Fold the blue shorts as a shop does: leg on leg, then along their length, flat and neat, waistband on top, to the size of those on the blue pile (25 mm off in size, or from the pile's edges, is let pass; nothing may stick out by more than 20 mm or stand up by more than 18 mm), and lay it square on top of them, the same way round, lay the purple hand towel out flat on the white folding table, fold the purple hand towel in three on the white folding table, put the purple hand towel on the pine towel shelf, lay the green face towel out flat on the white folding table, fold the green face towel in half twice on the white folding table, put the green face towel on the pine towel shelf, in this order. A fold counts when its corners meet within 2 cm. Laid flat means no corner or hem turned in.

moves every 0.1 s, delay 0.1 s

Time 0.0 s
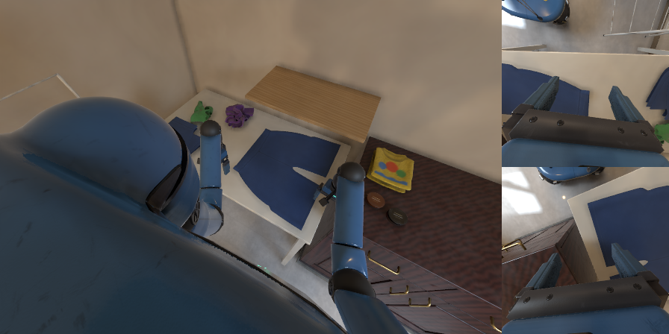C555 R577686330500600500424500565094e559639253 L461686378500600500424500565094e465650302 E541555

hold
E490503
E465512
E431523
E401534
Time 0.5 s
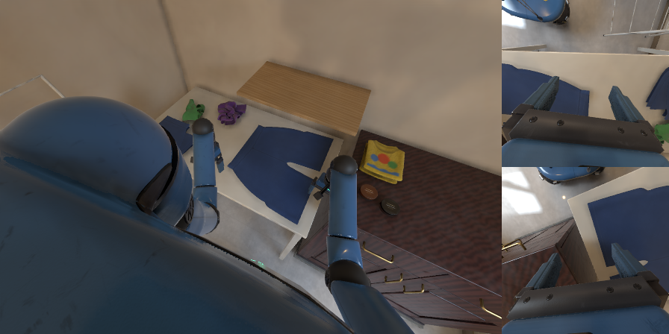C557 R568685337500600500419500559094e557638259 L450685375500600500419500559094e459650299 E536556

E384539
E386539
E406532
E440521
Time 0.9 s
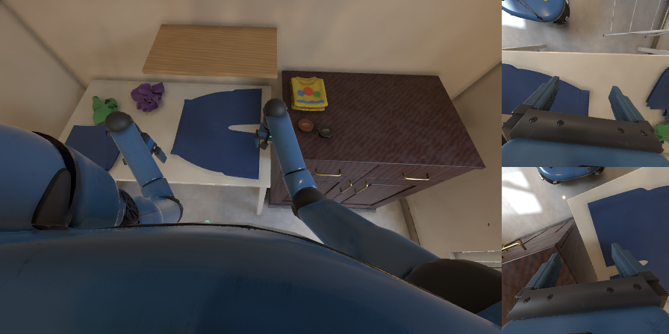C566 R512682359500600500401500515094e537635285 L389682339500600500401500515094e432647276 E509566

hold
hold
hold
hold
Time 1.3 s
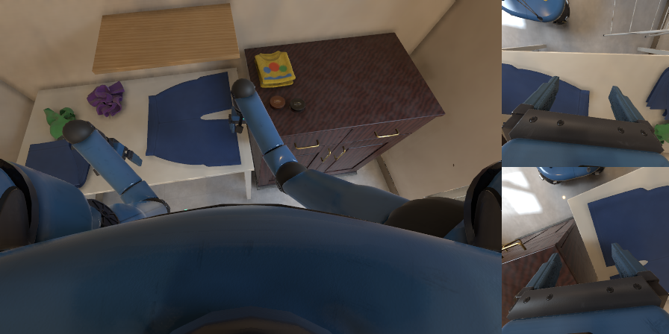C569 R492681361500600500400500500094e529634291 L374681322500600500400500500094e426646266 E500569

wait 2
E501499
E512496
E535489
E565480
E596470
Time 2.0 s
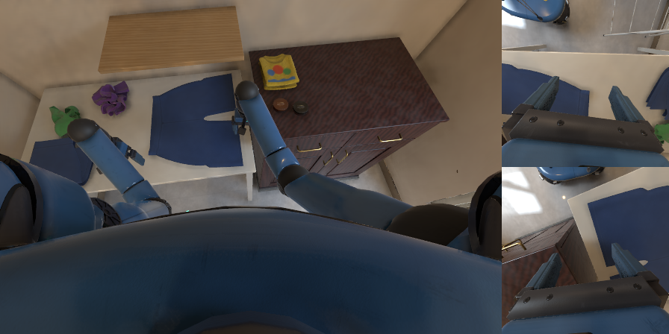C568 R499682361500600500400500505094e532635289 L378681328500600500400500505094e428646269 E503568

E623462
E643455
E655452
E658451
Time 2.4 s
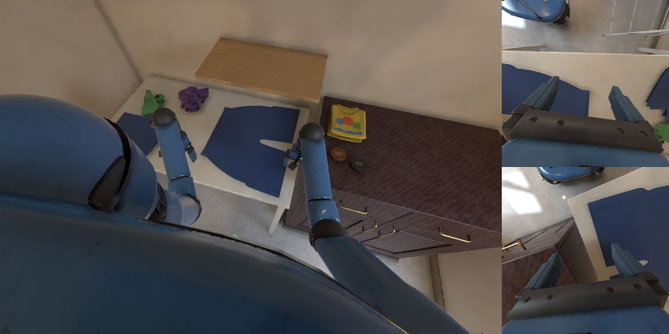C560 R558684344500600500414500550094e554637265 L436684370500600500414500551094e453649295 E531559

E651453
E635458
E613465
E583474
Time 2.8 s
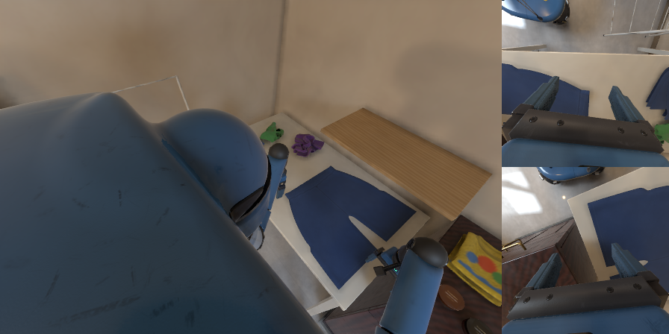C547 R618689272500600500470500595094e563642216 L545689373500600500470500595094e508653307 E573546

E550484
hold
hold
hold
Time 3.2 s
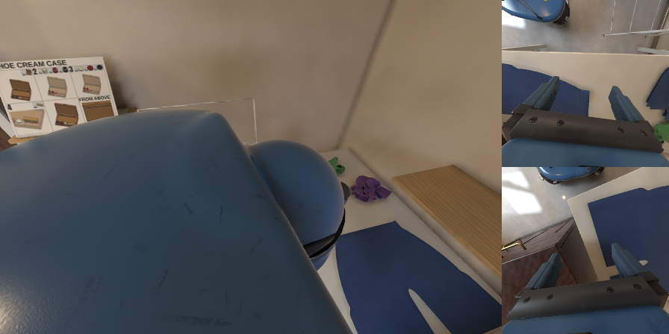C543 R625691244500600500492500600094e559644202 L576691359500600500492500600094e525655302 E585542

hold
hold
hold
R499497493500500498500 L503497492500500499500
R499493485500500496493 L507493482500500497493
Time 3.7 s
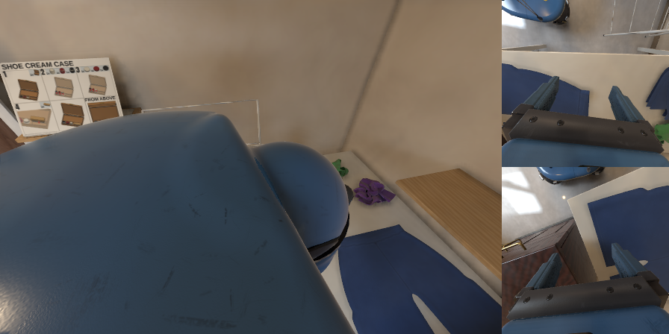C542 R625690242500600500492500600094e558644201 L578690358500600500493500600094e526655302 E586542

R499490477501500494500 L511489472500500495500
R498487471501500492489 L514486465501500494489
R498486468500500492500 L516485462501500494500
R498486468500500492494 L516486461500500494496
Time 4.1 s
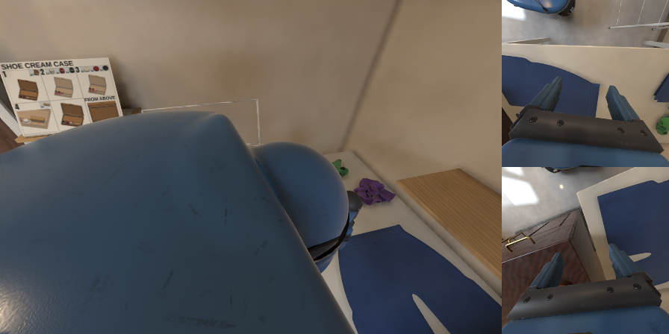C542 R625685230512599501492500600083e551650193 L584685343509600501493499600083e523657295 E586542

R498486469500500491500 L517486462500500494500
R499486470500500491496 L517486463500500493495
R499486469500500492500 L516486463499500493500
R498486469501500492496 L516486463500500493496
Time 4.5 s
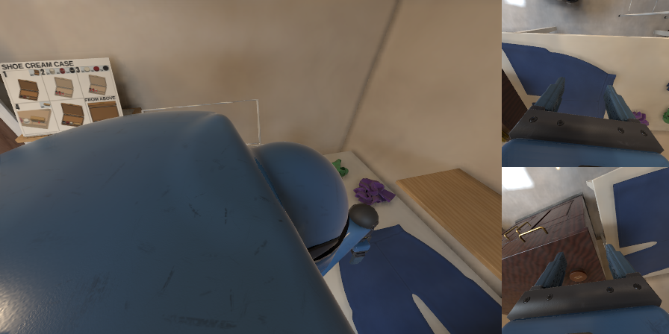C542 R624678216525597502492500600074e543654186 L592678326519598502492500600074e520658289 E586542

R498486469501500491500 L516486462500500494500
R499486469500500491495 L516486462500500494495
R499486468500500492500 L517486463500500493500
R499486469500500492496 L517486463500500493496
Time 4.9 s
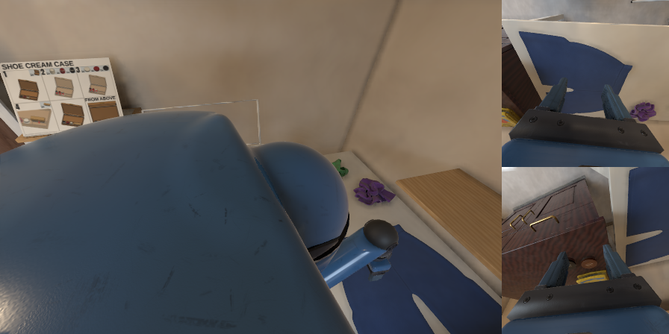C542 R624673204536593503492500600065e537656182 L598673312527596503492499600065e519658286 E586542

R499486469500500491500 L516486463500500494500
R498486469500500491495 L516486463500501494496
R498486469501500491500 L516485462500501493500
R499486469501501491496 L516485462500500493495
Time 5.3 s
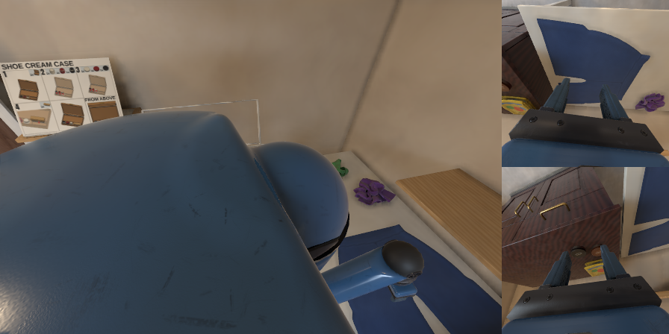C542 R623666189550587504492500600056e527658176 L606666293537593504492499600057e520658283 E586542

R499486469500501492500 L516486463500500493500
R498487470500500492500 L517486464500500494500
R499489476500500493500 L513489470499500495500
R499492483500500495500 L509492479499500496500
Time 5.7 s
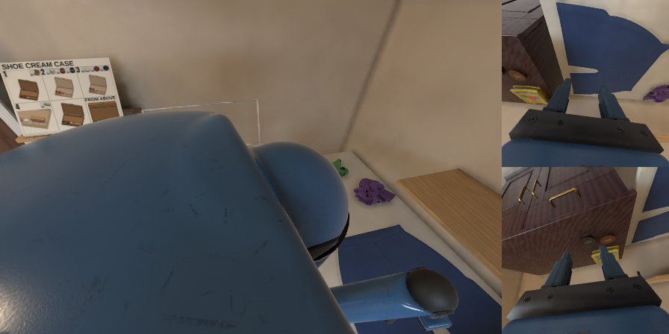C542 R622661177559581505492500600052e523659174 L613661279544589504492500600052e523658281 E586542

R499496491 L505495490
R500498498500500499503 L501498497500501499503
hold
hold
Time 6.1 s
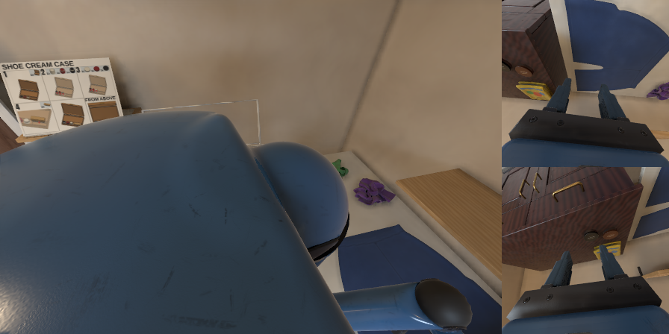C542 R622659174562579505492500600055e521659174 L614659275547588504492500600055e525658280 E586542

R500500500500500500495 L500500500500500500495
L500500500
hold
R499500500500500500505 L500500500500500500505
hold
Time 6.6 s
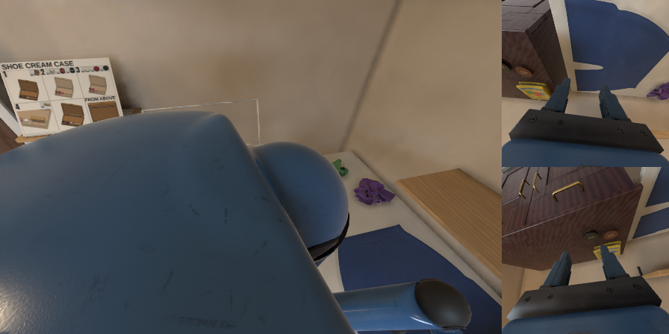C542 R622659174562579505492500600052e521659174 L614659275547588504492500600055e525658280 E586542

hold
hold
E494501
E475504
E447508
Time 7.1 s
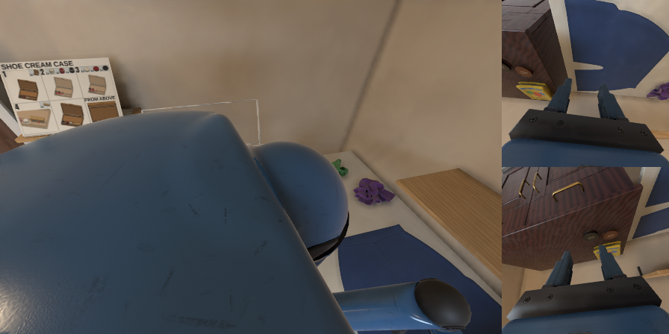C542 R623659176562579506491500600050e521659174 L614659276547588504491500600050e524657280 E585542

E416513
E388517
E365521
E349523
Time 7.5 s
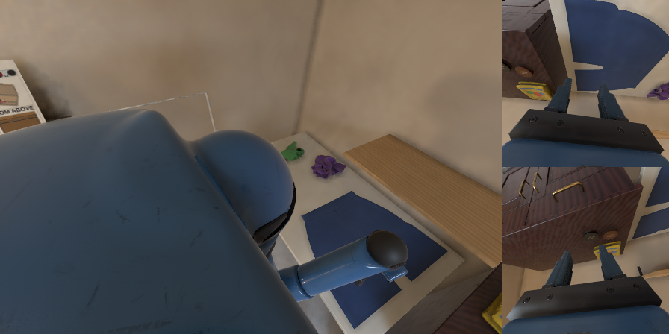C546 R633658225555579528455500589050e539658187 L588658315542588521455500589050e503656286 E564545

E342524
E345523
E357522
E378519
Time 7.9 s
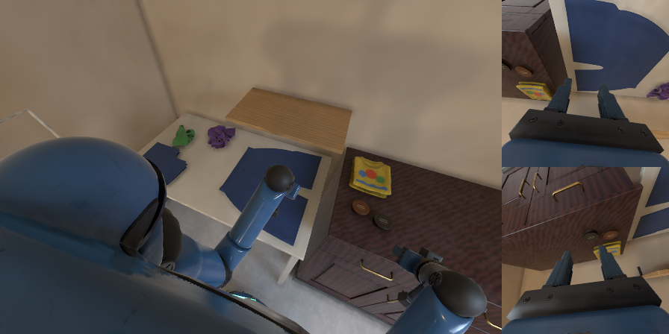C552 R605656311525579556409500541050e556655222 L513656353520588543409500541050e465654277 E525551

E405515
E437509
hold
hold
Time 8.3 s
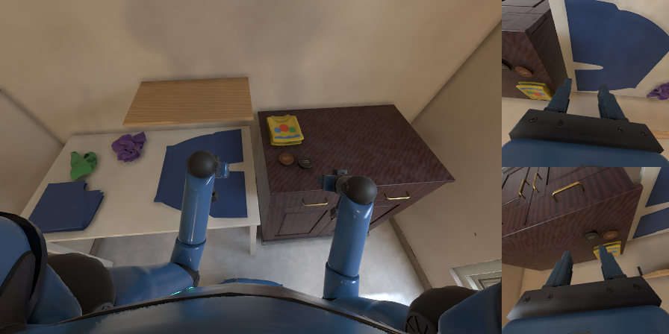C555 R566654346502579562400500504050e554654245 L465654350502588547400500504050e450653261 E503555

hold
hold
hold
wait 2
B501503501
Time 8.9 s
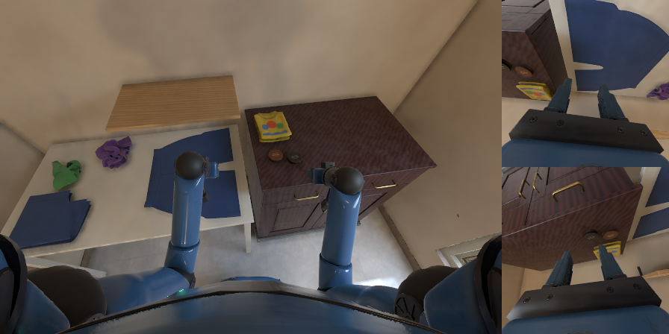C555 R561654349499579562400500499050e553654248 L459654348500588547400500499050e448653259 E500555

B503511504
B506522507
B509534511
B512544515
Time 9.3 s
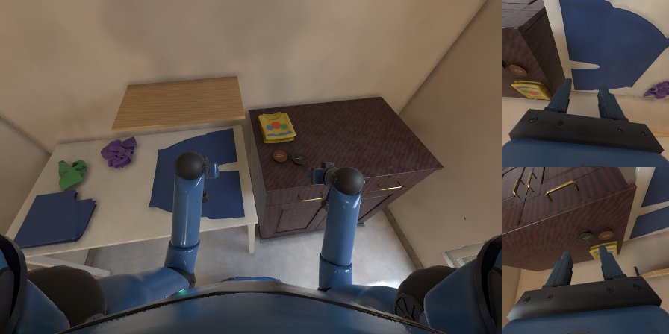C555 R560655349499578562400499499050e553654248 L458654348499588547400499499050e448653259 E500555

B514552517
B515557519
B515560520
B515561521
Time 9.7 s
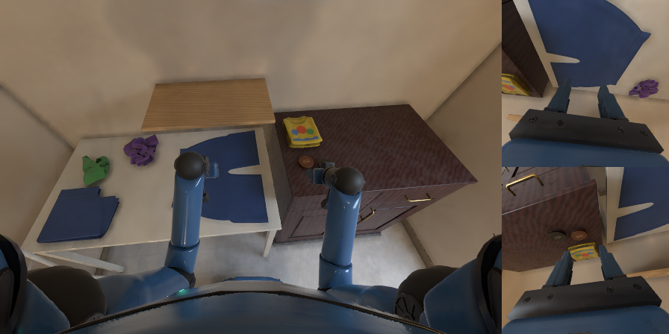C555 R561654349499579562400500499050e554654247 L460654348500588547400500499050e449653259 E500555

B515560520
B515556519
B514550517
B511543514
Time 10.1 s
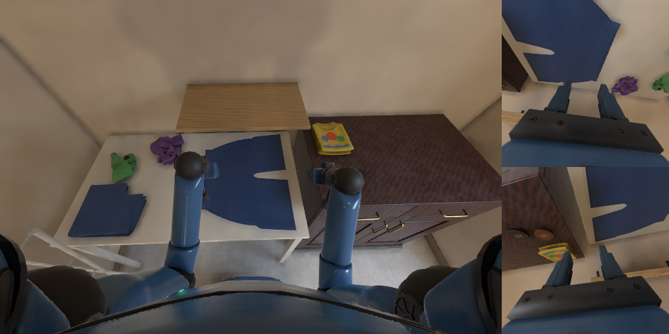C555 R561654349499579562400500499050e557654246 L460654348500588547400500499050e452653259 E500555

B508533511
B506521508
B503509504
B503502500
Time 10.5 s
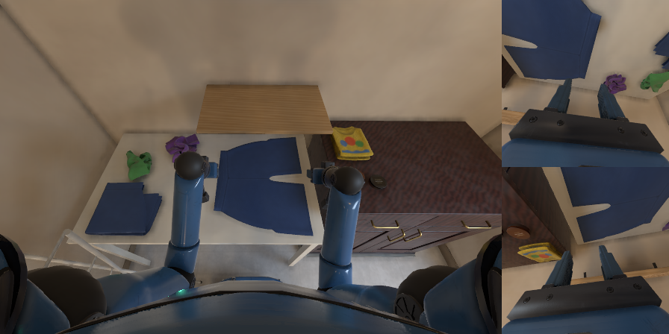C555 R561654349500579562400500499050e556654247 L460655348500588547400501499050e451653259 E500555

B509499499
B517500500
B523500500
B528501500
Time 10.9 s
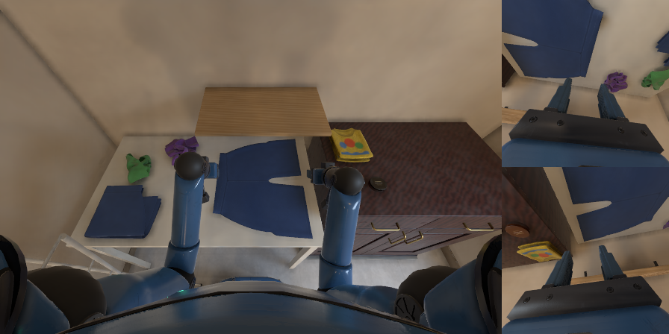C555 R560654349499578562400500499050e552654248 L459654349499588548400500499050e447653260 E500555

B531500500
B533500500
R502500499 B533500500
B532500500
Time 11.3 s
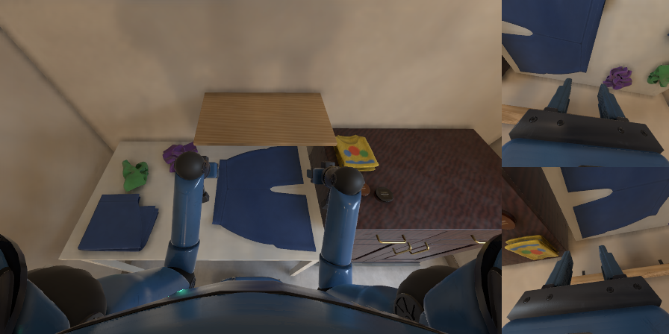C555 R561654349499579562400500499050e554654247 L459654348500588547400500499050e448653259 E500555

B528500500
B523500500
B517500500
B511500500
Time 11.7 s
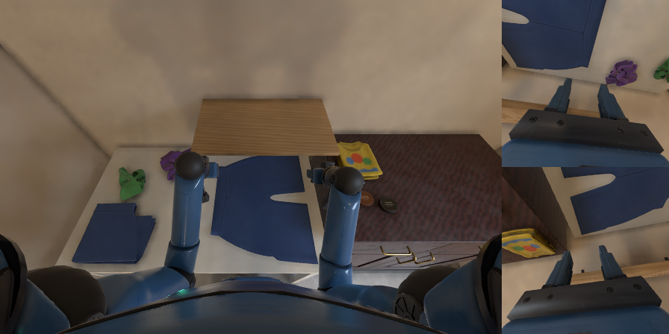C556 R561655348499579562400500499050e553654246 L459655348500588547400500499050e448653257 E500555

L500498497500500500500
hold
hold
hold
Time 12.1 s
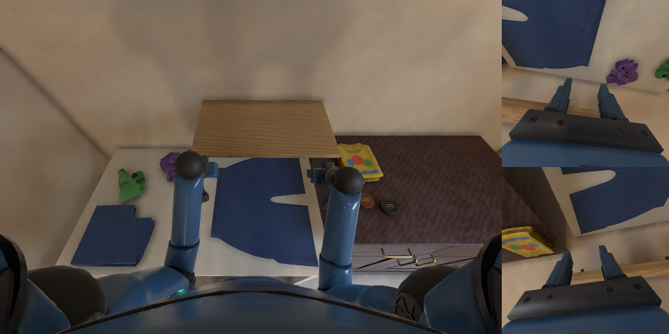C555 R561654349499579562400500499050e553654248 L459654348500588547400500499050e448653260 E500555

hold
hold
hold
hold
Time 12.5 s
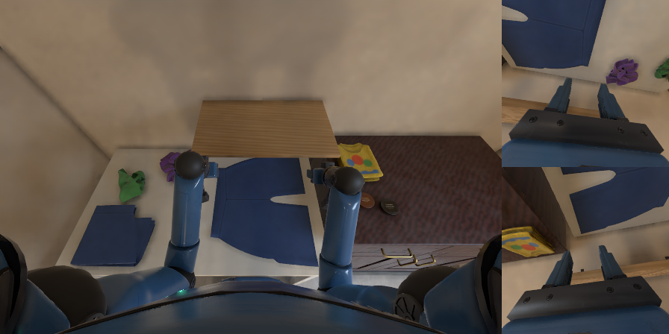C555 R561654349499579562400500499050e554654247 L459654348500588547400500499050e448653259 E500555

hold
R500500499 L500500499
R500503500e500503500 L500503500e500503500
R500508500e500508500 L500508500e500508500
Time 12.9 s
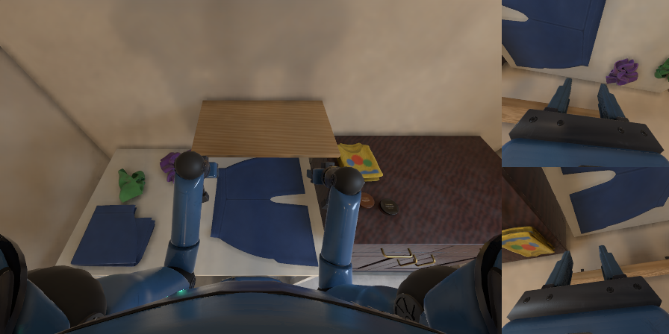C555 R561655349499579562400500499050e553654248 L459654348500588547400500499050e448653260 E500555

R500512500e500513500 L500512500e500513500
R500516500e500517501 L500516500e500517501
R500520500e500520500 L500520500e500520500
R500524500e500521498 L500524500e500521498
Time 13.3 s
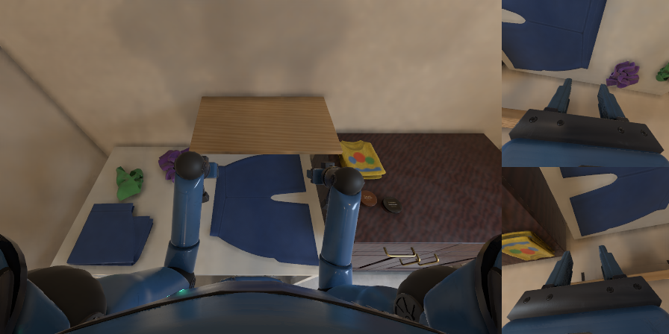C555 R561655349499579562400500499050e553654247 L459655348500588547400500499050e448653259 E500555

R500525500e500521497 L500525500e499521497
R500522500e500520499 L500522500e500521499
R500520500e500520500 L500520500e500520500
R500519500e500520500 L500519500e500520500
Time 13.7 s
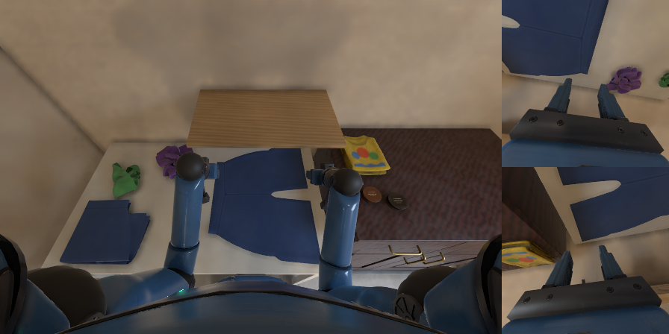C555 R561656349499579562400500499050e553654247 L459656348500588547400500499050e448653258 E500555

R500520499e500520499 L500520500e500520500
R500519499e500520500 L500519500e500520500
R500520500e500520500 L500520500e500520500
R500519500e500520501 L500519500e500520500
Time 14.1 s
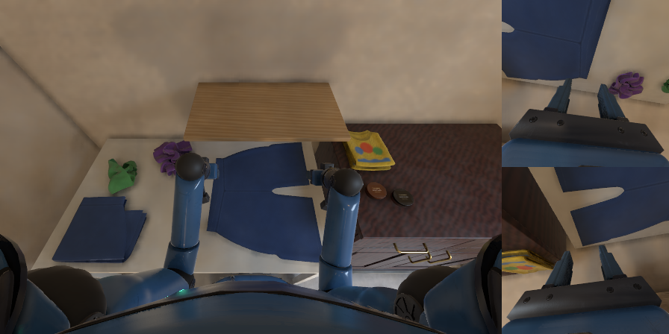C555 R561656349499579562400500499050e553653246 L459656348500588547400500499050e448652258 E500555

R500520500e500520500 L500520499e500520499
R500519500e500520500 L500519500e500520500
R500519500e500520501 L500519500e500520501
R500519500e500520500 L500520500e500520501
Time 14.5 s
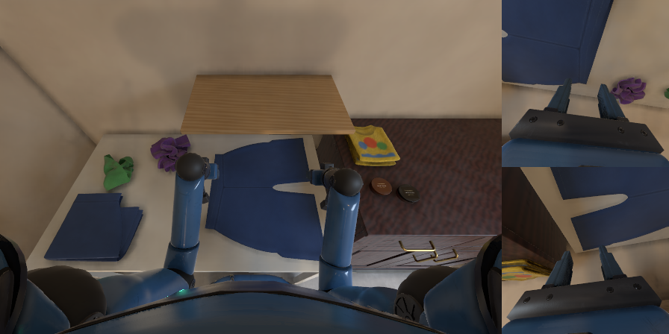C555 R561656349499579562400500499050e553654247 L459656348500588547400500499050e448653258 E500555

R500520500e500520500 L500520500e500520499
R500519500e500520500 L500519500e500520500
R500519500e500520500 L500518500e500520501
R500520500e500520500 L500520500e500520500
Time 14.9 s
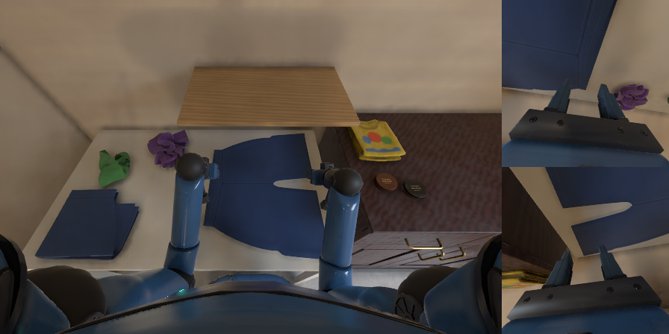C555 R561656349499579562400500499050e553654247 L459656348500588547400500499050e448653258 E500555

R500519500e500520500 L500520500e500520500
R500519499e500520500 L500519499e500520500
R500520499e500520500 L500519499e500520500
R500520500e500520500 L500520500e500520500
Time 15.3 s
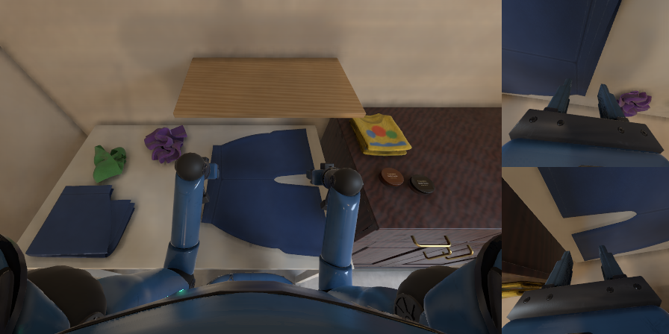C555 R561656349499579562400500499050e553653247 L459656348500588547400500499050e448652258 E500555

R500518500e500520501 L500519500e500520501
R500515500e500520503 L500515500e501520503
R500511500e500517504 L500510500e501516504
R500506500e500509502 L500505500e500509503
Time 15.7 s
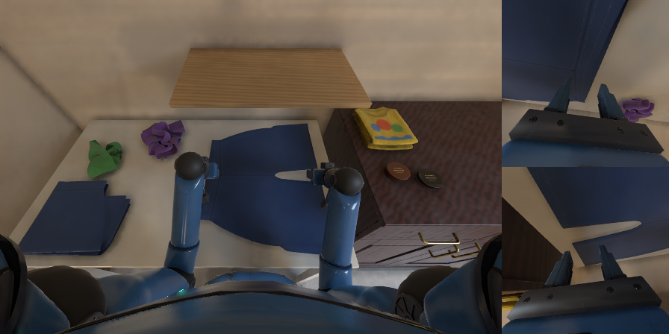C555 R561654349499579562400500499050e553654248 L459654348500588547400500499050e448653259 E500555

L500502500
hold
hold
hold
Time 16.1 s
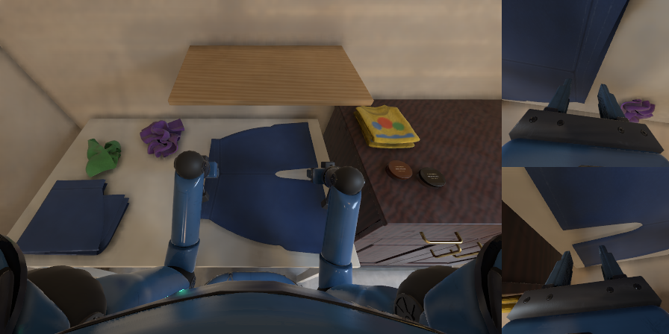C555 R561654349499579562400500499050e553654248 L459654348500588547400500499050e448653260 E500555

hold
R500501509 L500502506501500500500
R501502519 L501503514502500500500
R502504530 L502505522502500500500
R502505539 L502506528503500500500
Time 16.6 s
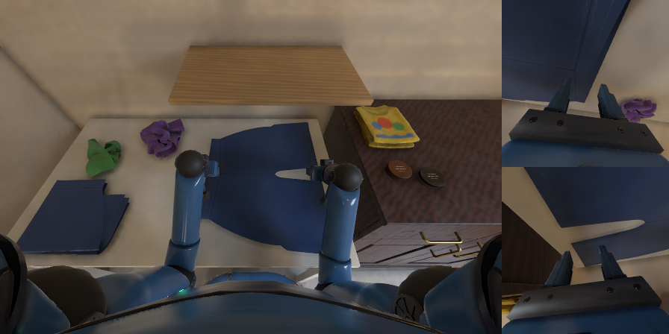C555 R561655353499579562400500499050e554654252 L459655351500588548400500499050e448652261 E500555

R502505542500501500500 L502507530503500500500
R502504542 L502506530503501500500
R501504542 L502505529503501500500
R501505541 L502505529503500500500
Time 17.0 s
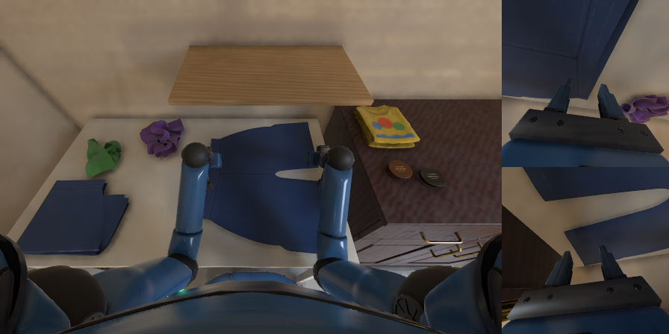C555 R562657371500579561400500500050e555651266 L460658364500586551400500500050e449651267 E500555

R501505541 L501506528
R501504542 L500506528502500500500
R500504542 L500505528
R500505542 L500504528
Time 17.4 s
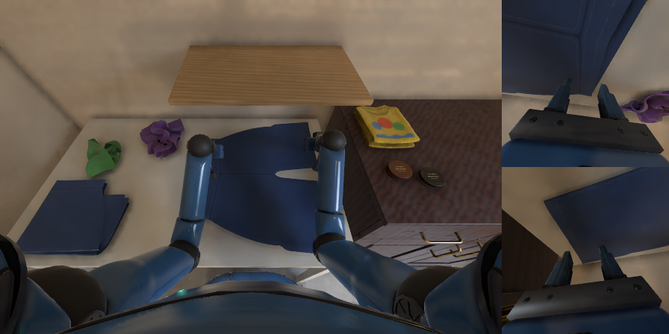C555 R562660392500579561400500500050e556644284 L461661378500584554400500500050e450647277 E500555

R500505542 L500504527
R500504541 L500505526
R500504541 L500504526
R500505542 L500504526
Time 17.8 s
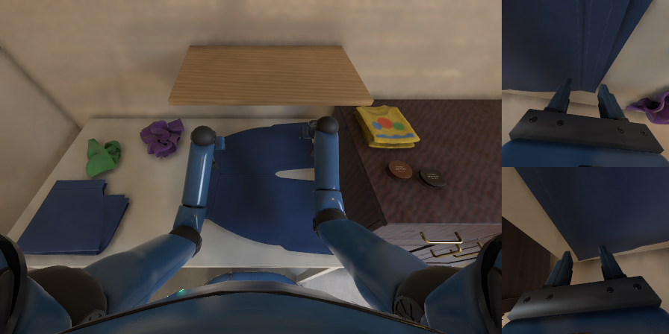C555 R562662408500579561400500500050e557637295 L461663389500584554400500500050e451644284 E500555

R500505542 L500504526
R500504540 L500503525
R499503532 L500502520
R499502523 L500502514
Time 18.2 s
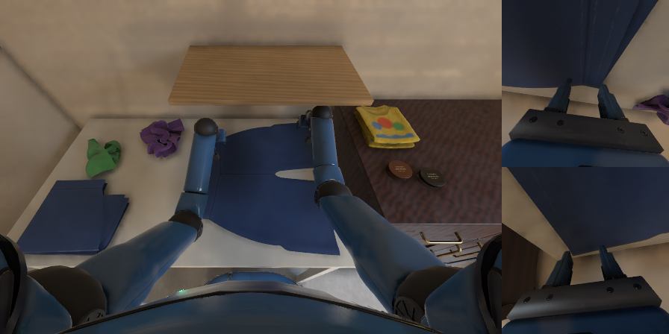C555 R562664428500579561400500500050e557620313 L461665402500584554400500500050e451637294 E500555

R500501512 L500500506
hold
hold
hold
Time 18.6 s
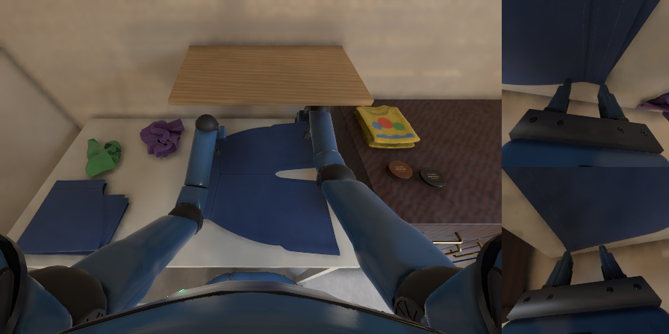C555 R562665433500579562400500500050e557615317 L461665404500584555400500500050e452636296 E500555

L500501500
R500503502 L500504502
R500505503 L500506503
R500506504 L500506503
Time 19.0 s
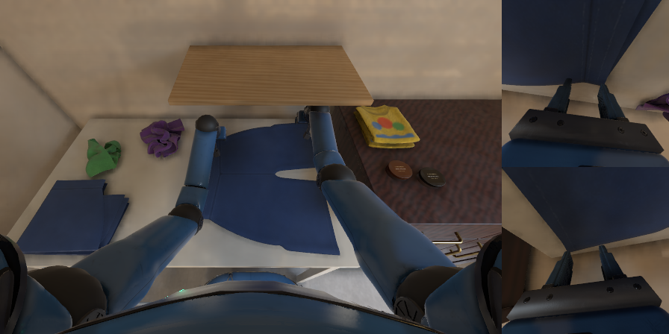C555 R562666433500579562400500500050e557614318 L461666405500584555400500500050e452636296 E500555

R500506504 L500506503
R499506503 L500507503
R499505503 L500506503
R500504503 L500504503
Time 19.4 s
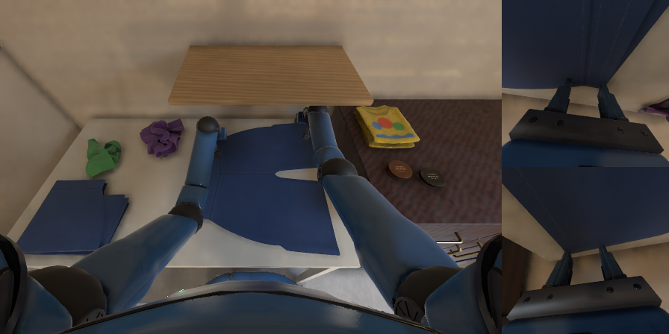C555 R562668435500579562400500500050e557611319 L461669406500584554400500500050e452636296 E500555

R500503502
R500503502
L500503501
hold
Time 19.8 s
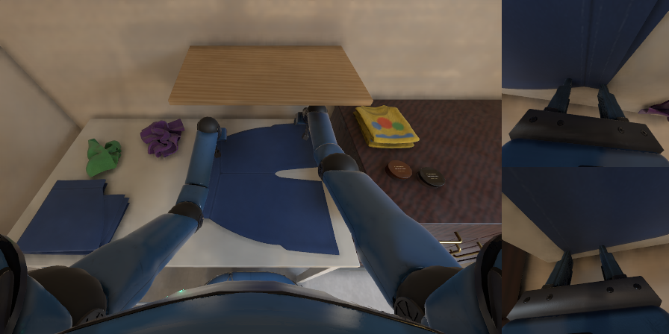C555 R562669436500578562400500500050e557609322 L461670407500584555400500500050e452636297 E500555

L500504501
R500503501
R500504501
hold
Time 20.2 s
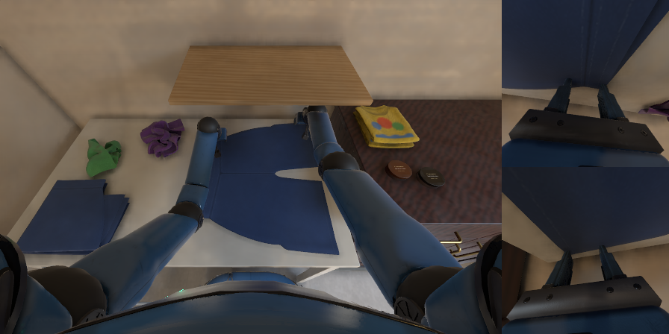C555 R562669437500578562400500500050e557608322 L461670407500584555400500500050e452636298 E500555

hold
R500504501499500500490 L500504501499500500490
R500504501499500500490 L500504501499500500490
R500504501500500500490 L500504502500500499490
hold
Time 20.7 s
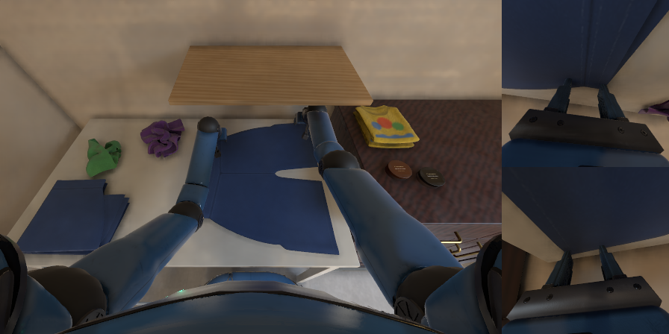C555 R562669437500579562400500500044e557607323 L461670408500584555400500500050e452635298 E500555

L500505501
L501505500499500500503
R500504501499500500494 L501505500499500500494
R498505501 L503505501
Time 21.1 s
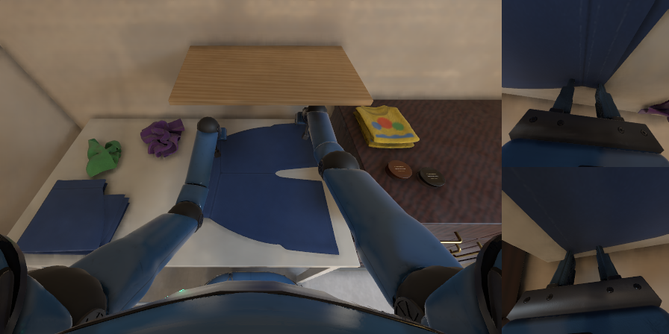C555 R562669437500578562400500500035e557607323 L461670408500583555400500500040e452635298 E500555

R497504500499500500492 L504505501499500500490
R496504500 L504505501499500500490
R496505500499500501493 L504506500499500499490
R496505500 L505506500499501499490
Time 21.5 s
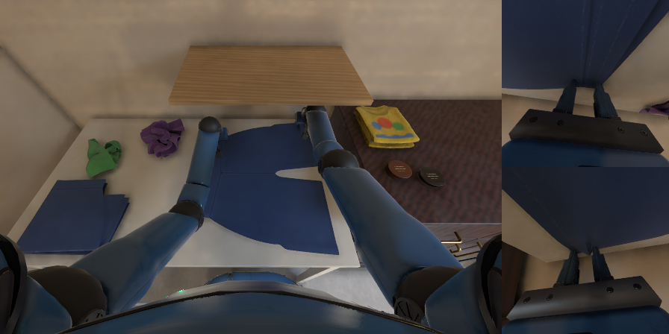C555 R561669437500579562400501500026e557606323 L462670408499584555400499500033e452635298 E500555

R496505499500500500493 L505506500499501500490
R496505500 L505506500499500500490
R496505500499500500494 L505506500
R496506500 L505506500499500499490
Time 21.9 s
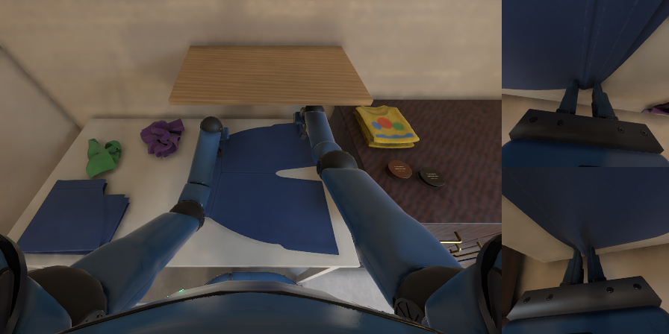C555 R560669437500578562400500500013e556607323 L464670408499583555400499500024e453635298 E500555

R496506500499500500495 L505506501499500499490
R495506500499500501495 L505507501499500499490
R495506500 L505506500499501499493
R495506499 L505507500499501500493
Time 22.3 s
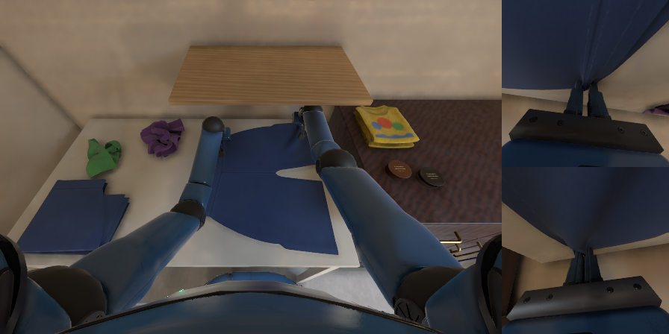C555 R558669437500578562400500500007e556606323 L465670408499583555400500500014e454635299 E500555

R496506499499500500500 L504507500499500500493
L503507500499500499494
R499506500 L502507500499500499495
R499506500 L501507500499500500495
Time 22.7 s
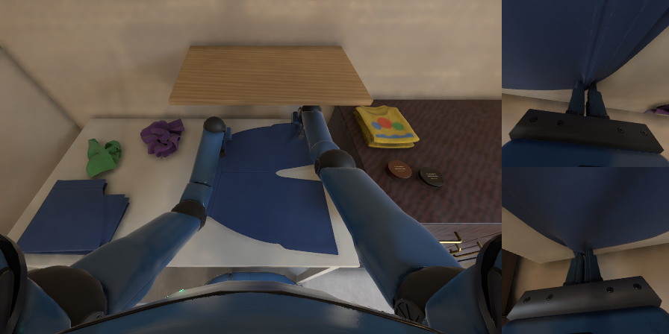C555 R557669437500578562400500500007e555607323 L466670408500583555400500500011e454635299 E500555

L501507500499500500495
hold
hold
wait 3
R499502497 L501503498
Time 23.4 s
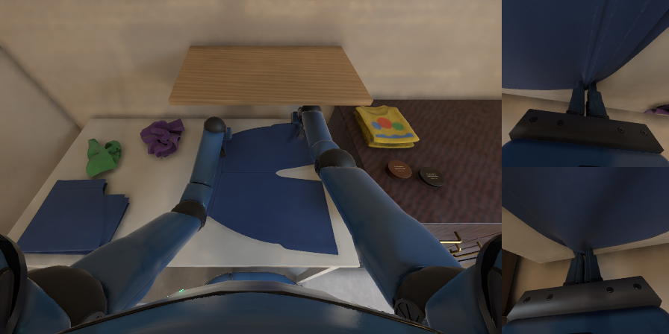C555 R557669437500578562400500500007e555606323 L466670408499583556400499500010e454635299 E500555

R499496493500500500500 L501498496500501499500
R500488489502500500500 L501492493501501499500
R501482485504500501500 L500486490502500499500
R501480481505500501500 L500483488504500500500
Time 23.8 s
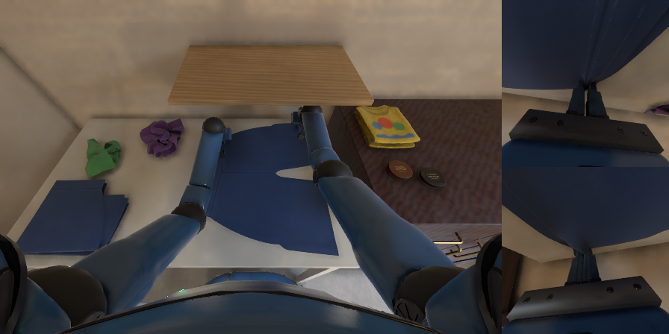C555 R557667434500578563400500500003e555615317 L466668406501583556400500501010e454636295 E500555

R500481479506500500500 L500484487505500500500
R500483479506500500490 L500486487505500500500
R500485479506500500500 L499488488505500500500
R500486478506500500500 L499489488505500500500
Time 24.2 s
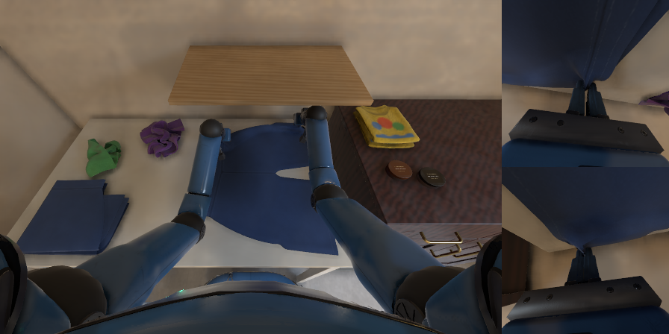C555 R557659425500572569400500500003e555628306 L466661401501579561400501501010e453640290 E500555

R500487477505500500500 L500489487505499500500
R500487477505500500500 L500489487505499500500
R500488477504500500500 L500489487504500500500
R500488477503500500500 L500490488503500500500
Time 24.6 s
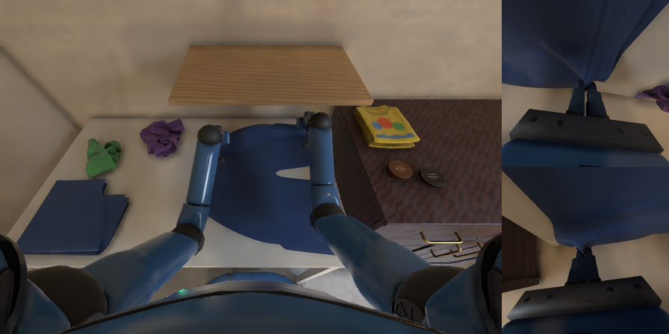C555 R557652414500566575400499500003e554639293 L466656394501573568400501500010e452645282 E500555

R500488478503500500500 L500491488503500500500
R500488478503500500500 L500491488503500500500
R500488477503500500500 L499491488503500500500
R500488476503500500500 L499492488503500500500
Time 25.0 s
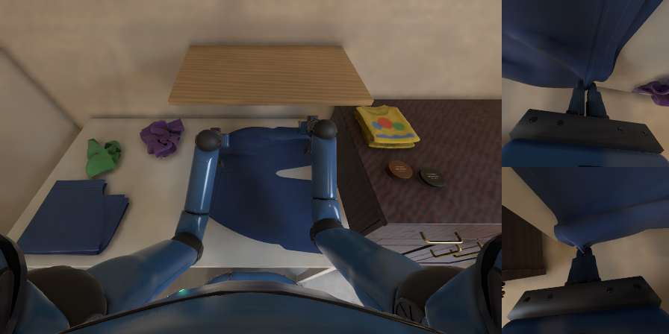C555 R557648405499563578400499500003e554643286 L466652390501571571400501500010e452646278 E500555

R500489478 L500492489
R500491482501500500500 L500494491501500501500
R500494487501500500500 L500496494501500501500
R500497494
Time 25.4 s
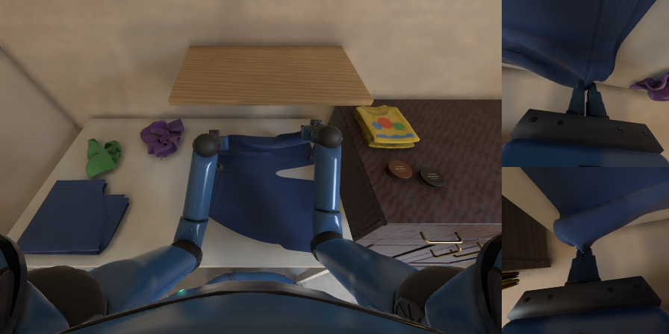C555 R557643396499560580400499500003e554646279 L466649385501568573400501500010e452648274 E500555

hold
hold
hold
hold
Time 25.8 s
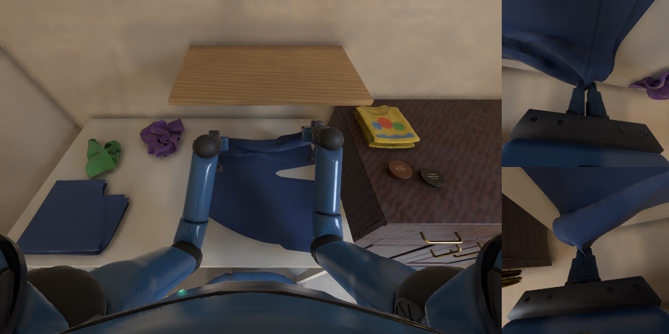C555 R557642394499560580400499500003e554647278 L466649384500568573400500500010e452648273 E500555

hold
hold
B495500500
B484500500
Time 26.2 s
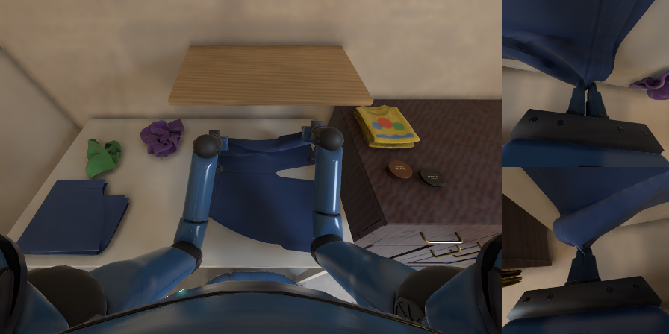C555 R557642394499560580400499500003e554647278 L466648384500568573400500500010e452648274 E500555

R500498498 B469501499
B457501499
B448501499
B442501499
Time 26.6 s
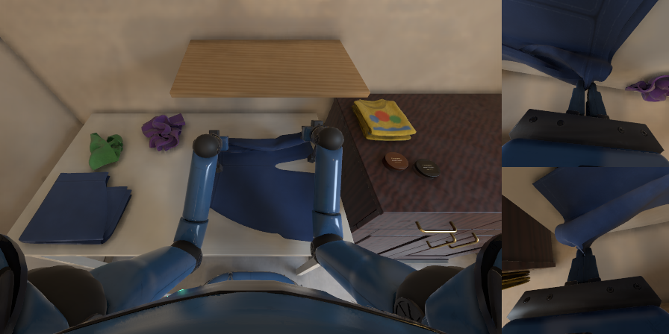C555 R557642394499560580400499500003e554647274 L466649384500568573400500500010e452648270 E500555

B441501499
B444501500
B451501500
B461500499
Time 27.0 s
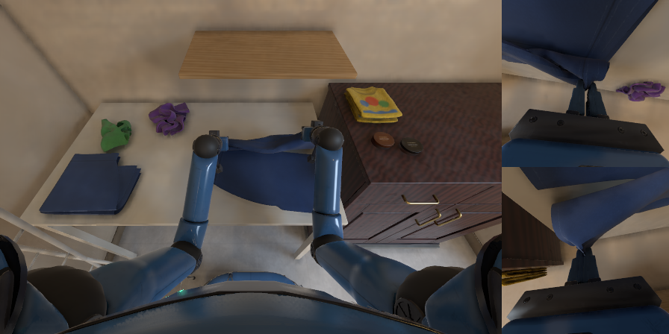C555 R557642395499559580400499500003e554647279 L466648385500568573400500500010e452648274 E500555

B474500499
B487500500
L500503503
hold
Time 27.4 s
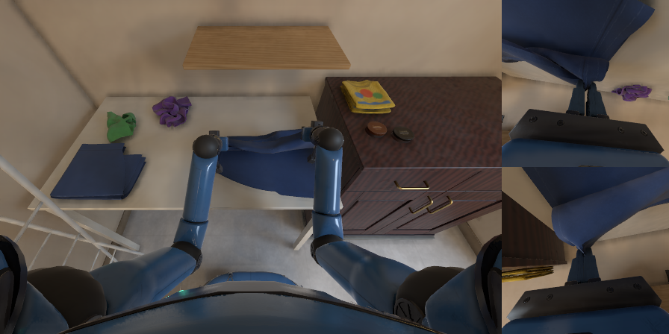C555 R557641395499559581400499500003e554647279 L466648385500568574400500500010e452649275 E500555

R500501501
hold
hold
hold
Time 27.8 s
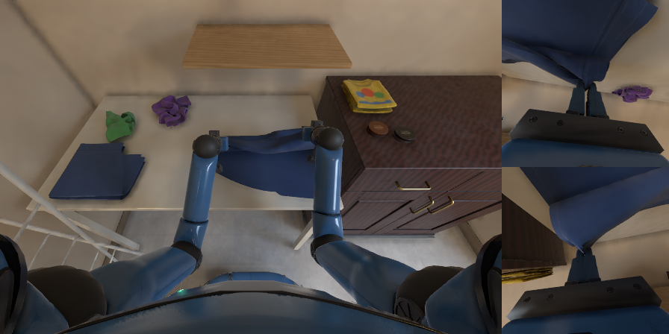C555 R557642394499560580400499500003e554647278 L466649384500568573400500500010e452648273 E500555

hold
hold
hold
hold
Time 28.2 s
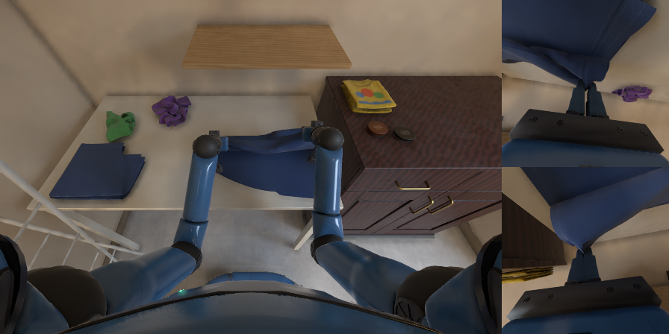C555 R557642394499560580400499500003e554647278 L466649384500568573400500500010e452648273 E500555

hold
R500499499
R501494498502500500500 L500498501502500500500
R502488495504500500500 L500496501504500500500
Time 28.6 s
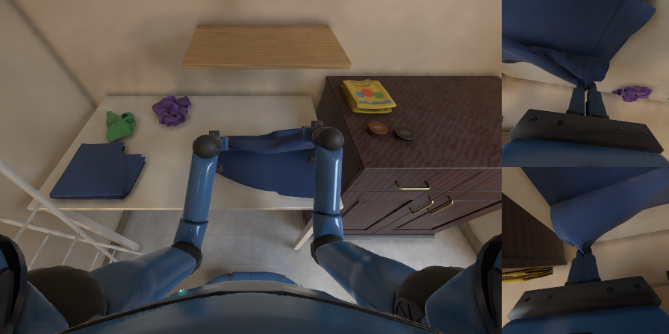C555 R557642394499559580400499500003e554647278 L466648384500568574400500500010e452649273 E500555

R504481491506500500500 L500494501505500500500
R505477487508500500500 L499493501507499500500
R505477485509500499500 L499492501509499500500
R504479484510500499500 L499492501509500500500
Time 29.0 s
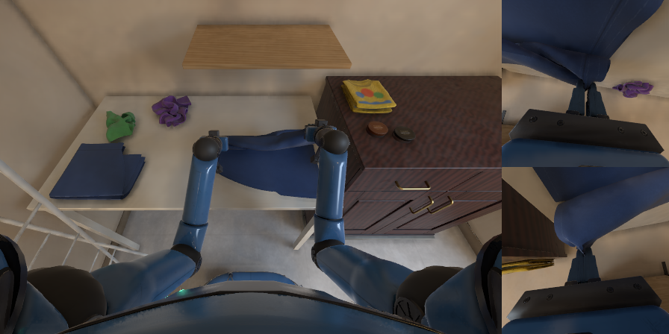C555 R559633390499551586400500499003e555649273 L466646385500561579400500500010e451650270 E500555

R504483483510500500500 L500493501508500500500
R504485482511500500500 L500494500509499500500
R504487480512500500500 L500494499509500501500
R504488477512500500500 L500494499509500500500
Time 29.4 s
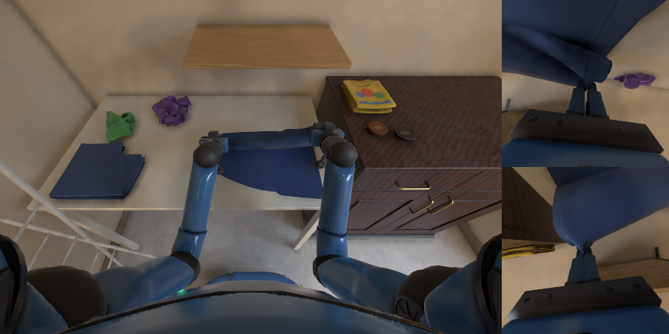C555 R560627383499539592400500499003e555651265 L466644385500551586400500499010e451651266 E500555

R504490475512500500500 L499494499509500500500
R504491475513501500500 L499495498510500500500
R503494479511501500500 L500496498508500500500
R502496484508500500500 L500497499506500500500
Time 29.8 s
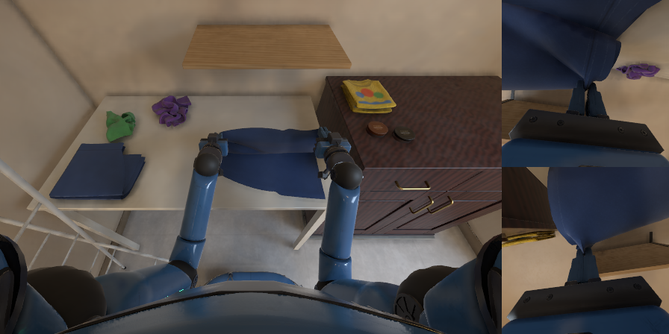C555 R562622373500521598400500500003e554654249 L466641385500539592400500500010e449652260 E500555

R501498492
L500500500
hold
R501500500
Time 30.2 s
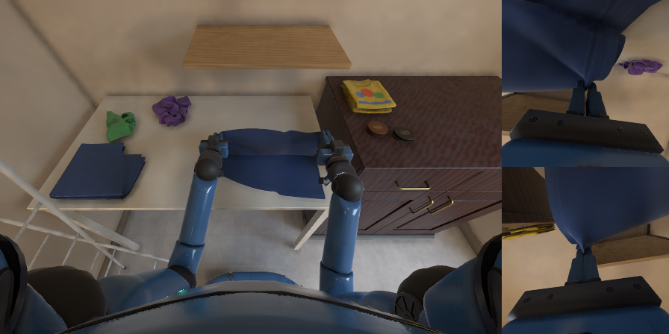C555 R562621368499514599400500499003e553654243 L466641385500534594400500500010e449653258 E500555

hold
hold
R500493504501500500500 L499493503
R500486509 L499486508501499500500
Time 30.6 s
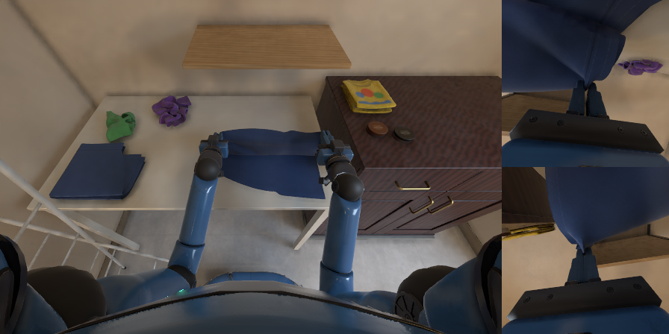C555 R562621369499514599400500499003e553654243 L466640385500534594400500500010e449653258 E500555

R500480515501500500500 L500480513
R500476520502500500500 L500477517502500500500
R500475522 L499477519
R500478523501500500500 L499481519501500500500
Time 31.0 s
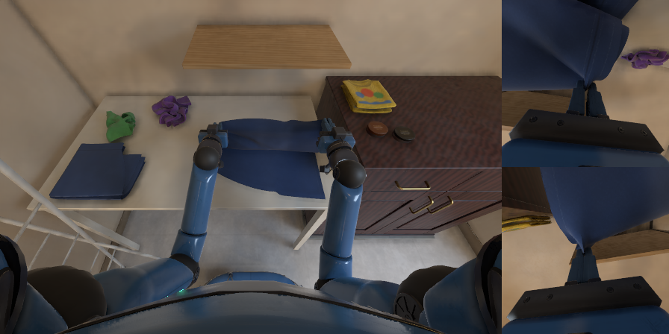C555 R562611377499512599400500499003e555653256 L466630392500532595400500500010e451650268 E500555

R500480524 L499485519
R500483526 L500490520501500500500
R500486530 L500495523
R500488531501501500500 L500498524
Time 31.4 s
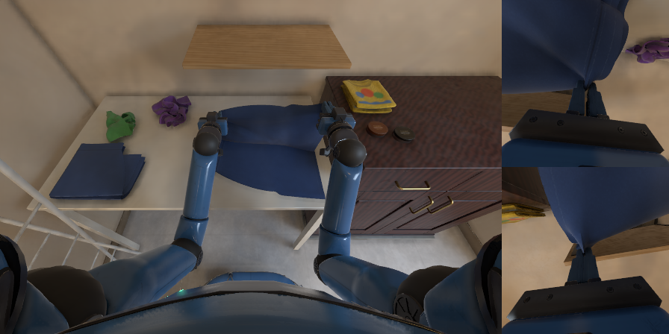C555 R562604387499511599400500499003e556651268 L466626400500531595400500500010e452648275 E500555

R501492526 L500500520
R501497517 L499502513
R500504500 L499505500
R500512484501500500500 L500509489
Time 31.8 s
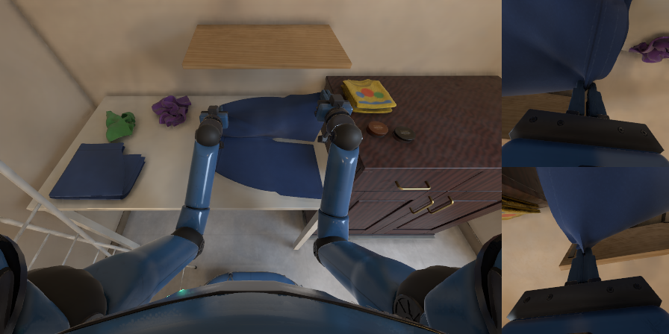C555 R562603396500511599400500500003e556647277 L466627407500531595400500500010e452645281 E500555

R501519474502500500500 L500511481
R501523470503500500500 L500513479
R501525470 L500515480
R501524472502500500500 L500515481
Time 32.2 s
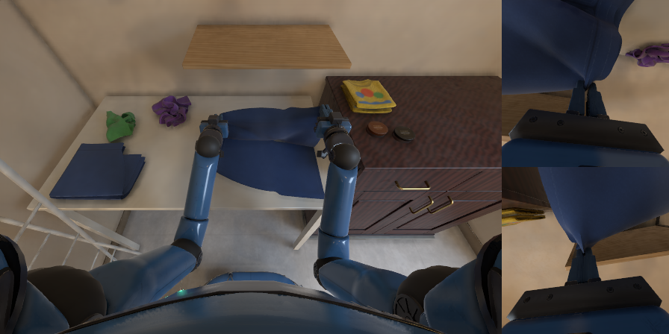C555 R562611386499508600400500500003e555651265 L466632400500531595400500500010e452648275 E500555

R501523474 L500514483
R501522476501500500500 L500513485
R501522477 L500513486
R500522477502500500500 L499513486
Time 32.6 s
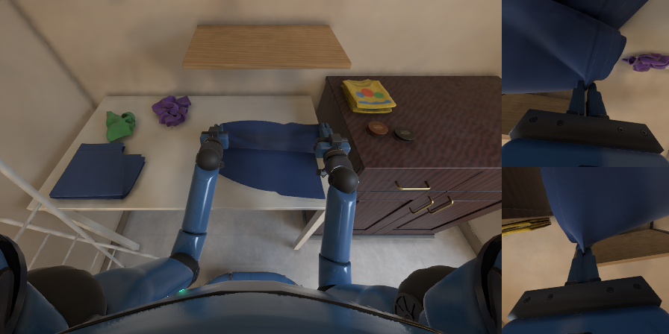C555 R563621375499506600400500499003e554654248 L466639393500531595400500500010e450651266 E500555

R501522477 L499513487
R501522478 L499513488
R501518482501501499500 L500511490
R500513488 L500508493
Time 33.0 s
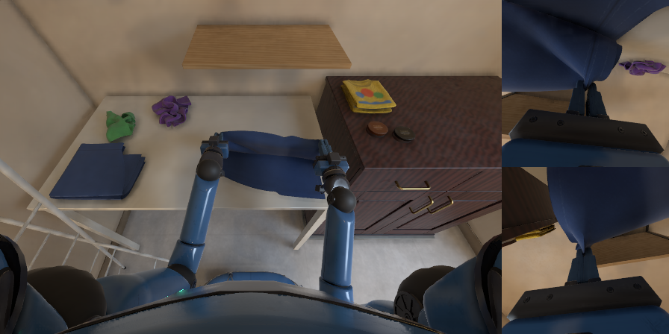C555 R563631365499504600400500499003e551654233 L466644387500531595400500500010e449653259 E500555

R500507494500500500500
hold
L499500500
hold
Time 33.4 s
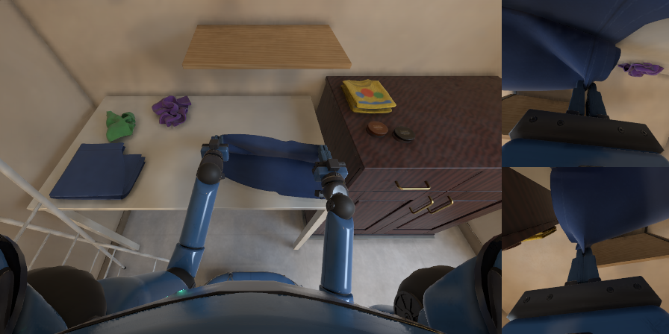C555 R563633363499504600400500499003e550653228 L466646386500531595400500500010e448653256 E500555

hold
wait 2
R500503496 L500501499
R500508492498500500500 L500503497
R500512487497500500500 L500505494499499500500
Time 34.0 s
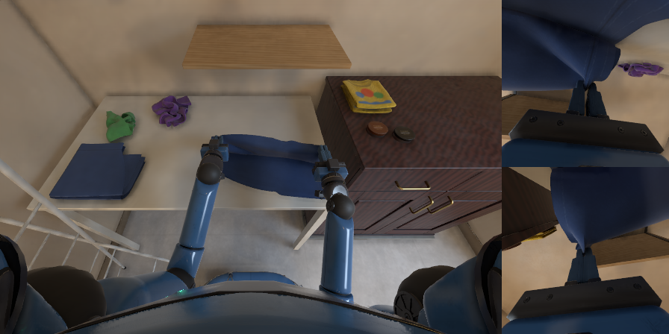C555 R563635362499504600400500499003e550653226 L466646385500531595400500500010e448653255 E500555

R500514484496500500500 L499505493
R500516483496500500500 L499506493499500501500
R500517483495501500500 L500507493498500501500
R500517483495501500500 L500507493498500500500
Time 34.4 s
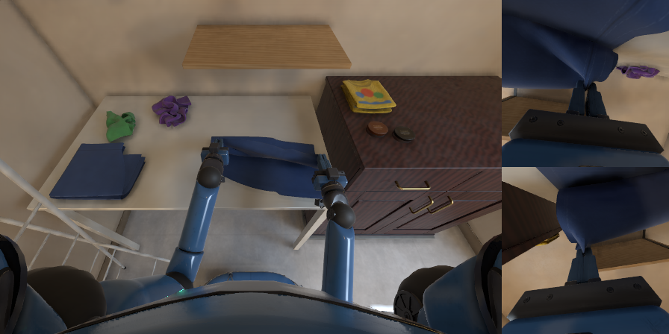C555 R562640356499509600400500499003e549652221 L466649383500532595400500500010e448654253 E500555

R500516483495500499500 L499506493498500500500
R500516483494500499500 L499506493498499500500
R500517484494500500500 L499507493498499500500
R500517484494500500500 L499507493498500500500
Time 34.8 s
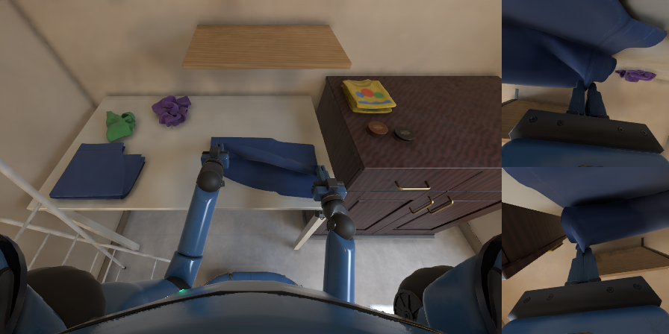C555 R562648349500518598400500500003e547649214 L466651380500535594400500500010e447654251 E500555

R500517484494500500500 L499506493498500500500
R500513486495500500500 L498504495498499500500
R501510490496501500500 L498503497498499501500
R501505495 L499502498
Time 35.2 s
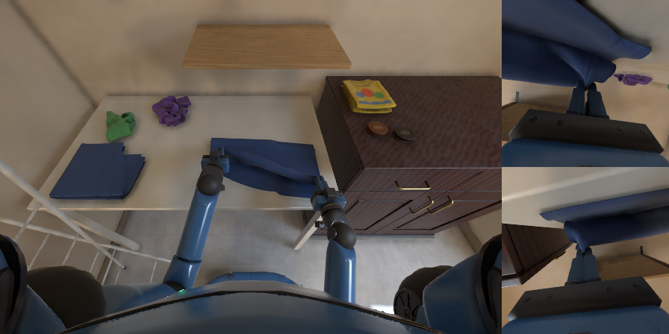C555 R562655342499526597400499499003e545647208 L466654377500538593400501500010e447654248 E500555

R501502498499500499500
hold
hold
R501494505501500500500 L498497503
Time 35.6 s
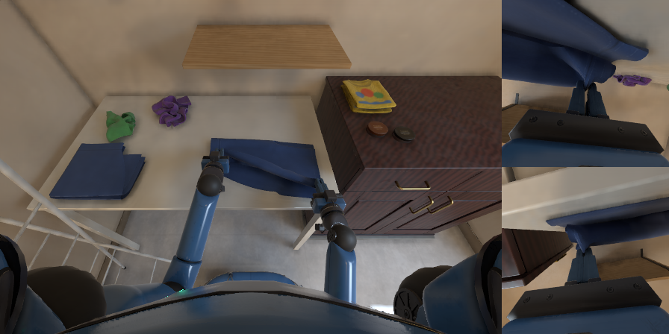C555 R562656341499527596400500499003e545647207 L467655376500539592400500500010e447654248 E500555

R501487512503500500500 L498494506501499500500
R501479519504500499500 L498491510
R501474524505501499500 L498489512502500500500
R500471527505501500500 L499487513502500500500
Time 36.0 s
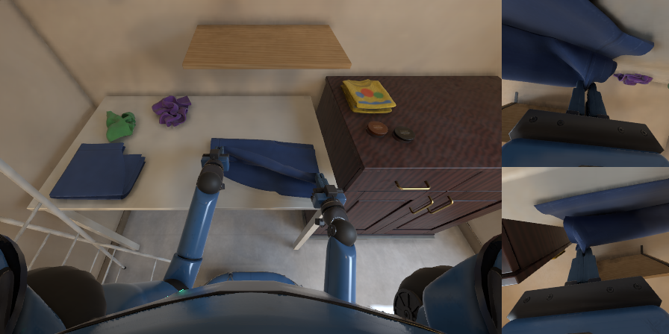C555 R562649347499523597400500499003e547650214 L466652379500538593400500500010e447654252 E500555

R500470527505500500500 L499487514502499500500
R500470527504500500500 L499486514
R500471527504500500500 L499486513502500500500
R500471526503500500500 L500485514
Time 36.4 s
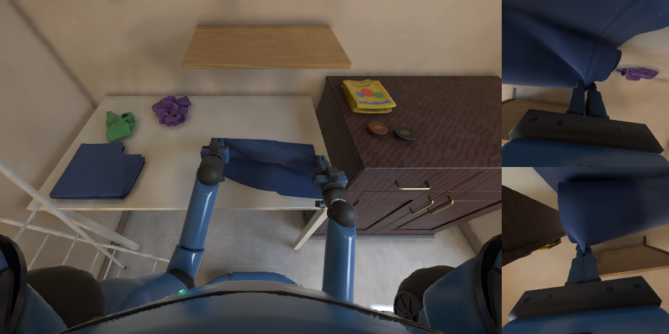C555 R562639358500517599400500500003e550653225 L466647384500536593400500499010e449653256 E500555

R500470526502500500500 L500484514501500500500
R500469525502500500500 L500482514502500500500
R500468524502500500500 L499480514
R500467524502500500500 L499479514
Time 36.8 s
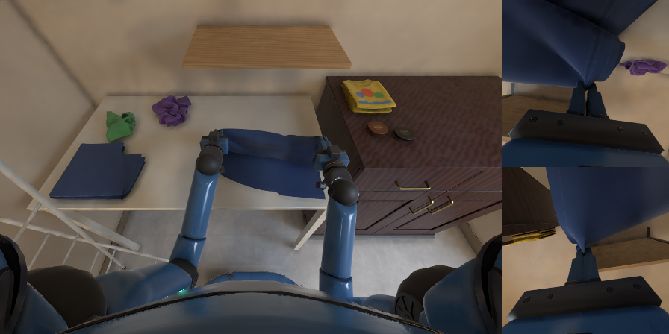C555 R562626369500513599400500500003e553654240 L466640390500533594400500500010e450652263 E500555

R500467524 L500479514501499500500
R500469524501500500500 L500480515502499500500
R500472525 L500483516
R500476528501500500500 L500487518501500500500
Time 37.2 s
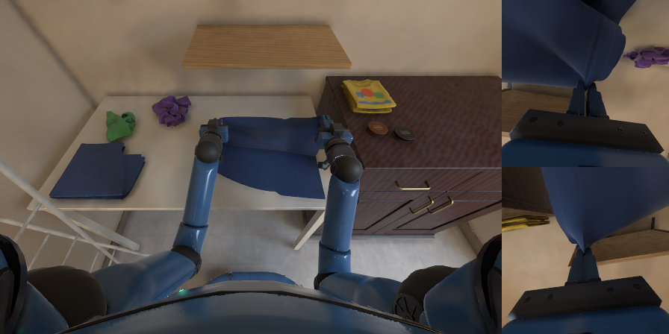C555 R562612380499511599400500499003e555653258 L466631397499532595400500499010e451649272 E500555

R500479531 L500491519
R500484531 L500494520
R500490526 L500497517
R500503506 L499503503
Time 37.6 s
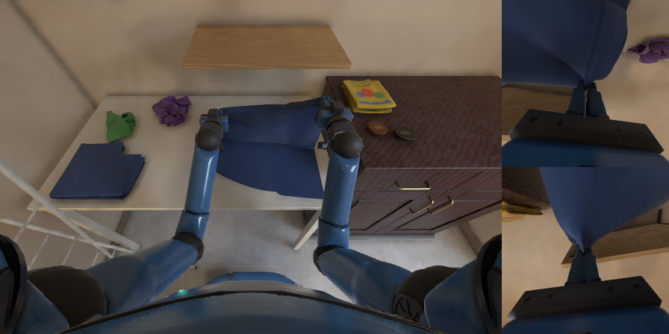C555 R562602395499511599400500499003e556647277 L466627406499531595400500499010e453645281 E500555

R500514484501500500500 L499509488
R500523469502500499500 L500514478
R500528463 L500517474
R501529465501500500500 L500518476
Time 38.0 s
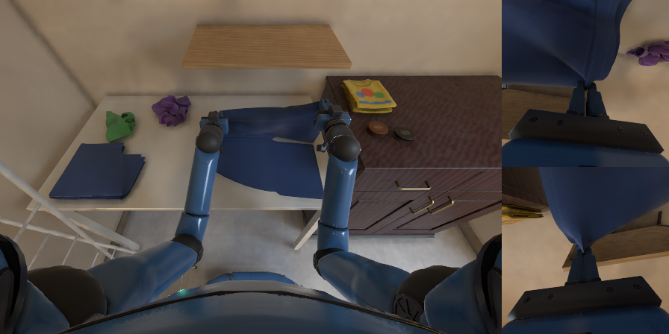C555 R562608390499510600400500499003e555651268 L466631403499531595400500499010e452647276 E500555

R501528470 L500517480
R500528473499501500500 L500517482
R499528473498500500500 L500517483
R499527472498500500500 L500516484499500500500
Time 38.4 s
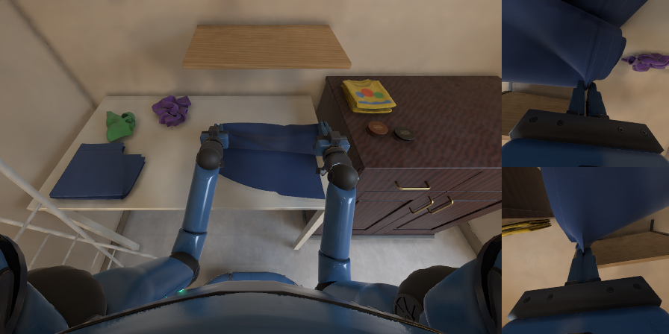C555 R562621376500510600400500500003e553654248 L466639393499531595400500499010e450651265 E500555

R500527473497500500500 L500515486
R500529475496500500500 L500515488499500501500
R500530477496500500500 L500515490498500501500
R500530478495500500500 L500513491498500500500
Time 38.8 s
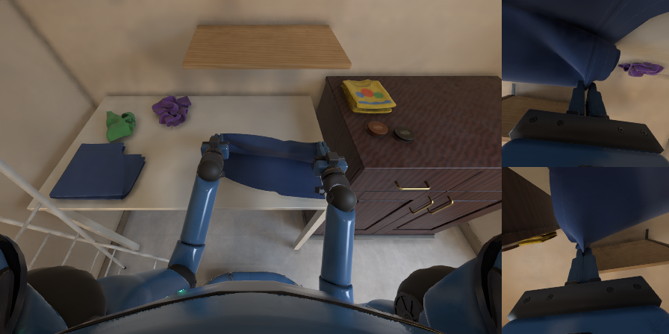C555 R562634364499514599400500499003e551654232 L466646387499532595400500499010e449653258 E500555

R499531478494500500500 L500513492497500500500
R499532479493500500500 L500512493497500500500
R499532481492500500500 L500511494497500500500
R499526485492500500500 L499509496497500500500
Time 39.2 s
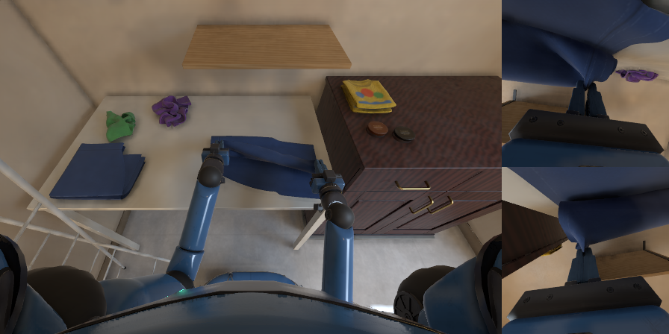C555 R561647354499523597400500499003e549652220 L466652383500536593400500500010e448653254 E500555

R500519489494501500500 L499507498
R500510494 L499503500499499500500
R500503498
hold
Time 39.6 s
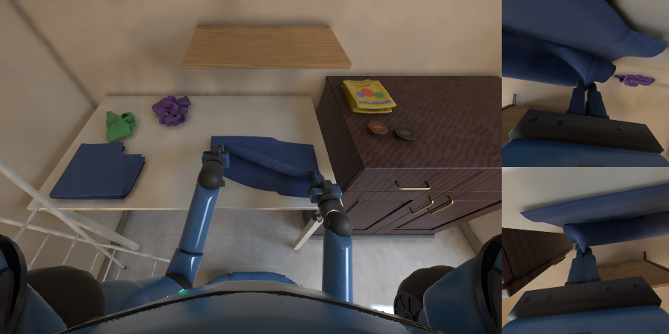C555 R561656349500531595400500500003e549650216 L466655382500539592400500500010e448654253 E500555

L500500500500500500500
hold
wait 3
R501499500500500499514 L499499501500500500514
R501499500500500499508
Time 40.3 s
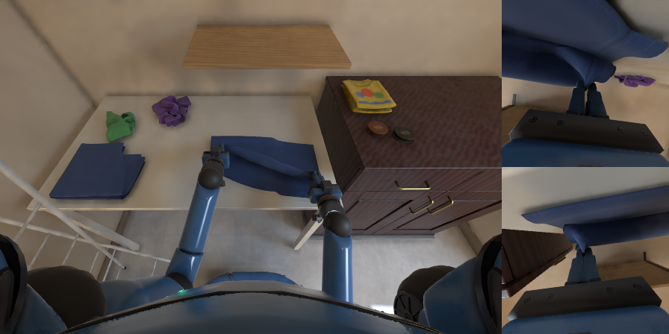C555 R561656349500531595400500500003e549650216 L466655382500539592400500500010e448654253 E500555

R501499500500500500500 L499499500
hold
L499499500500499500504
hold
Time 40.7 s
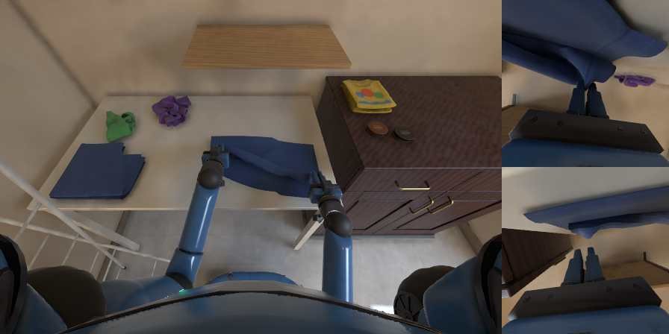C555 R561656349500531595400500500011e548650216 L466655382500539592400500499020e448654253 E500555

L501499500500500500490
L501500500500500500490
L500500500500500500487
hold
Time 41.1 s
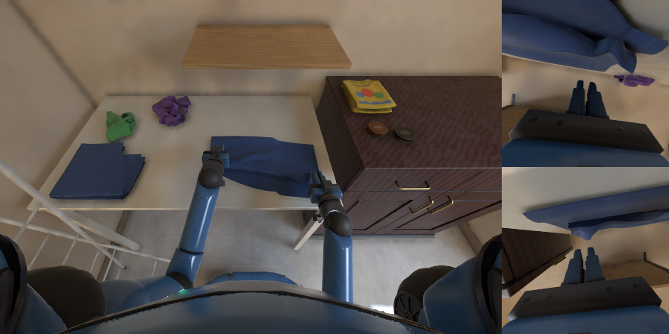C555 R561656349500531595400500500011e548650216 L466655382499539592400500499009e448654254 E500555

R500500499500500500523 L500500500500500500524
R500500498 L499500499
R501499497500500500540 L499499497500500500540
R502499494499500500540 L498499493500500500540
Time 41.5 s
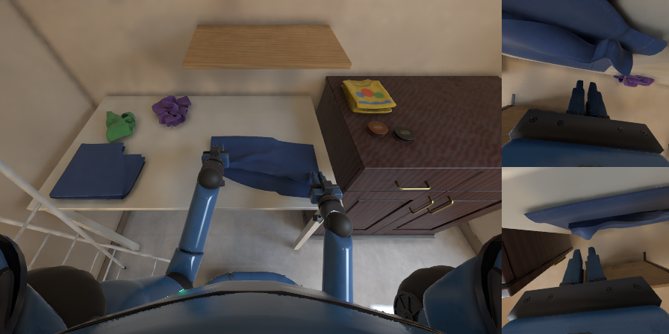C555 R561656349500531595400500500021e548650215 L466655382499539592400500499011e448654253 E500555

R502499490498500500540 L497499489499500500540
R502498486497500500527 L497498485499500500539
R502497483496500500500 L497498481498500500500
R502496479496500500500 L497496478497500500500
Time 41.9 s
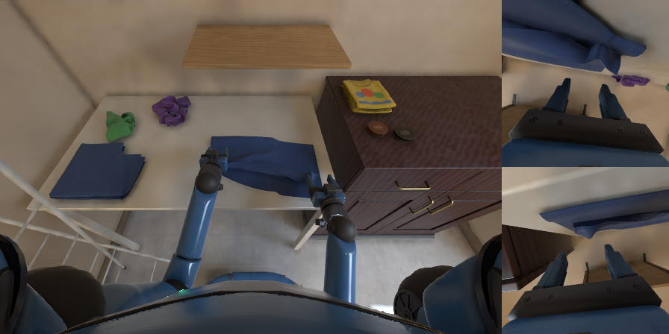C555 R562655344500534594400500500069e547649212 L465654376499540591400500499051e447654249 E500555

R502494476495500500500 L497495476497500500500
R501492475494500500500 L498494475496500500500
R501490477493500500500 L498493474495500500500
R501489481493500500500 L497491476494500500500
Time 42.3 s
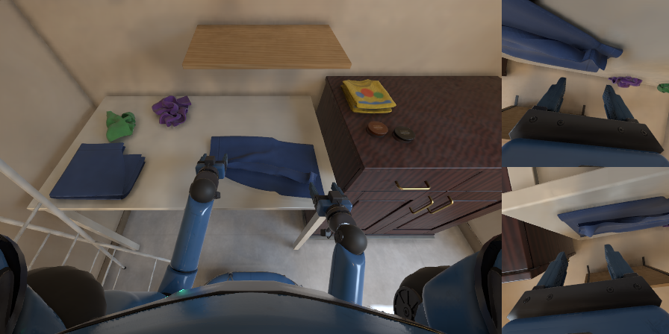C555 R563652334500542591400500500069e543646206 L464652366500546589400500499070e445654242 E500555

R501489486493500500500 L497489480493500500500
R501493493495500500500 L497486482490500500500
L497483485489500500500
L498488491493500500500
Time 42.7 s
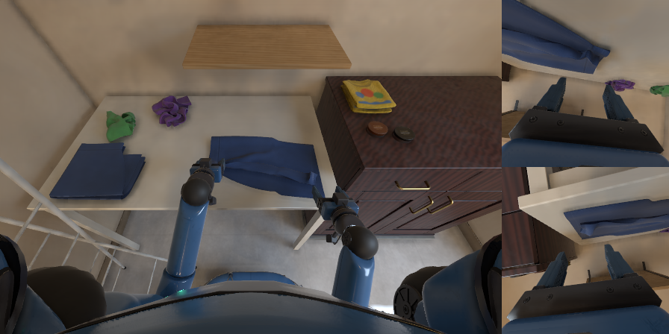C555 R563649329500549587400500500069e542645205 L462646356500556583400500500070e445654241 E500555

L500496497497500500500
L500499500
R499499500
hold
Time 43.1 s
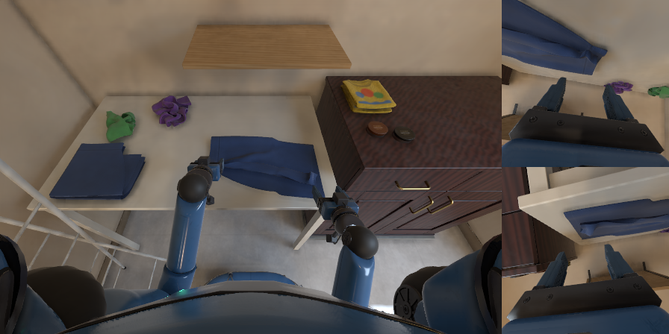C555 R563649329500549587400500500069e542646205 L462644355500560580400500500070e446654244 E500555

hold
R500497500e500497501 L500496500e500497500
R500490500e500491501 L500490500e500490500
R500483500e500484501 L500483500e500483500
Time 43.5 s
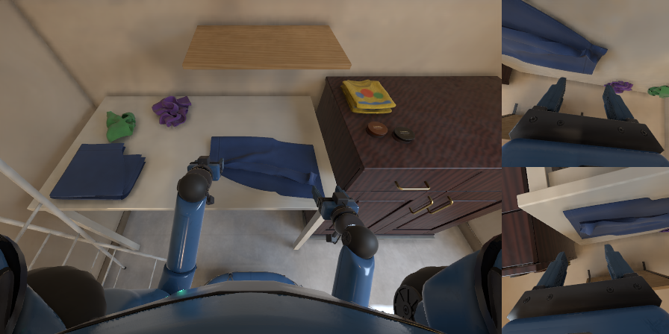C555 R563649329500549587400500500069e542646205 L462644355500560580400500500070e446655244 E500555

R500477500e500481502 L500477500e500480501
R500474499e500481503 L500474500e501479503
R500477499e500481502 L500477500e500480502
R500481500e500481501 L500481500e500480500
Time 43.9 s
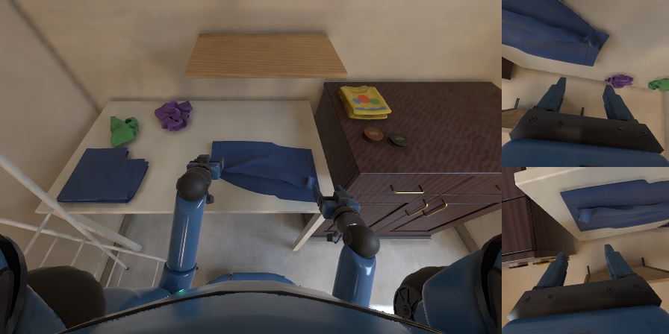C555 R563647329500549587400500500069e542647206 L462642355500560580400500500070e446655245 E500555

R500481500e500481501 L500481500e500480499
R500481500e500480501 L500481500e500480499
R500480500e500480501 L500480500e500480499
R500480500e500480501 L500480499e500480499
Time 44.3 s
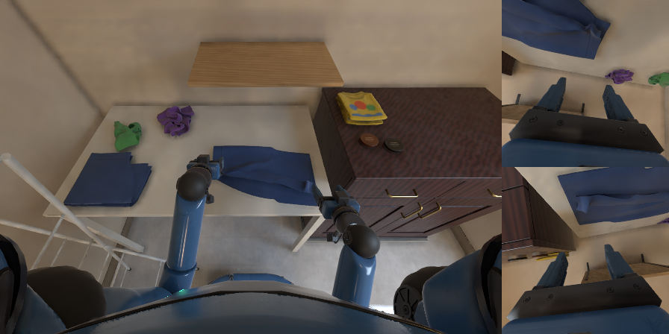C555 R563647329500549587400500500069e542646206 L462643355500560580400500500070e446654245 E500555

R500480500e500480501 L500480499e500480499
R500481500e500480500 L500481500e500480499
R500484500e499479499 L500484500e499480497
R500490499e499482498 L500491500e499484495
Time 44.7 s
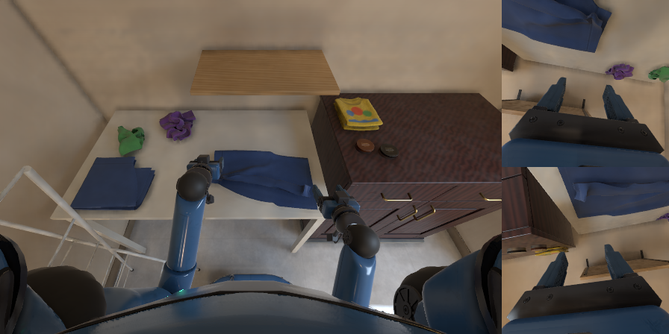C555 R563648329500549587400500500069e542646206 L462643355500560580400500500070e446654245 E500555

hold
R500500500
hold
hold
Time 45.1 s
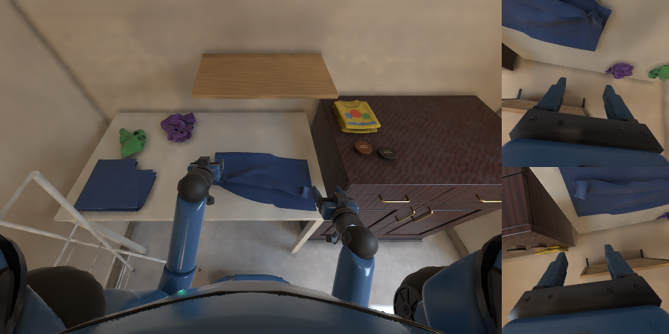C555 R563649329500549587400500500069e542645205 L462645355500560580400500500070e446654244 E500555

hold
R499501503498498500503 L502501501499503500503
R498504506496495499493 L505504503497506501493
R498508510494492499500 L507508505494509502500
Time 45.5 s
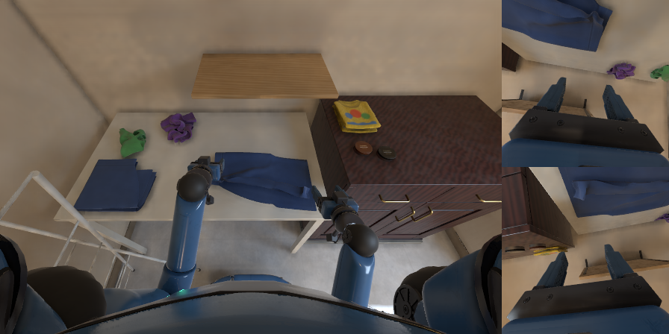C555 R563650330497552586400500496069e542647209 L463645356503562579400499504070e446654246 E500555

R498511513492491499489 L509511507492512502488
R497511514492490499500 L510512507492513502500
R497510513492490499495 L511512506492513502484
R497510512492490498500 L511511506492514503500
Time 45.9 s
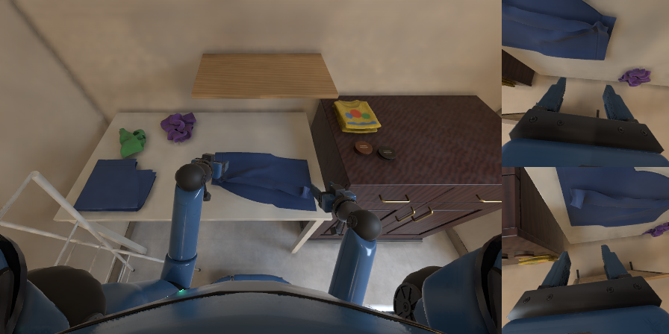C555 R562654335487560579401501483053e544651218 L467650358513570571402498521064e447654250 E500555

R497510512492490498496 L510510506492514503492
R497511512493490498500 L510511506493513503500
R497511513493491497495 L510511506493512503496
R497510512492491497500 L510511506493512504500
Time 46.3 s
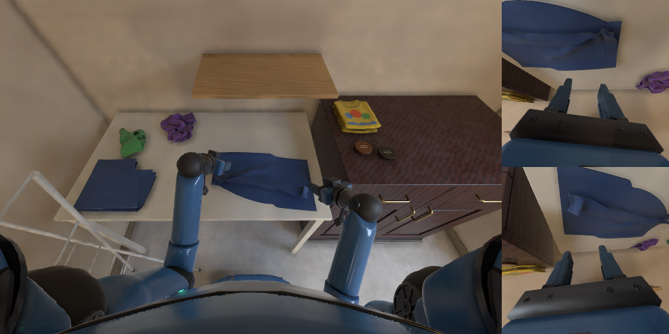C555 R560659340478569569405501469044e549653231 L471655361523578558409497540045e448653259 E500555

R497509511493491497495 L510511506493513504495
R497510511493491497500 L511511505493513504500
R497510510493490497496 L510510505493512504495
R497510510493490497500 L510510505494512504500
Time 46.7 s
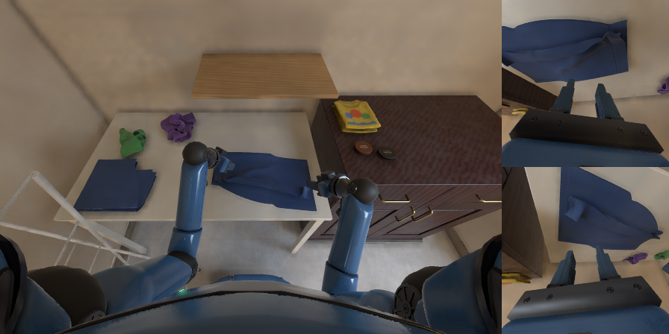C555 R559664346472578556411501454035e554654245 L477661364528586543420497559035e449650270 E500555

R497510510493491496495 L510511505495512504496
R497509510494491496500 L510511505494512504500
R496509509494491496496 L510510505494511504495
R496510509494492496500 L510510505495511504500
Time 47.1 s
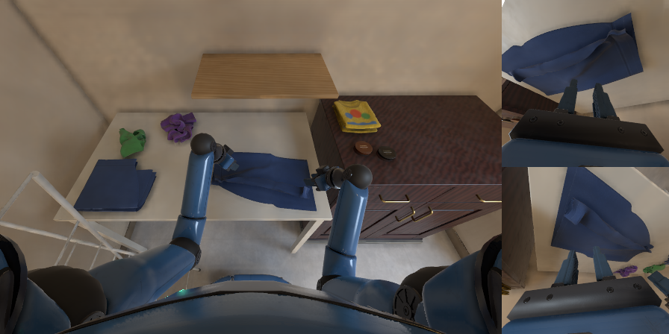C555 R557669350470585543419501441026e556653255 L481666366530591530432498573026e451647278 E500555

R497510509494492496495 L510510505496511504495
R497509508494491496500 L510510505496511505500
R497509508494491496497 L510510505496511505497
R497509508494491495500 L510510505496511504500
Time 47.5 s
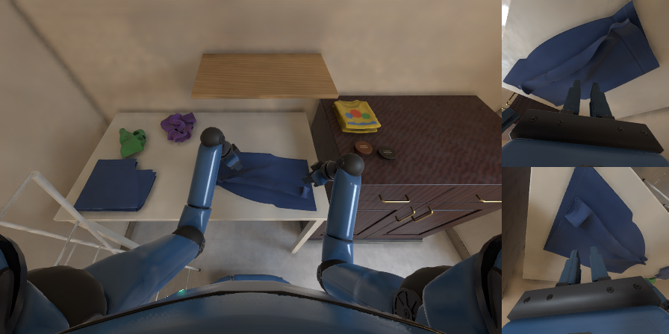C555 R556673354470590531427500431018e558652264 L485670368527594519446499584018e454643284 E500555

R496509508494491495497 L510510505496512504497
R496508508495490494500 L510509505497513505500
R496507507495489493497 L511508505498514506500
R496506507495488493500 L512507505498515507500
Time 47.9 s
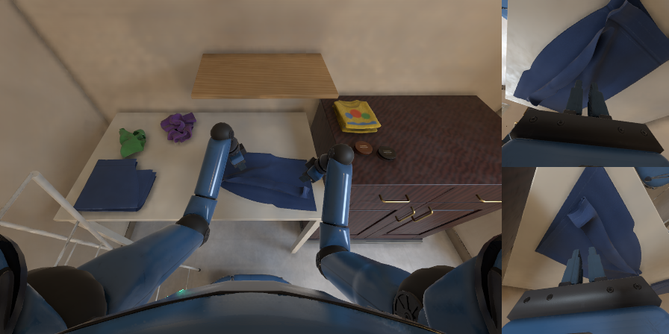C555 R554677357474594521437500422012e558650270 L490674370524597510461500592015e457640289 E500555

R495506508495488492500 L513507506499516507495
R495506508495488492500 L513507506499517507500
R495506507496487492496 L512507505499517507500
R496506506496487491500 L512507505500517507500
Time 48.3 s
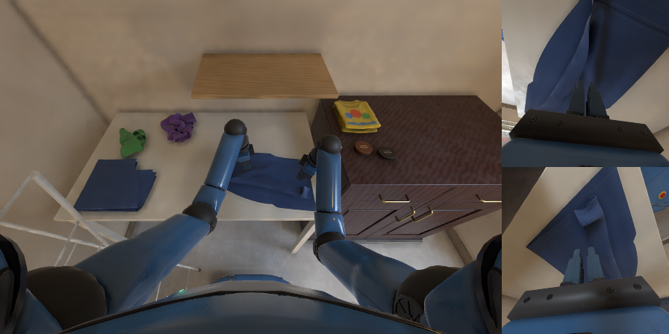C555 R552680361484598508456500410007e556646280 L496678373513599502488500599010e463633297 E500555

R496507506497488491500 L511508505500516507497
R496508506497489493500 L510508504500515506500
R497509505497490493500 L509509504501514505500
R497510504498492494500 L508512503501512504500
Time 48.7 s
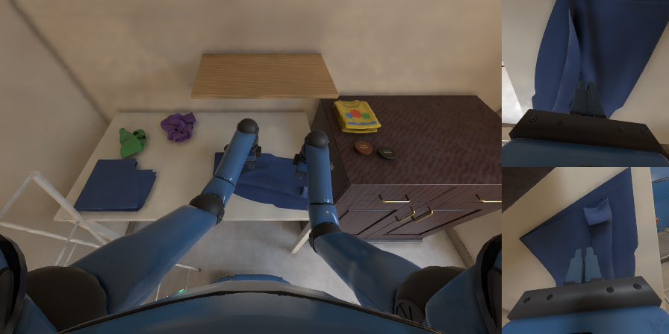C555 R551683364494600502470500405007e554644285 L500682375505600500509500600004e467629301 E500555

R497511503499494496493 L506514502500509504495
R498514502500496497500 L503516501500505503500
R500517501500498498500 L502519500501503501500
R500519499 L501520500
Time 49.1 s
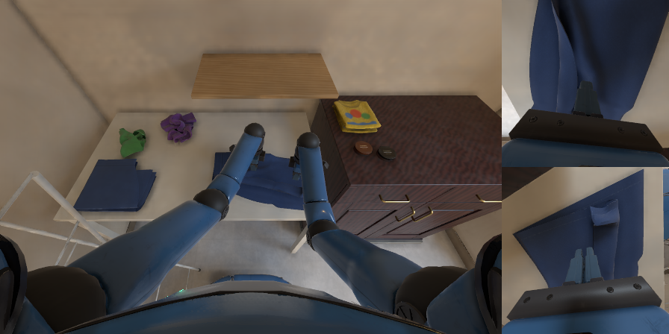C555 R550689365500600500478500402007e552643286 L502689376500600500521500598000e471626303 E500555

R500518499 L500519500
R500511500 L500511500
L500503500
L500500500
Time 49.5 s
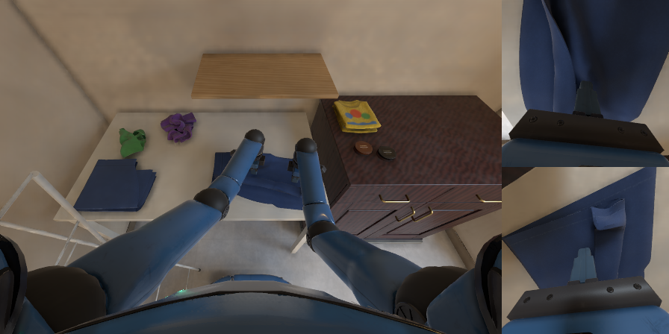C555 R550695365500600500478500402000e552643285 L502695376500600500522500598000e471626303 E500555

hold
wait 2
R500502500 L500501500
R500504500 L500503500
R500504499 L500504500
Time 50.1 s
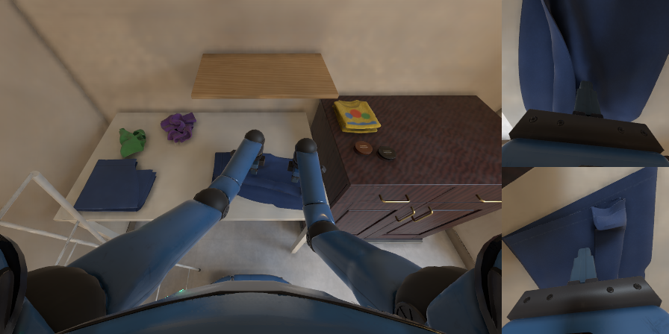C555 R550696365500600500478500402000e552643286 L502696376500600500522500598000e471625303 E500555

R500503499 L500503500
R500503500 L500503499
R499503500 L500503499
hold
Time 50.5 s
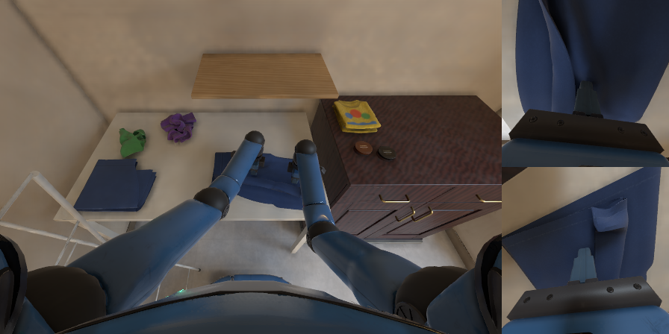C555 R550698365500600500478500402000e552643285 L502697376500600500522500598000e471625303 E500555

R500500500
hold
R500500500 L500500500
R500501500
R500501500
R500501500 L500500500
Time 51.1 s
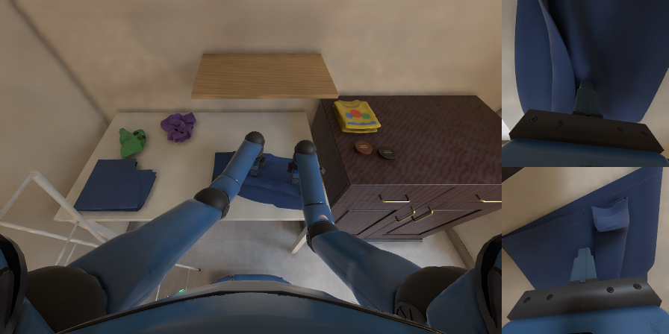C555 R550698365500600500478500402000e552643285 L502698376500600500522500598000e471625303 E500555

hold
hold
L500500500
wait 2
R500501499 L500502499
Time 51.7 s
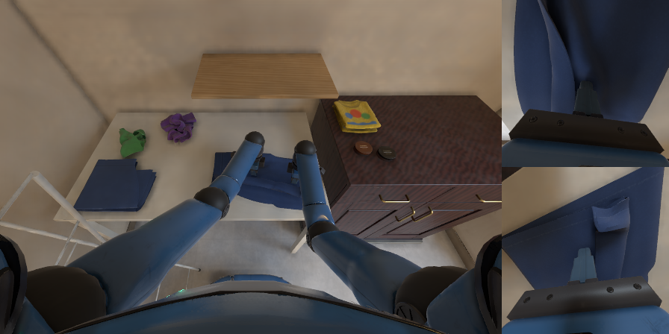C555 R550699365500600500478500402000e552643285 L502698376500600501522499598000e471625303 E500555

R500503499 L500504499
R500503500 L500504499499500500500
R500503500 L500503499
R500503500 L500504500
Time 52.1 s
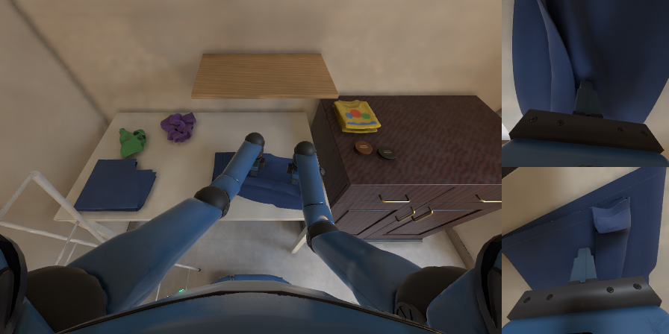C555 R550700365500600500478500402000e552643285 L502700376500600500522500598000e471624304 E500555

R500503500 L500504499
hold
L500501499
L500501500
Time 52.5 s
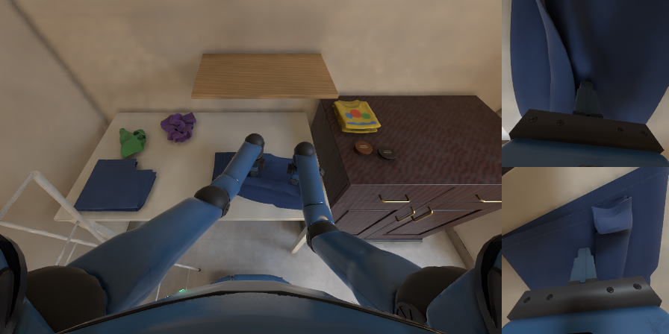C555 R550701365500600500478500402000e552643286 L502701376500600500522500598000e472624304 E500555

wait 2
R500500500500500500514 L500500500500500500514
R500500500500500500510 L500501500500500500510
L500501500
hold
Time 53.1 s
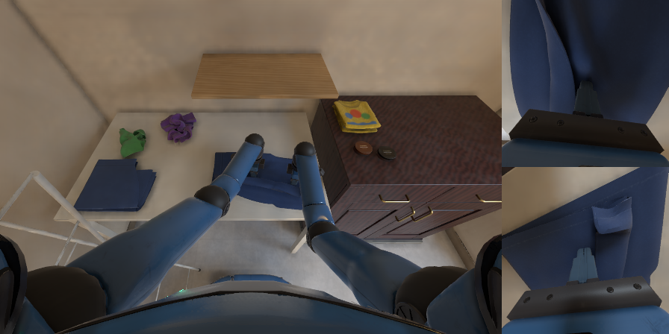C555 R550701365500600500478500402010e552643285 L502701376500600500522500598003e472624304 E500555

R500501500
hold
R500501500500500500510 L500501499500500500510
R499501498 L499501497
R499501495500500500520 L499500495500500500520
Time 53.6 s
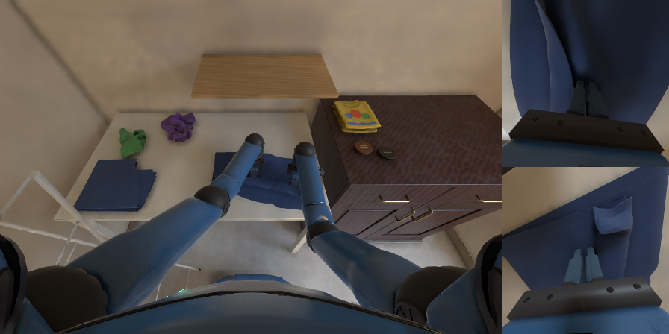C555 R550701365500600500478500402010e552643285 L502701376500600500522500598010e472624304 E500555

R499500494 L499501494
R499501493500500500530 L499501494500500500510
R498501494 L498501494
R498500494500500500515 L498501494499500500511
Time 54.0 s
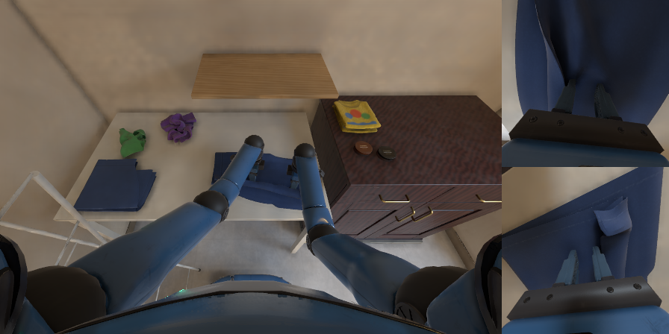C555 R549701363500600500478500402039e552645283 L502701373500600500522500598039e470628301 E500555

R499501494 L499501494
R499501494500500500510 L499501494500500500510
R499501494 L498501494
R499501494 L498500494
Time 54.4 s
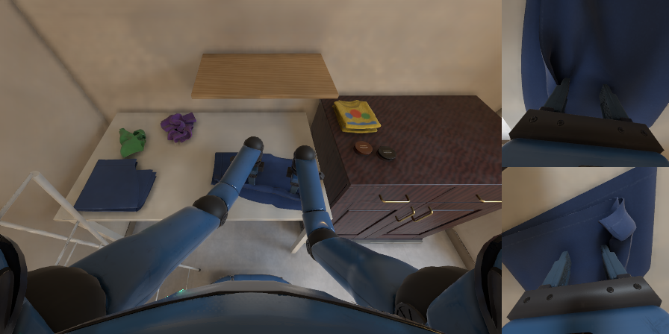C555 R549701360500600500478500402060e551646280 L501701371500600500522500598060e469631298 E500555

R499501494 L498501494
R498501494 L499501494
R499501496
hold
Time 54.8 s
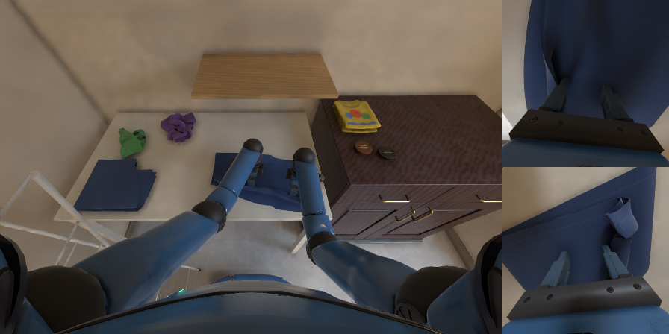C555 R548701358500600500478501402060e551647278 L501701369500600500522500598060e469632296 E500555

hold
hold
R500500499499500500507 L500501499500500500507
hold
R500501500
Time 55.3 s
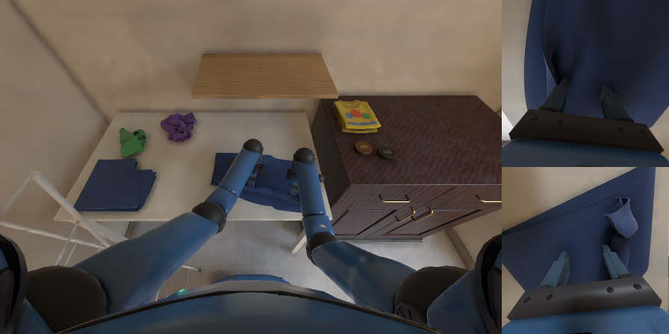C555 R548701358500600500478500402060e551647278 L501701369500600500522500598060e469633296 E500555

hold
hold
hold
R500501500500500500507 L499501500500500500507
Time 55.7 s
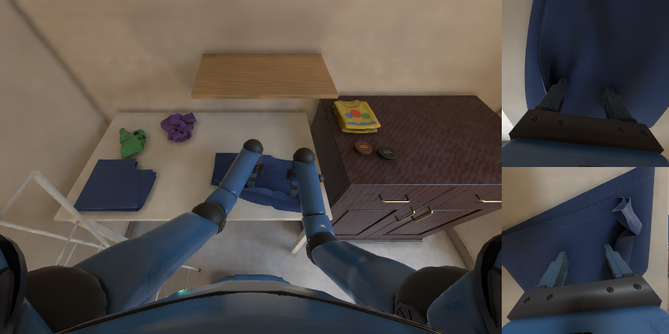C555 R548701358500600500478500402067e551647279 L501701369500600500522500598067e469633296 E500555

R500501498 L499501498
R500501497500500500507 L499500497500500500507
R499501496 L499500496
R499501496500500500507 L499501496499500500507
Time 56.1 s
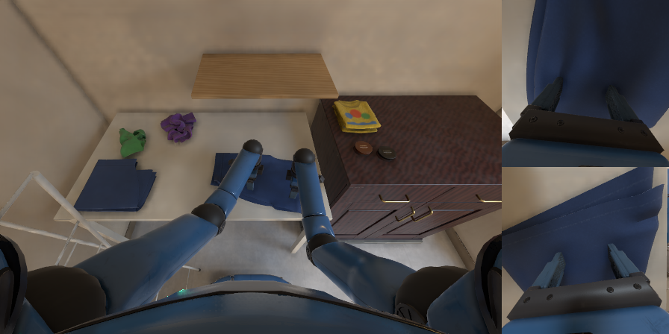C555 R548701357500600500478500402080e551647278 L500700368500600500522500598081e468634295 E500555

R499501496 L499501496
R500501496500500501507 L499500496500500500507
R500501496 L499501496
R499501496500500500500 L499501496
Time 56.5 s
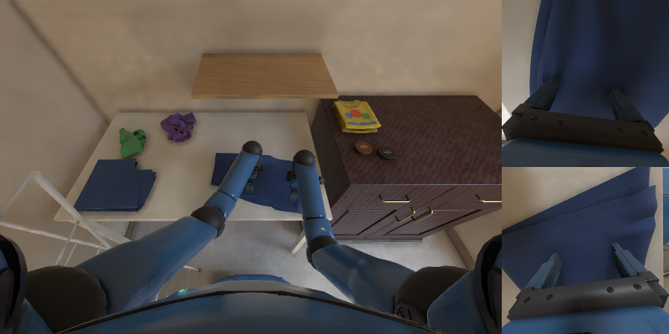C555 R547701355500600500478500402094e551648276 L500701366500600500522500598094e468635293 E500555

R499501496 L499500496
R499500496 L499501496
hold
R500501499
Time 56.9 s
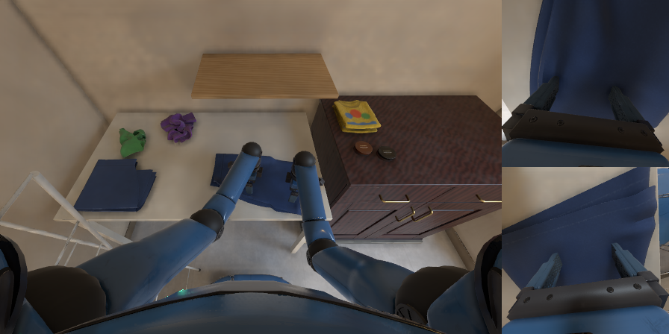C555 R547701354500600500478500402094e551649274 L500701365500600500522500598094e467636292 E500555

hold
hold
R500492499 L500492499
R500483499500500500496 L500483499500500500496
R500479500 L500478500500499500500
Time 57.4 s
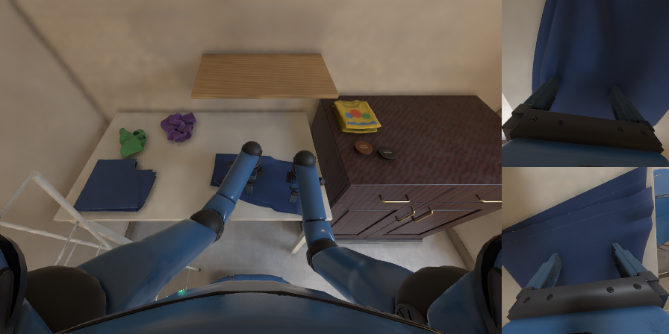C555 R547697353500600500478500402094e551649274 L500697364500600500522500598094e467637291 E500555

R500478500500501501491 L498478500500498500491
R500481499500503502500 L496482500500496499500
R501485498501505502494 L495486500499494498484
R501488497501507503500 L493488501499491497500
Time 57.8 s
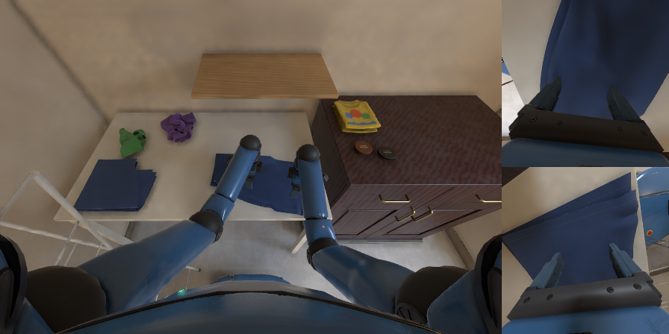C555 R547689353498600501474500403079e552648275 L498689364502600499516500599078e466637291 E500555

R501489496501509504493 L491488501500488496494
R501490496502511504500 L489490500500486496500
R501491495502512504494 L487491501500485496494
R501493495502513505500 L487492500500484495500
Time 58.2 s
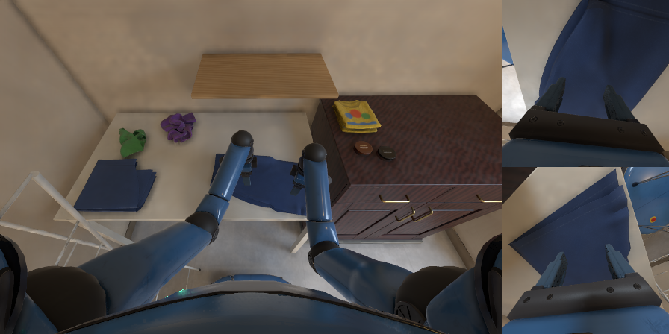C555 R548685351493600504461501408066e552649273 L494685365507600500499500600066e463638290 E500555

R502493495503514506494 L486493500501483495494
R502494494503514506500 L486494501501482496500
R502495494503514505494 L485495501501482496494
R502496494503514504500 L485496500501483496500
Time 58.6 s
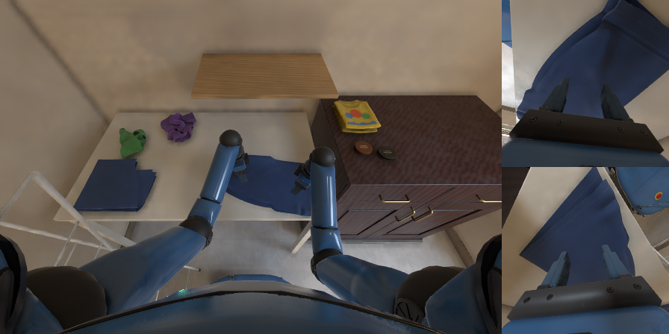C555 R548682349485598511440500420054e554651267 L487682365514599505469499595054e458641287 E500555

R502496494503514504494 L485497500501484496494
R502497494503513504500 L486497500501485496500
R502498494504512504495 L487498500501486497495
R502498494504512503500 L488498500502487498500
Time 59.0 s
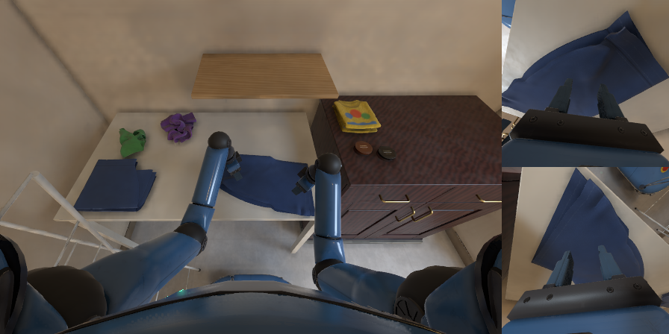C555 R549681346482596520425500434043e554653260 L481681365518598511448500585043e454644283 E500555

R503498494504512503495 L488498499502487498495
R503499493504512503500 L487498498502487498500
R502499492504513502495 L487498498502487498495
R502498492504513502500 L487499498502487498500
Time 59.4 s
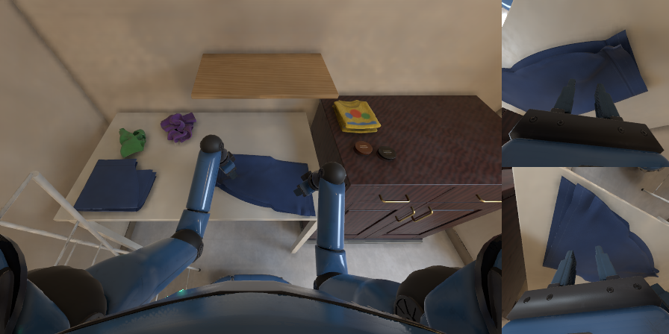C555 R550680344483594528415500447033e554653254 L476680364518597517433500575033e452646280 E500555

R503498492505513502495 L486499498502487498495
R503499492505513502500 L486499498502486498500
R503500492505513502495 L486499497503486498495
R503500492505514502500 L486500497503486498500
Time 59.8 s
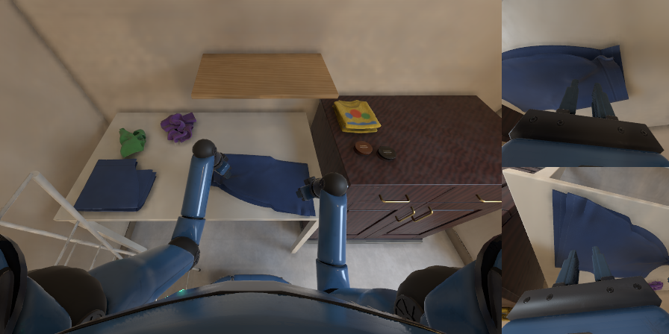C555 R552679340486592538406501465023e553654245 L470679364517596523419500559023e450648275 E500555

R503499491505514502497 L486499497503487498497
R503499493504511501500 L489499498502489499500
R502500495503507501500 L493500498501492500500
R501500498502504501500 L496500499501496500500
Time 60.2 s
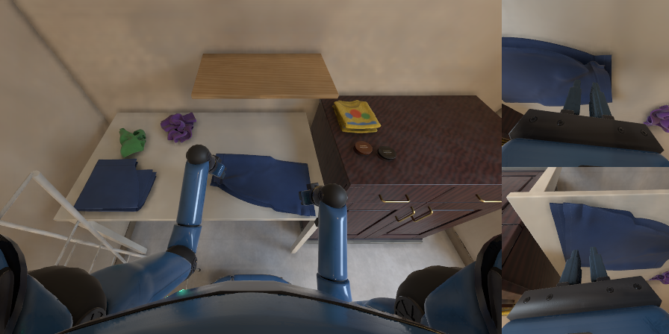C555 R553679337492588546401500484020e552654235 L465679363514594530409500542020e448650270 E500555

hold
hold
hold
R498500498496502499503 L503500501497497501503
R496501496492504499496 L505500501494493501495
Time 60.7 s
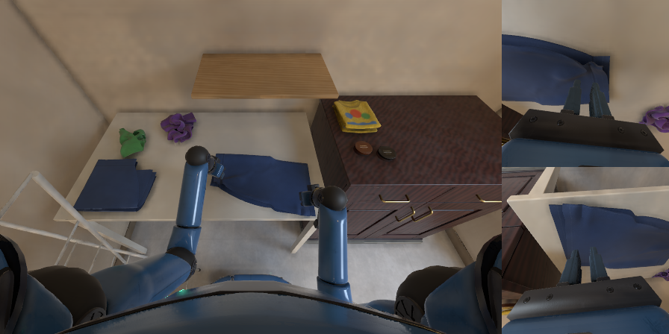C555 R553679337493588547401500485020e552654234 L464679362514594531409500542020e448650269 E500555

R493502494488506500500 L508501502492490502500
R492503494486507500489 L510503502490488502489
R491504493485507500500 L510504502490488502500
R492505493486507500489 L509506501491488502497
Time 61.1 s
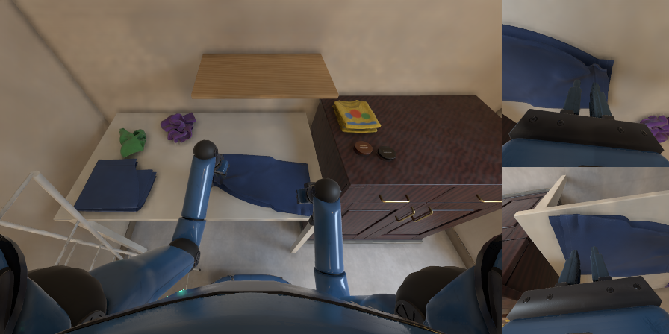C555 R551680334497595532400499494020e553654241 L467680363508597521404502528013e450648276 E500555

R493506494487507500500 L508507501491489502500
R493508494488506500500 L507508501492490502500
R494509495490505500500 L507509501493491502500
R495510496492504500500 L506510501494493501497
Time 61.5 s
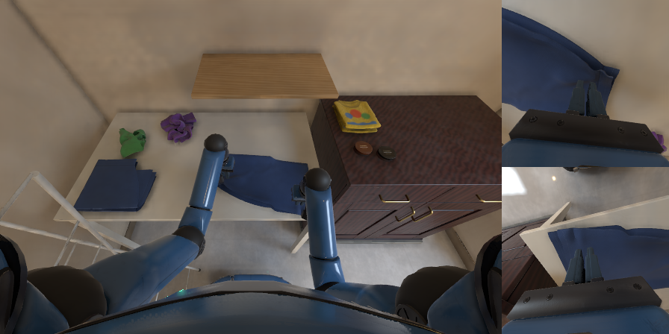C555 R547684331500599511400499505009e552654251 L471684364502600507400501509010e454643284 E500555

R496511497493503500500 L505510500496494501500
R497512497494503500491 L504511500497495501495
R498512497496502500500 L502512500497497500500
R498512498498501500500 L501513500498498500500
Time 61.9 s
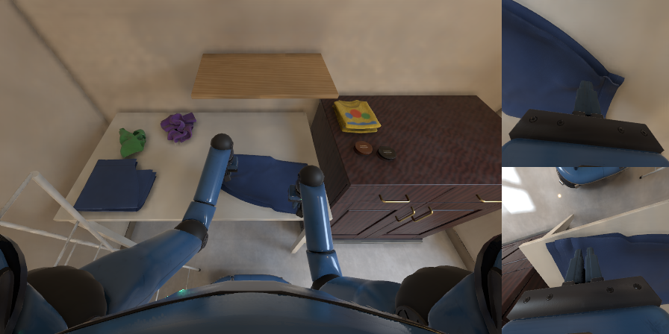C555 R545688330500600502401500510009e552654253 L473688364500600501400500501000e455642286 E500555

R499515499 L501515500
R500517500 L500517500
R500516500 L500515500
R500513500 L500512500
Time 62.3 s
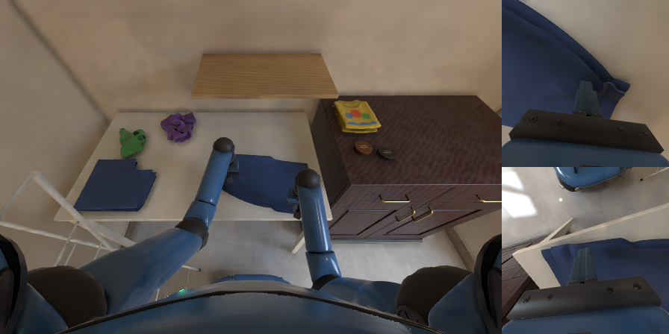C555 R545695330500600500401500511000e552654252 L474695364500600499400500499000e456642287 E500555

R500508500 L500508500
R500505499 L500505500
R500503500 L500503499
R500503500 L500503499
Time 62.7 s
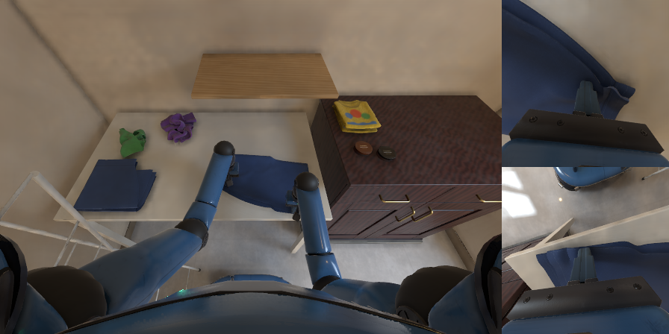C555 R545699330500600500401500511000e552654251 L474699364500600500400500499000e455642286 E500555

R500503500 L500503500
R500503500 L500503500
L500502500
L500501500
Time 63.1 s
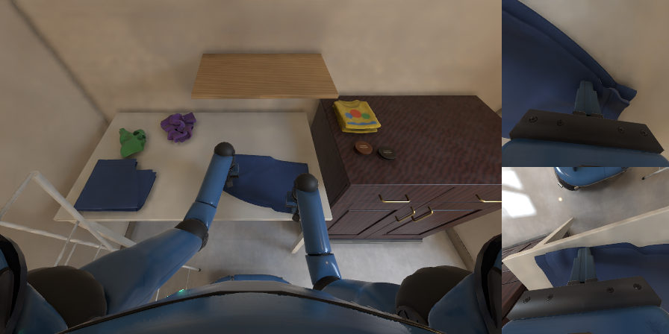C555 R545701330500600500401500511000e552654251 L474700364500600500400500499000e455642287 E500555

hold
hold
R500501500500500500514 L500500500500500500514
R500500500500500500510 L500500500500500500510
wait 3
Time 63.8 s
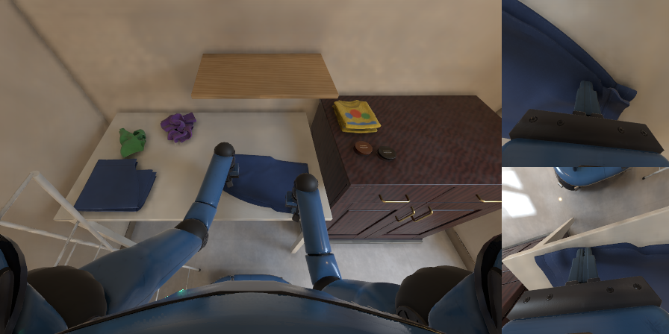C555 R545701330500600500401500511009e552654251 L474701364500600500400500499000e455642287 E500555

hold
R500501500500500500497
hold
R500500499499500500505
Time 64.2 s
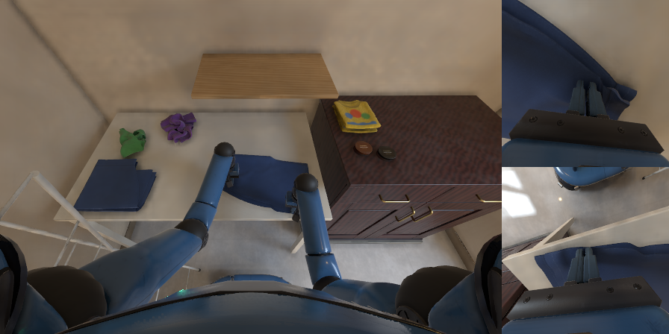C555 R545701330500600500401500511004e552654251 L474700364500600500400500499010e455642287 E500555

hold
hold
hold
hold
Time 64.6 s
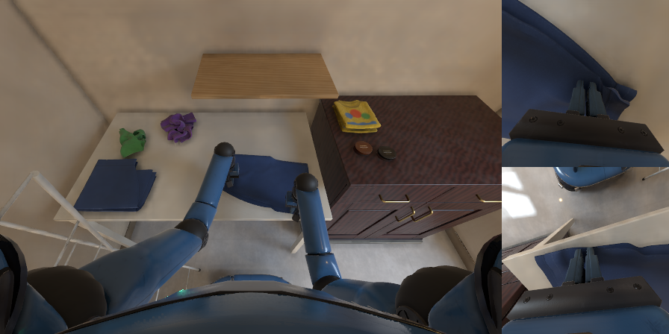C555 R545701330500600500401500511008e552654251 L474700364500600500400500499010e455642287 E500555

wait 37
R501501500500500500510 L499501500500500500509
R503501500 L497501500
R505500500500500500519 L495501500500500500518
R506500499 L494500500
R506501499500500500523 L494500500500500500518
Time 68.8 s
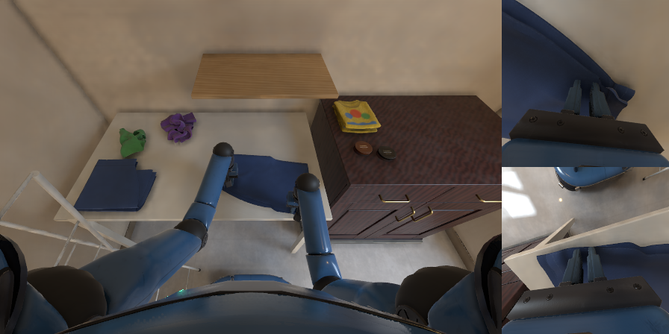C555 R547701330500600500401500511027e552654251 L472700364500600500400500500027e455642286 E500555

R505501500 L494501500
R505500500500500500510 L494501500500500500509
R506500499 L494501500
R505501499500500500509 L495501500500500500510
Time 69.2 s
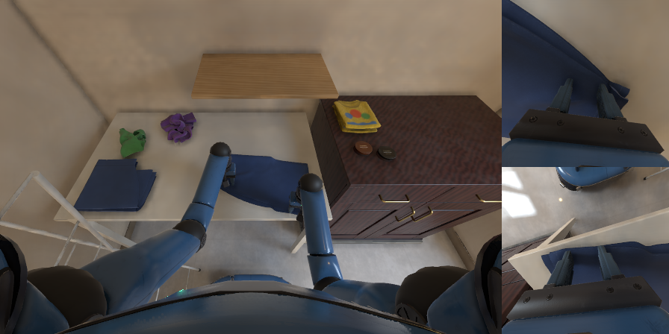C555 R549701329500600500401500511047e552654251 L470700364500600500400500500046e454643286 E500555

R505501500 L494501499
R505500500500500500510 L493501499499500500510
R506500500 L493502500
R506501500500500500509 L494502500500500500509
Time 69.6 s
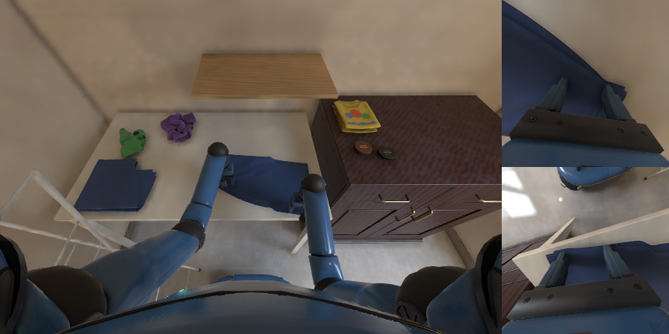C555 R551701329499600500401499511065e553654250 L467700364500600499400500500065e453643286 E500555

R506501500 L494501500
R505500500500501499510 L494502500500500500510
R505500499 L494502500
R505501499500500500500 L494501500
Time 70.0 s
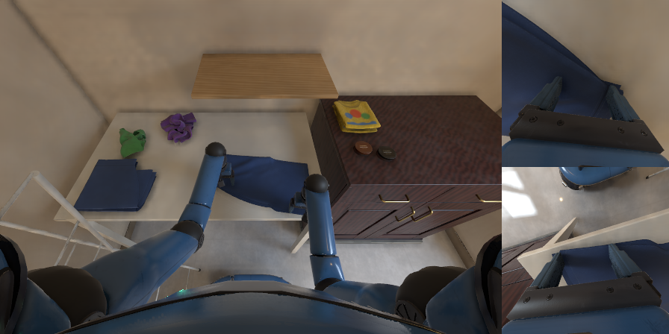C555 R554701329500600500401500512084e553654250 L465700364500600500400500500084e452643286 E500555

R505501500 L493501500
R504500500 L494502500
hold
hold
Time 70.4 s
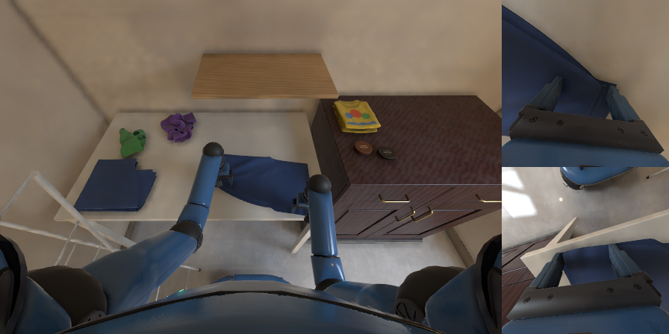C555 R555701329500600500401500511084e553654250 L463700364500600500400500500084e451643285 E500555

hold
R500495500 L500496499
R500489500 L500490499
R500484500 L500485500
R500482500500500500505 L501481501500500500505
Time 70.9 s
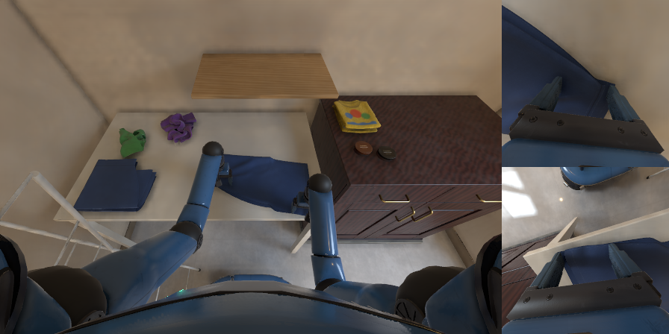C555 R555698328500600500401500511084e553654250 L463698364500600500400500500084e451643285 E500555

R500482500501501500500 L502482500
R500484500502502499504 L502485499501502500504
R499486501503503499500 L502486499503504500500
R499487502504504499505 L502486499504505500500
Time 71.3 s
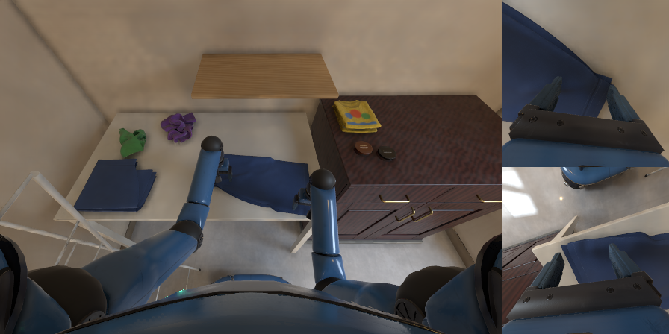C555 R555691328500600502401500513084e553654251 L464691364500600501400500501089e452643285 E500555

R499488504506505498500 L502487499504506499500
R498489504507506498500 L502489499505507499503
R498490505508508498500 L502490498506509499500
R498491506510509497504 L503491498508510498505
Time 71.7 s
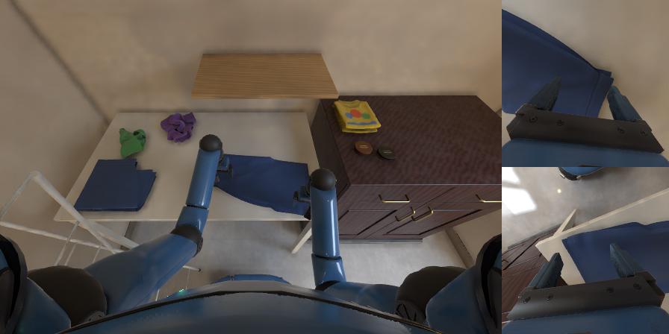C555 R555685330503599510402501521089e553654249 L465685364501600507401501510088e451645282 E500555

R497493506511510497500 L503493498509511498500
R497494506512511497500 L503495498509512499506
R498497506510509497500 L503497498507510499500
R498499505508507498500 L502498498505507499500
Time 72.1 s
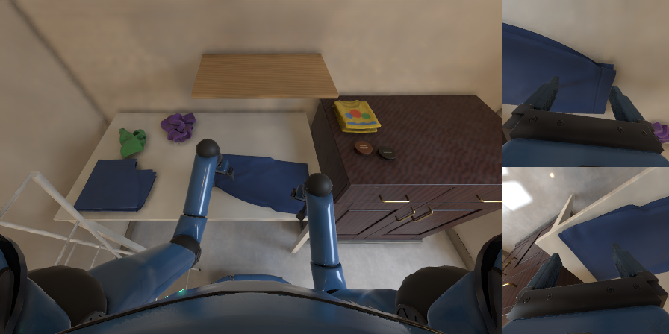C555 R554682333510596525407501536093e553654244 L466682363506598520404500527094e450648276 E500555

L501499500503504499500
hold
R500499501
hold
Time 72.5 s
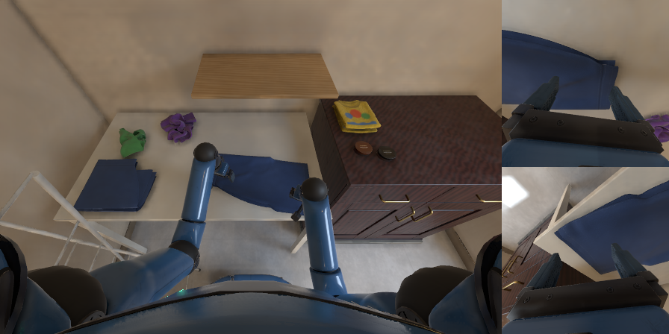C555 R553682334514594531409500541093e553654241 L467682362509597524406500534094e450649273 E500555

R500500500500501500500 L500500500500501500500
R499500503501504499500 L501500500501504499500
R498500508501508498500 L503500501501508498500
R498500513502512497500 L504500502502513498500
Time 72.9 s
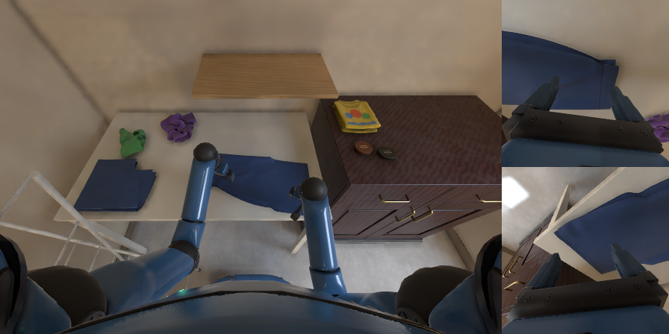C555 R553682335515594531410500544093e553654242 L467682363510597524407500536094e450649273 E500555

R497500517502516496500 L505500504502517497500
R496499518503517495500 L505501504502518496500
R497500517503517495500 L505500503502518496500
R497500516502516496500 L505500502502518497500
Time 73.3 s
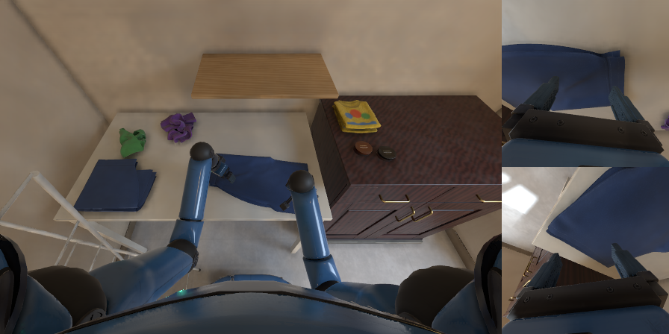C555 R552682341528592529422503563093e551654250 L469682364520595523418503557094e449648274 E500555

R497500516502516496500 L505500503502518497500
R497500515503516496500 L505500503502517497500
R497500514503515496500 L504500503502516497500
R498500514502514497500 L504501502502516497500
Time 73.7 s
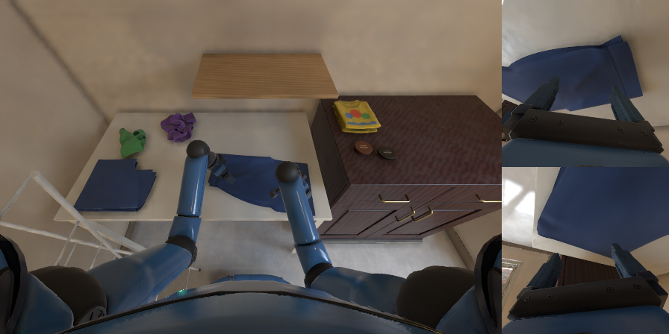C555 R551682349540588524441505580093e548652260 L471682365530593519436504577094e448647277 E500555

R498501513502514497500 L504500502502515497500
R498501513502513497500 L504500502502514497500
R498501512502512497500 L504501502501513497500
R497501512502512497500 L504501502501513498500
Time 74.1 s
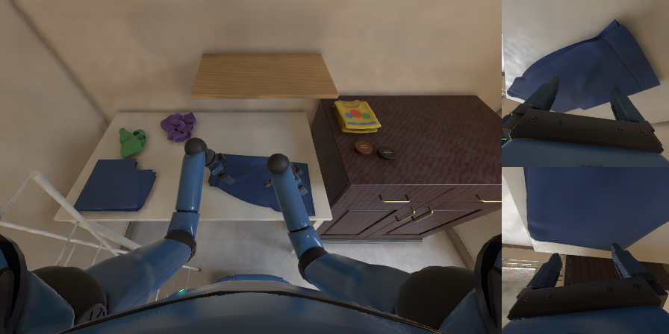C555 R550683355550585516462505592093e543649272 L473683366539591513459504591094e447646281 E500555

R497500511502511497500 L503501502502512498500
R498500510501510497500 L503502502502511498500
R498501510501510498500 L503501502501511498500
R498502510502509498500 L503501502501510498500
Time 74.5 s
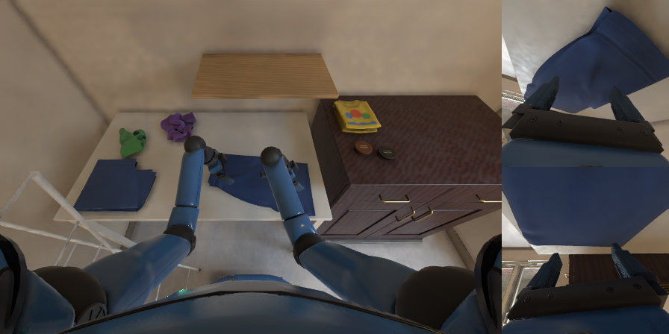C555 R549683359556582510476504597093e541646278 L474683367543590509474503596094e446644283 E500555

R499502509502509498500 L502502502501509498500
R499502508501508498500 L502502501501509498500
R499501507501507498500 L502502501501508498500
R498502506501507498500 L502502501501507499500
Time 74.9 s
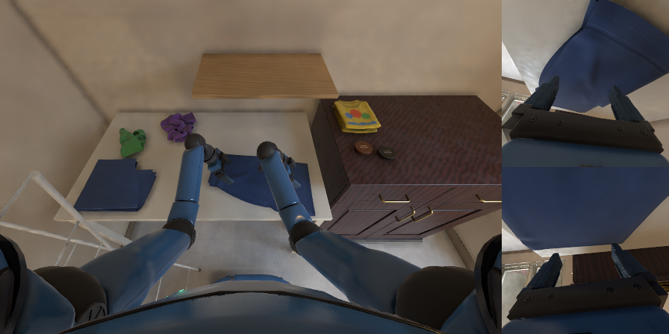C555 R548684364559580504490503599093e538642286 L475684368547588503489502599094e446642287 E500555

R498502506501506499500 L502502501501507499500
R499502506501505499500 L502502500501506499500
R500503505501505499500 L502503500500505499500
R499503504501504499500 L502503501500504499500
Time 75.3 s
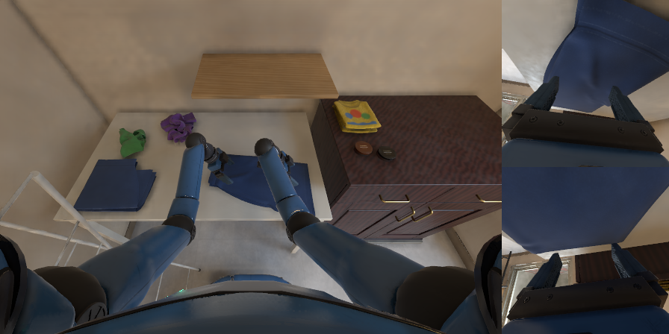C555 R547685367562579499500501600093e536637292 L476685368549587499500501600094e446641290 E500555

R499503503501503499500 L501503501501504499500
R499503503501503500500 L501503500501503500500
R500503502500502500500 L501504500500502500500
R500503501500501500500 L500504500500502500500
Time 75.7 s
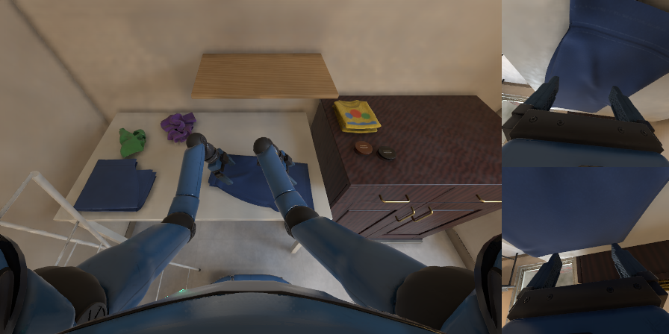C555 R547687368562578497505500600093e536636294 L477687369549587497505501600094e446640291 E500555

R500505501500501500500 L500505500
R500510501 L500510500
R500514500 L500515500
R500516500 L500517500
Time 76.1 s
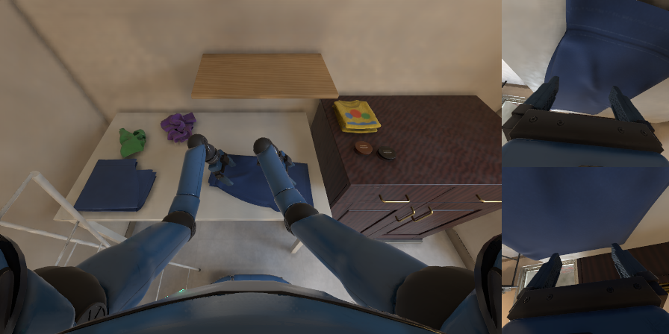C555 R547690369563578495507501600093e535635296 L477690369549587496507501600094e446640291 E500555

R499516500501500500500 L500516500
R499511500 L500511499
R500507500500500500500 L500506499
R500505500 L500504500
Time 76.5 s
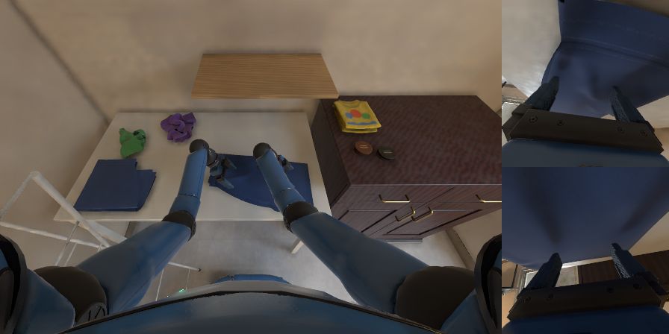C555 R547696369563578496507500600093e535634297 L477697369550587496507501600094e446640291 E500555

R500504499 L500504500
R500504499 L500505500
R500505500 L500505500
hold
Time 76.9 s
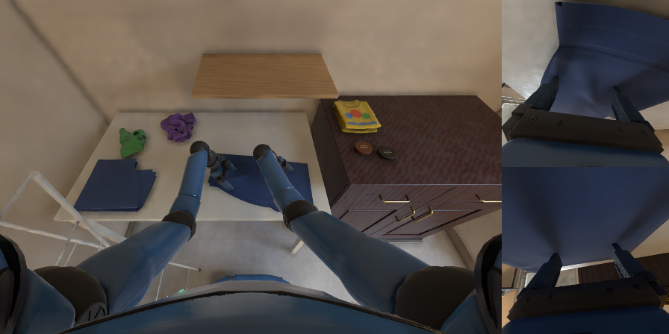C555 R547699369563578496507500600093e534633298 L477699369549587496507501600094e446639292 E500555

hold
hold
hold
hold
hold
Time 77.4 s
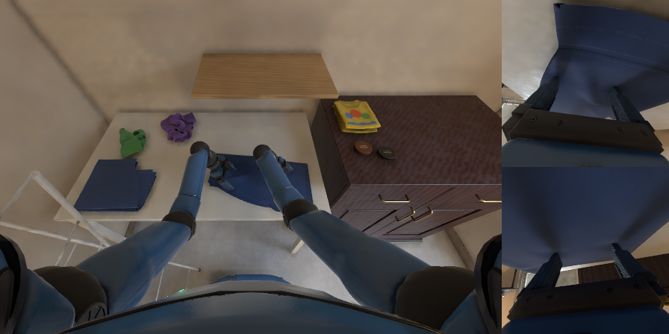C555 R547699369563578496507500600093e534633298 L477699369549587496507500600094e446639292 E500555

R499502502500498500500 L499501497500498499500
R498502505500496500500 L498501495500496499500
R496501508500493500500 L497501492500494500500
R496501511500491501500 L497501491499492499500
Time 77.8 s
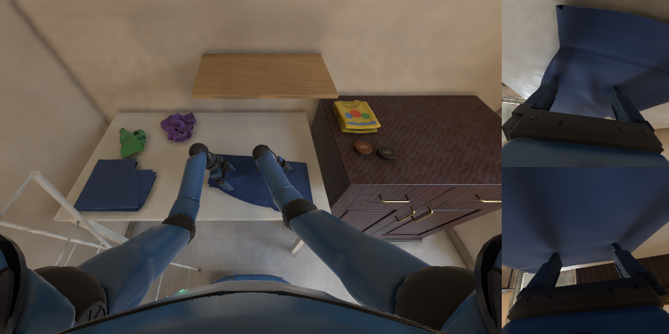C555 R546699370563577498503500600093e534632299 L476699368550586499503500600094e446641290 E500555

R495501512500491501500 L497501490499491499500
R495501512500491500500 L497501489500491499500
R494501513500491500500 L498501489500491499500
R494501512500491500500 L498501489500491499500
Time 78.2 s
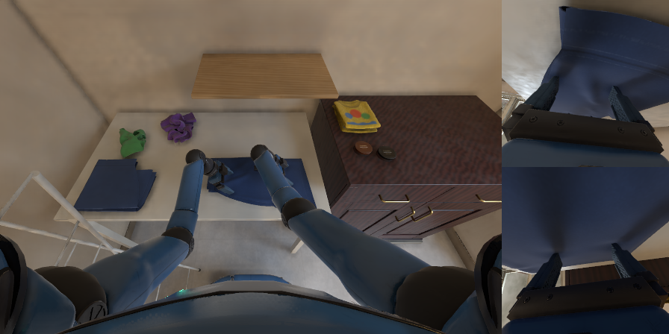C555 R544699375563578506490501599093e533632299 L475699363551586505490500599094e445645282 E500555

R493502512501490500500 L498501490500491499500
R493502512500490501500 L499501490499491499500
R493501511500490501500 L499501489499491499500
R492501512500491500500 L500501490500491499500
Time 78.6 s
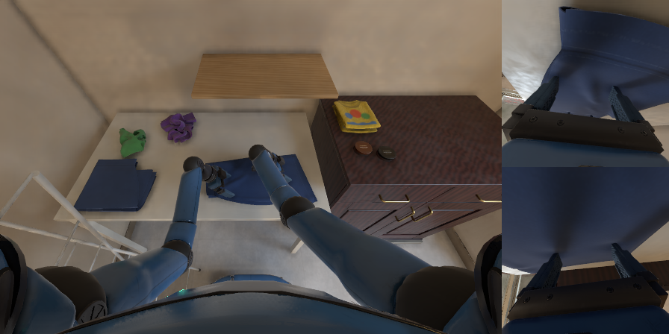C555 R541699380561578515476500597093e532631300 L475699359551585512476500597094e445649273 E500555

R492501512500491500500 L500501490500491499500
R492502511500490500500 L501501490500491499500
R492501511500490500500 L501501490500491499500
R491501511500491501500 L501501491500491499500
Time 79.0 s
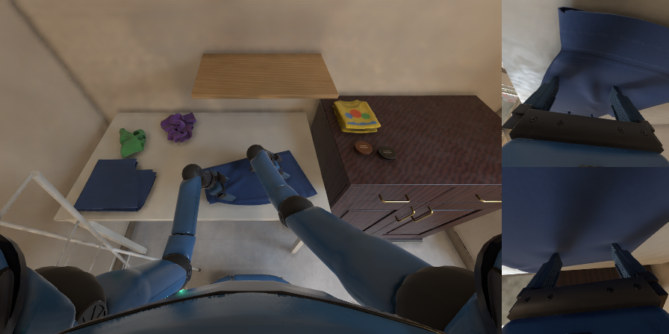C555 R537699385559577524462501592093e531630300 L475699355550584521462500592094e445652263 E500555

R492502509500493501500 L501501492500493499500
R494502506500494500500 L501501495500495499500
R497501504 L501501497
L500501499499499500500
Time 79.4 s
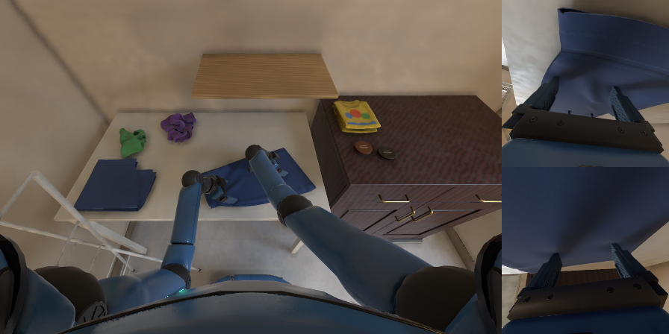C555 R535699388556577529454500589093e530630300 L475699352549584525455500589094e445653258 E500555

hold
hold
R498502502500498501500 L501501497500498500500
R495502505500495500500 L502501495500495499500
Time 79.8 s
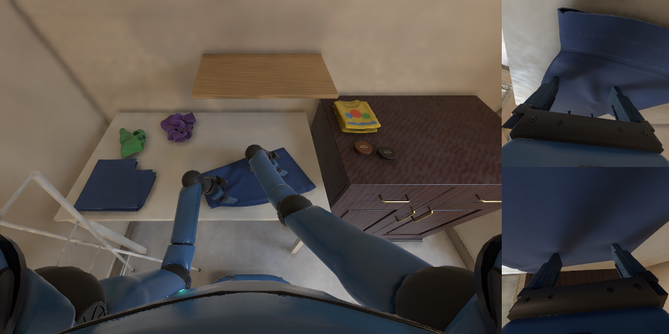C555 R535699389556578529453500588093e530630300 L475699352549584525453500589094e445653257 E500555

R493501508500493500500 L502501493500493499500
R490501510500491500500 L503501492500491499500
R489502511500490500500 L504501491501490499500
R489502511500490501500 L504501491501490499500
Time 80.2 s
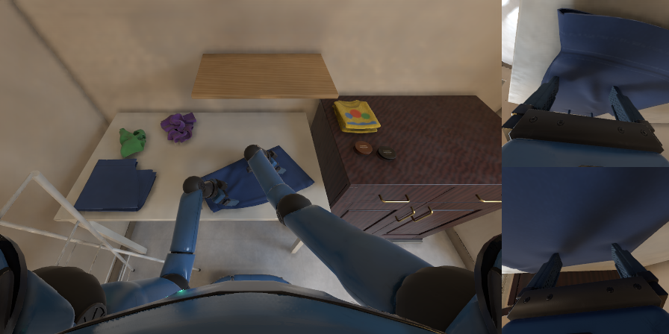C555 R531699392552577536443500582093e529629301 L476699349546583533443500582094e445654250 E500555

R489501511500490501500 L504501492500491499500
R489501511500490500500 L504501492500491499500
R488502511500490500500 L505501492501490499500
R487501510500489501500 L506501492501490499500
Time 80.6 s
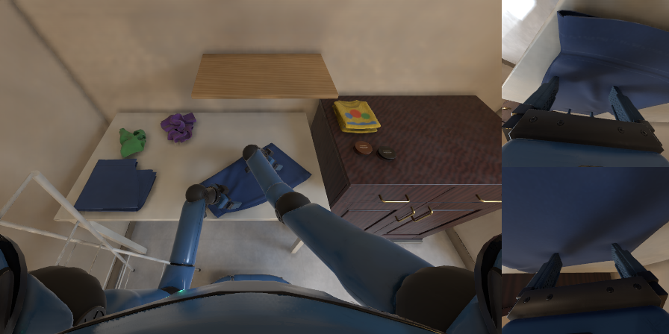C555 R526699397546578543432500573093e528628302 L478699345542582540431500573094e445654242 E500555

R487501509500489501500 L506501493500490499500
R488502509500490500500 L506501493500490499500
R487501510500490500500 L506501494501490499500
R486501510500490500500 L506501494501491499500
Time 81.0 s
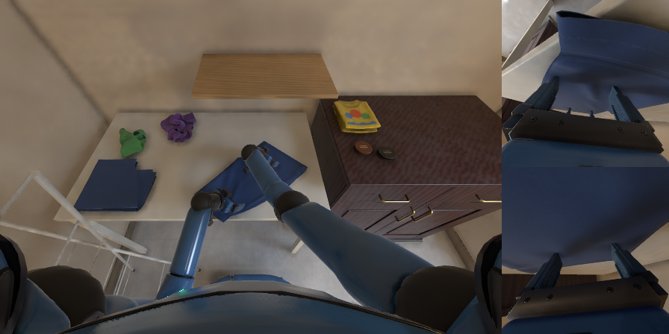C555 R521699400540578548423500563093e527627302 L480699343537581546422500563094e444654238 E500555

R486502509500490500500 L507501494500491499500
R486501508500489500500 L507501495500490499500
R486501508500489501500 L507501495501490500500
R485502508500490501500 L508501495501490500500
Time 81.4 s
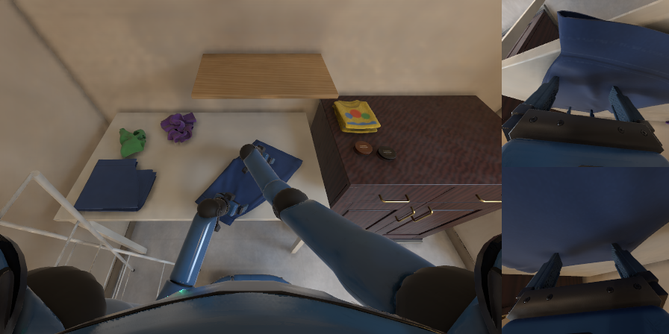C555 R515699404531578555413500549093e526625303 L484699340530579553413500550094e442654233 E500555

R485501507500490500500 L508501496501490499500
R485501506500490500500 L508501497501490499500
R485502506500490500500 L508501497500491499500
R484501506500490500500 L508501498500491499500
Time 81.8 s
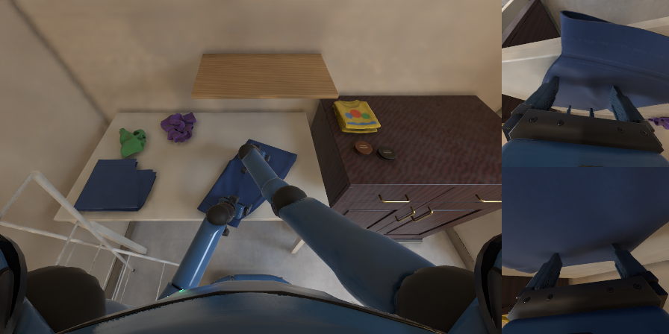C555 R508699407523578558407500536093e525623305 L487699339522578558407500536094e440654232 E500555

R484501505500490501500 L508501499501490500500
R484502505500490501500 L509501499501490500500
R484501505500490500500 L509501499501490499500
R484501504500489500500 L509501499501490499500
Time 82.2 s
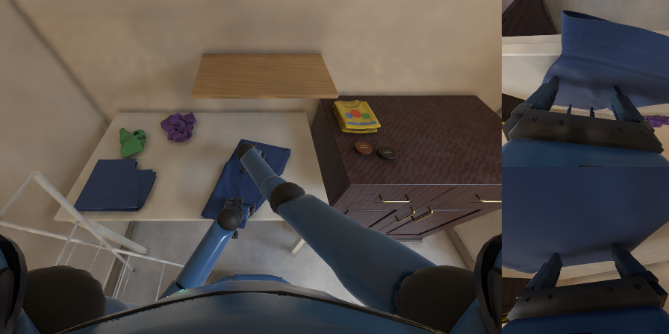C555 R502699409515578561403500524093e524622306 L490699339515577562403500524094e440654234 E500555

R484501503500489500500 L509501500500490500500
R485501502500490500500 L509501501500491500500
R484502502500490501500 L509501501501491500500
R484501502500491501500 L509500501501490499500
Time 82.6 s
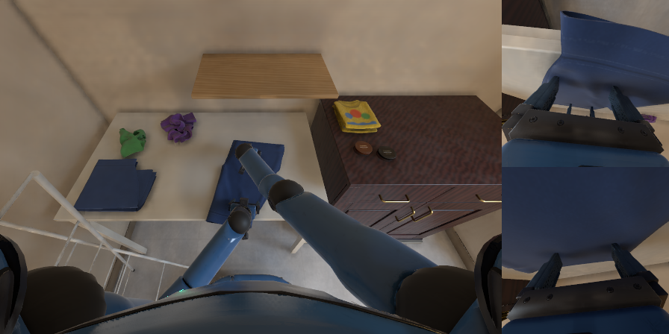C555 R496699410506578563400500509093e523620307 L494699339506576564400499509094e441654237 E500555

R487501502500492500500 L508501502500492499500
R491502501500494500500 L505501502500495500500
R495501500 L503501501500497500500
R498501500
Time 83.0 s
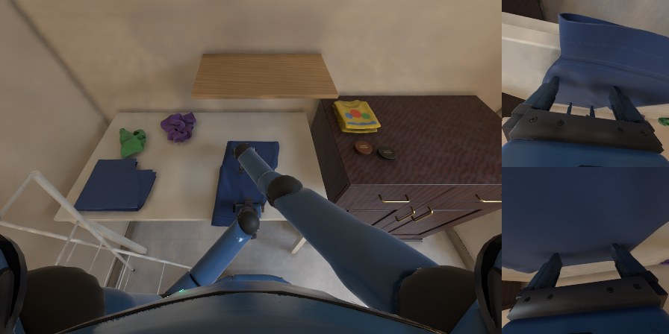C555 R491699410500577563400500499093e522617309 L496699339499576566400500499094e444654241 E500555

hold
hold
hold
R500500500e500498500 L500499500
R500496500e500494500 L500495500e500495500
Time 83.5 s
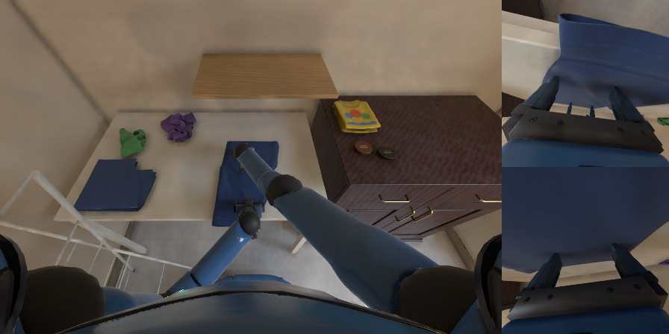C555 R491699410499578563400500499093e521617309 L497699339499575566400500498094e444654241 E500555

R500490500e500488501 L500490500e500489500
R499482500e500483500 L500483500e500483500
R500476500e502485497 L500477500e500480500
R500473499e504491492 L500473500e500479500
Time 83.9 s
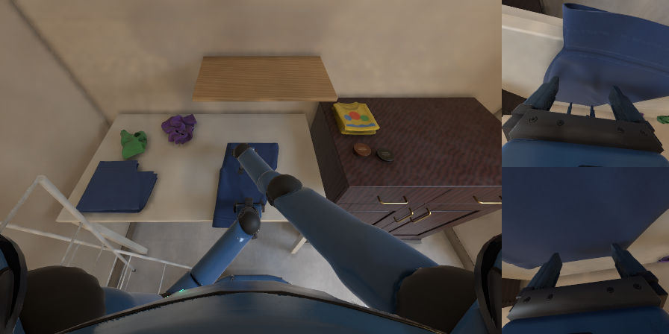C555 R490699410499578563400500499093e522617308 L497698339499576565400500498094e444653241 E500555

R501476499e503487495 L500476500e500480500
R501480499e501481499 L500480500e500480500
R500480501e500479501 L500480500e500479500
R500479500e500480500 L500480500e500480500
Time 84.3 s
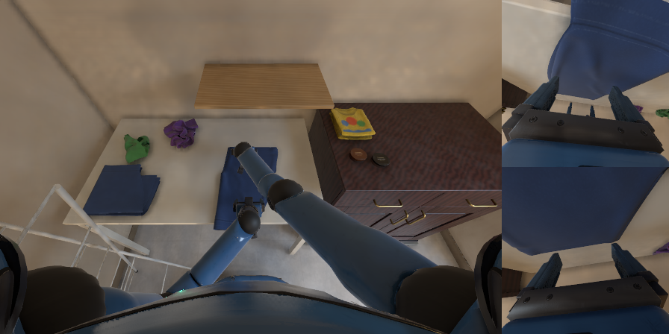C555 R491697410499578563400500499093e522620307 L496697339499576565400500498094e444654241 E500555

R500479500e500480500 L500480500e500479500
R500479499e500480500 L500479500e500480500
R500479500e500480500 L500479500e500480500
R500480500e500480500 L500480500e500480500
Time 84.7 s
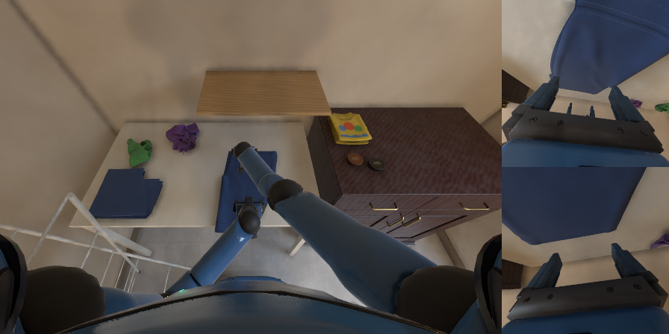C555 R491697410499578563400500499093e522620307 L497697339499576565400500498094e444654241 E500555

R500481500e500479501 L500481500e500480500
R500481500e500479501 L500481500e500480500
R500481500e500479501 L500481499e500480500
R500481499e500480500 L500481499e500480500
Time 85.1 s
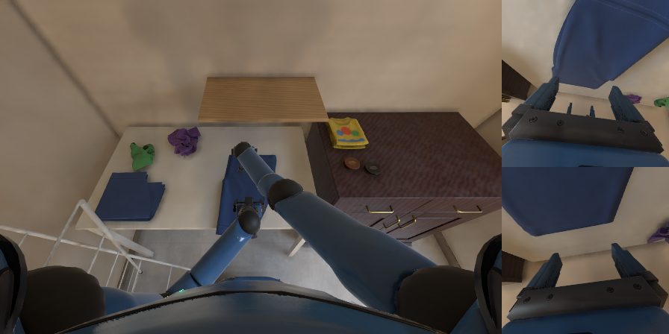C555 R490697410499578563400500499093e522620307 L497697339499576565400500498094e444654241 E500555

R500481499e500478502 L500482500e500480500
R500485499e497469507 L500485500e500479500
R500491500e497477507 L500491500e500486500
hold
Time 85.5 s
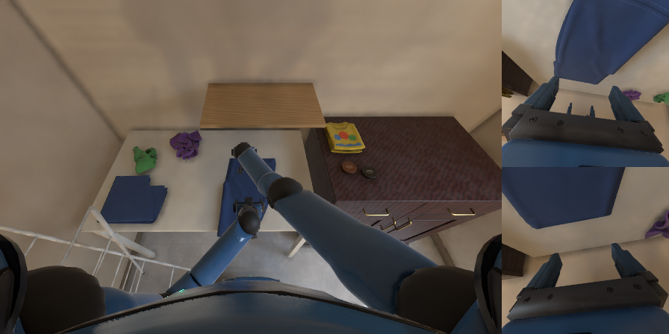C555 R490699410499578563400500499093e521616309 L497699339499576565400500498094e444654241 E500555

hold
hold
hold
hold
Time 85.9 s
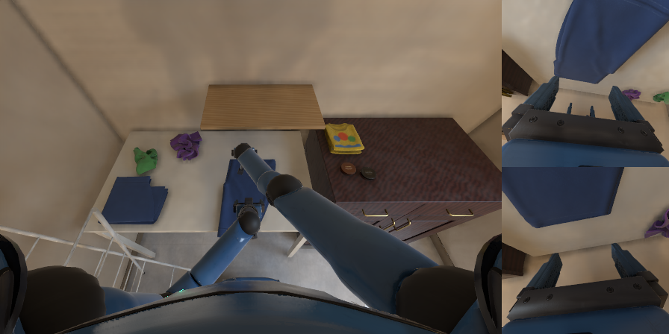C555 R491699410499578563400500499093e521617309 L497699339499576565400500498094e444654241 E500555

R506500495500496499500 L496500498500503502500
R512501490500493497496 L492502497500506504495
R518503483500490496500 L487504495499510505500
R524502477501487494493 L482505493499513507492
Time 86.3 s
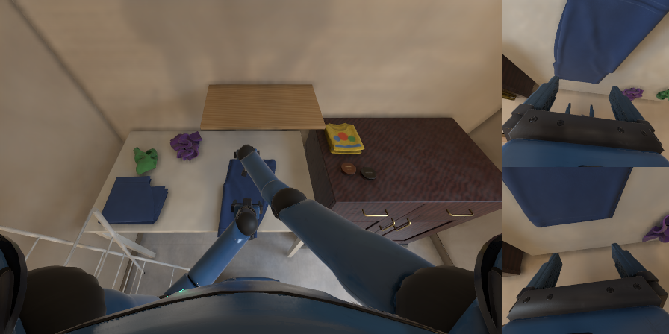C555 R494700407497578563400503492093e525625303 L494700338500576565400496505094e443654239 E500555

R527504471501484493500 L479506491499515508500
R525504469501483493494 L480507491499516509497
R522505469501483493500 L480507491500516509500
R519506468502484493497 L481508491500515509497
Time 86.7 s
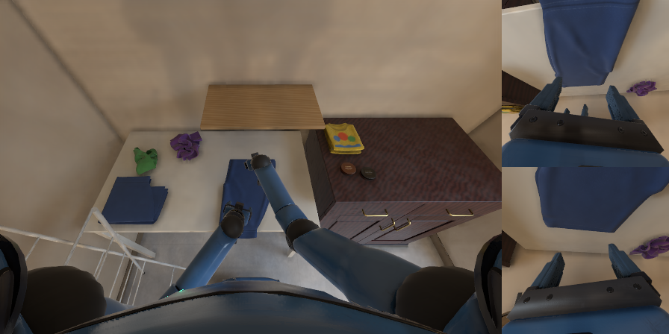C555 R505701395490578562406513468083e536641287 L485703335506578563405484528083e438654232 E500555

R514507467502484493500 L482509490500515509500
R510507466501484493500 L483508490501515509500
R505507465502484493500 L484508489501514508500
R501508463502484494496 L485509489501514508496
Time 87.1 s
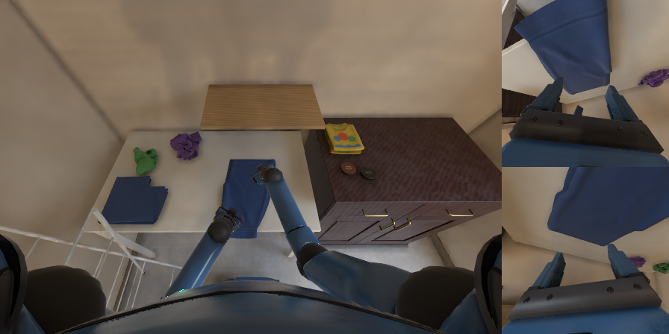C555 R510704380483578560419523447080e544649271 L477707330510578562417472549080e436652224 E500555

R499508462503484494500 L485510488502515509500
R498509461504484494500 L485510487502515509500
R496510459504484494500 L486510486502515508500
R495511458505483495496 L487510487503515508496
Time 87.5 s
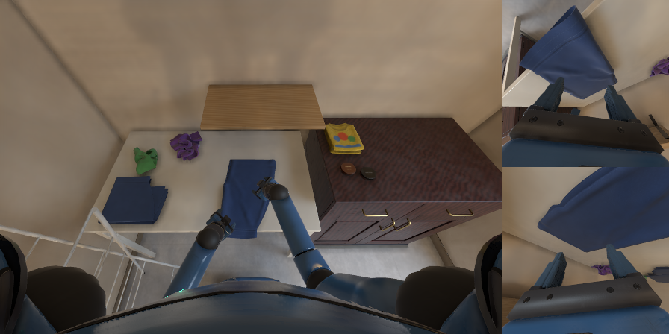C555 R510708363475577559437534430076e549653255 L471711325514578561435461565076e435650217 E500555

R495512457505483495500 L487511487504515509500
R495513457506484495500 L489512486503515509500
R494513457506484495500 L491512487503515508500
R494515458506484495496 L493514488503515508496
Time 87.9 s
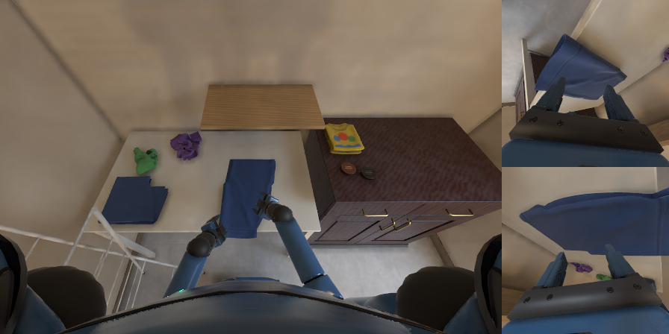C555 R507713344467574558459544420072e554654239 L466716319518577561457451576072e436648210 E500555

R493517459506484495500 L496516489503514508500
R492520458506485495500 L497517490504514508500
R490524458506486495500 L498520491504514508500
R489527459506486495500 L499522491504514508500
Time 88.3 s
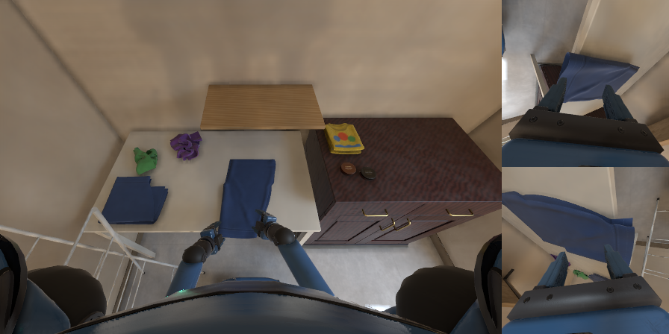C555 R504721325459572556482554418068e560652226 L464723314522576561480443580068e439647206 E500555

R490525464505487495500 L499520493503512507500
R493519473504490497503 L499516495502509505503
R495512484503494498500 L499509497501506503500
R498505493
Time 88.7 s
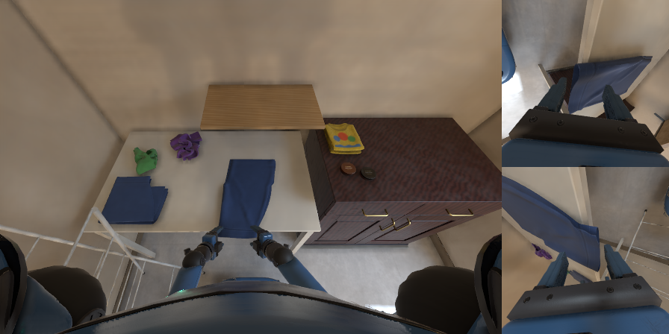C555 R501731312454570554500561421068e566651222 L464732311525576560498438579068e441647207 E500555

L500501500
R500499500500500501496 L500500500500500500495
hold
R500500500
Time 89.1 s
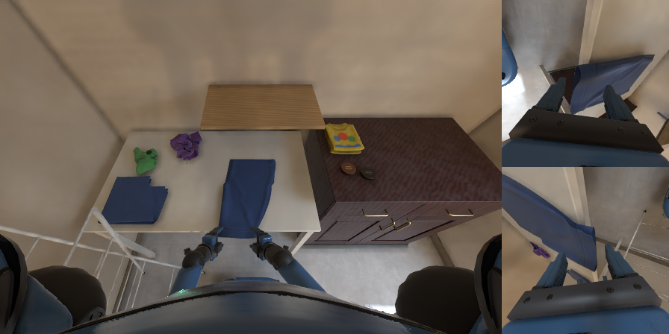C555 R500732311454570554501562421069e567651222 L464732311525576560500438579071e441647207 E500555

L500500500500500500505
hold
hold
R499503503 L500503503
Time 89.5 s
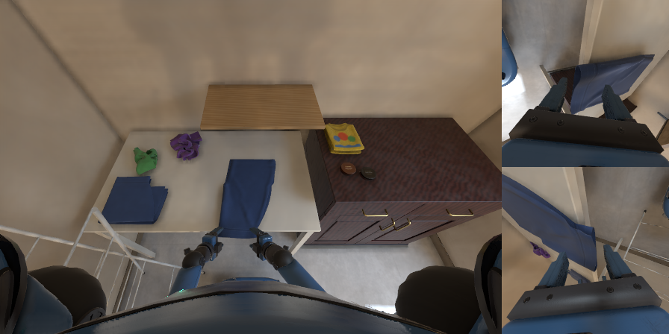C555 R500732311454570554501562421066e567651222 L464732311525576560500438579066e441647207 E500555

R498507506 L500506506
R497511509 L500510509
R497513512500500499494 L499512512500500500495
R498515513 L499514513
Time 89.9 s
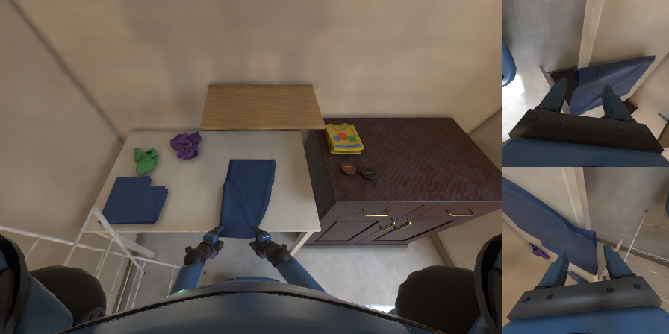C555 R499736314454570554501562421066e564652226 L464736315525576560500438579066e442649212 E500555

R499515512 L500515512
R500509508500500500504 L500509507500500500505
L500502502
R501500499
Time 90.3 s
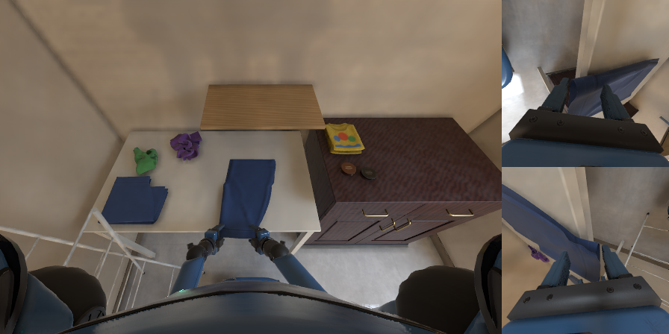C555 R499740318454570554501562421060e560653230 L463740318525576560500438579061e443651217 E500555

R501500498500501500495 L500500499500500500495
hold
hold
R499500501500499500495
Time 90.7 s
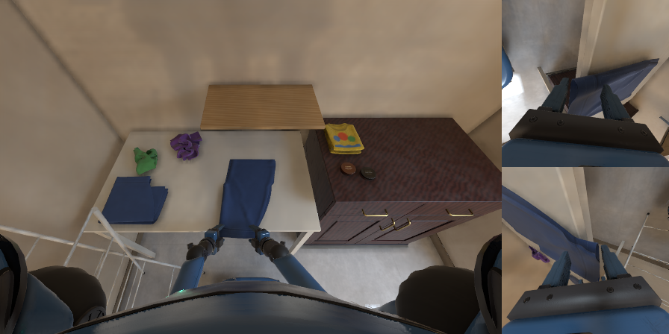C555 R499741318455570555500562421055e560653230 L463740319525576560500438579061e443651218 E500555

R499500501500499500495
R500500500500500500495 L500500500500500500495
R501500499500500500495
R500500499500500500495 L500499500500500500495
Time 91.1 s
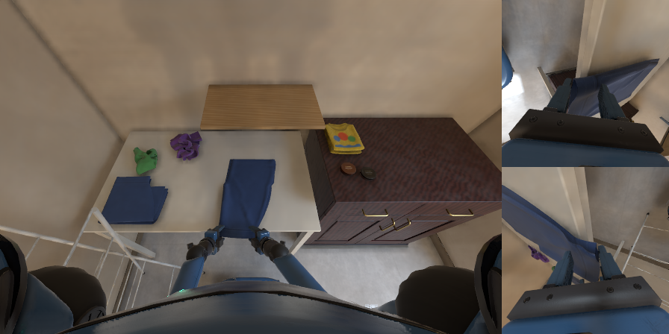C555 R499741318454570554501562421045e560653230 L463740318525576560500438579051e443651217 E500555

R500499500500500500495
R500499501500500500495 L500500500500500500495
hold
L500500500500500500495
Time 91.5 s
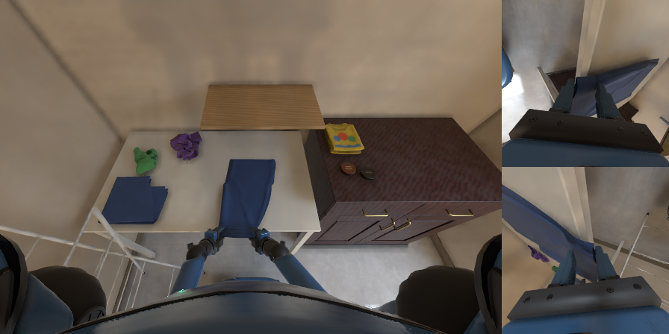C555 R499740318454570554501562421038e560653230 L463740318525576560500438579041e443651217 E500555

R500500500500500500497
hold
hold
R500500500500500500495 L500500500500500500495
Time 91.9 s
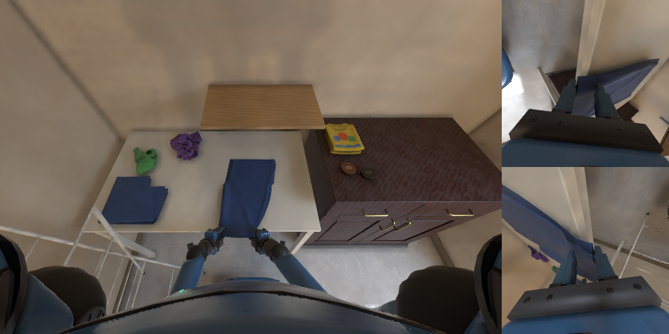C555 R499741318454570554501562421035e560653230 L463740319525576560500438579036e443651217 E500555

hold
R500500500500500500495 L500500500500500500495
hold
R500500500500500500495 L500500500500500500495
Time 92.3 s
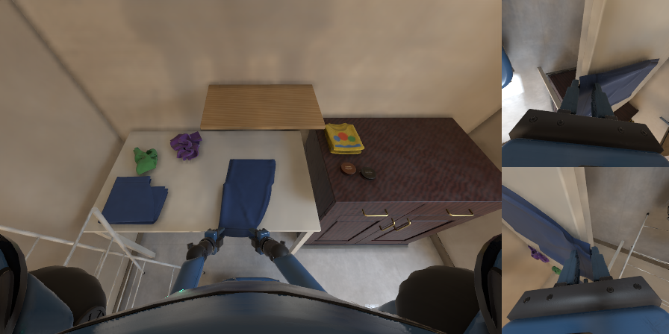C555 R499741318454570554501562421025e560653230 L463740318525576560500438579026e443651217 E500555

hold
R500500500500500500495 L500499500500500500495
hold
R500500500500500500497 L500500500500500500495
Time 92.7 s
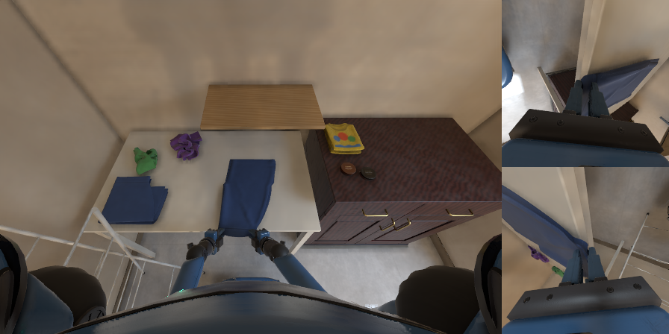C555 R499741318454570554501562421015e560653231 L463740318525576560500438579016e443651217 E500555

hold
hold
R500500500500500500497 L500500500500500500497
R500500500500500500497
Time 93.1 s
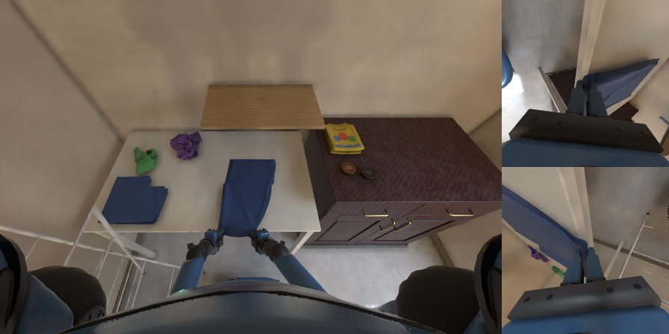C555 R499741318454570554501562421009e560653231 L463740319525576560500438579007e443651217 E500555

R500500500500500500497 L500500500500500500497
hold
hold
hold
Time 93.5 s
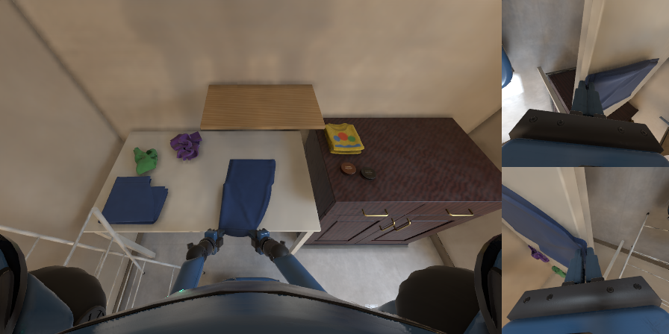C555 R499741318454570555501562421007e560653231 L463740319525576560500438579004e443651217 E500555

hold
hold
hold
R501501500499500500497
hold
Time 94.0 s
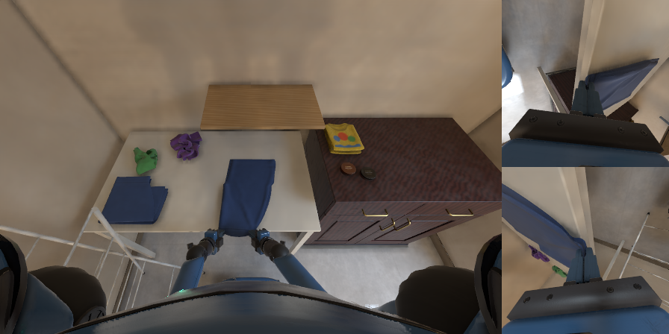C555 R499740318454570555501562422006e560653231 L463740319526576560500438579004e443651217 E500555

hold
hold
hold
R500502499499500500505
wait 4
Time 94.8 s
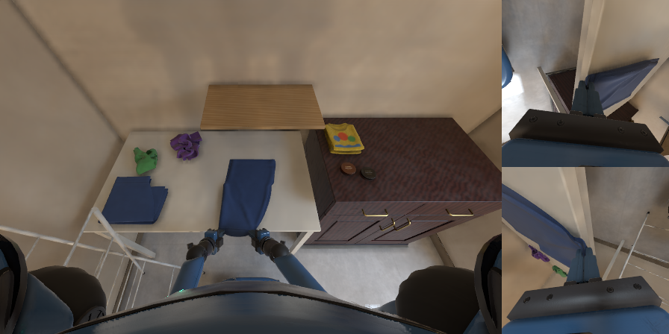C555 R499740318454570554501562421005e560653230 L463740319525576560500438579004e443651217 E500555

hold
R501497497499500499500 L500496497499500500500
R501492494497500499500 L500491494497500500500
R501485490495500500500 L500485490496500500500
R502480486494500500500 L500480487495500500500
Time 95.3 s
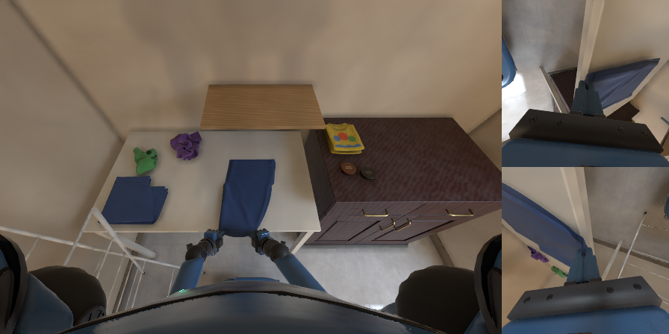C555 R499738316454572552501559419004e561653228 L464737316526578558500441580003e443650215 E500555

R501478484494500500500 L500479484493500500500
R500479483493500500500 L500480484492500500500
R500480483492500500500 L500480484492500500500
R500480483491500500500 L500481483491500500500
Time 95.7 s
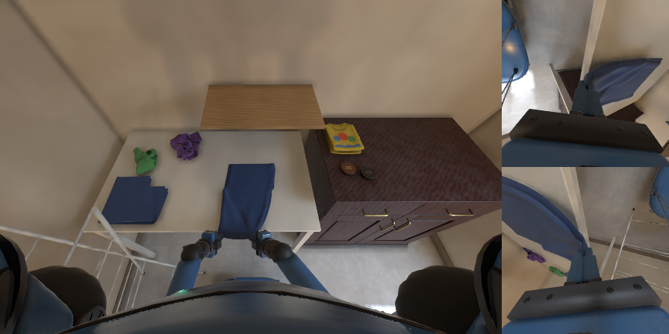C555 R499727308454578544501549413004e567651221 L463727309526584548500451587003e442647207 E500555

R500481482490500500500 L500481483491500500500
R500480483490500500500 L500480482491500500500
R500480483491500500500 L500479483491500500500
R500479484492500500500 L500479484491500500500
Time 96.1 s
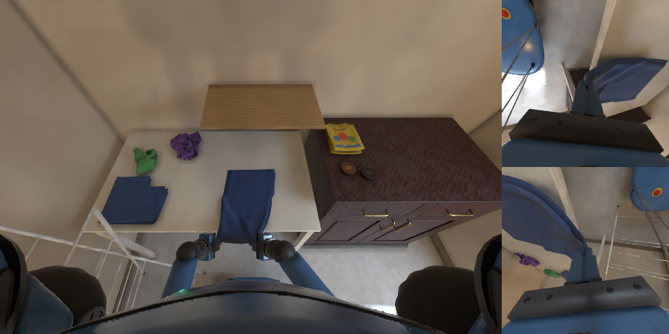C555 R500719301455583533501538407004e569650218 L464720302526589537500462592003e442646204 E500555

R500478486492499500500 L500479486492500500500
R500478487491499500500 L500479487492500500500
R500478487492500500500 L500478488492500500500
R500477487492500500500 L500477488492500500500
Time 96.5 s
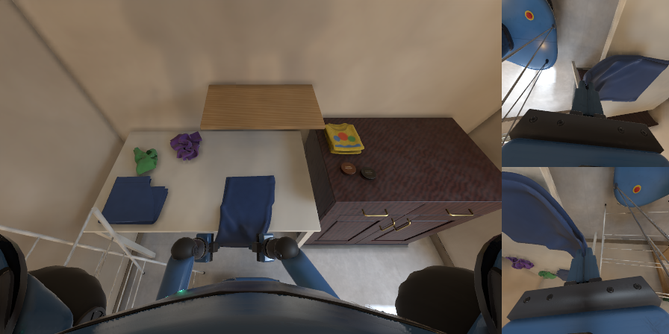C555 R500709294454586522501525403004e571649216 L464709295526593525500475597003e441645201 E500555

R500477488492500500500 L500477488492500500500
R500476489492500500500 L500477488492500500500
R500476489492500500500 L500476489492500500500
R500477490493500500500 L500476490493500500500
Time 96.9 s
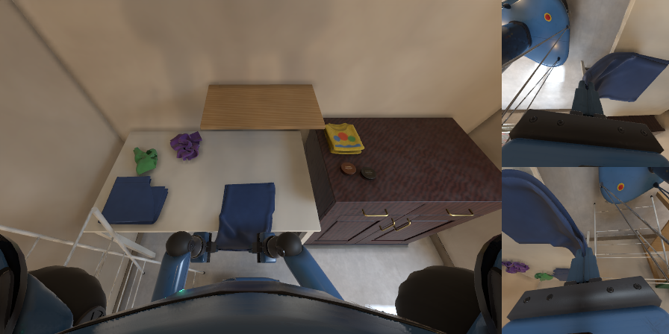C555 R500699290454588513501515401004e570648216 L464700290526595515499485599003e441645202 E500555

R500481493494500500500 L500481493494500500500
R500485495495500500500 L500486495495500500500
R500492497 L500492497
hold
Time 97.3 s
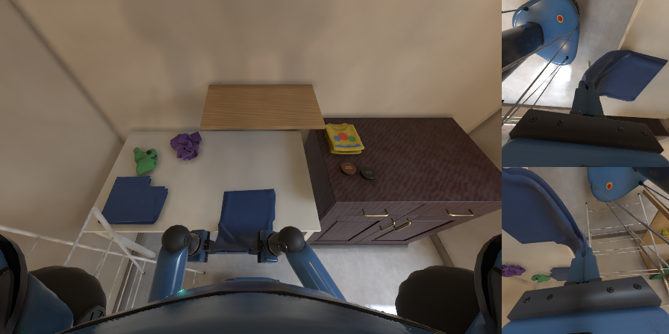C555 R500692287454589506501507400004e569649216 L464692287526596507499493600003e442646204 E500555

hold
hold
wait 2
R499496500 L499496500
R498491499501500500500 L498491500501500500500
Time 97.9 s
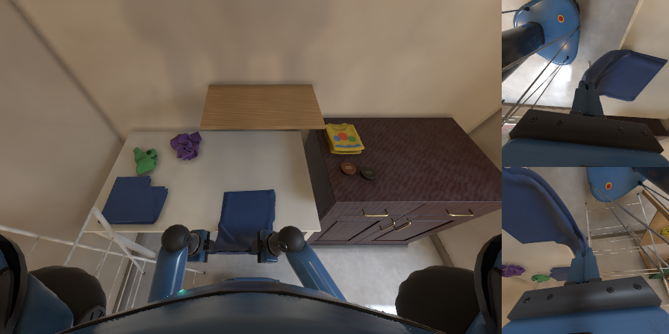C555 R499691287454589506501507400004e569649217 L464691287526596507499493600003e442646204 E500555

R497485499502500500500 L496486500503500500500
R496482498503500500500 L495482498503500500500
R495480498503500500500 L495480498503500500500
R496481498503500500500 L496481499503500501500
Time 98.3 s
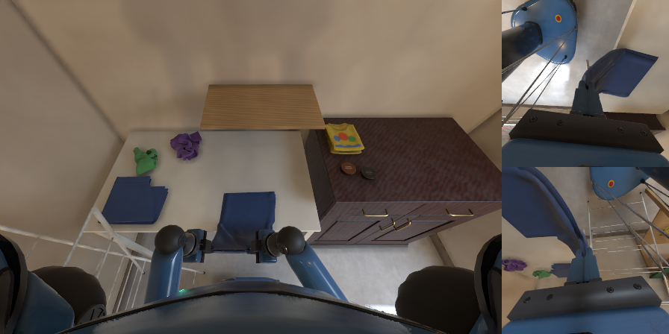C555 R498684286454588510501511401004e571649218 L462684287526596511499488599003e444645202 E500555

R497484499 L497485499502500501500
R498489500501500500500 L497490499501500500500
R498494500 L498495500
hold
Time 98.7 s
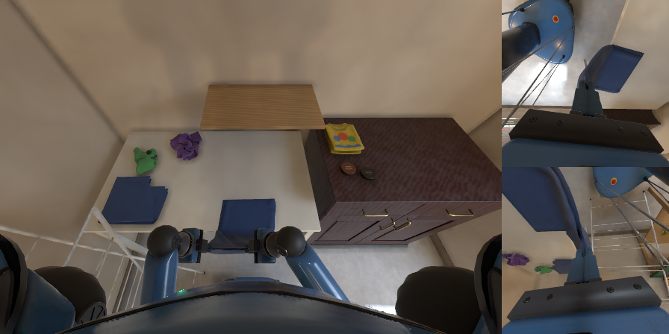C555 R497679286454588512501513401004e571649219 L461680286526596514499486599003e444645202 E500555

L500499500
hold
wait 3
R501500506 L500500506
R501500513 L500500513
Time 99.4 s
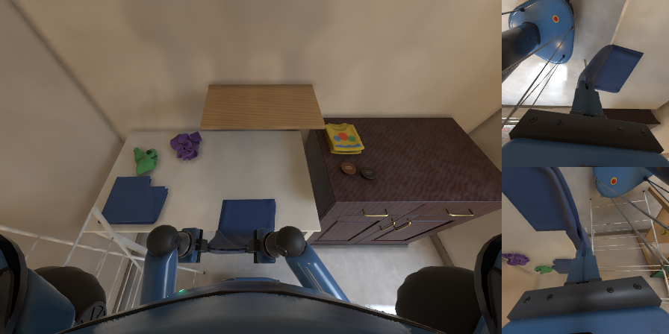C555 R497679286454588512501513401004e570650220 L461679287526596513499486599003e444645203 E500555

R500500521499500499500 L500500521499500500500
R500501527498500499500 L500500527498500500500
R500501530498500500500 L500501530498500500500
R500501530498500500500 L500501530498500500500
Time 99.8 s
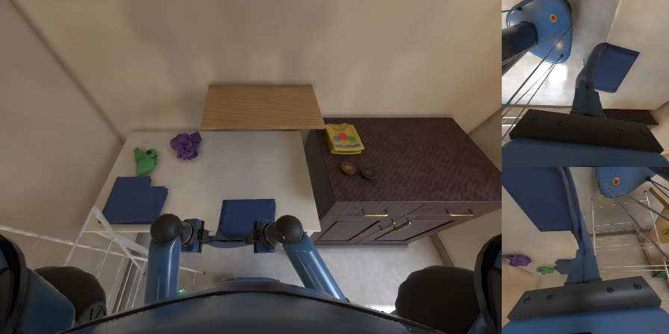C555 R497679296455589510501511401004e562653227 L461680297526596512499488599003e445651217 E500555

R500501528498500499500 L500501528498500500500
R501501528498500499500 L500501528498500500500
R501502528498500500500 L500502528498500500500
R500503528498500500500 L500502528498500500500
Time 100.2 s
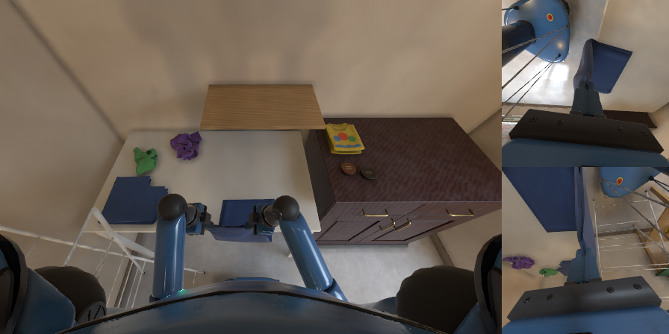C555 R497680309455589507501508400004e555654238 L461680309526596508499491600003e445654232 E500555

R500503529497501500500 L500503528497500501500
R500504529497500500500 L501504528497500501500
R501505528497500500500 L501505528497500500500
R501506527497500500500 L500506528497500500500
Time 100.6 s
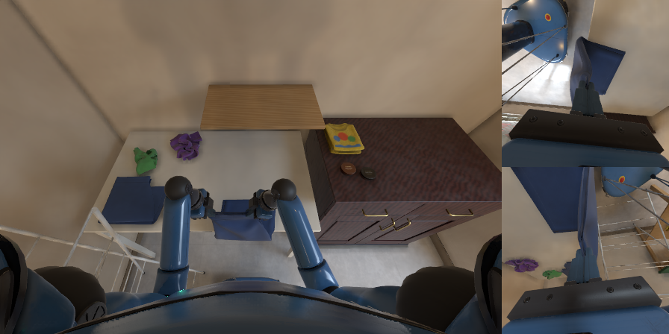C555 R497682320455589503501504400004e551654247 L461682320525597505499495600003e445654243 E500555

R500506527497500500500 L500506527497500500500
R500507527497501499500 L500507526497500500500
R500509526498501499500 L500509526498500500500
R500511526498500500500 L499510526498500500500
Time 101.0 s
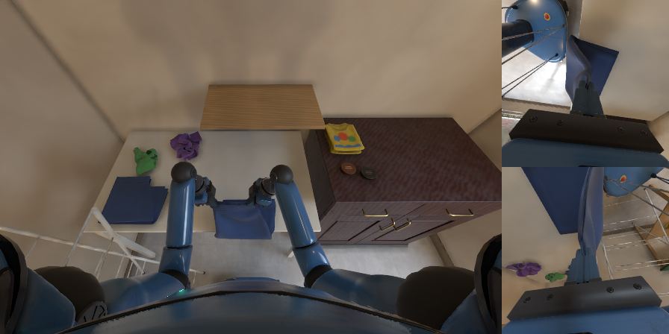C555 R497685332455589499501499400004e547652259 L461685332526597499500501600003e445653257 E500555

R500513525498500500500 L499512525498500500500
R500513524498500500500 L500513524
R500511519 L500512519499500500500
R500508513499500500500 L500508513
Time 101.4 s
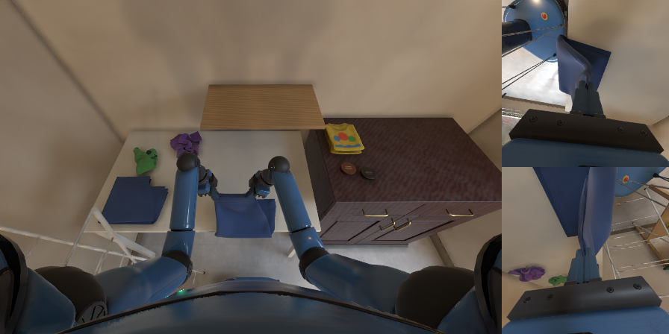C555 R496691344455589495501495400004e545649271 L461691345526596496500504600003e445650269 E500555

R500504506 L500504506
hold
R501499499 L500499499
hold
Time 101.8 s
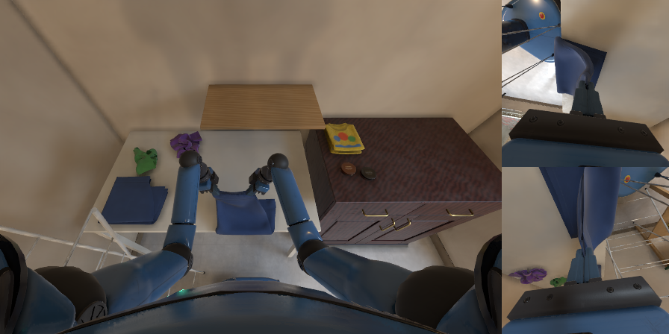C555 R496693347455589495501495400004e544648273 L461693347526596495500505600003e445649271 E500555

hold
hold
hold
R500503500e500504500 L500503500e500504501
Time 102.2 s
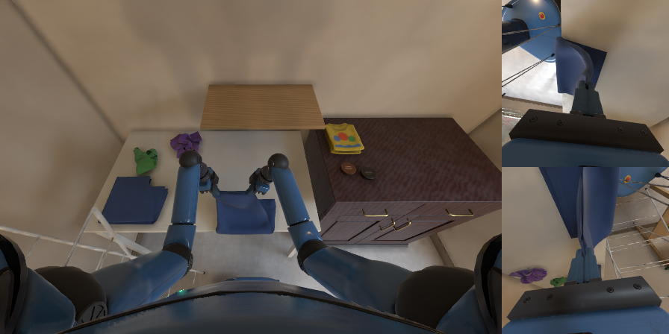C555 R497693347455589495501495400004e544648273 L461693347526596496500505600003e445650271 E500555

R500510499e500511500 L500510499e500510501
R500517499e500517500 L500517499e500517500
R500523500e500520500 L500523500e500520500
R500525500e500521500 L500525500e500521500
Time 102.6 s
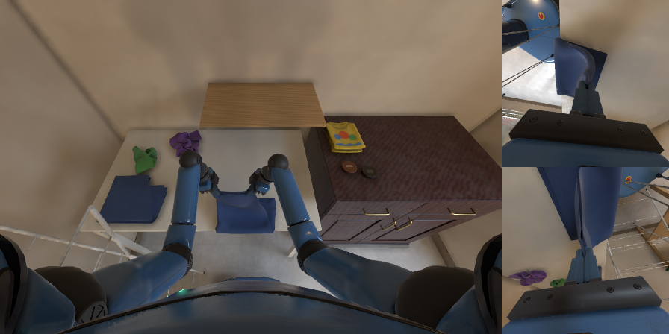C555 R497694347455589495501495400004e544648273 L461694347526596496500505600003e445650271 E500555

R500522500e500521500 L500523500e500521500
R500521500e500521500 L500521500e500521500
R500520500e500521500 L500520499e500521501
R500520500e500521500 L500520499e500521500
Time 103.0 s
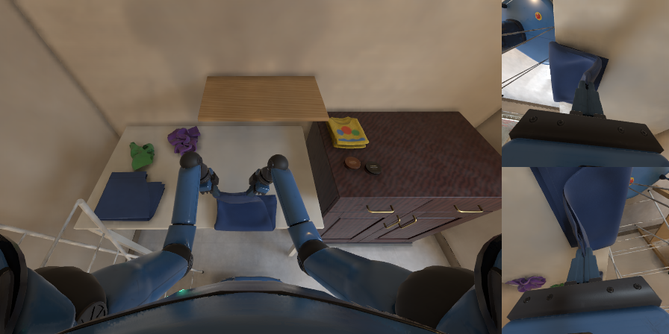C555 R497695347455589495501495400004e544650273 L461695347526596495500505600003e445651271 E500555

R500519500e500520500 L500519500e500520501
R500517500e500520500 L500517500e500520501
R500512500e500519501 L500512500e500518502
hold
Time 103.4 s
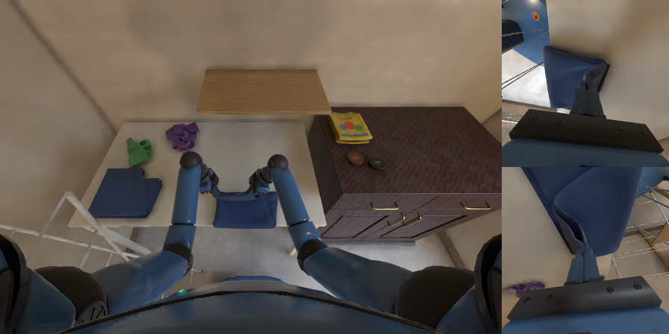C555 R497694347455589495501495400004e544649273 L461694347526596496500505600003e445651271 E500555

hold
hold
hold
hold
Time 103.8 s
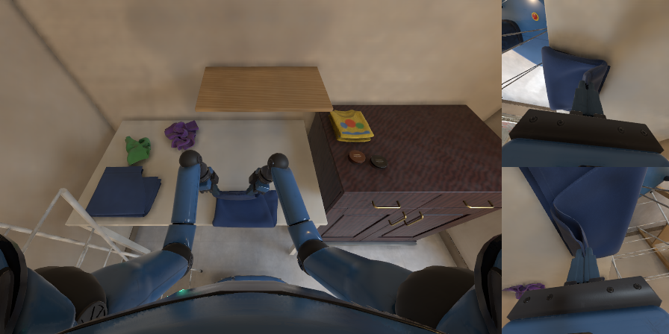C555 R496693347455589495501495400004e544648274 L461693347526596496500505600003e445649271 E500555

R500499505 L499499505
R500498511 L499498512
R500497518 L500498519
R500498523 L500497524
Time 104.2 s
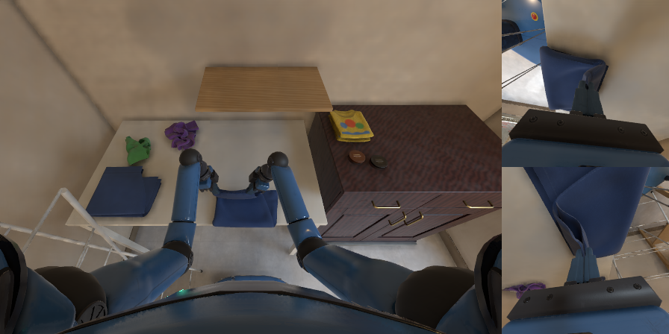C555 R496693350455589495501495400004e544647276 L461693350526596495500505600003e445649274 E500555

R500497526 L500496525
R500496526 L499496525500499500500
R500496525 L499496525
R500496524 L499496525
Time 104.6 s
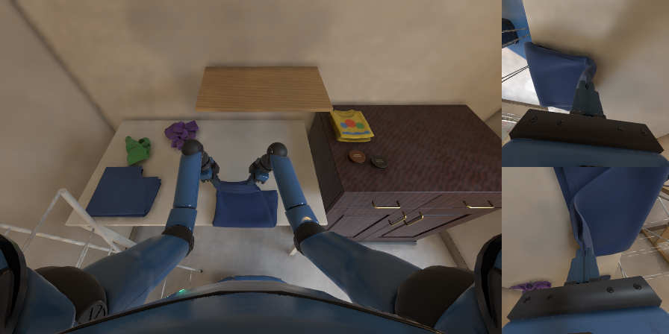C555 R496691362455589495501494400004e542641288 L461691362526596495499505600003e445643286 E500555

R500497519 L500497520500500501500
R500497514500501500500 L500497514
R500498507 L500498507500500500500
hold
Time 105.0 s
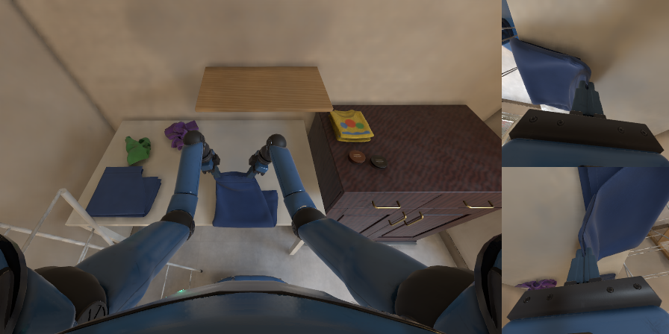C555 R496690369455589495501494400004e541637294 L461690369525597495499506600003e445639292 E500555

hold
hold
hold
R500502500 L500501500
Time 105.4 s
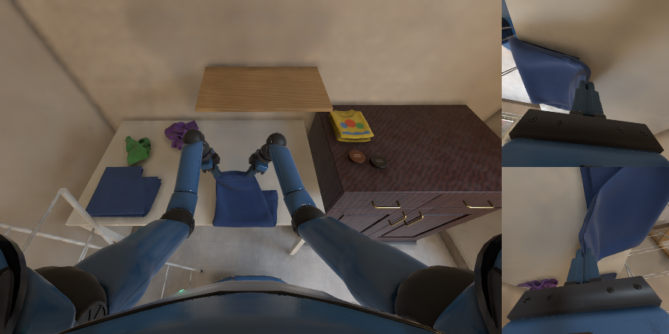C555 R496690370455589495500495400004e541637295 L461690370526596495499506600003e445639293 E500555

R500507500e500507500 L500507500e500507500
R500514500e500516500 L500515500e500516500
R500521500e500521500 L500521500e500521500
R500525500e500521500 L500525500e500521500
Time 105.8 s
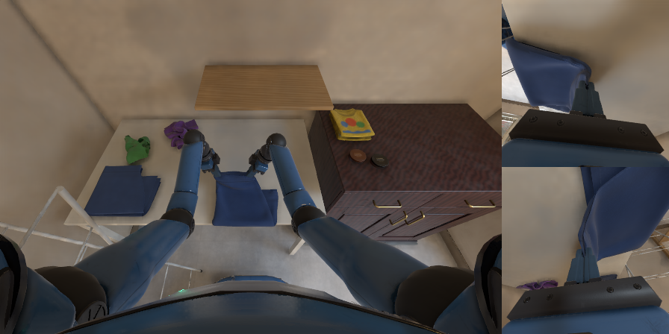C555 R496690370455589495500494400004e541637295 L460691370526596495499506600003e445639293 E500555

R500525500e500520500 L500525500e500521500
R501522499e500520500 L500522500e500521500
R501519499e500520500 L500518499e500520500
R500515499e500520500 L500515499e500520500
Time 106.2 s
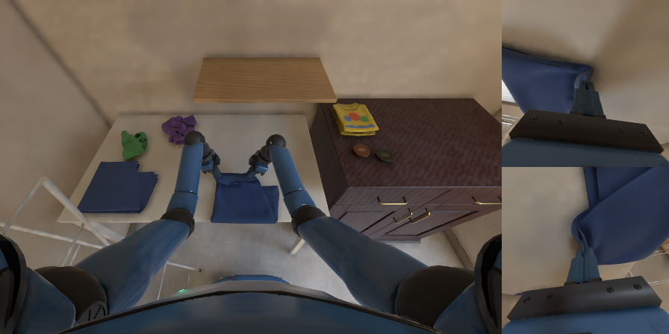C555 R496692369455589495500494400004e541638294 L461692370526596495499506600003e445640293 E500555

R500509500e500516500 L500509499e500516500
R500503500
hold
hold
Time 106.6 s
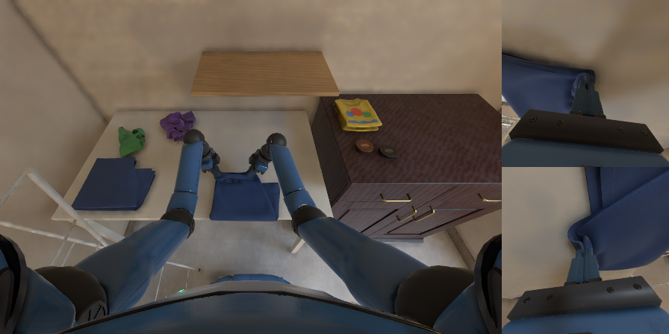C555 R496690369454589495500495400004e541637294 L461690370526596495499505600003e445639293 E500555

hold
L500501501
R500501502499500500500 L499502503499500500500
R500502505498500500500 L499503505498500500500
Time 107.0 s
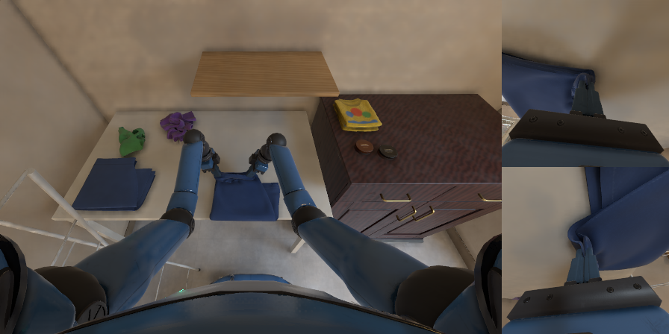C555 R496690370454589495500494400004e541637295 L461690370526596495499506600003e445639293 E500555

R500503509497500500500 L500504508498500500500
R500504511497500499500 L500505511497500501500
R501504511497500499500 L500506512496500501500
R501504510497500500500 L500505511497500500500
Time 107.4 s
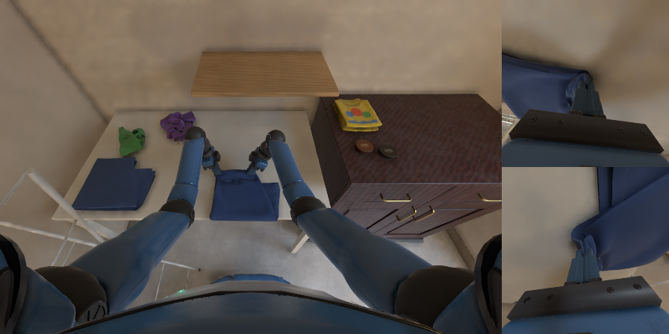C555 R496691373455589491500490401004e540632300 L461692374526596490499510599003e445635299 E500555

R500503509497500500500 L500504509498500500500
R500502506 L499502506498500500500
R500501503499500499500 L499501503
hold
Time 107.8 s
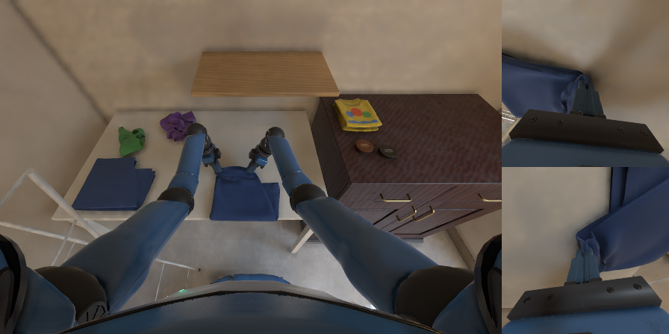C555 R496693377455588488500486401005e539626307 L460693377526596487499514599003e445629305 E500555

L500500500
hold
R500499499 L500500499
R500495496502500500500 L500495496501500500500
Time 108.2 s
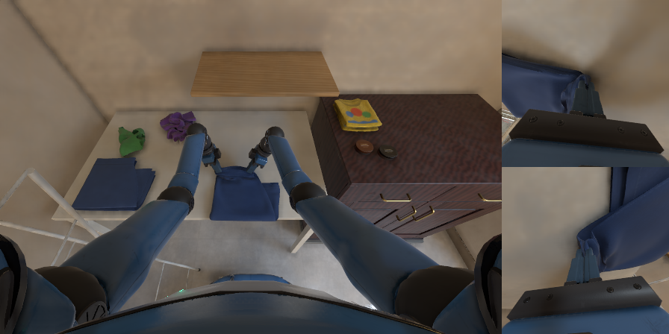C555 R496692377455588487500486401005e539625308 L460693377526596487499514599003e445628306 E500555

R501491492503500500500 L500490492503500500500
R501484486505499500500 L500484487505500500500
R500479482506499500500 L500478482506501500500
R500477480507500500500 L500476479507501500500
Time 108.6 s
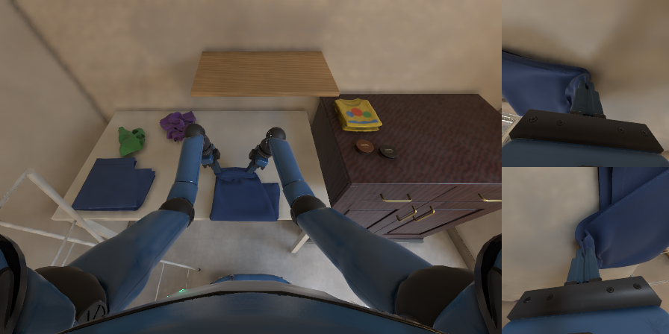C555 R496686371455589494501493400004e540635297 L460687372526596494500507600003e445636296 E500555

R500477480507500501500 L500476479507500500500
R500478480507500501500 L500477480507500500500
R500478480507499500500 L501478480507500500500
R500478480507499500500 L501478480507500500500
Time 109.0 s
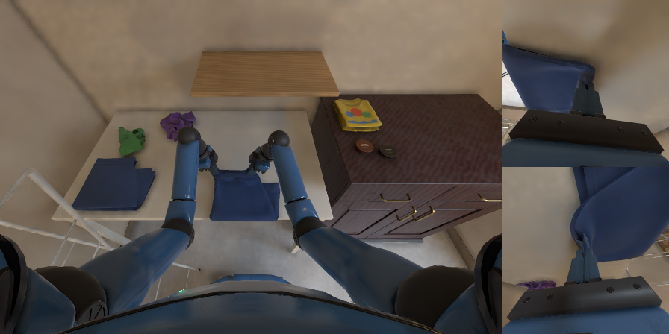C555 R497676363455589504501505400004e542643285 L461676363526597505499495600003e445644284 E500555

R500478479508500500500 L500478479507500500500
R500479478508500500500 L500478479508500500500
R500479478508500500500 L500479479508500500500
R500479479508500500500 L500479478508500500500
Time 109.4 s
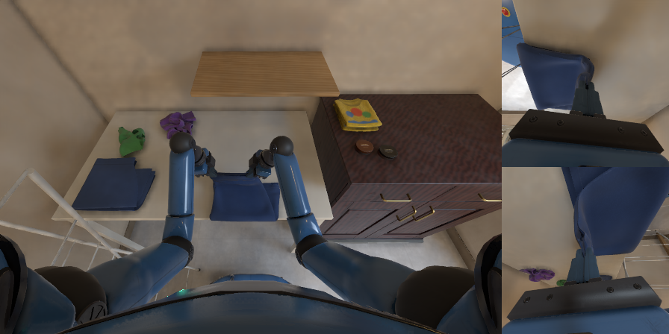C555 R497668354455588513501515401004e543647277 L461668355526595515499484599003e445648276 E500555

R500479479509500500500 L500479478509500500500
R500480478509500500500 L500480478509500500500
R500480477509499500500 L500480478509500500500
R500480477509499500500 L500480477509500500500
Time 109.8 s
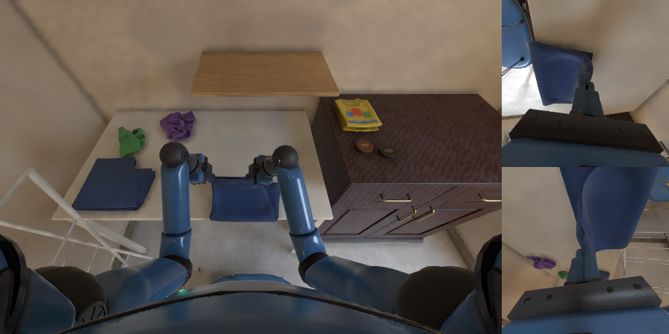C555 R497659345455586525500529404004e545651267 L461659346525593528499471596003e445651266 E500555

R500480478509500500500 L501481477509501500500
R500481477509500500500 L501481477509501500500
R500481476509500500500 L500481477508500500500
R499479476509500500500 L500480476509500500500
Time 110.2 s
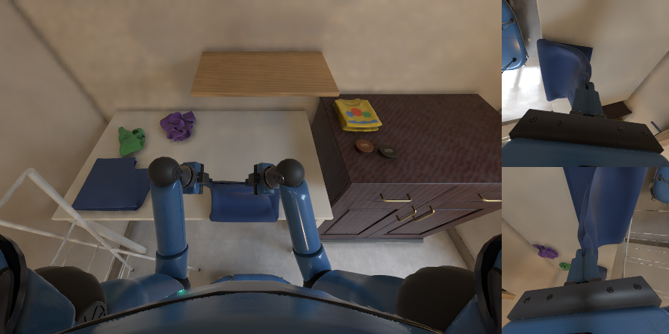C555 R497649333455581538501543410004e548653254 L461649334526587542499457590003e445654252 E500555

R500479477509500500500 L500483481507500500500
R500487485 L500492491503500500500
R500496496502500501500
hold
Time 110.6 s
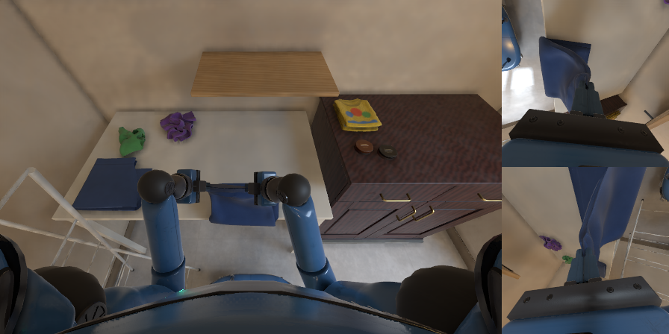C555 R497643327455577545500551414004e549654250 L461645329526584548499451587003e445654248 E500555

L500500502
R500500500
hold
R500499498
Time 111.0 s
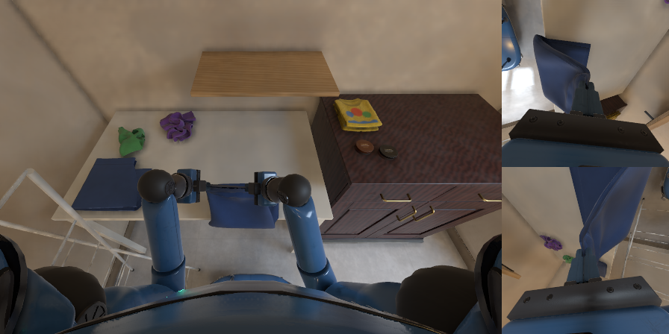C555 R497644327454577545500551414004e549654249 L461645329526584547499451587003e445654247 E500555

hold
hold
R500500500
hold
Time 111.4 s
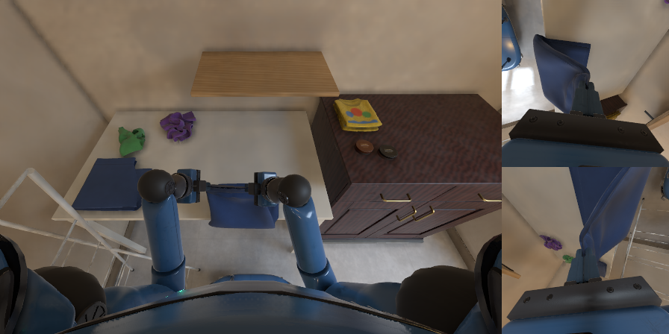C555 R497644327454577545500551414004e549654249 L461645329526584547499451587003e445654247 E500555

hold
hold
hold
hold
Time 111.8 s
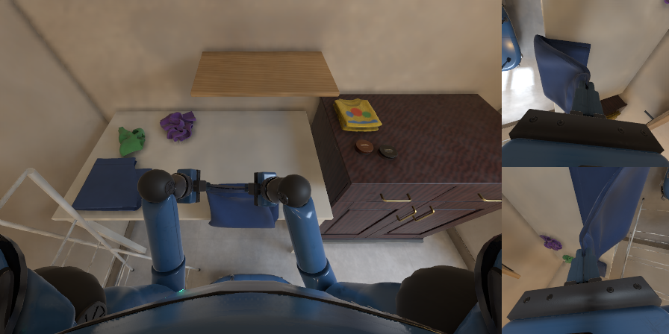C555 R497644327454577545500551414004e549654249 L461645329526584547499451587003e445654247 E500555

hold
hold
hold
hold
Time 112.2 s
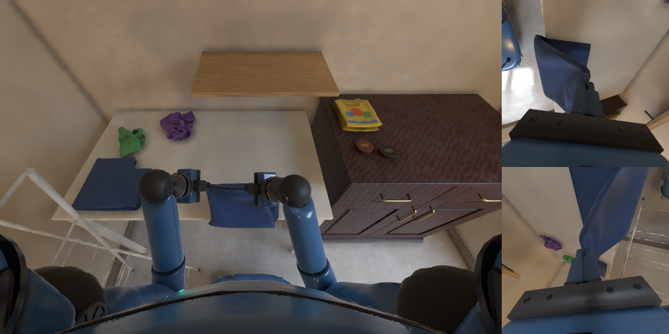C555 R497644327454577545500551414004e549654249 L461645329526584547499451587003e445654247 E500555

hold
hold
hold
hold
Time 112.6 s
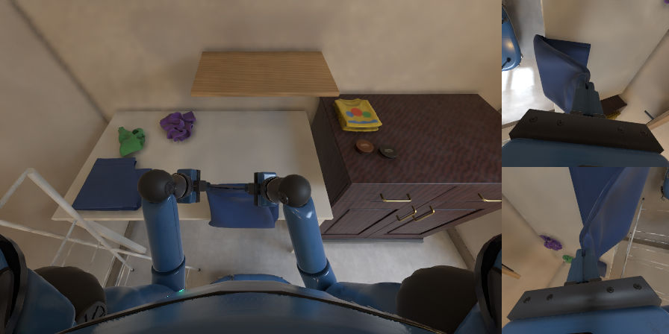C555 R497644327454577545500551414004e549654249 L461645329526584547499451587003e445654247 E500555

hold
hold
R500502504 L499501503
R500504509499500499500 L499503507
R500507515 L499506512
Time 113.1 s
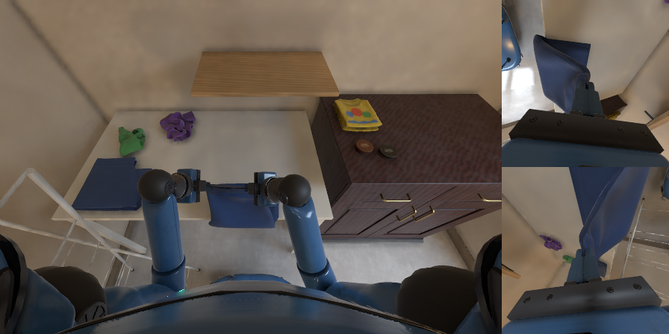C555 R497644328454577545500551414004e549654249 L461645330526584547499451587003e445654248 E500555

R500510519498500500500 L499508515499500500500
R500512520497500500500 L499510517498500500500
R501512520496500500500 L500511517498500501500
R501513518495500500500 L500512516497500501500
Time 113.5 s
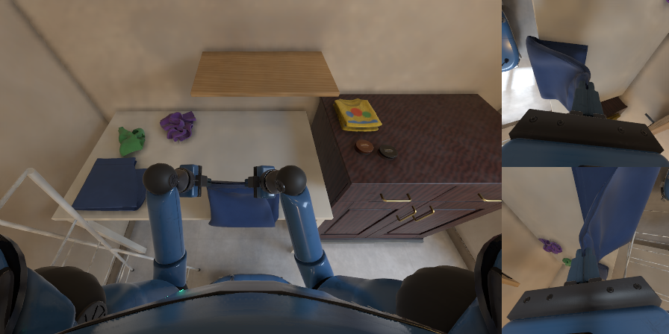C555 R496649336455579542501547412004e547653256 L461649337526585545500453588003e445654252 E500555

R500514517495500500500 L500513516495500500500
R500515517494500500500 L499514517494500500500
R500515517492500500500 L499515517492500500500
R500516516491500500500 L500516516491500500500
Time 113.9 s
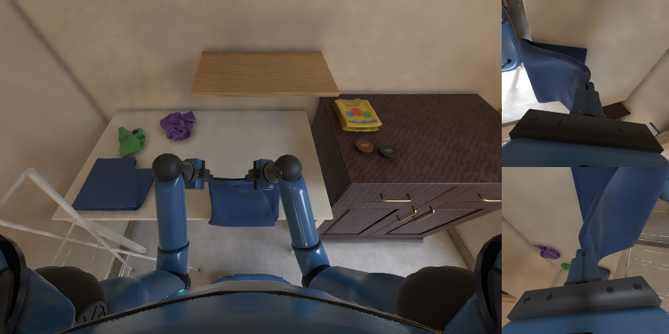C555 R496655343454582535501540408004e546652261 L460655344525588539500459591003e445653258 E500555

R501517515491500499500 L500517516491500500500
R501517515492500499500 L500517515492500500500
R500516515492500500500 L500516515492499500500
R500516515492500500500 L500516515492499500500
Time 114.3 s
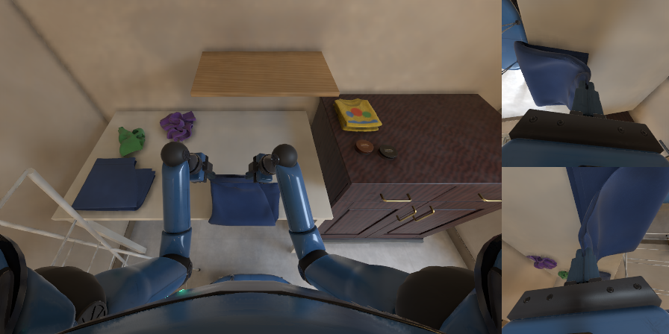C555 R496663351455586522501526403004e544649271 L460664351526593526500474596003e445650269 E500555

R501517515492500500500 L499517515492500500500
R500517515492501500500 L499518515492500500500
R500517515492501500500 L500517515492500501500
R501517514492500500500 L500516514492500501500
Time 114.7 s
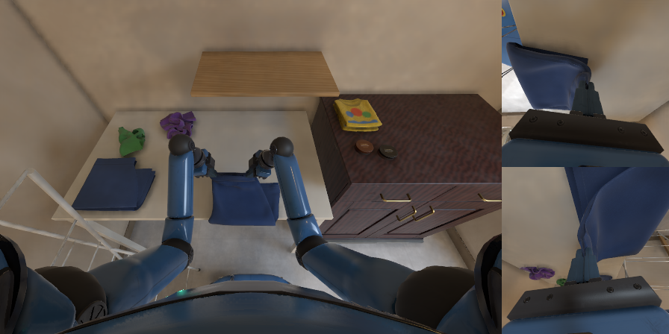C555 R496670357455588513501515401004e543647277 L460671357526595515500485599003e445648276 E500555

R501517514491500500500 L500517514491500500500
R500517515490500499500 L500518515490500500500
R500517515490500499500 L499517516490500500500
R500518515490500500500 L499517515490500500500
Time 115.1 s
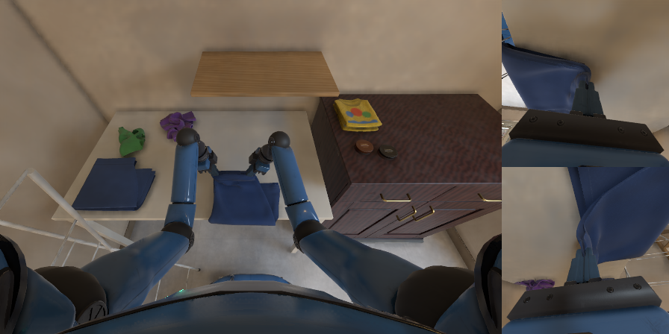C555 R496678364455589500501501400004e542642288 L460678364526597501500499600003e445643286 E500555

R500518515490500500500 L500517514490500500500
R501517514491500500500 L500517514491500500500
R501516513493501499500 L500516514493500500500
R500514510495501499500 L500514511495499501500
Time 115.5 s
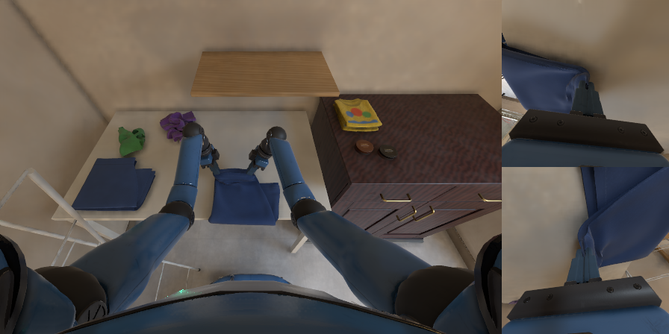C555 R496687371455588485501484401004e540630303 L460687371526595485500516599003e445632302 E500555

R500510507497500500500 L499510507497500501500
R501505503498500500500 L499504503499500500500
hold
R500499500 L500499500
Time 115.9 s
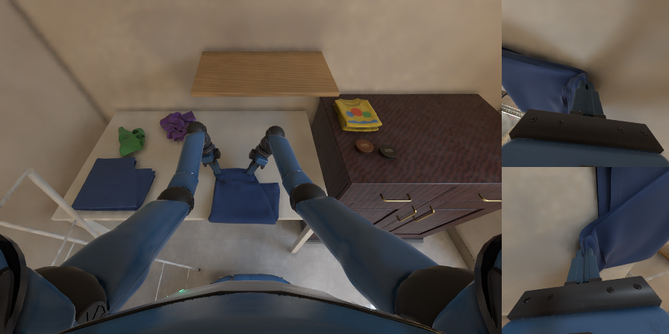C555 R496691373455587481501479402004e539625307 L460691374526595480500520598003e445628305 E500555

hold
hold
hold
hold
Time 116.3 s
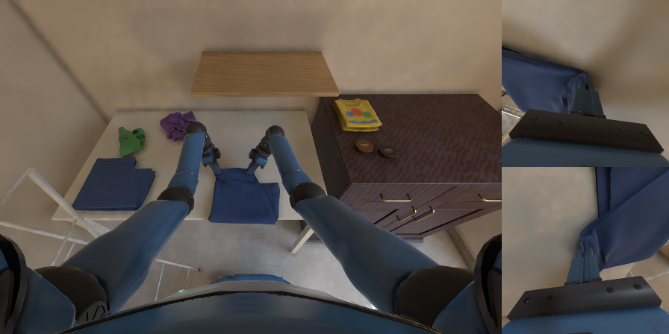C555 R496691374455587481501479402004e539625308 L460691374526595481499520598003e445628306 E500555

L500500500
L500500501
hold
hold
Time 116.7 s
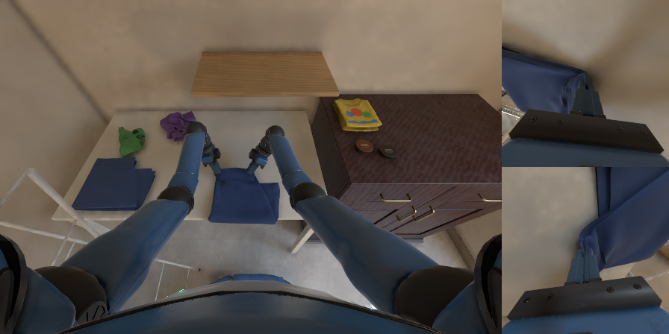C555 R496691374455587481501479402004e539625308 L460691374526595481499520598003e445628306 E500555

hold
R500500500501500500514 L499500500500500500514
R500501502502500500522 L499500502502500500523
R500502506505500500500 L500501507506500500500
R500502512509500500525 L500503512509500500527
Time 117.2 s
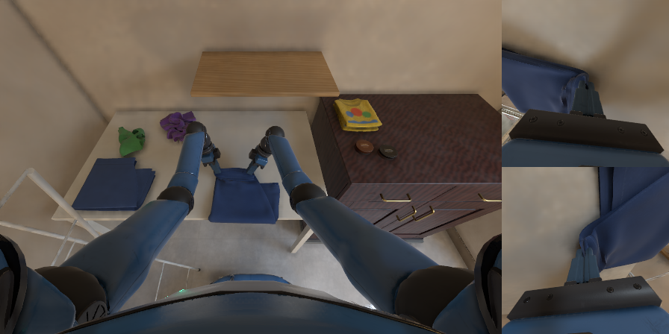C555 R496692375455588485501483401015e539626307 L460691376526595485499516599016e445629305 E500555

R500502518513500500500 L500504517513500500500
R500501521516500500500 L500502521516500500500
R500498515514500499497 L500497516514500501497
R500491507510500498500 L500491507510500502496
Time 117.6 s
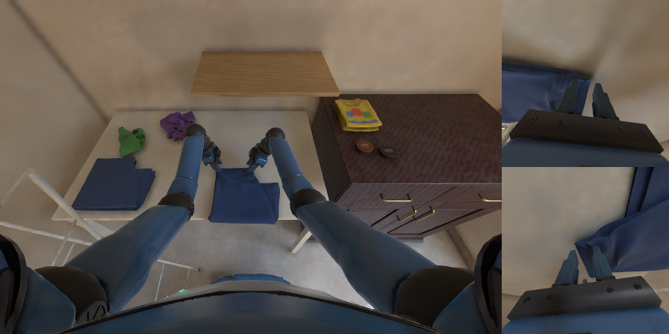C555 R496692382455589501501501400029e539628304 L460692383526597502499498600030e445631302 E500555

R500482500506500497500 L501482500506500502506
R499476496504500497495 L501476495504500501505
R500478493504500496505 L500477492503500502505
R500482490504500496505 L500482490503500502505
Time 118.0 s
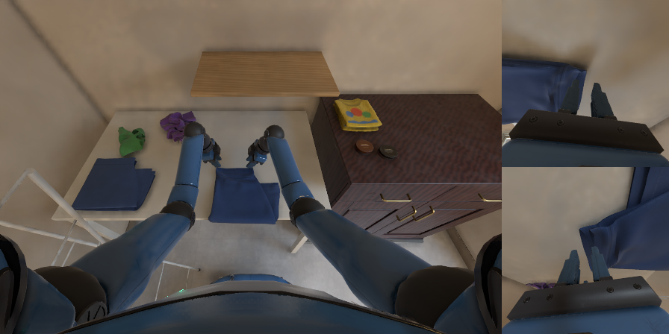C555 R496684382459591510501511401023e539633299 L460684383523597511500488599021e446636297 E500555

R500484486503501497505 L500485486504500502506
R500485483503501497505 L500486483504500502505
R500487480504500497505 L501487480503500502505
R500489479504500497505 L501488478503500502505
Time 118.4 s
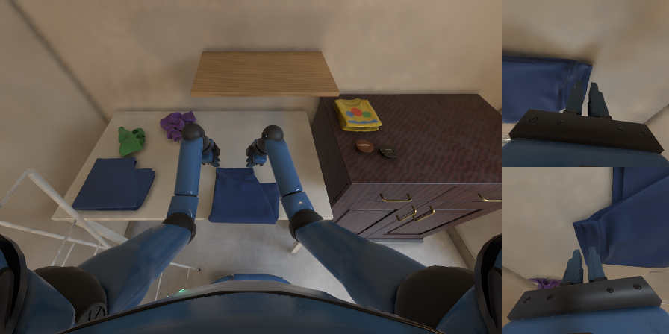C555 R496677375464592515501517401013e539638292 L460677376520597517500483598012e446641290 E500555

R500492481503500497500 L500492481503500501500
R500495486502500498500 L500495486502499501500
R500498493 L500498492
L500500498500500500500
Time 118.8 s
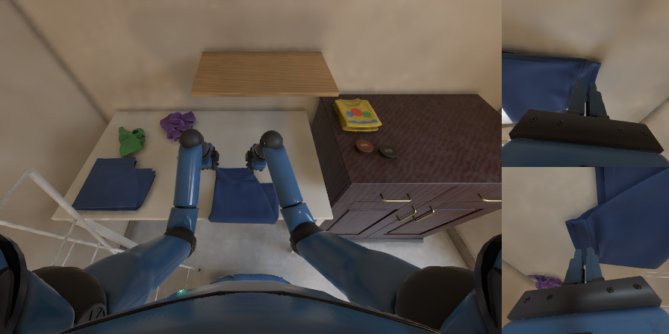C555 R497674368467592520501521402009e539643284 L460674369517596521499478598010e447645282 E500555

R499500500 L500501500
hold
hold
hold
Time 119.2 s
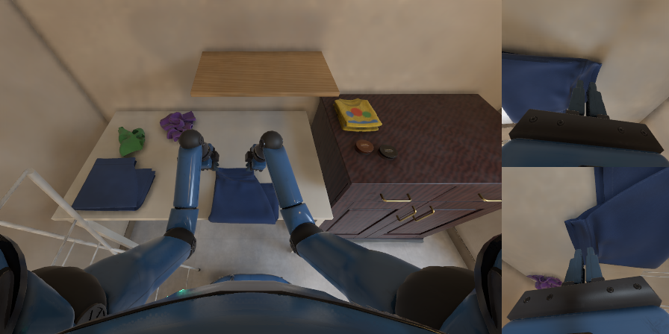C555 R496674368467593519501521402009e539643284 L460674369518596521500479598010e447645281 E500555

hold
hold
hold
R500502497497501496500 L501501496497500501503
R499504493493501492503 L503503492493500503500
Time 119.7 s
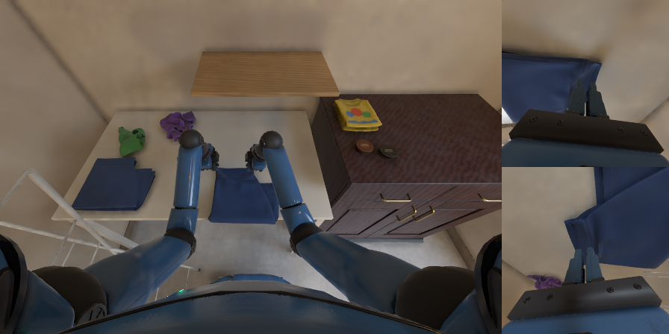C555 R496674368468593519501520402009e539643284 L460674368518596521500479598010e447645281 E500555

R497507490490501490503 L505507489490500505500
R497511488489501488497 L506510487488500505497
R497514488489501488500 L505513487489499505500
R497514489491501490496 L505515488491499504500
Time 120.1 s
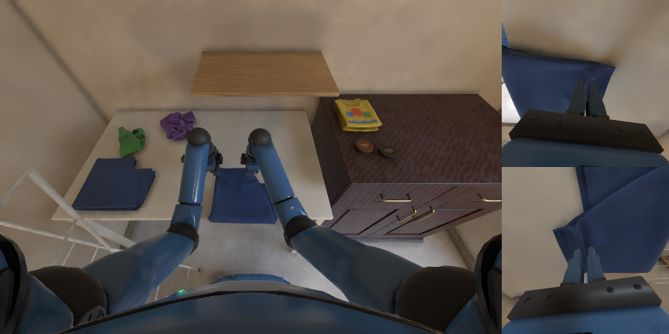C555 R495679363486599503501503400012e533639289 L463679363510599504500496600011e449644284 E500555

R497516490493500493500 L505516489493500503505
R497518490495500496497 L505517490495500502505
R498520491498500498500 L505519491498500501497
R498521492 L505521493
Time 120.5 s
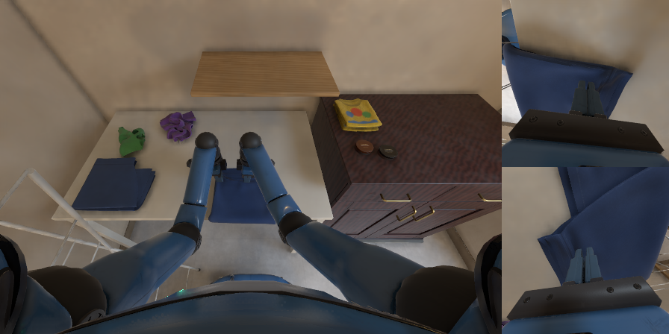C555 R494687359494600495501495400007e531638289 L465687358507600496500504600005e451644283 E500555

R498519494500500500505 L503519495
R499514497500500500505 L502514496500500500505
R499509499 L501510498500500500490
R500506500 L501506500
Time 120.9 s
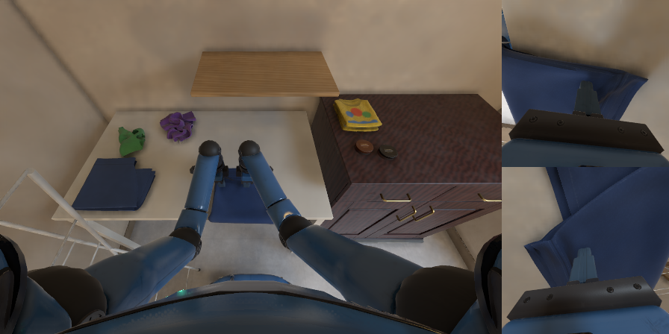C555 R493694357494600495501495400002e531639288 L466693357507600496500504600000e451645281 E500555

R500505500500500500497 L500505500
R500505500 L500505499
R500504500 L500505499
R500504500 L500504500
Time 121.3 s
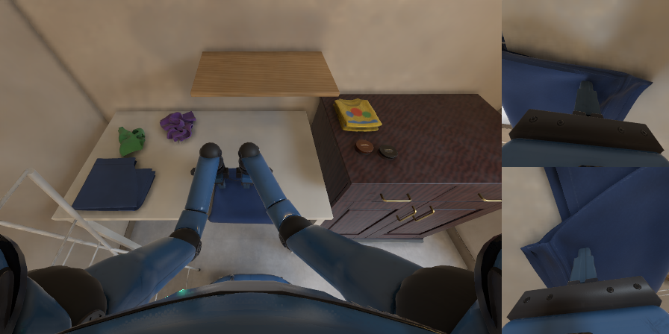C555 R493696357494600495501495400000e531639288 L466696357507600496500504600000e451645281 E500555

hold
hold
L500500500
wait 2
R500501499500500500514 L500500500500500500514
R500501499500500500512 L500500500500500500512
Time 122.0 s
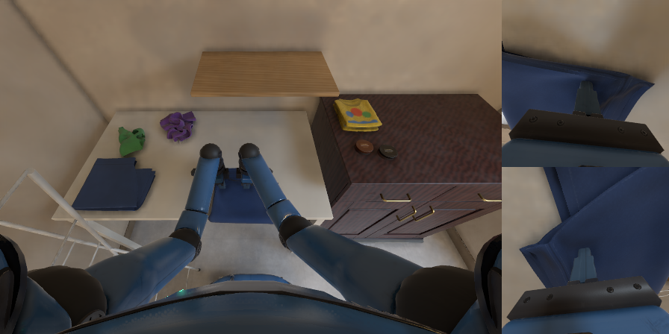C555 R493697357494600495501495400000e531639288 L466697357507600496500504600000e451646281 E500555

hold
R500500500
hold
hold
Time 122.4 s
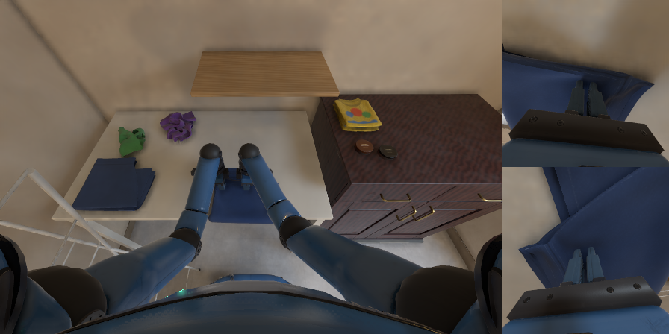C555 R493697357494600495501495400012e531639288 L466697357507600496500504600012e451646281 E500555

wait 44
R500501501500500500511 L500500501500500500511
R500501504 L500500504
R500500506500500500523 L500500506500500500523
R500500507 L500500506
R500501506500500500533 L500501506500500500535
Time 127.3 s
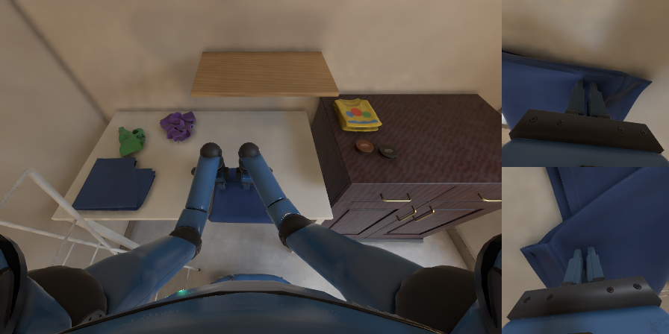C555 R493697359494600495501495400021e531638290 L466697359507600496500504600014e451645283 E500555

R500501505 L500501506
R500501505501500500515 L500500506500500500523
R500501506 L500500505
R500501506500500500512 L500500505500500500511
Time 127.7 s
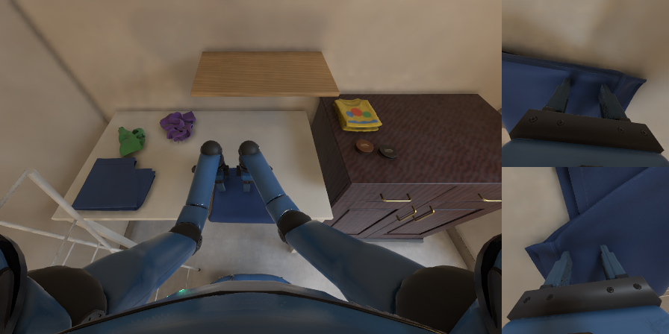C555 R493697361494600495501496400058e530637291 L466697361507600496500504600059e451644285 E500555

R500500506 L500500506
R500501506500500500512 L500501506500500500512
R500501507 L500501506
R500501506500500500512 L500500506501500500512
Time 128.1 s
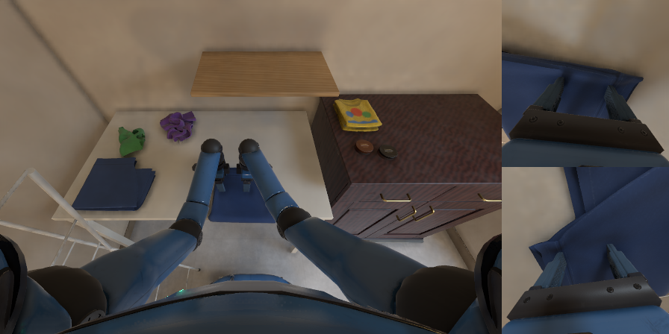C555 R493697364494600495501495400081e529634294 L466697364507600496500504600082e451642287 E500555

R500501506 L500500506
R500501506 L500501506
R500501506 L500501507
R501502505 L500501505
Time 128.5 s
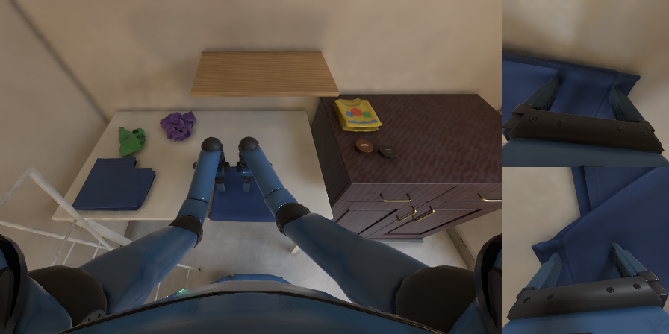C555 R493697366494600495501496400093e529633296 L466697366507600497500503600094e451641289 E500555

hold
hold
R500501500
hold
R500501500499500500500 L500500501498500500500
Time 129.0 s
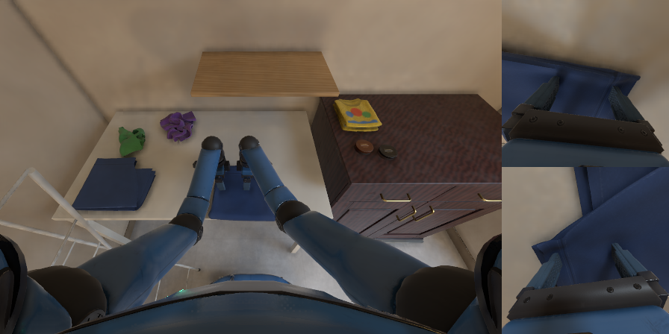C555 R493697367494600496501496400093e529632297 L466697367507600497500503600094e451640290 E500555

R500500500497500500500 L500499501497500500500
R500499500495500500500 L500498501495500500500
R500499500494500500500 L500499500494500500500
R500499500494500500500 L500499500495500500500
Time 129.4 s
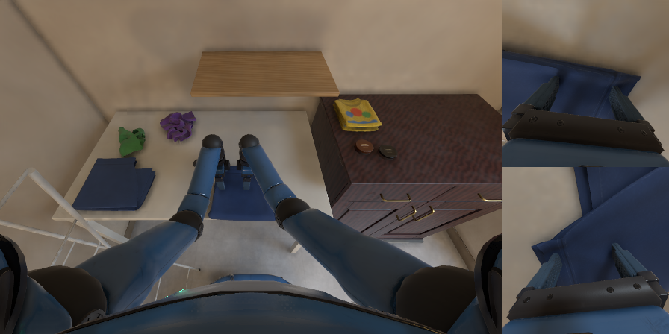C555 R493697367494599491501491400093e528629300 L466696367507599491500509600094e452638294 E500555

L500499499497500500500
R500501497498500500500 L500499498498500500500
R500501494 L500500495
R500501492 L500501493
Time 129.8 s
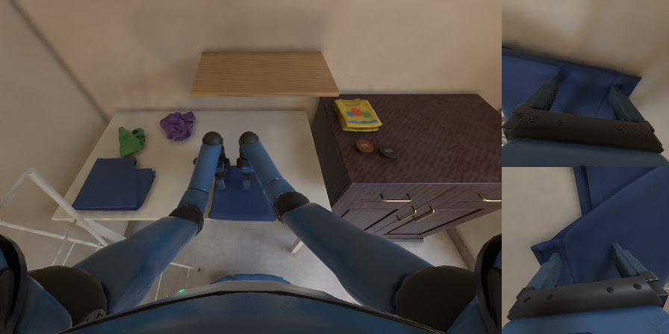C555 R493696367494599487501487401093e528628302 L466696367507599487500513599094e452637295 E500555

R500501492 L500501493
R500502492 L500500493
R500502491 L500500493
R500501492 L500501494
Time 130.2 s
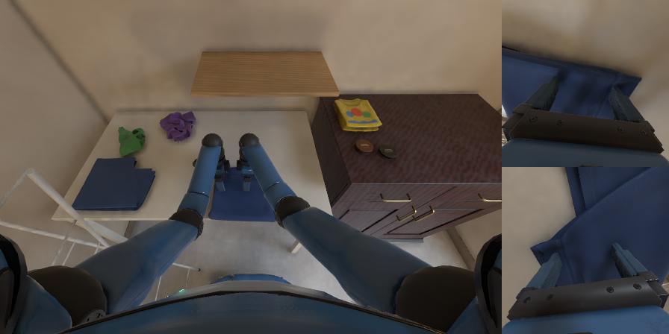C555 R493696364494599487501487401094e528630299 L466696364507599487500513599094e452639292 E500555

R500502494 L500501496
R500502496 L500500497
hold
hold
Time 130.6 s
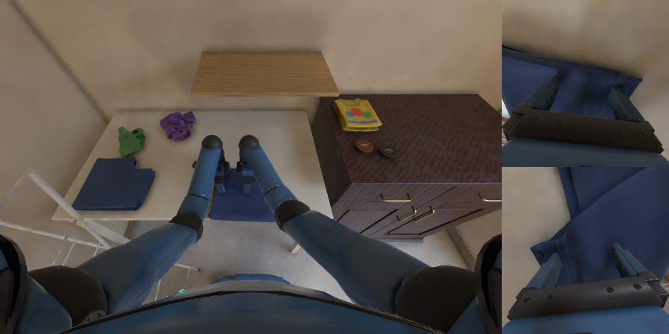C555 R493696362494599487501487401094e529632297 L466696362507599487500513599094e451640290 E500555

hold
R500502498500500500500 L500501500501500500500
R500503498502500500500 L500502500503500500500
R500504498504500500500 L500503499505500500500
R500504497505500500500 L500504499506500500500
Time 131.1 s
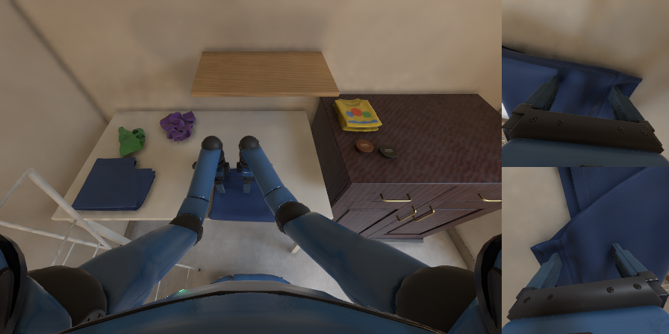C555 R493696362494599489501489401094e529633296 L466696362507599489500511599094e451641289 E500555

R500504497503500500500 L500503499504500500500
R500503497501500500500 L500501498
R500502495 L500501496500500500500
R500502492 L500501494
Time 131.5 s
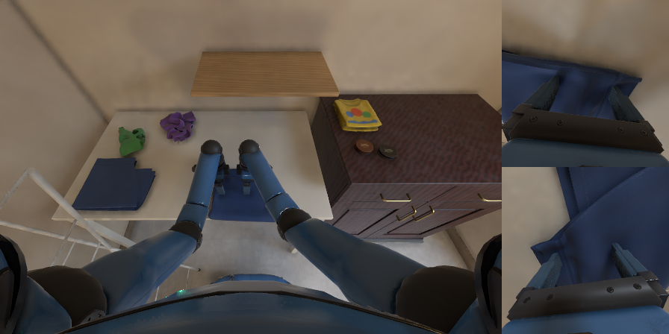C555 R493697362494600496501496400094e530636292 L466697362507600496500504600094e451643285 E500555

R500502490 L500500492
R500502490 L500501491
R500502491 L500501492
R500502491 L500501493
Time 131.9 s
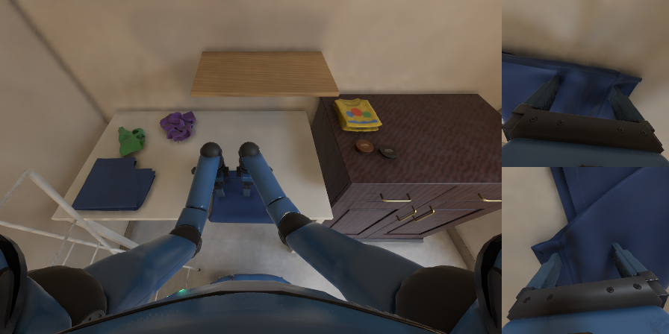C555 R493697359494600496501496400094e531639289 L466697358507600496500504600094e451645282 E500555

R500502493 L500501495
R500502494 L500501496
hold
hold
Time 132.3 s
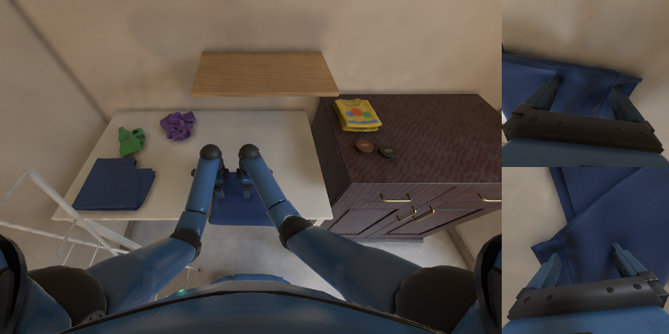C555 R493697357494600496501496400094e531640287 L466697356507600496500504600094e450646280 E500555

hold
hold
R501492499 L500491499
R502482499500500500495 L499481499500500500495
R504475497502500502500 L498474498502500499500
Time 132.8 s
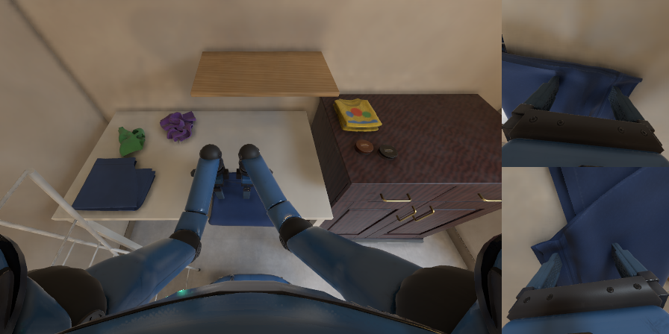C555 R494695356494600495501496400093e532640287 L466695356507600496500504600094e450646280 E500555

R506472494504500503500 L497471495504500499500
R510473489508500506500 L497473489509500498500
R514476483512499509505 L497476483513500497495
R516481478515499510505 L497481479515500496500
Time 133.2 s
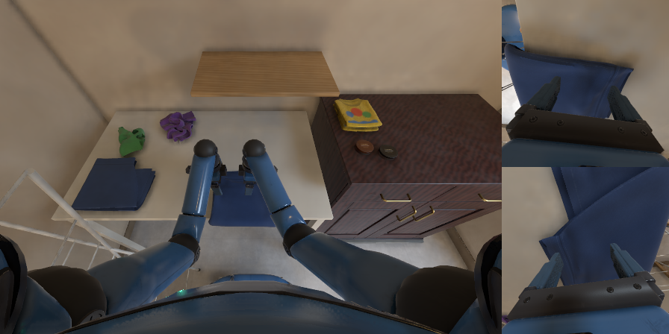C555 R496685354489599503501503400089e535644281 L465684353508600503500497600089e450648275 E500555

R516485476515499510505 L497485477515501495495
R515489474513498510505 L497490474513501496500
R514492472512498509500 L498493472512501496500
R514494468512498508500 L499495468512501496500
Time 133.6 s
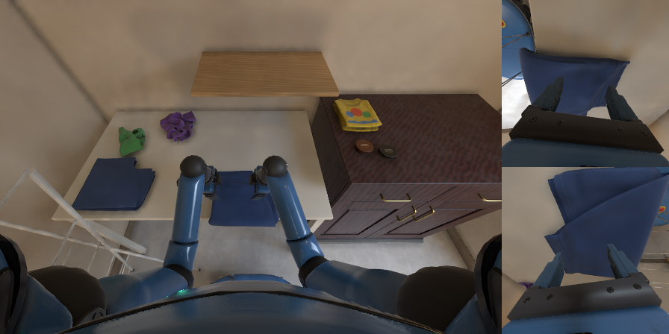C555 R503677344473594523501524403079e546652261 L463677344515596525500475597079e447653257 E500555

R514495464512497508500 L498495464511502496500
R514495459511496508500 L498495460511502496500
R514496458510497507500 L499497458511502496503
R512498464509497506503 L500499464509502496500
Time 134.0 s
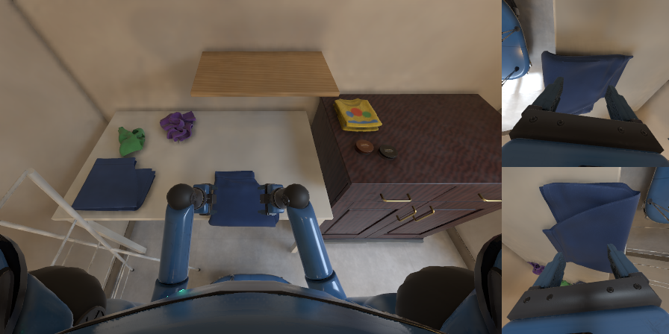C555 R509675328461584537501541409079e555654235 L463675328521589541500458591079e444654231 E500555

R508500474507498504500 L500499474506501497500
R504501487503499502500 L500500487503500499495
R501501497
R500501501500500500503
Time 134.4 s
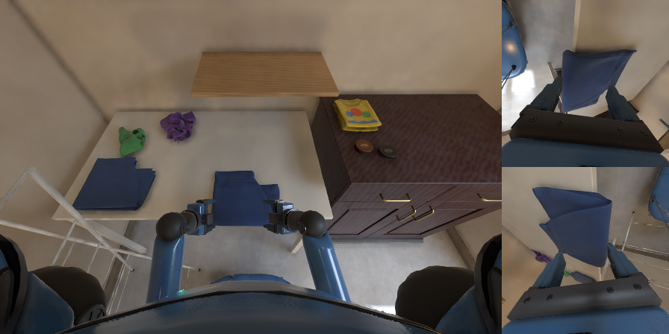C555 R513674317455577544501550414079e560650217 L463674317525583549500449586082e443649212 E500555

R500501501500500500495 L500500501500500500505
hold
R500499499
hold
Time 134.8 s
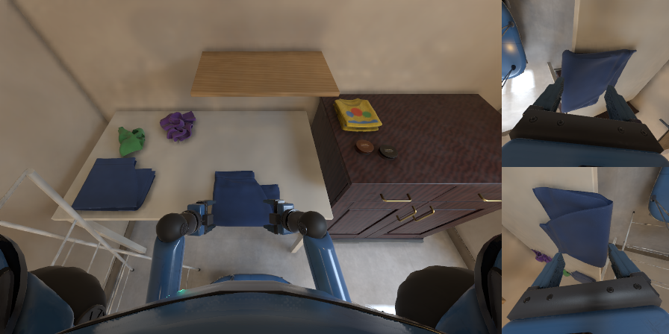C555 R513675316455577544501550414077e560650216 L463674316525583549500449586077e443649211 E500555

hold
hold
hold
L500500500
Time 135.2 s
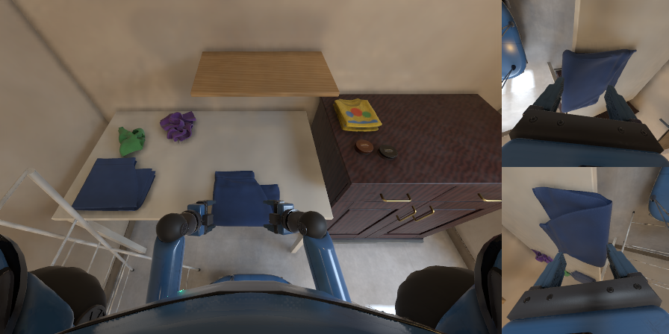C555 R513674316455577544501550414077e560650216 L463674316525583549500449586077e443649211 E500555

R500500501 L500501500
hold
hold
hold
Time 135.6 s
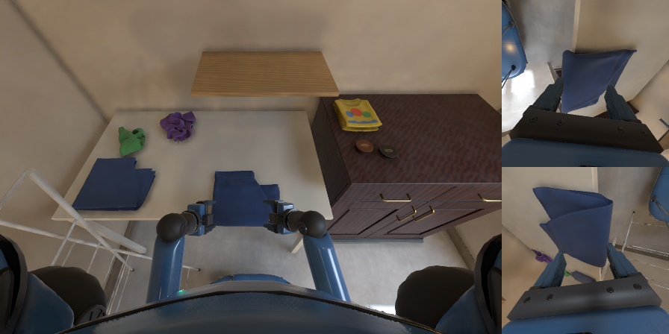C555 R513675317455577544501550414077e560650216 L463675316525583549500449586077e443649211 E500555

R501501499501499501503 L501502499500498502503
R501502498502498503500 L502503498501496506500
R501505496503497504500 L503504497503493509500
R501506496504496505496 L504505496504491512500
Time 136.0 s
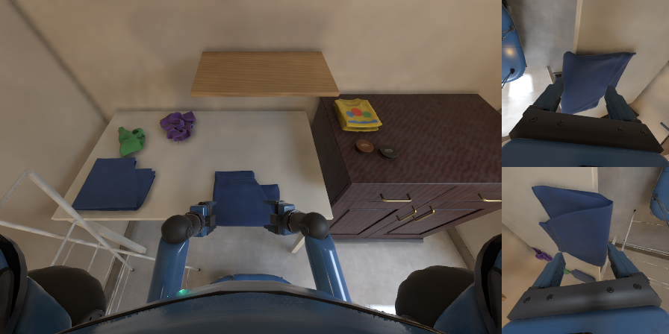C555 R514675316451575545501552415080e559650215 L463676316518584551499448586077e440648210 E500555

R501506495504495505500 L504507495504490513495
R501506496504496505500 L504506496504490513500
R501506496504496506506 L505506497504490513500
R501506496505496506500 L505506497505490513505
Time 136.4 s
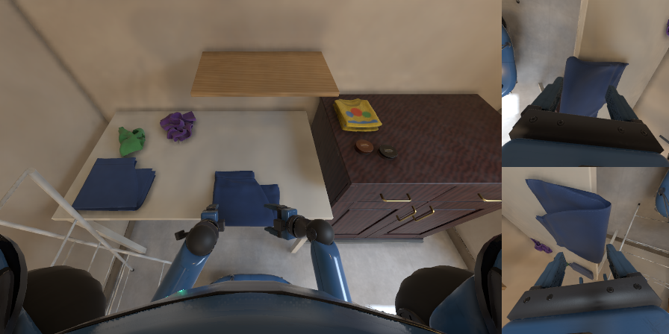C555 R514678314443568546502557418076e557648209 L465678314493582557497443582080e429648213 E500555

R501506496505496505500 L504507496505489513500
R502506496504496505500 L504506496504489513500
R502507495504496506500 L504506496504489513500
R501506496505496506503 L505506496504490513500
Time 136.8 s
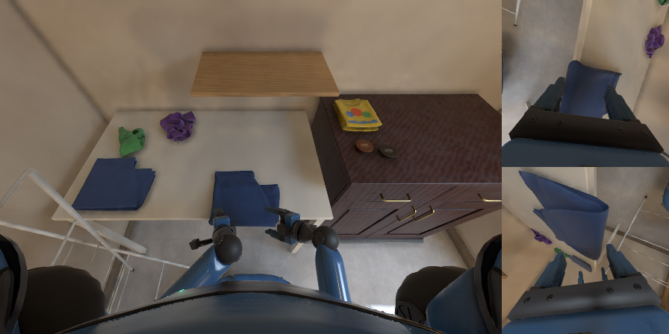C555 R515681312433559546502564423076e552646205 L467682312465572560496435576075e427651227 E500555

R501506496505496505500 L505506496503490513500
R502506496504496505500 L504507496503489513500
R502506495504495505500 L504507496504490513500
R501506496504496505503 L504506496504491512500
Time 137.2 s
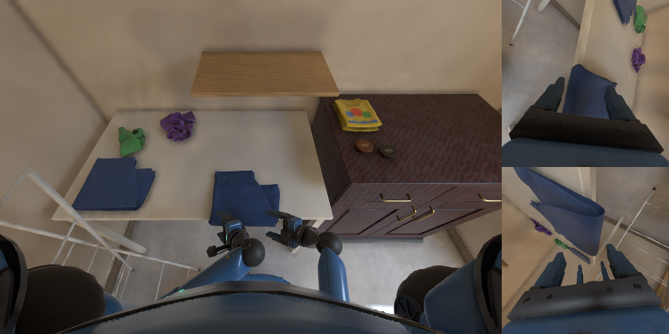C555 R515684310426550545502569428079e547646205 L469685310443559557498430572075e435654236 E500555

R500504497503497505496 L504504497503492510500
R501503498503498503500 L502503498502494507500
L501502499
hold
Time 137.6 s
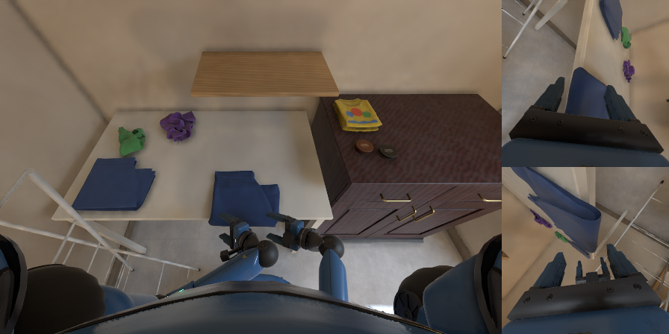C555 R516686309422544545501572431075e545646206 L471686309432550553500427569075e440654239 E500555

hold
hold
hold
R500503503501499501500 L500502503
R500506506501499501504 L500506507501500500504
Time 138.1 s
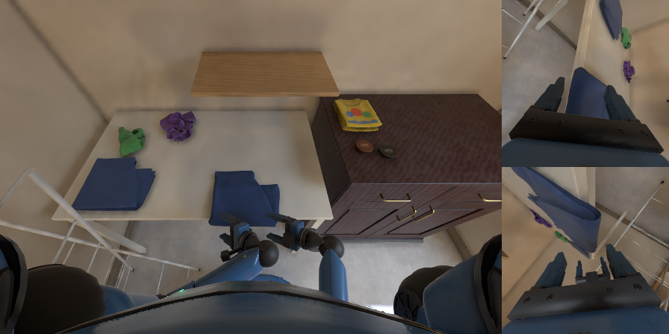C555 R516686310422543545501573431075e545647207 L471686310432551553500428569075e441654240 E500555

R500510510502500500500 L500510511502500500500
R500512513502500500503 L500512513503500500500
R500514515501500500500 L500514515
R500514515501500499494 L501514515500500500494
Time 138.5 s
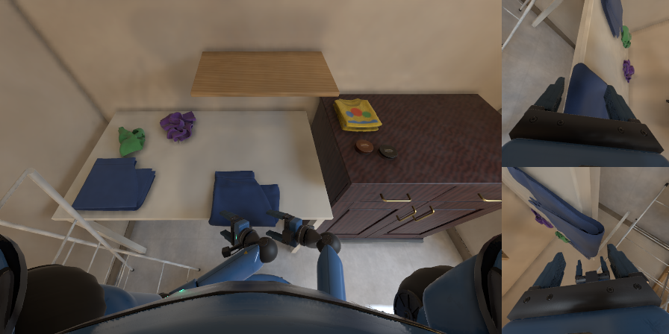C555 R516690314422542546501574433079e546648210 L470691314432549554500426567078e442654240 E500555

R500510511 L501510511500500500494
R500506506 L501505505
R500502502500501500494 L500502501500501500494
L499500500500501500494
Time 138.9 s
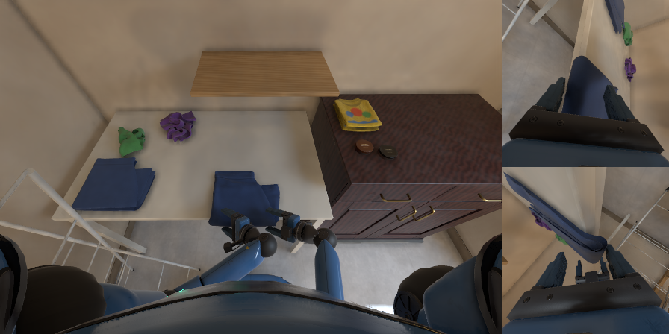C555 R515694318422542546501575433067e548650215 L471695318432549554500425567073e445654242 E500555

R500500499500500500494
hold
R500500500500500500494 L501500500500500500494
hold
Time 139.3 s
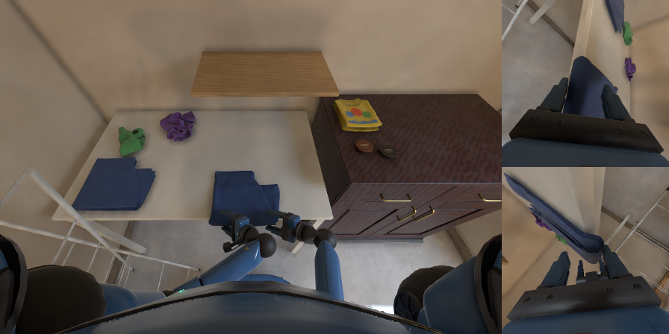C555 R515695318422542546501575433055e548650215 L471695318432549555500425567063e445654242 E500555

R500499500500500500494
hold
R500500500500500500494
L500500500500500500494
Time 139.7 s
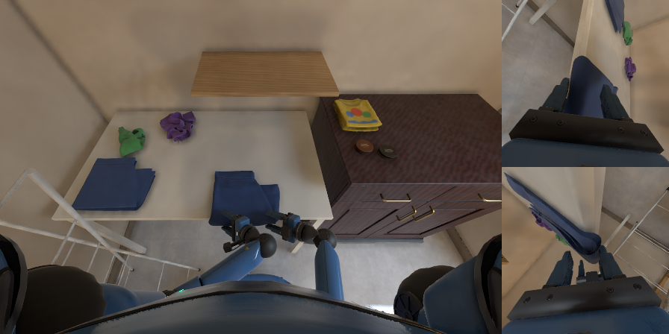C555 R515694318422542546501574433043e548650215 L471695318432549555500425567057e445654242 E500555

R500500500500500500494
L500500500500500500494
hold
L499499500500500500494
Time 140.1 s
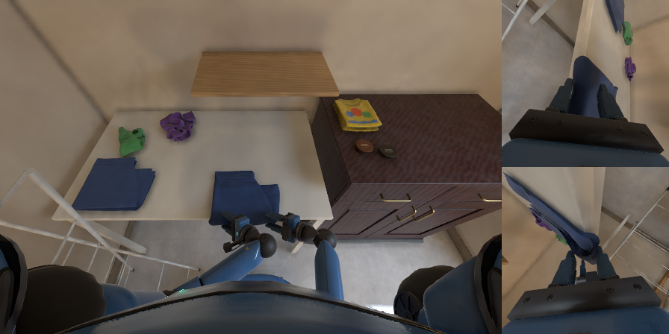C555 R515694318422542546501574433037e548650215 L471695318432549555500425567047e445654242 E500555

hold
L500500500500500500495
hold
hold
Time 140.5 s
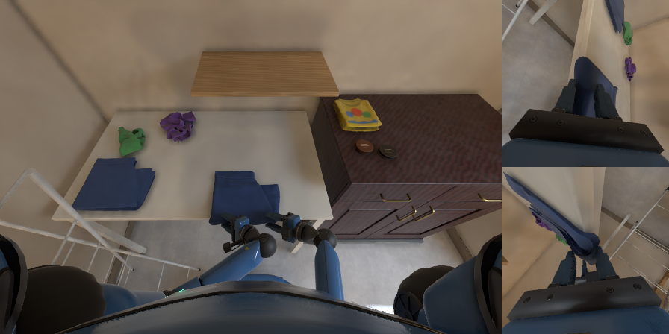C555 R515694318422542546501574433037e548650215 L471695318432549555500425567036e445654242 E500555

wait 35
R500500500500500500494 L500500501500500500494
hold
hold
L500499500500500500494
hold
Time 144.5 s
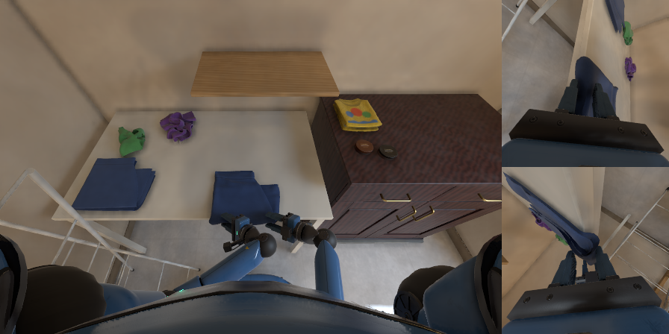C555 R515695318422542546501574433037e548650215 L471695319432549555500426567031e445654242 E500555

R500499500500500500494 L500500500500500500494
hold
R500500500500500500494 L500500500500500500494
hold
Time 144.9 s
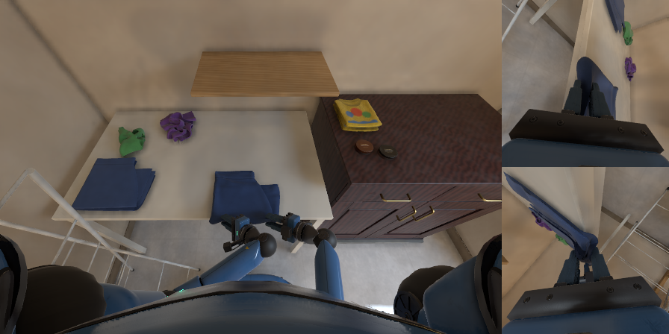C555 R515694318422542546501574433025e548650215 L471695319432549555500426567019e445654242 E500555

R500500501500500500494 L500500500500500500497
hold
R500500500500500500496
hold
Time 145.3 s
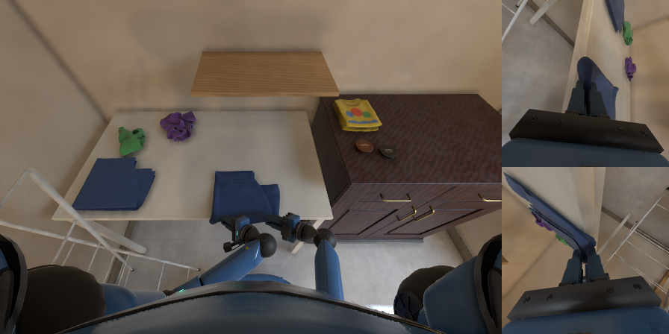C555 R515694319422542546501574433014e548650215 L471695319432549555500426567012e445654242 E500555

hold
R501500500500500500495 L499500500500500500496
hold
hold
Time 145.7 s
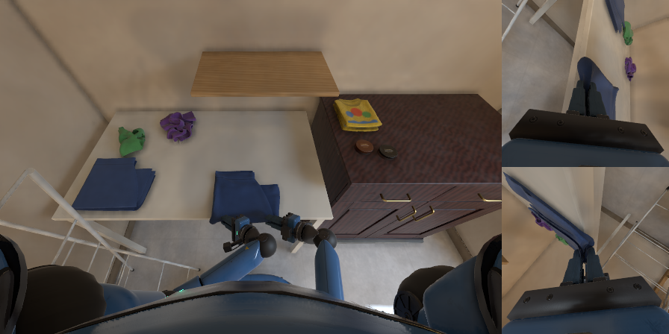C555 R516694318422542546501574433013e548650215 L471695318432549555500425567010e445654242 E500555

L500500500
R500500500500500500496 L500500500500499500497
R500500500500500500504
L500500500500500500500
hold
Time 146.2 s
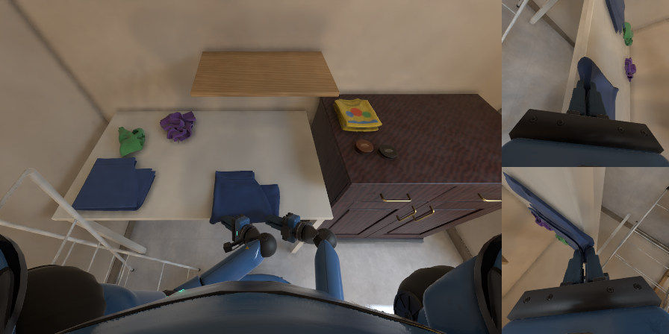C555 R515695318422542546501574433012e548650215 L471695318432549555500425567009e445654242 E500555

hold
hold
R500494503 L500494503
R500487506 L500487506
R500479510 L499480510
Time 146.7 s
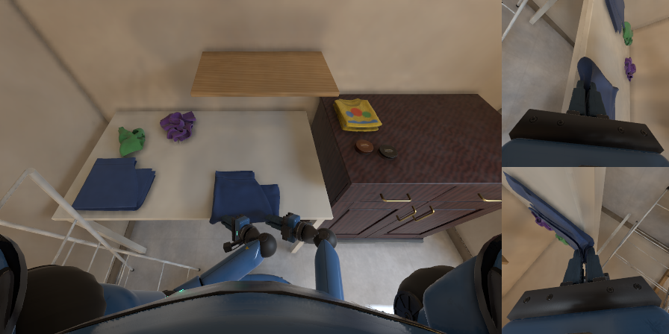C555 R515694319422542546501574433012e548650215 L471694319432549555500425567009e445654242 E500555

R500474512 L499475512
R500472514 L500472514
R500473515 L500473515
R500474516 L500474516
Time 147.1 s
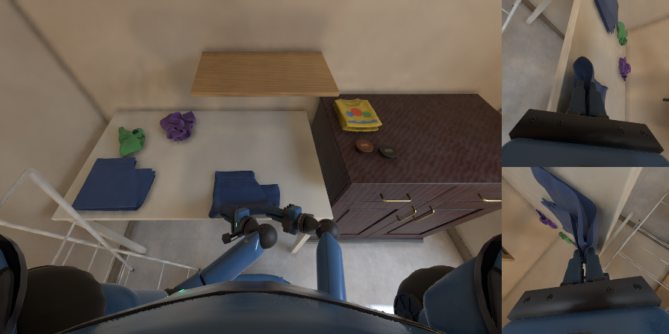C555 R515682325422542546501574433012e549651220 L471682325432549555500426567009e448654244 E500555

R500474517 L500473516
R500474516 L500474516
R500474517 L500474517
R500474517 L500474517
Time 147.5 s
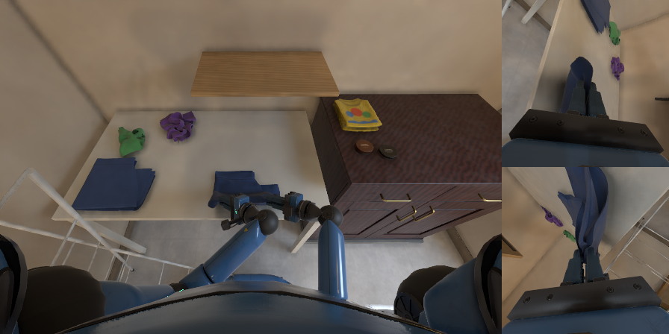C555 R515670332422542546501574433012e551653227 L471671332432549555500426567009e452654248 E500555

R499474517 L500474517
R499474517 L500474517
R500474518 L499474517
R500474518 L499474517
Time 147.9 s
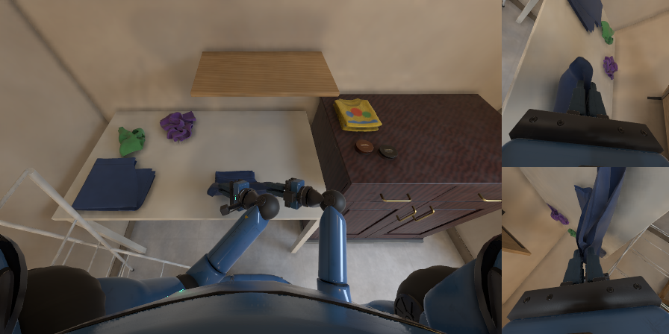C555 R515661339422542546501574433012e552654235 L471661338432549554500426567009e456653252 E500555

R499474518 L499474516
R498474518 L499475516
R498474518 L499474517
R498475517 L499474517
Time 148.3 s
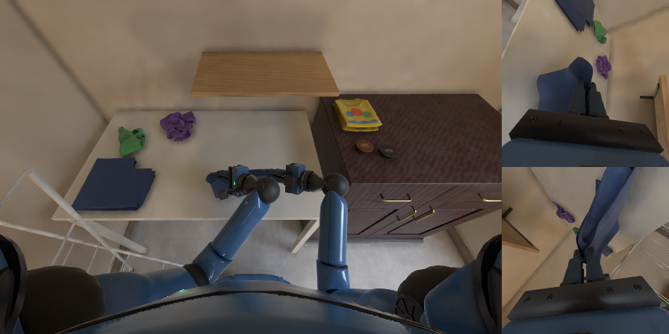C555 R515649347422542546501574433012e553654246 L470650346432549554500426567009e460651259 E500555

R498475516 L498475518
R498475515500501500500 L498475518
R498476514 L498475518500501500500
R497477512499503500500 L497476518499503501500
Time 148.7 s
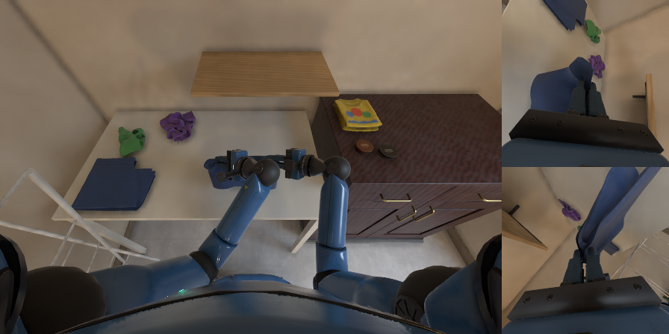C555 R514638354422543546501574433012e554653258 L469639354432549554500426567009e465648267 E500555

R496476511498505501500 L496477519498505501500
R495476511497506501500 L496477520498507500500
R495477510497507500500 L496477519497507500500
R496482507497506500500 L497482515497506500500
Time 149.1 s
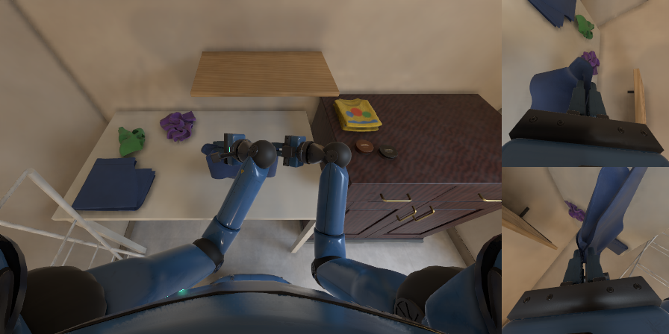C555 R512627360426544550495571430012e553650269 L467627364437551558506428569009e469644277 E500555

R497487504498505500500 L498487511498505501500
R498493502 L499493506
L500497501500501500497
hold
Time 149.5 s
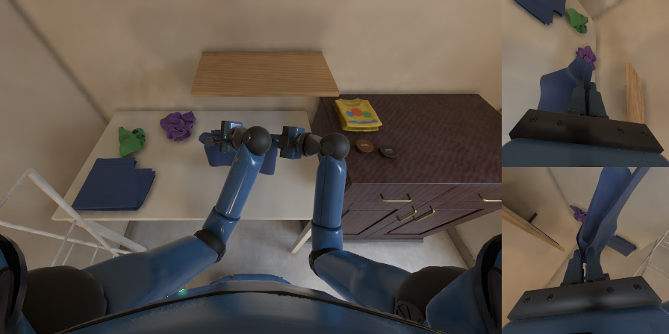C555 R511623362429546554491570429012e553649271 L467623368439552560510430571009e469642280 E500555

hold
hold
hold
hold
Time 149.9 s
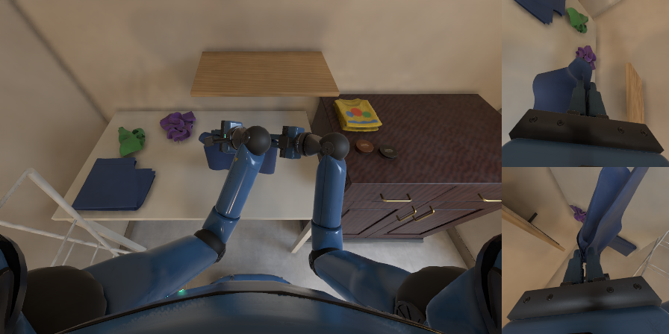C555 R511623362429546554491570429012e553649271 L467623368440553560510430571009e469642280 E500555

hold
hold
hold
hold
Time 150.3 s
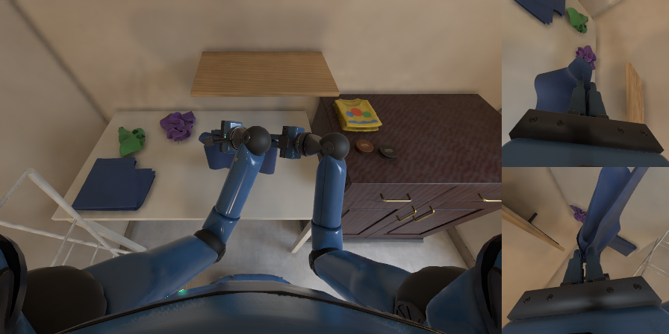C555 R511623362429546553491570429012e553649271 L467623368440552560510430571009e469642280 E500555

L500498499
hold
hold
hold
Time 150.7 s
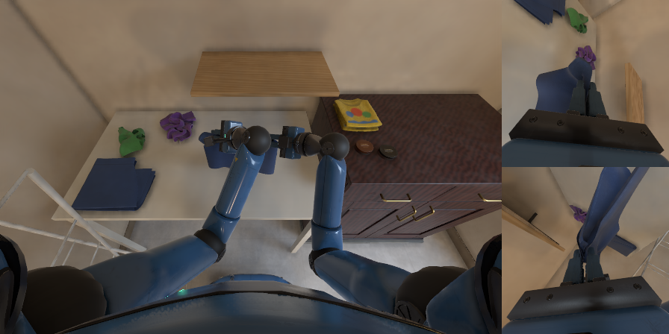C555 R511623362429546553491570429012e553649271 L467622368440552560510430571009e469642280 E500555

hold
hold
hold
hold
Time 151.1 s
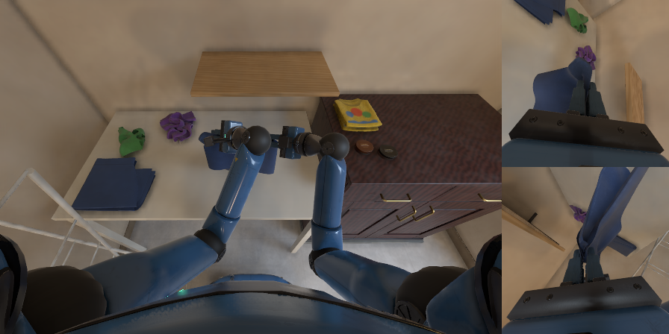C555 R511623362429546553491570429012e553649271 L467622368440552560510430571009e469642280 E500555

hold
hold
hold
hold
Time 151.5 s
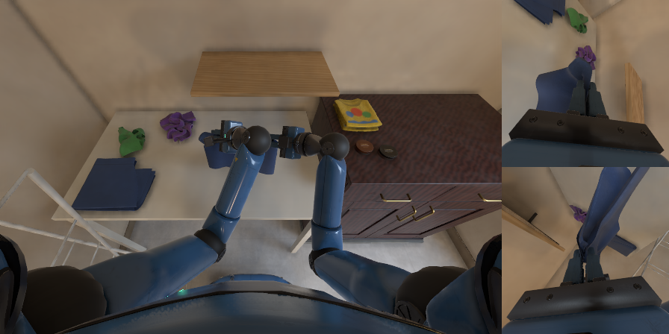C555 R511623362429546553491570429012e553649271 L467622368440552560510430571009e469642280 E500555

hold
hold
hold
hold
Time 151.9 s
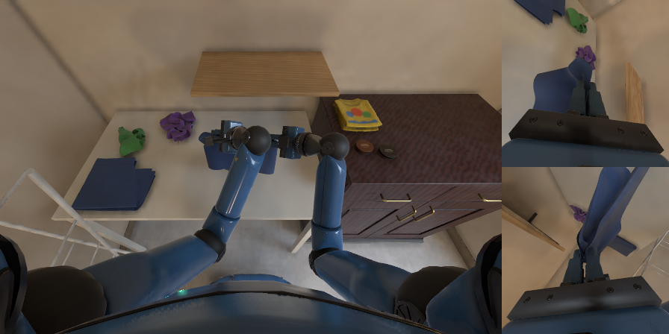C555 R511623362429546553491570429012e553649271 L467622368440552560510430571009e469642280 E500555

hold
hold
hold
hold
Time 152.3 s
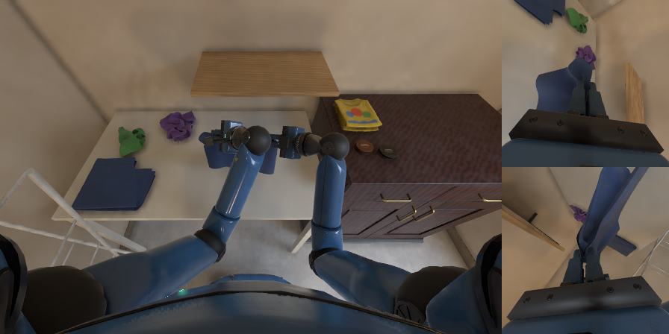C555 R511623362429546553491570429012e553649271 L467622368440552560510430571009e469642280 E500555

hold
hold
hold
hold
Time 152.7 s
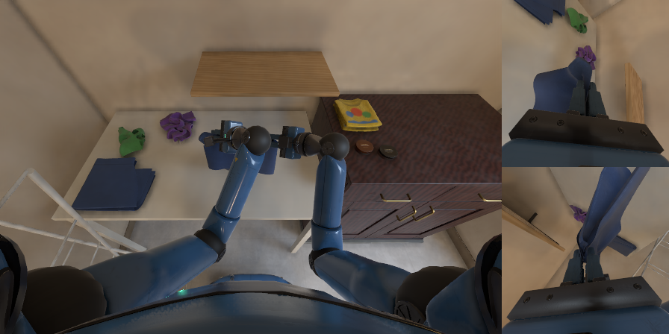C555 R511623362429546553491570429012e553649271 L467622368440552560510430571009e469642280 E500555

hold
hold
hold
hold
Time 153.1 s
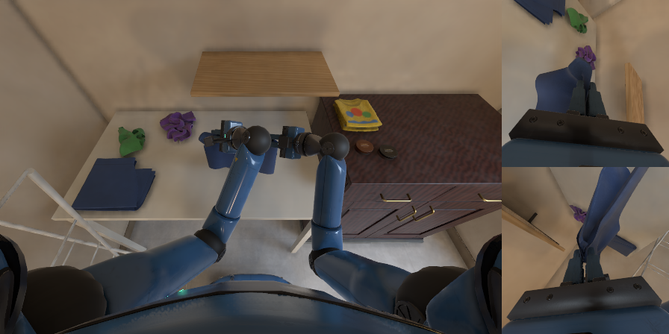C555 R511623362429546553491570429012e553649271 L467622368440552560510430571009e469642280 E500555

hold
hold
R499498499499502501500 L500499502499502501500
R498497499497505502500 L501498506498505501500
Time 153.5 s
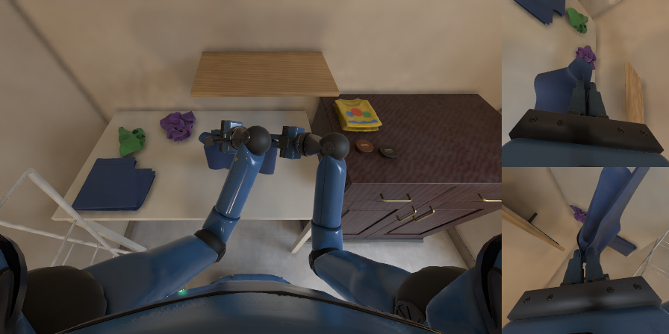C555 R510623362429546554491569429012e552650271 L467622368440553560510430571009e469642280 E500555

R497497499496508503500 L502496509497507501500
R496496499495509503500 L503495511496509502500
R495495498494510503500 L503494512496511503500
R495494498494511503500 L503495512496511503500
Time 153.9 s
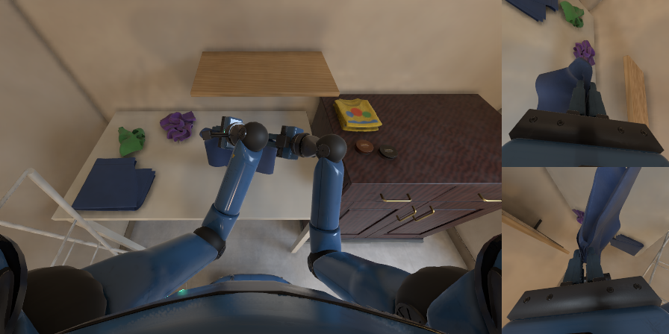C555 R509622362433546558481565426012e551650270 L468621372445554563519434573009e469641282 E500555

R495495498494511504500 L503495512496511502500
R495495498494510504500 L503495512496511502500
R495495499494510503500 L502494512497511503500
R495495499494510503500 L503495512496511503500
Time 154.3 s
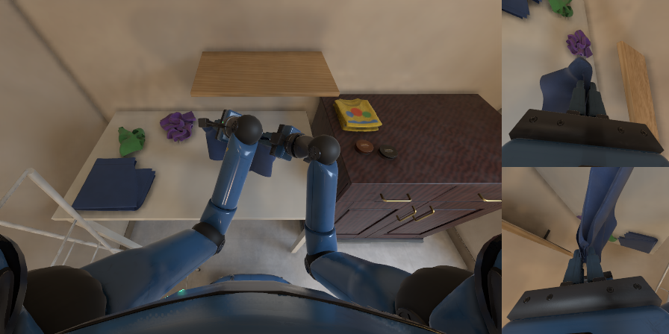C555 R507620361440549564466556425012e549650270 L469619377454557568533440573009e468640285 E500555

R495495498494510503500 L503495512496511502500
R495495498494511503500 L503495512496510502500
R495495498494511504500 L503495511496511502500
R495495499494510504500 L503495511496511503500
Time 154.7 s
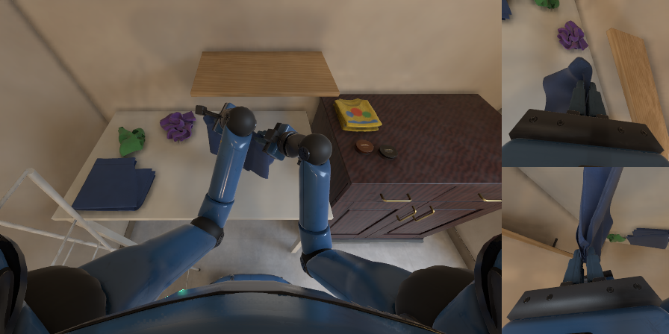C555 R505618360449553568451547426012e546649272 L470618383463559571547446570009e467638289 E500555

R495495499494510503500 L503494512496511503500
R495495498494510503500 L503494512496510502500
R495495498494510503500 L502495512496510502500
R495495498495510503500 L502495512496510502500
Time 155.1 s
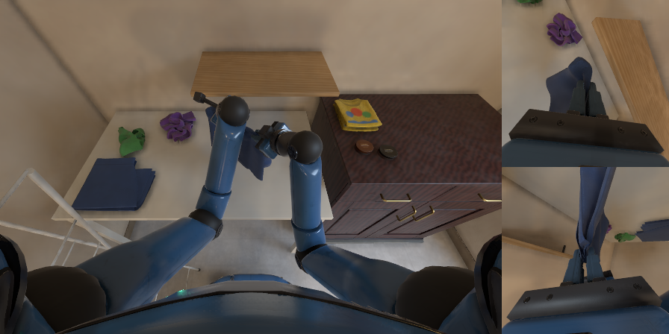C555 R502615360458557570436536432012e541647276 L471615389473563573561453564009e466634295 E500555

R496495499496508503500 L502496509497509502500
R497497499497506502500 L502496506498506501500
L501498503499503501500
R500499499499501500500
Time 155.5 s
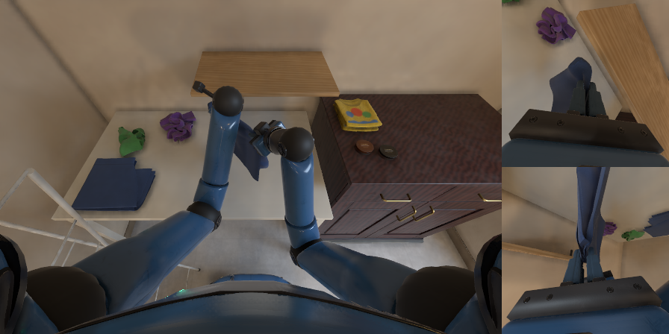C555 R501614360463560571428530438012e539646277 L472614393480566572569457559009e465632298 E500555

hold
hold
hold
B500500501
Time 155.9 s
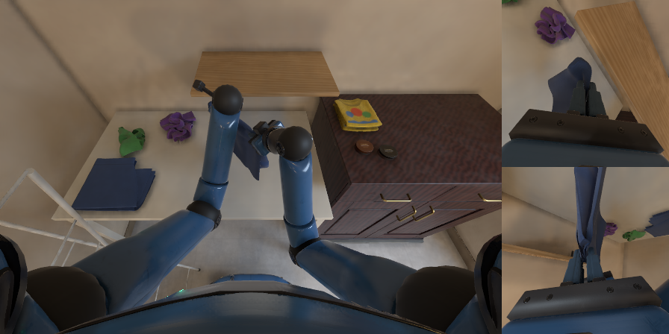C555 R501614360464560571427529438012e538646278 L472614393480566572569458558009e465632298 E500555

B503499506
B507497515
B512496525
B516495535
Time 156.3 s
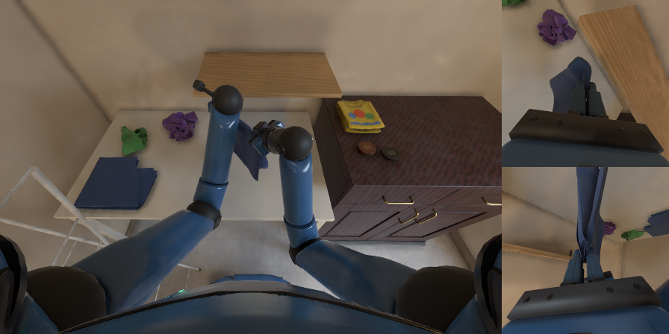C555 R501614360464560571427529438012e538646279 L472614393480566572569457558009e465632299 E500555

B521493544
B524492552
B528491559
B530491566
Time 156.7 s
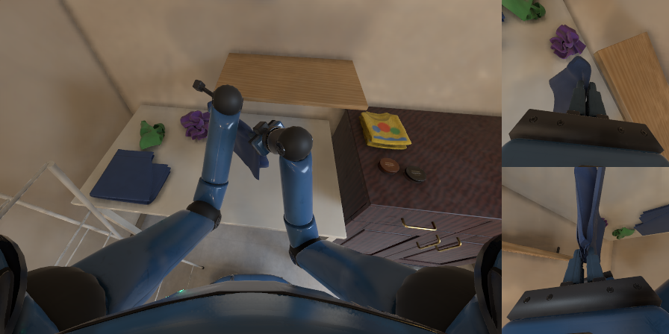C555 R501614360464560571427529438012e538646278 L472614393480566572569458558009e465632298 E500555

B532490570
B534490574
B536489576
B536489576
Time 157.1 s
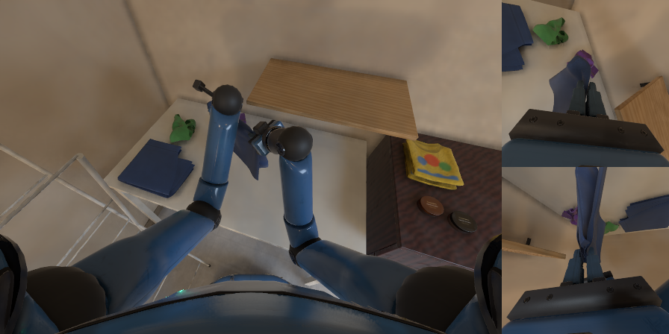C555 R501614360464560571427529438012e538646278 L472614393480566572570458558009e465632298 E500555

B535490575
B534490573
B533490570
B530491565
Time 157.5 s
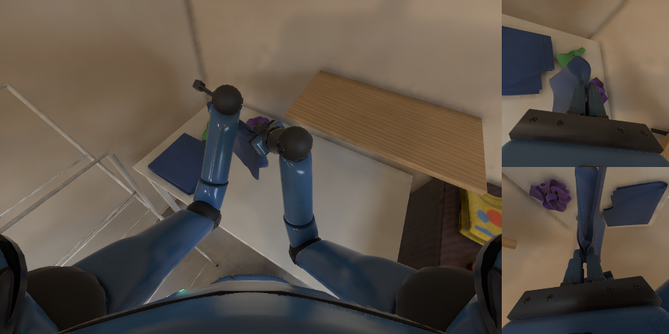C555 R501614360464560571427529438012e537646280 L472614393480566572570458558009e464632298 E500555

B527492559
B524492552
B520493543
B515495534
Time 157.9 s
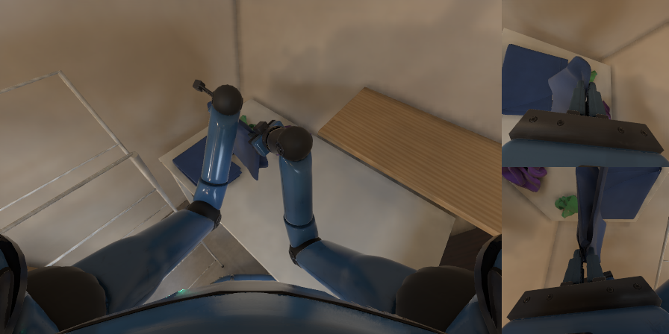C555 R501614360464561571427529438012e538646279 L472614393480566572570458558009e464632298 E500555

B511496525
B507497515
hold
hold
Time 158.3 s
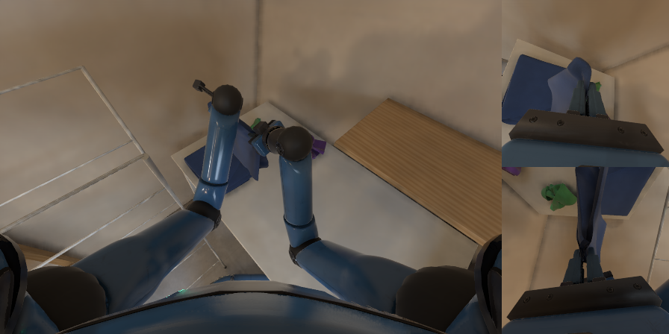C555 R501614360464561571427529438012e539646277 L472614393480566572570458558009e465632297 E500555

B500500500
hold
hold
hold
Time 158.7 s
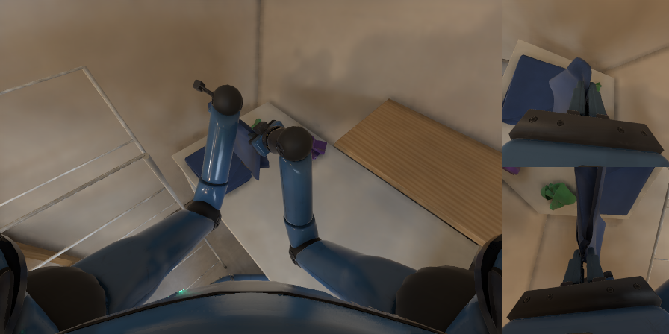C555 R501614360464560571427529438012e538646278 L472614393480566572570458558009e465632298 E500555

hold
hold
hold
hold
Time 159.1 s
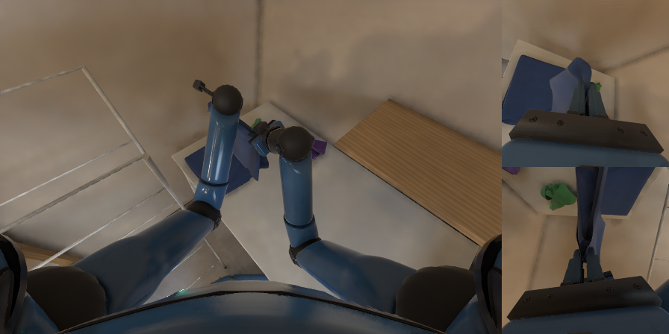C555 R501614360464560571427529438012e538646278 L472614393480566572570458558009e465632298 E500555

hold
hold
hold
hold
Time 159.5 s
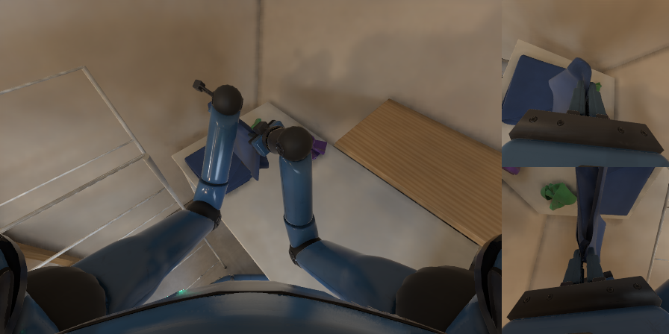C555 R501614360464560571427529438012e538646278 L472614393480566572570458558009e465632298 E500555

hold
hold
hold
hold
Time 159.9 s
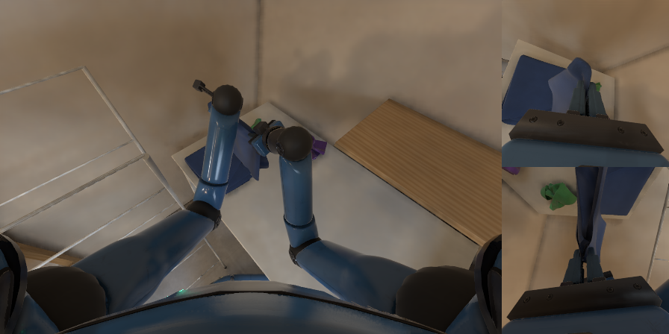C555 R501614360464560571427529438012e538646278 L472614393480566572570458558009e465632298 E500555

hold
hold
hold
hold
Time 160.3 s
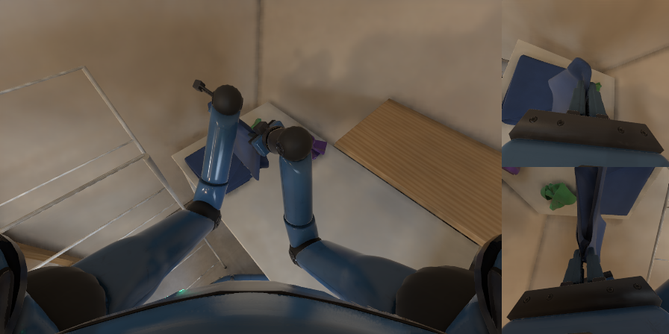C555 R501614360464560571427529438012e538646278 L472614393480566572570458558009e465632298 E500555

hold
hold
hold
hold
hold
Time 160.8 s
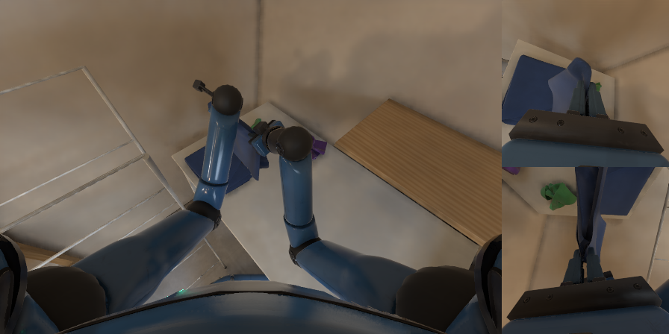C555 R501614360464560571427529438012e538646278 L472614393480566572570458558009e465632298 E500555

hold
hold
R500501500 L500501499
R500507500e500507500 L500507499e500507500
R500515499e500516501 L500514500e500516501
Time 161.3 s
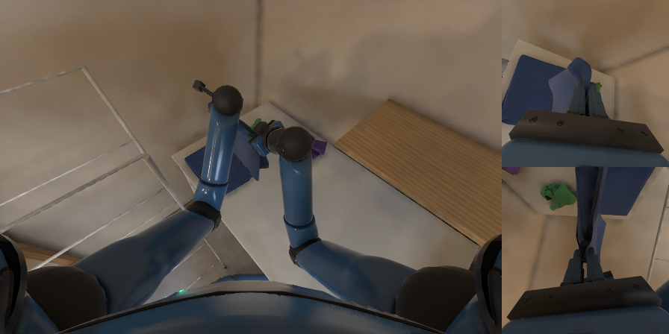C555 R501614360464560571427529438012e538646278 L472614393480566572570458558009e465632298 E500555

R500519499e499521501 L500519500e500520501
R500517500e499518502 L500517500e500518501
R500510500e500511501 L500510500e500512500
hold
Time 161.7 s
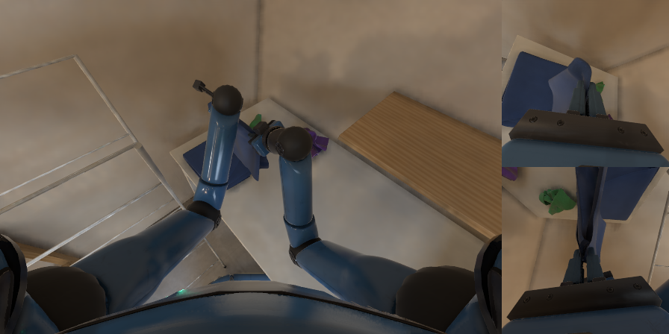C555 R501614360464561571427529438012e538645278 L472614393480566572570458558009e465632297 E500555

hold
hold
L500500499
hold
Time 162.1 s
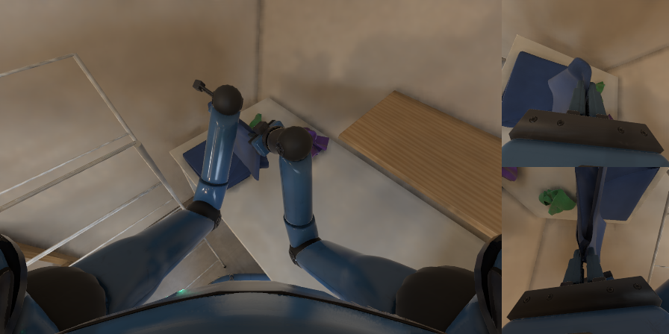C555 R501614360464560571427529438012e538646278 L472614393480566572570458558009e465632298 E500555

hold
hold
hold
hold
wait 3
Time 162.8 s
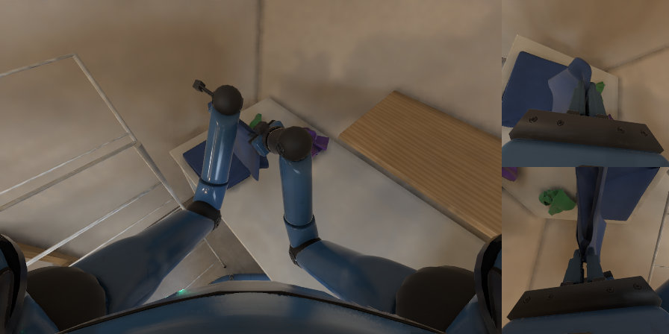C555 R501614360464560571427529438012e538646278 L472614393480566572570458558009e465632298 E500555

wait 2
R497497509 L496497509
R494495521499500501500 L493496521499499501500
R493495533498500502500 L492495533
R494495540498500503500 L493496541499499501500
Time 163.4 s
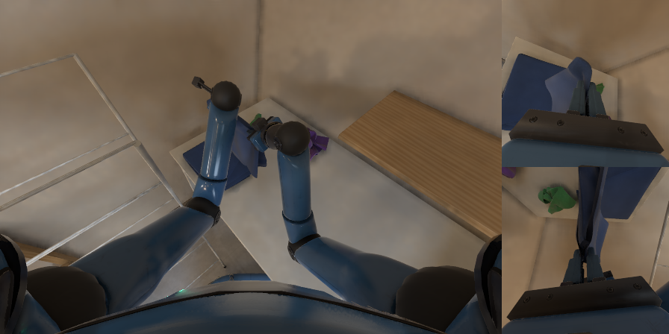C555 R499613364463561571427528438012e537644282 L471613398479566572569459559009e465630301 E500555

R499496541 L497497542498499502500
R504497538500499502500 L503497538
R511499534 L510498534499500502500
R516501531 L516500531
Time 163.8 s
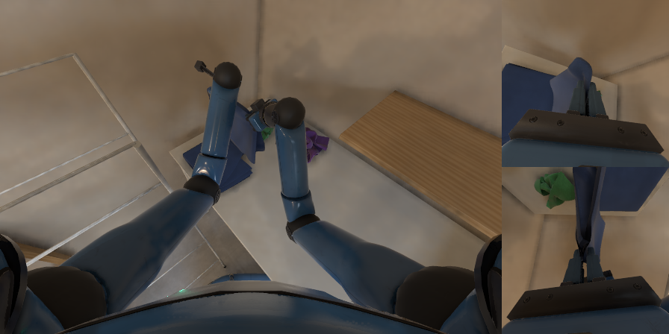C555 R499612383461561569427524436012e538636294 L470613417476568569570462561009e466615313 E500555

R521504531 L522504531500500502500
R524507530 L524507530499500502500
R523509524 L523508524
R518507517 L518506517
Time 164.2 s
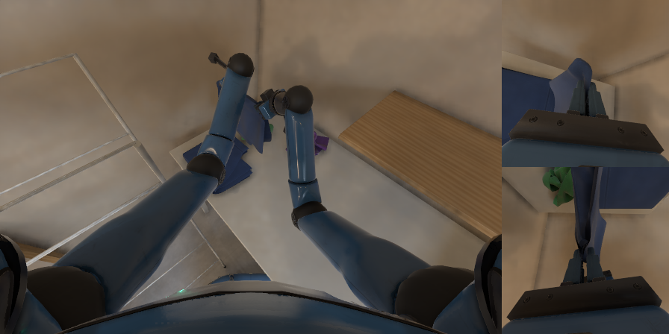C555 R508615397460561569427524436012e543633300 L479615431474569568571466562009e471601320 E500555

R510503508 L510502508
hold
hold
L500499499
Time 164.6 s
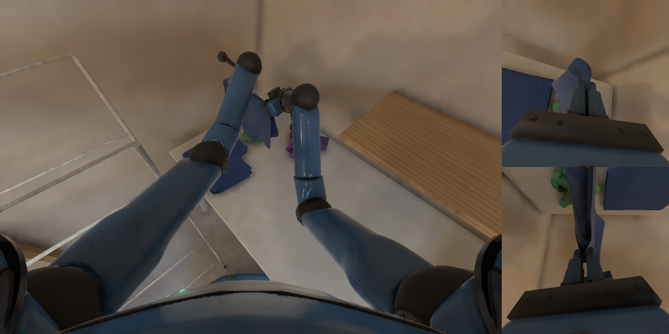C555 R512616401460561569427524436012e544633300 L482617434474569568571465562009e472598321 E500555

hold
hold
hold
L501499500
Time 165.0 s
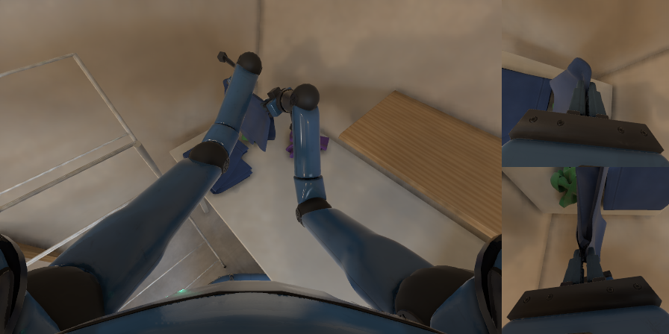C555 R512616401460561569427524437012e544633300 L482617434475569568571465562009e472598321 E500555

hold
L500499499500500501500
hold
L500499499500500500500
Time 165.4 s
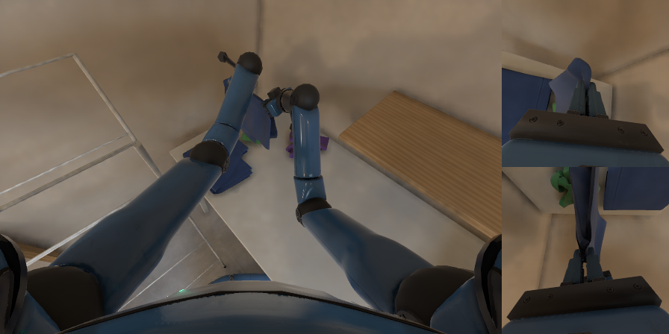C555 R512616401461561569427524437012e544633300 L483617434474569568571466561009e473598321 E500555

hold
hold
hold
hold
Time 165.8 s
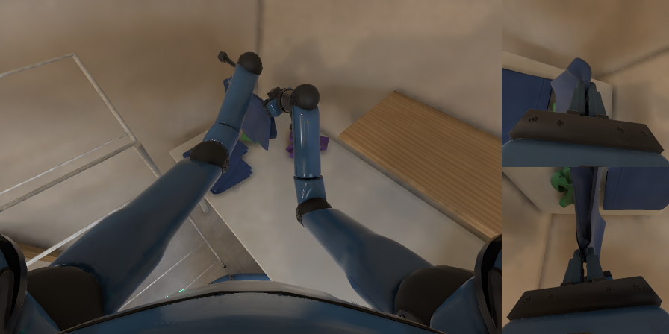C555 R512616401460561569427524437012e544633300 L483617434474569568571466561009e472598321 E500555

hold
hold
hold
hold
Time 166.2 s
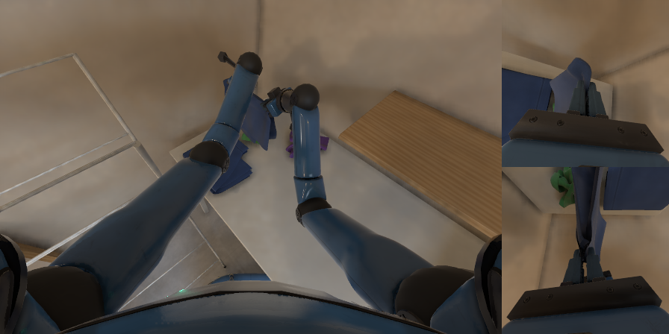C555 R512616401460561569427524437012e544633300 L483617434474569568571466561009e472598321 E500555

hold
hold
hold
hold
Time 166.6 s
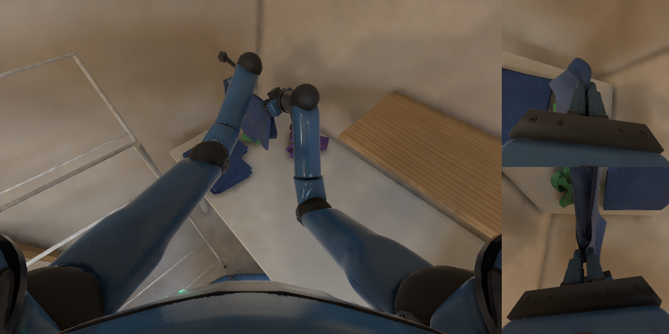C555 R512616401460561569427524437012e544633300 L483617434474569568571466561009e472598321 E500555

hold
hold
hold
hold
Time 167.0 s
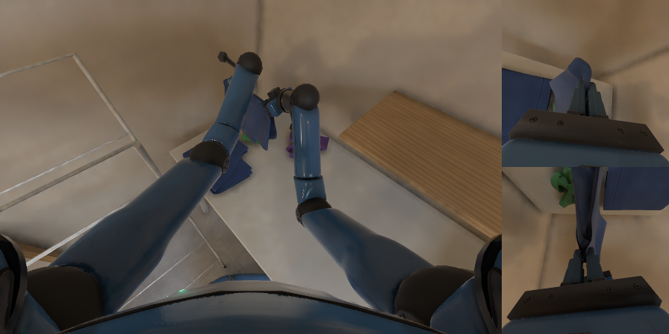C555 R512616401460561569427524437012e544633300 L483617434474569568571466561009e472598321 E500555

hold
hold
hold
hold
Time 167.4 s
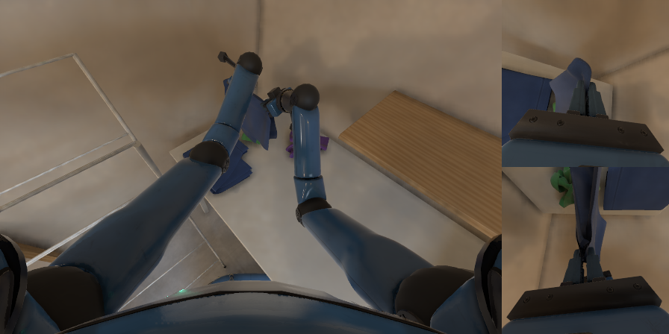C555 R512616401460561569427524437012e544633300 L483617434474569568571466561009e472598321 E500555

hold
hold
hold
hold
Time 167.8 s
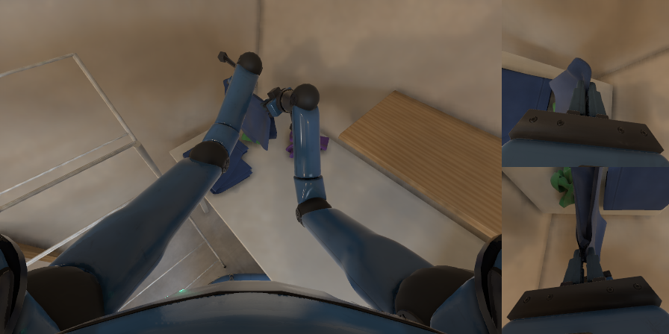C555 R512616401460561569427524437012e544633300 L483617434474569568571466561009e472598321 E500555

hold
hold
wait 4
R499506499499500500500 L499506499
R498514498499500501500 L498514498499500501500
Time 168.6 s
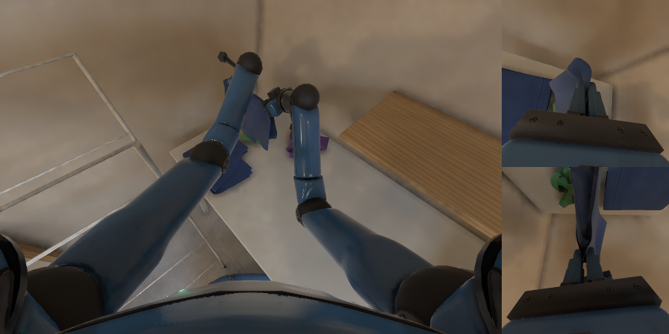C555 R512616401460561569427524437012e544633300 L483617434474569568571466561009e472598321 E500555

R496522496499500502500 L495522496
R494527494498500503500 L494526494499500502500
R492529492498500503500 L492529493499500502500
R491528491498500502500 L491528492499500502500
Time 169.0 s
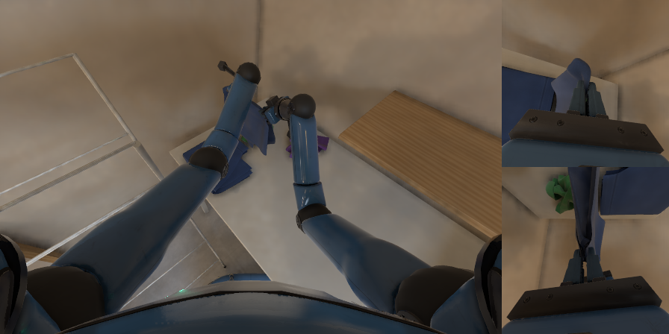C555 R510627399459561567426520436012e544638294 L481627432473569567572468562009e471605319 E500555

R489528490498500502500 L489529490498500502500
R488528489498500503500 L487528488498500503500
R486523487498500503500 L485523487498499503500
R483517485498500502500 L483517485498499503500
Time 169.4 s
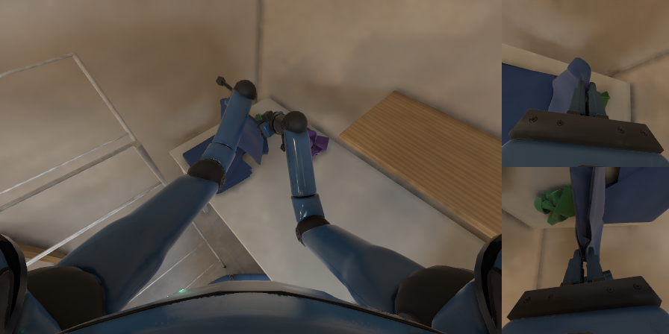C555 R505638395457562565425516435012e544641288 L476639429471570565573472562009e469611315 E500555

R480513482498500503500 L480512482497500503500
R477510480497500503500 L477510480497500503500
R476507479497500503500 L476507480498500503500
R476505479497500503500 L476506479498500503500
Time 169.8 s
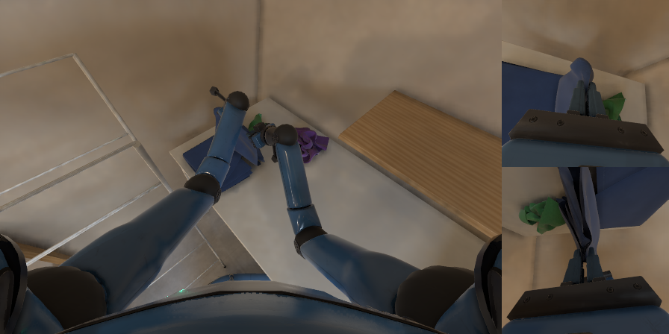C555 R497645388454562563425510435012e542644282 L468645421468571562574478564009e465621310 E500555

R477504479498500503500 L476504479497500503500
R478504480498500502500 L477503480
R481501484499500502500 L481502484498499502500
R486500488499499501500 L487501488
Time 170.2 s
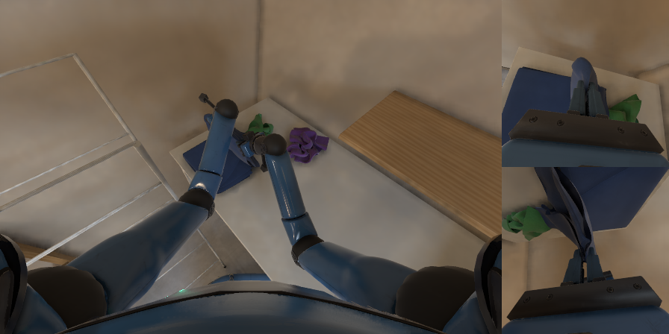C555 R486647379452563561424505435012e540647276 L457647412466572560575482564009e460629303 E500555

R493500494 L493500494
R499500498
hold
hold
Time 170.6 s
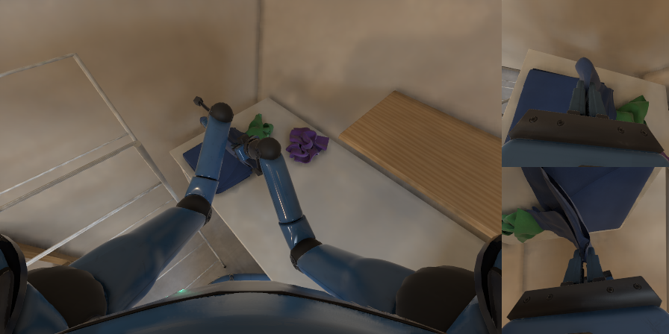C555 R483647376451563560425504434012e539647275 L454648409464572559575484565009e458632301 E500555

hold
hold
L499499500
R500499499 L499498500
hold
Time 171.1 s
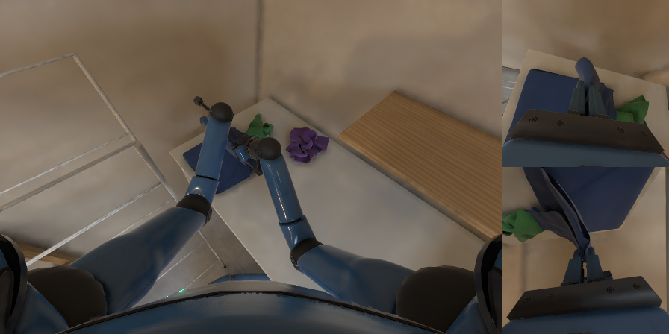C555 R483647376451563560425504434012e539647275 L453648409464572559574484565009e458631301 E500555

L500499499
hold
R500499500
R500499500500501500500
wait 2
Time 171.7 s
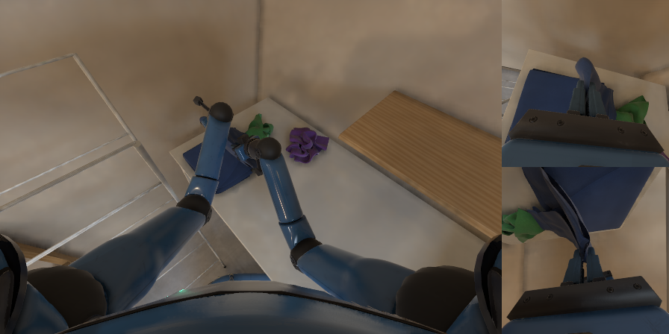C555 R483647376451563560424504435012e539647275 L453648409464572559574484565009e458632301 E500555

hold
R493499497500500501500 L494499498500500501500
R487500495499500501500 L487500495499500501500
R481501493499500501500 L480501493499500501500
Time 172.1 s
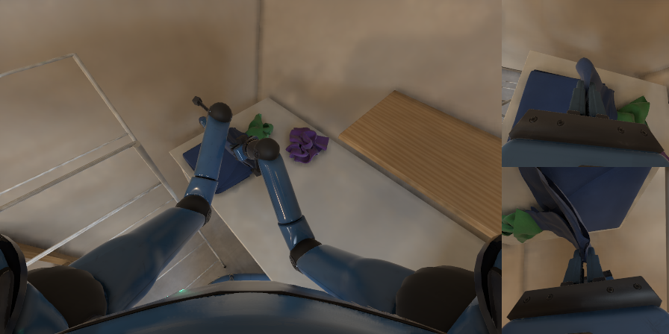C555 R480647375451563560424503435012e538647275 L451648408464573559575485565009e457632300 E500555

R477501491499500502500 L477501491499500502500
R479504488498500502500 L479504489498500502500
R483507487498499502500 L483507488498500502500
R487514488498499503500 L486513487499500502500
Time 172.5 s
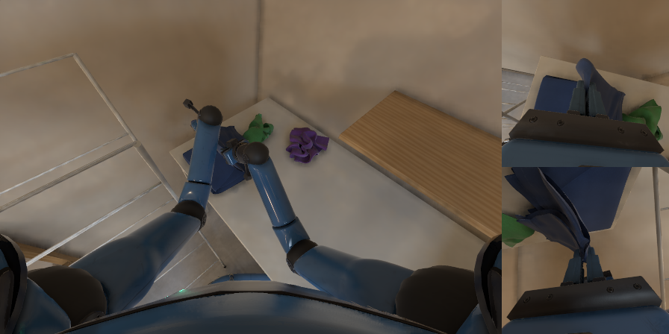C555 R472649371449563559424500435012e536647274 L443649405463573557575488565009e454635298 E500555

R488519488498500503500 L488519488499500502500
R489522489498500502500 L488522489498500502500
R489522489498500502500 L488522489498499503500
R490522489498500502500 L490522489
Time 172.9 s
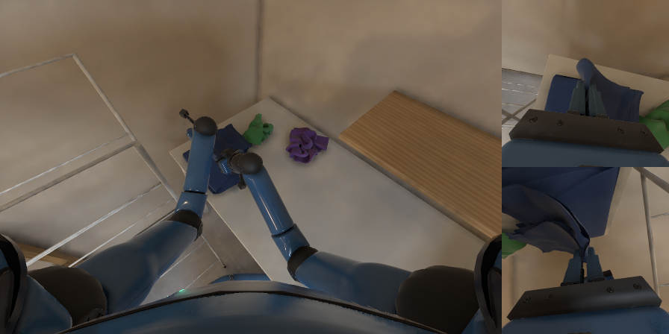C555 R466659365447563556424494435012e537649268 L437659399460573555575492565009e451640291 E500555

R492521489499500502500 L491522489499500502500
R492521489498500503500 L492521489498500503500
R492522489498500503500 L493521489497500503500
R493523490498500503500 L493522490498500502500
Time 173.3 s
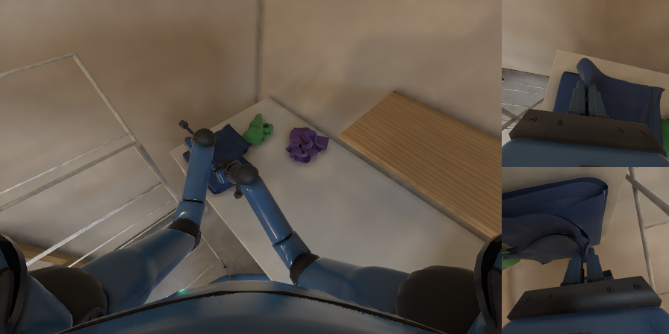C555 R463667362445563555425490435012e538650265 L433668395457573554575496566009e450643286 E500555

R494522491498500502500 L493523491498500502500
R495518493498500501504 L494519493498500502500
R496513495499500501500 L496513495
R498507497 L498507497
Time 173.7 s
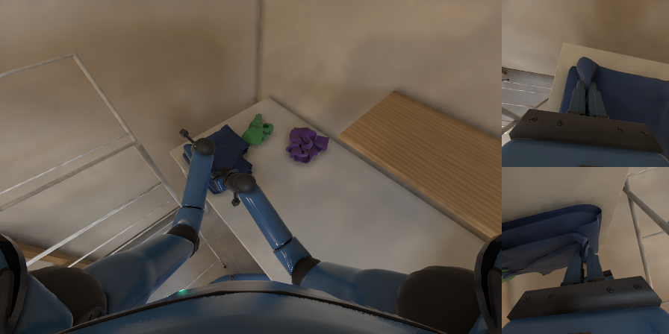C555 R460676358443562553425487435012e539651262 L431676392456573552576499565009e449645283 E500555

R500504499
hold
R500503500
hold
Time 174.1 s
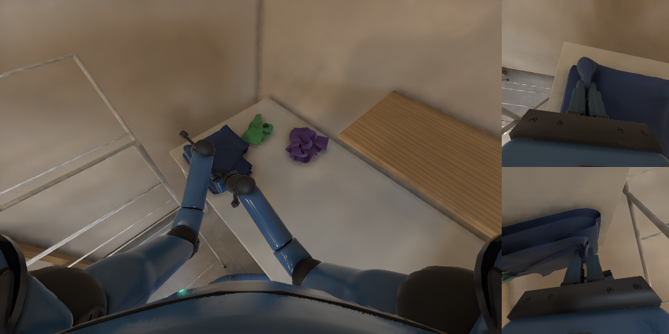C555 R459677358442562554425487435012e539651262 L430677392456573552576499565009e449645282 E500555

hold
R498502499498500500500 L497504499498500501500
R495501498497500500515 L494503498498500501517
R493499496496500501514 L492502496497500501500
R492496494496500504524 L491500493496500503527
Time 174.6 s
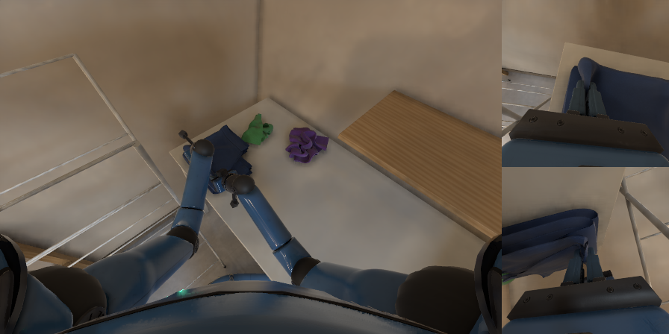C555 R458677357442563552425484436022e538651262 L429677391455573551576501565009e448645282 E500555

R488493491495500506500 L487497489495500505500
R486491488494500507514 L484495487495500506527
R490489490495500506500 L489491491496500505500
R496489494496499505500 L495489495497500504500
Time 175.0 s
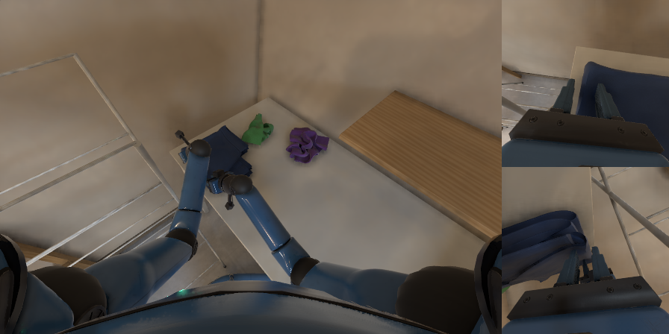C555 R454673353437561547427472438039e538651262 L424675386450573546576511565040e448646280 E500555

R501488495497499503500 L499486498
R505485495498500502500 L501484500499500501500
R508483494 L503481500499500501500
R510482493 L503480500
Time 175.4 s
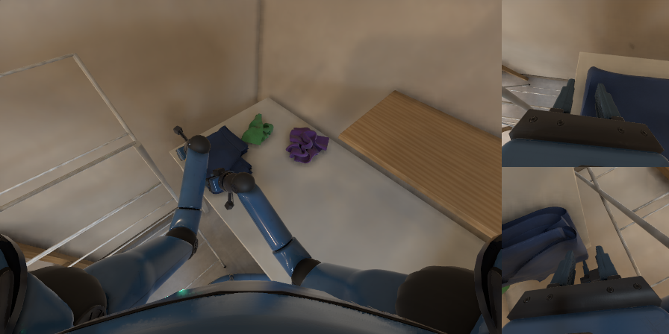C555 R455668351434560545428468438040e539651261 L424669386448573545575514564040e448645281 E500555

R510484493 L503482501
R508488495 L503486501
R504494498 L502493501
R501498499500500501500 L501498500
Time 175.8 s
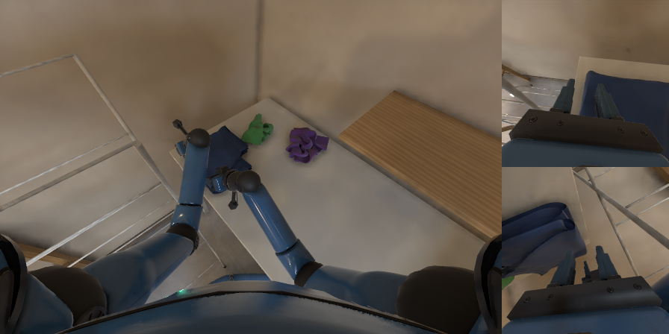C555 R458661348434560545428468438040e540652260 L425662386448573545575514564040e449644284 E500555

hold
hold
L497500504502496500495
L494500508505492500500
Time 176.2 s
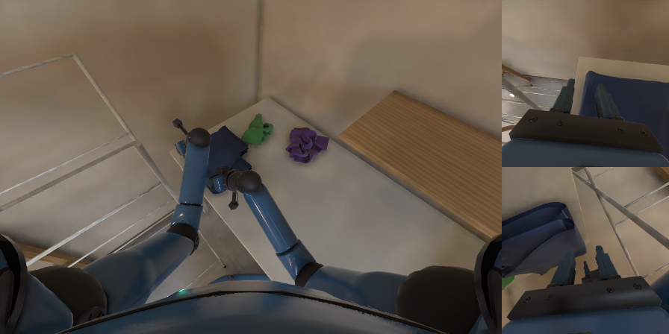C555 R459661348434560545429467438040e541652260 L425662386447573544575514565040e449644284 E500555

L492500511507489500494
L491502513508487500494
L492502511507489500500
L496501506504494500494
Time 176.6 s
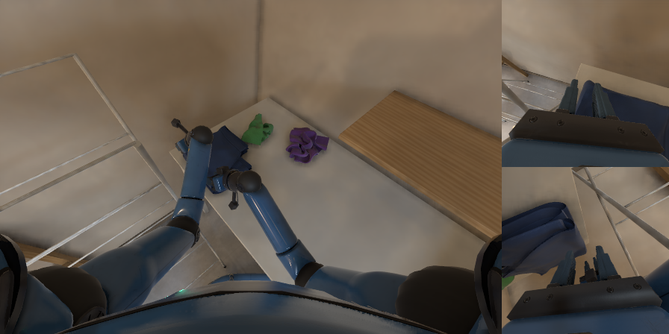C555 R459662348434560545428467438040e541652259 L421663391440568542562507578029e449642288 E500555

hold
L500499500501500501493
hold
L500500500500500500500
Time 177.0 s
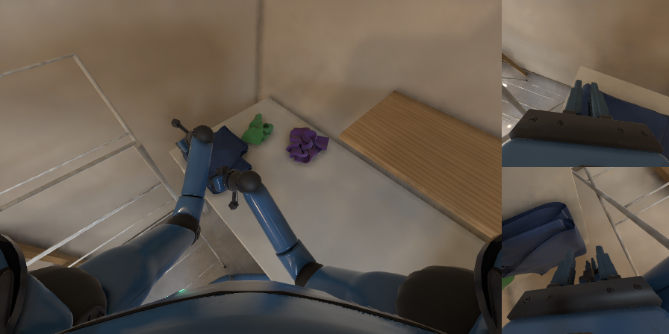C555 R459661348434560545428467438040e541652260 L421663392438567542560505580016e450641290 E500555

hold
R504500497500500498500
R508501492501500496500 L499499500501499499496
R513502486502499494500 L498499501502498499500
R517503483502499493500 L497499502503497499500
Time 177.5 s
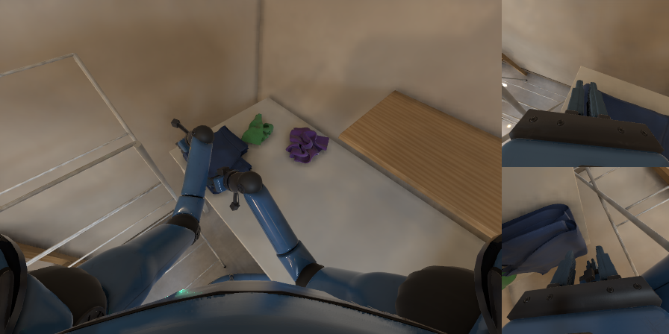C555 R461662346436562545427471438040e543653257 L420663392438567542559504581012e449640290 E500555

R518503483502499494500 L497500503502497499500
R518504483501499496500 L497501503502497499496
R519505482501500497500 L496502504502498500500
R519505482 L495505505501498500500
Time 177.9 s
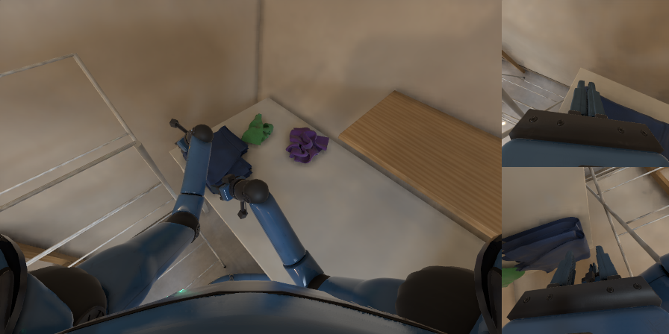C555 R469663338440566546426478436040e548654249 L419663394437566541555500583006e449640291 E500555

R519506482 L495512506501497501500
R519506483 L495519507501497501500
R514505487 L497523506
R508504492 L498523503500500501504
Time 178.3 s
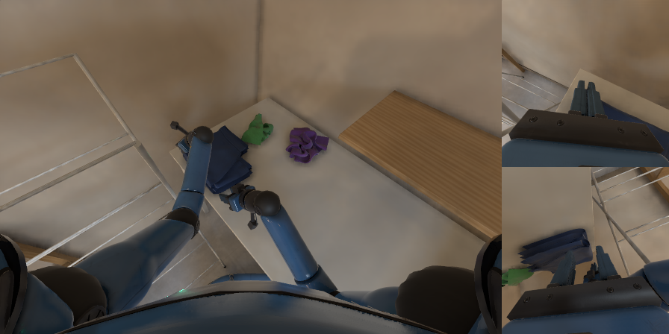C555 R477666331441566547426479436040e554654240 L417670397435565540552500586006e449638294 E500555

R504503496 L499520500500500501504
R501500498 L500515499500500500497
R500500499 L500508499500500499497
hold
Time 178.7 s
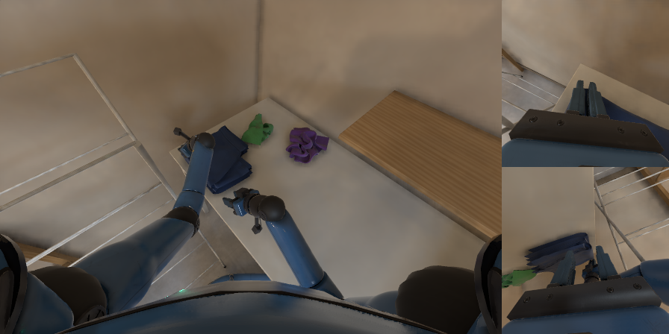C555 R479667329441566547426479436040e555654239 L416677397434564539552500586006e449638294 E500555

R500500500
hold
hold
hold
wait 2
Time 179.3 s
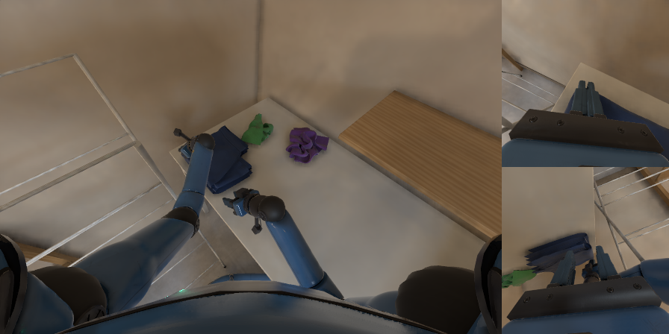C555 R479667329441566547426479436040e555654239 L416678397435565540552500586004e449638294 E500555

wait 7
L500501500
L500502500
L500503500
L500503500
L500503500
hold
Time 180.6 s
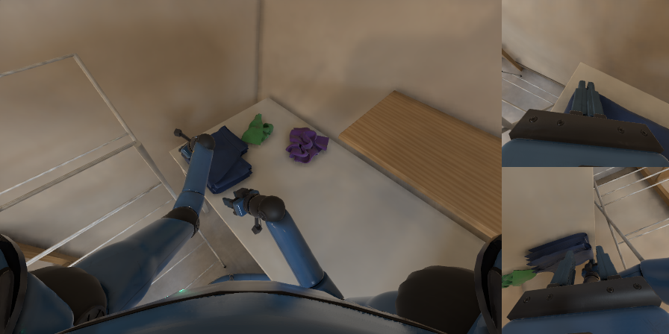C555 R479667329441566547426479436040e555654239 L416678397435564540552500586004e449638294 E500555

R500501501
hold
hold
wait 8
L500495499
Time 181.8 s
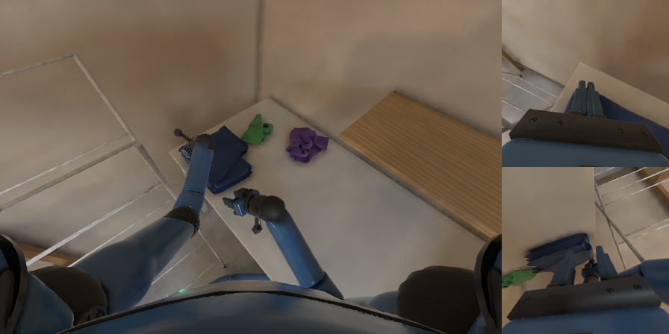C555 R479667329441566547426479436040e555654239 L416678397435564540552500586004e449638294 E500555

L500487499
L502478500
L505471499500501500500
L511469496500505500500
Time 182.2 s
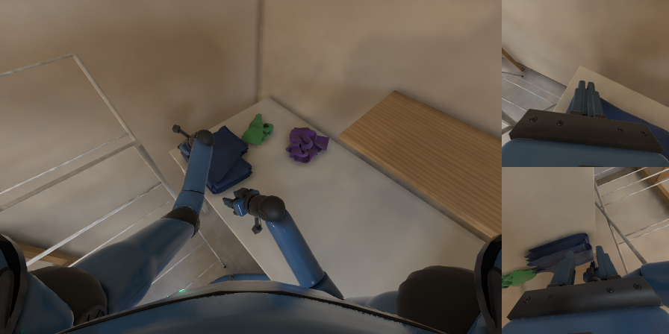C555 R479667329441566547426479436040e555654238 L418669396435565540552500585004e449638293 E500555

L516472493500508501500
L516479494500509501500
L513486495500507500500
L508493497500504500500
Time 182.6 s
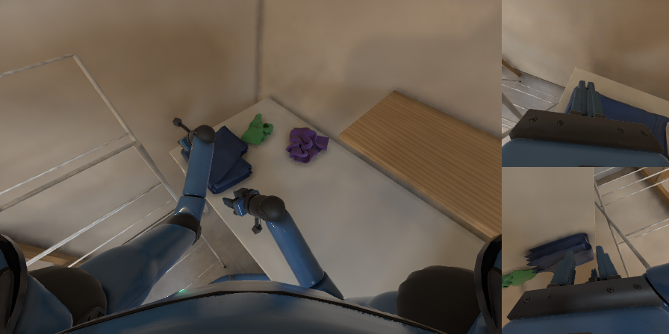C555 R479667329441566547426479436040e555654239 L424660394440565548562500578004e450641289 E500555

hold
L500500500500500500500
hold
R501499500 L500499500500500500504
R508495502500502498500 L504495499500502499500
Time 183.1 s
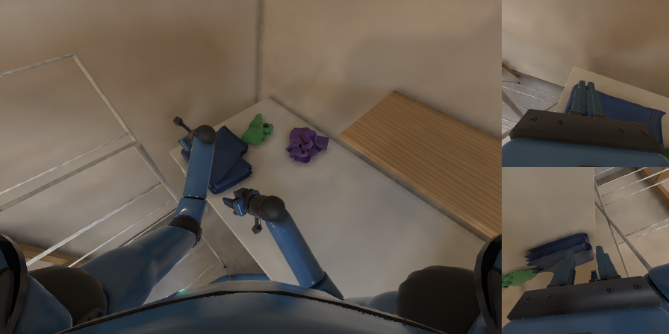C555 R479667329441566547426479436040e555654239 L425659394441565548563500578004e450641288 E500555

R516491504501506495505 L509490497501504498507
R525486508502510493500 L514484494501506496500
R533483511503512491503 L519480493501507495508
R536482513503513491500 L521478493502507495500
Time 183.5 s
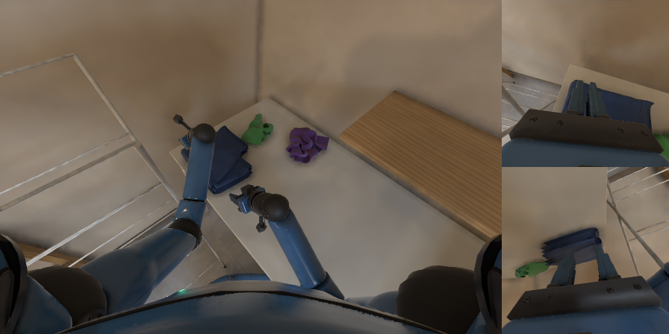C555 R488662332452569554418486444040e555654238 L429654392447566553569496573015e451642287 E500555

R536482515502514492504 L522479493502506495505
R535483519501514493500 L523479494502505495500
R534484521500514494500 L524479494502505494506
R532485523500514495500 L524479494502504494500
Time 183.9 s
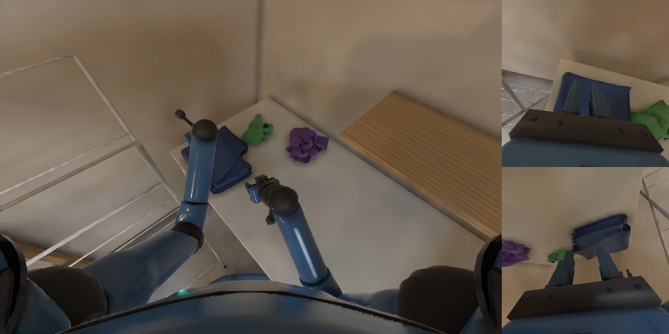C555 R503655339472572563408497462044e553654241 L440645389458568559574489566025e452643285 E500555

R532485525500514496500 L525479494502502494507
R533485527499514497500 L526480494503502493500
R533486527499515498500 L527480494503502493507
R533487528499516498500 L528480494503501493500
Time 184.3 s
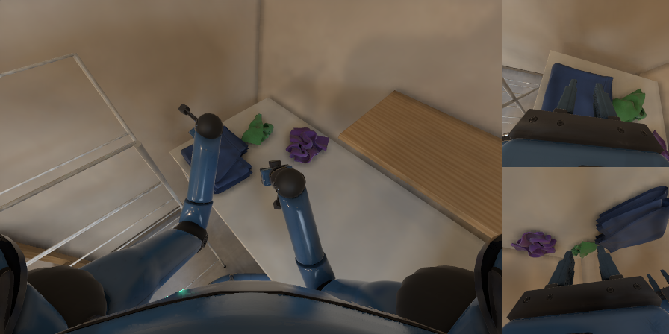C555 R519648352491574567401502485044e548653254 L452634386468570564575477562040e456642286 E500555

R534487528499516499500 L529480494503500493507
R535487529500516500500 L530481494503500493500
R534488529500516501500 L530482495503500493503
R528491523500513502500 L525485496502499494500
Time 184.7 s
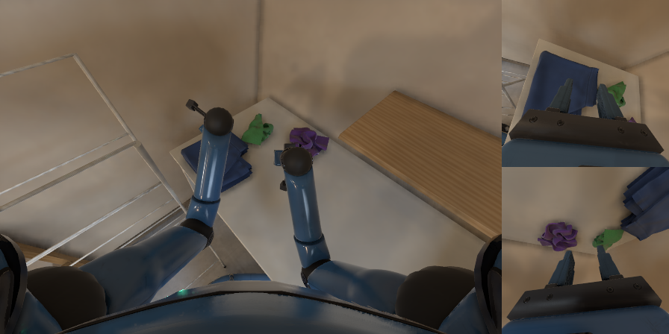C555 R532643363506574567400502506044e546651264 L464627384475569567573468561050e460640288 E500555

R520493517500510501500 L518489497502499496500
R510496509 L509494498501499498500
R503498502500502500500
hold
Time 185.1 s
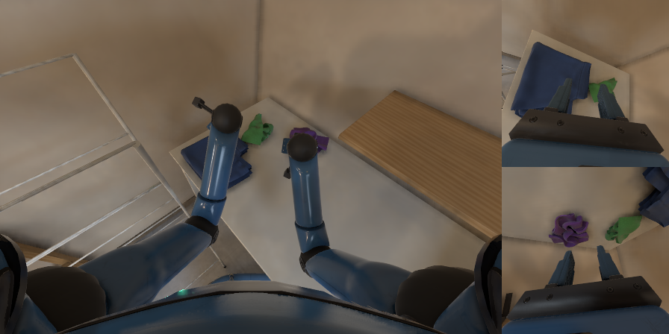C555 R540641369513575565402501519044e546649272 L470623383477569568570463561050e463639289 E500555

L500500500
hold
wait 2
L500500500
hold
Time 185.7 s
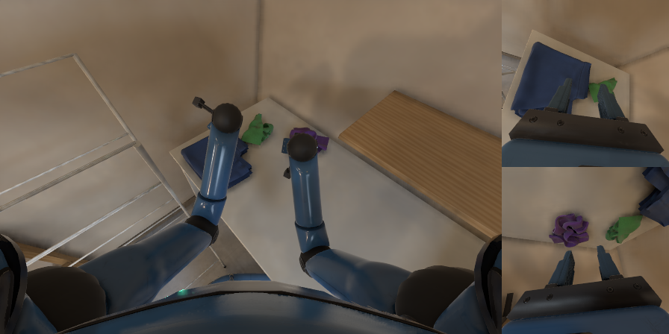C555 R540641369513575565402501519044e546649272 L470623383477569568570463561050e463639290 E500555

L500500500
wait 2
R500502500 L500502500
R500508500e500508500 L500508500e500509500
R500516500e500517501 L500516500e500517500
R500522500e500522499 L500522500e499522499
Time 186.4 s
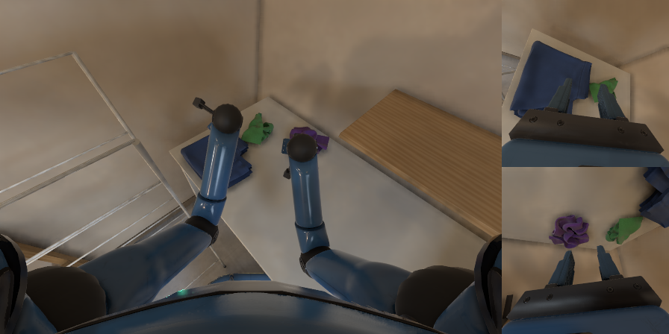C555 R540641369513575565402501519044e546648272 L470624383477569568570463561050e463638289 E500555

R500524500e501522497 L500524500e499522497
R500523500e501521498 L500523500e499522498
R500521500e500520500 L500521500e499521499
R500519500e500520500 L500519499e500520500
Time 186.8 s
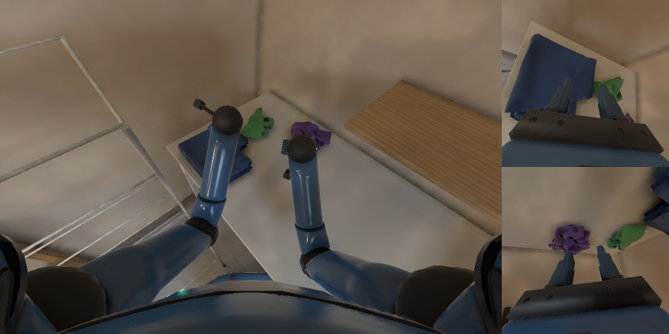C555 R540642369513575565402501519044e546649271 L470625383477569569570463561050e463639289 E500555

R500518499e500520501 L500518499e500520500
R500513499e499519504 L500514500e501518503
Re499511504 Le501510503
hold
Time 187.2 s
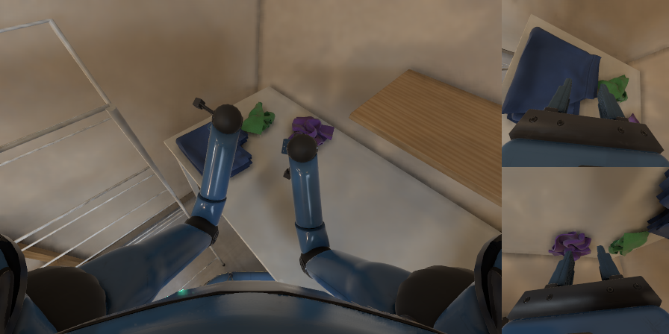C555 R540641369513575565402501519044e546648272 L470623383477569568570463561050e463638289 E500555

hold
hold
R500501500
R500501502
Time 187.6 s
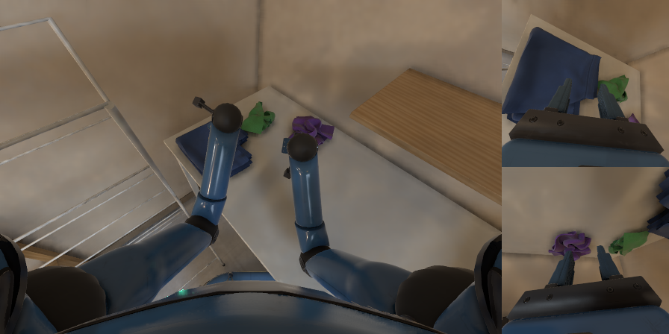C555 R540640369513575565402501519044e546649272 L470623383477569569570463561050e463639290 E500555

R504500509
R509500518501501500500
R514501528502502500500
R519501536502502499500
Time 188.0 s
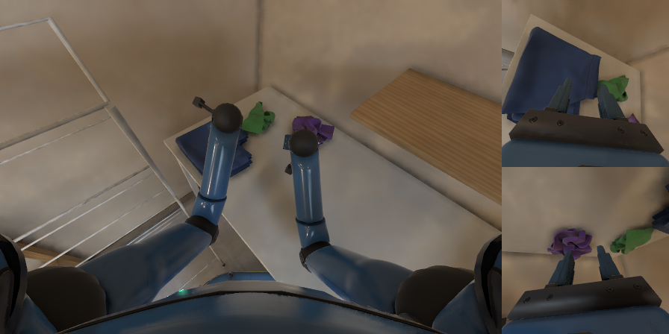C555 R542641375514574566402500520044e546648275 L470623383477569568570463561050e463639290 E500555

R522501539502502499500
R523501538502503500500
R525501535502503500500
R527502533501502500500
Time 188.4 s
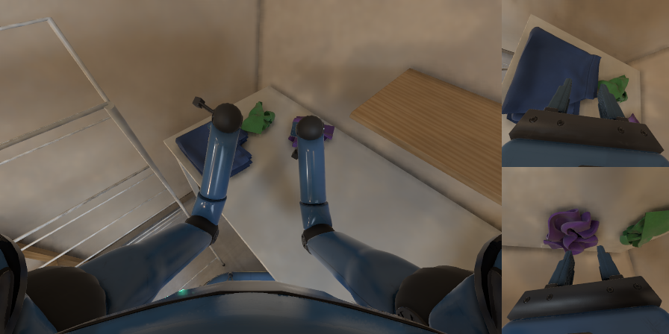C555 R554642393517572567403500524044e549642287 L470623383477569568570463561050e463639289 E500555

R529502531501502500500
R530503529501503500500
R531505527500503501500
R532506527499503501500
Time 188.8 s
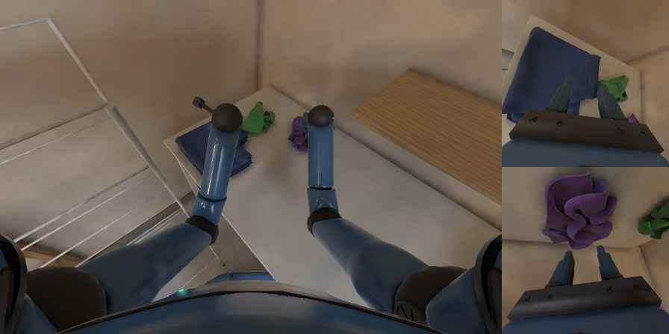C555 R567644407519573566404500528044e554637296 L470623383477569568570463561050e463639290 E500555

R533508527498503501500
R533509526498504501500
R534511525497504501500
R534512523496504501500
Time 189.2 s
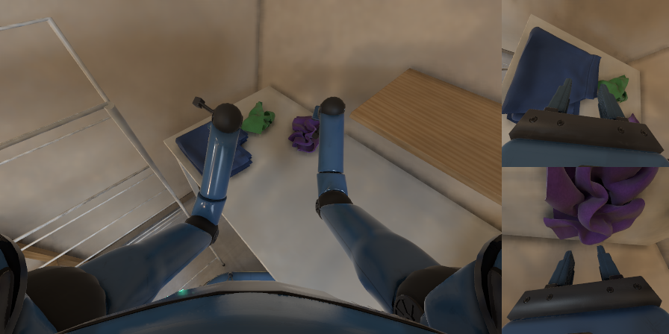C555 R581648418522575562406499533044e560628306 L470623383477569568570463561050e463639290 E500555

R528510518497503501500
R520507512498502500500
R511503505
R503500501
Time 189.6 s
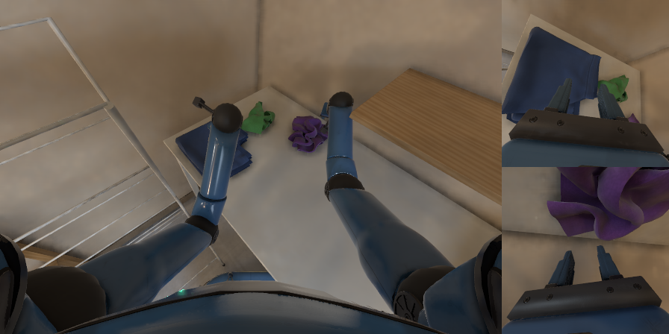C555 R590651424523578558407500537044e564620312 L470623383477569568570463561050e463639289 E500555

hold
hold
R502505503499500501500
R506511505498500501500
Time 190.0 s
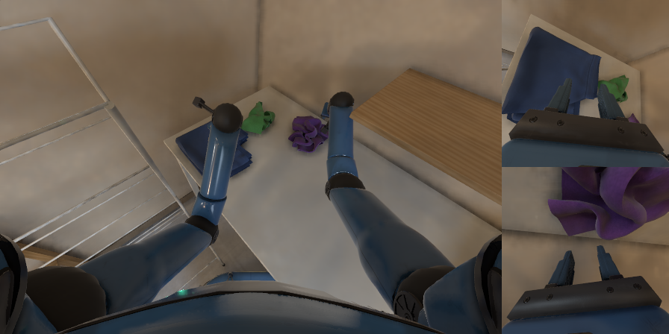C555 R591652424523578558407500537044e564620312 L470623383477569568570463561050e463639290 E500555

R509516507497501501500
R509521508497501501500
R507523507498500501500
R504524505
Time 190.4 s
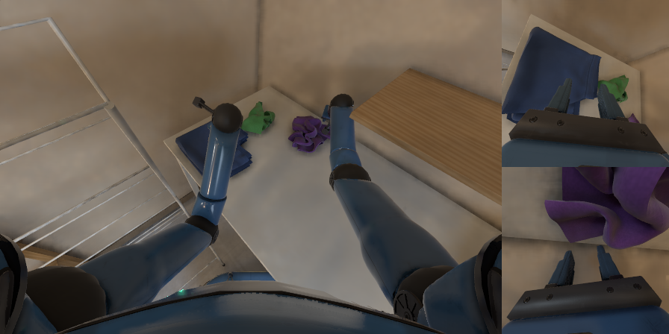C555 R594660428522581555407500537044e566614316 L470623383477569568570463561050e463639290 E500555

R502520503
R501514501
R500508500
hold
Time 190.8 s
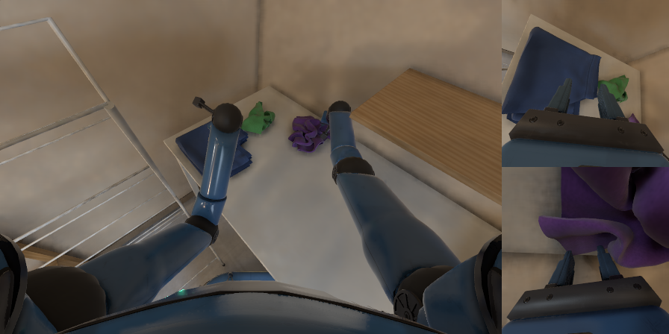C555 R595668429522581555407500537044e567610319 L470623383477569568570463561050e463639290 E500555

hold
hold
R500501500500500500493
R500502500
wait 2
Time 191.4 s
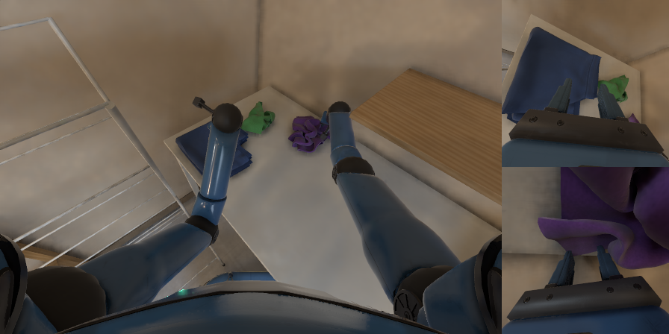C555 R595668429522581555407500537037e567610319 L470623383477569568570463561050e463639290 E500555

R500503501
hold
R500503500499500500493
R499503500
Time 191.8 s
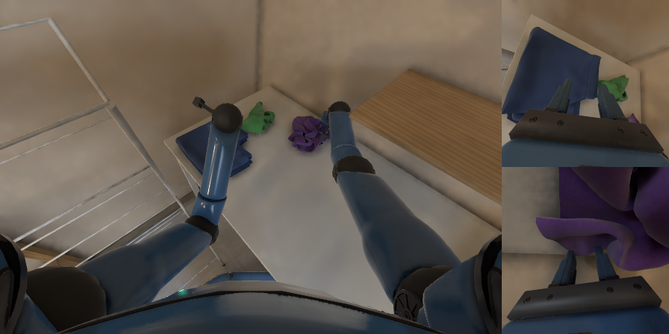C555 R595668430522581555407500537030e568609320 L470623383477569569570463561050e463639290 E500555

R498503501499500500494
R497504501
R497504501500500500493
R497504501
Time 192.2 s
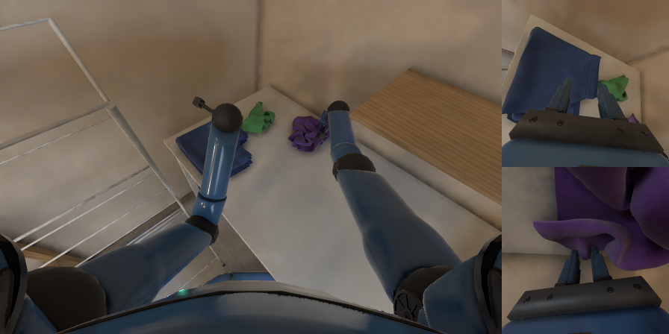C555 R594668430522581555407500537017e567608321 L470623383477569569570463561050e463639290 E500555

R497504501499500501494
R496504501
R497504501500500500495
R497504500
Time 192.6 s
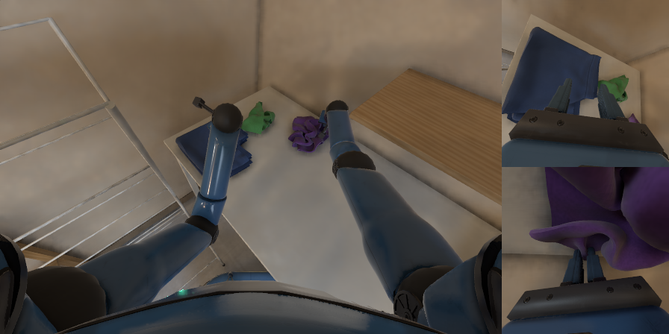C555 R593668431522581555407500537010e567607321 L470623383477569569570463561050e463639290 E500555

R496505500
R496505501
R496505501499500501496
R496505500
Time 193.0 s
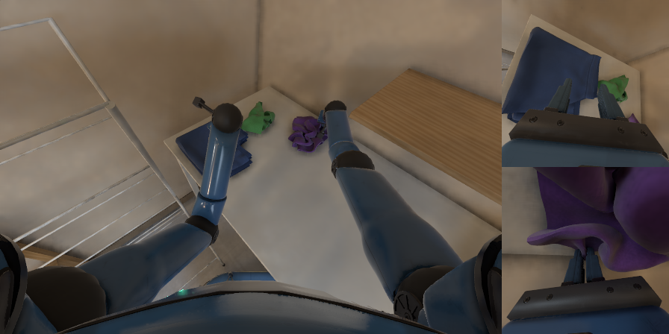C555 R592668432522580555407500537010e566606322 L470623383477569569570463561050e463639290 E500555

R496505500
R497505500499500500500
hold
hold
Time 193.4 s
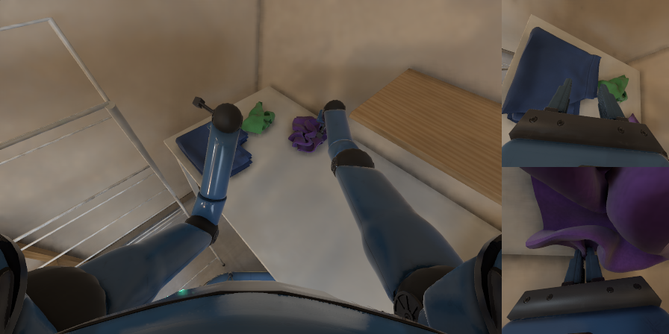C555 R591668432522580555407500537010e566605322 L470623383477569569570463561050e463639290 E500555

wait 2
R498494500
R496482499500500500500
R494469499502500499500
R491462496503500499500
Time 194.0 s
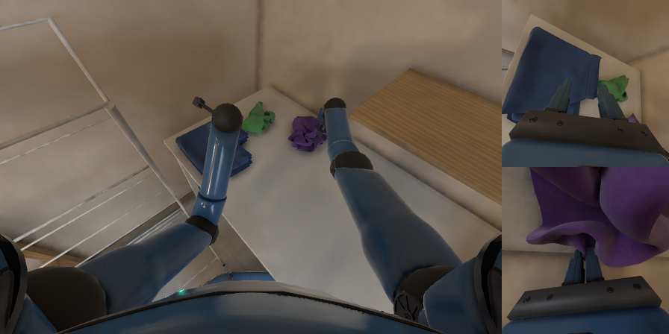C555 R590663431522580555407500537010e564610319 L470623383477569568570463561050e463639289 E500555

R488464492504500499500
R485471489504500499500
R479477484504498499500
R473480479504497498500
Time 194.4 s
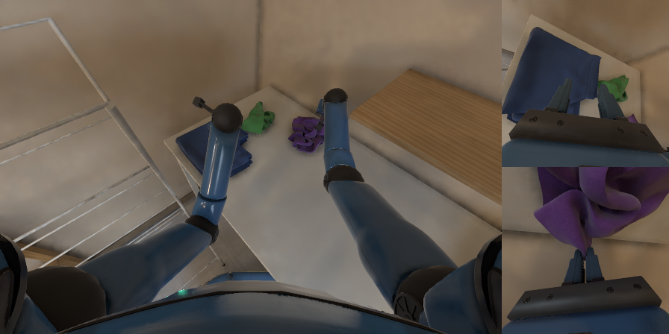C555 R584648428523577560407499537009e561620313 L470623383477569568570463561050e463639290 E500555

R468483474504497498500
R465484471505496498500
R466484471504496498500
R467483472503497499500
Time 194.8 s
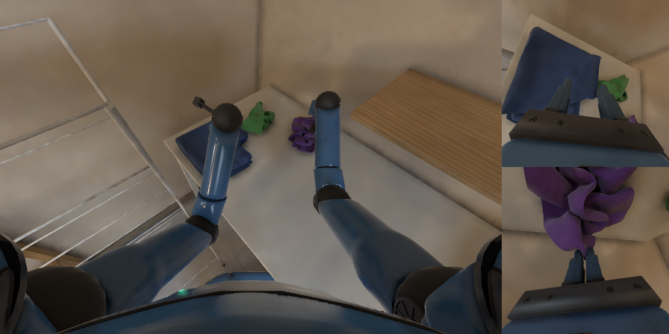C555 R570641416522572566405500531009e554632302 L470623383477569568570463561050e463639290 E500555

R470483473503497499500
R473482472503498499500
R476481470502498499500
R478481467502498499500
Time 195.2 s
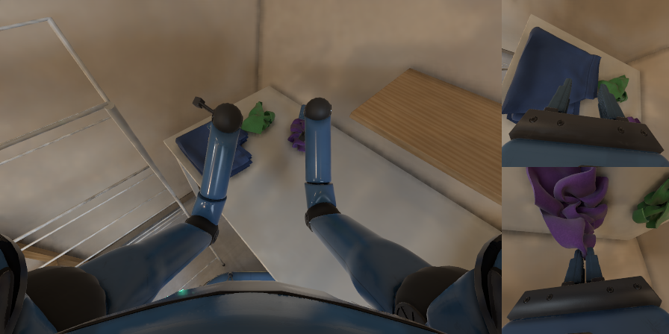C555 R559634405520568570404500528009e550636296 L470623383477569568570463561050e463639289 E500555

R480481466502498500500
R482481466502499500500
R483482466502499499500
R484482466502498499500
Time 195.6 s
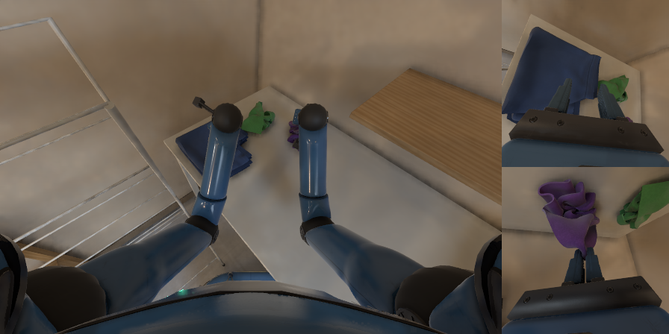C555 R550625390519566573403499525009e547641289 L470623383477569568570463561050e463639290 E500555

R487481465502498499500
R489481464503499499500
R491482463503499499500
R493483463502499500500
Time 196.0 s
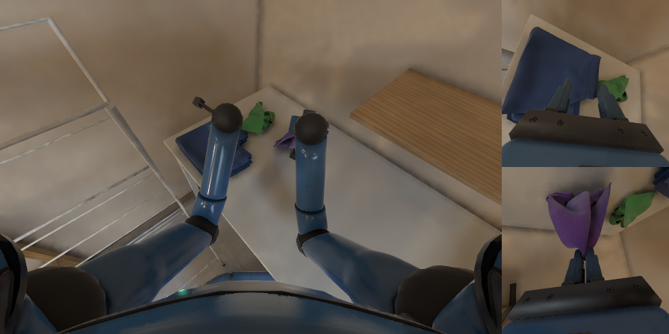C555 R544616372518562577403500523009e543645281 L470623383477569568570463561050e463639290 E500555

R496486469502499500500
R497491477
R499495488501500499500
hold
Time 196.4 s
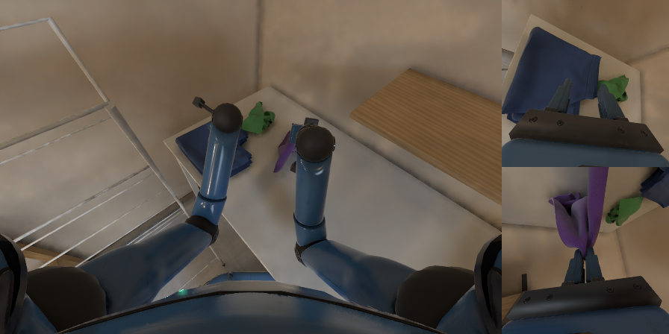C555 R542611360517560579402499521009e542646278 L470623383477569568570463561050e463639290 E500555

R500500500500500500500
hold
hold
R500498500 L500499499
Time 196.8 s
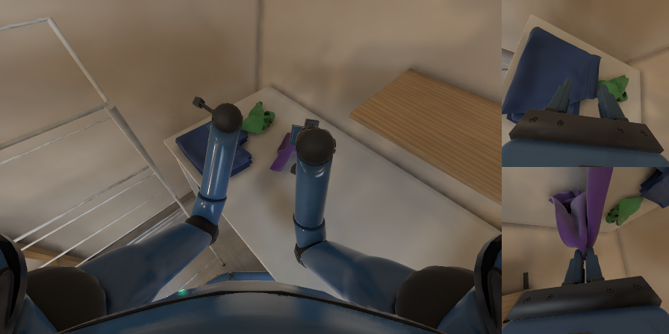C555 R542611360517559579402500521009e542646278 L470623383477569568570463561050e463639290 E500555

R500495500e500496501 L500496500e500496500
R500491500e500491500 L500491500e500491500
R500487500e500487499 L500486500e500487499
R500483499e500483499 L500483499e499483499
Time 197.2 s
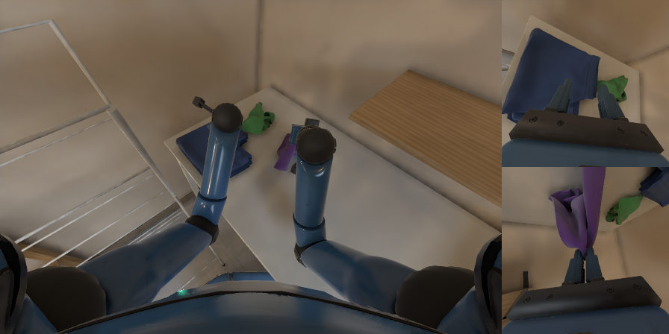C555 R542611360517559579402500521009e542646278 L470623383477569568570463561050e463639290 E500555

R500479499e500480500 L500479499e500480500
R500476499e499478503 L500476500e500478502
R500474500e498477506 L500474500e501478503
R500476500e499478504 L500477500e500479501
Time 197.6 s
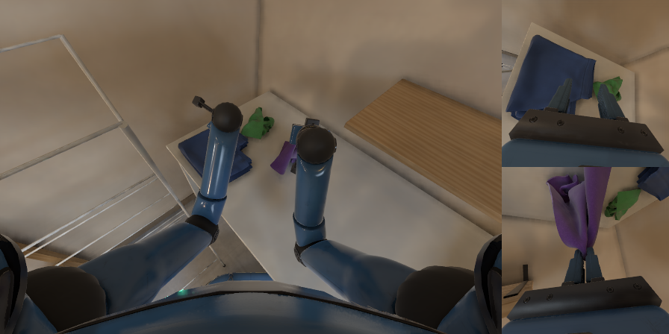C555 R542610360517559579402500521009e542646279 L470622383477569569570463561050e464638290 E500555

R500479500e500479500 L500480500e500480500
R500480500e500480499 L500480499e499480499
R500479500e500480500 L500479499e500480500
R500480499e500480499 L500480500e500480499
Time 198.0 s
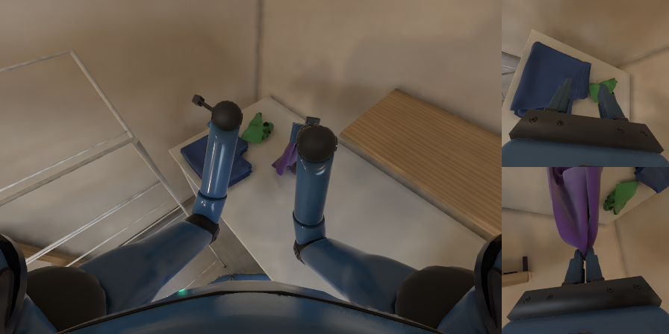C555 R542609360517559579402500521009e542644280 L470621383477569568570463561050e464637291 E500555

R500480499e500480499 L500480500e500480499
R500479500e500479501 L500479500e500480500
R500479500e500480501 L500479500e500480500
R500480500e500480499 L500480500e499481499
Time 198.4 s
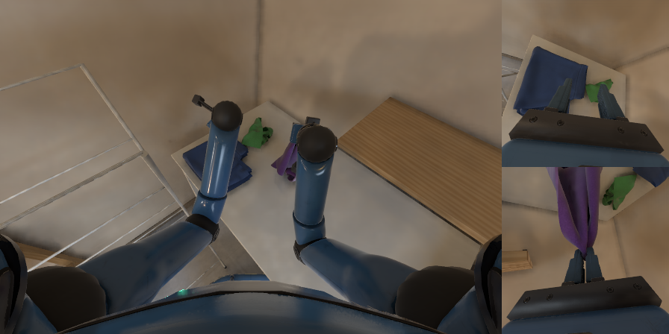C555 R542609360517559579402500521009e542646280 L470621383477569568570463561050e464638291 E500555

R500479500e500480500 L500479499e499480499
R500480499e500480500 L500480499e499480499
R500479499e500480500 L500479500e500480500
R499480500e500480499 L500480500e499480499
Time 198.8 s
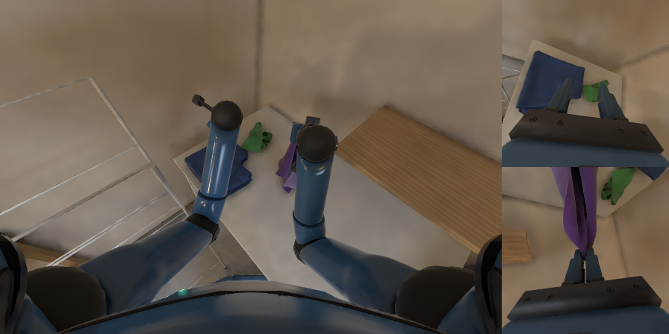C555 R542609360517559579402500521009e542644280 L470621383477569568570463561050e464637291 E500555

R499480500e500479499 L500480500e499480499
R500479500e500480499 L500480500e499480499
R500477499e500479501 L500478499e500479500
R500479499e500479500 L500479499e500480500
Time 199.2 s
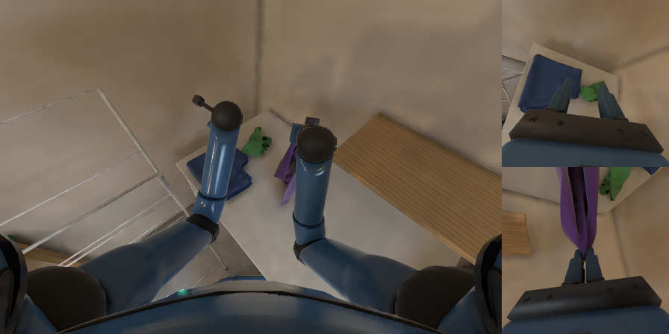C555 R542609360517559579402500521009e542644279 L470622383477569568570463561050e464637290 E500555

R500480500e500480500 L500479500e500480500
R500480500e500480500 L500480500e500480500
R500479500e500480500 L500479500e500480500
R500479500e500480500 L500480500e500480499
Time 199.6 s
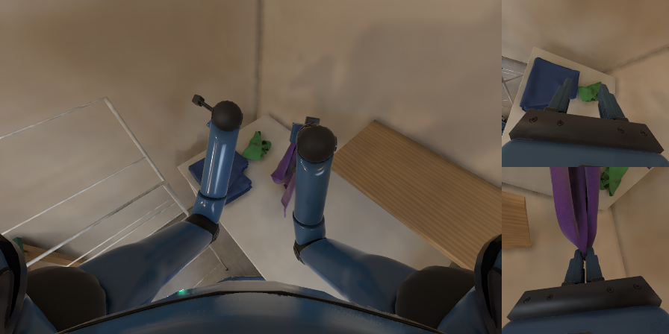C555 R542609360517559579402500521009e542644279 L470621383477569568570463561050e464637291 E500555

R500480499e501480499 L500480499e499480499
R500483499e501481496 L500483499e499481497
R500487500e502484494 L500487500e498484496
R500491500e501490497 L500491500e499490498
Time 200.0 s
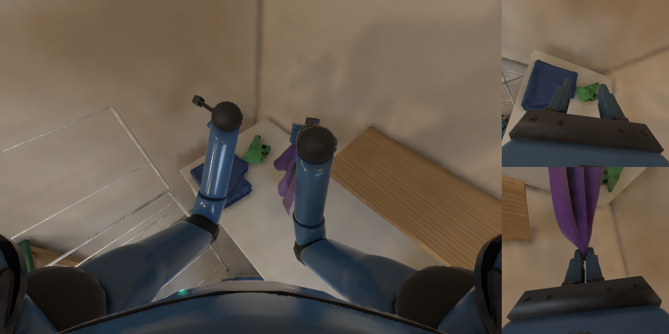C555 R542610360517559579402500521009e542646279 L470622383477569568570463561050e464638290 E500555

Re500496500
hold
hold
hold
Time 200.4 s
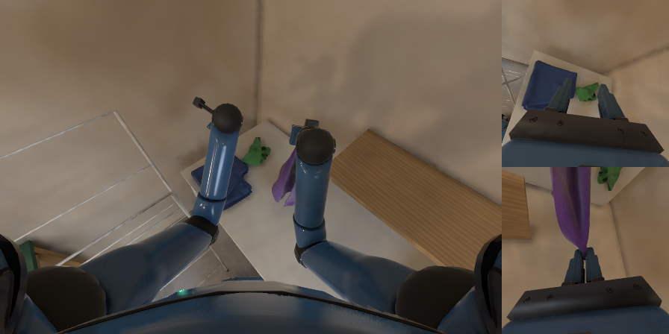C555 R542611360517559579402500521009e542646278 L470623383477569568570463561050e463639290 E500555

hold
hold
hold
hold
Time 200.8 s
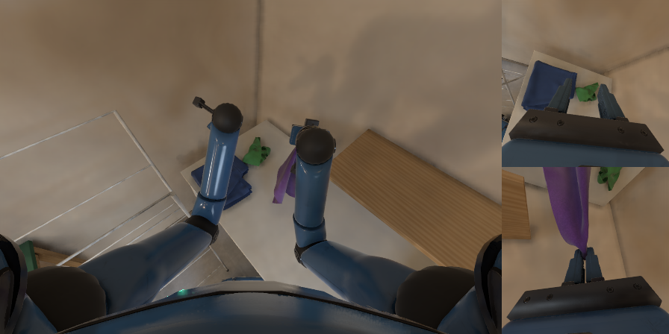C555 R542611360517559579402500521009e542646278 L470623383477569568570463561050e463639290 E500555

hold
hold
hold
hold
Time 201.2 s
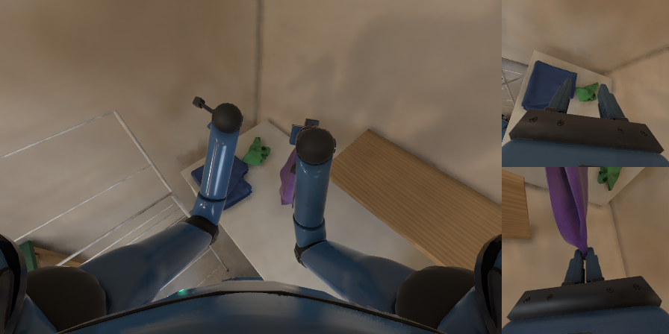C555 R542611360517559579402500521009e542646278 L470623383477569568570463561050e463639290 E500555

hold
hold
hold
hold
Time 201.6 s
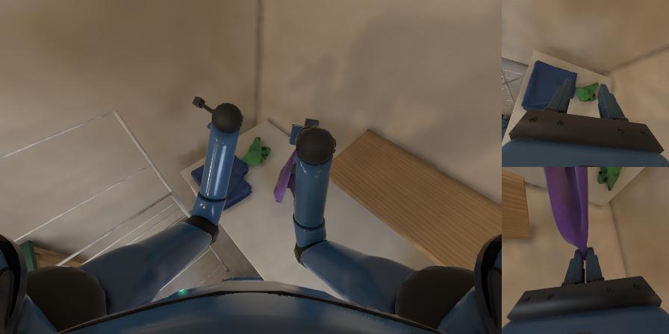C555 R542611360517559579402500521009e542646278 L470623383477569568570463561050e463639290 E500555

hold
hold
hold
hold
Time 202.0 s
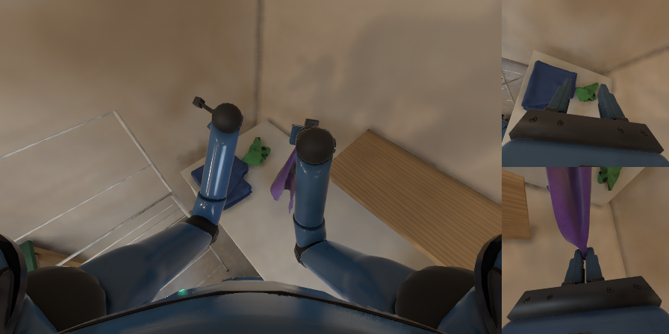C555 R542611360517559579402500521009e542646278 L470623383477569568570463561050e463639290 E500555

hold
hold
hold
hold
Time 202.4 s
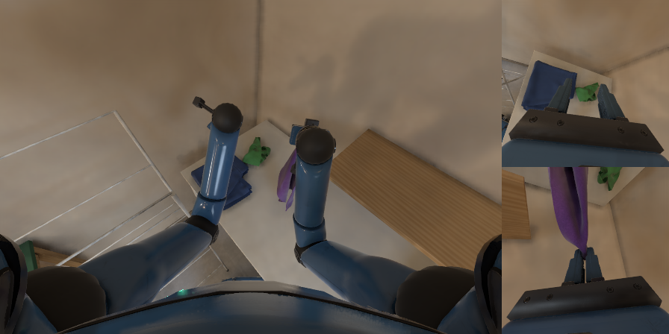C555 R542611360517559579402500521009e542646278 L470623383477569568570463561050e463639290 E500555

hold
hold
hold
hold
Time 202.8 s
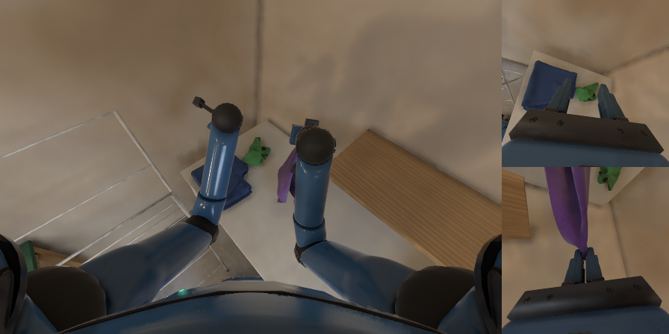C555 R542611360517559579402500521009e542646278 L470623383477569568570463561050e463639290 E500555

hold
hold
hold
hold
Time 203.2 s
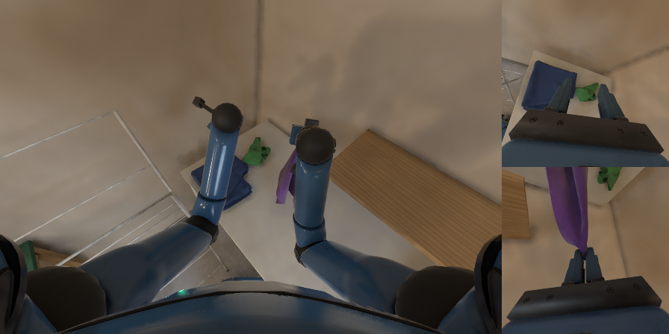C555 R542611360517559579402500521009e542646278 L470623383477569568570463561050e463639290 E500555

hold
hold
hold
hold
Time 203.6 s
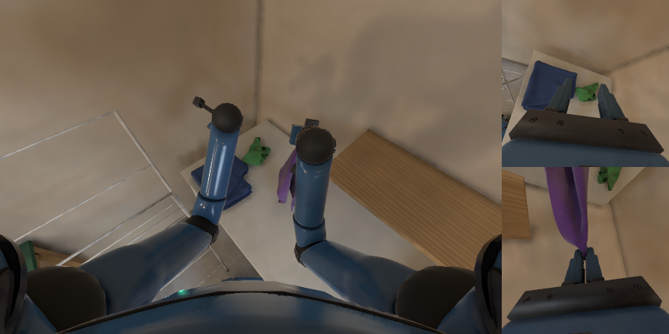C555 R542611360517559579402500521009e542646278 L470623383477569568570463561050e463639290 E500555

hold
hold
hold
hold
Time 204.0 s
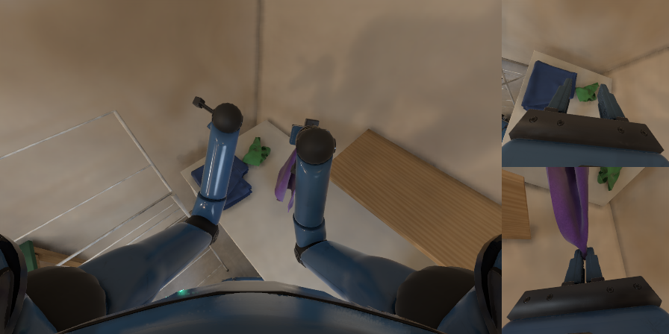C555 R542611360517559579402500521009e542646278 L470623383477569568570463561050e463639290 E500555

hold
hold
hold
hold
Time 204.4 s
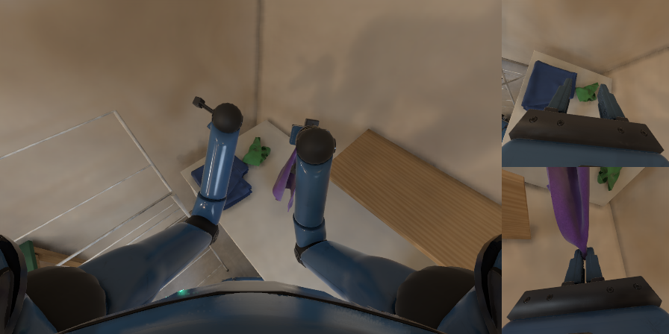C555 R542611360517559579402500521009e542646278 L470623383477569568570463561050e463639290 E500555

hold
hold
hold
hold
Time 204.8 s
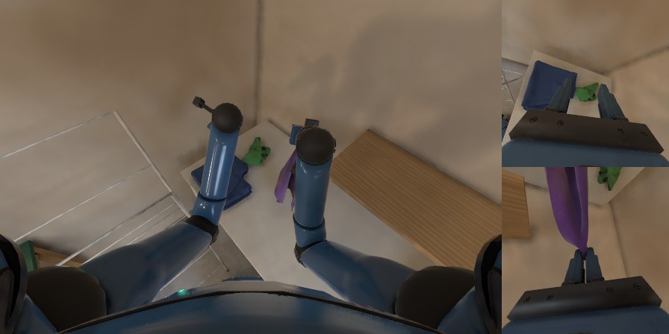C555 R542611360517559579402500521009e542646278 L470623383477569568570463561050e463639290 E500555

hold
hold
hold
hold
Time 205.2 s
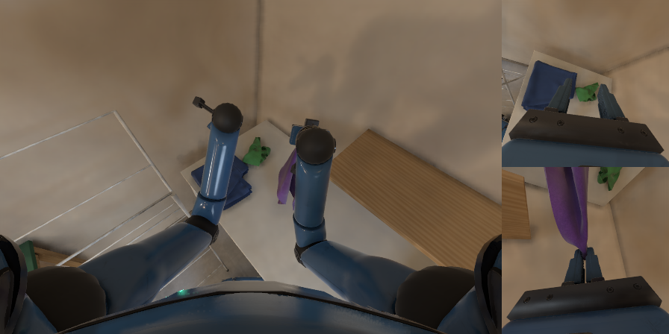C555 R542611360517559579402500521009e542646278 L470623383477569568570463561050e463639290 E500555

hold
hold
hold
hold
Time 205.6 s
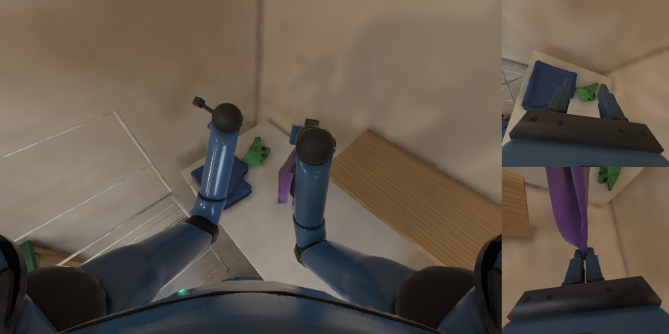C555 R542611360517559579402500521009e542646278 L470623383477569568570463561050e463639290 E500555

hold
hold
hold
hold
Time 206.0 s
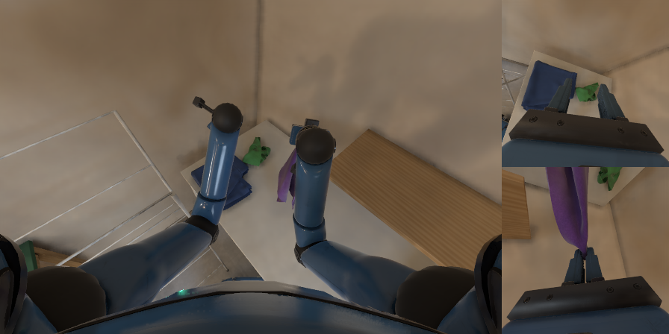C555 R542611360517559579402500521009e542646278 L470623383477569568570463561050e463639290 E500555

hold
hold
hold
hold
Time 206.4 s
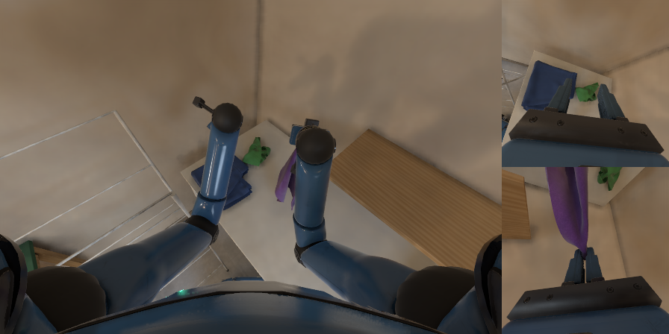C555 R542611360517559579402500521009e542646278 L470623383477569568570463561050e463639290 E500555

hold
hold
hold
hold
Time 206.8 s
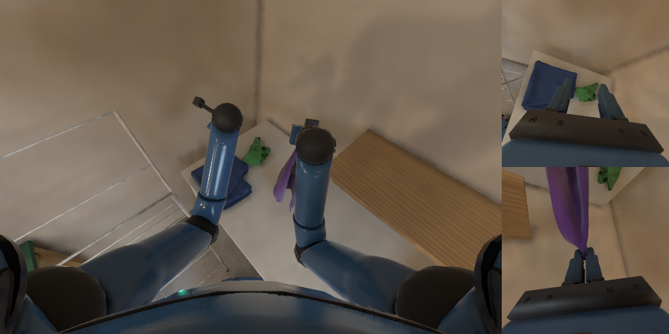C555 R542611360517559579402500521009e542646278 L470623383477569568570463561050e463639290 E500555

hold
hold
hold
hold
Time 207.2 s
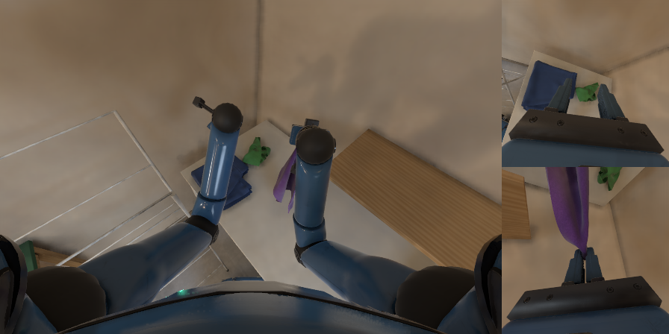C555 R542611360517559579402500521009e542646278 L470623383477569568570463561050e463639290 E500555

hold
hold
hold
B498501496
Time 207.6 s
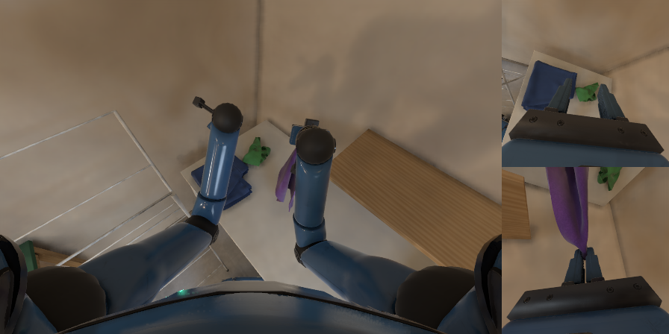C555 R542611360517559579402500521009e542646278 L470623383477569568570463561050e463639290 E500555

B494502487
B490504477
B485506467
B481509457
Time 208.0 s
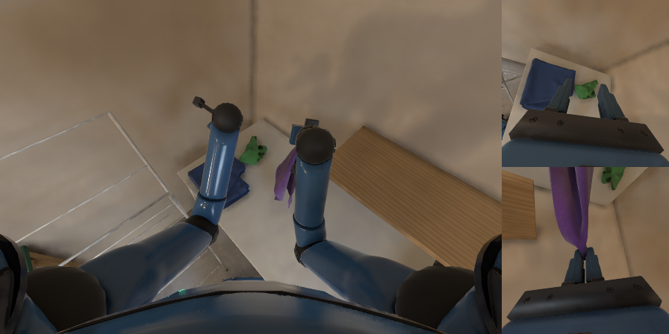C556 R542611360517560578402500521009e543646275 L470623383477569568570463561050e464638288 E500555

B477510448
B474512440
B471513434
B469515429
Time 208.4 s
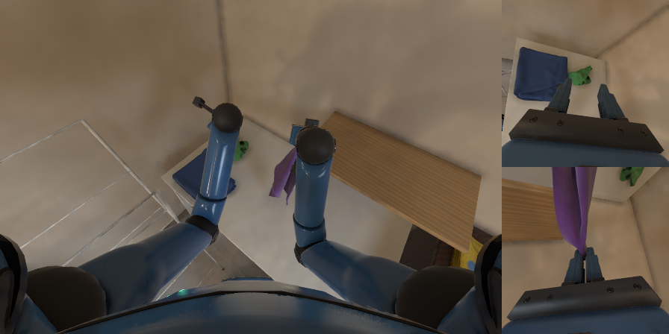C555 R542611360517559579402500521010e543646275 L470623383477569568570463561050e464639289 E500555

B467515425
B466516423
B466516421
B467516422
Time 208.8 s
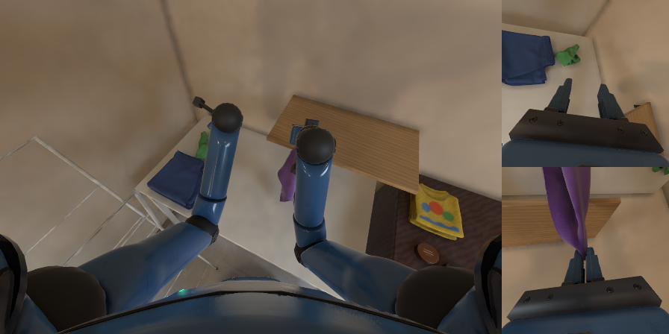C555 R542611360517559579402500521010e542646278 L470623383477569568570463561050e463639289 E500555

B468516425
B469515429
B471513434
B474512440
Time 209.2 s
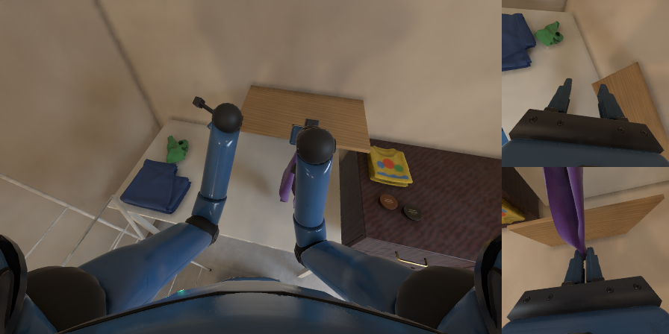C555 R542611360517559579402500521009e543646275 L470623383477569568570463561050e464639289 E500555

B477510448
B481508457
B485506466
B490504476
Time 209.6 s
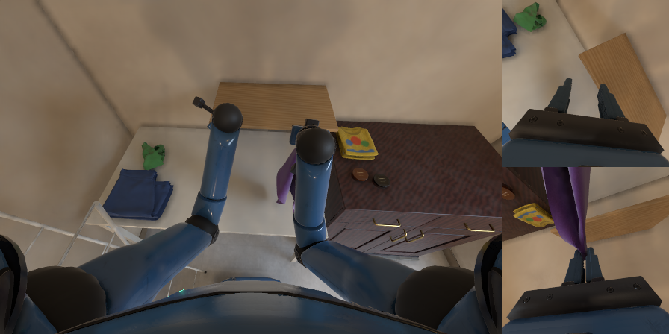C555 R542611360517559579402499521009e543646277 L470623383477569569570463561050e464639290 E500555

B494502487
hold
hold
hold
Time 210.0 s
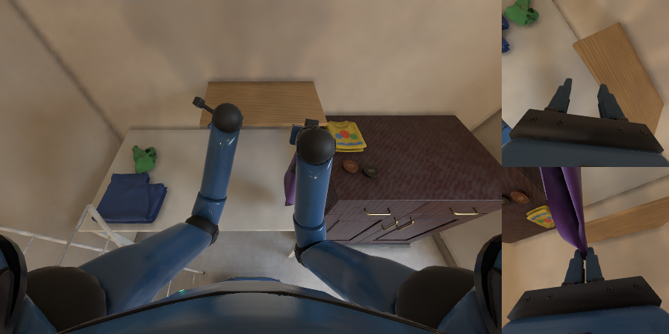C555 R542611360517559579402500521009e542646278 L470623383477569569570463561050e463639290 E500555

hold
hold
hold
hold
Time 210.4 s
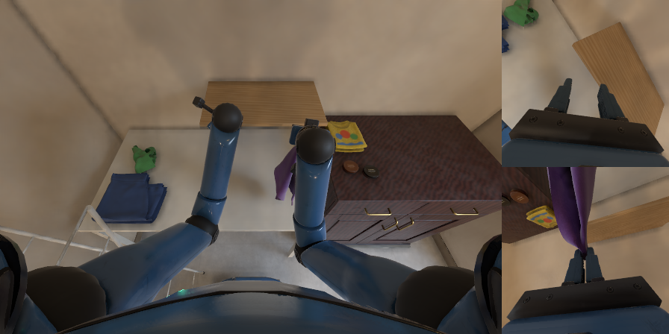C555 R542611360517559579402500521009e542646278 L470623383477569568570463561050e463639289 E500555

hold
hold
hold
hold
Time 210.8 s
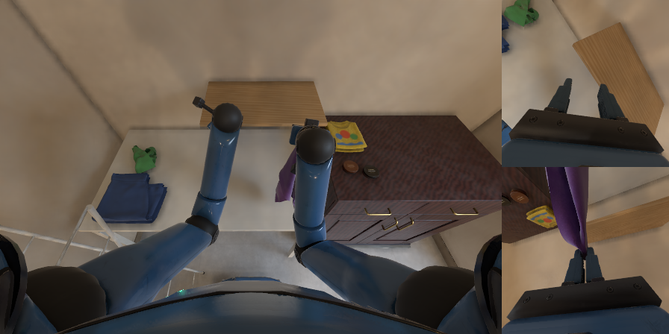C555 R542611360517559579402500521009e542646278 L470623383477569568570463561050e463639290 E500555

hold
hold
hold
hold
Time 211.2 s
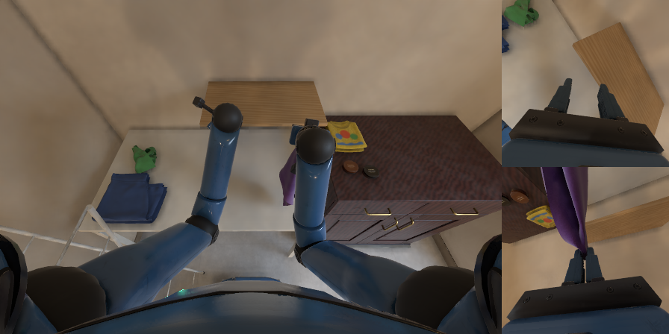C555 R542611360517559579402500521009e542646278 L470623383477569568570463561050e463639290 E500555

hold
hold
hold
hold
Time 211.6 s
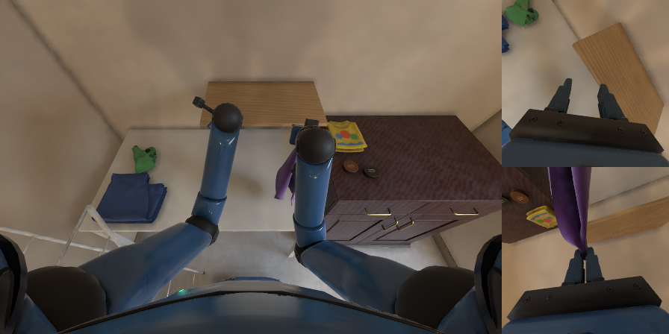C555 R542611360517559579402500521009e542646278 L470623383477569568570463561050e463639290 E500555

hold
hold
hold
hold
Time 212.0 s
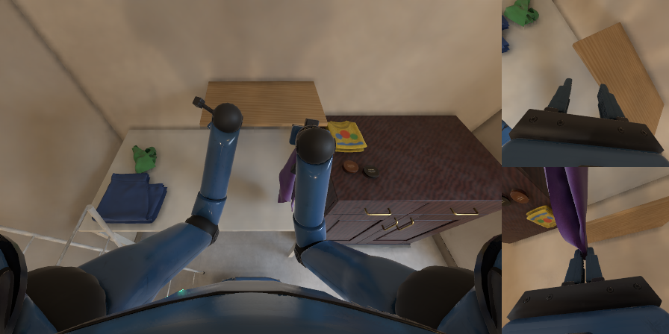C555 R542611360517559579402500521009e542646278 L470623383477569568570463561050e463639290 E500555

hold
hold
hold
hold
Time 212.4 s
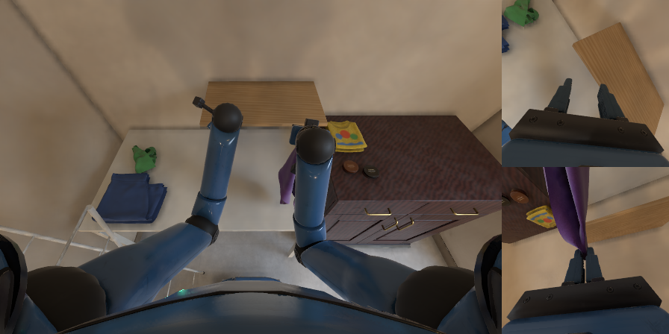C555 R542611360517559579402500521009e542646278 L470623383477569568570463561050e463639290 E500555

hold
hold
hold
hold
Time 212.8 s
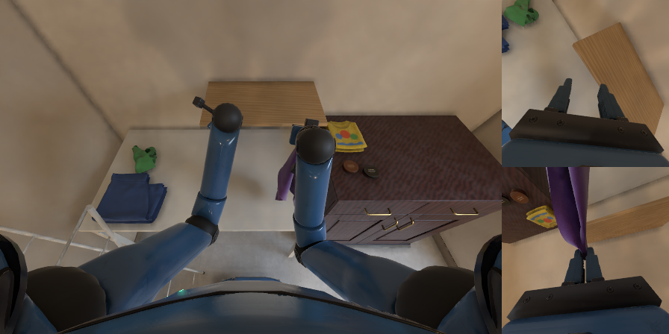C555 R542611360517559579402500521009e542646278 L470623383477569568570463561050e463639290 E500555

hold
hold
hold
hold
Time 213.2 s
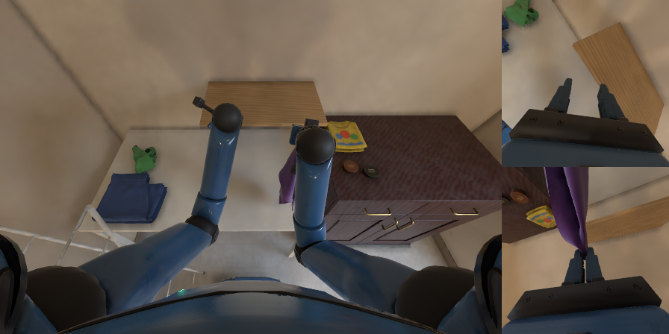C555 R542611360517559579402500521009e542646278 L470623383477569568570463561050e463639290 E500555

hold
hold
hold
hold
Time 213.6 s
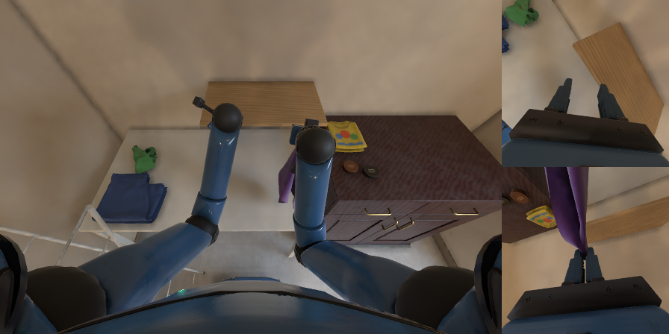C555 R542611360517559579402500521009e542646278 L470623383477569568570463561050e463639290 E500555

R498500501500499499500 L498501498501498497500
R496500502499497498500 L495502495503495494505
R494500503499495497500 L492503493504492490500
R492500504498494497500 L491504491505490487500
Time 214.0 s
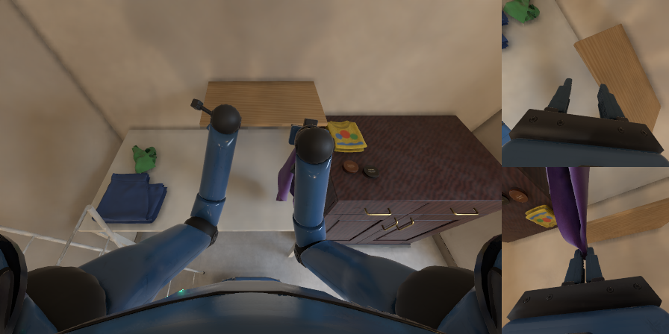C555 R541611361516560579402501519009e542646278 L469624382478569569566458563050e462640288 E500555

R491501504498493496500 L490505490505489486500
R491501505498493496500 L490505490505489485500
R491501505498493496500 L491505491505490485500
R491500504498493496500 L490505491505490486500
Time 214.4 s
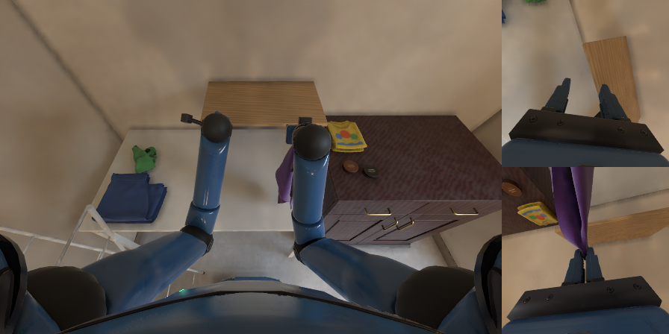C555 R537612363512561578401507509009e542645280 L466626378481568571545442568055e459643283 E500555

R491500504498493496500 L491505491505489486500
R491500504498493496500 L491506491504489486500
R491501504498493496500 L491506491504490487500
R491501505498492496500 L492506491504491487500
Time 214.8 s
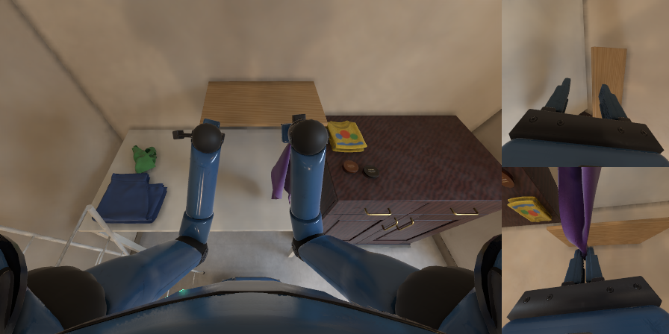C555 R533612365507563577401514498010e541644282 L461628374484566573519429568055e455646277 E500555

R490501505498492496500 L492506491504491487500
R490501504498493495500 L492506491504491487504
R490500504498493495500 L492506491503491487500
R490500504497492496500 L493506491503492487500
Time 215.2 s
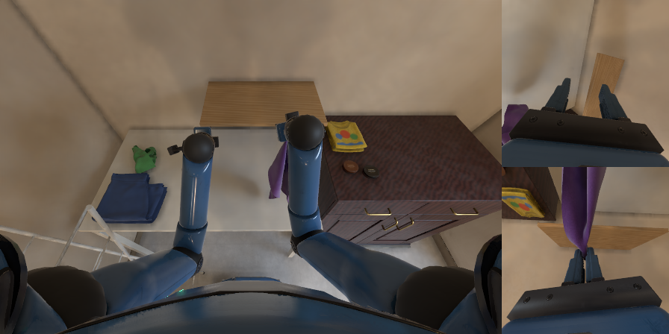C555 R529613367503565576403521485010e539643285 L457631370487564575492424564055e451650269 E500555

R490501504497492496500 L494507492503493488500
R491500504498492495500 L494507492503493489500
R490500504498492495500 L494506492503493489500
R490501504497492496500 L495507492503494489500
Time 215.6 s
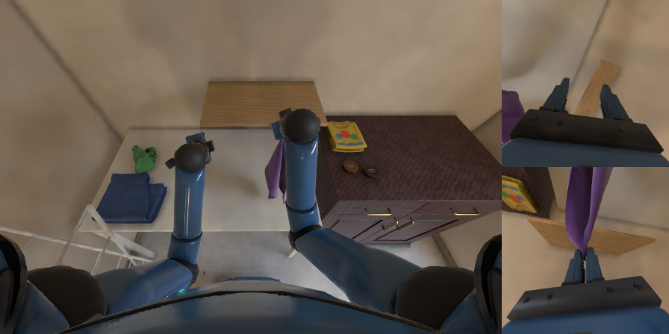C555 R525613369499568573407526474009e538641287 L455634367490563577473424559059e449651264 E500555

R490501504497492496500 L495507492503494489500
R490500504498492495500 L495507492502494490500
R489500504498492495500 L496507492502495490500
R489501504497492495500 L497507492503496490500
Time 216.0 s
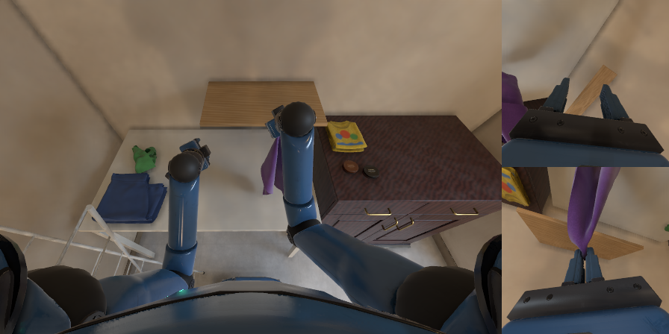C555 R520613371495571570413532462009e537639290 L453637363493562579455428553059e447653257 E500555

R490501504497492495500 L497507492503496491500
R490501503498492495500 L497508492502496492504
R489500503498492495500 L498508492502497492500
R489500504497492495500 L499507493502498492500
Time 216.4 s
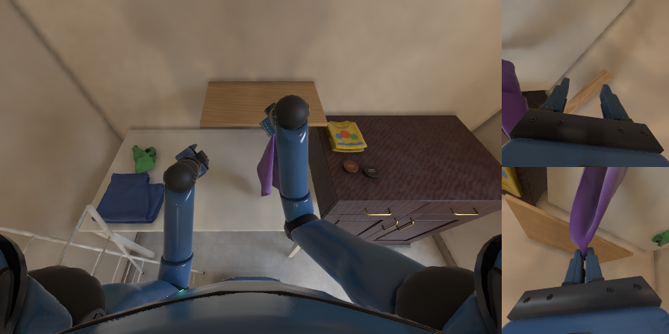C555 R516614373492574567421536450009e535637292 L451641360496559581442433547059e446654249 E500555

R489500504497492496497 L500507493502498492500
R489500504498492496497 L500508493503498492500
R489501503498492495497 L500508493503499492500
R489501503498491495497 L500508493502499492500
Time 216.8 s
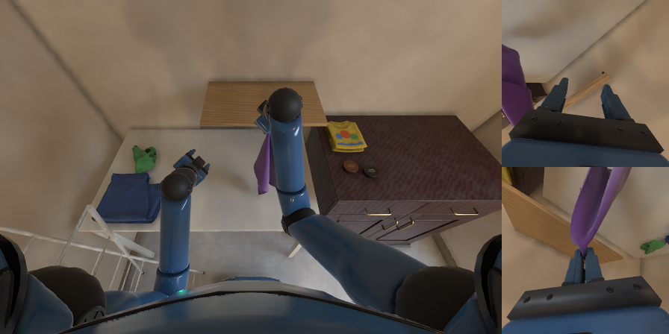C555 R510614375490578562432540438009e532634296 L451645356502556583432440542063e445654239 E500555

R489500504498490495497 L500508493502498492500
R489500504499490494497 L500509493502499492500
R489500503499490494497 L501509493502499492500
R488500503499490494497 L500509493502499492504
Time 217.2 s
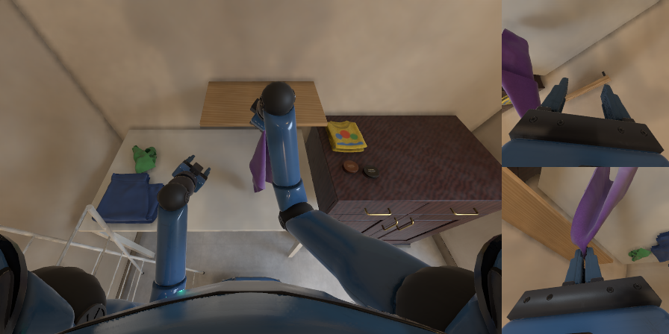C555 R506615376488580559444543429008e531632298 L451648354506553584425447539063e445654233 E500555

R488501504499489494500 L500509493501499491500
R488501504499488494500 L500509494501500491500
R488500503500488494497 L500510494501500492500
R488500503500488494500 L501510494501500492500
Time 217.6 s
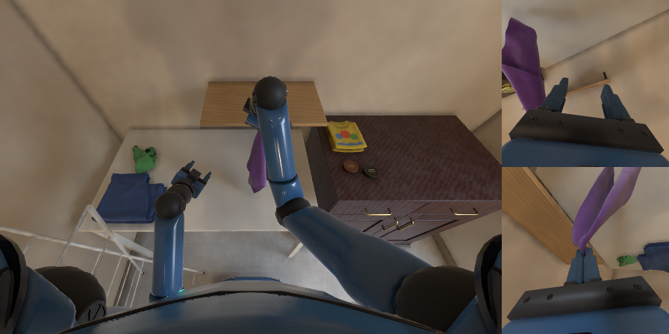C555 R500615378485583554464547419004e528629300 L451653351513550586417458537067e446653225 E500555

R488500503499487494500 L501510493501500491500
R488500503499486493500 L500510493501500491500
R487501503500485493500 L500510494501500492500
R487501503500485493500 L501510494501500492500
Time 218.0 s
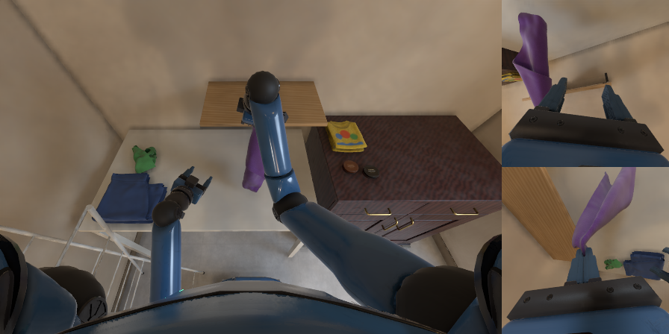C555 R494616380483585550485548414004e525626302 L451657348519546586412468536067e447652220 E500555

R487500503500485493500 L501511494500501491500
R487500503500485492500 L500511494500501491504
R487500503500485492500 L500510494500501492500
R487500503500484493500 L501511494500502492500
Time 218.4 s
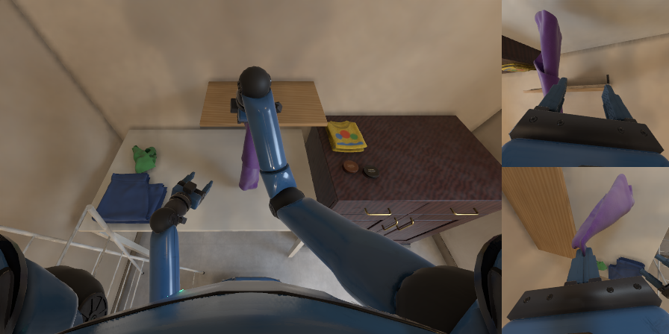C555 R489616381482586547508549413004e523623304 L452661346525543587410479537067e449651217 E500555

R487501503500484493500 L501511495500502492500
R487500503500484492500 L501511495500501492500
R487500503500484492500 L501511495499502492500
R487500503500484493500 L501511494499502492500
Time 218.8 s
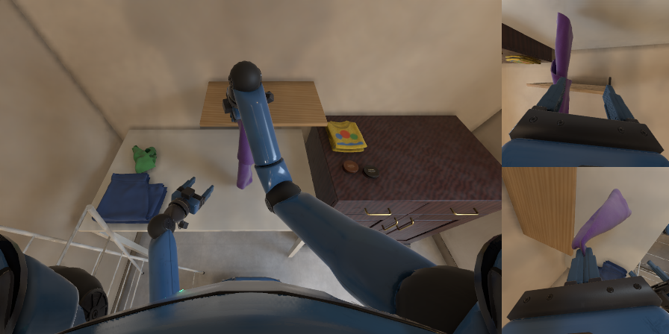C555 R483617383481589542534546418004e520619306 L452666343532540586408490539071e451650215 E500555

R490501502500487494500 L501508496499502493500
R493500501500491495500 L501506497499502495500
L500503498
R499499500 L501501499
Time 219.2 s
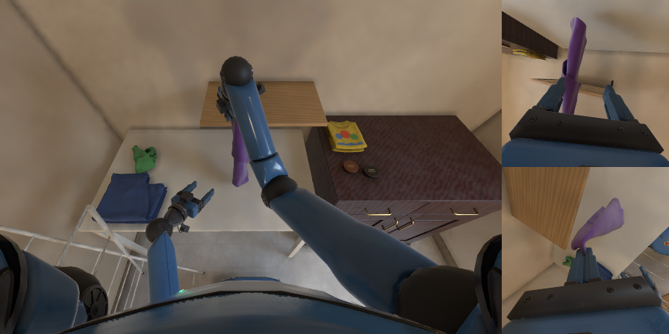C555 R479617384482591538553542426004e518616308 L452670342539538584409500542071e453650216 E500555

R500499500501499500500
hold
hold
hold
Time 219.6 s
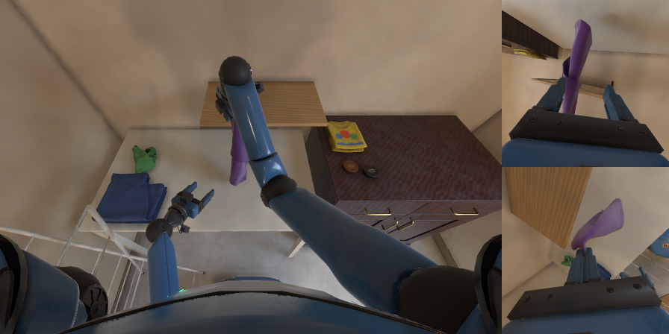C555 R478617384482590539554542427004e518616308 L452670341539537584409500542071e453650216 E500555

hold
hold
hold
hold
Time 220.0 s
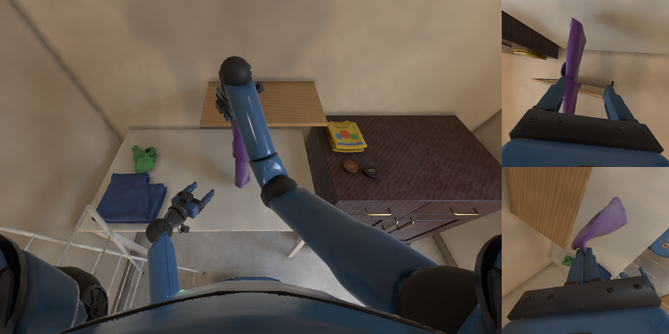C555 R478617384482590539554542427004e518616308 L453670341539538584409500542071e453650216 E500555

hold
hold
hold
hold
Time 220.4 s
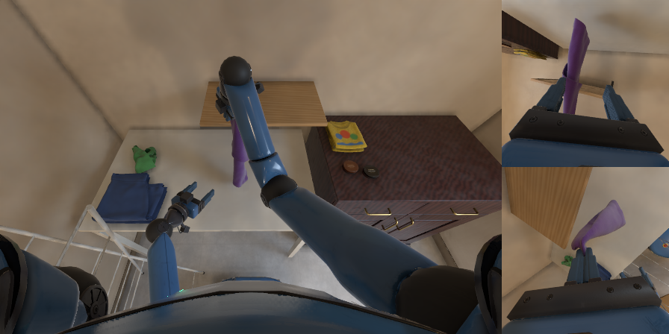C555 R478617384482590539554542427004e518616308 L452670341539538584409500542071e453650216 E500555

hold
hold
hold
hold
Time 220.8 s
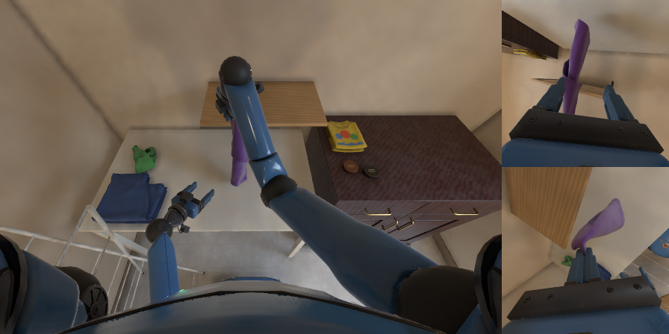C555 R478617384482590539554542427004e518616308 L453670341539538584409500542071e453650216 E500555

hold
hold
hold
hold
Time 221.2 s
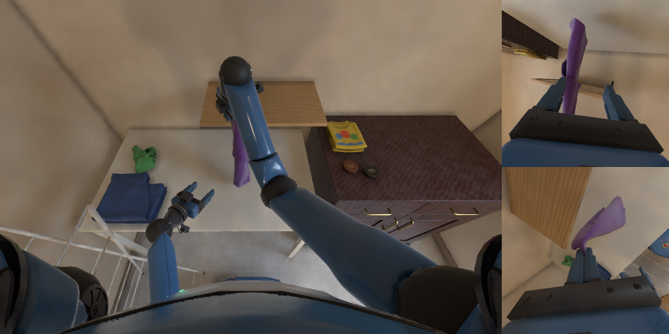C555 R478617384482590539554542427004e518616308 L452670341539538584409500542071e453650216 E500555

hold
hold
hold
hold
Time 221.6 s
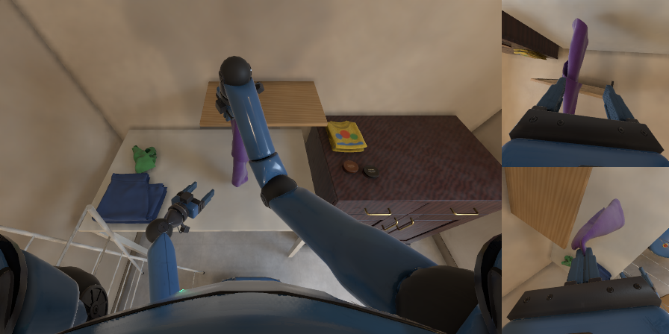C555 R478617384482590539554542427004e518616308 L452670341539538584409500542071e453650216 E500555

hold
hold
hold
hold
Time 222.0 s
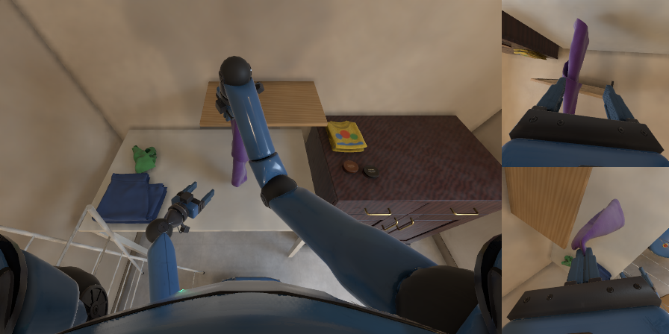C555 R478617384482590539554542427004e518616308 L452670341539538584409500542071e453650216 E500555

hold
hold
hold
hold
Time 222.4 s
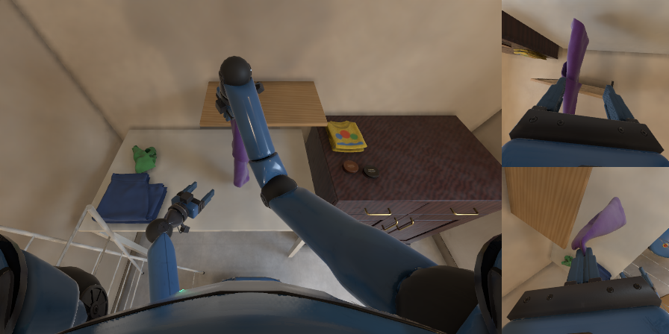C555 R478617384482590539554542427004e518616308 L452670341539538584409500542071e453650216 E500555

R500500499500497500500 L499499503500502500503
R501501499500494500500 L498499506500504500497
R501502500500491499500 L497498511501507499500
R501503500500489499500 L497498514501509499495
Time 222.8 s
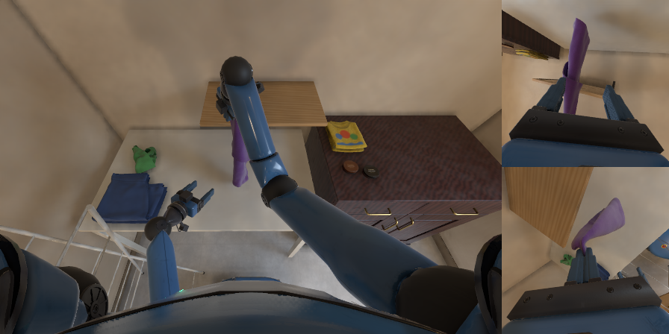C555 R479617384479590537558542430004e519616308 L452670343543537582411500546071e453652221 E500555

R501503500500488500500 L496497515500509500505
R501503499500487500500 L497497515500509500500
R501502499500487500500 L496497514501510499500
R501502499500487500500 L496497514501510499496
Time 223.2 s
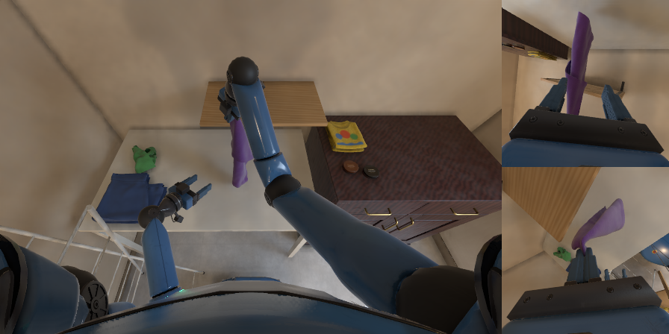C555 R479619384474591534569542440004e521617309 L451669349553536577417500556066e450653230 E500555

R501502499500487500500 L496497514500510499500
R501503499500487500500 L497497514500510499494
R501503500500487500500 L497497515501510500500
R501502500500487500500 L496497515501509500500
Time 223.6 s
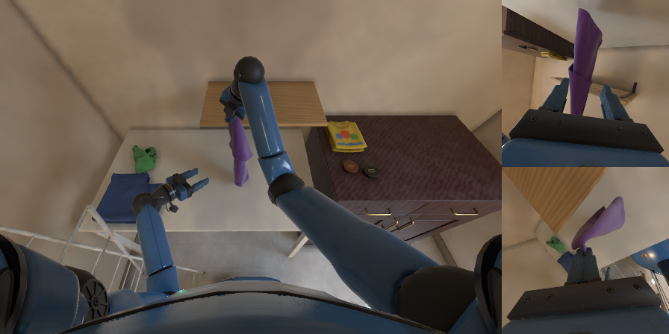C555 R479620383467591527580542457004e524616310 L449668356566534567429501570060e443654246 E500555

R501502499500487500500 L496497514500509500500
R502503499500487500500 L496497514500510499497
R502502499501487500500 L496497514500510499507
R501502499501487500500 L497497514501510500500
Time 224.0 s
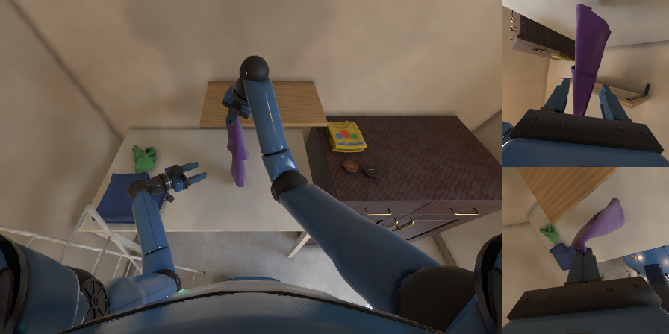C555 R480621383463591520587542473004e526615312 L447667363576533556440501580057e437652259 E500555

R501502499500488500500 L497497514501510500500
R501502499500488500500 L497497515500510500496
R501502499500487500500 L496497515500509499500
R502503499500487500500 L496497514500509499494
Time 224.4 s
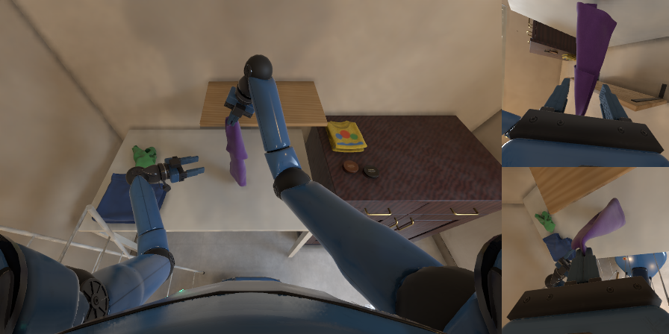C555 R480622383460591514590542488004e527614313 L446666369583532546451500587057e432649269 E500555

R501503499500487500500 L496497514501509500504
R501502499501488500500 L497497514501509500500
R501501499501491500500 L498497511500508500500
R501501499500493500500 L498498507500505500500
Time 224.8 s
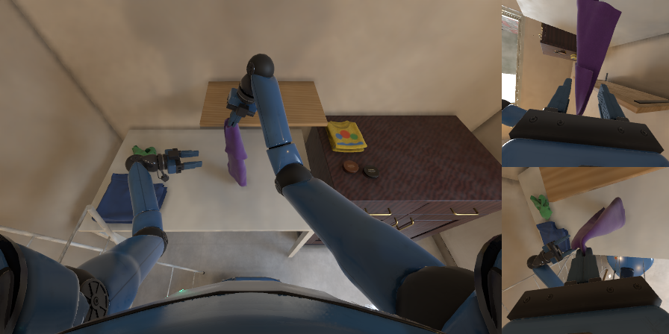C555 R481624383458591506591542507004e528612315 L444665376589531533465500594051e425641285 E500555

L499499503500502500500
hold
L500499499
hold
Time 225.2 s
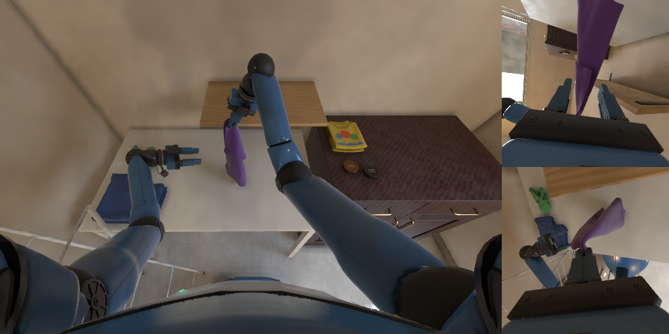C555 R481624383458591503590542510004e528611315 L444664377590531530469500595051e424639287 E500555

hold
hold
hold
L500500500
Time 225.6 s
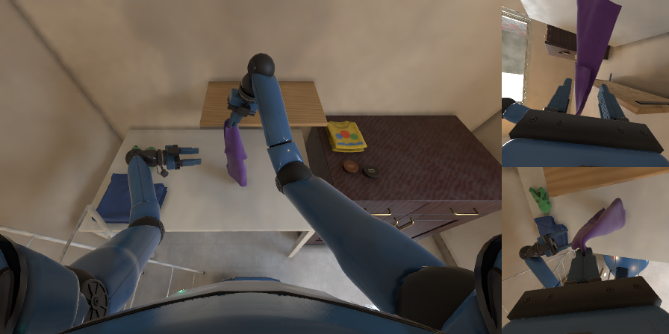C555 R481624383458591503590542510004e528611315 L444664377590531530468500595051e424639287 E500555

hold
hold
hold
hold
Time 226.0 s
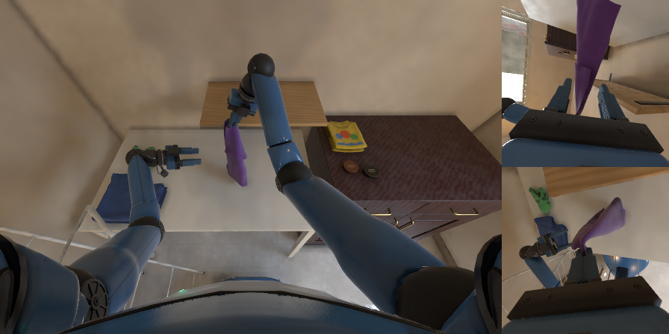C555 R481624383458591503590542510004e528611315 L444664377590531530468500595051e424639287 E500555

hold
hold
hold
hold
hold
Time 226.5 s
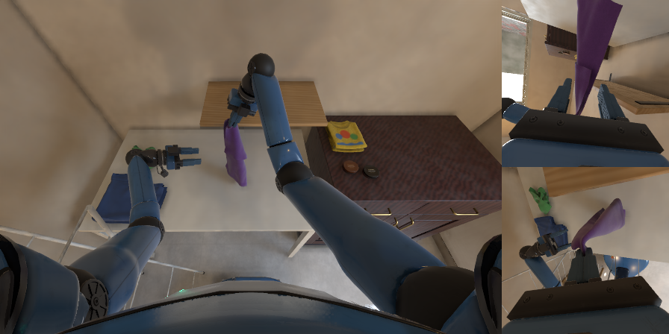C555 R481624383458591503590542510004e528611315 L444664377590531530468500595051e424639287 E500555

hold
hold
hold
hold
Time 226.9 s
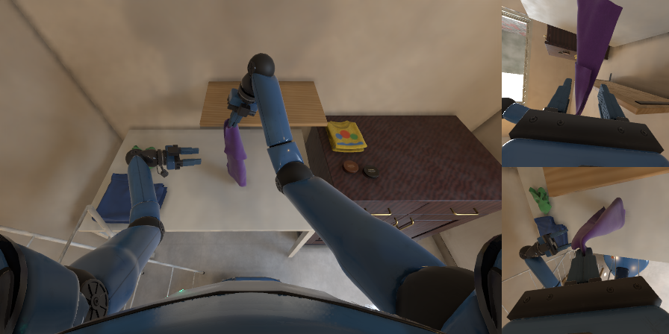C555 R481624383458591503590542510004e528611315 L444664377590531530468500595051e424639287 E500555

hold
hold
hold
hold
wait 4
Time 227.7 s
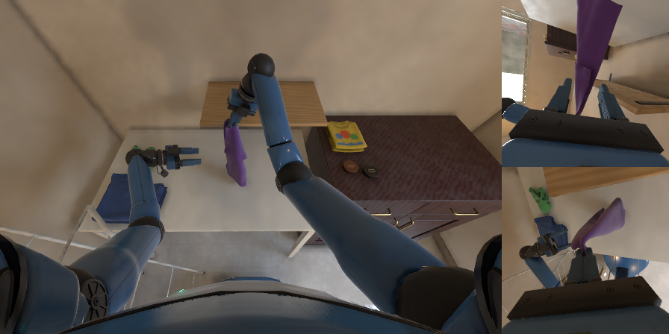C555 R481624383458591503590542510004e528611315 L444664377590531530468500595051e424639287 E500555

hold
hold
hold
L505499504500503501503
L511499509500506502496
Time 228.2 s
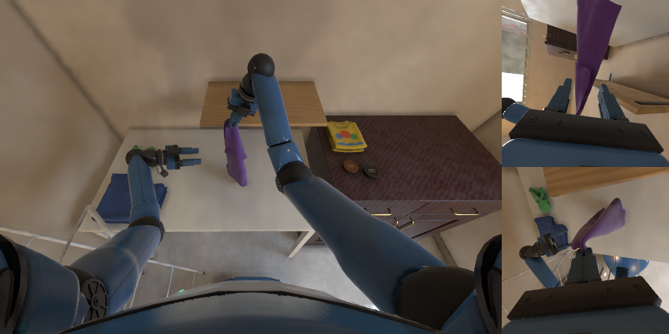C555 R481624383458591503590542510004e528611315 L444664377590531530469500595051e424639288 E500555

L517499514500508502500
L521499516499509503494
L523499515499508503500
L524499512500506502500
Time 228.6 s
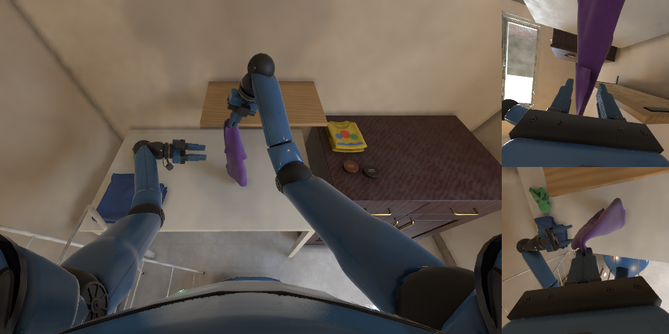C555 R481624383458591504590542510004e528611315 L450664383592534519479500598045e424633297 E500555

L524500509500504502500
L524501507
L525503505
L525506504
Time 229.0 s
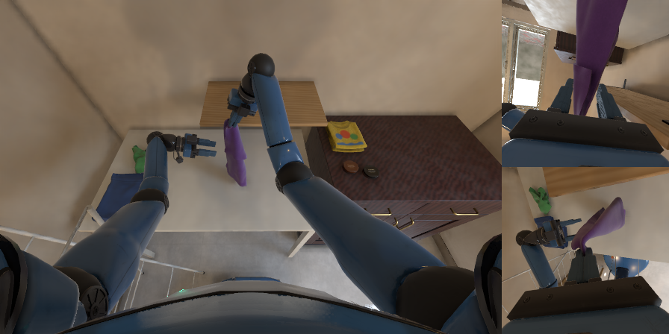C555 R481624383458591503590542510004e528611315 L461664387592536513486500599045e428628304 E500555

L526510504
L525511503
L520509502
L514507500
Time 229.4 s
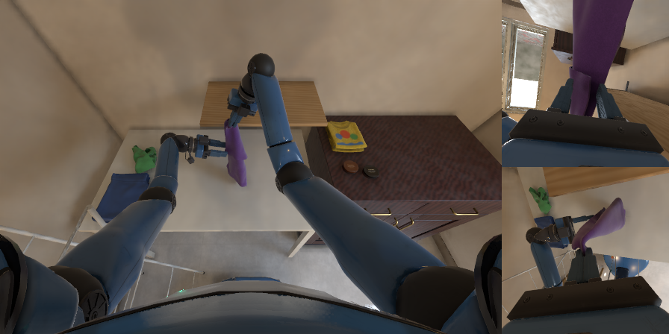C555 R481624383458591503590542510004e528611315 L472668389592536513486500599045e433628305 E500555

L507504500
hold
L500499500500500500497
hold
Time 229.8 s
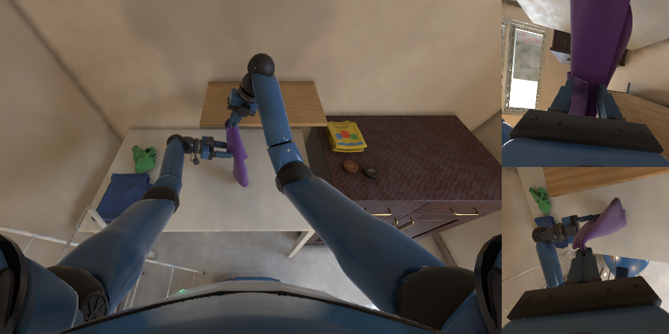C555 R481624383458591503590542510004e528611315 L476670389592536513486500599045e434627306 E500555

hold
L500500499500500500509
hold
hold
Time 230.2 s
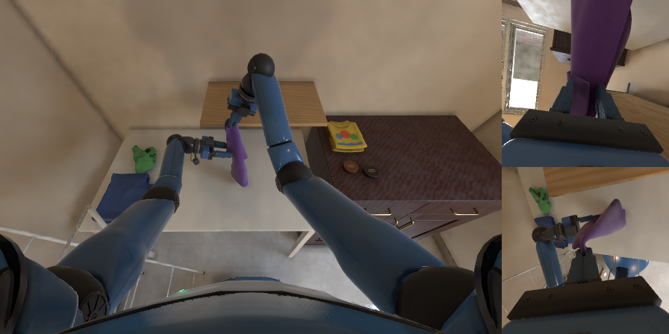C555 R481624383458591503590542510004e528611315 L476671389592536513486500599042e434628305 E500555

hold
L500499500
hold
hold
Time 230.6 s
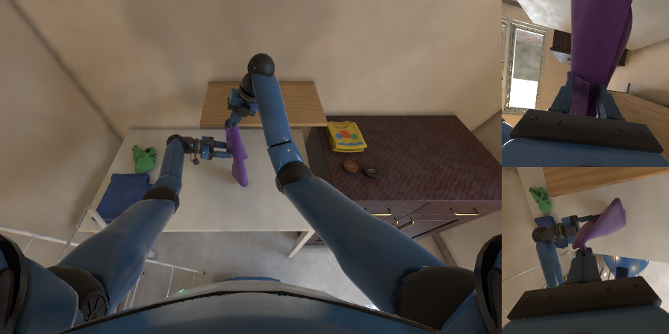C555 R481624383458591503590542510004e528611315 L476670389592536513486500599044e435628306 E500555

hold
hold
hold
hold
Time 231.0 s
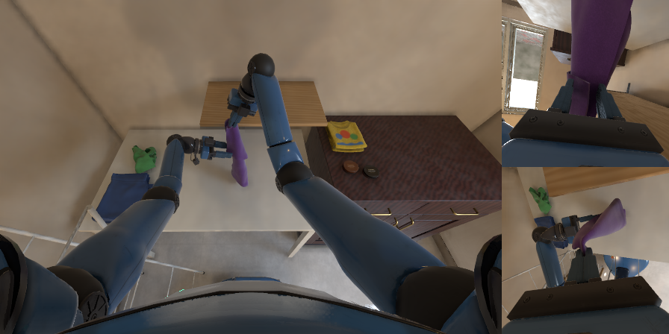C555 R481624383458591503590542510004e528611315 L476670389592536513486500599044e434628305 E500555

hold
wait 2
L500500499500500500493
hold
L501499500
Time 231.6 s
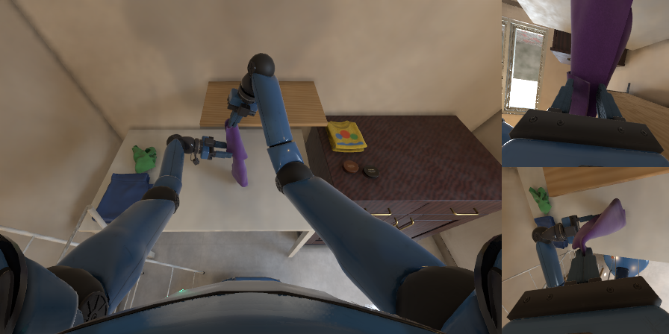C555 R481624383458591503590542510004e528611315 L476671389592536513486500599042e434628305 E500555

L501499500
hold
L500500500500500500493
hold
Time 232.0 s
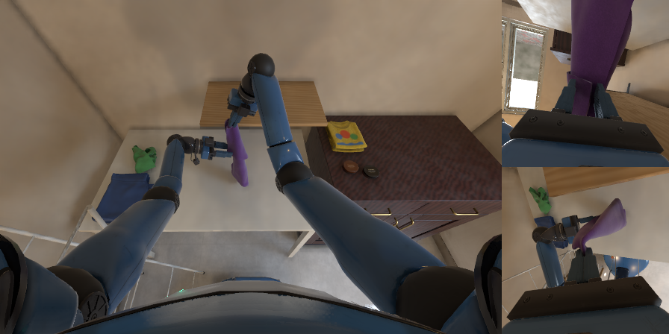C555 R481624383458591503590542510004e528611315 L476670389592536513486500599037e435628305 E500555

hold
hold
hold
hold
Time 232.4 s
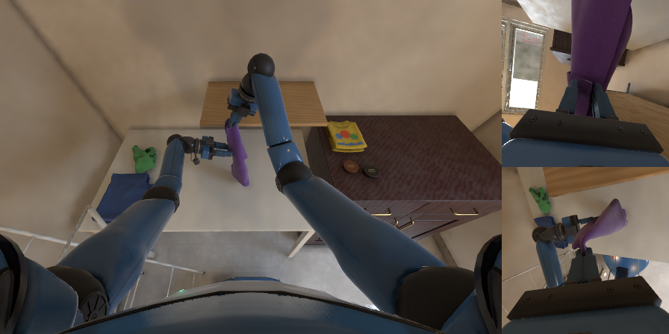C555 R481624383458591503590542510004e528611315 L476671389592536513486500599030e435627306 E500555

hold
hold
hold
hold
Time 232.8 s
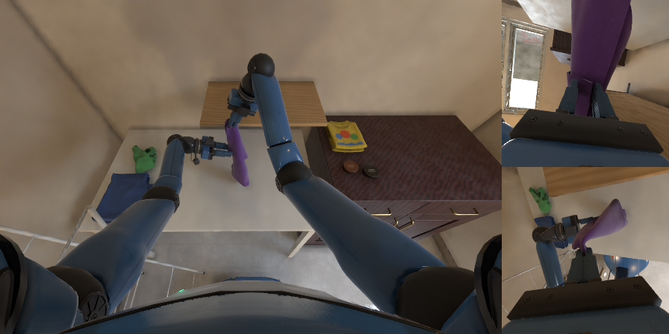C555 R481624383458591503590542510004e528611315 L476671389592536513486500599030e435627306 E500555

hold
hold
hold
hold
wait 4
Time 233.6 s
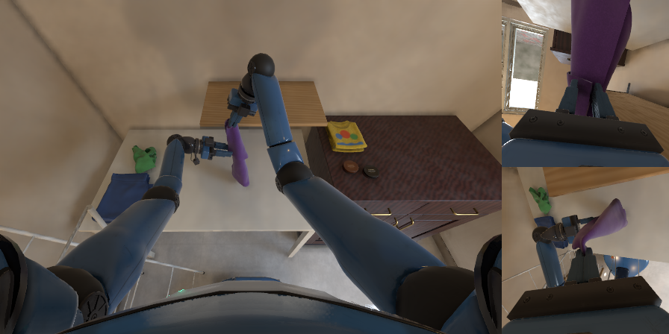C555 R481624383458591503590542510004e528611315 L476671389592536513486500599030e435627306 E500555

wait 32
L500499499500500500493
hold
hold
L500500500500500500497
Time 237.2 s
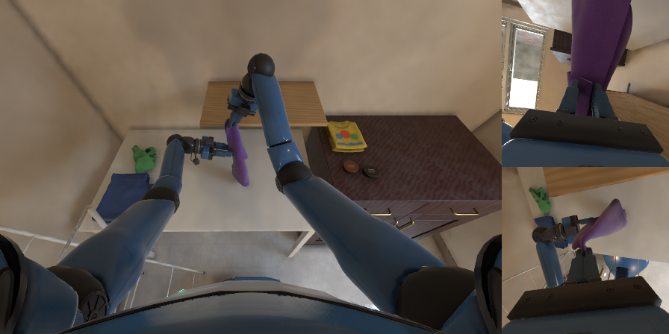C555 R481624383458591503590542510004e528611315 L476670389592536513486500599023e435628305 E500555

hold
hold
L501499500500500500494
hold
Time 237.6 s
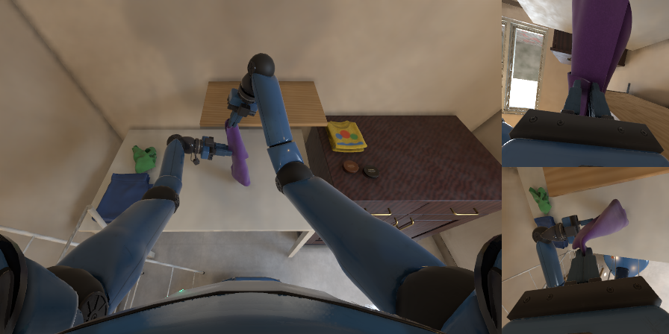C555 R481624383458591503590542510004e528611315 L476671389592536513486500599020e435627306 E500555

hold
L500500499
L500500499500500500495
hold
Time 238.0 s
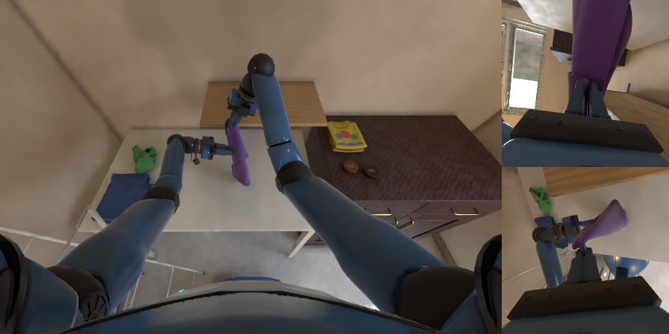C555 R481624383458591503590542510004e528611315 L477671389592536513486500599008e435627306 E500555

hold
hold
L500500500501500500497
hold
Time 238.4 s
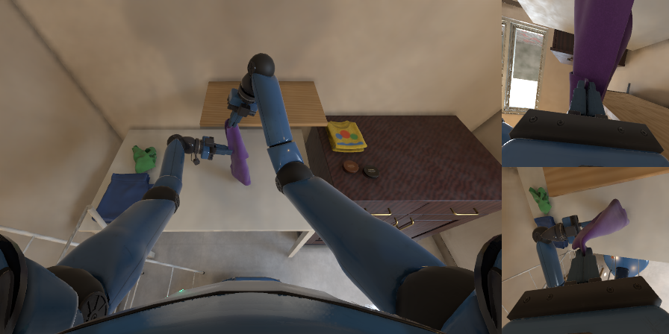C555 R481624383458591503590542510004e528611315 L477671389592536513486500599003e435628306 E500555

hold
hold
L501499499500500500497
hold
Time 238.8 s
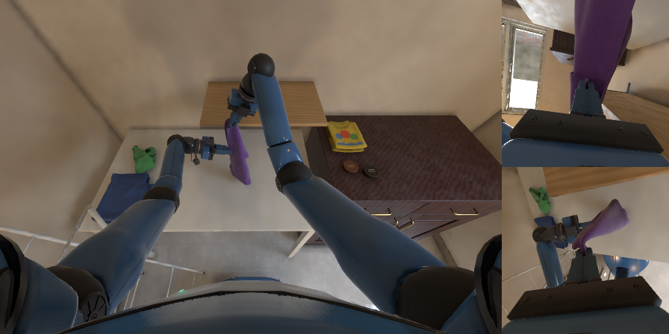C555 R481624383458591503590542510004e528611315 L477671389592536513486499599003e435628305 E500555

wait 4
L500500500
L499500500
R501500500500503501500 L497498499
R502500500500508501500 L495497497500501501500
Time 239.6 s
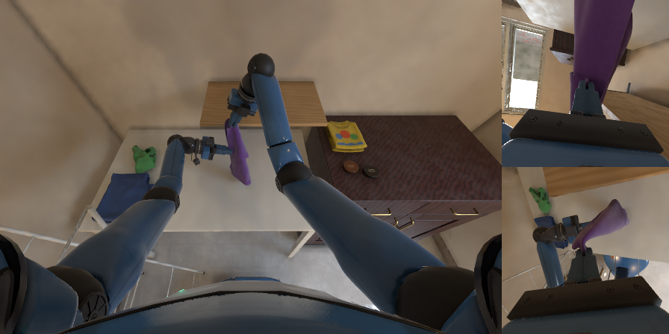C555 R481624383458591503590542510004e528611315 L477671389592536513486499599003e435628305 E500555

R504500499501513502500 L493496495500501502500
R505499498501516502500 L490495494500501502500
R505500498500518502500 L489495493501501503500
R505500498499518503500 L490494494501501503500
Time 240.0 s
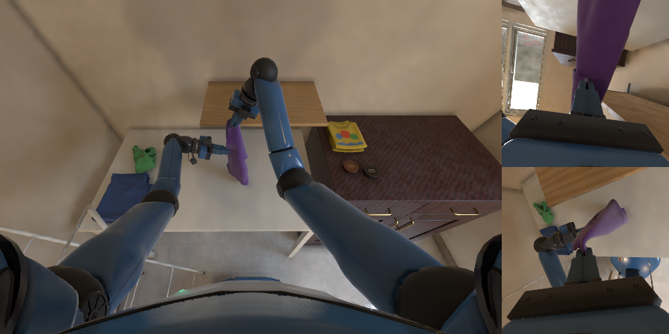C555 R483624382457589512590544494004e529616312 L473669388592538512487499599003e434629303 E500555

R505501498499518503500 L490493494501501503500
R506501499499518503500 L491494494502500504500
R506500498499518503500 L492494493502500504500
R507500497499517503500 L492492493502500504500
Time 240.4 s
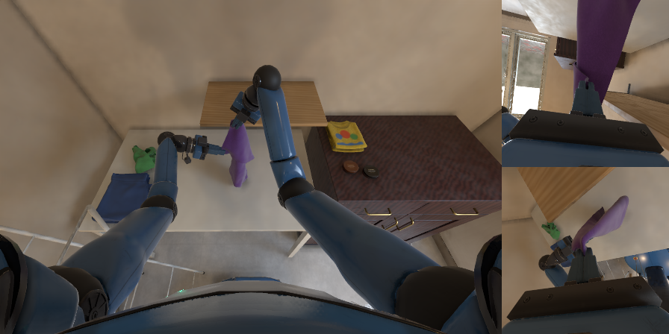C555 R485625382458588524581548467004e531623307 L469666385589543513487496599003e433633299 E500555

R506500497499517504500 L493492493503500504500
R506501497498517504500 L494492493503500504500
R506500497498516504500 L495493493503500505500
R507500497498516504500 L496492493503500505500
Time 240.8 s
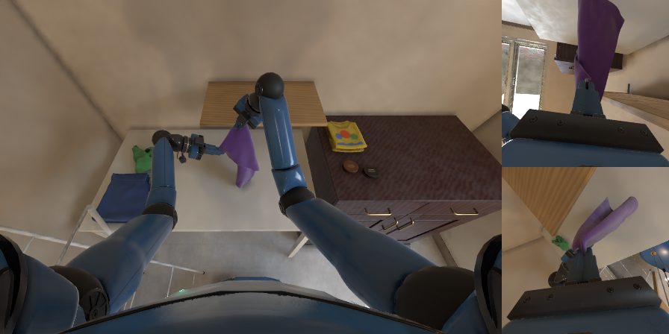C555 R488625381460586532567551446004e531627304 L465663382586549515487491599003e433637295 E500555

R507500497498515504500 L497492493503500505500
R507501496498515504500 L498491493503499505500
R508500496497515505500 L499491492503498506500
R508500495497515506500 L499491492505498507500
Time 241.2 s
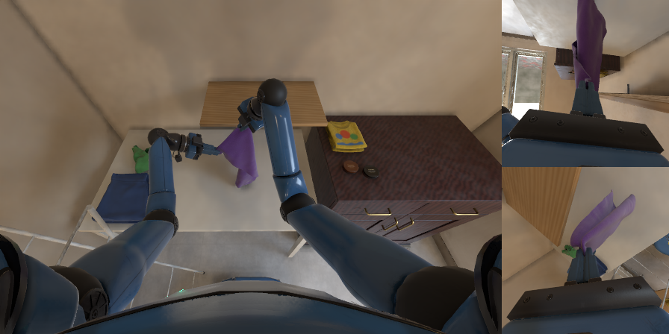C555 R491625379463585538552553433004e532629301 L464660379582554518487487598003e434639291 E500555

R509500495498516506500 L499490492506498508500
R509500494498517506500 L499488492507497509500
R509500493497517506500 L499488491508496510500
R509500493497517507500 L500488491508496510500
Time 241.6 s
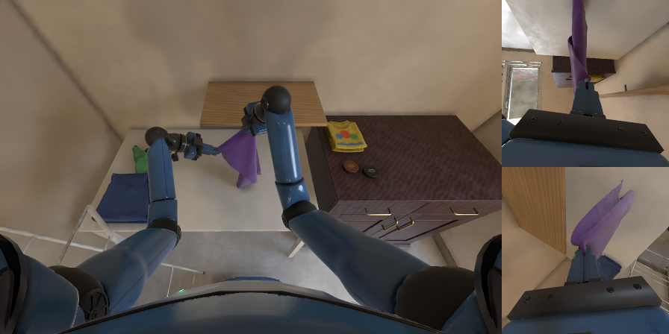C555 R495626377465583544526554420004e534634297 L463655375573563528485475596003e437644284 E500555

R509500492498516507500 L500488491508496511500
R510500492498516507500 L500488491509496511500
R510501492498517508500 L500488491509495511500
R510500492498517508500 L500488491508495511500
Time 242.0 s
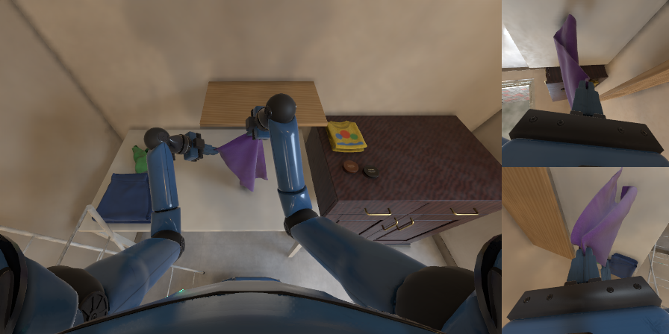C555 R498626374468581549503553415004e535636293 L463650372561569539484463591003e439646279 E500555

R509500492498516508500 L499488491508495511500
R508500491498515508500 L499489491508496510500
R508500492499515508500 L500489492507496509500
R508501492499515508500 L500489492506496509500
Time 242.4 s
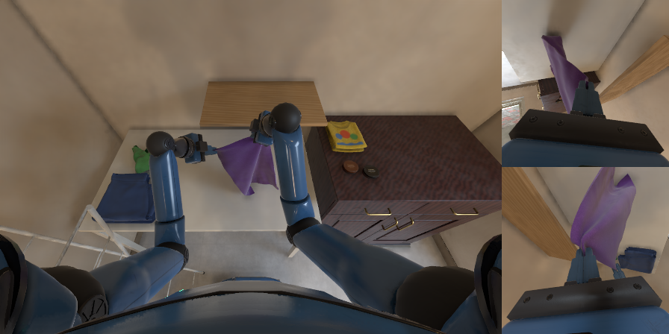C555 R502626371470578554476549416004e537640289 L463645368546573551485449585003e442649273 E500555

R508501492499514508500 L500490493505497508500
R508501492500514508500 L500491493505497507500
R507500493500514508500 L501491493504497507500
R506501492499513509500 L501491492504497507500
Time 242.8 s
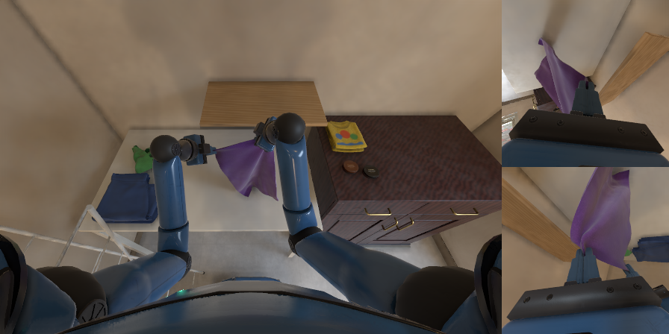C555 R506627367474575561449543425004e539644282 L463640364533573560488440579003e445650269 E500555

R506501492499513509500 L501491492503497507500
R507501492499514509500 L501491493503497507500
R506500492500515510500 L501491494503498507500
R506501492500514510500 L501492493502498507500
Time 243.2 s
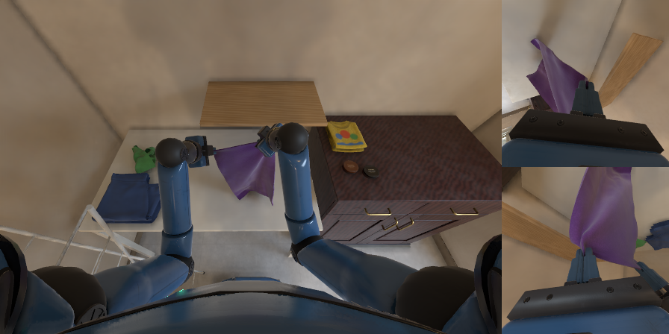C555 R509627363476572565430533437004e540647277 L464637361522573565491436576003e447651267 E500555

R506501492500514510500 L501492493502497507500
R506501492500515511500 L501492494501497507500
R506501491499514511500 L501492494501497507500
R506501492500514511500 L502492494501498507500
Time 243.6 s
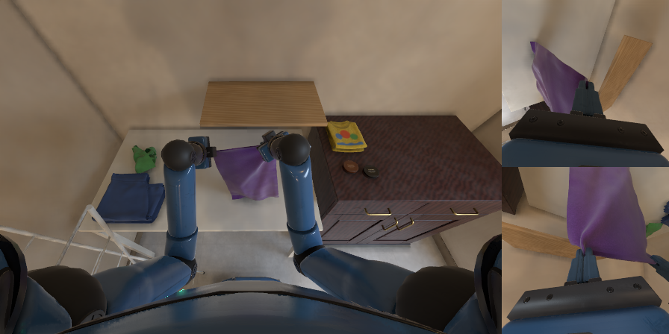C555 R511628360479569569415522452004e541649272 L464634359513574567494434575003e449651267 E500555

R506502492500515512500 L502492494500498507500
R505501491501514511500 L501492494500497507500
R504500493501511509500 L501494495500498505500
R504501495500508507500 L501496496500499503500
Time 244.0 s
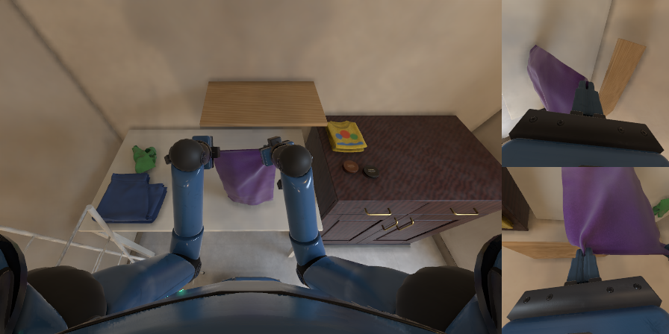C555 R513628357482566573404506471004e543651266 L465630356503574567498433574003e452650269 E500555

R502500497500505504500 L500498498500499502500
R501500499 L500499500
hold
hold
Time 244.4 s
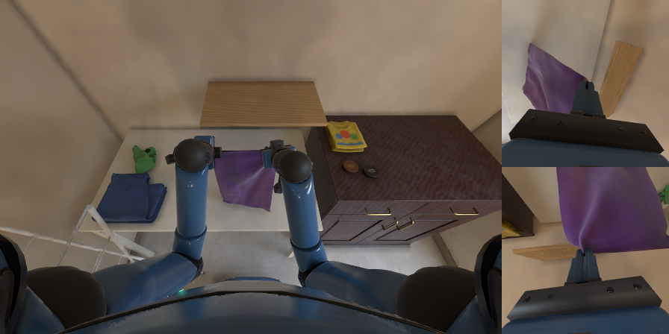C555 R514628355483564575402499479004e544651263 L466629355500574567500433574003e453650270 E500555

hold
hold
hold
hold
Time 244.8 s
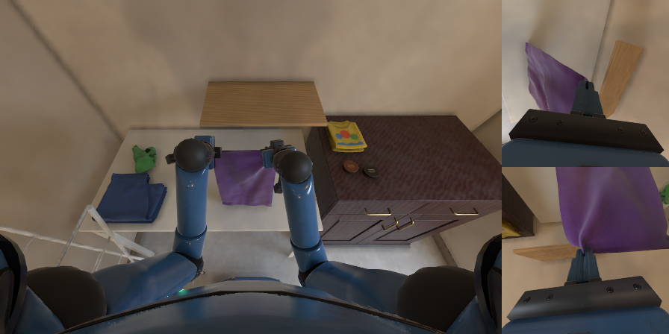C555 R514628355483564575402499479004e544651263 L466629355500574567500433574003e453650270 E500555

hold
hold
hold
hold
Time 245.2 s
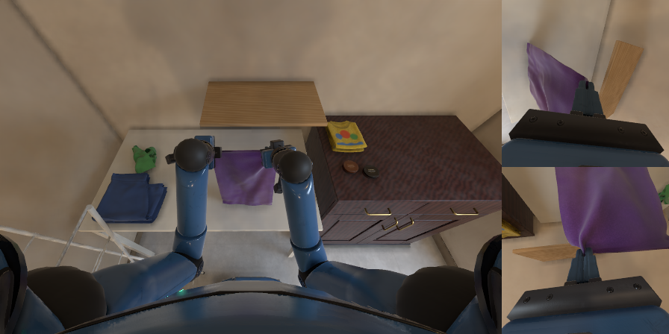C555 R514628355483564575402499479004e544651263 L466629355500574567500433574003e453650270 E500555

hold
hold
hold
hold
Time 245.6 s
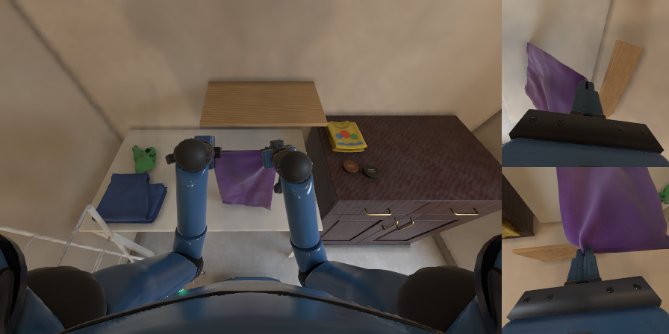C555 R514628355483564575402499479004e544651263 L466629355500574567500433574003e453650270 E500555

hold
hold
hold
hold
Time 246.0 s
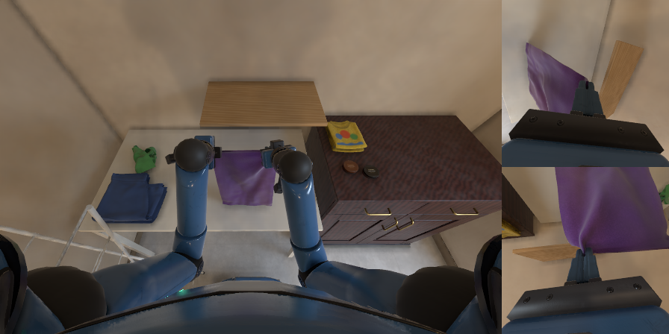C555 R514628355483564575402499479004e544651263 L466629355500574567500433574003e453650270 E500555

hold
hold
hold
hold
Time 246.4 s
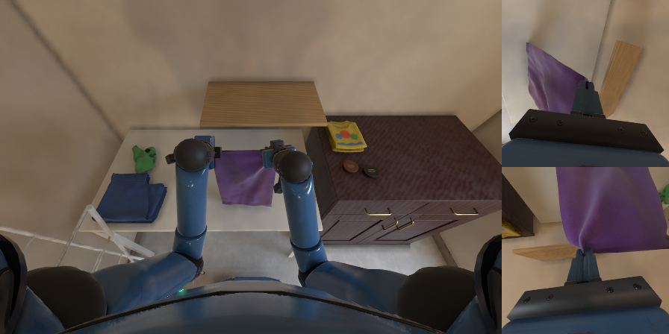C555 R514628355483564575402499479004e544651263 L466629355500574567500433574003e453650270 E500555

hold
hold
hold
R501497486499501499500 L501497486501500500500
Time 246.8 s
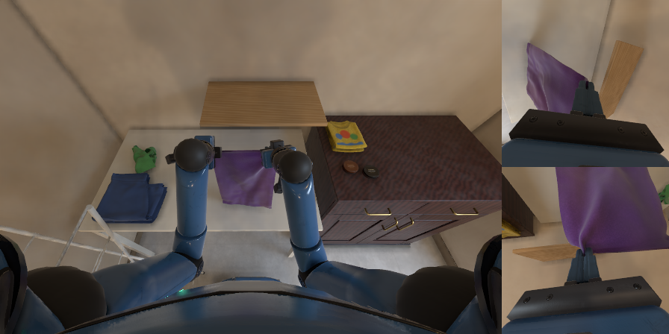C555 R514628355483564575402499479004e544651263 L466629355500574567500433574003e453650270 E500555

R502494473498502499500 L502495472502500500500
R502493469498502499500 L503495469503500500500
R503497475498502499500 L503499475
R502511494498502499500 L502512493501500500500
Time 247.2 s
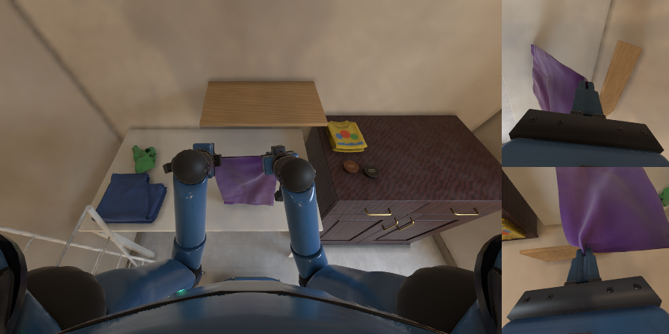C555 R515626345486566574402500481004e544652259 L467628345499572569499431572003e452652261 E500555

R500524516 L500524515
R500524531499500500500 L499524531
R500518539499500500500 L500518539
R500515540499500500500 L500515540
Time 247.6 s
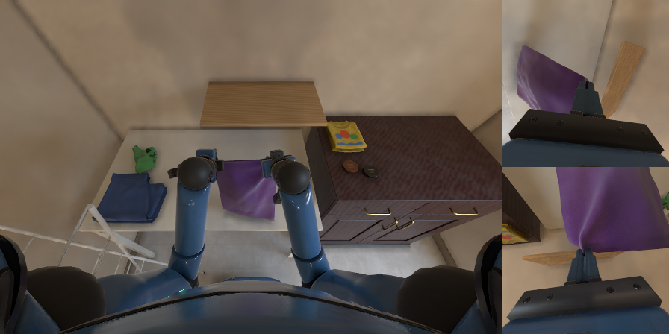C555 R515634351487567573402500482004e546653259 L467635350499572569499431572003e451653260 E500555

R500515537499500500500 L500515537501501500500
R500517534499500500500 L500517534
R500519533499500500500 L500519533
R500521533499501500500 L500521533
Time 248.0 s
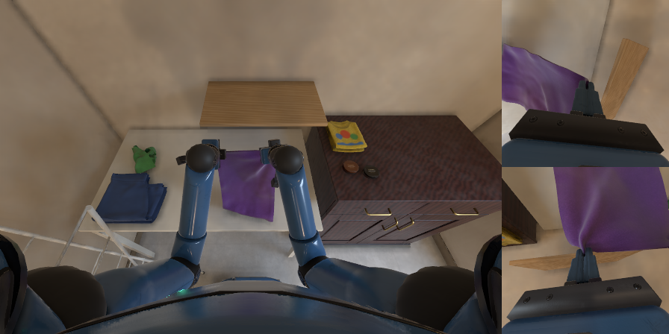C555 R515642367487569571402500482004e544651266 L467643366500572569500431572003e451651265 E500555

R500523534499501500500 L500523534
R501525534499500500500 L500524534
R500525532499500500500 L500525532
R500526530499500500500 L500526530
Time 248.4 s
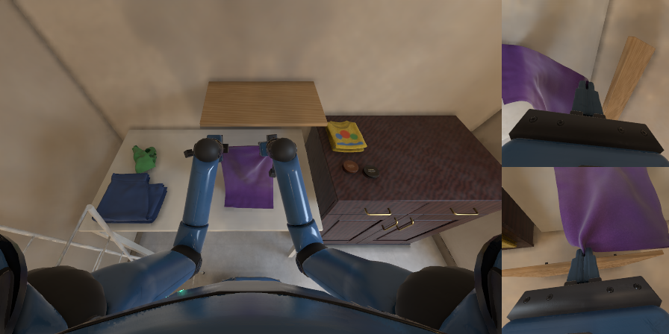C555 R515652382487570570402500482004e543648273 L467653381500572569500431572003e452649272 E500555

R500526529499500499500 L500526528
R500526528499500499500 L500526528
R500527527499500500500 L500528527
R500529526499500500500 L500529526500500500500
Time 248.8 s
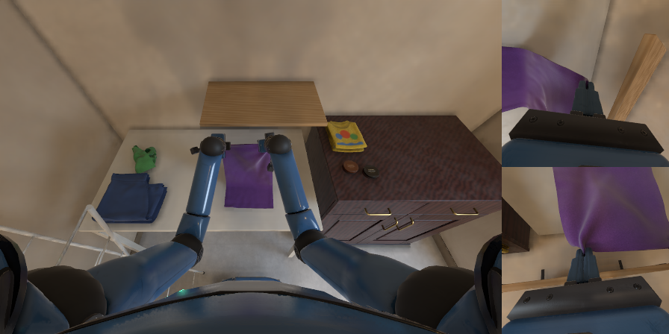C555 R515664395488572568402500482004e542645281 L467665394500572569500431572003e452646278 E500555

R500530525499500500500 L500530525
R500531524499501500500 L499532524500500500500
R500531522499501500500 L500531522
R500526517499500500500 L500525517500500500500
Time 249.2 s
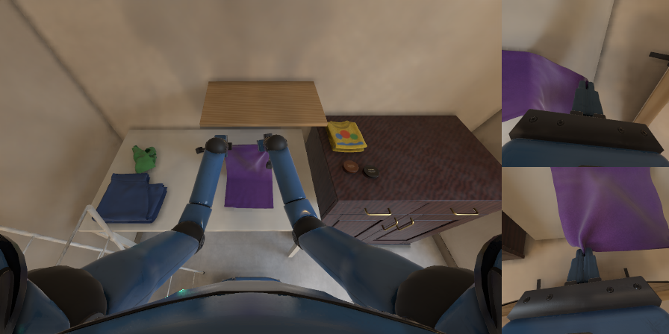C555 R514679407488574567402500482004e541639291 L467681406500573569500431573003e453641288 E500555

R500518512 L500518512
R501509506 L500509506
hold
L500499499500500500500
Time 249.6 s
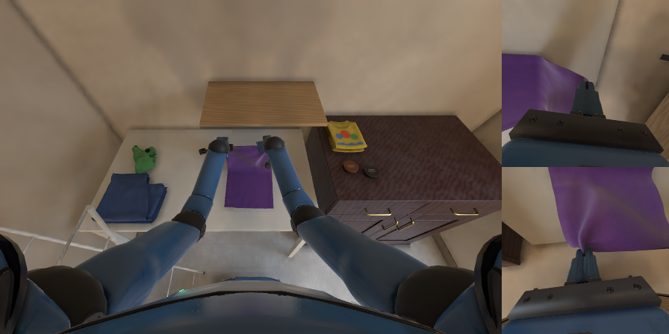C555 R515686411488574566402500482004e540636295 L467688410500573568500432573003e454639291 E500555

hold
hold
R500500500
hold
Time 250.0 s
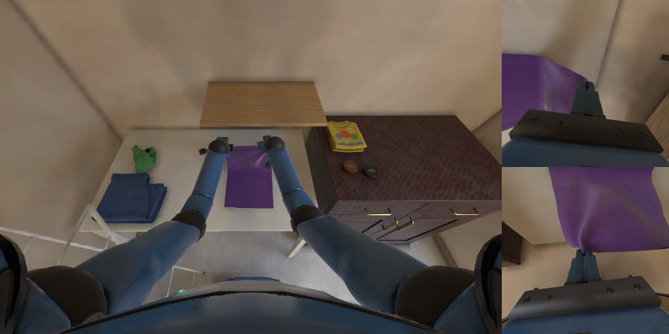C555 R515686412488574566402500482004e540636295 L467688411500573568499432573003e454639292 E500555

L500499500
hold
hold
hold
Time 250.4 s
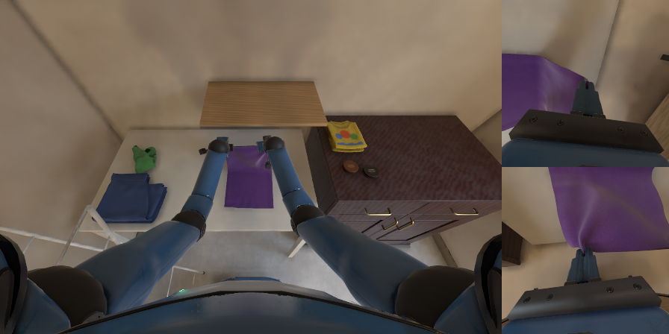C555 R515686411488574566402500482004e540636295 L467687411500573568499432573003e454639292 E500555

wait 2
R500499500
Re500504501 L500499500e500505500
Re500508500 Le500508500
Re500509500 Le500510500
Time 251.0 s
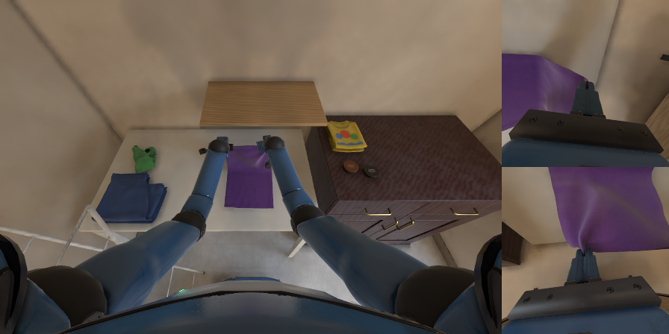C555 R515686411488574566402500482004e540636295 L467687411500573568499432573003e454639292 E500555

Re500509500 Le500510500
Re500511500 Le500511500
Re500512501 Le500513500
Re500513501 Le500514500
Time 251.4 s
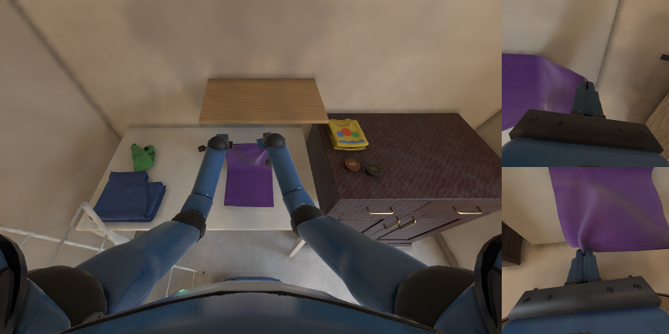C555 R515681411488574566402500482004e540637295 L467682411500573568500432573003e454640292 E500555

Re500514501 Le500515501
Re500516502 L500498500e500516501
R500499500e500516502 Le500517502
Re499517503 Le500517502
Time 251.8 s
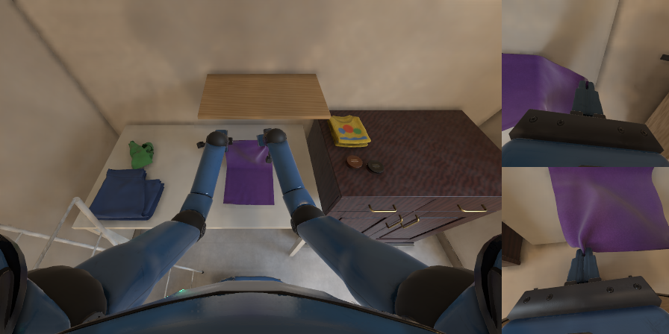C555 R515674411488574566402500482004e540637295 L467675411500573568499432573003e454640292 E500555

Re499517503 Le500518503
Re499518503 Le500518503
Re499517504 Le500518503
Re499517504 Le500517504
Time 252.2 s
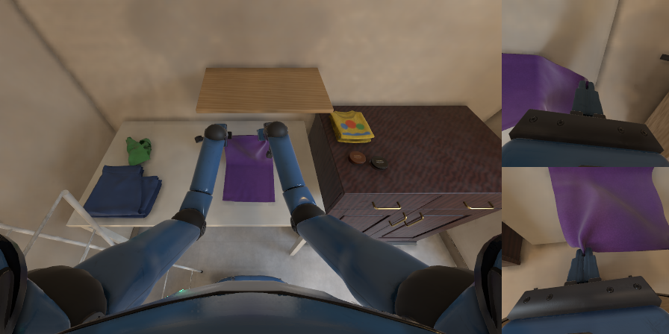C555 R515665411488574566402500482004e540636296 L467666411500573568500432573003e454639293 E500555

Re499516505 Le500517504
Re499516505 Le500517505
Re499516505 Le501517505
Re499516505 Le501516505
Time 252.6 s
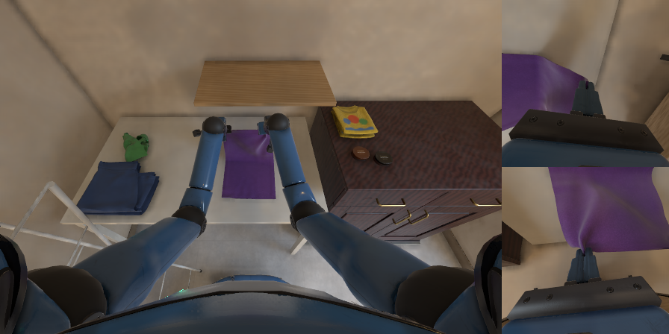C555 R514657412488574566402500482004e540634298 L467658411500573568500432573003e454637295 E500555

Re499515506 Le501516506
Re499515506 Le501516506
Re499515506 Le501515506
Re499514506 Le501515506
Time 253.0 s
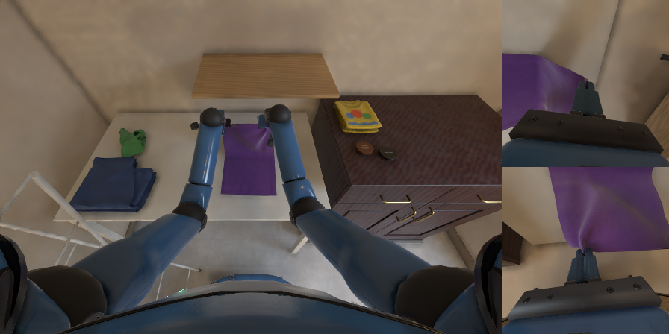C555 R515648412488574566402500482004e539632300 L467649411500573568500432573003e454635297 E500555

Re499514507 Le501515506
Re498514507 Le501515507
Re498514507 Le501514507
Re498513507 Le501514507
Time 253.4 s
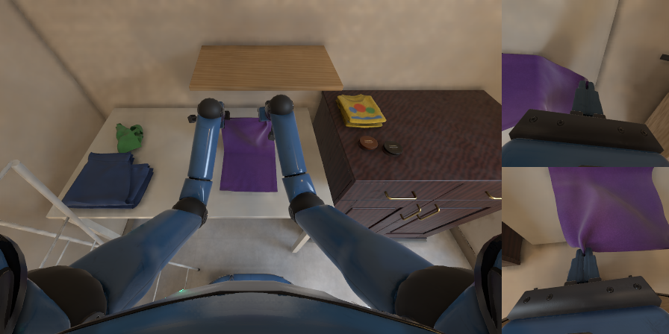C555 R515639411488574566402500482004e538630302 L467640411500573568500432573003e455633300 E500555

Re498513507 L500500500e501514507
Re498513508 Le501513508
Re498512508 Le501513508
Re499510507 Le501511507
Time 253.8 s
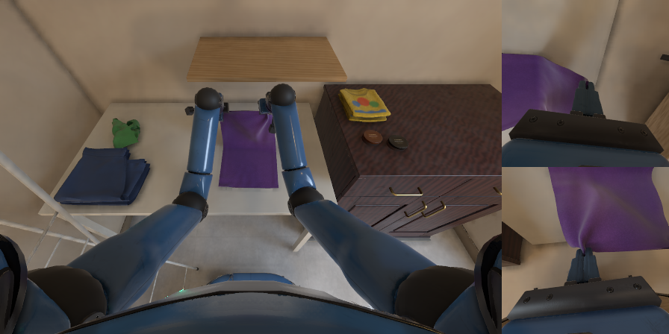C555 R514630412488574566402500482004e538627305 L467632411500573568500432573003e455630303 E500555

Re499508506 Le501509506
Re499507505 Le500507505
R500501499e499506504 Le500506504
Re499504503 Le500505503
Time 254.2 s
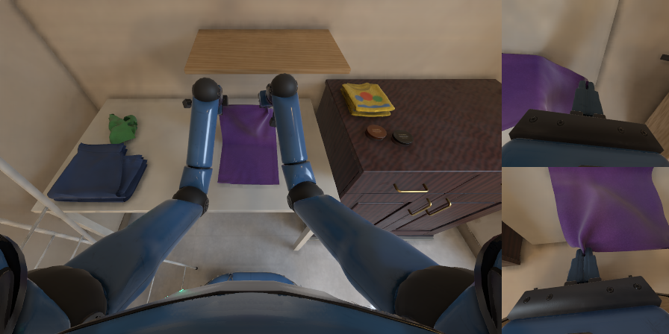C555 R515623411488574566402500482004e537624308 L467625411500573568500432573003e456627306 E500555

Re500503503 L499501499e500504502
Le500504502
L500500500
hold
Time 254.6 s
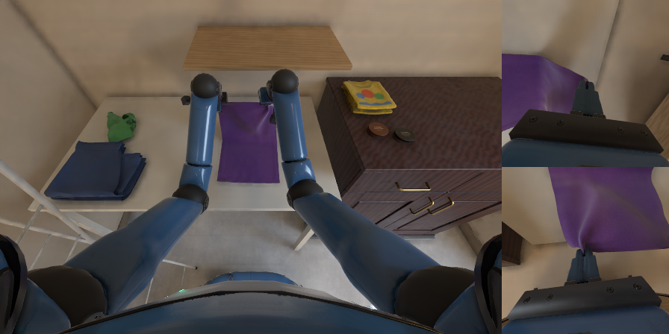C555 R514621411488574566402500482004e537623309 L467622411500573568500432573003e456626307 E500555

hold
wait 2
L500500499
R501500498 L500500498 B502500500
R501500495 L500499496 B504500500
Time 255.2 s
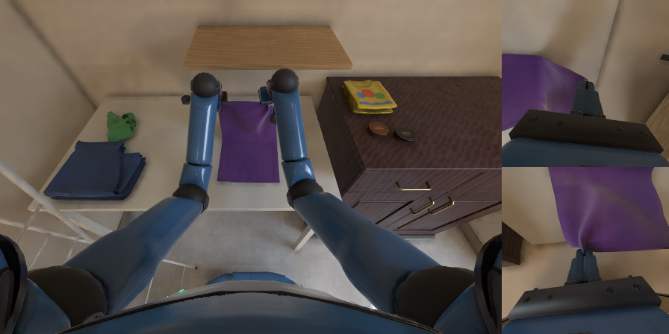C555 R514620411488574566402500482004e537623309 L467622411500573568500432573003e456626307 E500555

R500500494 L500500494 B506500500
R500501493 L500501492 B508500500
R500500491 L500500491 B510500500
R500500489 L500500490 B511500501
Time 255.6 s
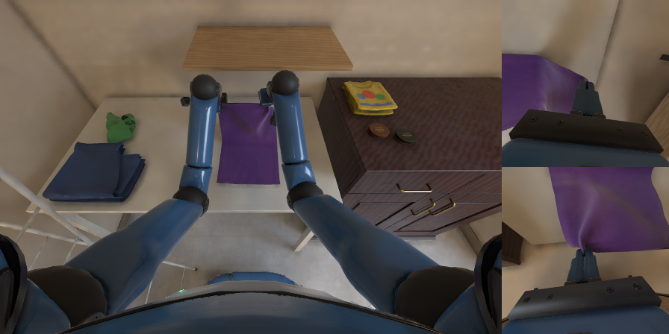C555 R515620409488574566402500482004e537625308 L467621408500573568500432573003e456627306 E500555

R501500488 L501500488 B512499501
R501500486 L501500486 B513499500
R501500485 L501500485 B515500500
R501500485 L500500485500501500500 B516500501
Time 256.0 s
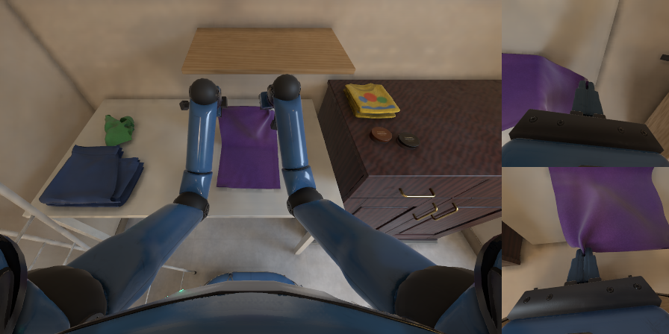C555 R515620403488574566402500482004e537629305 L467621402500573569500431573003e456631303 E500555

R500500485499501500500 L499501485 B516500501
R500501485 L499500485 B515500500
R500500484 L501499485 B515500500
R501499484 L501499485 B515499501
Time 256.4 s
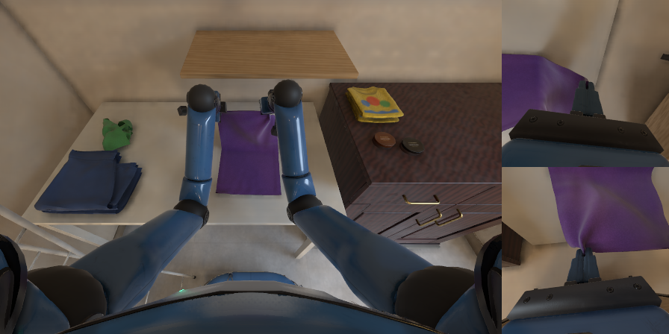C555 R515621396488574566402500483004e537632301 L467622395500573568500432573003e456634298 E500555

R501499486 L500500486 B514499501
R501500488 L500500487 B513500500
R500500488 L500499488 B512500500
R500500489 L500500489 B511500501
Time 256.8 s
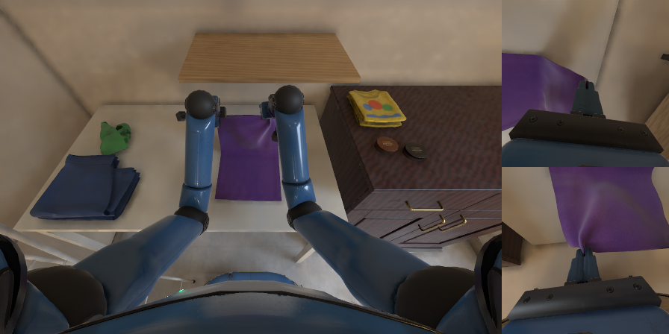C555 R515620390488574566402500483004e537634298 L467621389500573568500432573003e456637295 E500555

R500500491 L500500491 B509500501
R500499492 L500499493 B507500500
R500499494 L500499495 B505500500
L501499496 B503500500
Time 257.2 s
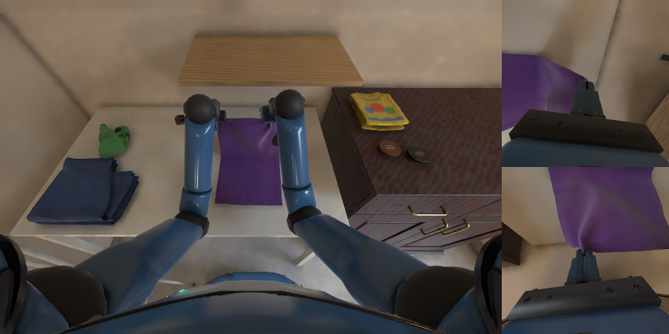C555 R515620386488574566402500483004e537635295 L467622386500573568500432573003e456638293 E500555

R500500498
hold
hold
hold
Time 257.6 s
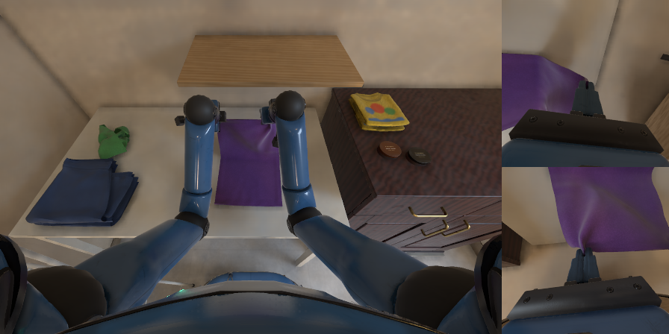C555 R515621386488574566402500483004e537636295 L468621385500573568500432573003e456638293 E500555

hold
hold
hold
hold
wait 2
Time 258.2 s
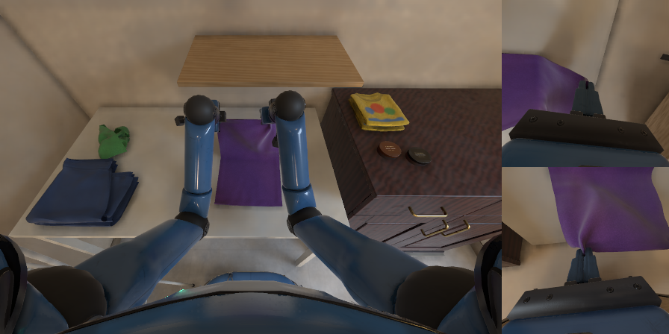C555 R515621386488574566402500483004e537636295 L468621385500573568500432573003e456638293 E500555

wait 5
R500504504 L500505505
R501510510 L500510510
R501516517 L501516516
R501521521 L501520521
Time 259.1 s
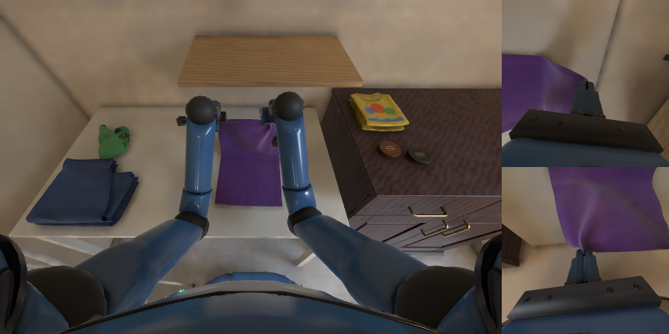C555 R515625390488575566402500483004e538636296 L468626390500573568500432573003e456638293 E500555

R502522523 L501522523
R502522523 L501523523
R502522522 L501522522
R502523521 L501522522
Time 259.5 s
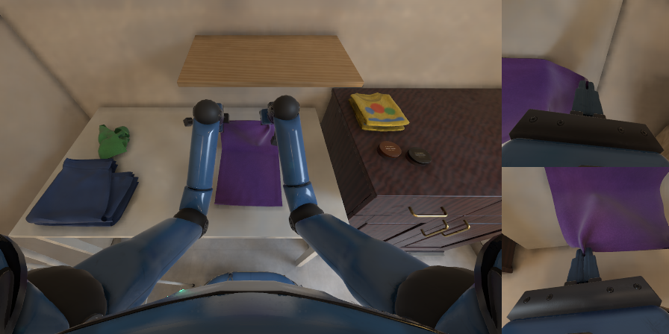C555 R516634399488575565402500482004e539635296 L468635398500573568500432573003e455637294 E500555

R502523521 L501522522
R502523522 L501523521
R503523522500502500500 L501524521
R503523522 L501523522
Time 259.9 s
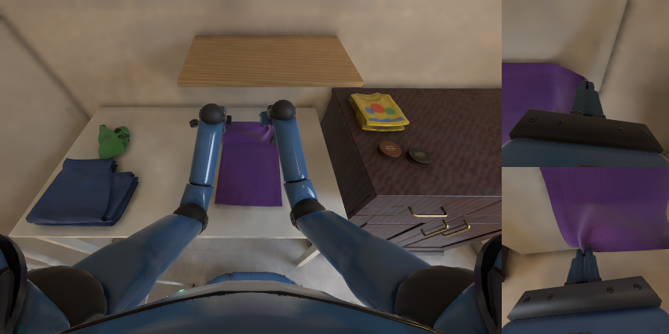C555 R517644409489575566401500483004e540633299 L469645408500573568500432573003e455636296 E500555

R502523521500503500500 L501523522500500500500
R503523521500505500500 L502524522
R503524520500506500500 L502523521500500500500
R502524520499506500500 L502523519499500500500
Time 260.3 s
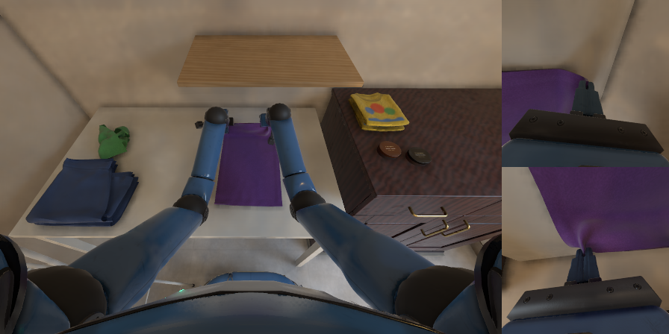C555 R518655418492575566401500488004e539630303 L470656418500574567500433574003e456632301 E500555

R502525519499506500500 L501522518
R502524518499507500500 L501520517499500500500
R502520513499506500500 L501516512
R501514509499505500500 L501511508
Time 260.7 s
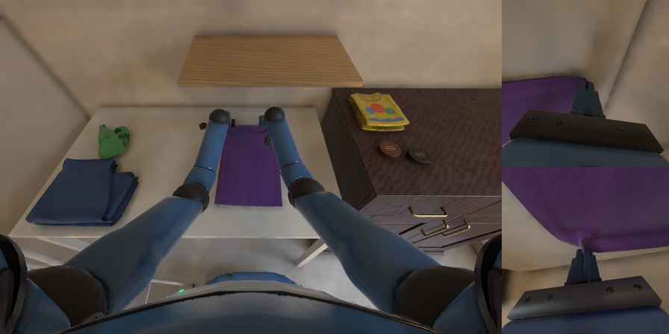C555 R519667427498576565400500498004e537621311 L470667426500575566500434575003e457624308 E500555

R501507504
L500500501500500501500
hold
hold
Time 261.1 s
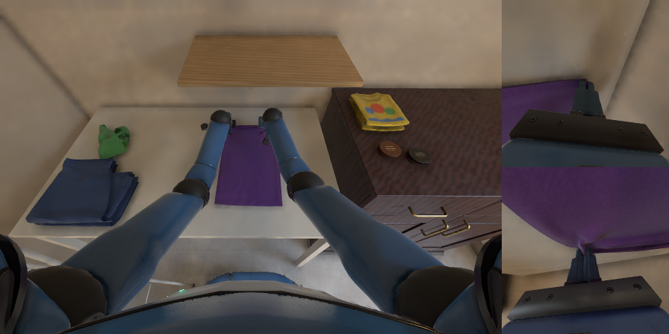C555 R519668428500577564400500500004e537619313 L470668427500575566500434575003e457623309 E500555

R501502500500500500515 L500498501500500500514
R502504500500500500522 L500497504500500500525
R506503500 L500495508
R510502499500501499535 L499494511500500500526
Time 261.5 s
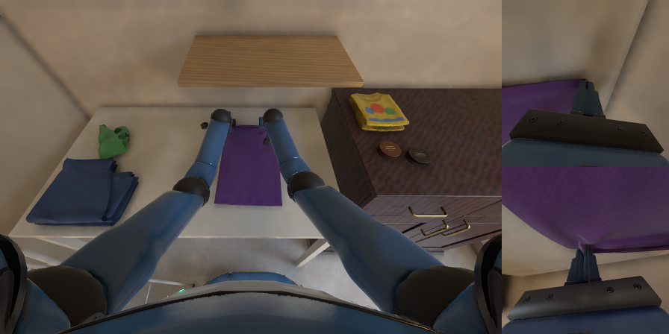C555 R519669428499577564400500499004e537619313 L471667428500575566500434575003e457622310 E500555

R511502500 L499496516
R509501500500500500525 L501499518500501500515
R506500500 L500499513
R504499500 L499497507
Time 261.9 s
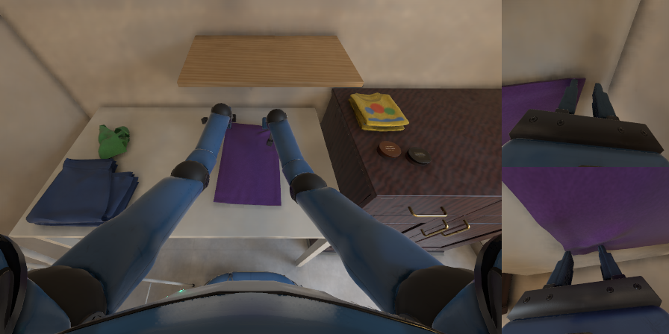C555 R523669428500576565400500500047e539620312 L470666435500575566500434575030e457613317 E500555

R502494499 L499491502
R500489499 L500485499
R499486499 L499484496
R500485499 L499485495
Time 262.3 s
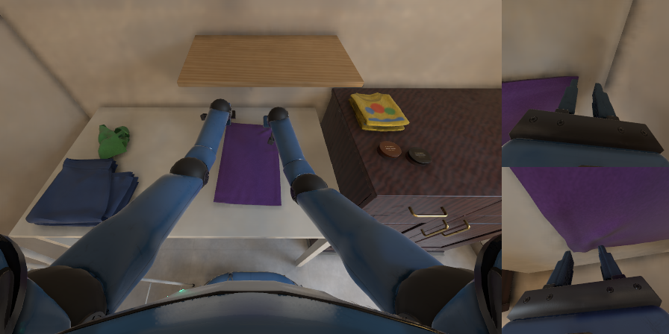C555 R524666428500577564400500500047e539621312 L470662436500575566500434575030e457611318 E500555

R500487497 L498489494
R499489496 L499491492
R499490494 L499494490
R499490492 L499494488
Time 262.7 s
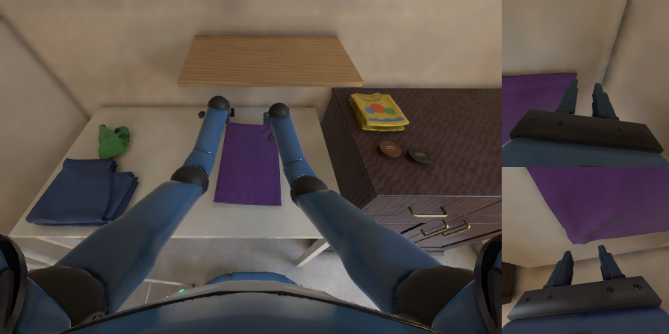C555 R524660426500577564400500500047e539622310 L469657432500575566500434575030e457617314 E500555

R498490490 L498494486
R498491489 L499495484
R498491488 L499496482
R498492486 L498497482
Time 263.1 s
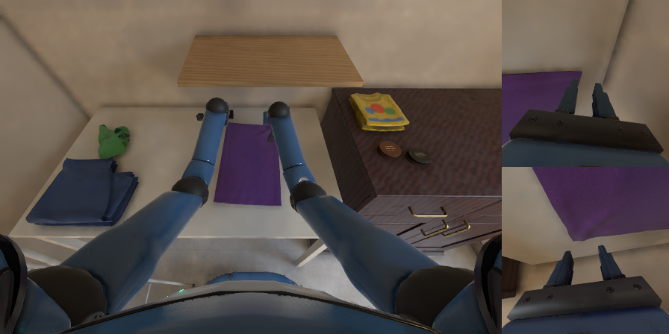C555 R523656421500576564400500500047e539626307 L469655425500575566500434575030e456624308 E500555

R499494488 L498498485
R499496491 L499499488
L500500494
hold
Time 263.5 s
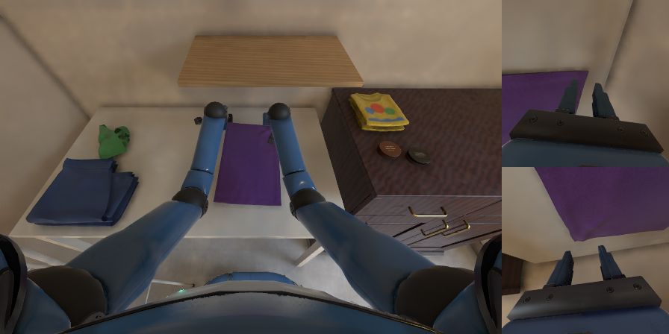C555 R523654418500576565400500500047e539629304 L468654420500575566500434575030e455628305 E500555

R500500500
hold
R500500499500500500503 L500499499500500500503
R500500496499497498500 L500499495
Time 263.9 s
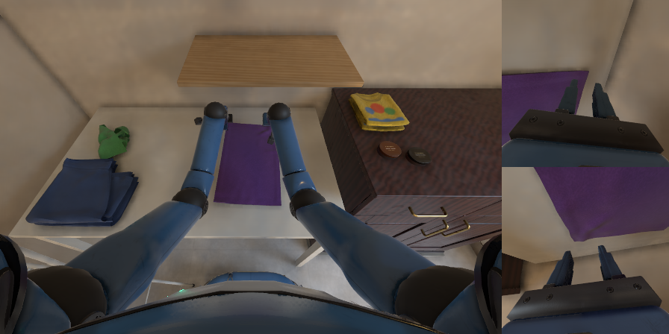C555 R522655417500576564400500500047e539629304 L468654420500575566500434575030e455628304 E500555

R500499492499494495492 L499500490499500500494
R500499487499490492493 L499500485498500499500
R500499483499487490500 L499499481498500499500
R500499481499486490493 L499500479498500500496
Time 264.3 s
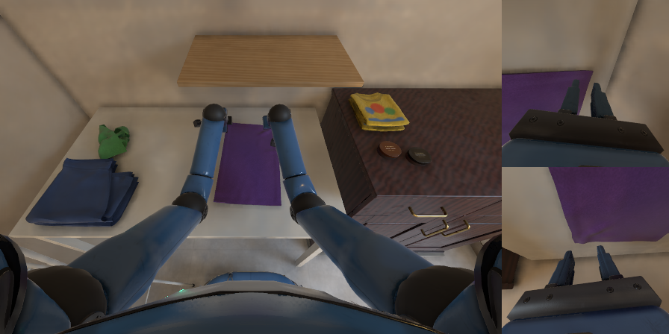C555 R523654413500577563401509488042e539631302 L468654415501577564500436577024e455631302 E500555

R500500481499486490500 L500500479498501500493
R501500481498486490500 L500500479498501499500
R500499481498486490500 L500500479498500499496
R500500481498487490493 L500500479497500499500
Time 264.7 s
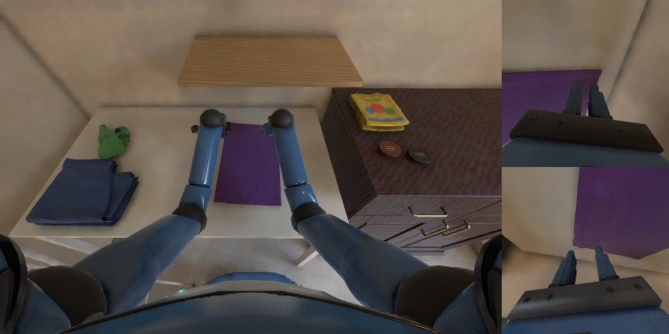C555 R523654405498579561408523467036e540635296 L468654406502578562500438578013e454636296 E500555

R500500480499487491500 L500500478497501499497
R501500479498486491493 L499500478498501499500
R501500479498486491500 L499500479498501500500
R501499479498487492494 L500500479497500500500
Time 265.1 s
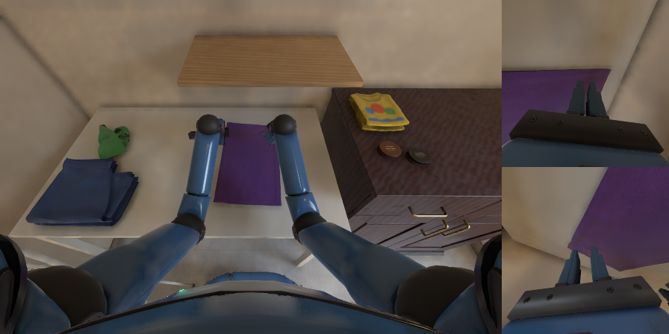C555 R523654396497581559422535448022e541639291 L468654396504580559500441580010e453640290 E500555

R500500479498487492500 L501500479497500499500
R500500479498486492497 L500500478497501499500
R500501478498486492494 L500500478497501499503
R500500477498486492500 L500500478497500499503
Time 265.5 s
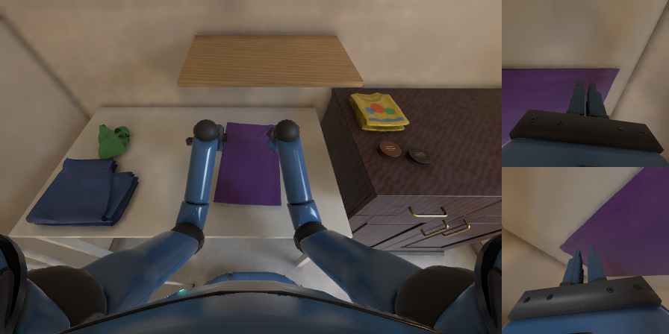C555 R523654385495583556442543431010e543643284 L468654385505583555500444583010e452644283 E500555

R500500477498486492500 L500500478497500499497
R501500476499485492500 L500500478497501499500
R500500476499485492496 L500500478497501499500
R500501476498485492500 L500500478
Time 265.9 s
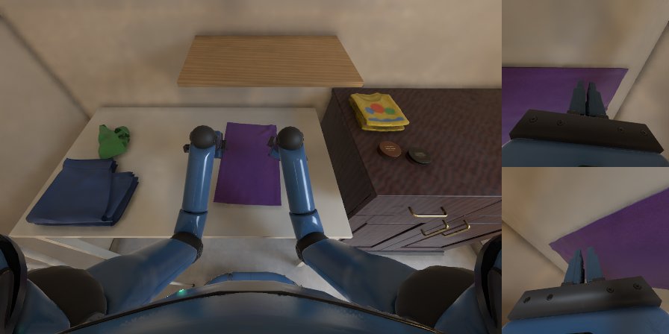C555 R523654376493584553461547421004e544646279 L468654377507585552500448585004e452646279 E500555

R500501476498485492497 L500501478497500499497
R500500475498484492500 L500500478496501499500
R500500475498485492500 L500500479497501499500
R500500480498488493500 L500500483498500500500
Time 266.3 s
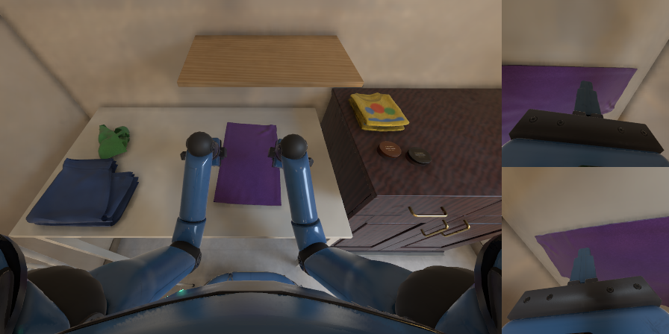C555 R523654365492587549487548413000e545649273 L468655367508587549500451587000e451648274 E500555

R500501486498491495500 L500501487498500500500
R500500493499495498500 L500500494
hold
hold
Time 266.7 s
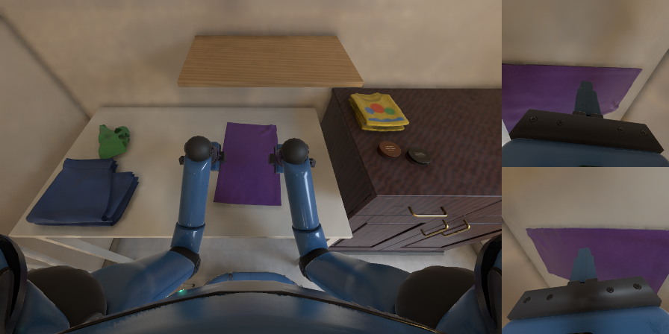C555 R523655360491588547500547412000e545650270 L468655362509588547500453588000e451649271 E500555

hold
R500495500e500496499 L499495499e500495500
R500487499e500488499 L500487499e500487500
R500480500e500481500 L500480500e500481501
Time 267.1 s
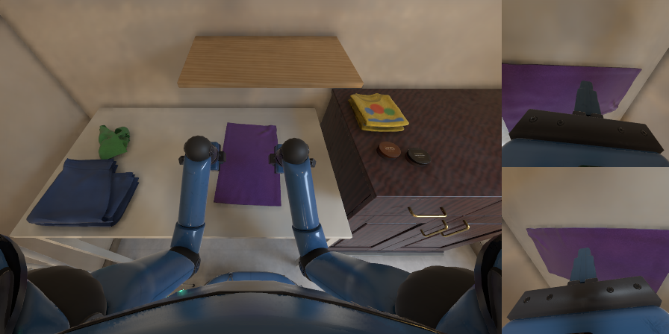C555 R523654360491588547500547412000e545650270 L468655362509588547500453588000e451650271 E500555

R500475500e499479502 L500475500e500478503
R500475500e499479502 L500475500e500478503
R500478500e500480500 L500478500e500479501
R500479500e500480500 L500479500e500479501
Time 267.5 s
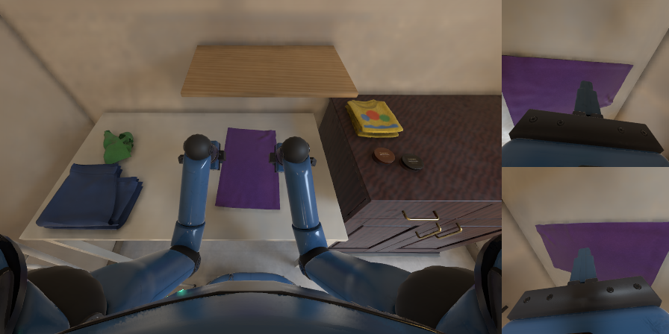C555 R523653360491588547500547412000e545650271 L468653362509588547500453588000e451650272 E500555

R500479500e500480500 L500479500e500480500
R500484500e501481497 L500484500e499481498
R500492500e501487495 L500492500e499486496
hold
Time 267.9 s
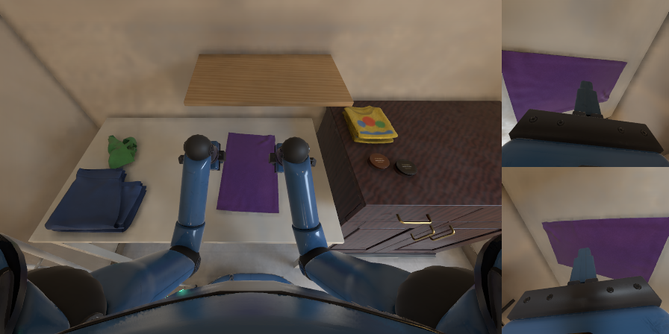C555 R523655360491588547500547412000e545650270 L468655363509588547500453588000e451649271 E500555

hold
hold
R500499500
R500499499 L500500499
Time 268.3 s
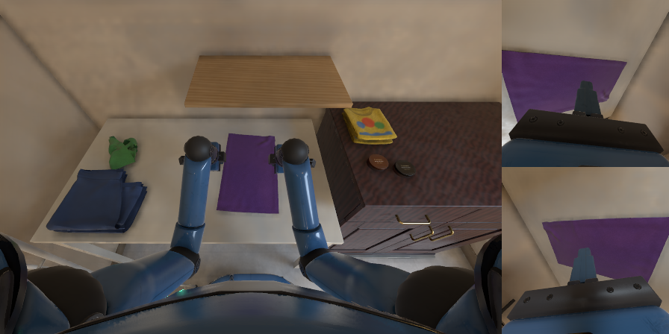C555 R523655360491588547500547412000e545650270 L468655362509588547500453588000e450649271 E500555

R500502493 L500502493499500500500
R500507486498500499500 L500506486498500500500
R501513478497500499500 L501513479497500500500
R501518471496500500500 L501518474496500501500
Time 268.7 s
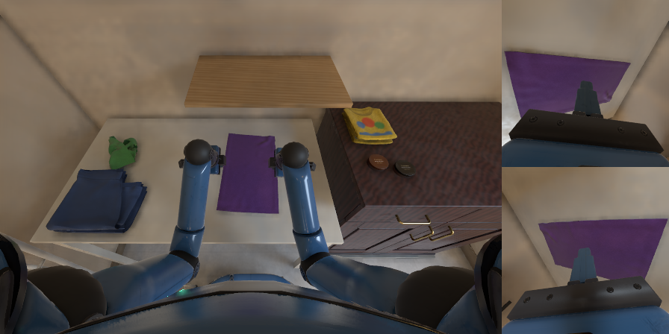C555 R523657356492589545500545411000e546650267 L468657358509589545500455589000e450650268 E500555

R500522470496500500500 L501521472496500501500
R500523473497501499500 L501523474496500500500
R500525476497501499500 L500525477496500500500
R500526479497500500500 L500526479497500501500
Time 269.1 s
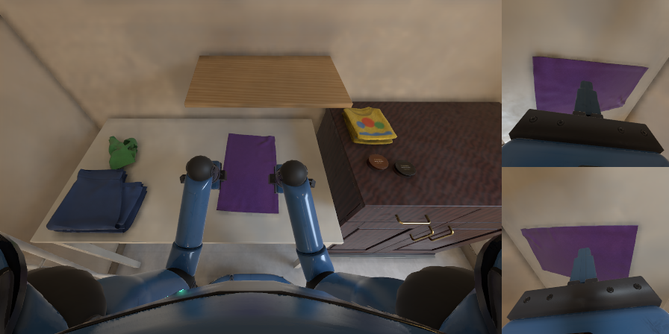C555 R524667344493591540500540409000e549653256 L468667347508591540500460592000e448653258 E500555

R500527482 L500527482
R500527484499500500500 L500527485499500500500
R500529487 L500529488
R500531490 L500531490
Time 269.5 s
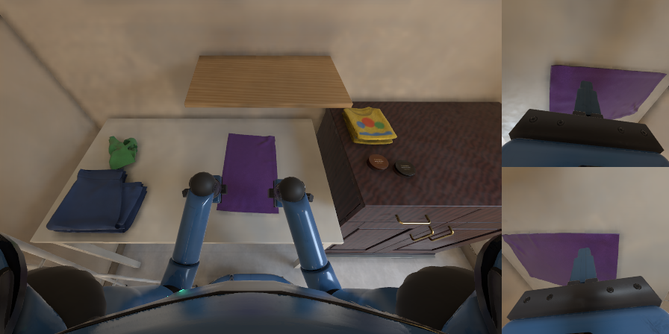C555 R524681335493592538500538408000e553654243 L468681339507592537501463593000e446654244 E500555

R500527493 L500527493
R500521496 L500521495
R500512498 L500511498
hold
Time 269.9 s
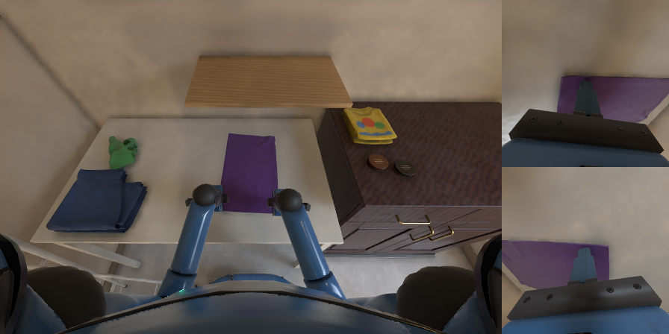C555 R524690333493592538500538408000e554654238 L468690337507592537501463593000e444654240 E500555

L500500500
hold
hold
R500500494 L500500494
R500500487 L500500487
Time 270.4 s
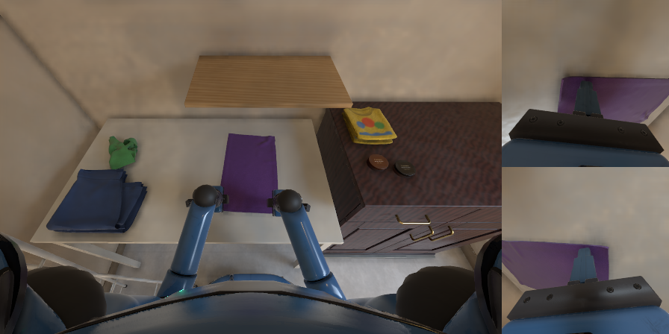C555 R524690333493592538500538408000e554654238 L468690336507592537501462593000e444654239 E500555

R500500480 L500500479
R500500476 L500500472
R500500474 L499500470
R500500473 L499500471
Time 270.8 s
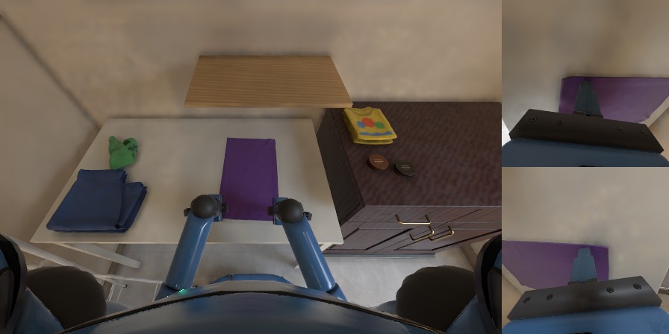C555 R524690324493592538500538408000e557653231 L468690326507592537501462593000e442654231 E500555

R499501473 L500500471
R499501474 L500500471
R500500474 L499500471
R500501473 L499500471
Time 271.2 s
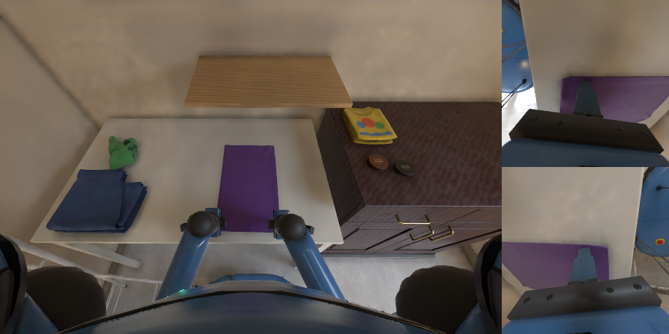C555 R523690312493592538500538408000e564651222 L468690314507592538501462593000e437651219 E500555

R500501473 L500500471
R500500474 L500500472
R500501479 L499500477
R499501486 L499500484
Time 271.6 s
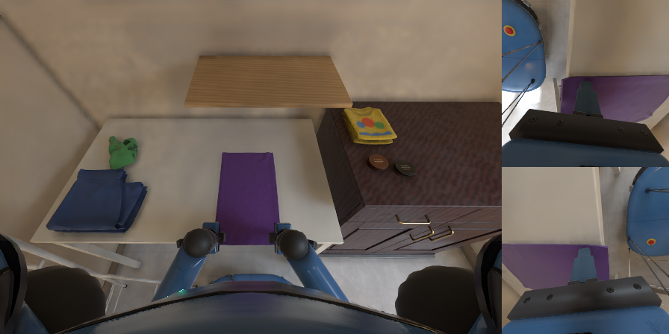C555 R523690300493592538500538408000e574647214 L468690300507592538501462593000e427646208 E500555

R500501493 L500501492
R500501498
L500500500
hold
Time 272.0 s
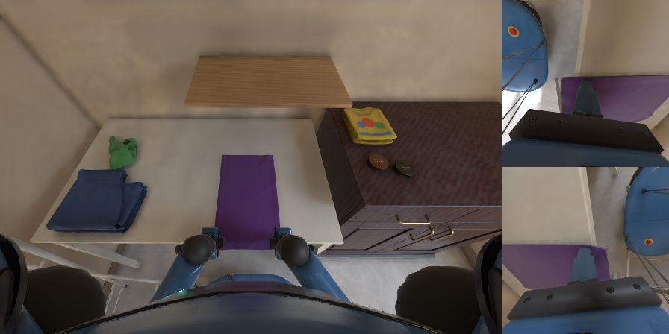C555 R523690298493592538500538408000e575646213 L468690298507592537501462593000e426645206 E500555

hold
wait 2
R500494499502499501514 L500494499502500498514
R500487498505498503517 L500487498506501497517
R500484496509498505500 L499484495510502495500
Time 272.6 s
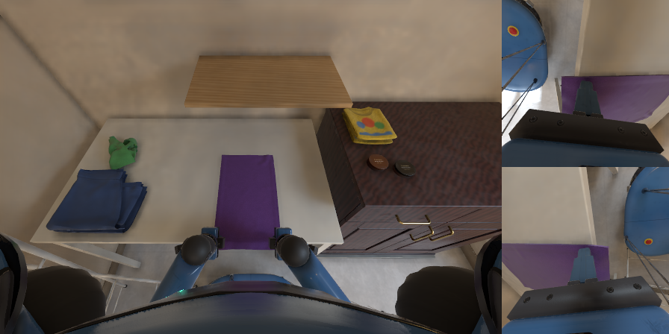C555 R523688298492591540500540408000e577645210 L468688298509591540500460592000e424643203 E500555

R500485492512497506536 L499485492512503494536
R500492487514497506500 L498492488513504494500
R501501484514496506534 L498500484514504494534
R501507484513496506500 L499506483514504494500
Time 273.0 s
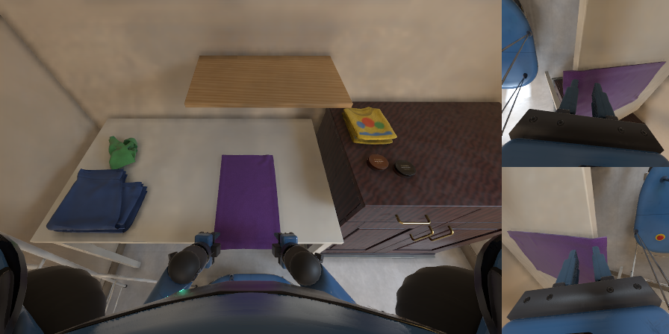C555 R523684295484583553500554416035e588639205 L467684295517583552500447585035e419636194 E500555

R500510486513496505509 L499510486512504494509
R500515495511496505500 L500516494510504495500
R500520503508496504500 L501520502509504496500
R501520506506497503500 L500520506506503497500e539505483
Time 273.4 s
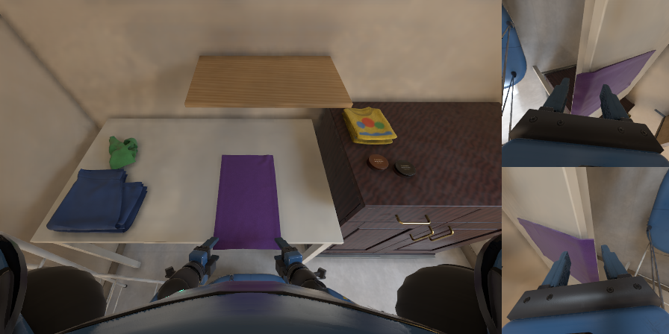C555 R523688289473570566500569427058e606630211 L467688289527571565500432573058e408625186 E500555

R500516507504498502500 L499516507504502498500e542507487
R501509504 L500508505
R500502501501500500505 L500502502501500500505
R500500501500500500500 L500500501500500500500
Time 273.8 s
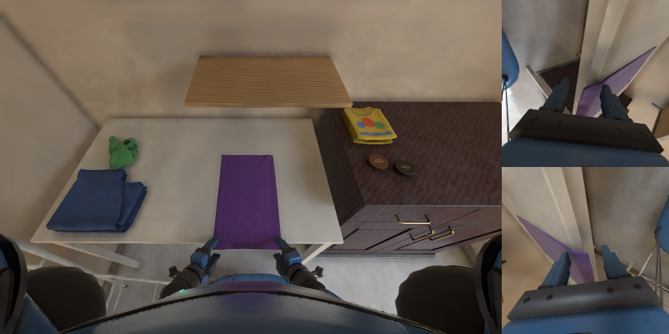C555 R523695292469565570500573432058e601631205 L466695292531565569500427568058e423627181 E500555

hold
R500500500
R500500499500500500497
L501500500500500500497
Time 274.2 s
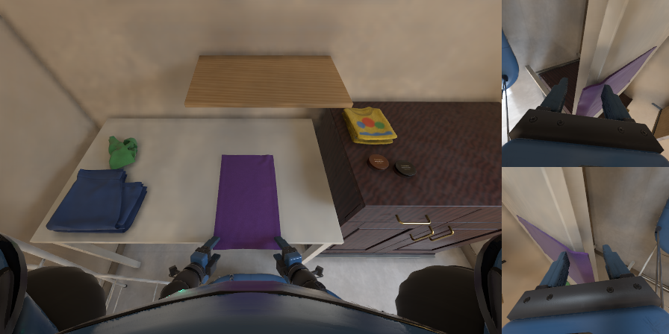C555 R524695292469565570500573432063e601631205 L467695292531565569500427568063e423627181 E500555

hold
hold
hold
hold
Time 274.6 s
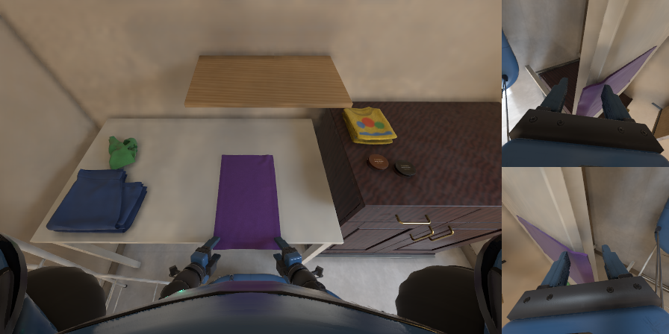C555 R524695292469565570500573432060e601631205 L467695292531565569500427568060e422627181 E500555

R500498500500500500493 L500498500500500500493
R500497501 L500496501
R500495501500500500493 L500495501500500500493
R500493501 L500494501
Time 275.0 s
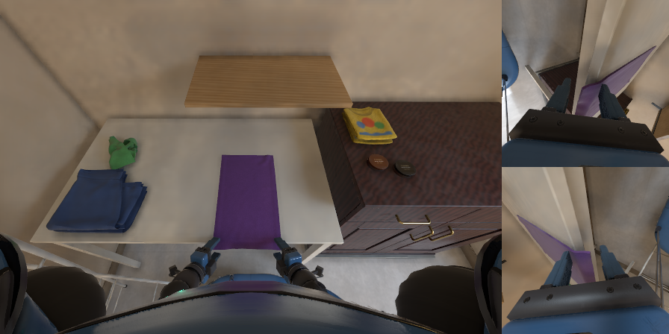C555 R524695292469565570500573432053e601630204 L467694292531565569500427568053e422627181 E500555

R500493502500500500493 L500493502500500500493
R500493503 L500493503
R500494502500500500493 L500494502500500500493
R500496501 L500496501
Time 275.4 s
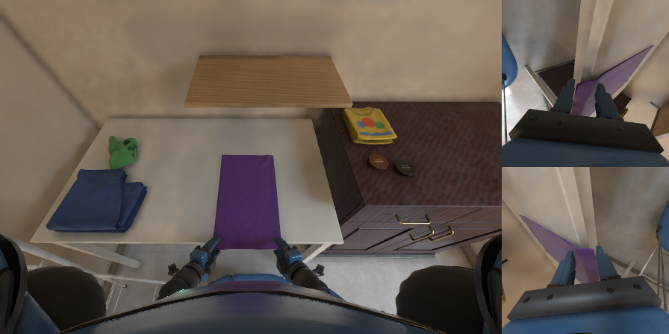C555 R524691293469565570500573432033e599630202 L467691293531565569500427568033e424627180 E500555

R500499500500500500493 L500498501500500500493
R500500500
R500500500500500500493 L500500500500500500493
hold
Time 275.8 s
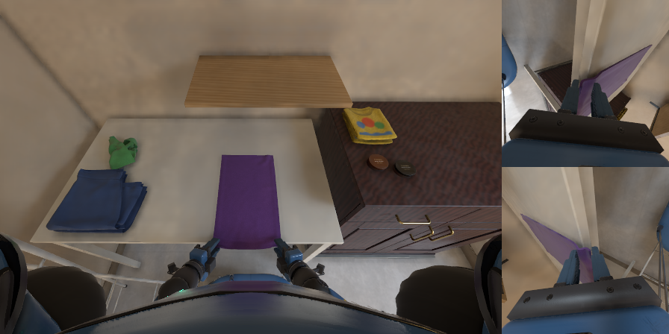C555 R524691293469565570500573432025e599630202 L467690293531565569500427568025e425627180 E500555

R500499500500500500493 L500500500500500500493
hold
R500500500500500500496 L500500500500500500496
hold
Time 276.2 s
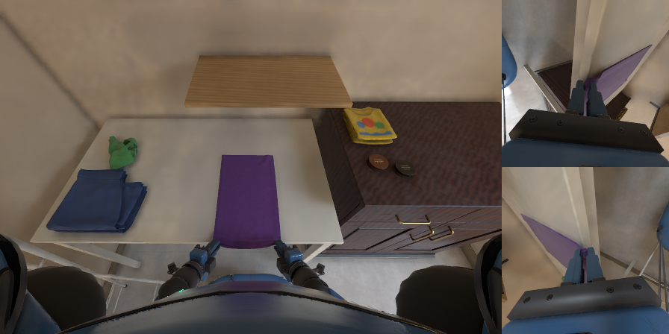C555 R524691293469565570500573432006e599630202 L467690293531565569500427568006e424627180 E500555

R500500500500500500497 L500500500500500500497
hold
hold
R500493504499500500500 L500495502498500500500
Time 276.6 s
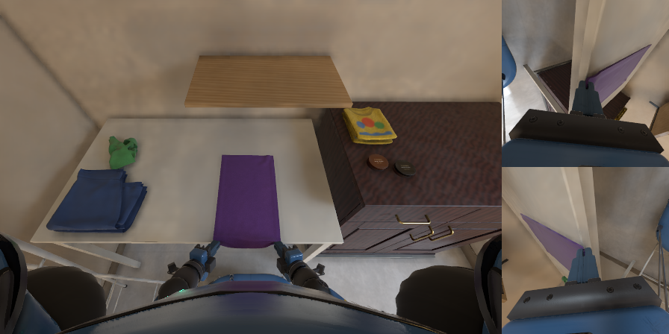C555 R524691293469565570500573432003e599630202 L467690293531565570500427568003e424627181 E500555

R499486507497500500500 L500487505497500500500
R499478512496500500500 L500479510495500500500
R500475515494500500500 L500475515494500500500
R499473518493500500500 L500474519493500500500
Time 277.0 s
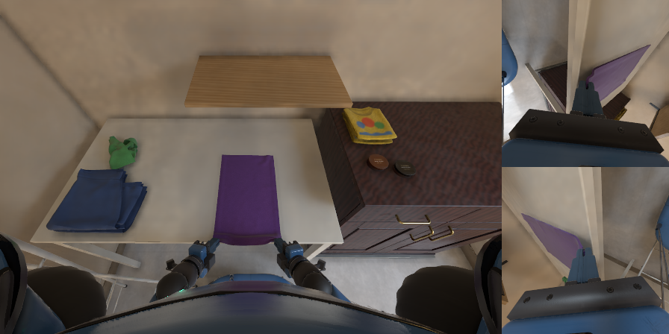C555 R524684297470568566500570428003e586632193 L467683296531568566500431572003e433630182 E500555

R499474520492500500500 L500475521492500500500
R500477523491500500500 L501477523491500500500
R500480526491500500500 L501479525491500500500
R500483528491500500500 L500483527491500500500
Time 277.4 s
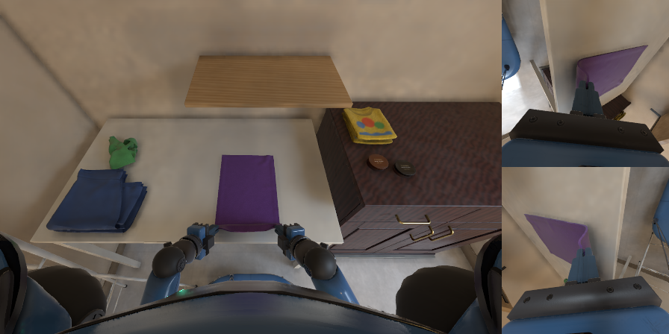C555 R523674304470575559500562421002e572640197 L467674304531575559500438579003e438639191 E500555

R500485528491500500500 L500486529490500500500
R500488530491500499500 L500489530490500501500
R500491531491501499500 L500491531490500501500
R500495531491501499500 L500495531491499501500
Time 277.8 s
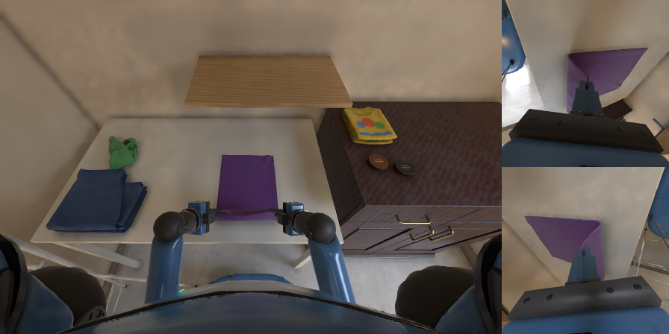C555 R523668317470582549500551414002e559650217 L467667317531582548500450586003e443650216 E500555

R500500531491500499500 L500500531491499502500
R500506531491500499500 L500506531491500502500
R501510531492501498500 L500510531492500501500
R500513529493501498500 L500514529493499501500
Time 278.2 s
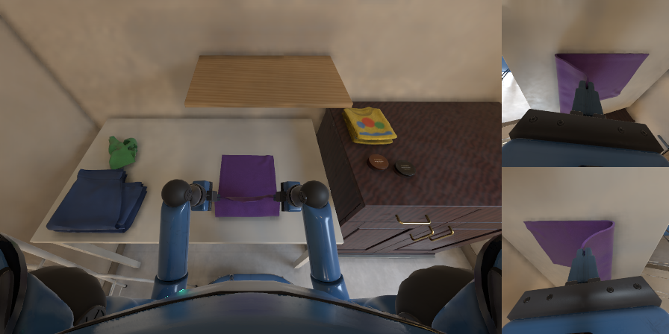C555 R523668331471588537500539408002e553654240 L467667331529589536500462592003e445654240 E500555

R500515527493501499500 L500516526493499501500
R500518525493501499500 L500518524494500501500
R500521523494500499500 L500521523494500501500
R500523521495500499500 L500523522495500501500
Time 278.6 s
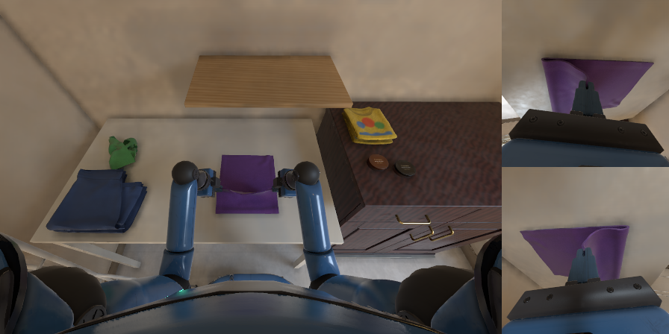C555 R523676344474593526500527404002e550653258 L467676344527593526500473596003e446653257 E500555

R500523519496500499500 L500523519496500501500
R500519515497500500500 L500519514497499501500
R501514509 L500514509498499500500
R501507504 L500507504
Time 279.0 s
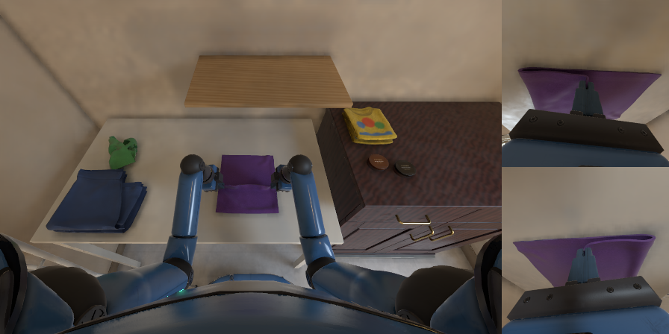C555 R523685352474594520500521402002e550652264 L467685352526595520500479598003e446652263 E500555

R500502501 L500502501
hold
hold
R500500503498500500514 L500500503499500500515
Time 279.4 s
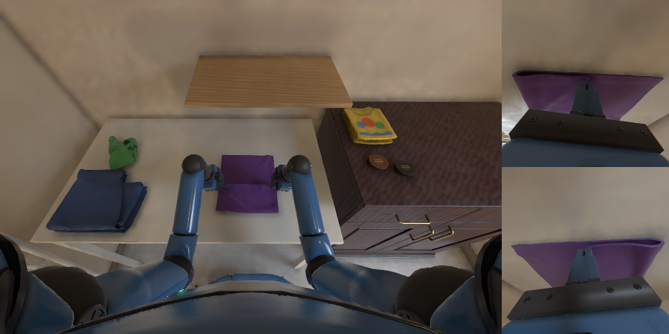C555 R523687353474594521500522402002e550652264 L467686353526594520500479598003e446652264 E500555

R500500506496500500527 L500500506497500500527
R500499512496500500500 L500499512495500500500
R500498516495500500531 L500498516495500500531
R500495516494500499500 L500495517495500501500
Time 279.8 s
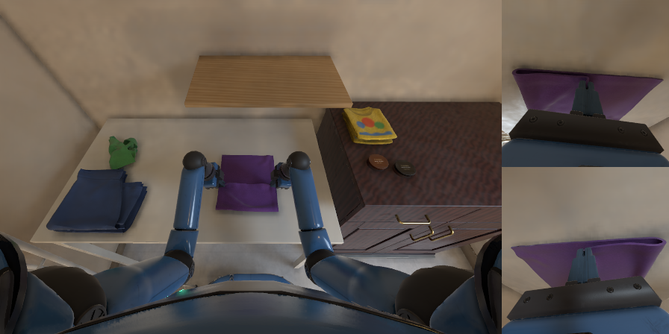C555 R523686356474595516500517401007e549649272 L467686356526595515500484599012e447649272 E500555

R500491514495501497522 L499491514495500503517
R500485511495501495500 L499485511495500505500
R500480508495500494500 L499480508495500506500
R500481509496500494500 L500481510496499506500
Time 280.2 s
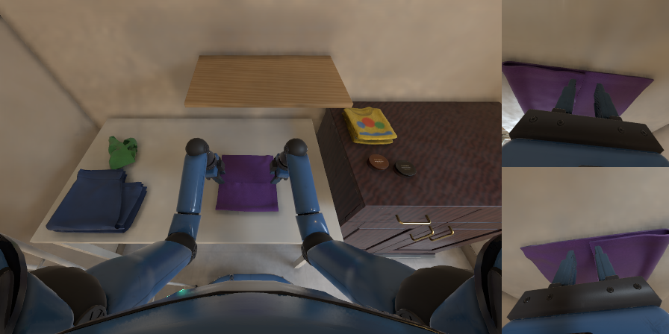C555 R523681362479597508500508400036e547645282 L467681362521597508500492600036e448645282 E500555

R500484512497501493500 L500484512497499507500
R500489512498501494500 L500489511498500506500
R500493509498500496505 L500493509498500504505
R500496504 L500496505499500503500
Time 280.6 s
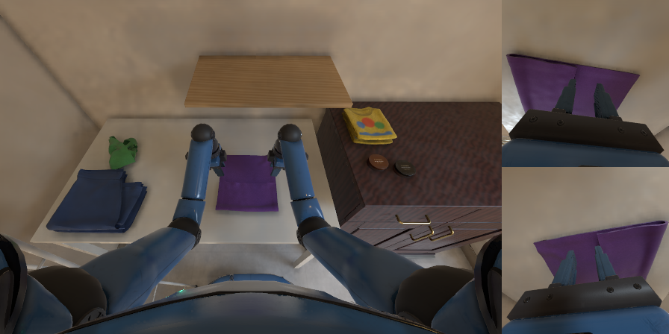C555 R523676367487599505499505400036e544641289 L466676366513599504500496600036e450641288 E500555

R500498501500500499500
R500499499501500499497
hold
R500500500 L499500500500500499497
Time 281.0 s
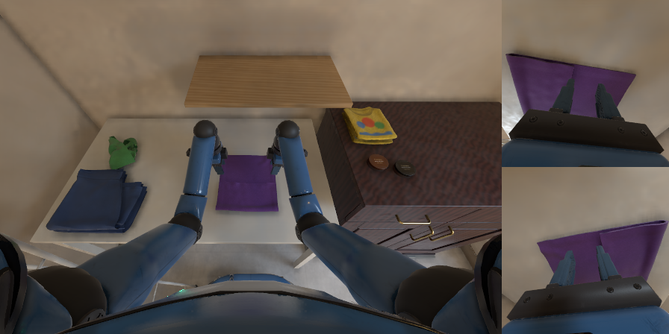C555 R523675368490599504500504400041e544640290 L466675368510599503500497600041e451640290 E500555

hold
L500500500500500500500
hold
hold
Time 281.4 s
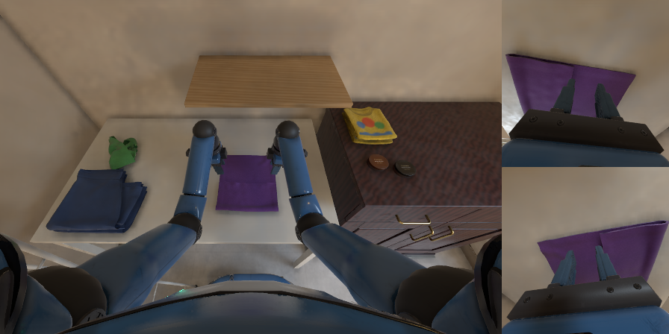C555 R523675368490599504500504400038e544640290 L466675368511599503500497600038e451640290 E500555

hold
R500502500 L500502500
R500508500e500508501 L500508500e500509500
R500515500e500516501 L500515499e500516500
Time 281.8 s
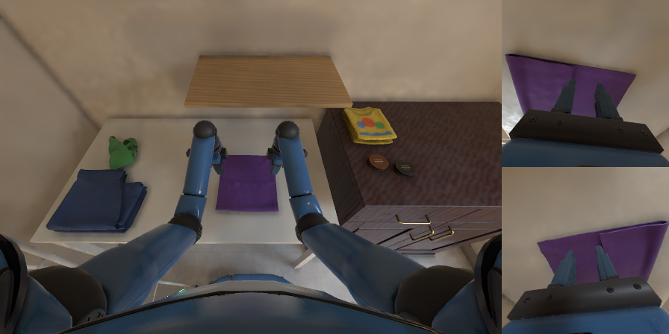C555 R523675368490599504500504400038e544640290 L466675368511599503500497600038e451640290 E500555

R500516500e500518501 L500516500e500518500
R500511500e500512501 L500511501e500513501
hold
L500500499
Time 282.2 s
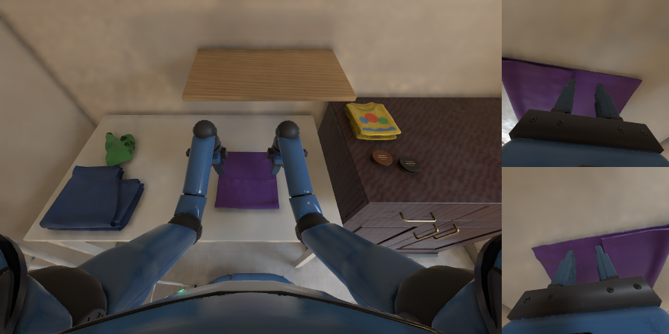C555 R523675368490599504500504400038e544640290 L466675368511599503500497600038e451640290 E500555

hold
hold
hold
R500500506 L500500506500500501500
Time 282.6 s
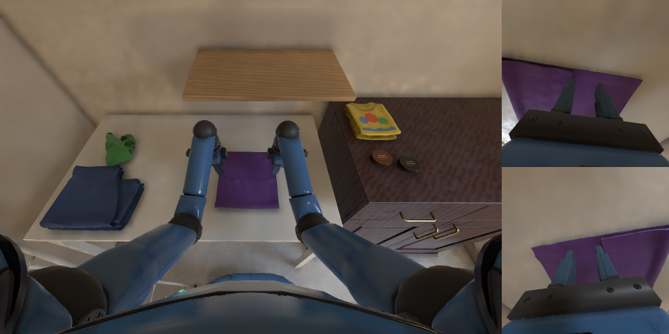C555 R523675368490599504500504400038e544640290 L466675368511599503500497600038e451640290 E500555

R499500512499500499500 L500500513
R499501519499500498500 L500501520500500502500
R499502524499500498500 L500502525500500503500
R499503526499500497500 L500503527499500503500
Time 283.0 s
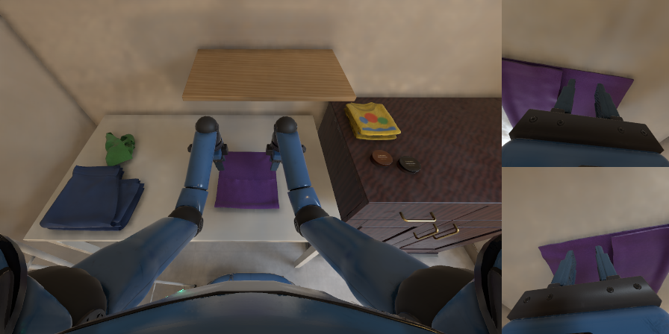C555 R523675374492600503500503400038e543637295 L466675374508600503500497600038e452637295 E500555

R500504525499500497500 L500504527499500503500
R499506525500500497500 L500505527500500503500
R500507525500500497500 L500506526500499504500
R500509523499500497500 L500509524499499504500
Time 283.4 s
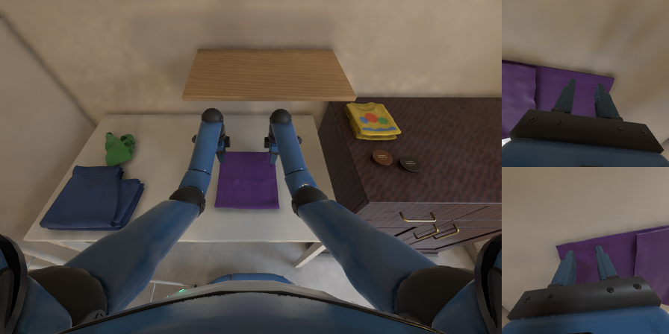C555 R523678387497600501500501400038e540625308 L466678388503600501500499600038e454625308 E500555

R500512520499500497500 L500513520499500503500
R500514512 L500514511
R500512504 L500512504
R500507500 L500507500
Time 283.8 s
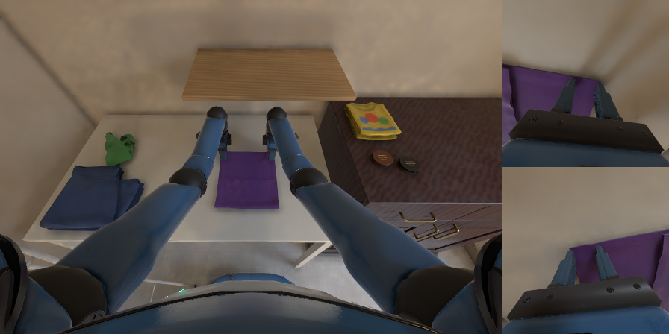C555 R523684392500600499500499400038e538617314 L466683393500600499500501600038e455617314 E500555

hold
hold
hold
R500501499500500500493 L500501500500500500493
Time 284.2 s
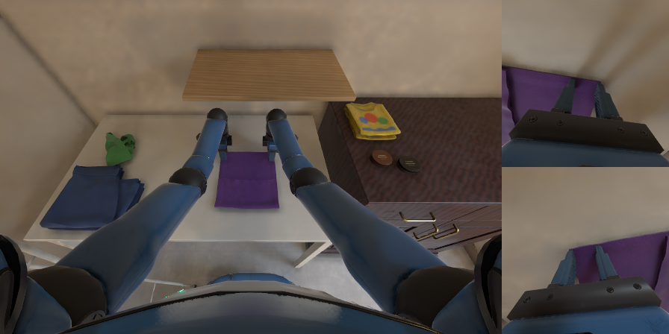C555 R523684393499600500500500400038e538617315 L466684394500600500500500600038e455617315 E500555

R500502499 L500502500
hold
R500502500
hold
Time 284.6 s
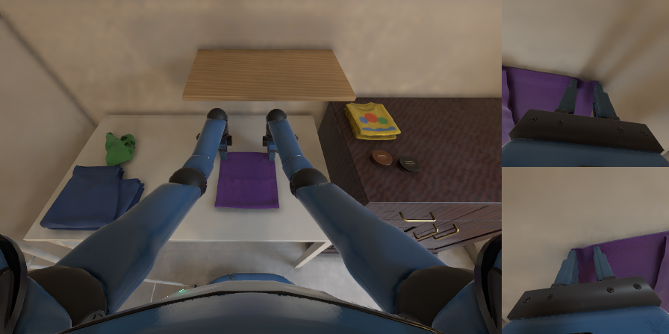C555 R523684393500600500500500400031e538617315 L466684394500600500500500600031e455617315 E500555

R500503500 L500503500
R500503500499500500495 L500503500500500500495
R500503499 L500503499
R500503498500500500494 L500503498500500500494
R500503497 L500503497
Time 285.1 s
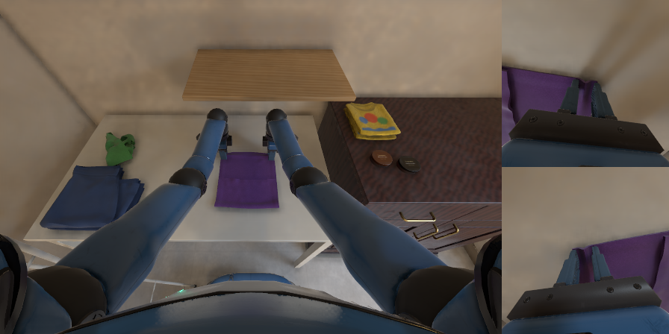C555 R523684392500600500500500400020e538617315 L466684393500600500500500600020e455618314 E500555

R500503497500500500494 L500503497499500500495
R500503496 L500503496
R500503496499500500495 L500504497500500500495
R500503496 L500504497
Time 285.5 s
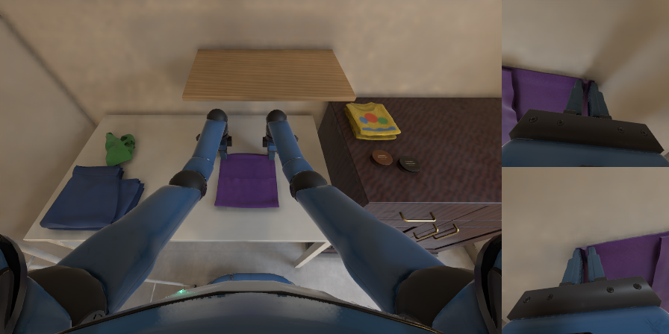C555 R523684391500600500500500400009e539619313 L466684392500600500500500600011e455619313 E500555

R500504497500500500497 L500504496499500500496
R500503496 L500504496
R500503496499500500497 L500504496500500500497
R500504496 L500504496
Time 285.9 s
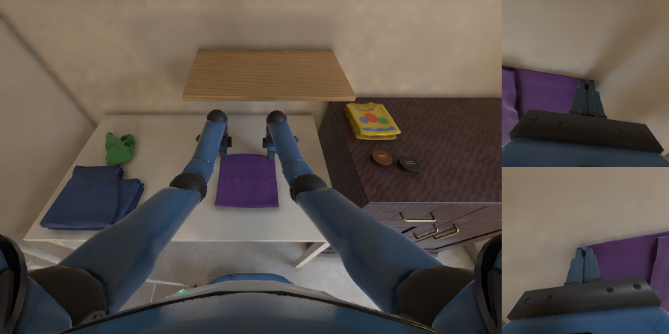C555 R523684390499600500500500400004e539620312 L466684391500600501500499600004e455621312 E500555

R500503496 L500504495
R500503496 L500504495
R501504496 L500503496
hold
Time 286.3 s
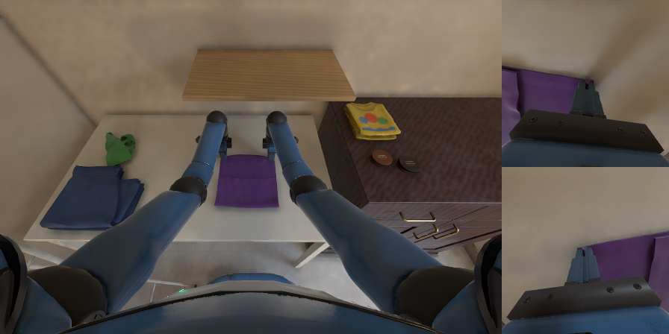C555 R523684389499600500500500400004e539621311 L466684390500600501500499600004e455622311 E500555

L500504498
R500503498
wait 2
R500498496503500500500 L500498496502500500500
R500491493507500500500 L500492492505500499500
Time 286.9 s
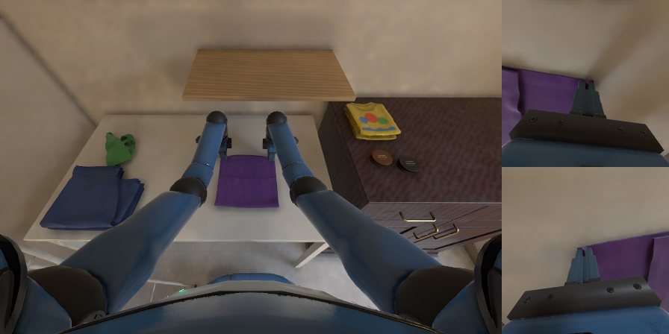C555 R523684388499600502500502400004e539624309 L466684389500600502500498600004e455624309 E500555

R500483488511501501500 L500483488509500499500
R500476484513501501500 L500476484513501499500
R500475481513500502500 L500475481514501498500
R500475481513499502500 L500476480513500498500
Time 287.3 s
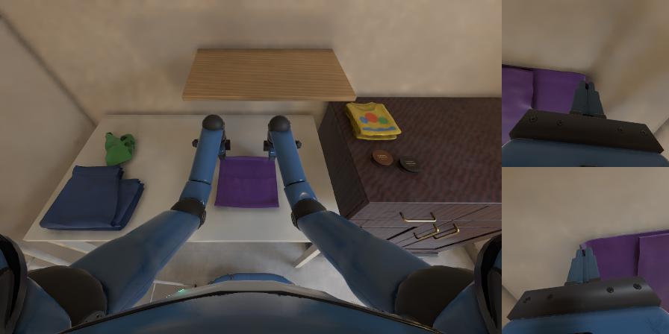C555 R523676383498598517499517401004e540634298 L466677384502599517501483599004e454634299 E500555

R500478480513499502500 L500478481512500498500
R500481479512499502500 L500480480511501498500
R500483476511499502500 L499483477511501498500
R500484474511499502500 L499484474511501498500
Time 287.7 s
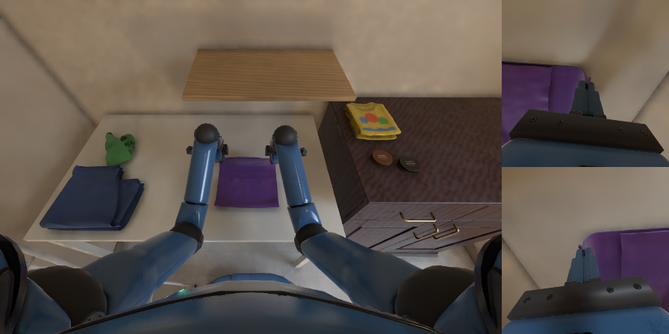C555 R523666372494593537500537407004e543645280 L466666374506593536501464593004e451645281 E500555

R500487473510500502500 L500487473510501498500
R500491472510500501500 L500490473510501498500
R500496471509499501500 L500496473510501498500
R500501471509499501500 L500501472509501499500
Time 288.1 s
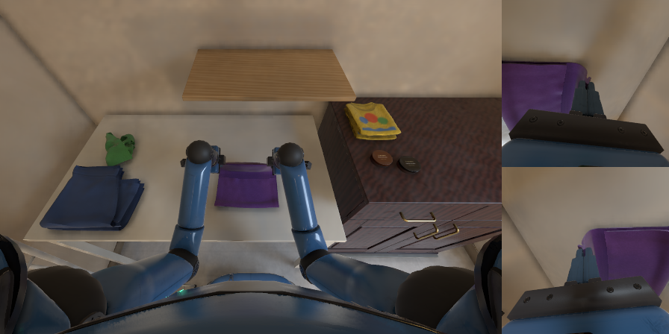C555 R523662362492587549500549413004e546650269 L466662363509587548501452588004e450650269 E500555

R500505471509499501500 L500505471509500499500
R500508472509499501500 L500507471508500499500
R501510473508500501500 L500510473508501499500
R500513474507500500500 L500513476507501500500
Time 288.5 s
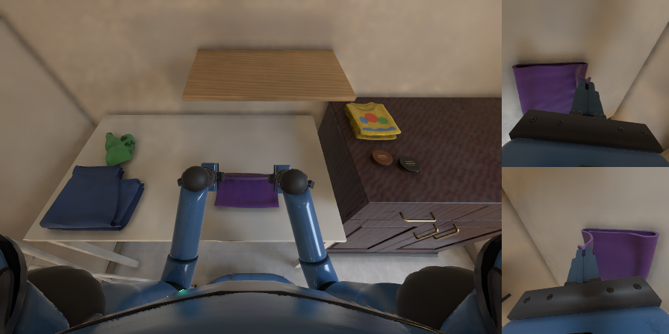C555 R523665349490580560500560420004e550654250 L466664351510580559500441581004e446654250 E500555

R500517477506500500500 L499517478506500500500
R500520479505500500500 L499519479505500500500
R501521479503500500500 L500521479504500500500
R500521480 L500521480
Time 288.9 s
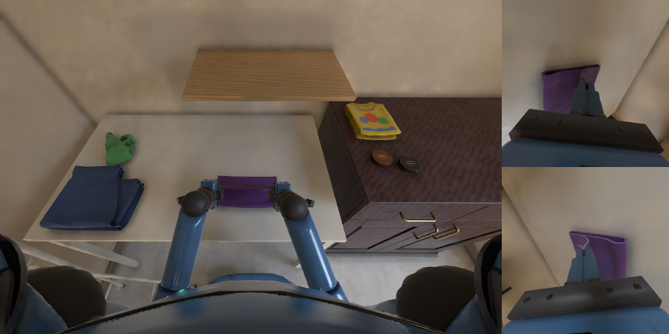C555 R523672339490575566500566425004e557654232 L466672341511575565501435576004e442654231 E500555

R500518485501500500500 L500518484
R500513490 L499513490
R501506495 L499507495
R500502498
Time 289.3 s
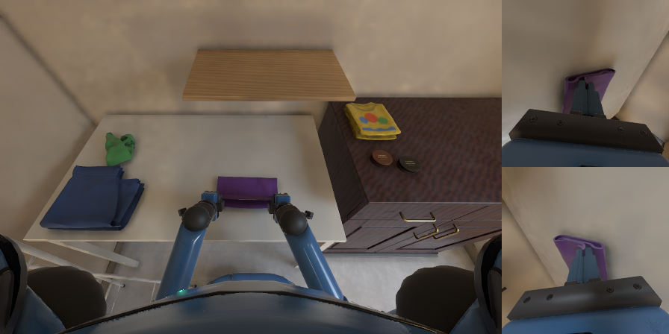C555 R523679333490574566500567425004e561652224 L466679335511575566500434575004e439652221 E500555

hold
hold
R501497502 L500497502
R501495505 L500495504
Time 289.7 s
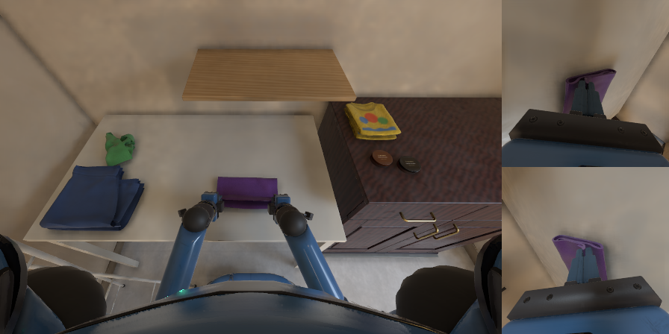C555 R523679333490574566500566425004e562652223 L466679335511575566501434575004e439652221 E500555

R500493508 L500493507
R500491510 L500491509
R500490511500500500500 L500490510
R500489512 L500490509499500500500
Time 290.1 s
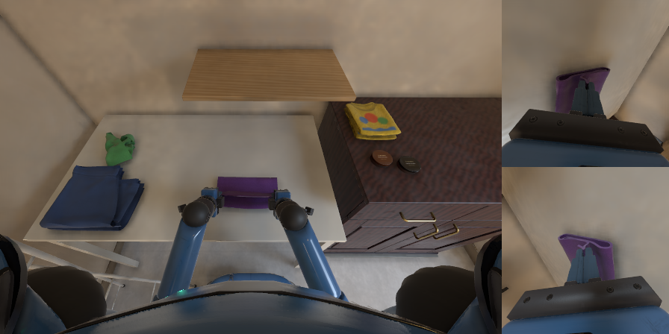C555 R523676337490574566500566425004e559653228 L466675338511575565501434575004e441653225 E500555

R500492509499500500500 L500492508
R500496506 L500496504
R501502498 L500502498
R500508492502500500500 L500508493502500500500
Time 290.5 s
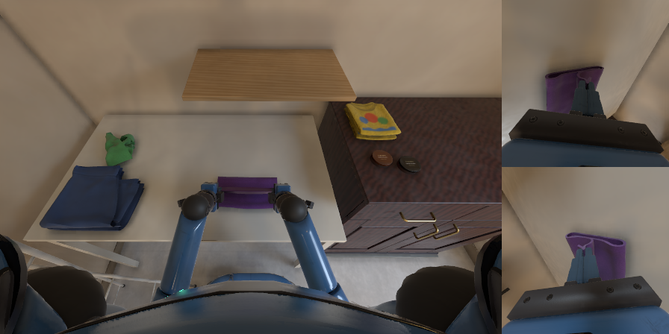C555 R523674339490575565500565424004e558653230 L466674340511576565501435576004e442653228 E500555

R500511490 L500511491
R501511490 L500511491
R500509493 L500509494
R500507496 L499507496
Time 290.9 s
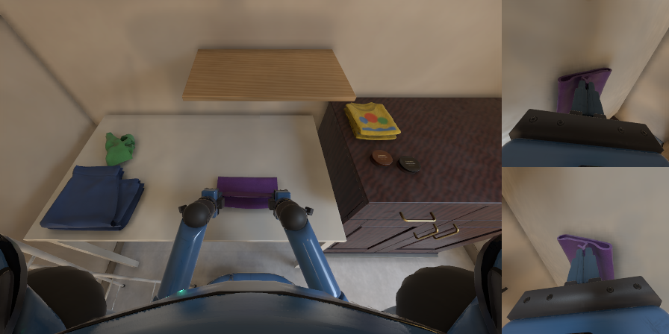C555 R523678336490574566500566425004e560653227 L466678337511575566501434575004e440652224 E500555

R500504499
hold
L500500500
hold
R500499500500500500514 L500500500500500500515
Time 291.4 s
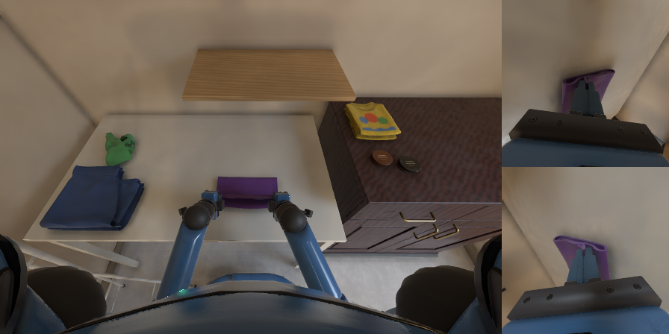C555 R523680335490574566500566425004e560652225 L466679336511575566501434575004e440652222 E500555

R500498501500500500506 L500499501500500500506
R500497502500500500523 L500497503500500500523
R500495503 L500494504
R500492503500500500527 L500492503499500500512
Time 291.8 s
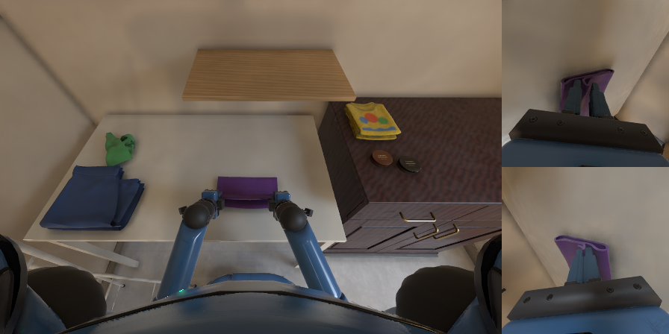C555 R523679336490575566500566425016e560653226 L466678337511575565501434575019e440652223 E500555

R500491498497500500500 L500491497497500500500
R500492492495500500500 L500492491495500500510
R500492490494500500500 L500492489494500500500
R500491489494500500500 L500491490494500500500
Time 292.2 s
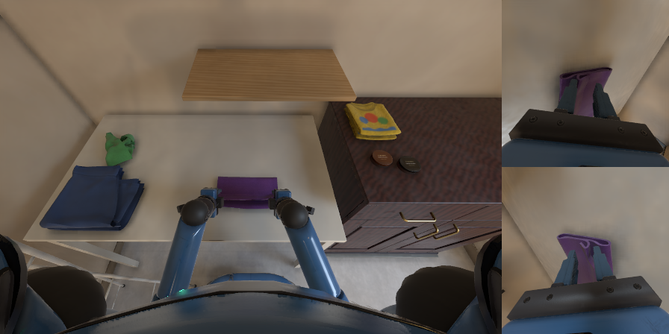C555 R523675334490578562500562422031e559653227 L466675335511578561501438579032e441653225 E500555

R500491490495500500500 L500491491495500500500
R500491491496500500504 L500491491495500500500
R499491492496500500500 L500491491495500500500
R499491492496500500500 L500491492496500500500
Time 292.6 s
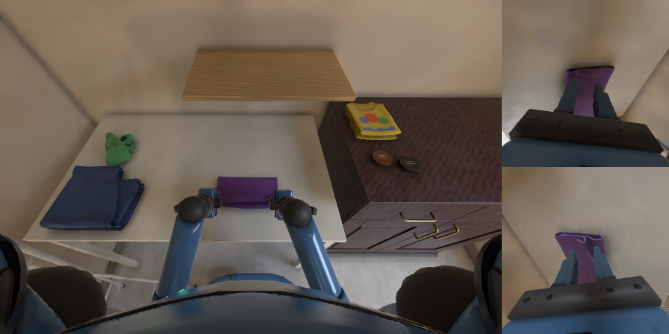C555 R523671330490582556500556417031e559653229 L466671331511583555500445583032e441653227 E500555

R500492494497500500500 L500492494497500500500
R500494496497500500497 L500494496
R500497498 L500497498499500500500
hold
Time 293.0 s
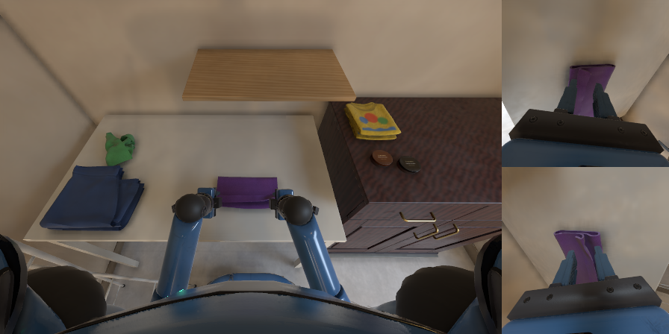C555 R523668327490585552500553415035e558653231 L466668328511585552500448585032e441653228 E500555

R500500500500500500507
hold
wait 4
R500498500 L500498500
R500491499e500491499 L500491500e500491500
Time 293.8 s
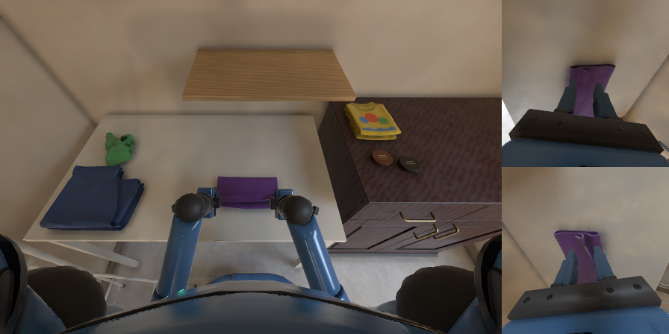C555 R523668327490585552500552415032e558653231 L466668328511585552500448585032e441653229 E500555

R500482500e500482499 L500482500e500482500
R500477500e500478500 L500477500e500478501
R500477500e500479501 L500477499e500479501
R500480500e500479499 L500480500e500479500
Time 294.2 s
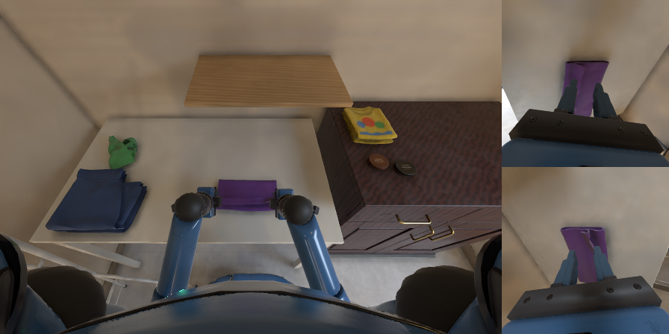C555 R523668327490585552500553415032e558655231 L466667329511585552500448585032e442654229 E500555

R500486500e501482498 L500487500e499482498
L500495500
hold
hold
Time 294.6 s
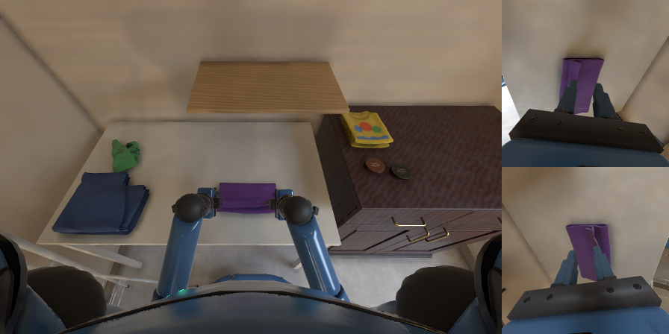C555 R523669327490585552500552415032e558653231 L466668328511585552500448585032e441653229 E500555

hold
hold
R500501506497500500496 L501501505496499501496
R499504514492501499493 L502504512492499501493
R499509522488501498500 L503509519488499502500
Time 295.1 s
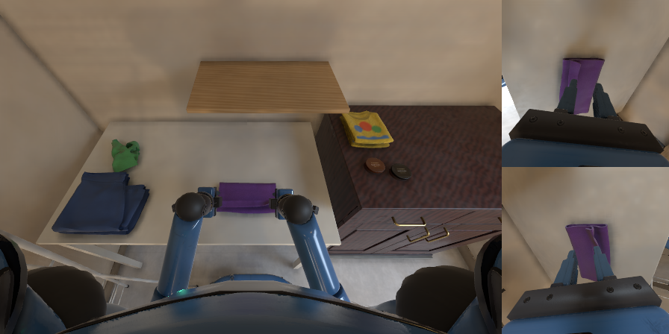C555 R523669329490586551500551414032e557654233 L466668330510586550500450587032e442654231 E500555

R498513525485501498500 L502514523485499502500
R498515524484501498493 L502516522484499502500
R499516520484501498500 L502516518485499503493
R500517515485501498493 L502517514486499503500
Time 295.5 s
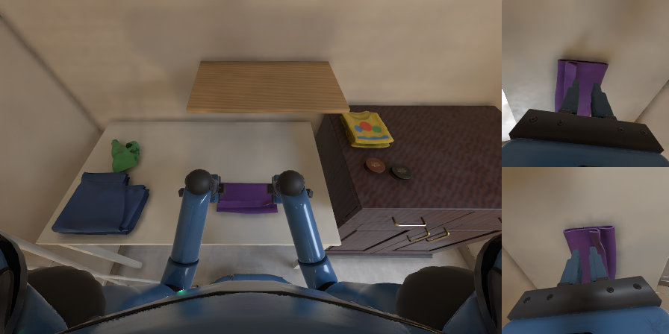C555 R522674338493595532500532405018e550654251 L467674338507595531500469595025e447654250 E500555

R500518511486500497500 L501518511487499503493
R500521508486500497496 L500521508486500503500
R500524506487501497500 L500524506486500503496
R500525504491500497497 L500525503490500502500
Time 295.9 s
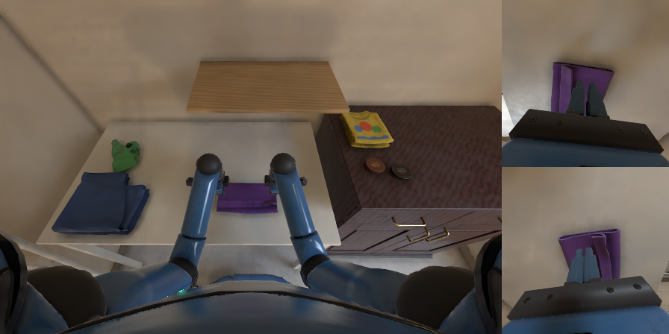C555 R522683344497599510500510400004e545651266 L468683344502599510500490600011e450651264 E500555

R500525502495500498500 L500525501495500501497
R500520500 L500520499
R500514499 L500514499
R500507499 L500507499
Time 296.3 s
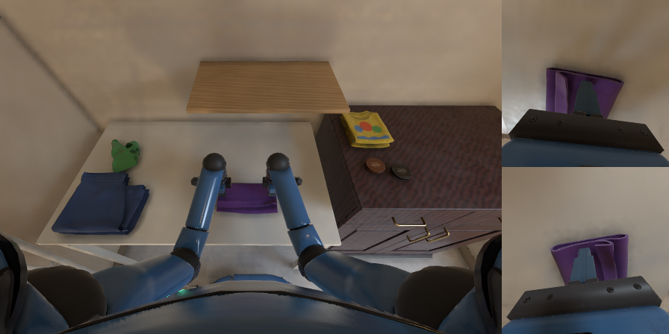C555 R522694345500600500500500400000e545650270 L468694344500600500500500600000e451650268 E500555

hold
hold
hold
hold
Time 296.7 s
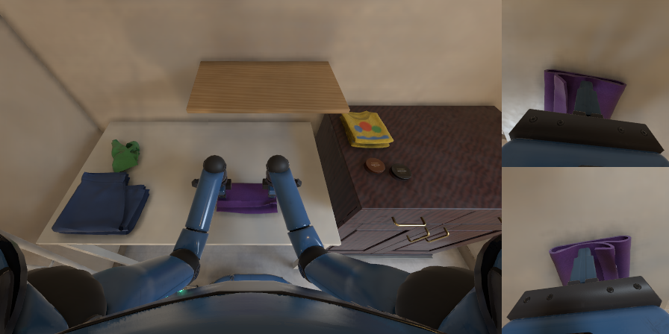C555 R522695345500600500500500400000e545650269 L468695344500600500500500600000e451650267 E500555

R500500499500500500509 L500500500500500500514
L500500500500500500509
hold
hold
hold
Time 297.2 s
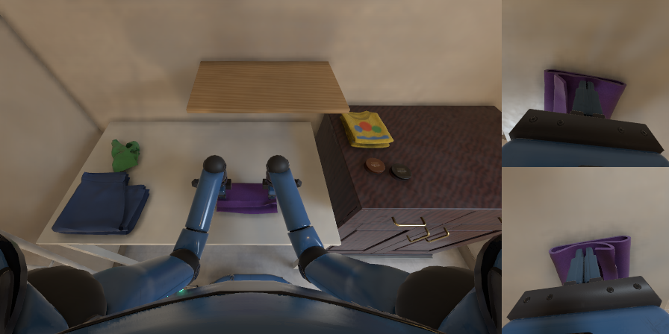C555 R522695345500600500500500400007e545650269 L468695344500600500500500600009e451650267 E500555

hold
R500501499500500500510 L500501499500500500509
R500501497 L500501497
R500500496500500500509 L500500495500500500518
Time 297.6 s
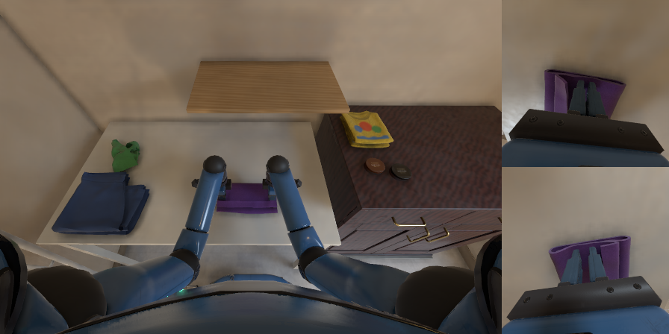C555 R522695344500600501500501400017e545650269 L468695344500600500500500600008e451651267 E500555

R500500495 L500500495
R500501495500500500509 L500500495500500500510
R500501495 L500501495
R500501495499500500509 L500501495500500500509
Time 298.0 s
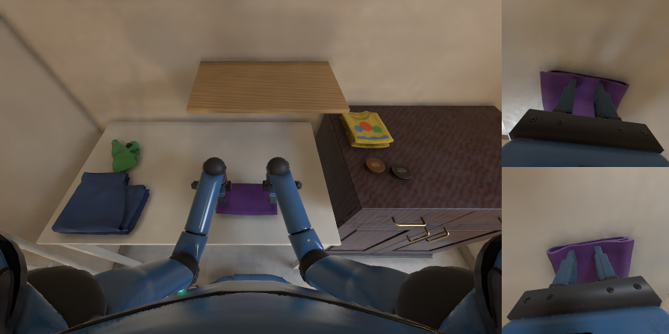C555 R522695342500600501500501400035e545651267 L468695342500600500500500600035e450651265 E500555

R500501494 L500501494
R500500494500500500509 L500500494499500501509
R500501494 L500500495
R500501495500500500509 L500500496500500500509
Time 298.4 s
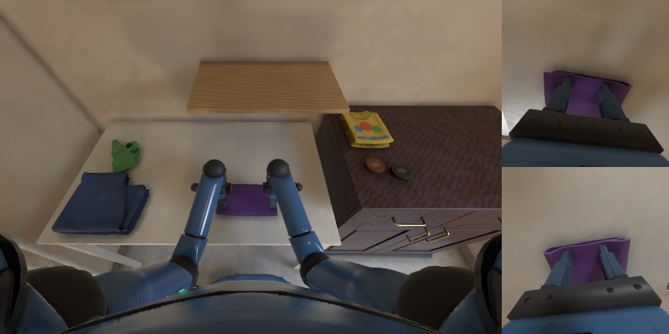C555 R522695340500600500500500400052e545651266 L468695340499600500500500600052e450652263 E500555

R499501495 L500501495
R499501494500500500509 L500501495500500500509
R500501494 L500500495
R500500494 L500500495
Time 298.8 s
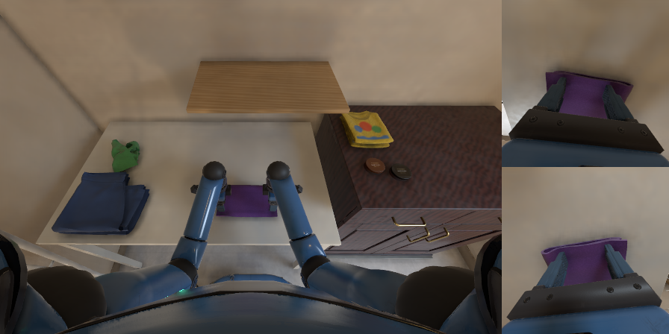C555 R522695338500600501499501400070e546652263 L468695338500600500500500600069e450652262 E500555

R500500494 L500501495
R500501496 L500501496
R500501498
hold
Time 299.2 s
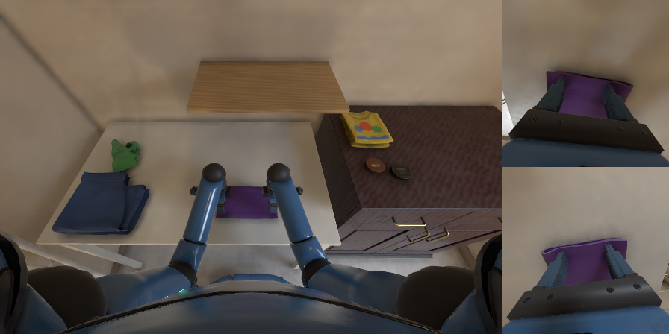C555 R522695336500600501499501400070e546652262 L468695336500600500500500600070e449652260 E500555

hold
R500497500 L500497499
R500492500 L500492499
R500487500 L500487500
R500484500 L500483500501500500500
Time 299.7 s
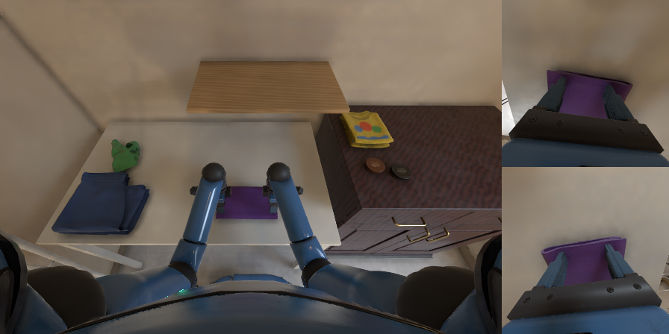C555 R522693336500600501499501400070e546652262 L468694335499600500500500600070e449652260 E500555

R500482499502500500500 L500482499502500500500
R500483497504500500500 L500483499504500500500
R500486496504500500500 L500486498504500500500
R500490496504500500500 L500490498504500500500
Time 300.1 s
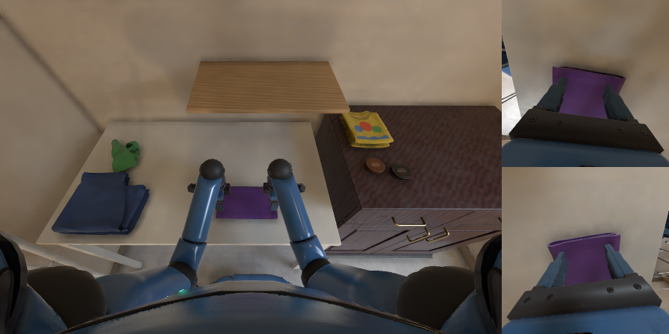C555 R522686336500600504500504400070e546652261 L468686335500600503500497600070e449652259 E500555

R500495498 L500495499
hold
hold
hold
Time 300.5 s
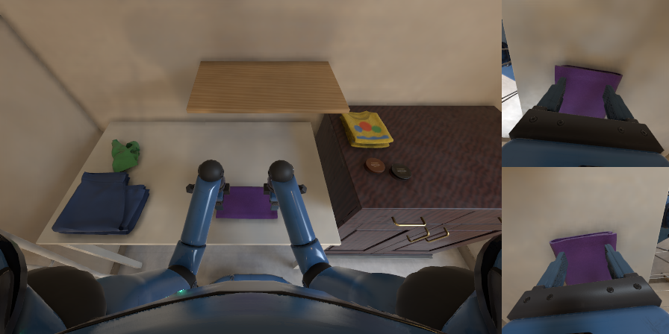C555 R522684335500600507500507400070e547652260 L468684335500600507500493600070e449653258 E500555

hold
R500499493503500500493 L500499493503500500493
R500500485506500500500 L500500485506500500500
R500500477508500500500 L499500477508500500500
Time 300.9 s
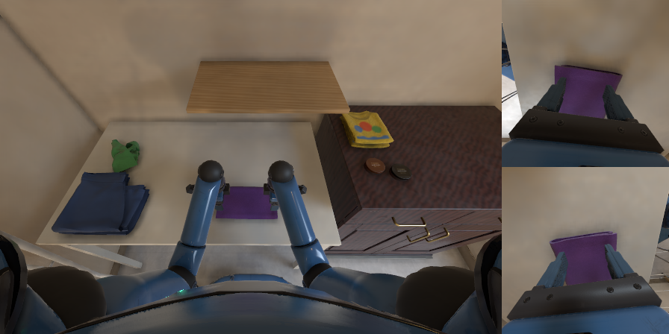C555 R522684334500600509499509400070e547653258 L468683334500600509500491600070e449653256 E500555

R501500473508500500493 L499500473508500500493
R501501473506500500500 L499501473506500500500
R501503475503500500493 L499503475503500500493
R501508477499500500500 L499508477500500500500
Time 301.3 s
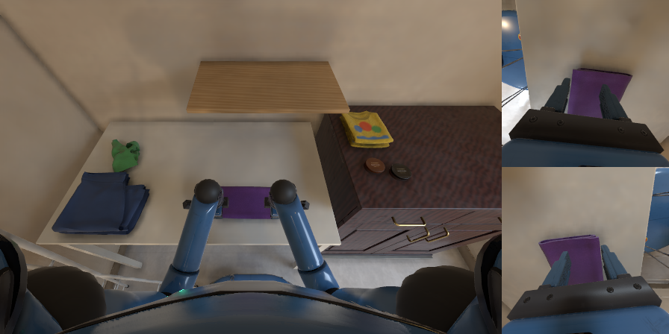C555 R522684323500598520499520402057e552654244 L467684323499598519500481598056e445654241 E500555

R501513479496500500493 L499513479497500500493
R500518485494500500500 L500518485493500500500
R500522492492500500493 L500522492491500500493
R500521499491500500500 L500521499491500500500
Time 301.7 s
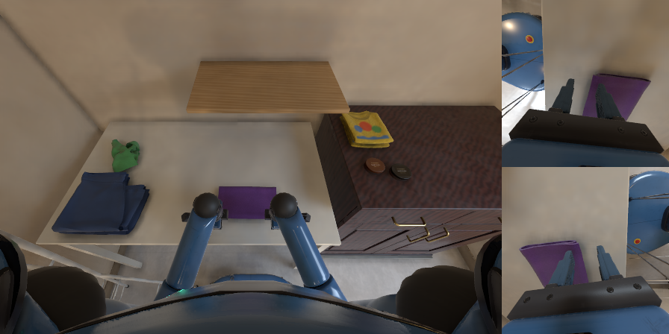C555 R522691314500599514499514401037e555654237 L467690314499599514500486599036e442654234 E500555

R500516502493500500493 L500516502493500500493
R500508502496500500500 L500508502
R500502500499500501493 L500502500499500499493
hold
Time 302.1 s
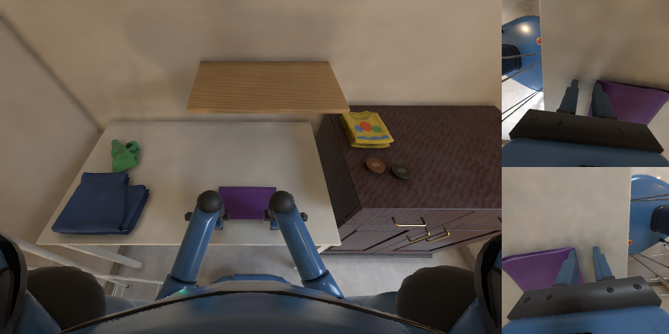C555 R522696314500600505499505400029e554654239 L467696314499600505500495600028e443654236 E500555

R501499499500500500493 L499499499500500500493
hold
R500500501500500500494 L500500501500500500495
hold
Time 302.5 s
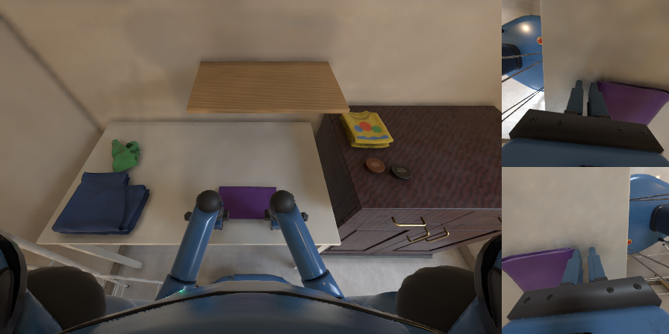C555 R523696314500600505499505400015e554654240 L467696314500600505500495600014e443654237 E500555

R500500500500500500497 L500500500500500500497
L500500500
R500500500500500500497
hold
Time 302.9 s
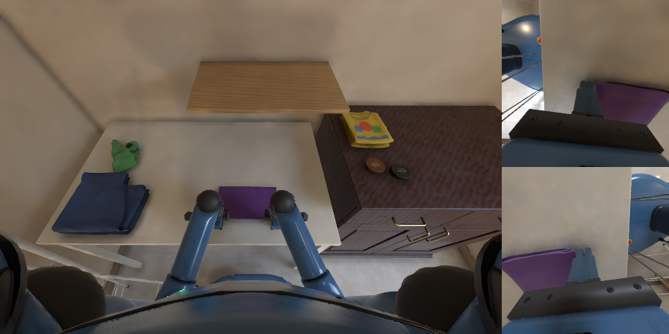C555 R523696314500600505499505400002e554654239 L467696314500600505500495600000e443654237 E500555

hold
L500500501
R500499501 L500500503
R500499503 L500499504
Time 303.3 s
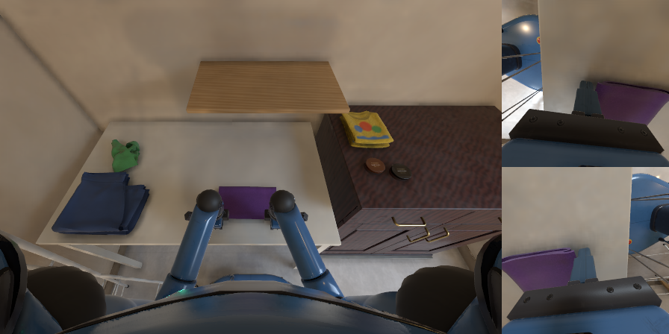C555 R523696314500600505499505400000e554654240 L467696315500600505500495600000e444654237 E500555

R500500504499500500500 L500499505
R500500504 L500500506499500500500
R500500505 L500500506
R500500505 L500500506
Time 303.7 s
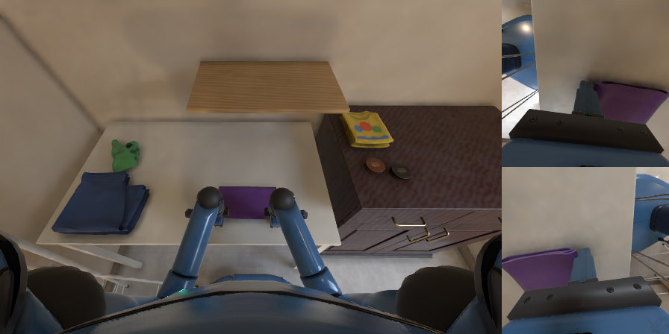C555 R523696316500600504499504400000e553654242 L467696317500600504500496600000e444654240 E500555

R500499504 L500500505
R500499503499500500500 L500499504499500500500
R500500502 L500499503
hold
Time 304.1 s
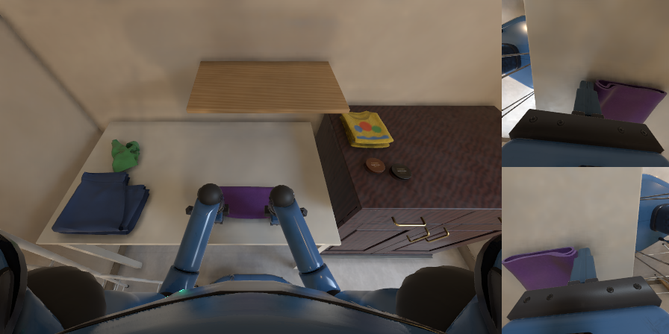C555 R523696318500600504499504400000e552654243 L467696319500600503500497600000e445654242 E500555

hold
hold
hold
L500500500
L500500500
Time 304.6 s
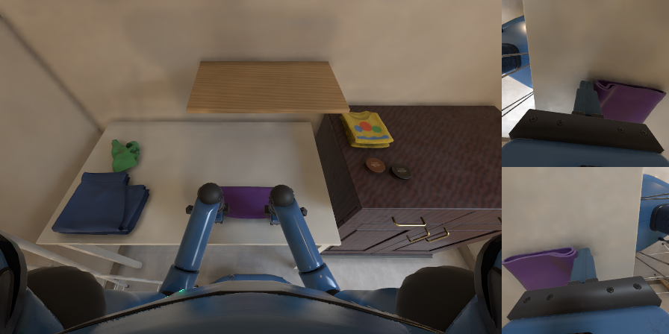C555 R523696318500600504499504400000e552654244 L467696319500600503500497600000e445654242 E500555

L500500499
hold
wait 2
R500500498 L500500497
R500500495501500500500 L500499493501500500500
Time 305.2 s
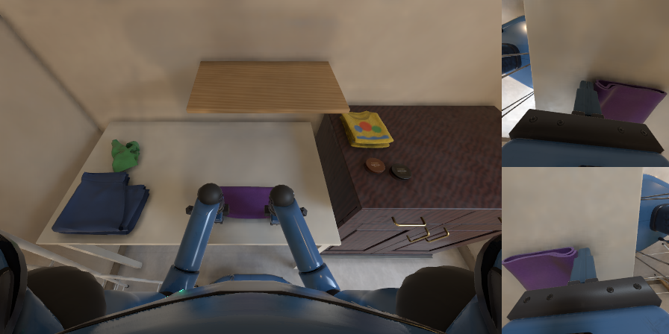C555 R523696318500600504499504400000e552654243 L467696319500600503500497600000e445654242 E500555

R500499492503500500500 L500499490503500500500
R500498490504500500500 L500498489504500500500
R500496491505500500500 L500497490505500500500
R500494493506500500500 L500494492506500500500
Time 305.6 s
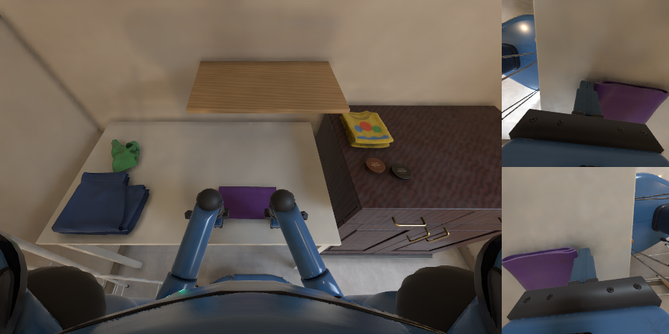C555 R523696315500600507499507400000e554654239 L467696315500600507500493600000e443654237 E500555

R500491495508500500500 L500490494508500500500
R500488496509500500500 L500487495509500500500
R500488497508500500500 L500488496508500500500
R500490498506500500500 L500491498506500500500
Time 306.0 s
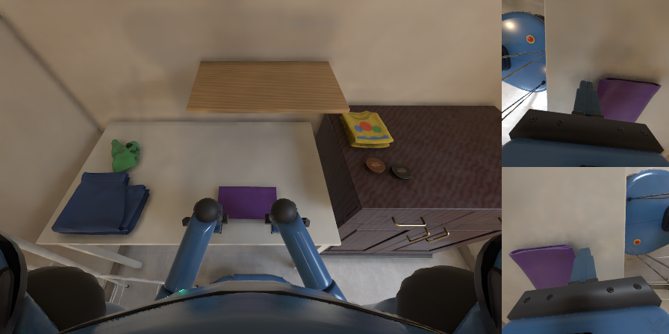C555 R523691312500598520499520402000e559653231 L467691312500598520500480598000e439653227 E500555

R500494499503500500500 L500495500504500500500
hold
hold
hold
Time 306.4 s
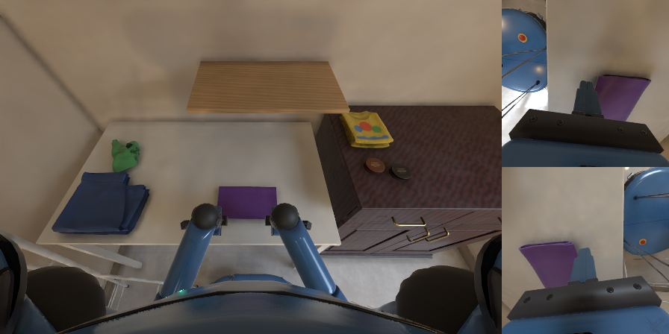C555 R523689312500597524499524403000e560653230 L467689312500597525500475597000e438653226 E500555

hold
R500500500
hold
hold
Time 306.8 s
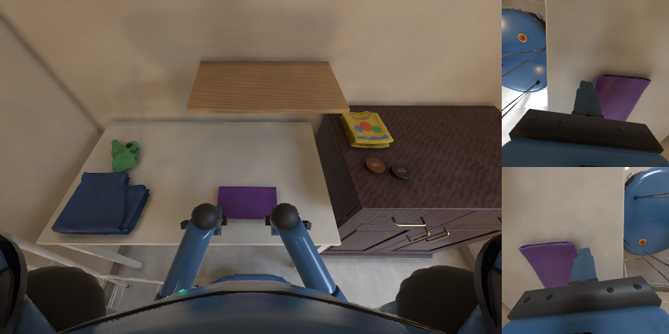C555 R523689312500597524499524403000e559653230 L467689312500597524500476597000e439653226 E500555

R499497506499500500514 L501497506498500500507
R498495513496500500500 L501494512496500500514
R498493520493500500500 L502493520493500500500
R498493526492500500522 L502494526492500500522
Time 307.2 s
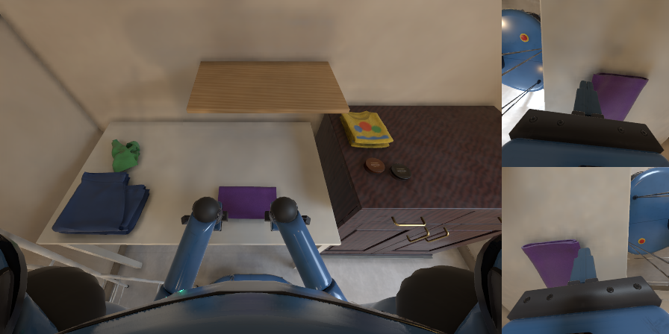C555 R522688316500598520499520402000e557654234 L467688316500598520500480598006e440653230 E500555

R499496529492500500500 L502496529491500500500
R499499530491500500518 L501499529491500500506
R499501530491500500500 L501501530492500500500
R499504530492500500503 L501505530492500500500
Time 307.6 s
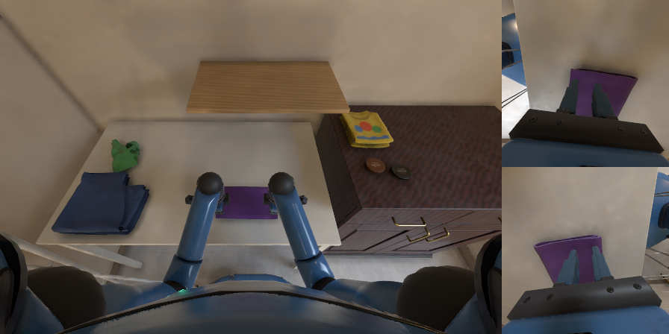C555 R521687328500600507499507400027e549654251 L468687328500600507500493600028e447654249 E500555

R500510522495500499500 L500510522494500501500
R500515513498500500500 L500514513
R500517505 L500516505500500500500
R500515500 L500515501501500500505
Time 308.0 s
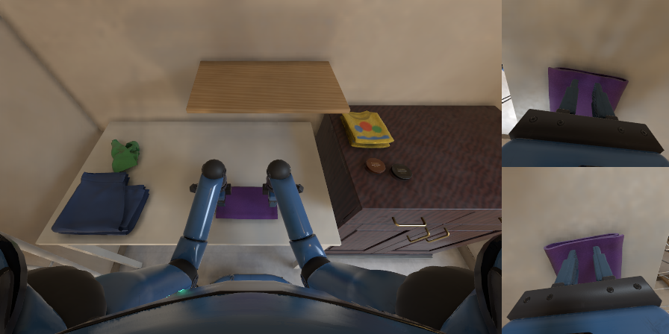C555 R521692336500600500499500400030e546652262 L468692336499600500500500600028e450652261 E500555

R500509499 L500510499
hold
hold
L500501500500500500504
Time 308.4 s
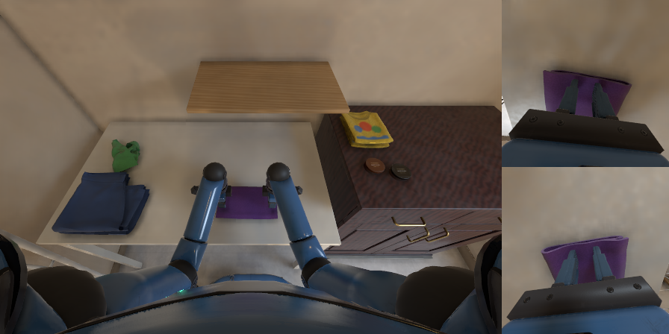C555 R521695337500600501500501400030e546652263 L468695337499600500500500600033e450652261 E500555

L500500500500500500497
hold
hold
hold
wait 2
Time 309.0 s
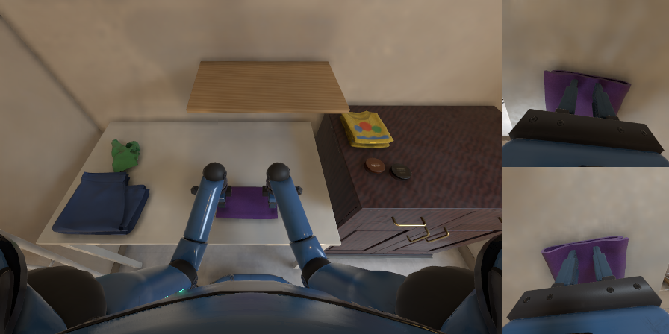C555 R521695337500600501500501400030e546652262 L468695337499600500500500600030e450652261 E500555

R500501501 L500501501
R500501502 L500501502
R500500503 L500500503
R500500504 L500500504
R500501505 L500501505
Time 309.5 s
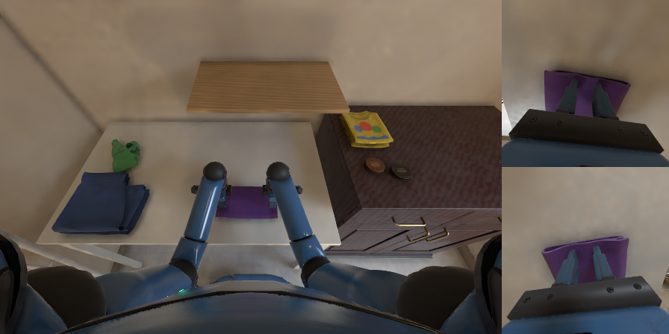C555 R521695338500600500500500400030e546652263 L468695338499600500500500600030e450652262 E500555

R500501505 L500501504
R500500504 L500501504
R500500504 L500501504
R500501503 L500500503
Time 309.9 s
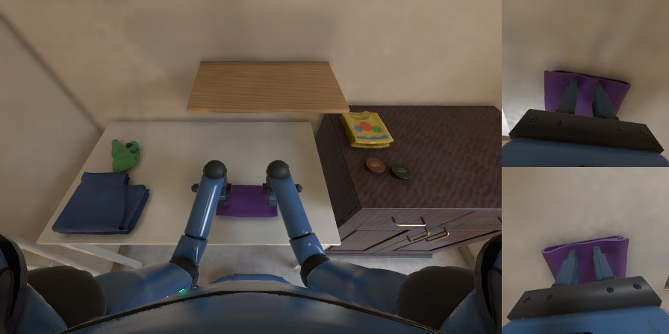C555 R521695340500600500500500400030e546651265 L468695340499600500500500600030e450652263 E500555

R500501502 L500500503
hold
hold
hold
R500493500502500500500 L500493499502500500500
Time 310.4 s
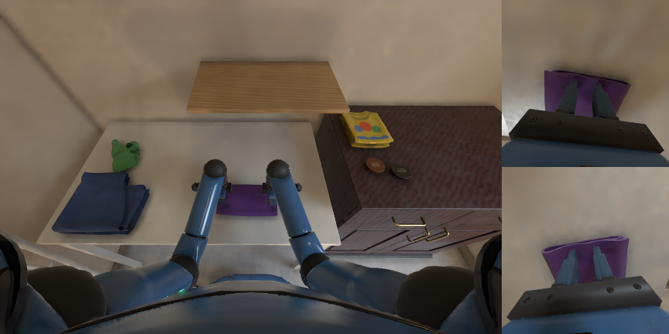C555 R521695340500600500500500400030e546651265 L468695340499600500500500600030e450652264 E500555

R501485499505500500500 L500486498505500500500
R501483495508500500500 L499483496508500499500
R501484491511500500500 L499484491511500499500
R501487485513499501500 L499486485514500498500
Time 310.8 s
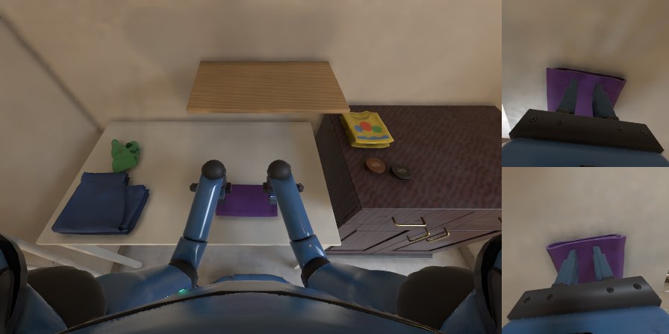C555 R522690339500600507500507400030e546652261 L468690339500600507500493600030e449652259 E500555

R501490480515499503500 L499490480515501497500
R501493477516499503500 L499493479515501497500
R501494477516499503500 L499494479516501497500
R501497480516499503500 L499497481516501497500
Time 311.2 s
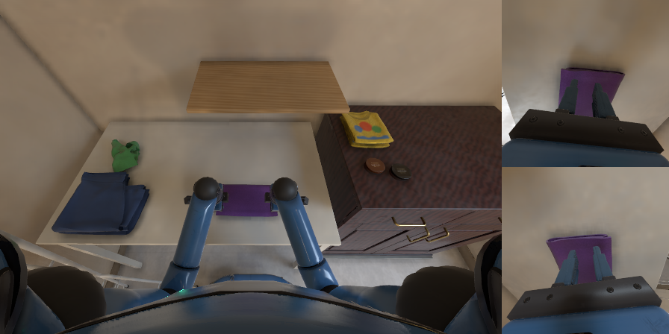C555 R522685331496596529500529404030e552654244 L468685332504596529500471596030e445654242 E500555

R501499483516499503500 L499499484516501497500
R501501486516499503500 L499501486516501497500
R501502488516499503500 L498502488516502497500
R501504489516498503500 L498504489515502497500
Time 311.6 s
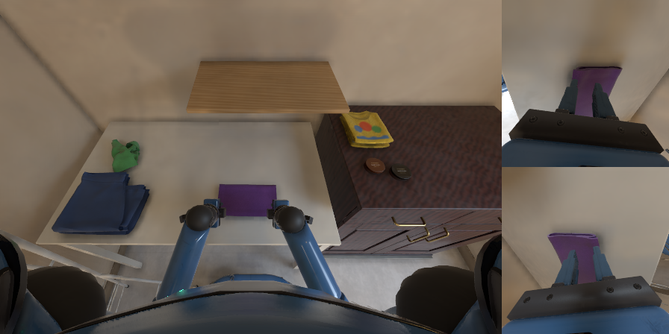C555 R523685323491584554500554416030e565651220 L467685324509584553500446584030e436650215 E500555

R501505490515498502500 L499505491515502498500
R501508494515498502500 L499507495516502498500
R501510499515499502500 L500510499515501499500
R501513503512499501500 L500513503512501499500
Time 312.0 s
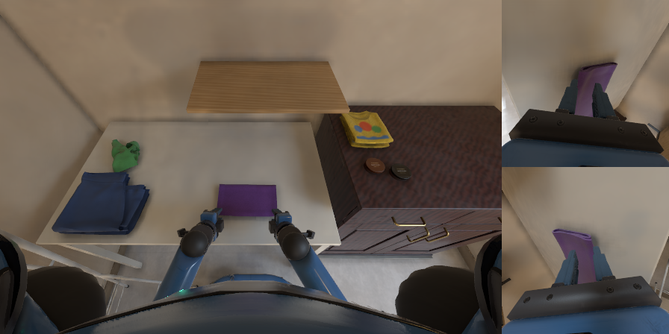C555 R523688320487569571500572430030e574646210 L466688321513569571500428570030e430644204 E500555

R500514506508499500500 L500514506509501499500
R500510505505500500500 L500509505
hold
R500500500 L500500500
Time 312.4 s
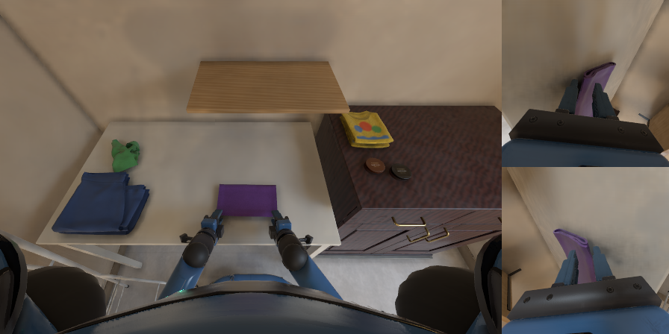C555 R523692321486561578500579439030e575645209 L466692322514561578500421562030e430644202 E500555

L500500499
R500499500500500500503 L500500500501500500500
R500500501502500500500 L500500500503500500500
R500501501505500500497 L499501501505500500503
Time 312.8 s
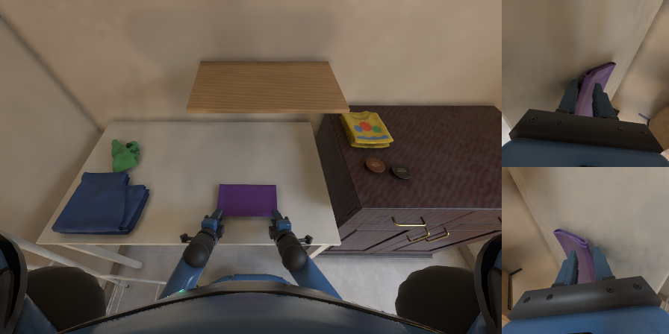C555 R523692321486560579500579439031e575645209 L466692322514560579500421561030e429644202 E500555

R500501500507500500500 L499501501507500501500
R500500500508500500493 L500501501508499501496
R500501500507500500500 L501500502507500500500
R499501501504500500500 L501501503
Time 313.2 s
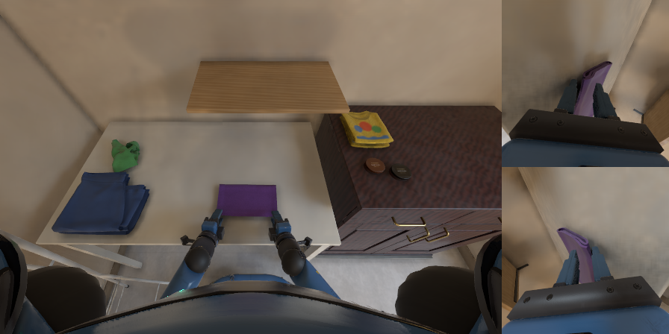C555 R523692322486553584500585447026e577644209 L466692323513553584500415553032e427643202 E500555

R500501503 L500501505502500499500
R500500505 L500501508
R500500505 L500500508500500500500
R500499504 L500500505
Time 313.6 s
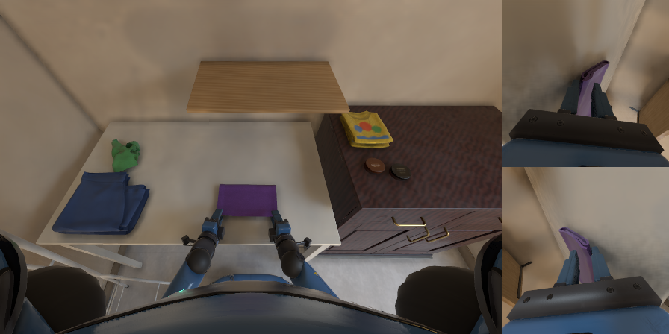C555 R523693323486550586500586450026e577645209 L466693324514549586500413550026e428644203 E500555

hold
hold
L500499500
hold
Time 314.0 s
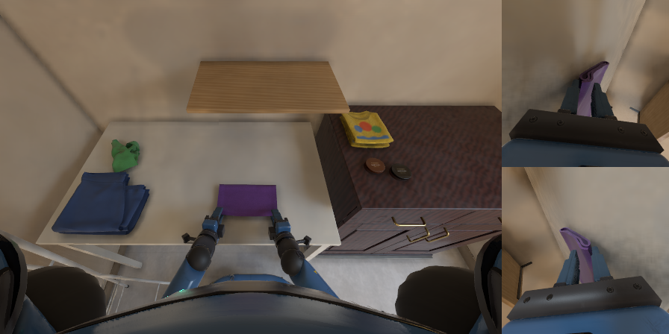C555 R523693324486550586500586450026e576645210 L466693326514550586500413550026e429644203 E500555

hold
R500498500501500500500 L500498500
R500496500 L500495500501500500500
R500495500501500500500 L500494500
R500494500 L500495500
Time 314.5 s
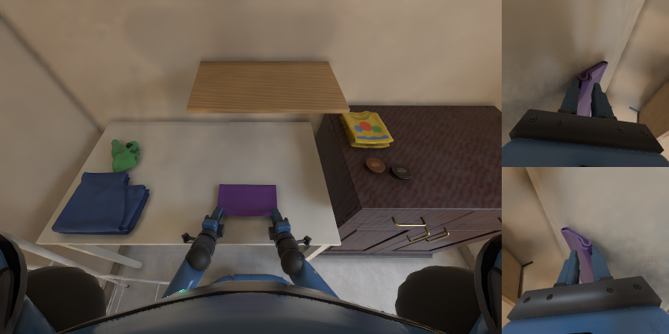C555 R523691324486549586500587451026e576645209 L466691326514549586500413549026e429644203 E500555

R500495500 L500495500501500500500
R500496500501500500500 L500495500
R500497500
hold
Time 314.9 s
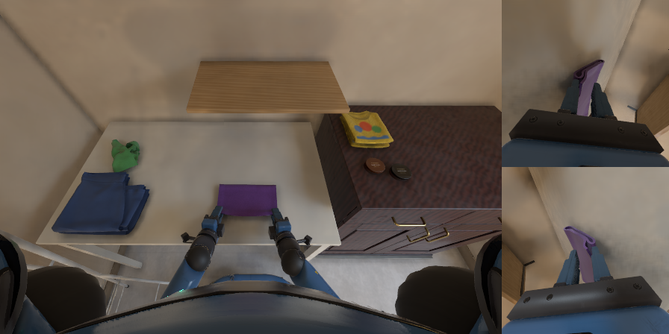C555 R523689324486548587500588452026e577645209 L467689326514548587500413548026e429644203 E500555

hold
hold
R500500503501500500496 L500499502501500500496
R500499506502500500492 L500499504502500500492
R500499507502500500500 L500499505502500500500
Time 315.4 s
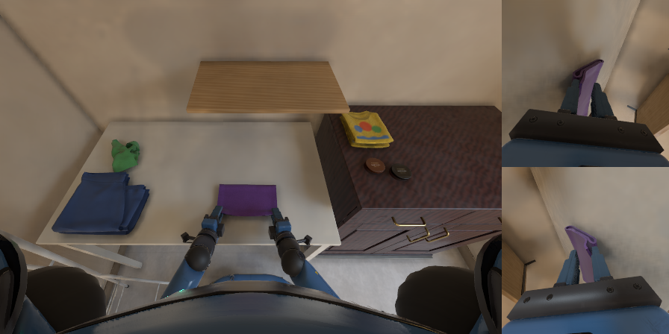C555 R523689324486547587500588452026e576645209 L467689326514548587500412548026e429644203 E500555

R500500506502500500500 L500499505502500500500
L500499503
hold
R500499500
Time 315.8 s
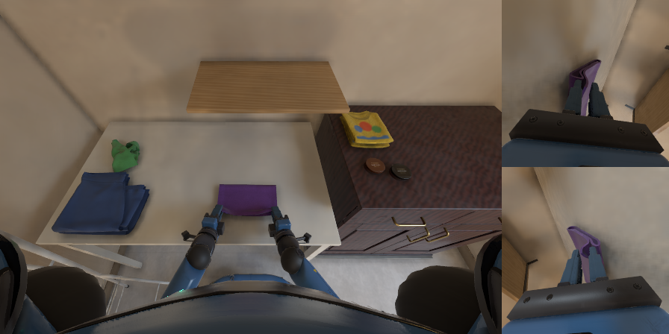C555 R523689326486545588500589455018e575645210 L467689328514545588500411546018e430644203 E500555

hold
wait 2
R500501500500500500493 L500500499500500500495
R500501499 L499501498
R500501498 L500501497500500500493
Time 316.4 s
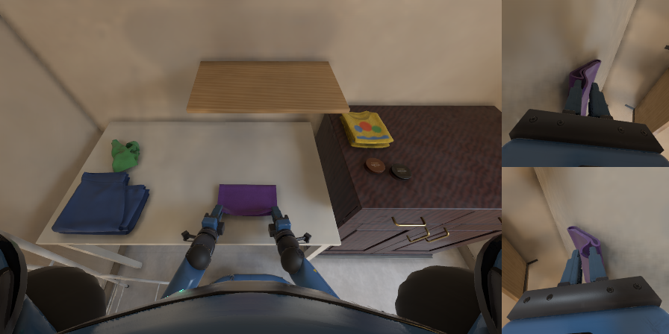C555 R523689326486545588500589455018e575645210 L466689327514545588500411546018e430644203 E500555

R500501498 L500501497
R500501498499500500496 L500500497
R500501499498500500500 L500500498499500500496
R500500499499500500497 L500500499
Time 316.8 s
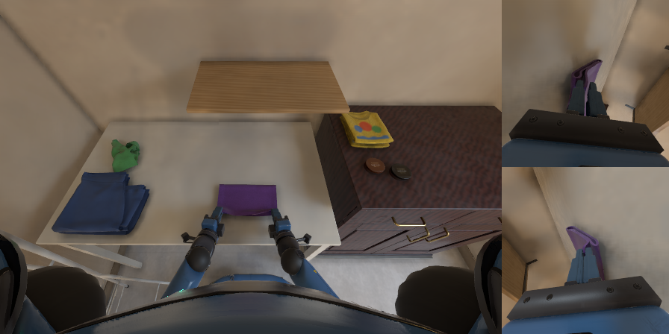C555 R523690325486546588500588453004e575645210 L466689326514546588500411546004e429644203 E500555

L500500499499500500497
hold
hold
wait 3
R500495502497500500500 L499495502498499500500
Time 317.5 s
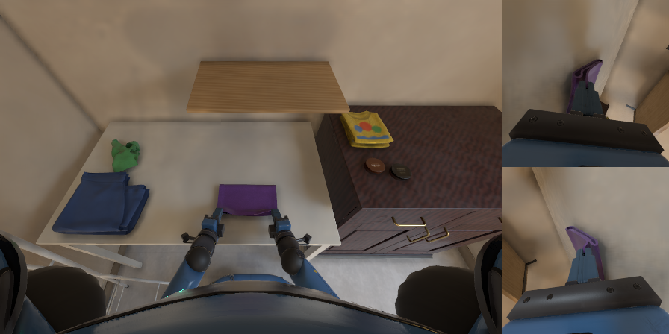C555 R523690325486546588500589453002e575645210 L466689326514547587500412547003e429644203 E500555

R501488504495500500500 L499489504495499500500
R500482506492501500500 L500483506492500500500
R500479508490501500500 L501479508490500500500
R500478511489500500500 L501478511489500500500
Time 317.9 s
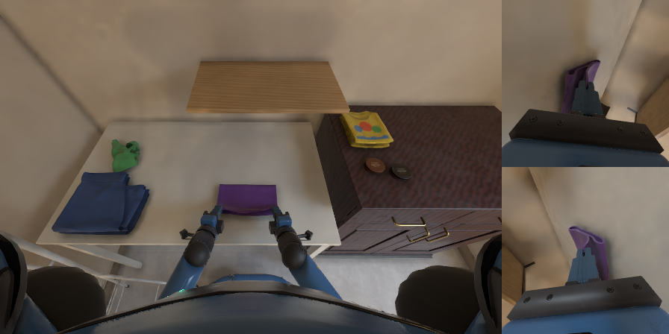C555 R523685327487552584499585448002e573646210 L466685328513552584500415553003e431645204 E500555

R500478514488500500500 L500479513488500501500
R499479516488500499500 L500480515488500501500
R499480518488500499500 L501480517488500500500
R500482519488501499500 L500482519488499500500
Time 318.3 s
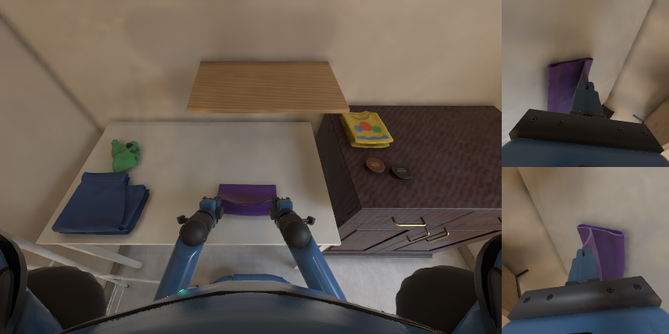C555 R523675333487566574500575434002e564650218 L466676333513566574500425566003e437649214 E500555

R501484520488501499500 L500484520488499501500
R500486521488500499500 L500485522488499501500
R500487521489500499500 L500486522489499501500
R501487522489501499500 L500488523489500501500
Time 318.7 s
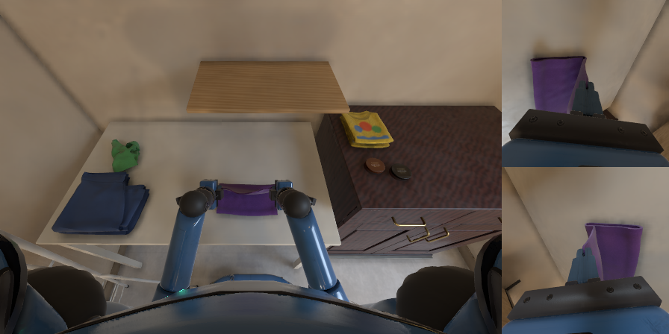C555 R523668343488579560500561420002e553654241 L467667343512579560500439580003e444654240 E500555

R501489523489501500500 L500489524489500501500
R500492524490501500500 L500492524490499501500
R500494525490501499500 L500494524490499501500
R500495525490500499500 L500496525490499501500
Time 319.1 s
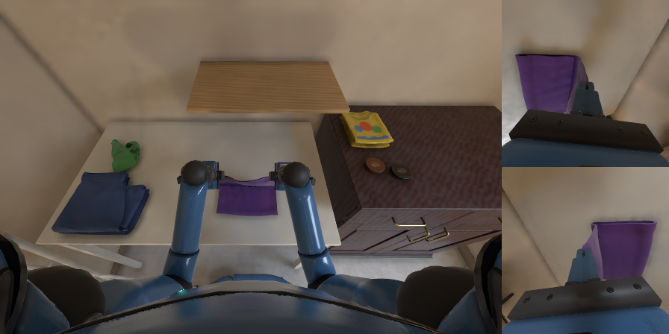C555 R523664351489587549499549413002e549653256 L467664352510587549500451587003e448653256 E500555

R500496524491500499500 L500497524490500501500
R500498519492501499500 L500497520492500501500
R500498514494501499500 L499498514495499501500
R500499507 L499499506
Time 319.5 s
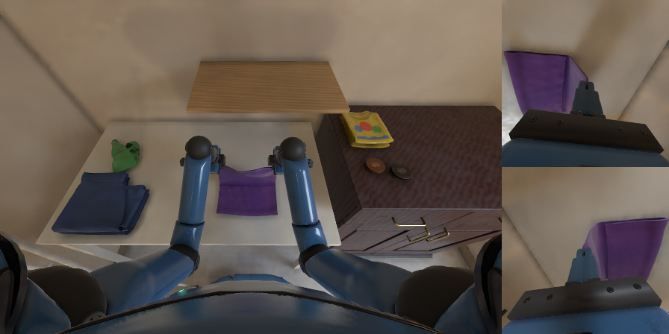C555 R523662362491593535499535406002e545648275 L467662363509593535500465594003e450648275 E500555

R500499501 L500499501
hold
hold
L500500500499500500500
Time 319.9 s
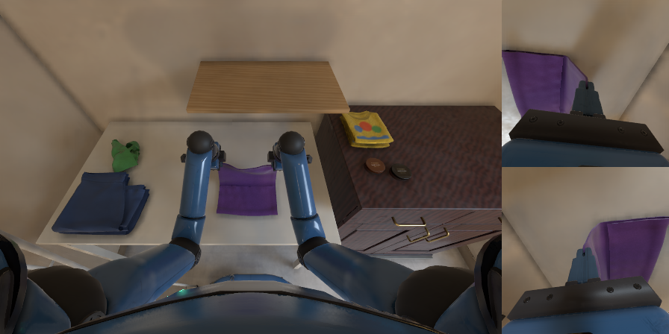C555 R523662364491593534499535406002e544647277 L466662364508593535500465594003e451648276 E500555

hold
hold
hold
R500499494501500500500 L500499495501500500500
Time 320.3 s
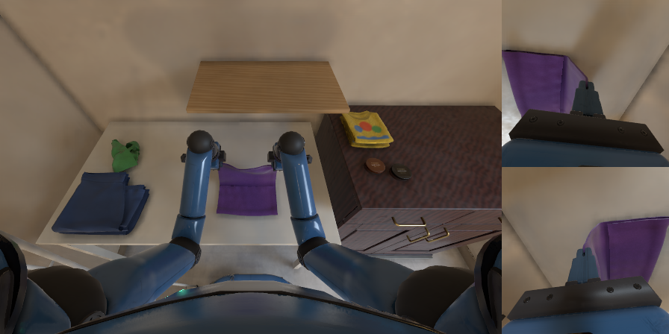C555 R523662364491593534499535406002e544647276 L466662364508594534500466594003e451647276 E500555

R500500488502500500500 L500500489502500500500
R500501482504499500500 L500501482504500499500
R500501479505499500500 L500502479506501499500
R500502477506500501500 L500504477506501500500
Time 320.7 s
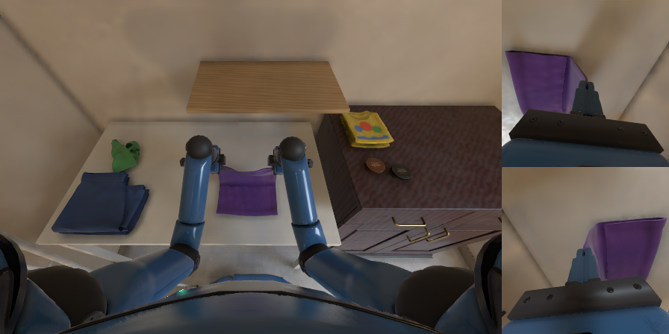C555 R523662358491592539500539408002e546650267 L466663359509592539499461592003e449651267 E500555

R500502477507500501500 L500505478507500500500
R500504478509500500500 L500506479508500499500
R499507479510500500500 L500507479510501499500
R500509479511500501500 L500509479511501499500
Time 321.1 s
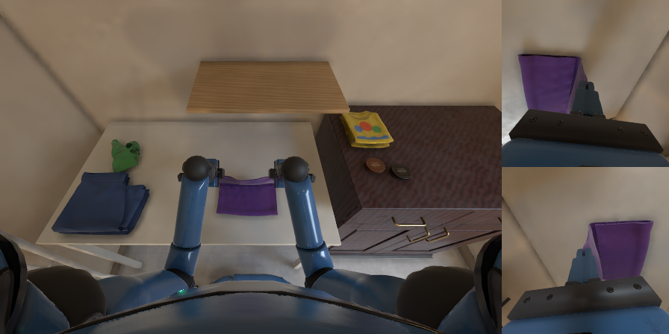C555 R523664349490587548500548412002e549653256 L466665350509588547500453588003e448653255 E500555

R500510479511499501500 L500510480512500499500
R500512481512499501500 L500511481512500499500
R500514482513499501500 L500512482513501500500
R500515483513500501500 L500514483513501500500
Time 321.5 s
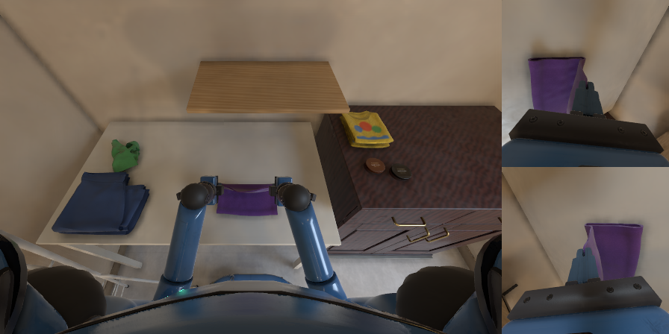C555 R523668340489578561500562421002e555654236 L466669342511578561500439579003e443654234 E500555

R500516483513500501500 L500515484513500499500
R500517485513499500500 L500516485513500499500
R500518486513499500500 L500517486513501499500
R500519488512499501500 L500518488512501499500
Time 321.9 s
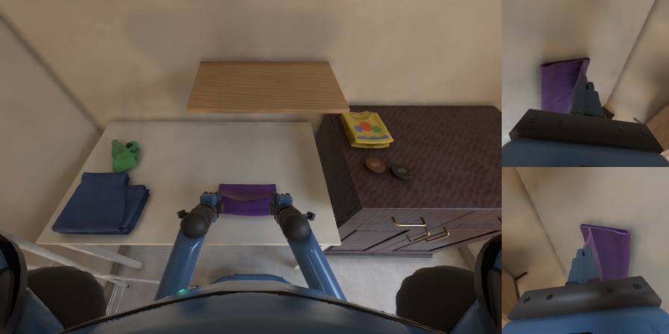C555 R523675333488565575500576435002e565650218 L466676335512565575500425566003e437650215 E500555

R500519489510499501500 L500519490511501500500
R500520491509500500500 L500519491509501500500
R500520492508500500500 L500519492508500500500
R500517494506499500500 L500516494506500500500
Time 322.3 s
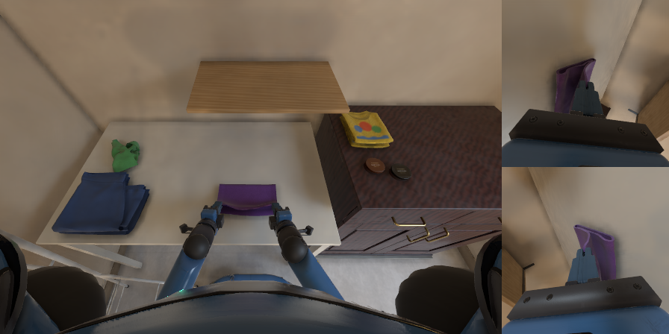C555 R523684328487552584500585447002e572646211 L466684330513552584500415553003e432646205 E500555

R500513496504500500500 L500512496504501499500
R500507498502500500500 L500507498
L500502500501500500500
hold
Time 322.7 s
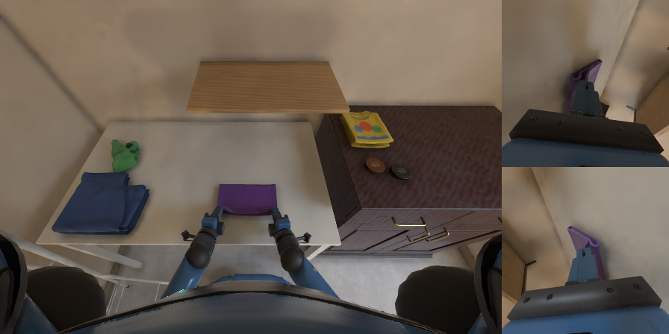C555 R523690326486547587500588453002e574646210 L466690328514547587500412547003e430645204 E500555

L500499500
hold
hold
hold
R500497501500500500514 L500498501500500500514
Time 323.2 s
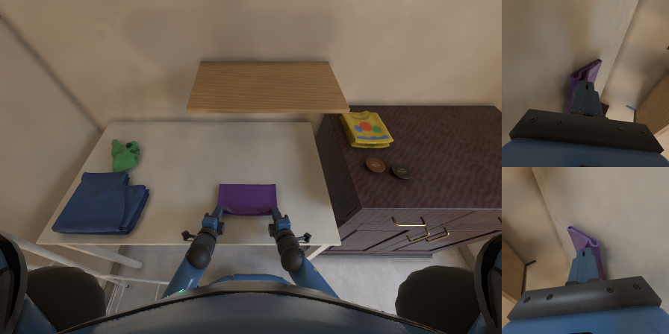C555 R523690326486547587500588453002e574646210 L466690328514547587500412547003e430644204 E500555

R500495502500500500519 L500495502500500500519
R500496499 L500495499
R500497494499500500522 L500497495499500500522
R500499490498500500500 L499499491498500500500
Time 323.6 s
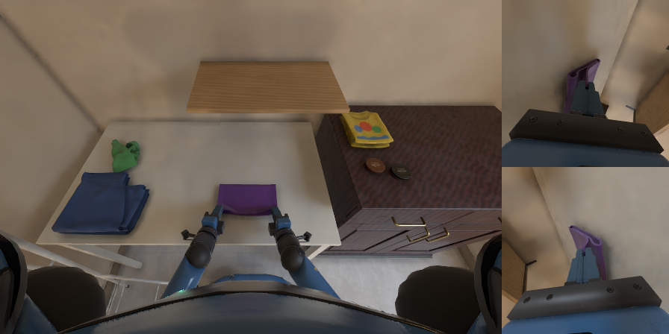C555 R523688326486547587500588453011e574646210 L467688328514547587500412547012e430644203 E500555

R500499489498500500500 L499499489498500500500
R500500489498500500500 L500500489498500500500
R500501490497500500500 L500501490497500500500
R500501493497500500500 L500501491497500500500
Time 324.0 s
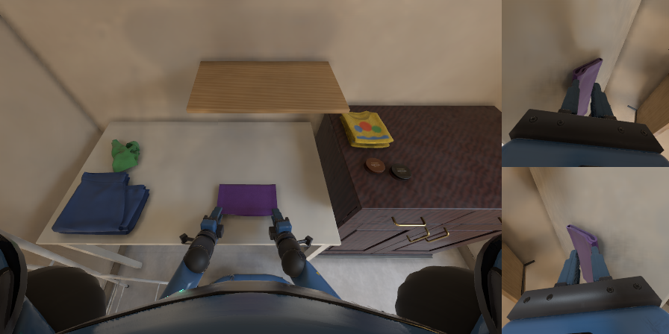C555 R523688321486550586500586450024e579644209 L466688323514550585500414551025e427642201 E500555

R500501495498500500505 L500500493498500500504
hold
R500500499
hold
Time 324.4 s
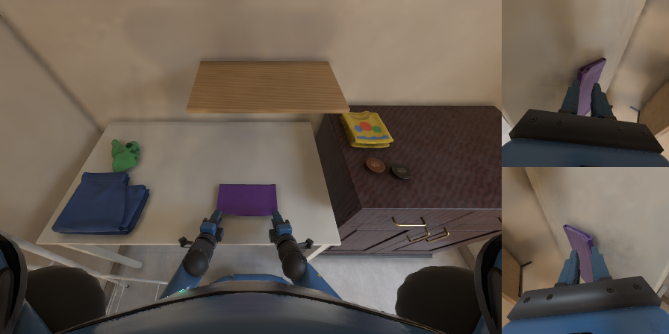C555 R523688320486552584500585447024e580643208 L466688320514552584500415553025e426642200 E500555

L500500500500500500504
R500500500500500500497
L500500500500500500497
hold
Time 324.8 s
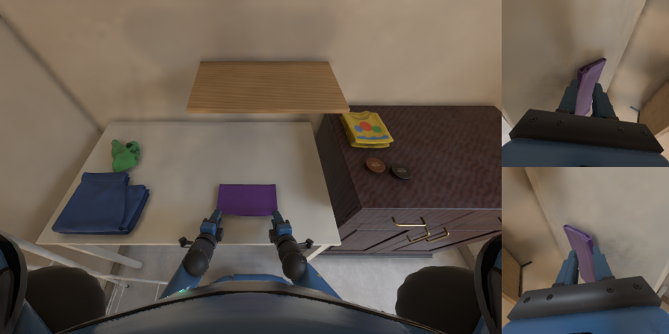C555 R523688319486552584500585447029e580643208 L466688320514552584500415553029e426642200 E500555

hold
hold
hold
hold
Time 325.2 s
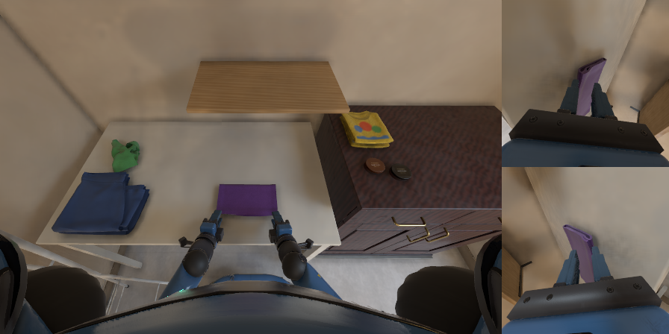C555 R523688319486552584500585447026e580643208 L466688321514552584500415553026e426642200 E500555

hold
R499497502496501500496 L501497502496499500496
R498494505492501500493 L502495505493499501493
R497492509489501499500 L503493508489499501493
R496493512486501499500 L504493511485499501493
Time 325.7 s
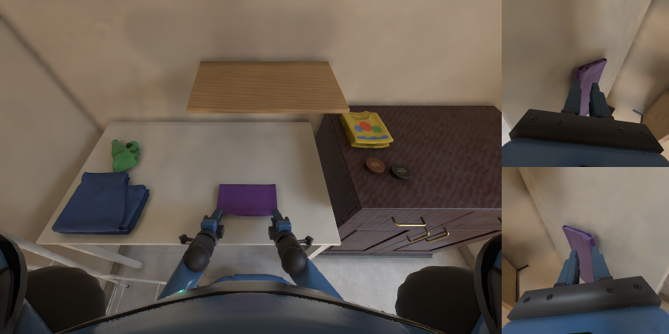C555 R522686322488560579500579439019e575645210 L467686323512560579500421561015e428644203 E500555

R495496514484500499493 L505495513484499501494
R495499515484500499500 L505499515484499501495
R495501517484501499495 L504501517484499501500
R496502519483501499500 L504502518483499501497
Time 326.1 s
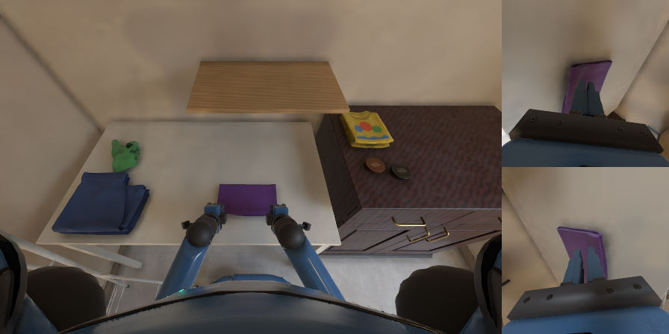C555 R520686328489578562500563422004e564651222 L469685329510578562500438578005e436651218 E500555

R497503519484501499497 L504504518484499501500
R497505519485501498500 L504506517485499502500
R497510517486501498500 L502511515486499502500
R498515515489501498500 L502515513488499502500
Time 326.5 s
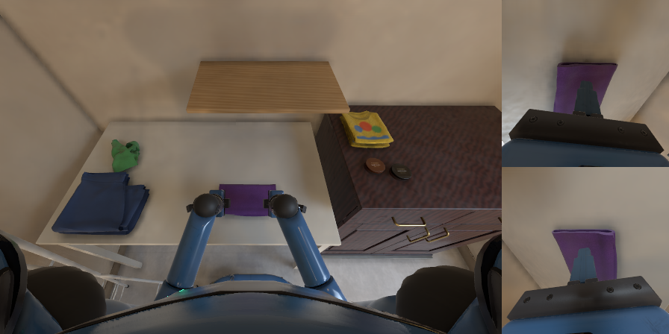C555 R519689336492590543500543410000e554654239 L471689336508590543500457590000e443654237 E500555

R499516508494501499500 L501515507
R500512502 L500512502498500500500
R501506499500500500500 L500507499
L500501499
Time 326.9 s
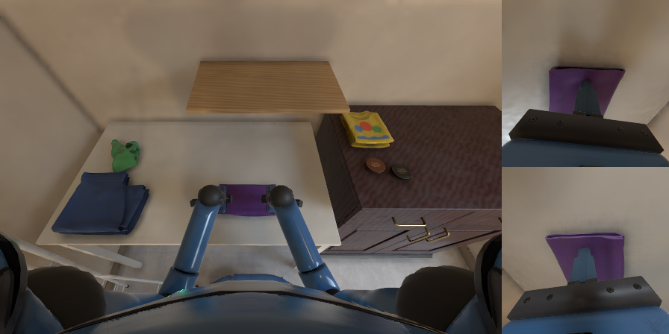C555 R518694338493592538500538407000e552654243 L471694338507593537500463593000e445654241 E500555

hold
hold
hold
R500501499 L500501499
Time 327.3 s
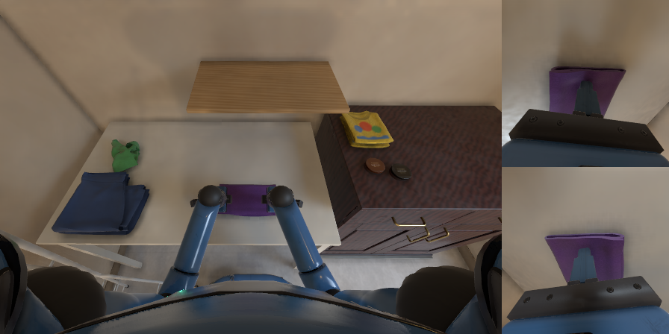C555 R519694338493592538500538407000e552654243 L471694338507593537500463593000e445654241 E500555

R500501497 L500501497
R500501494 L500501494
R500500491 L500500491
R500500487 L500500487
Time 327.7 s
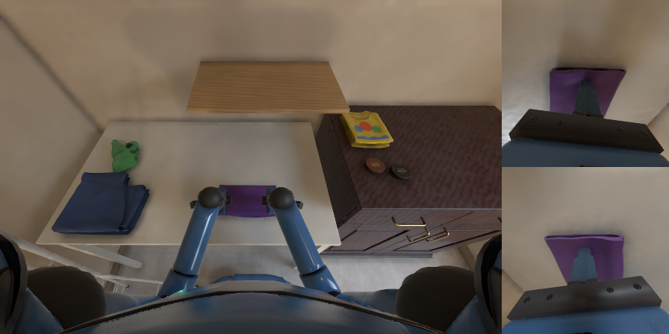C555 R519694337493592538500538407000e553654242 L471694337507593537500463593000e444654240 E500555

R500500485 L500500485
R500500486 L500500486
R499500489 L500500488
R500501493
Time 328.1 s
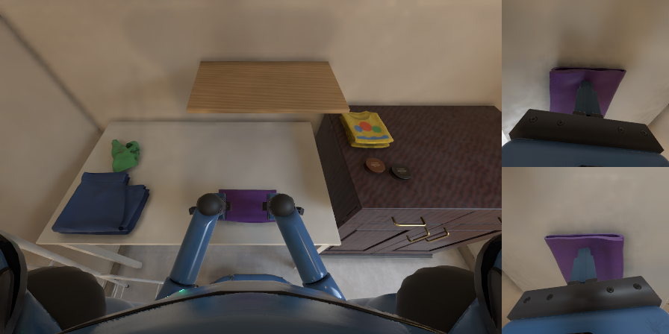C555 R519694331493592538500538408000e555654238 L471694331507593537500463593000e443654235 E500555

hold
L500500500
hold
R500500499 L500500499
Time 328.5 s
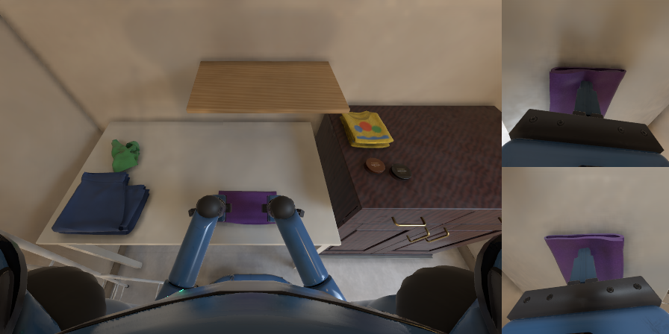C555 R519694330493592538500538407000e556654236 L471694330507593537500463593000e442654233 E500555

R500500496 L500500495
R500500491 L500500490
R500500485 L500500485
R500500480 L500500480
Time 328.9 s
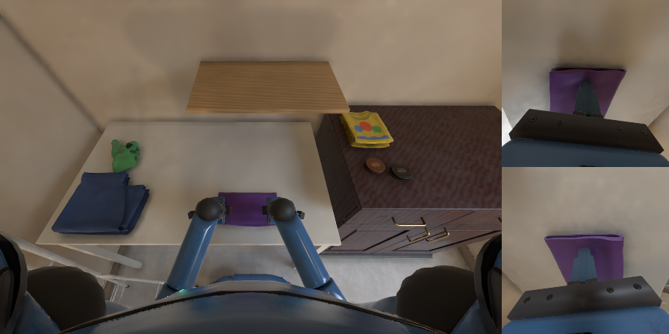C555 R519694326493592538500538407000e557654233 L471694326507593537500463593000e441653229 E500555

R500500479 L500500478
R500500479 L500500478
R500500479 L500500479
R499501479 L500501479
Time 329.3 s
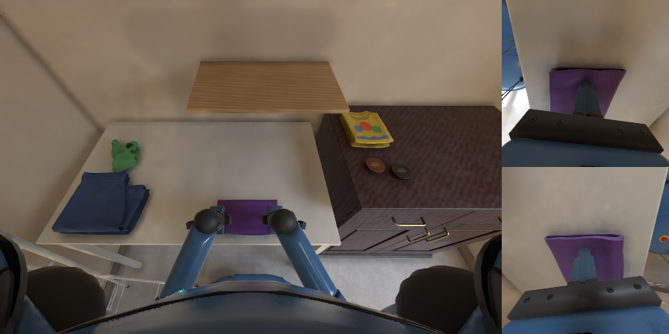C555 R519694318493592538500538408000e561653228 L471694317507593537500463593000e437652223 E500555

R499501479 L500500478
R500500479 L500500478
R500500479 L500500479
R500501480 L500500480
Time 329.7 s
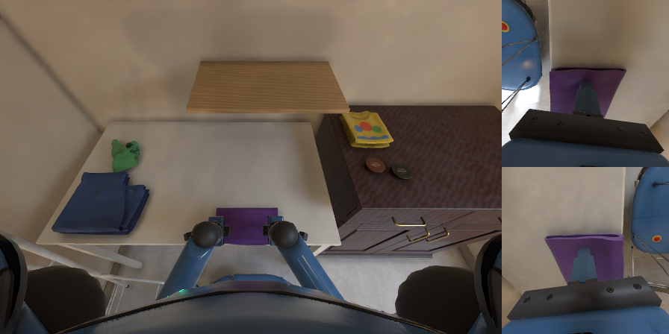C555 R518694309493592538500538408000e567651222 L471694308507593537500463593000e432649216 E500555

R500500484 L500500483
R500500488 L500501488
R500500494 L500501494
L500500498
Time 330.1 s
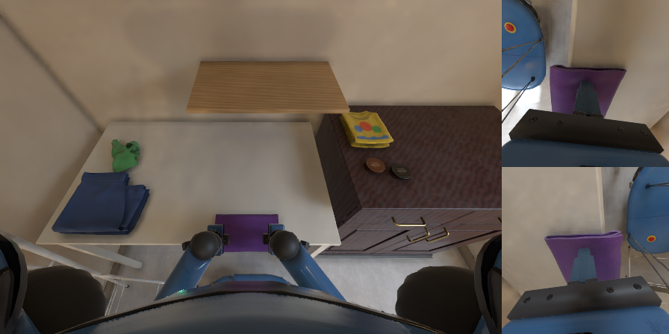C555 R519694302493592538500538408000e573649218 L471694301507592537500463593000e426647211 E500555

R500501500
hold
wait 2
R500494499501500502507 L500494500502501498507
R500488498503499504515 L500488499503502496515
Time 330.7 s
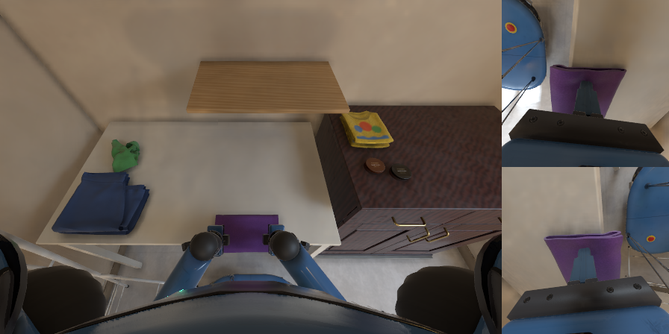C555 R518693302492592538499538408000e573648217 L471693301508592538500462592000e426646210 E500555

R500485495505497506500 L500485495505503494500
R500484491507496507533 L500485492507503493533
R500488484508496508500 L500488485508504492500
R500493478509495509530 L500492479509505491522
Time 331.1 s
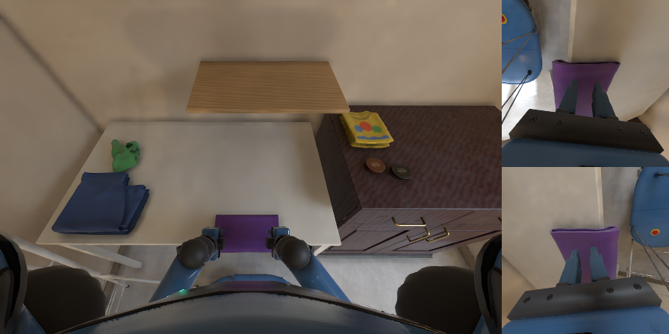C555 R518688299482588545500546411028e577646212 L471688299518588545500455589033e425643203 E500555

R500497477510495509500 L500497478510505491500
R500502480510495508517 L501503481510505492516
R500512488510495507500 L501512487509505493500
R500520494509496505505 L500519494509504495505
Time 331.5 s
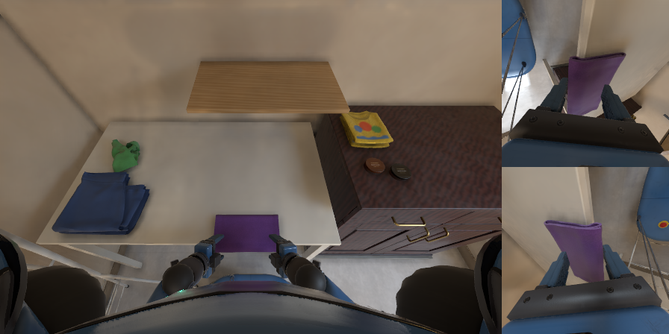C555 R518688290468577555500558419064e592635203 L471688290532577555501442582064e419631188 E500555

R500522500508498503500 L499522501509501497500
R500521505508500500500 L499521506508500500500
R500515511509502498500 L499515511509499502500
R500508516511502498500 L499508515511498502500
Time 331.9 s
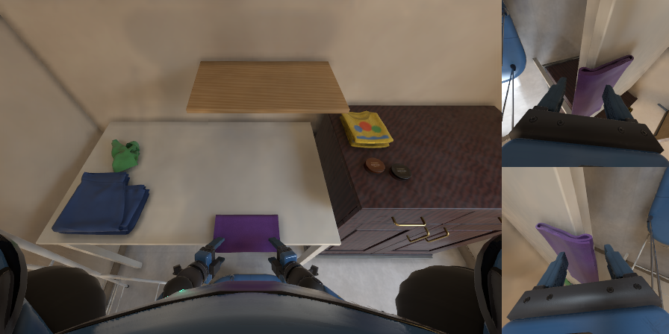C555 R518697291465569564500568427069e599633205 L471697291535569564500432573069e419629185 E500555

R500503516510502498500 L500504516510497502500
R500501513508502498500 L500501513508497502504
R500500508505502499500 L500499508505499501500
hold
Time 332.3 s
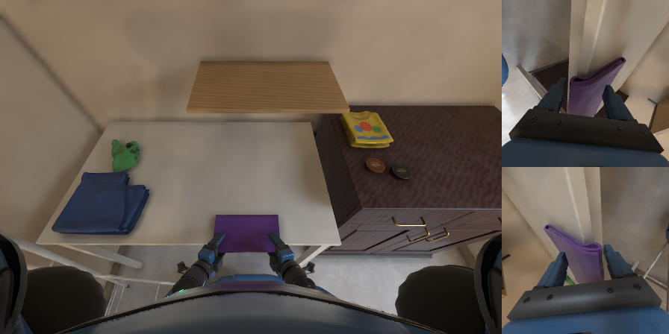C555 R518699297469560574500577437069e598635210 L471698296531560573500423564070e411632192 E500555

L500500500500499500497
hold
hold
hold
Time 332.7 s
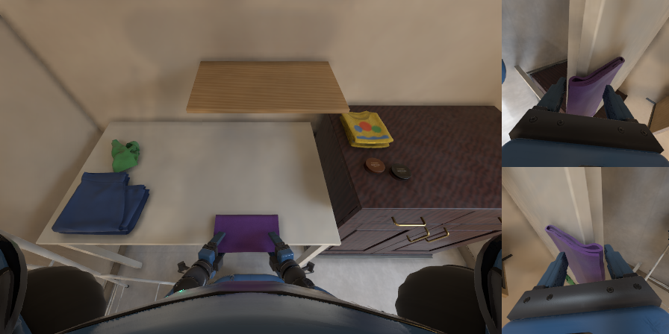C555 R518699297469560574499578437069e598636211 L471698297531560574500422563070e411632193 E500555

hold
L500499500
hold
hold
hold
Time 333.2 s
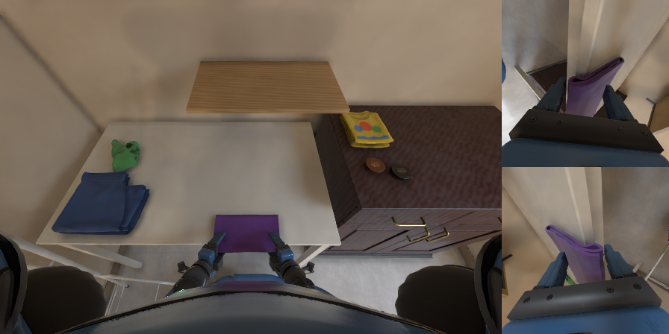C555 R518699297469560574499578437069e598636211 L471698297531560574500422563070e411632193 E500555

R500498501501500500492 L500499501501500500492
R500497501502500500500 L500497501502500500500
R500496498 L500496498
R500494496 L500495496
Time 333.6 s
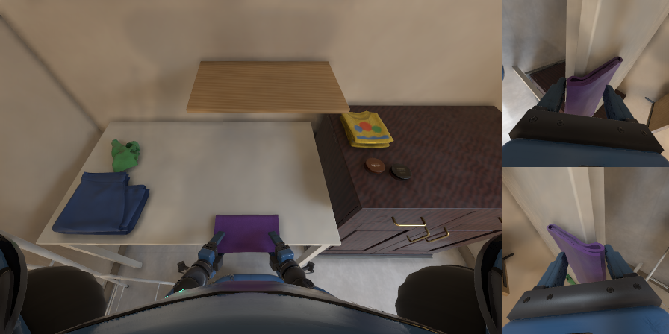C555 R518698297469558575500579439069e599636212 L471698297531559575500421562070e410632193 E500555

R500494495 L500494495
R500495494500500500493 L500495495500500500493
R499497494 L500497494
R499499495500500500493 L500499495500500500493
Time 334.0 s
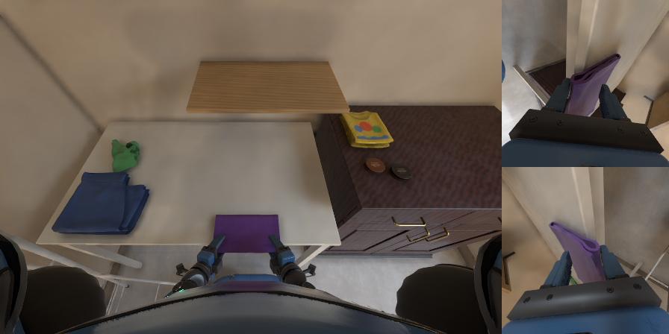C555 R518695295469558575500579439054e603634216 L471695295531559575500421562055e404630196 E500555

R500500498
R501500500500500500493 L500500500500500500493
hold
R500500499500500500493 L500499500501500500493
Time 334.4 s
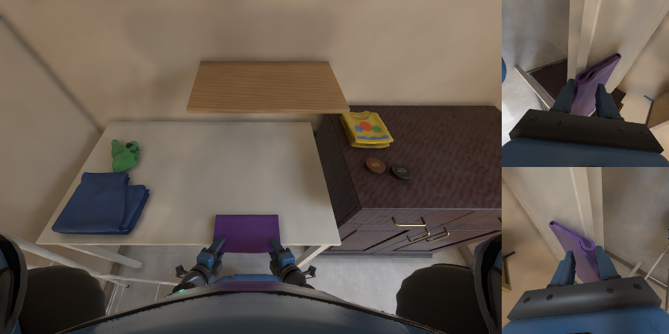C555 R518695294469558575499579439040e605634219 L471695294531559575500421562041e400629198 E500555

hold
R500500500500500500493 L500500499500500500493
hold
R500500499500500500493 L500500500500500500493
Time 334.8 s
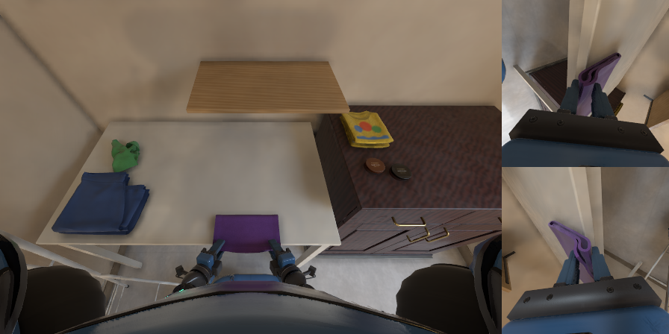C555 R519695294469558575499579439026e605634219 L471695293531558575500421561027e399629200 E500555

hold
R500500500500500500493 L500500500500500500493
hold
R500500500500500499495 L500500500500500500495
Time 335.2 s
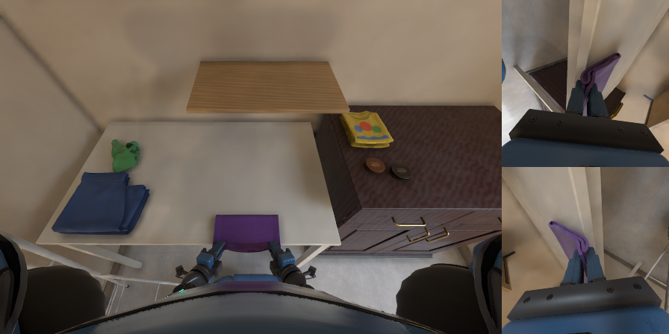C555 R518695294469558575499579439013e605634220 L471695293531558575500421561013e399629200 E500555

hold
R500500500500500500497 L500500500500500500497
hold
R500500500500500500497 L500500500500500500497
hold
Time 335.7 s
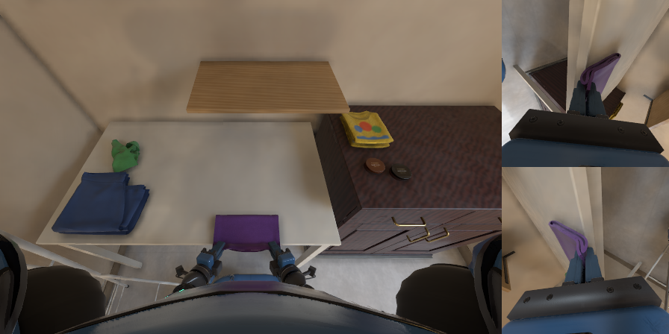C555 R518695294469558575500579439008e606634220 L471695293531558575500421561008e399629200 E500555

R500500500500500500497
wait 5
R500494500498500500500 L499494500498500501500
R500487501496500500500 L499487500495500501500
R500479501494500500500 L500479501494500500500
R500474502493500500500 L500474503494500500500
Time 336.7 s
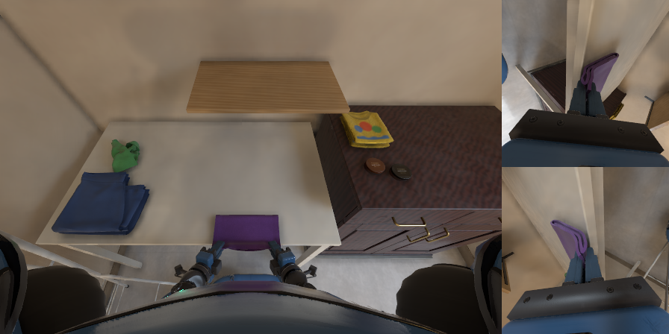C555 R518692294469562573500576435008e604633214 L471692293530562572500424565008e404628193 E500555

R500472506494500500500 L500472506494500500500
R500472511495500500500 L501473510494500500500
R500474515495500500500 L501475514495501500497
R500477517 L501477517496501500500
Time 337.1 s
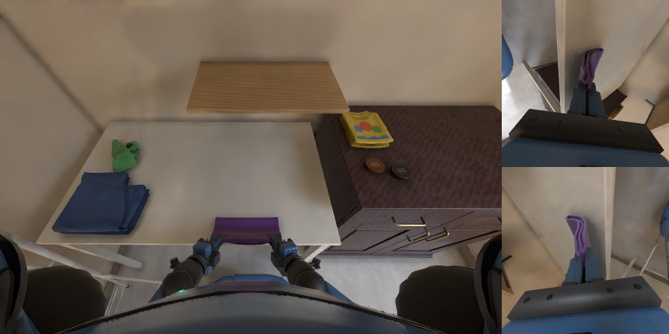C555 R518680297470568567500570429008e592635202 L471680297530568567500430571008e419631187 E500555

R499479519499500500500 L500479519
R499481521499500500500 L499481521
R499483524 L498483523
R499484525 L498484525
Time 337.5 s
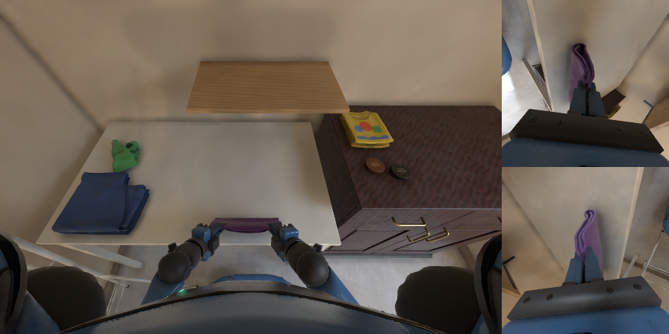C555 R518671306469569565500568427008e578641202 L471671306531570565500432573008e431638193 E500555

R498484525 L498485525
R498485525 L498485525
R498486525 L498486525
R498486525 L498486525
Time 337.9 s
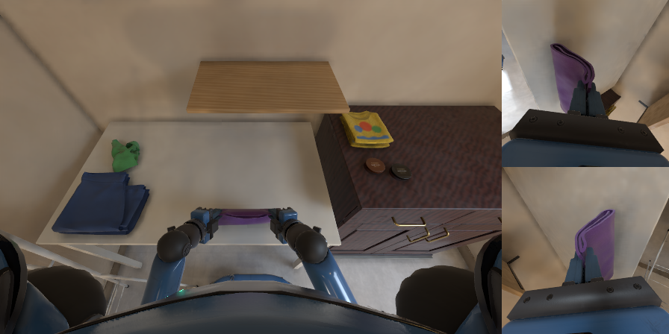C555 R517665315469569565500568427008e570646209 L470665315531570565500432573008e437644201 E500555

R498486525 L498486525
R498487525 L497487525
R498487526 L497487526
R498488525 L497488525
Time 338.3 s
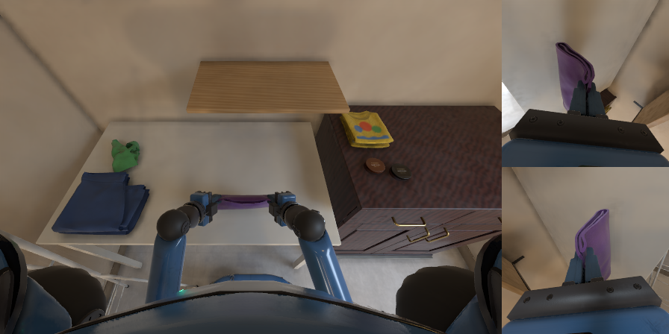C555 R516658328469569565500568427008e560652224 L469658328531570565500432573008e443652220 E500555

R498491520 L498490521
R499493514 L499493515
R500496507
L500498501
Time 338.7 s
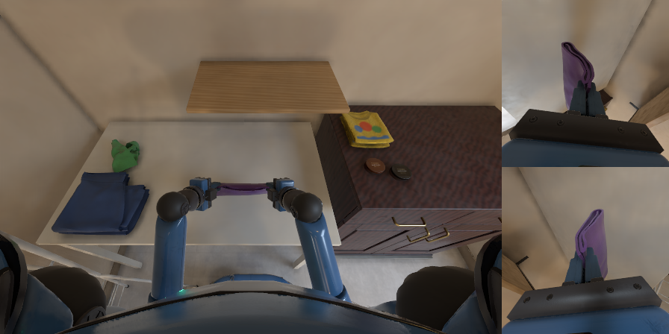C555 R516654336469570565500568427008e556654232 L468654336531570565500432573008e444653229 E500555

hold
hold
hold
R500499500
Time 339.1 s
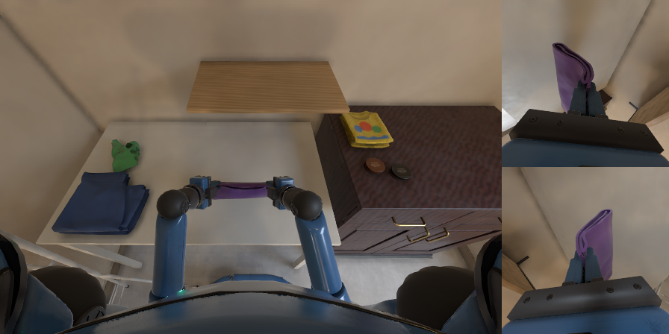C555 R516654336469569565500568427008e556654233 L468654336531570565500432573008e444653229 E500555

R500495500e500495500 L500496500e500495499
R500489500e500489500 L500489499e500489500
R500483500e500483500 L500483499e500483500
R500479500e500480501 L500479500e500480501
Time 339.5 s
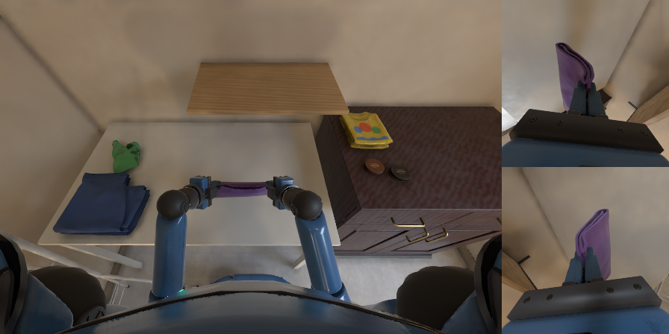C555 R516654336469569565500568427008e556654233 L468654336531570565500432573008e444653229 E500555

R500474500e499479502 L500474500e500479503
R500474500e499479503 L500473500e500480504
R500477500e499480501 L500477500e500480502
R500480500e500480500 L500480500e500480500
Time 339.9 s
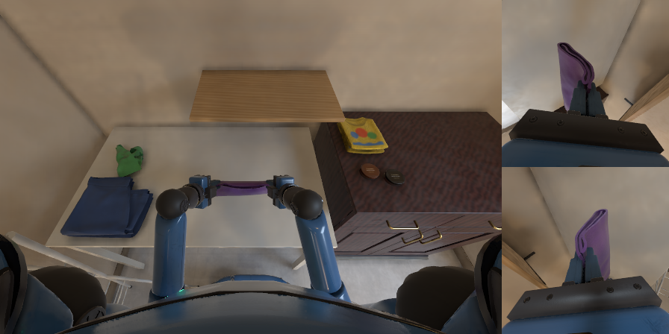C555 R516653336469569565500568427008e556654234 L468653336531570565500432573008e444654230 E500555

R500479500e500480500 L500480500e500480500
R500479499e500480500 L499479500e500480500
R500481499e500480499 L499480500e500480499
R500481500e500480499 L500481500e500480499
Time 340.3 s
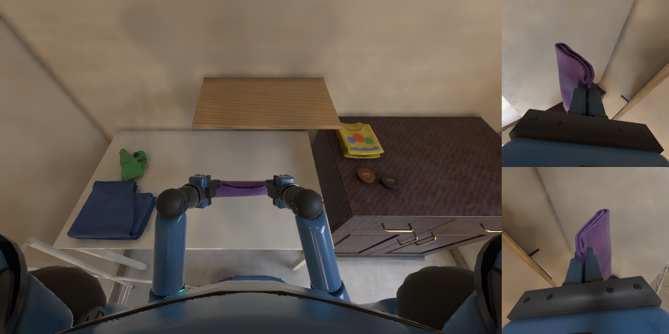C555 R516652336470569565500568427008e556654234 L468652336531570565500432573008e444654230 E500555

R500480500e500480500 L500481500e500480499
R500479500e500480500 L500479500e500480500
R500479500e500480500 L500479499e500480500
R500480500e500480500 L500480499e500480500
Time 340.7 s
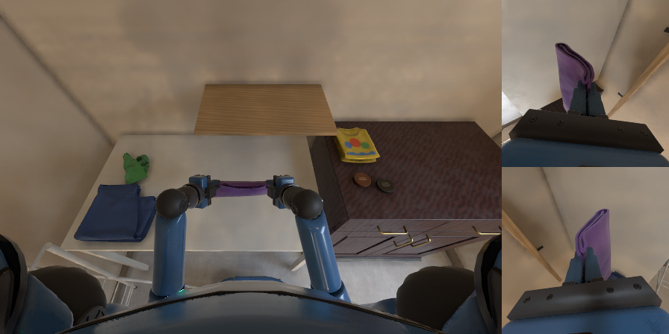C555 R515653336470569565500568427008e556654234 L468653336531570565500432573008e444653230 E500555

R500481500e500480499 L500481500e500480500
R500481500e500479498 L500481500e500479499
R501484500e501479496 L500483500e500478497
R501489499e501484496 L500489500e500484497
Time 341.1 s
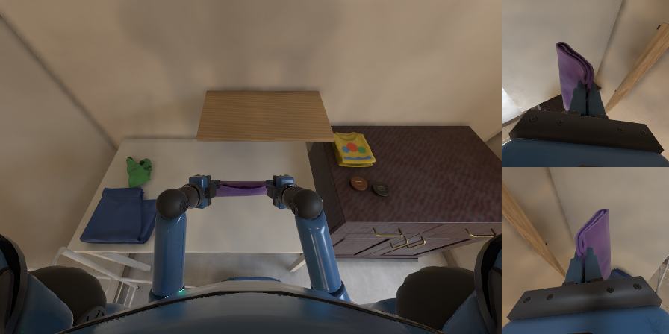C555 R515653336469569565500568427008e556654234 L468653336531570565500432573008e444653230 E500555

R500495499e501493498 Le500493498
hold
L500499500
hold
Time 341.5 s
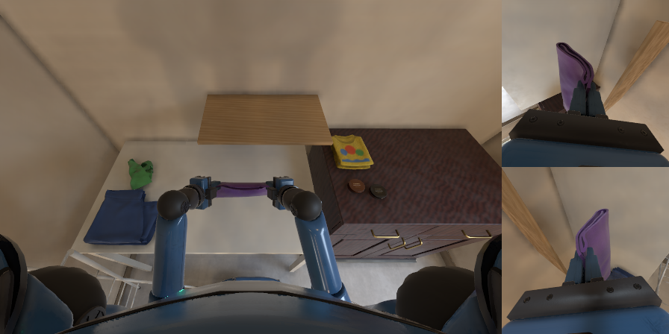C555 R516655336470569565500568427008e556654233 L468655336531570565500432573008e444653229 E500555

hold
hold
hold
hold
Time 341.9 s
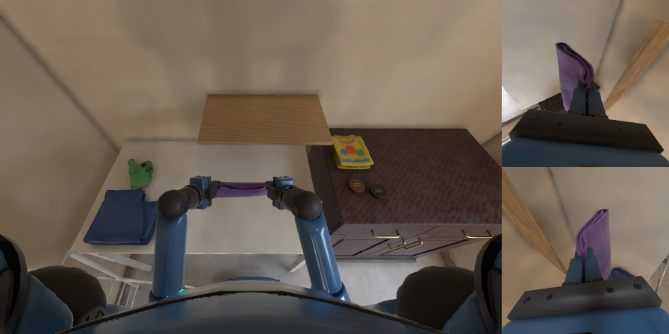C555 R516655336470570565500568427008e556654232 L468654336531570565500432573008e444653229 E500555

R500492503 L499492503
R499485508 L499484507
R498477513501500500500 L498477512501500500500
R498472516 L498473516
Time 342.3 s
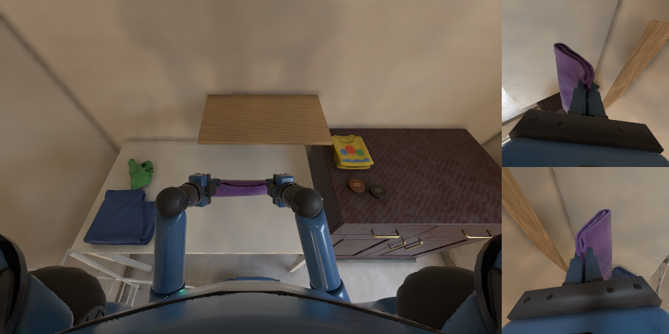C555 R515650338469569565500569427008e554654239 L468650338531569565500432573008e444654236 E500555

R498470518 L498471518
R498470520501500500500 L497470520501500500500
R498471520 L497471520
R498472520501499500500 L498472520501500500500
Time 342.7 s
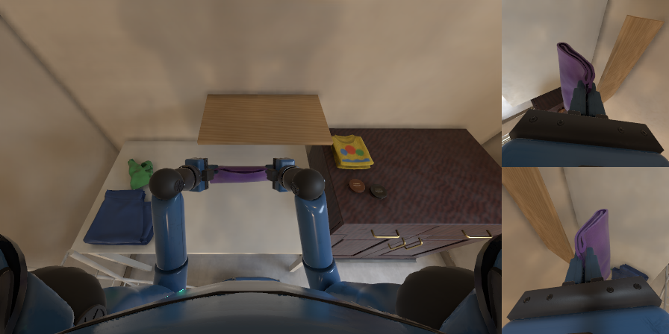C555 R514639345469568566500570428008e550654251 L467639345531568566500430572008e445654249 E500555

R498473521 L498473521502500500500
R498473523501500500500 L498473522
R497473524502501500500 L497473524501500500500
R497473525502500500500 L497473525502500500500
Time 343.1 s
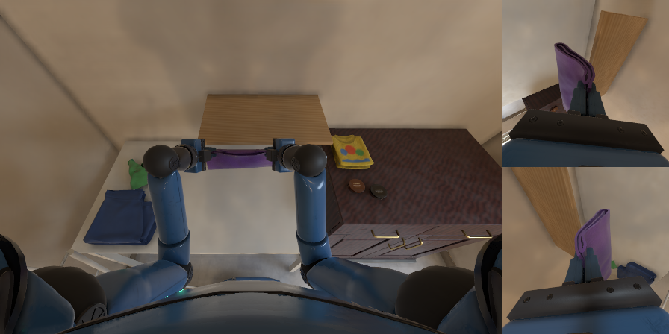C555 R513627355469567567500571429008e545650268 L466627355531567567500429570008e446651267 E500555

R497475526502500500500 L497474526
R498477527 L497477527501500500500
R498481528501500500500 L498482528502500500500
R498486529 L498487529
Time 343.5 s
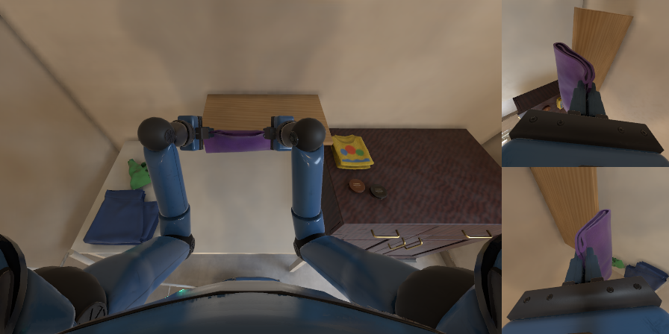C555 R512616366469566569500572431008e542644283 L465616366531566569500428569008e446644283 E500555

R498490530502500500500 L498490530
R498493531 L498492532501500500500
R498494533 L497494533502500500500
R498495534 L497495534
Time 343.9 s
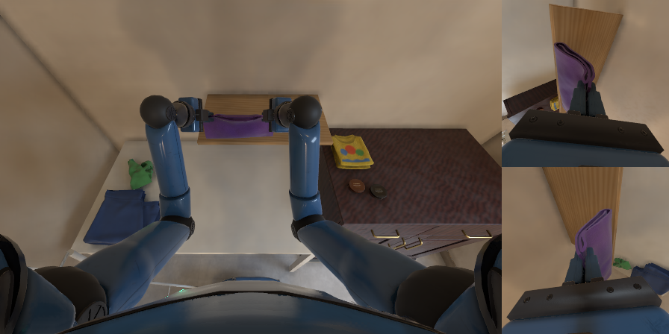C555 R511611380469565570500573432008e540638293 L464611380531565569500427568008e445638293 E500555

R498496535 L498495535
R499497535502500500500 L498496535
R499497535 L498498535
R499498534 L499499534
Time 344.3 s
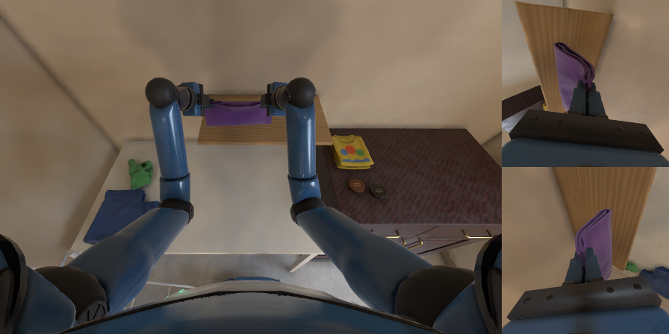C555 R510610398469564570500574433008e540629304 L463610397531564570500426568008e445630304 E500555

R499500534 L499500534
R499502533 L499502533
R499504533 L499504533
R500505533 L499505533
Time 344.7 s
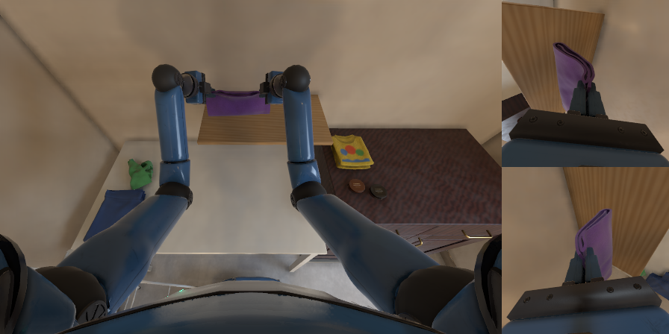C555 R509610413469564570500574433008e540621311 L462610413531564570500426568008e444622311 E500555

R500506534 L499506534
R499507533 L499507533
R499507526 L499507526
R500505518 L500505518
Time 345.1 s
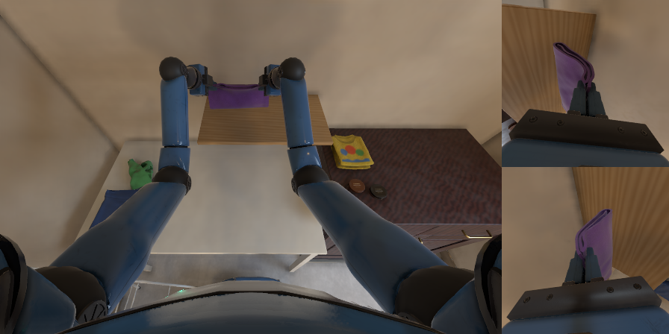C555 R509613426469564570500574433008e540615316 L462613426531564570500426568008e444616316 E500555

R501502508 L500502508
R501499501
L500498498
hold
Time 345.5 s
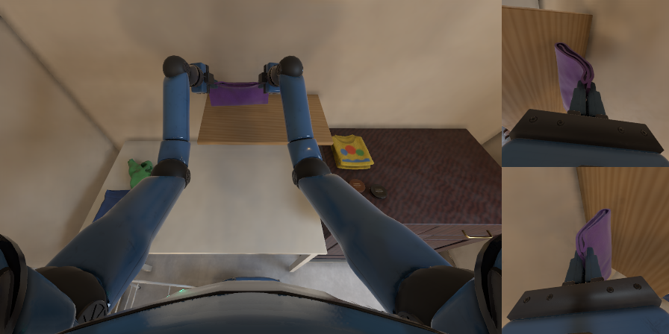C555 R509614431469564570500574433008e540611318 L462615431531564570500426568008e444613318 E500555

L500499500501500501500
hold
hold
hold
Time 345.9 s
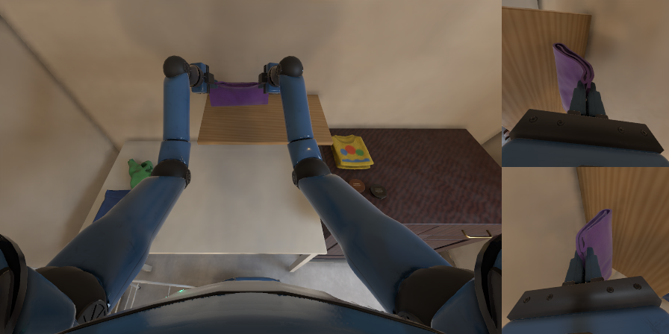C555 R509614431469564571500574433008e540611318 L462614431531564571501426567008e444613318 E500555

hold
R500499499
hold
hold
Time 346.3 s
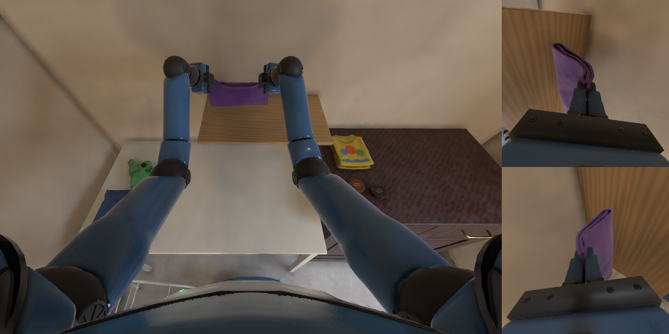C555 R509614431469564571500574433008e540611318 L462614431531564571501426567008e444613318 E500555

hold
hold
R500503499 L500504499
R500508498 L500508498
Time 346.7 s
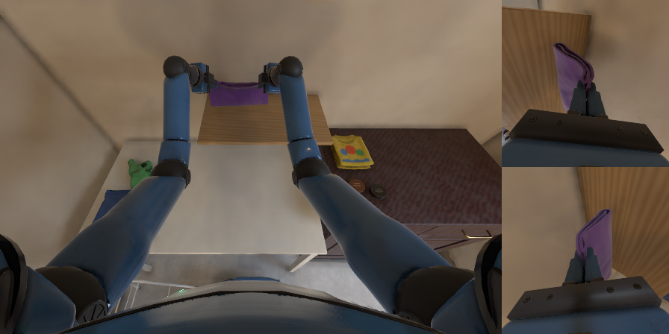C555 R509614431469564571500574433008e540611318 L462614431531564571501426567008e444613318 E500555

R500513497 L500512497
R500514496 L500514495
R500515494 L500515494
R500514492 L500515493
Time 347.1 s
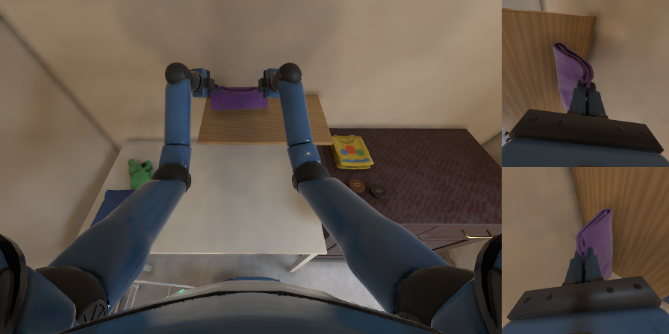C555 R509620430469564571500574433008e540616316 L462620430531564571501426567008e444617315 E500555

R500512490 L500513490
R500511488 L500511488501500500500
R500510486501500500500 L500510486
R500510485 L500510485501500500500
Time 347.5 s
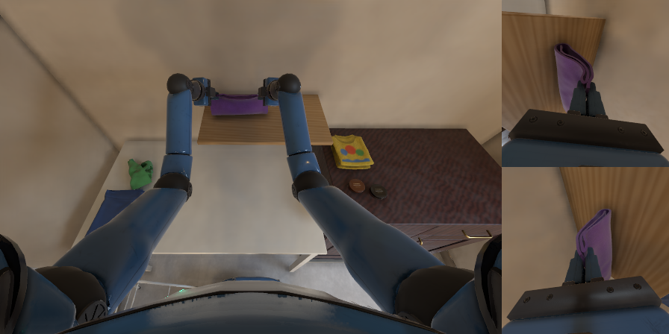C555 R509626425469564571500574433008e540622311 L462626425531564571500425567008e444623310 E500555

R500511485501500500500 L500510485
R500510485 L500510485501500500500
R500511486501500500500 L500511486
R499511487 L500512487501500500500
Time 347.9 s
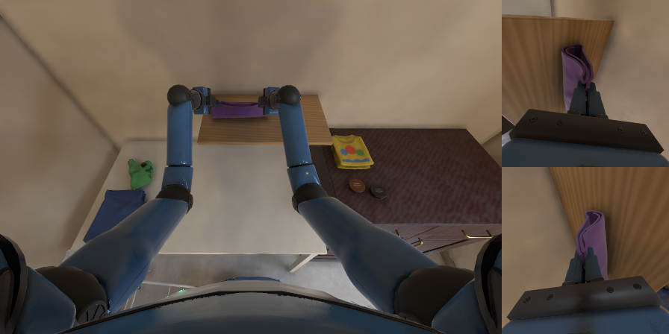C555 R509630420469563571500575434008e541627306 L462630420531563572500425566008e444628306 E500555

R499512488501500500500 L500512488
R500512488 L500512488501500500500
R500512488501500500500 L500511488
R500512488502500500500 L500512487502500500500
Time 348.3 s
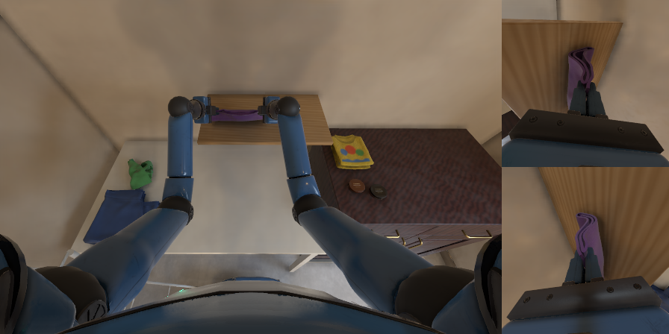C555 R509636414469562572500576435008e541632300 L462636414531562572500424565008e444634299 E500555

R500512487 L500512487
R501512487502500500500 L500512488502500500500
R500512489503500500500 L500512489503500500500
R500513489 L500513489
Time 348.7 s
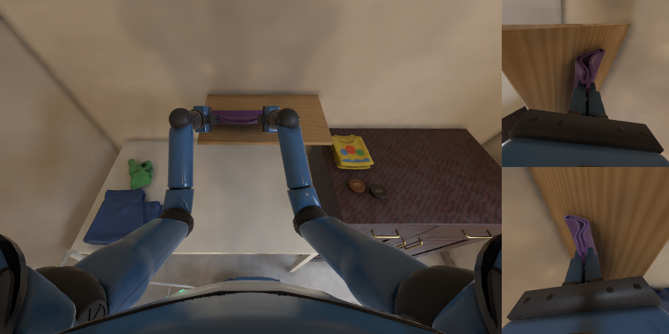C555 R509642408469560574500578437008e542639292 L462642408531560574500422563008e444640291 E500555

R500514489501500500500 L500514489502500500500
R500514491 L500514491
R500512493501500500500 L500512493
R500508495 L500508495
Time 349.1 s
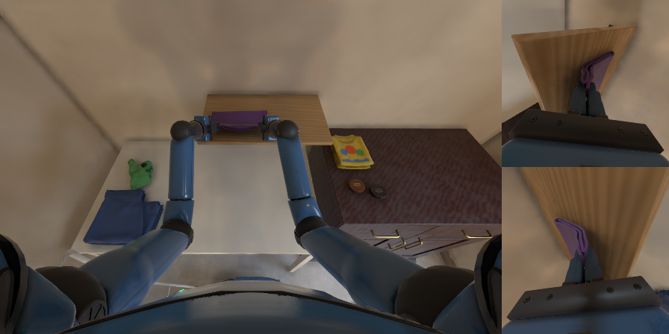C555 R509647404469559575500578438008e543641288 L462647404531559575500421562008e444643286 E500555

R500504498
hold
hold
hold
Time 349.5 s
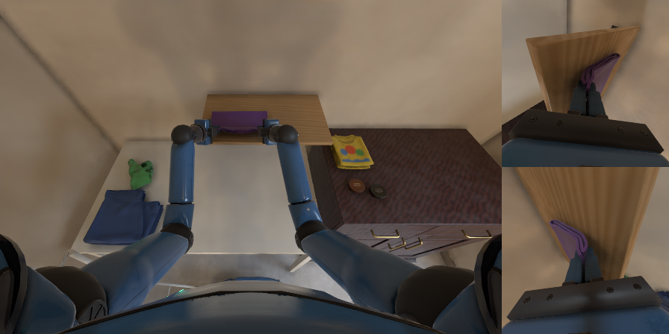C555 R509650403469559575500579438008e543643286 L462650403531558575500421561008e444644284 E500555

R500498501500500500505 L500498501500500500503
R500495503500500500517 L500496502500500500517
R500494502 L499495501499500500500
R501494499499500500522 L499494499499500500523
R502496494498500500500 L498495494498500500500
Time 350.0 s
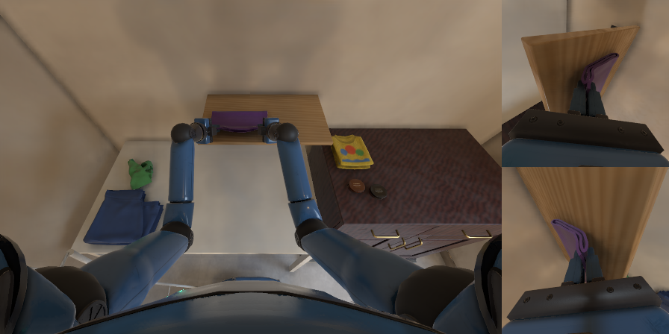C555 R509648404469559575500579438025e543642287 L461648403531559575500422562022e444643285 E500555

R503498489497500500500 L497497490497500500503
R503498488497500500500 L497498489497500500500
R503498489497500500503 L497498489497500500500
R503499490 L497499490
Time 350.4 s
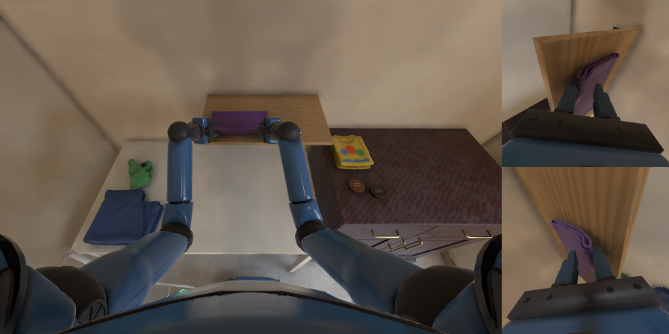C555 R510647400469562572500576435030e544643286 L460647400531562573500424565032e444644285 E500555

R503499491498500500500 L497499491499500500500
R502499493 L498500493
R502499495 L498500495499500500505
R501500497
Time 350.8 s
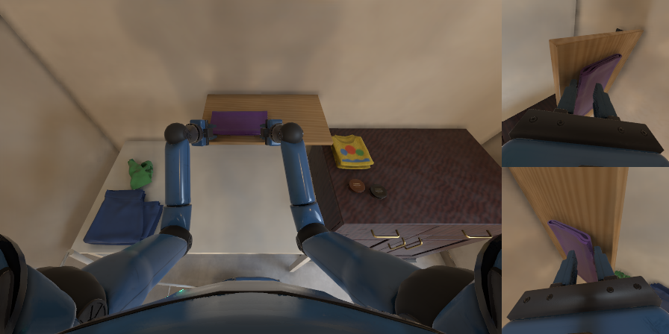C555 R511647396469564571500574433033e544644284 L459647396531563571500425567032e444645282 E500555

hold
hold
L500499500500500500505
L500499500500500500497
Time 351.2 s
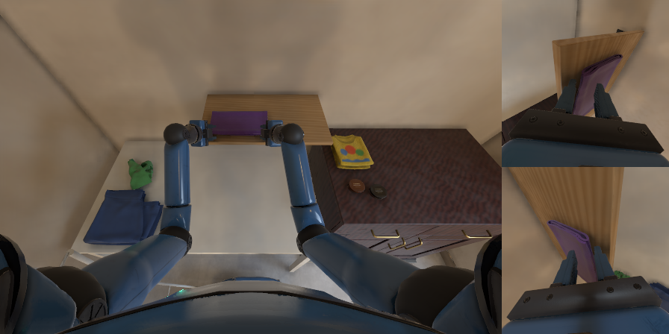C555 R511647396469564571500574433033e544644284 L459647396531564571500426567037e444645283 E500555

hold
hold
hold
hold
R500494496499501500505 L501493495
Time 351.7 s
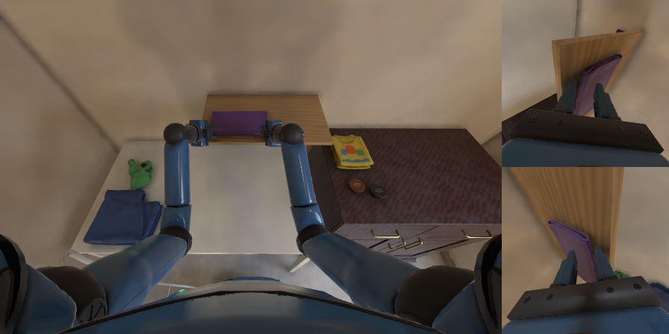C555 R511647396469564571500574433033e544644284 L459647396531564571500426567034e444645283 E500555

R500487492 L501487490499499501504
R500482490499501499500 L502486485498499501500
R500481491498502500500 L503489481498500502500
R500481495498505502500 L504494478498501503500
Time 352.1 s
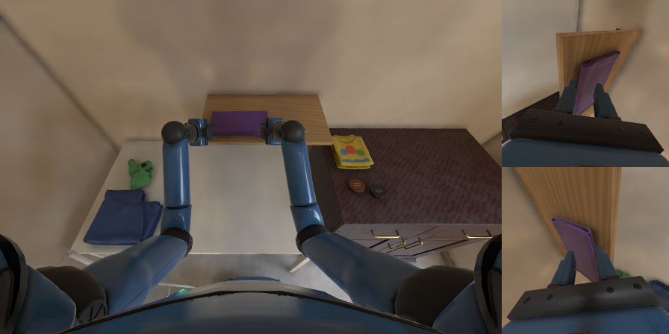C555 R512640392471565570499573432038e543643285 L460641390529566570501427568034e444645281 E500555

R500482498498507504500 L505498477498502504505
R499484498498509506500 L507500477499504505500
R500485499498512508500 L508501477499506506500
R500486499497514509500 L509501476498506507500
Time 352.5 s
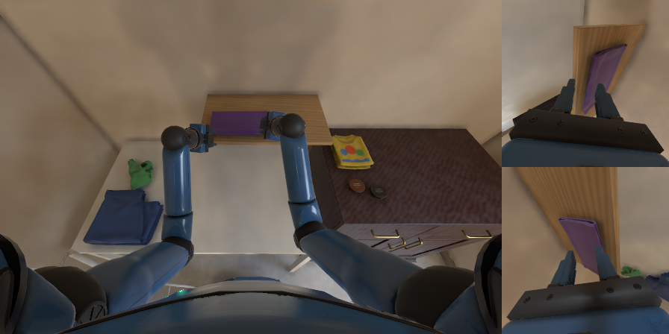C555 R511634391474565571485570431038e542642286 L462641381528569567508429570039e445647277 E500555

R500487499497514509504 L510501476498507507500
R500489499497514509500 L511501476499508506500
R500491500497515510500 L510501476499507505500
R500493500498514509500 L511501476500507505500
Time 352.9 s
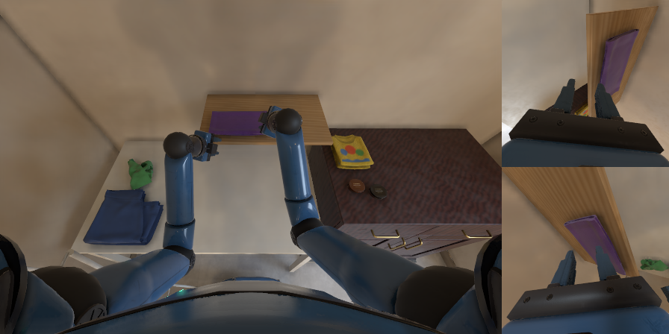C555 R512628391482565574457562434042e539640289 L467641369528573563524432569039e447650271 E500555

R500496500498513508500 L511501476500507505504
R500498499498512508500 L512501477500506503500
R501499500498512508500 L512501477500506502500
R502500500498511507500 L513501477500506502500
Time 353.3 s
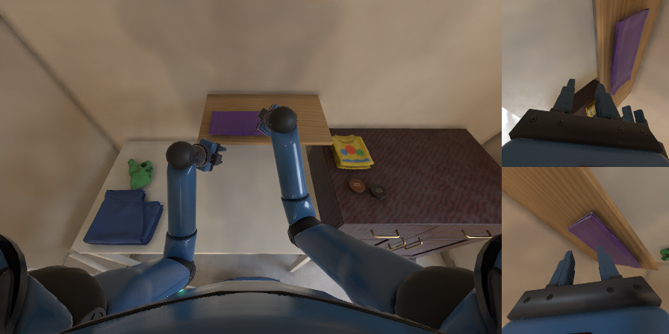C555 R512627391487565575440555442042e538640289 L472642360529574560533433566039e448651266 E500555

R503500501498511507503 L514501477499506503504
R503500501497511507500 L514502477499506502504
R504500502497511507500 L514501477499506502504
R505500502497511507500 L515502477499506502500
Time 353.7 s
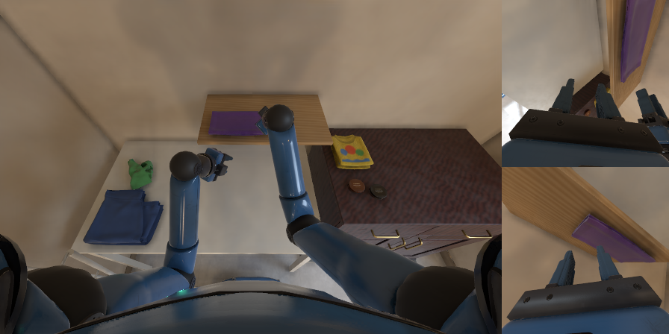C555 R513627392493567574424544453042e537639291 L478643348532576557543435563043e448653258 E500555

R507500502498512507503 L515502477499506501497
R508500502498512508494 L516502477499506501500
R508500502497511508500 L517501477499506501500
R509501503497511507500 L518502477498506501500
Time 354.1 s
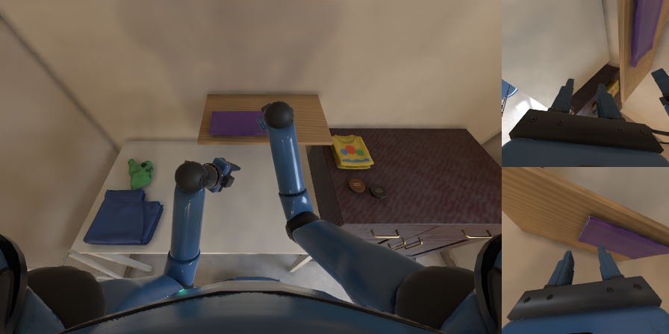C555 R516627393498570572412533466039e537637293 L485644338535577553550437560042e448654252 E500555

R509501504497512507500 L518502477498506501500
R509501504496512507500 L518502478498506501500
R510501504496512507500 L519503478498507500500
R511501505497512507500 L520503477498507500500
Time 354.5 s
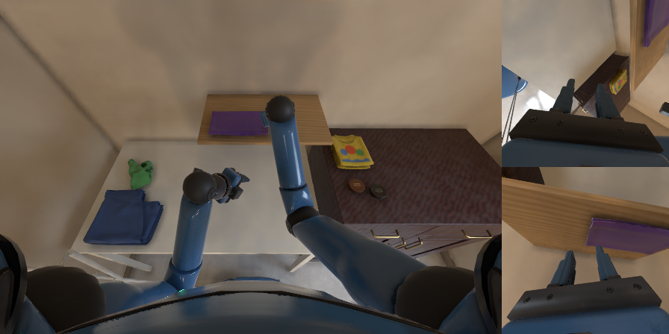C555 R520628395503573568405523479039e536636295 L493644329538579548555439557040e448654249 E500555

R512501505497512508500 L520502477498507500500
R512502504497512508500 L521502477498507500500
R512502505497512507500 L522502477498506500500
R513502505496512507500 L522503478497506500500
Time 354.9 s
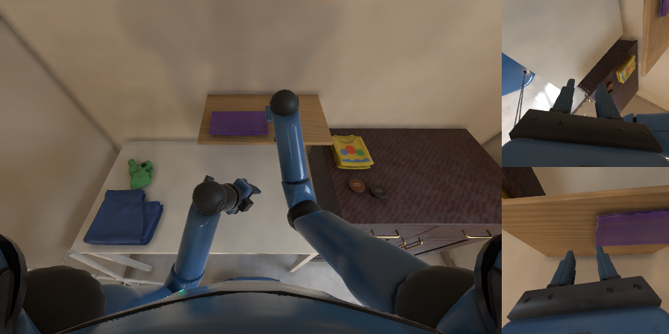C555 R525629397506577564401511497039e538633298 L502646319542581542561441553040e447654246 E500555

R513502505496512507500 L521503479497507500500
R510502505497510506500 L517502483498506500500
R507502503498507505500 L512501487498504500500
R504501501 L507501493
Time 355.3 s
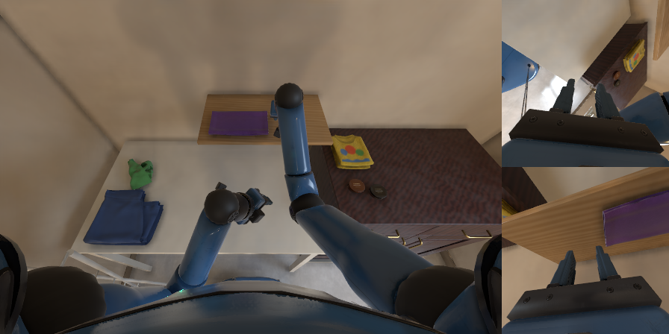C555 R530630399508581558401500514039e539630302 L510647310545582535566443549040e448654245 E500555

R501500500
hold
hold
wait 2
B501500505
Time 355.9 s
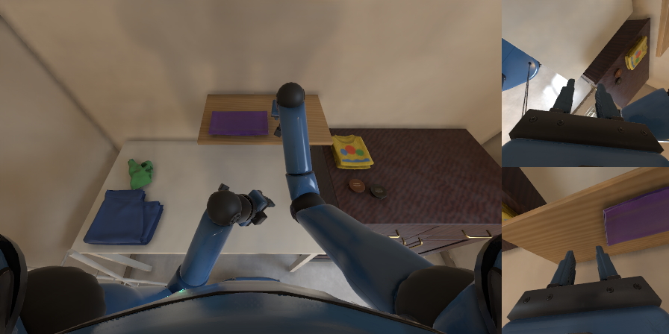C555 R531630399508581558401500514039e540630303 L511647310546582534566443549040e448654245 E500555

B504499514
B507499525
B509499534
B511499543
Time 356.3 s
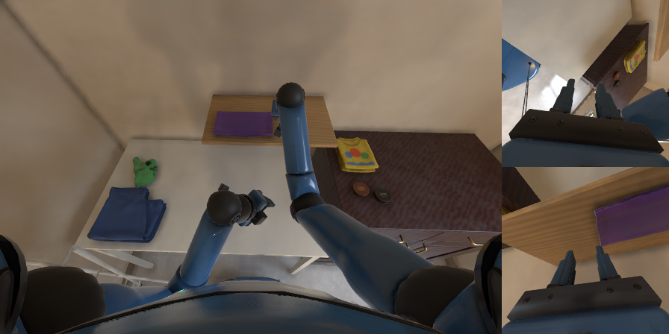C555 R531630399508581558401500514039e539630303 L511647310546582534566443549040e448654246 E500555

B513499551
B515499559
B517498565
B518498570
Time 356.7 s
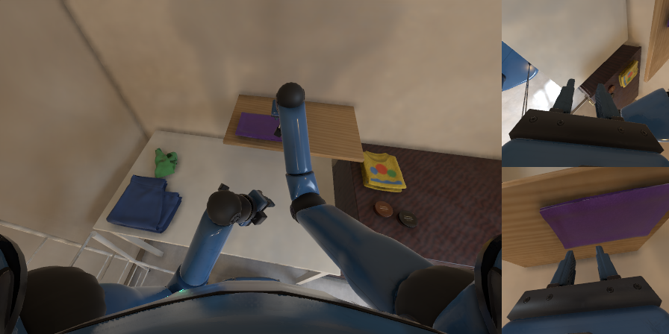C555 R531630399508581558401500514039e539630302 L511647310546582534566443549040e448654245 E500555

B519498574
B520499578
B520499579
B520499579
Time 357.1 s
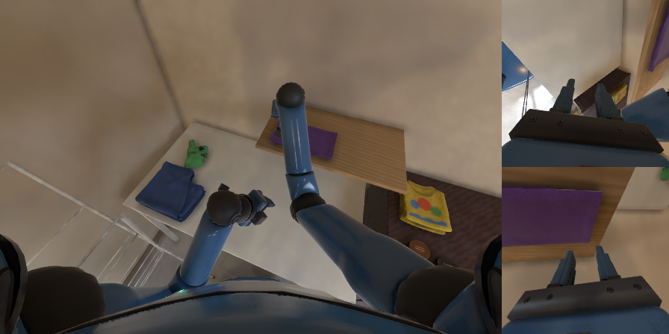C555 R530630399508581558401500514039e537630305 L511647310546582534566443549040e447654245 E500555

B520498578
B519498575
B518498571
B516499565
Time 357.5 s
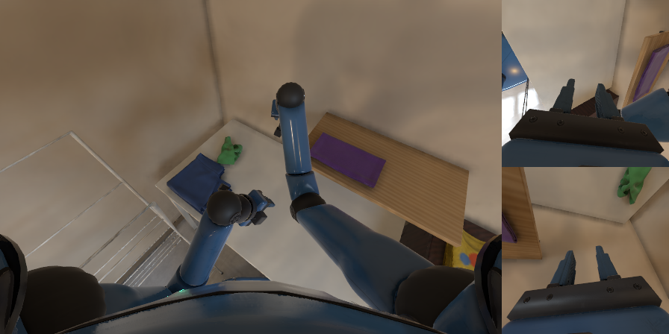C555 R531630399508581558401500514039e540630302 L511647310546582534566443549040e448654245 E500555

B515499560
B513498552
B512498544
B509499535
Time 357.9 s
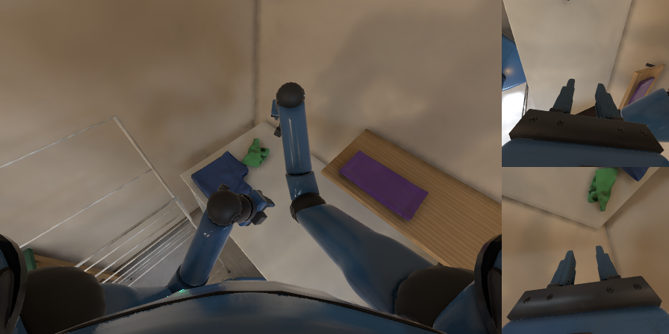C555 R531630399508581558401500514039e540630302 L511647310546582534566443549040e448654245 E500555

B506500526
B504499516
L500499498
hold
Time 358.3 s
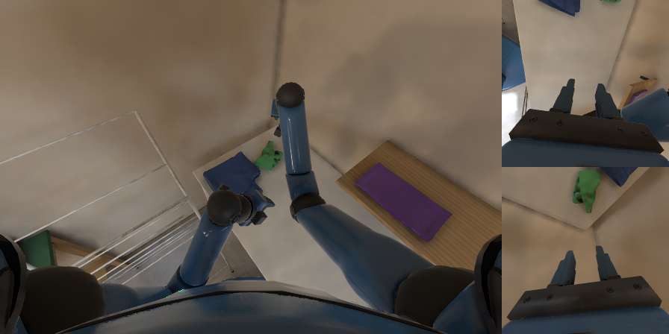C555 R531630399508581558401500514039e540630302 L511647310546582534566443549040e448654245 E500555

hold
hold
hold
hold
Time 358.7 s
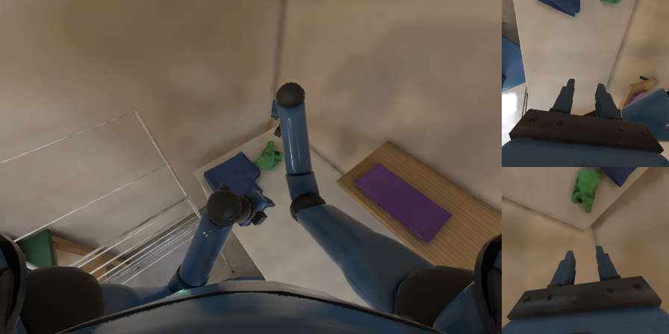C555 R531630399508581558401500514039e539630303 L511647310546582534566443549040e448654246 E500555

hold
R500502500 L500502500
R500506499e500507500 L500506499e500507500
R500511499e500513501 L500511499e501513501
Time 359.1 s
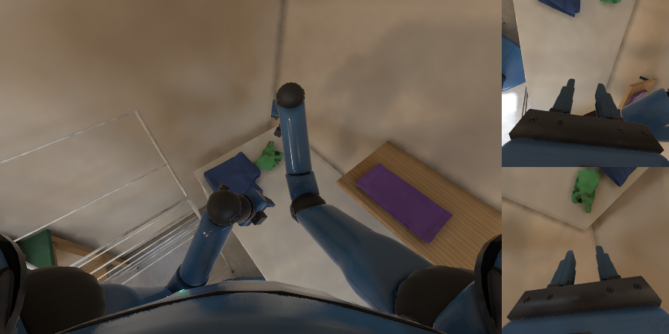C555 R531630399508581558401500514039e540630302 L511647310546582534566443549040e448654245 E500555

R500515500e500516501 L500515500e501517501
R500518501e500518500 L500519501e500518500
R500523500e500521499 L500523500e498520498
R500526500e501523497 L500526500e497521496
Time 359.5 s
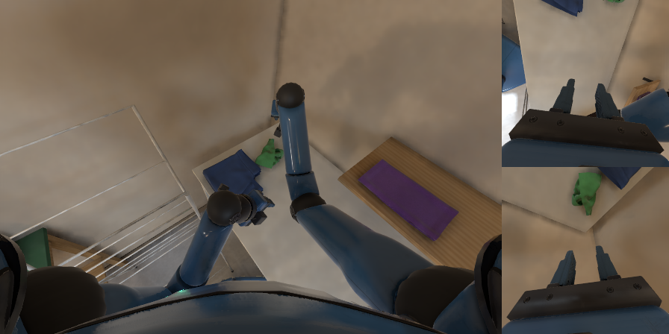C555 R531630399508581558401500514039e540632302 L511648310546582534566443549040e447655245 E500555

R500523500e500522499 L500523499e498520498
R500521499e500521499 L500521499e499521499
R500520499e500521500 L500520500e500520500
R500519500e500520500 L500519500e501520501
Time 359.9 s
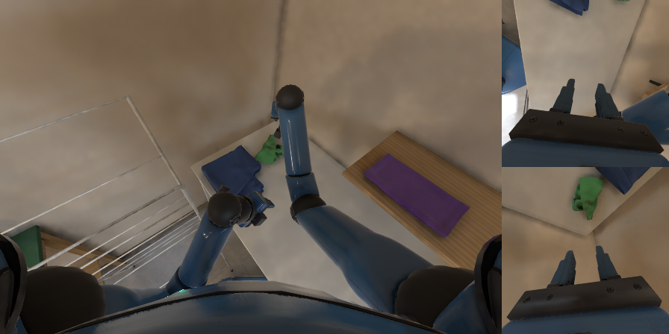C555 R531632399508581558401500514039e540632302 L511649310546582534566443549040e447655244 E500555

R500519500e500520500 L500518500e501520501
R500521500e500521500 L500520500e500520500
R500520500e500521500 L500520500e500521500
R500520499e500520500 L500520500e500520500
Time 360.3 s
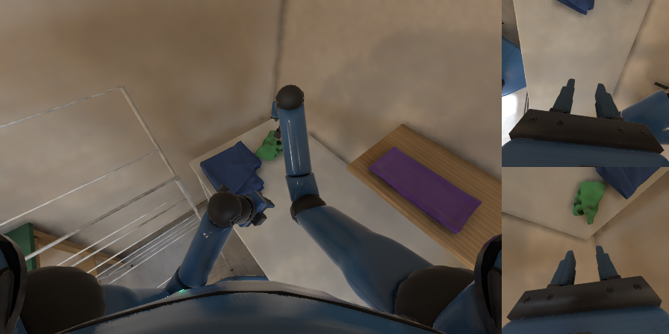C555 R531632399508581558401500514039e540632302 L511649310546582534566443549040e447655244 E500555

R500519499e500520500 L500519500e500520500
R500519500e500520500 L500519499e500520500
R500520500e500520500 L500520500e500520500
R500520500e500520500 L500520500e500520500
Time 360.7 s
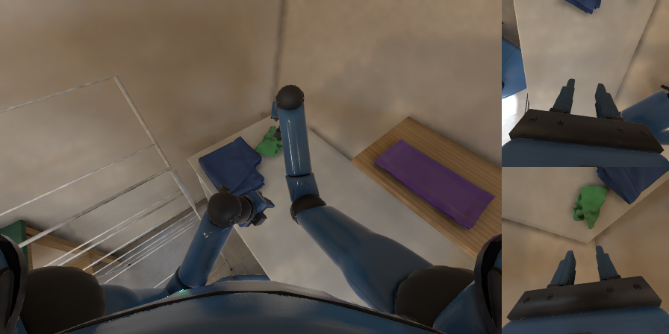C555 R531632399508581558401500514039e540631302 L511649310546582534566443549040e447654244 E500555

R500520500e500520500 L500520500e500520500
R500518500e500520501 L500519500e500520501
R500519500e500520500 L500519500e500521501
R500520500e500520500 L500519499e500520500
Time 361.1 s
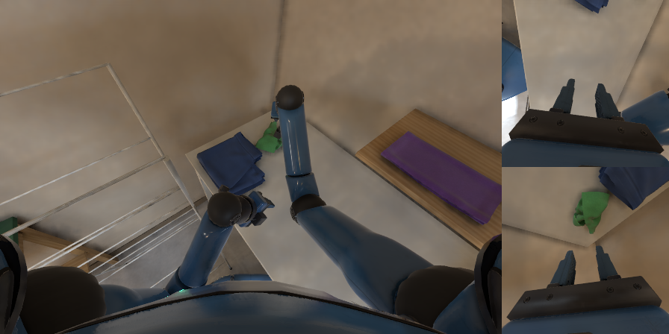C555 R531632399508581558401500514039e540631302 L511649310546582534566443549040e447654244 E500555

R500520499e500520500 L500520499e500520500
R500520499e500521500 L500521500e500521500
R500520500e500521500 L500520500e500521501
R500520500e500520500 L500520500e500521500
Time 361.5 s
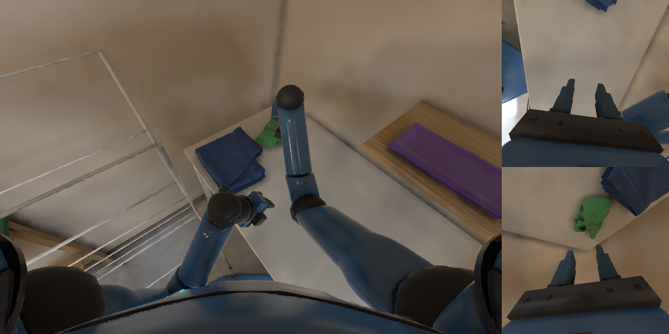C555 R531632399508581558401500514039e540631302 L511649310546582534566443549040e447654244 E500555

R500519500e500520500 L500520500e500520500
R500520500e500520500 L500520500e500520500
R500518500e500519501 L500518500e501520501
R500515500e500518502 L500514500e503520504
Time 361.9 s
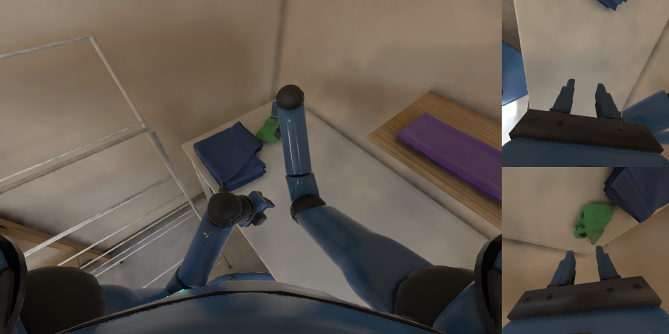C555 R531632399508581558401500514039e540632302 L511649310546582534566443549040e447655244 E500555

R500510500e500514502 L500510499e503516504
R500505500e500508501 L500506499e501509502
hold
R500500499
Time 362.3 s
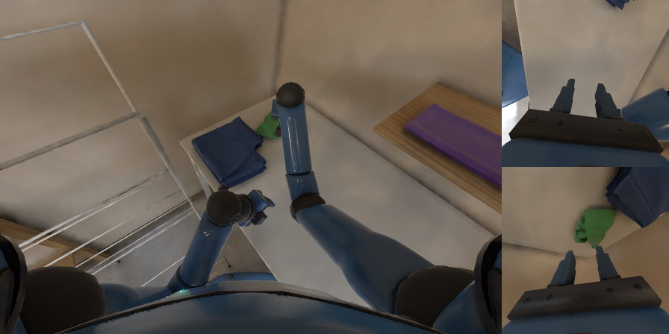C555 R531630399508581558401500514039e540630303 L511647310546582534566443549040e448654245 E500555

hold
hold
hold
R497504504499502500500
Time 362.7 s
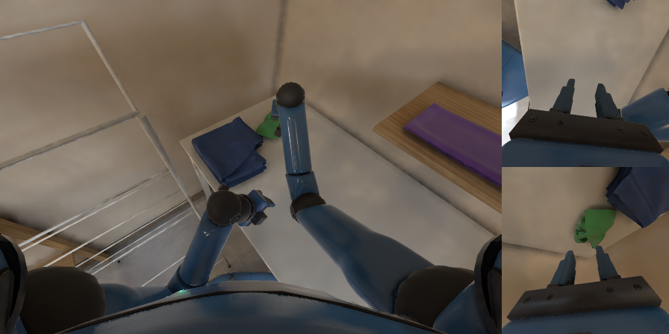C555 R531630399508581558401500514039e540630303 L511647310546582534566443549040e448654246 E500555

R494507508497505501500
R491511512495507501500
R490515515494508501500
R490517516495509502500
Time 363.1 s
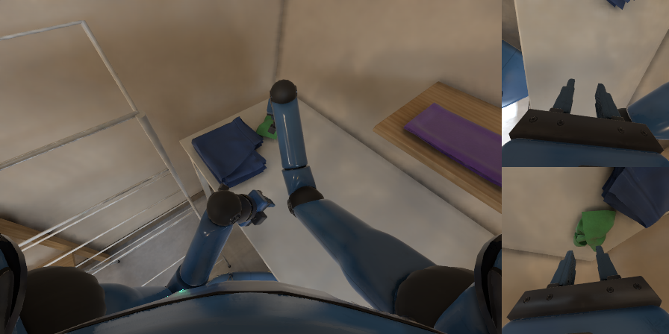C555 R528634403512584553402500522039e538627306 L511647310546582534566443549040e448654246 E500555

R491518515495508502500
R492518513495507502500 L500500500
R493518511495506502500
R495519509495504502500
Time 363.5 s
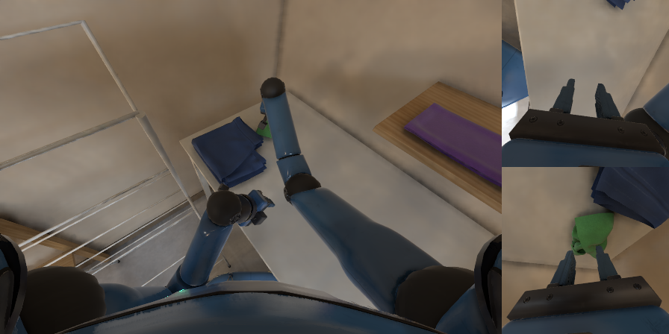C555 R524642410515589544406500534039e534620311 L511647310546582534566443549040e448654245 E500555

R496519508495503502500
R498519507495502502500
R499520505495501502500
R501522504495501502500
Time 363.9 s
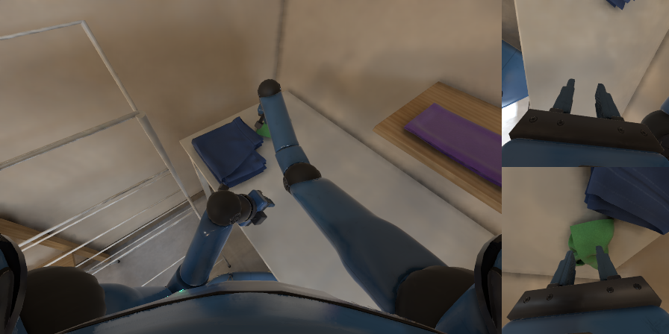C555 R523651413515592536407500538039e534613316 L511647310546582534566443549040e448654245 E500555

R501522504495500502500
R501522503496500502500
R501523501497500502500
R500523499
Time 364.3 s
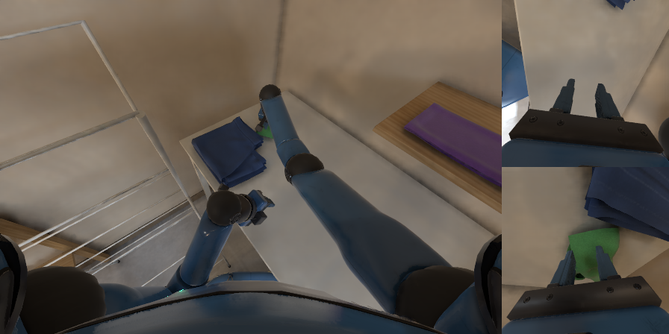C555 R523661415512595529408500538039e534607320 L511647310546582534566443549040e448654245 E500555

R499521497
R498517495
R498512496
R499506498
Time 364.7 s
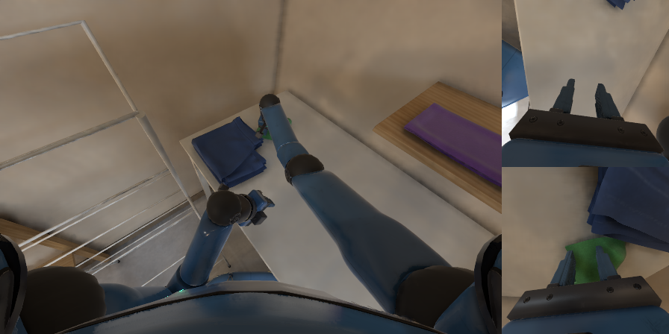C555 R522669413512595529408500538039e534608319 L511647310546582534566443549040e448654245 E500555

hold
hold
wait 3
R500502499
hold
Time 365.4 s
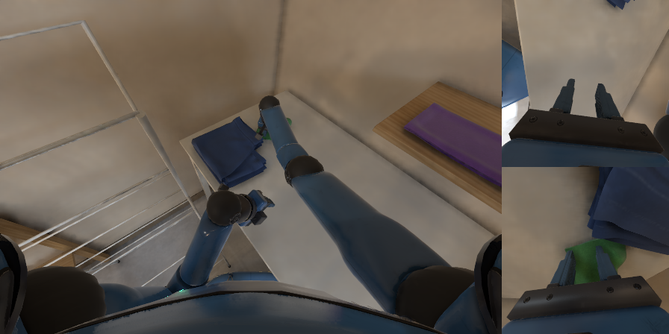C555 R522670413512595529408500538039e534609319 L511647310546582534566443549040e448654246 E500555

R500502499
hold
R500502500
hold
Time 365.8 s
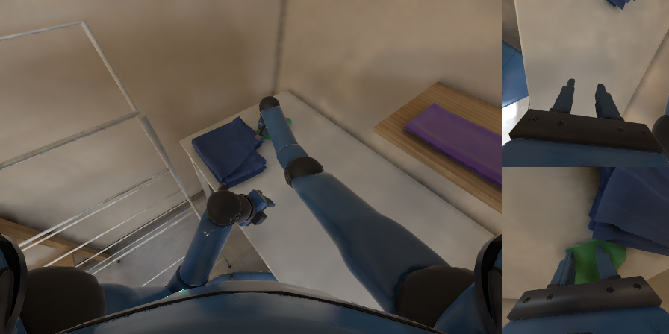C555 R522671413511595529408500538039e534609319 L511647310546582534566443549040e448654246 E500555

hold
R500501499500500500493
R500502500
hold
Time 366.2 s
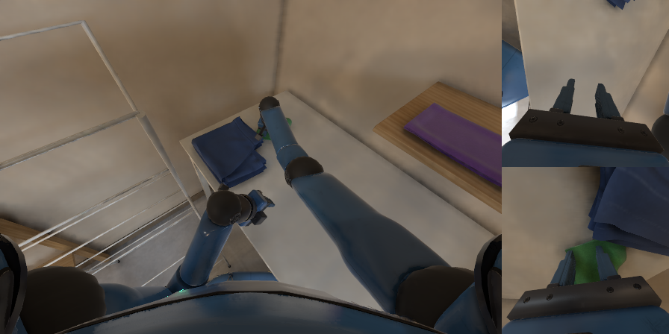C555 R522671413511595529408499538039e534610319 L511647310546582534566443549040e448654246 E500555

hold
R500502500499500500495
hold
R500502500500500500493
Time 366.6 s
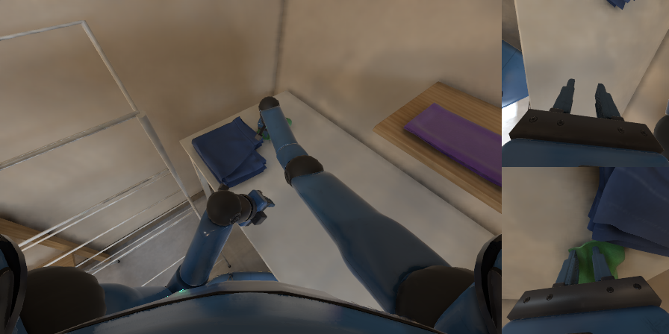C555 R522671413511595529408500538028e534609319 L511647310546582534566443549040e448654246 E500555

R499502500
R499502500500500500494
hold
R500502501499500500494
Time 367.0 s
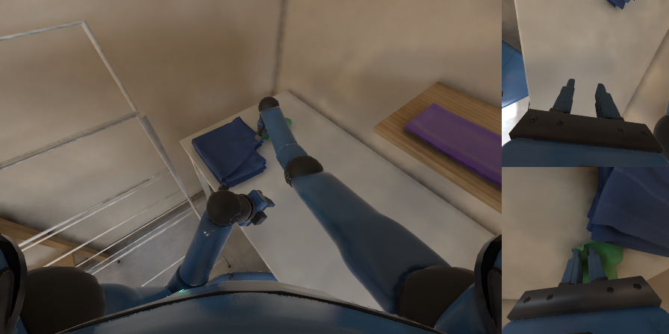C555 R522671413512595529408500538016e534609319 L511647310546582534566443549040e448654246 E500555

R499502501
R499503501500500500496
hold
R499502500500500500497
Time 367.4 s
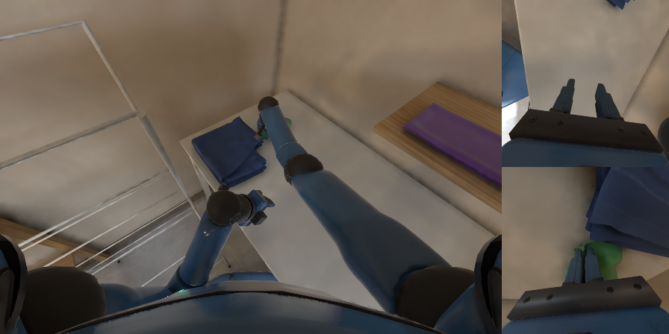C555 R522671414512595529408500538008e534608320 L511647310546582534566443549040e448654246 E500555

hold
R498503501
hold
R498503500499500500497
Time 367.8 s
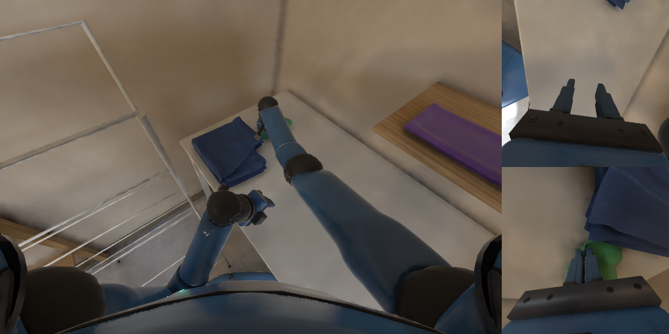C555 R521671414512595529408500538007e533607320 L511647310546582534566443549040e448654246 E500555

hold
hold
hold
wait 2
R500498500500499501500
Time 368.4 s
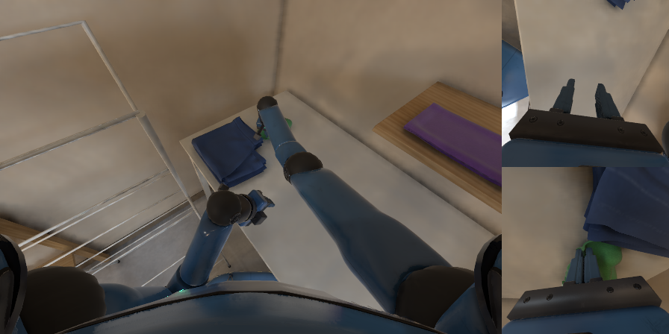C555 R521671414512595529408500539006e533607320 L511647310546582534566443549040e448654246 E500555

R502491500
R504483500
R506475500500499501500
R508473499501498500500
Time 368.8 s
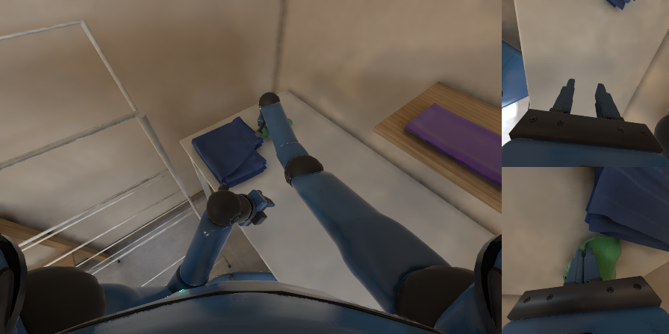C555 R523664414511595529407499537005e535609319 L511647310546582534566443549040e448654245 E500555

R510474497502498499500
R511475496503498498500
R511475496503498498500
R510475496503498498500
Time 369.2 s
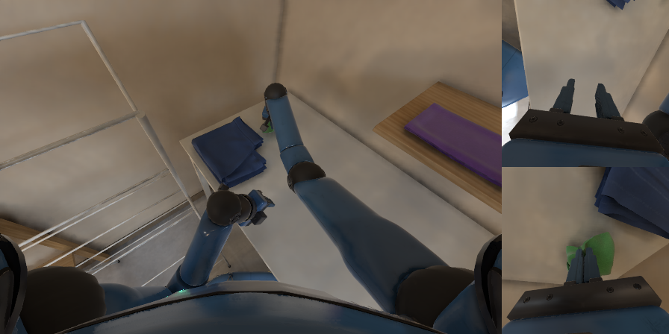C555 R527654412511594533406499534005e536613317 L511647310546582534566443549040e448654245 E500555

R510477495503498499500
R511477493504497499500
R512477492504497499500
R512478490503498499500
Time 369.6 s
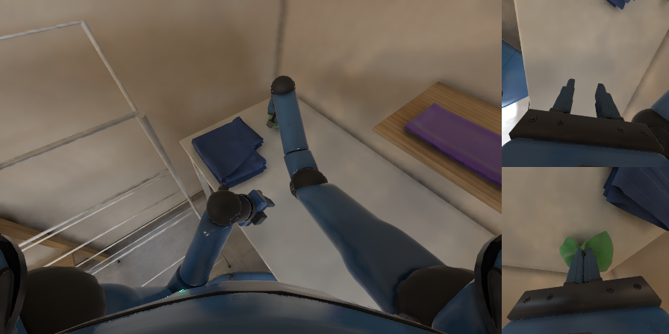C555 R532642409511591539405499530005e539618313 L511647310546582534566443549040e448654245 E500555

R512478490503498498500
R513479489503498498500
R512480488503498499500
R510484490502498499500
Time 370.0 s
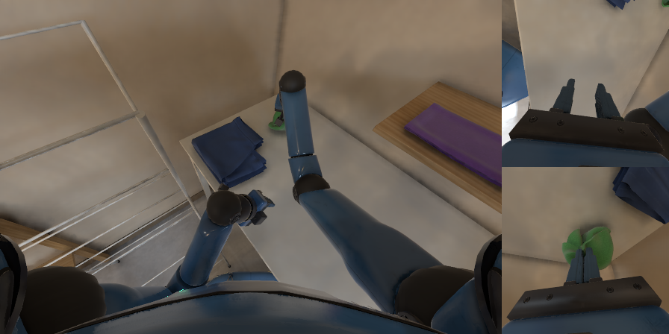C555 R537634405512589543404499528005e541621312 L511647310546582534566443549040e448654245 E500555

R508488493
R504494496501499500500
hold
hold
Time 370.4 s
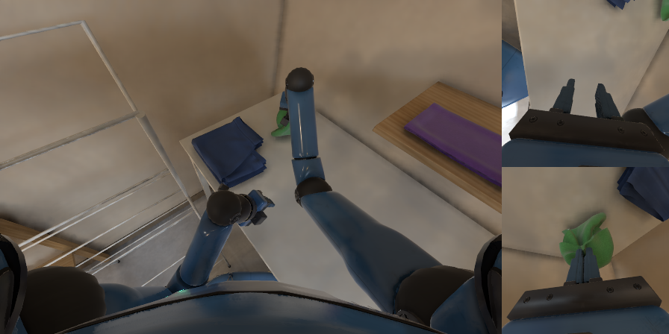C555 R539630402511588545403499526005e543623310 L511647310546582534566443549040e448654245 E500555

R500500500500500499500
hold
hold
R500499500
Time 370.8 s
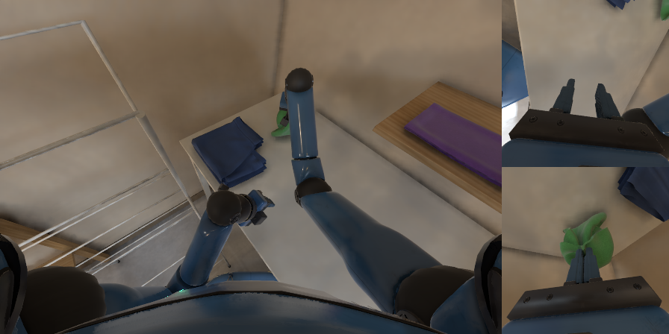C555 R540630402512588545403500526005e542623310 L511647310546582534566443549040e448654245 E500555

R500497500 L500497500
R500493500e500493500 L500493500e500493500
R500488500e500487500 L500488500e499487499
R500483499e500483499 L500484499e499483498
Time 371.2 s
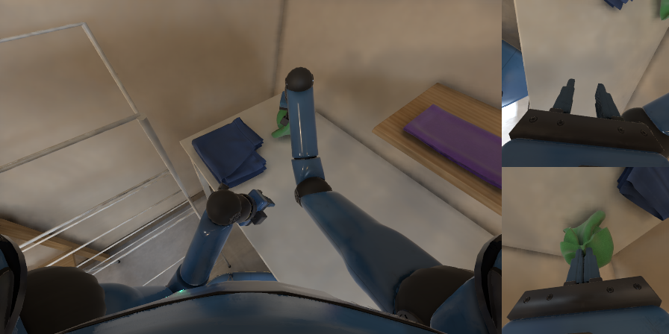C555 R540630402512588545403500526005e542623310 L511647310546582534566443549040e448654246 E500555

R500480499e500481500 L500481499e500481500
R500476500e500478501 L500476500e502479502
R500474500e500477502 L500474500e503479504
R500477500e500479501 L500477500e501480502
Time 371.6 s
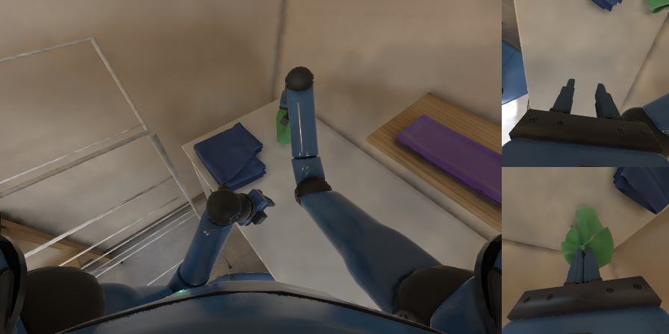C555 R540629402512588545403500526005e542622311 L511645310546582534566443549040e449654247 E500555

R500478500e500479501 L500479500e501480501
R500480500e500480500 L500480500e500480500
R500480499e500480500 L500480500e500480499
R500479499e500480500 L500480499e500480500
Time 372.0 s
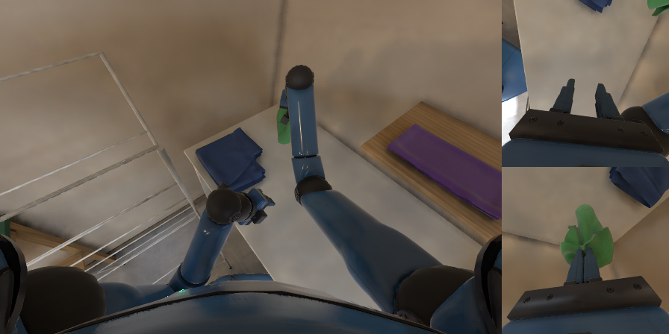C555 R540629402512588545403500526005e542622311 L511645310546582534566443549040e449654247 E500555

R500479500e500480500 L500480499e500480500
R500481500e500480500 L500481500e499480499
R500480500e500480500 L500480500e500480500
R500480500e500480500 L500480500e500480500
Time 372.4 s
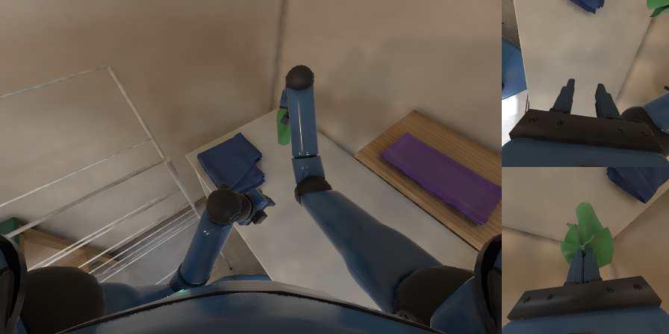C555 R540629402512588545403500526005e542623311 L511645310546582534566443549040e449655247 E500555

R500479500e500480500 L500479500e500480500
R500480499e500480500 L500480500e500480499
R500479499e500480500 L500479500e500480500
R499479500e500479500 L500479499e500480500
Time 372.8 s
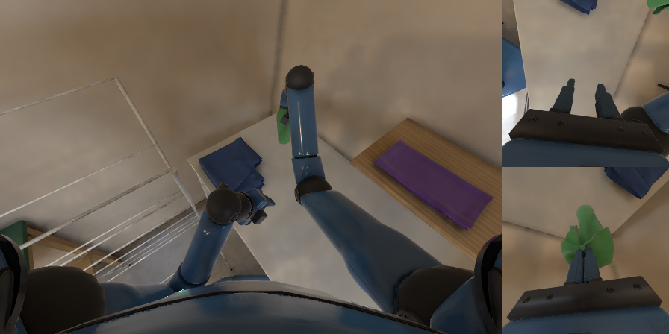C555 R540628402512588545403500526005e542622311 L511645310546582534566443549040e449654247 E500555

R499480500e500480500 L500481499e499480499
R500481500e500481500 L500481500e499480499
R500479499e500480500 L500479500e500480500
R500478499e500479500 L500479500e500479500
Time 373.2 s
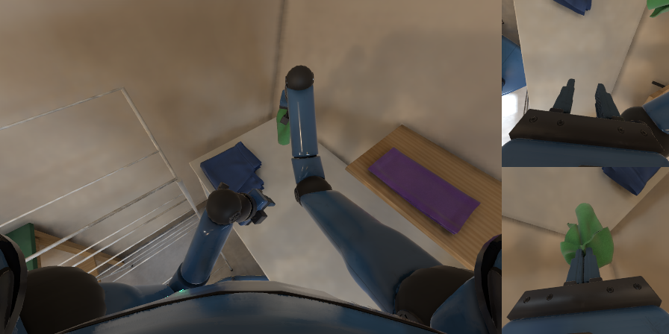C555 R539629402512588545403500526005e542623311 L511645310546582534566443549040e449655247 E500555

R500479500e500479500 L500479500e500479500
R500480500e500479500 L500480500e500479499
R500480500e500480500 L500480499e499479499
R500481500e500481499 L500482499e498480498
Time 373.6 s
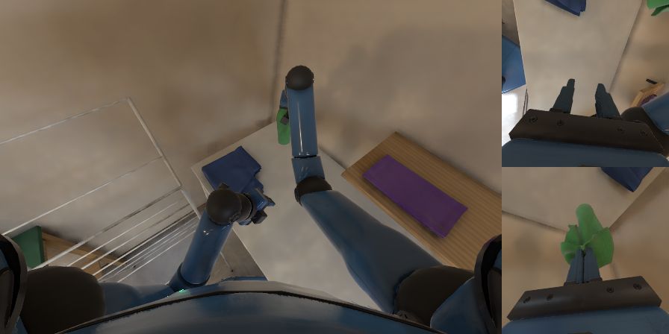C555 R539629402512588545403500526005e542622311 L511646310546582534566443549040e449654246 E500555

R500485499e501482498 L500485500e497480496
R500490499e501488498 L500490500e497486497
R500495500e500494499 L500495500e499494499
R500498500 L500498500
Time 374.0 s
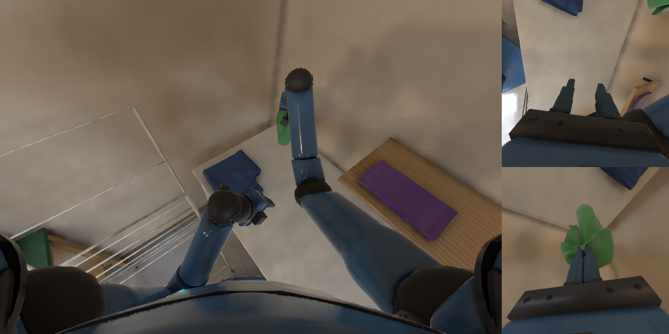C555 R539631403512588545403500526005e543623310 L511647310546582534566443549040e448654245 E500555

hold
hold
hold
hold
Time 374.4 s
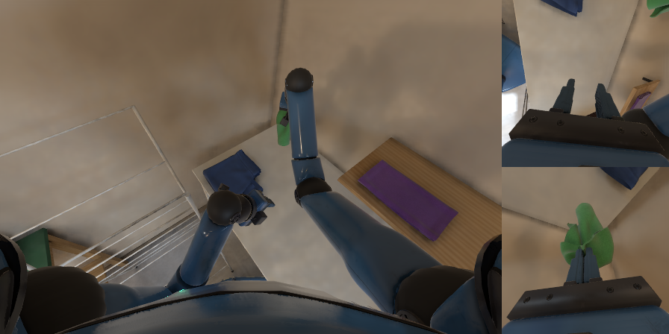C555 R539630402512588545403500526005e542623310 L511647310546582534566443549040e448654245 E500555

hold
hold
hold
R499504494500499500500
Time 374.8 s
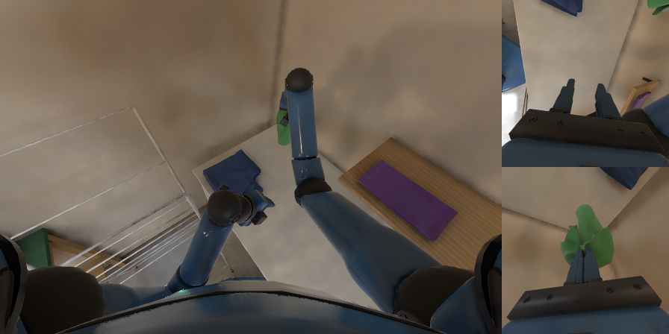C555 R539630402512588545403500526005e542623310 L511647310546582534566443549040e448654246 E500555

R499509488500498500500
R498513481501497500500
R497517475501496500500
R497519473500496500500
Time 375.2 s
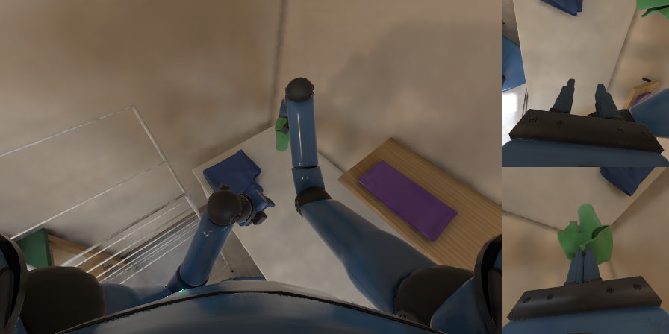C555 R539636395510588547402499522005e543631303 L511647310546582534566443549040e448654245 E500555

R497519473500497499500
R496519473500496499500
R497520474500496500500
R497520474501496500500
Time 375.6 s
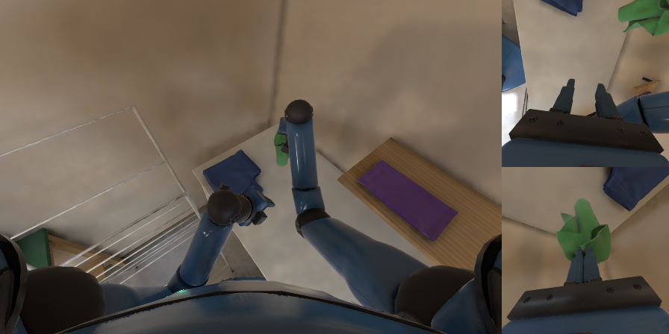C555 R537644384508588547401500517005e544638294 L511647310546582534566443549040e448654246 E500555

R497519474501496500500
R497519473500496500500
R497519473500496500500
R496519474501496499500
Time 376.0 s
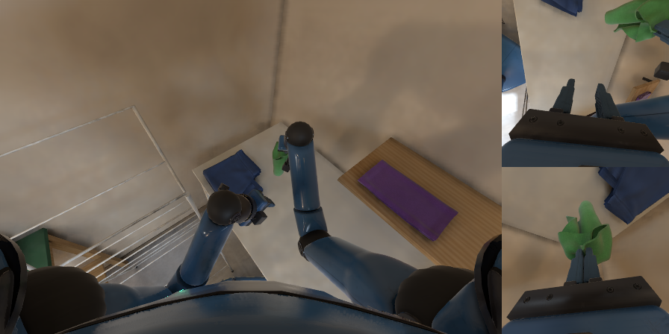C555 R536652373505587548401499512005e545645281 L511647310546582534566443549040e448654246 E500555

R496519474501496499500
R497520474500496500500
R497519475500496500500
R498515479
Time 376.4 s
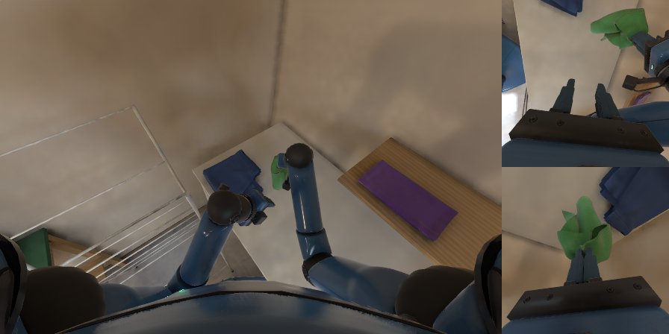C555 R534662360503587550400500505005e548652264 L511647310546582534566443549040e448654246 E500555

R498511485500498500500
R499505492
hold
R500500500
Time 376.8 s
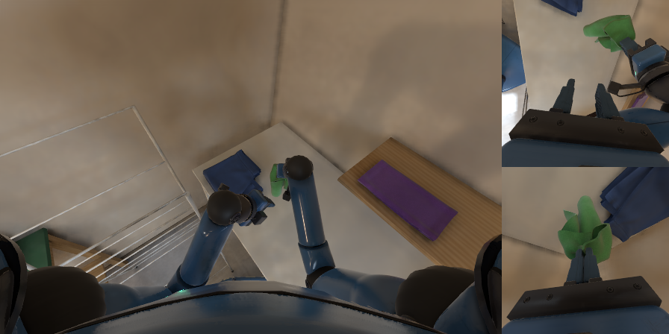C555 R534665356502587550400500504005e549653259 L511647310546582534566443549040e448654246 E500555

hold
hold
R500499500 B499500498
B497500491
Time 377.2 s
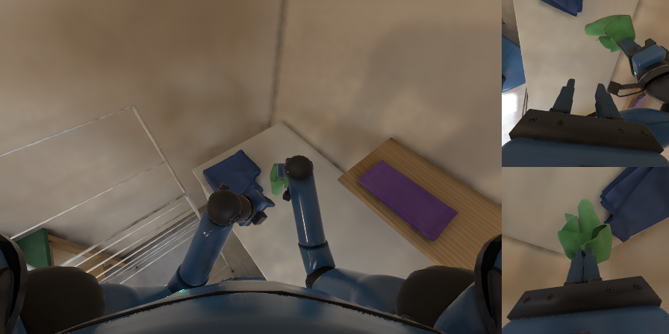C555 R534665356502587550400500504005e549653258 L511647310546582534566443549040e448654245 E500555

B495501481
B492502471
B490502461
L500499498 B487503452
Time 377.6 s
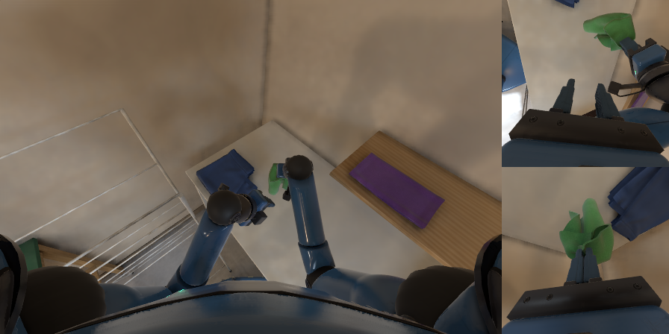C555 R534665356502587549400500504005e549653259 L511647310546582534566443549040e448654245 E500555

R501499499501500500500 B485503444
B483504438
B482504432
B480505427
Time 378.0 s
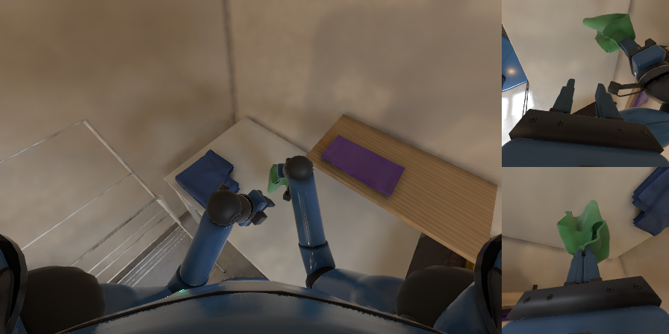C555 R534665356502587550400500503005e549653258 L511647310546582534566443549040e448654245 E500555

R499499499 B480505423
B479506421
B479505421
B479505422
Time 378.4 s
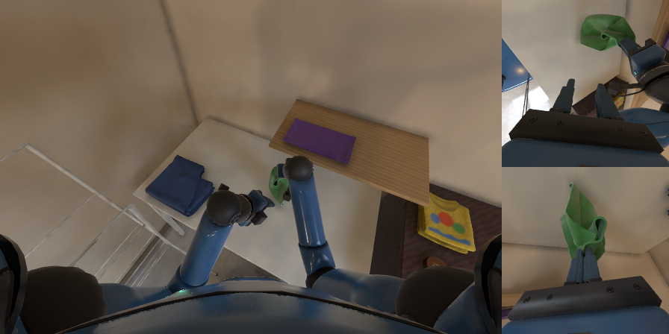C555 R534665356502587550400500503005e549653258 L511647310546582534566443549040e448654245 E500555

B480505424
B480505427
B482504432
B483504437
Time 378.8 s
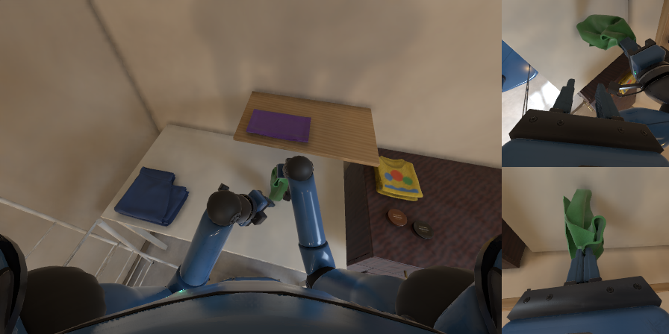C555 R534665356501586550400500503005e548653261 L511647310546582534566443549040e447654245 E500555

B485504444
B487503452
B490502461
B492501470
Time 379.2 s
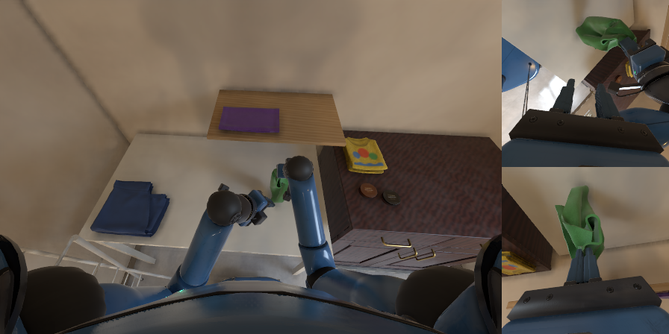C555 R534665356502586550400500503005e549653259 L511647310546582534566443549040e448654246 E500555

B495501480
B498500491
hold
hold
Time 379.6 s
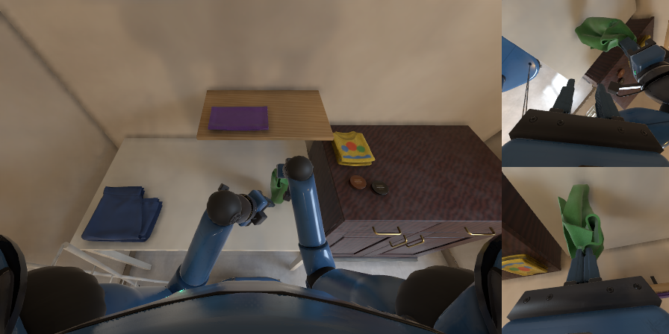C555 R534665356502586550400500503005e549653258 L511647310546582534566443549040e448654246 E500555

hold
hold
hold
hold
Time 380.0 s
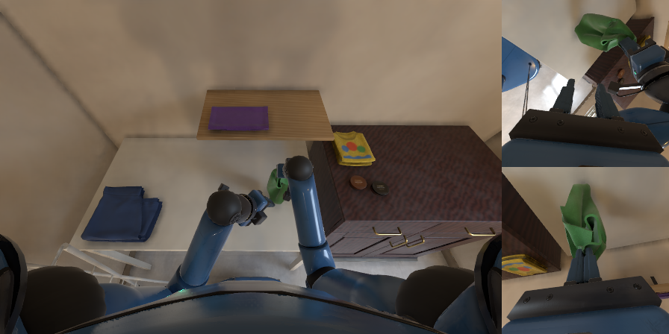C555 R534665356502587550400500503005e549653258 L511647310546582534566443549040e448654245 E500555

hold
hold
hold
hold
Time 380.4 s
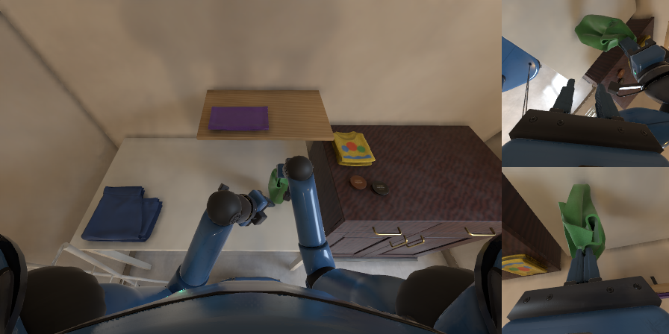C555 R534665356502587550400500503005e549653258 L511647310546582534566443549040e448654245 E500555

hold
hold
hold
hold
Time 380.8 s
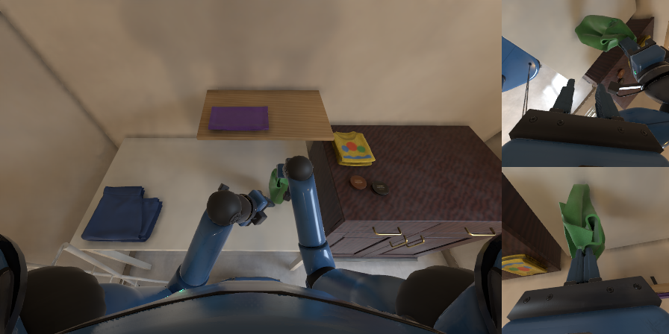C555 R534665356502586550400500503005e549653258 L511647310546582534566443549040e448654246 E500555

hold
hold
hold
hold
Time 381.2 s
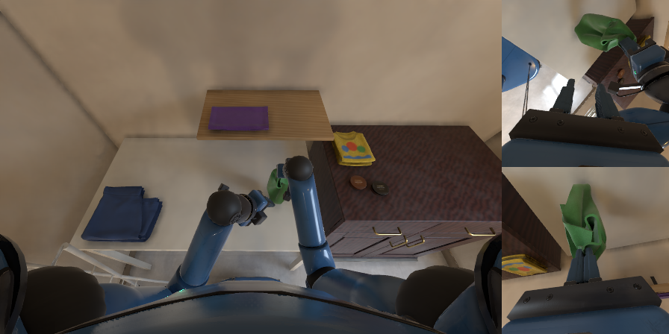C555 R534665356502587550400500503005e549653258 L511647310546582534566443549040e448654245 E500555

hold
hold
hold
hold
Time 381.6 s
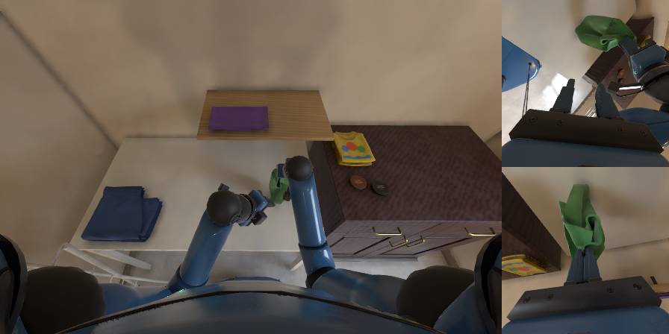C555 R534665356502586550400500503005e549653258 L511647310546582534566443549040e448654245 E500555

hold
hold
hold
hold
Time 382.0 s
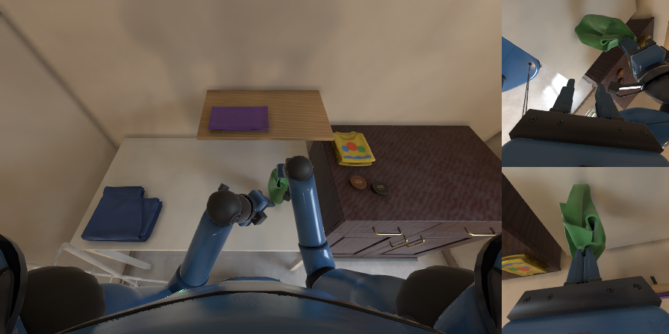C555 R534665356502586550400500503005e549653258 L511647310546582534566443549040e448654245 E500555

hold
hold
hold
hold
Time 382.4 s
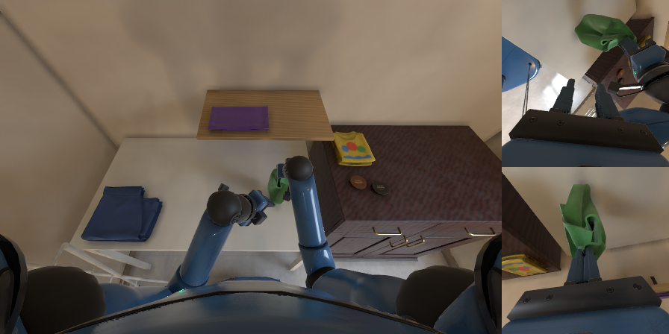C555 R534665356502586550400500503005e549653258 L511647310546582534566443549040e448654245 E500555

hold
hold
hold
hold
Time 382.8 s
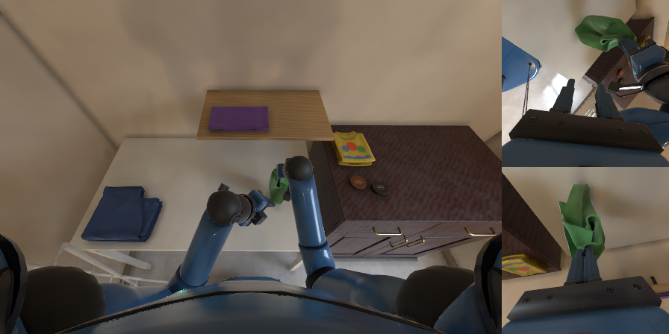C555 R534665356502586550400500503005e549653258 L511647310546582534566443549040e448654245 E500555

hold
hold
hold
hold
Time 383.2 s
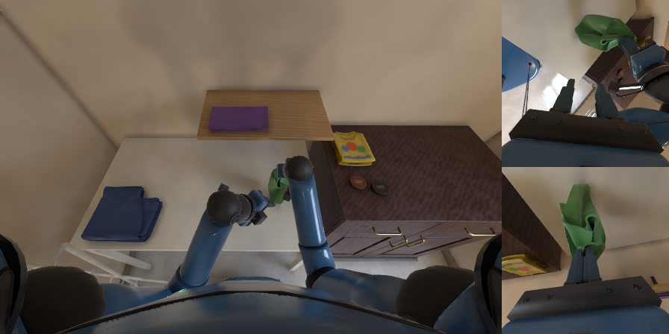C555 R534665356502586550400500503005e549653258 L511647310546582534566443549040e448654245 E500555

hold
hold
L499500500
R500498500 L494502500499497498500
R499497499 L487505500498493495500
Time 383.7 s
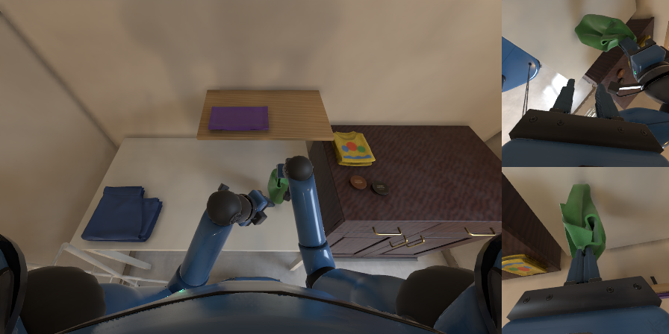C555 R534665356502587550400500503005e549653258 L511647310546582534566443549040e447654244 E500555

R498495499 L480509500496489493500
R498494499 L475511500495487491500
R497494499500500500500 L473512500495486490500
R496494499 L474513501495486490500
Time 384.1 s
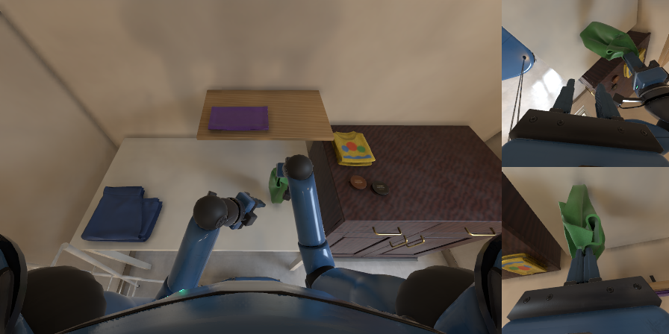C555 R533663356502586550400500503005e549653259 L503651310549579536552440561040e441654236 E500555

R496493499500499500500 L475513501494486490500
R496493499 L477513501494486491500
R495492499 L478513502494487491500
R495492499500499500500 L479514502494488490500
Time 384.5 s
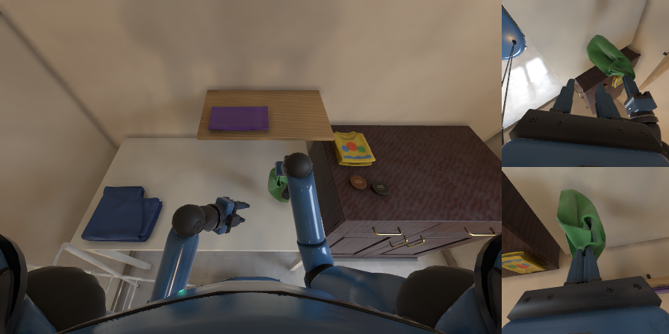C555 R532661355501587550400500502005e548652260 L492656311552575540528440575040e438652221 E500555

R495492498 L480515503494488490500
R494492498500499500500 L482514503494489491500
R493492499 L483514503494489491500
R493492499500499500500 L484515504494489490500
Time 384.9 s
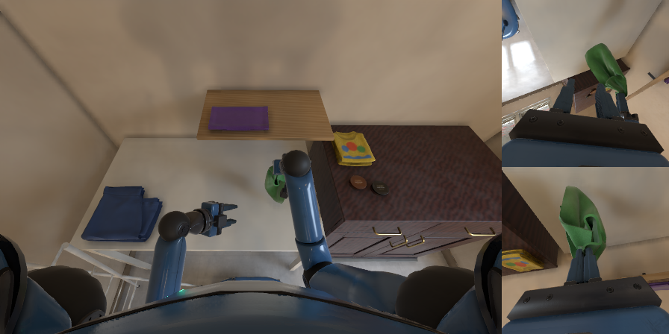C555 R529657354500587550400500500005e547652263 L482663312556570543502446584040e443649211 E500555

R492491499500498500500 L485515505493490489500
R491491499500498500500 L485515506493490489500
R490491499500498500500 L485516508492490489500
R489491498500498500500 L486516508492490489500
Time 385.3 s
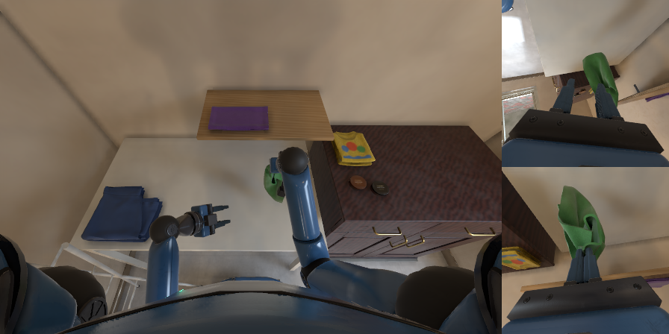C555 R526653354499587550400500498005e546651264 L476669314560566545483455588040e448648210 E500555

R488491498500497500500 L487516509492490489500
R487490498500497500500 L488516510492490488500
R486489498500497500500 L489516512492490488500
R486489498500497500500 L489517512492491487500
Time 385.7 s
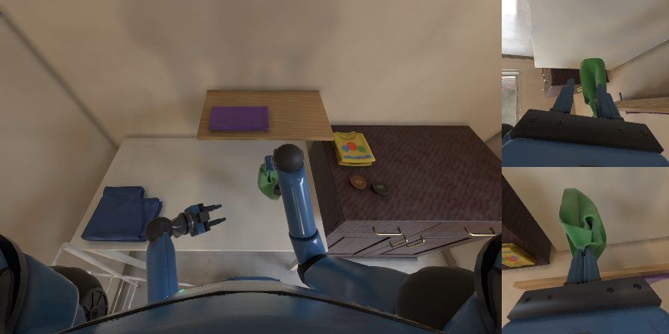C555 R520649353497587550400500494005e543650267 L470677318565560547463471588040e452649213 E500555

R485489498500496500500 L490517513491491487500
R485490498500496500500 L492517512491491487500
R488492499500497501500 L494513510493493489500
R491494499500497501500 L496510507495495492500
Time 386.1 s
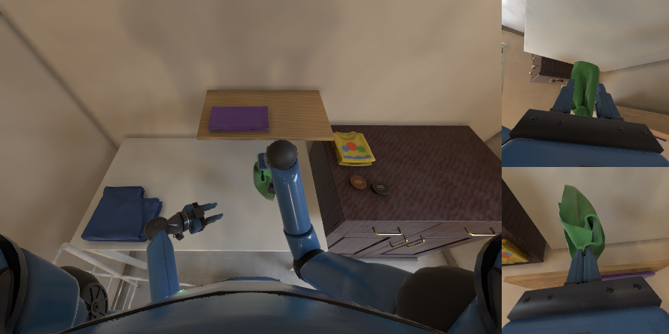C555 R514645352495587550401500489005e540649270 L466684324569553549447492584040e453651220 E500555

R495496499500498500500 L498505504
hold
hold
hold
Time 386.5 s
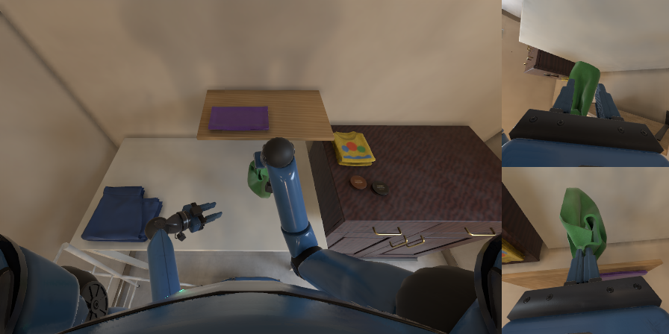C555 R511643352493587550401500486005e539648271 L465687326571550550443500582040e453652222 E500555

hold
hold
hold
hold
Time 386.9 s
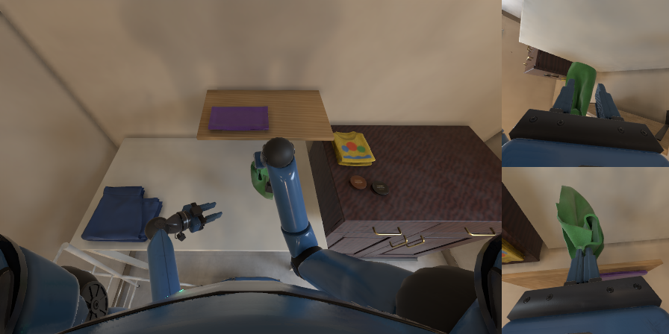C555 R511643352493587550401500486005e539648271 L465687326571550550443500582040e453652222 E500555

hold
hold
hold
hold
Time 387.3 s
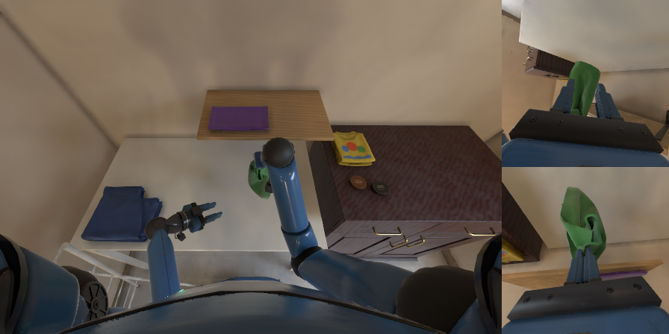C555 R511643352493587550401500486005e539648271 L465687326571550550443500582040e453652222 E500555

hold
hold
hold
hold
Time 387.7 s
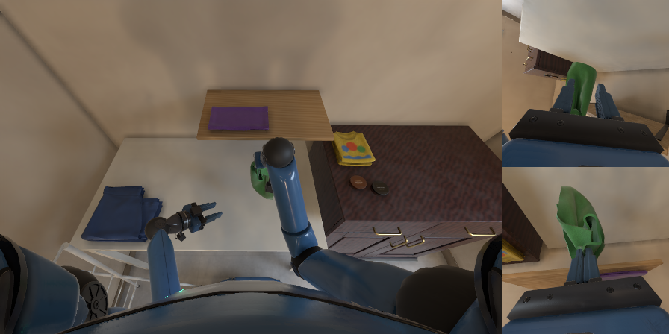C555 R511643352493587550401500486005e539648271 L465687326571550550443500582040e453652222 E500555

hold
hold
hold
hold
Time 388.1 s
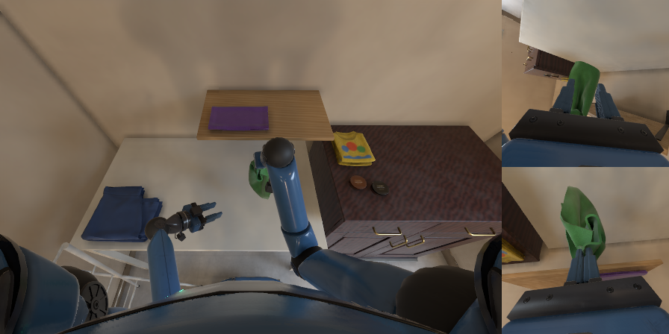C555 R511643352493587550401500486005e539648271 L465687326571550550443500582040e453652222 E500555

hold
hold
hold
hold
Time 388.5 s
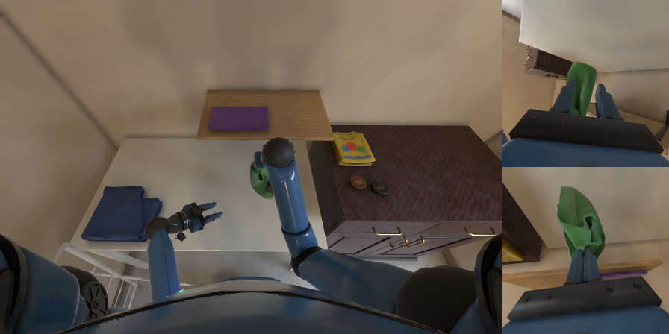C555 R511643352493587550401500486005e539648271 L465687326571550550443500582040e453652222 E500555

hold
hold
hold
hold
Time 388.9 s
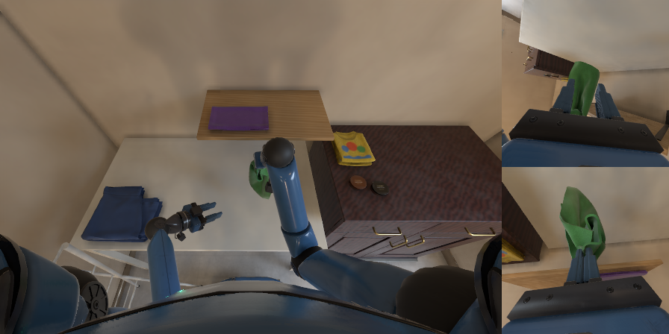C555 R511643352493587550401500486005e539648271 L465687326571550550443500582040e453652222 E500555

hold
hold
hold
hold
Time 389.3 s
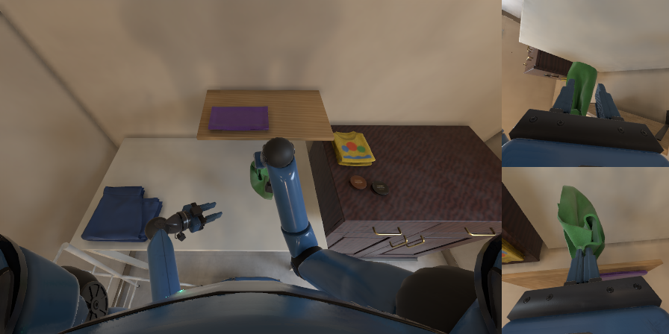C555 R511643352493587550401500486005e539648271 L465687326571550550443500582040e453652222 E500555

hold
hold
hold
hold
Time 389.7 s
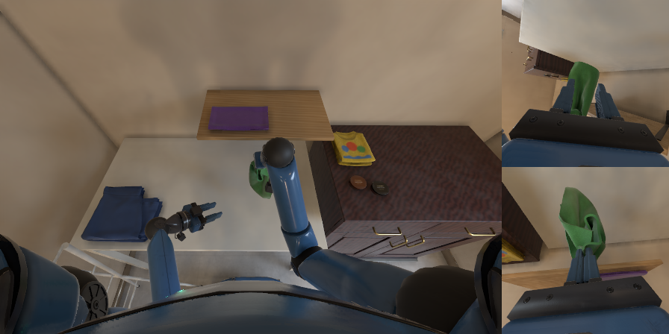C555 R511643352493587550401500486005e539648271 L465687326571550550443500582040e453652222 E500555

hold
hold
hold
hold
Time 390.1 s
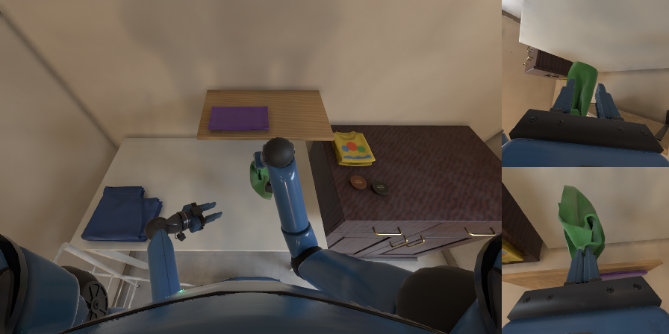C555 R511643352493587550401500486005e539648271 L465687326571550550443500582040e453652222 E500555

hold
hold
hold
hold
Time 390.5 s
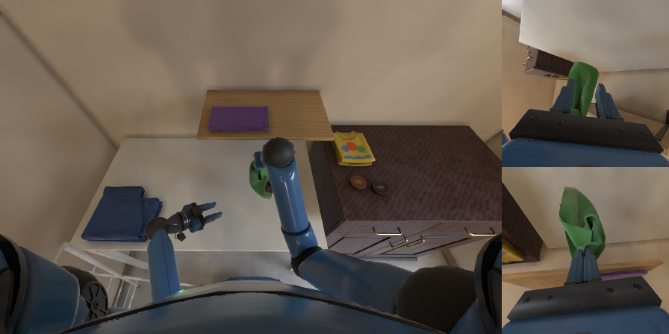C555 R511643352493587550401500486005e539648271 L465687326571550550443500582040e453652222 E500555

hold
hold
hold
hold
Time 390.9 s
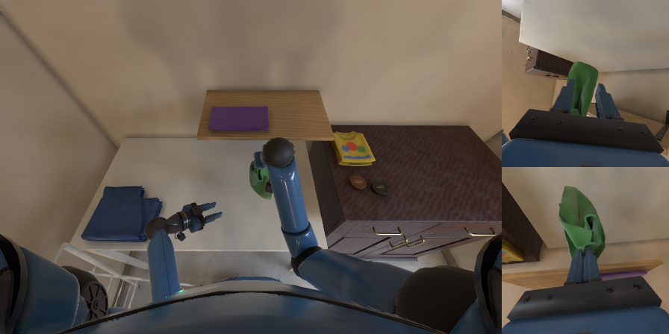C555 R511643352493587550401500486005e539648271 L465687326571550550443500582040e453652222 E500555

hold
hold
hold
hold
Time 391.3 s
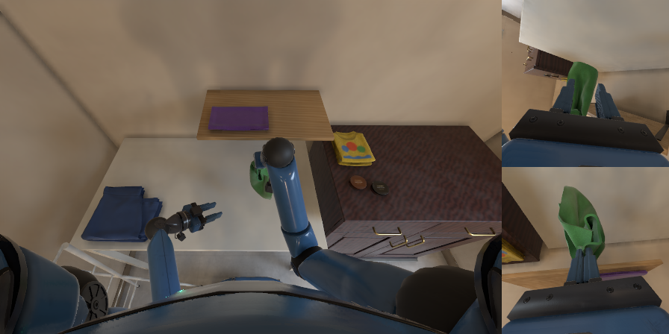C555 R511643352493587550401500486005e539648271 L465687326571550550443500582040e453652222 E500555

hold
hold
hold
hold
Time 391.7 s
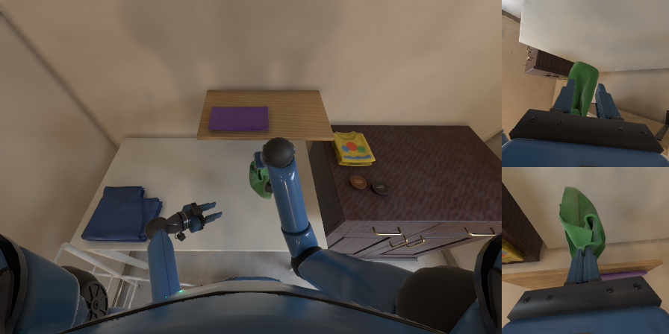C555 R511643352493587550401500486005e539648271 L465687326571550550443500582040e453652222 E500555

hold
hold
hold
hold
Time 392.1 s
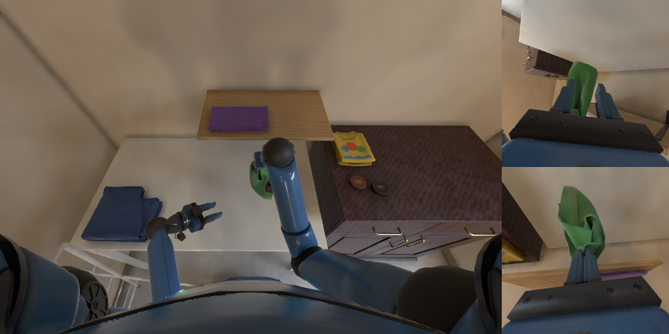C555 R511643352493587550401500486005e539648271 L465687326571550550443500582040e453652222 E500555

hold
hold
hold
hold
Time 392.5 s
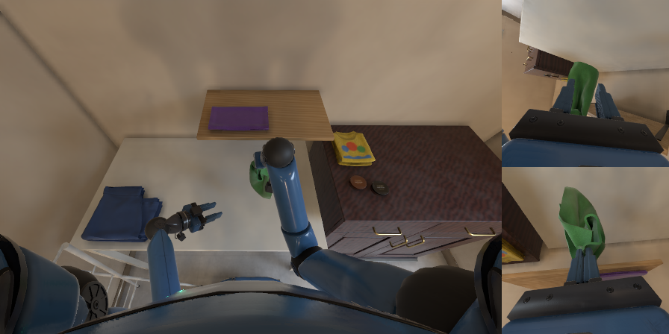C555 R511643352493587550401500486005e539648271 L465687326571550550443500582040e453652222 E500555

hold
hold
hold
hold
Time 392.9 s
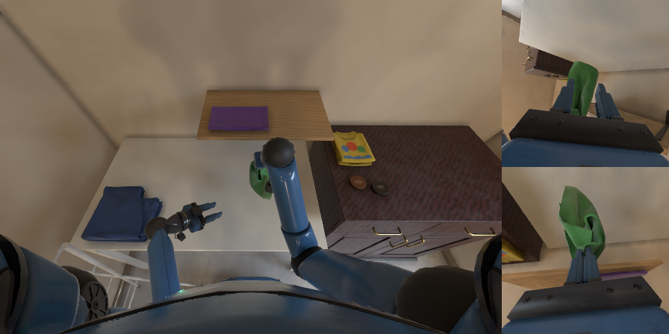C555 R511643352493587550401500486005e539648271 L465687326571550550443500582040e453652222 E500555

hold
hold
hold
hold
R500500499500502501500
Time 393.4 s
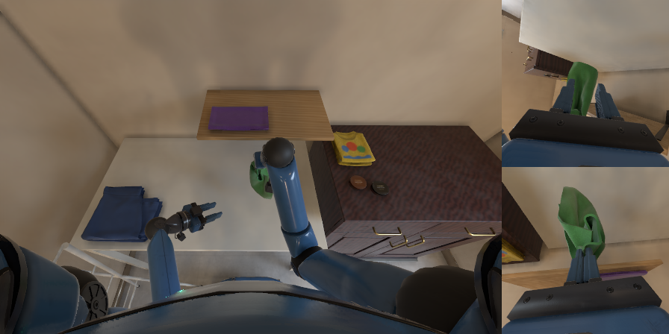C555 R511643352493587550401500486005e539648271 L465687326571550550443500582040e453652222 E500555

R500501499499506503500
R500502500499509505500
R500503500499511506500
R501503499499513507500
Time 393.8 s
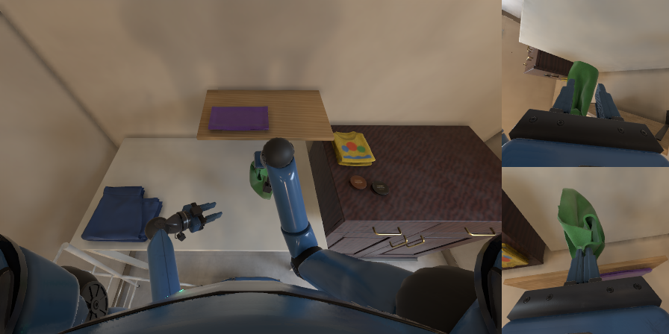C555 R512644352494587549400495496005e539649271 L465687326571550550443500582040e453652222 E500555

R501502499499514507500
R501502499499514507500
R500503499499514508500
R500503499499515508500
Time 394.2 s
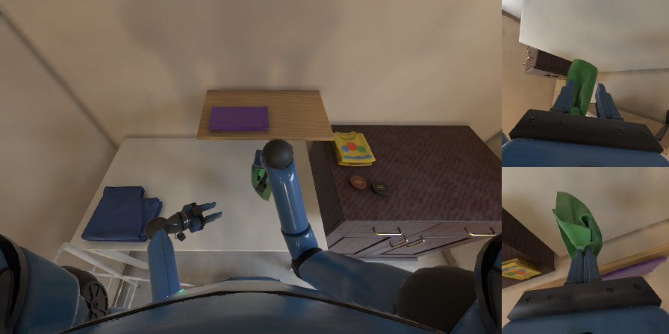C555 R512645352494587549403484517005e540649270 L465687326571550550443500582040e453652222 E500555

R501503500498515508500
R500502500498515508500
R500502499499516508500
R500503499499516508500
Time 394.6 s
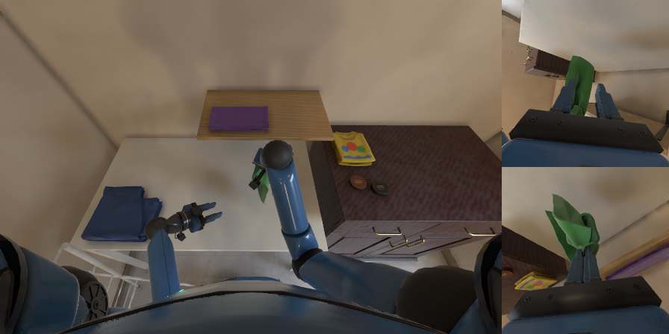C555 R512646352495587548412473539005e540649270 L465687326571550550443500582040e453652222 E500555

R501503499499516508500
R501502499498516509500
R500502499498516509500
R500503500499516508500
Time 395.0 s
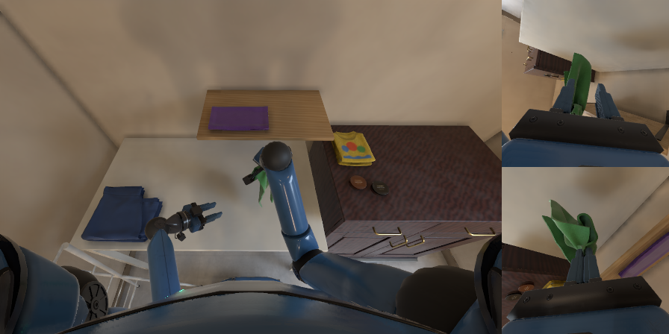C555 R512648351495588548426465557005e540649269 L465687326571550550443500582040e453652222 E500555

R500503500499517508500
R501502499498517509500
R501502499498516509500
R500503499499516509500
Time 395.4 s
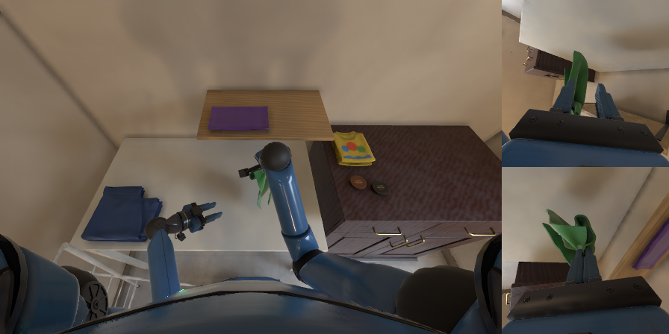C555 R512649351496589546451458576005e540649269 L465687326571550550443500582040e453652222 E500555

R500503499499516508500
R500502499499516508500
R501502500498516508500
R501503500498516509500
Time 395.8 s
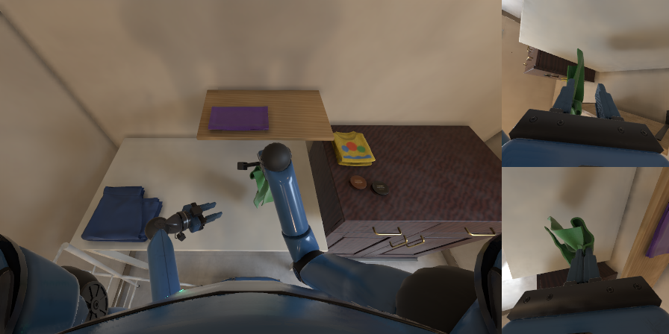C555 R512650351496589546473455585005e541650269 L465687326571550550443500582040e453652222 E500555

R500503499499516509500
R500503499499515508500
R501502499499515507500
R501502499498515507500
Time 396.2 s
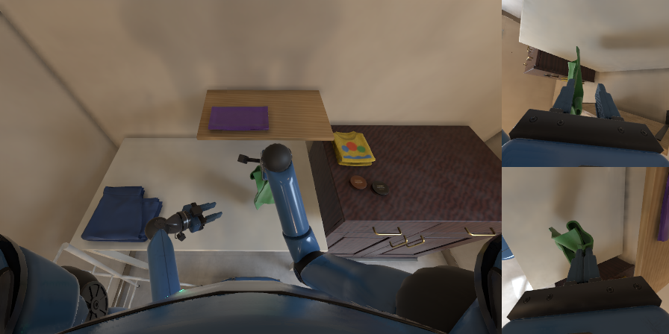C555 R512652351495589545500455589005e541650268 L465687326571550550443500582040e453652222 E500555

R500503499498514508500
R500503500499514508500
R501503500499514507500
R501502500499513507500
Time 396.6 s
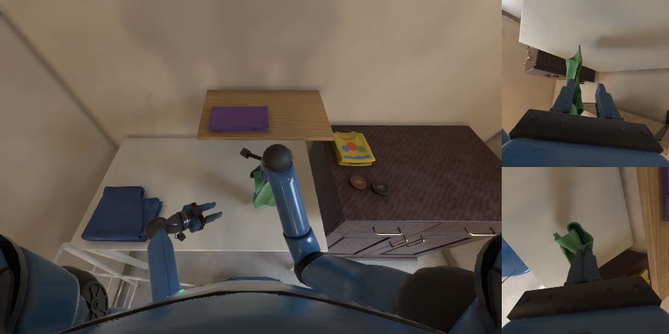C555 R513653351495590544527459587005e542650267 L465687326571550550443500582040e453652222 E500555

R500502499499512506500
R500502499499510505500
R500501499499507504500
R500500500500504502500
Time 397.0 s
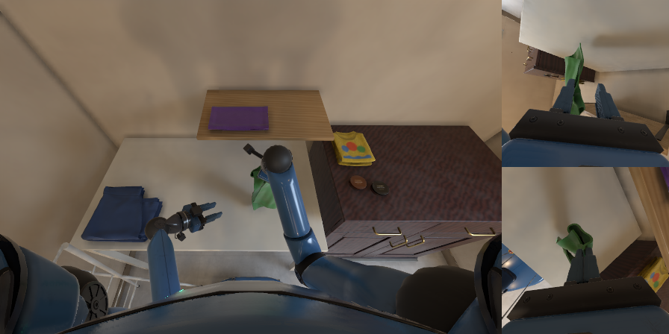C555 R513654350494590543545464582005e542650267 L465687326571550550443500582040e453652222 E500555

hold
hold
hold
hold
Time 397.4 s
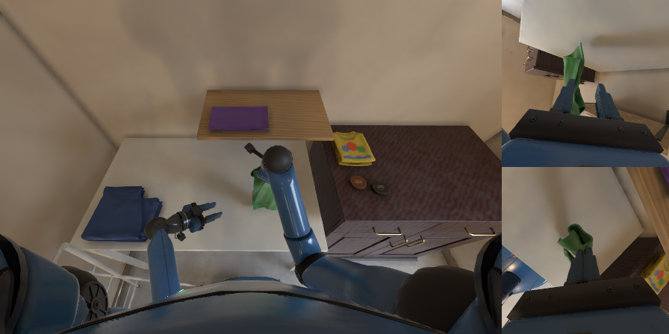C555 R513654350494590544547464581005e542650267 L465687326571550550443500582040e453652222 E500555

hold
hold
hold
hold
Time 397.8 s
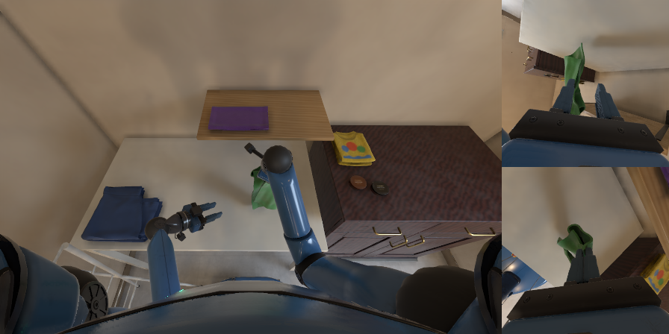C555 R513654350494590544547464581005e542650267 L465687326571550550443500582040e453652222 E500555

hold
hold
hold
hold
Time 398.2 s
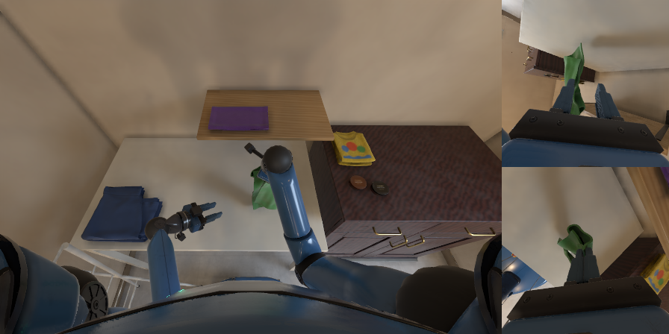C555 R513654350494590544547464581005e542650267 L465687326571550550443500582040e453652222 E500555

hold
hold
hold
hold
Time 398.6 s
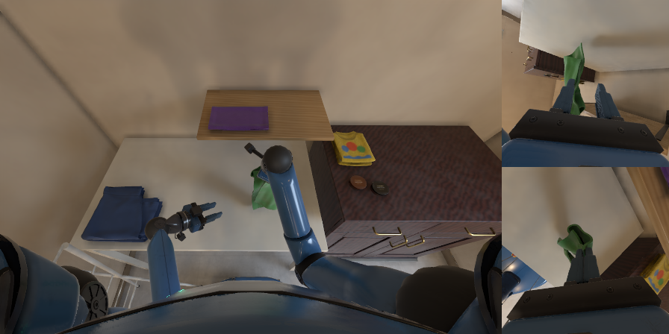C555 R513654350494590544547464581005e542650267 L465687326571550550443500582040e453652222 E500555

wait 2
L501500500
R500498499 L503502501499500498500
R500496499 L505504502499501496500
R500493500501500501500 L507506505498502494500
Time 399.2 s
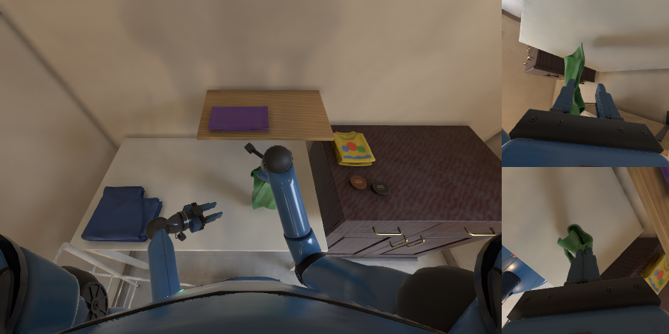C555 R513654350494590544547464581005e542650267 L466688326572549549443502582040e452652223 E500555

R500492500502501501500 L509508506498502493500
R500491499502501500500 L511509506498502492500
R500491499502500500500 L511508506497502492500
R500490499 L510508506497502492500
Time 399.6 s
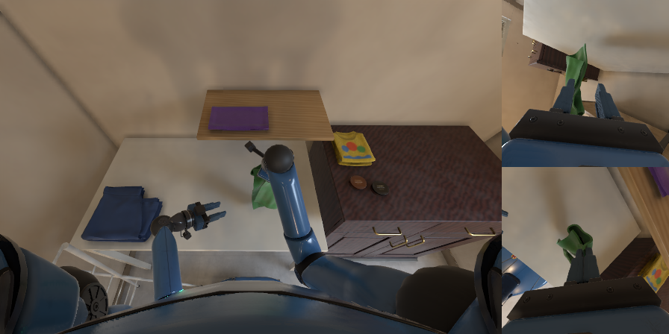C555 R513651350494589546547462580005e542650267 L470691328578543546446509584040e450653227 E500555

R500491499502500500500 L510509506497501493500
R500491499 L511509506497501493500
R501491499502501500500 L511508506498502492500
R500491500502501501500 L511509506498502492500
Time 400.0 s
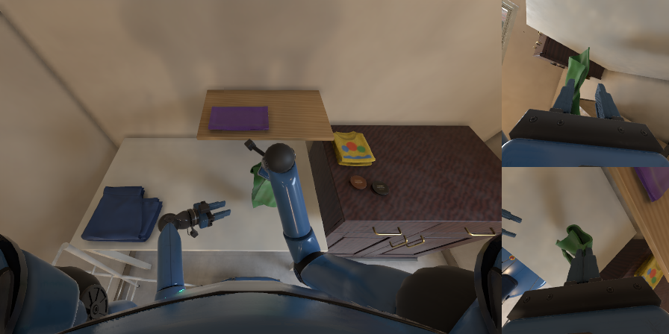C555 R513646350494587548547460579005e541650268 L475695331584535542450520584040e447654234 E500555

R500491500502500501500 L511509506497502492500
R500491499 L510509506497502492500
R500491499502500500500 L510509506498502492500
R500491499 L511509506498502493500
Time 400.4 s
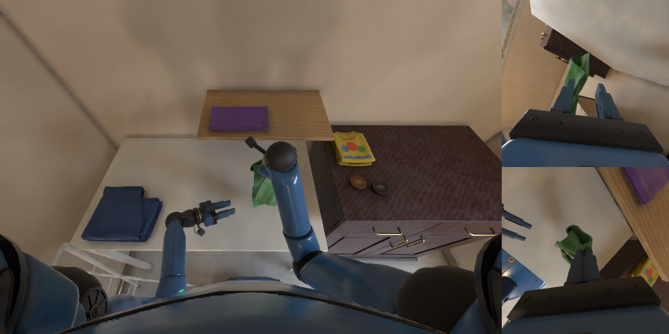C555 R513643349493586550547458578005e540649269 L480699334589525538456529585040e445654241 E500555

R500491499502500500500 L511508505497502493500
R500491499 L510508505497502492500
R500491499502501500500 L510508506498502493500
R500492500 L508507505498501494500
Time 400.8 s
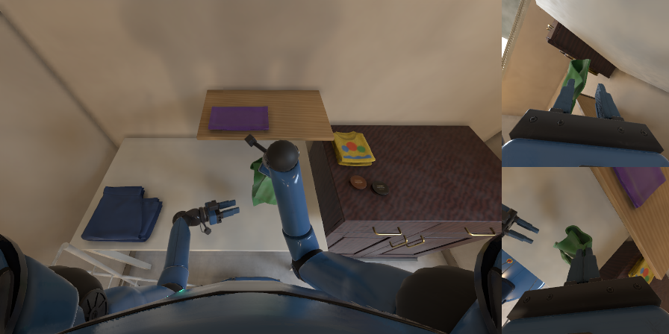C555 R513639349493585552547457577005e540649270 L484703336592517534462537585040e444654248 E500555

R500495500501500500500 L506505503498501496500
L503503501
R500499499
L500500500500500500500
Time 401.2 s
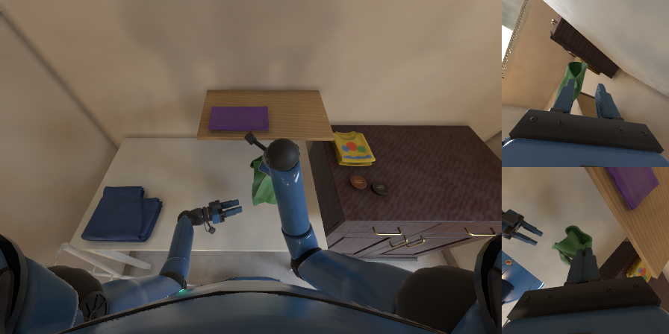C555 R513637349493584554547456576005e539649271 L487705338594511533466541585040e443653253 E500555

hold
hold
hold
hold
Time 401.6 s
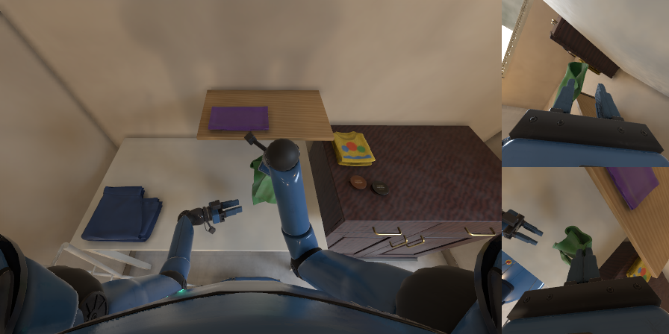C555 R513637349493584554547455576005e539649271 L487705338594511533466541585040e443653254 E500555

hold
L500499499
hold
hold
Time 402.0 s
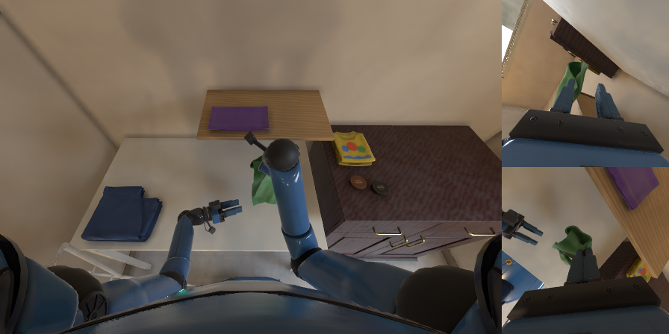C555 R513637349493584554547456576005e539649271 L487705338594511533466541585040e443654254 E500555

hold
hold
hold
hold
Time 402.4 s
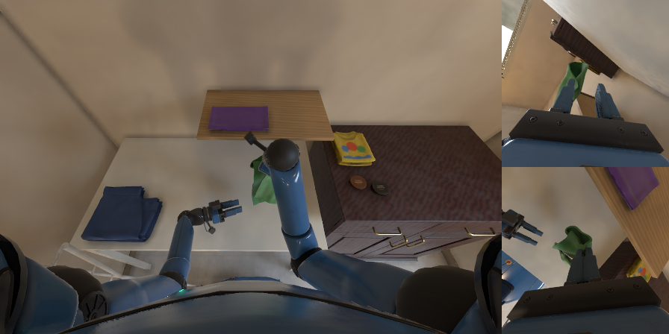C555 R513637349493584554547456576005e539649271 L487705338594511533466541585040e443654254 E500555

hold
L504501500
L508502501
L513503502
L515503503
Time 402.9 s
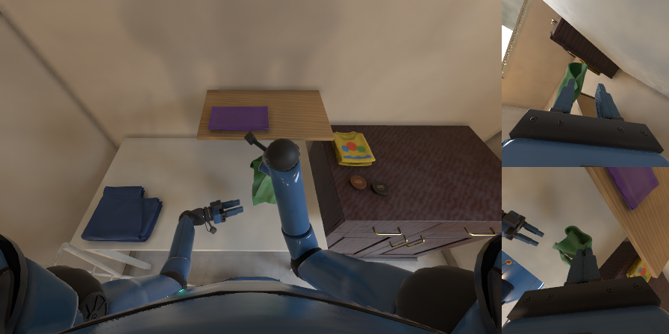C555 R513637349493584554547456576005e539649271 L488705338594511533466541585040e443653254 E500555

L517503503
L517503503500500500503
L517502504
L518502505500500500496
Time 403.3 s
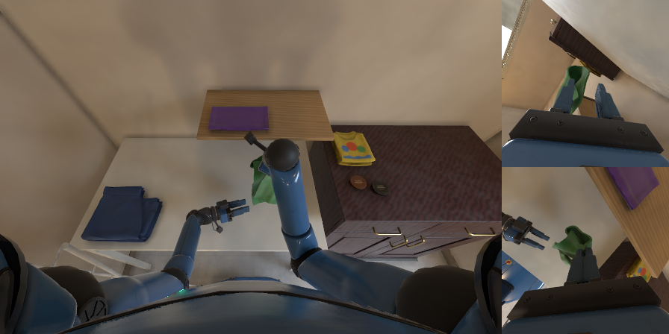C555 R513637349493584554547456576005e539649271 L497707340594511532466541585040e444653257 E500555

L519502505
L519502506500500500492
L515502506500500500493
L511501504500500500496
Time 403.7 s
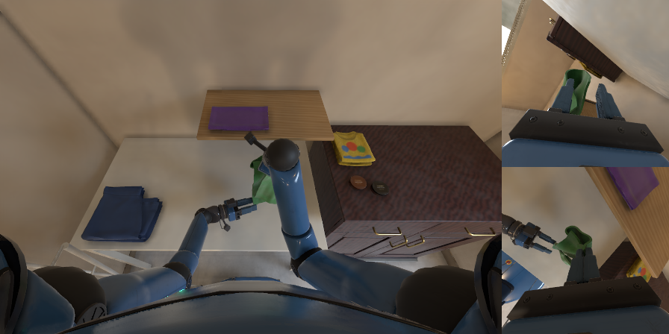C555 R513637349493584554547456576005e539649271 L504708342594511532466541585036e446652260 E500555

hold
L501500500
L500500500500500500493
hold
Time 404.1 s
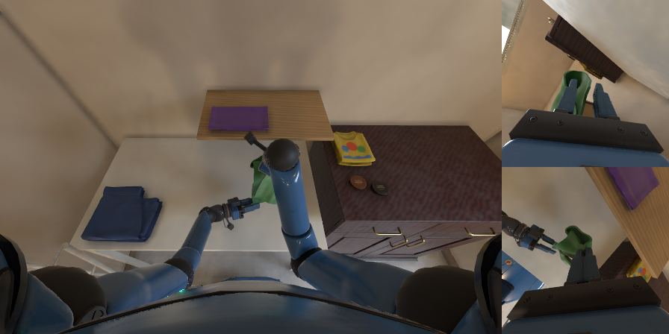C555 R513637349493584554547456576005e539649271 L507708343594511532466541585032e447652262 E500555

L501499500500500500493
hold
L500500500500500500493
hold
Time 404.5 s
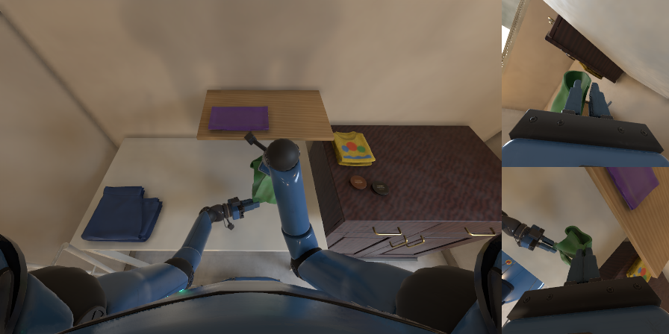C555 R513637349493584554547456576005e539649271 L507708343594511532466541585018e447652262 E500555

hold
L500500500500500500496
hold
L500499499500500500497
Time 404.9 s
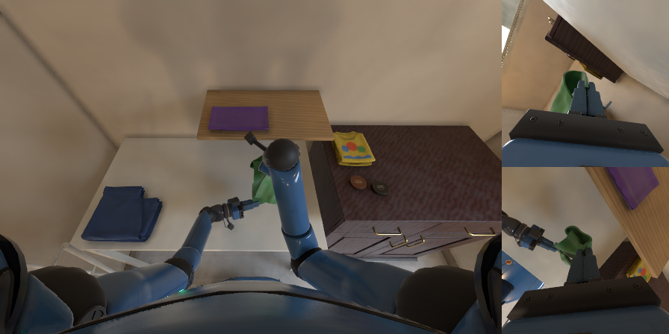C555 R513637349493584554547456576005e539649271 L507708344594511532466541585006e447652262 E500555

hold
L500500500
hold
hold
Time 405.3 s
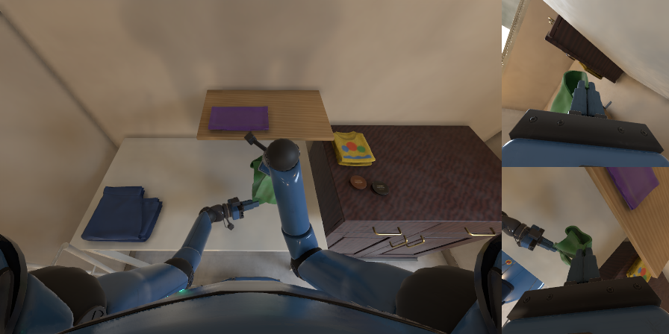C555 R513637349493584554547456576005e539649271 L507708343594511532466541585006e447652262 E500555

hold
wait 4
R504501500501497499500 L493496500501499503500
R507504500501493497500 L485491500502499506500
R510507499501488494500 L477486499502500510500
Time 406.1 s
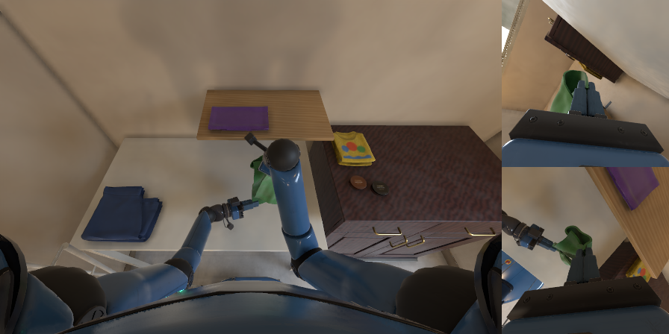C555 R513637349492584554545455577005e540649270 L506708343594513533465540585006e446652260 E500555

R513508498501485492500 L472482499503500513500
R514509498501484491500 L470481500503499513500
R514511499501484491500 L471481501503499513500
R513511499502484491500 L473480502503500513500
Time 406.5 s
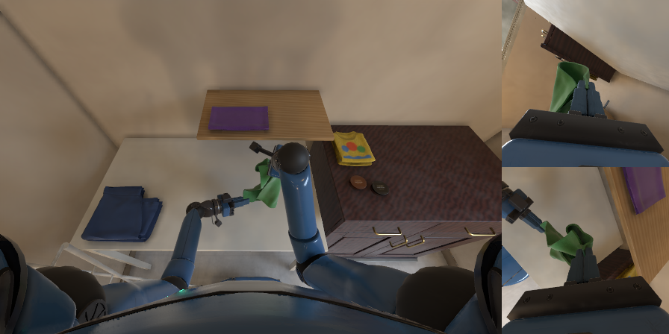C555 R518641349490584553524450584005e543650267 L494701343590528534458530586006e445654250 E500555

R511512499502484492500 L476480501503500513500
R510511499502485492500 L478480501503500513500
R509512498502485492500 L481481501503500513500
R508512498502485492500 L485480501504500513500
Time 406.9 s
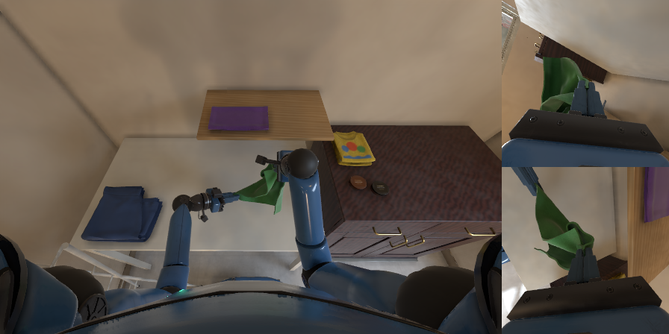C555 R524646348488584553497447585005e547652262 L483692344582544536453517587005e445654244 E500555

R506513499502485492500 L489479501504500512500
R505513499503486492500 L493479501503500512500
R504514498504486492500 L496479501504500512500
R503515498503485492500 L497478501504500512500
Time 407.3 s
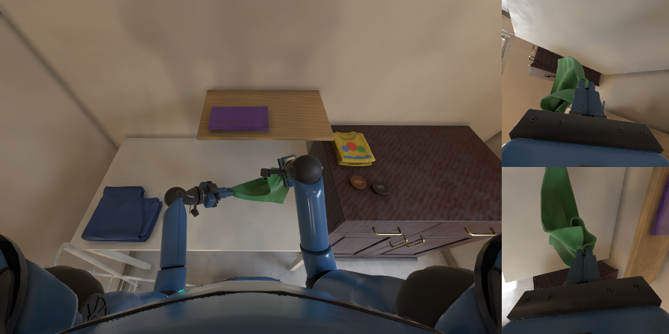C555 R526652348487584553472446579005e549653257 L478683344572557539451503587003e445654242 E500555

R503515498503485492500 L497478502504500513500
R503516498504485492500 L498477503503500513497
R502517498504484492500 L498476503503500513500
R502518498504484492500 L498476503503500513500
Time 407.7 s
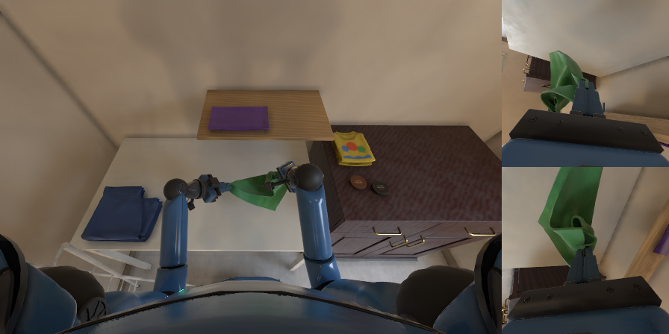C555 R528659347485583554448447567004e551654250 L476673345560568543451489587003e445654243 E500555

R502517498504484492500 L499477503503500512500
R502517498505485492500 L499477503503500512500
R502517498505485492500 L499477503504499513500
R501516498505485492500 L499478503504499513500
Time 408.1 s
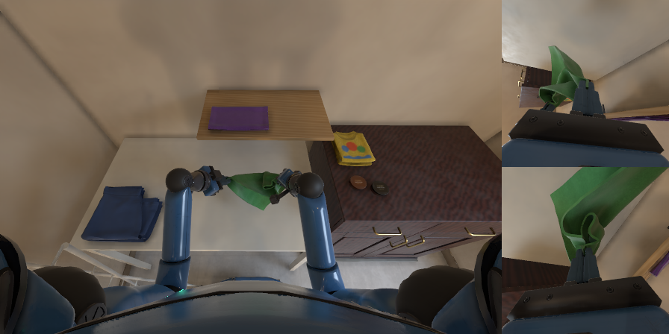C555 R529667346482581555428451549004e553654243 L476663346546576546455476586003e445654248 E500555

R501516497505485493500 L499479503503500512500
R501515498506485493500 L500480503502500512500
R500514498506486493500 L500482503502499512500
R499513499506486492500 L501483503503499511500
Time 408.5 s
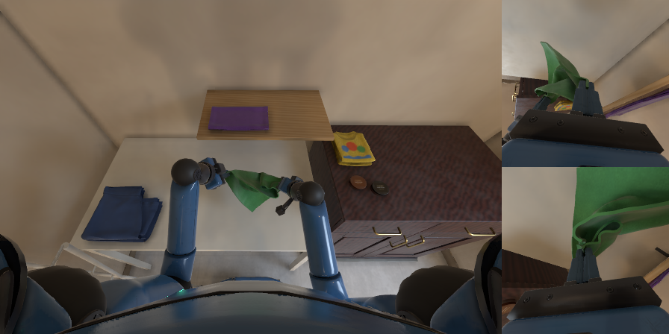C555 R529675346477579557413458524004e554654236 L475653348529582550460462584003e448653257 E500555

R498513499506486492500 L502483502503499511500
R496512498507486493500 L504484501503499512500
R495511498507486493500 L505484502503500512500
R495511498507486493500 L506485502503500511500
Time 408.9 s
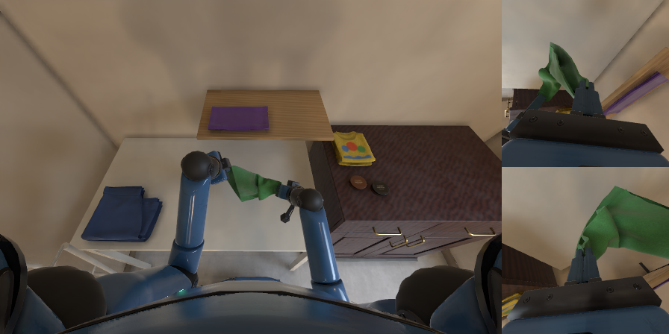C555 R528680345474576559406466503004e554654233 L476646349515583554465454582003e451652261 E500555

R493511499507486492500 L507486502503500511500
R492511499507486492500 L508486502503500511500
R491510499507486492500 L509486502502500511500
R490509499508485493500 L510487502502500510500
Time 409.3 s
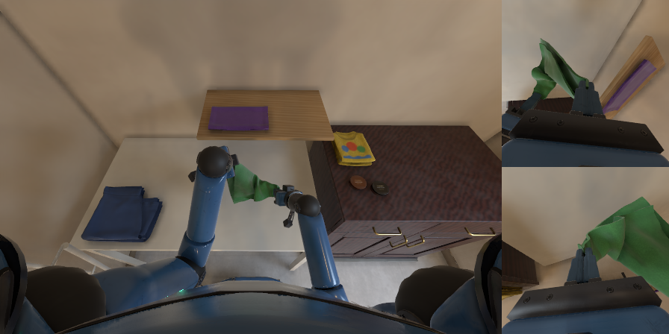C555 R525685345470573561405478480004e555654231 L479640350501582557474445579003e456650266 E500555

R490508499508486493500 L510488502503500510500
R492506499506489494500 L508491501503500508500
R494504499504492496500 L506494500502500506500
R497502499502495498500 L503496500
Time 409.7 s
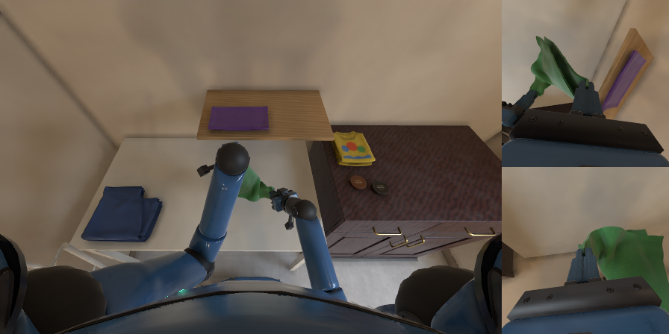C555 R521689344465570562410492458004e555653229 L483635350489579560483439577003e462648270 E500555

R499501499501498499500
hold
hold
L500500500
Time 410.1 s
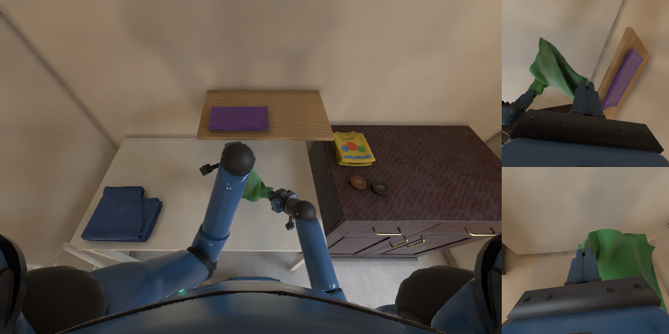C555 R520689344464569562411494455004e555653229 L484634350488579560483438577003e463648270 E500555

hold
hold
R500500500500500500515
R500500500501500499525
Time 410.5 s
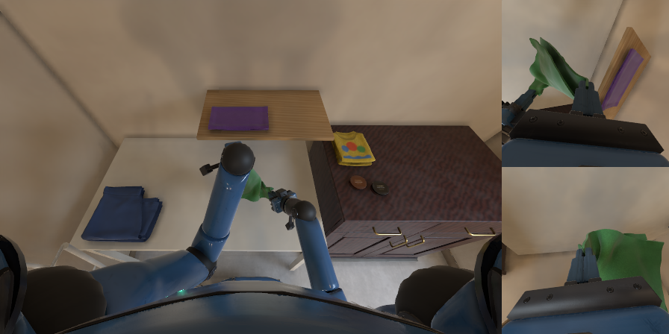C555 R520689344464569562411494456004e555653229 L484634350488579560483438577003e463648270 E500555

R501501499501499499500
R501501498502498499522
R502501498502498500500
R503501497503498500500
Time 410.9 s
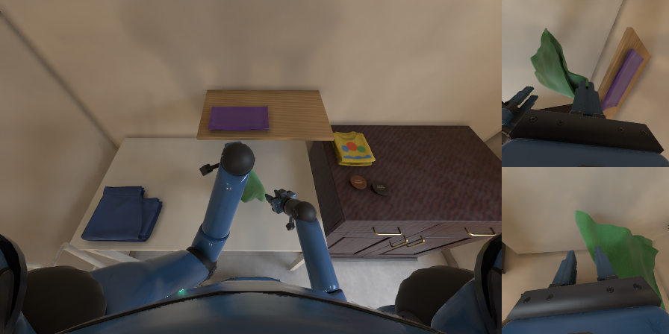C555 R521690344464569563411496454037e555653228 L484634350488579560483438577003e463648270 E500555

R504501496503498500500
R505500494503498500500
R507500492504497501500
R509501491505497502504
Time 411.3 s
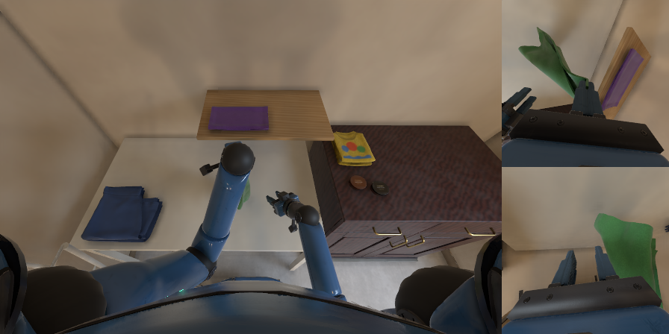C555 R522690342462566565413498451037e555653225 L484634350488579560483438577003e463648270 E500555

R510501489505498502500
R512501487505497502500
R513502485505497503500 L500499500500500501500
R515502484506497503500
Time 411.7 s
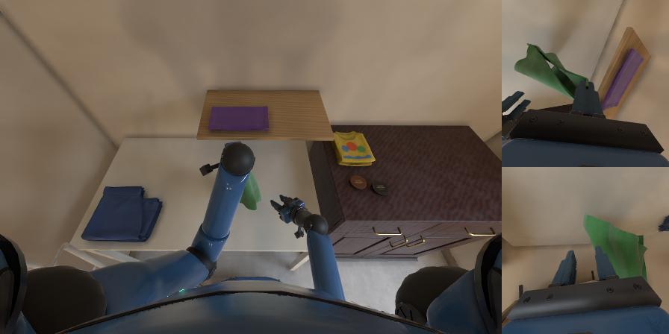C555 R527691337457560568415499447041e553651218 L484634350488579560483438577003e463648270 E500555

R516502483506496503500 L500500500
R517501481506496504500
R517500482507497504500
R511500489505498503503
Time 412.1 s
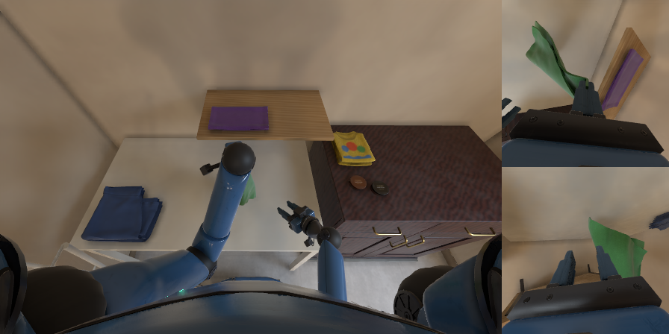C555 R535692328449550570418499442041e543648211 L484634351487579560484438577003e463648270 E500555

R503500496
hold
hold
R500500500500500500496
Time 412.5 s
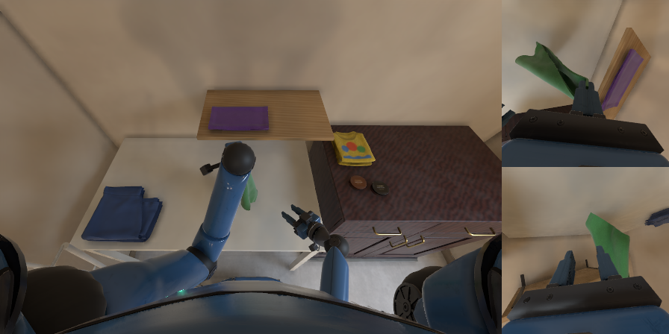C555 R537692327448547571419499441044e542648211 L484634351487579560484438577003e463648270 E500555

hold
hold
R500500500500500499506
hold
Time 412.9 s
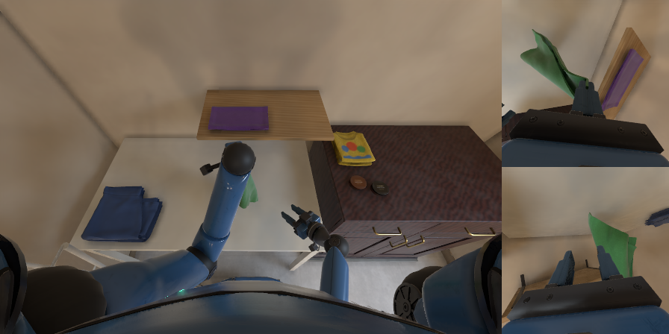C555 R537692327448547571419499441043e542648211 L484634351487579560484438577003e463648270 E500555

hold
hold
hold
hold
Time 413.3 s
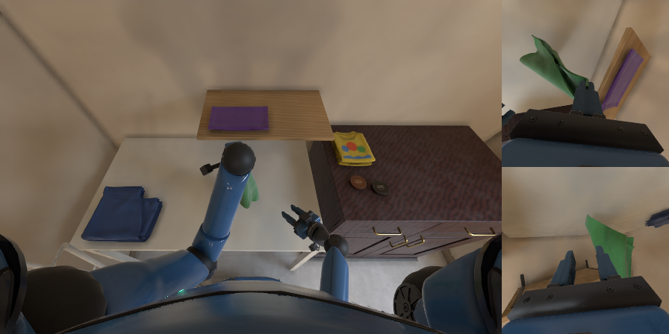C555 R537692327448547571419500441040e542648211 L484634350487579560484438577003e463648270 E500555

hold
hold
hold
hold
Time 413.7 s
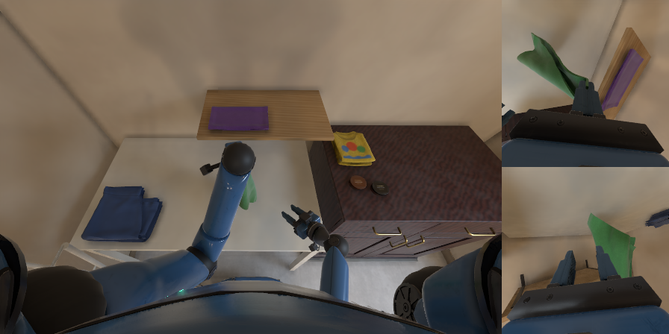C555 R537692327448547571419500441040e542648211 L484634351487579560484438577003e463648270 E500555

hold
hold
hold
hold
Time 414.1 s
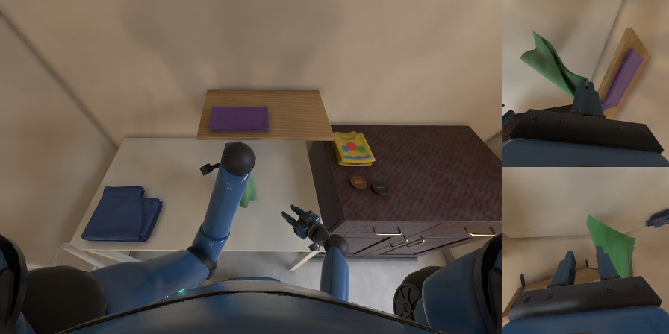C555 R537692327448547571419500441040e542648211 L484634351487579560484438577003e463648270 E500555

hold
hold
hold
hold
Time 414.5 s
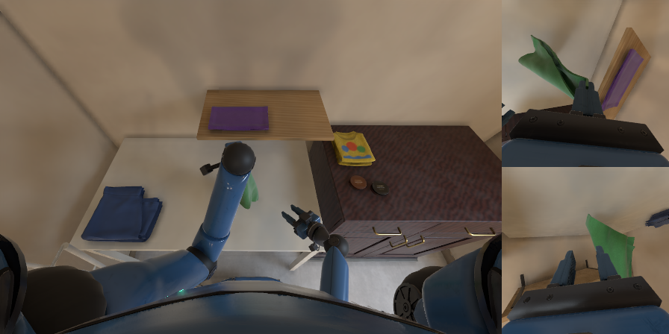C555 R537692327448547571419500441040e542648211 L484634351487579560484438577003e463648270 E500555

hold
hold
hold
hold
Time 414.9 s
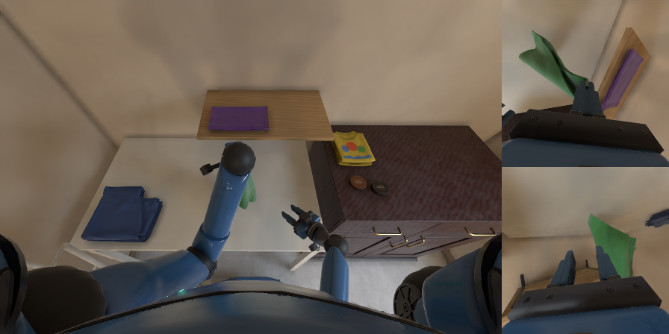C555 R537692327448547571419500441040e542648211 L484634351487579560484438577003e463648270 E500555

hold
hold
hold
hold
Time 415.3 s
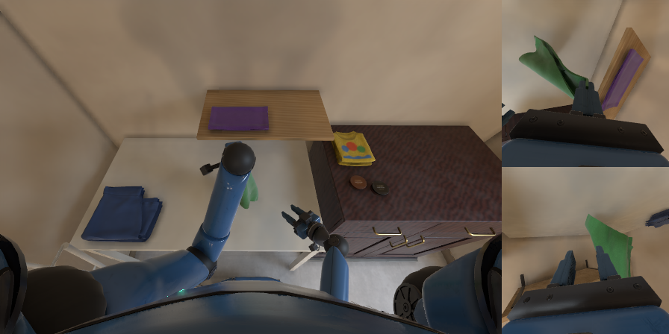C555 R537692327448547571419500441040e542648211 L484634351487579560484438577003e463648270 E500555

hold
hold
hold
hold
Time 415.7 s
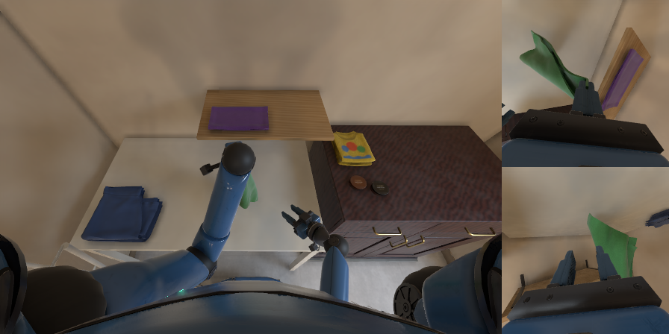C555 R537692327448547571419500441040e542648211 L484634351487579560484438577003e463648270 E500555

hold
hold
hold
hold
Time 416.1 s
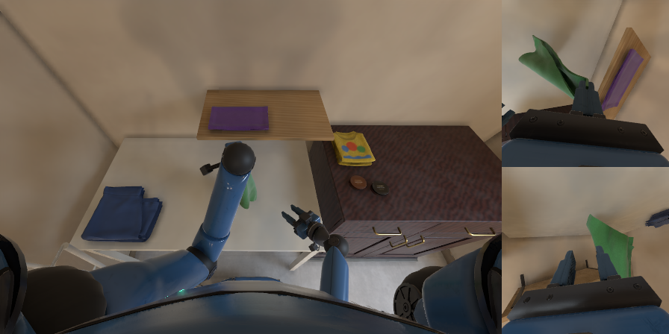C555 R537692327448547571419500441040e542648211 L484634351487579560484438577003e463648270 E500555

hold
hold
hold
hold
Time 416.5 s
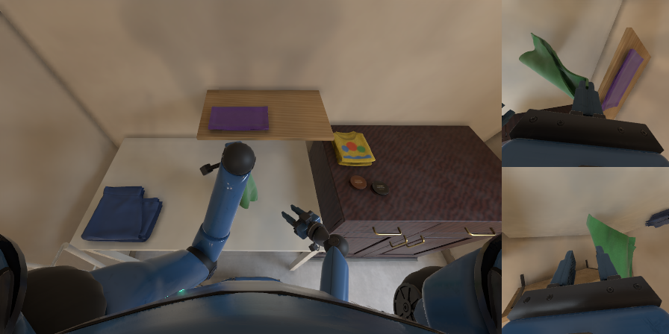C555 R537692327448547571419500441040e542648211 L484634351487579560484438577003e463648270 E500555

hold
hold
hold
hold
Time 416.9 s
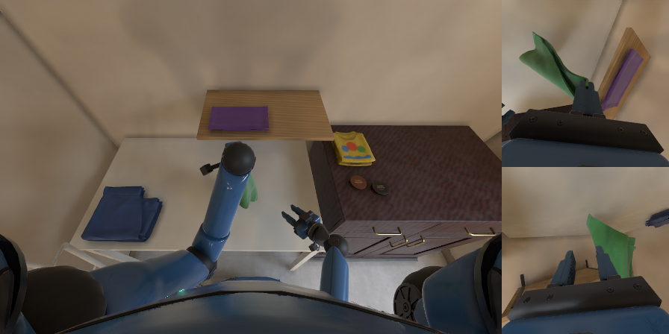C555 R537692327448547571419500441040e542648211 L484634351487579560484438577003e463648270 E500555

hold
hold
hold
hold
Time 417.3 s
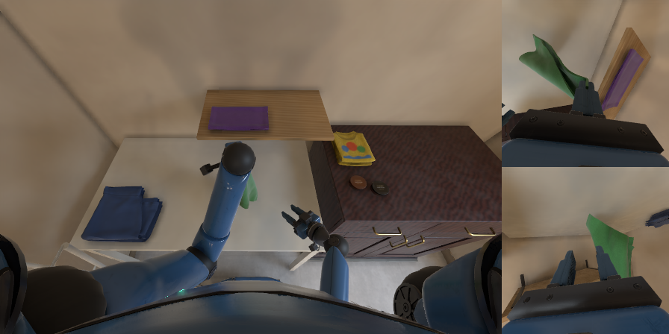C555 R537692327448547571419500441040e542648211 L484634351487579560484438577003e463648270 E500555

hold
hold
hold
hold
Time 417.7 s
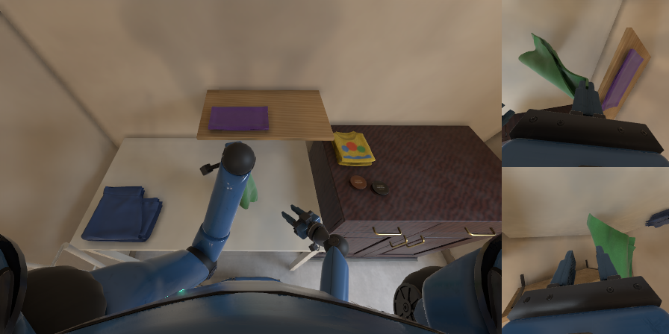C555 R537692327448547571419500441040e542648211 L484634351487579560484438577003e463648270 E500555

hold
hold
hold
hold
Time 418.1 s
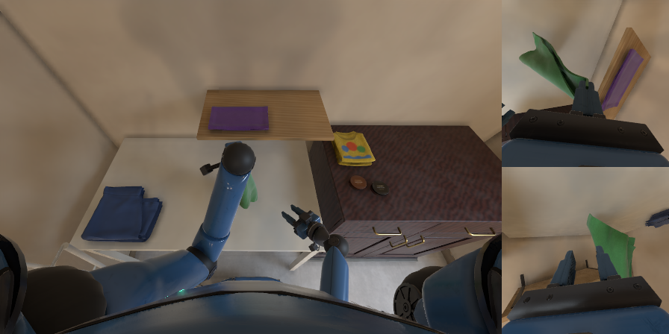C555 R537692327448547571419500441040e542648211 L484634351487579560484438577003e463648270 E500555

hold
hold
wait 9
R499500500500500501500 L499500500501499499500
R497500501500499501500 L497501501501496497500
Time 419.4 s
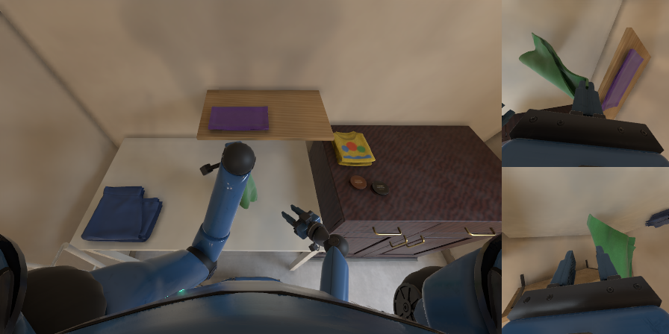C555 R537692327448547571419500441040e542648211 L484634351487579560483438577003e463648270 E500555

R495501502501498501500 L495501501501493496500
R494501503501497501500 L495501501502491495500
R494501503501497501500 L495501502502490494500
R494501503501497501500 L495501502502490493500
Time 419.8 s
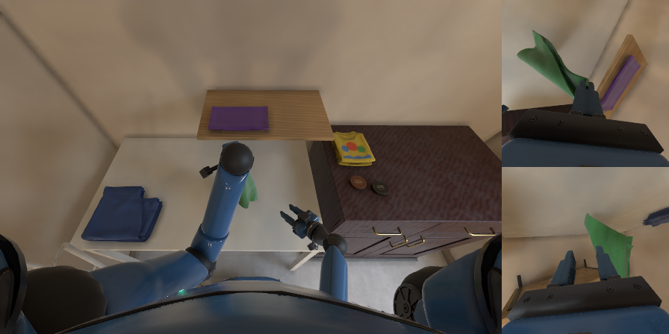C555 R534692328445545570421499438040e543649212 L482635351486578560471438573003e462648270 E500555

R494501503501497501500 L494502502502490493500
R494501503501498501500 L494502502502489494500
R493502502501498501500 L494501501502488493500
R493501502501497501500 L494501501502489493500
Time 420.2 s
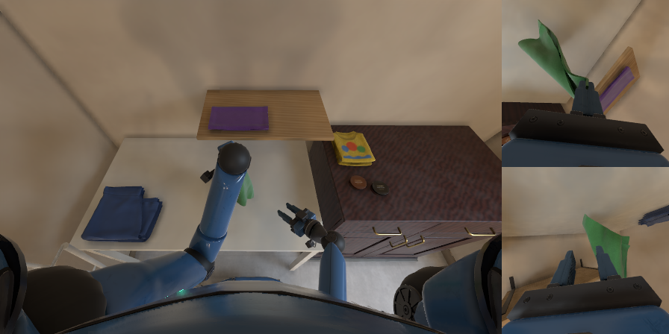C555 R532693329442543569424499436040e545649214 L480636352484578560454440565003e461648270 E500555

R494501503501497501500 L494502502502489493500
R494501503501497501500 L495502502502488493500
R493501503501497501500 L495501502502488493500
R493501503501497501500 L494501502502488492500
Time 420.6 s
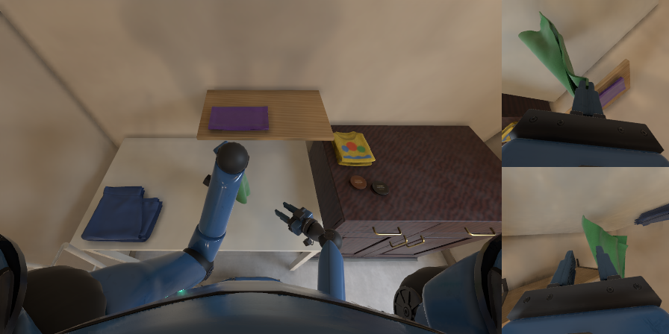C555 R529693330438542567426499432040e546650216 L477637353482578560439444555003e461649270 E500555

R494501503501497501500 L494501502503488492500
R494501503501497501500 L494501501503488493500
R494501503501498501500 L494502501502487492500
R494502502501498501500 L495502501502487492500
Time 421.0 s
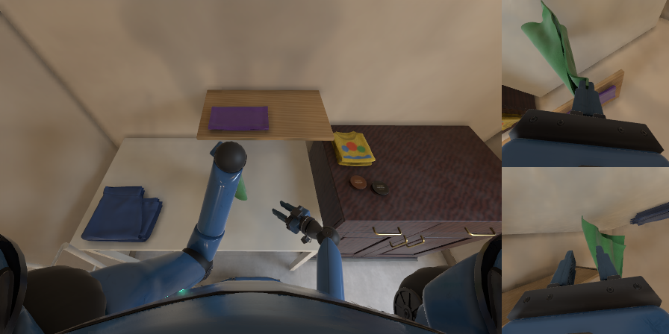C555 R526694332435540564429499429040e547651218 L475637354480578559424450541003e460649270 E500555

R494502502501497501500 L495501502502488492500
R494501503501497502500 L494501502502488492500
R493501503501497502500 L494502502502487492500
R493501503501497501500 L494502502502487492500
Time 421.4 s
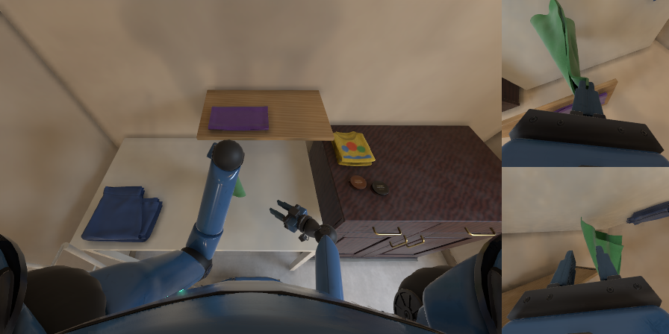C555 R523695333431537562433498426040e549652221 L472638355479579557411460521003e459648271 E500555

R494501503501497501500 L495501502503487492500
R494501502501497501500 L495501501503487492500
R494501502501497501500 L494501501502487493500
R493501502501497501500 L494501502502487493500
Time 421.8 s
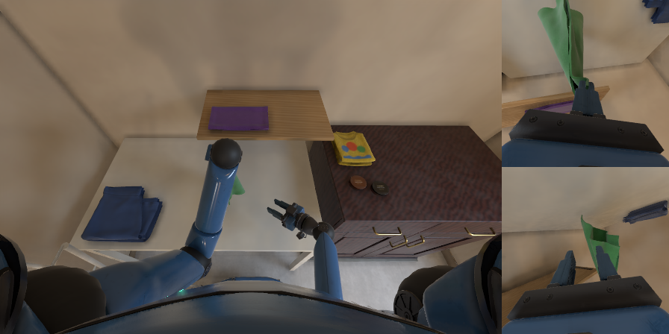C555 R521695334428535560436498423040e549652223 L470639355477580556405470504003e459648271 E500555

R493501503501498501500 L494501502502487492500
R494501503501498501500 L495502502502488492500
R494501503501497501500 L495502502503488492500
R494501503501497501500 L494501501503488492500
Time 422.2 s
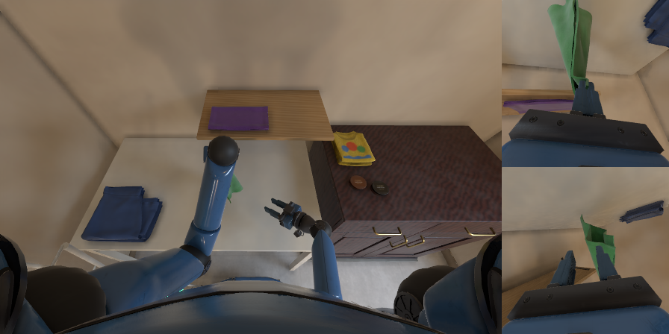C555 R518696335425533558439499421040e550653226 L467640356476581554403481485003e458648272 E500555

R494502503501497501500 L494501501502488492500
R494501503501497501500 L494501502502488493500
R493501502501497501500 L495502502502488493500
R493501502501497501500 L495502502502488493500
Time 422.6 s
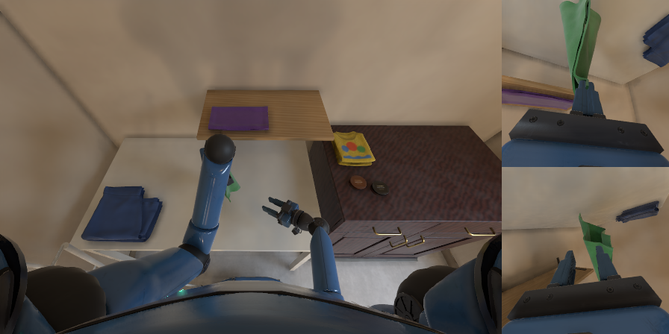C555 R515697337422531555442499418040e551653229 L465641357475582552406493467003e458648273 E500555

R494501503501497501500 L494501501502488493500
R494502503501497501500 L494501501502489493500
R493501503501498501500 L494502502502489493500
R493501503501498501500 L494502502502489493500
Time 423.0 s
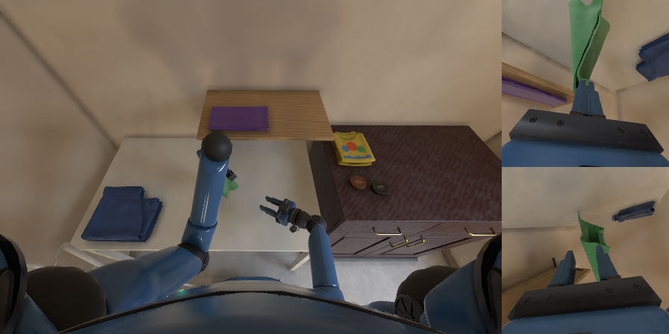C555 R512698338419529551447499415040e552654233 L462642358475583550414505449003e456648274 E500555

R494501503501497501500 L494501501502489494500
R494501502501497501500 L495501501502490494500
R494501503501497501500 L495501502502490494500
R494501503501497501500 L495501502502490494500
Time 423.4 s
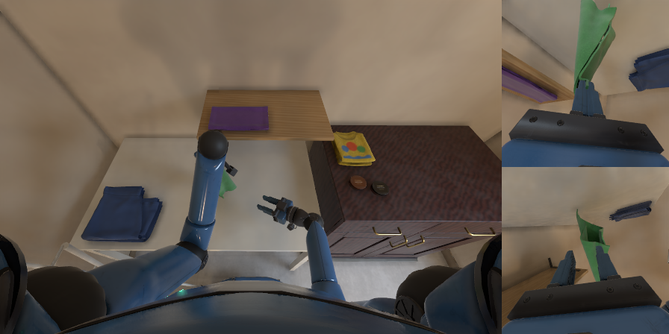C555 R509698339416526548450500413040e552654237 L460643359476584548424515436003e456647275 E500555

R495501502501498501500 L495501501502492495500
R496501501 L496501501501495496500
L498500500500497498500
R500499500500499500500
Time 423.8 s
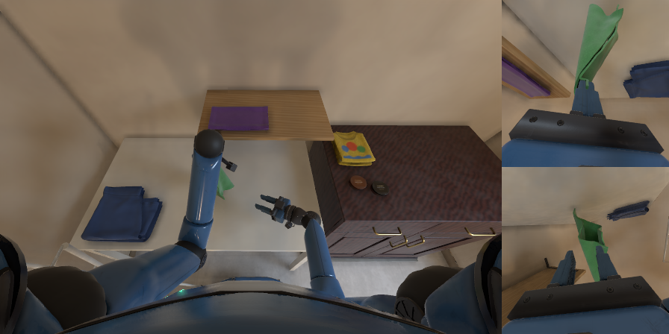C555 R507699340415525546452500412040e553654239 L458643359476585548432520430003e455647275 E500555

hold
R500500500
hold
hold
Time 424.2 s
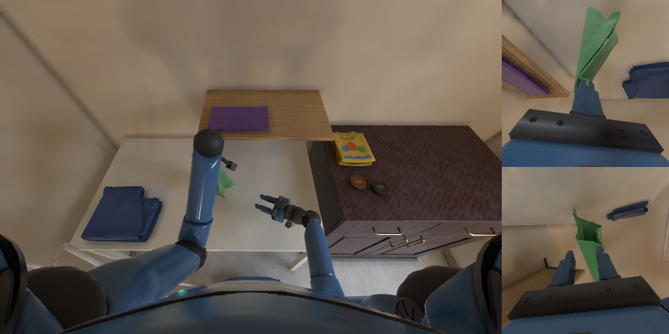C555 R507699340415525546453500412040e553654239 L458643359476585547433520429003e455647275 E500555

hold
hold
hold
hold
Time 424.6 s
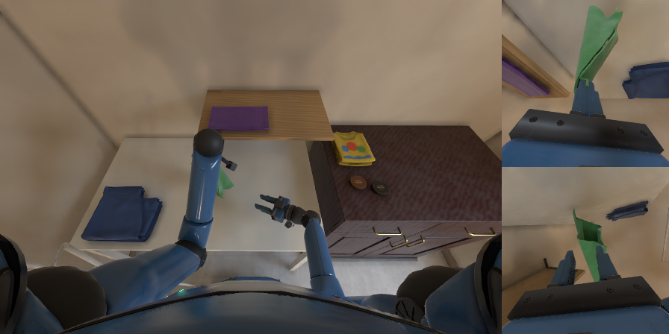C555 R507699340415525546453500412040e553654239 L458643359476585547433520429003e455647275 E500555

hold
hold
hold
hold
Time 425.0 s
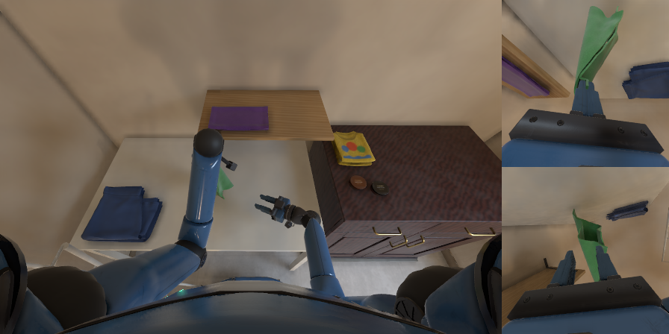C555 R507699340415525546453500412040e553654239 L458643359476585547433520429003e455647275 E500555

hold
hold
hold
hold
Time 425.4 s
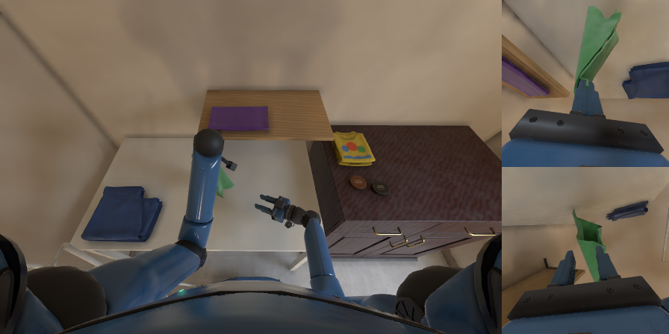C555 R507699340415525546453500412040e553654239 L458643359476585547433520429003e455647275 E500555

hold
hold
hold
hold
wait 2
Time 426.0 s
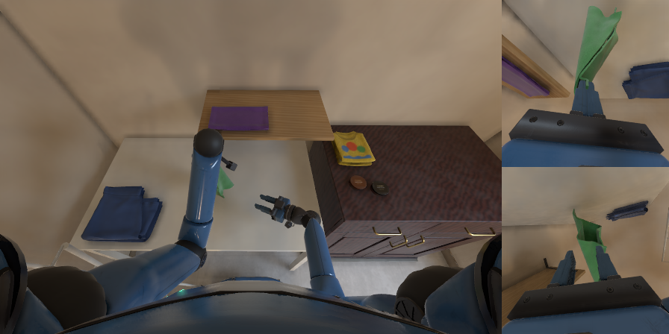C555 R507699340415525546453500412040e553654239 L458643359476585547433520429003e455647275 E500555

hold
hold
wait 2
R495499496501502500500
R489499492501503499503
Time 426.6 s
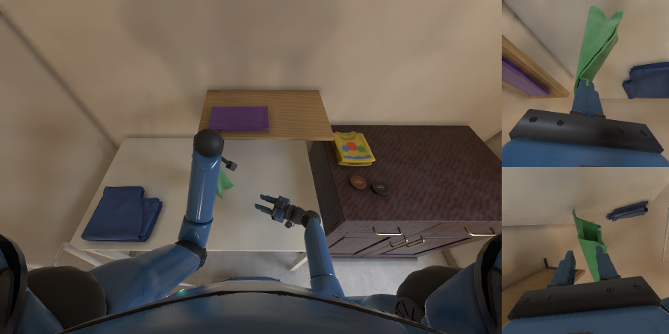C555 R507698340415525546452500412040e553654239 L458643359476585547433520429003e455647275 E500555

R483498489502504497500
R480498488502505497496
R478499490502505497500
R479499492502505497500
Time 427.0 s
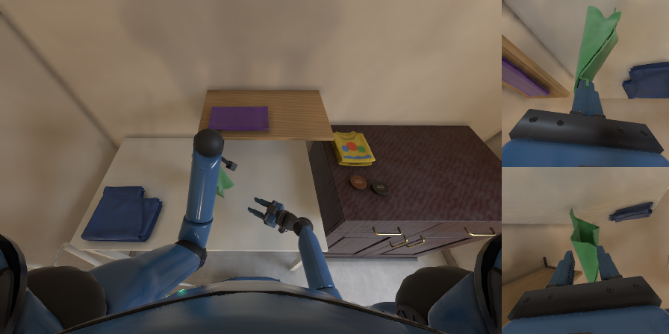C555 R499698336419527552447504415043e554654232 L458643359476585547433520429003e455647275 E500555

R480499494502504498500
R480499496501503498500
R480499498501503498497
R480499498501502499496
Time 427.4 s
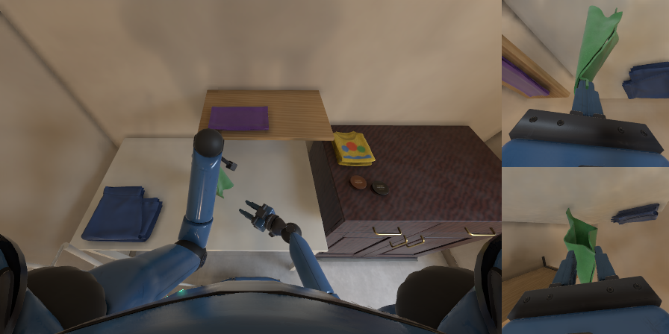C555 R488698333424529558442509419032e558653228 L458643359476585547433520429003e455647275 E500555

R481500499
R482501501
R482503505500500500500
R483504510500500500497
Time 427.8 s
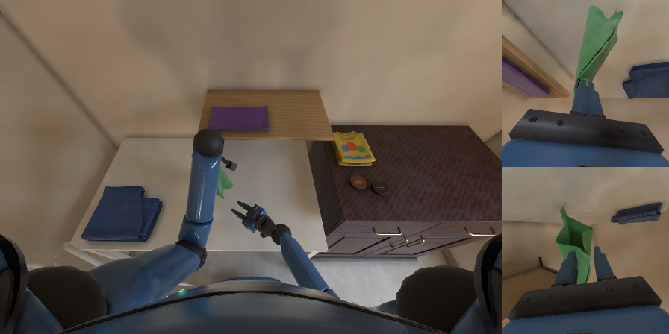C555 R480698334424528559441509420032e558654233 L458643359476585547433520429003e455647275 E500555

R484506513500500500507
R484507515
R488507514
R492505510
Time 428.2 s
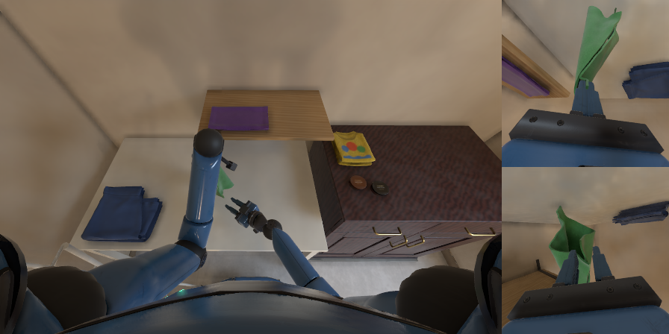C555 R473701340424528559441509420029e554654241 L458643359476585547433520429003e455647275 E500555

R496502505
hold
hold
hold
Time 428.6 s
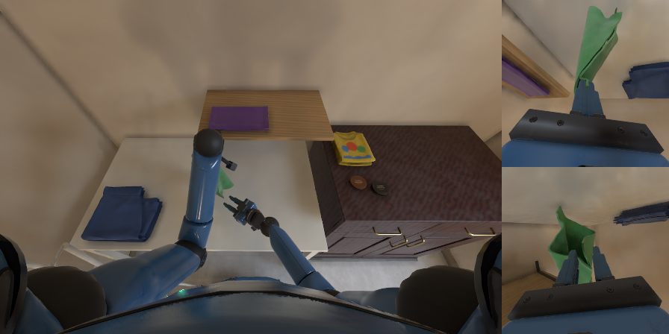C555 R472702342424528559441509420029e553654243 L458643359476585547433520429003e455647275 E500555

hold
hold
hold
hold
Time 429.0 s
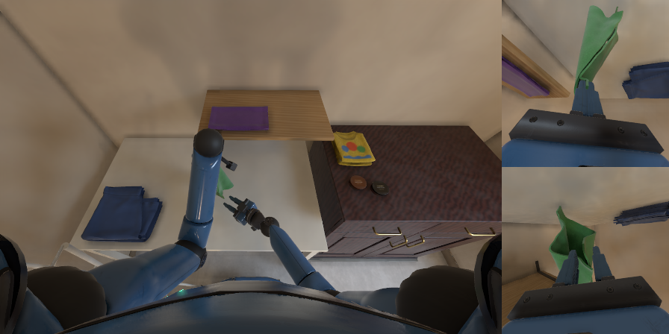C555 R472702342424528559441509420029e553654243 L458643359476585547433520429003e455647275 E500555

hold
hold
hold
hold
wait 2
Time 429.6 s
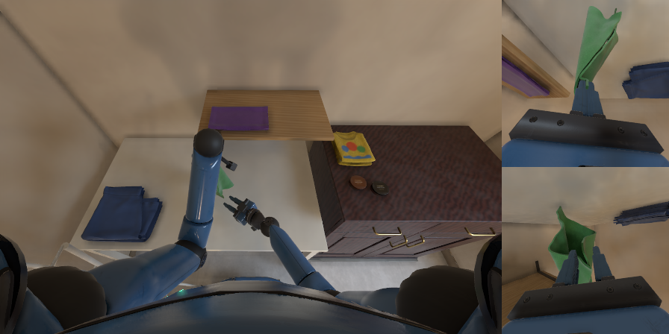C555 R472702342424528559441509420029e553654243 L458643359476585547433520429003e455647275 E500555

hold
hold
R497501502
R493502506500500500503
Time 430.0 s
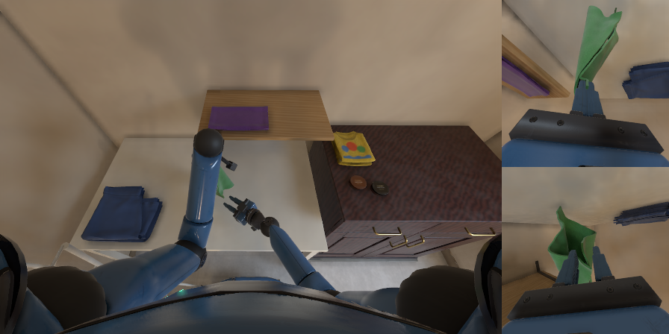C555 R472702342424528559441509420029e552654243 L458643359476585547433520429003e455647275 E500555

R489503509
R488504510
R488505510500500500496
R489504509
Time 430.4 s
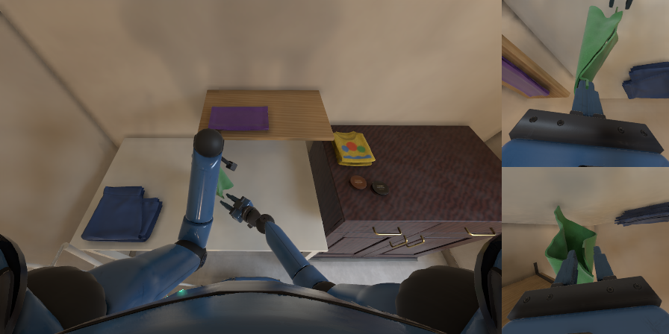C555 R468703346424528559441509420032e550654248 L458643359476585547433520429003e455647275 E500555

R491503507
R493502505500500499504
R494501505
R496502503500500500493
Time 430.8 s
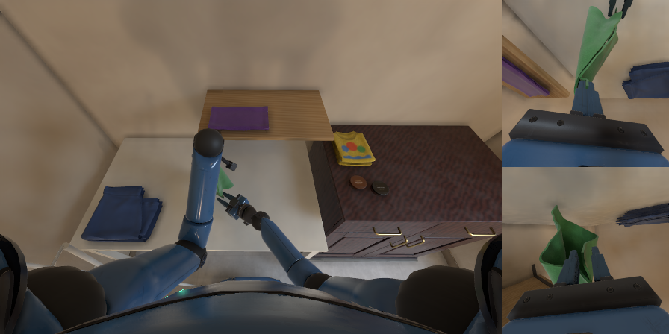C555 R464705349424529559441510420026e546653253 L458643359476585547433520429003e455647275 E500555

R497501502
R498500501500500500493
hold
hold
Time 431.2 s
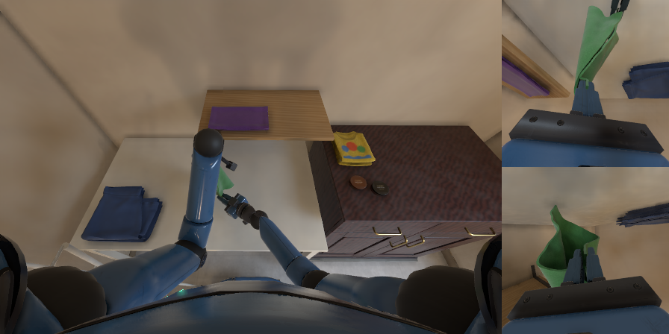C555 R463705350424528559441510420012e545653254 L458643359476585547433520429003e455647275 E500555

R501500499500500500496
hold
R500499500500500500497
hold
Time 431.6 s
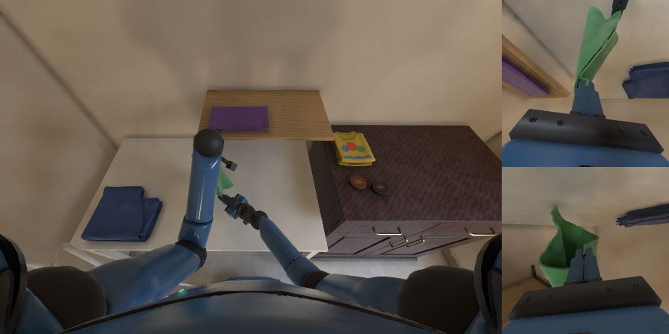C555 R463705350424529559441510420003e545653254 L458643359476585547433520429003e455647275 E500555

hold
hold
R500500500
hold
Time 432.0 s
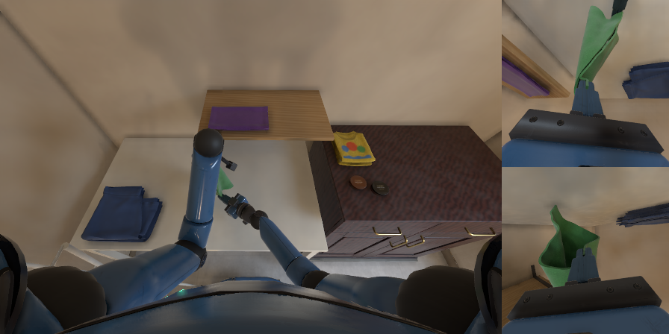C555 R463705350424529559441510420003e545653254 L458643359476585547433520429003e455647275 E500555

hold
hold
hold
hold
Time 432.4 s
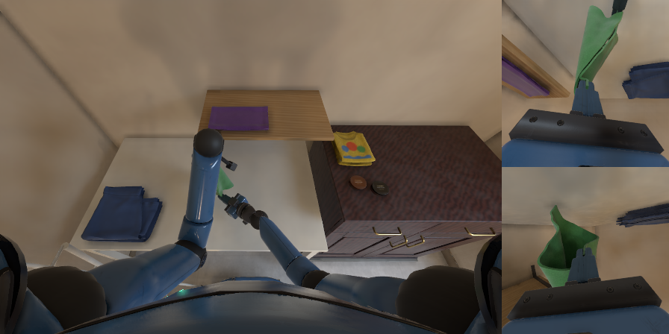C555 R463705350424529559441510420003e545653254 L458643359476585547433520429003e455647275 E500555

hold
hold
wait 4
R503497494500500499500 L500500500502501499500
R507494488500500497500 L501501500503503498500
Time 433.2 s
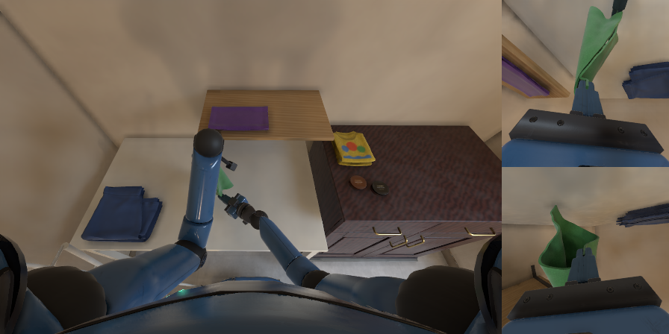C555 R463705350425529559441510420003e545653254 L458643359476585547433521429003e455647275 E500555

R512491481501500495500 L501502499504505496500
R516489478501500494500 L501503499504506495500
R518488481501499493500 L501503499504507494500
R520487487502499492500 L501503499505508494500
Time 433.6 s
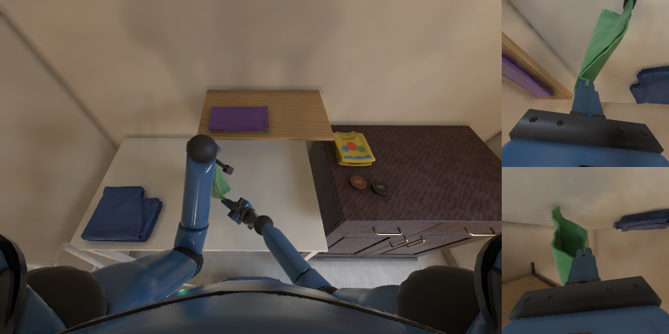C555 R470700341427535559443516420003e553654242 L458645359487583554428530437003e452650270 E500555

R521489493502499491500 L502503500505509494500
R523490497502500491500 L502503500504510493500
R526490499502500490500 L504503499504511493500
R527491500502499489500 L505502498505512493500
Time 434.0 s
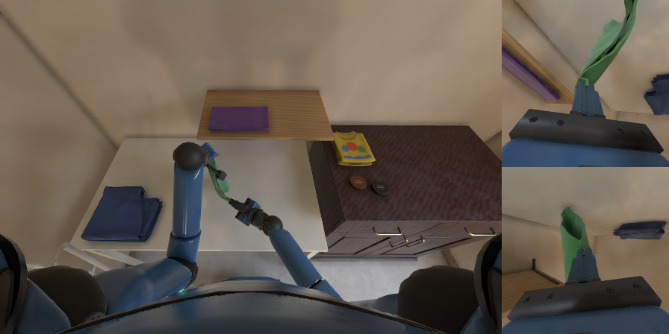C555 R479696338432542559446525420003e556654236 L459646359501580560424540449003e449651265 E500555

R528491499502499488500 L506502497505512493500
R529490499502500488500 L506502497504512493500
R529490499502500489500 L506502497504511493500
R528490500502499489500 L506503497503509493500
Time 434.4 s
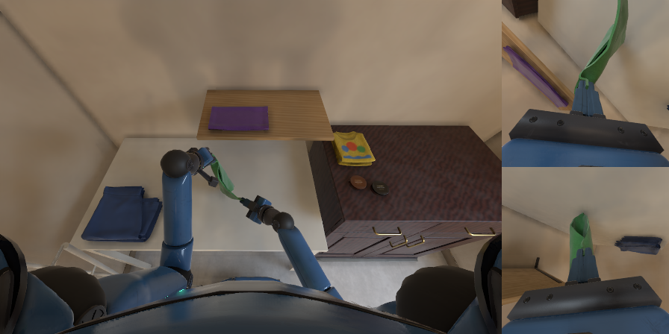C555 R491692338439552560452536420003e558653231 L462647358520575563421550465003e446653260 E500555

R527490500501499489500 L507503497503507493500
R525488501501500489500 L507503497502506493500
R524487501502500489500 L506502496500505492500
R524486501502500489500 L506501496498503492500
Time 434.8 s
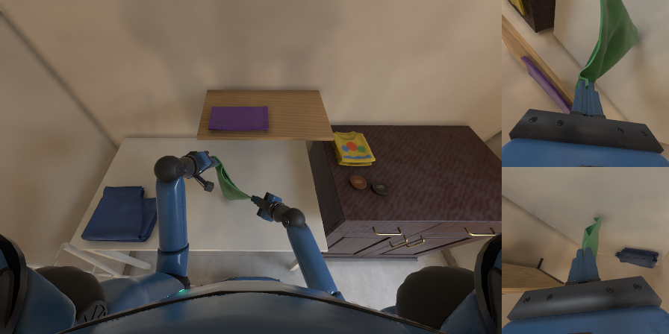C555 R503687338448560561459545420003e558653227 L464648357535570562424560475003e445653255 E500555

R523484503502500490500 L506501496496503492500
R523483505502499490500 L506502497494504492500
R523482506501499490500 L507502497492505491500
R522481507501499490500 L507501497491505491500
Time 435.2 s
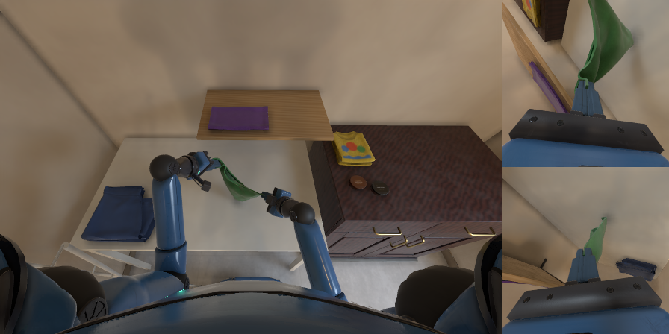C555 R515679340458567562469553421003e556653227 L468649355548570553431568474003e444653258 E500555

R521481507502499490500 L507501496490505491500
R521480507502500490500 L507501496490505491500
R520480507502500490500 L507501496490505492500
R520480508502499490500 L507501496490505492500
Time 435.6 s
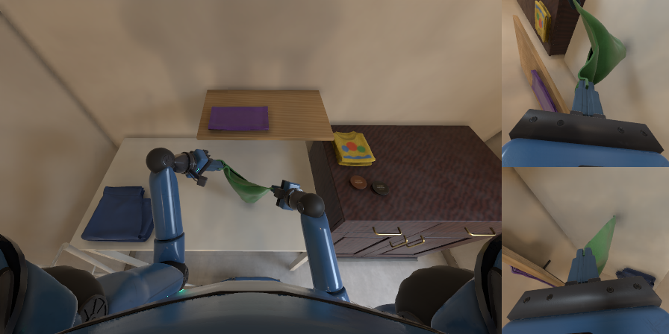C555 R523671343467570563477559423003e555653229 L470650353559570540437572469003e443652262 E500555

R519480508501499490500 L507501496491504491500
R519480508501500490500 L507500496492504491500
R518479509502500490500 L507501495492504491500
R517479509502499490500 L507501495492504491500
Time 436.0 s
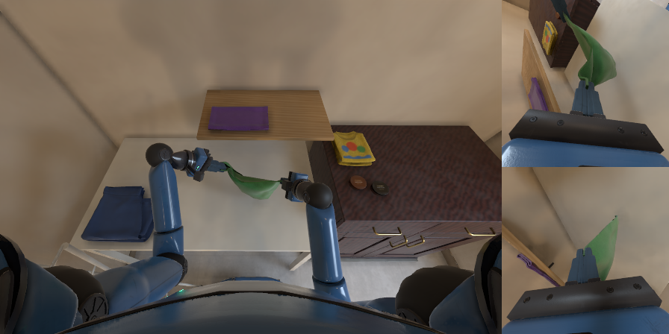C555 R532663346477573564487563424003e554654236 L473650352570566527444574463003e442651266 E500555

R516478509502499489500 L508500496492504491500
R515478510501500490500 L508500496492504491500
R512482509501500492500 L506500496494503493500
R509488507501499494500 L504500498495502495500
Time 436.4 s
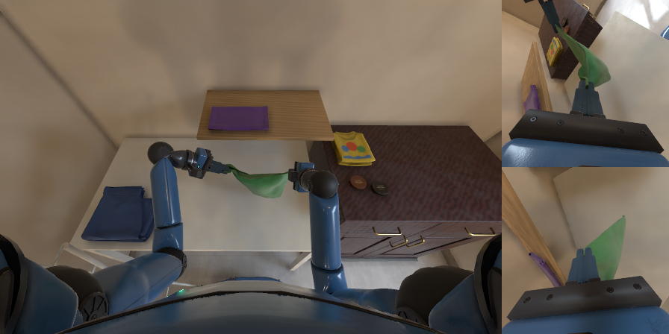C555 R539652351488574566498566425003e552654246 L477651349581558514452577457003e441650269 E500555

R505493503 L502499499497501497500
L501499499
hold
hold
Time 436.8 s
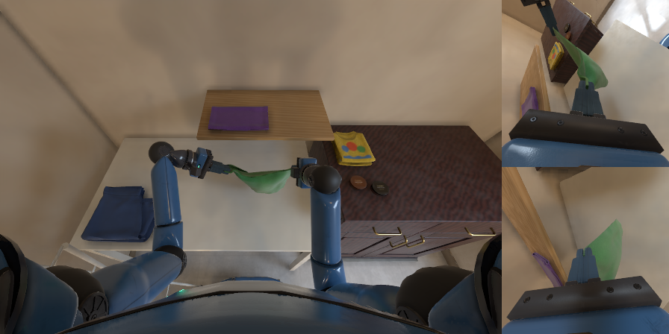C555 R540651352490574566500567425003e552654248 L478651349582556511454577456003e441650270 E500555

hold
hold
hold
hold
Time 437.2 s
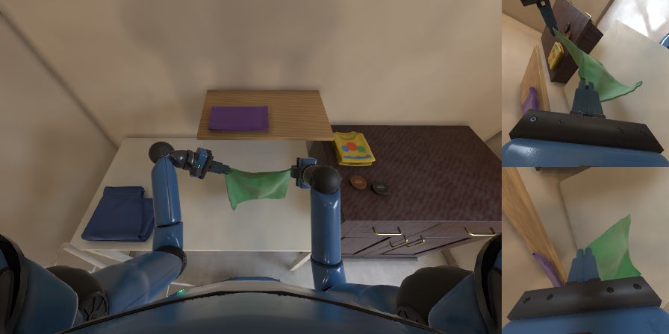C555 R540651352490574566500567425003e552654248 L478651349582556511454577456003e441650270 E500555

hold
hold
hold
hold
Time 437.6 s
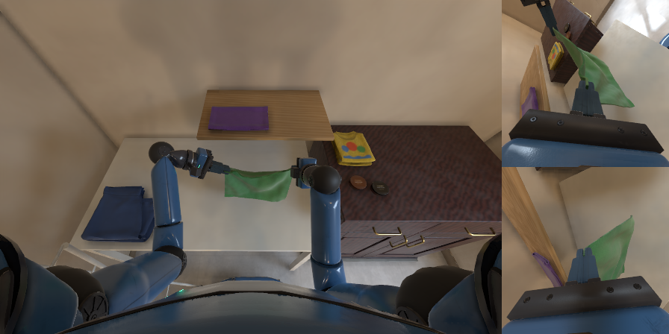C555 R540651352490574566500567425003e552654248 L478651349582556511454577456003e441650270 E500555

hold
hold
hold
hold
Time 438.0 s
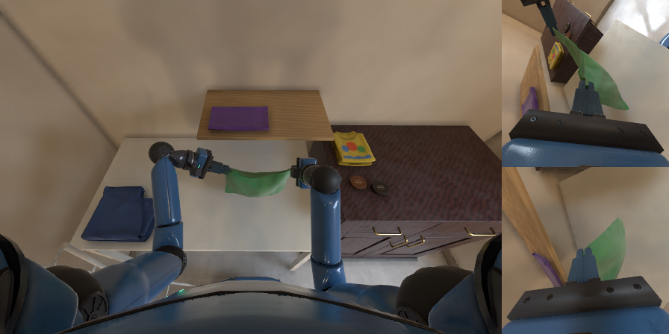C555 R540651352490574566500567425003e552654248 L478651349582556511454577456003e441650270 E500555

hold
hold
hold
hold
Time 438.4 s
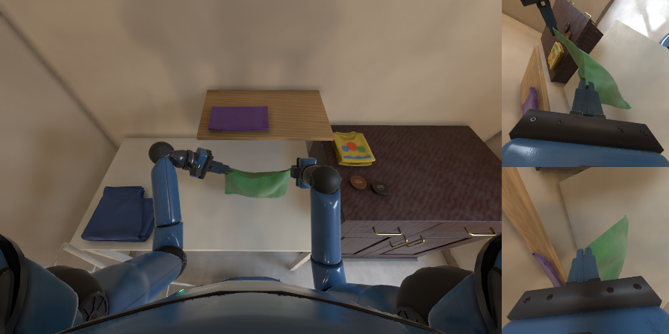C555 R540651352490574566500567425003e552654248 L478651349582556511454577456003e441650270 E500555

hold
hold
hold
hold
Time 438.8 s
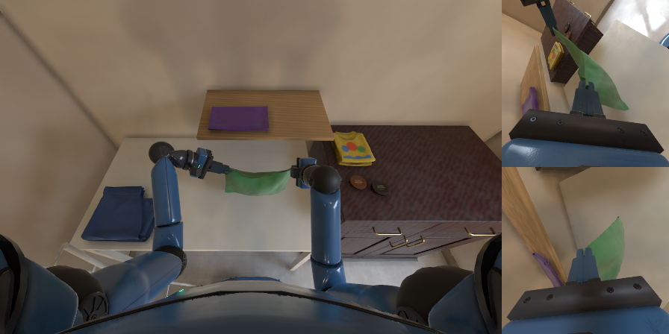C555 R540651352490574566500567425003e552654248 L478651349582556511454577456003e441650270 E500555

hold
hold
hold
hold
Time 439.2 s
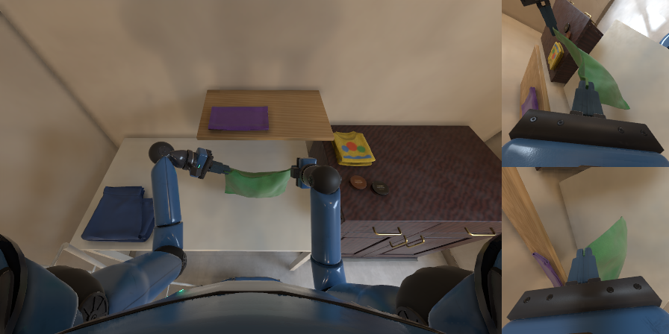C555 R540651352490574566500567425003e552654248 L478651349582556511454577456003e441650270 E500555

hold
hold
hold
hold
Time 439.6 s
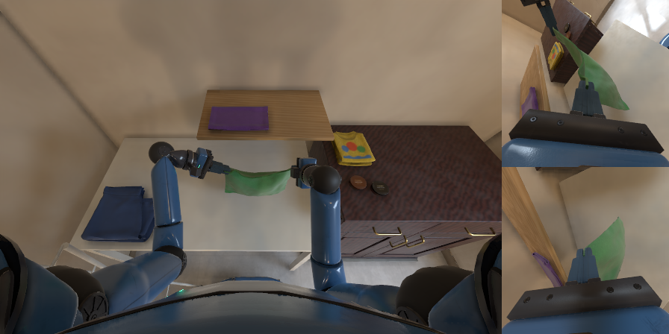C555 R540651352490574566500567425003e552654248 L478651349582556511454577456003e441650270 E500555

hold
hold
hold
hold
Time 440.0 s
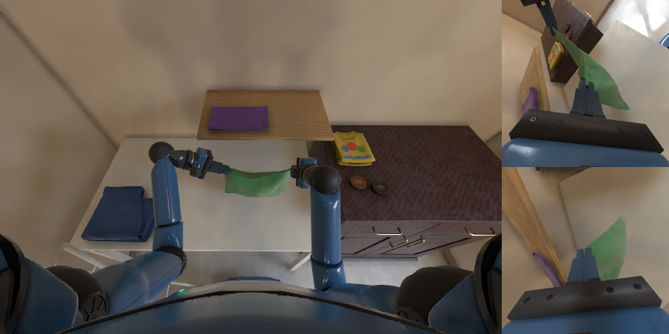C555 R540651352490574566500567425003e552654248 L478651349582556511454577456003e441650270 E500555

hold
hold
hold
hold
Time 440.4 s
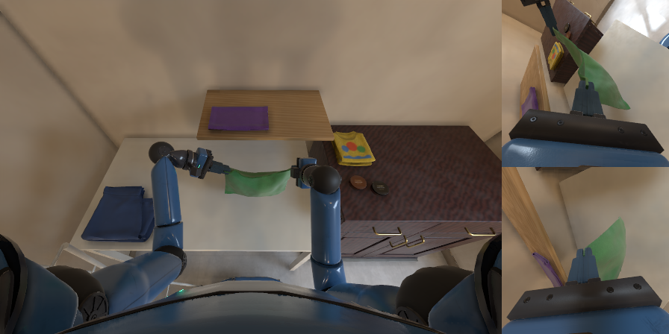C555 R540651352490574566500567425003e552654248 L478651349582556511454577456003e441650270 E500555

hold
hold
hold
hold
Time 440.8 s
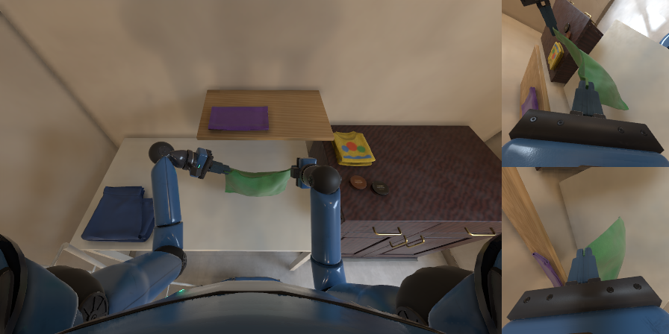C555 R540651352490574566500567425003e552654248 L478651349582556511454577456003e441650270 E500555

hold
hold
hold
hold
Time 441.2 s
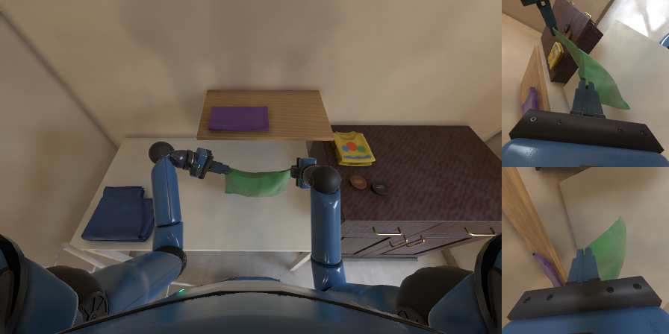C555 R540651352490574566500567425003e552654248 L478651349582556511454577456003e441650270 E500555

hold
hold
hold
hold
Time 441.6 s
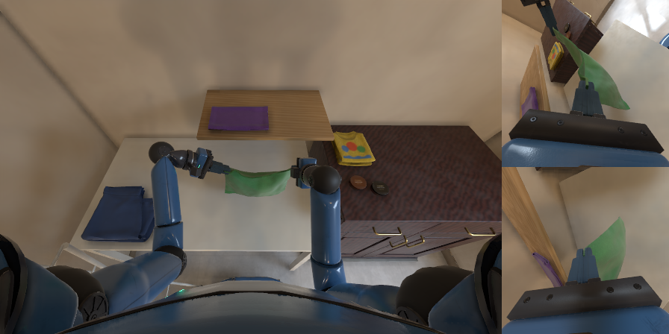C555 R540651352490574566500567425003e552654248 L478651349582556511454577456003e441650270 E500555

hold
hold
R499503504501500499500 L498502504501501500500
R498506508501501499500 L496505508502503500500
R497509512501501499500 L494509514502505500500
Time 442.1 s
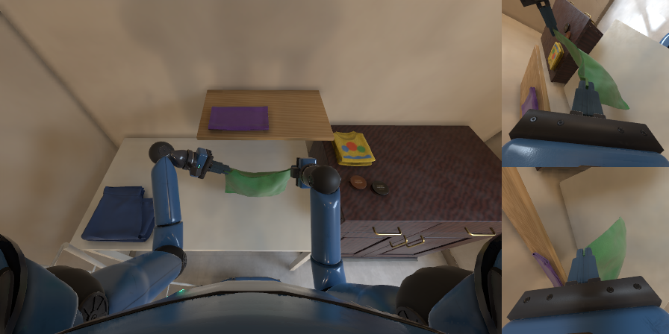C555 R540652353491574567500567426003e552654249 L477651351582556511453577457003e440649272 E500555

R497511515502501499500 L493512518503505500500
R498513517502501499500 L493514519504505500500
R498514517502501499500 L494514518505505501500
R498515516 L495514517505505501500
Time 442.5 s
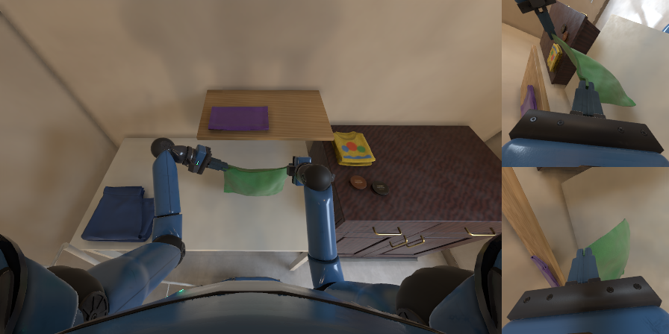C555 R539656359492573568500568427003e552654250 L475656357583556507450579464003e439647277 E500555

R498515516502500499500 L496515517505504501500
R499516518502500499500 L496517519506503501500
R499517518502500499500 L496517519506503502500
R499518515502500500500 L496518515506504502500
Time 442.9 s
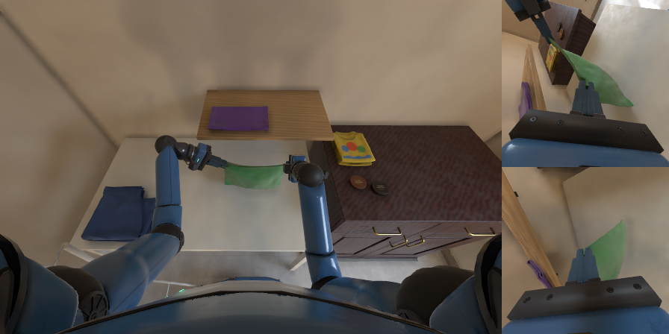C555 R538663367494571570500570429003e551654253 L473663365583556506447581473003e438644284 E500555

R499518510502500500500 L497518510506505501500
R500519501502500500500 L499519501506506501500
R500520492502500500500 L500520493506508501500
R501520487502500500500 L500520488505508500500
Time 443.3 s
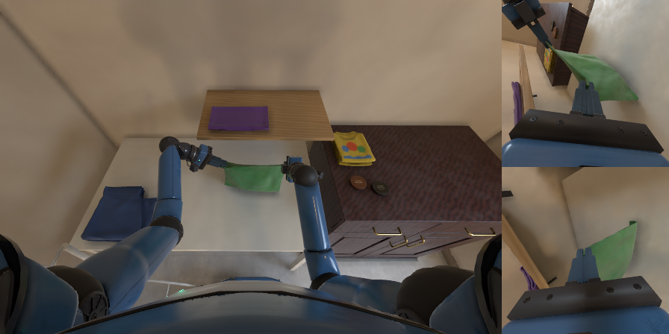C555 R538672371494570572500572430003e551654252 L472672369582557504444581484003e437641288 E500555

R501518485 L500519486504507501500
R500518485 L500518484503505501500
R500518484 L499517484503503501500
R500517483 L499517483503502501500
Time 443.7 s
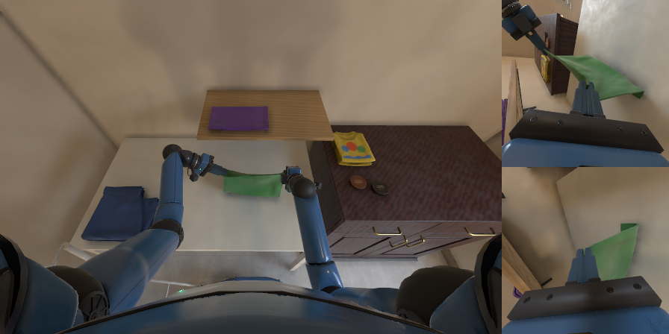C555 R538682364494568573500573431003e553654242 L472681363582558499442582496003e438644284 E500555

R500516482 L500516482503502501500
R500516482 L500516482
R500516482 L500516482501501501500
R500516482 L499516482
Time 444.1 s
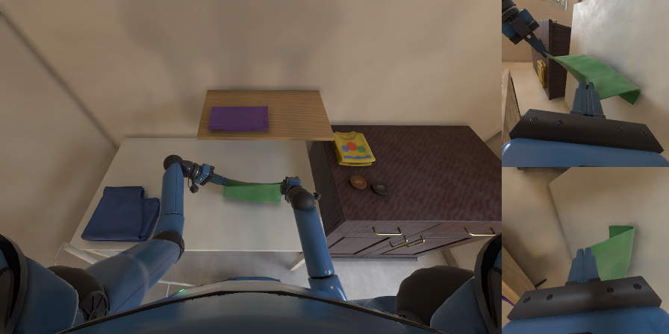C555 R538689356494568573500573431003e554654234 L472689355581559499441581500003e439647276 E500555

R500516482501500500500 L499516483
R500516483 L500516483
R500516483501500500500 L500516482501500501500
R500516482 L500516482
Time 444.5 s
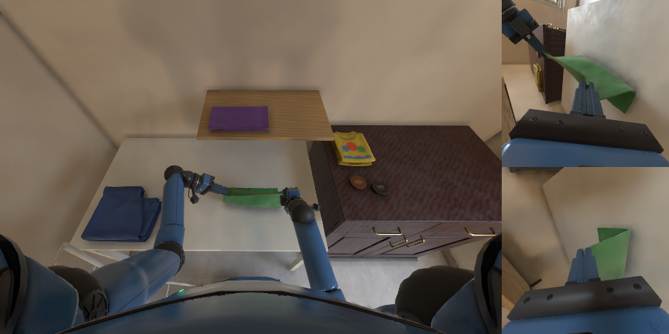C555 R538696349494568573500573432003e556653226 L472696347581559500441581500003e440650269 E500555

R500516482501500500500 L500516482500500501500
R500516482 L500516482
R500516482 L500516483
R500515483 L499516483
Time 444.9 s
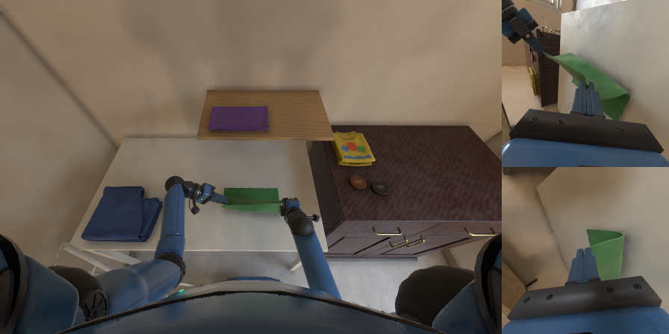C555 R538703341494567574500574433003e558651220 L472703340580560500440580500003e441652262 E500555

R500516483 L499516482500500501500
R500516482 L500516482
R500516482 L500516482
R500516482 L500516483500501501500
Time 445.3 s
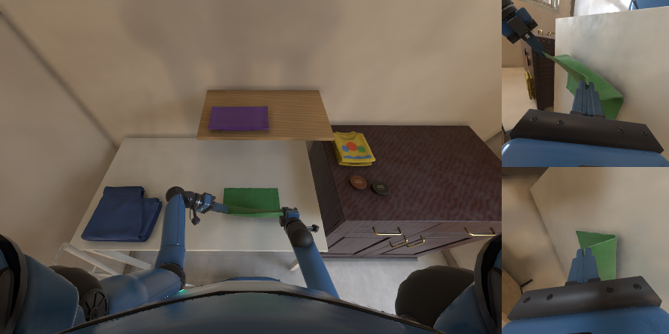C555 R538710334494567574500574433003e559650215 L472710333580560500440580500003e442653257 E500555

R500516483 L500517482
R500516483 L500516483501500501500
R500516482 L500516483
R500516482 L499515483500500501500
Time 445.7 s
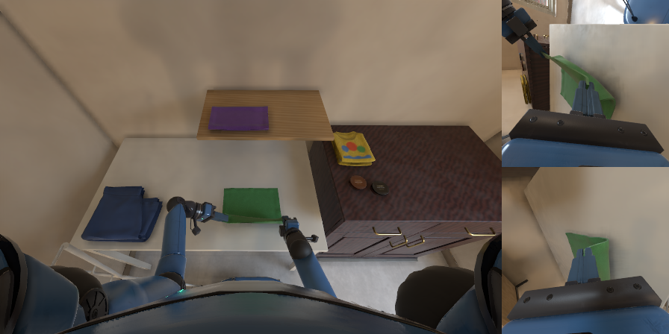C555 R538717326494567574500574433003e562648211 L472717325579561500439579500003e443654252 E500555

R500516482 L499516482
R501516482 L500516482
R500515482 L500516482
R500516483 L499516483
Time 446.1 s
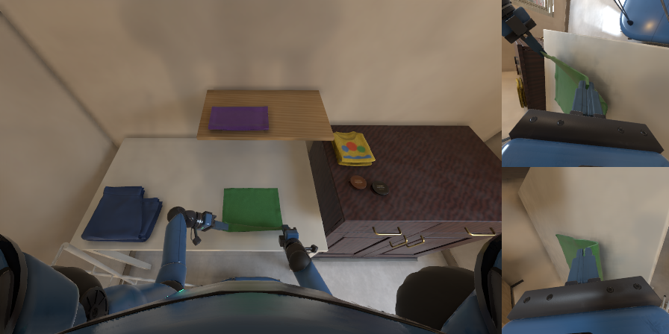C555 R538725318494567574500574433003e565647208 L471725316579562500438579500003e444654246 E500555

R500516484 L500516484
R500514487 L500514487
R500510491 L499510491
R500505496 L499505496
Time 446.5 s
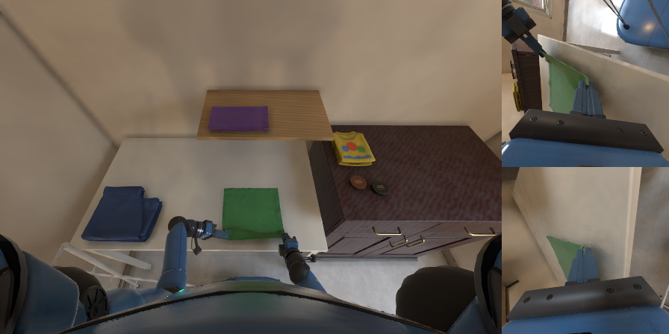C555 R538731312494567574500574433003e568646208 L471731311579562500438579500003e444654244 E500555

L500501499
hold
hold
R499500500 L498500500
R497500499 L496500500
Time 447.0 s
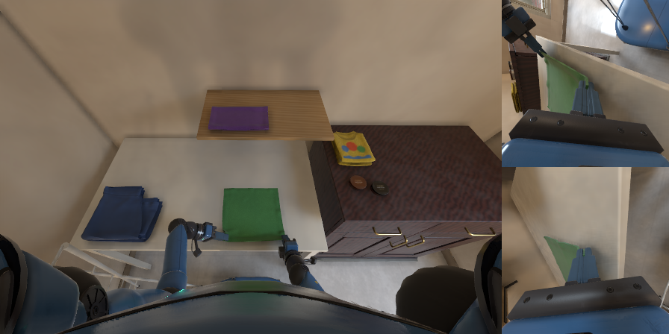C555 R538732311494567574500574433003e568646208 L471732309579562500438579500003e444654244 E500555

R496500499 L496500500
R496500499 L496500500
R496500500 L495500500
R496500500 L495500500
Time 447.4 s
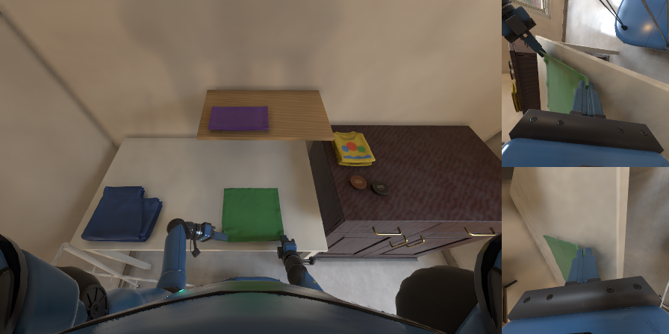C555 R536732310494567574500574433003e570646210 L470732309579562500438579500003e444654244 E500555

hold
hold
L500500500
hold
R500499500500500500514 L500500500500500500515
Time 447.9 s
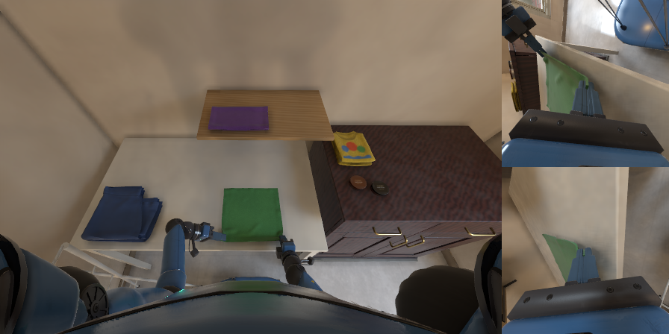C555 R535733310494567574500574433003e571647211 L469732309579562500438579500003e444654245 E500555

R500498502500500500508 L502498500500500500508
R500496503500500500519 L503496500500500500519
R500495501 L500495500
R501496497500500500516 L496495500501500500521
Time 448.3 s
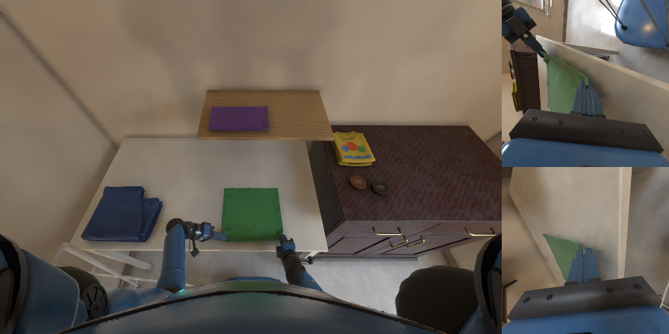C555 R535732311494567574500574433010e571647210 L469732309579562500438579500005e444654244 E500555

R501497493 L492496500
R501498490501500500516 L489498499500500500514
R501498488 L488498500
R501498488 L489499500
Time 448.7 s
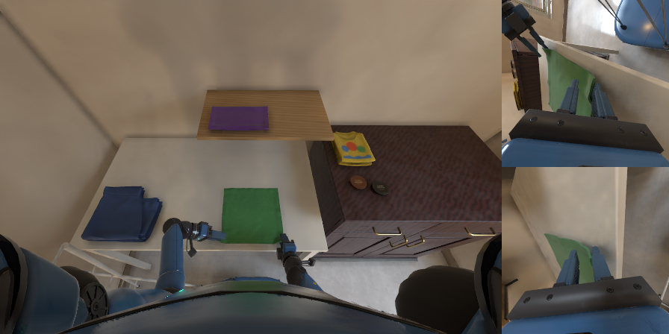C555 R536730308494567574500574433027e575645209 L465730309579562500438579500027e444654244 E500555

R501498490 L489499500
R501498492 L490498500
R500496494 L492496500
R500494495500500500504 L493494501
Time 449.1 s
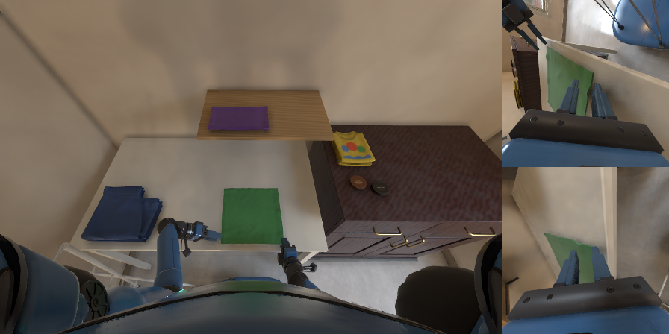C555 R536730304494567574500574433027e578644208 L461729309579562500438579500027e443654245 E500555

R500492495 L494492501
R500491496 L494490501
R500491498500500500497 L496491500
R500493499 L498493500
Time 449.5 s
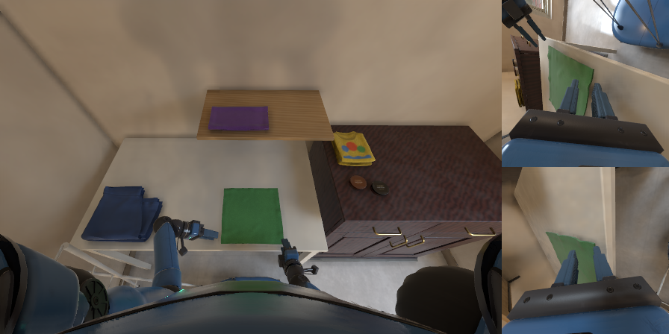C555 R536726302494567574500574433031e583642207 L458725310579562500438579500027e444654245 E500555

hold
hold
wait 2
R500499500 L500499500
hold
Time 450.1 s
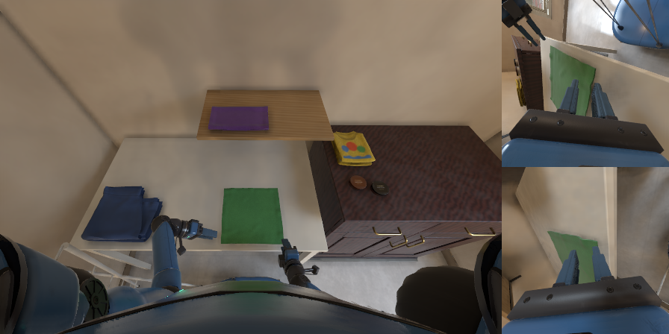C555 R536725301494567574500574433028e583642207 L458724310579562500438579500027e444654245 E500555

hold
R500500500 L500500500
hold
Re500502498 L500499500e500503500
R500499500e501505496 Le501507498
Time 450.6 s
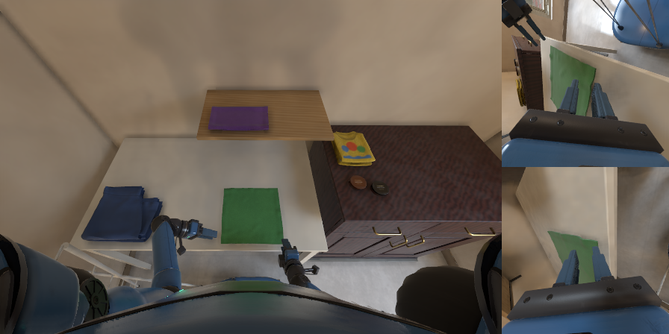C555 R536724302494567574500574433028e583642207 L458724310579562500438579500027e444654245 E500555

Re503508496 L500499500e502510496
Re504509495 Le502513496
R500499500e503511494 Le502515495
Re504513494 Le503517495
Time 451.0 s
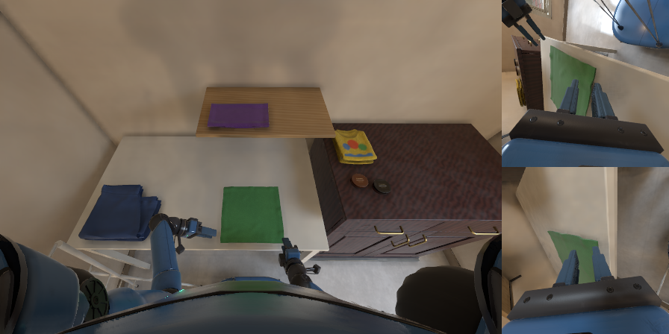C555 R536718302494567574500574433028e585640205 L458718310579562500438579500027e445654243 E500555

Re505514494 Le503519495
Re505515494 Le502520495
Re505516494 Le502520496
Re504516495 Le502520497
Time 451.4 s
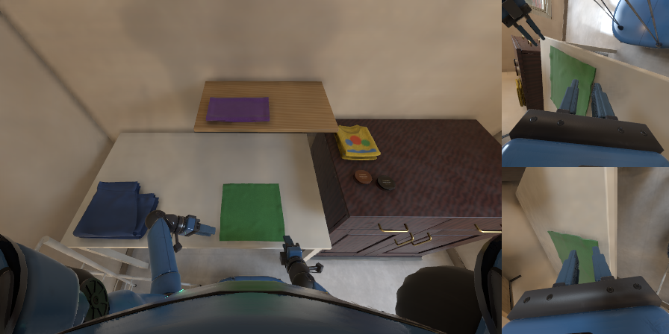C555 R536711301494567574500574433028e586637203 L458711310579562500438579500027e446653241 E500555

Re504515495 Le501520497
R500500500e503515495 Le501520498
Re503515496 L500500500e501518499
Re502513497 Le500516499
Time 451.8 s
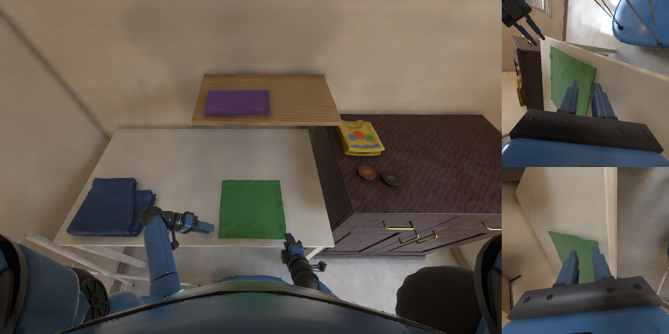C555 R536702301494567574500574433028e588635201 L458702310579562500438579500027e446653239 E500555

Re502510497 Le500513500
R500501500e501508498 Le500510500
Re501506499 L500501500
hold
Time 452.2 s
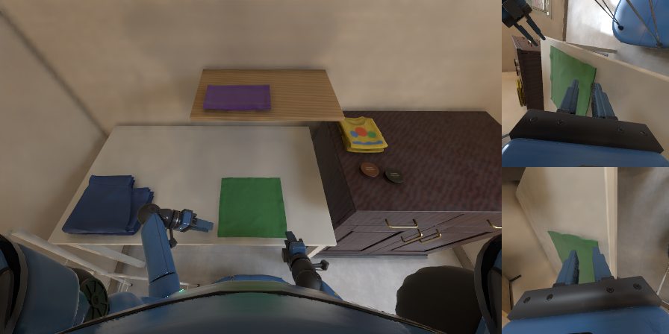C555 R536697301494567574500574433028e589635200 L458696310579562500438579500027e447654238 E500555

hold
L500500500
hold
hold
R500500501499499500500 L500500500502503501500
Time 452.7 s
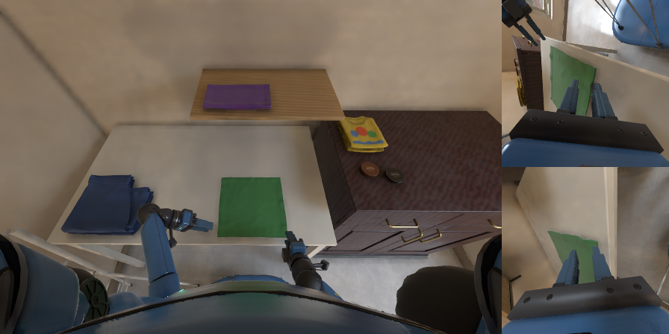C555 R536697301494567574500574433028e590635200 L458696310579562500438579500027e447654238 E500555

R499499501499499500503 L501499501504505503503
R499498502498500500500 L501498501506507505500
R499499502498500500496 L502499501508509506496
R499499502498500500500 L502499501508511507500
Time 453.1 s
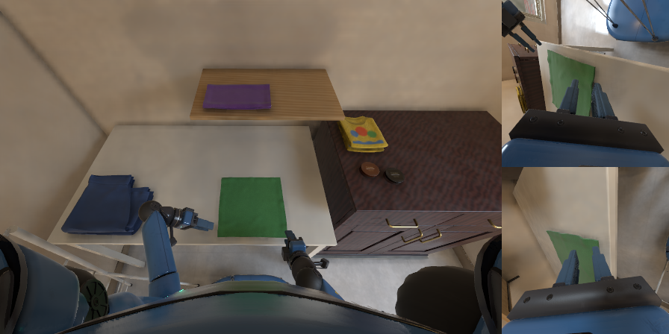C555 R535696302493569573500573431031e587636199 L458696310574567498434574514027e447654238 E500555

R499499502497500500500 L502498502508511507495
R499499503497500500500 L502499502509510506500
R499499503497500500497 L502499501509510507500
R498499503497500500500 L502499501508510507500
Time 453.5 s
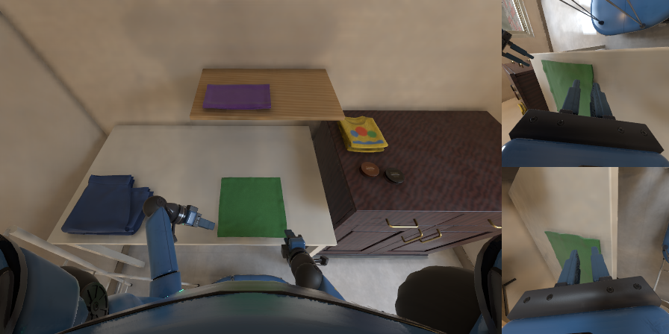C555 R535696303493572569500570428021e583637198 L459695311566575496430563534022e446654238 E500555

R499499502497500500500 L502499501508510507496
R499500502497500500500 L502500501509510507500
R499500503497500500496 L503500501509509507500
R499500503497500500500 L503499501508509507500
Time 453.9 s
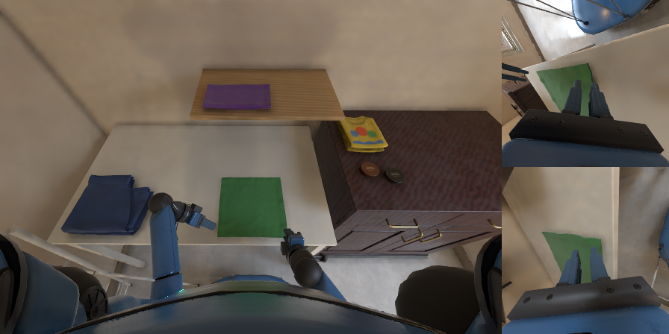C555 R534696305493575566500566425017e580639199 L460695311557582497431550552018e446654236 E500555

R499499503497500500500 L502499501508509507497
R499500503497500500500 L502500501508509507507
R498500503497499500497 L503500501508509507500
R499500503497500500500 L503500501508509507500
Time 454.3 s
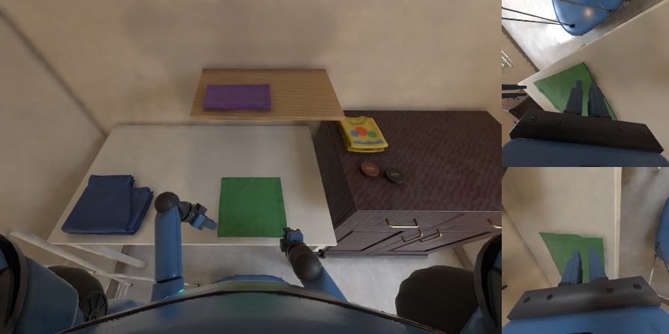C555 R534696306493578563501563422014e576640200 L461695312547588500434535567015e446654234 E500555

R499499503497500500500 L503500501507509507497
R499499502497500500500 L502499501507508507500
R498500503497500500497 L502500501508508508495
R498500503497500500500 L503500501508508508505
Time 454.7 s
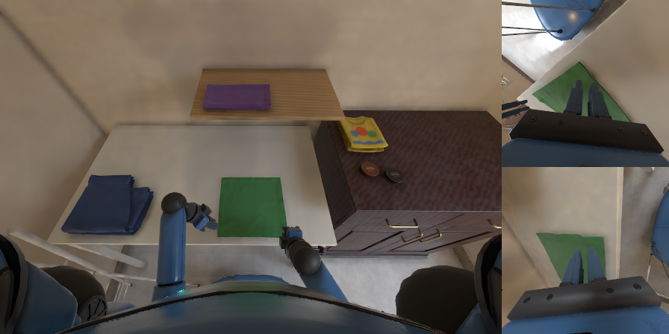C555 R533695307493580559500560420011e574641201 L462695312538592504440522577014e446654232 E500555

R499500503497500500500 L503500500508509507500
R499500504497500500500 L503500501509510508500
R498500504497500500500 L504501500509511509500
R498501504497500500500 L504501500510511509500
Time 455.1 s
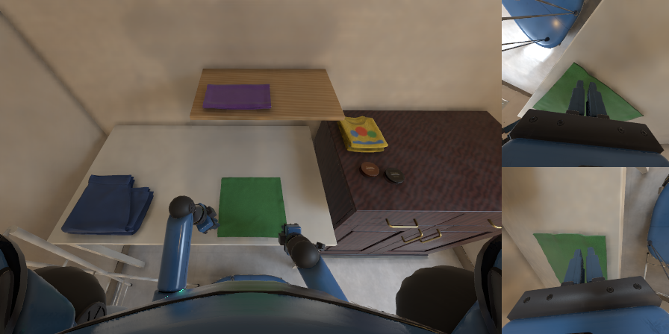C555 R533696309493583555501555417011e571644204 L464695313526596512452502588010e444653227 E500555

R499501504496500500497 L504501501510512509503
R498501503496500500505 L504502500510512509500
R498502503496500500500 L504502500511512509495
R498503504496500500500 L504502500510513508500
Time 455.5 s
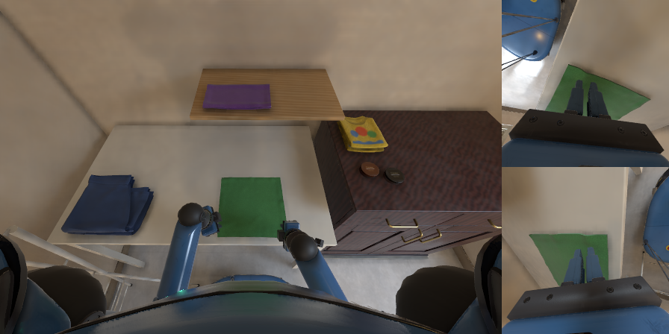C555 R532696310493586551500551414008e569646207 L465696313517596522467484593013e442652223 E500555

R499503504497500500500 L504502501510512508495
R499503504497500500500 L503504501509511508500
R499503503496500500497 L504504500508510507497
R499503503496500500500 L504504500507509506500
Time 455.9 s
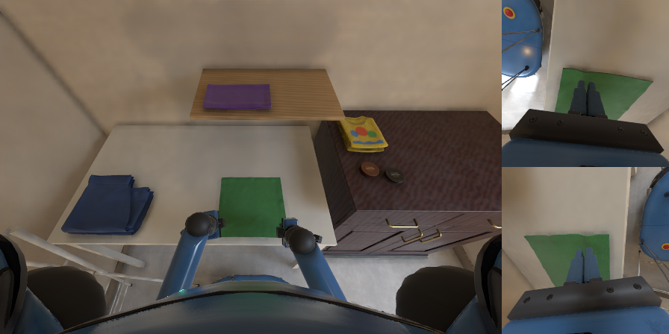C555 R531698312493588546500546411006e566647210 L467697313510594533488468594007e438651218 E500555

R499504503497500500500 L504504500506508505500
R499505503497500500500 L503505501505505504500
R499505503496500500500 L503506500503503502500
R500509502496500500500 L503510501500502501500
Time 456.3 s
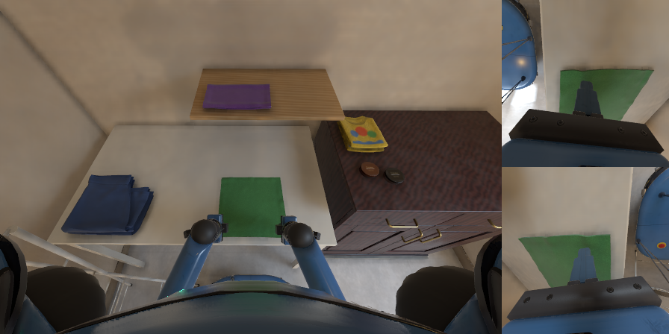C555 R531700313493591542500542409000e564649214 L469699314507591540499460592000e435650216 E500555

R501514501497500500500 L504514501498501500500
R500514501498500500500 L503514501498500500500
R500512501 L502512501498500500500
R500507500499500500500
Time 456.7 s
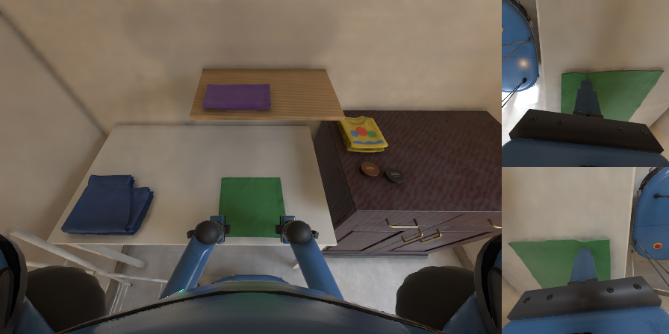C555 R531706314493592538501538407000e562650216 L470706314507592537501462593000e435651218 E500555

L500502500
hold
hold
R500501497 L500500496
R500501493 L500500493
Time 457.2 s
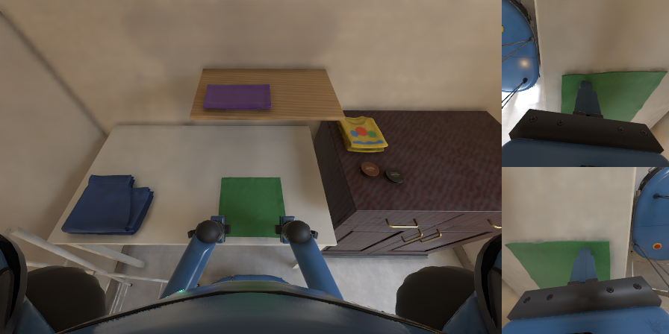C555 R531706314493593537500537407000e562650217 L470706314507592537501462593000e435650218 E500555

R500501488 L500501489
R500500484 L500501485
R500501483 L500500483
R500501483 L500500483
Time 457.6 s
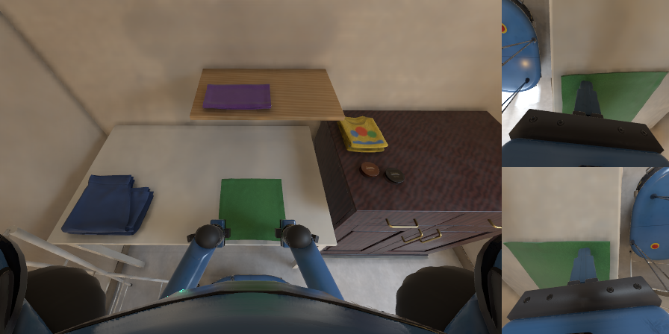C555 R531706309493593537500537407000e564649213 L470706310507592538501462593000e433649215 E500555

R500500484 L499501484
R500501485 L499501485
R500501487 L500500488
R500500490 L500500491
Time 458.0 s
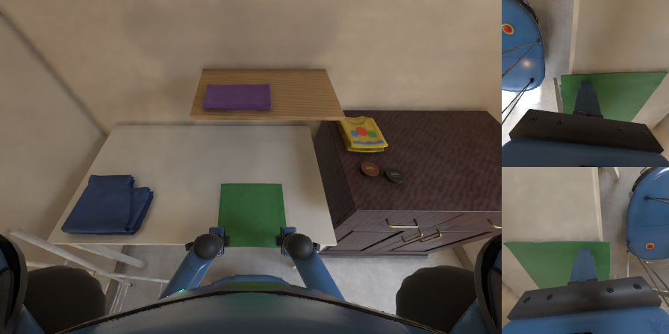C555 R531706303493593537501537407000e569646209 L470706303507592538501462593000e428647210 E500555

hold
R501501498 L500501499
hold
hold
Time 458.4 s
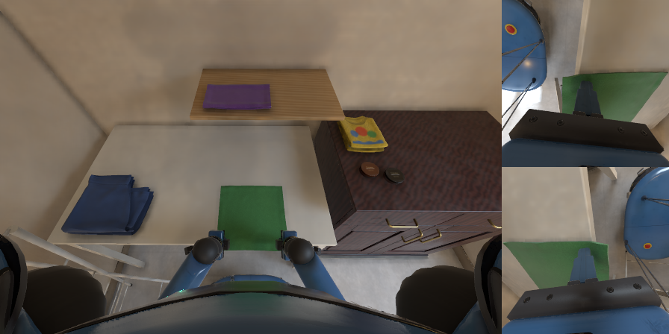C555 R531706300493593537501537407000e570645207 L470706300507592537501462593000e426646209 E500555

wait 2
R501495500502500501507 L500495499502500499507
R501489499505499502515 L499488498505501498515
R501485496509498504500 L499484496508502496500
R502484493511497506528 L499485494511503494531
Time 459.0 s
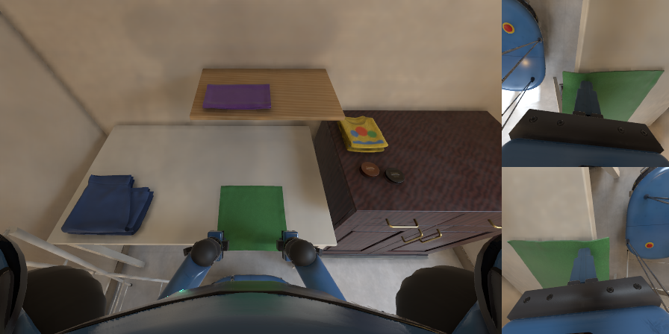C555 R531704300492591540500541409003e571644204 L470704300509591540501459591001e425645207 E500555

R503490490511496507500 L498491490511504493500
R502498487510496508521 L498498486510504492522
R502505483510495508500 L498504484510505492500
R502508482510494508511 L498509483510506492511
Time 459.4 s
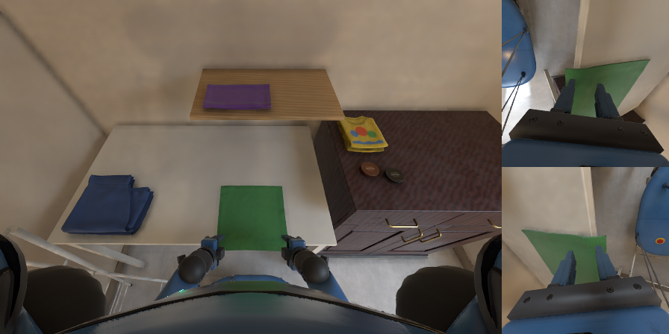C555 R532700295478581555500556417050e572634188 L469700295522581555501444583051e419635193 E500555

R502510489509496506500 L499511488509505493500
R501512497508497504500 L499512496508503495500
R500515503508498502500 L500514502508502498500
R500517506508499501503 L500516506508500500503
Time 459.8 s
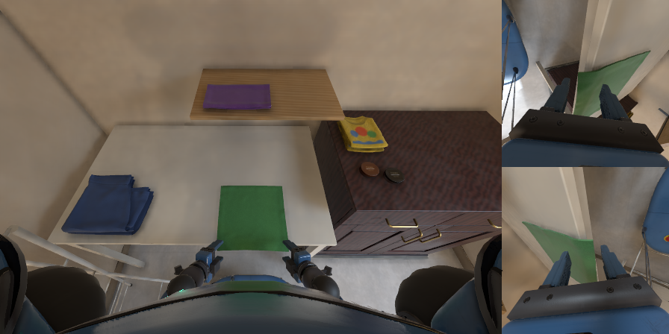C555 R533704291469572562500565424056e561631182 L469704291532572562500434576057e423631186 E500555

R500515507507500500500 L500515508506500500500
R500511507505501499500 L500512507504500500500
R500506504 L500506504
L501502501
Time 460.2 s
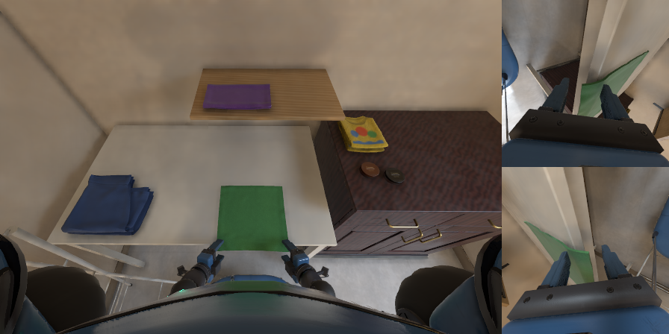C555 R533711293469565569500573431059e562633184 L469711293532565569500428569060e423634188 E500555

hold
hold
R499500503500500500503 L500499504500499500503
R500500507500500500496 L500499507501499500496
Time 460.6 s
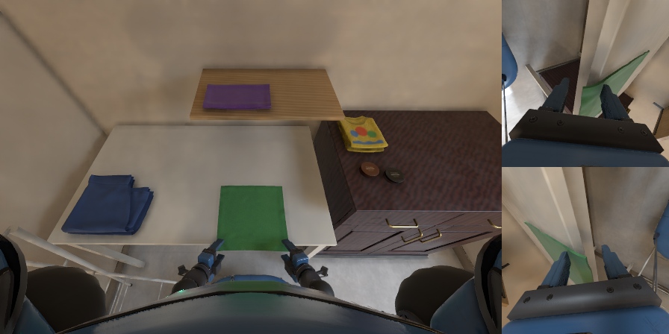C555 R533711294469565569500573432059e562633185 L469711294532565569500427569060e423634190 E500555

R501499509 L500499509
R500497509500500500493 L500498509500500500493
R500496507 L500496507500501500494
R500496504500500500493 L500495503500501500493
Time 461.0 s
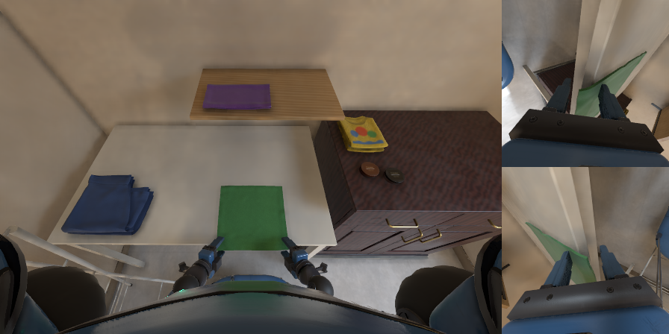C555 R533711297469565570500573432052e560635186 L469711297531565569500427568053e426636190 E500555

R500495499 L500495499500500500493
R500493495500500500493 L500494495500500500493
R500493494 L500493494500500500493
R500495494500500500493 L500494494500500500493
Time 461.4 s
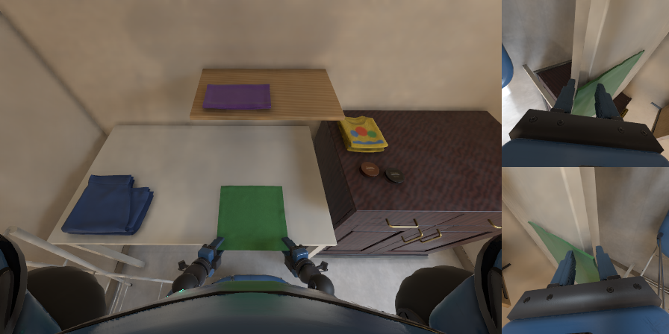C555 R533708297469565570500573432038e560634186 L468708297532565569501427568039e427635189 E500555

R500496495 L500496496500500500493
R499497498500500500493 L500497498500500500493
L500499499500500500493
R500500500500500500493 L500500500500500500493
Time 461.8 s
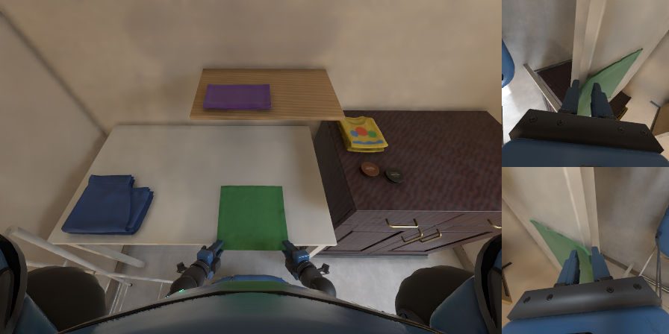C555 R533707295469565569500573432024e562633184 L469706296532565569500427568025e425633188 E500555

L500500500500500500493
R500500499500500500493 L500500500500500500493
L500500500500500500494
R500500500500500500496 L500500500500500500496
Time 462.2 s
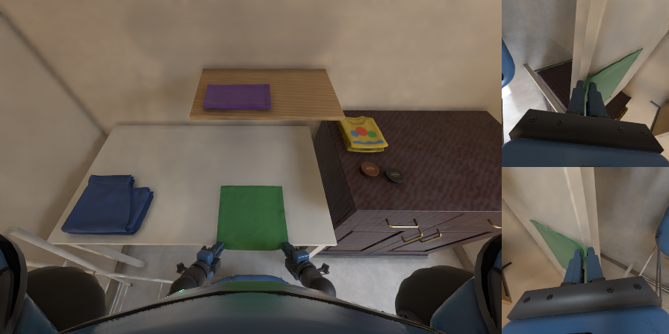C555 R533707295469565570500573432010e562632184 L468706295532565569501427568011e424633188 E500555

L500500500500500500497
R500500500500500500497
hold
hold
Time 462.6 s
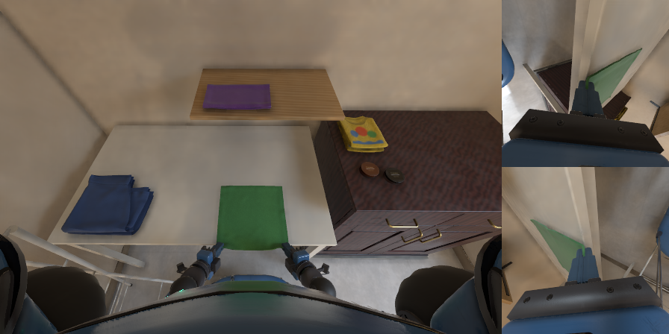C555 R533706295469565570500573432003e562632184 L468706296532565569500427568003e424633188 E500555

L500500499499500500497
hold
R500497500498499500500 L500496501
R500491501497499500500 L500491502498500501500
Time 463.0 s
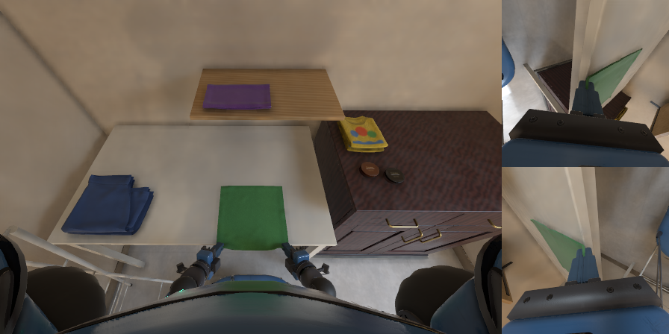C555 R533706295469565570500573432003e561632184 L468706295532565569500427568003e425633187 E500555

R500484504496500500500 L500485503496500500500
R500481505495500500500 L500480505495500500500
R500480507495500500500 L501479507495500500500
R500480508495500500500 L501480508494500500500
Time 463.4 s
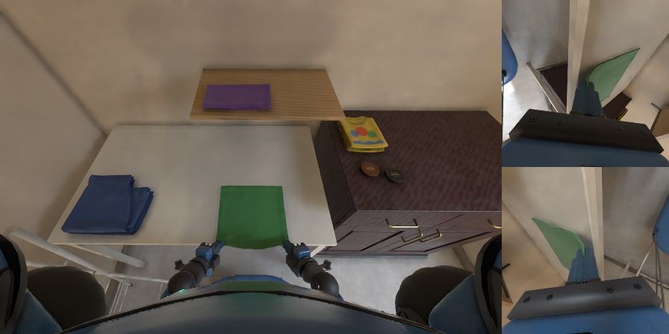C555 R533699297469569565501568427003e558633184 L468699297531569565501431573003e429633186 E500555

R500480510494500500500 L500481511494500500500
R499481513494501500500 L500481513494500501500
R499482515494501500500 L500481514494499501500
R500483516493500499500 L499483515493499500500
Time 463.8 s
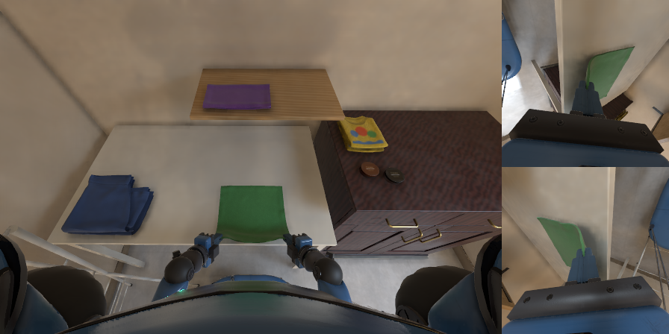C555 R533692301470574560500563422003e558636187 L469692301531574560501437578003e433636189 E500555

R500485516493500499500 L499485517493500500500
R500487517494501500500 L499488518494500501500
R499490518494500500500 L500491518494499501500
R499493519494500499500 L500493519494499501500
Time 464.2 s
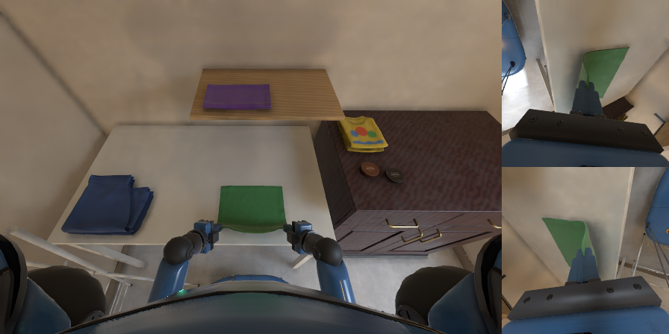C555 R533685308471580553500555417003e556642197 L468685308530580553501445583003e438643198 E500555

R499494521494500499500 L499494520494500501500
R499494522494500499500 L499495521494500500500
R500496522494500500500 L500495522494500500500
R500497522495501500500 L500496523494500501500
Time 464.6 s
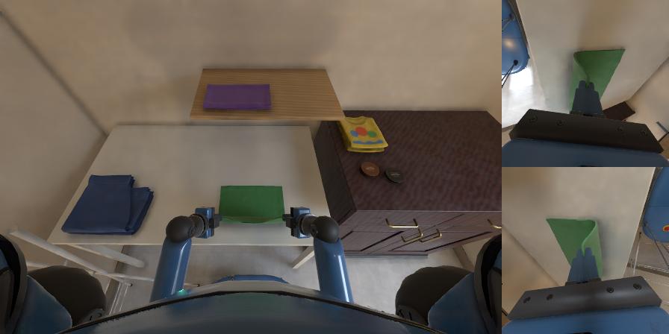C555 R532682318472585545501547412003e555650216 L468682318529585545501453588003e442651217 E500555

R499497522495501499500 L500498522494499501500
R499498522495500499500 L499499522495499501500
R499501521495500500500 L499501521495500501500
R499504521495500500500 L499503521495500501500
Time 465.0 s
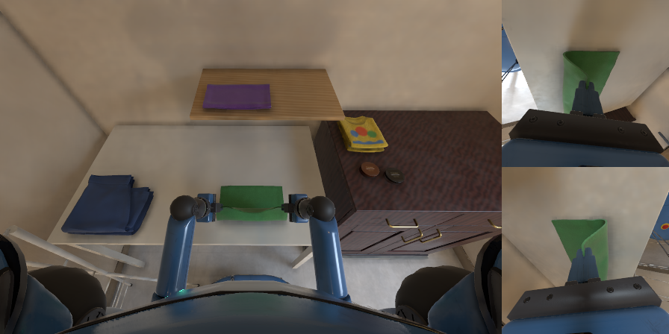C555 R532681328473588538500540408003e554654231 L468681328528588538501460592003e444654232 E500555

R500506521495500499500 L499506520495500500500
R500508520495500499500 L499509520495500500500
R499510519495500499500 L500510520495500501500
R499512519495500500500 L500511519495499501500
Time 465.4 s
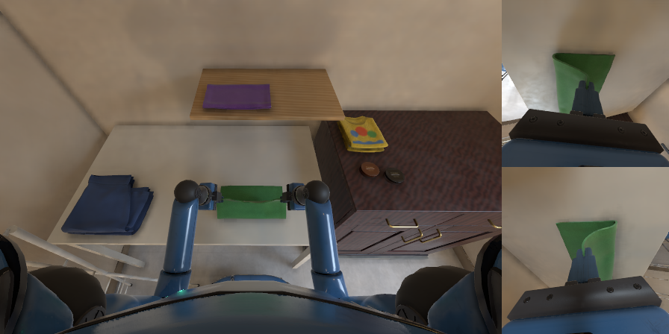C555 R532684336473591532500534406003e553654241 L467684336527591532501466594003e445654241 E500555

R500512518496501500500 L499512518496499501500
R500512517496501499500 L499512517496500501500
R500512516497500499500 L500512516497500501500
R500512516497500499500 L500513516497500500500
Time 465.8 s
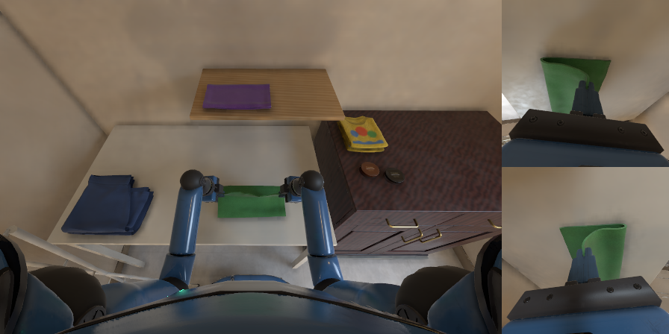C555 R532689344474593526500527404002e552654251 L467689344526593526501473596003e446654252 E500555

R500514515497500499500 L499514516497500500500
R499515515497500499500 L499515515497500501500
R500516514 L500516514498500501500
R500516513498500500500 L500516513498499501500
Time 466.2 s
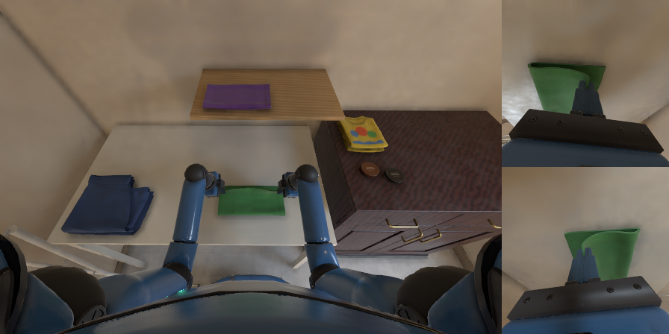C555 R531696351475594522500523403002e552653260 L467696351525594522501477597003e446653260 E500555

R500514510 L500513510
R500510507499501499500 L500510507499500500500
R500505503 L500505504
R500501501500500500500
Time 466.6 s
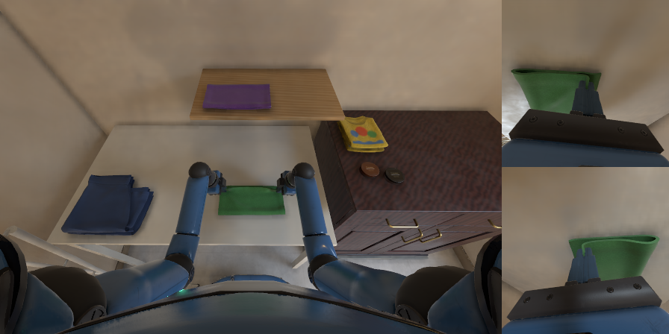C555 R531702356476595520500520402002e551651265 L467702356525595520501479598003e447651265 E500555

hold
hold
R500499502500500500514 L500500501500500500514
R500499504500500500522 L500499504500500500522
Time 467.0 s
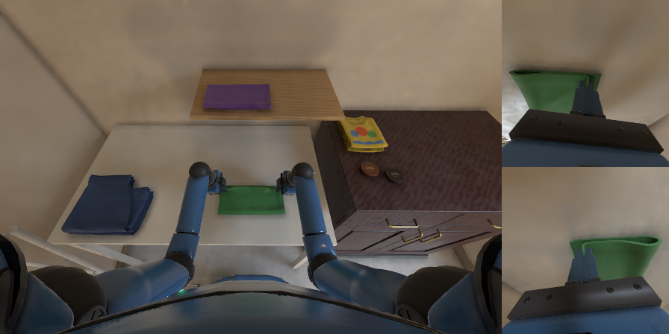C555 R531702356476595520500521402002e551651265 L467702357525595520501479598003e447651265 E500555

R500499507 L500499507
R500499509499500500526 L500499509499500500528
R500498510 L500499510
R500499510498500500500 L500499510498500500518
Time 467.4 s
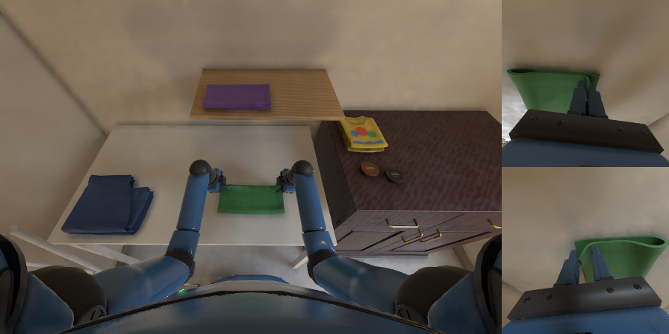C555 R531702359476595520500520402031e551651268 L467702359525595520501480598015e447650268 E500555

R500500509498500500500 L500499509497500500500
R500499508498500500500 L500499507
R500497504 L500497504500500501500
R500494501500500499500 L500494501
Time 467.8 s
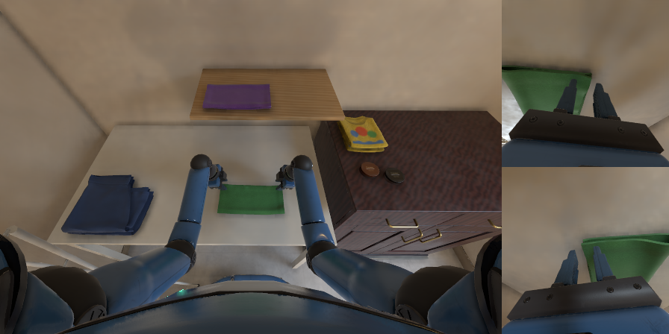C555 R531702363476596517500518402031e551649273 L467702363525595517501483598033e447649273 E500555

R500490499502500498500 L500490499501500501500
R500488498502500498503 L500488499502499502497
R500489498502501498500 L500489498502499502507
R500491499 L500492499502500502500
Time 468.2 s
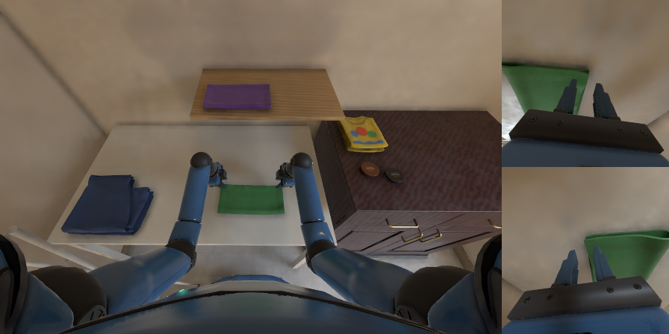C555 R531698363478596519500519402031e550649273 L467697363522596519500480598033e448649273 E500555

R500495500501500499500 L500495500
R500499500500500500496
R500500500500500500500
hold
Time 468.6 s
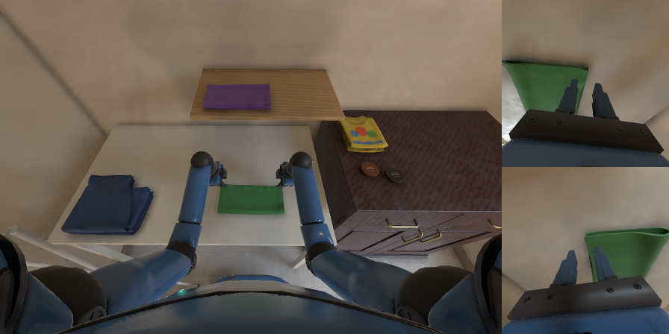C555 R531696363479596520500520402034e550649272 L467696363521596520501479598030e448649272 E500555

R500499500500500500506
hold
hold
hold
R499500499499497499500 L501500498499497500503
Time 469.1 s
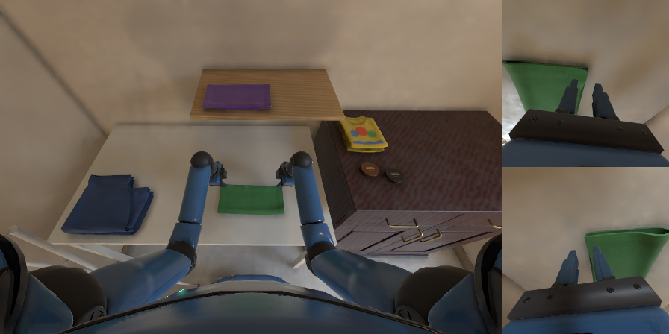C555 R532696363479596520500520402030e550649272 L467696363521596520501479598030e448649272 E500555

R498500497499494498493 L501500496499494500493
R498500495498491497500 L502500494499491501500
R497500493497488497500 L503500493498488501500
R496499493496487497500 L503500492498487501500
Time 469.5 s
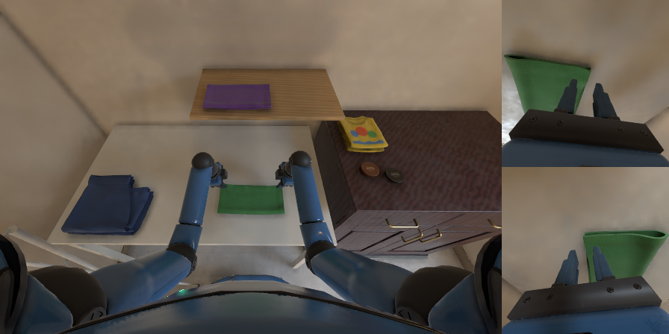C555 R531696362481597516511518402023e550649274 L468696361518596521490481598025e448650270 E500555

R496500492496488496493 L503500492498487501493
R497500492497488496500 L504500492498487500500
R497500492497488496493 L504500492498487501493
R496500492496488496500 L504500492498487501500
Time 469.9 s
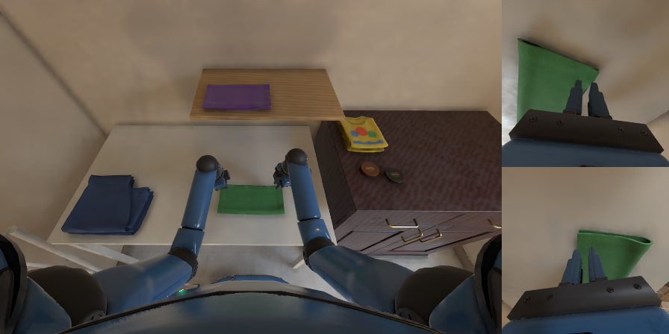C555 R529696358484598508528512405016e549648275 L469696358513597521473483595016e449650268 E500555

R496500491496487496500 L504500493499487501500
R495501489496486496500 L505501492498486501500
R494502488496485496500 L505502491498485501500
R494503488496485495500 L506503491498484501500
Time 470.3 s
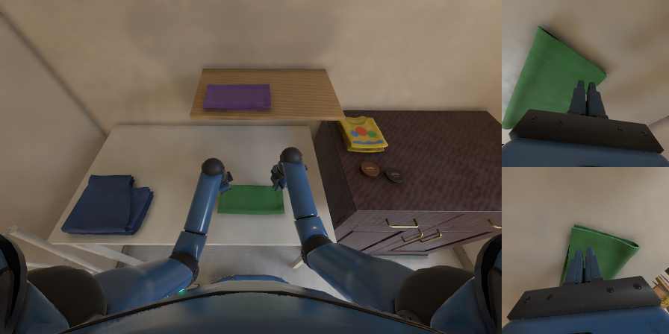C555 R527696354490599498550504413008e546647277 L471696354507598520452486586008e450651265 E500555

R494504487496485495497 L506504491498484501497
R494506488496486496500 L506505492498486500500
R496507490496489496500 L505506493498488500500
R497507494498493497497 L504507495498493500497
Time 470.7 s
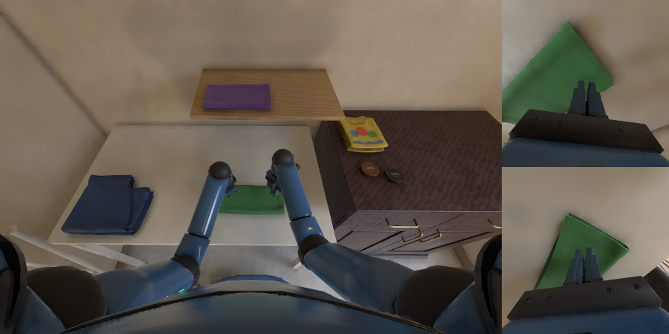C555 R525699348498600491567495426000e544647277 L474698351501598518433487573000e451651264 E500555

R498508497499496499500 L502508498499497500500
R500511499 L500510500
R500512500 L500512500
R500510500 L500511499
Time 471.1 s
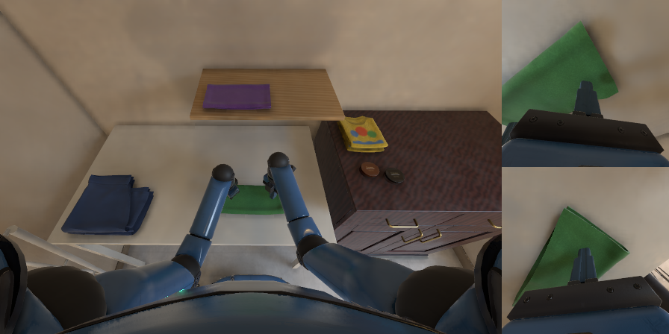C555 R524702347500599489571492430000e544647276 L475702350500599517430488570000e452651264 E500555

R500508500 L500508500
L500504500
R500501500
hold
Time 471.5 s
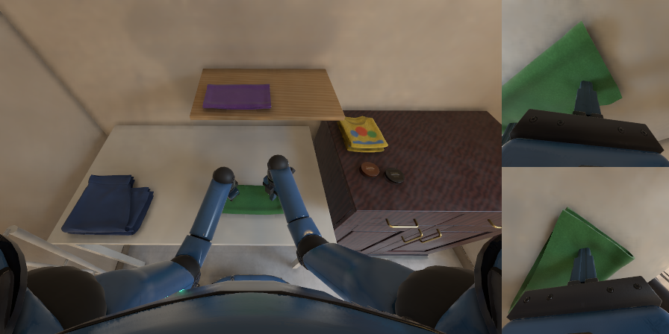C555 R524706348500599489571492430000e544647277 L475706350500599517430488570000e451651264 E500555

hold
hold
R500501497500503500500 L500501502500503500500
R500501493500507500500 L501501505500506500500
R500501489500510500500 L502501508500509500500
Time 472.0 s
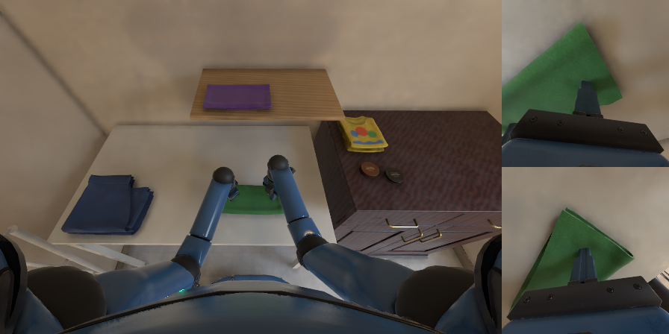C555 R524706347500599490570492429000e544647276 L475706350501599517431488572000e451651264 E500555

R500501487500512500500 L503501509500512500500
R499501487500513500500 L504501510500514500500
R498501487499514500500 L504500510500514500500
R498501487499514500500 L505501510500513500500
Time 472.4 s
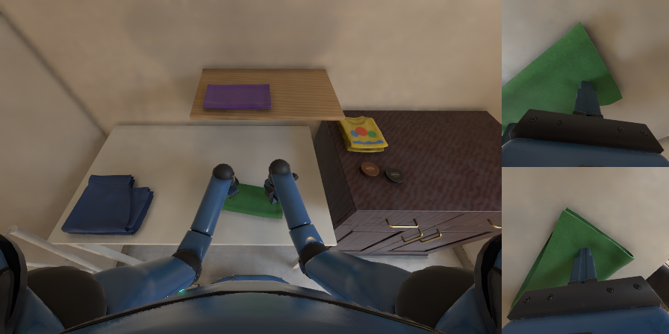C555 R524706342498600490554493416000e546650270 L476706355504599516447488584000e452650269 E500555

R498501486500514500500 L506501510501513500500
R497501486500514500500 L506500508501514500500
R496501486499513500500 L507500507500514500500
R496501488499511500500 L506501506500511500500
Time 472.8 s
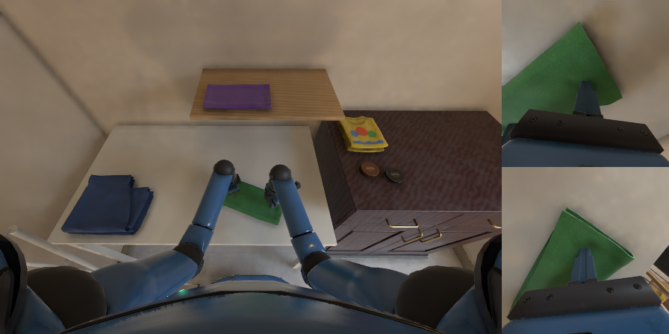C555 R523706336496600491536493407000e547652264 L478706358507599516465488593000e453649273 E500555

R497501491499508500500 L505501505500507500500
R499501495500504500500 L503500502500504500500
R500501498 L501500501
L500501500
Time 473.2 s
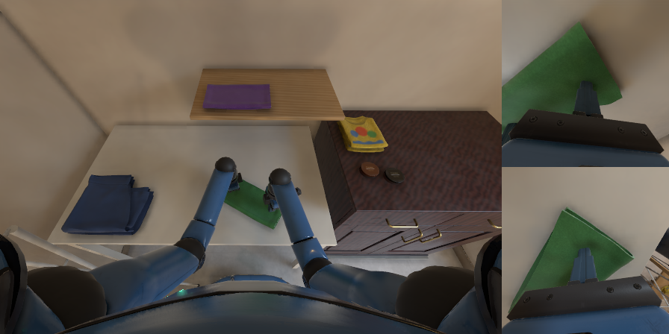C555 R522706333495599491527493404000e547652262 L480706360508599515474488596000e454648274 E500555

hold
R500501499499501500500
R499501497499503500500 L502501502500502500500
R498501494500506500500 L504501503500506500500
R496501491500510500500 L506500504500510500500
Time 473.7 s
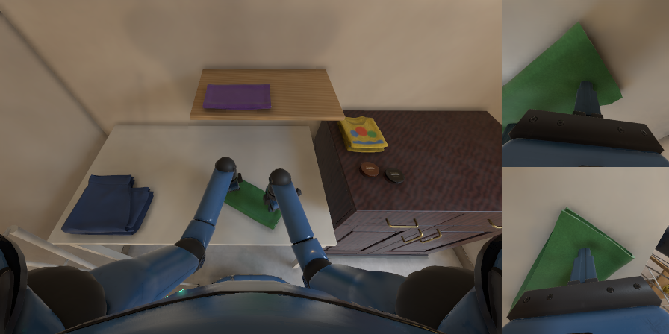C555 R521706332495599491523492403000e547652261 L481706361509599514477488597000e454648275 E500555

R494501488500512500500 L508500505500512500500
R494501487500513500500 L509501505500513499500
R493501487500513500500 L510501504500513499500
R492501487499513501500 L510501503500513500500
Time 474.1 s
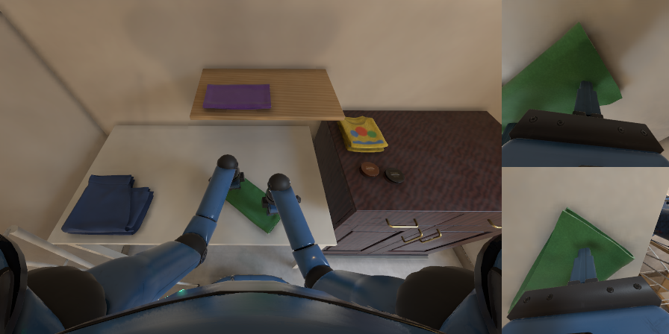C555 R519706327494600493505493400000e548653255 L484706362512599512495488599000e455646279 E500555

R492501488499514501500 L510500503500513500500
R492501488500514500500 L510500503500513500500
R491501488500513500500 L511501502500513500500
R491501489500513500500 L511501501501513499500
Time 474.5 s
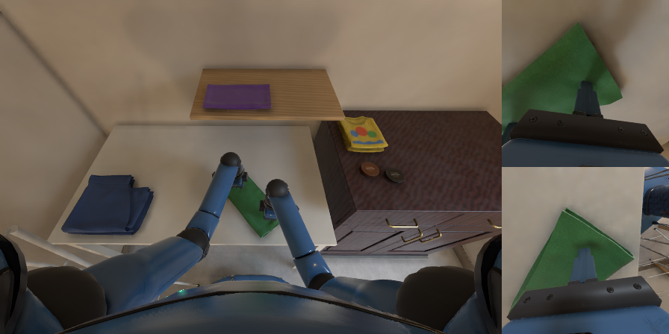C555 R516706322492600494485493401000e549654251 L488706363514599509515488598000e457644282 E500555

R490501489500514500500 L511500500500513499500
R490501489499514501500 L511501499500513500500
R490501489499513501500 L512501499500513500500
R490501489500513500500 L512500498500513500500
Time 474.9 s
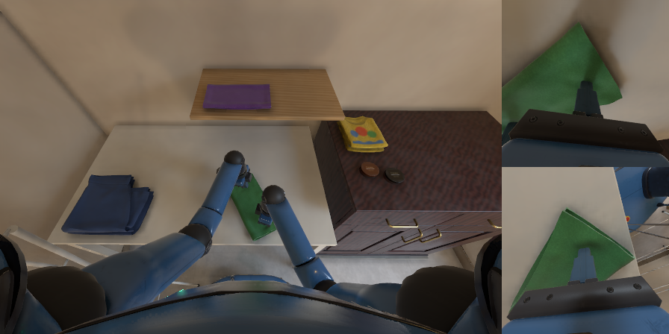C555 R512706317491599495466492406000e551654247 L493706363516599507534488593000e459643284 E500555

R489501488500514500500 L512501496500514500500
R489501488500514500500 L513501494500514500500
R489501488500514501500 L513500493500514499500
R489501487500513501500 L512500491500513499500
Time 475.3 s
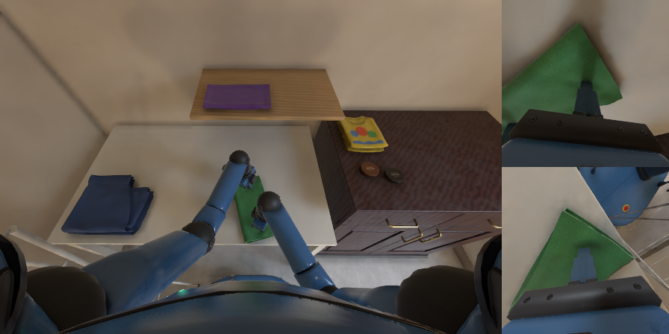C555 R508706313491600498449493414000e551654245 L498706362516599504551488585000e461642285 E500555

R489500486499512500500 L511501488500512500500
R491501483499510500500 L509501485500510500500
R493501482500508501500 L506500484500507500500
R496500484500505501500 L504501484500504500500
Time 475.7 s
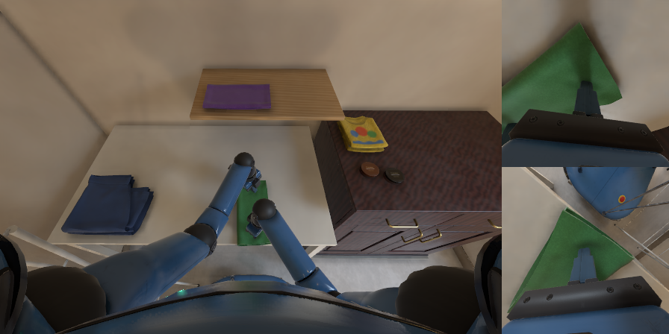C555 R503706307490600499435493424000e553654241 L503706357517599501566488574000e462643283 E500555

R498501487499503500500 L502501487500502500500
R498501493
L500501498
hold
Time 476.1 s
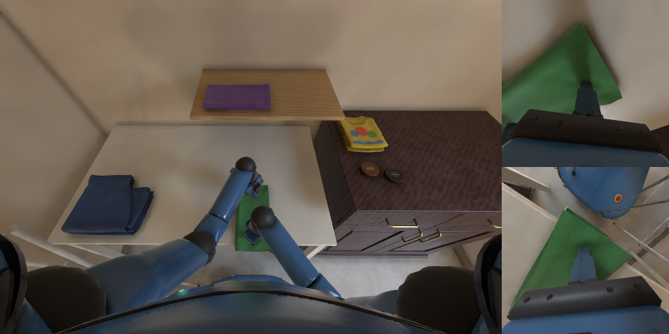C555 R502706302490599500431493428000e556654239 L504706352517599500569488571000e461645279 E500555

hold
hold
hold
R500499500 L500499500
R500493500 L500493500
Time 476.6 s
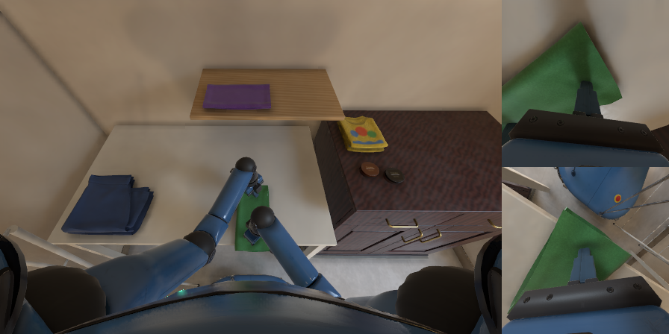C555 R502706302490599499431493428000e556654239 L504706352517599500569488572000e461645279 E500555

R500486500 L499486500
R501483500501499500500 L498483498500499499500
R503483499503497500500 L496483495501498499500
R506486498506494500500 L492485489503495498500
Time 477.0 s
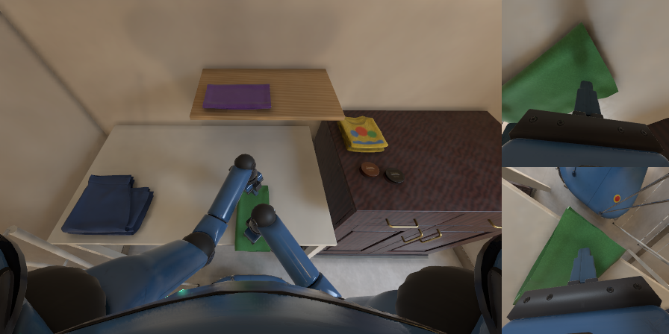C555 R502700302490599500432493427000e556654238 L503700351518598501568487572000e461645278 E500555

R509488498508491500514 L488487482504492496514
R511490498510488500506 L484490476505490494506
R513492497512486499507 L482492473506489494507
R513494497513486499500 L482494470506488494500
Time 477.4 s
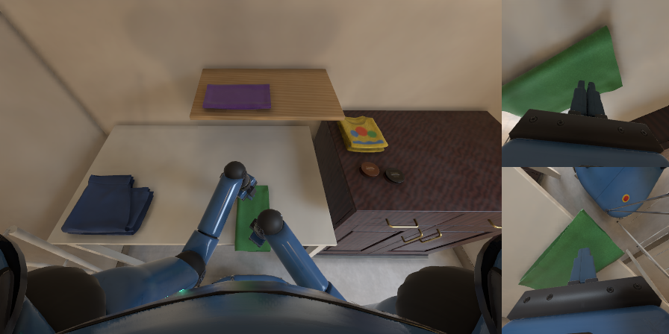C555 R507695301489599512444504417000e560654233 L498695342524597510557478579013e455650266 E500555

R512496497513486500508 L484496469506487494494
R510498497512487500500 L487498471506488494500
R507499497511488500508 L490500472505490495509
R505500498511489499500 L491501471505490495500
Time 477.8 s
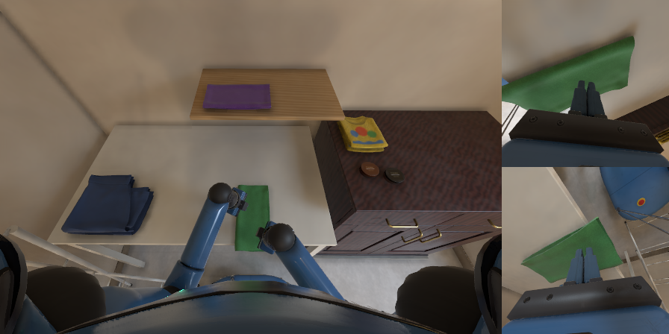C555 R511694300485595527462520410011e568651223 L491693330529593524540466585011e446654245 E500555

R505500498510489499504 L492501469505490495504
R505501498510489500500 L493501468505491495500
R504501497510489500507 L494501467505491495507
R502501496510489500500 L496501467505490495500
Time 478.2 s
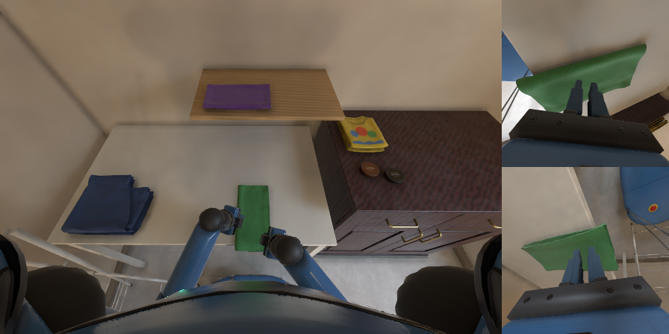C555 R514694299479589540480536409022e577646213 L488693314532588537522456587022e435651221 E500555

R501501495510489500512 L498501467505491495512
R501502494509489499500 L499503467504490496500
R500503492509489499515 L500505467504490496515
R500506490509491501500 L500507470505493495500
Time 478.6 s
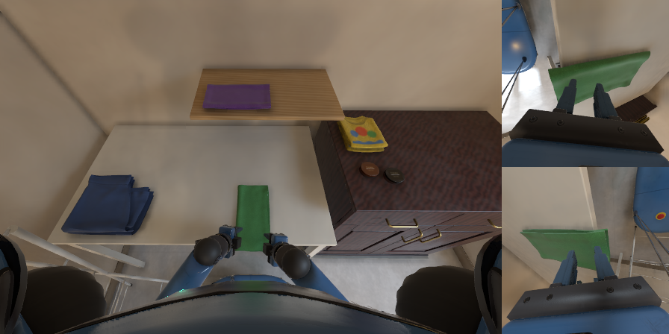C555 R514694297474584547494548412041e582643209 L487694301531583546508450586041e423646211 E500555

R500509489510493502512 L500510475507496495512
R500512488510496502500 L500513482508499496500
R500513490508498502500 L500513489507501497500
R500509495504499502500 L500509495504501499500
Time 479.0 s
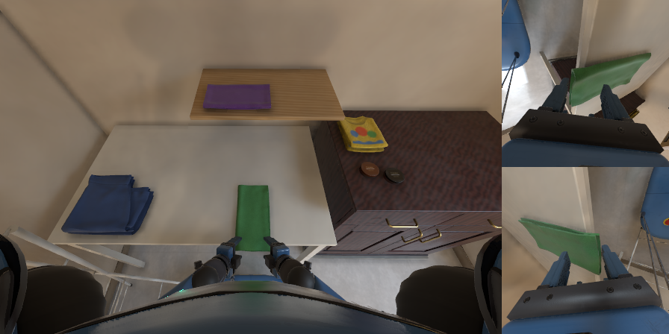C555 R514699292467576556500560420060e592638208 L487699291534576556500440580060e406639212 E500555

hold
hold
hold
R500505500501500500503 L500505500501500499503
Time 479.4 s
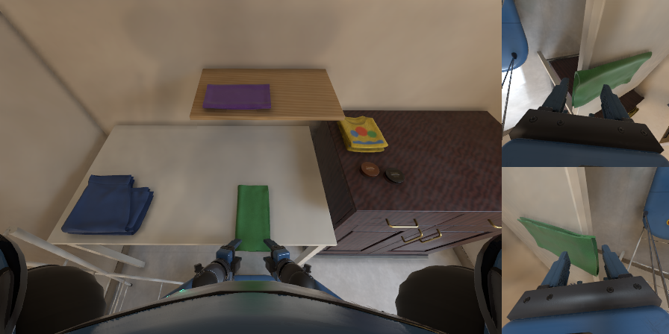C555 R514700291466574558500561421060e595637210 L487700291534574558501439579060e402638213 E500555

R500511501502499500508 L500510501502501499508
R500514504504500500500 L500514504504501500500
R501514507507501500509 L500515507507500501509
R500512511509501499500 L500512512509499501500
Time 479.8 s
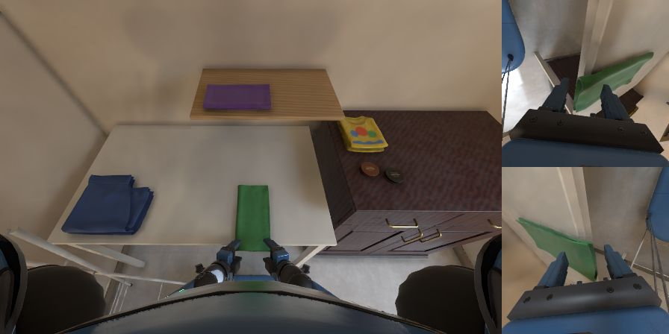C555 R514706292466570563500567425069e595638212 L487706292535570562501434575069e403639215 E500555

R500508515510501498500 L500507515510498501500
R500503515509502498500 L500503515509498501500
R500501512507502499500 L500501512507498501500
R500500507504501499500 L500500507504499501500
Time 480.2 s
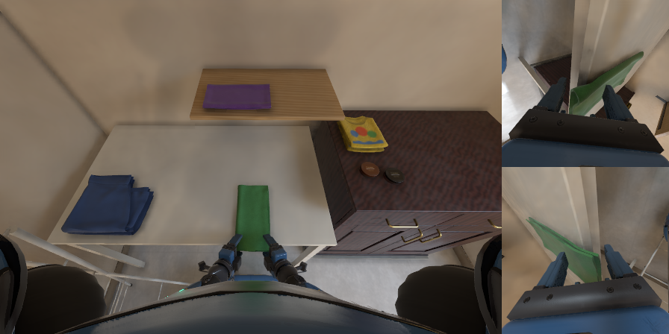C555 R514708298469563571500575434069e594640215 L487708298532563571500425566069e405641217 E500555

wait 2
R500500500 L500500500
R500500500500500500496 L500500500500500500496
R500499501501500500500 L500499501501500500500
R500498501501500500493 L500498501502500500493
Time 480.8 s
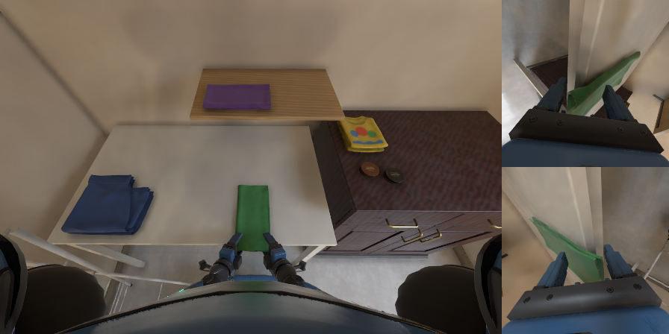C555 R514708299469561573500577436069e593640216 L487708299531561573500423564069e406642218 E500555

R500497500501500500500 L500497500501500500493
R500497499 L500497499500500500493
R500497498501500500493 L500497498500500500493
R500497497 L500497497500500500493
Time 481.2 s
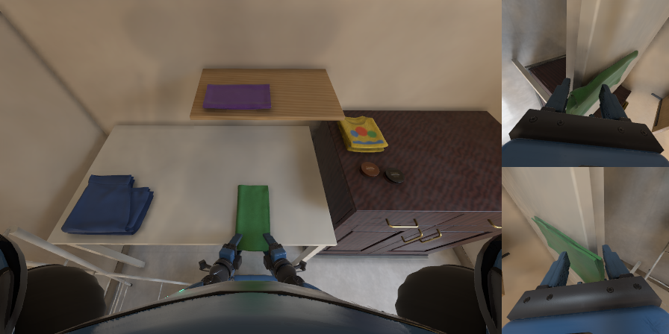C555 R514707299469560574500578437056e594640217 L487707299532560573500423563051e405641219 E500555

R500497496500500500493 L500497497500500500493
R500497497 L500498498500500500493
R500497497500500500493 L500499499500500500493
R500498497 L500500500500500500493
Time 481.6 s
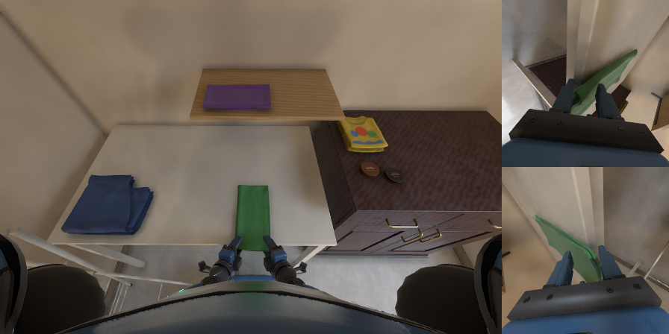C555 R514706297469560574500578437042e596639218 L487706298532560573500423563037e403641219 E500555

R500499498500500500493 L500500500500500500493
R500499499 L500500500500500500493
R500499500500500500493 L500499500500500500494
R500500500
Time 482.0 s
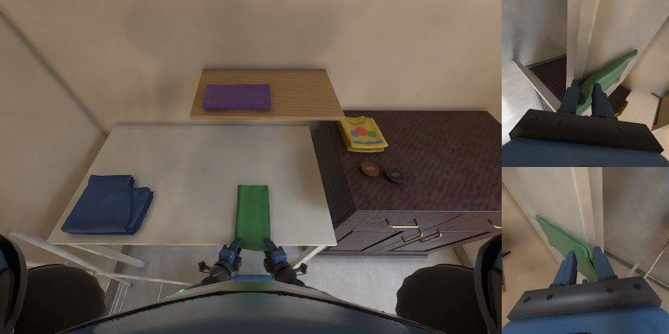C555 R514705297469560574500578437028e597639219 L487706298532560573500423564025e403641219 E500555

hold
R500500500500500500497
R500500500499500500500
R500500500498500500497 L500499500500500500495
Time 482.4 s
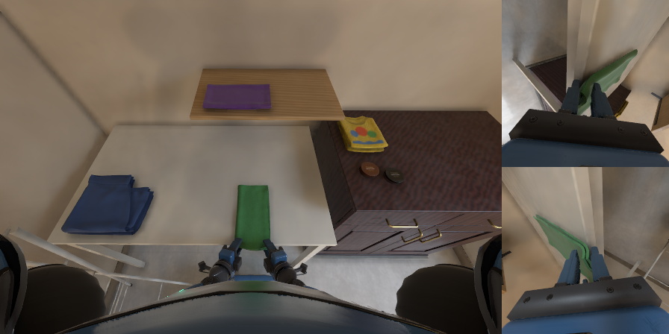C555 R514705297469560574500578437024e597639219 L487706298532560573500423564025e403641219 E500555

R500500500498500500500 L500498499498499500500
R500500500497500501493 L500496499498499500493
R500500499496500501500 L499499498497500500500
R500500499496500500494 L500499498496500501495
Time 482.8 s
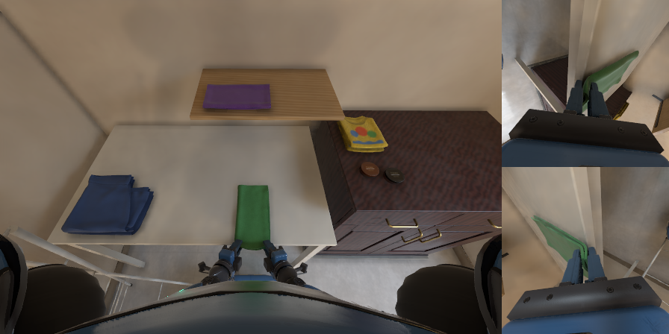C555 R514706297469562572500575434014e596639217 L487705297531562572500424565013e403641220 E500555

R500500498496500500500 L500500498496500500500
R500500499496500500497 L500500499496500500497
R500500499497500500500
R499500499499500500497 L500500499
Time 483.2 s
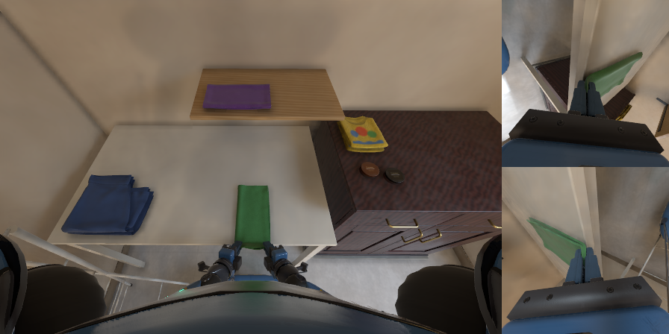C555 R514706296469567568500571430007e595639214 L487705296531566568500428570007e404641217 E500555

hold
L500500500500500500497
hold
R500500500
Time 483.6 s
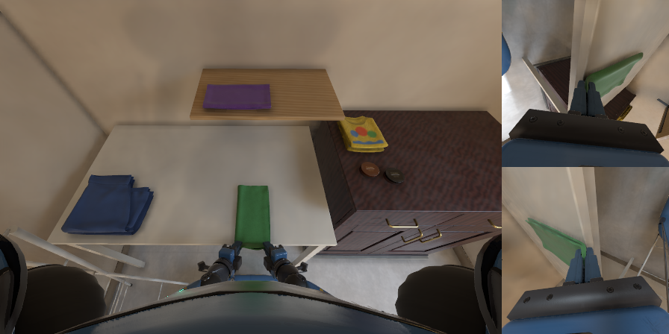C555 R514706296469567567500571429007e594639214 L487705296531567568500429570007e404641217 E500555

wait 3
R500494501498500500500 L500495501498500500500
R501488502497500500500 L500488501497500500500
R501482503496500500500 L500482503496500500500
R500478505495500500500 L500478506495500500500
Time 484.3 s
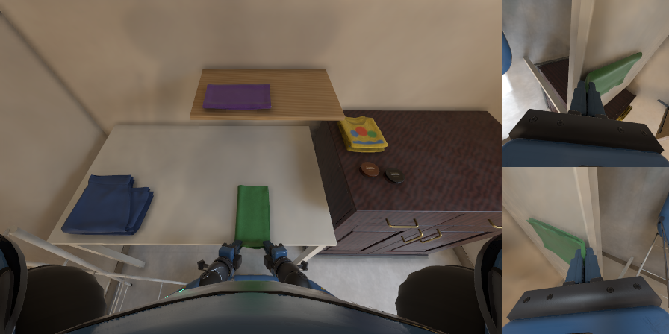C555 R514703296469568566500569428007e593639212 L487703297531568566500430572007e405641216 E500555

R500477509494500500500 L500477508494500500500
R500477511494500499500 L500477510494500501500
R499478514494500499500 L500478514494500501500
R499479517494500500500 L500479517494500500500
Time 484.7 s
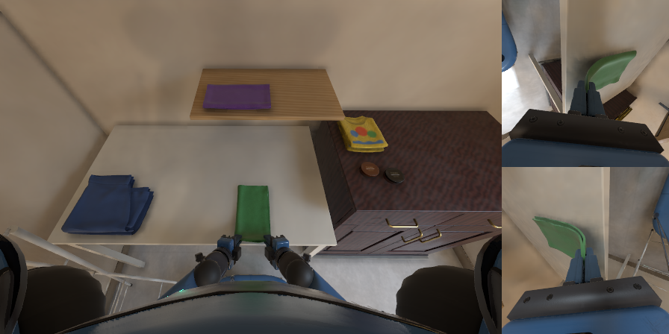C555 R514693300469574560500563422007e586640207 L487693300530573561500436577007e411642211 E500555

R500482519493501500500 L500482519493499501500
R501485520493501499500 L501484520493499501500
R500488522494500499500 L501488521493499501500
R500491522494500499500 L500491522494499501500
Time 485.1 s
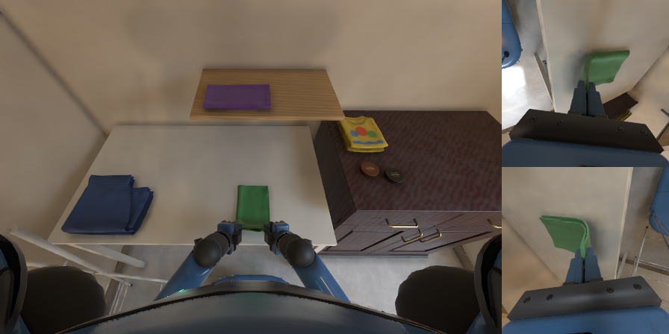C555 R514685309470580552500554416007e570647211 L487684309529580552500445584007e427648214 E500555

R500493524493501499500 L500493524494500501500
R501493525493501499500 L500493525493500500500
R501494526493500499500 L501494526493499500500
R501496526494500499500 L501496526494499501500
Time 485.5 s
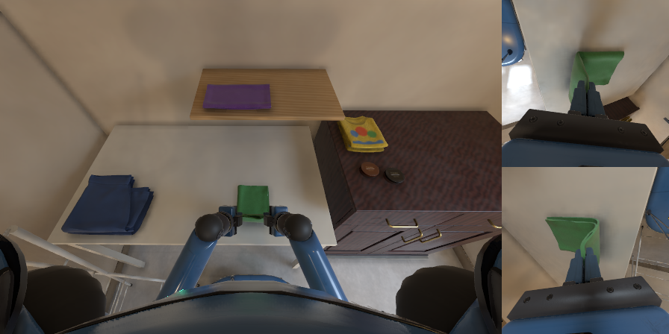C555 R514682318472585545500547412007e562651221 L487681318529584546500452588007e435652223 E500555

R501498525494500500500 L500498525494500501500
R500500524494500499500 L500500524494500501500
R500503524495501499500 L500502524494500501500
R501506524495501499500 L500505524495499501500
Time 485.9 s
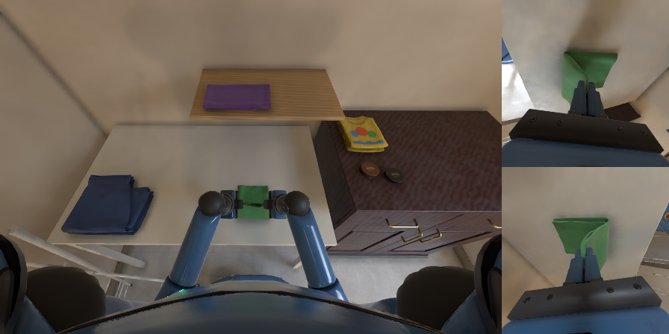C555 R514681329472589537500539408007e555654236 L487680330528588538500460592007e443654237 E500555

R501509523494500499500 L501508523495499501500
R500510523495500499500 L501510522495500501500
R500509518496501500500 L500510518496500501500
R500507513 L500507513497500500500
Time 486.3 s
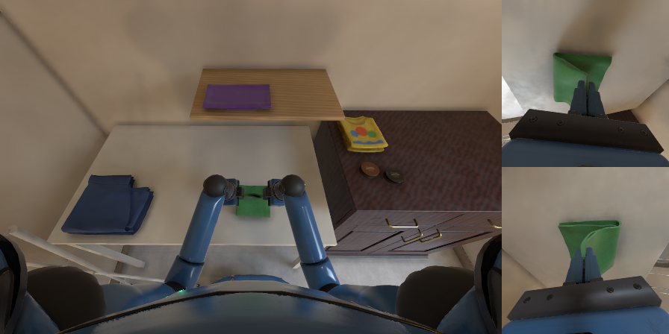C555 R515685341474592529500531405007e550654251 L488685341526592530501469595006e448654251 E500555

R500503506499500500500 L500503506
hold
L500500499
R500500500
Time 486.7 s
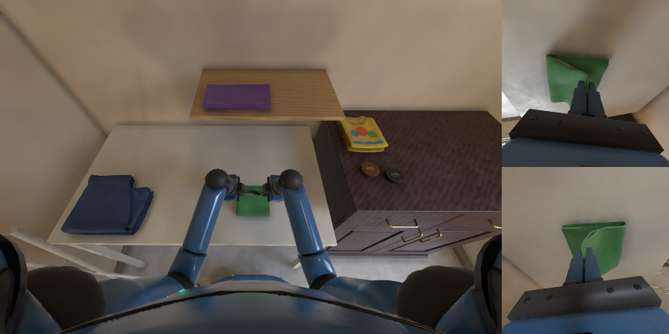C555 R515687343474592528500529404007e550654252 L488686344526592529500470596006e449653253 E500555

hold
R500501501 L500501501
R500502503 L500503503
R500505506499500499500 L500505506499500501500
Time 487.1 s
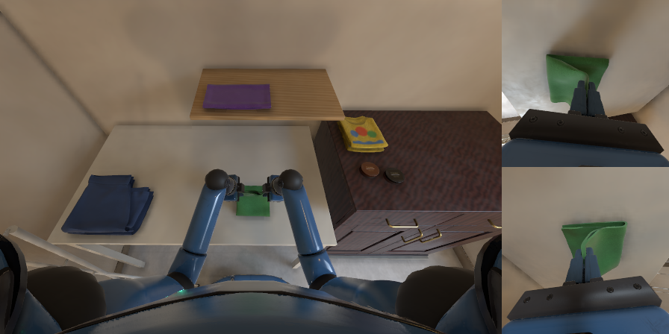C555 R515687344474592528500529404007e550654253 L488686344526592529500470595006e449653254 E500555

R500507509498500499500 L500507509498500501500
R500509510497500500500 L500509511497500500500
R501510510 L500510511
R500510510498500500500 L500509510498499500500
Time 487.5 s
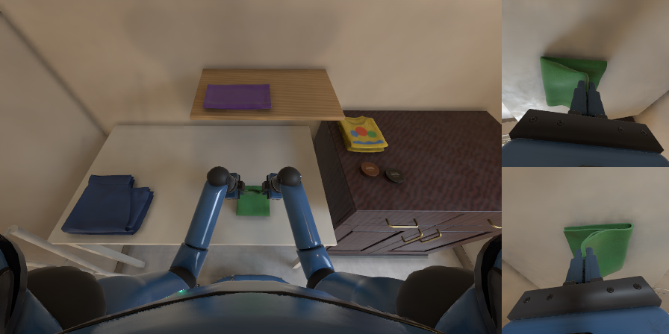C555 R515690348474593525500526404007e549653258 L488690348526593526501473596006e450653258 E500555

R500509510498500499500 L500508510498499501500
R500509509498500499500 L499509509498500501500
R500511509 L499509509498500500500
R500511509498500500500 L499509509498500500500
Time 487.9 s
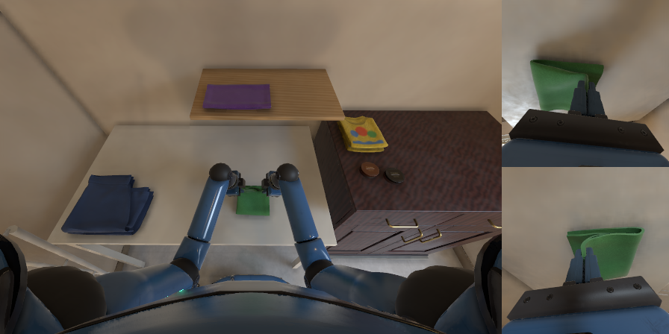C555 R515695352475594523500524403007e548652263 L488694352525594523500476597006e451652263 E500555

R501511508 L500509509498500501500
R501509508498500499500 L500508507
R501508506 L500506505499500500500
R500505503 L499504504
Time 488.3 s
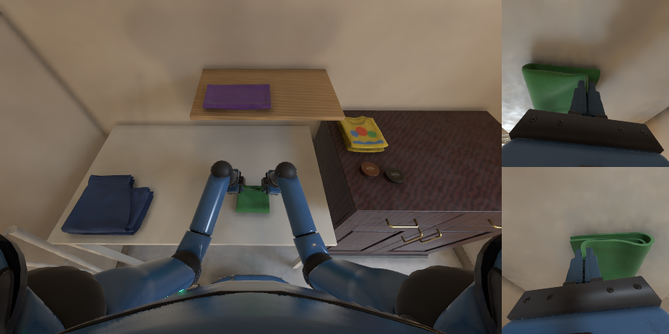C555 R515700356475595520500521402007e547651267 L487698356524595521500478598006e452650267 E500555

hold
hold
hold
hold
L500500499
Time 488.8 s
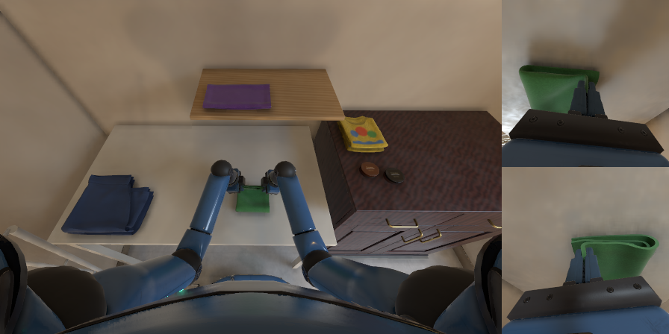C555 R515701356475595520500521402007e547651267 L487699357525595521500478598006e452650268 E500555

R500501499 L500501498
R500501498 L500501497
L499500497
R501500498 L499500497
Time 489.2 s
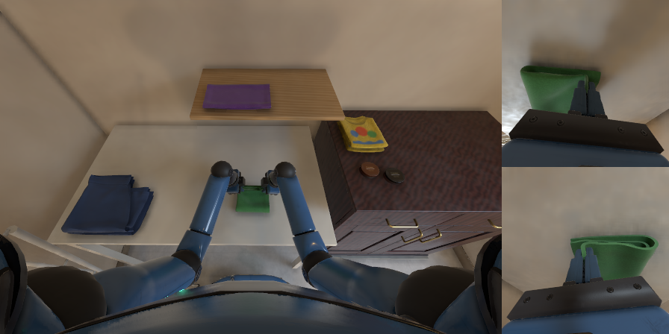C555 R515701356476595520500521402007e547651266 L487699356525595521500478598006e452651267 E500555

hold
R500501499 L500500499
hold
hold
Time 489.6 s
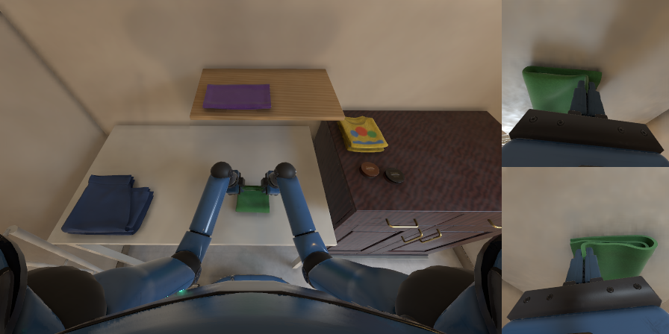C555 R515701355475595520500521402007e547651266 L487699355525595521500478598006e452651266 E500555

hold
R501499501500500500505 L500500501499500501505
R501499503500500500516 L500499503499500501516
R500498505 L500498506500500500500
R500498507499500500524 L499498507500500500525
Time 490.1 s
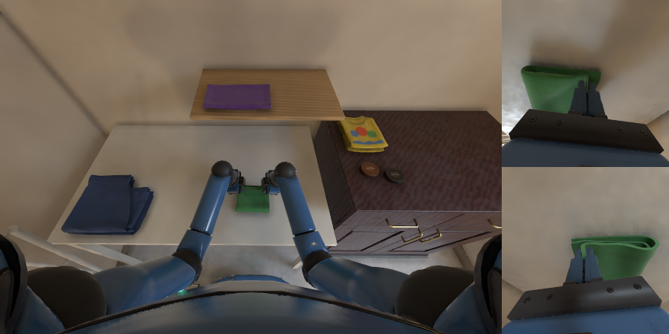C555 R515701357475595520500521402007e547651267 L487699357524595521500479598006e452650268 E500555

R500498507 L499498507
R500498507500500500519 L500498507500500500518
R500498507 L500498508
R500498507 L500498507
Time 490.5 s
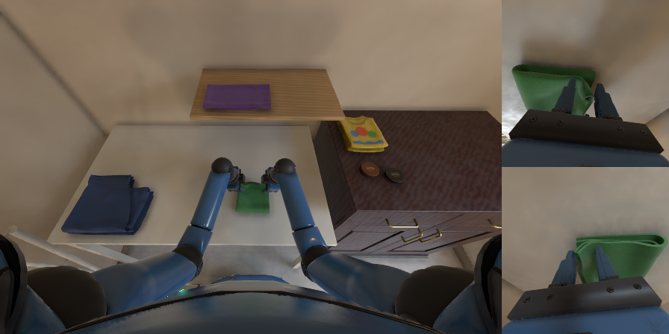C555 R515700359475595520500520402036e547650269 L487699359524595520500479598037e453650270 E500555

R500498505 L500498506
R500499503 L500499504
L500499502
R500499500500500500504 L500499500500500500504
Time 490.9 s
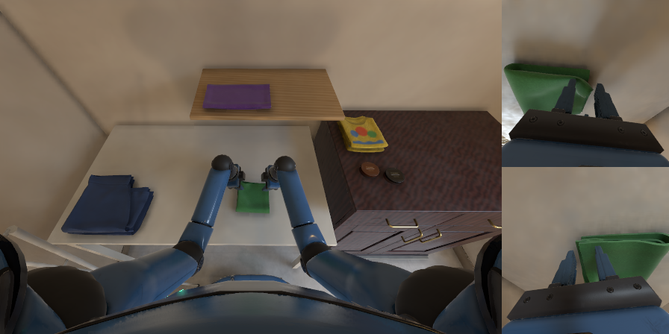C555 R515700361475595520500520402036e546649272 L487698362524595520500479598037e453649272 E500555

R500499500
hold
hold
R500500500500500500497 L500500500500500500504
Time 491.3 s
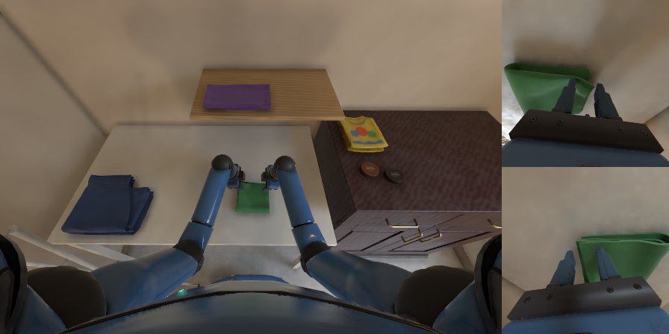C555 R515700361475595520500520402040e546649272 L487698362524595520500479598041e453649273 E500555

L500500500500500500497
hold
R500499500500500500507
hold
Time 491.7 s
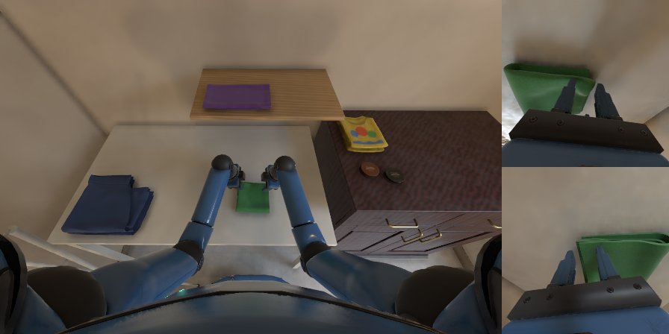C555 R515700362475595520500520402037e546649272 L487698362524595520500479598038e453649273 E500555

hold
R500495500 L500494500
R500489499 L500489500
R500483499 L500484499500500500503
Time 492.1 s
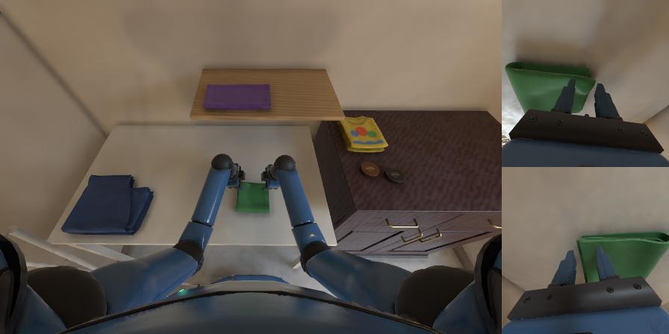C555 R515698362475595520500520402037e546649272 L487696362524595521500479598038e453649273 E500555

R500480499500500499493 L500481498500500500493
R500479497 L500479496
R500481493 L499481493500500501500
R500482488500501499493 L499483489500499502500
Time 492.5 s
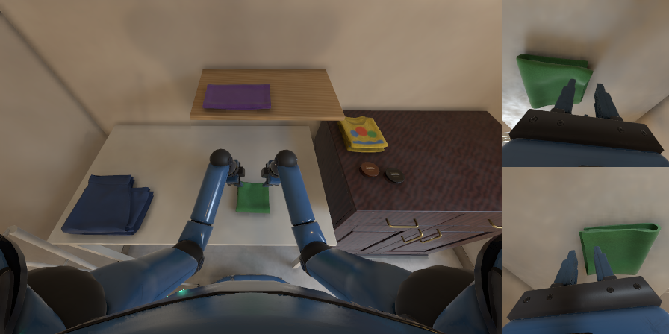C555 R515690360476595520500521402030e546649272 L487688361524595521500479598038e453648273 E500555

R501482484500501498500 L498483485
R501484481500500498493 L498484480500500502500
R502486479500500498500 L498487478500500502500
R501488481499501498493 L498491481499500502493
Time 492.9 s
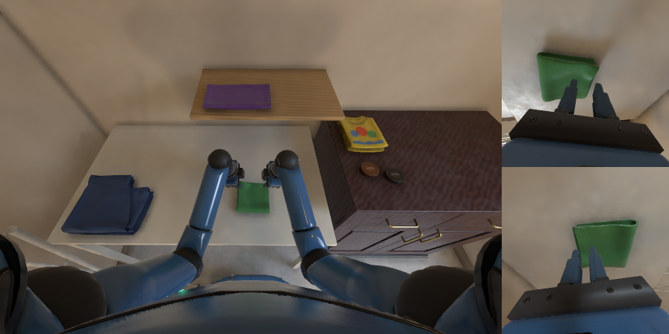C555 R515682353479596521500521402018e546650268 L486681353521595521500478598031e453650269 E500555

R500492485499500498500 L498494486499500502500
R500497493 L499497493500500501493
R501500499500500500500 L500499498
L500500500500500500493
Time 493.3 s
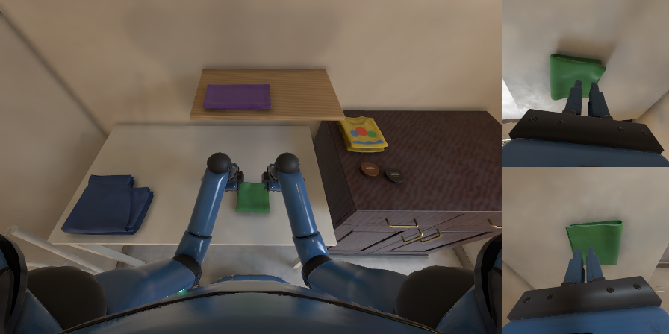C555 R516679348481596520500521402011e547651264 L485679348519596521500478598017e452651265 E500555

R500500500
R500500499500500500503
hold
R500499500
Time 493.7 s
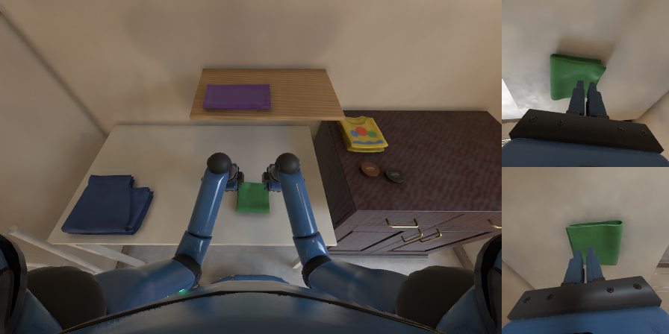C555 R516680348481596520500521402011e547651264 L485679348519596521500478598010e452651265 E500555

hold
R500500500500500500503 L500500500500500500503
R500500500500500500495
hold
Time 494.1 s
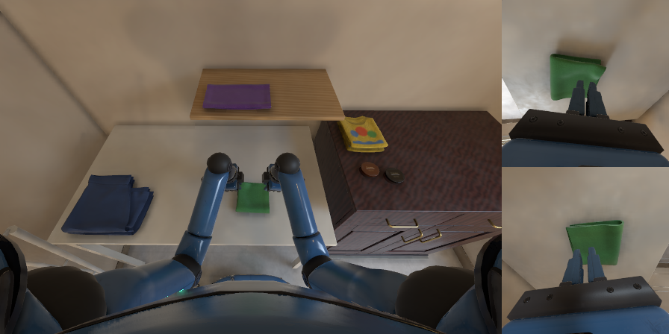C555 R516679348481596520500521402014e547651264 L485679348519596521500478598010e452651265 E500555

hold
L500499500500500500503
L500499500500500500496
hold
hold
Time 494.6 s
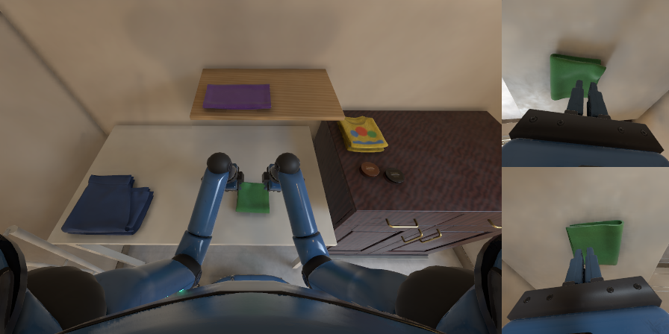C555 R516679348481596520500521402008e547651264 L485679348519596521500479598013e452651265 E500555

R498503497 L502503497500500500504
R497507494501500499503 L504507495501500501507
R495512491502500499503 L505512492502500501500
R494514489502500499503 L506515490502499501500
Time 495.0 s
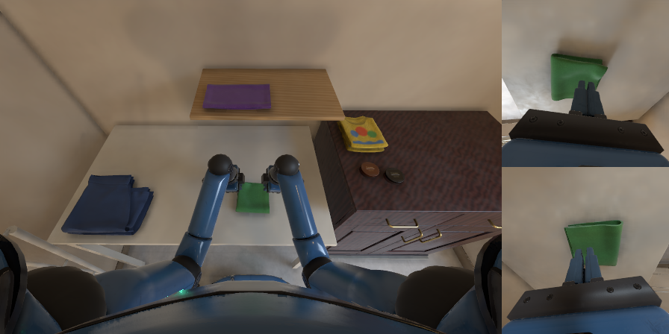C555 R515681347481596521500521402008e547652262 L486680347518596522501478598005e452651263 E500555

R495516488502501499503 L506516490502499501500
R495517490503501499496 L505517492503500501497
R496518492503500499500 L503518493503500501500
R497518494502500499496 L503518494502500501500
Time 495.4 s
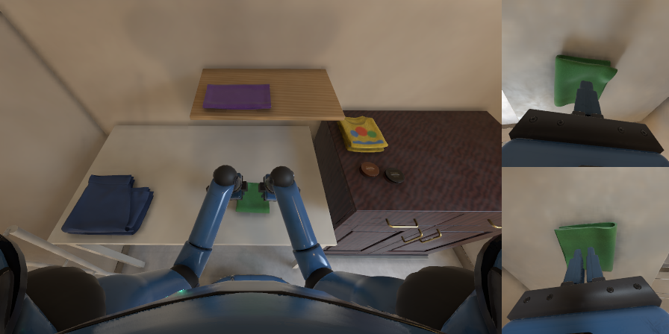C555 R513688342483595524500525403011e548653256 L489687343517595525500475597000e451653257 E500555

R498518496502500499497 L501518496502500501500
R500518497502500499500 L501518498503500501500
R500519498503500499500 L500519498
R500519499 L500519499502499501500
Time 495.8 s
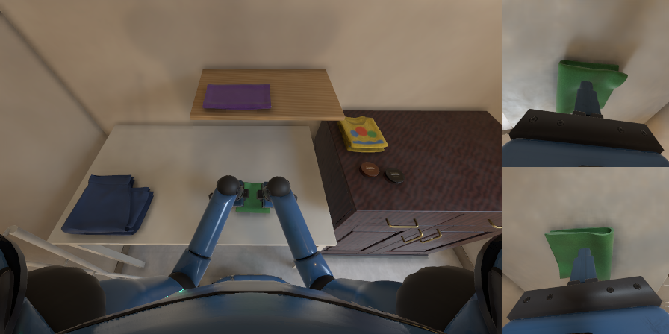C555 R512697340485595528500528404000e550654250 L490697341515595529501471596000e449654252 E500555

R500515499502501499500 L500515500
R500510500 L500511499502500500500
R500506500 L500506499501500500500
hold
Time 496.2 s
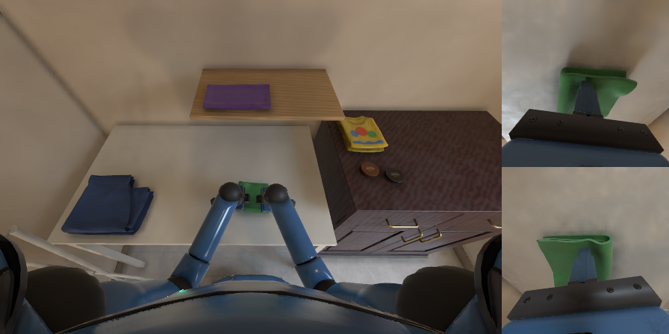C555 R512703340486594530500530405000e550654249 L489703341514594531500469595000e449654250 E500555

hold
hold
R500500498 L500500498
R500500495 L500500495
R500501491 L500500492
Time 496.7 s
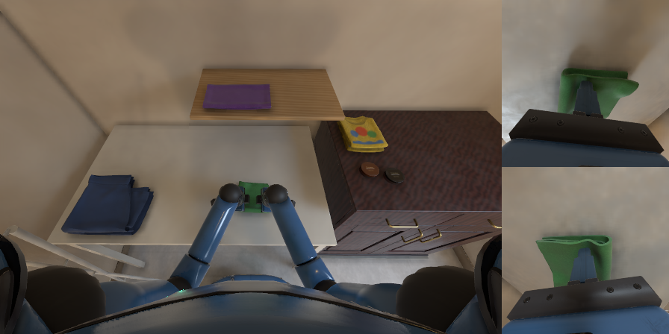C555 R512703340486594530500531405000e550654248 L490703341514594531500469595000e449654250 E500555

R500501489 L500500489
R500500489 L500500488
R500500489 L500500488
R499501489 L500500489
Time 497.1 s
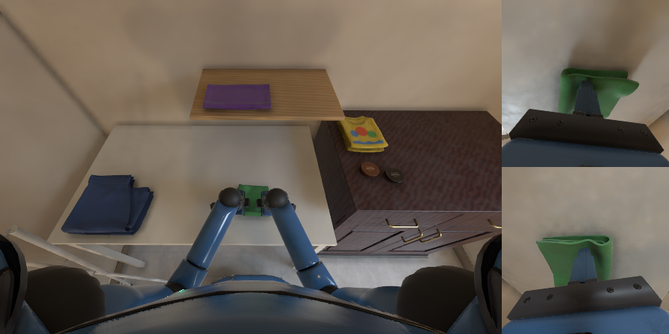C555 R512703335486594531500531405000e552654244 L490703336514594531500469595000e447654245 E500555

R499501489 L499500489
R500500491 L500501491
R500500494 L500501494
R500501497 L500500497
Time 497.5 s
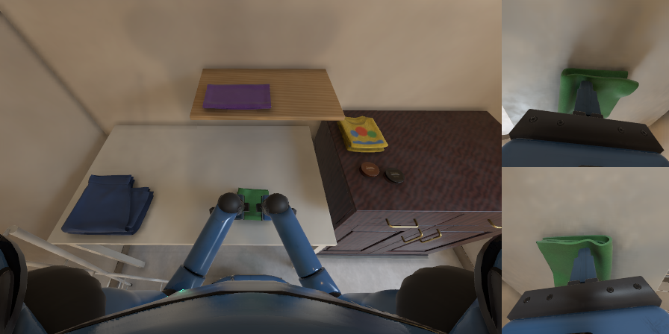C555 R512703331486594531500531405000e553654241 L490703332514594531500469595000e445654243 E500555

hold
hold
R500500496 L500500496
R500500492 L500500492
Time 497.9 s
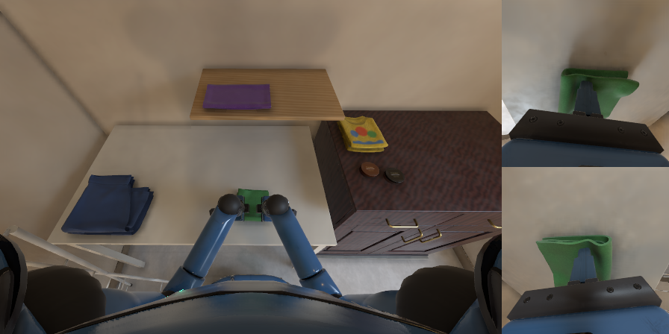C555 R512703330486594530500531405000e554654240 L490703331514594531500469595000e445654241 E500555

R500500487 L500500487
R500500484 L500500484
R500501483 L500500482
R500501483 L500500483
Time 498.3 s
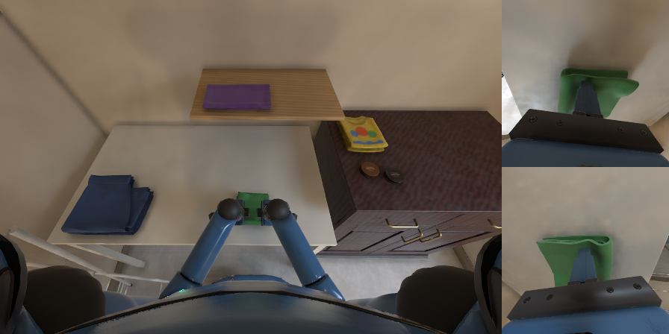C555 R512703326486594530500531405000e556654237 L489703326514594531500469595000e443654238 E500555

R500500483 L500501483
R500500483 L500501483
R500501483 L500500483
R500501483 L500500482
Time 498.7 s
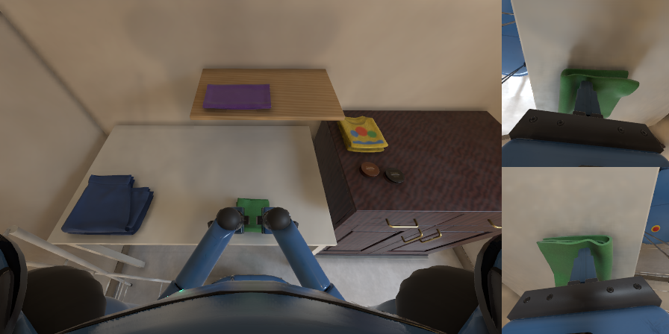C555 R512703318486594530500531405000e559653231 L490703319514594531500469595000e439654233 E500555

R500500483 L500500483
R500500483 L500501483
R500501483 L500501483
R500501483 L500500482
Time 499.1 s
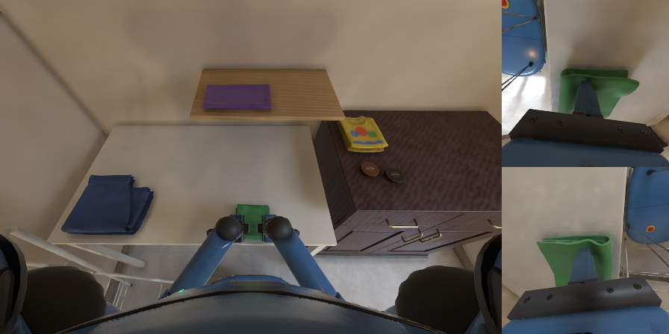C555 R512703310486594531500531405000e565652225 L489703310514594531500469595000e434652227 E500555

R500500483 L500500482
R500500484 L500501483
R499501487 L500501487
R500501490 L500500491
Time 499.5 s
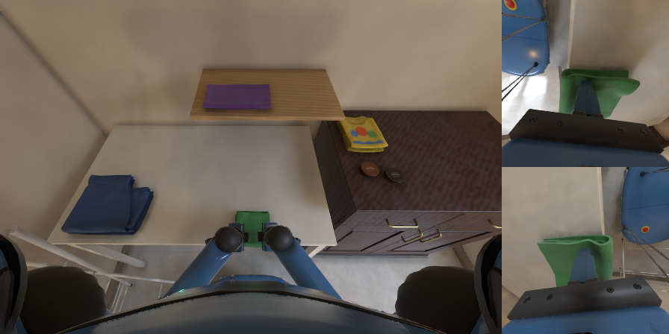C555 R512703304486594530500531405000e568651222 L490703303514594531500468595000e430651224 E500555

R500500495 L500500495
hold
hold
R500495500501500500506 L500494500501500500506
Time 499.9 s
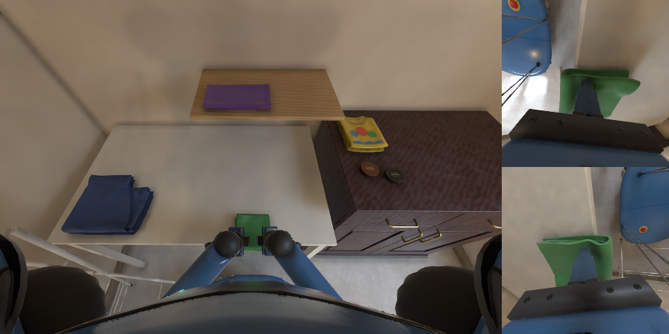C555 R512703301486594531500531405000e570650221 L489703301514594531500469595000e428651223 E500555

R500488500502500501509 L499488500502500499509
R500484500504499502500 L499484499504501498500
R501484499507498504527 L499484498507502496527
R501488492509497506500 L498488493509503494500
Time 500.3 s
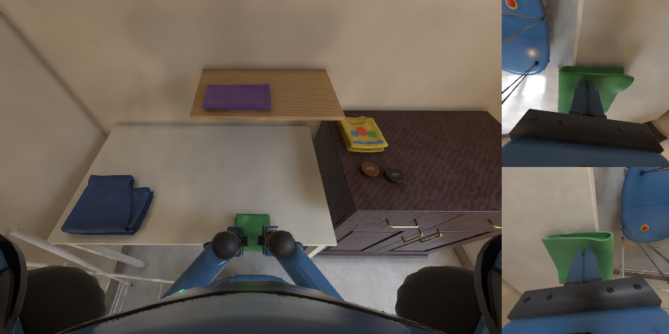C555 R512699301485593533500534406008e571649219 L489699301515593534500465594008e426650222 E500555

R502493485511497507523 L497493487510503493523
R502496481512496508500 L497496482512504492500
R501499479512496508519 L498500481512504492519
R501507482512497506500 L498508484512503494500
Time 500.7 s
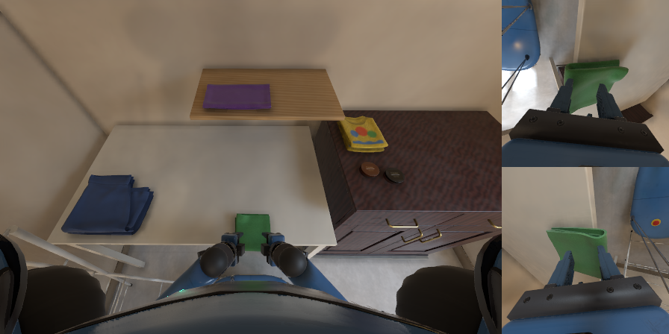C555 R513695295472583548500550413052e587641209 L488695295528583549500449586052e410642212 E500555

R500516488511497504508 L499516489512503496508
R500520495510498503500 L500520495510502497500
R500520501508499502503 L500520500508501498503
R500516503505500500500 L500516503505501500500
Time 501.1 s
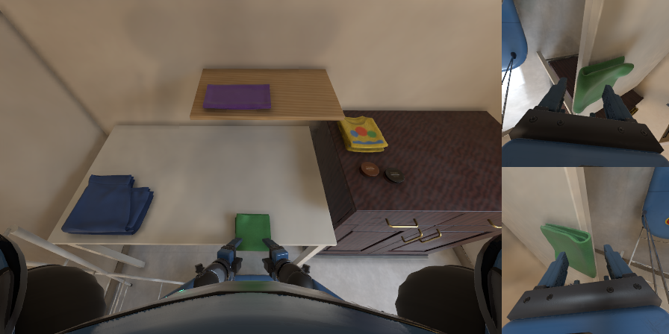C555 R513702290465573559500563423070e597637213 L488702290534572560500436577070e401639217 E500555

R500511504504500499500 L500511504503500500500
R500506502 L500505503
R500502501
L500500500
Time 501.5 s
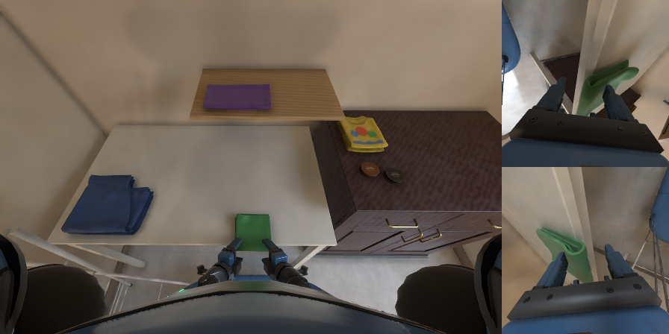C555 R513707291466570563500567426070e597638215 L488706292534570563500433574070e402640217 E500555

hold
R500500501500500500504 L500500500500500501504
R500500503 L500500503501500501500
R500500505501501500500 L500500506
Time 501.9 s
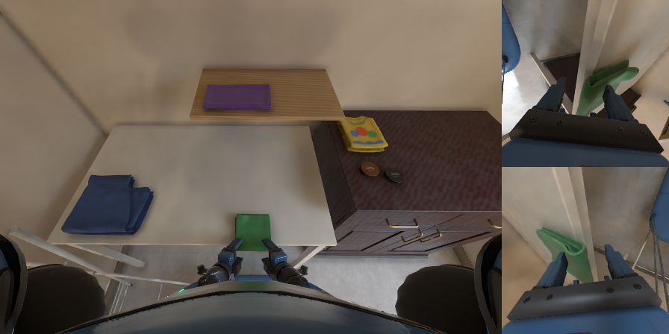C555 R513707292466570563500567426070e596638214 L488706292534570563500433574070e402640217 E500555

R500500509502501499500 L500500509502499501500
R501500512503501499500 L500500512503499501500
R501500513503501499500 L500500513503499501500
R500499512503501499500 L500499512503499501500
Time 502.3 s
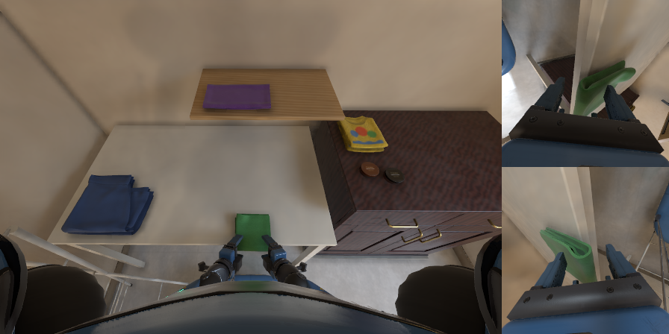C555 R513707296467568566500569428074e592640213 L488706296532568566500430572074e406641216 E500555

R500498510502501499500 L500498510503499501500
R500499507502501499500 L500499507
hold
L500499501501500500500
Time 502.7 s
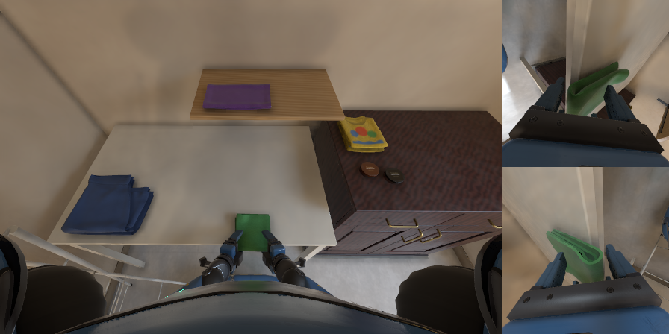C555 R513706300469566568500572430074e590641212 L488706300531566568500428570074e408642215 E500555

hold
hold
R500499500500500500493 L499499500500500500493
R500498499 L500498499
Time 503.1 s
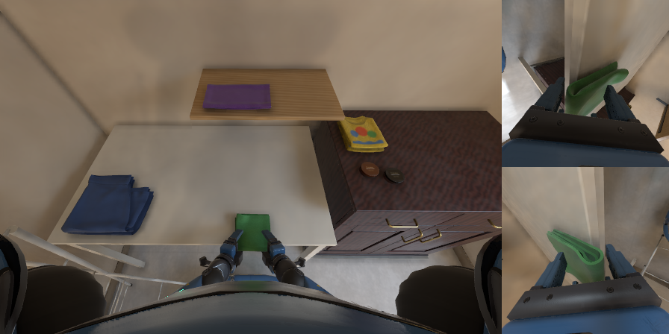C555 R513706300469566568500572430074e590641213 L488706300531566569500428569074e408642215 E500555

R500497498 L500497498
R500497497 L500497497
R500497497500500500493 L500498497500500500493
R500497496 L500498496
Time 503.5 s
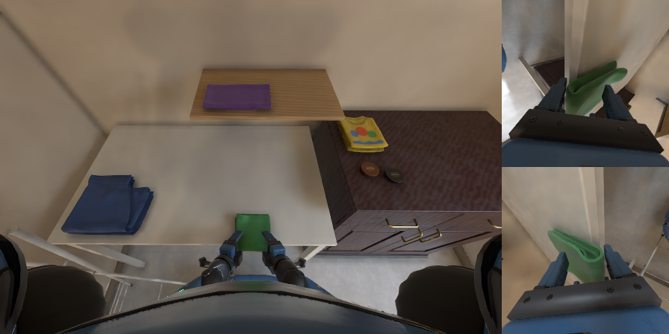C555 R513705299469566568500572430067e591641213 L488705300531566569500428569067e407642215 E500555

R500499496499500500493 L500499496499500500493
R500500495 L500500496
R500500496499500500493 L500500496499500500493
R500501497 L500501496499500500500
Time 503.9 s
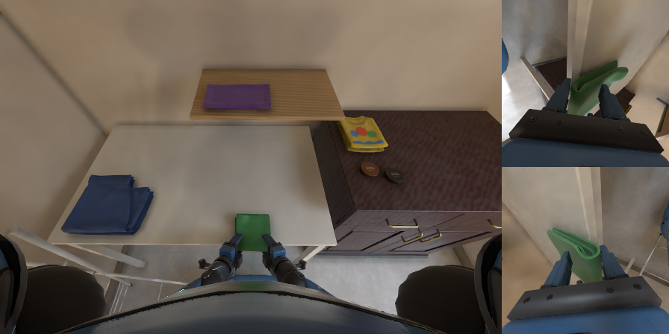C555 R513705297469567568500571430047e593640214 L488704298531566568501428570047e405641217 E500555

R500501498499500500493 L500501498499500500493
hold
R500500500500500500493 L500500500500500500493
hold
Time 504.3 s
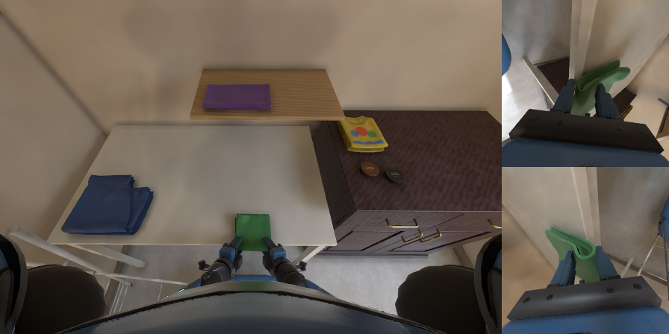C555 R513705296469568567500570429039e594640215 L488705297531567567501429570039e405641217 E500555

R500500500500500500493 L500500500500500500493
hold
R500500500500500500493 L500500500500500500493
hold
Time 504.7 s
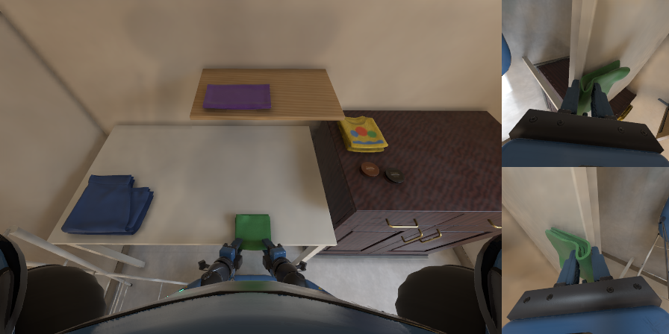C555 R513705297469567567500570429019e594640215 L488705297531567567501429570019e405641217 E500555

R500500500500500500493 L500500500500500500493
hold
R500500500500500500494 L500500500500500500495
hold
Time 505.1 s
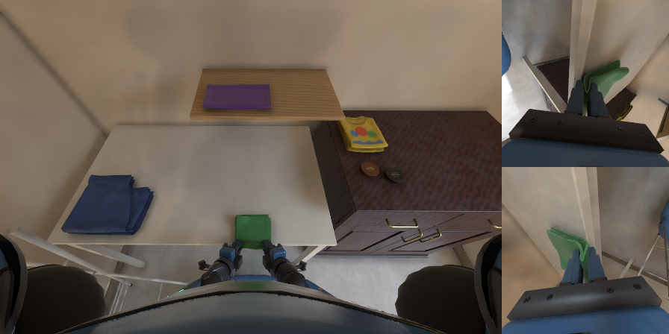C555 R513705297469567567500571429013e594640215 L488705297531567567501429570012e405641217 E500555

L500500500500500500496
hold
R500500500500500500495 L500500500500500500496
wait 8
R500494500 L500494500
R500487501 L500486501
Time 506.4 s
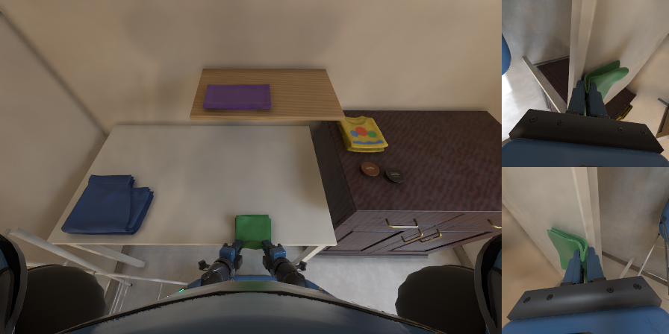C555 R513705297469567567500571429012e594640215 L488705297531567568501429570011e405641217 E500555

R500480503 L500479503
R500474505 L500474505
R500472508 L500473508
R500473511499500500500 L500473511499499500500
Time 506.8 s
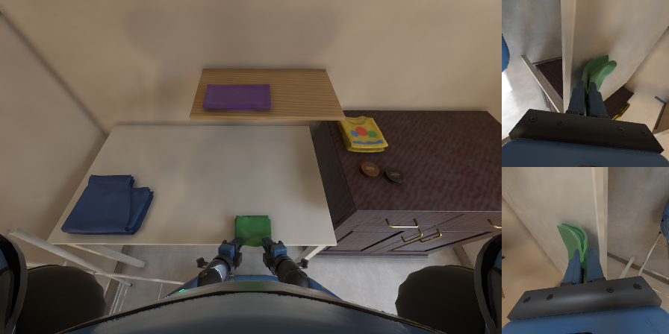C555 R513697298469567567500570429012e594639212 L488696298531567567501429570011e405640215 E500555

R500475515 L501474514
R500477517499500500500 L500476517
R500479519 L500479520500500500500
R500481522 L500481521
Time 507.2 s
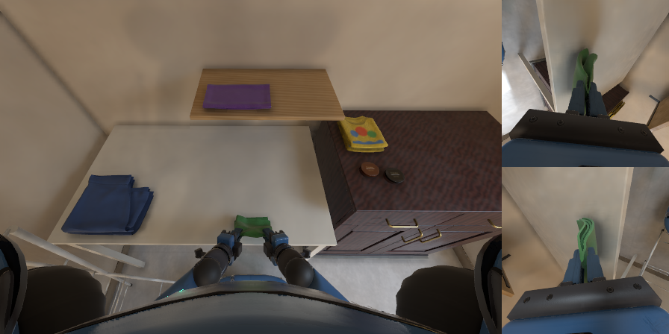C555 R513684305469569566500569428012e584641207 L488684305531568567500430571011e414643210 E500555

R500482524 L500483523
R500484525 L500484525
R501485525 L500484525
R501485525 L501484525
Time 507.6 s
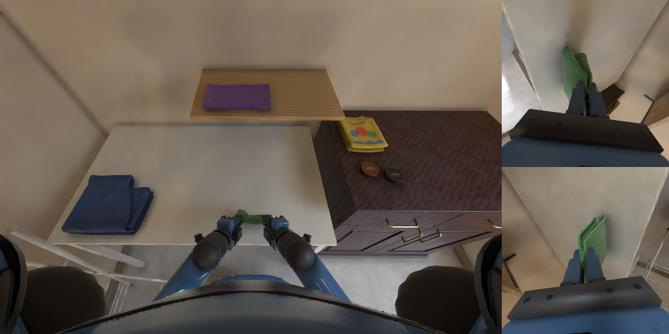C555 R513677315469569566500569428012e572646210 L488677315531568567500430571011e424647213 E500555

R501485525 L502484525
R502485524 L502485525
R504485524 L503485524
R505486525 L504486524
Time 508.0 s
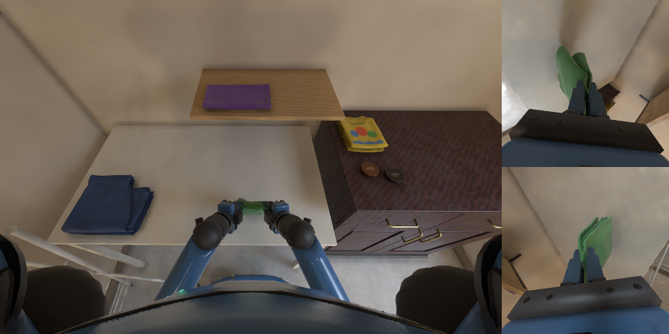C555 R514670326469569566500569428012e563650218 L488670326531568567500430571011e434651221 E500555

R505486525 L505486525
R505487524 L505486524
R505489520 L505489519
R504492514 L504492514
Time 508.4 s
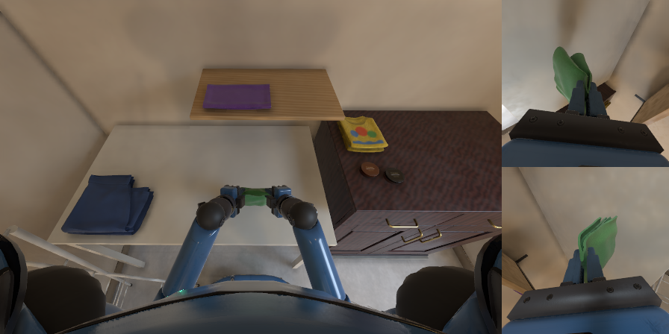C555 R516665335469569566500569428012e558653226 L490665336531568566500430571011e439653230 E500555

R502496507 L502496507
hold
hold
hold
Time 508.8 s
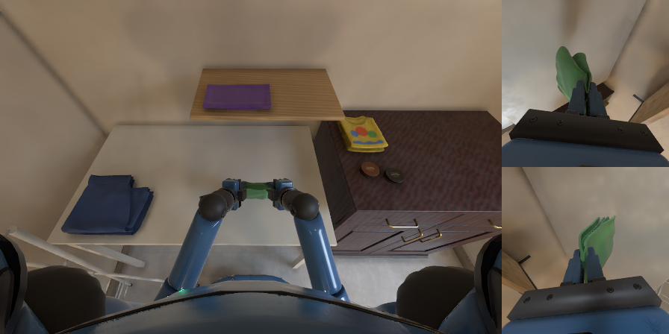C555 R517663339469569566500569428012e556653230 L491663339531568567500430571011e441654234 E500555

L500499500
hold
hold
hold
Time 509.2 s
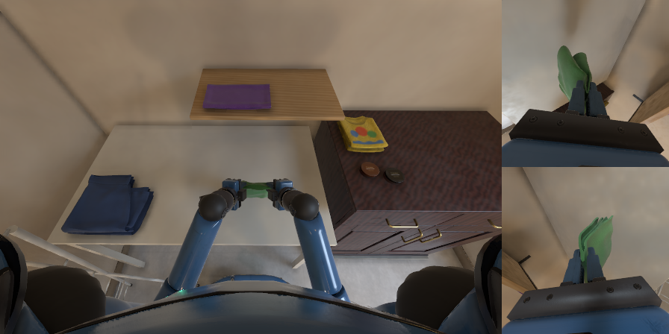C555 R517663339469569566500569428012e557653230 L491663339531568567500430571011e441654234 E500555

hold
hold
hold
hold
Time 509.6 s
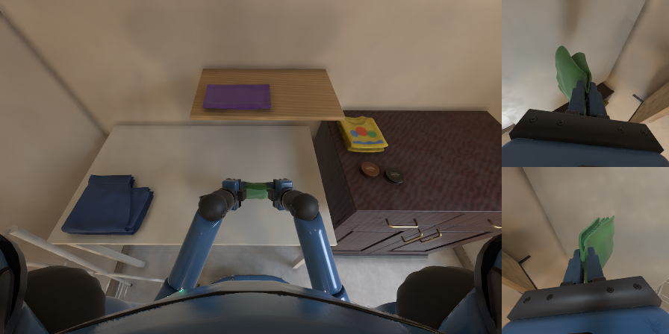C555 R517663339469569566500569428012e557653230 L491662339531568567500430571011e441654234 E500555

hold
hold
hold
R500498500 L500499500
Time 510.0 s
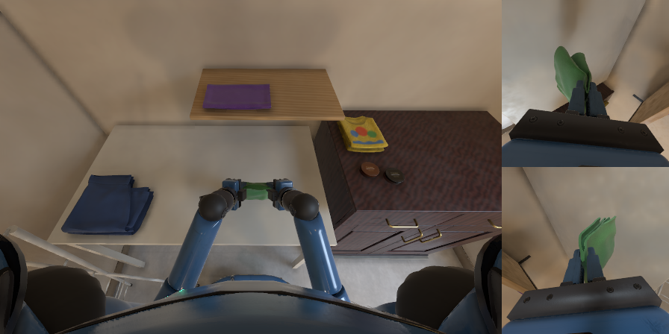C555 R517663339469569566500569428012e557653230 L491663339531568567500430571011e441654234 E500555

R500494500e500495500 L500495500e500495501
R500488500e500488500 L500487500e500488501
R500481500e500482500 L500481500e500482501
R500476499e500480501 L500476500e501480502
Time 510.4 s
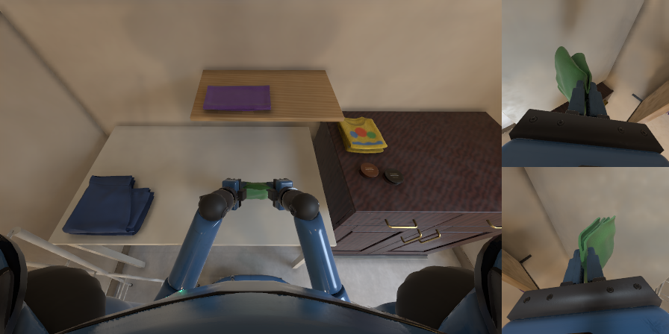C555 R517663339469569566500569428012e556653230 L491662339531568567500430571011e441654234 E500555

R500474499e500480502 L500474499e501480502
R500477500e500480501 L500477499e501480501
R500480501e500480500 L500480500e500480500
R500481500e500480499 L500481500e500480500
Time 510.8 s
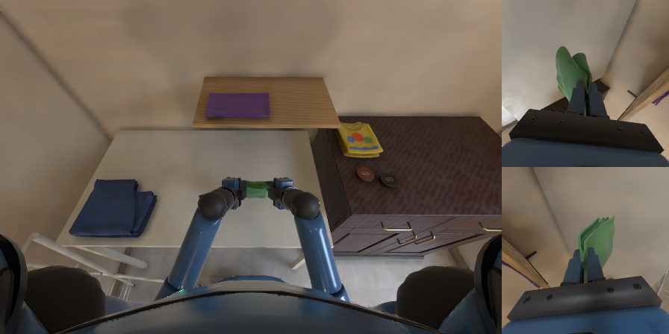C555 R517661339469569566500569428012e556654231 L491660339531568567500430571011e442654235 E500555

R500480500e500480499 L500480500e500480500
R500480500e500480499 L500480500e500480500
R500480500e500480500 L500480500e500480500
R500480500e500480499 L500481500e500480500
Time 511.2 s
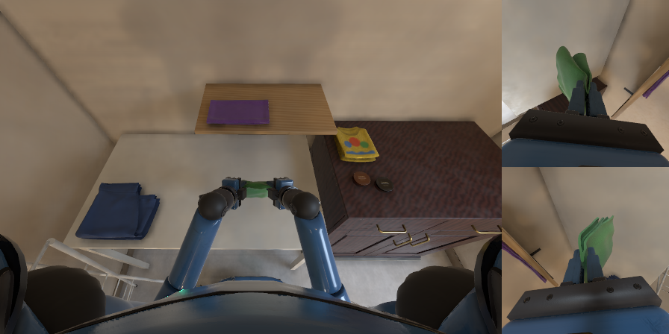C555 R517661339469569566500569428012e556652231 L491661339531568567500430571011e442653235 E500555

R500480500e500480499 L500480500e500480500
R500481500e500480499 L499480500e500480500
R500485499e501480497 L499484500e499480498
R500491499e501485497 L500491499e499485497
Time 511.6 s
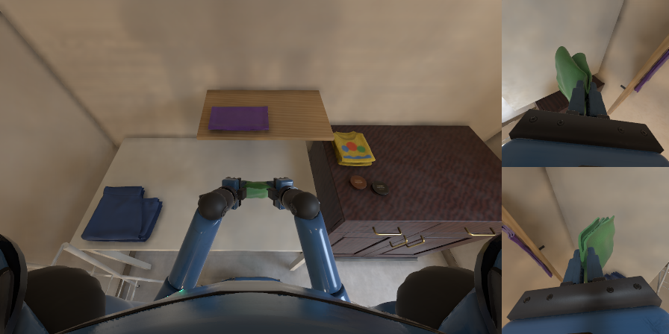C555 R517662339469569566500569428012e556652231 L491661340531568567500430571011e441653235 E500555

hold
L500500500
hold
hold
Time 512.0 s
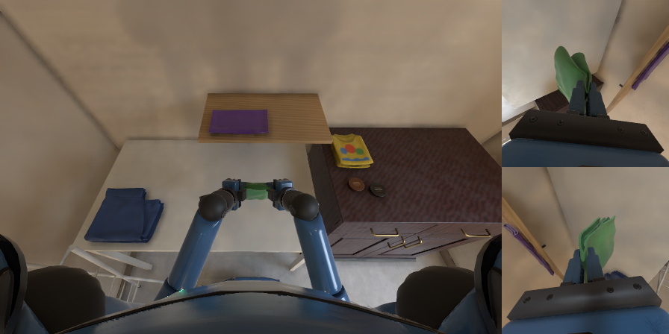C555 R517663339469569566500569428012e557653230 L491662339531568567500430571011e441654234 E500555

hold
hold
R500499500
R501495501 L501496500
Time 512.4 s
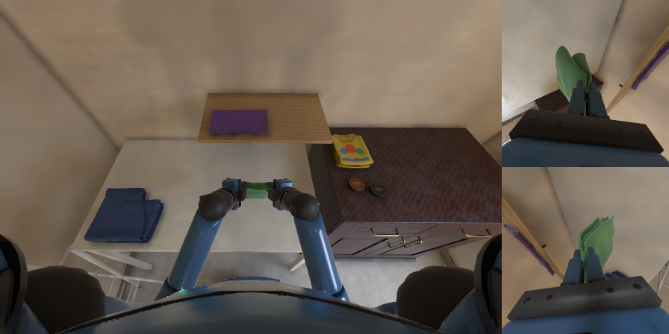C555 R517663339469569566500569428012e557653230 L491662339531568567500430571011e441654234 E500555

R503489503 L503489503
R506481506 L507481506
R510474509 L510474509
R512470511501500500500 L512471511
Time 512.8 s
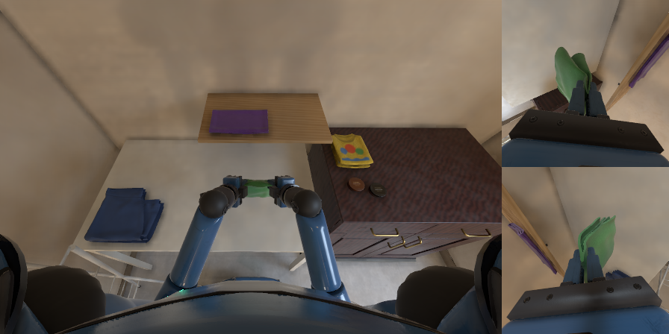C555 R518658341469569566500569428012e555654233 L493658341531568567500430571011e443654238 E500555

R513470512 L513471512
R513471512 L514471512
R514472513 L514472513
R514473514 L514473514
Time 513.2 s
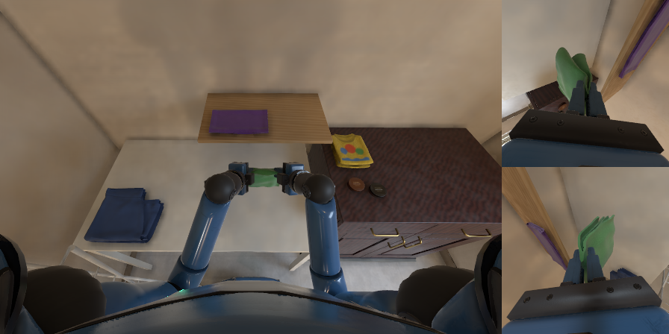C555 R523645346469568567500570429012e552654244 L498645346531568567500430571011e450654251 E500555

R514474515501500500500 L515474515
R515476515 L515476515501501500500
R516477516501500500500 L516477515
R517477517501501500500 L517477516501500499500
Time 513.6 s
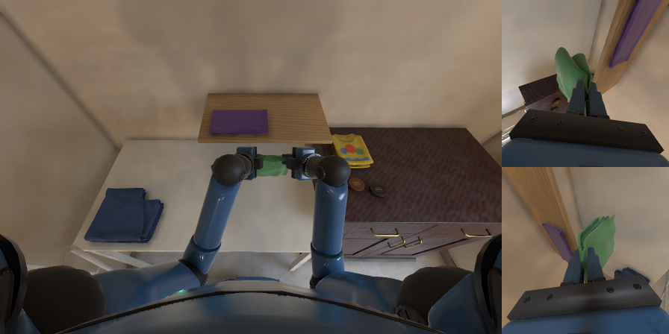C555 R530634352469567567500570429012e552653258 L505634352531568567501430571011e458651264 E500555

R518476517501501500500 L518477517
R520477518501500500500 L520477518501500500500
R521478520501500500500 L521477519502500500500
R521480521502500500500 L521480521
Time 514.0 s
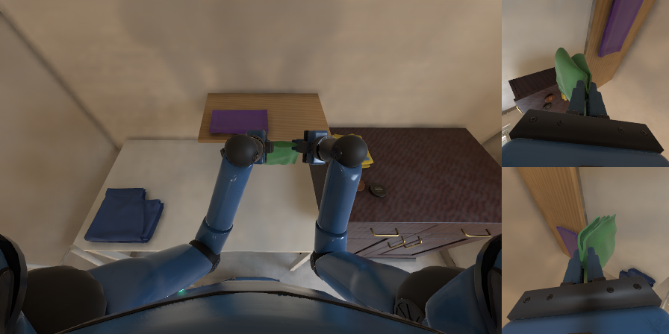C555 R538624360469567568500571430012e554649273 L513624360531567567500429570011e467645276 E500555

R520482521 L520482522502500500500
R518485522 L518485522
R516488523502500500500 L517488523502500500500
R515492525 L515492525
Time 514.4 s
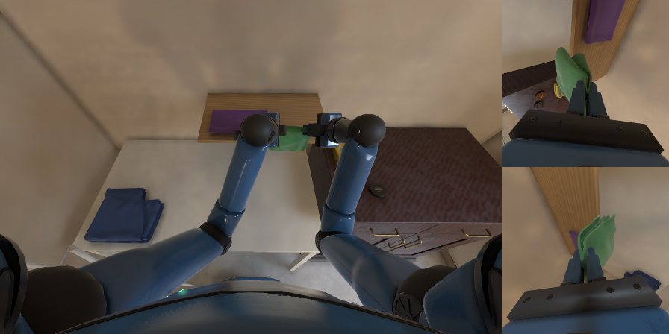C555 R547616371469565569500573431012e559643286 L523616371531566569500427569011e475636287 E500555

R514494527502501500500 L514494526502500500500
R514495529502501500500 L513495529
R514496530502500500500 L512496531502500499500
R512496532502500500500 L511496532503500499500
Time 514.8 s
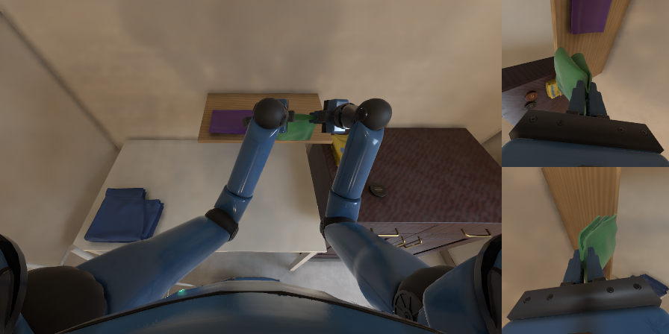C555 R553614382469564570499574433012e562639292 L528614382531565570501427568011e478631293 E500555

R510497533502501500500 L511497532503500500500
R509498533503501500500 L509498533502500500500
R507498532 L506498533502500500500
R505498532502500500500 L504498532503500500500
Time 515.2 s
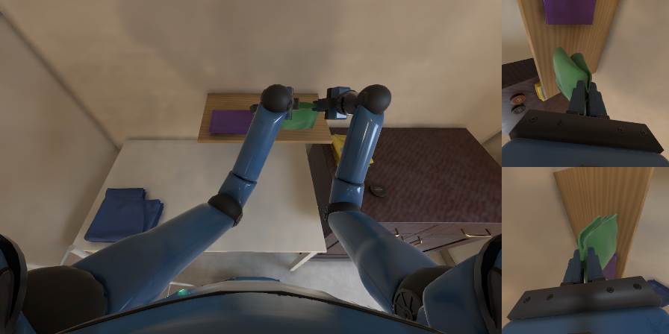C555 R558613398469562572499576435012e565632301 L533613398531563572500425566011e481622302 E500555

R504499532502500499500 L503500532
R503501532503500499500 L502502532502500499500
R502502532 L502502532502500499500
R501504532502501500500 L502504532503500500500
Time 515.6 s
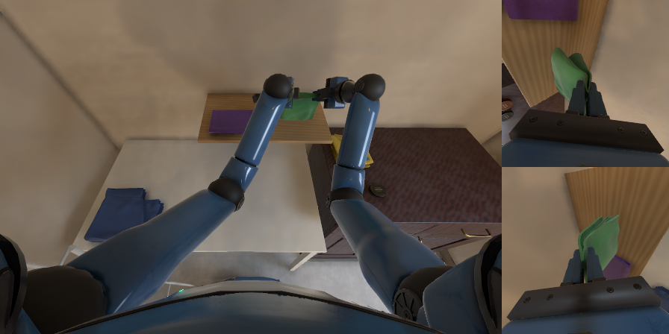C555 R560613412469560574500578437012e566625308 L535613412531561573500423564011e482613308 E500555

R501505532502501500500 L501505533
R501506532502500500500 L501506533502500500500
R501506532502500500500 L501507533
R500507528502500500500 L500507529502500500500
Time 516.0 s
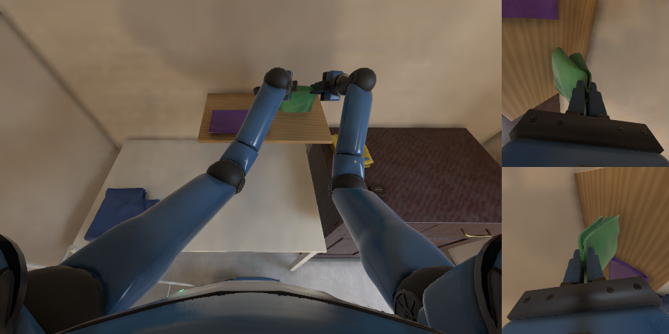C555 R561615425469559575500579438012e566619313 L536615425531559574500422562011e483604314 E500555

R500505522502500500500 L499505522
R499503513 L499503513502500500500
R499500504
hold
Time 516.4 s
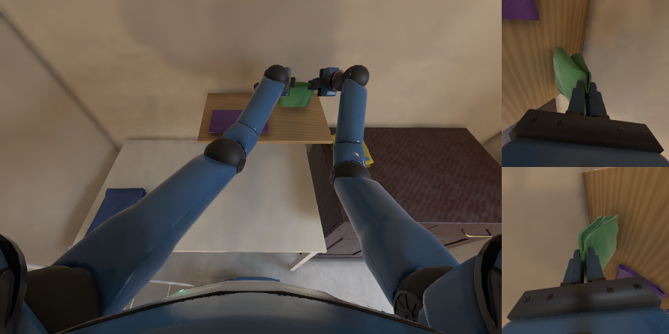C555 R561618435469557576500580440012e566613317 L536618435531558576500420561011e483592319 E500555

hold
hold
R500500500
hold
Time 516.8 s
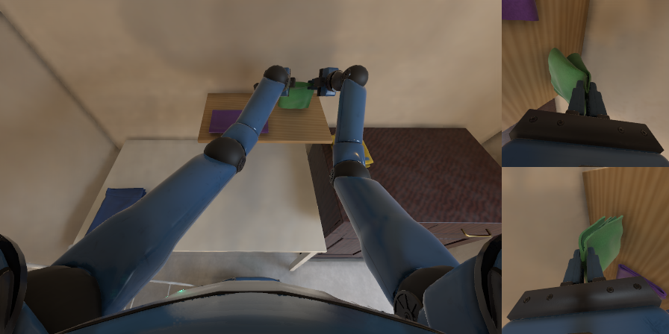C555 R561618436469557576500580440012e566613318 L536618435531557576500420560011e483592320 E500555

hold
L500500500
hold
hold
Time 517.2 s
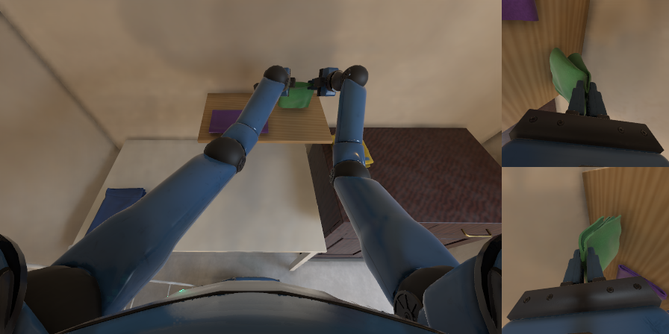C555 R561618435469557576500580440012e566613317 L536618435531558576500420560011e483592319 E500555

hold
hold
L500498500
hold
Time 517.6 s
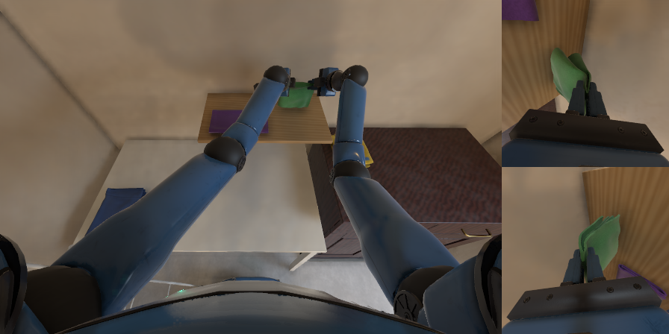C555 R561618435469557576500580440012e566613317 L536618436531557576500420560011e483592319 E500555

hold
hold
L500499499
hold
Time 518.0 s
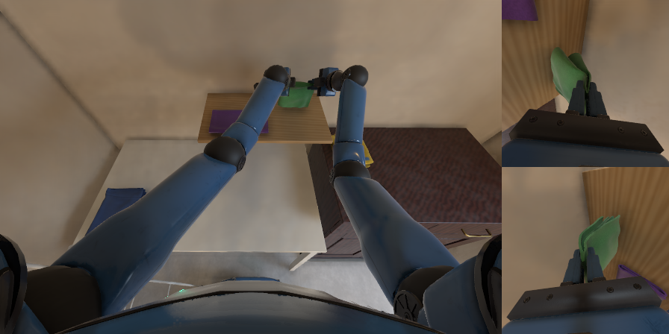C555 R561618435469557576500580440012e566613317 L536618436531557576500420560011e483592319 E500555

hold
hold
hold
hold
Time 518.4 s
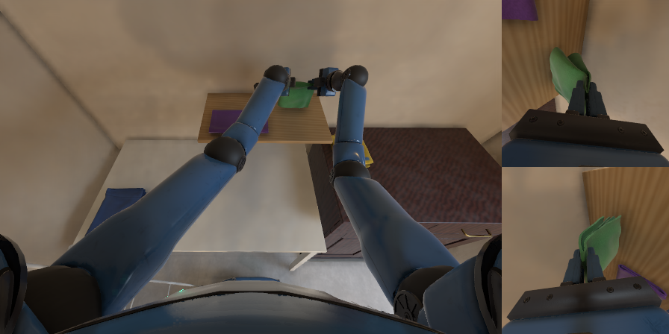C555 R561618435469557576500580440012e566613317 L536618435531557576500420560011e483592319 E500555

hold
hold
hold
hold
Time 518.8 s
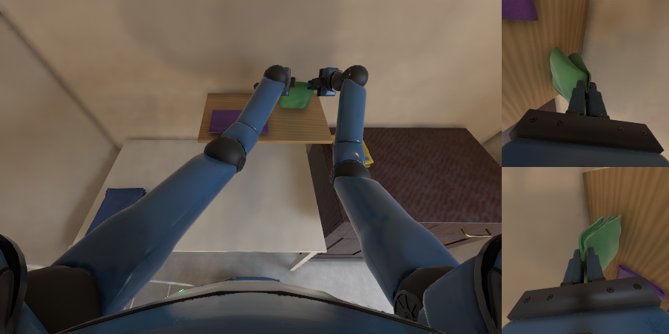C555 R561618435469557576500580440012e566613317 L536618435531557576500420560011e483592319 E500555

R500503498 L500503498
R500508497 L500507496
R500511494 L500511494
R500513491 L500513491
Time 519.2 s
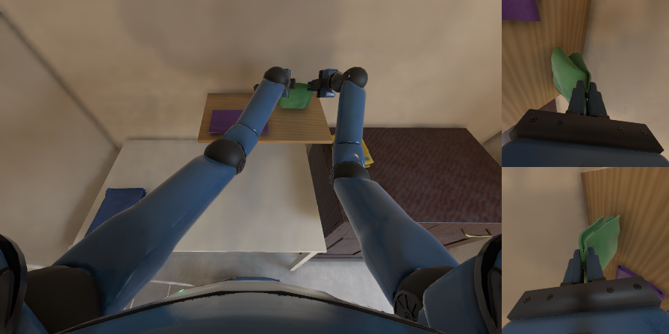C555 R561619435469557576500580440012e566614317 L536619435531557576500420560011e483594319 E500555

R500512488 L500512488
R500510486 L500511486
R499509484 L499509484
R499509483 L499508483
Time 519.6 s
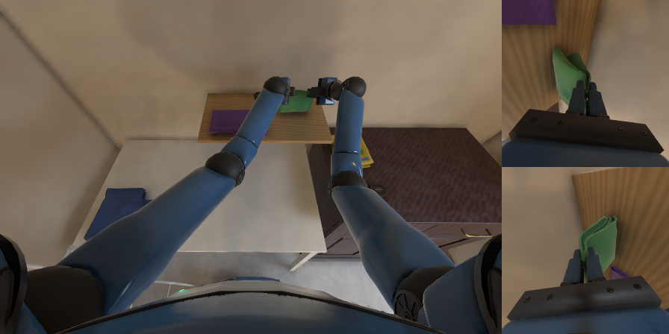C555 R561625430469557576500580440012e566620312 L536625430531557576500420560011e482603315 E500555

R500509483 L500509484
R500510484 L500510485
R499511486 L500511486
R499511487 L500511486
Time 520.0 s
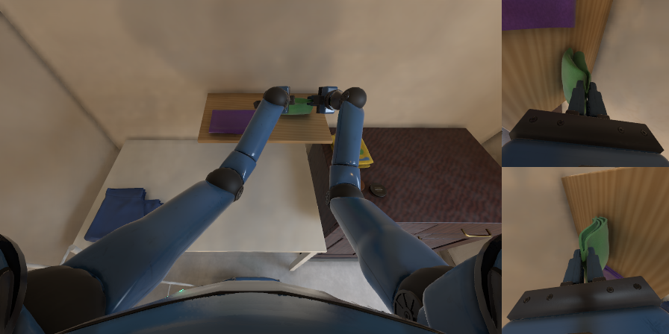C555 R561629423469557576500580440012e565627306 L536629423531557576500420560011e481612310 E500555

R500511487 L500511486
R500511487 L500511487
R500509489 L500509490
R500507492 L500507492
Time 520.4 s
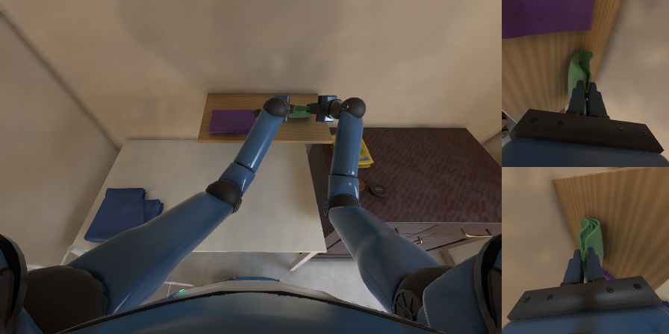C555 R561634417469557576500580440012e564632301 L536634417531557576500420560011e480619305 E500555

hold
R500501499 L500501499
hold
hold
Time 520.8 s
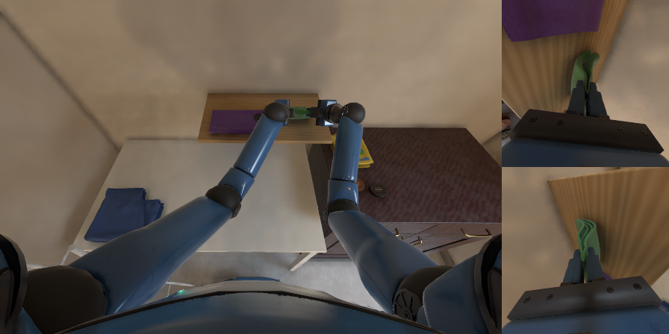C555 R561636415469557576500580440012e564634299 L536636415531557576500420560011e480621303 E500555

hold
hold
R500501498 L500501498
R499503496 L500503496
R500506494 L500506494
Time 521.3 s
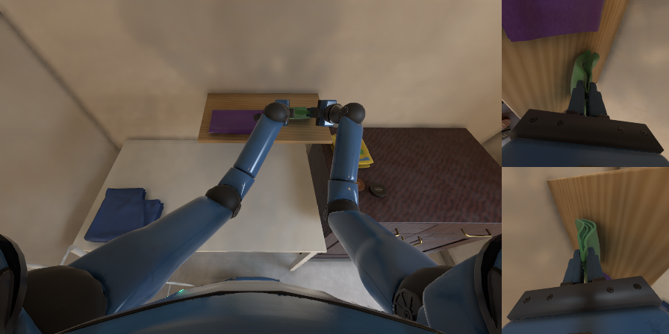C555 R561637415469557576500580440012e564634298 L536637415531557576500420560011e479622302 E500555

R500507492 L500508492
R500508492 L499509492
R500508492 L500508492
R500509492 L500508492
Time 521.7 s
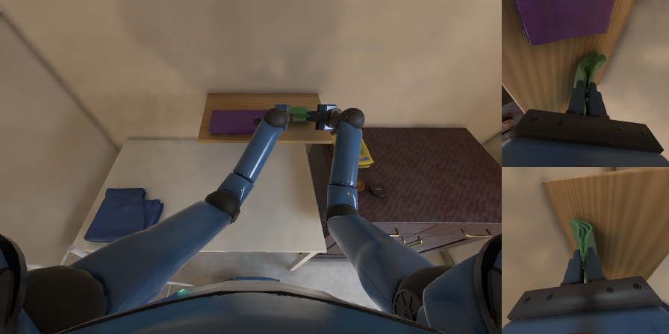C555 R561640412469557576500580440012e564637294 L536640412531557576500420560011e479625299 E500555

R499509492 L500509492
R499509493 L500509493
R500510493 L500509493
R500509493 L499509493499500500500
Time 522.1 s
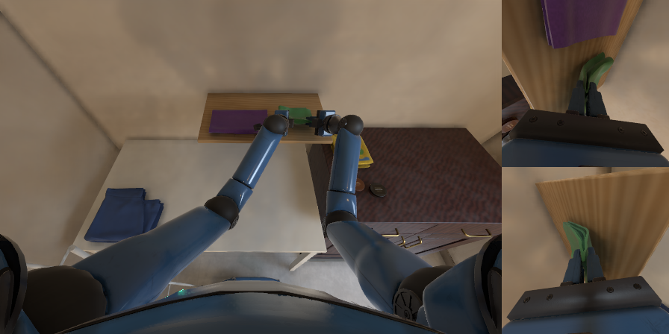C555 R561644409469557576500580440012e563639291 L536644409531557576500420560011e478628297 E500555

R500509493499500500500 L500508493
R500507495 L500508495
R500505497499500500500 L500506496499500500500
R500503498
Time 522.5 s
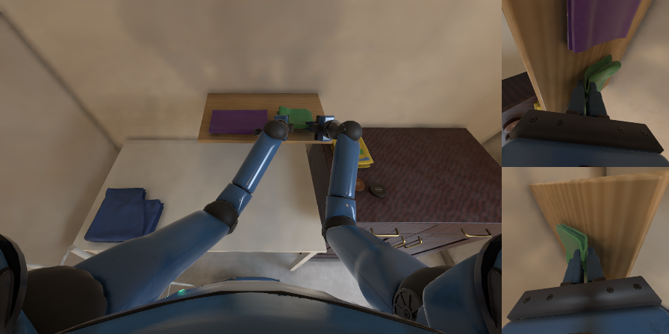C555 R561648406469558576500579439012e563641288 L536648406531558575500421561011e477630295 E500555

hold
hold
hold
R500498501500500500514 L500498501500500500514
R500496503500500500519 L500496503500500500521
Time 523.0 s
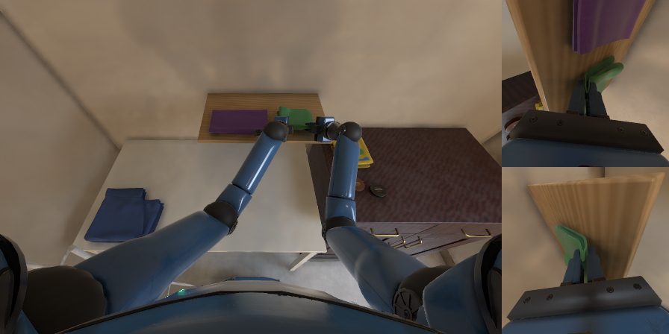C555 R561649406469558575500579439012e563641288 L536648406531559575500421562011e477630295 E500555

R500495502 L500495502
R499495500499500500516 L499495500499500500528
R499496495497500500500 L499496496498500500500
R500498491496500500500 L500496492497500500509
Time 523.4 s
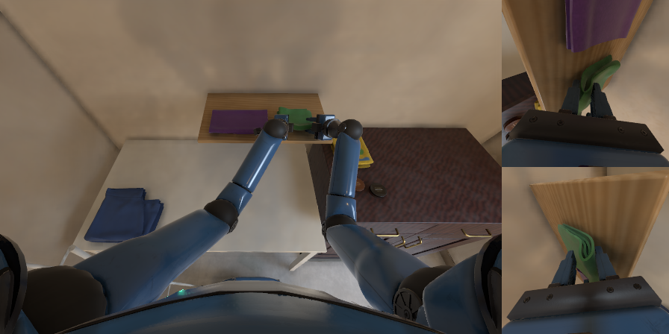C555 R561647407469559575500579438038e563640289 L536647406531560574500422563031e478629296 E500555

R500497490 L500498490
R500497491498500500503 L500498490498500500500
R500498491 L500499491498500500500
R500498492498500500500 L500498492498500500503
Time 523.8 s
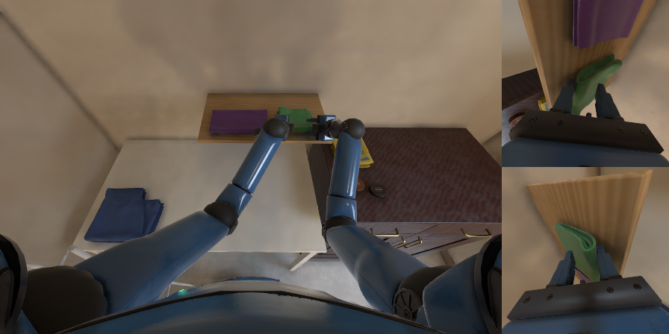C555 R561646403469562572500576435041e563641288 L536646402531562572500424566040e477630294 E500555

R500500492 L500499492
R500499492 L500499492
R500500493 L500500493
R500499495499500500505 L500499494
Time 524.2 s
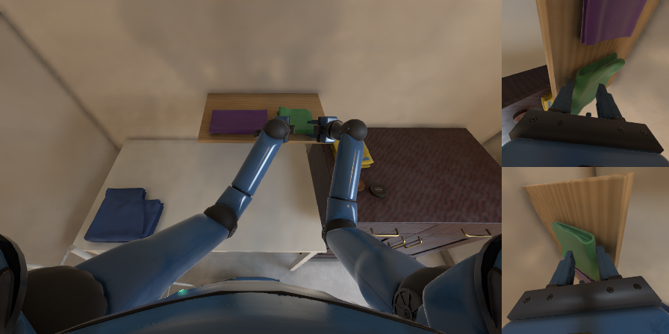C555 R561646399470563571500575434041e563642287 L536645399531563571500425567043e477632293 E500555

R499499497 L500500497499500500500
L500500500499500500504
hold
R500500500500500500505
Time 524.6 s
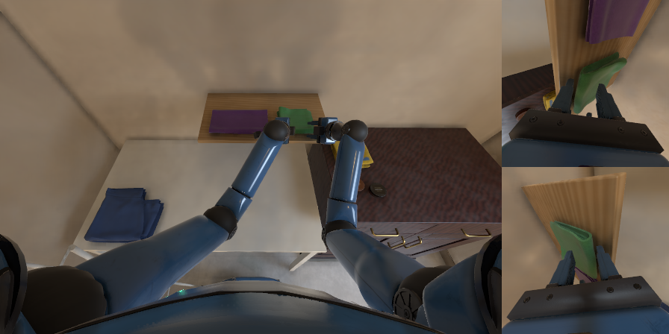C555 R561645398470564571500574433041e563642286 L536645398531564570500426567043e477632292 E500555

R500500500500500500497 L500499500500500500497
L500499499
hold
R500499499501500500507
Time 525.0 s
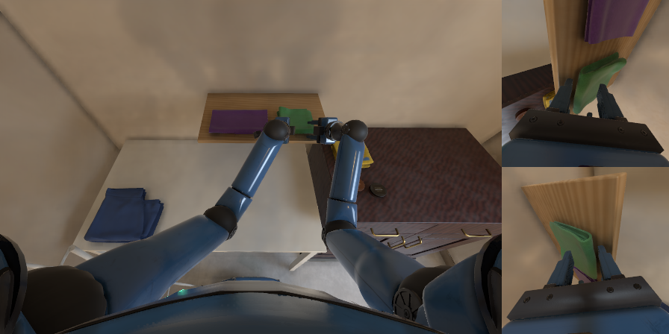C555 R561646398470564571500574433044e563642286 L536645398531564570500426567047e477632292 E500555

hold
R500500500
hold
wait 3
R500493497499500500503
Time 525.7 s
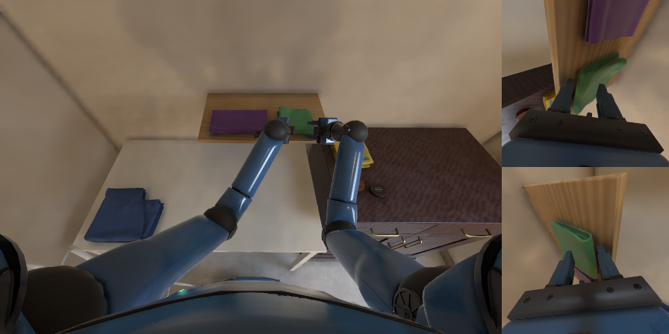C555 R561645398470563571500575434043e563643286 L536645398531564570500426567044e477632292 E500555

R500486495498500500493
R500481496498500500493
R500480498498500500500
R500484503497500500500
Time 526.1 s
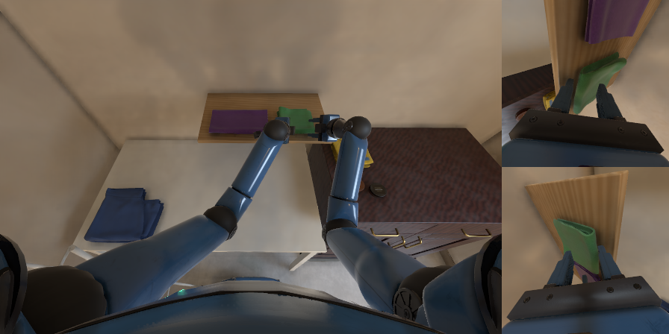C555 R561639397470565570500573432046e563641289 L536645398531564570500426567044e477632292 E500555

R499490510
R499494519498500501493
R499495525498500501500
R498495529498500500500
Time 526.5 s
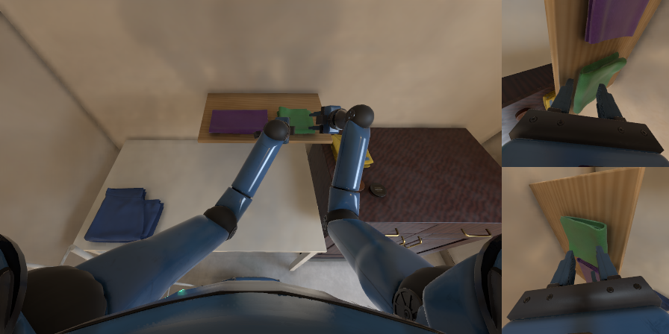C555 R561635401469567567499571429039e564637295 L536645398531564570500426567044e477632292 E500555

R498496530498500499500
R499498528498500499500
R498499525498500500493
R498500523498501500500
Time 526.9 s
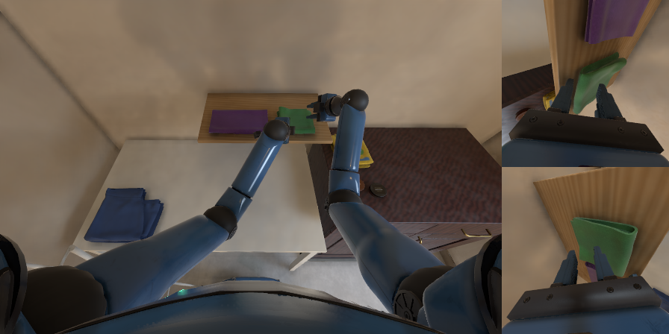C555 R560634415469570564500568426026e565626307 L536645398531564570500426567044e477632292 E500555

R498502523498501499493
R498504523498501499500
R498505523498501499493
R497506524497501499500
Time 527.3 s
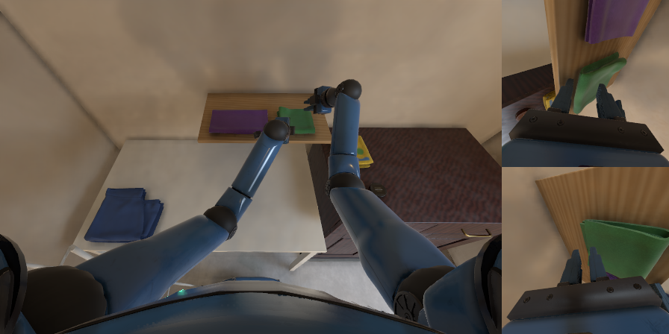C555 R559636426470572562499565424012e564617315 L536645398531564570500426567044e477632292 E500555

R497507523497501499496
R498506518498501499500
R499504512499501499497
R499502505
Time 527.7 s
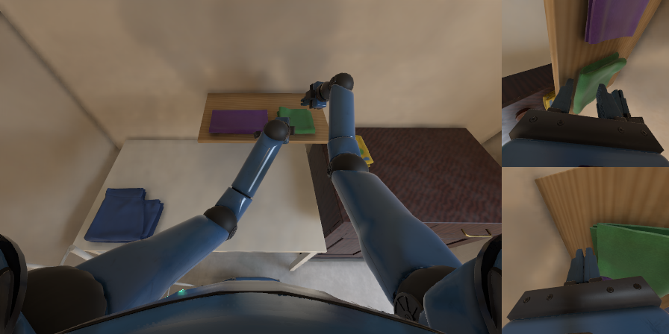C555 R558638434472575560499562422005e564608321 L536645398531564570500426567044e477632292 E500555

hold
hold
R500499500
hold
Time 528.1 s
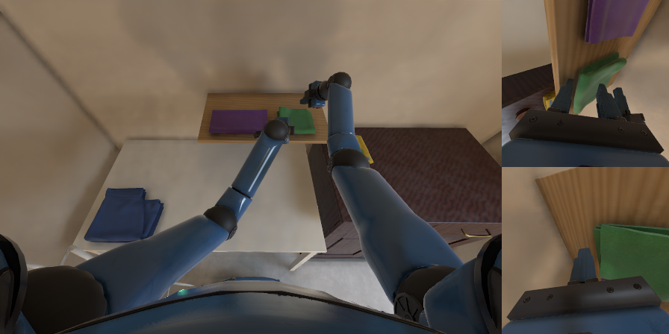C555 R557639436472575560499562422000e563606322 L536645398531564570500426567044e477632292 E500555

hold
R504500498
R509500495499500499500
R514500493499501499500
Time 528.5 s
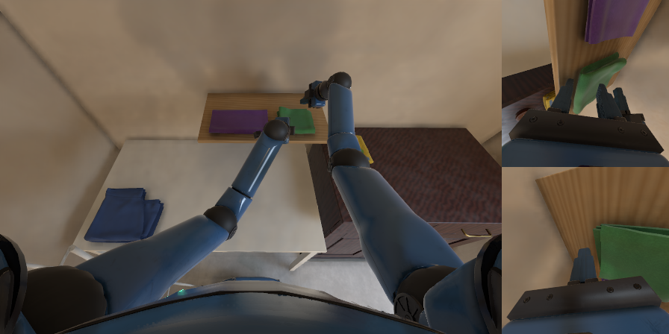C555 R558639436472575560499562422000e564606322 L536645398531564570500426567044e477632292 E500555

R517501492500501499500
R517503491500501499500
R515502492500501499500
R514503492500501498500
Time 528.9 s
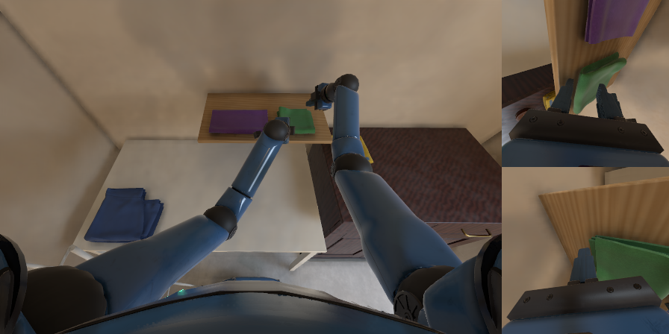C555 R565640432474576560500561421000e566609320 L536645398531564570500426567044e477632292 E500555

R512504492
R509504492500501499500
R508505493
R506506493500501499500
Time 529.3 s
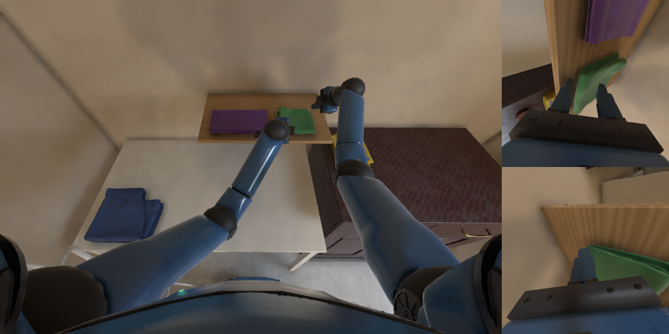C555 R570641429477577560500561421000e568613317 L536645398531564570500426567044e477632292 E500555

R505508493
R503513494
R503514495500501499500
R502513495
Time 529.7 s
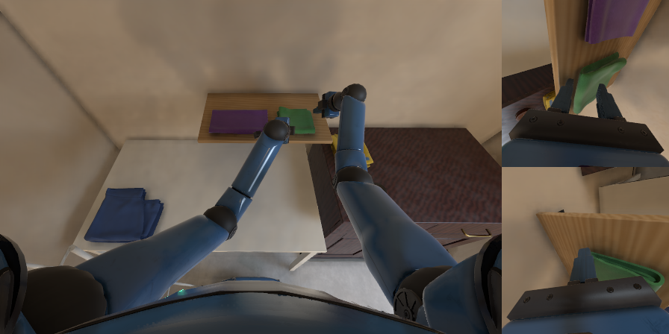C555 R572645426478577560499562421000e569616315 L536645398531564570500426567044e477632292 E500555

R500509497
R500505498
hold
hold
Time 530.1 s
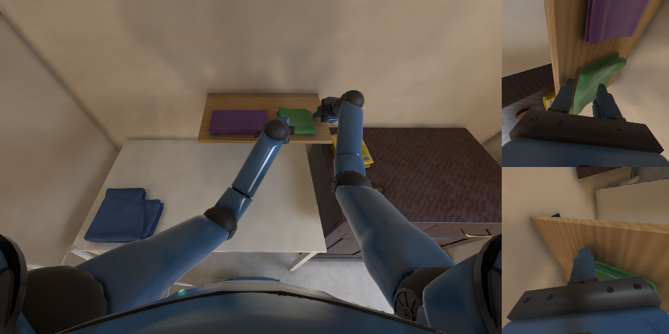C555 R573650425479577560499561421000e568619313 L536645398531564570500426567044e477632292 E500555

hold
R499499501
R498499502
R497499502
R497500502
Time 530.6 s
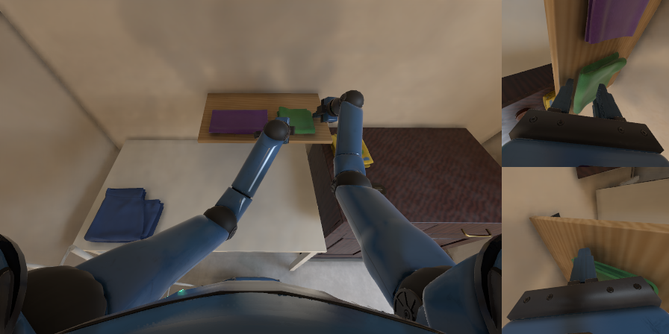C555 R573650425479577560499561421000e568618313 L536645398531564570500426567044e477632292 E500555

R497499503
R497499503
R497499503
R497499503
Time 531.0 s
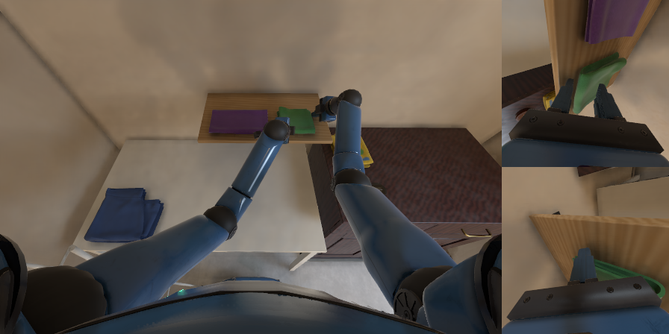C555 R571650427479577560499561421000e567617314 L536645398531564570500426567044e477632292 E500555

R497499503
R497499503
R497500503
R497500503
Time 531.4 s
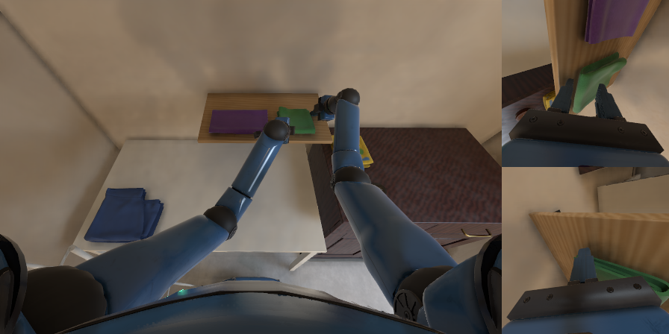C555 R570650428479577560499561421000e567616315 L536645398531564570500426567044e477632292 E500555

R497499503
R497499503
R497499503
R498499502
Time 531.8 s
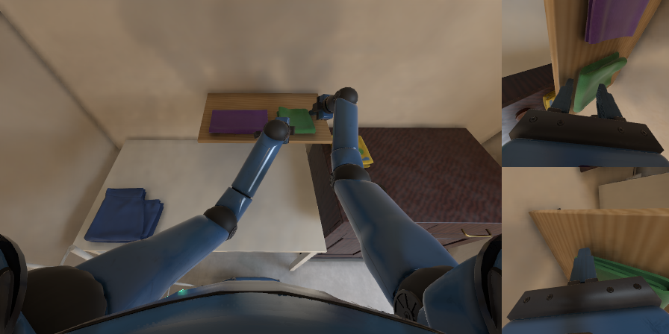C555 R569650429479577560499561421000e567615316 L536645398531564570500426567044e477632292 E500555

hold
hold
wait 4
R500500499
hold
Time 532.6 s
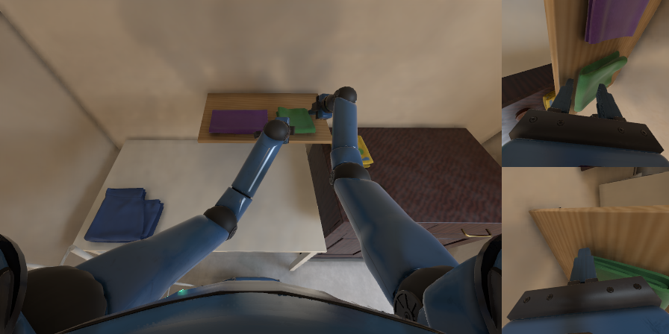C555 R568650430479577560499561421000e566614317 L536645398531564570500426567044e477632292 E500555

hold
hold
R500498500
R500498501
R500498501
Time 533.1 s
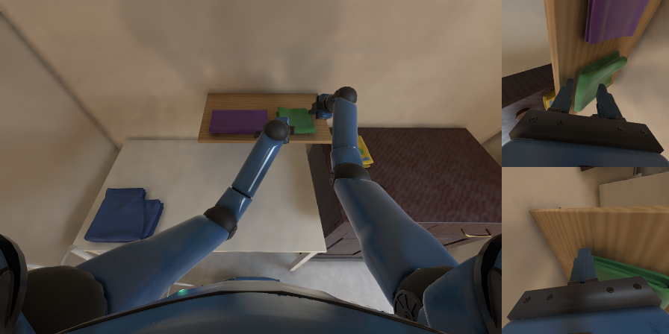C555 R569649430479577560499561421000e566614317 L536645398531564570500426567044e477632292 E500555

R499498502
R498497502
R498498502
R499498503
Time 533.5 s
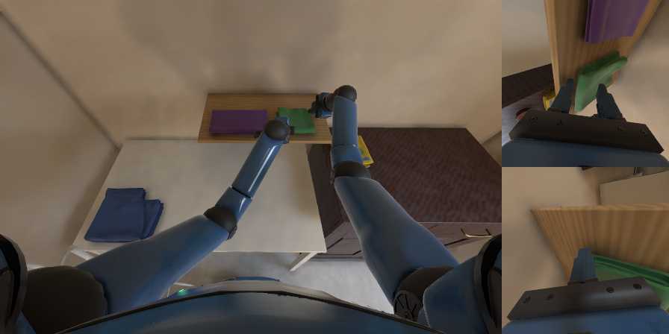C555 R568649431479577560499561421000e566613317 L536645398531564570500426567044e477632292 E500555

R498498503
hold
R499500501
hold
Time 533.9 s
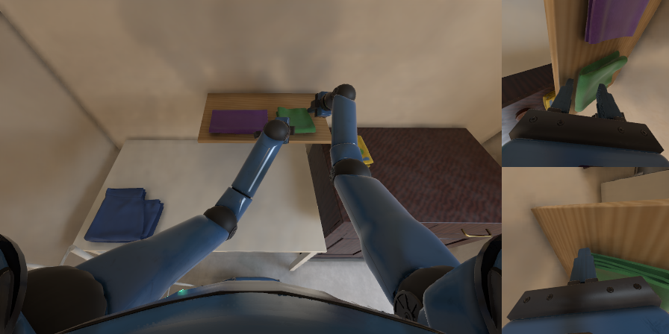C555 R567648432479577560499561421000e566611318 L536645398531564570500426567044e477632292 E500555

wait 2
R501500500
R504501500
R507499501
R509497501
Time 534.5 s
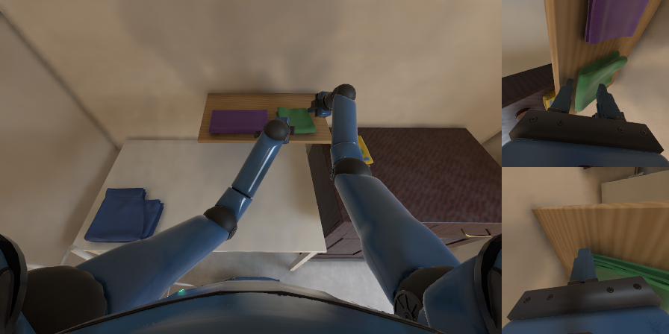C555 R569649432479577560499561421000e567610319 L536645398531564570500426567044e477632292 E500555

R506494501
R502493500
R499491500500499500500
R497489500500499501500
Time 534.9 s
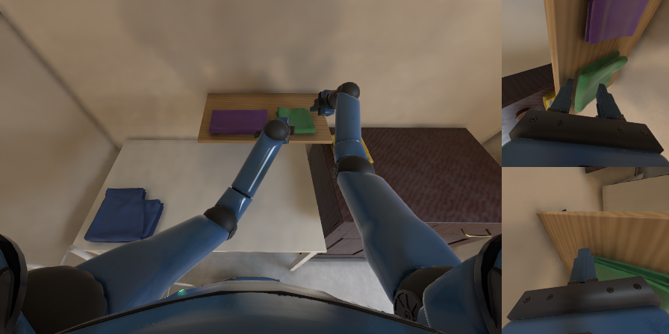C555 R571647433479577560499561421000e568609319 L536645398531564570500426567044e477632292 E500555

R496488501
R495489501500499501500
R495491501
R495492501500499501500
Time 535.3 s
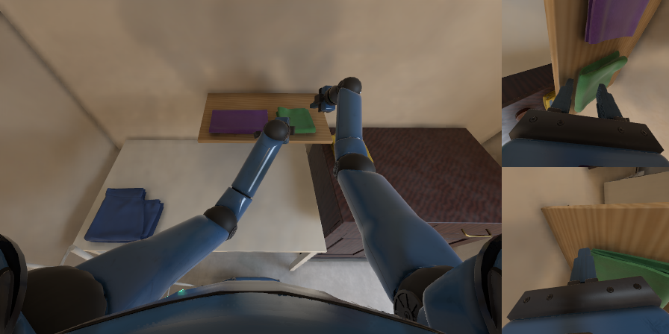C555 R569642433477577560500561421000e568608320 L536645398531564570500426567044e477632292 E500555

R494494500500499502500
R493495500
R492496500500499501500
R492496501
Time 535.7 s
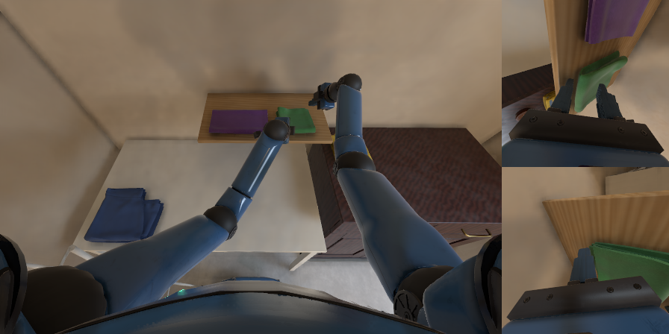C555 R567639433475576560499561421000e567607321 L536645398531564570500426567044e477632292 E500555

R491497501
R490498500500500501500
R488498500500499501500
R488498501
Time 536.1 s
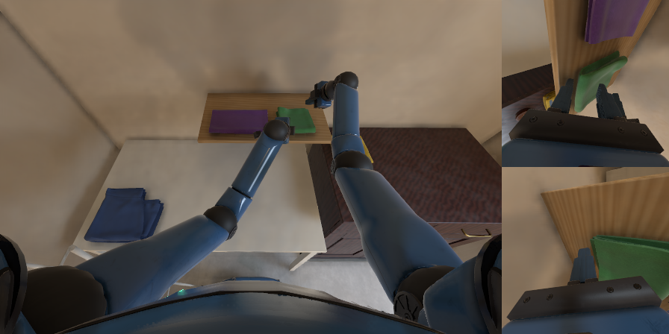C555 R563638434474576559499561421000e566607321 L536645398531564570500426567044e477632292 E500555

R490498501
R493499500500500501500
hold
hold
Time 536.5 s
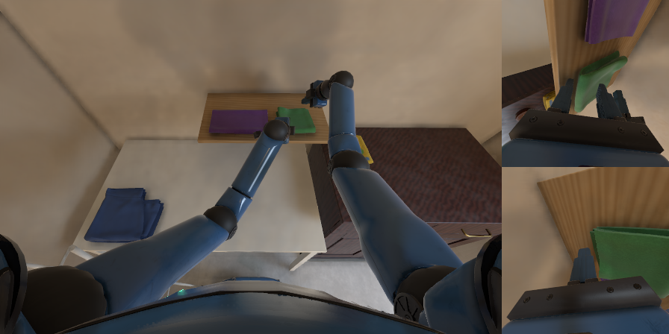C555 R558638434473576559500561421000e564607321 L536645398531564570500426567044e477632292 E500555

hold
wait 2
R501500496500501499500
R503500493500502497500
R506501490501502496500
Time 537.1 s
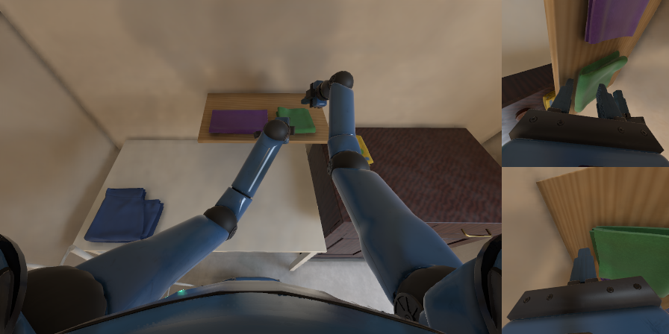C555 R559638434473576559499561421000e564608321 L536645398531564570500426567044e477632292 E500555

R507502488500503496500
R508503488500504496500
R507504489500503496500
R506505490500503496500
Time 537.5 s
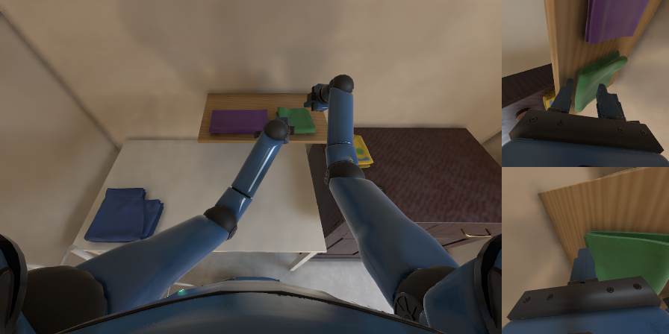C555 R561639429481577561499562421000e563614317 L536645398531564570500426567044e477632292 E500555

R505505491500503496500
R504506492500502496500
R504507493500502497500
R504509494500502497500
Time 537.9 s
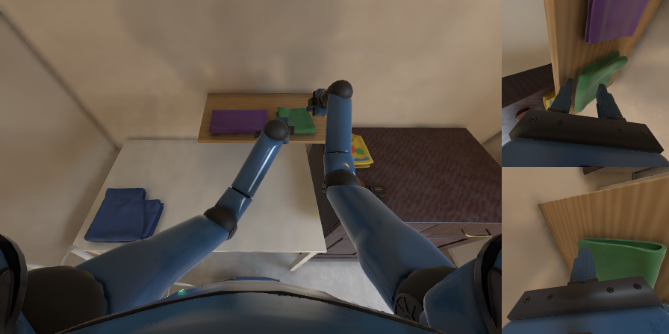C555 R564641425488578561500562422000e562620313 L536645398531564570500426567044e477632292 E500555

R503510496500502498500
R502509497500502498500
R501507498
R500504500
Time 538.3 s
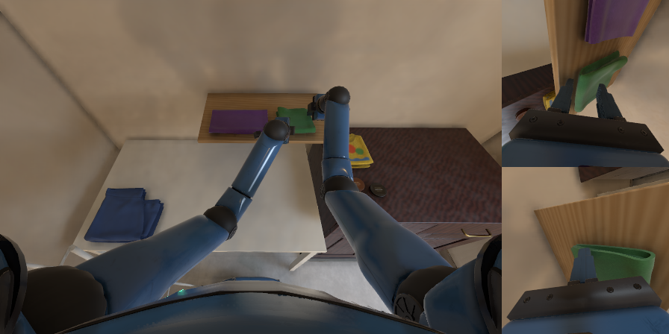C555 R565646423493578562500562422000e561623311 L536645398531564570500426567044e477632292 E500555

R500501501
R499499502
R499500503
R499500504
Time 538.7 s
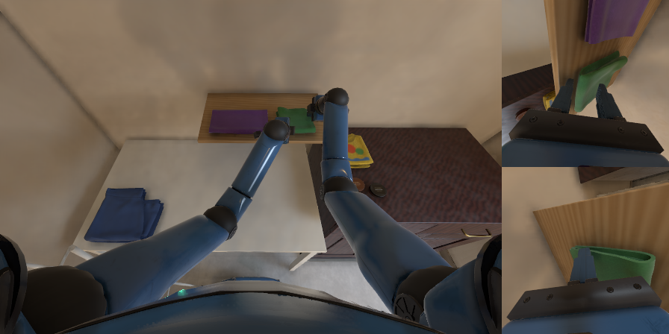C555 R565646424493578562500562422000e561623311 L536645398531564570500426567044e477632292 E500555

R499499504
R498499503
R498500503
R499500503
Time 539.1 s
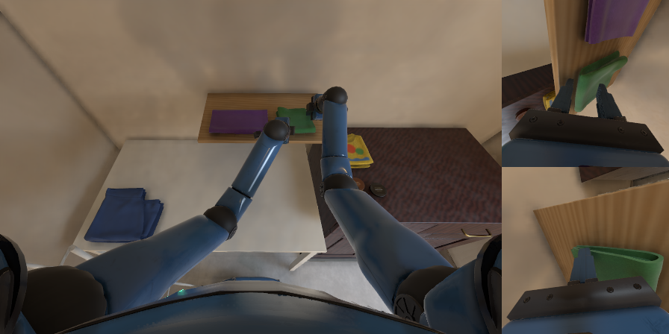C555 R565647425493578562500562421000e560621312 L536645398531564570500426567044e477632292 E500555

R499499503
R499499503
R499499502
hold
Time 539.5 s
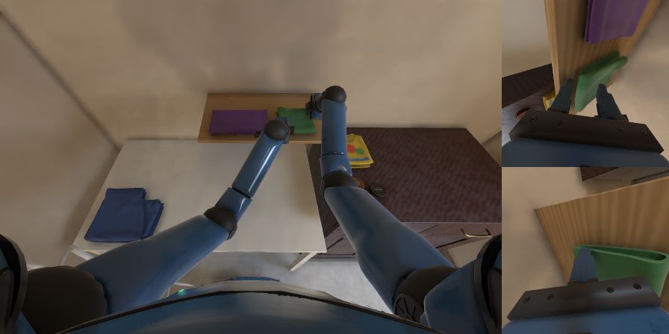C555 R564646427493578562500562422000e560620313 L536645398531564570500426567044e477632292 E500555

hold
hold
R500501500
hold
R499501501
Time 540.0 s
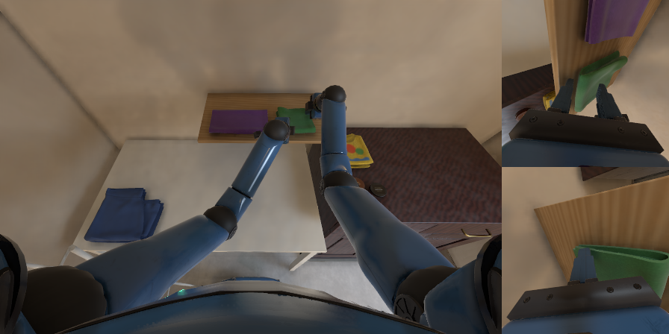C555 R564647427493578562500562422000e560620313 L536645398531564570500426567044e477632292 E500555

R499501502
R499500502
R499499502
R498500502
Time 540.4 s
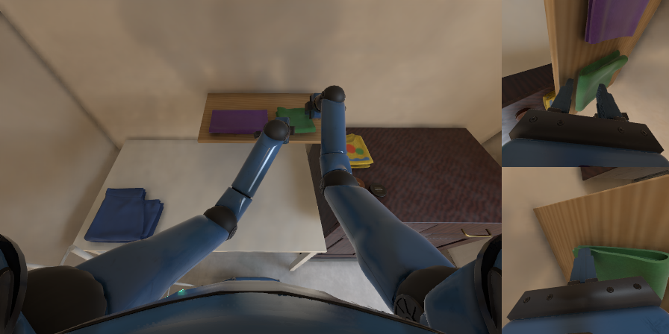C555 R564647428493578562500562422000e560619314 L536645398531564570500426567044e477632292 E500555

R498500503
R498500503
R499500503
R499500503
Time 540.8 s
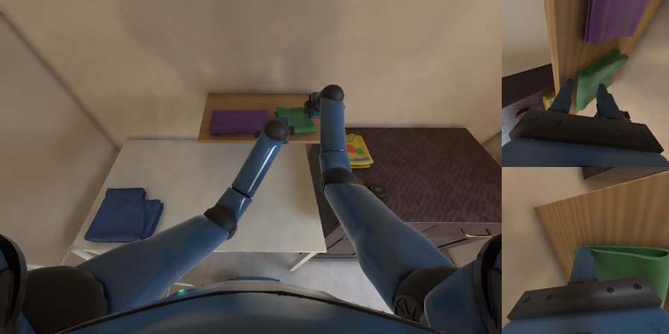C555 R563647429493578562500562422000e560618315 L536645398531564570500426567044e477632292 E500555

R499499502
hold
hold
R500500500
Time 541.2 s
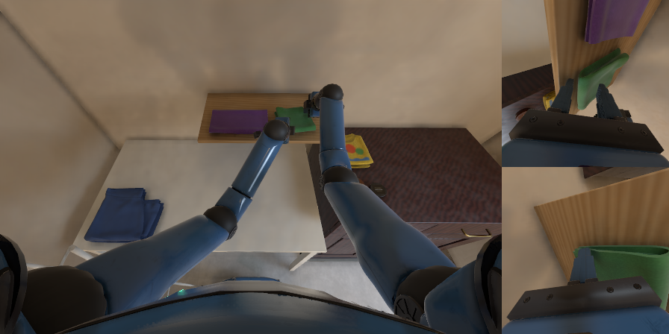C555 R563647430493578562500562422000e560617316 L536645398531564570500426567044e477632292 E500555

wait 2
R500499499
R501500498
R502500496
R502500495
R502500495
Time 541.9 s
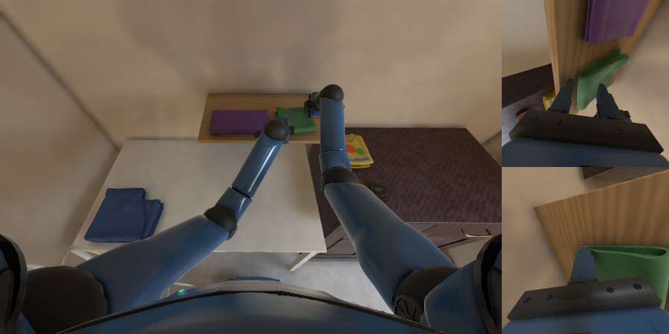C555 R563647429493578562500562422000e560618314 L536645398531564570500426567044e477632292 E500555

R503500495
R503500495
R503499495
R503500495
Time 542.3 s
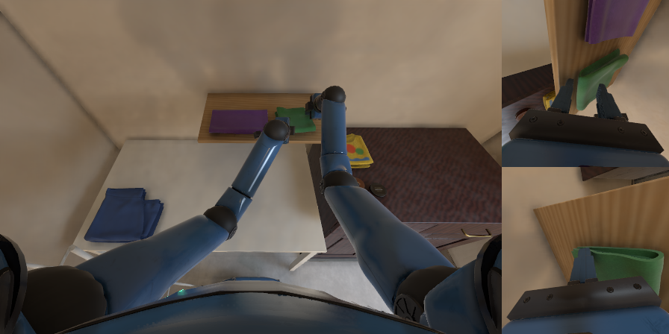C555 R564647427493578562500562422000e560620313 L536645398531564570500426567044e477632292 E500555

R502500496
R502500496
hold
hold
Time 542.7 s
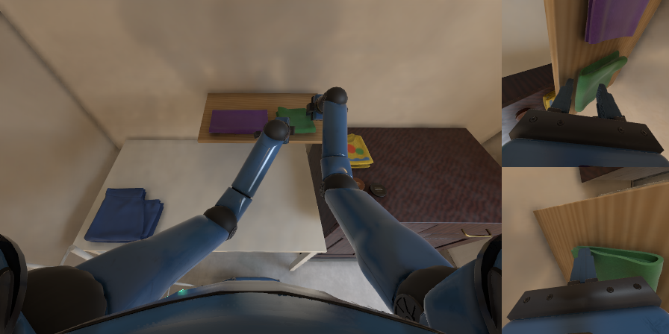C555 R565647425493578562500562422000e561621312 L536645398531564570500426567044e477632292 E500555

R500499499
R500496499
R500493500500499501500
R500490501500498502500
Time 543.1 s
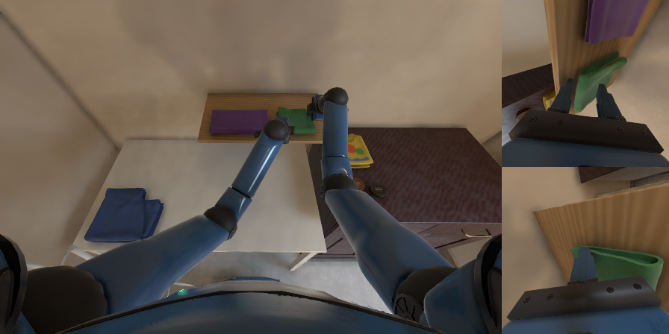C555 R566647425493578562500562422000e561621312 L536645398531564570500426567044e477632292 E500555

R500489501500498503500
R499489502500498503500
R497490504500497504500
R496491507500496504500
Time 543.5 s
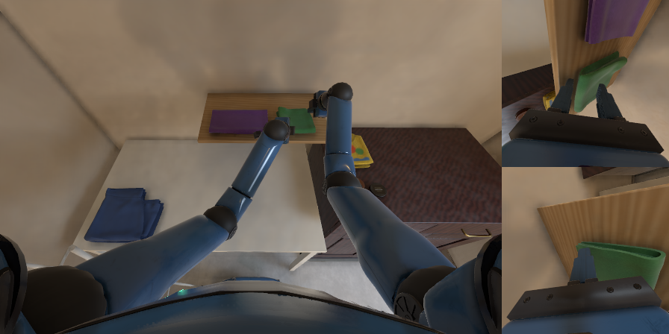C555 R565642426487578562500562422000e563618314 L536645398531564570500426567044e477632292 E500555

R495492509500496505500
R494493510500496505500
R493494511500496505500
R494495510500497505500
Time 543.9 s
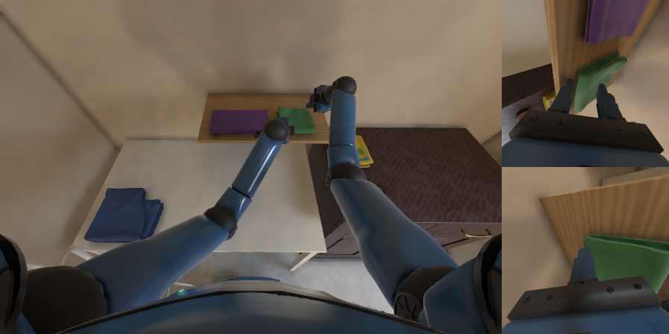C555 R563639430478577560500562421000e564612318 L536645398531564570500426567044e477632292 E500555

R495497507500498504500
R497498504
R499499501
hold
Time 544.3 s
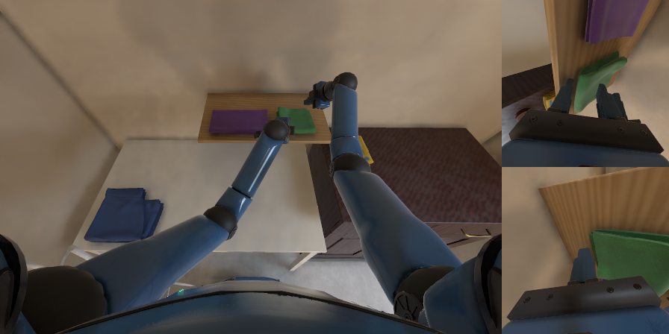C555 R561638433473576560499562421000e565608320 L536645398531564570500426567044e477632292 E500555

hold
hold
L500494497500500500503
L500487495500500500494
L500482495
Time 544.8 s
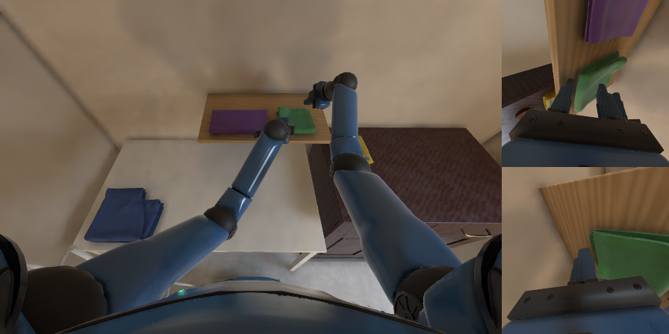C555 R561638433473576560499562421000e565608320 L536644397531564570500426567044e477632292 E500555

L501480496500500500493
L501484499500500500493
L500490503501500500493
L500495511501500500493
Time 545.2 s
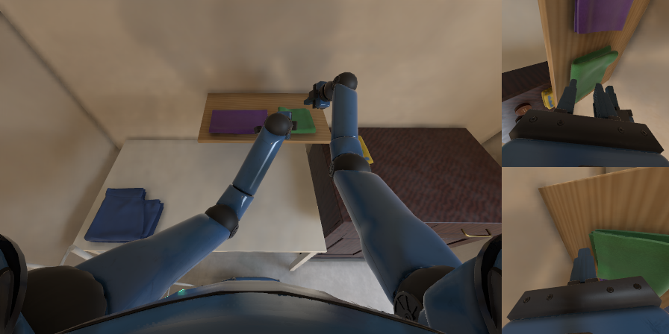C555 R561638433473576560499562421000e565609320 L536636396531564570500426567030e478631294 E500555

L500496518501499501493
L500496524501499501493
L500498526501499501493
L500498526502499501493
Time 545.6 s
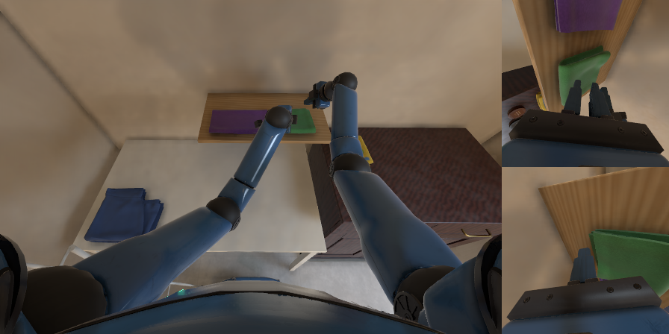C555 R561638433473576560499562421000e565609320 L536635405530563572501425566016e480624300 E500555

L501498525502499501493
L501499524502498501496
L500501523
L501503523502499501500
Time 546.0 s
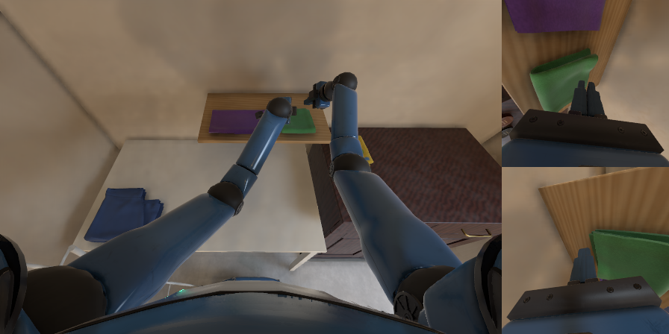C555 R561638433473576560499562421000e565609320 L537635415527562574500423564006e482618305 E500555

L501504524502499501497
L501505522502499501500
L500506518
L500510512501499500500
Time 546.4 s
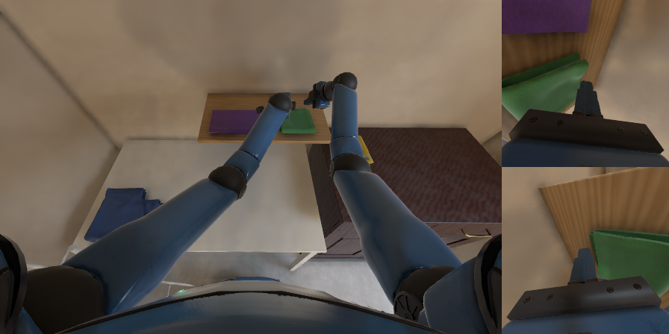C555 R561638433473576560499562421000e565609320 L537637426525560576501422562000e484605312 E500555

L500512508
L500513504
L500511502
L500507501
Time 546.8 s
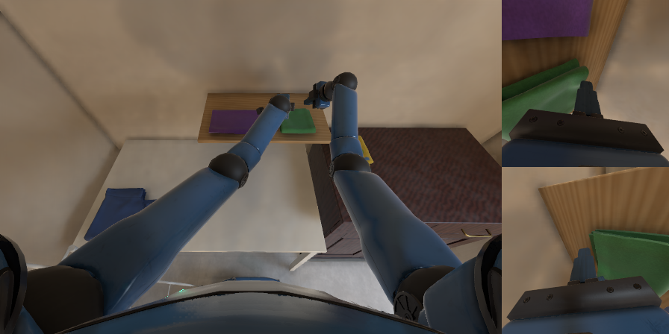C555 R561638433473576560499562421000e565609320 L537642430524560576500421562000e485600315 E500555

L500502500500500500539
L499500499
L498500499500500500528
L497499500
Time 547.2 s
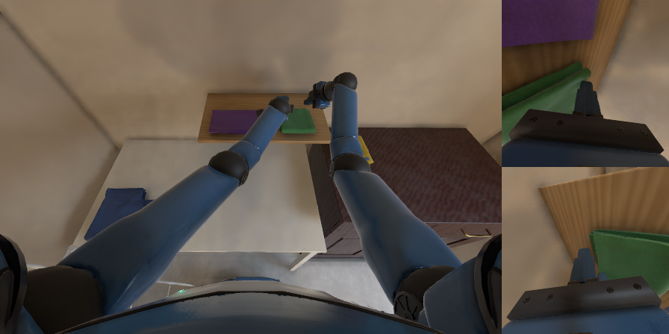C555 R561638433473576560499562421000e565609320 L537644430524560576500421562000e485600315 E500555

L496499500500500500517
L496500499
L496500499500500500493
L495499500
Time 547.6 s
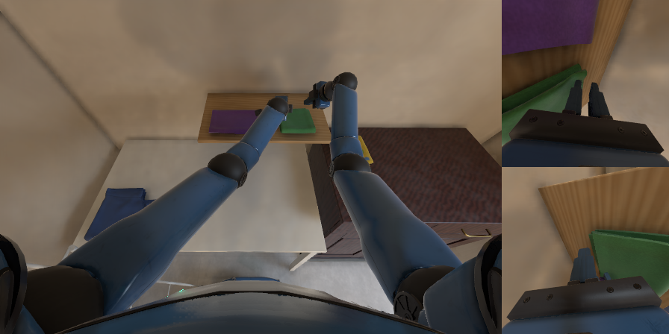C555 R561638433473576560499562421000e565608320 L535644430524560576500421562017e484602315 E500555

L495500500500500500496
hold
L498500500500500500497
hold
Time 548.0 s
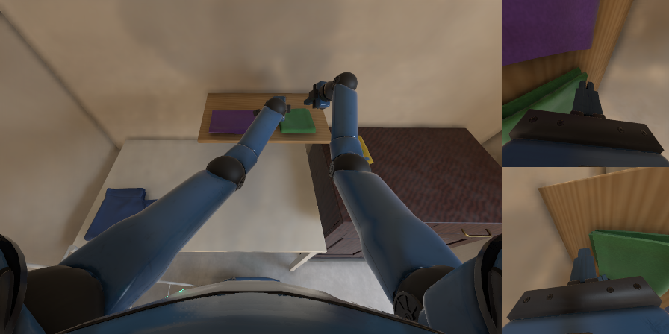C555 R561638433473576560499562421000e565608320 L534644430524560576500421562002e483604314 E500555

hold
hold
L499500499
L499501499
L499502500
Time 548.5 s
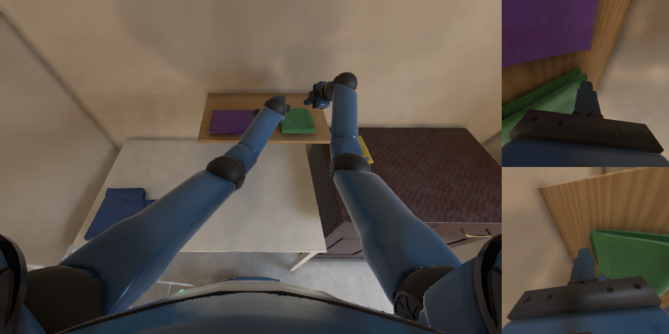C555 R561638433473576560499562421000e565609320 L533644430524560576500421562000e482604314 E500555

L499501500
L498500500
L498501499
L498500499
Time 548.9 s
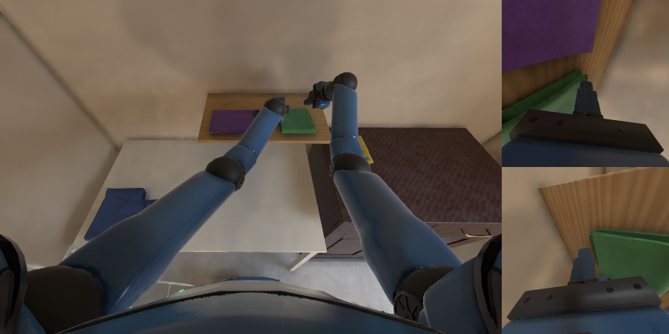C555 R561638433473576560499562421000e565609320 L533644430524560576500421562000e482605314 E500555

L497500500
L497499500
L497500500
L497500500
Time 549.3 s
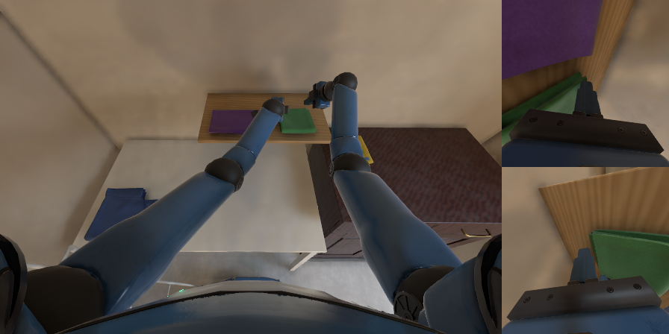C555 R561638433473576560499562421000e565609320 L532645430524560576500421562000e481606314 E500555

hold
L499499499
hold
hold
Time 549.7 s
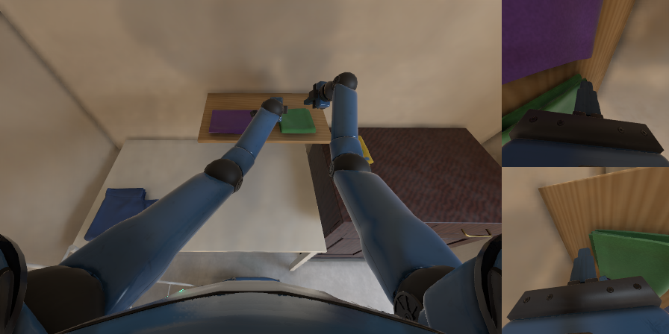C555 R561638433473576560499562421000e565609320 L531645430524560576500421562000e481606314 E500555

hold
L500496499
L500491499
L499487499
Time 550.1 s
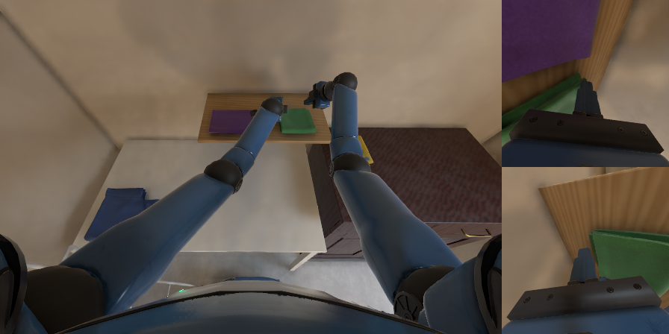C555 R561638433473576560499562421000e565609320 L531643430524560576500421562000e481607313 E500555

L499484498500500500514
L499484496500500500507
L500485494500500500510
L500487491499501500500
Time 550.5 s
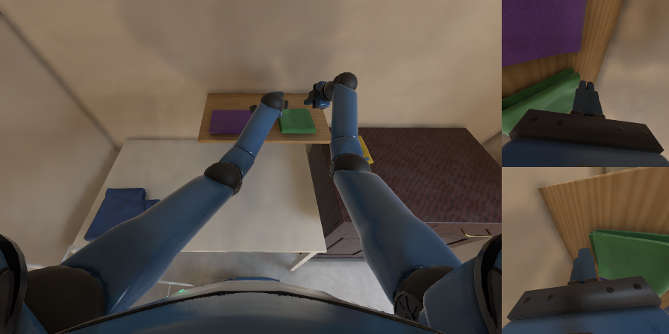C555 R561638433473576560499562421000e565609320 L531636428525560576500421562011e480609312 E500555

L499488488499501500503
L499489486498501499500
L499490484498501499504
L499490481498501499500
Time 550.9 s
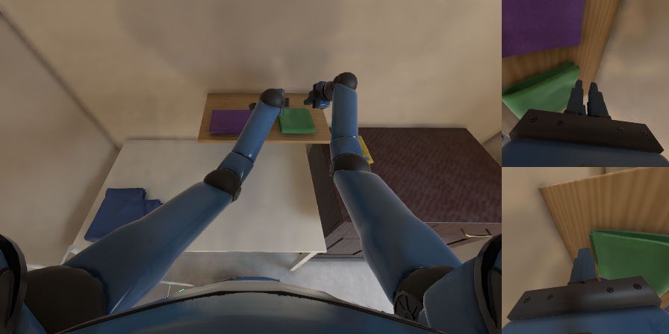C555 R561638433473576560499562421000e565608320 L530632423526561575500423563018e480612310 E500555

L500492479498501499500
L500495482
L499497487499500500500
L499498493
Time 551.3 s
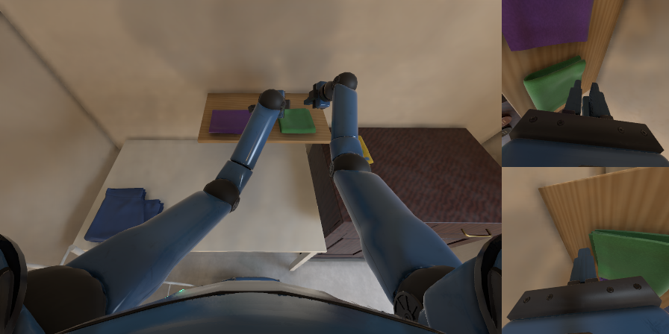C555 R561638433473576560499562421000e565608320 L530629415528563573500424565018e479619305 E500555

L500499498499500500505
hold
hold
L500500500
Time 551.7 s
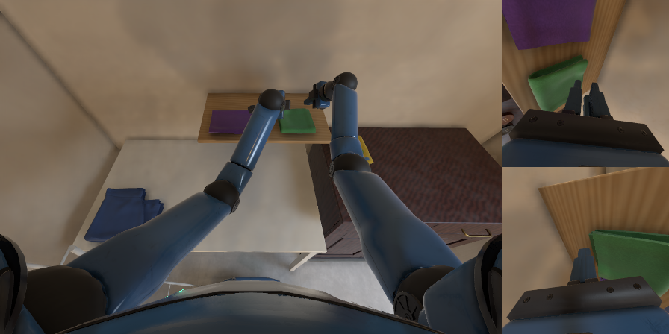C555 R561638433473576560499562421000e565608320 L530629414528563572500425566019e479619305 E500555

L500499500500500500497
hold
hold
hold
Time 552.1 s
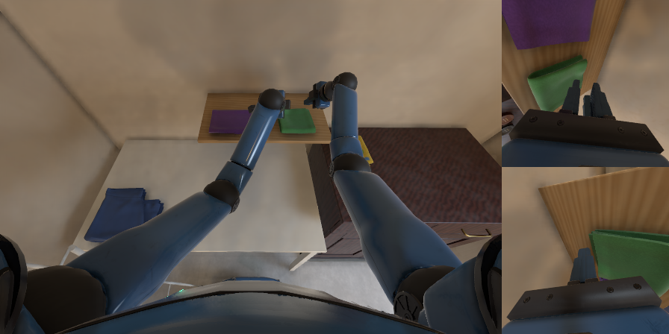C555 R561638433473576560499562421000e565609320 L530629414528563572500425566023e479619306 E500555

hold
hold
L500500499
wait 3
R503500498 L502500503501500500503
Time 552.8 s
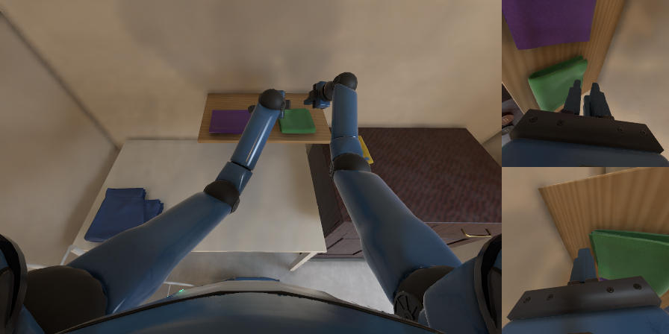C555 R561638433473576560499562421000e565609320 L530629414527564572500425566020e479619305 E500555

R507500497500500499500 L505502507501500500494
R511501496 L508504510502499500500
R514502495500501499500 L510505512502499501493
R514503494500501499500 L510506512502499501500
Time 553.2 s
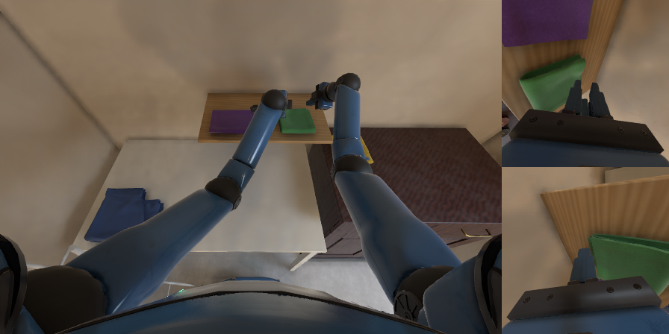C555 R566638431474576560499562421000e567610319 L533631418526562574500423564013e481615307 E500555

R513503493500501499500 L509507512502499501495
R510503493500501499500 L508508511
R508504494 L506508510501499500497
R507505494500501499500 L504509509
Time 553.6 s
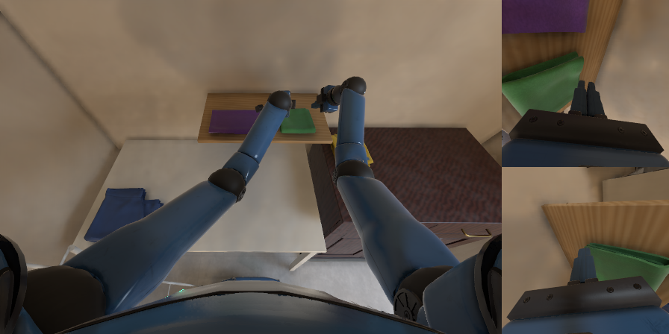C555 R570640429476576560499562421000e568612317 L536634423525561575500422563000e483611310 E500555

R506506494 L504510509501500500500
R504508494500500499500 L503510508
R502509494500500499500 L503511507
R501511494500501499500 L502513507
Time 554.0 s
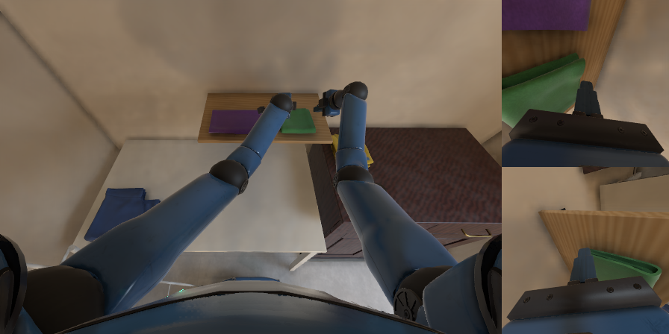C555 R572643426477577560500562421000e569615315 L538638427525560576500421562000e484605312 E500555

R501513494500501499500 L501513507
R500512495 L500511505
R500509497500500499500 L500508502
R500505498 L500504500
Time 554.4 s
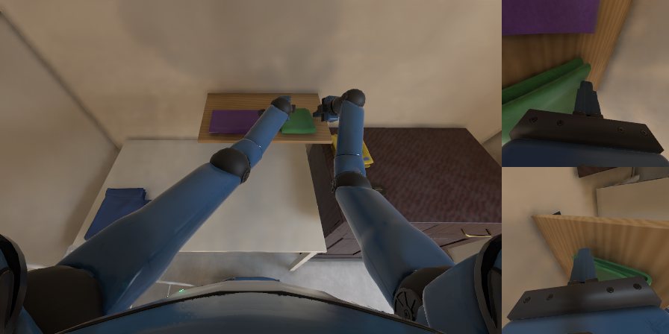C555 R573648424479577560500562421000e568619312 L539644430525560576500421562000e486598316 E500555

L500500500500500500518
R499499500
R498499501 L499500500500500500514
R497499502 L498501500
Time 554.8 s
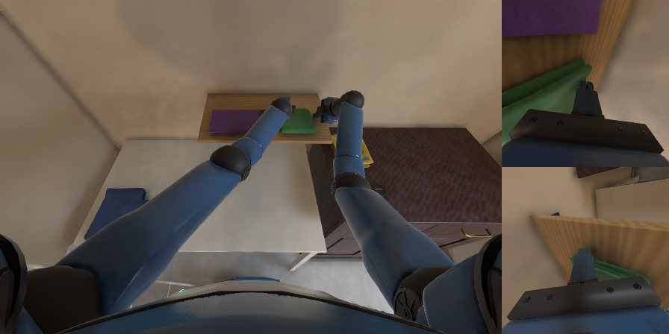C555 R572649424479577560500562421000e568620312 L539645430525560576500421562015e486596316 E500555

R497499502 L497500499500500500495
R497499503
R497499503 L498500500
R497499502 L498500500
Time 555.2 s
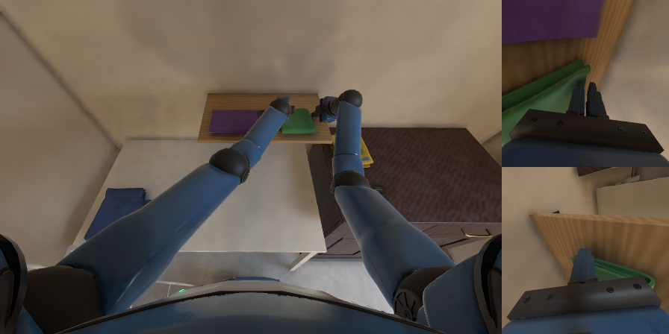C555 R571649425479577560500562421000e567619313 L538645430525560576500421562010e485598316 E500555

R497499502 L497500500500500500497
R497499503
R497499503 L498499500500500500497
R496499502 L498500499
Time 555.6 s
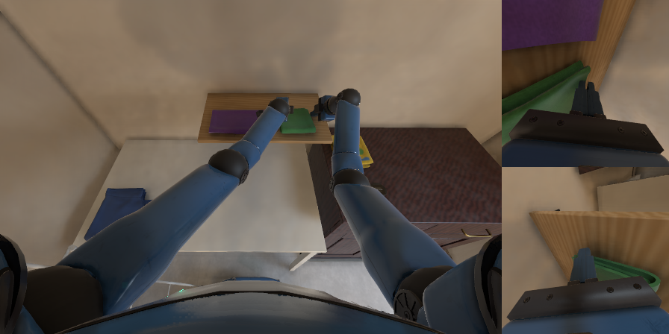C555 R570649427479577560500562421000e567618314 L537645430525560576500421562000e485599316 E500555

R496498502 L498500499
R497498503 L498499500
R497498503 L498499500
R497499503
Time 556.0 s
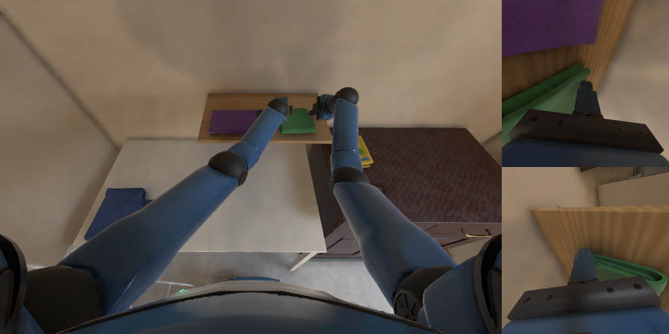C555 R568648428479577560500562421000e566616315 L536645430525560576500422562000e484601315 E500555

R498499503 L498500500
R498499502
R497499502 L498500499
R497498503 L498499499
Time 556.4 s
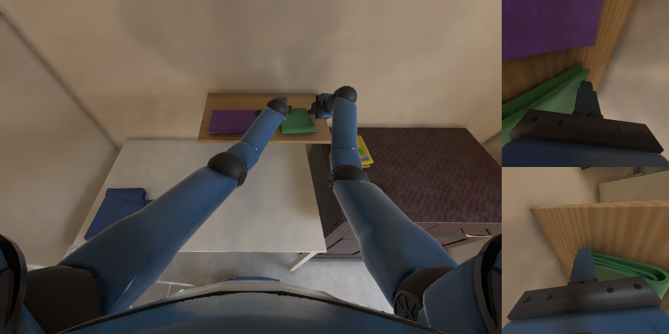C555 R567648429479577560500562421000e566615316 L535645430525560576500422562000e484601315 E500555

R498498504 L497499499
R498498503 L497499500
R498499503
R498499502 L498499500
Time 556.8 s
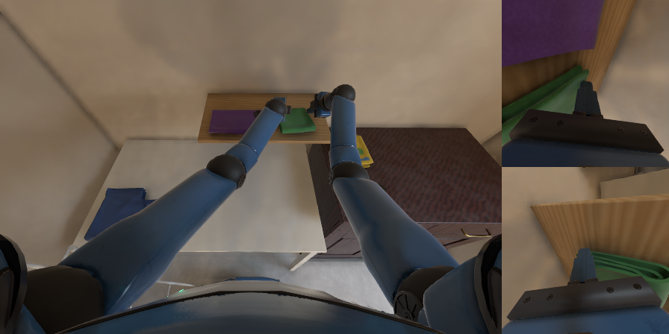C555 R566648431479577560500562421000e565614317 L534645430525560576500422562000e483603315 E500555

R498500501
R499500501
hold
hold
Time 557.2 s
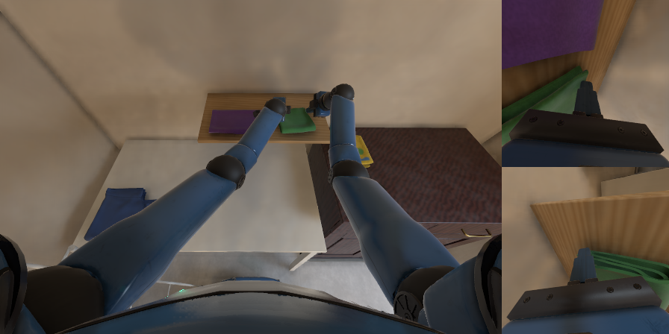C555 R566648432479577560500562421000e565612318 L534645430525560576500422562000e483603314 E500555

R500499499
hold
hold
R503499501
R507499502
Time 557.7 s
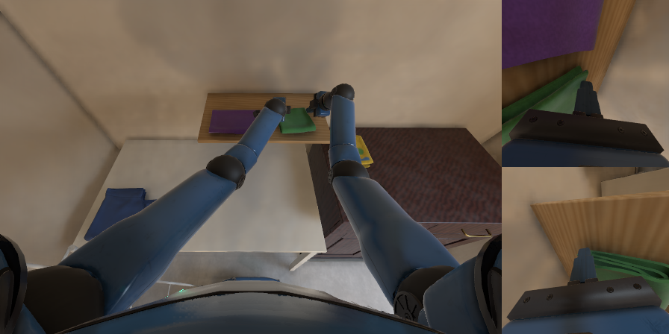C555 R566648431479577560500562421000e565612318 L534645430525560576500422562000e483603314 E500555

R509499503
R509499503 L500500500
R507493503
R505488502
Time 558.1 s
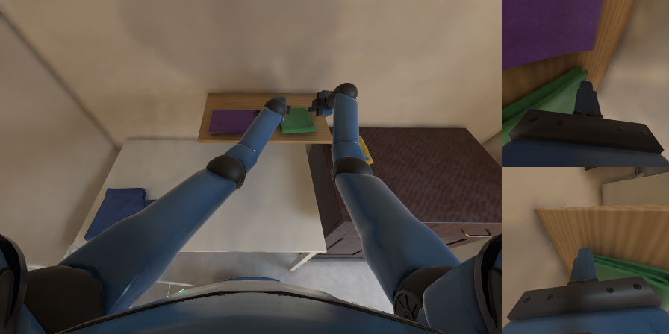C555 R570647433479577560500562421000e567609319 L534645430525560576500422562000e483603315 E500555

R501487501 L499497499
R497487501500500501500 L499495499
R492487501500499501500 L500491499
R490488500500499501500 L500488499
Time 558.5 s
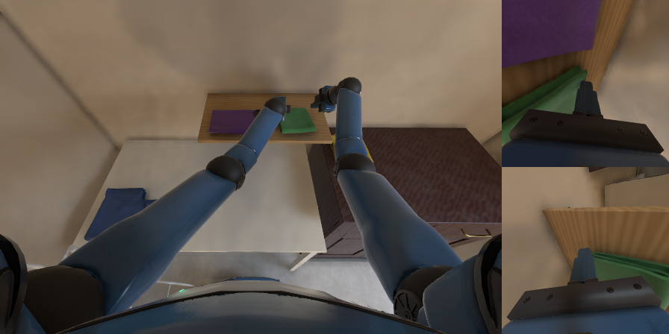C555 R570641434478577560499562421000e567607321 L534644430525560576500422562000e482604314 E500555

R491491500500499502500 L500488499
R492494500500499502500 L500489499500500500514
R493497500500499501500 L499489498500500500506
R493498500500499501500 L499490497500500500507
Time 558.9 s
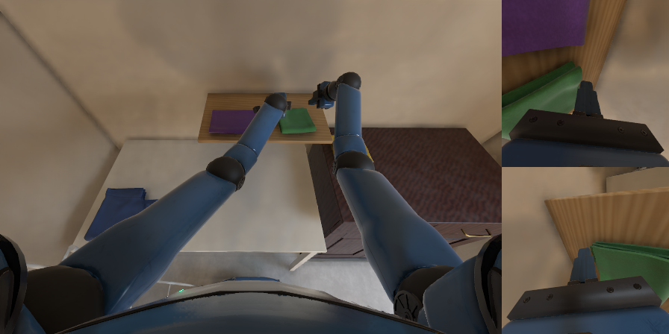C555 R566638434476576560500562421000e566607321 L534638430525560576500422562000e482605314 E500555

R494499500 L497491496
R494499500500499501500 L496490494500500500508
R494499500 L495491493499501500500
R494498500 L494491492499501499504
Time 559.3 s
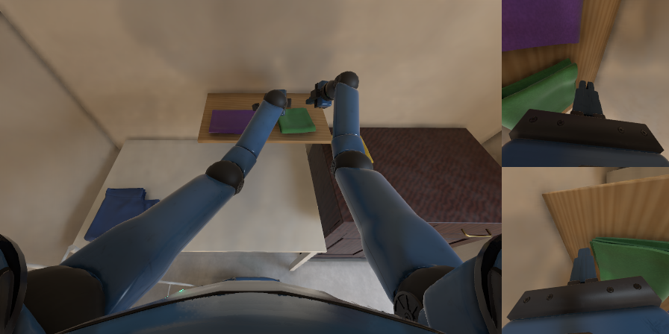C555 R563638434474576559500562421000e566607321 L533634427525560576500422562006e481608312 E500555

R494499500500500501500 L493492490
R494499500 L493493489499501499500
R495499499 L492493488
R496499499500499500500 L492493488499501500503
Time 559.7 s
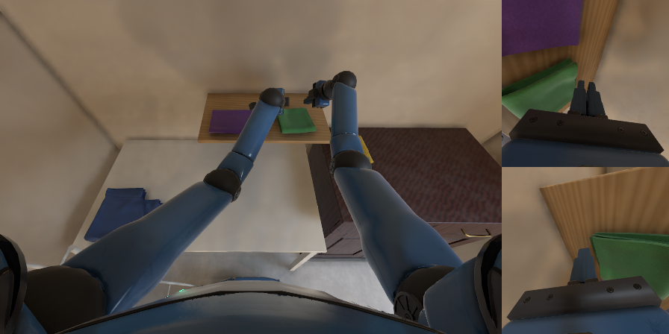C555 R561638434473576559499561421000e565607321 L530631424527561575500422563007e479613310 E500555

R497500500 L494495490
R498499500 L495496493499500499500
L497498496
hold
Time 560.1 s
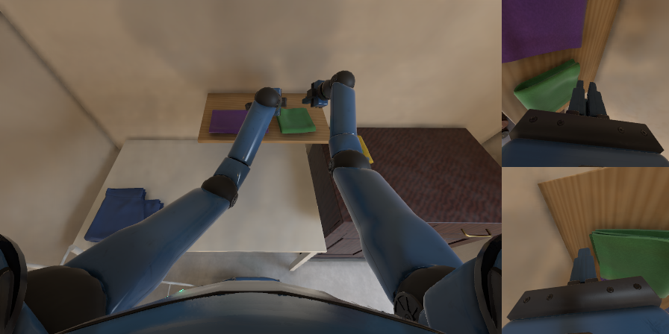C555 R559637434473576559500561421000e564607322 L527629419528562574500423564010e477617308 E500555

hold
hold
hold
R500494493501500500508 L499497495499500500504
R499487486502500500516 L496494489499500500512
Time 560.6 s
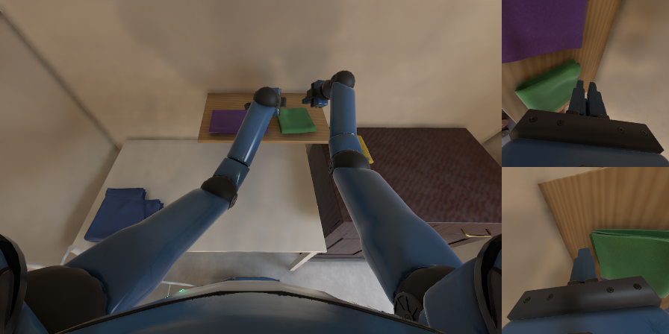C555 R559637434473576559500562421000e564608320 L527629419528562573500424565010e477618307 E500555

R498481478502500500500 L493492482498501500500
R498478472502500500528 L490491477498500500522
R498483468502500500500 L487493475498500500500
R497489466501500500526 L486497473498500501521
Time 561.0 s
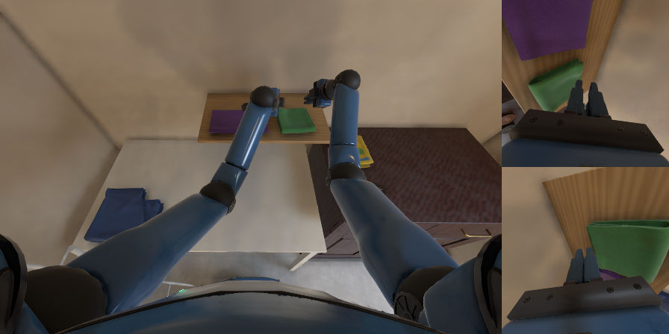C555 R559629424473574562500564423020e564619313 L523625411528564572500425566029e475624303 E500555

R496493465501500500500 L483499473498500501500
R495495463501500500512 L481500474498500500511
R494497462501500500500 L478501473498499500500
R494497462501500500512 L477501472498499500511
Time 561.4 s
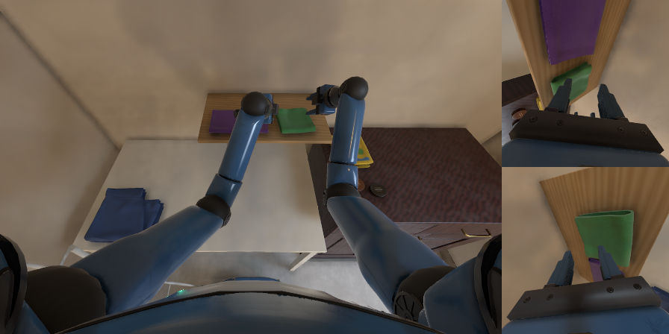C555 R557626408474572564499566425051e562630304 L516625399528566570500427568053e470631297 E500555

R494497461 L476500472498500501500
R494498462500500500509 L475500472498500501508
R494500464500500499500 L476501473498499501500
R493501466501500499504 L476501473498499501505
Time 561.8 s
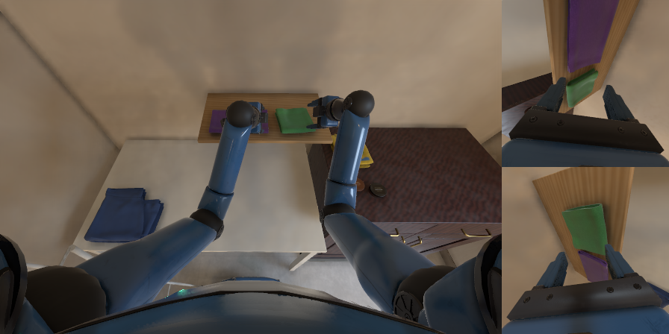C555 R555625391474572565499567426072e561638294 L505625387527568569501429570072e465638290 E500555

R493502468 L476503473498499501500
R492505468500500500505 L476505474498499501504
R492507469500501499500 L475507474498499501500
R492509470499501499505 L475509474499499501505
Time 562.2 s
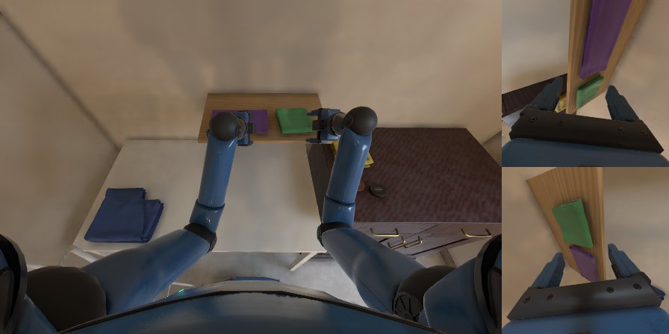C555 R552626378475571566499568427081e559643286 L496626377525569567500430572081e461642284 E500555

R491510470499500499500 L474511474499499501500
R491512471500501499505 L474512474498499501505
R491514472500501499500 L474514475498499501500
R491514474499501499500 L475514476498499501500
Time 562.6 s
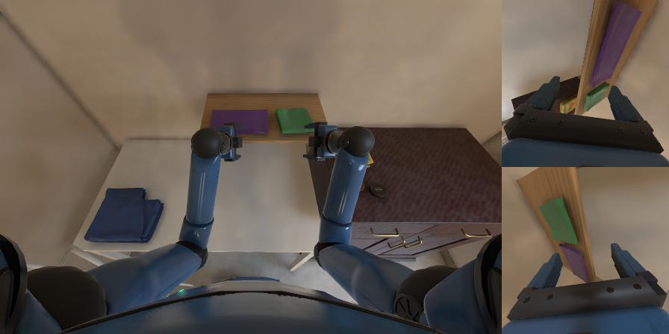C555 R548632364478572566499568426091e556650270 L484632364523571566500432573091e454649271 E500555

R493512479 L480512480498499501500
R495509486 L485509486499499501500
R497505493 L492505493
R499502498
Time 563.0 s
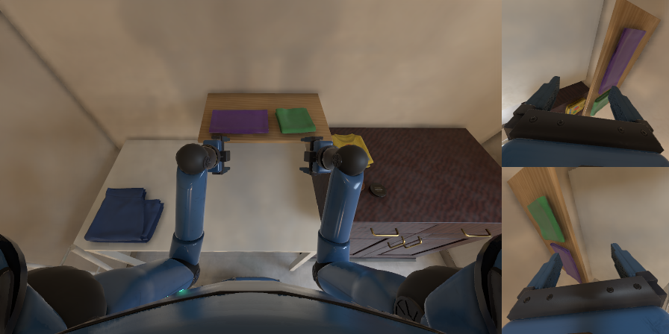C555 R546636356479572566499567426091e554652263 L476636356522572565500433574091e451651265 E500555

hold
R501500501500500499500
hold
R499500499500500500500
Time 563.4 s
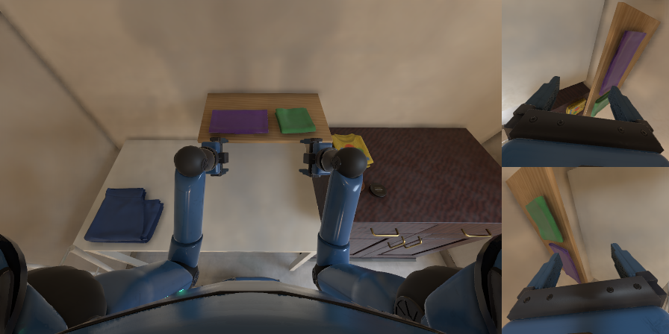C555 R545637355479572566500567426091e554652262 L475636356521573565500433574091e450651264 E500555

R499500499
hold
hold
hold
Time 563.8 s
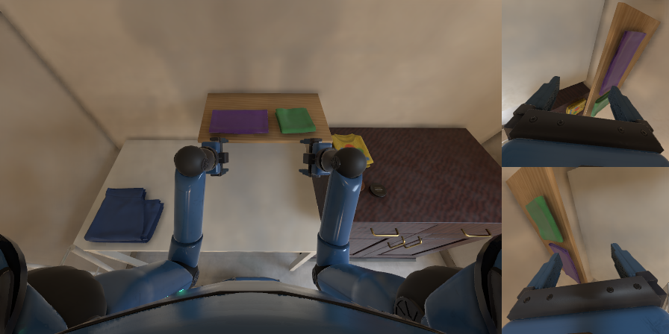C555 R545637355479572566500567426091e554652262 L475636356521573565500433574091e450652264 E500555

R500500501
L500501501
hold
hold
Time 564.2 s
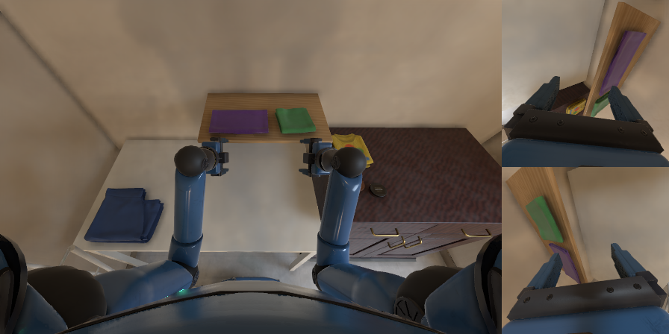C555 R545637356479572566500567426091e554652262 L475637356521573565500433574091e450651264 E500555

hold
hold
hold
hold
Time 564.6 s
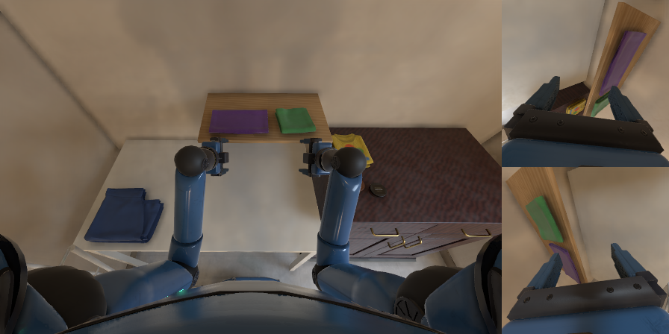C555 R545637356479572566500567426091e554652262 L475637356521573565500433574091e450651264 E500555

hold
hold
hold
hold
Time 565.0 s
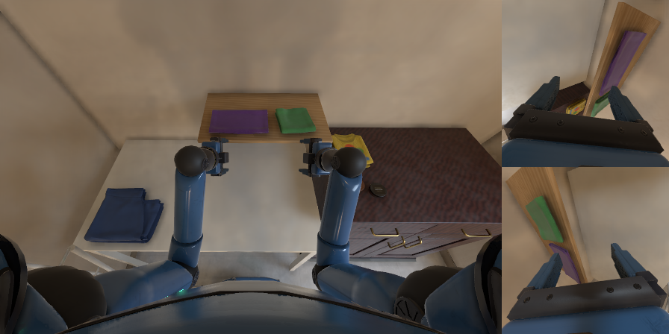C555 R545637356479572566500567426091e554652262 L475637356521573565500433574091e450651264 E500555

done
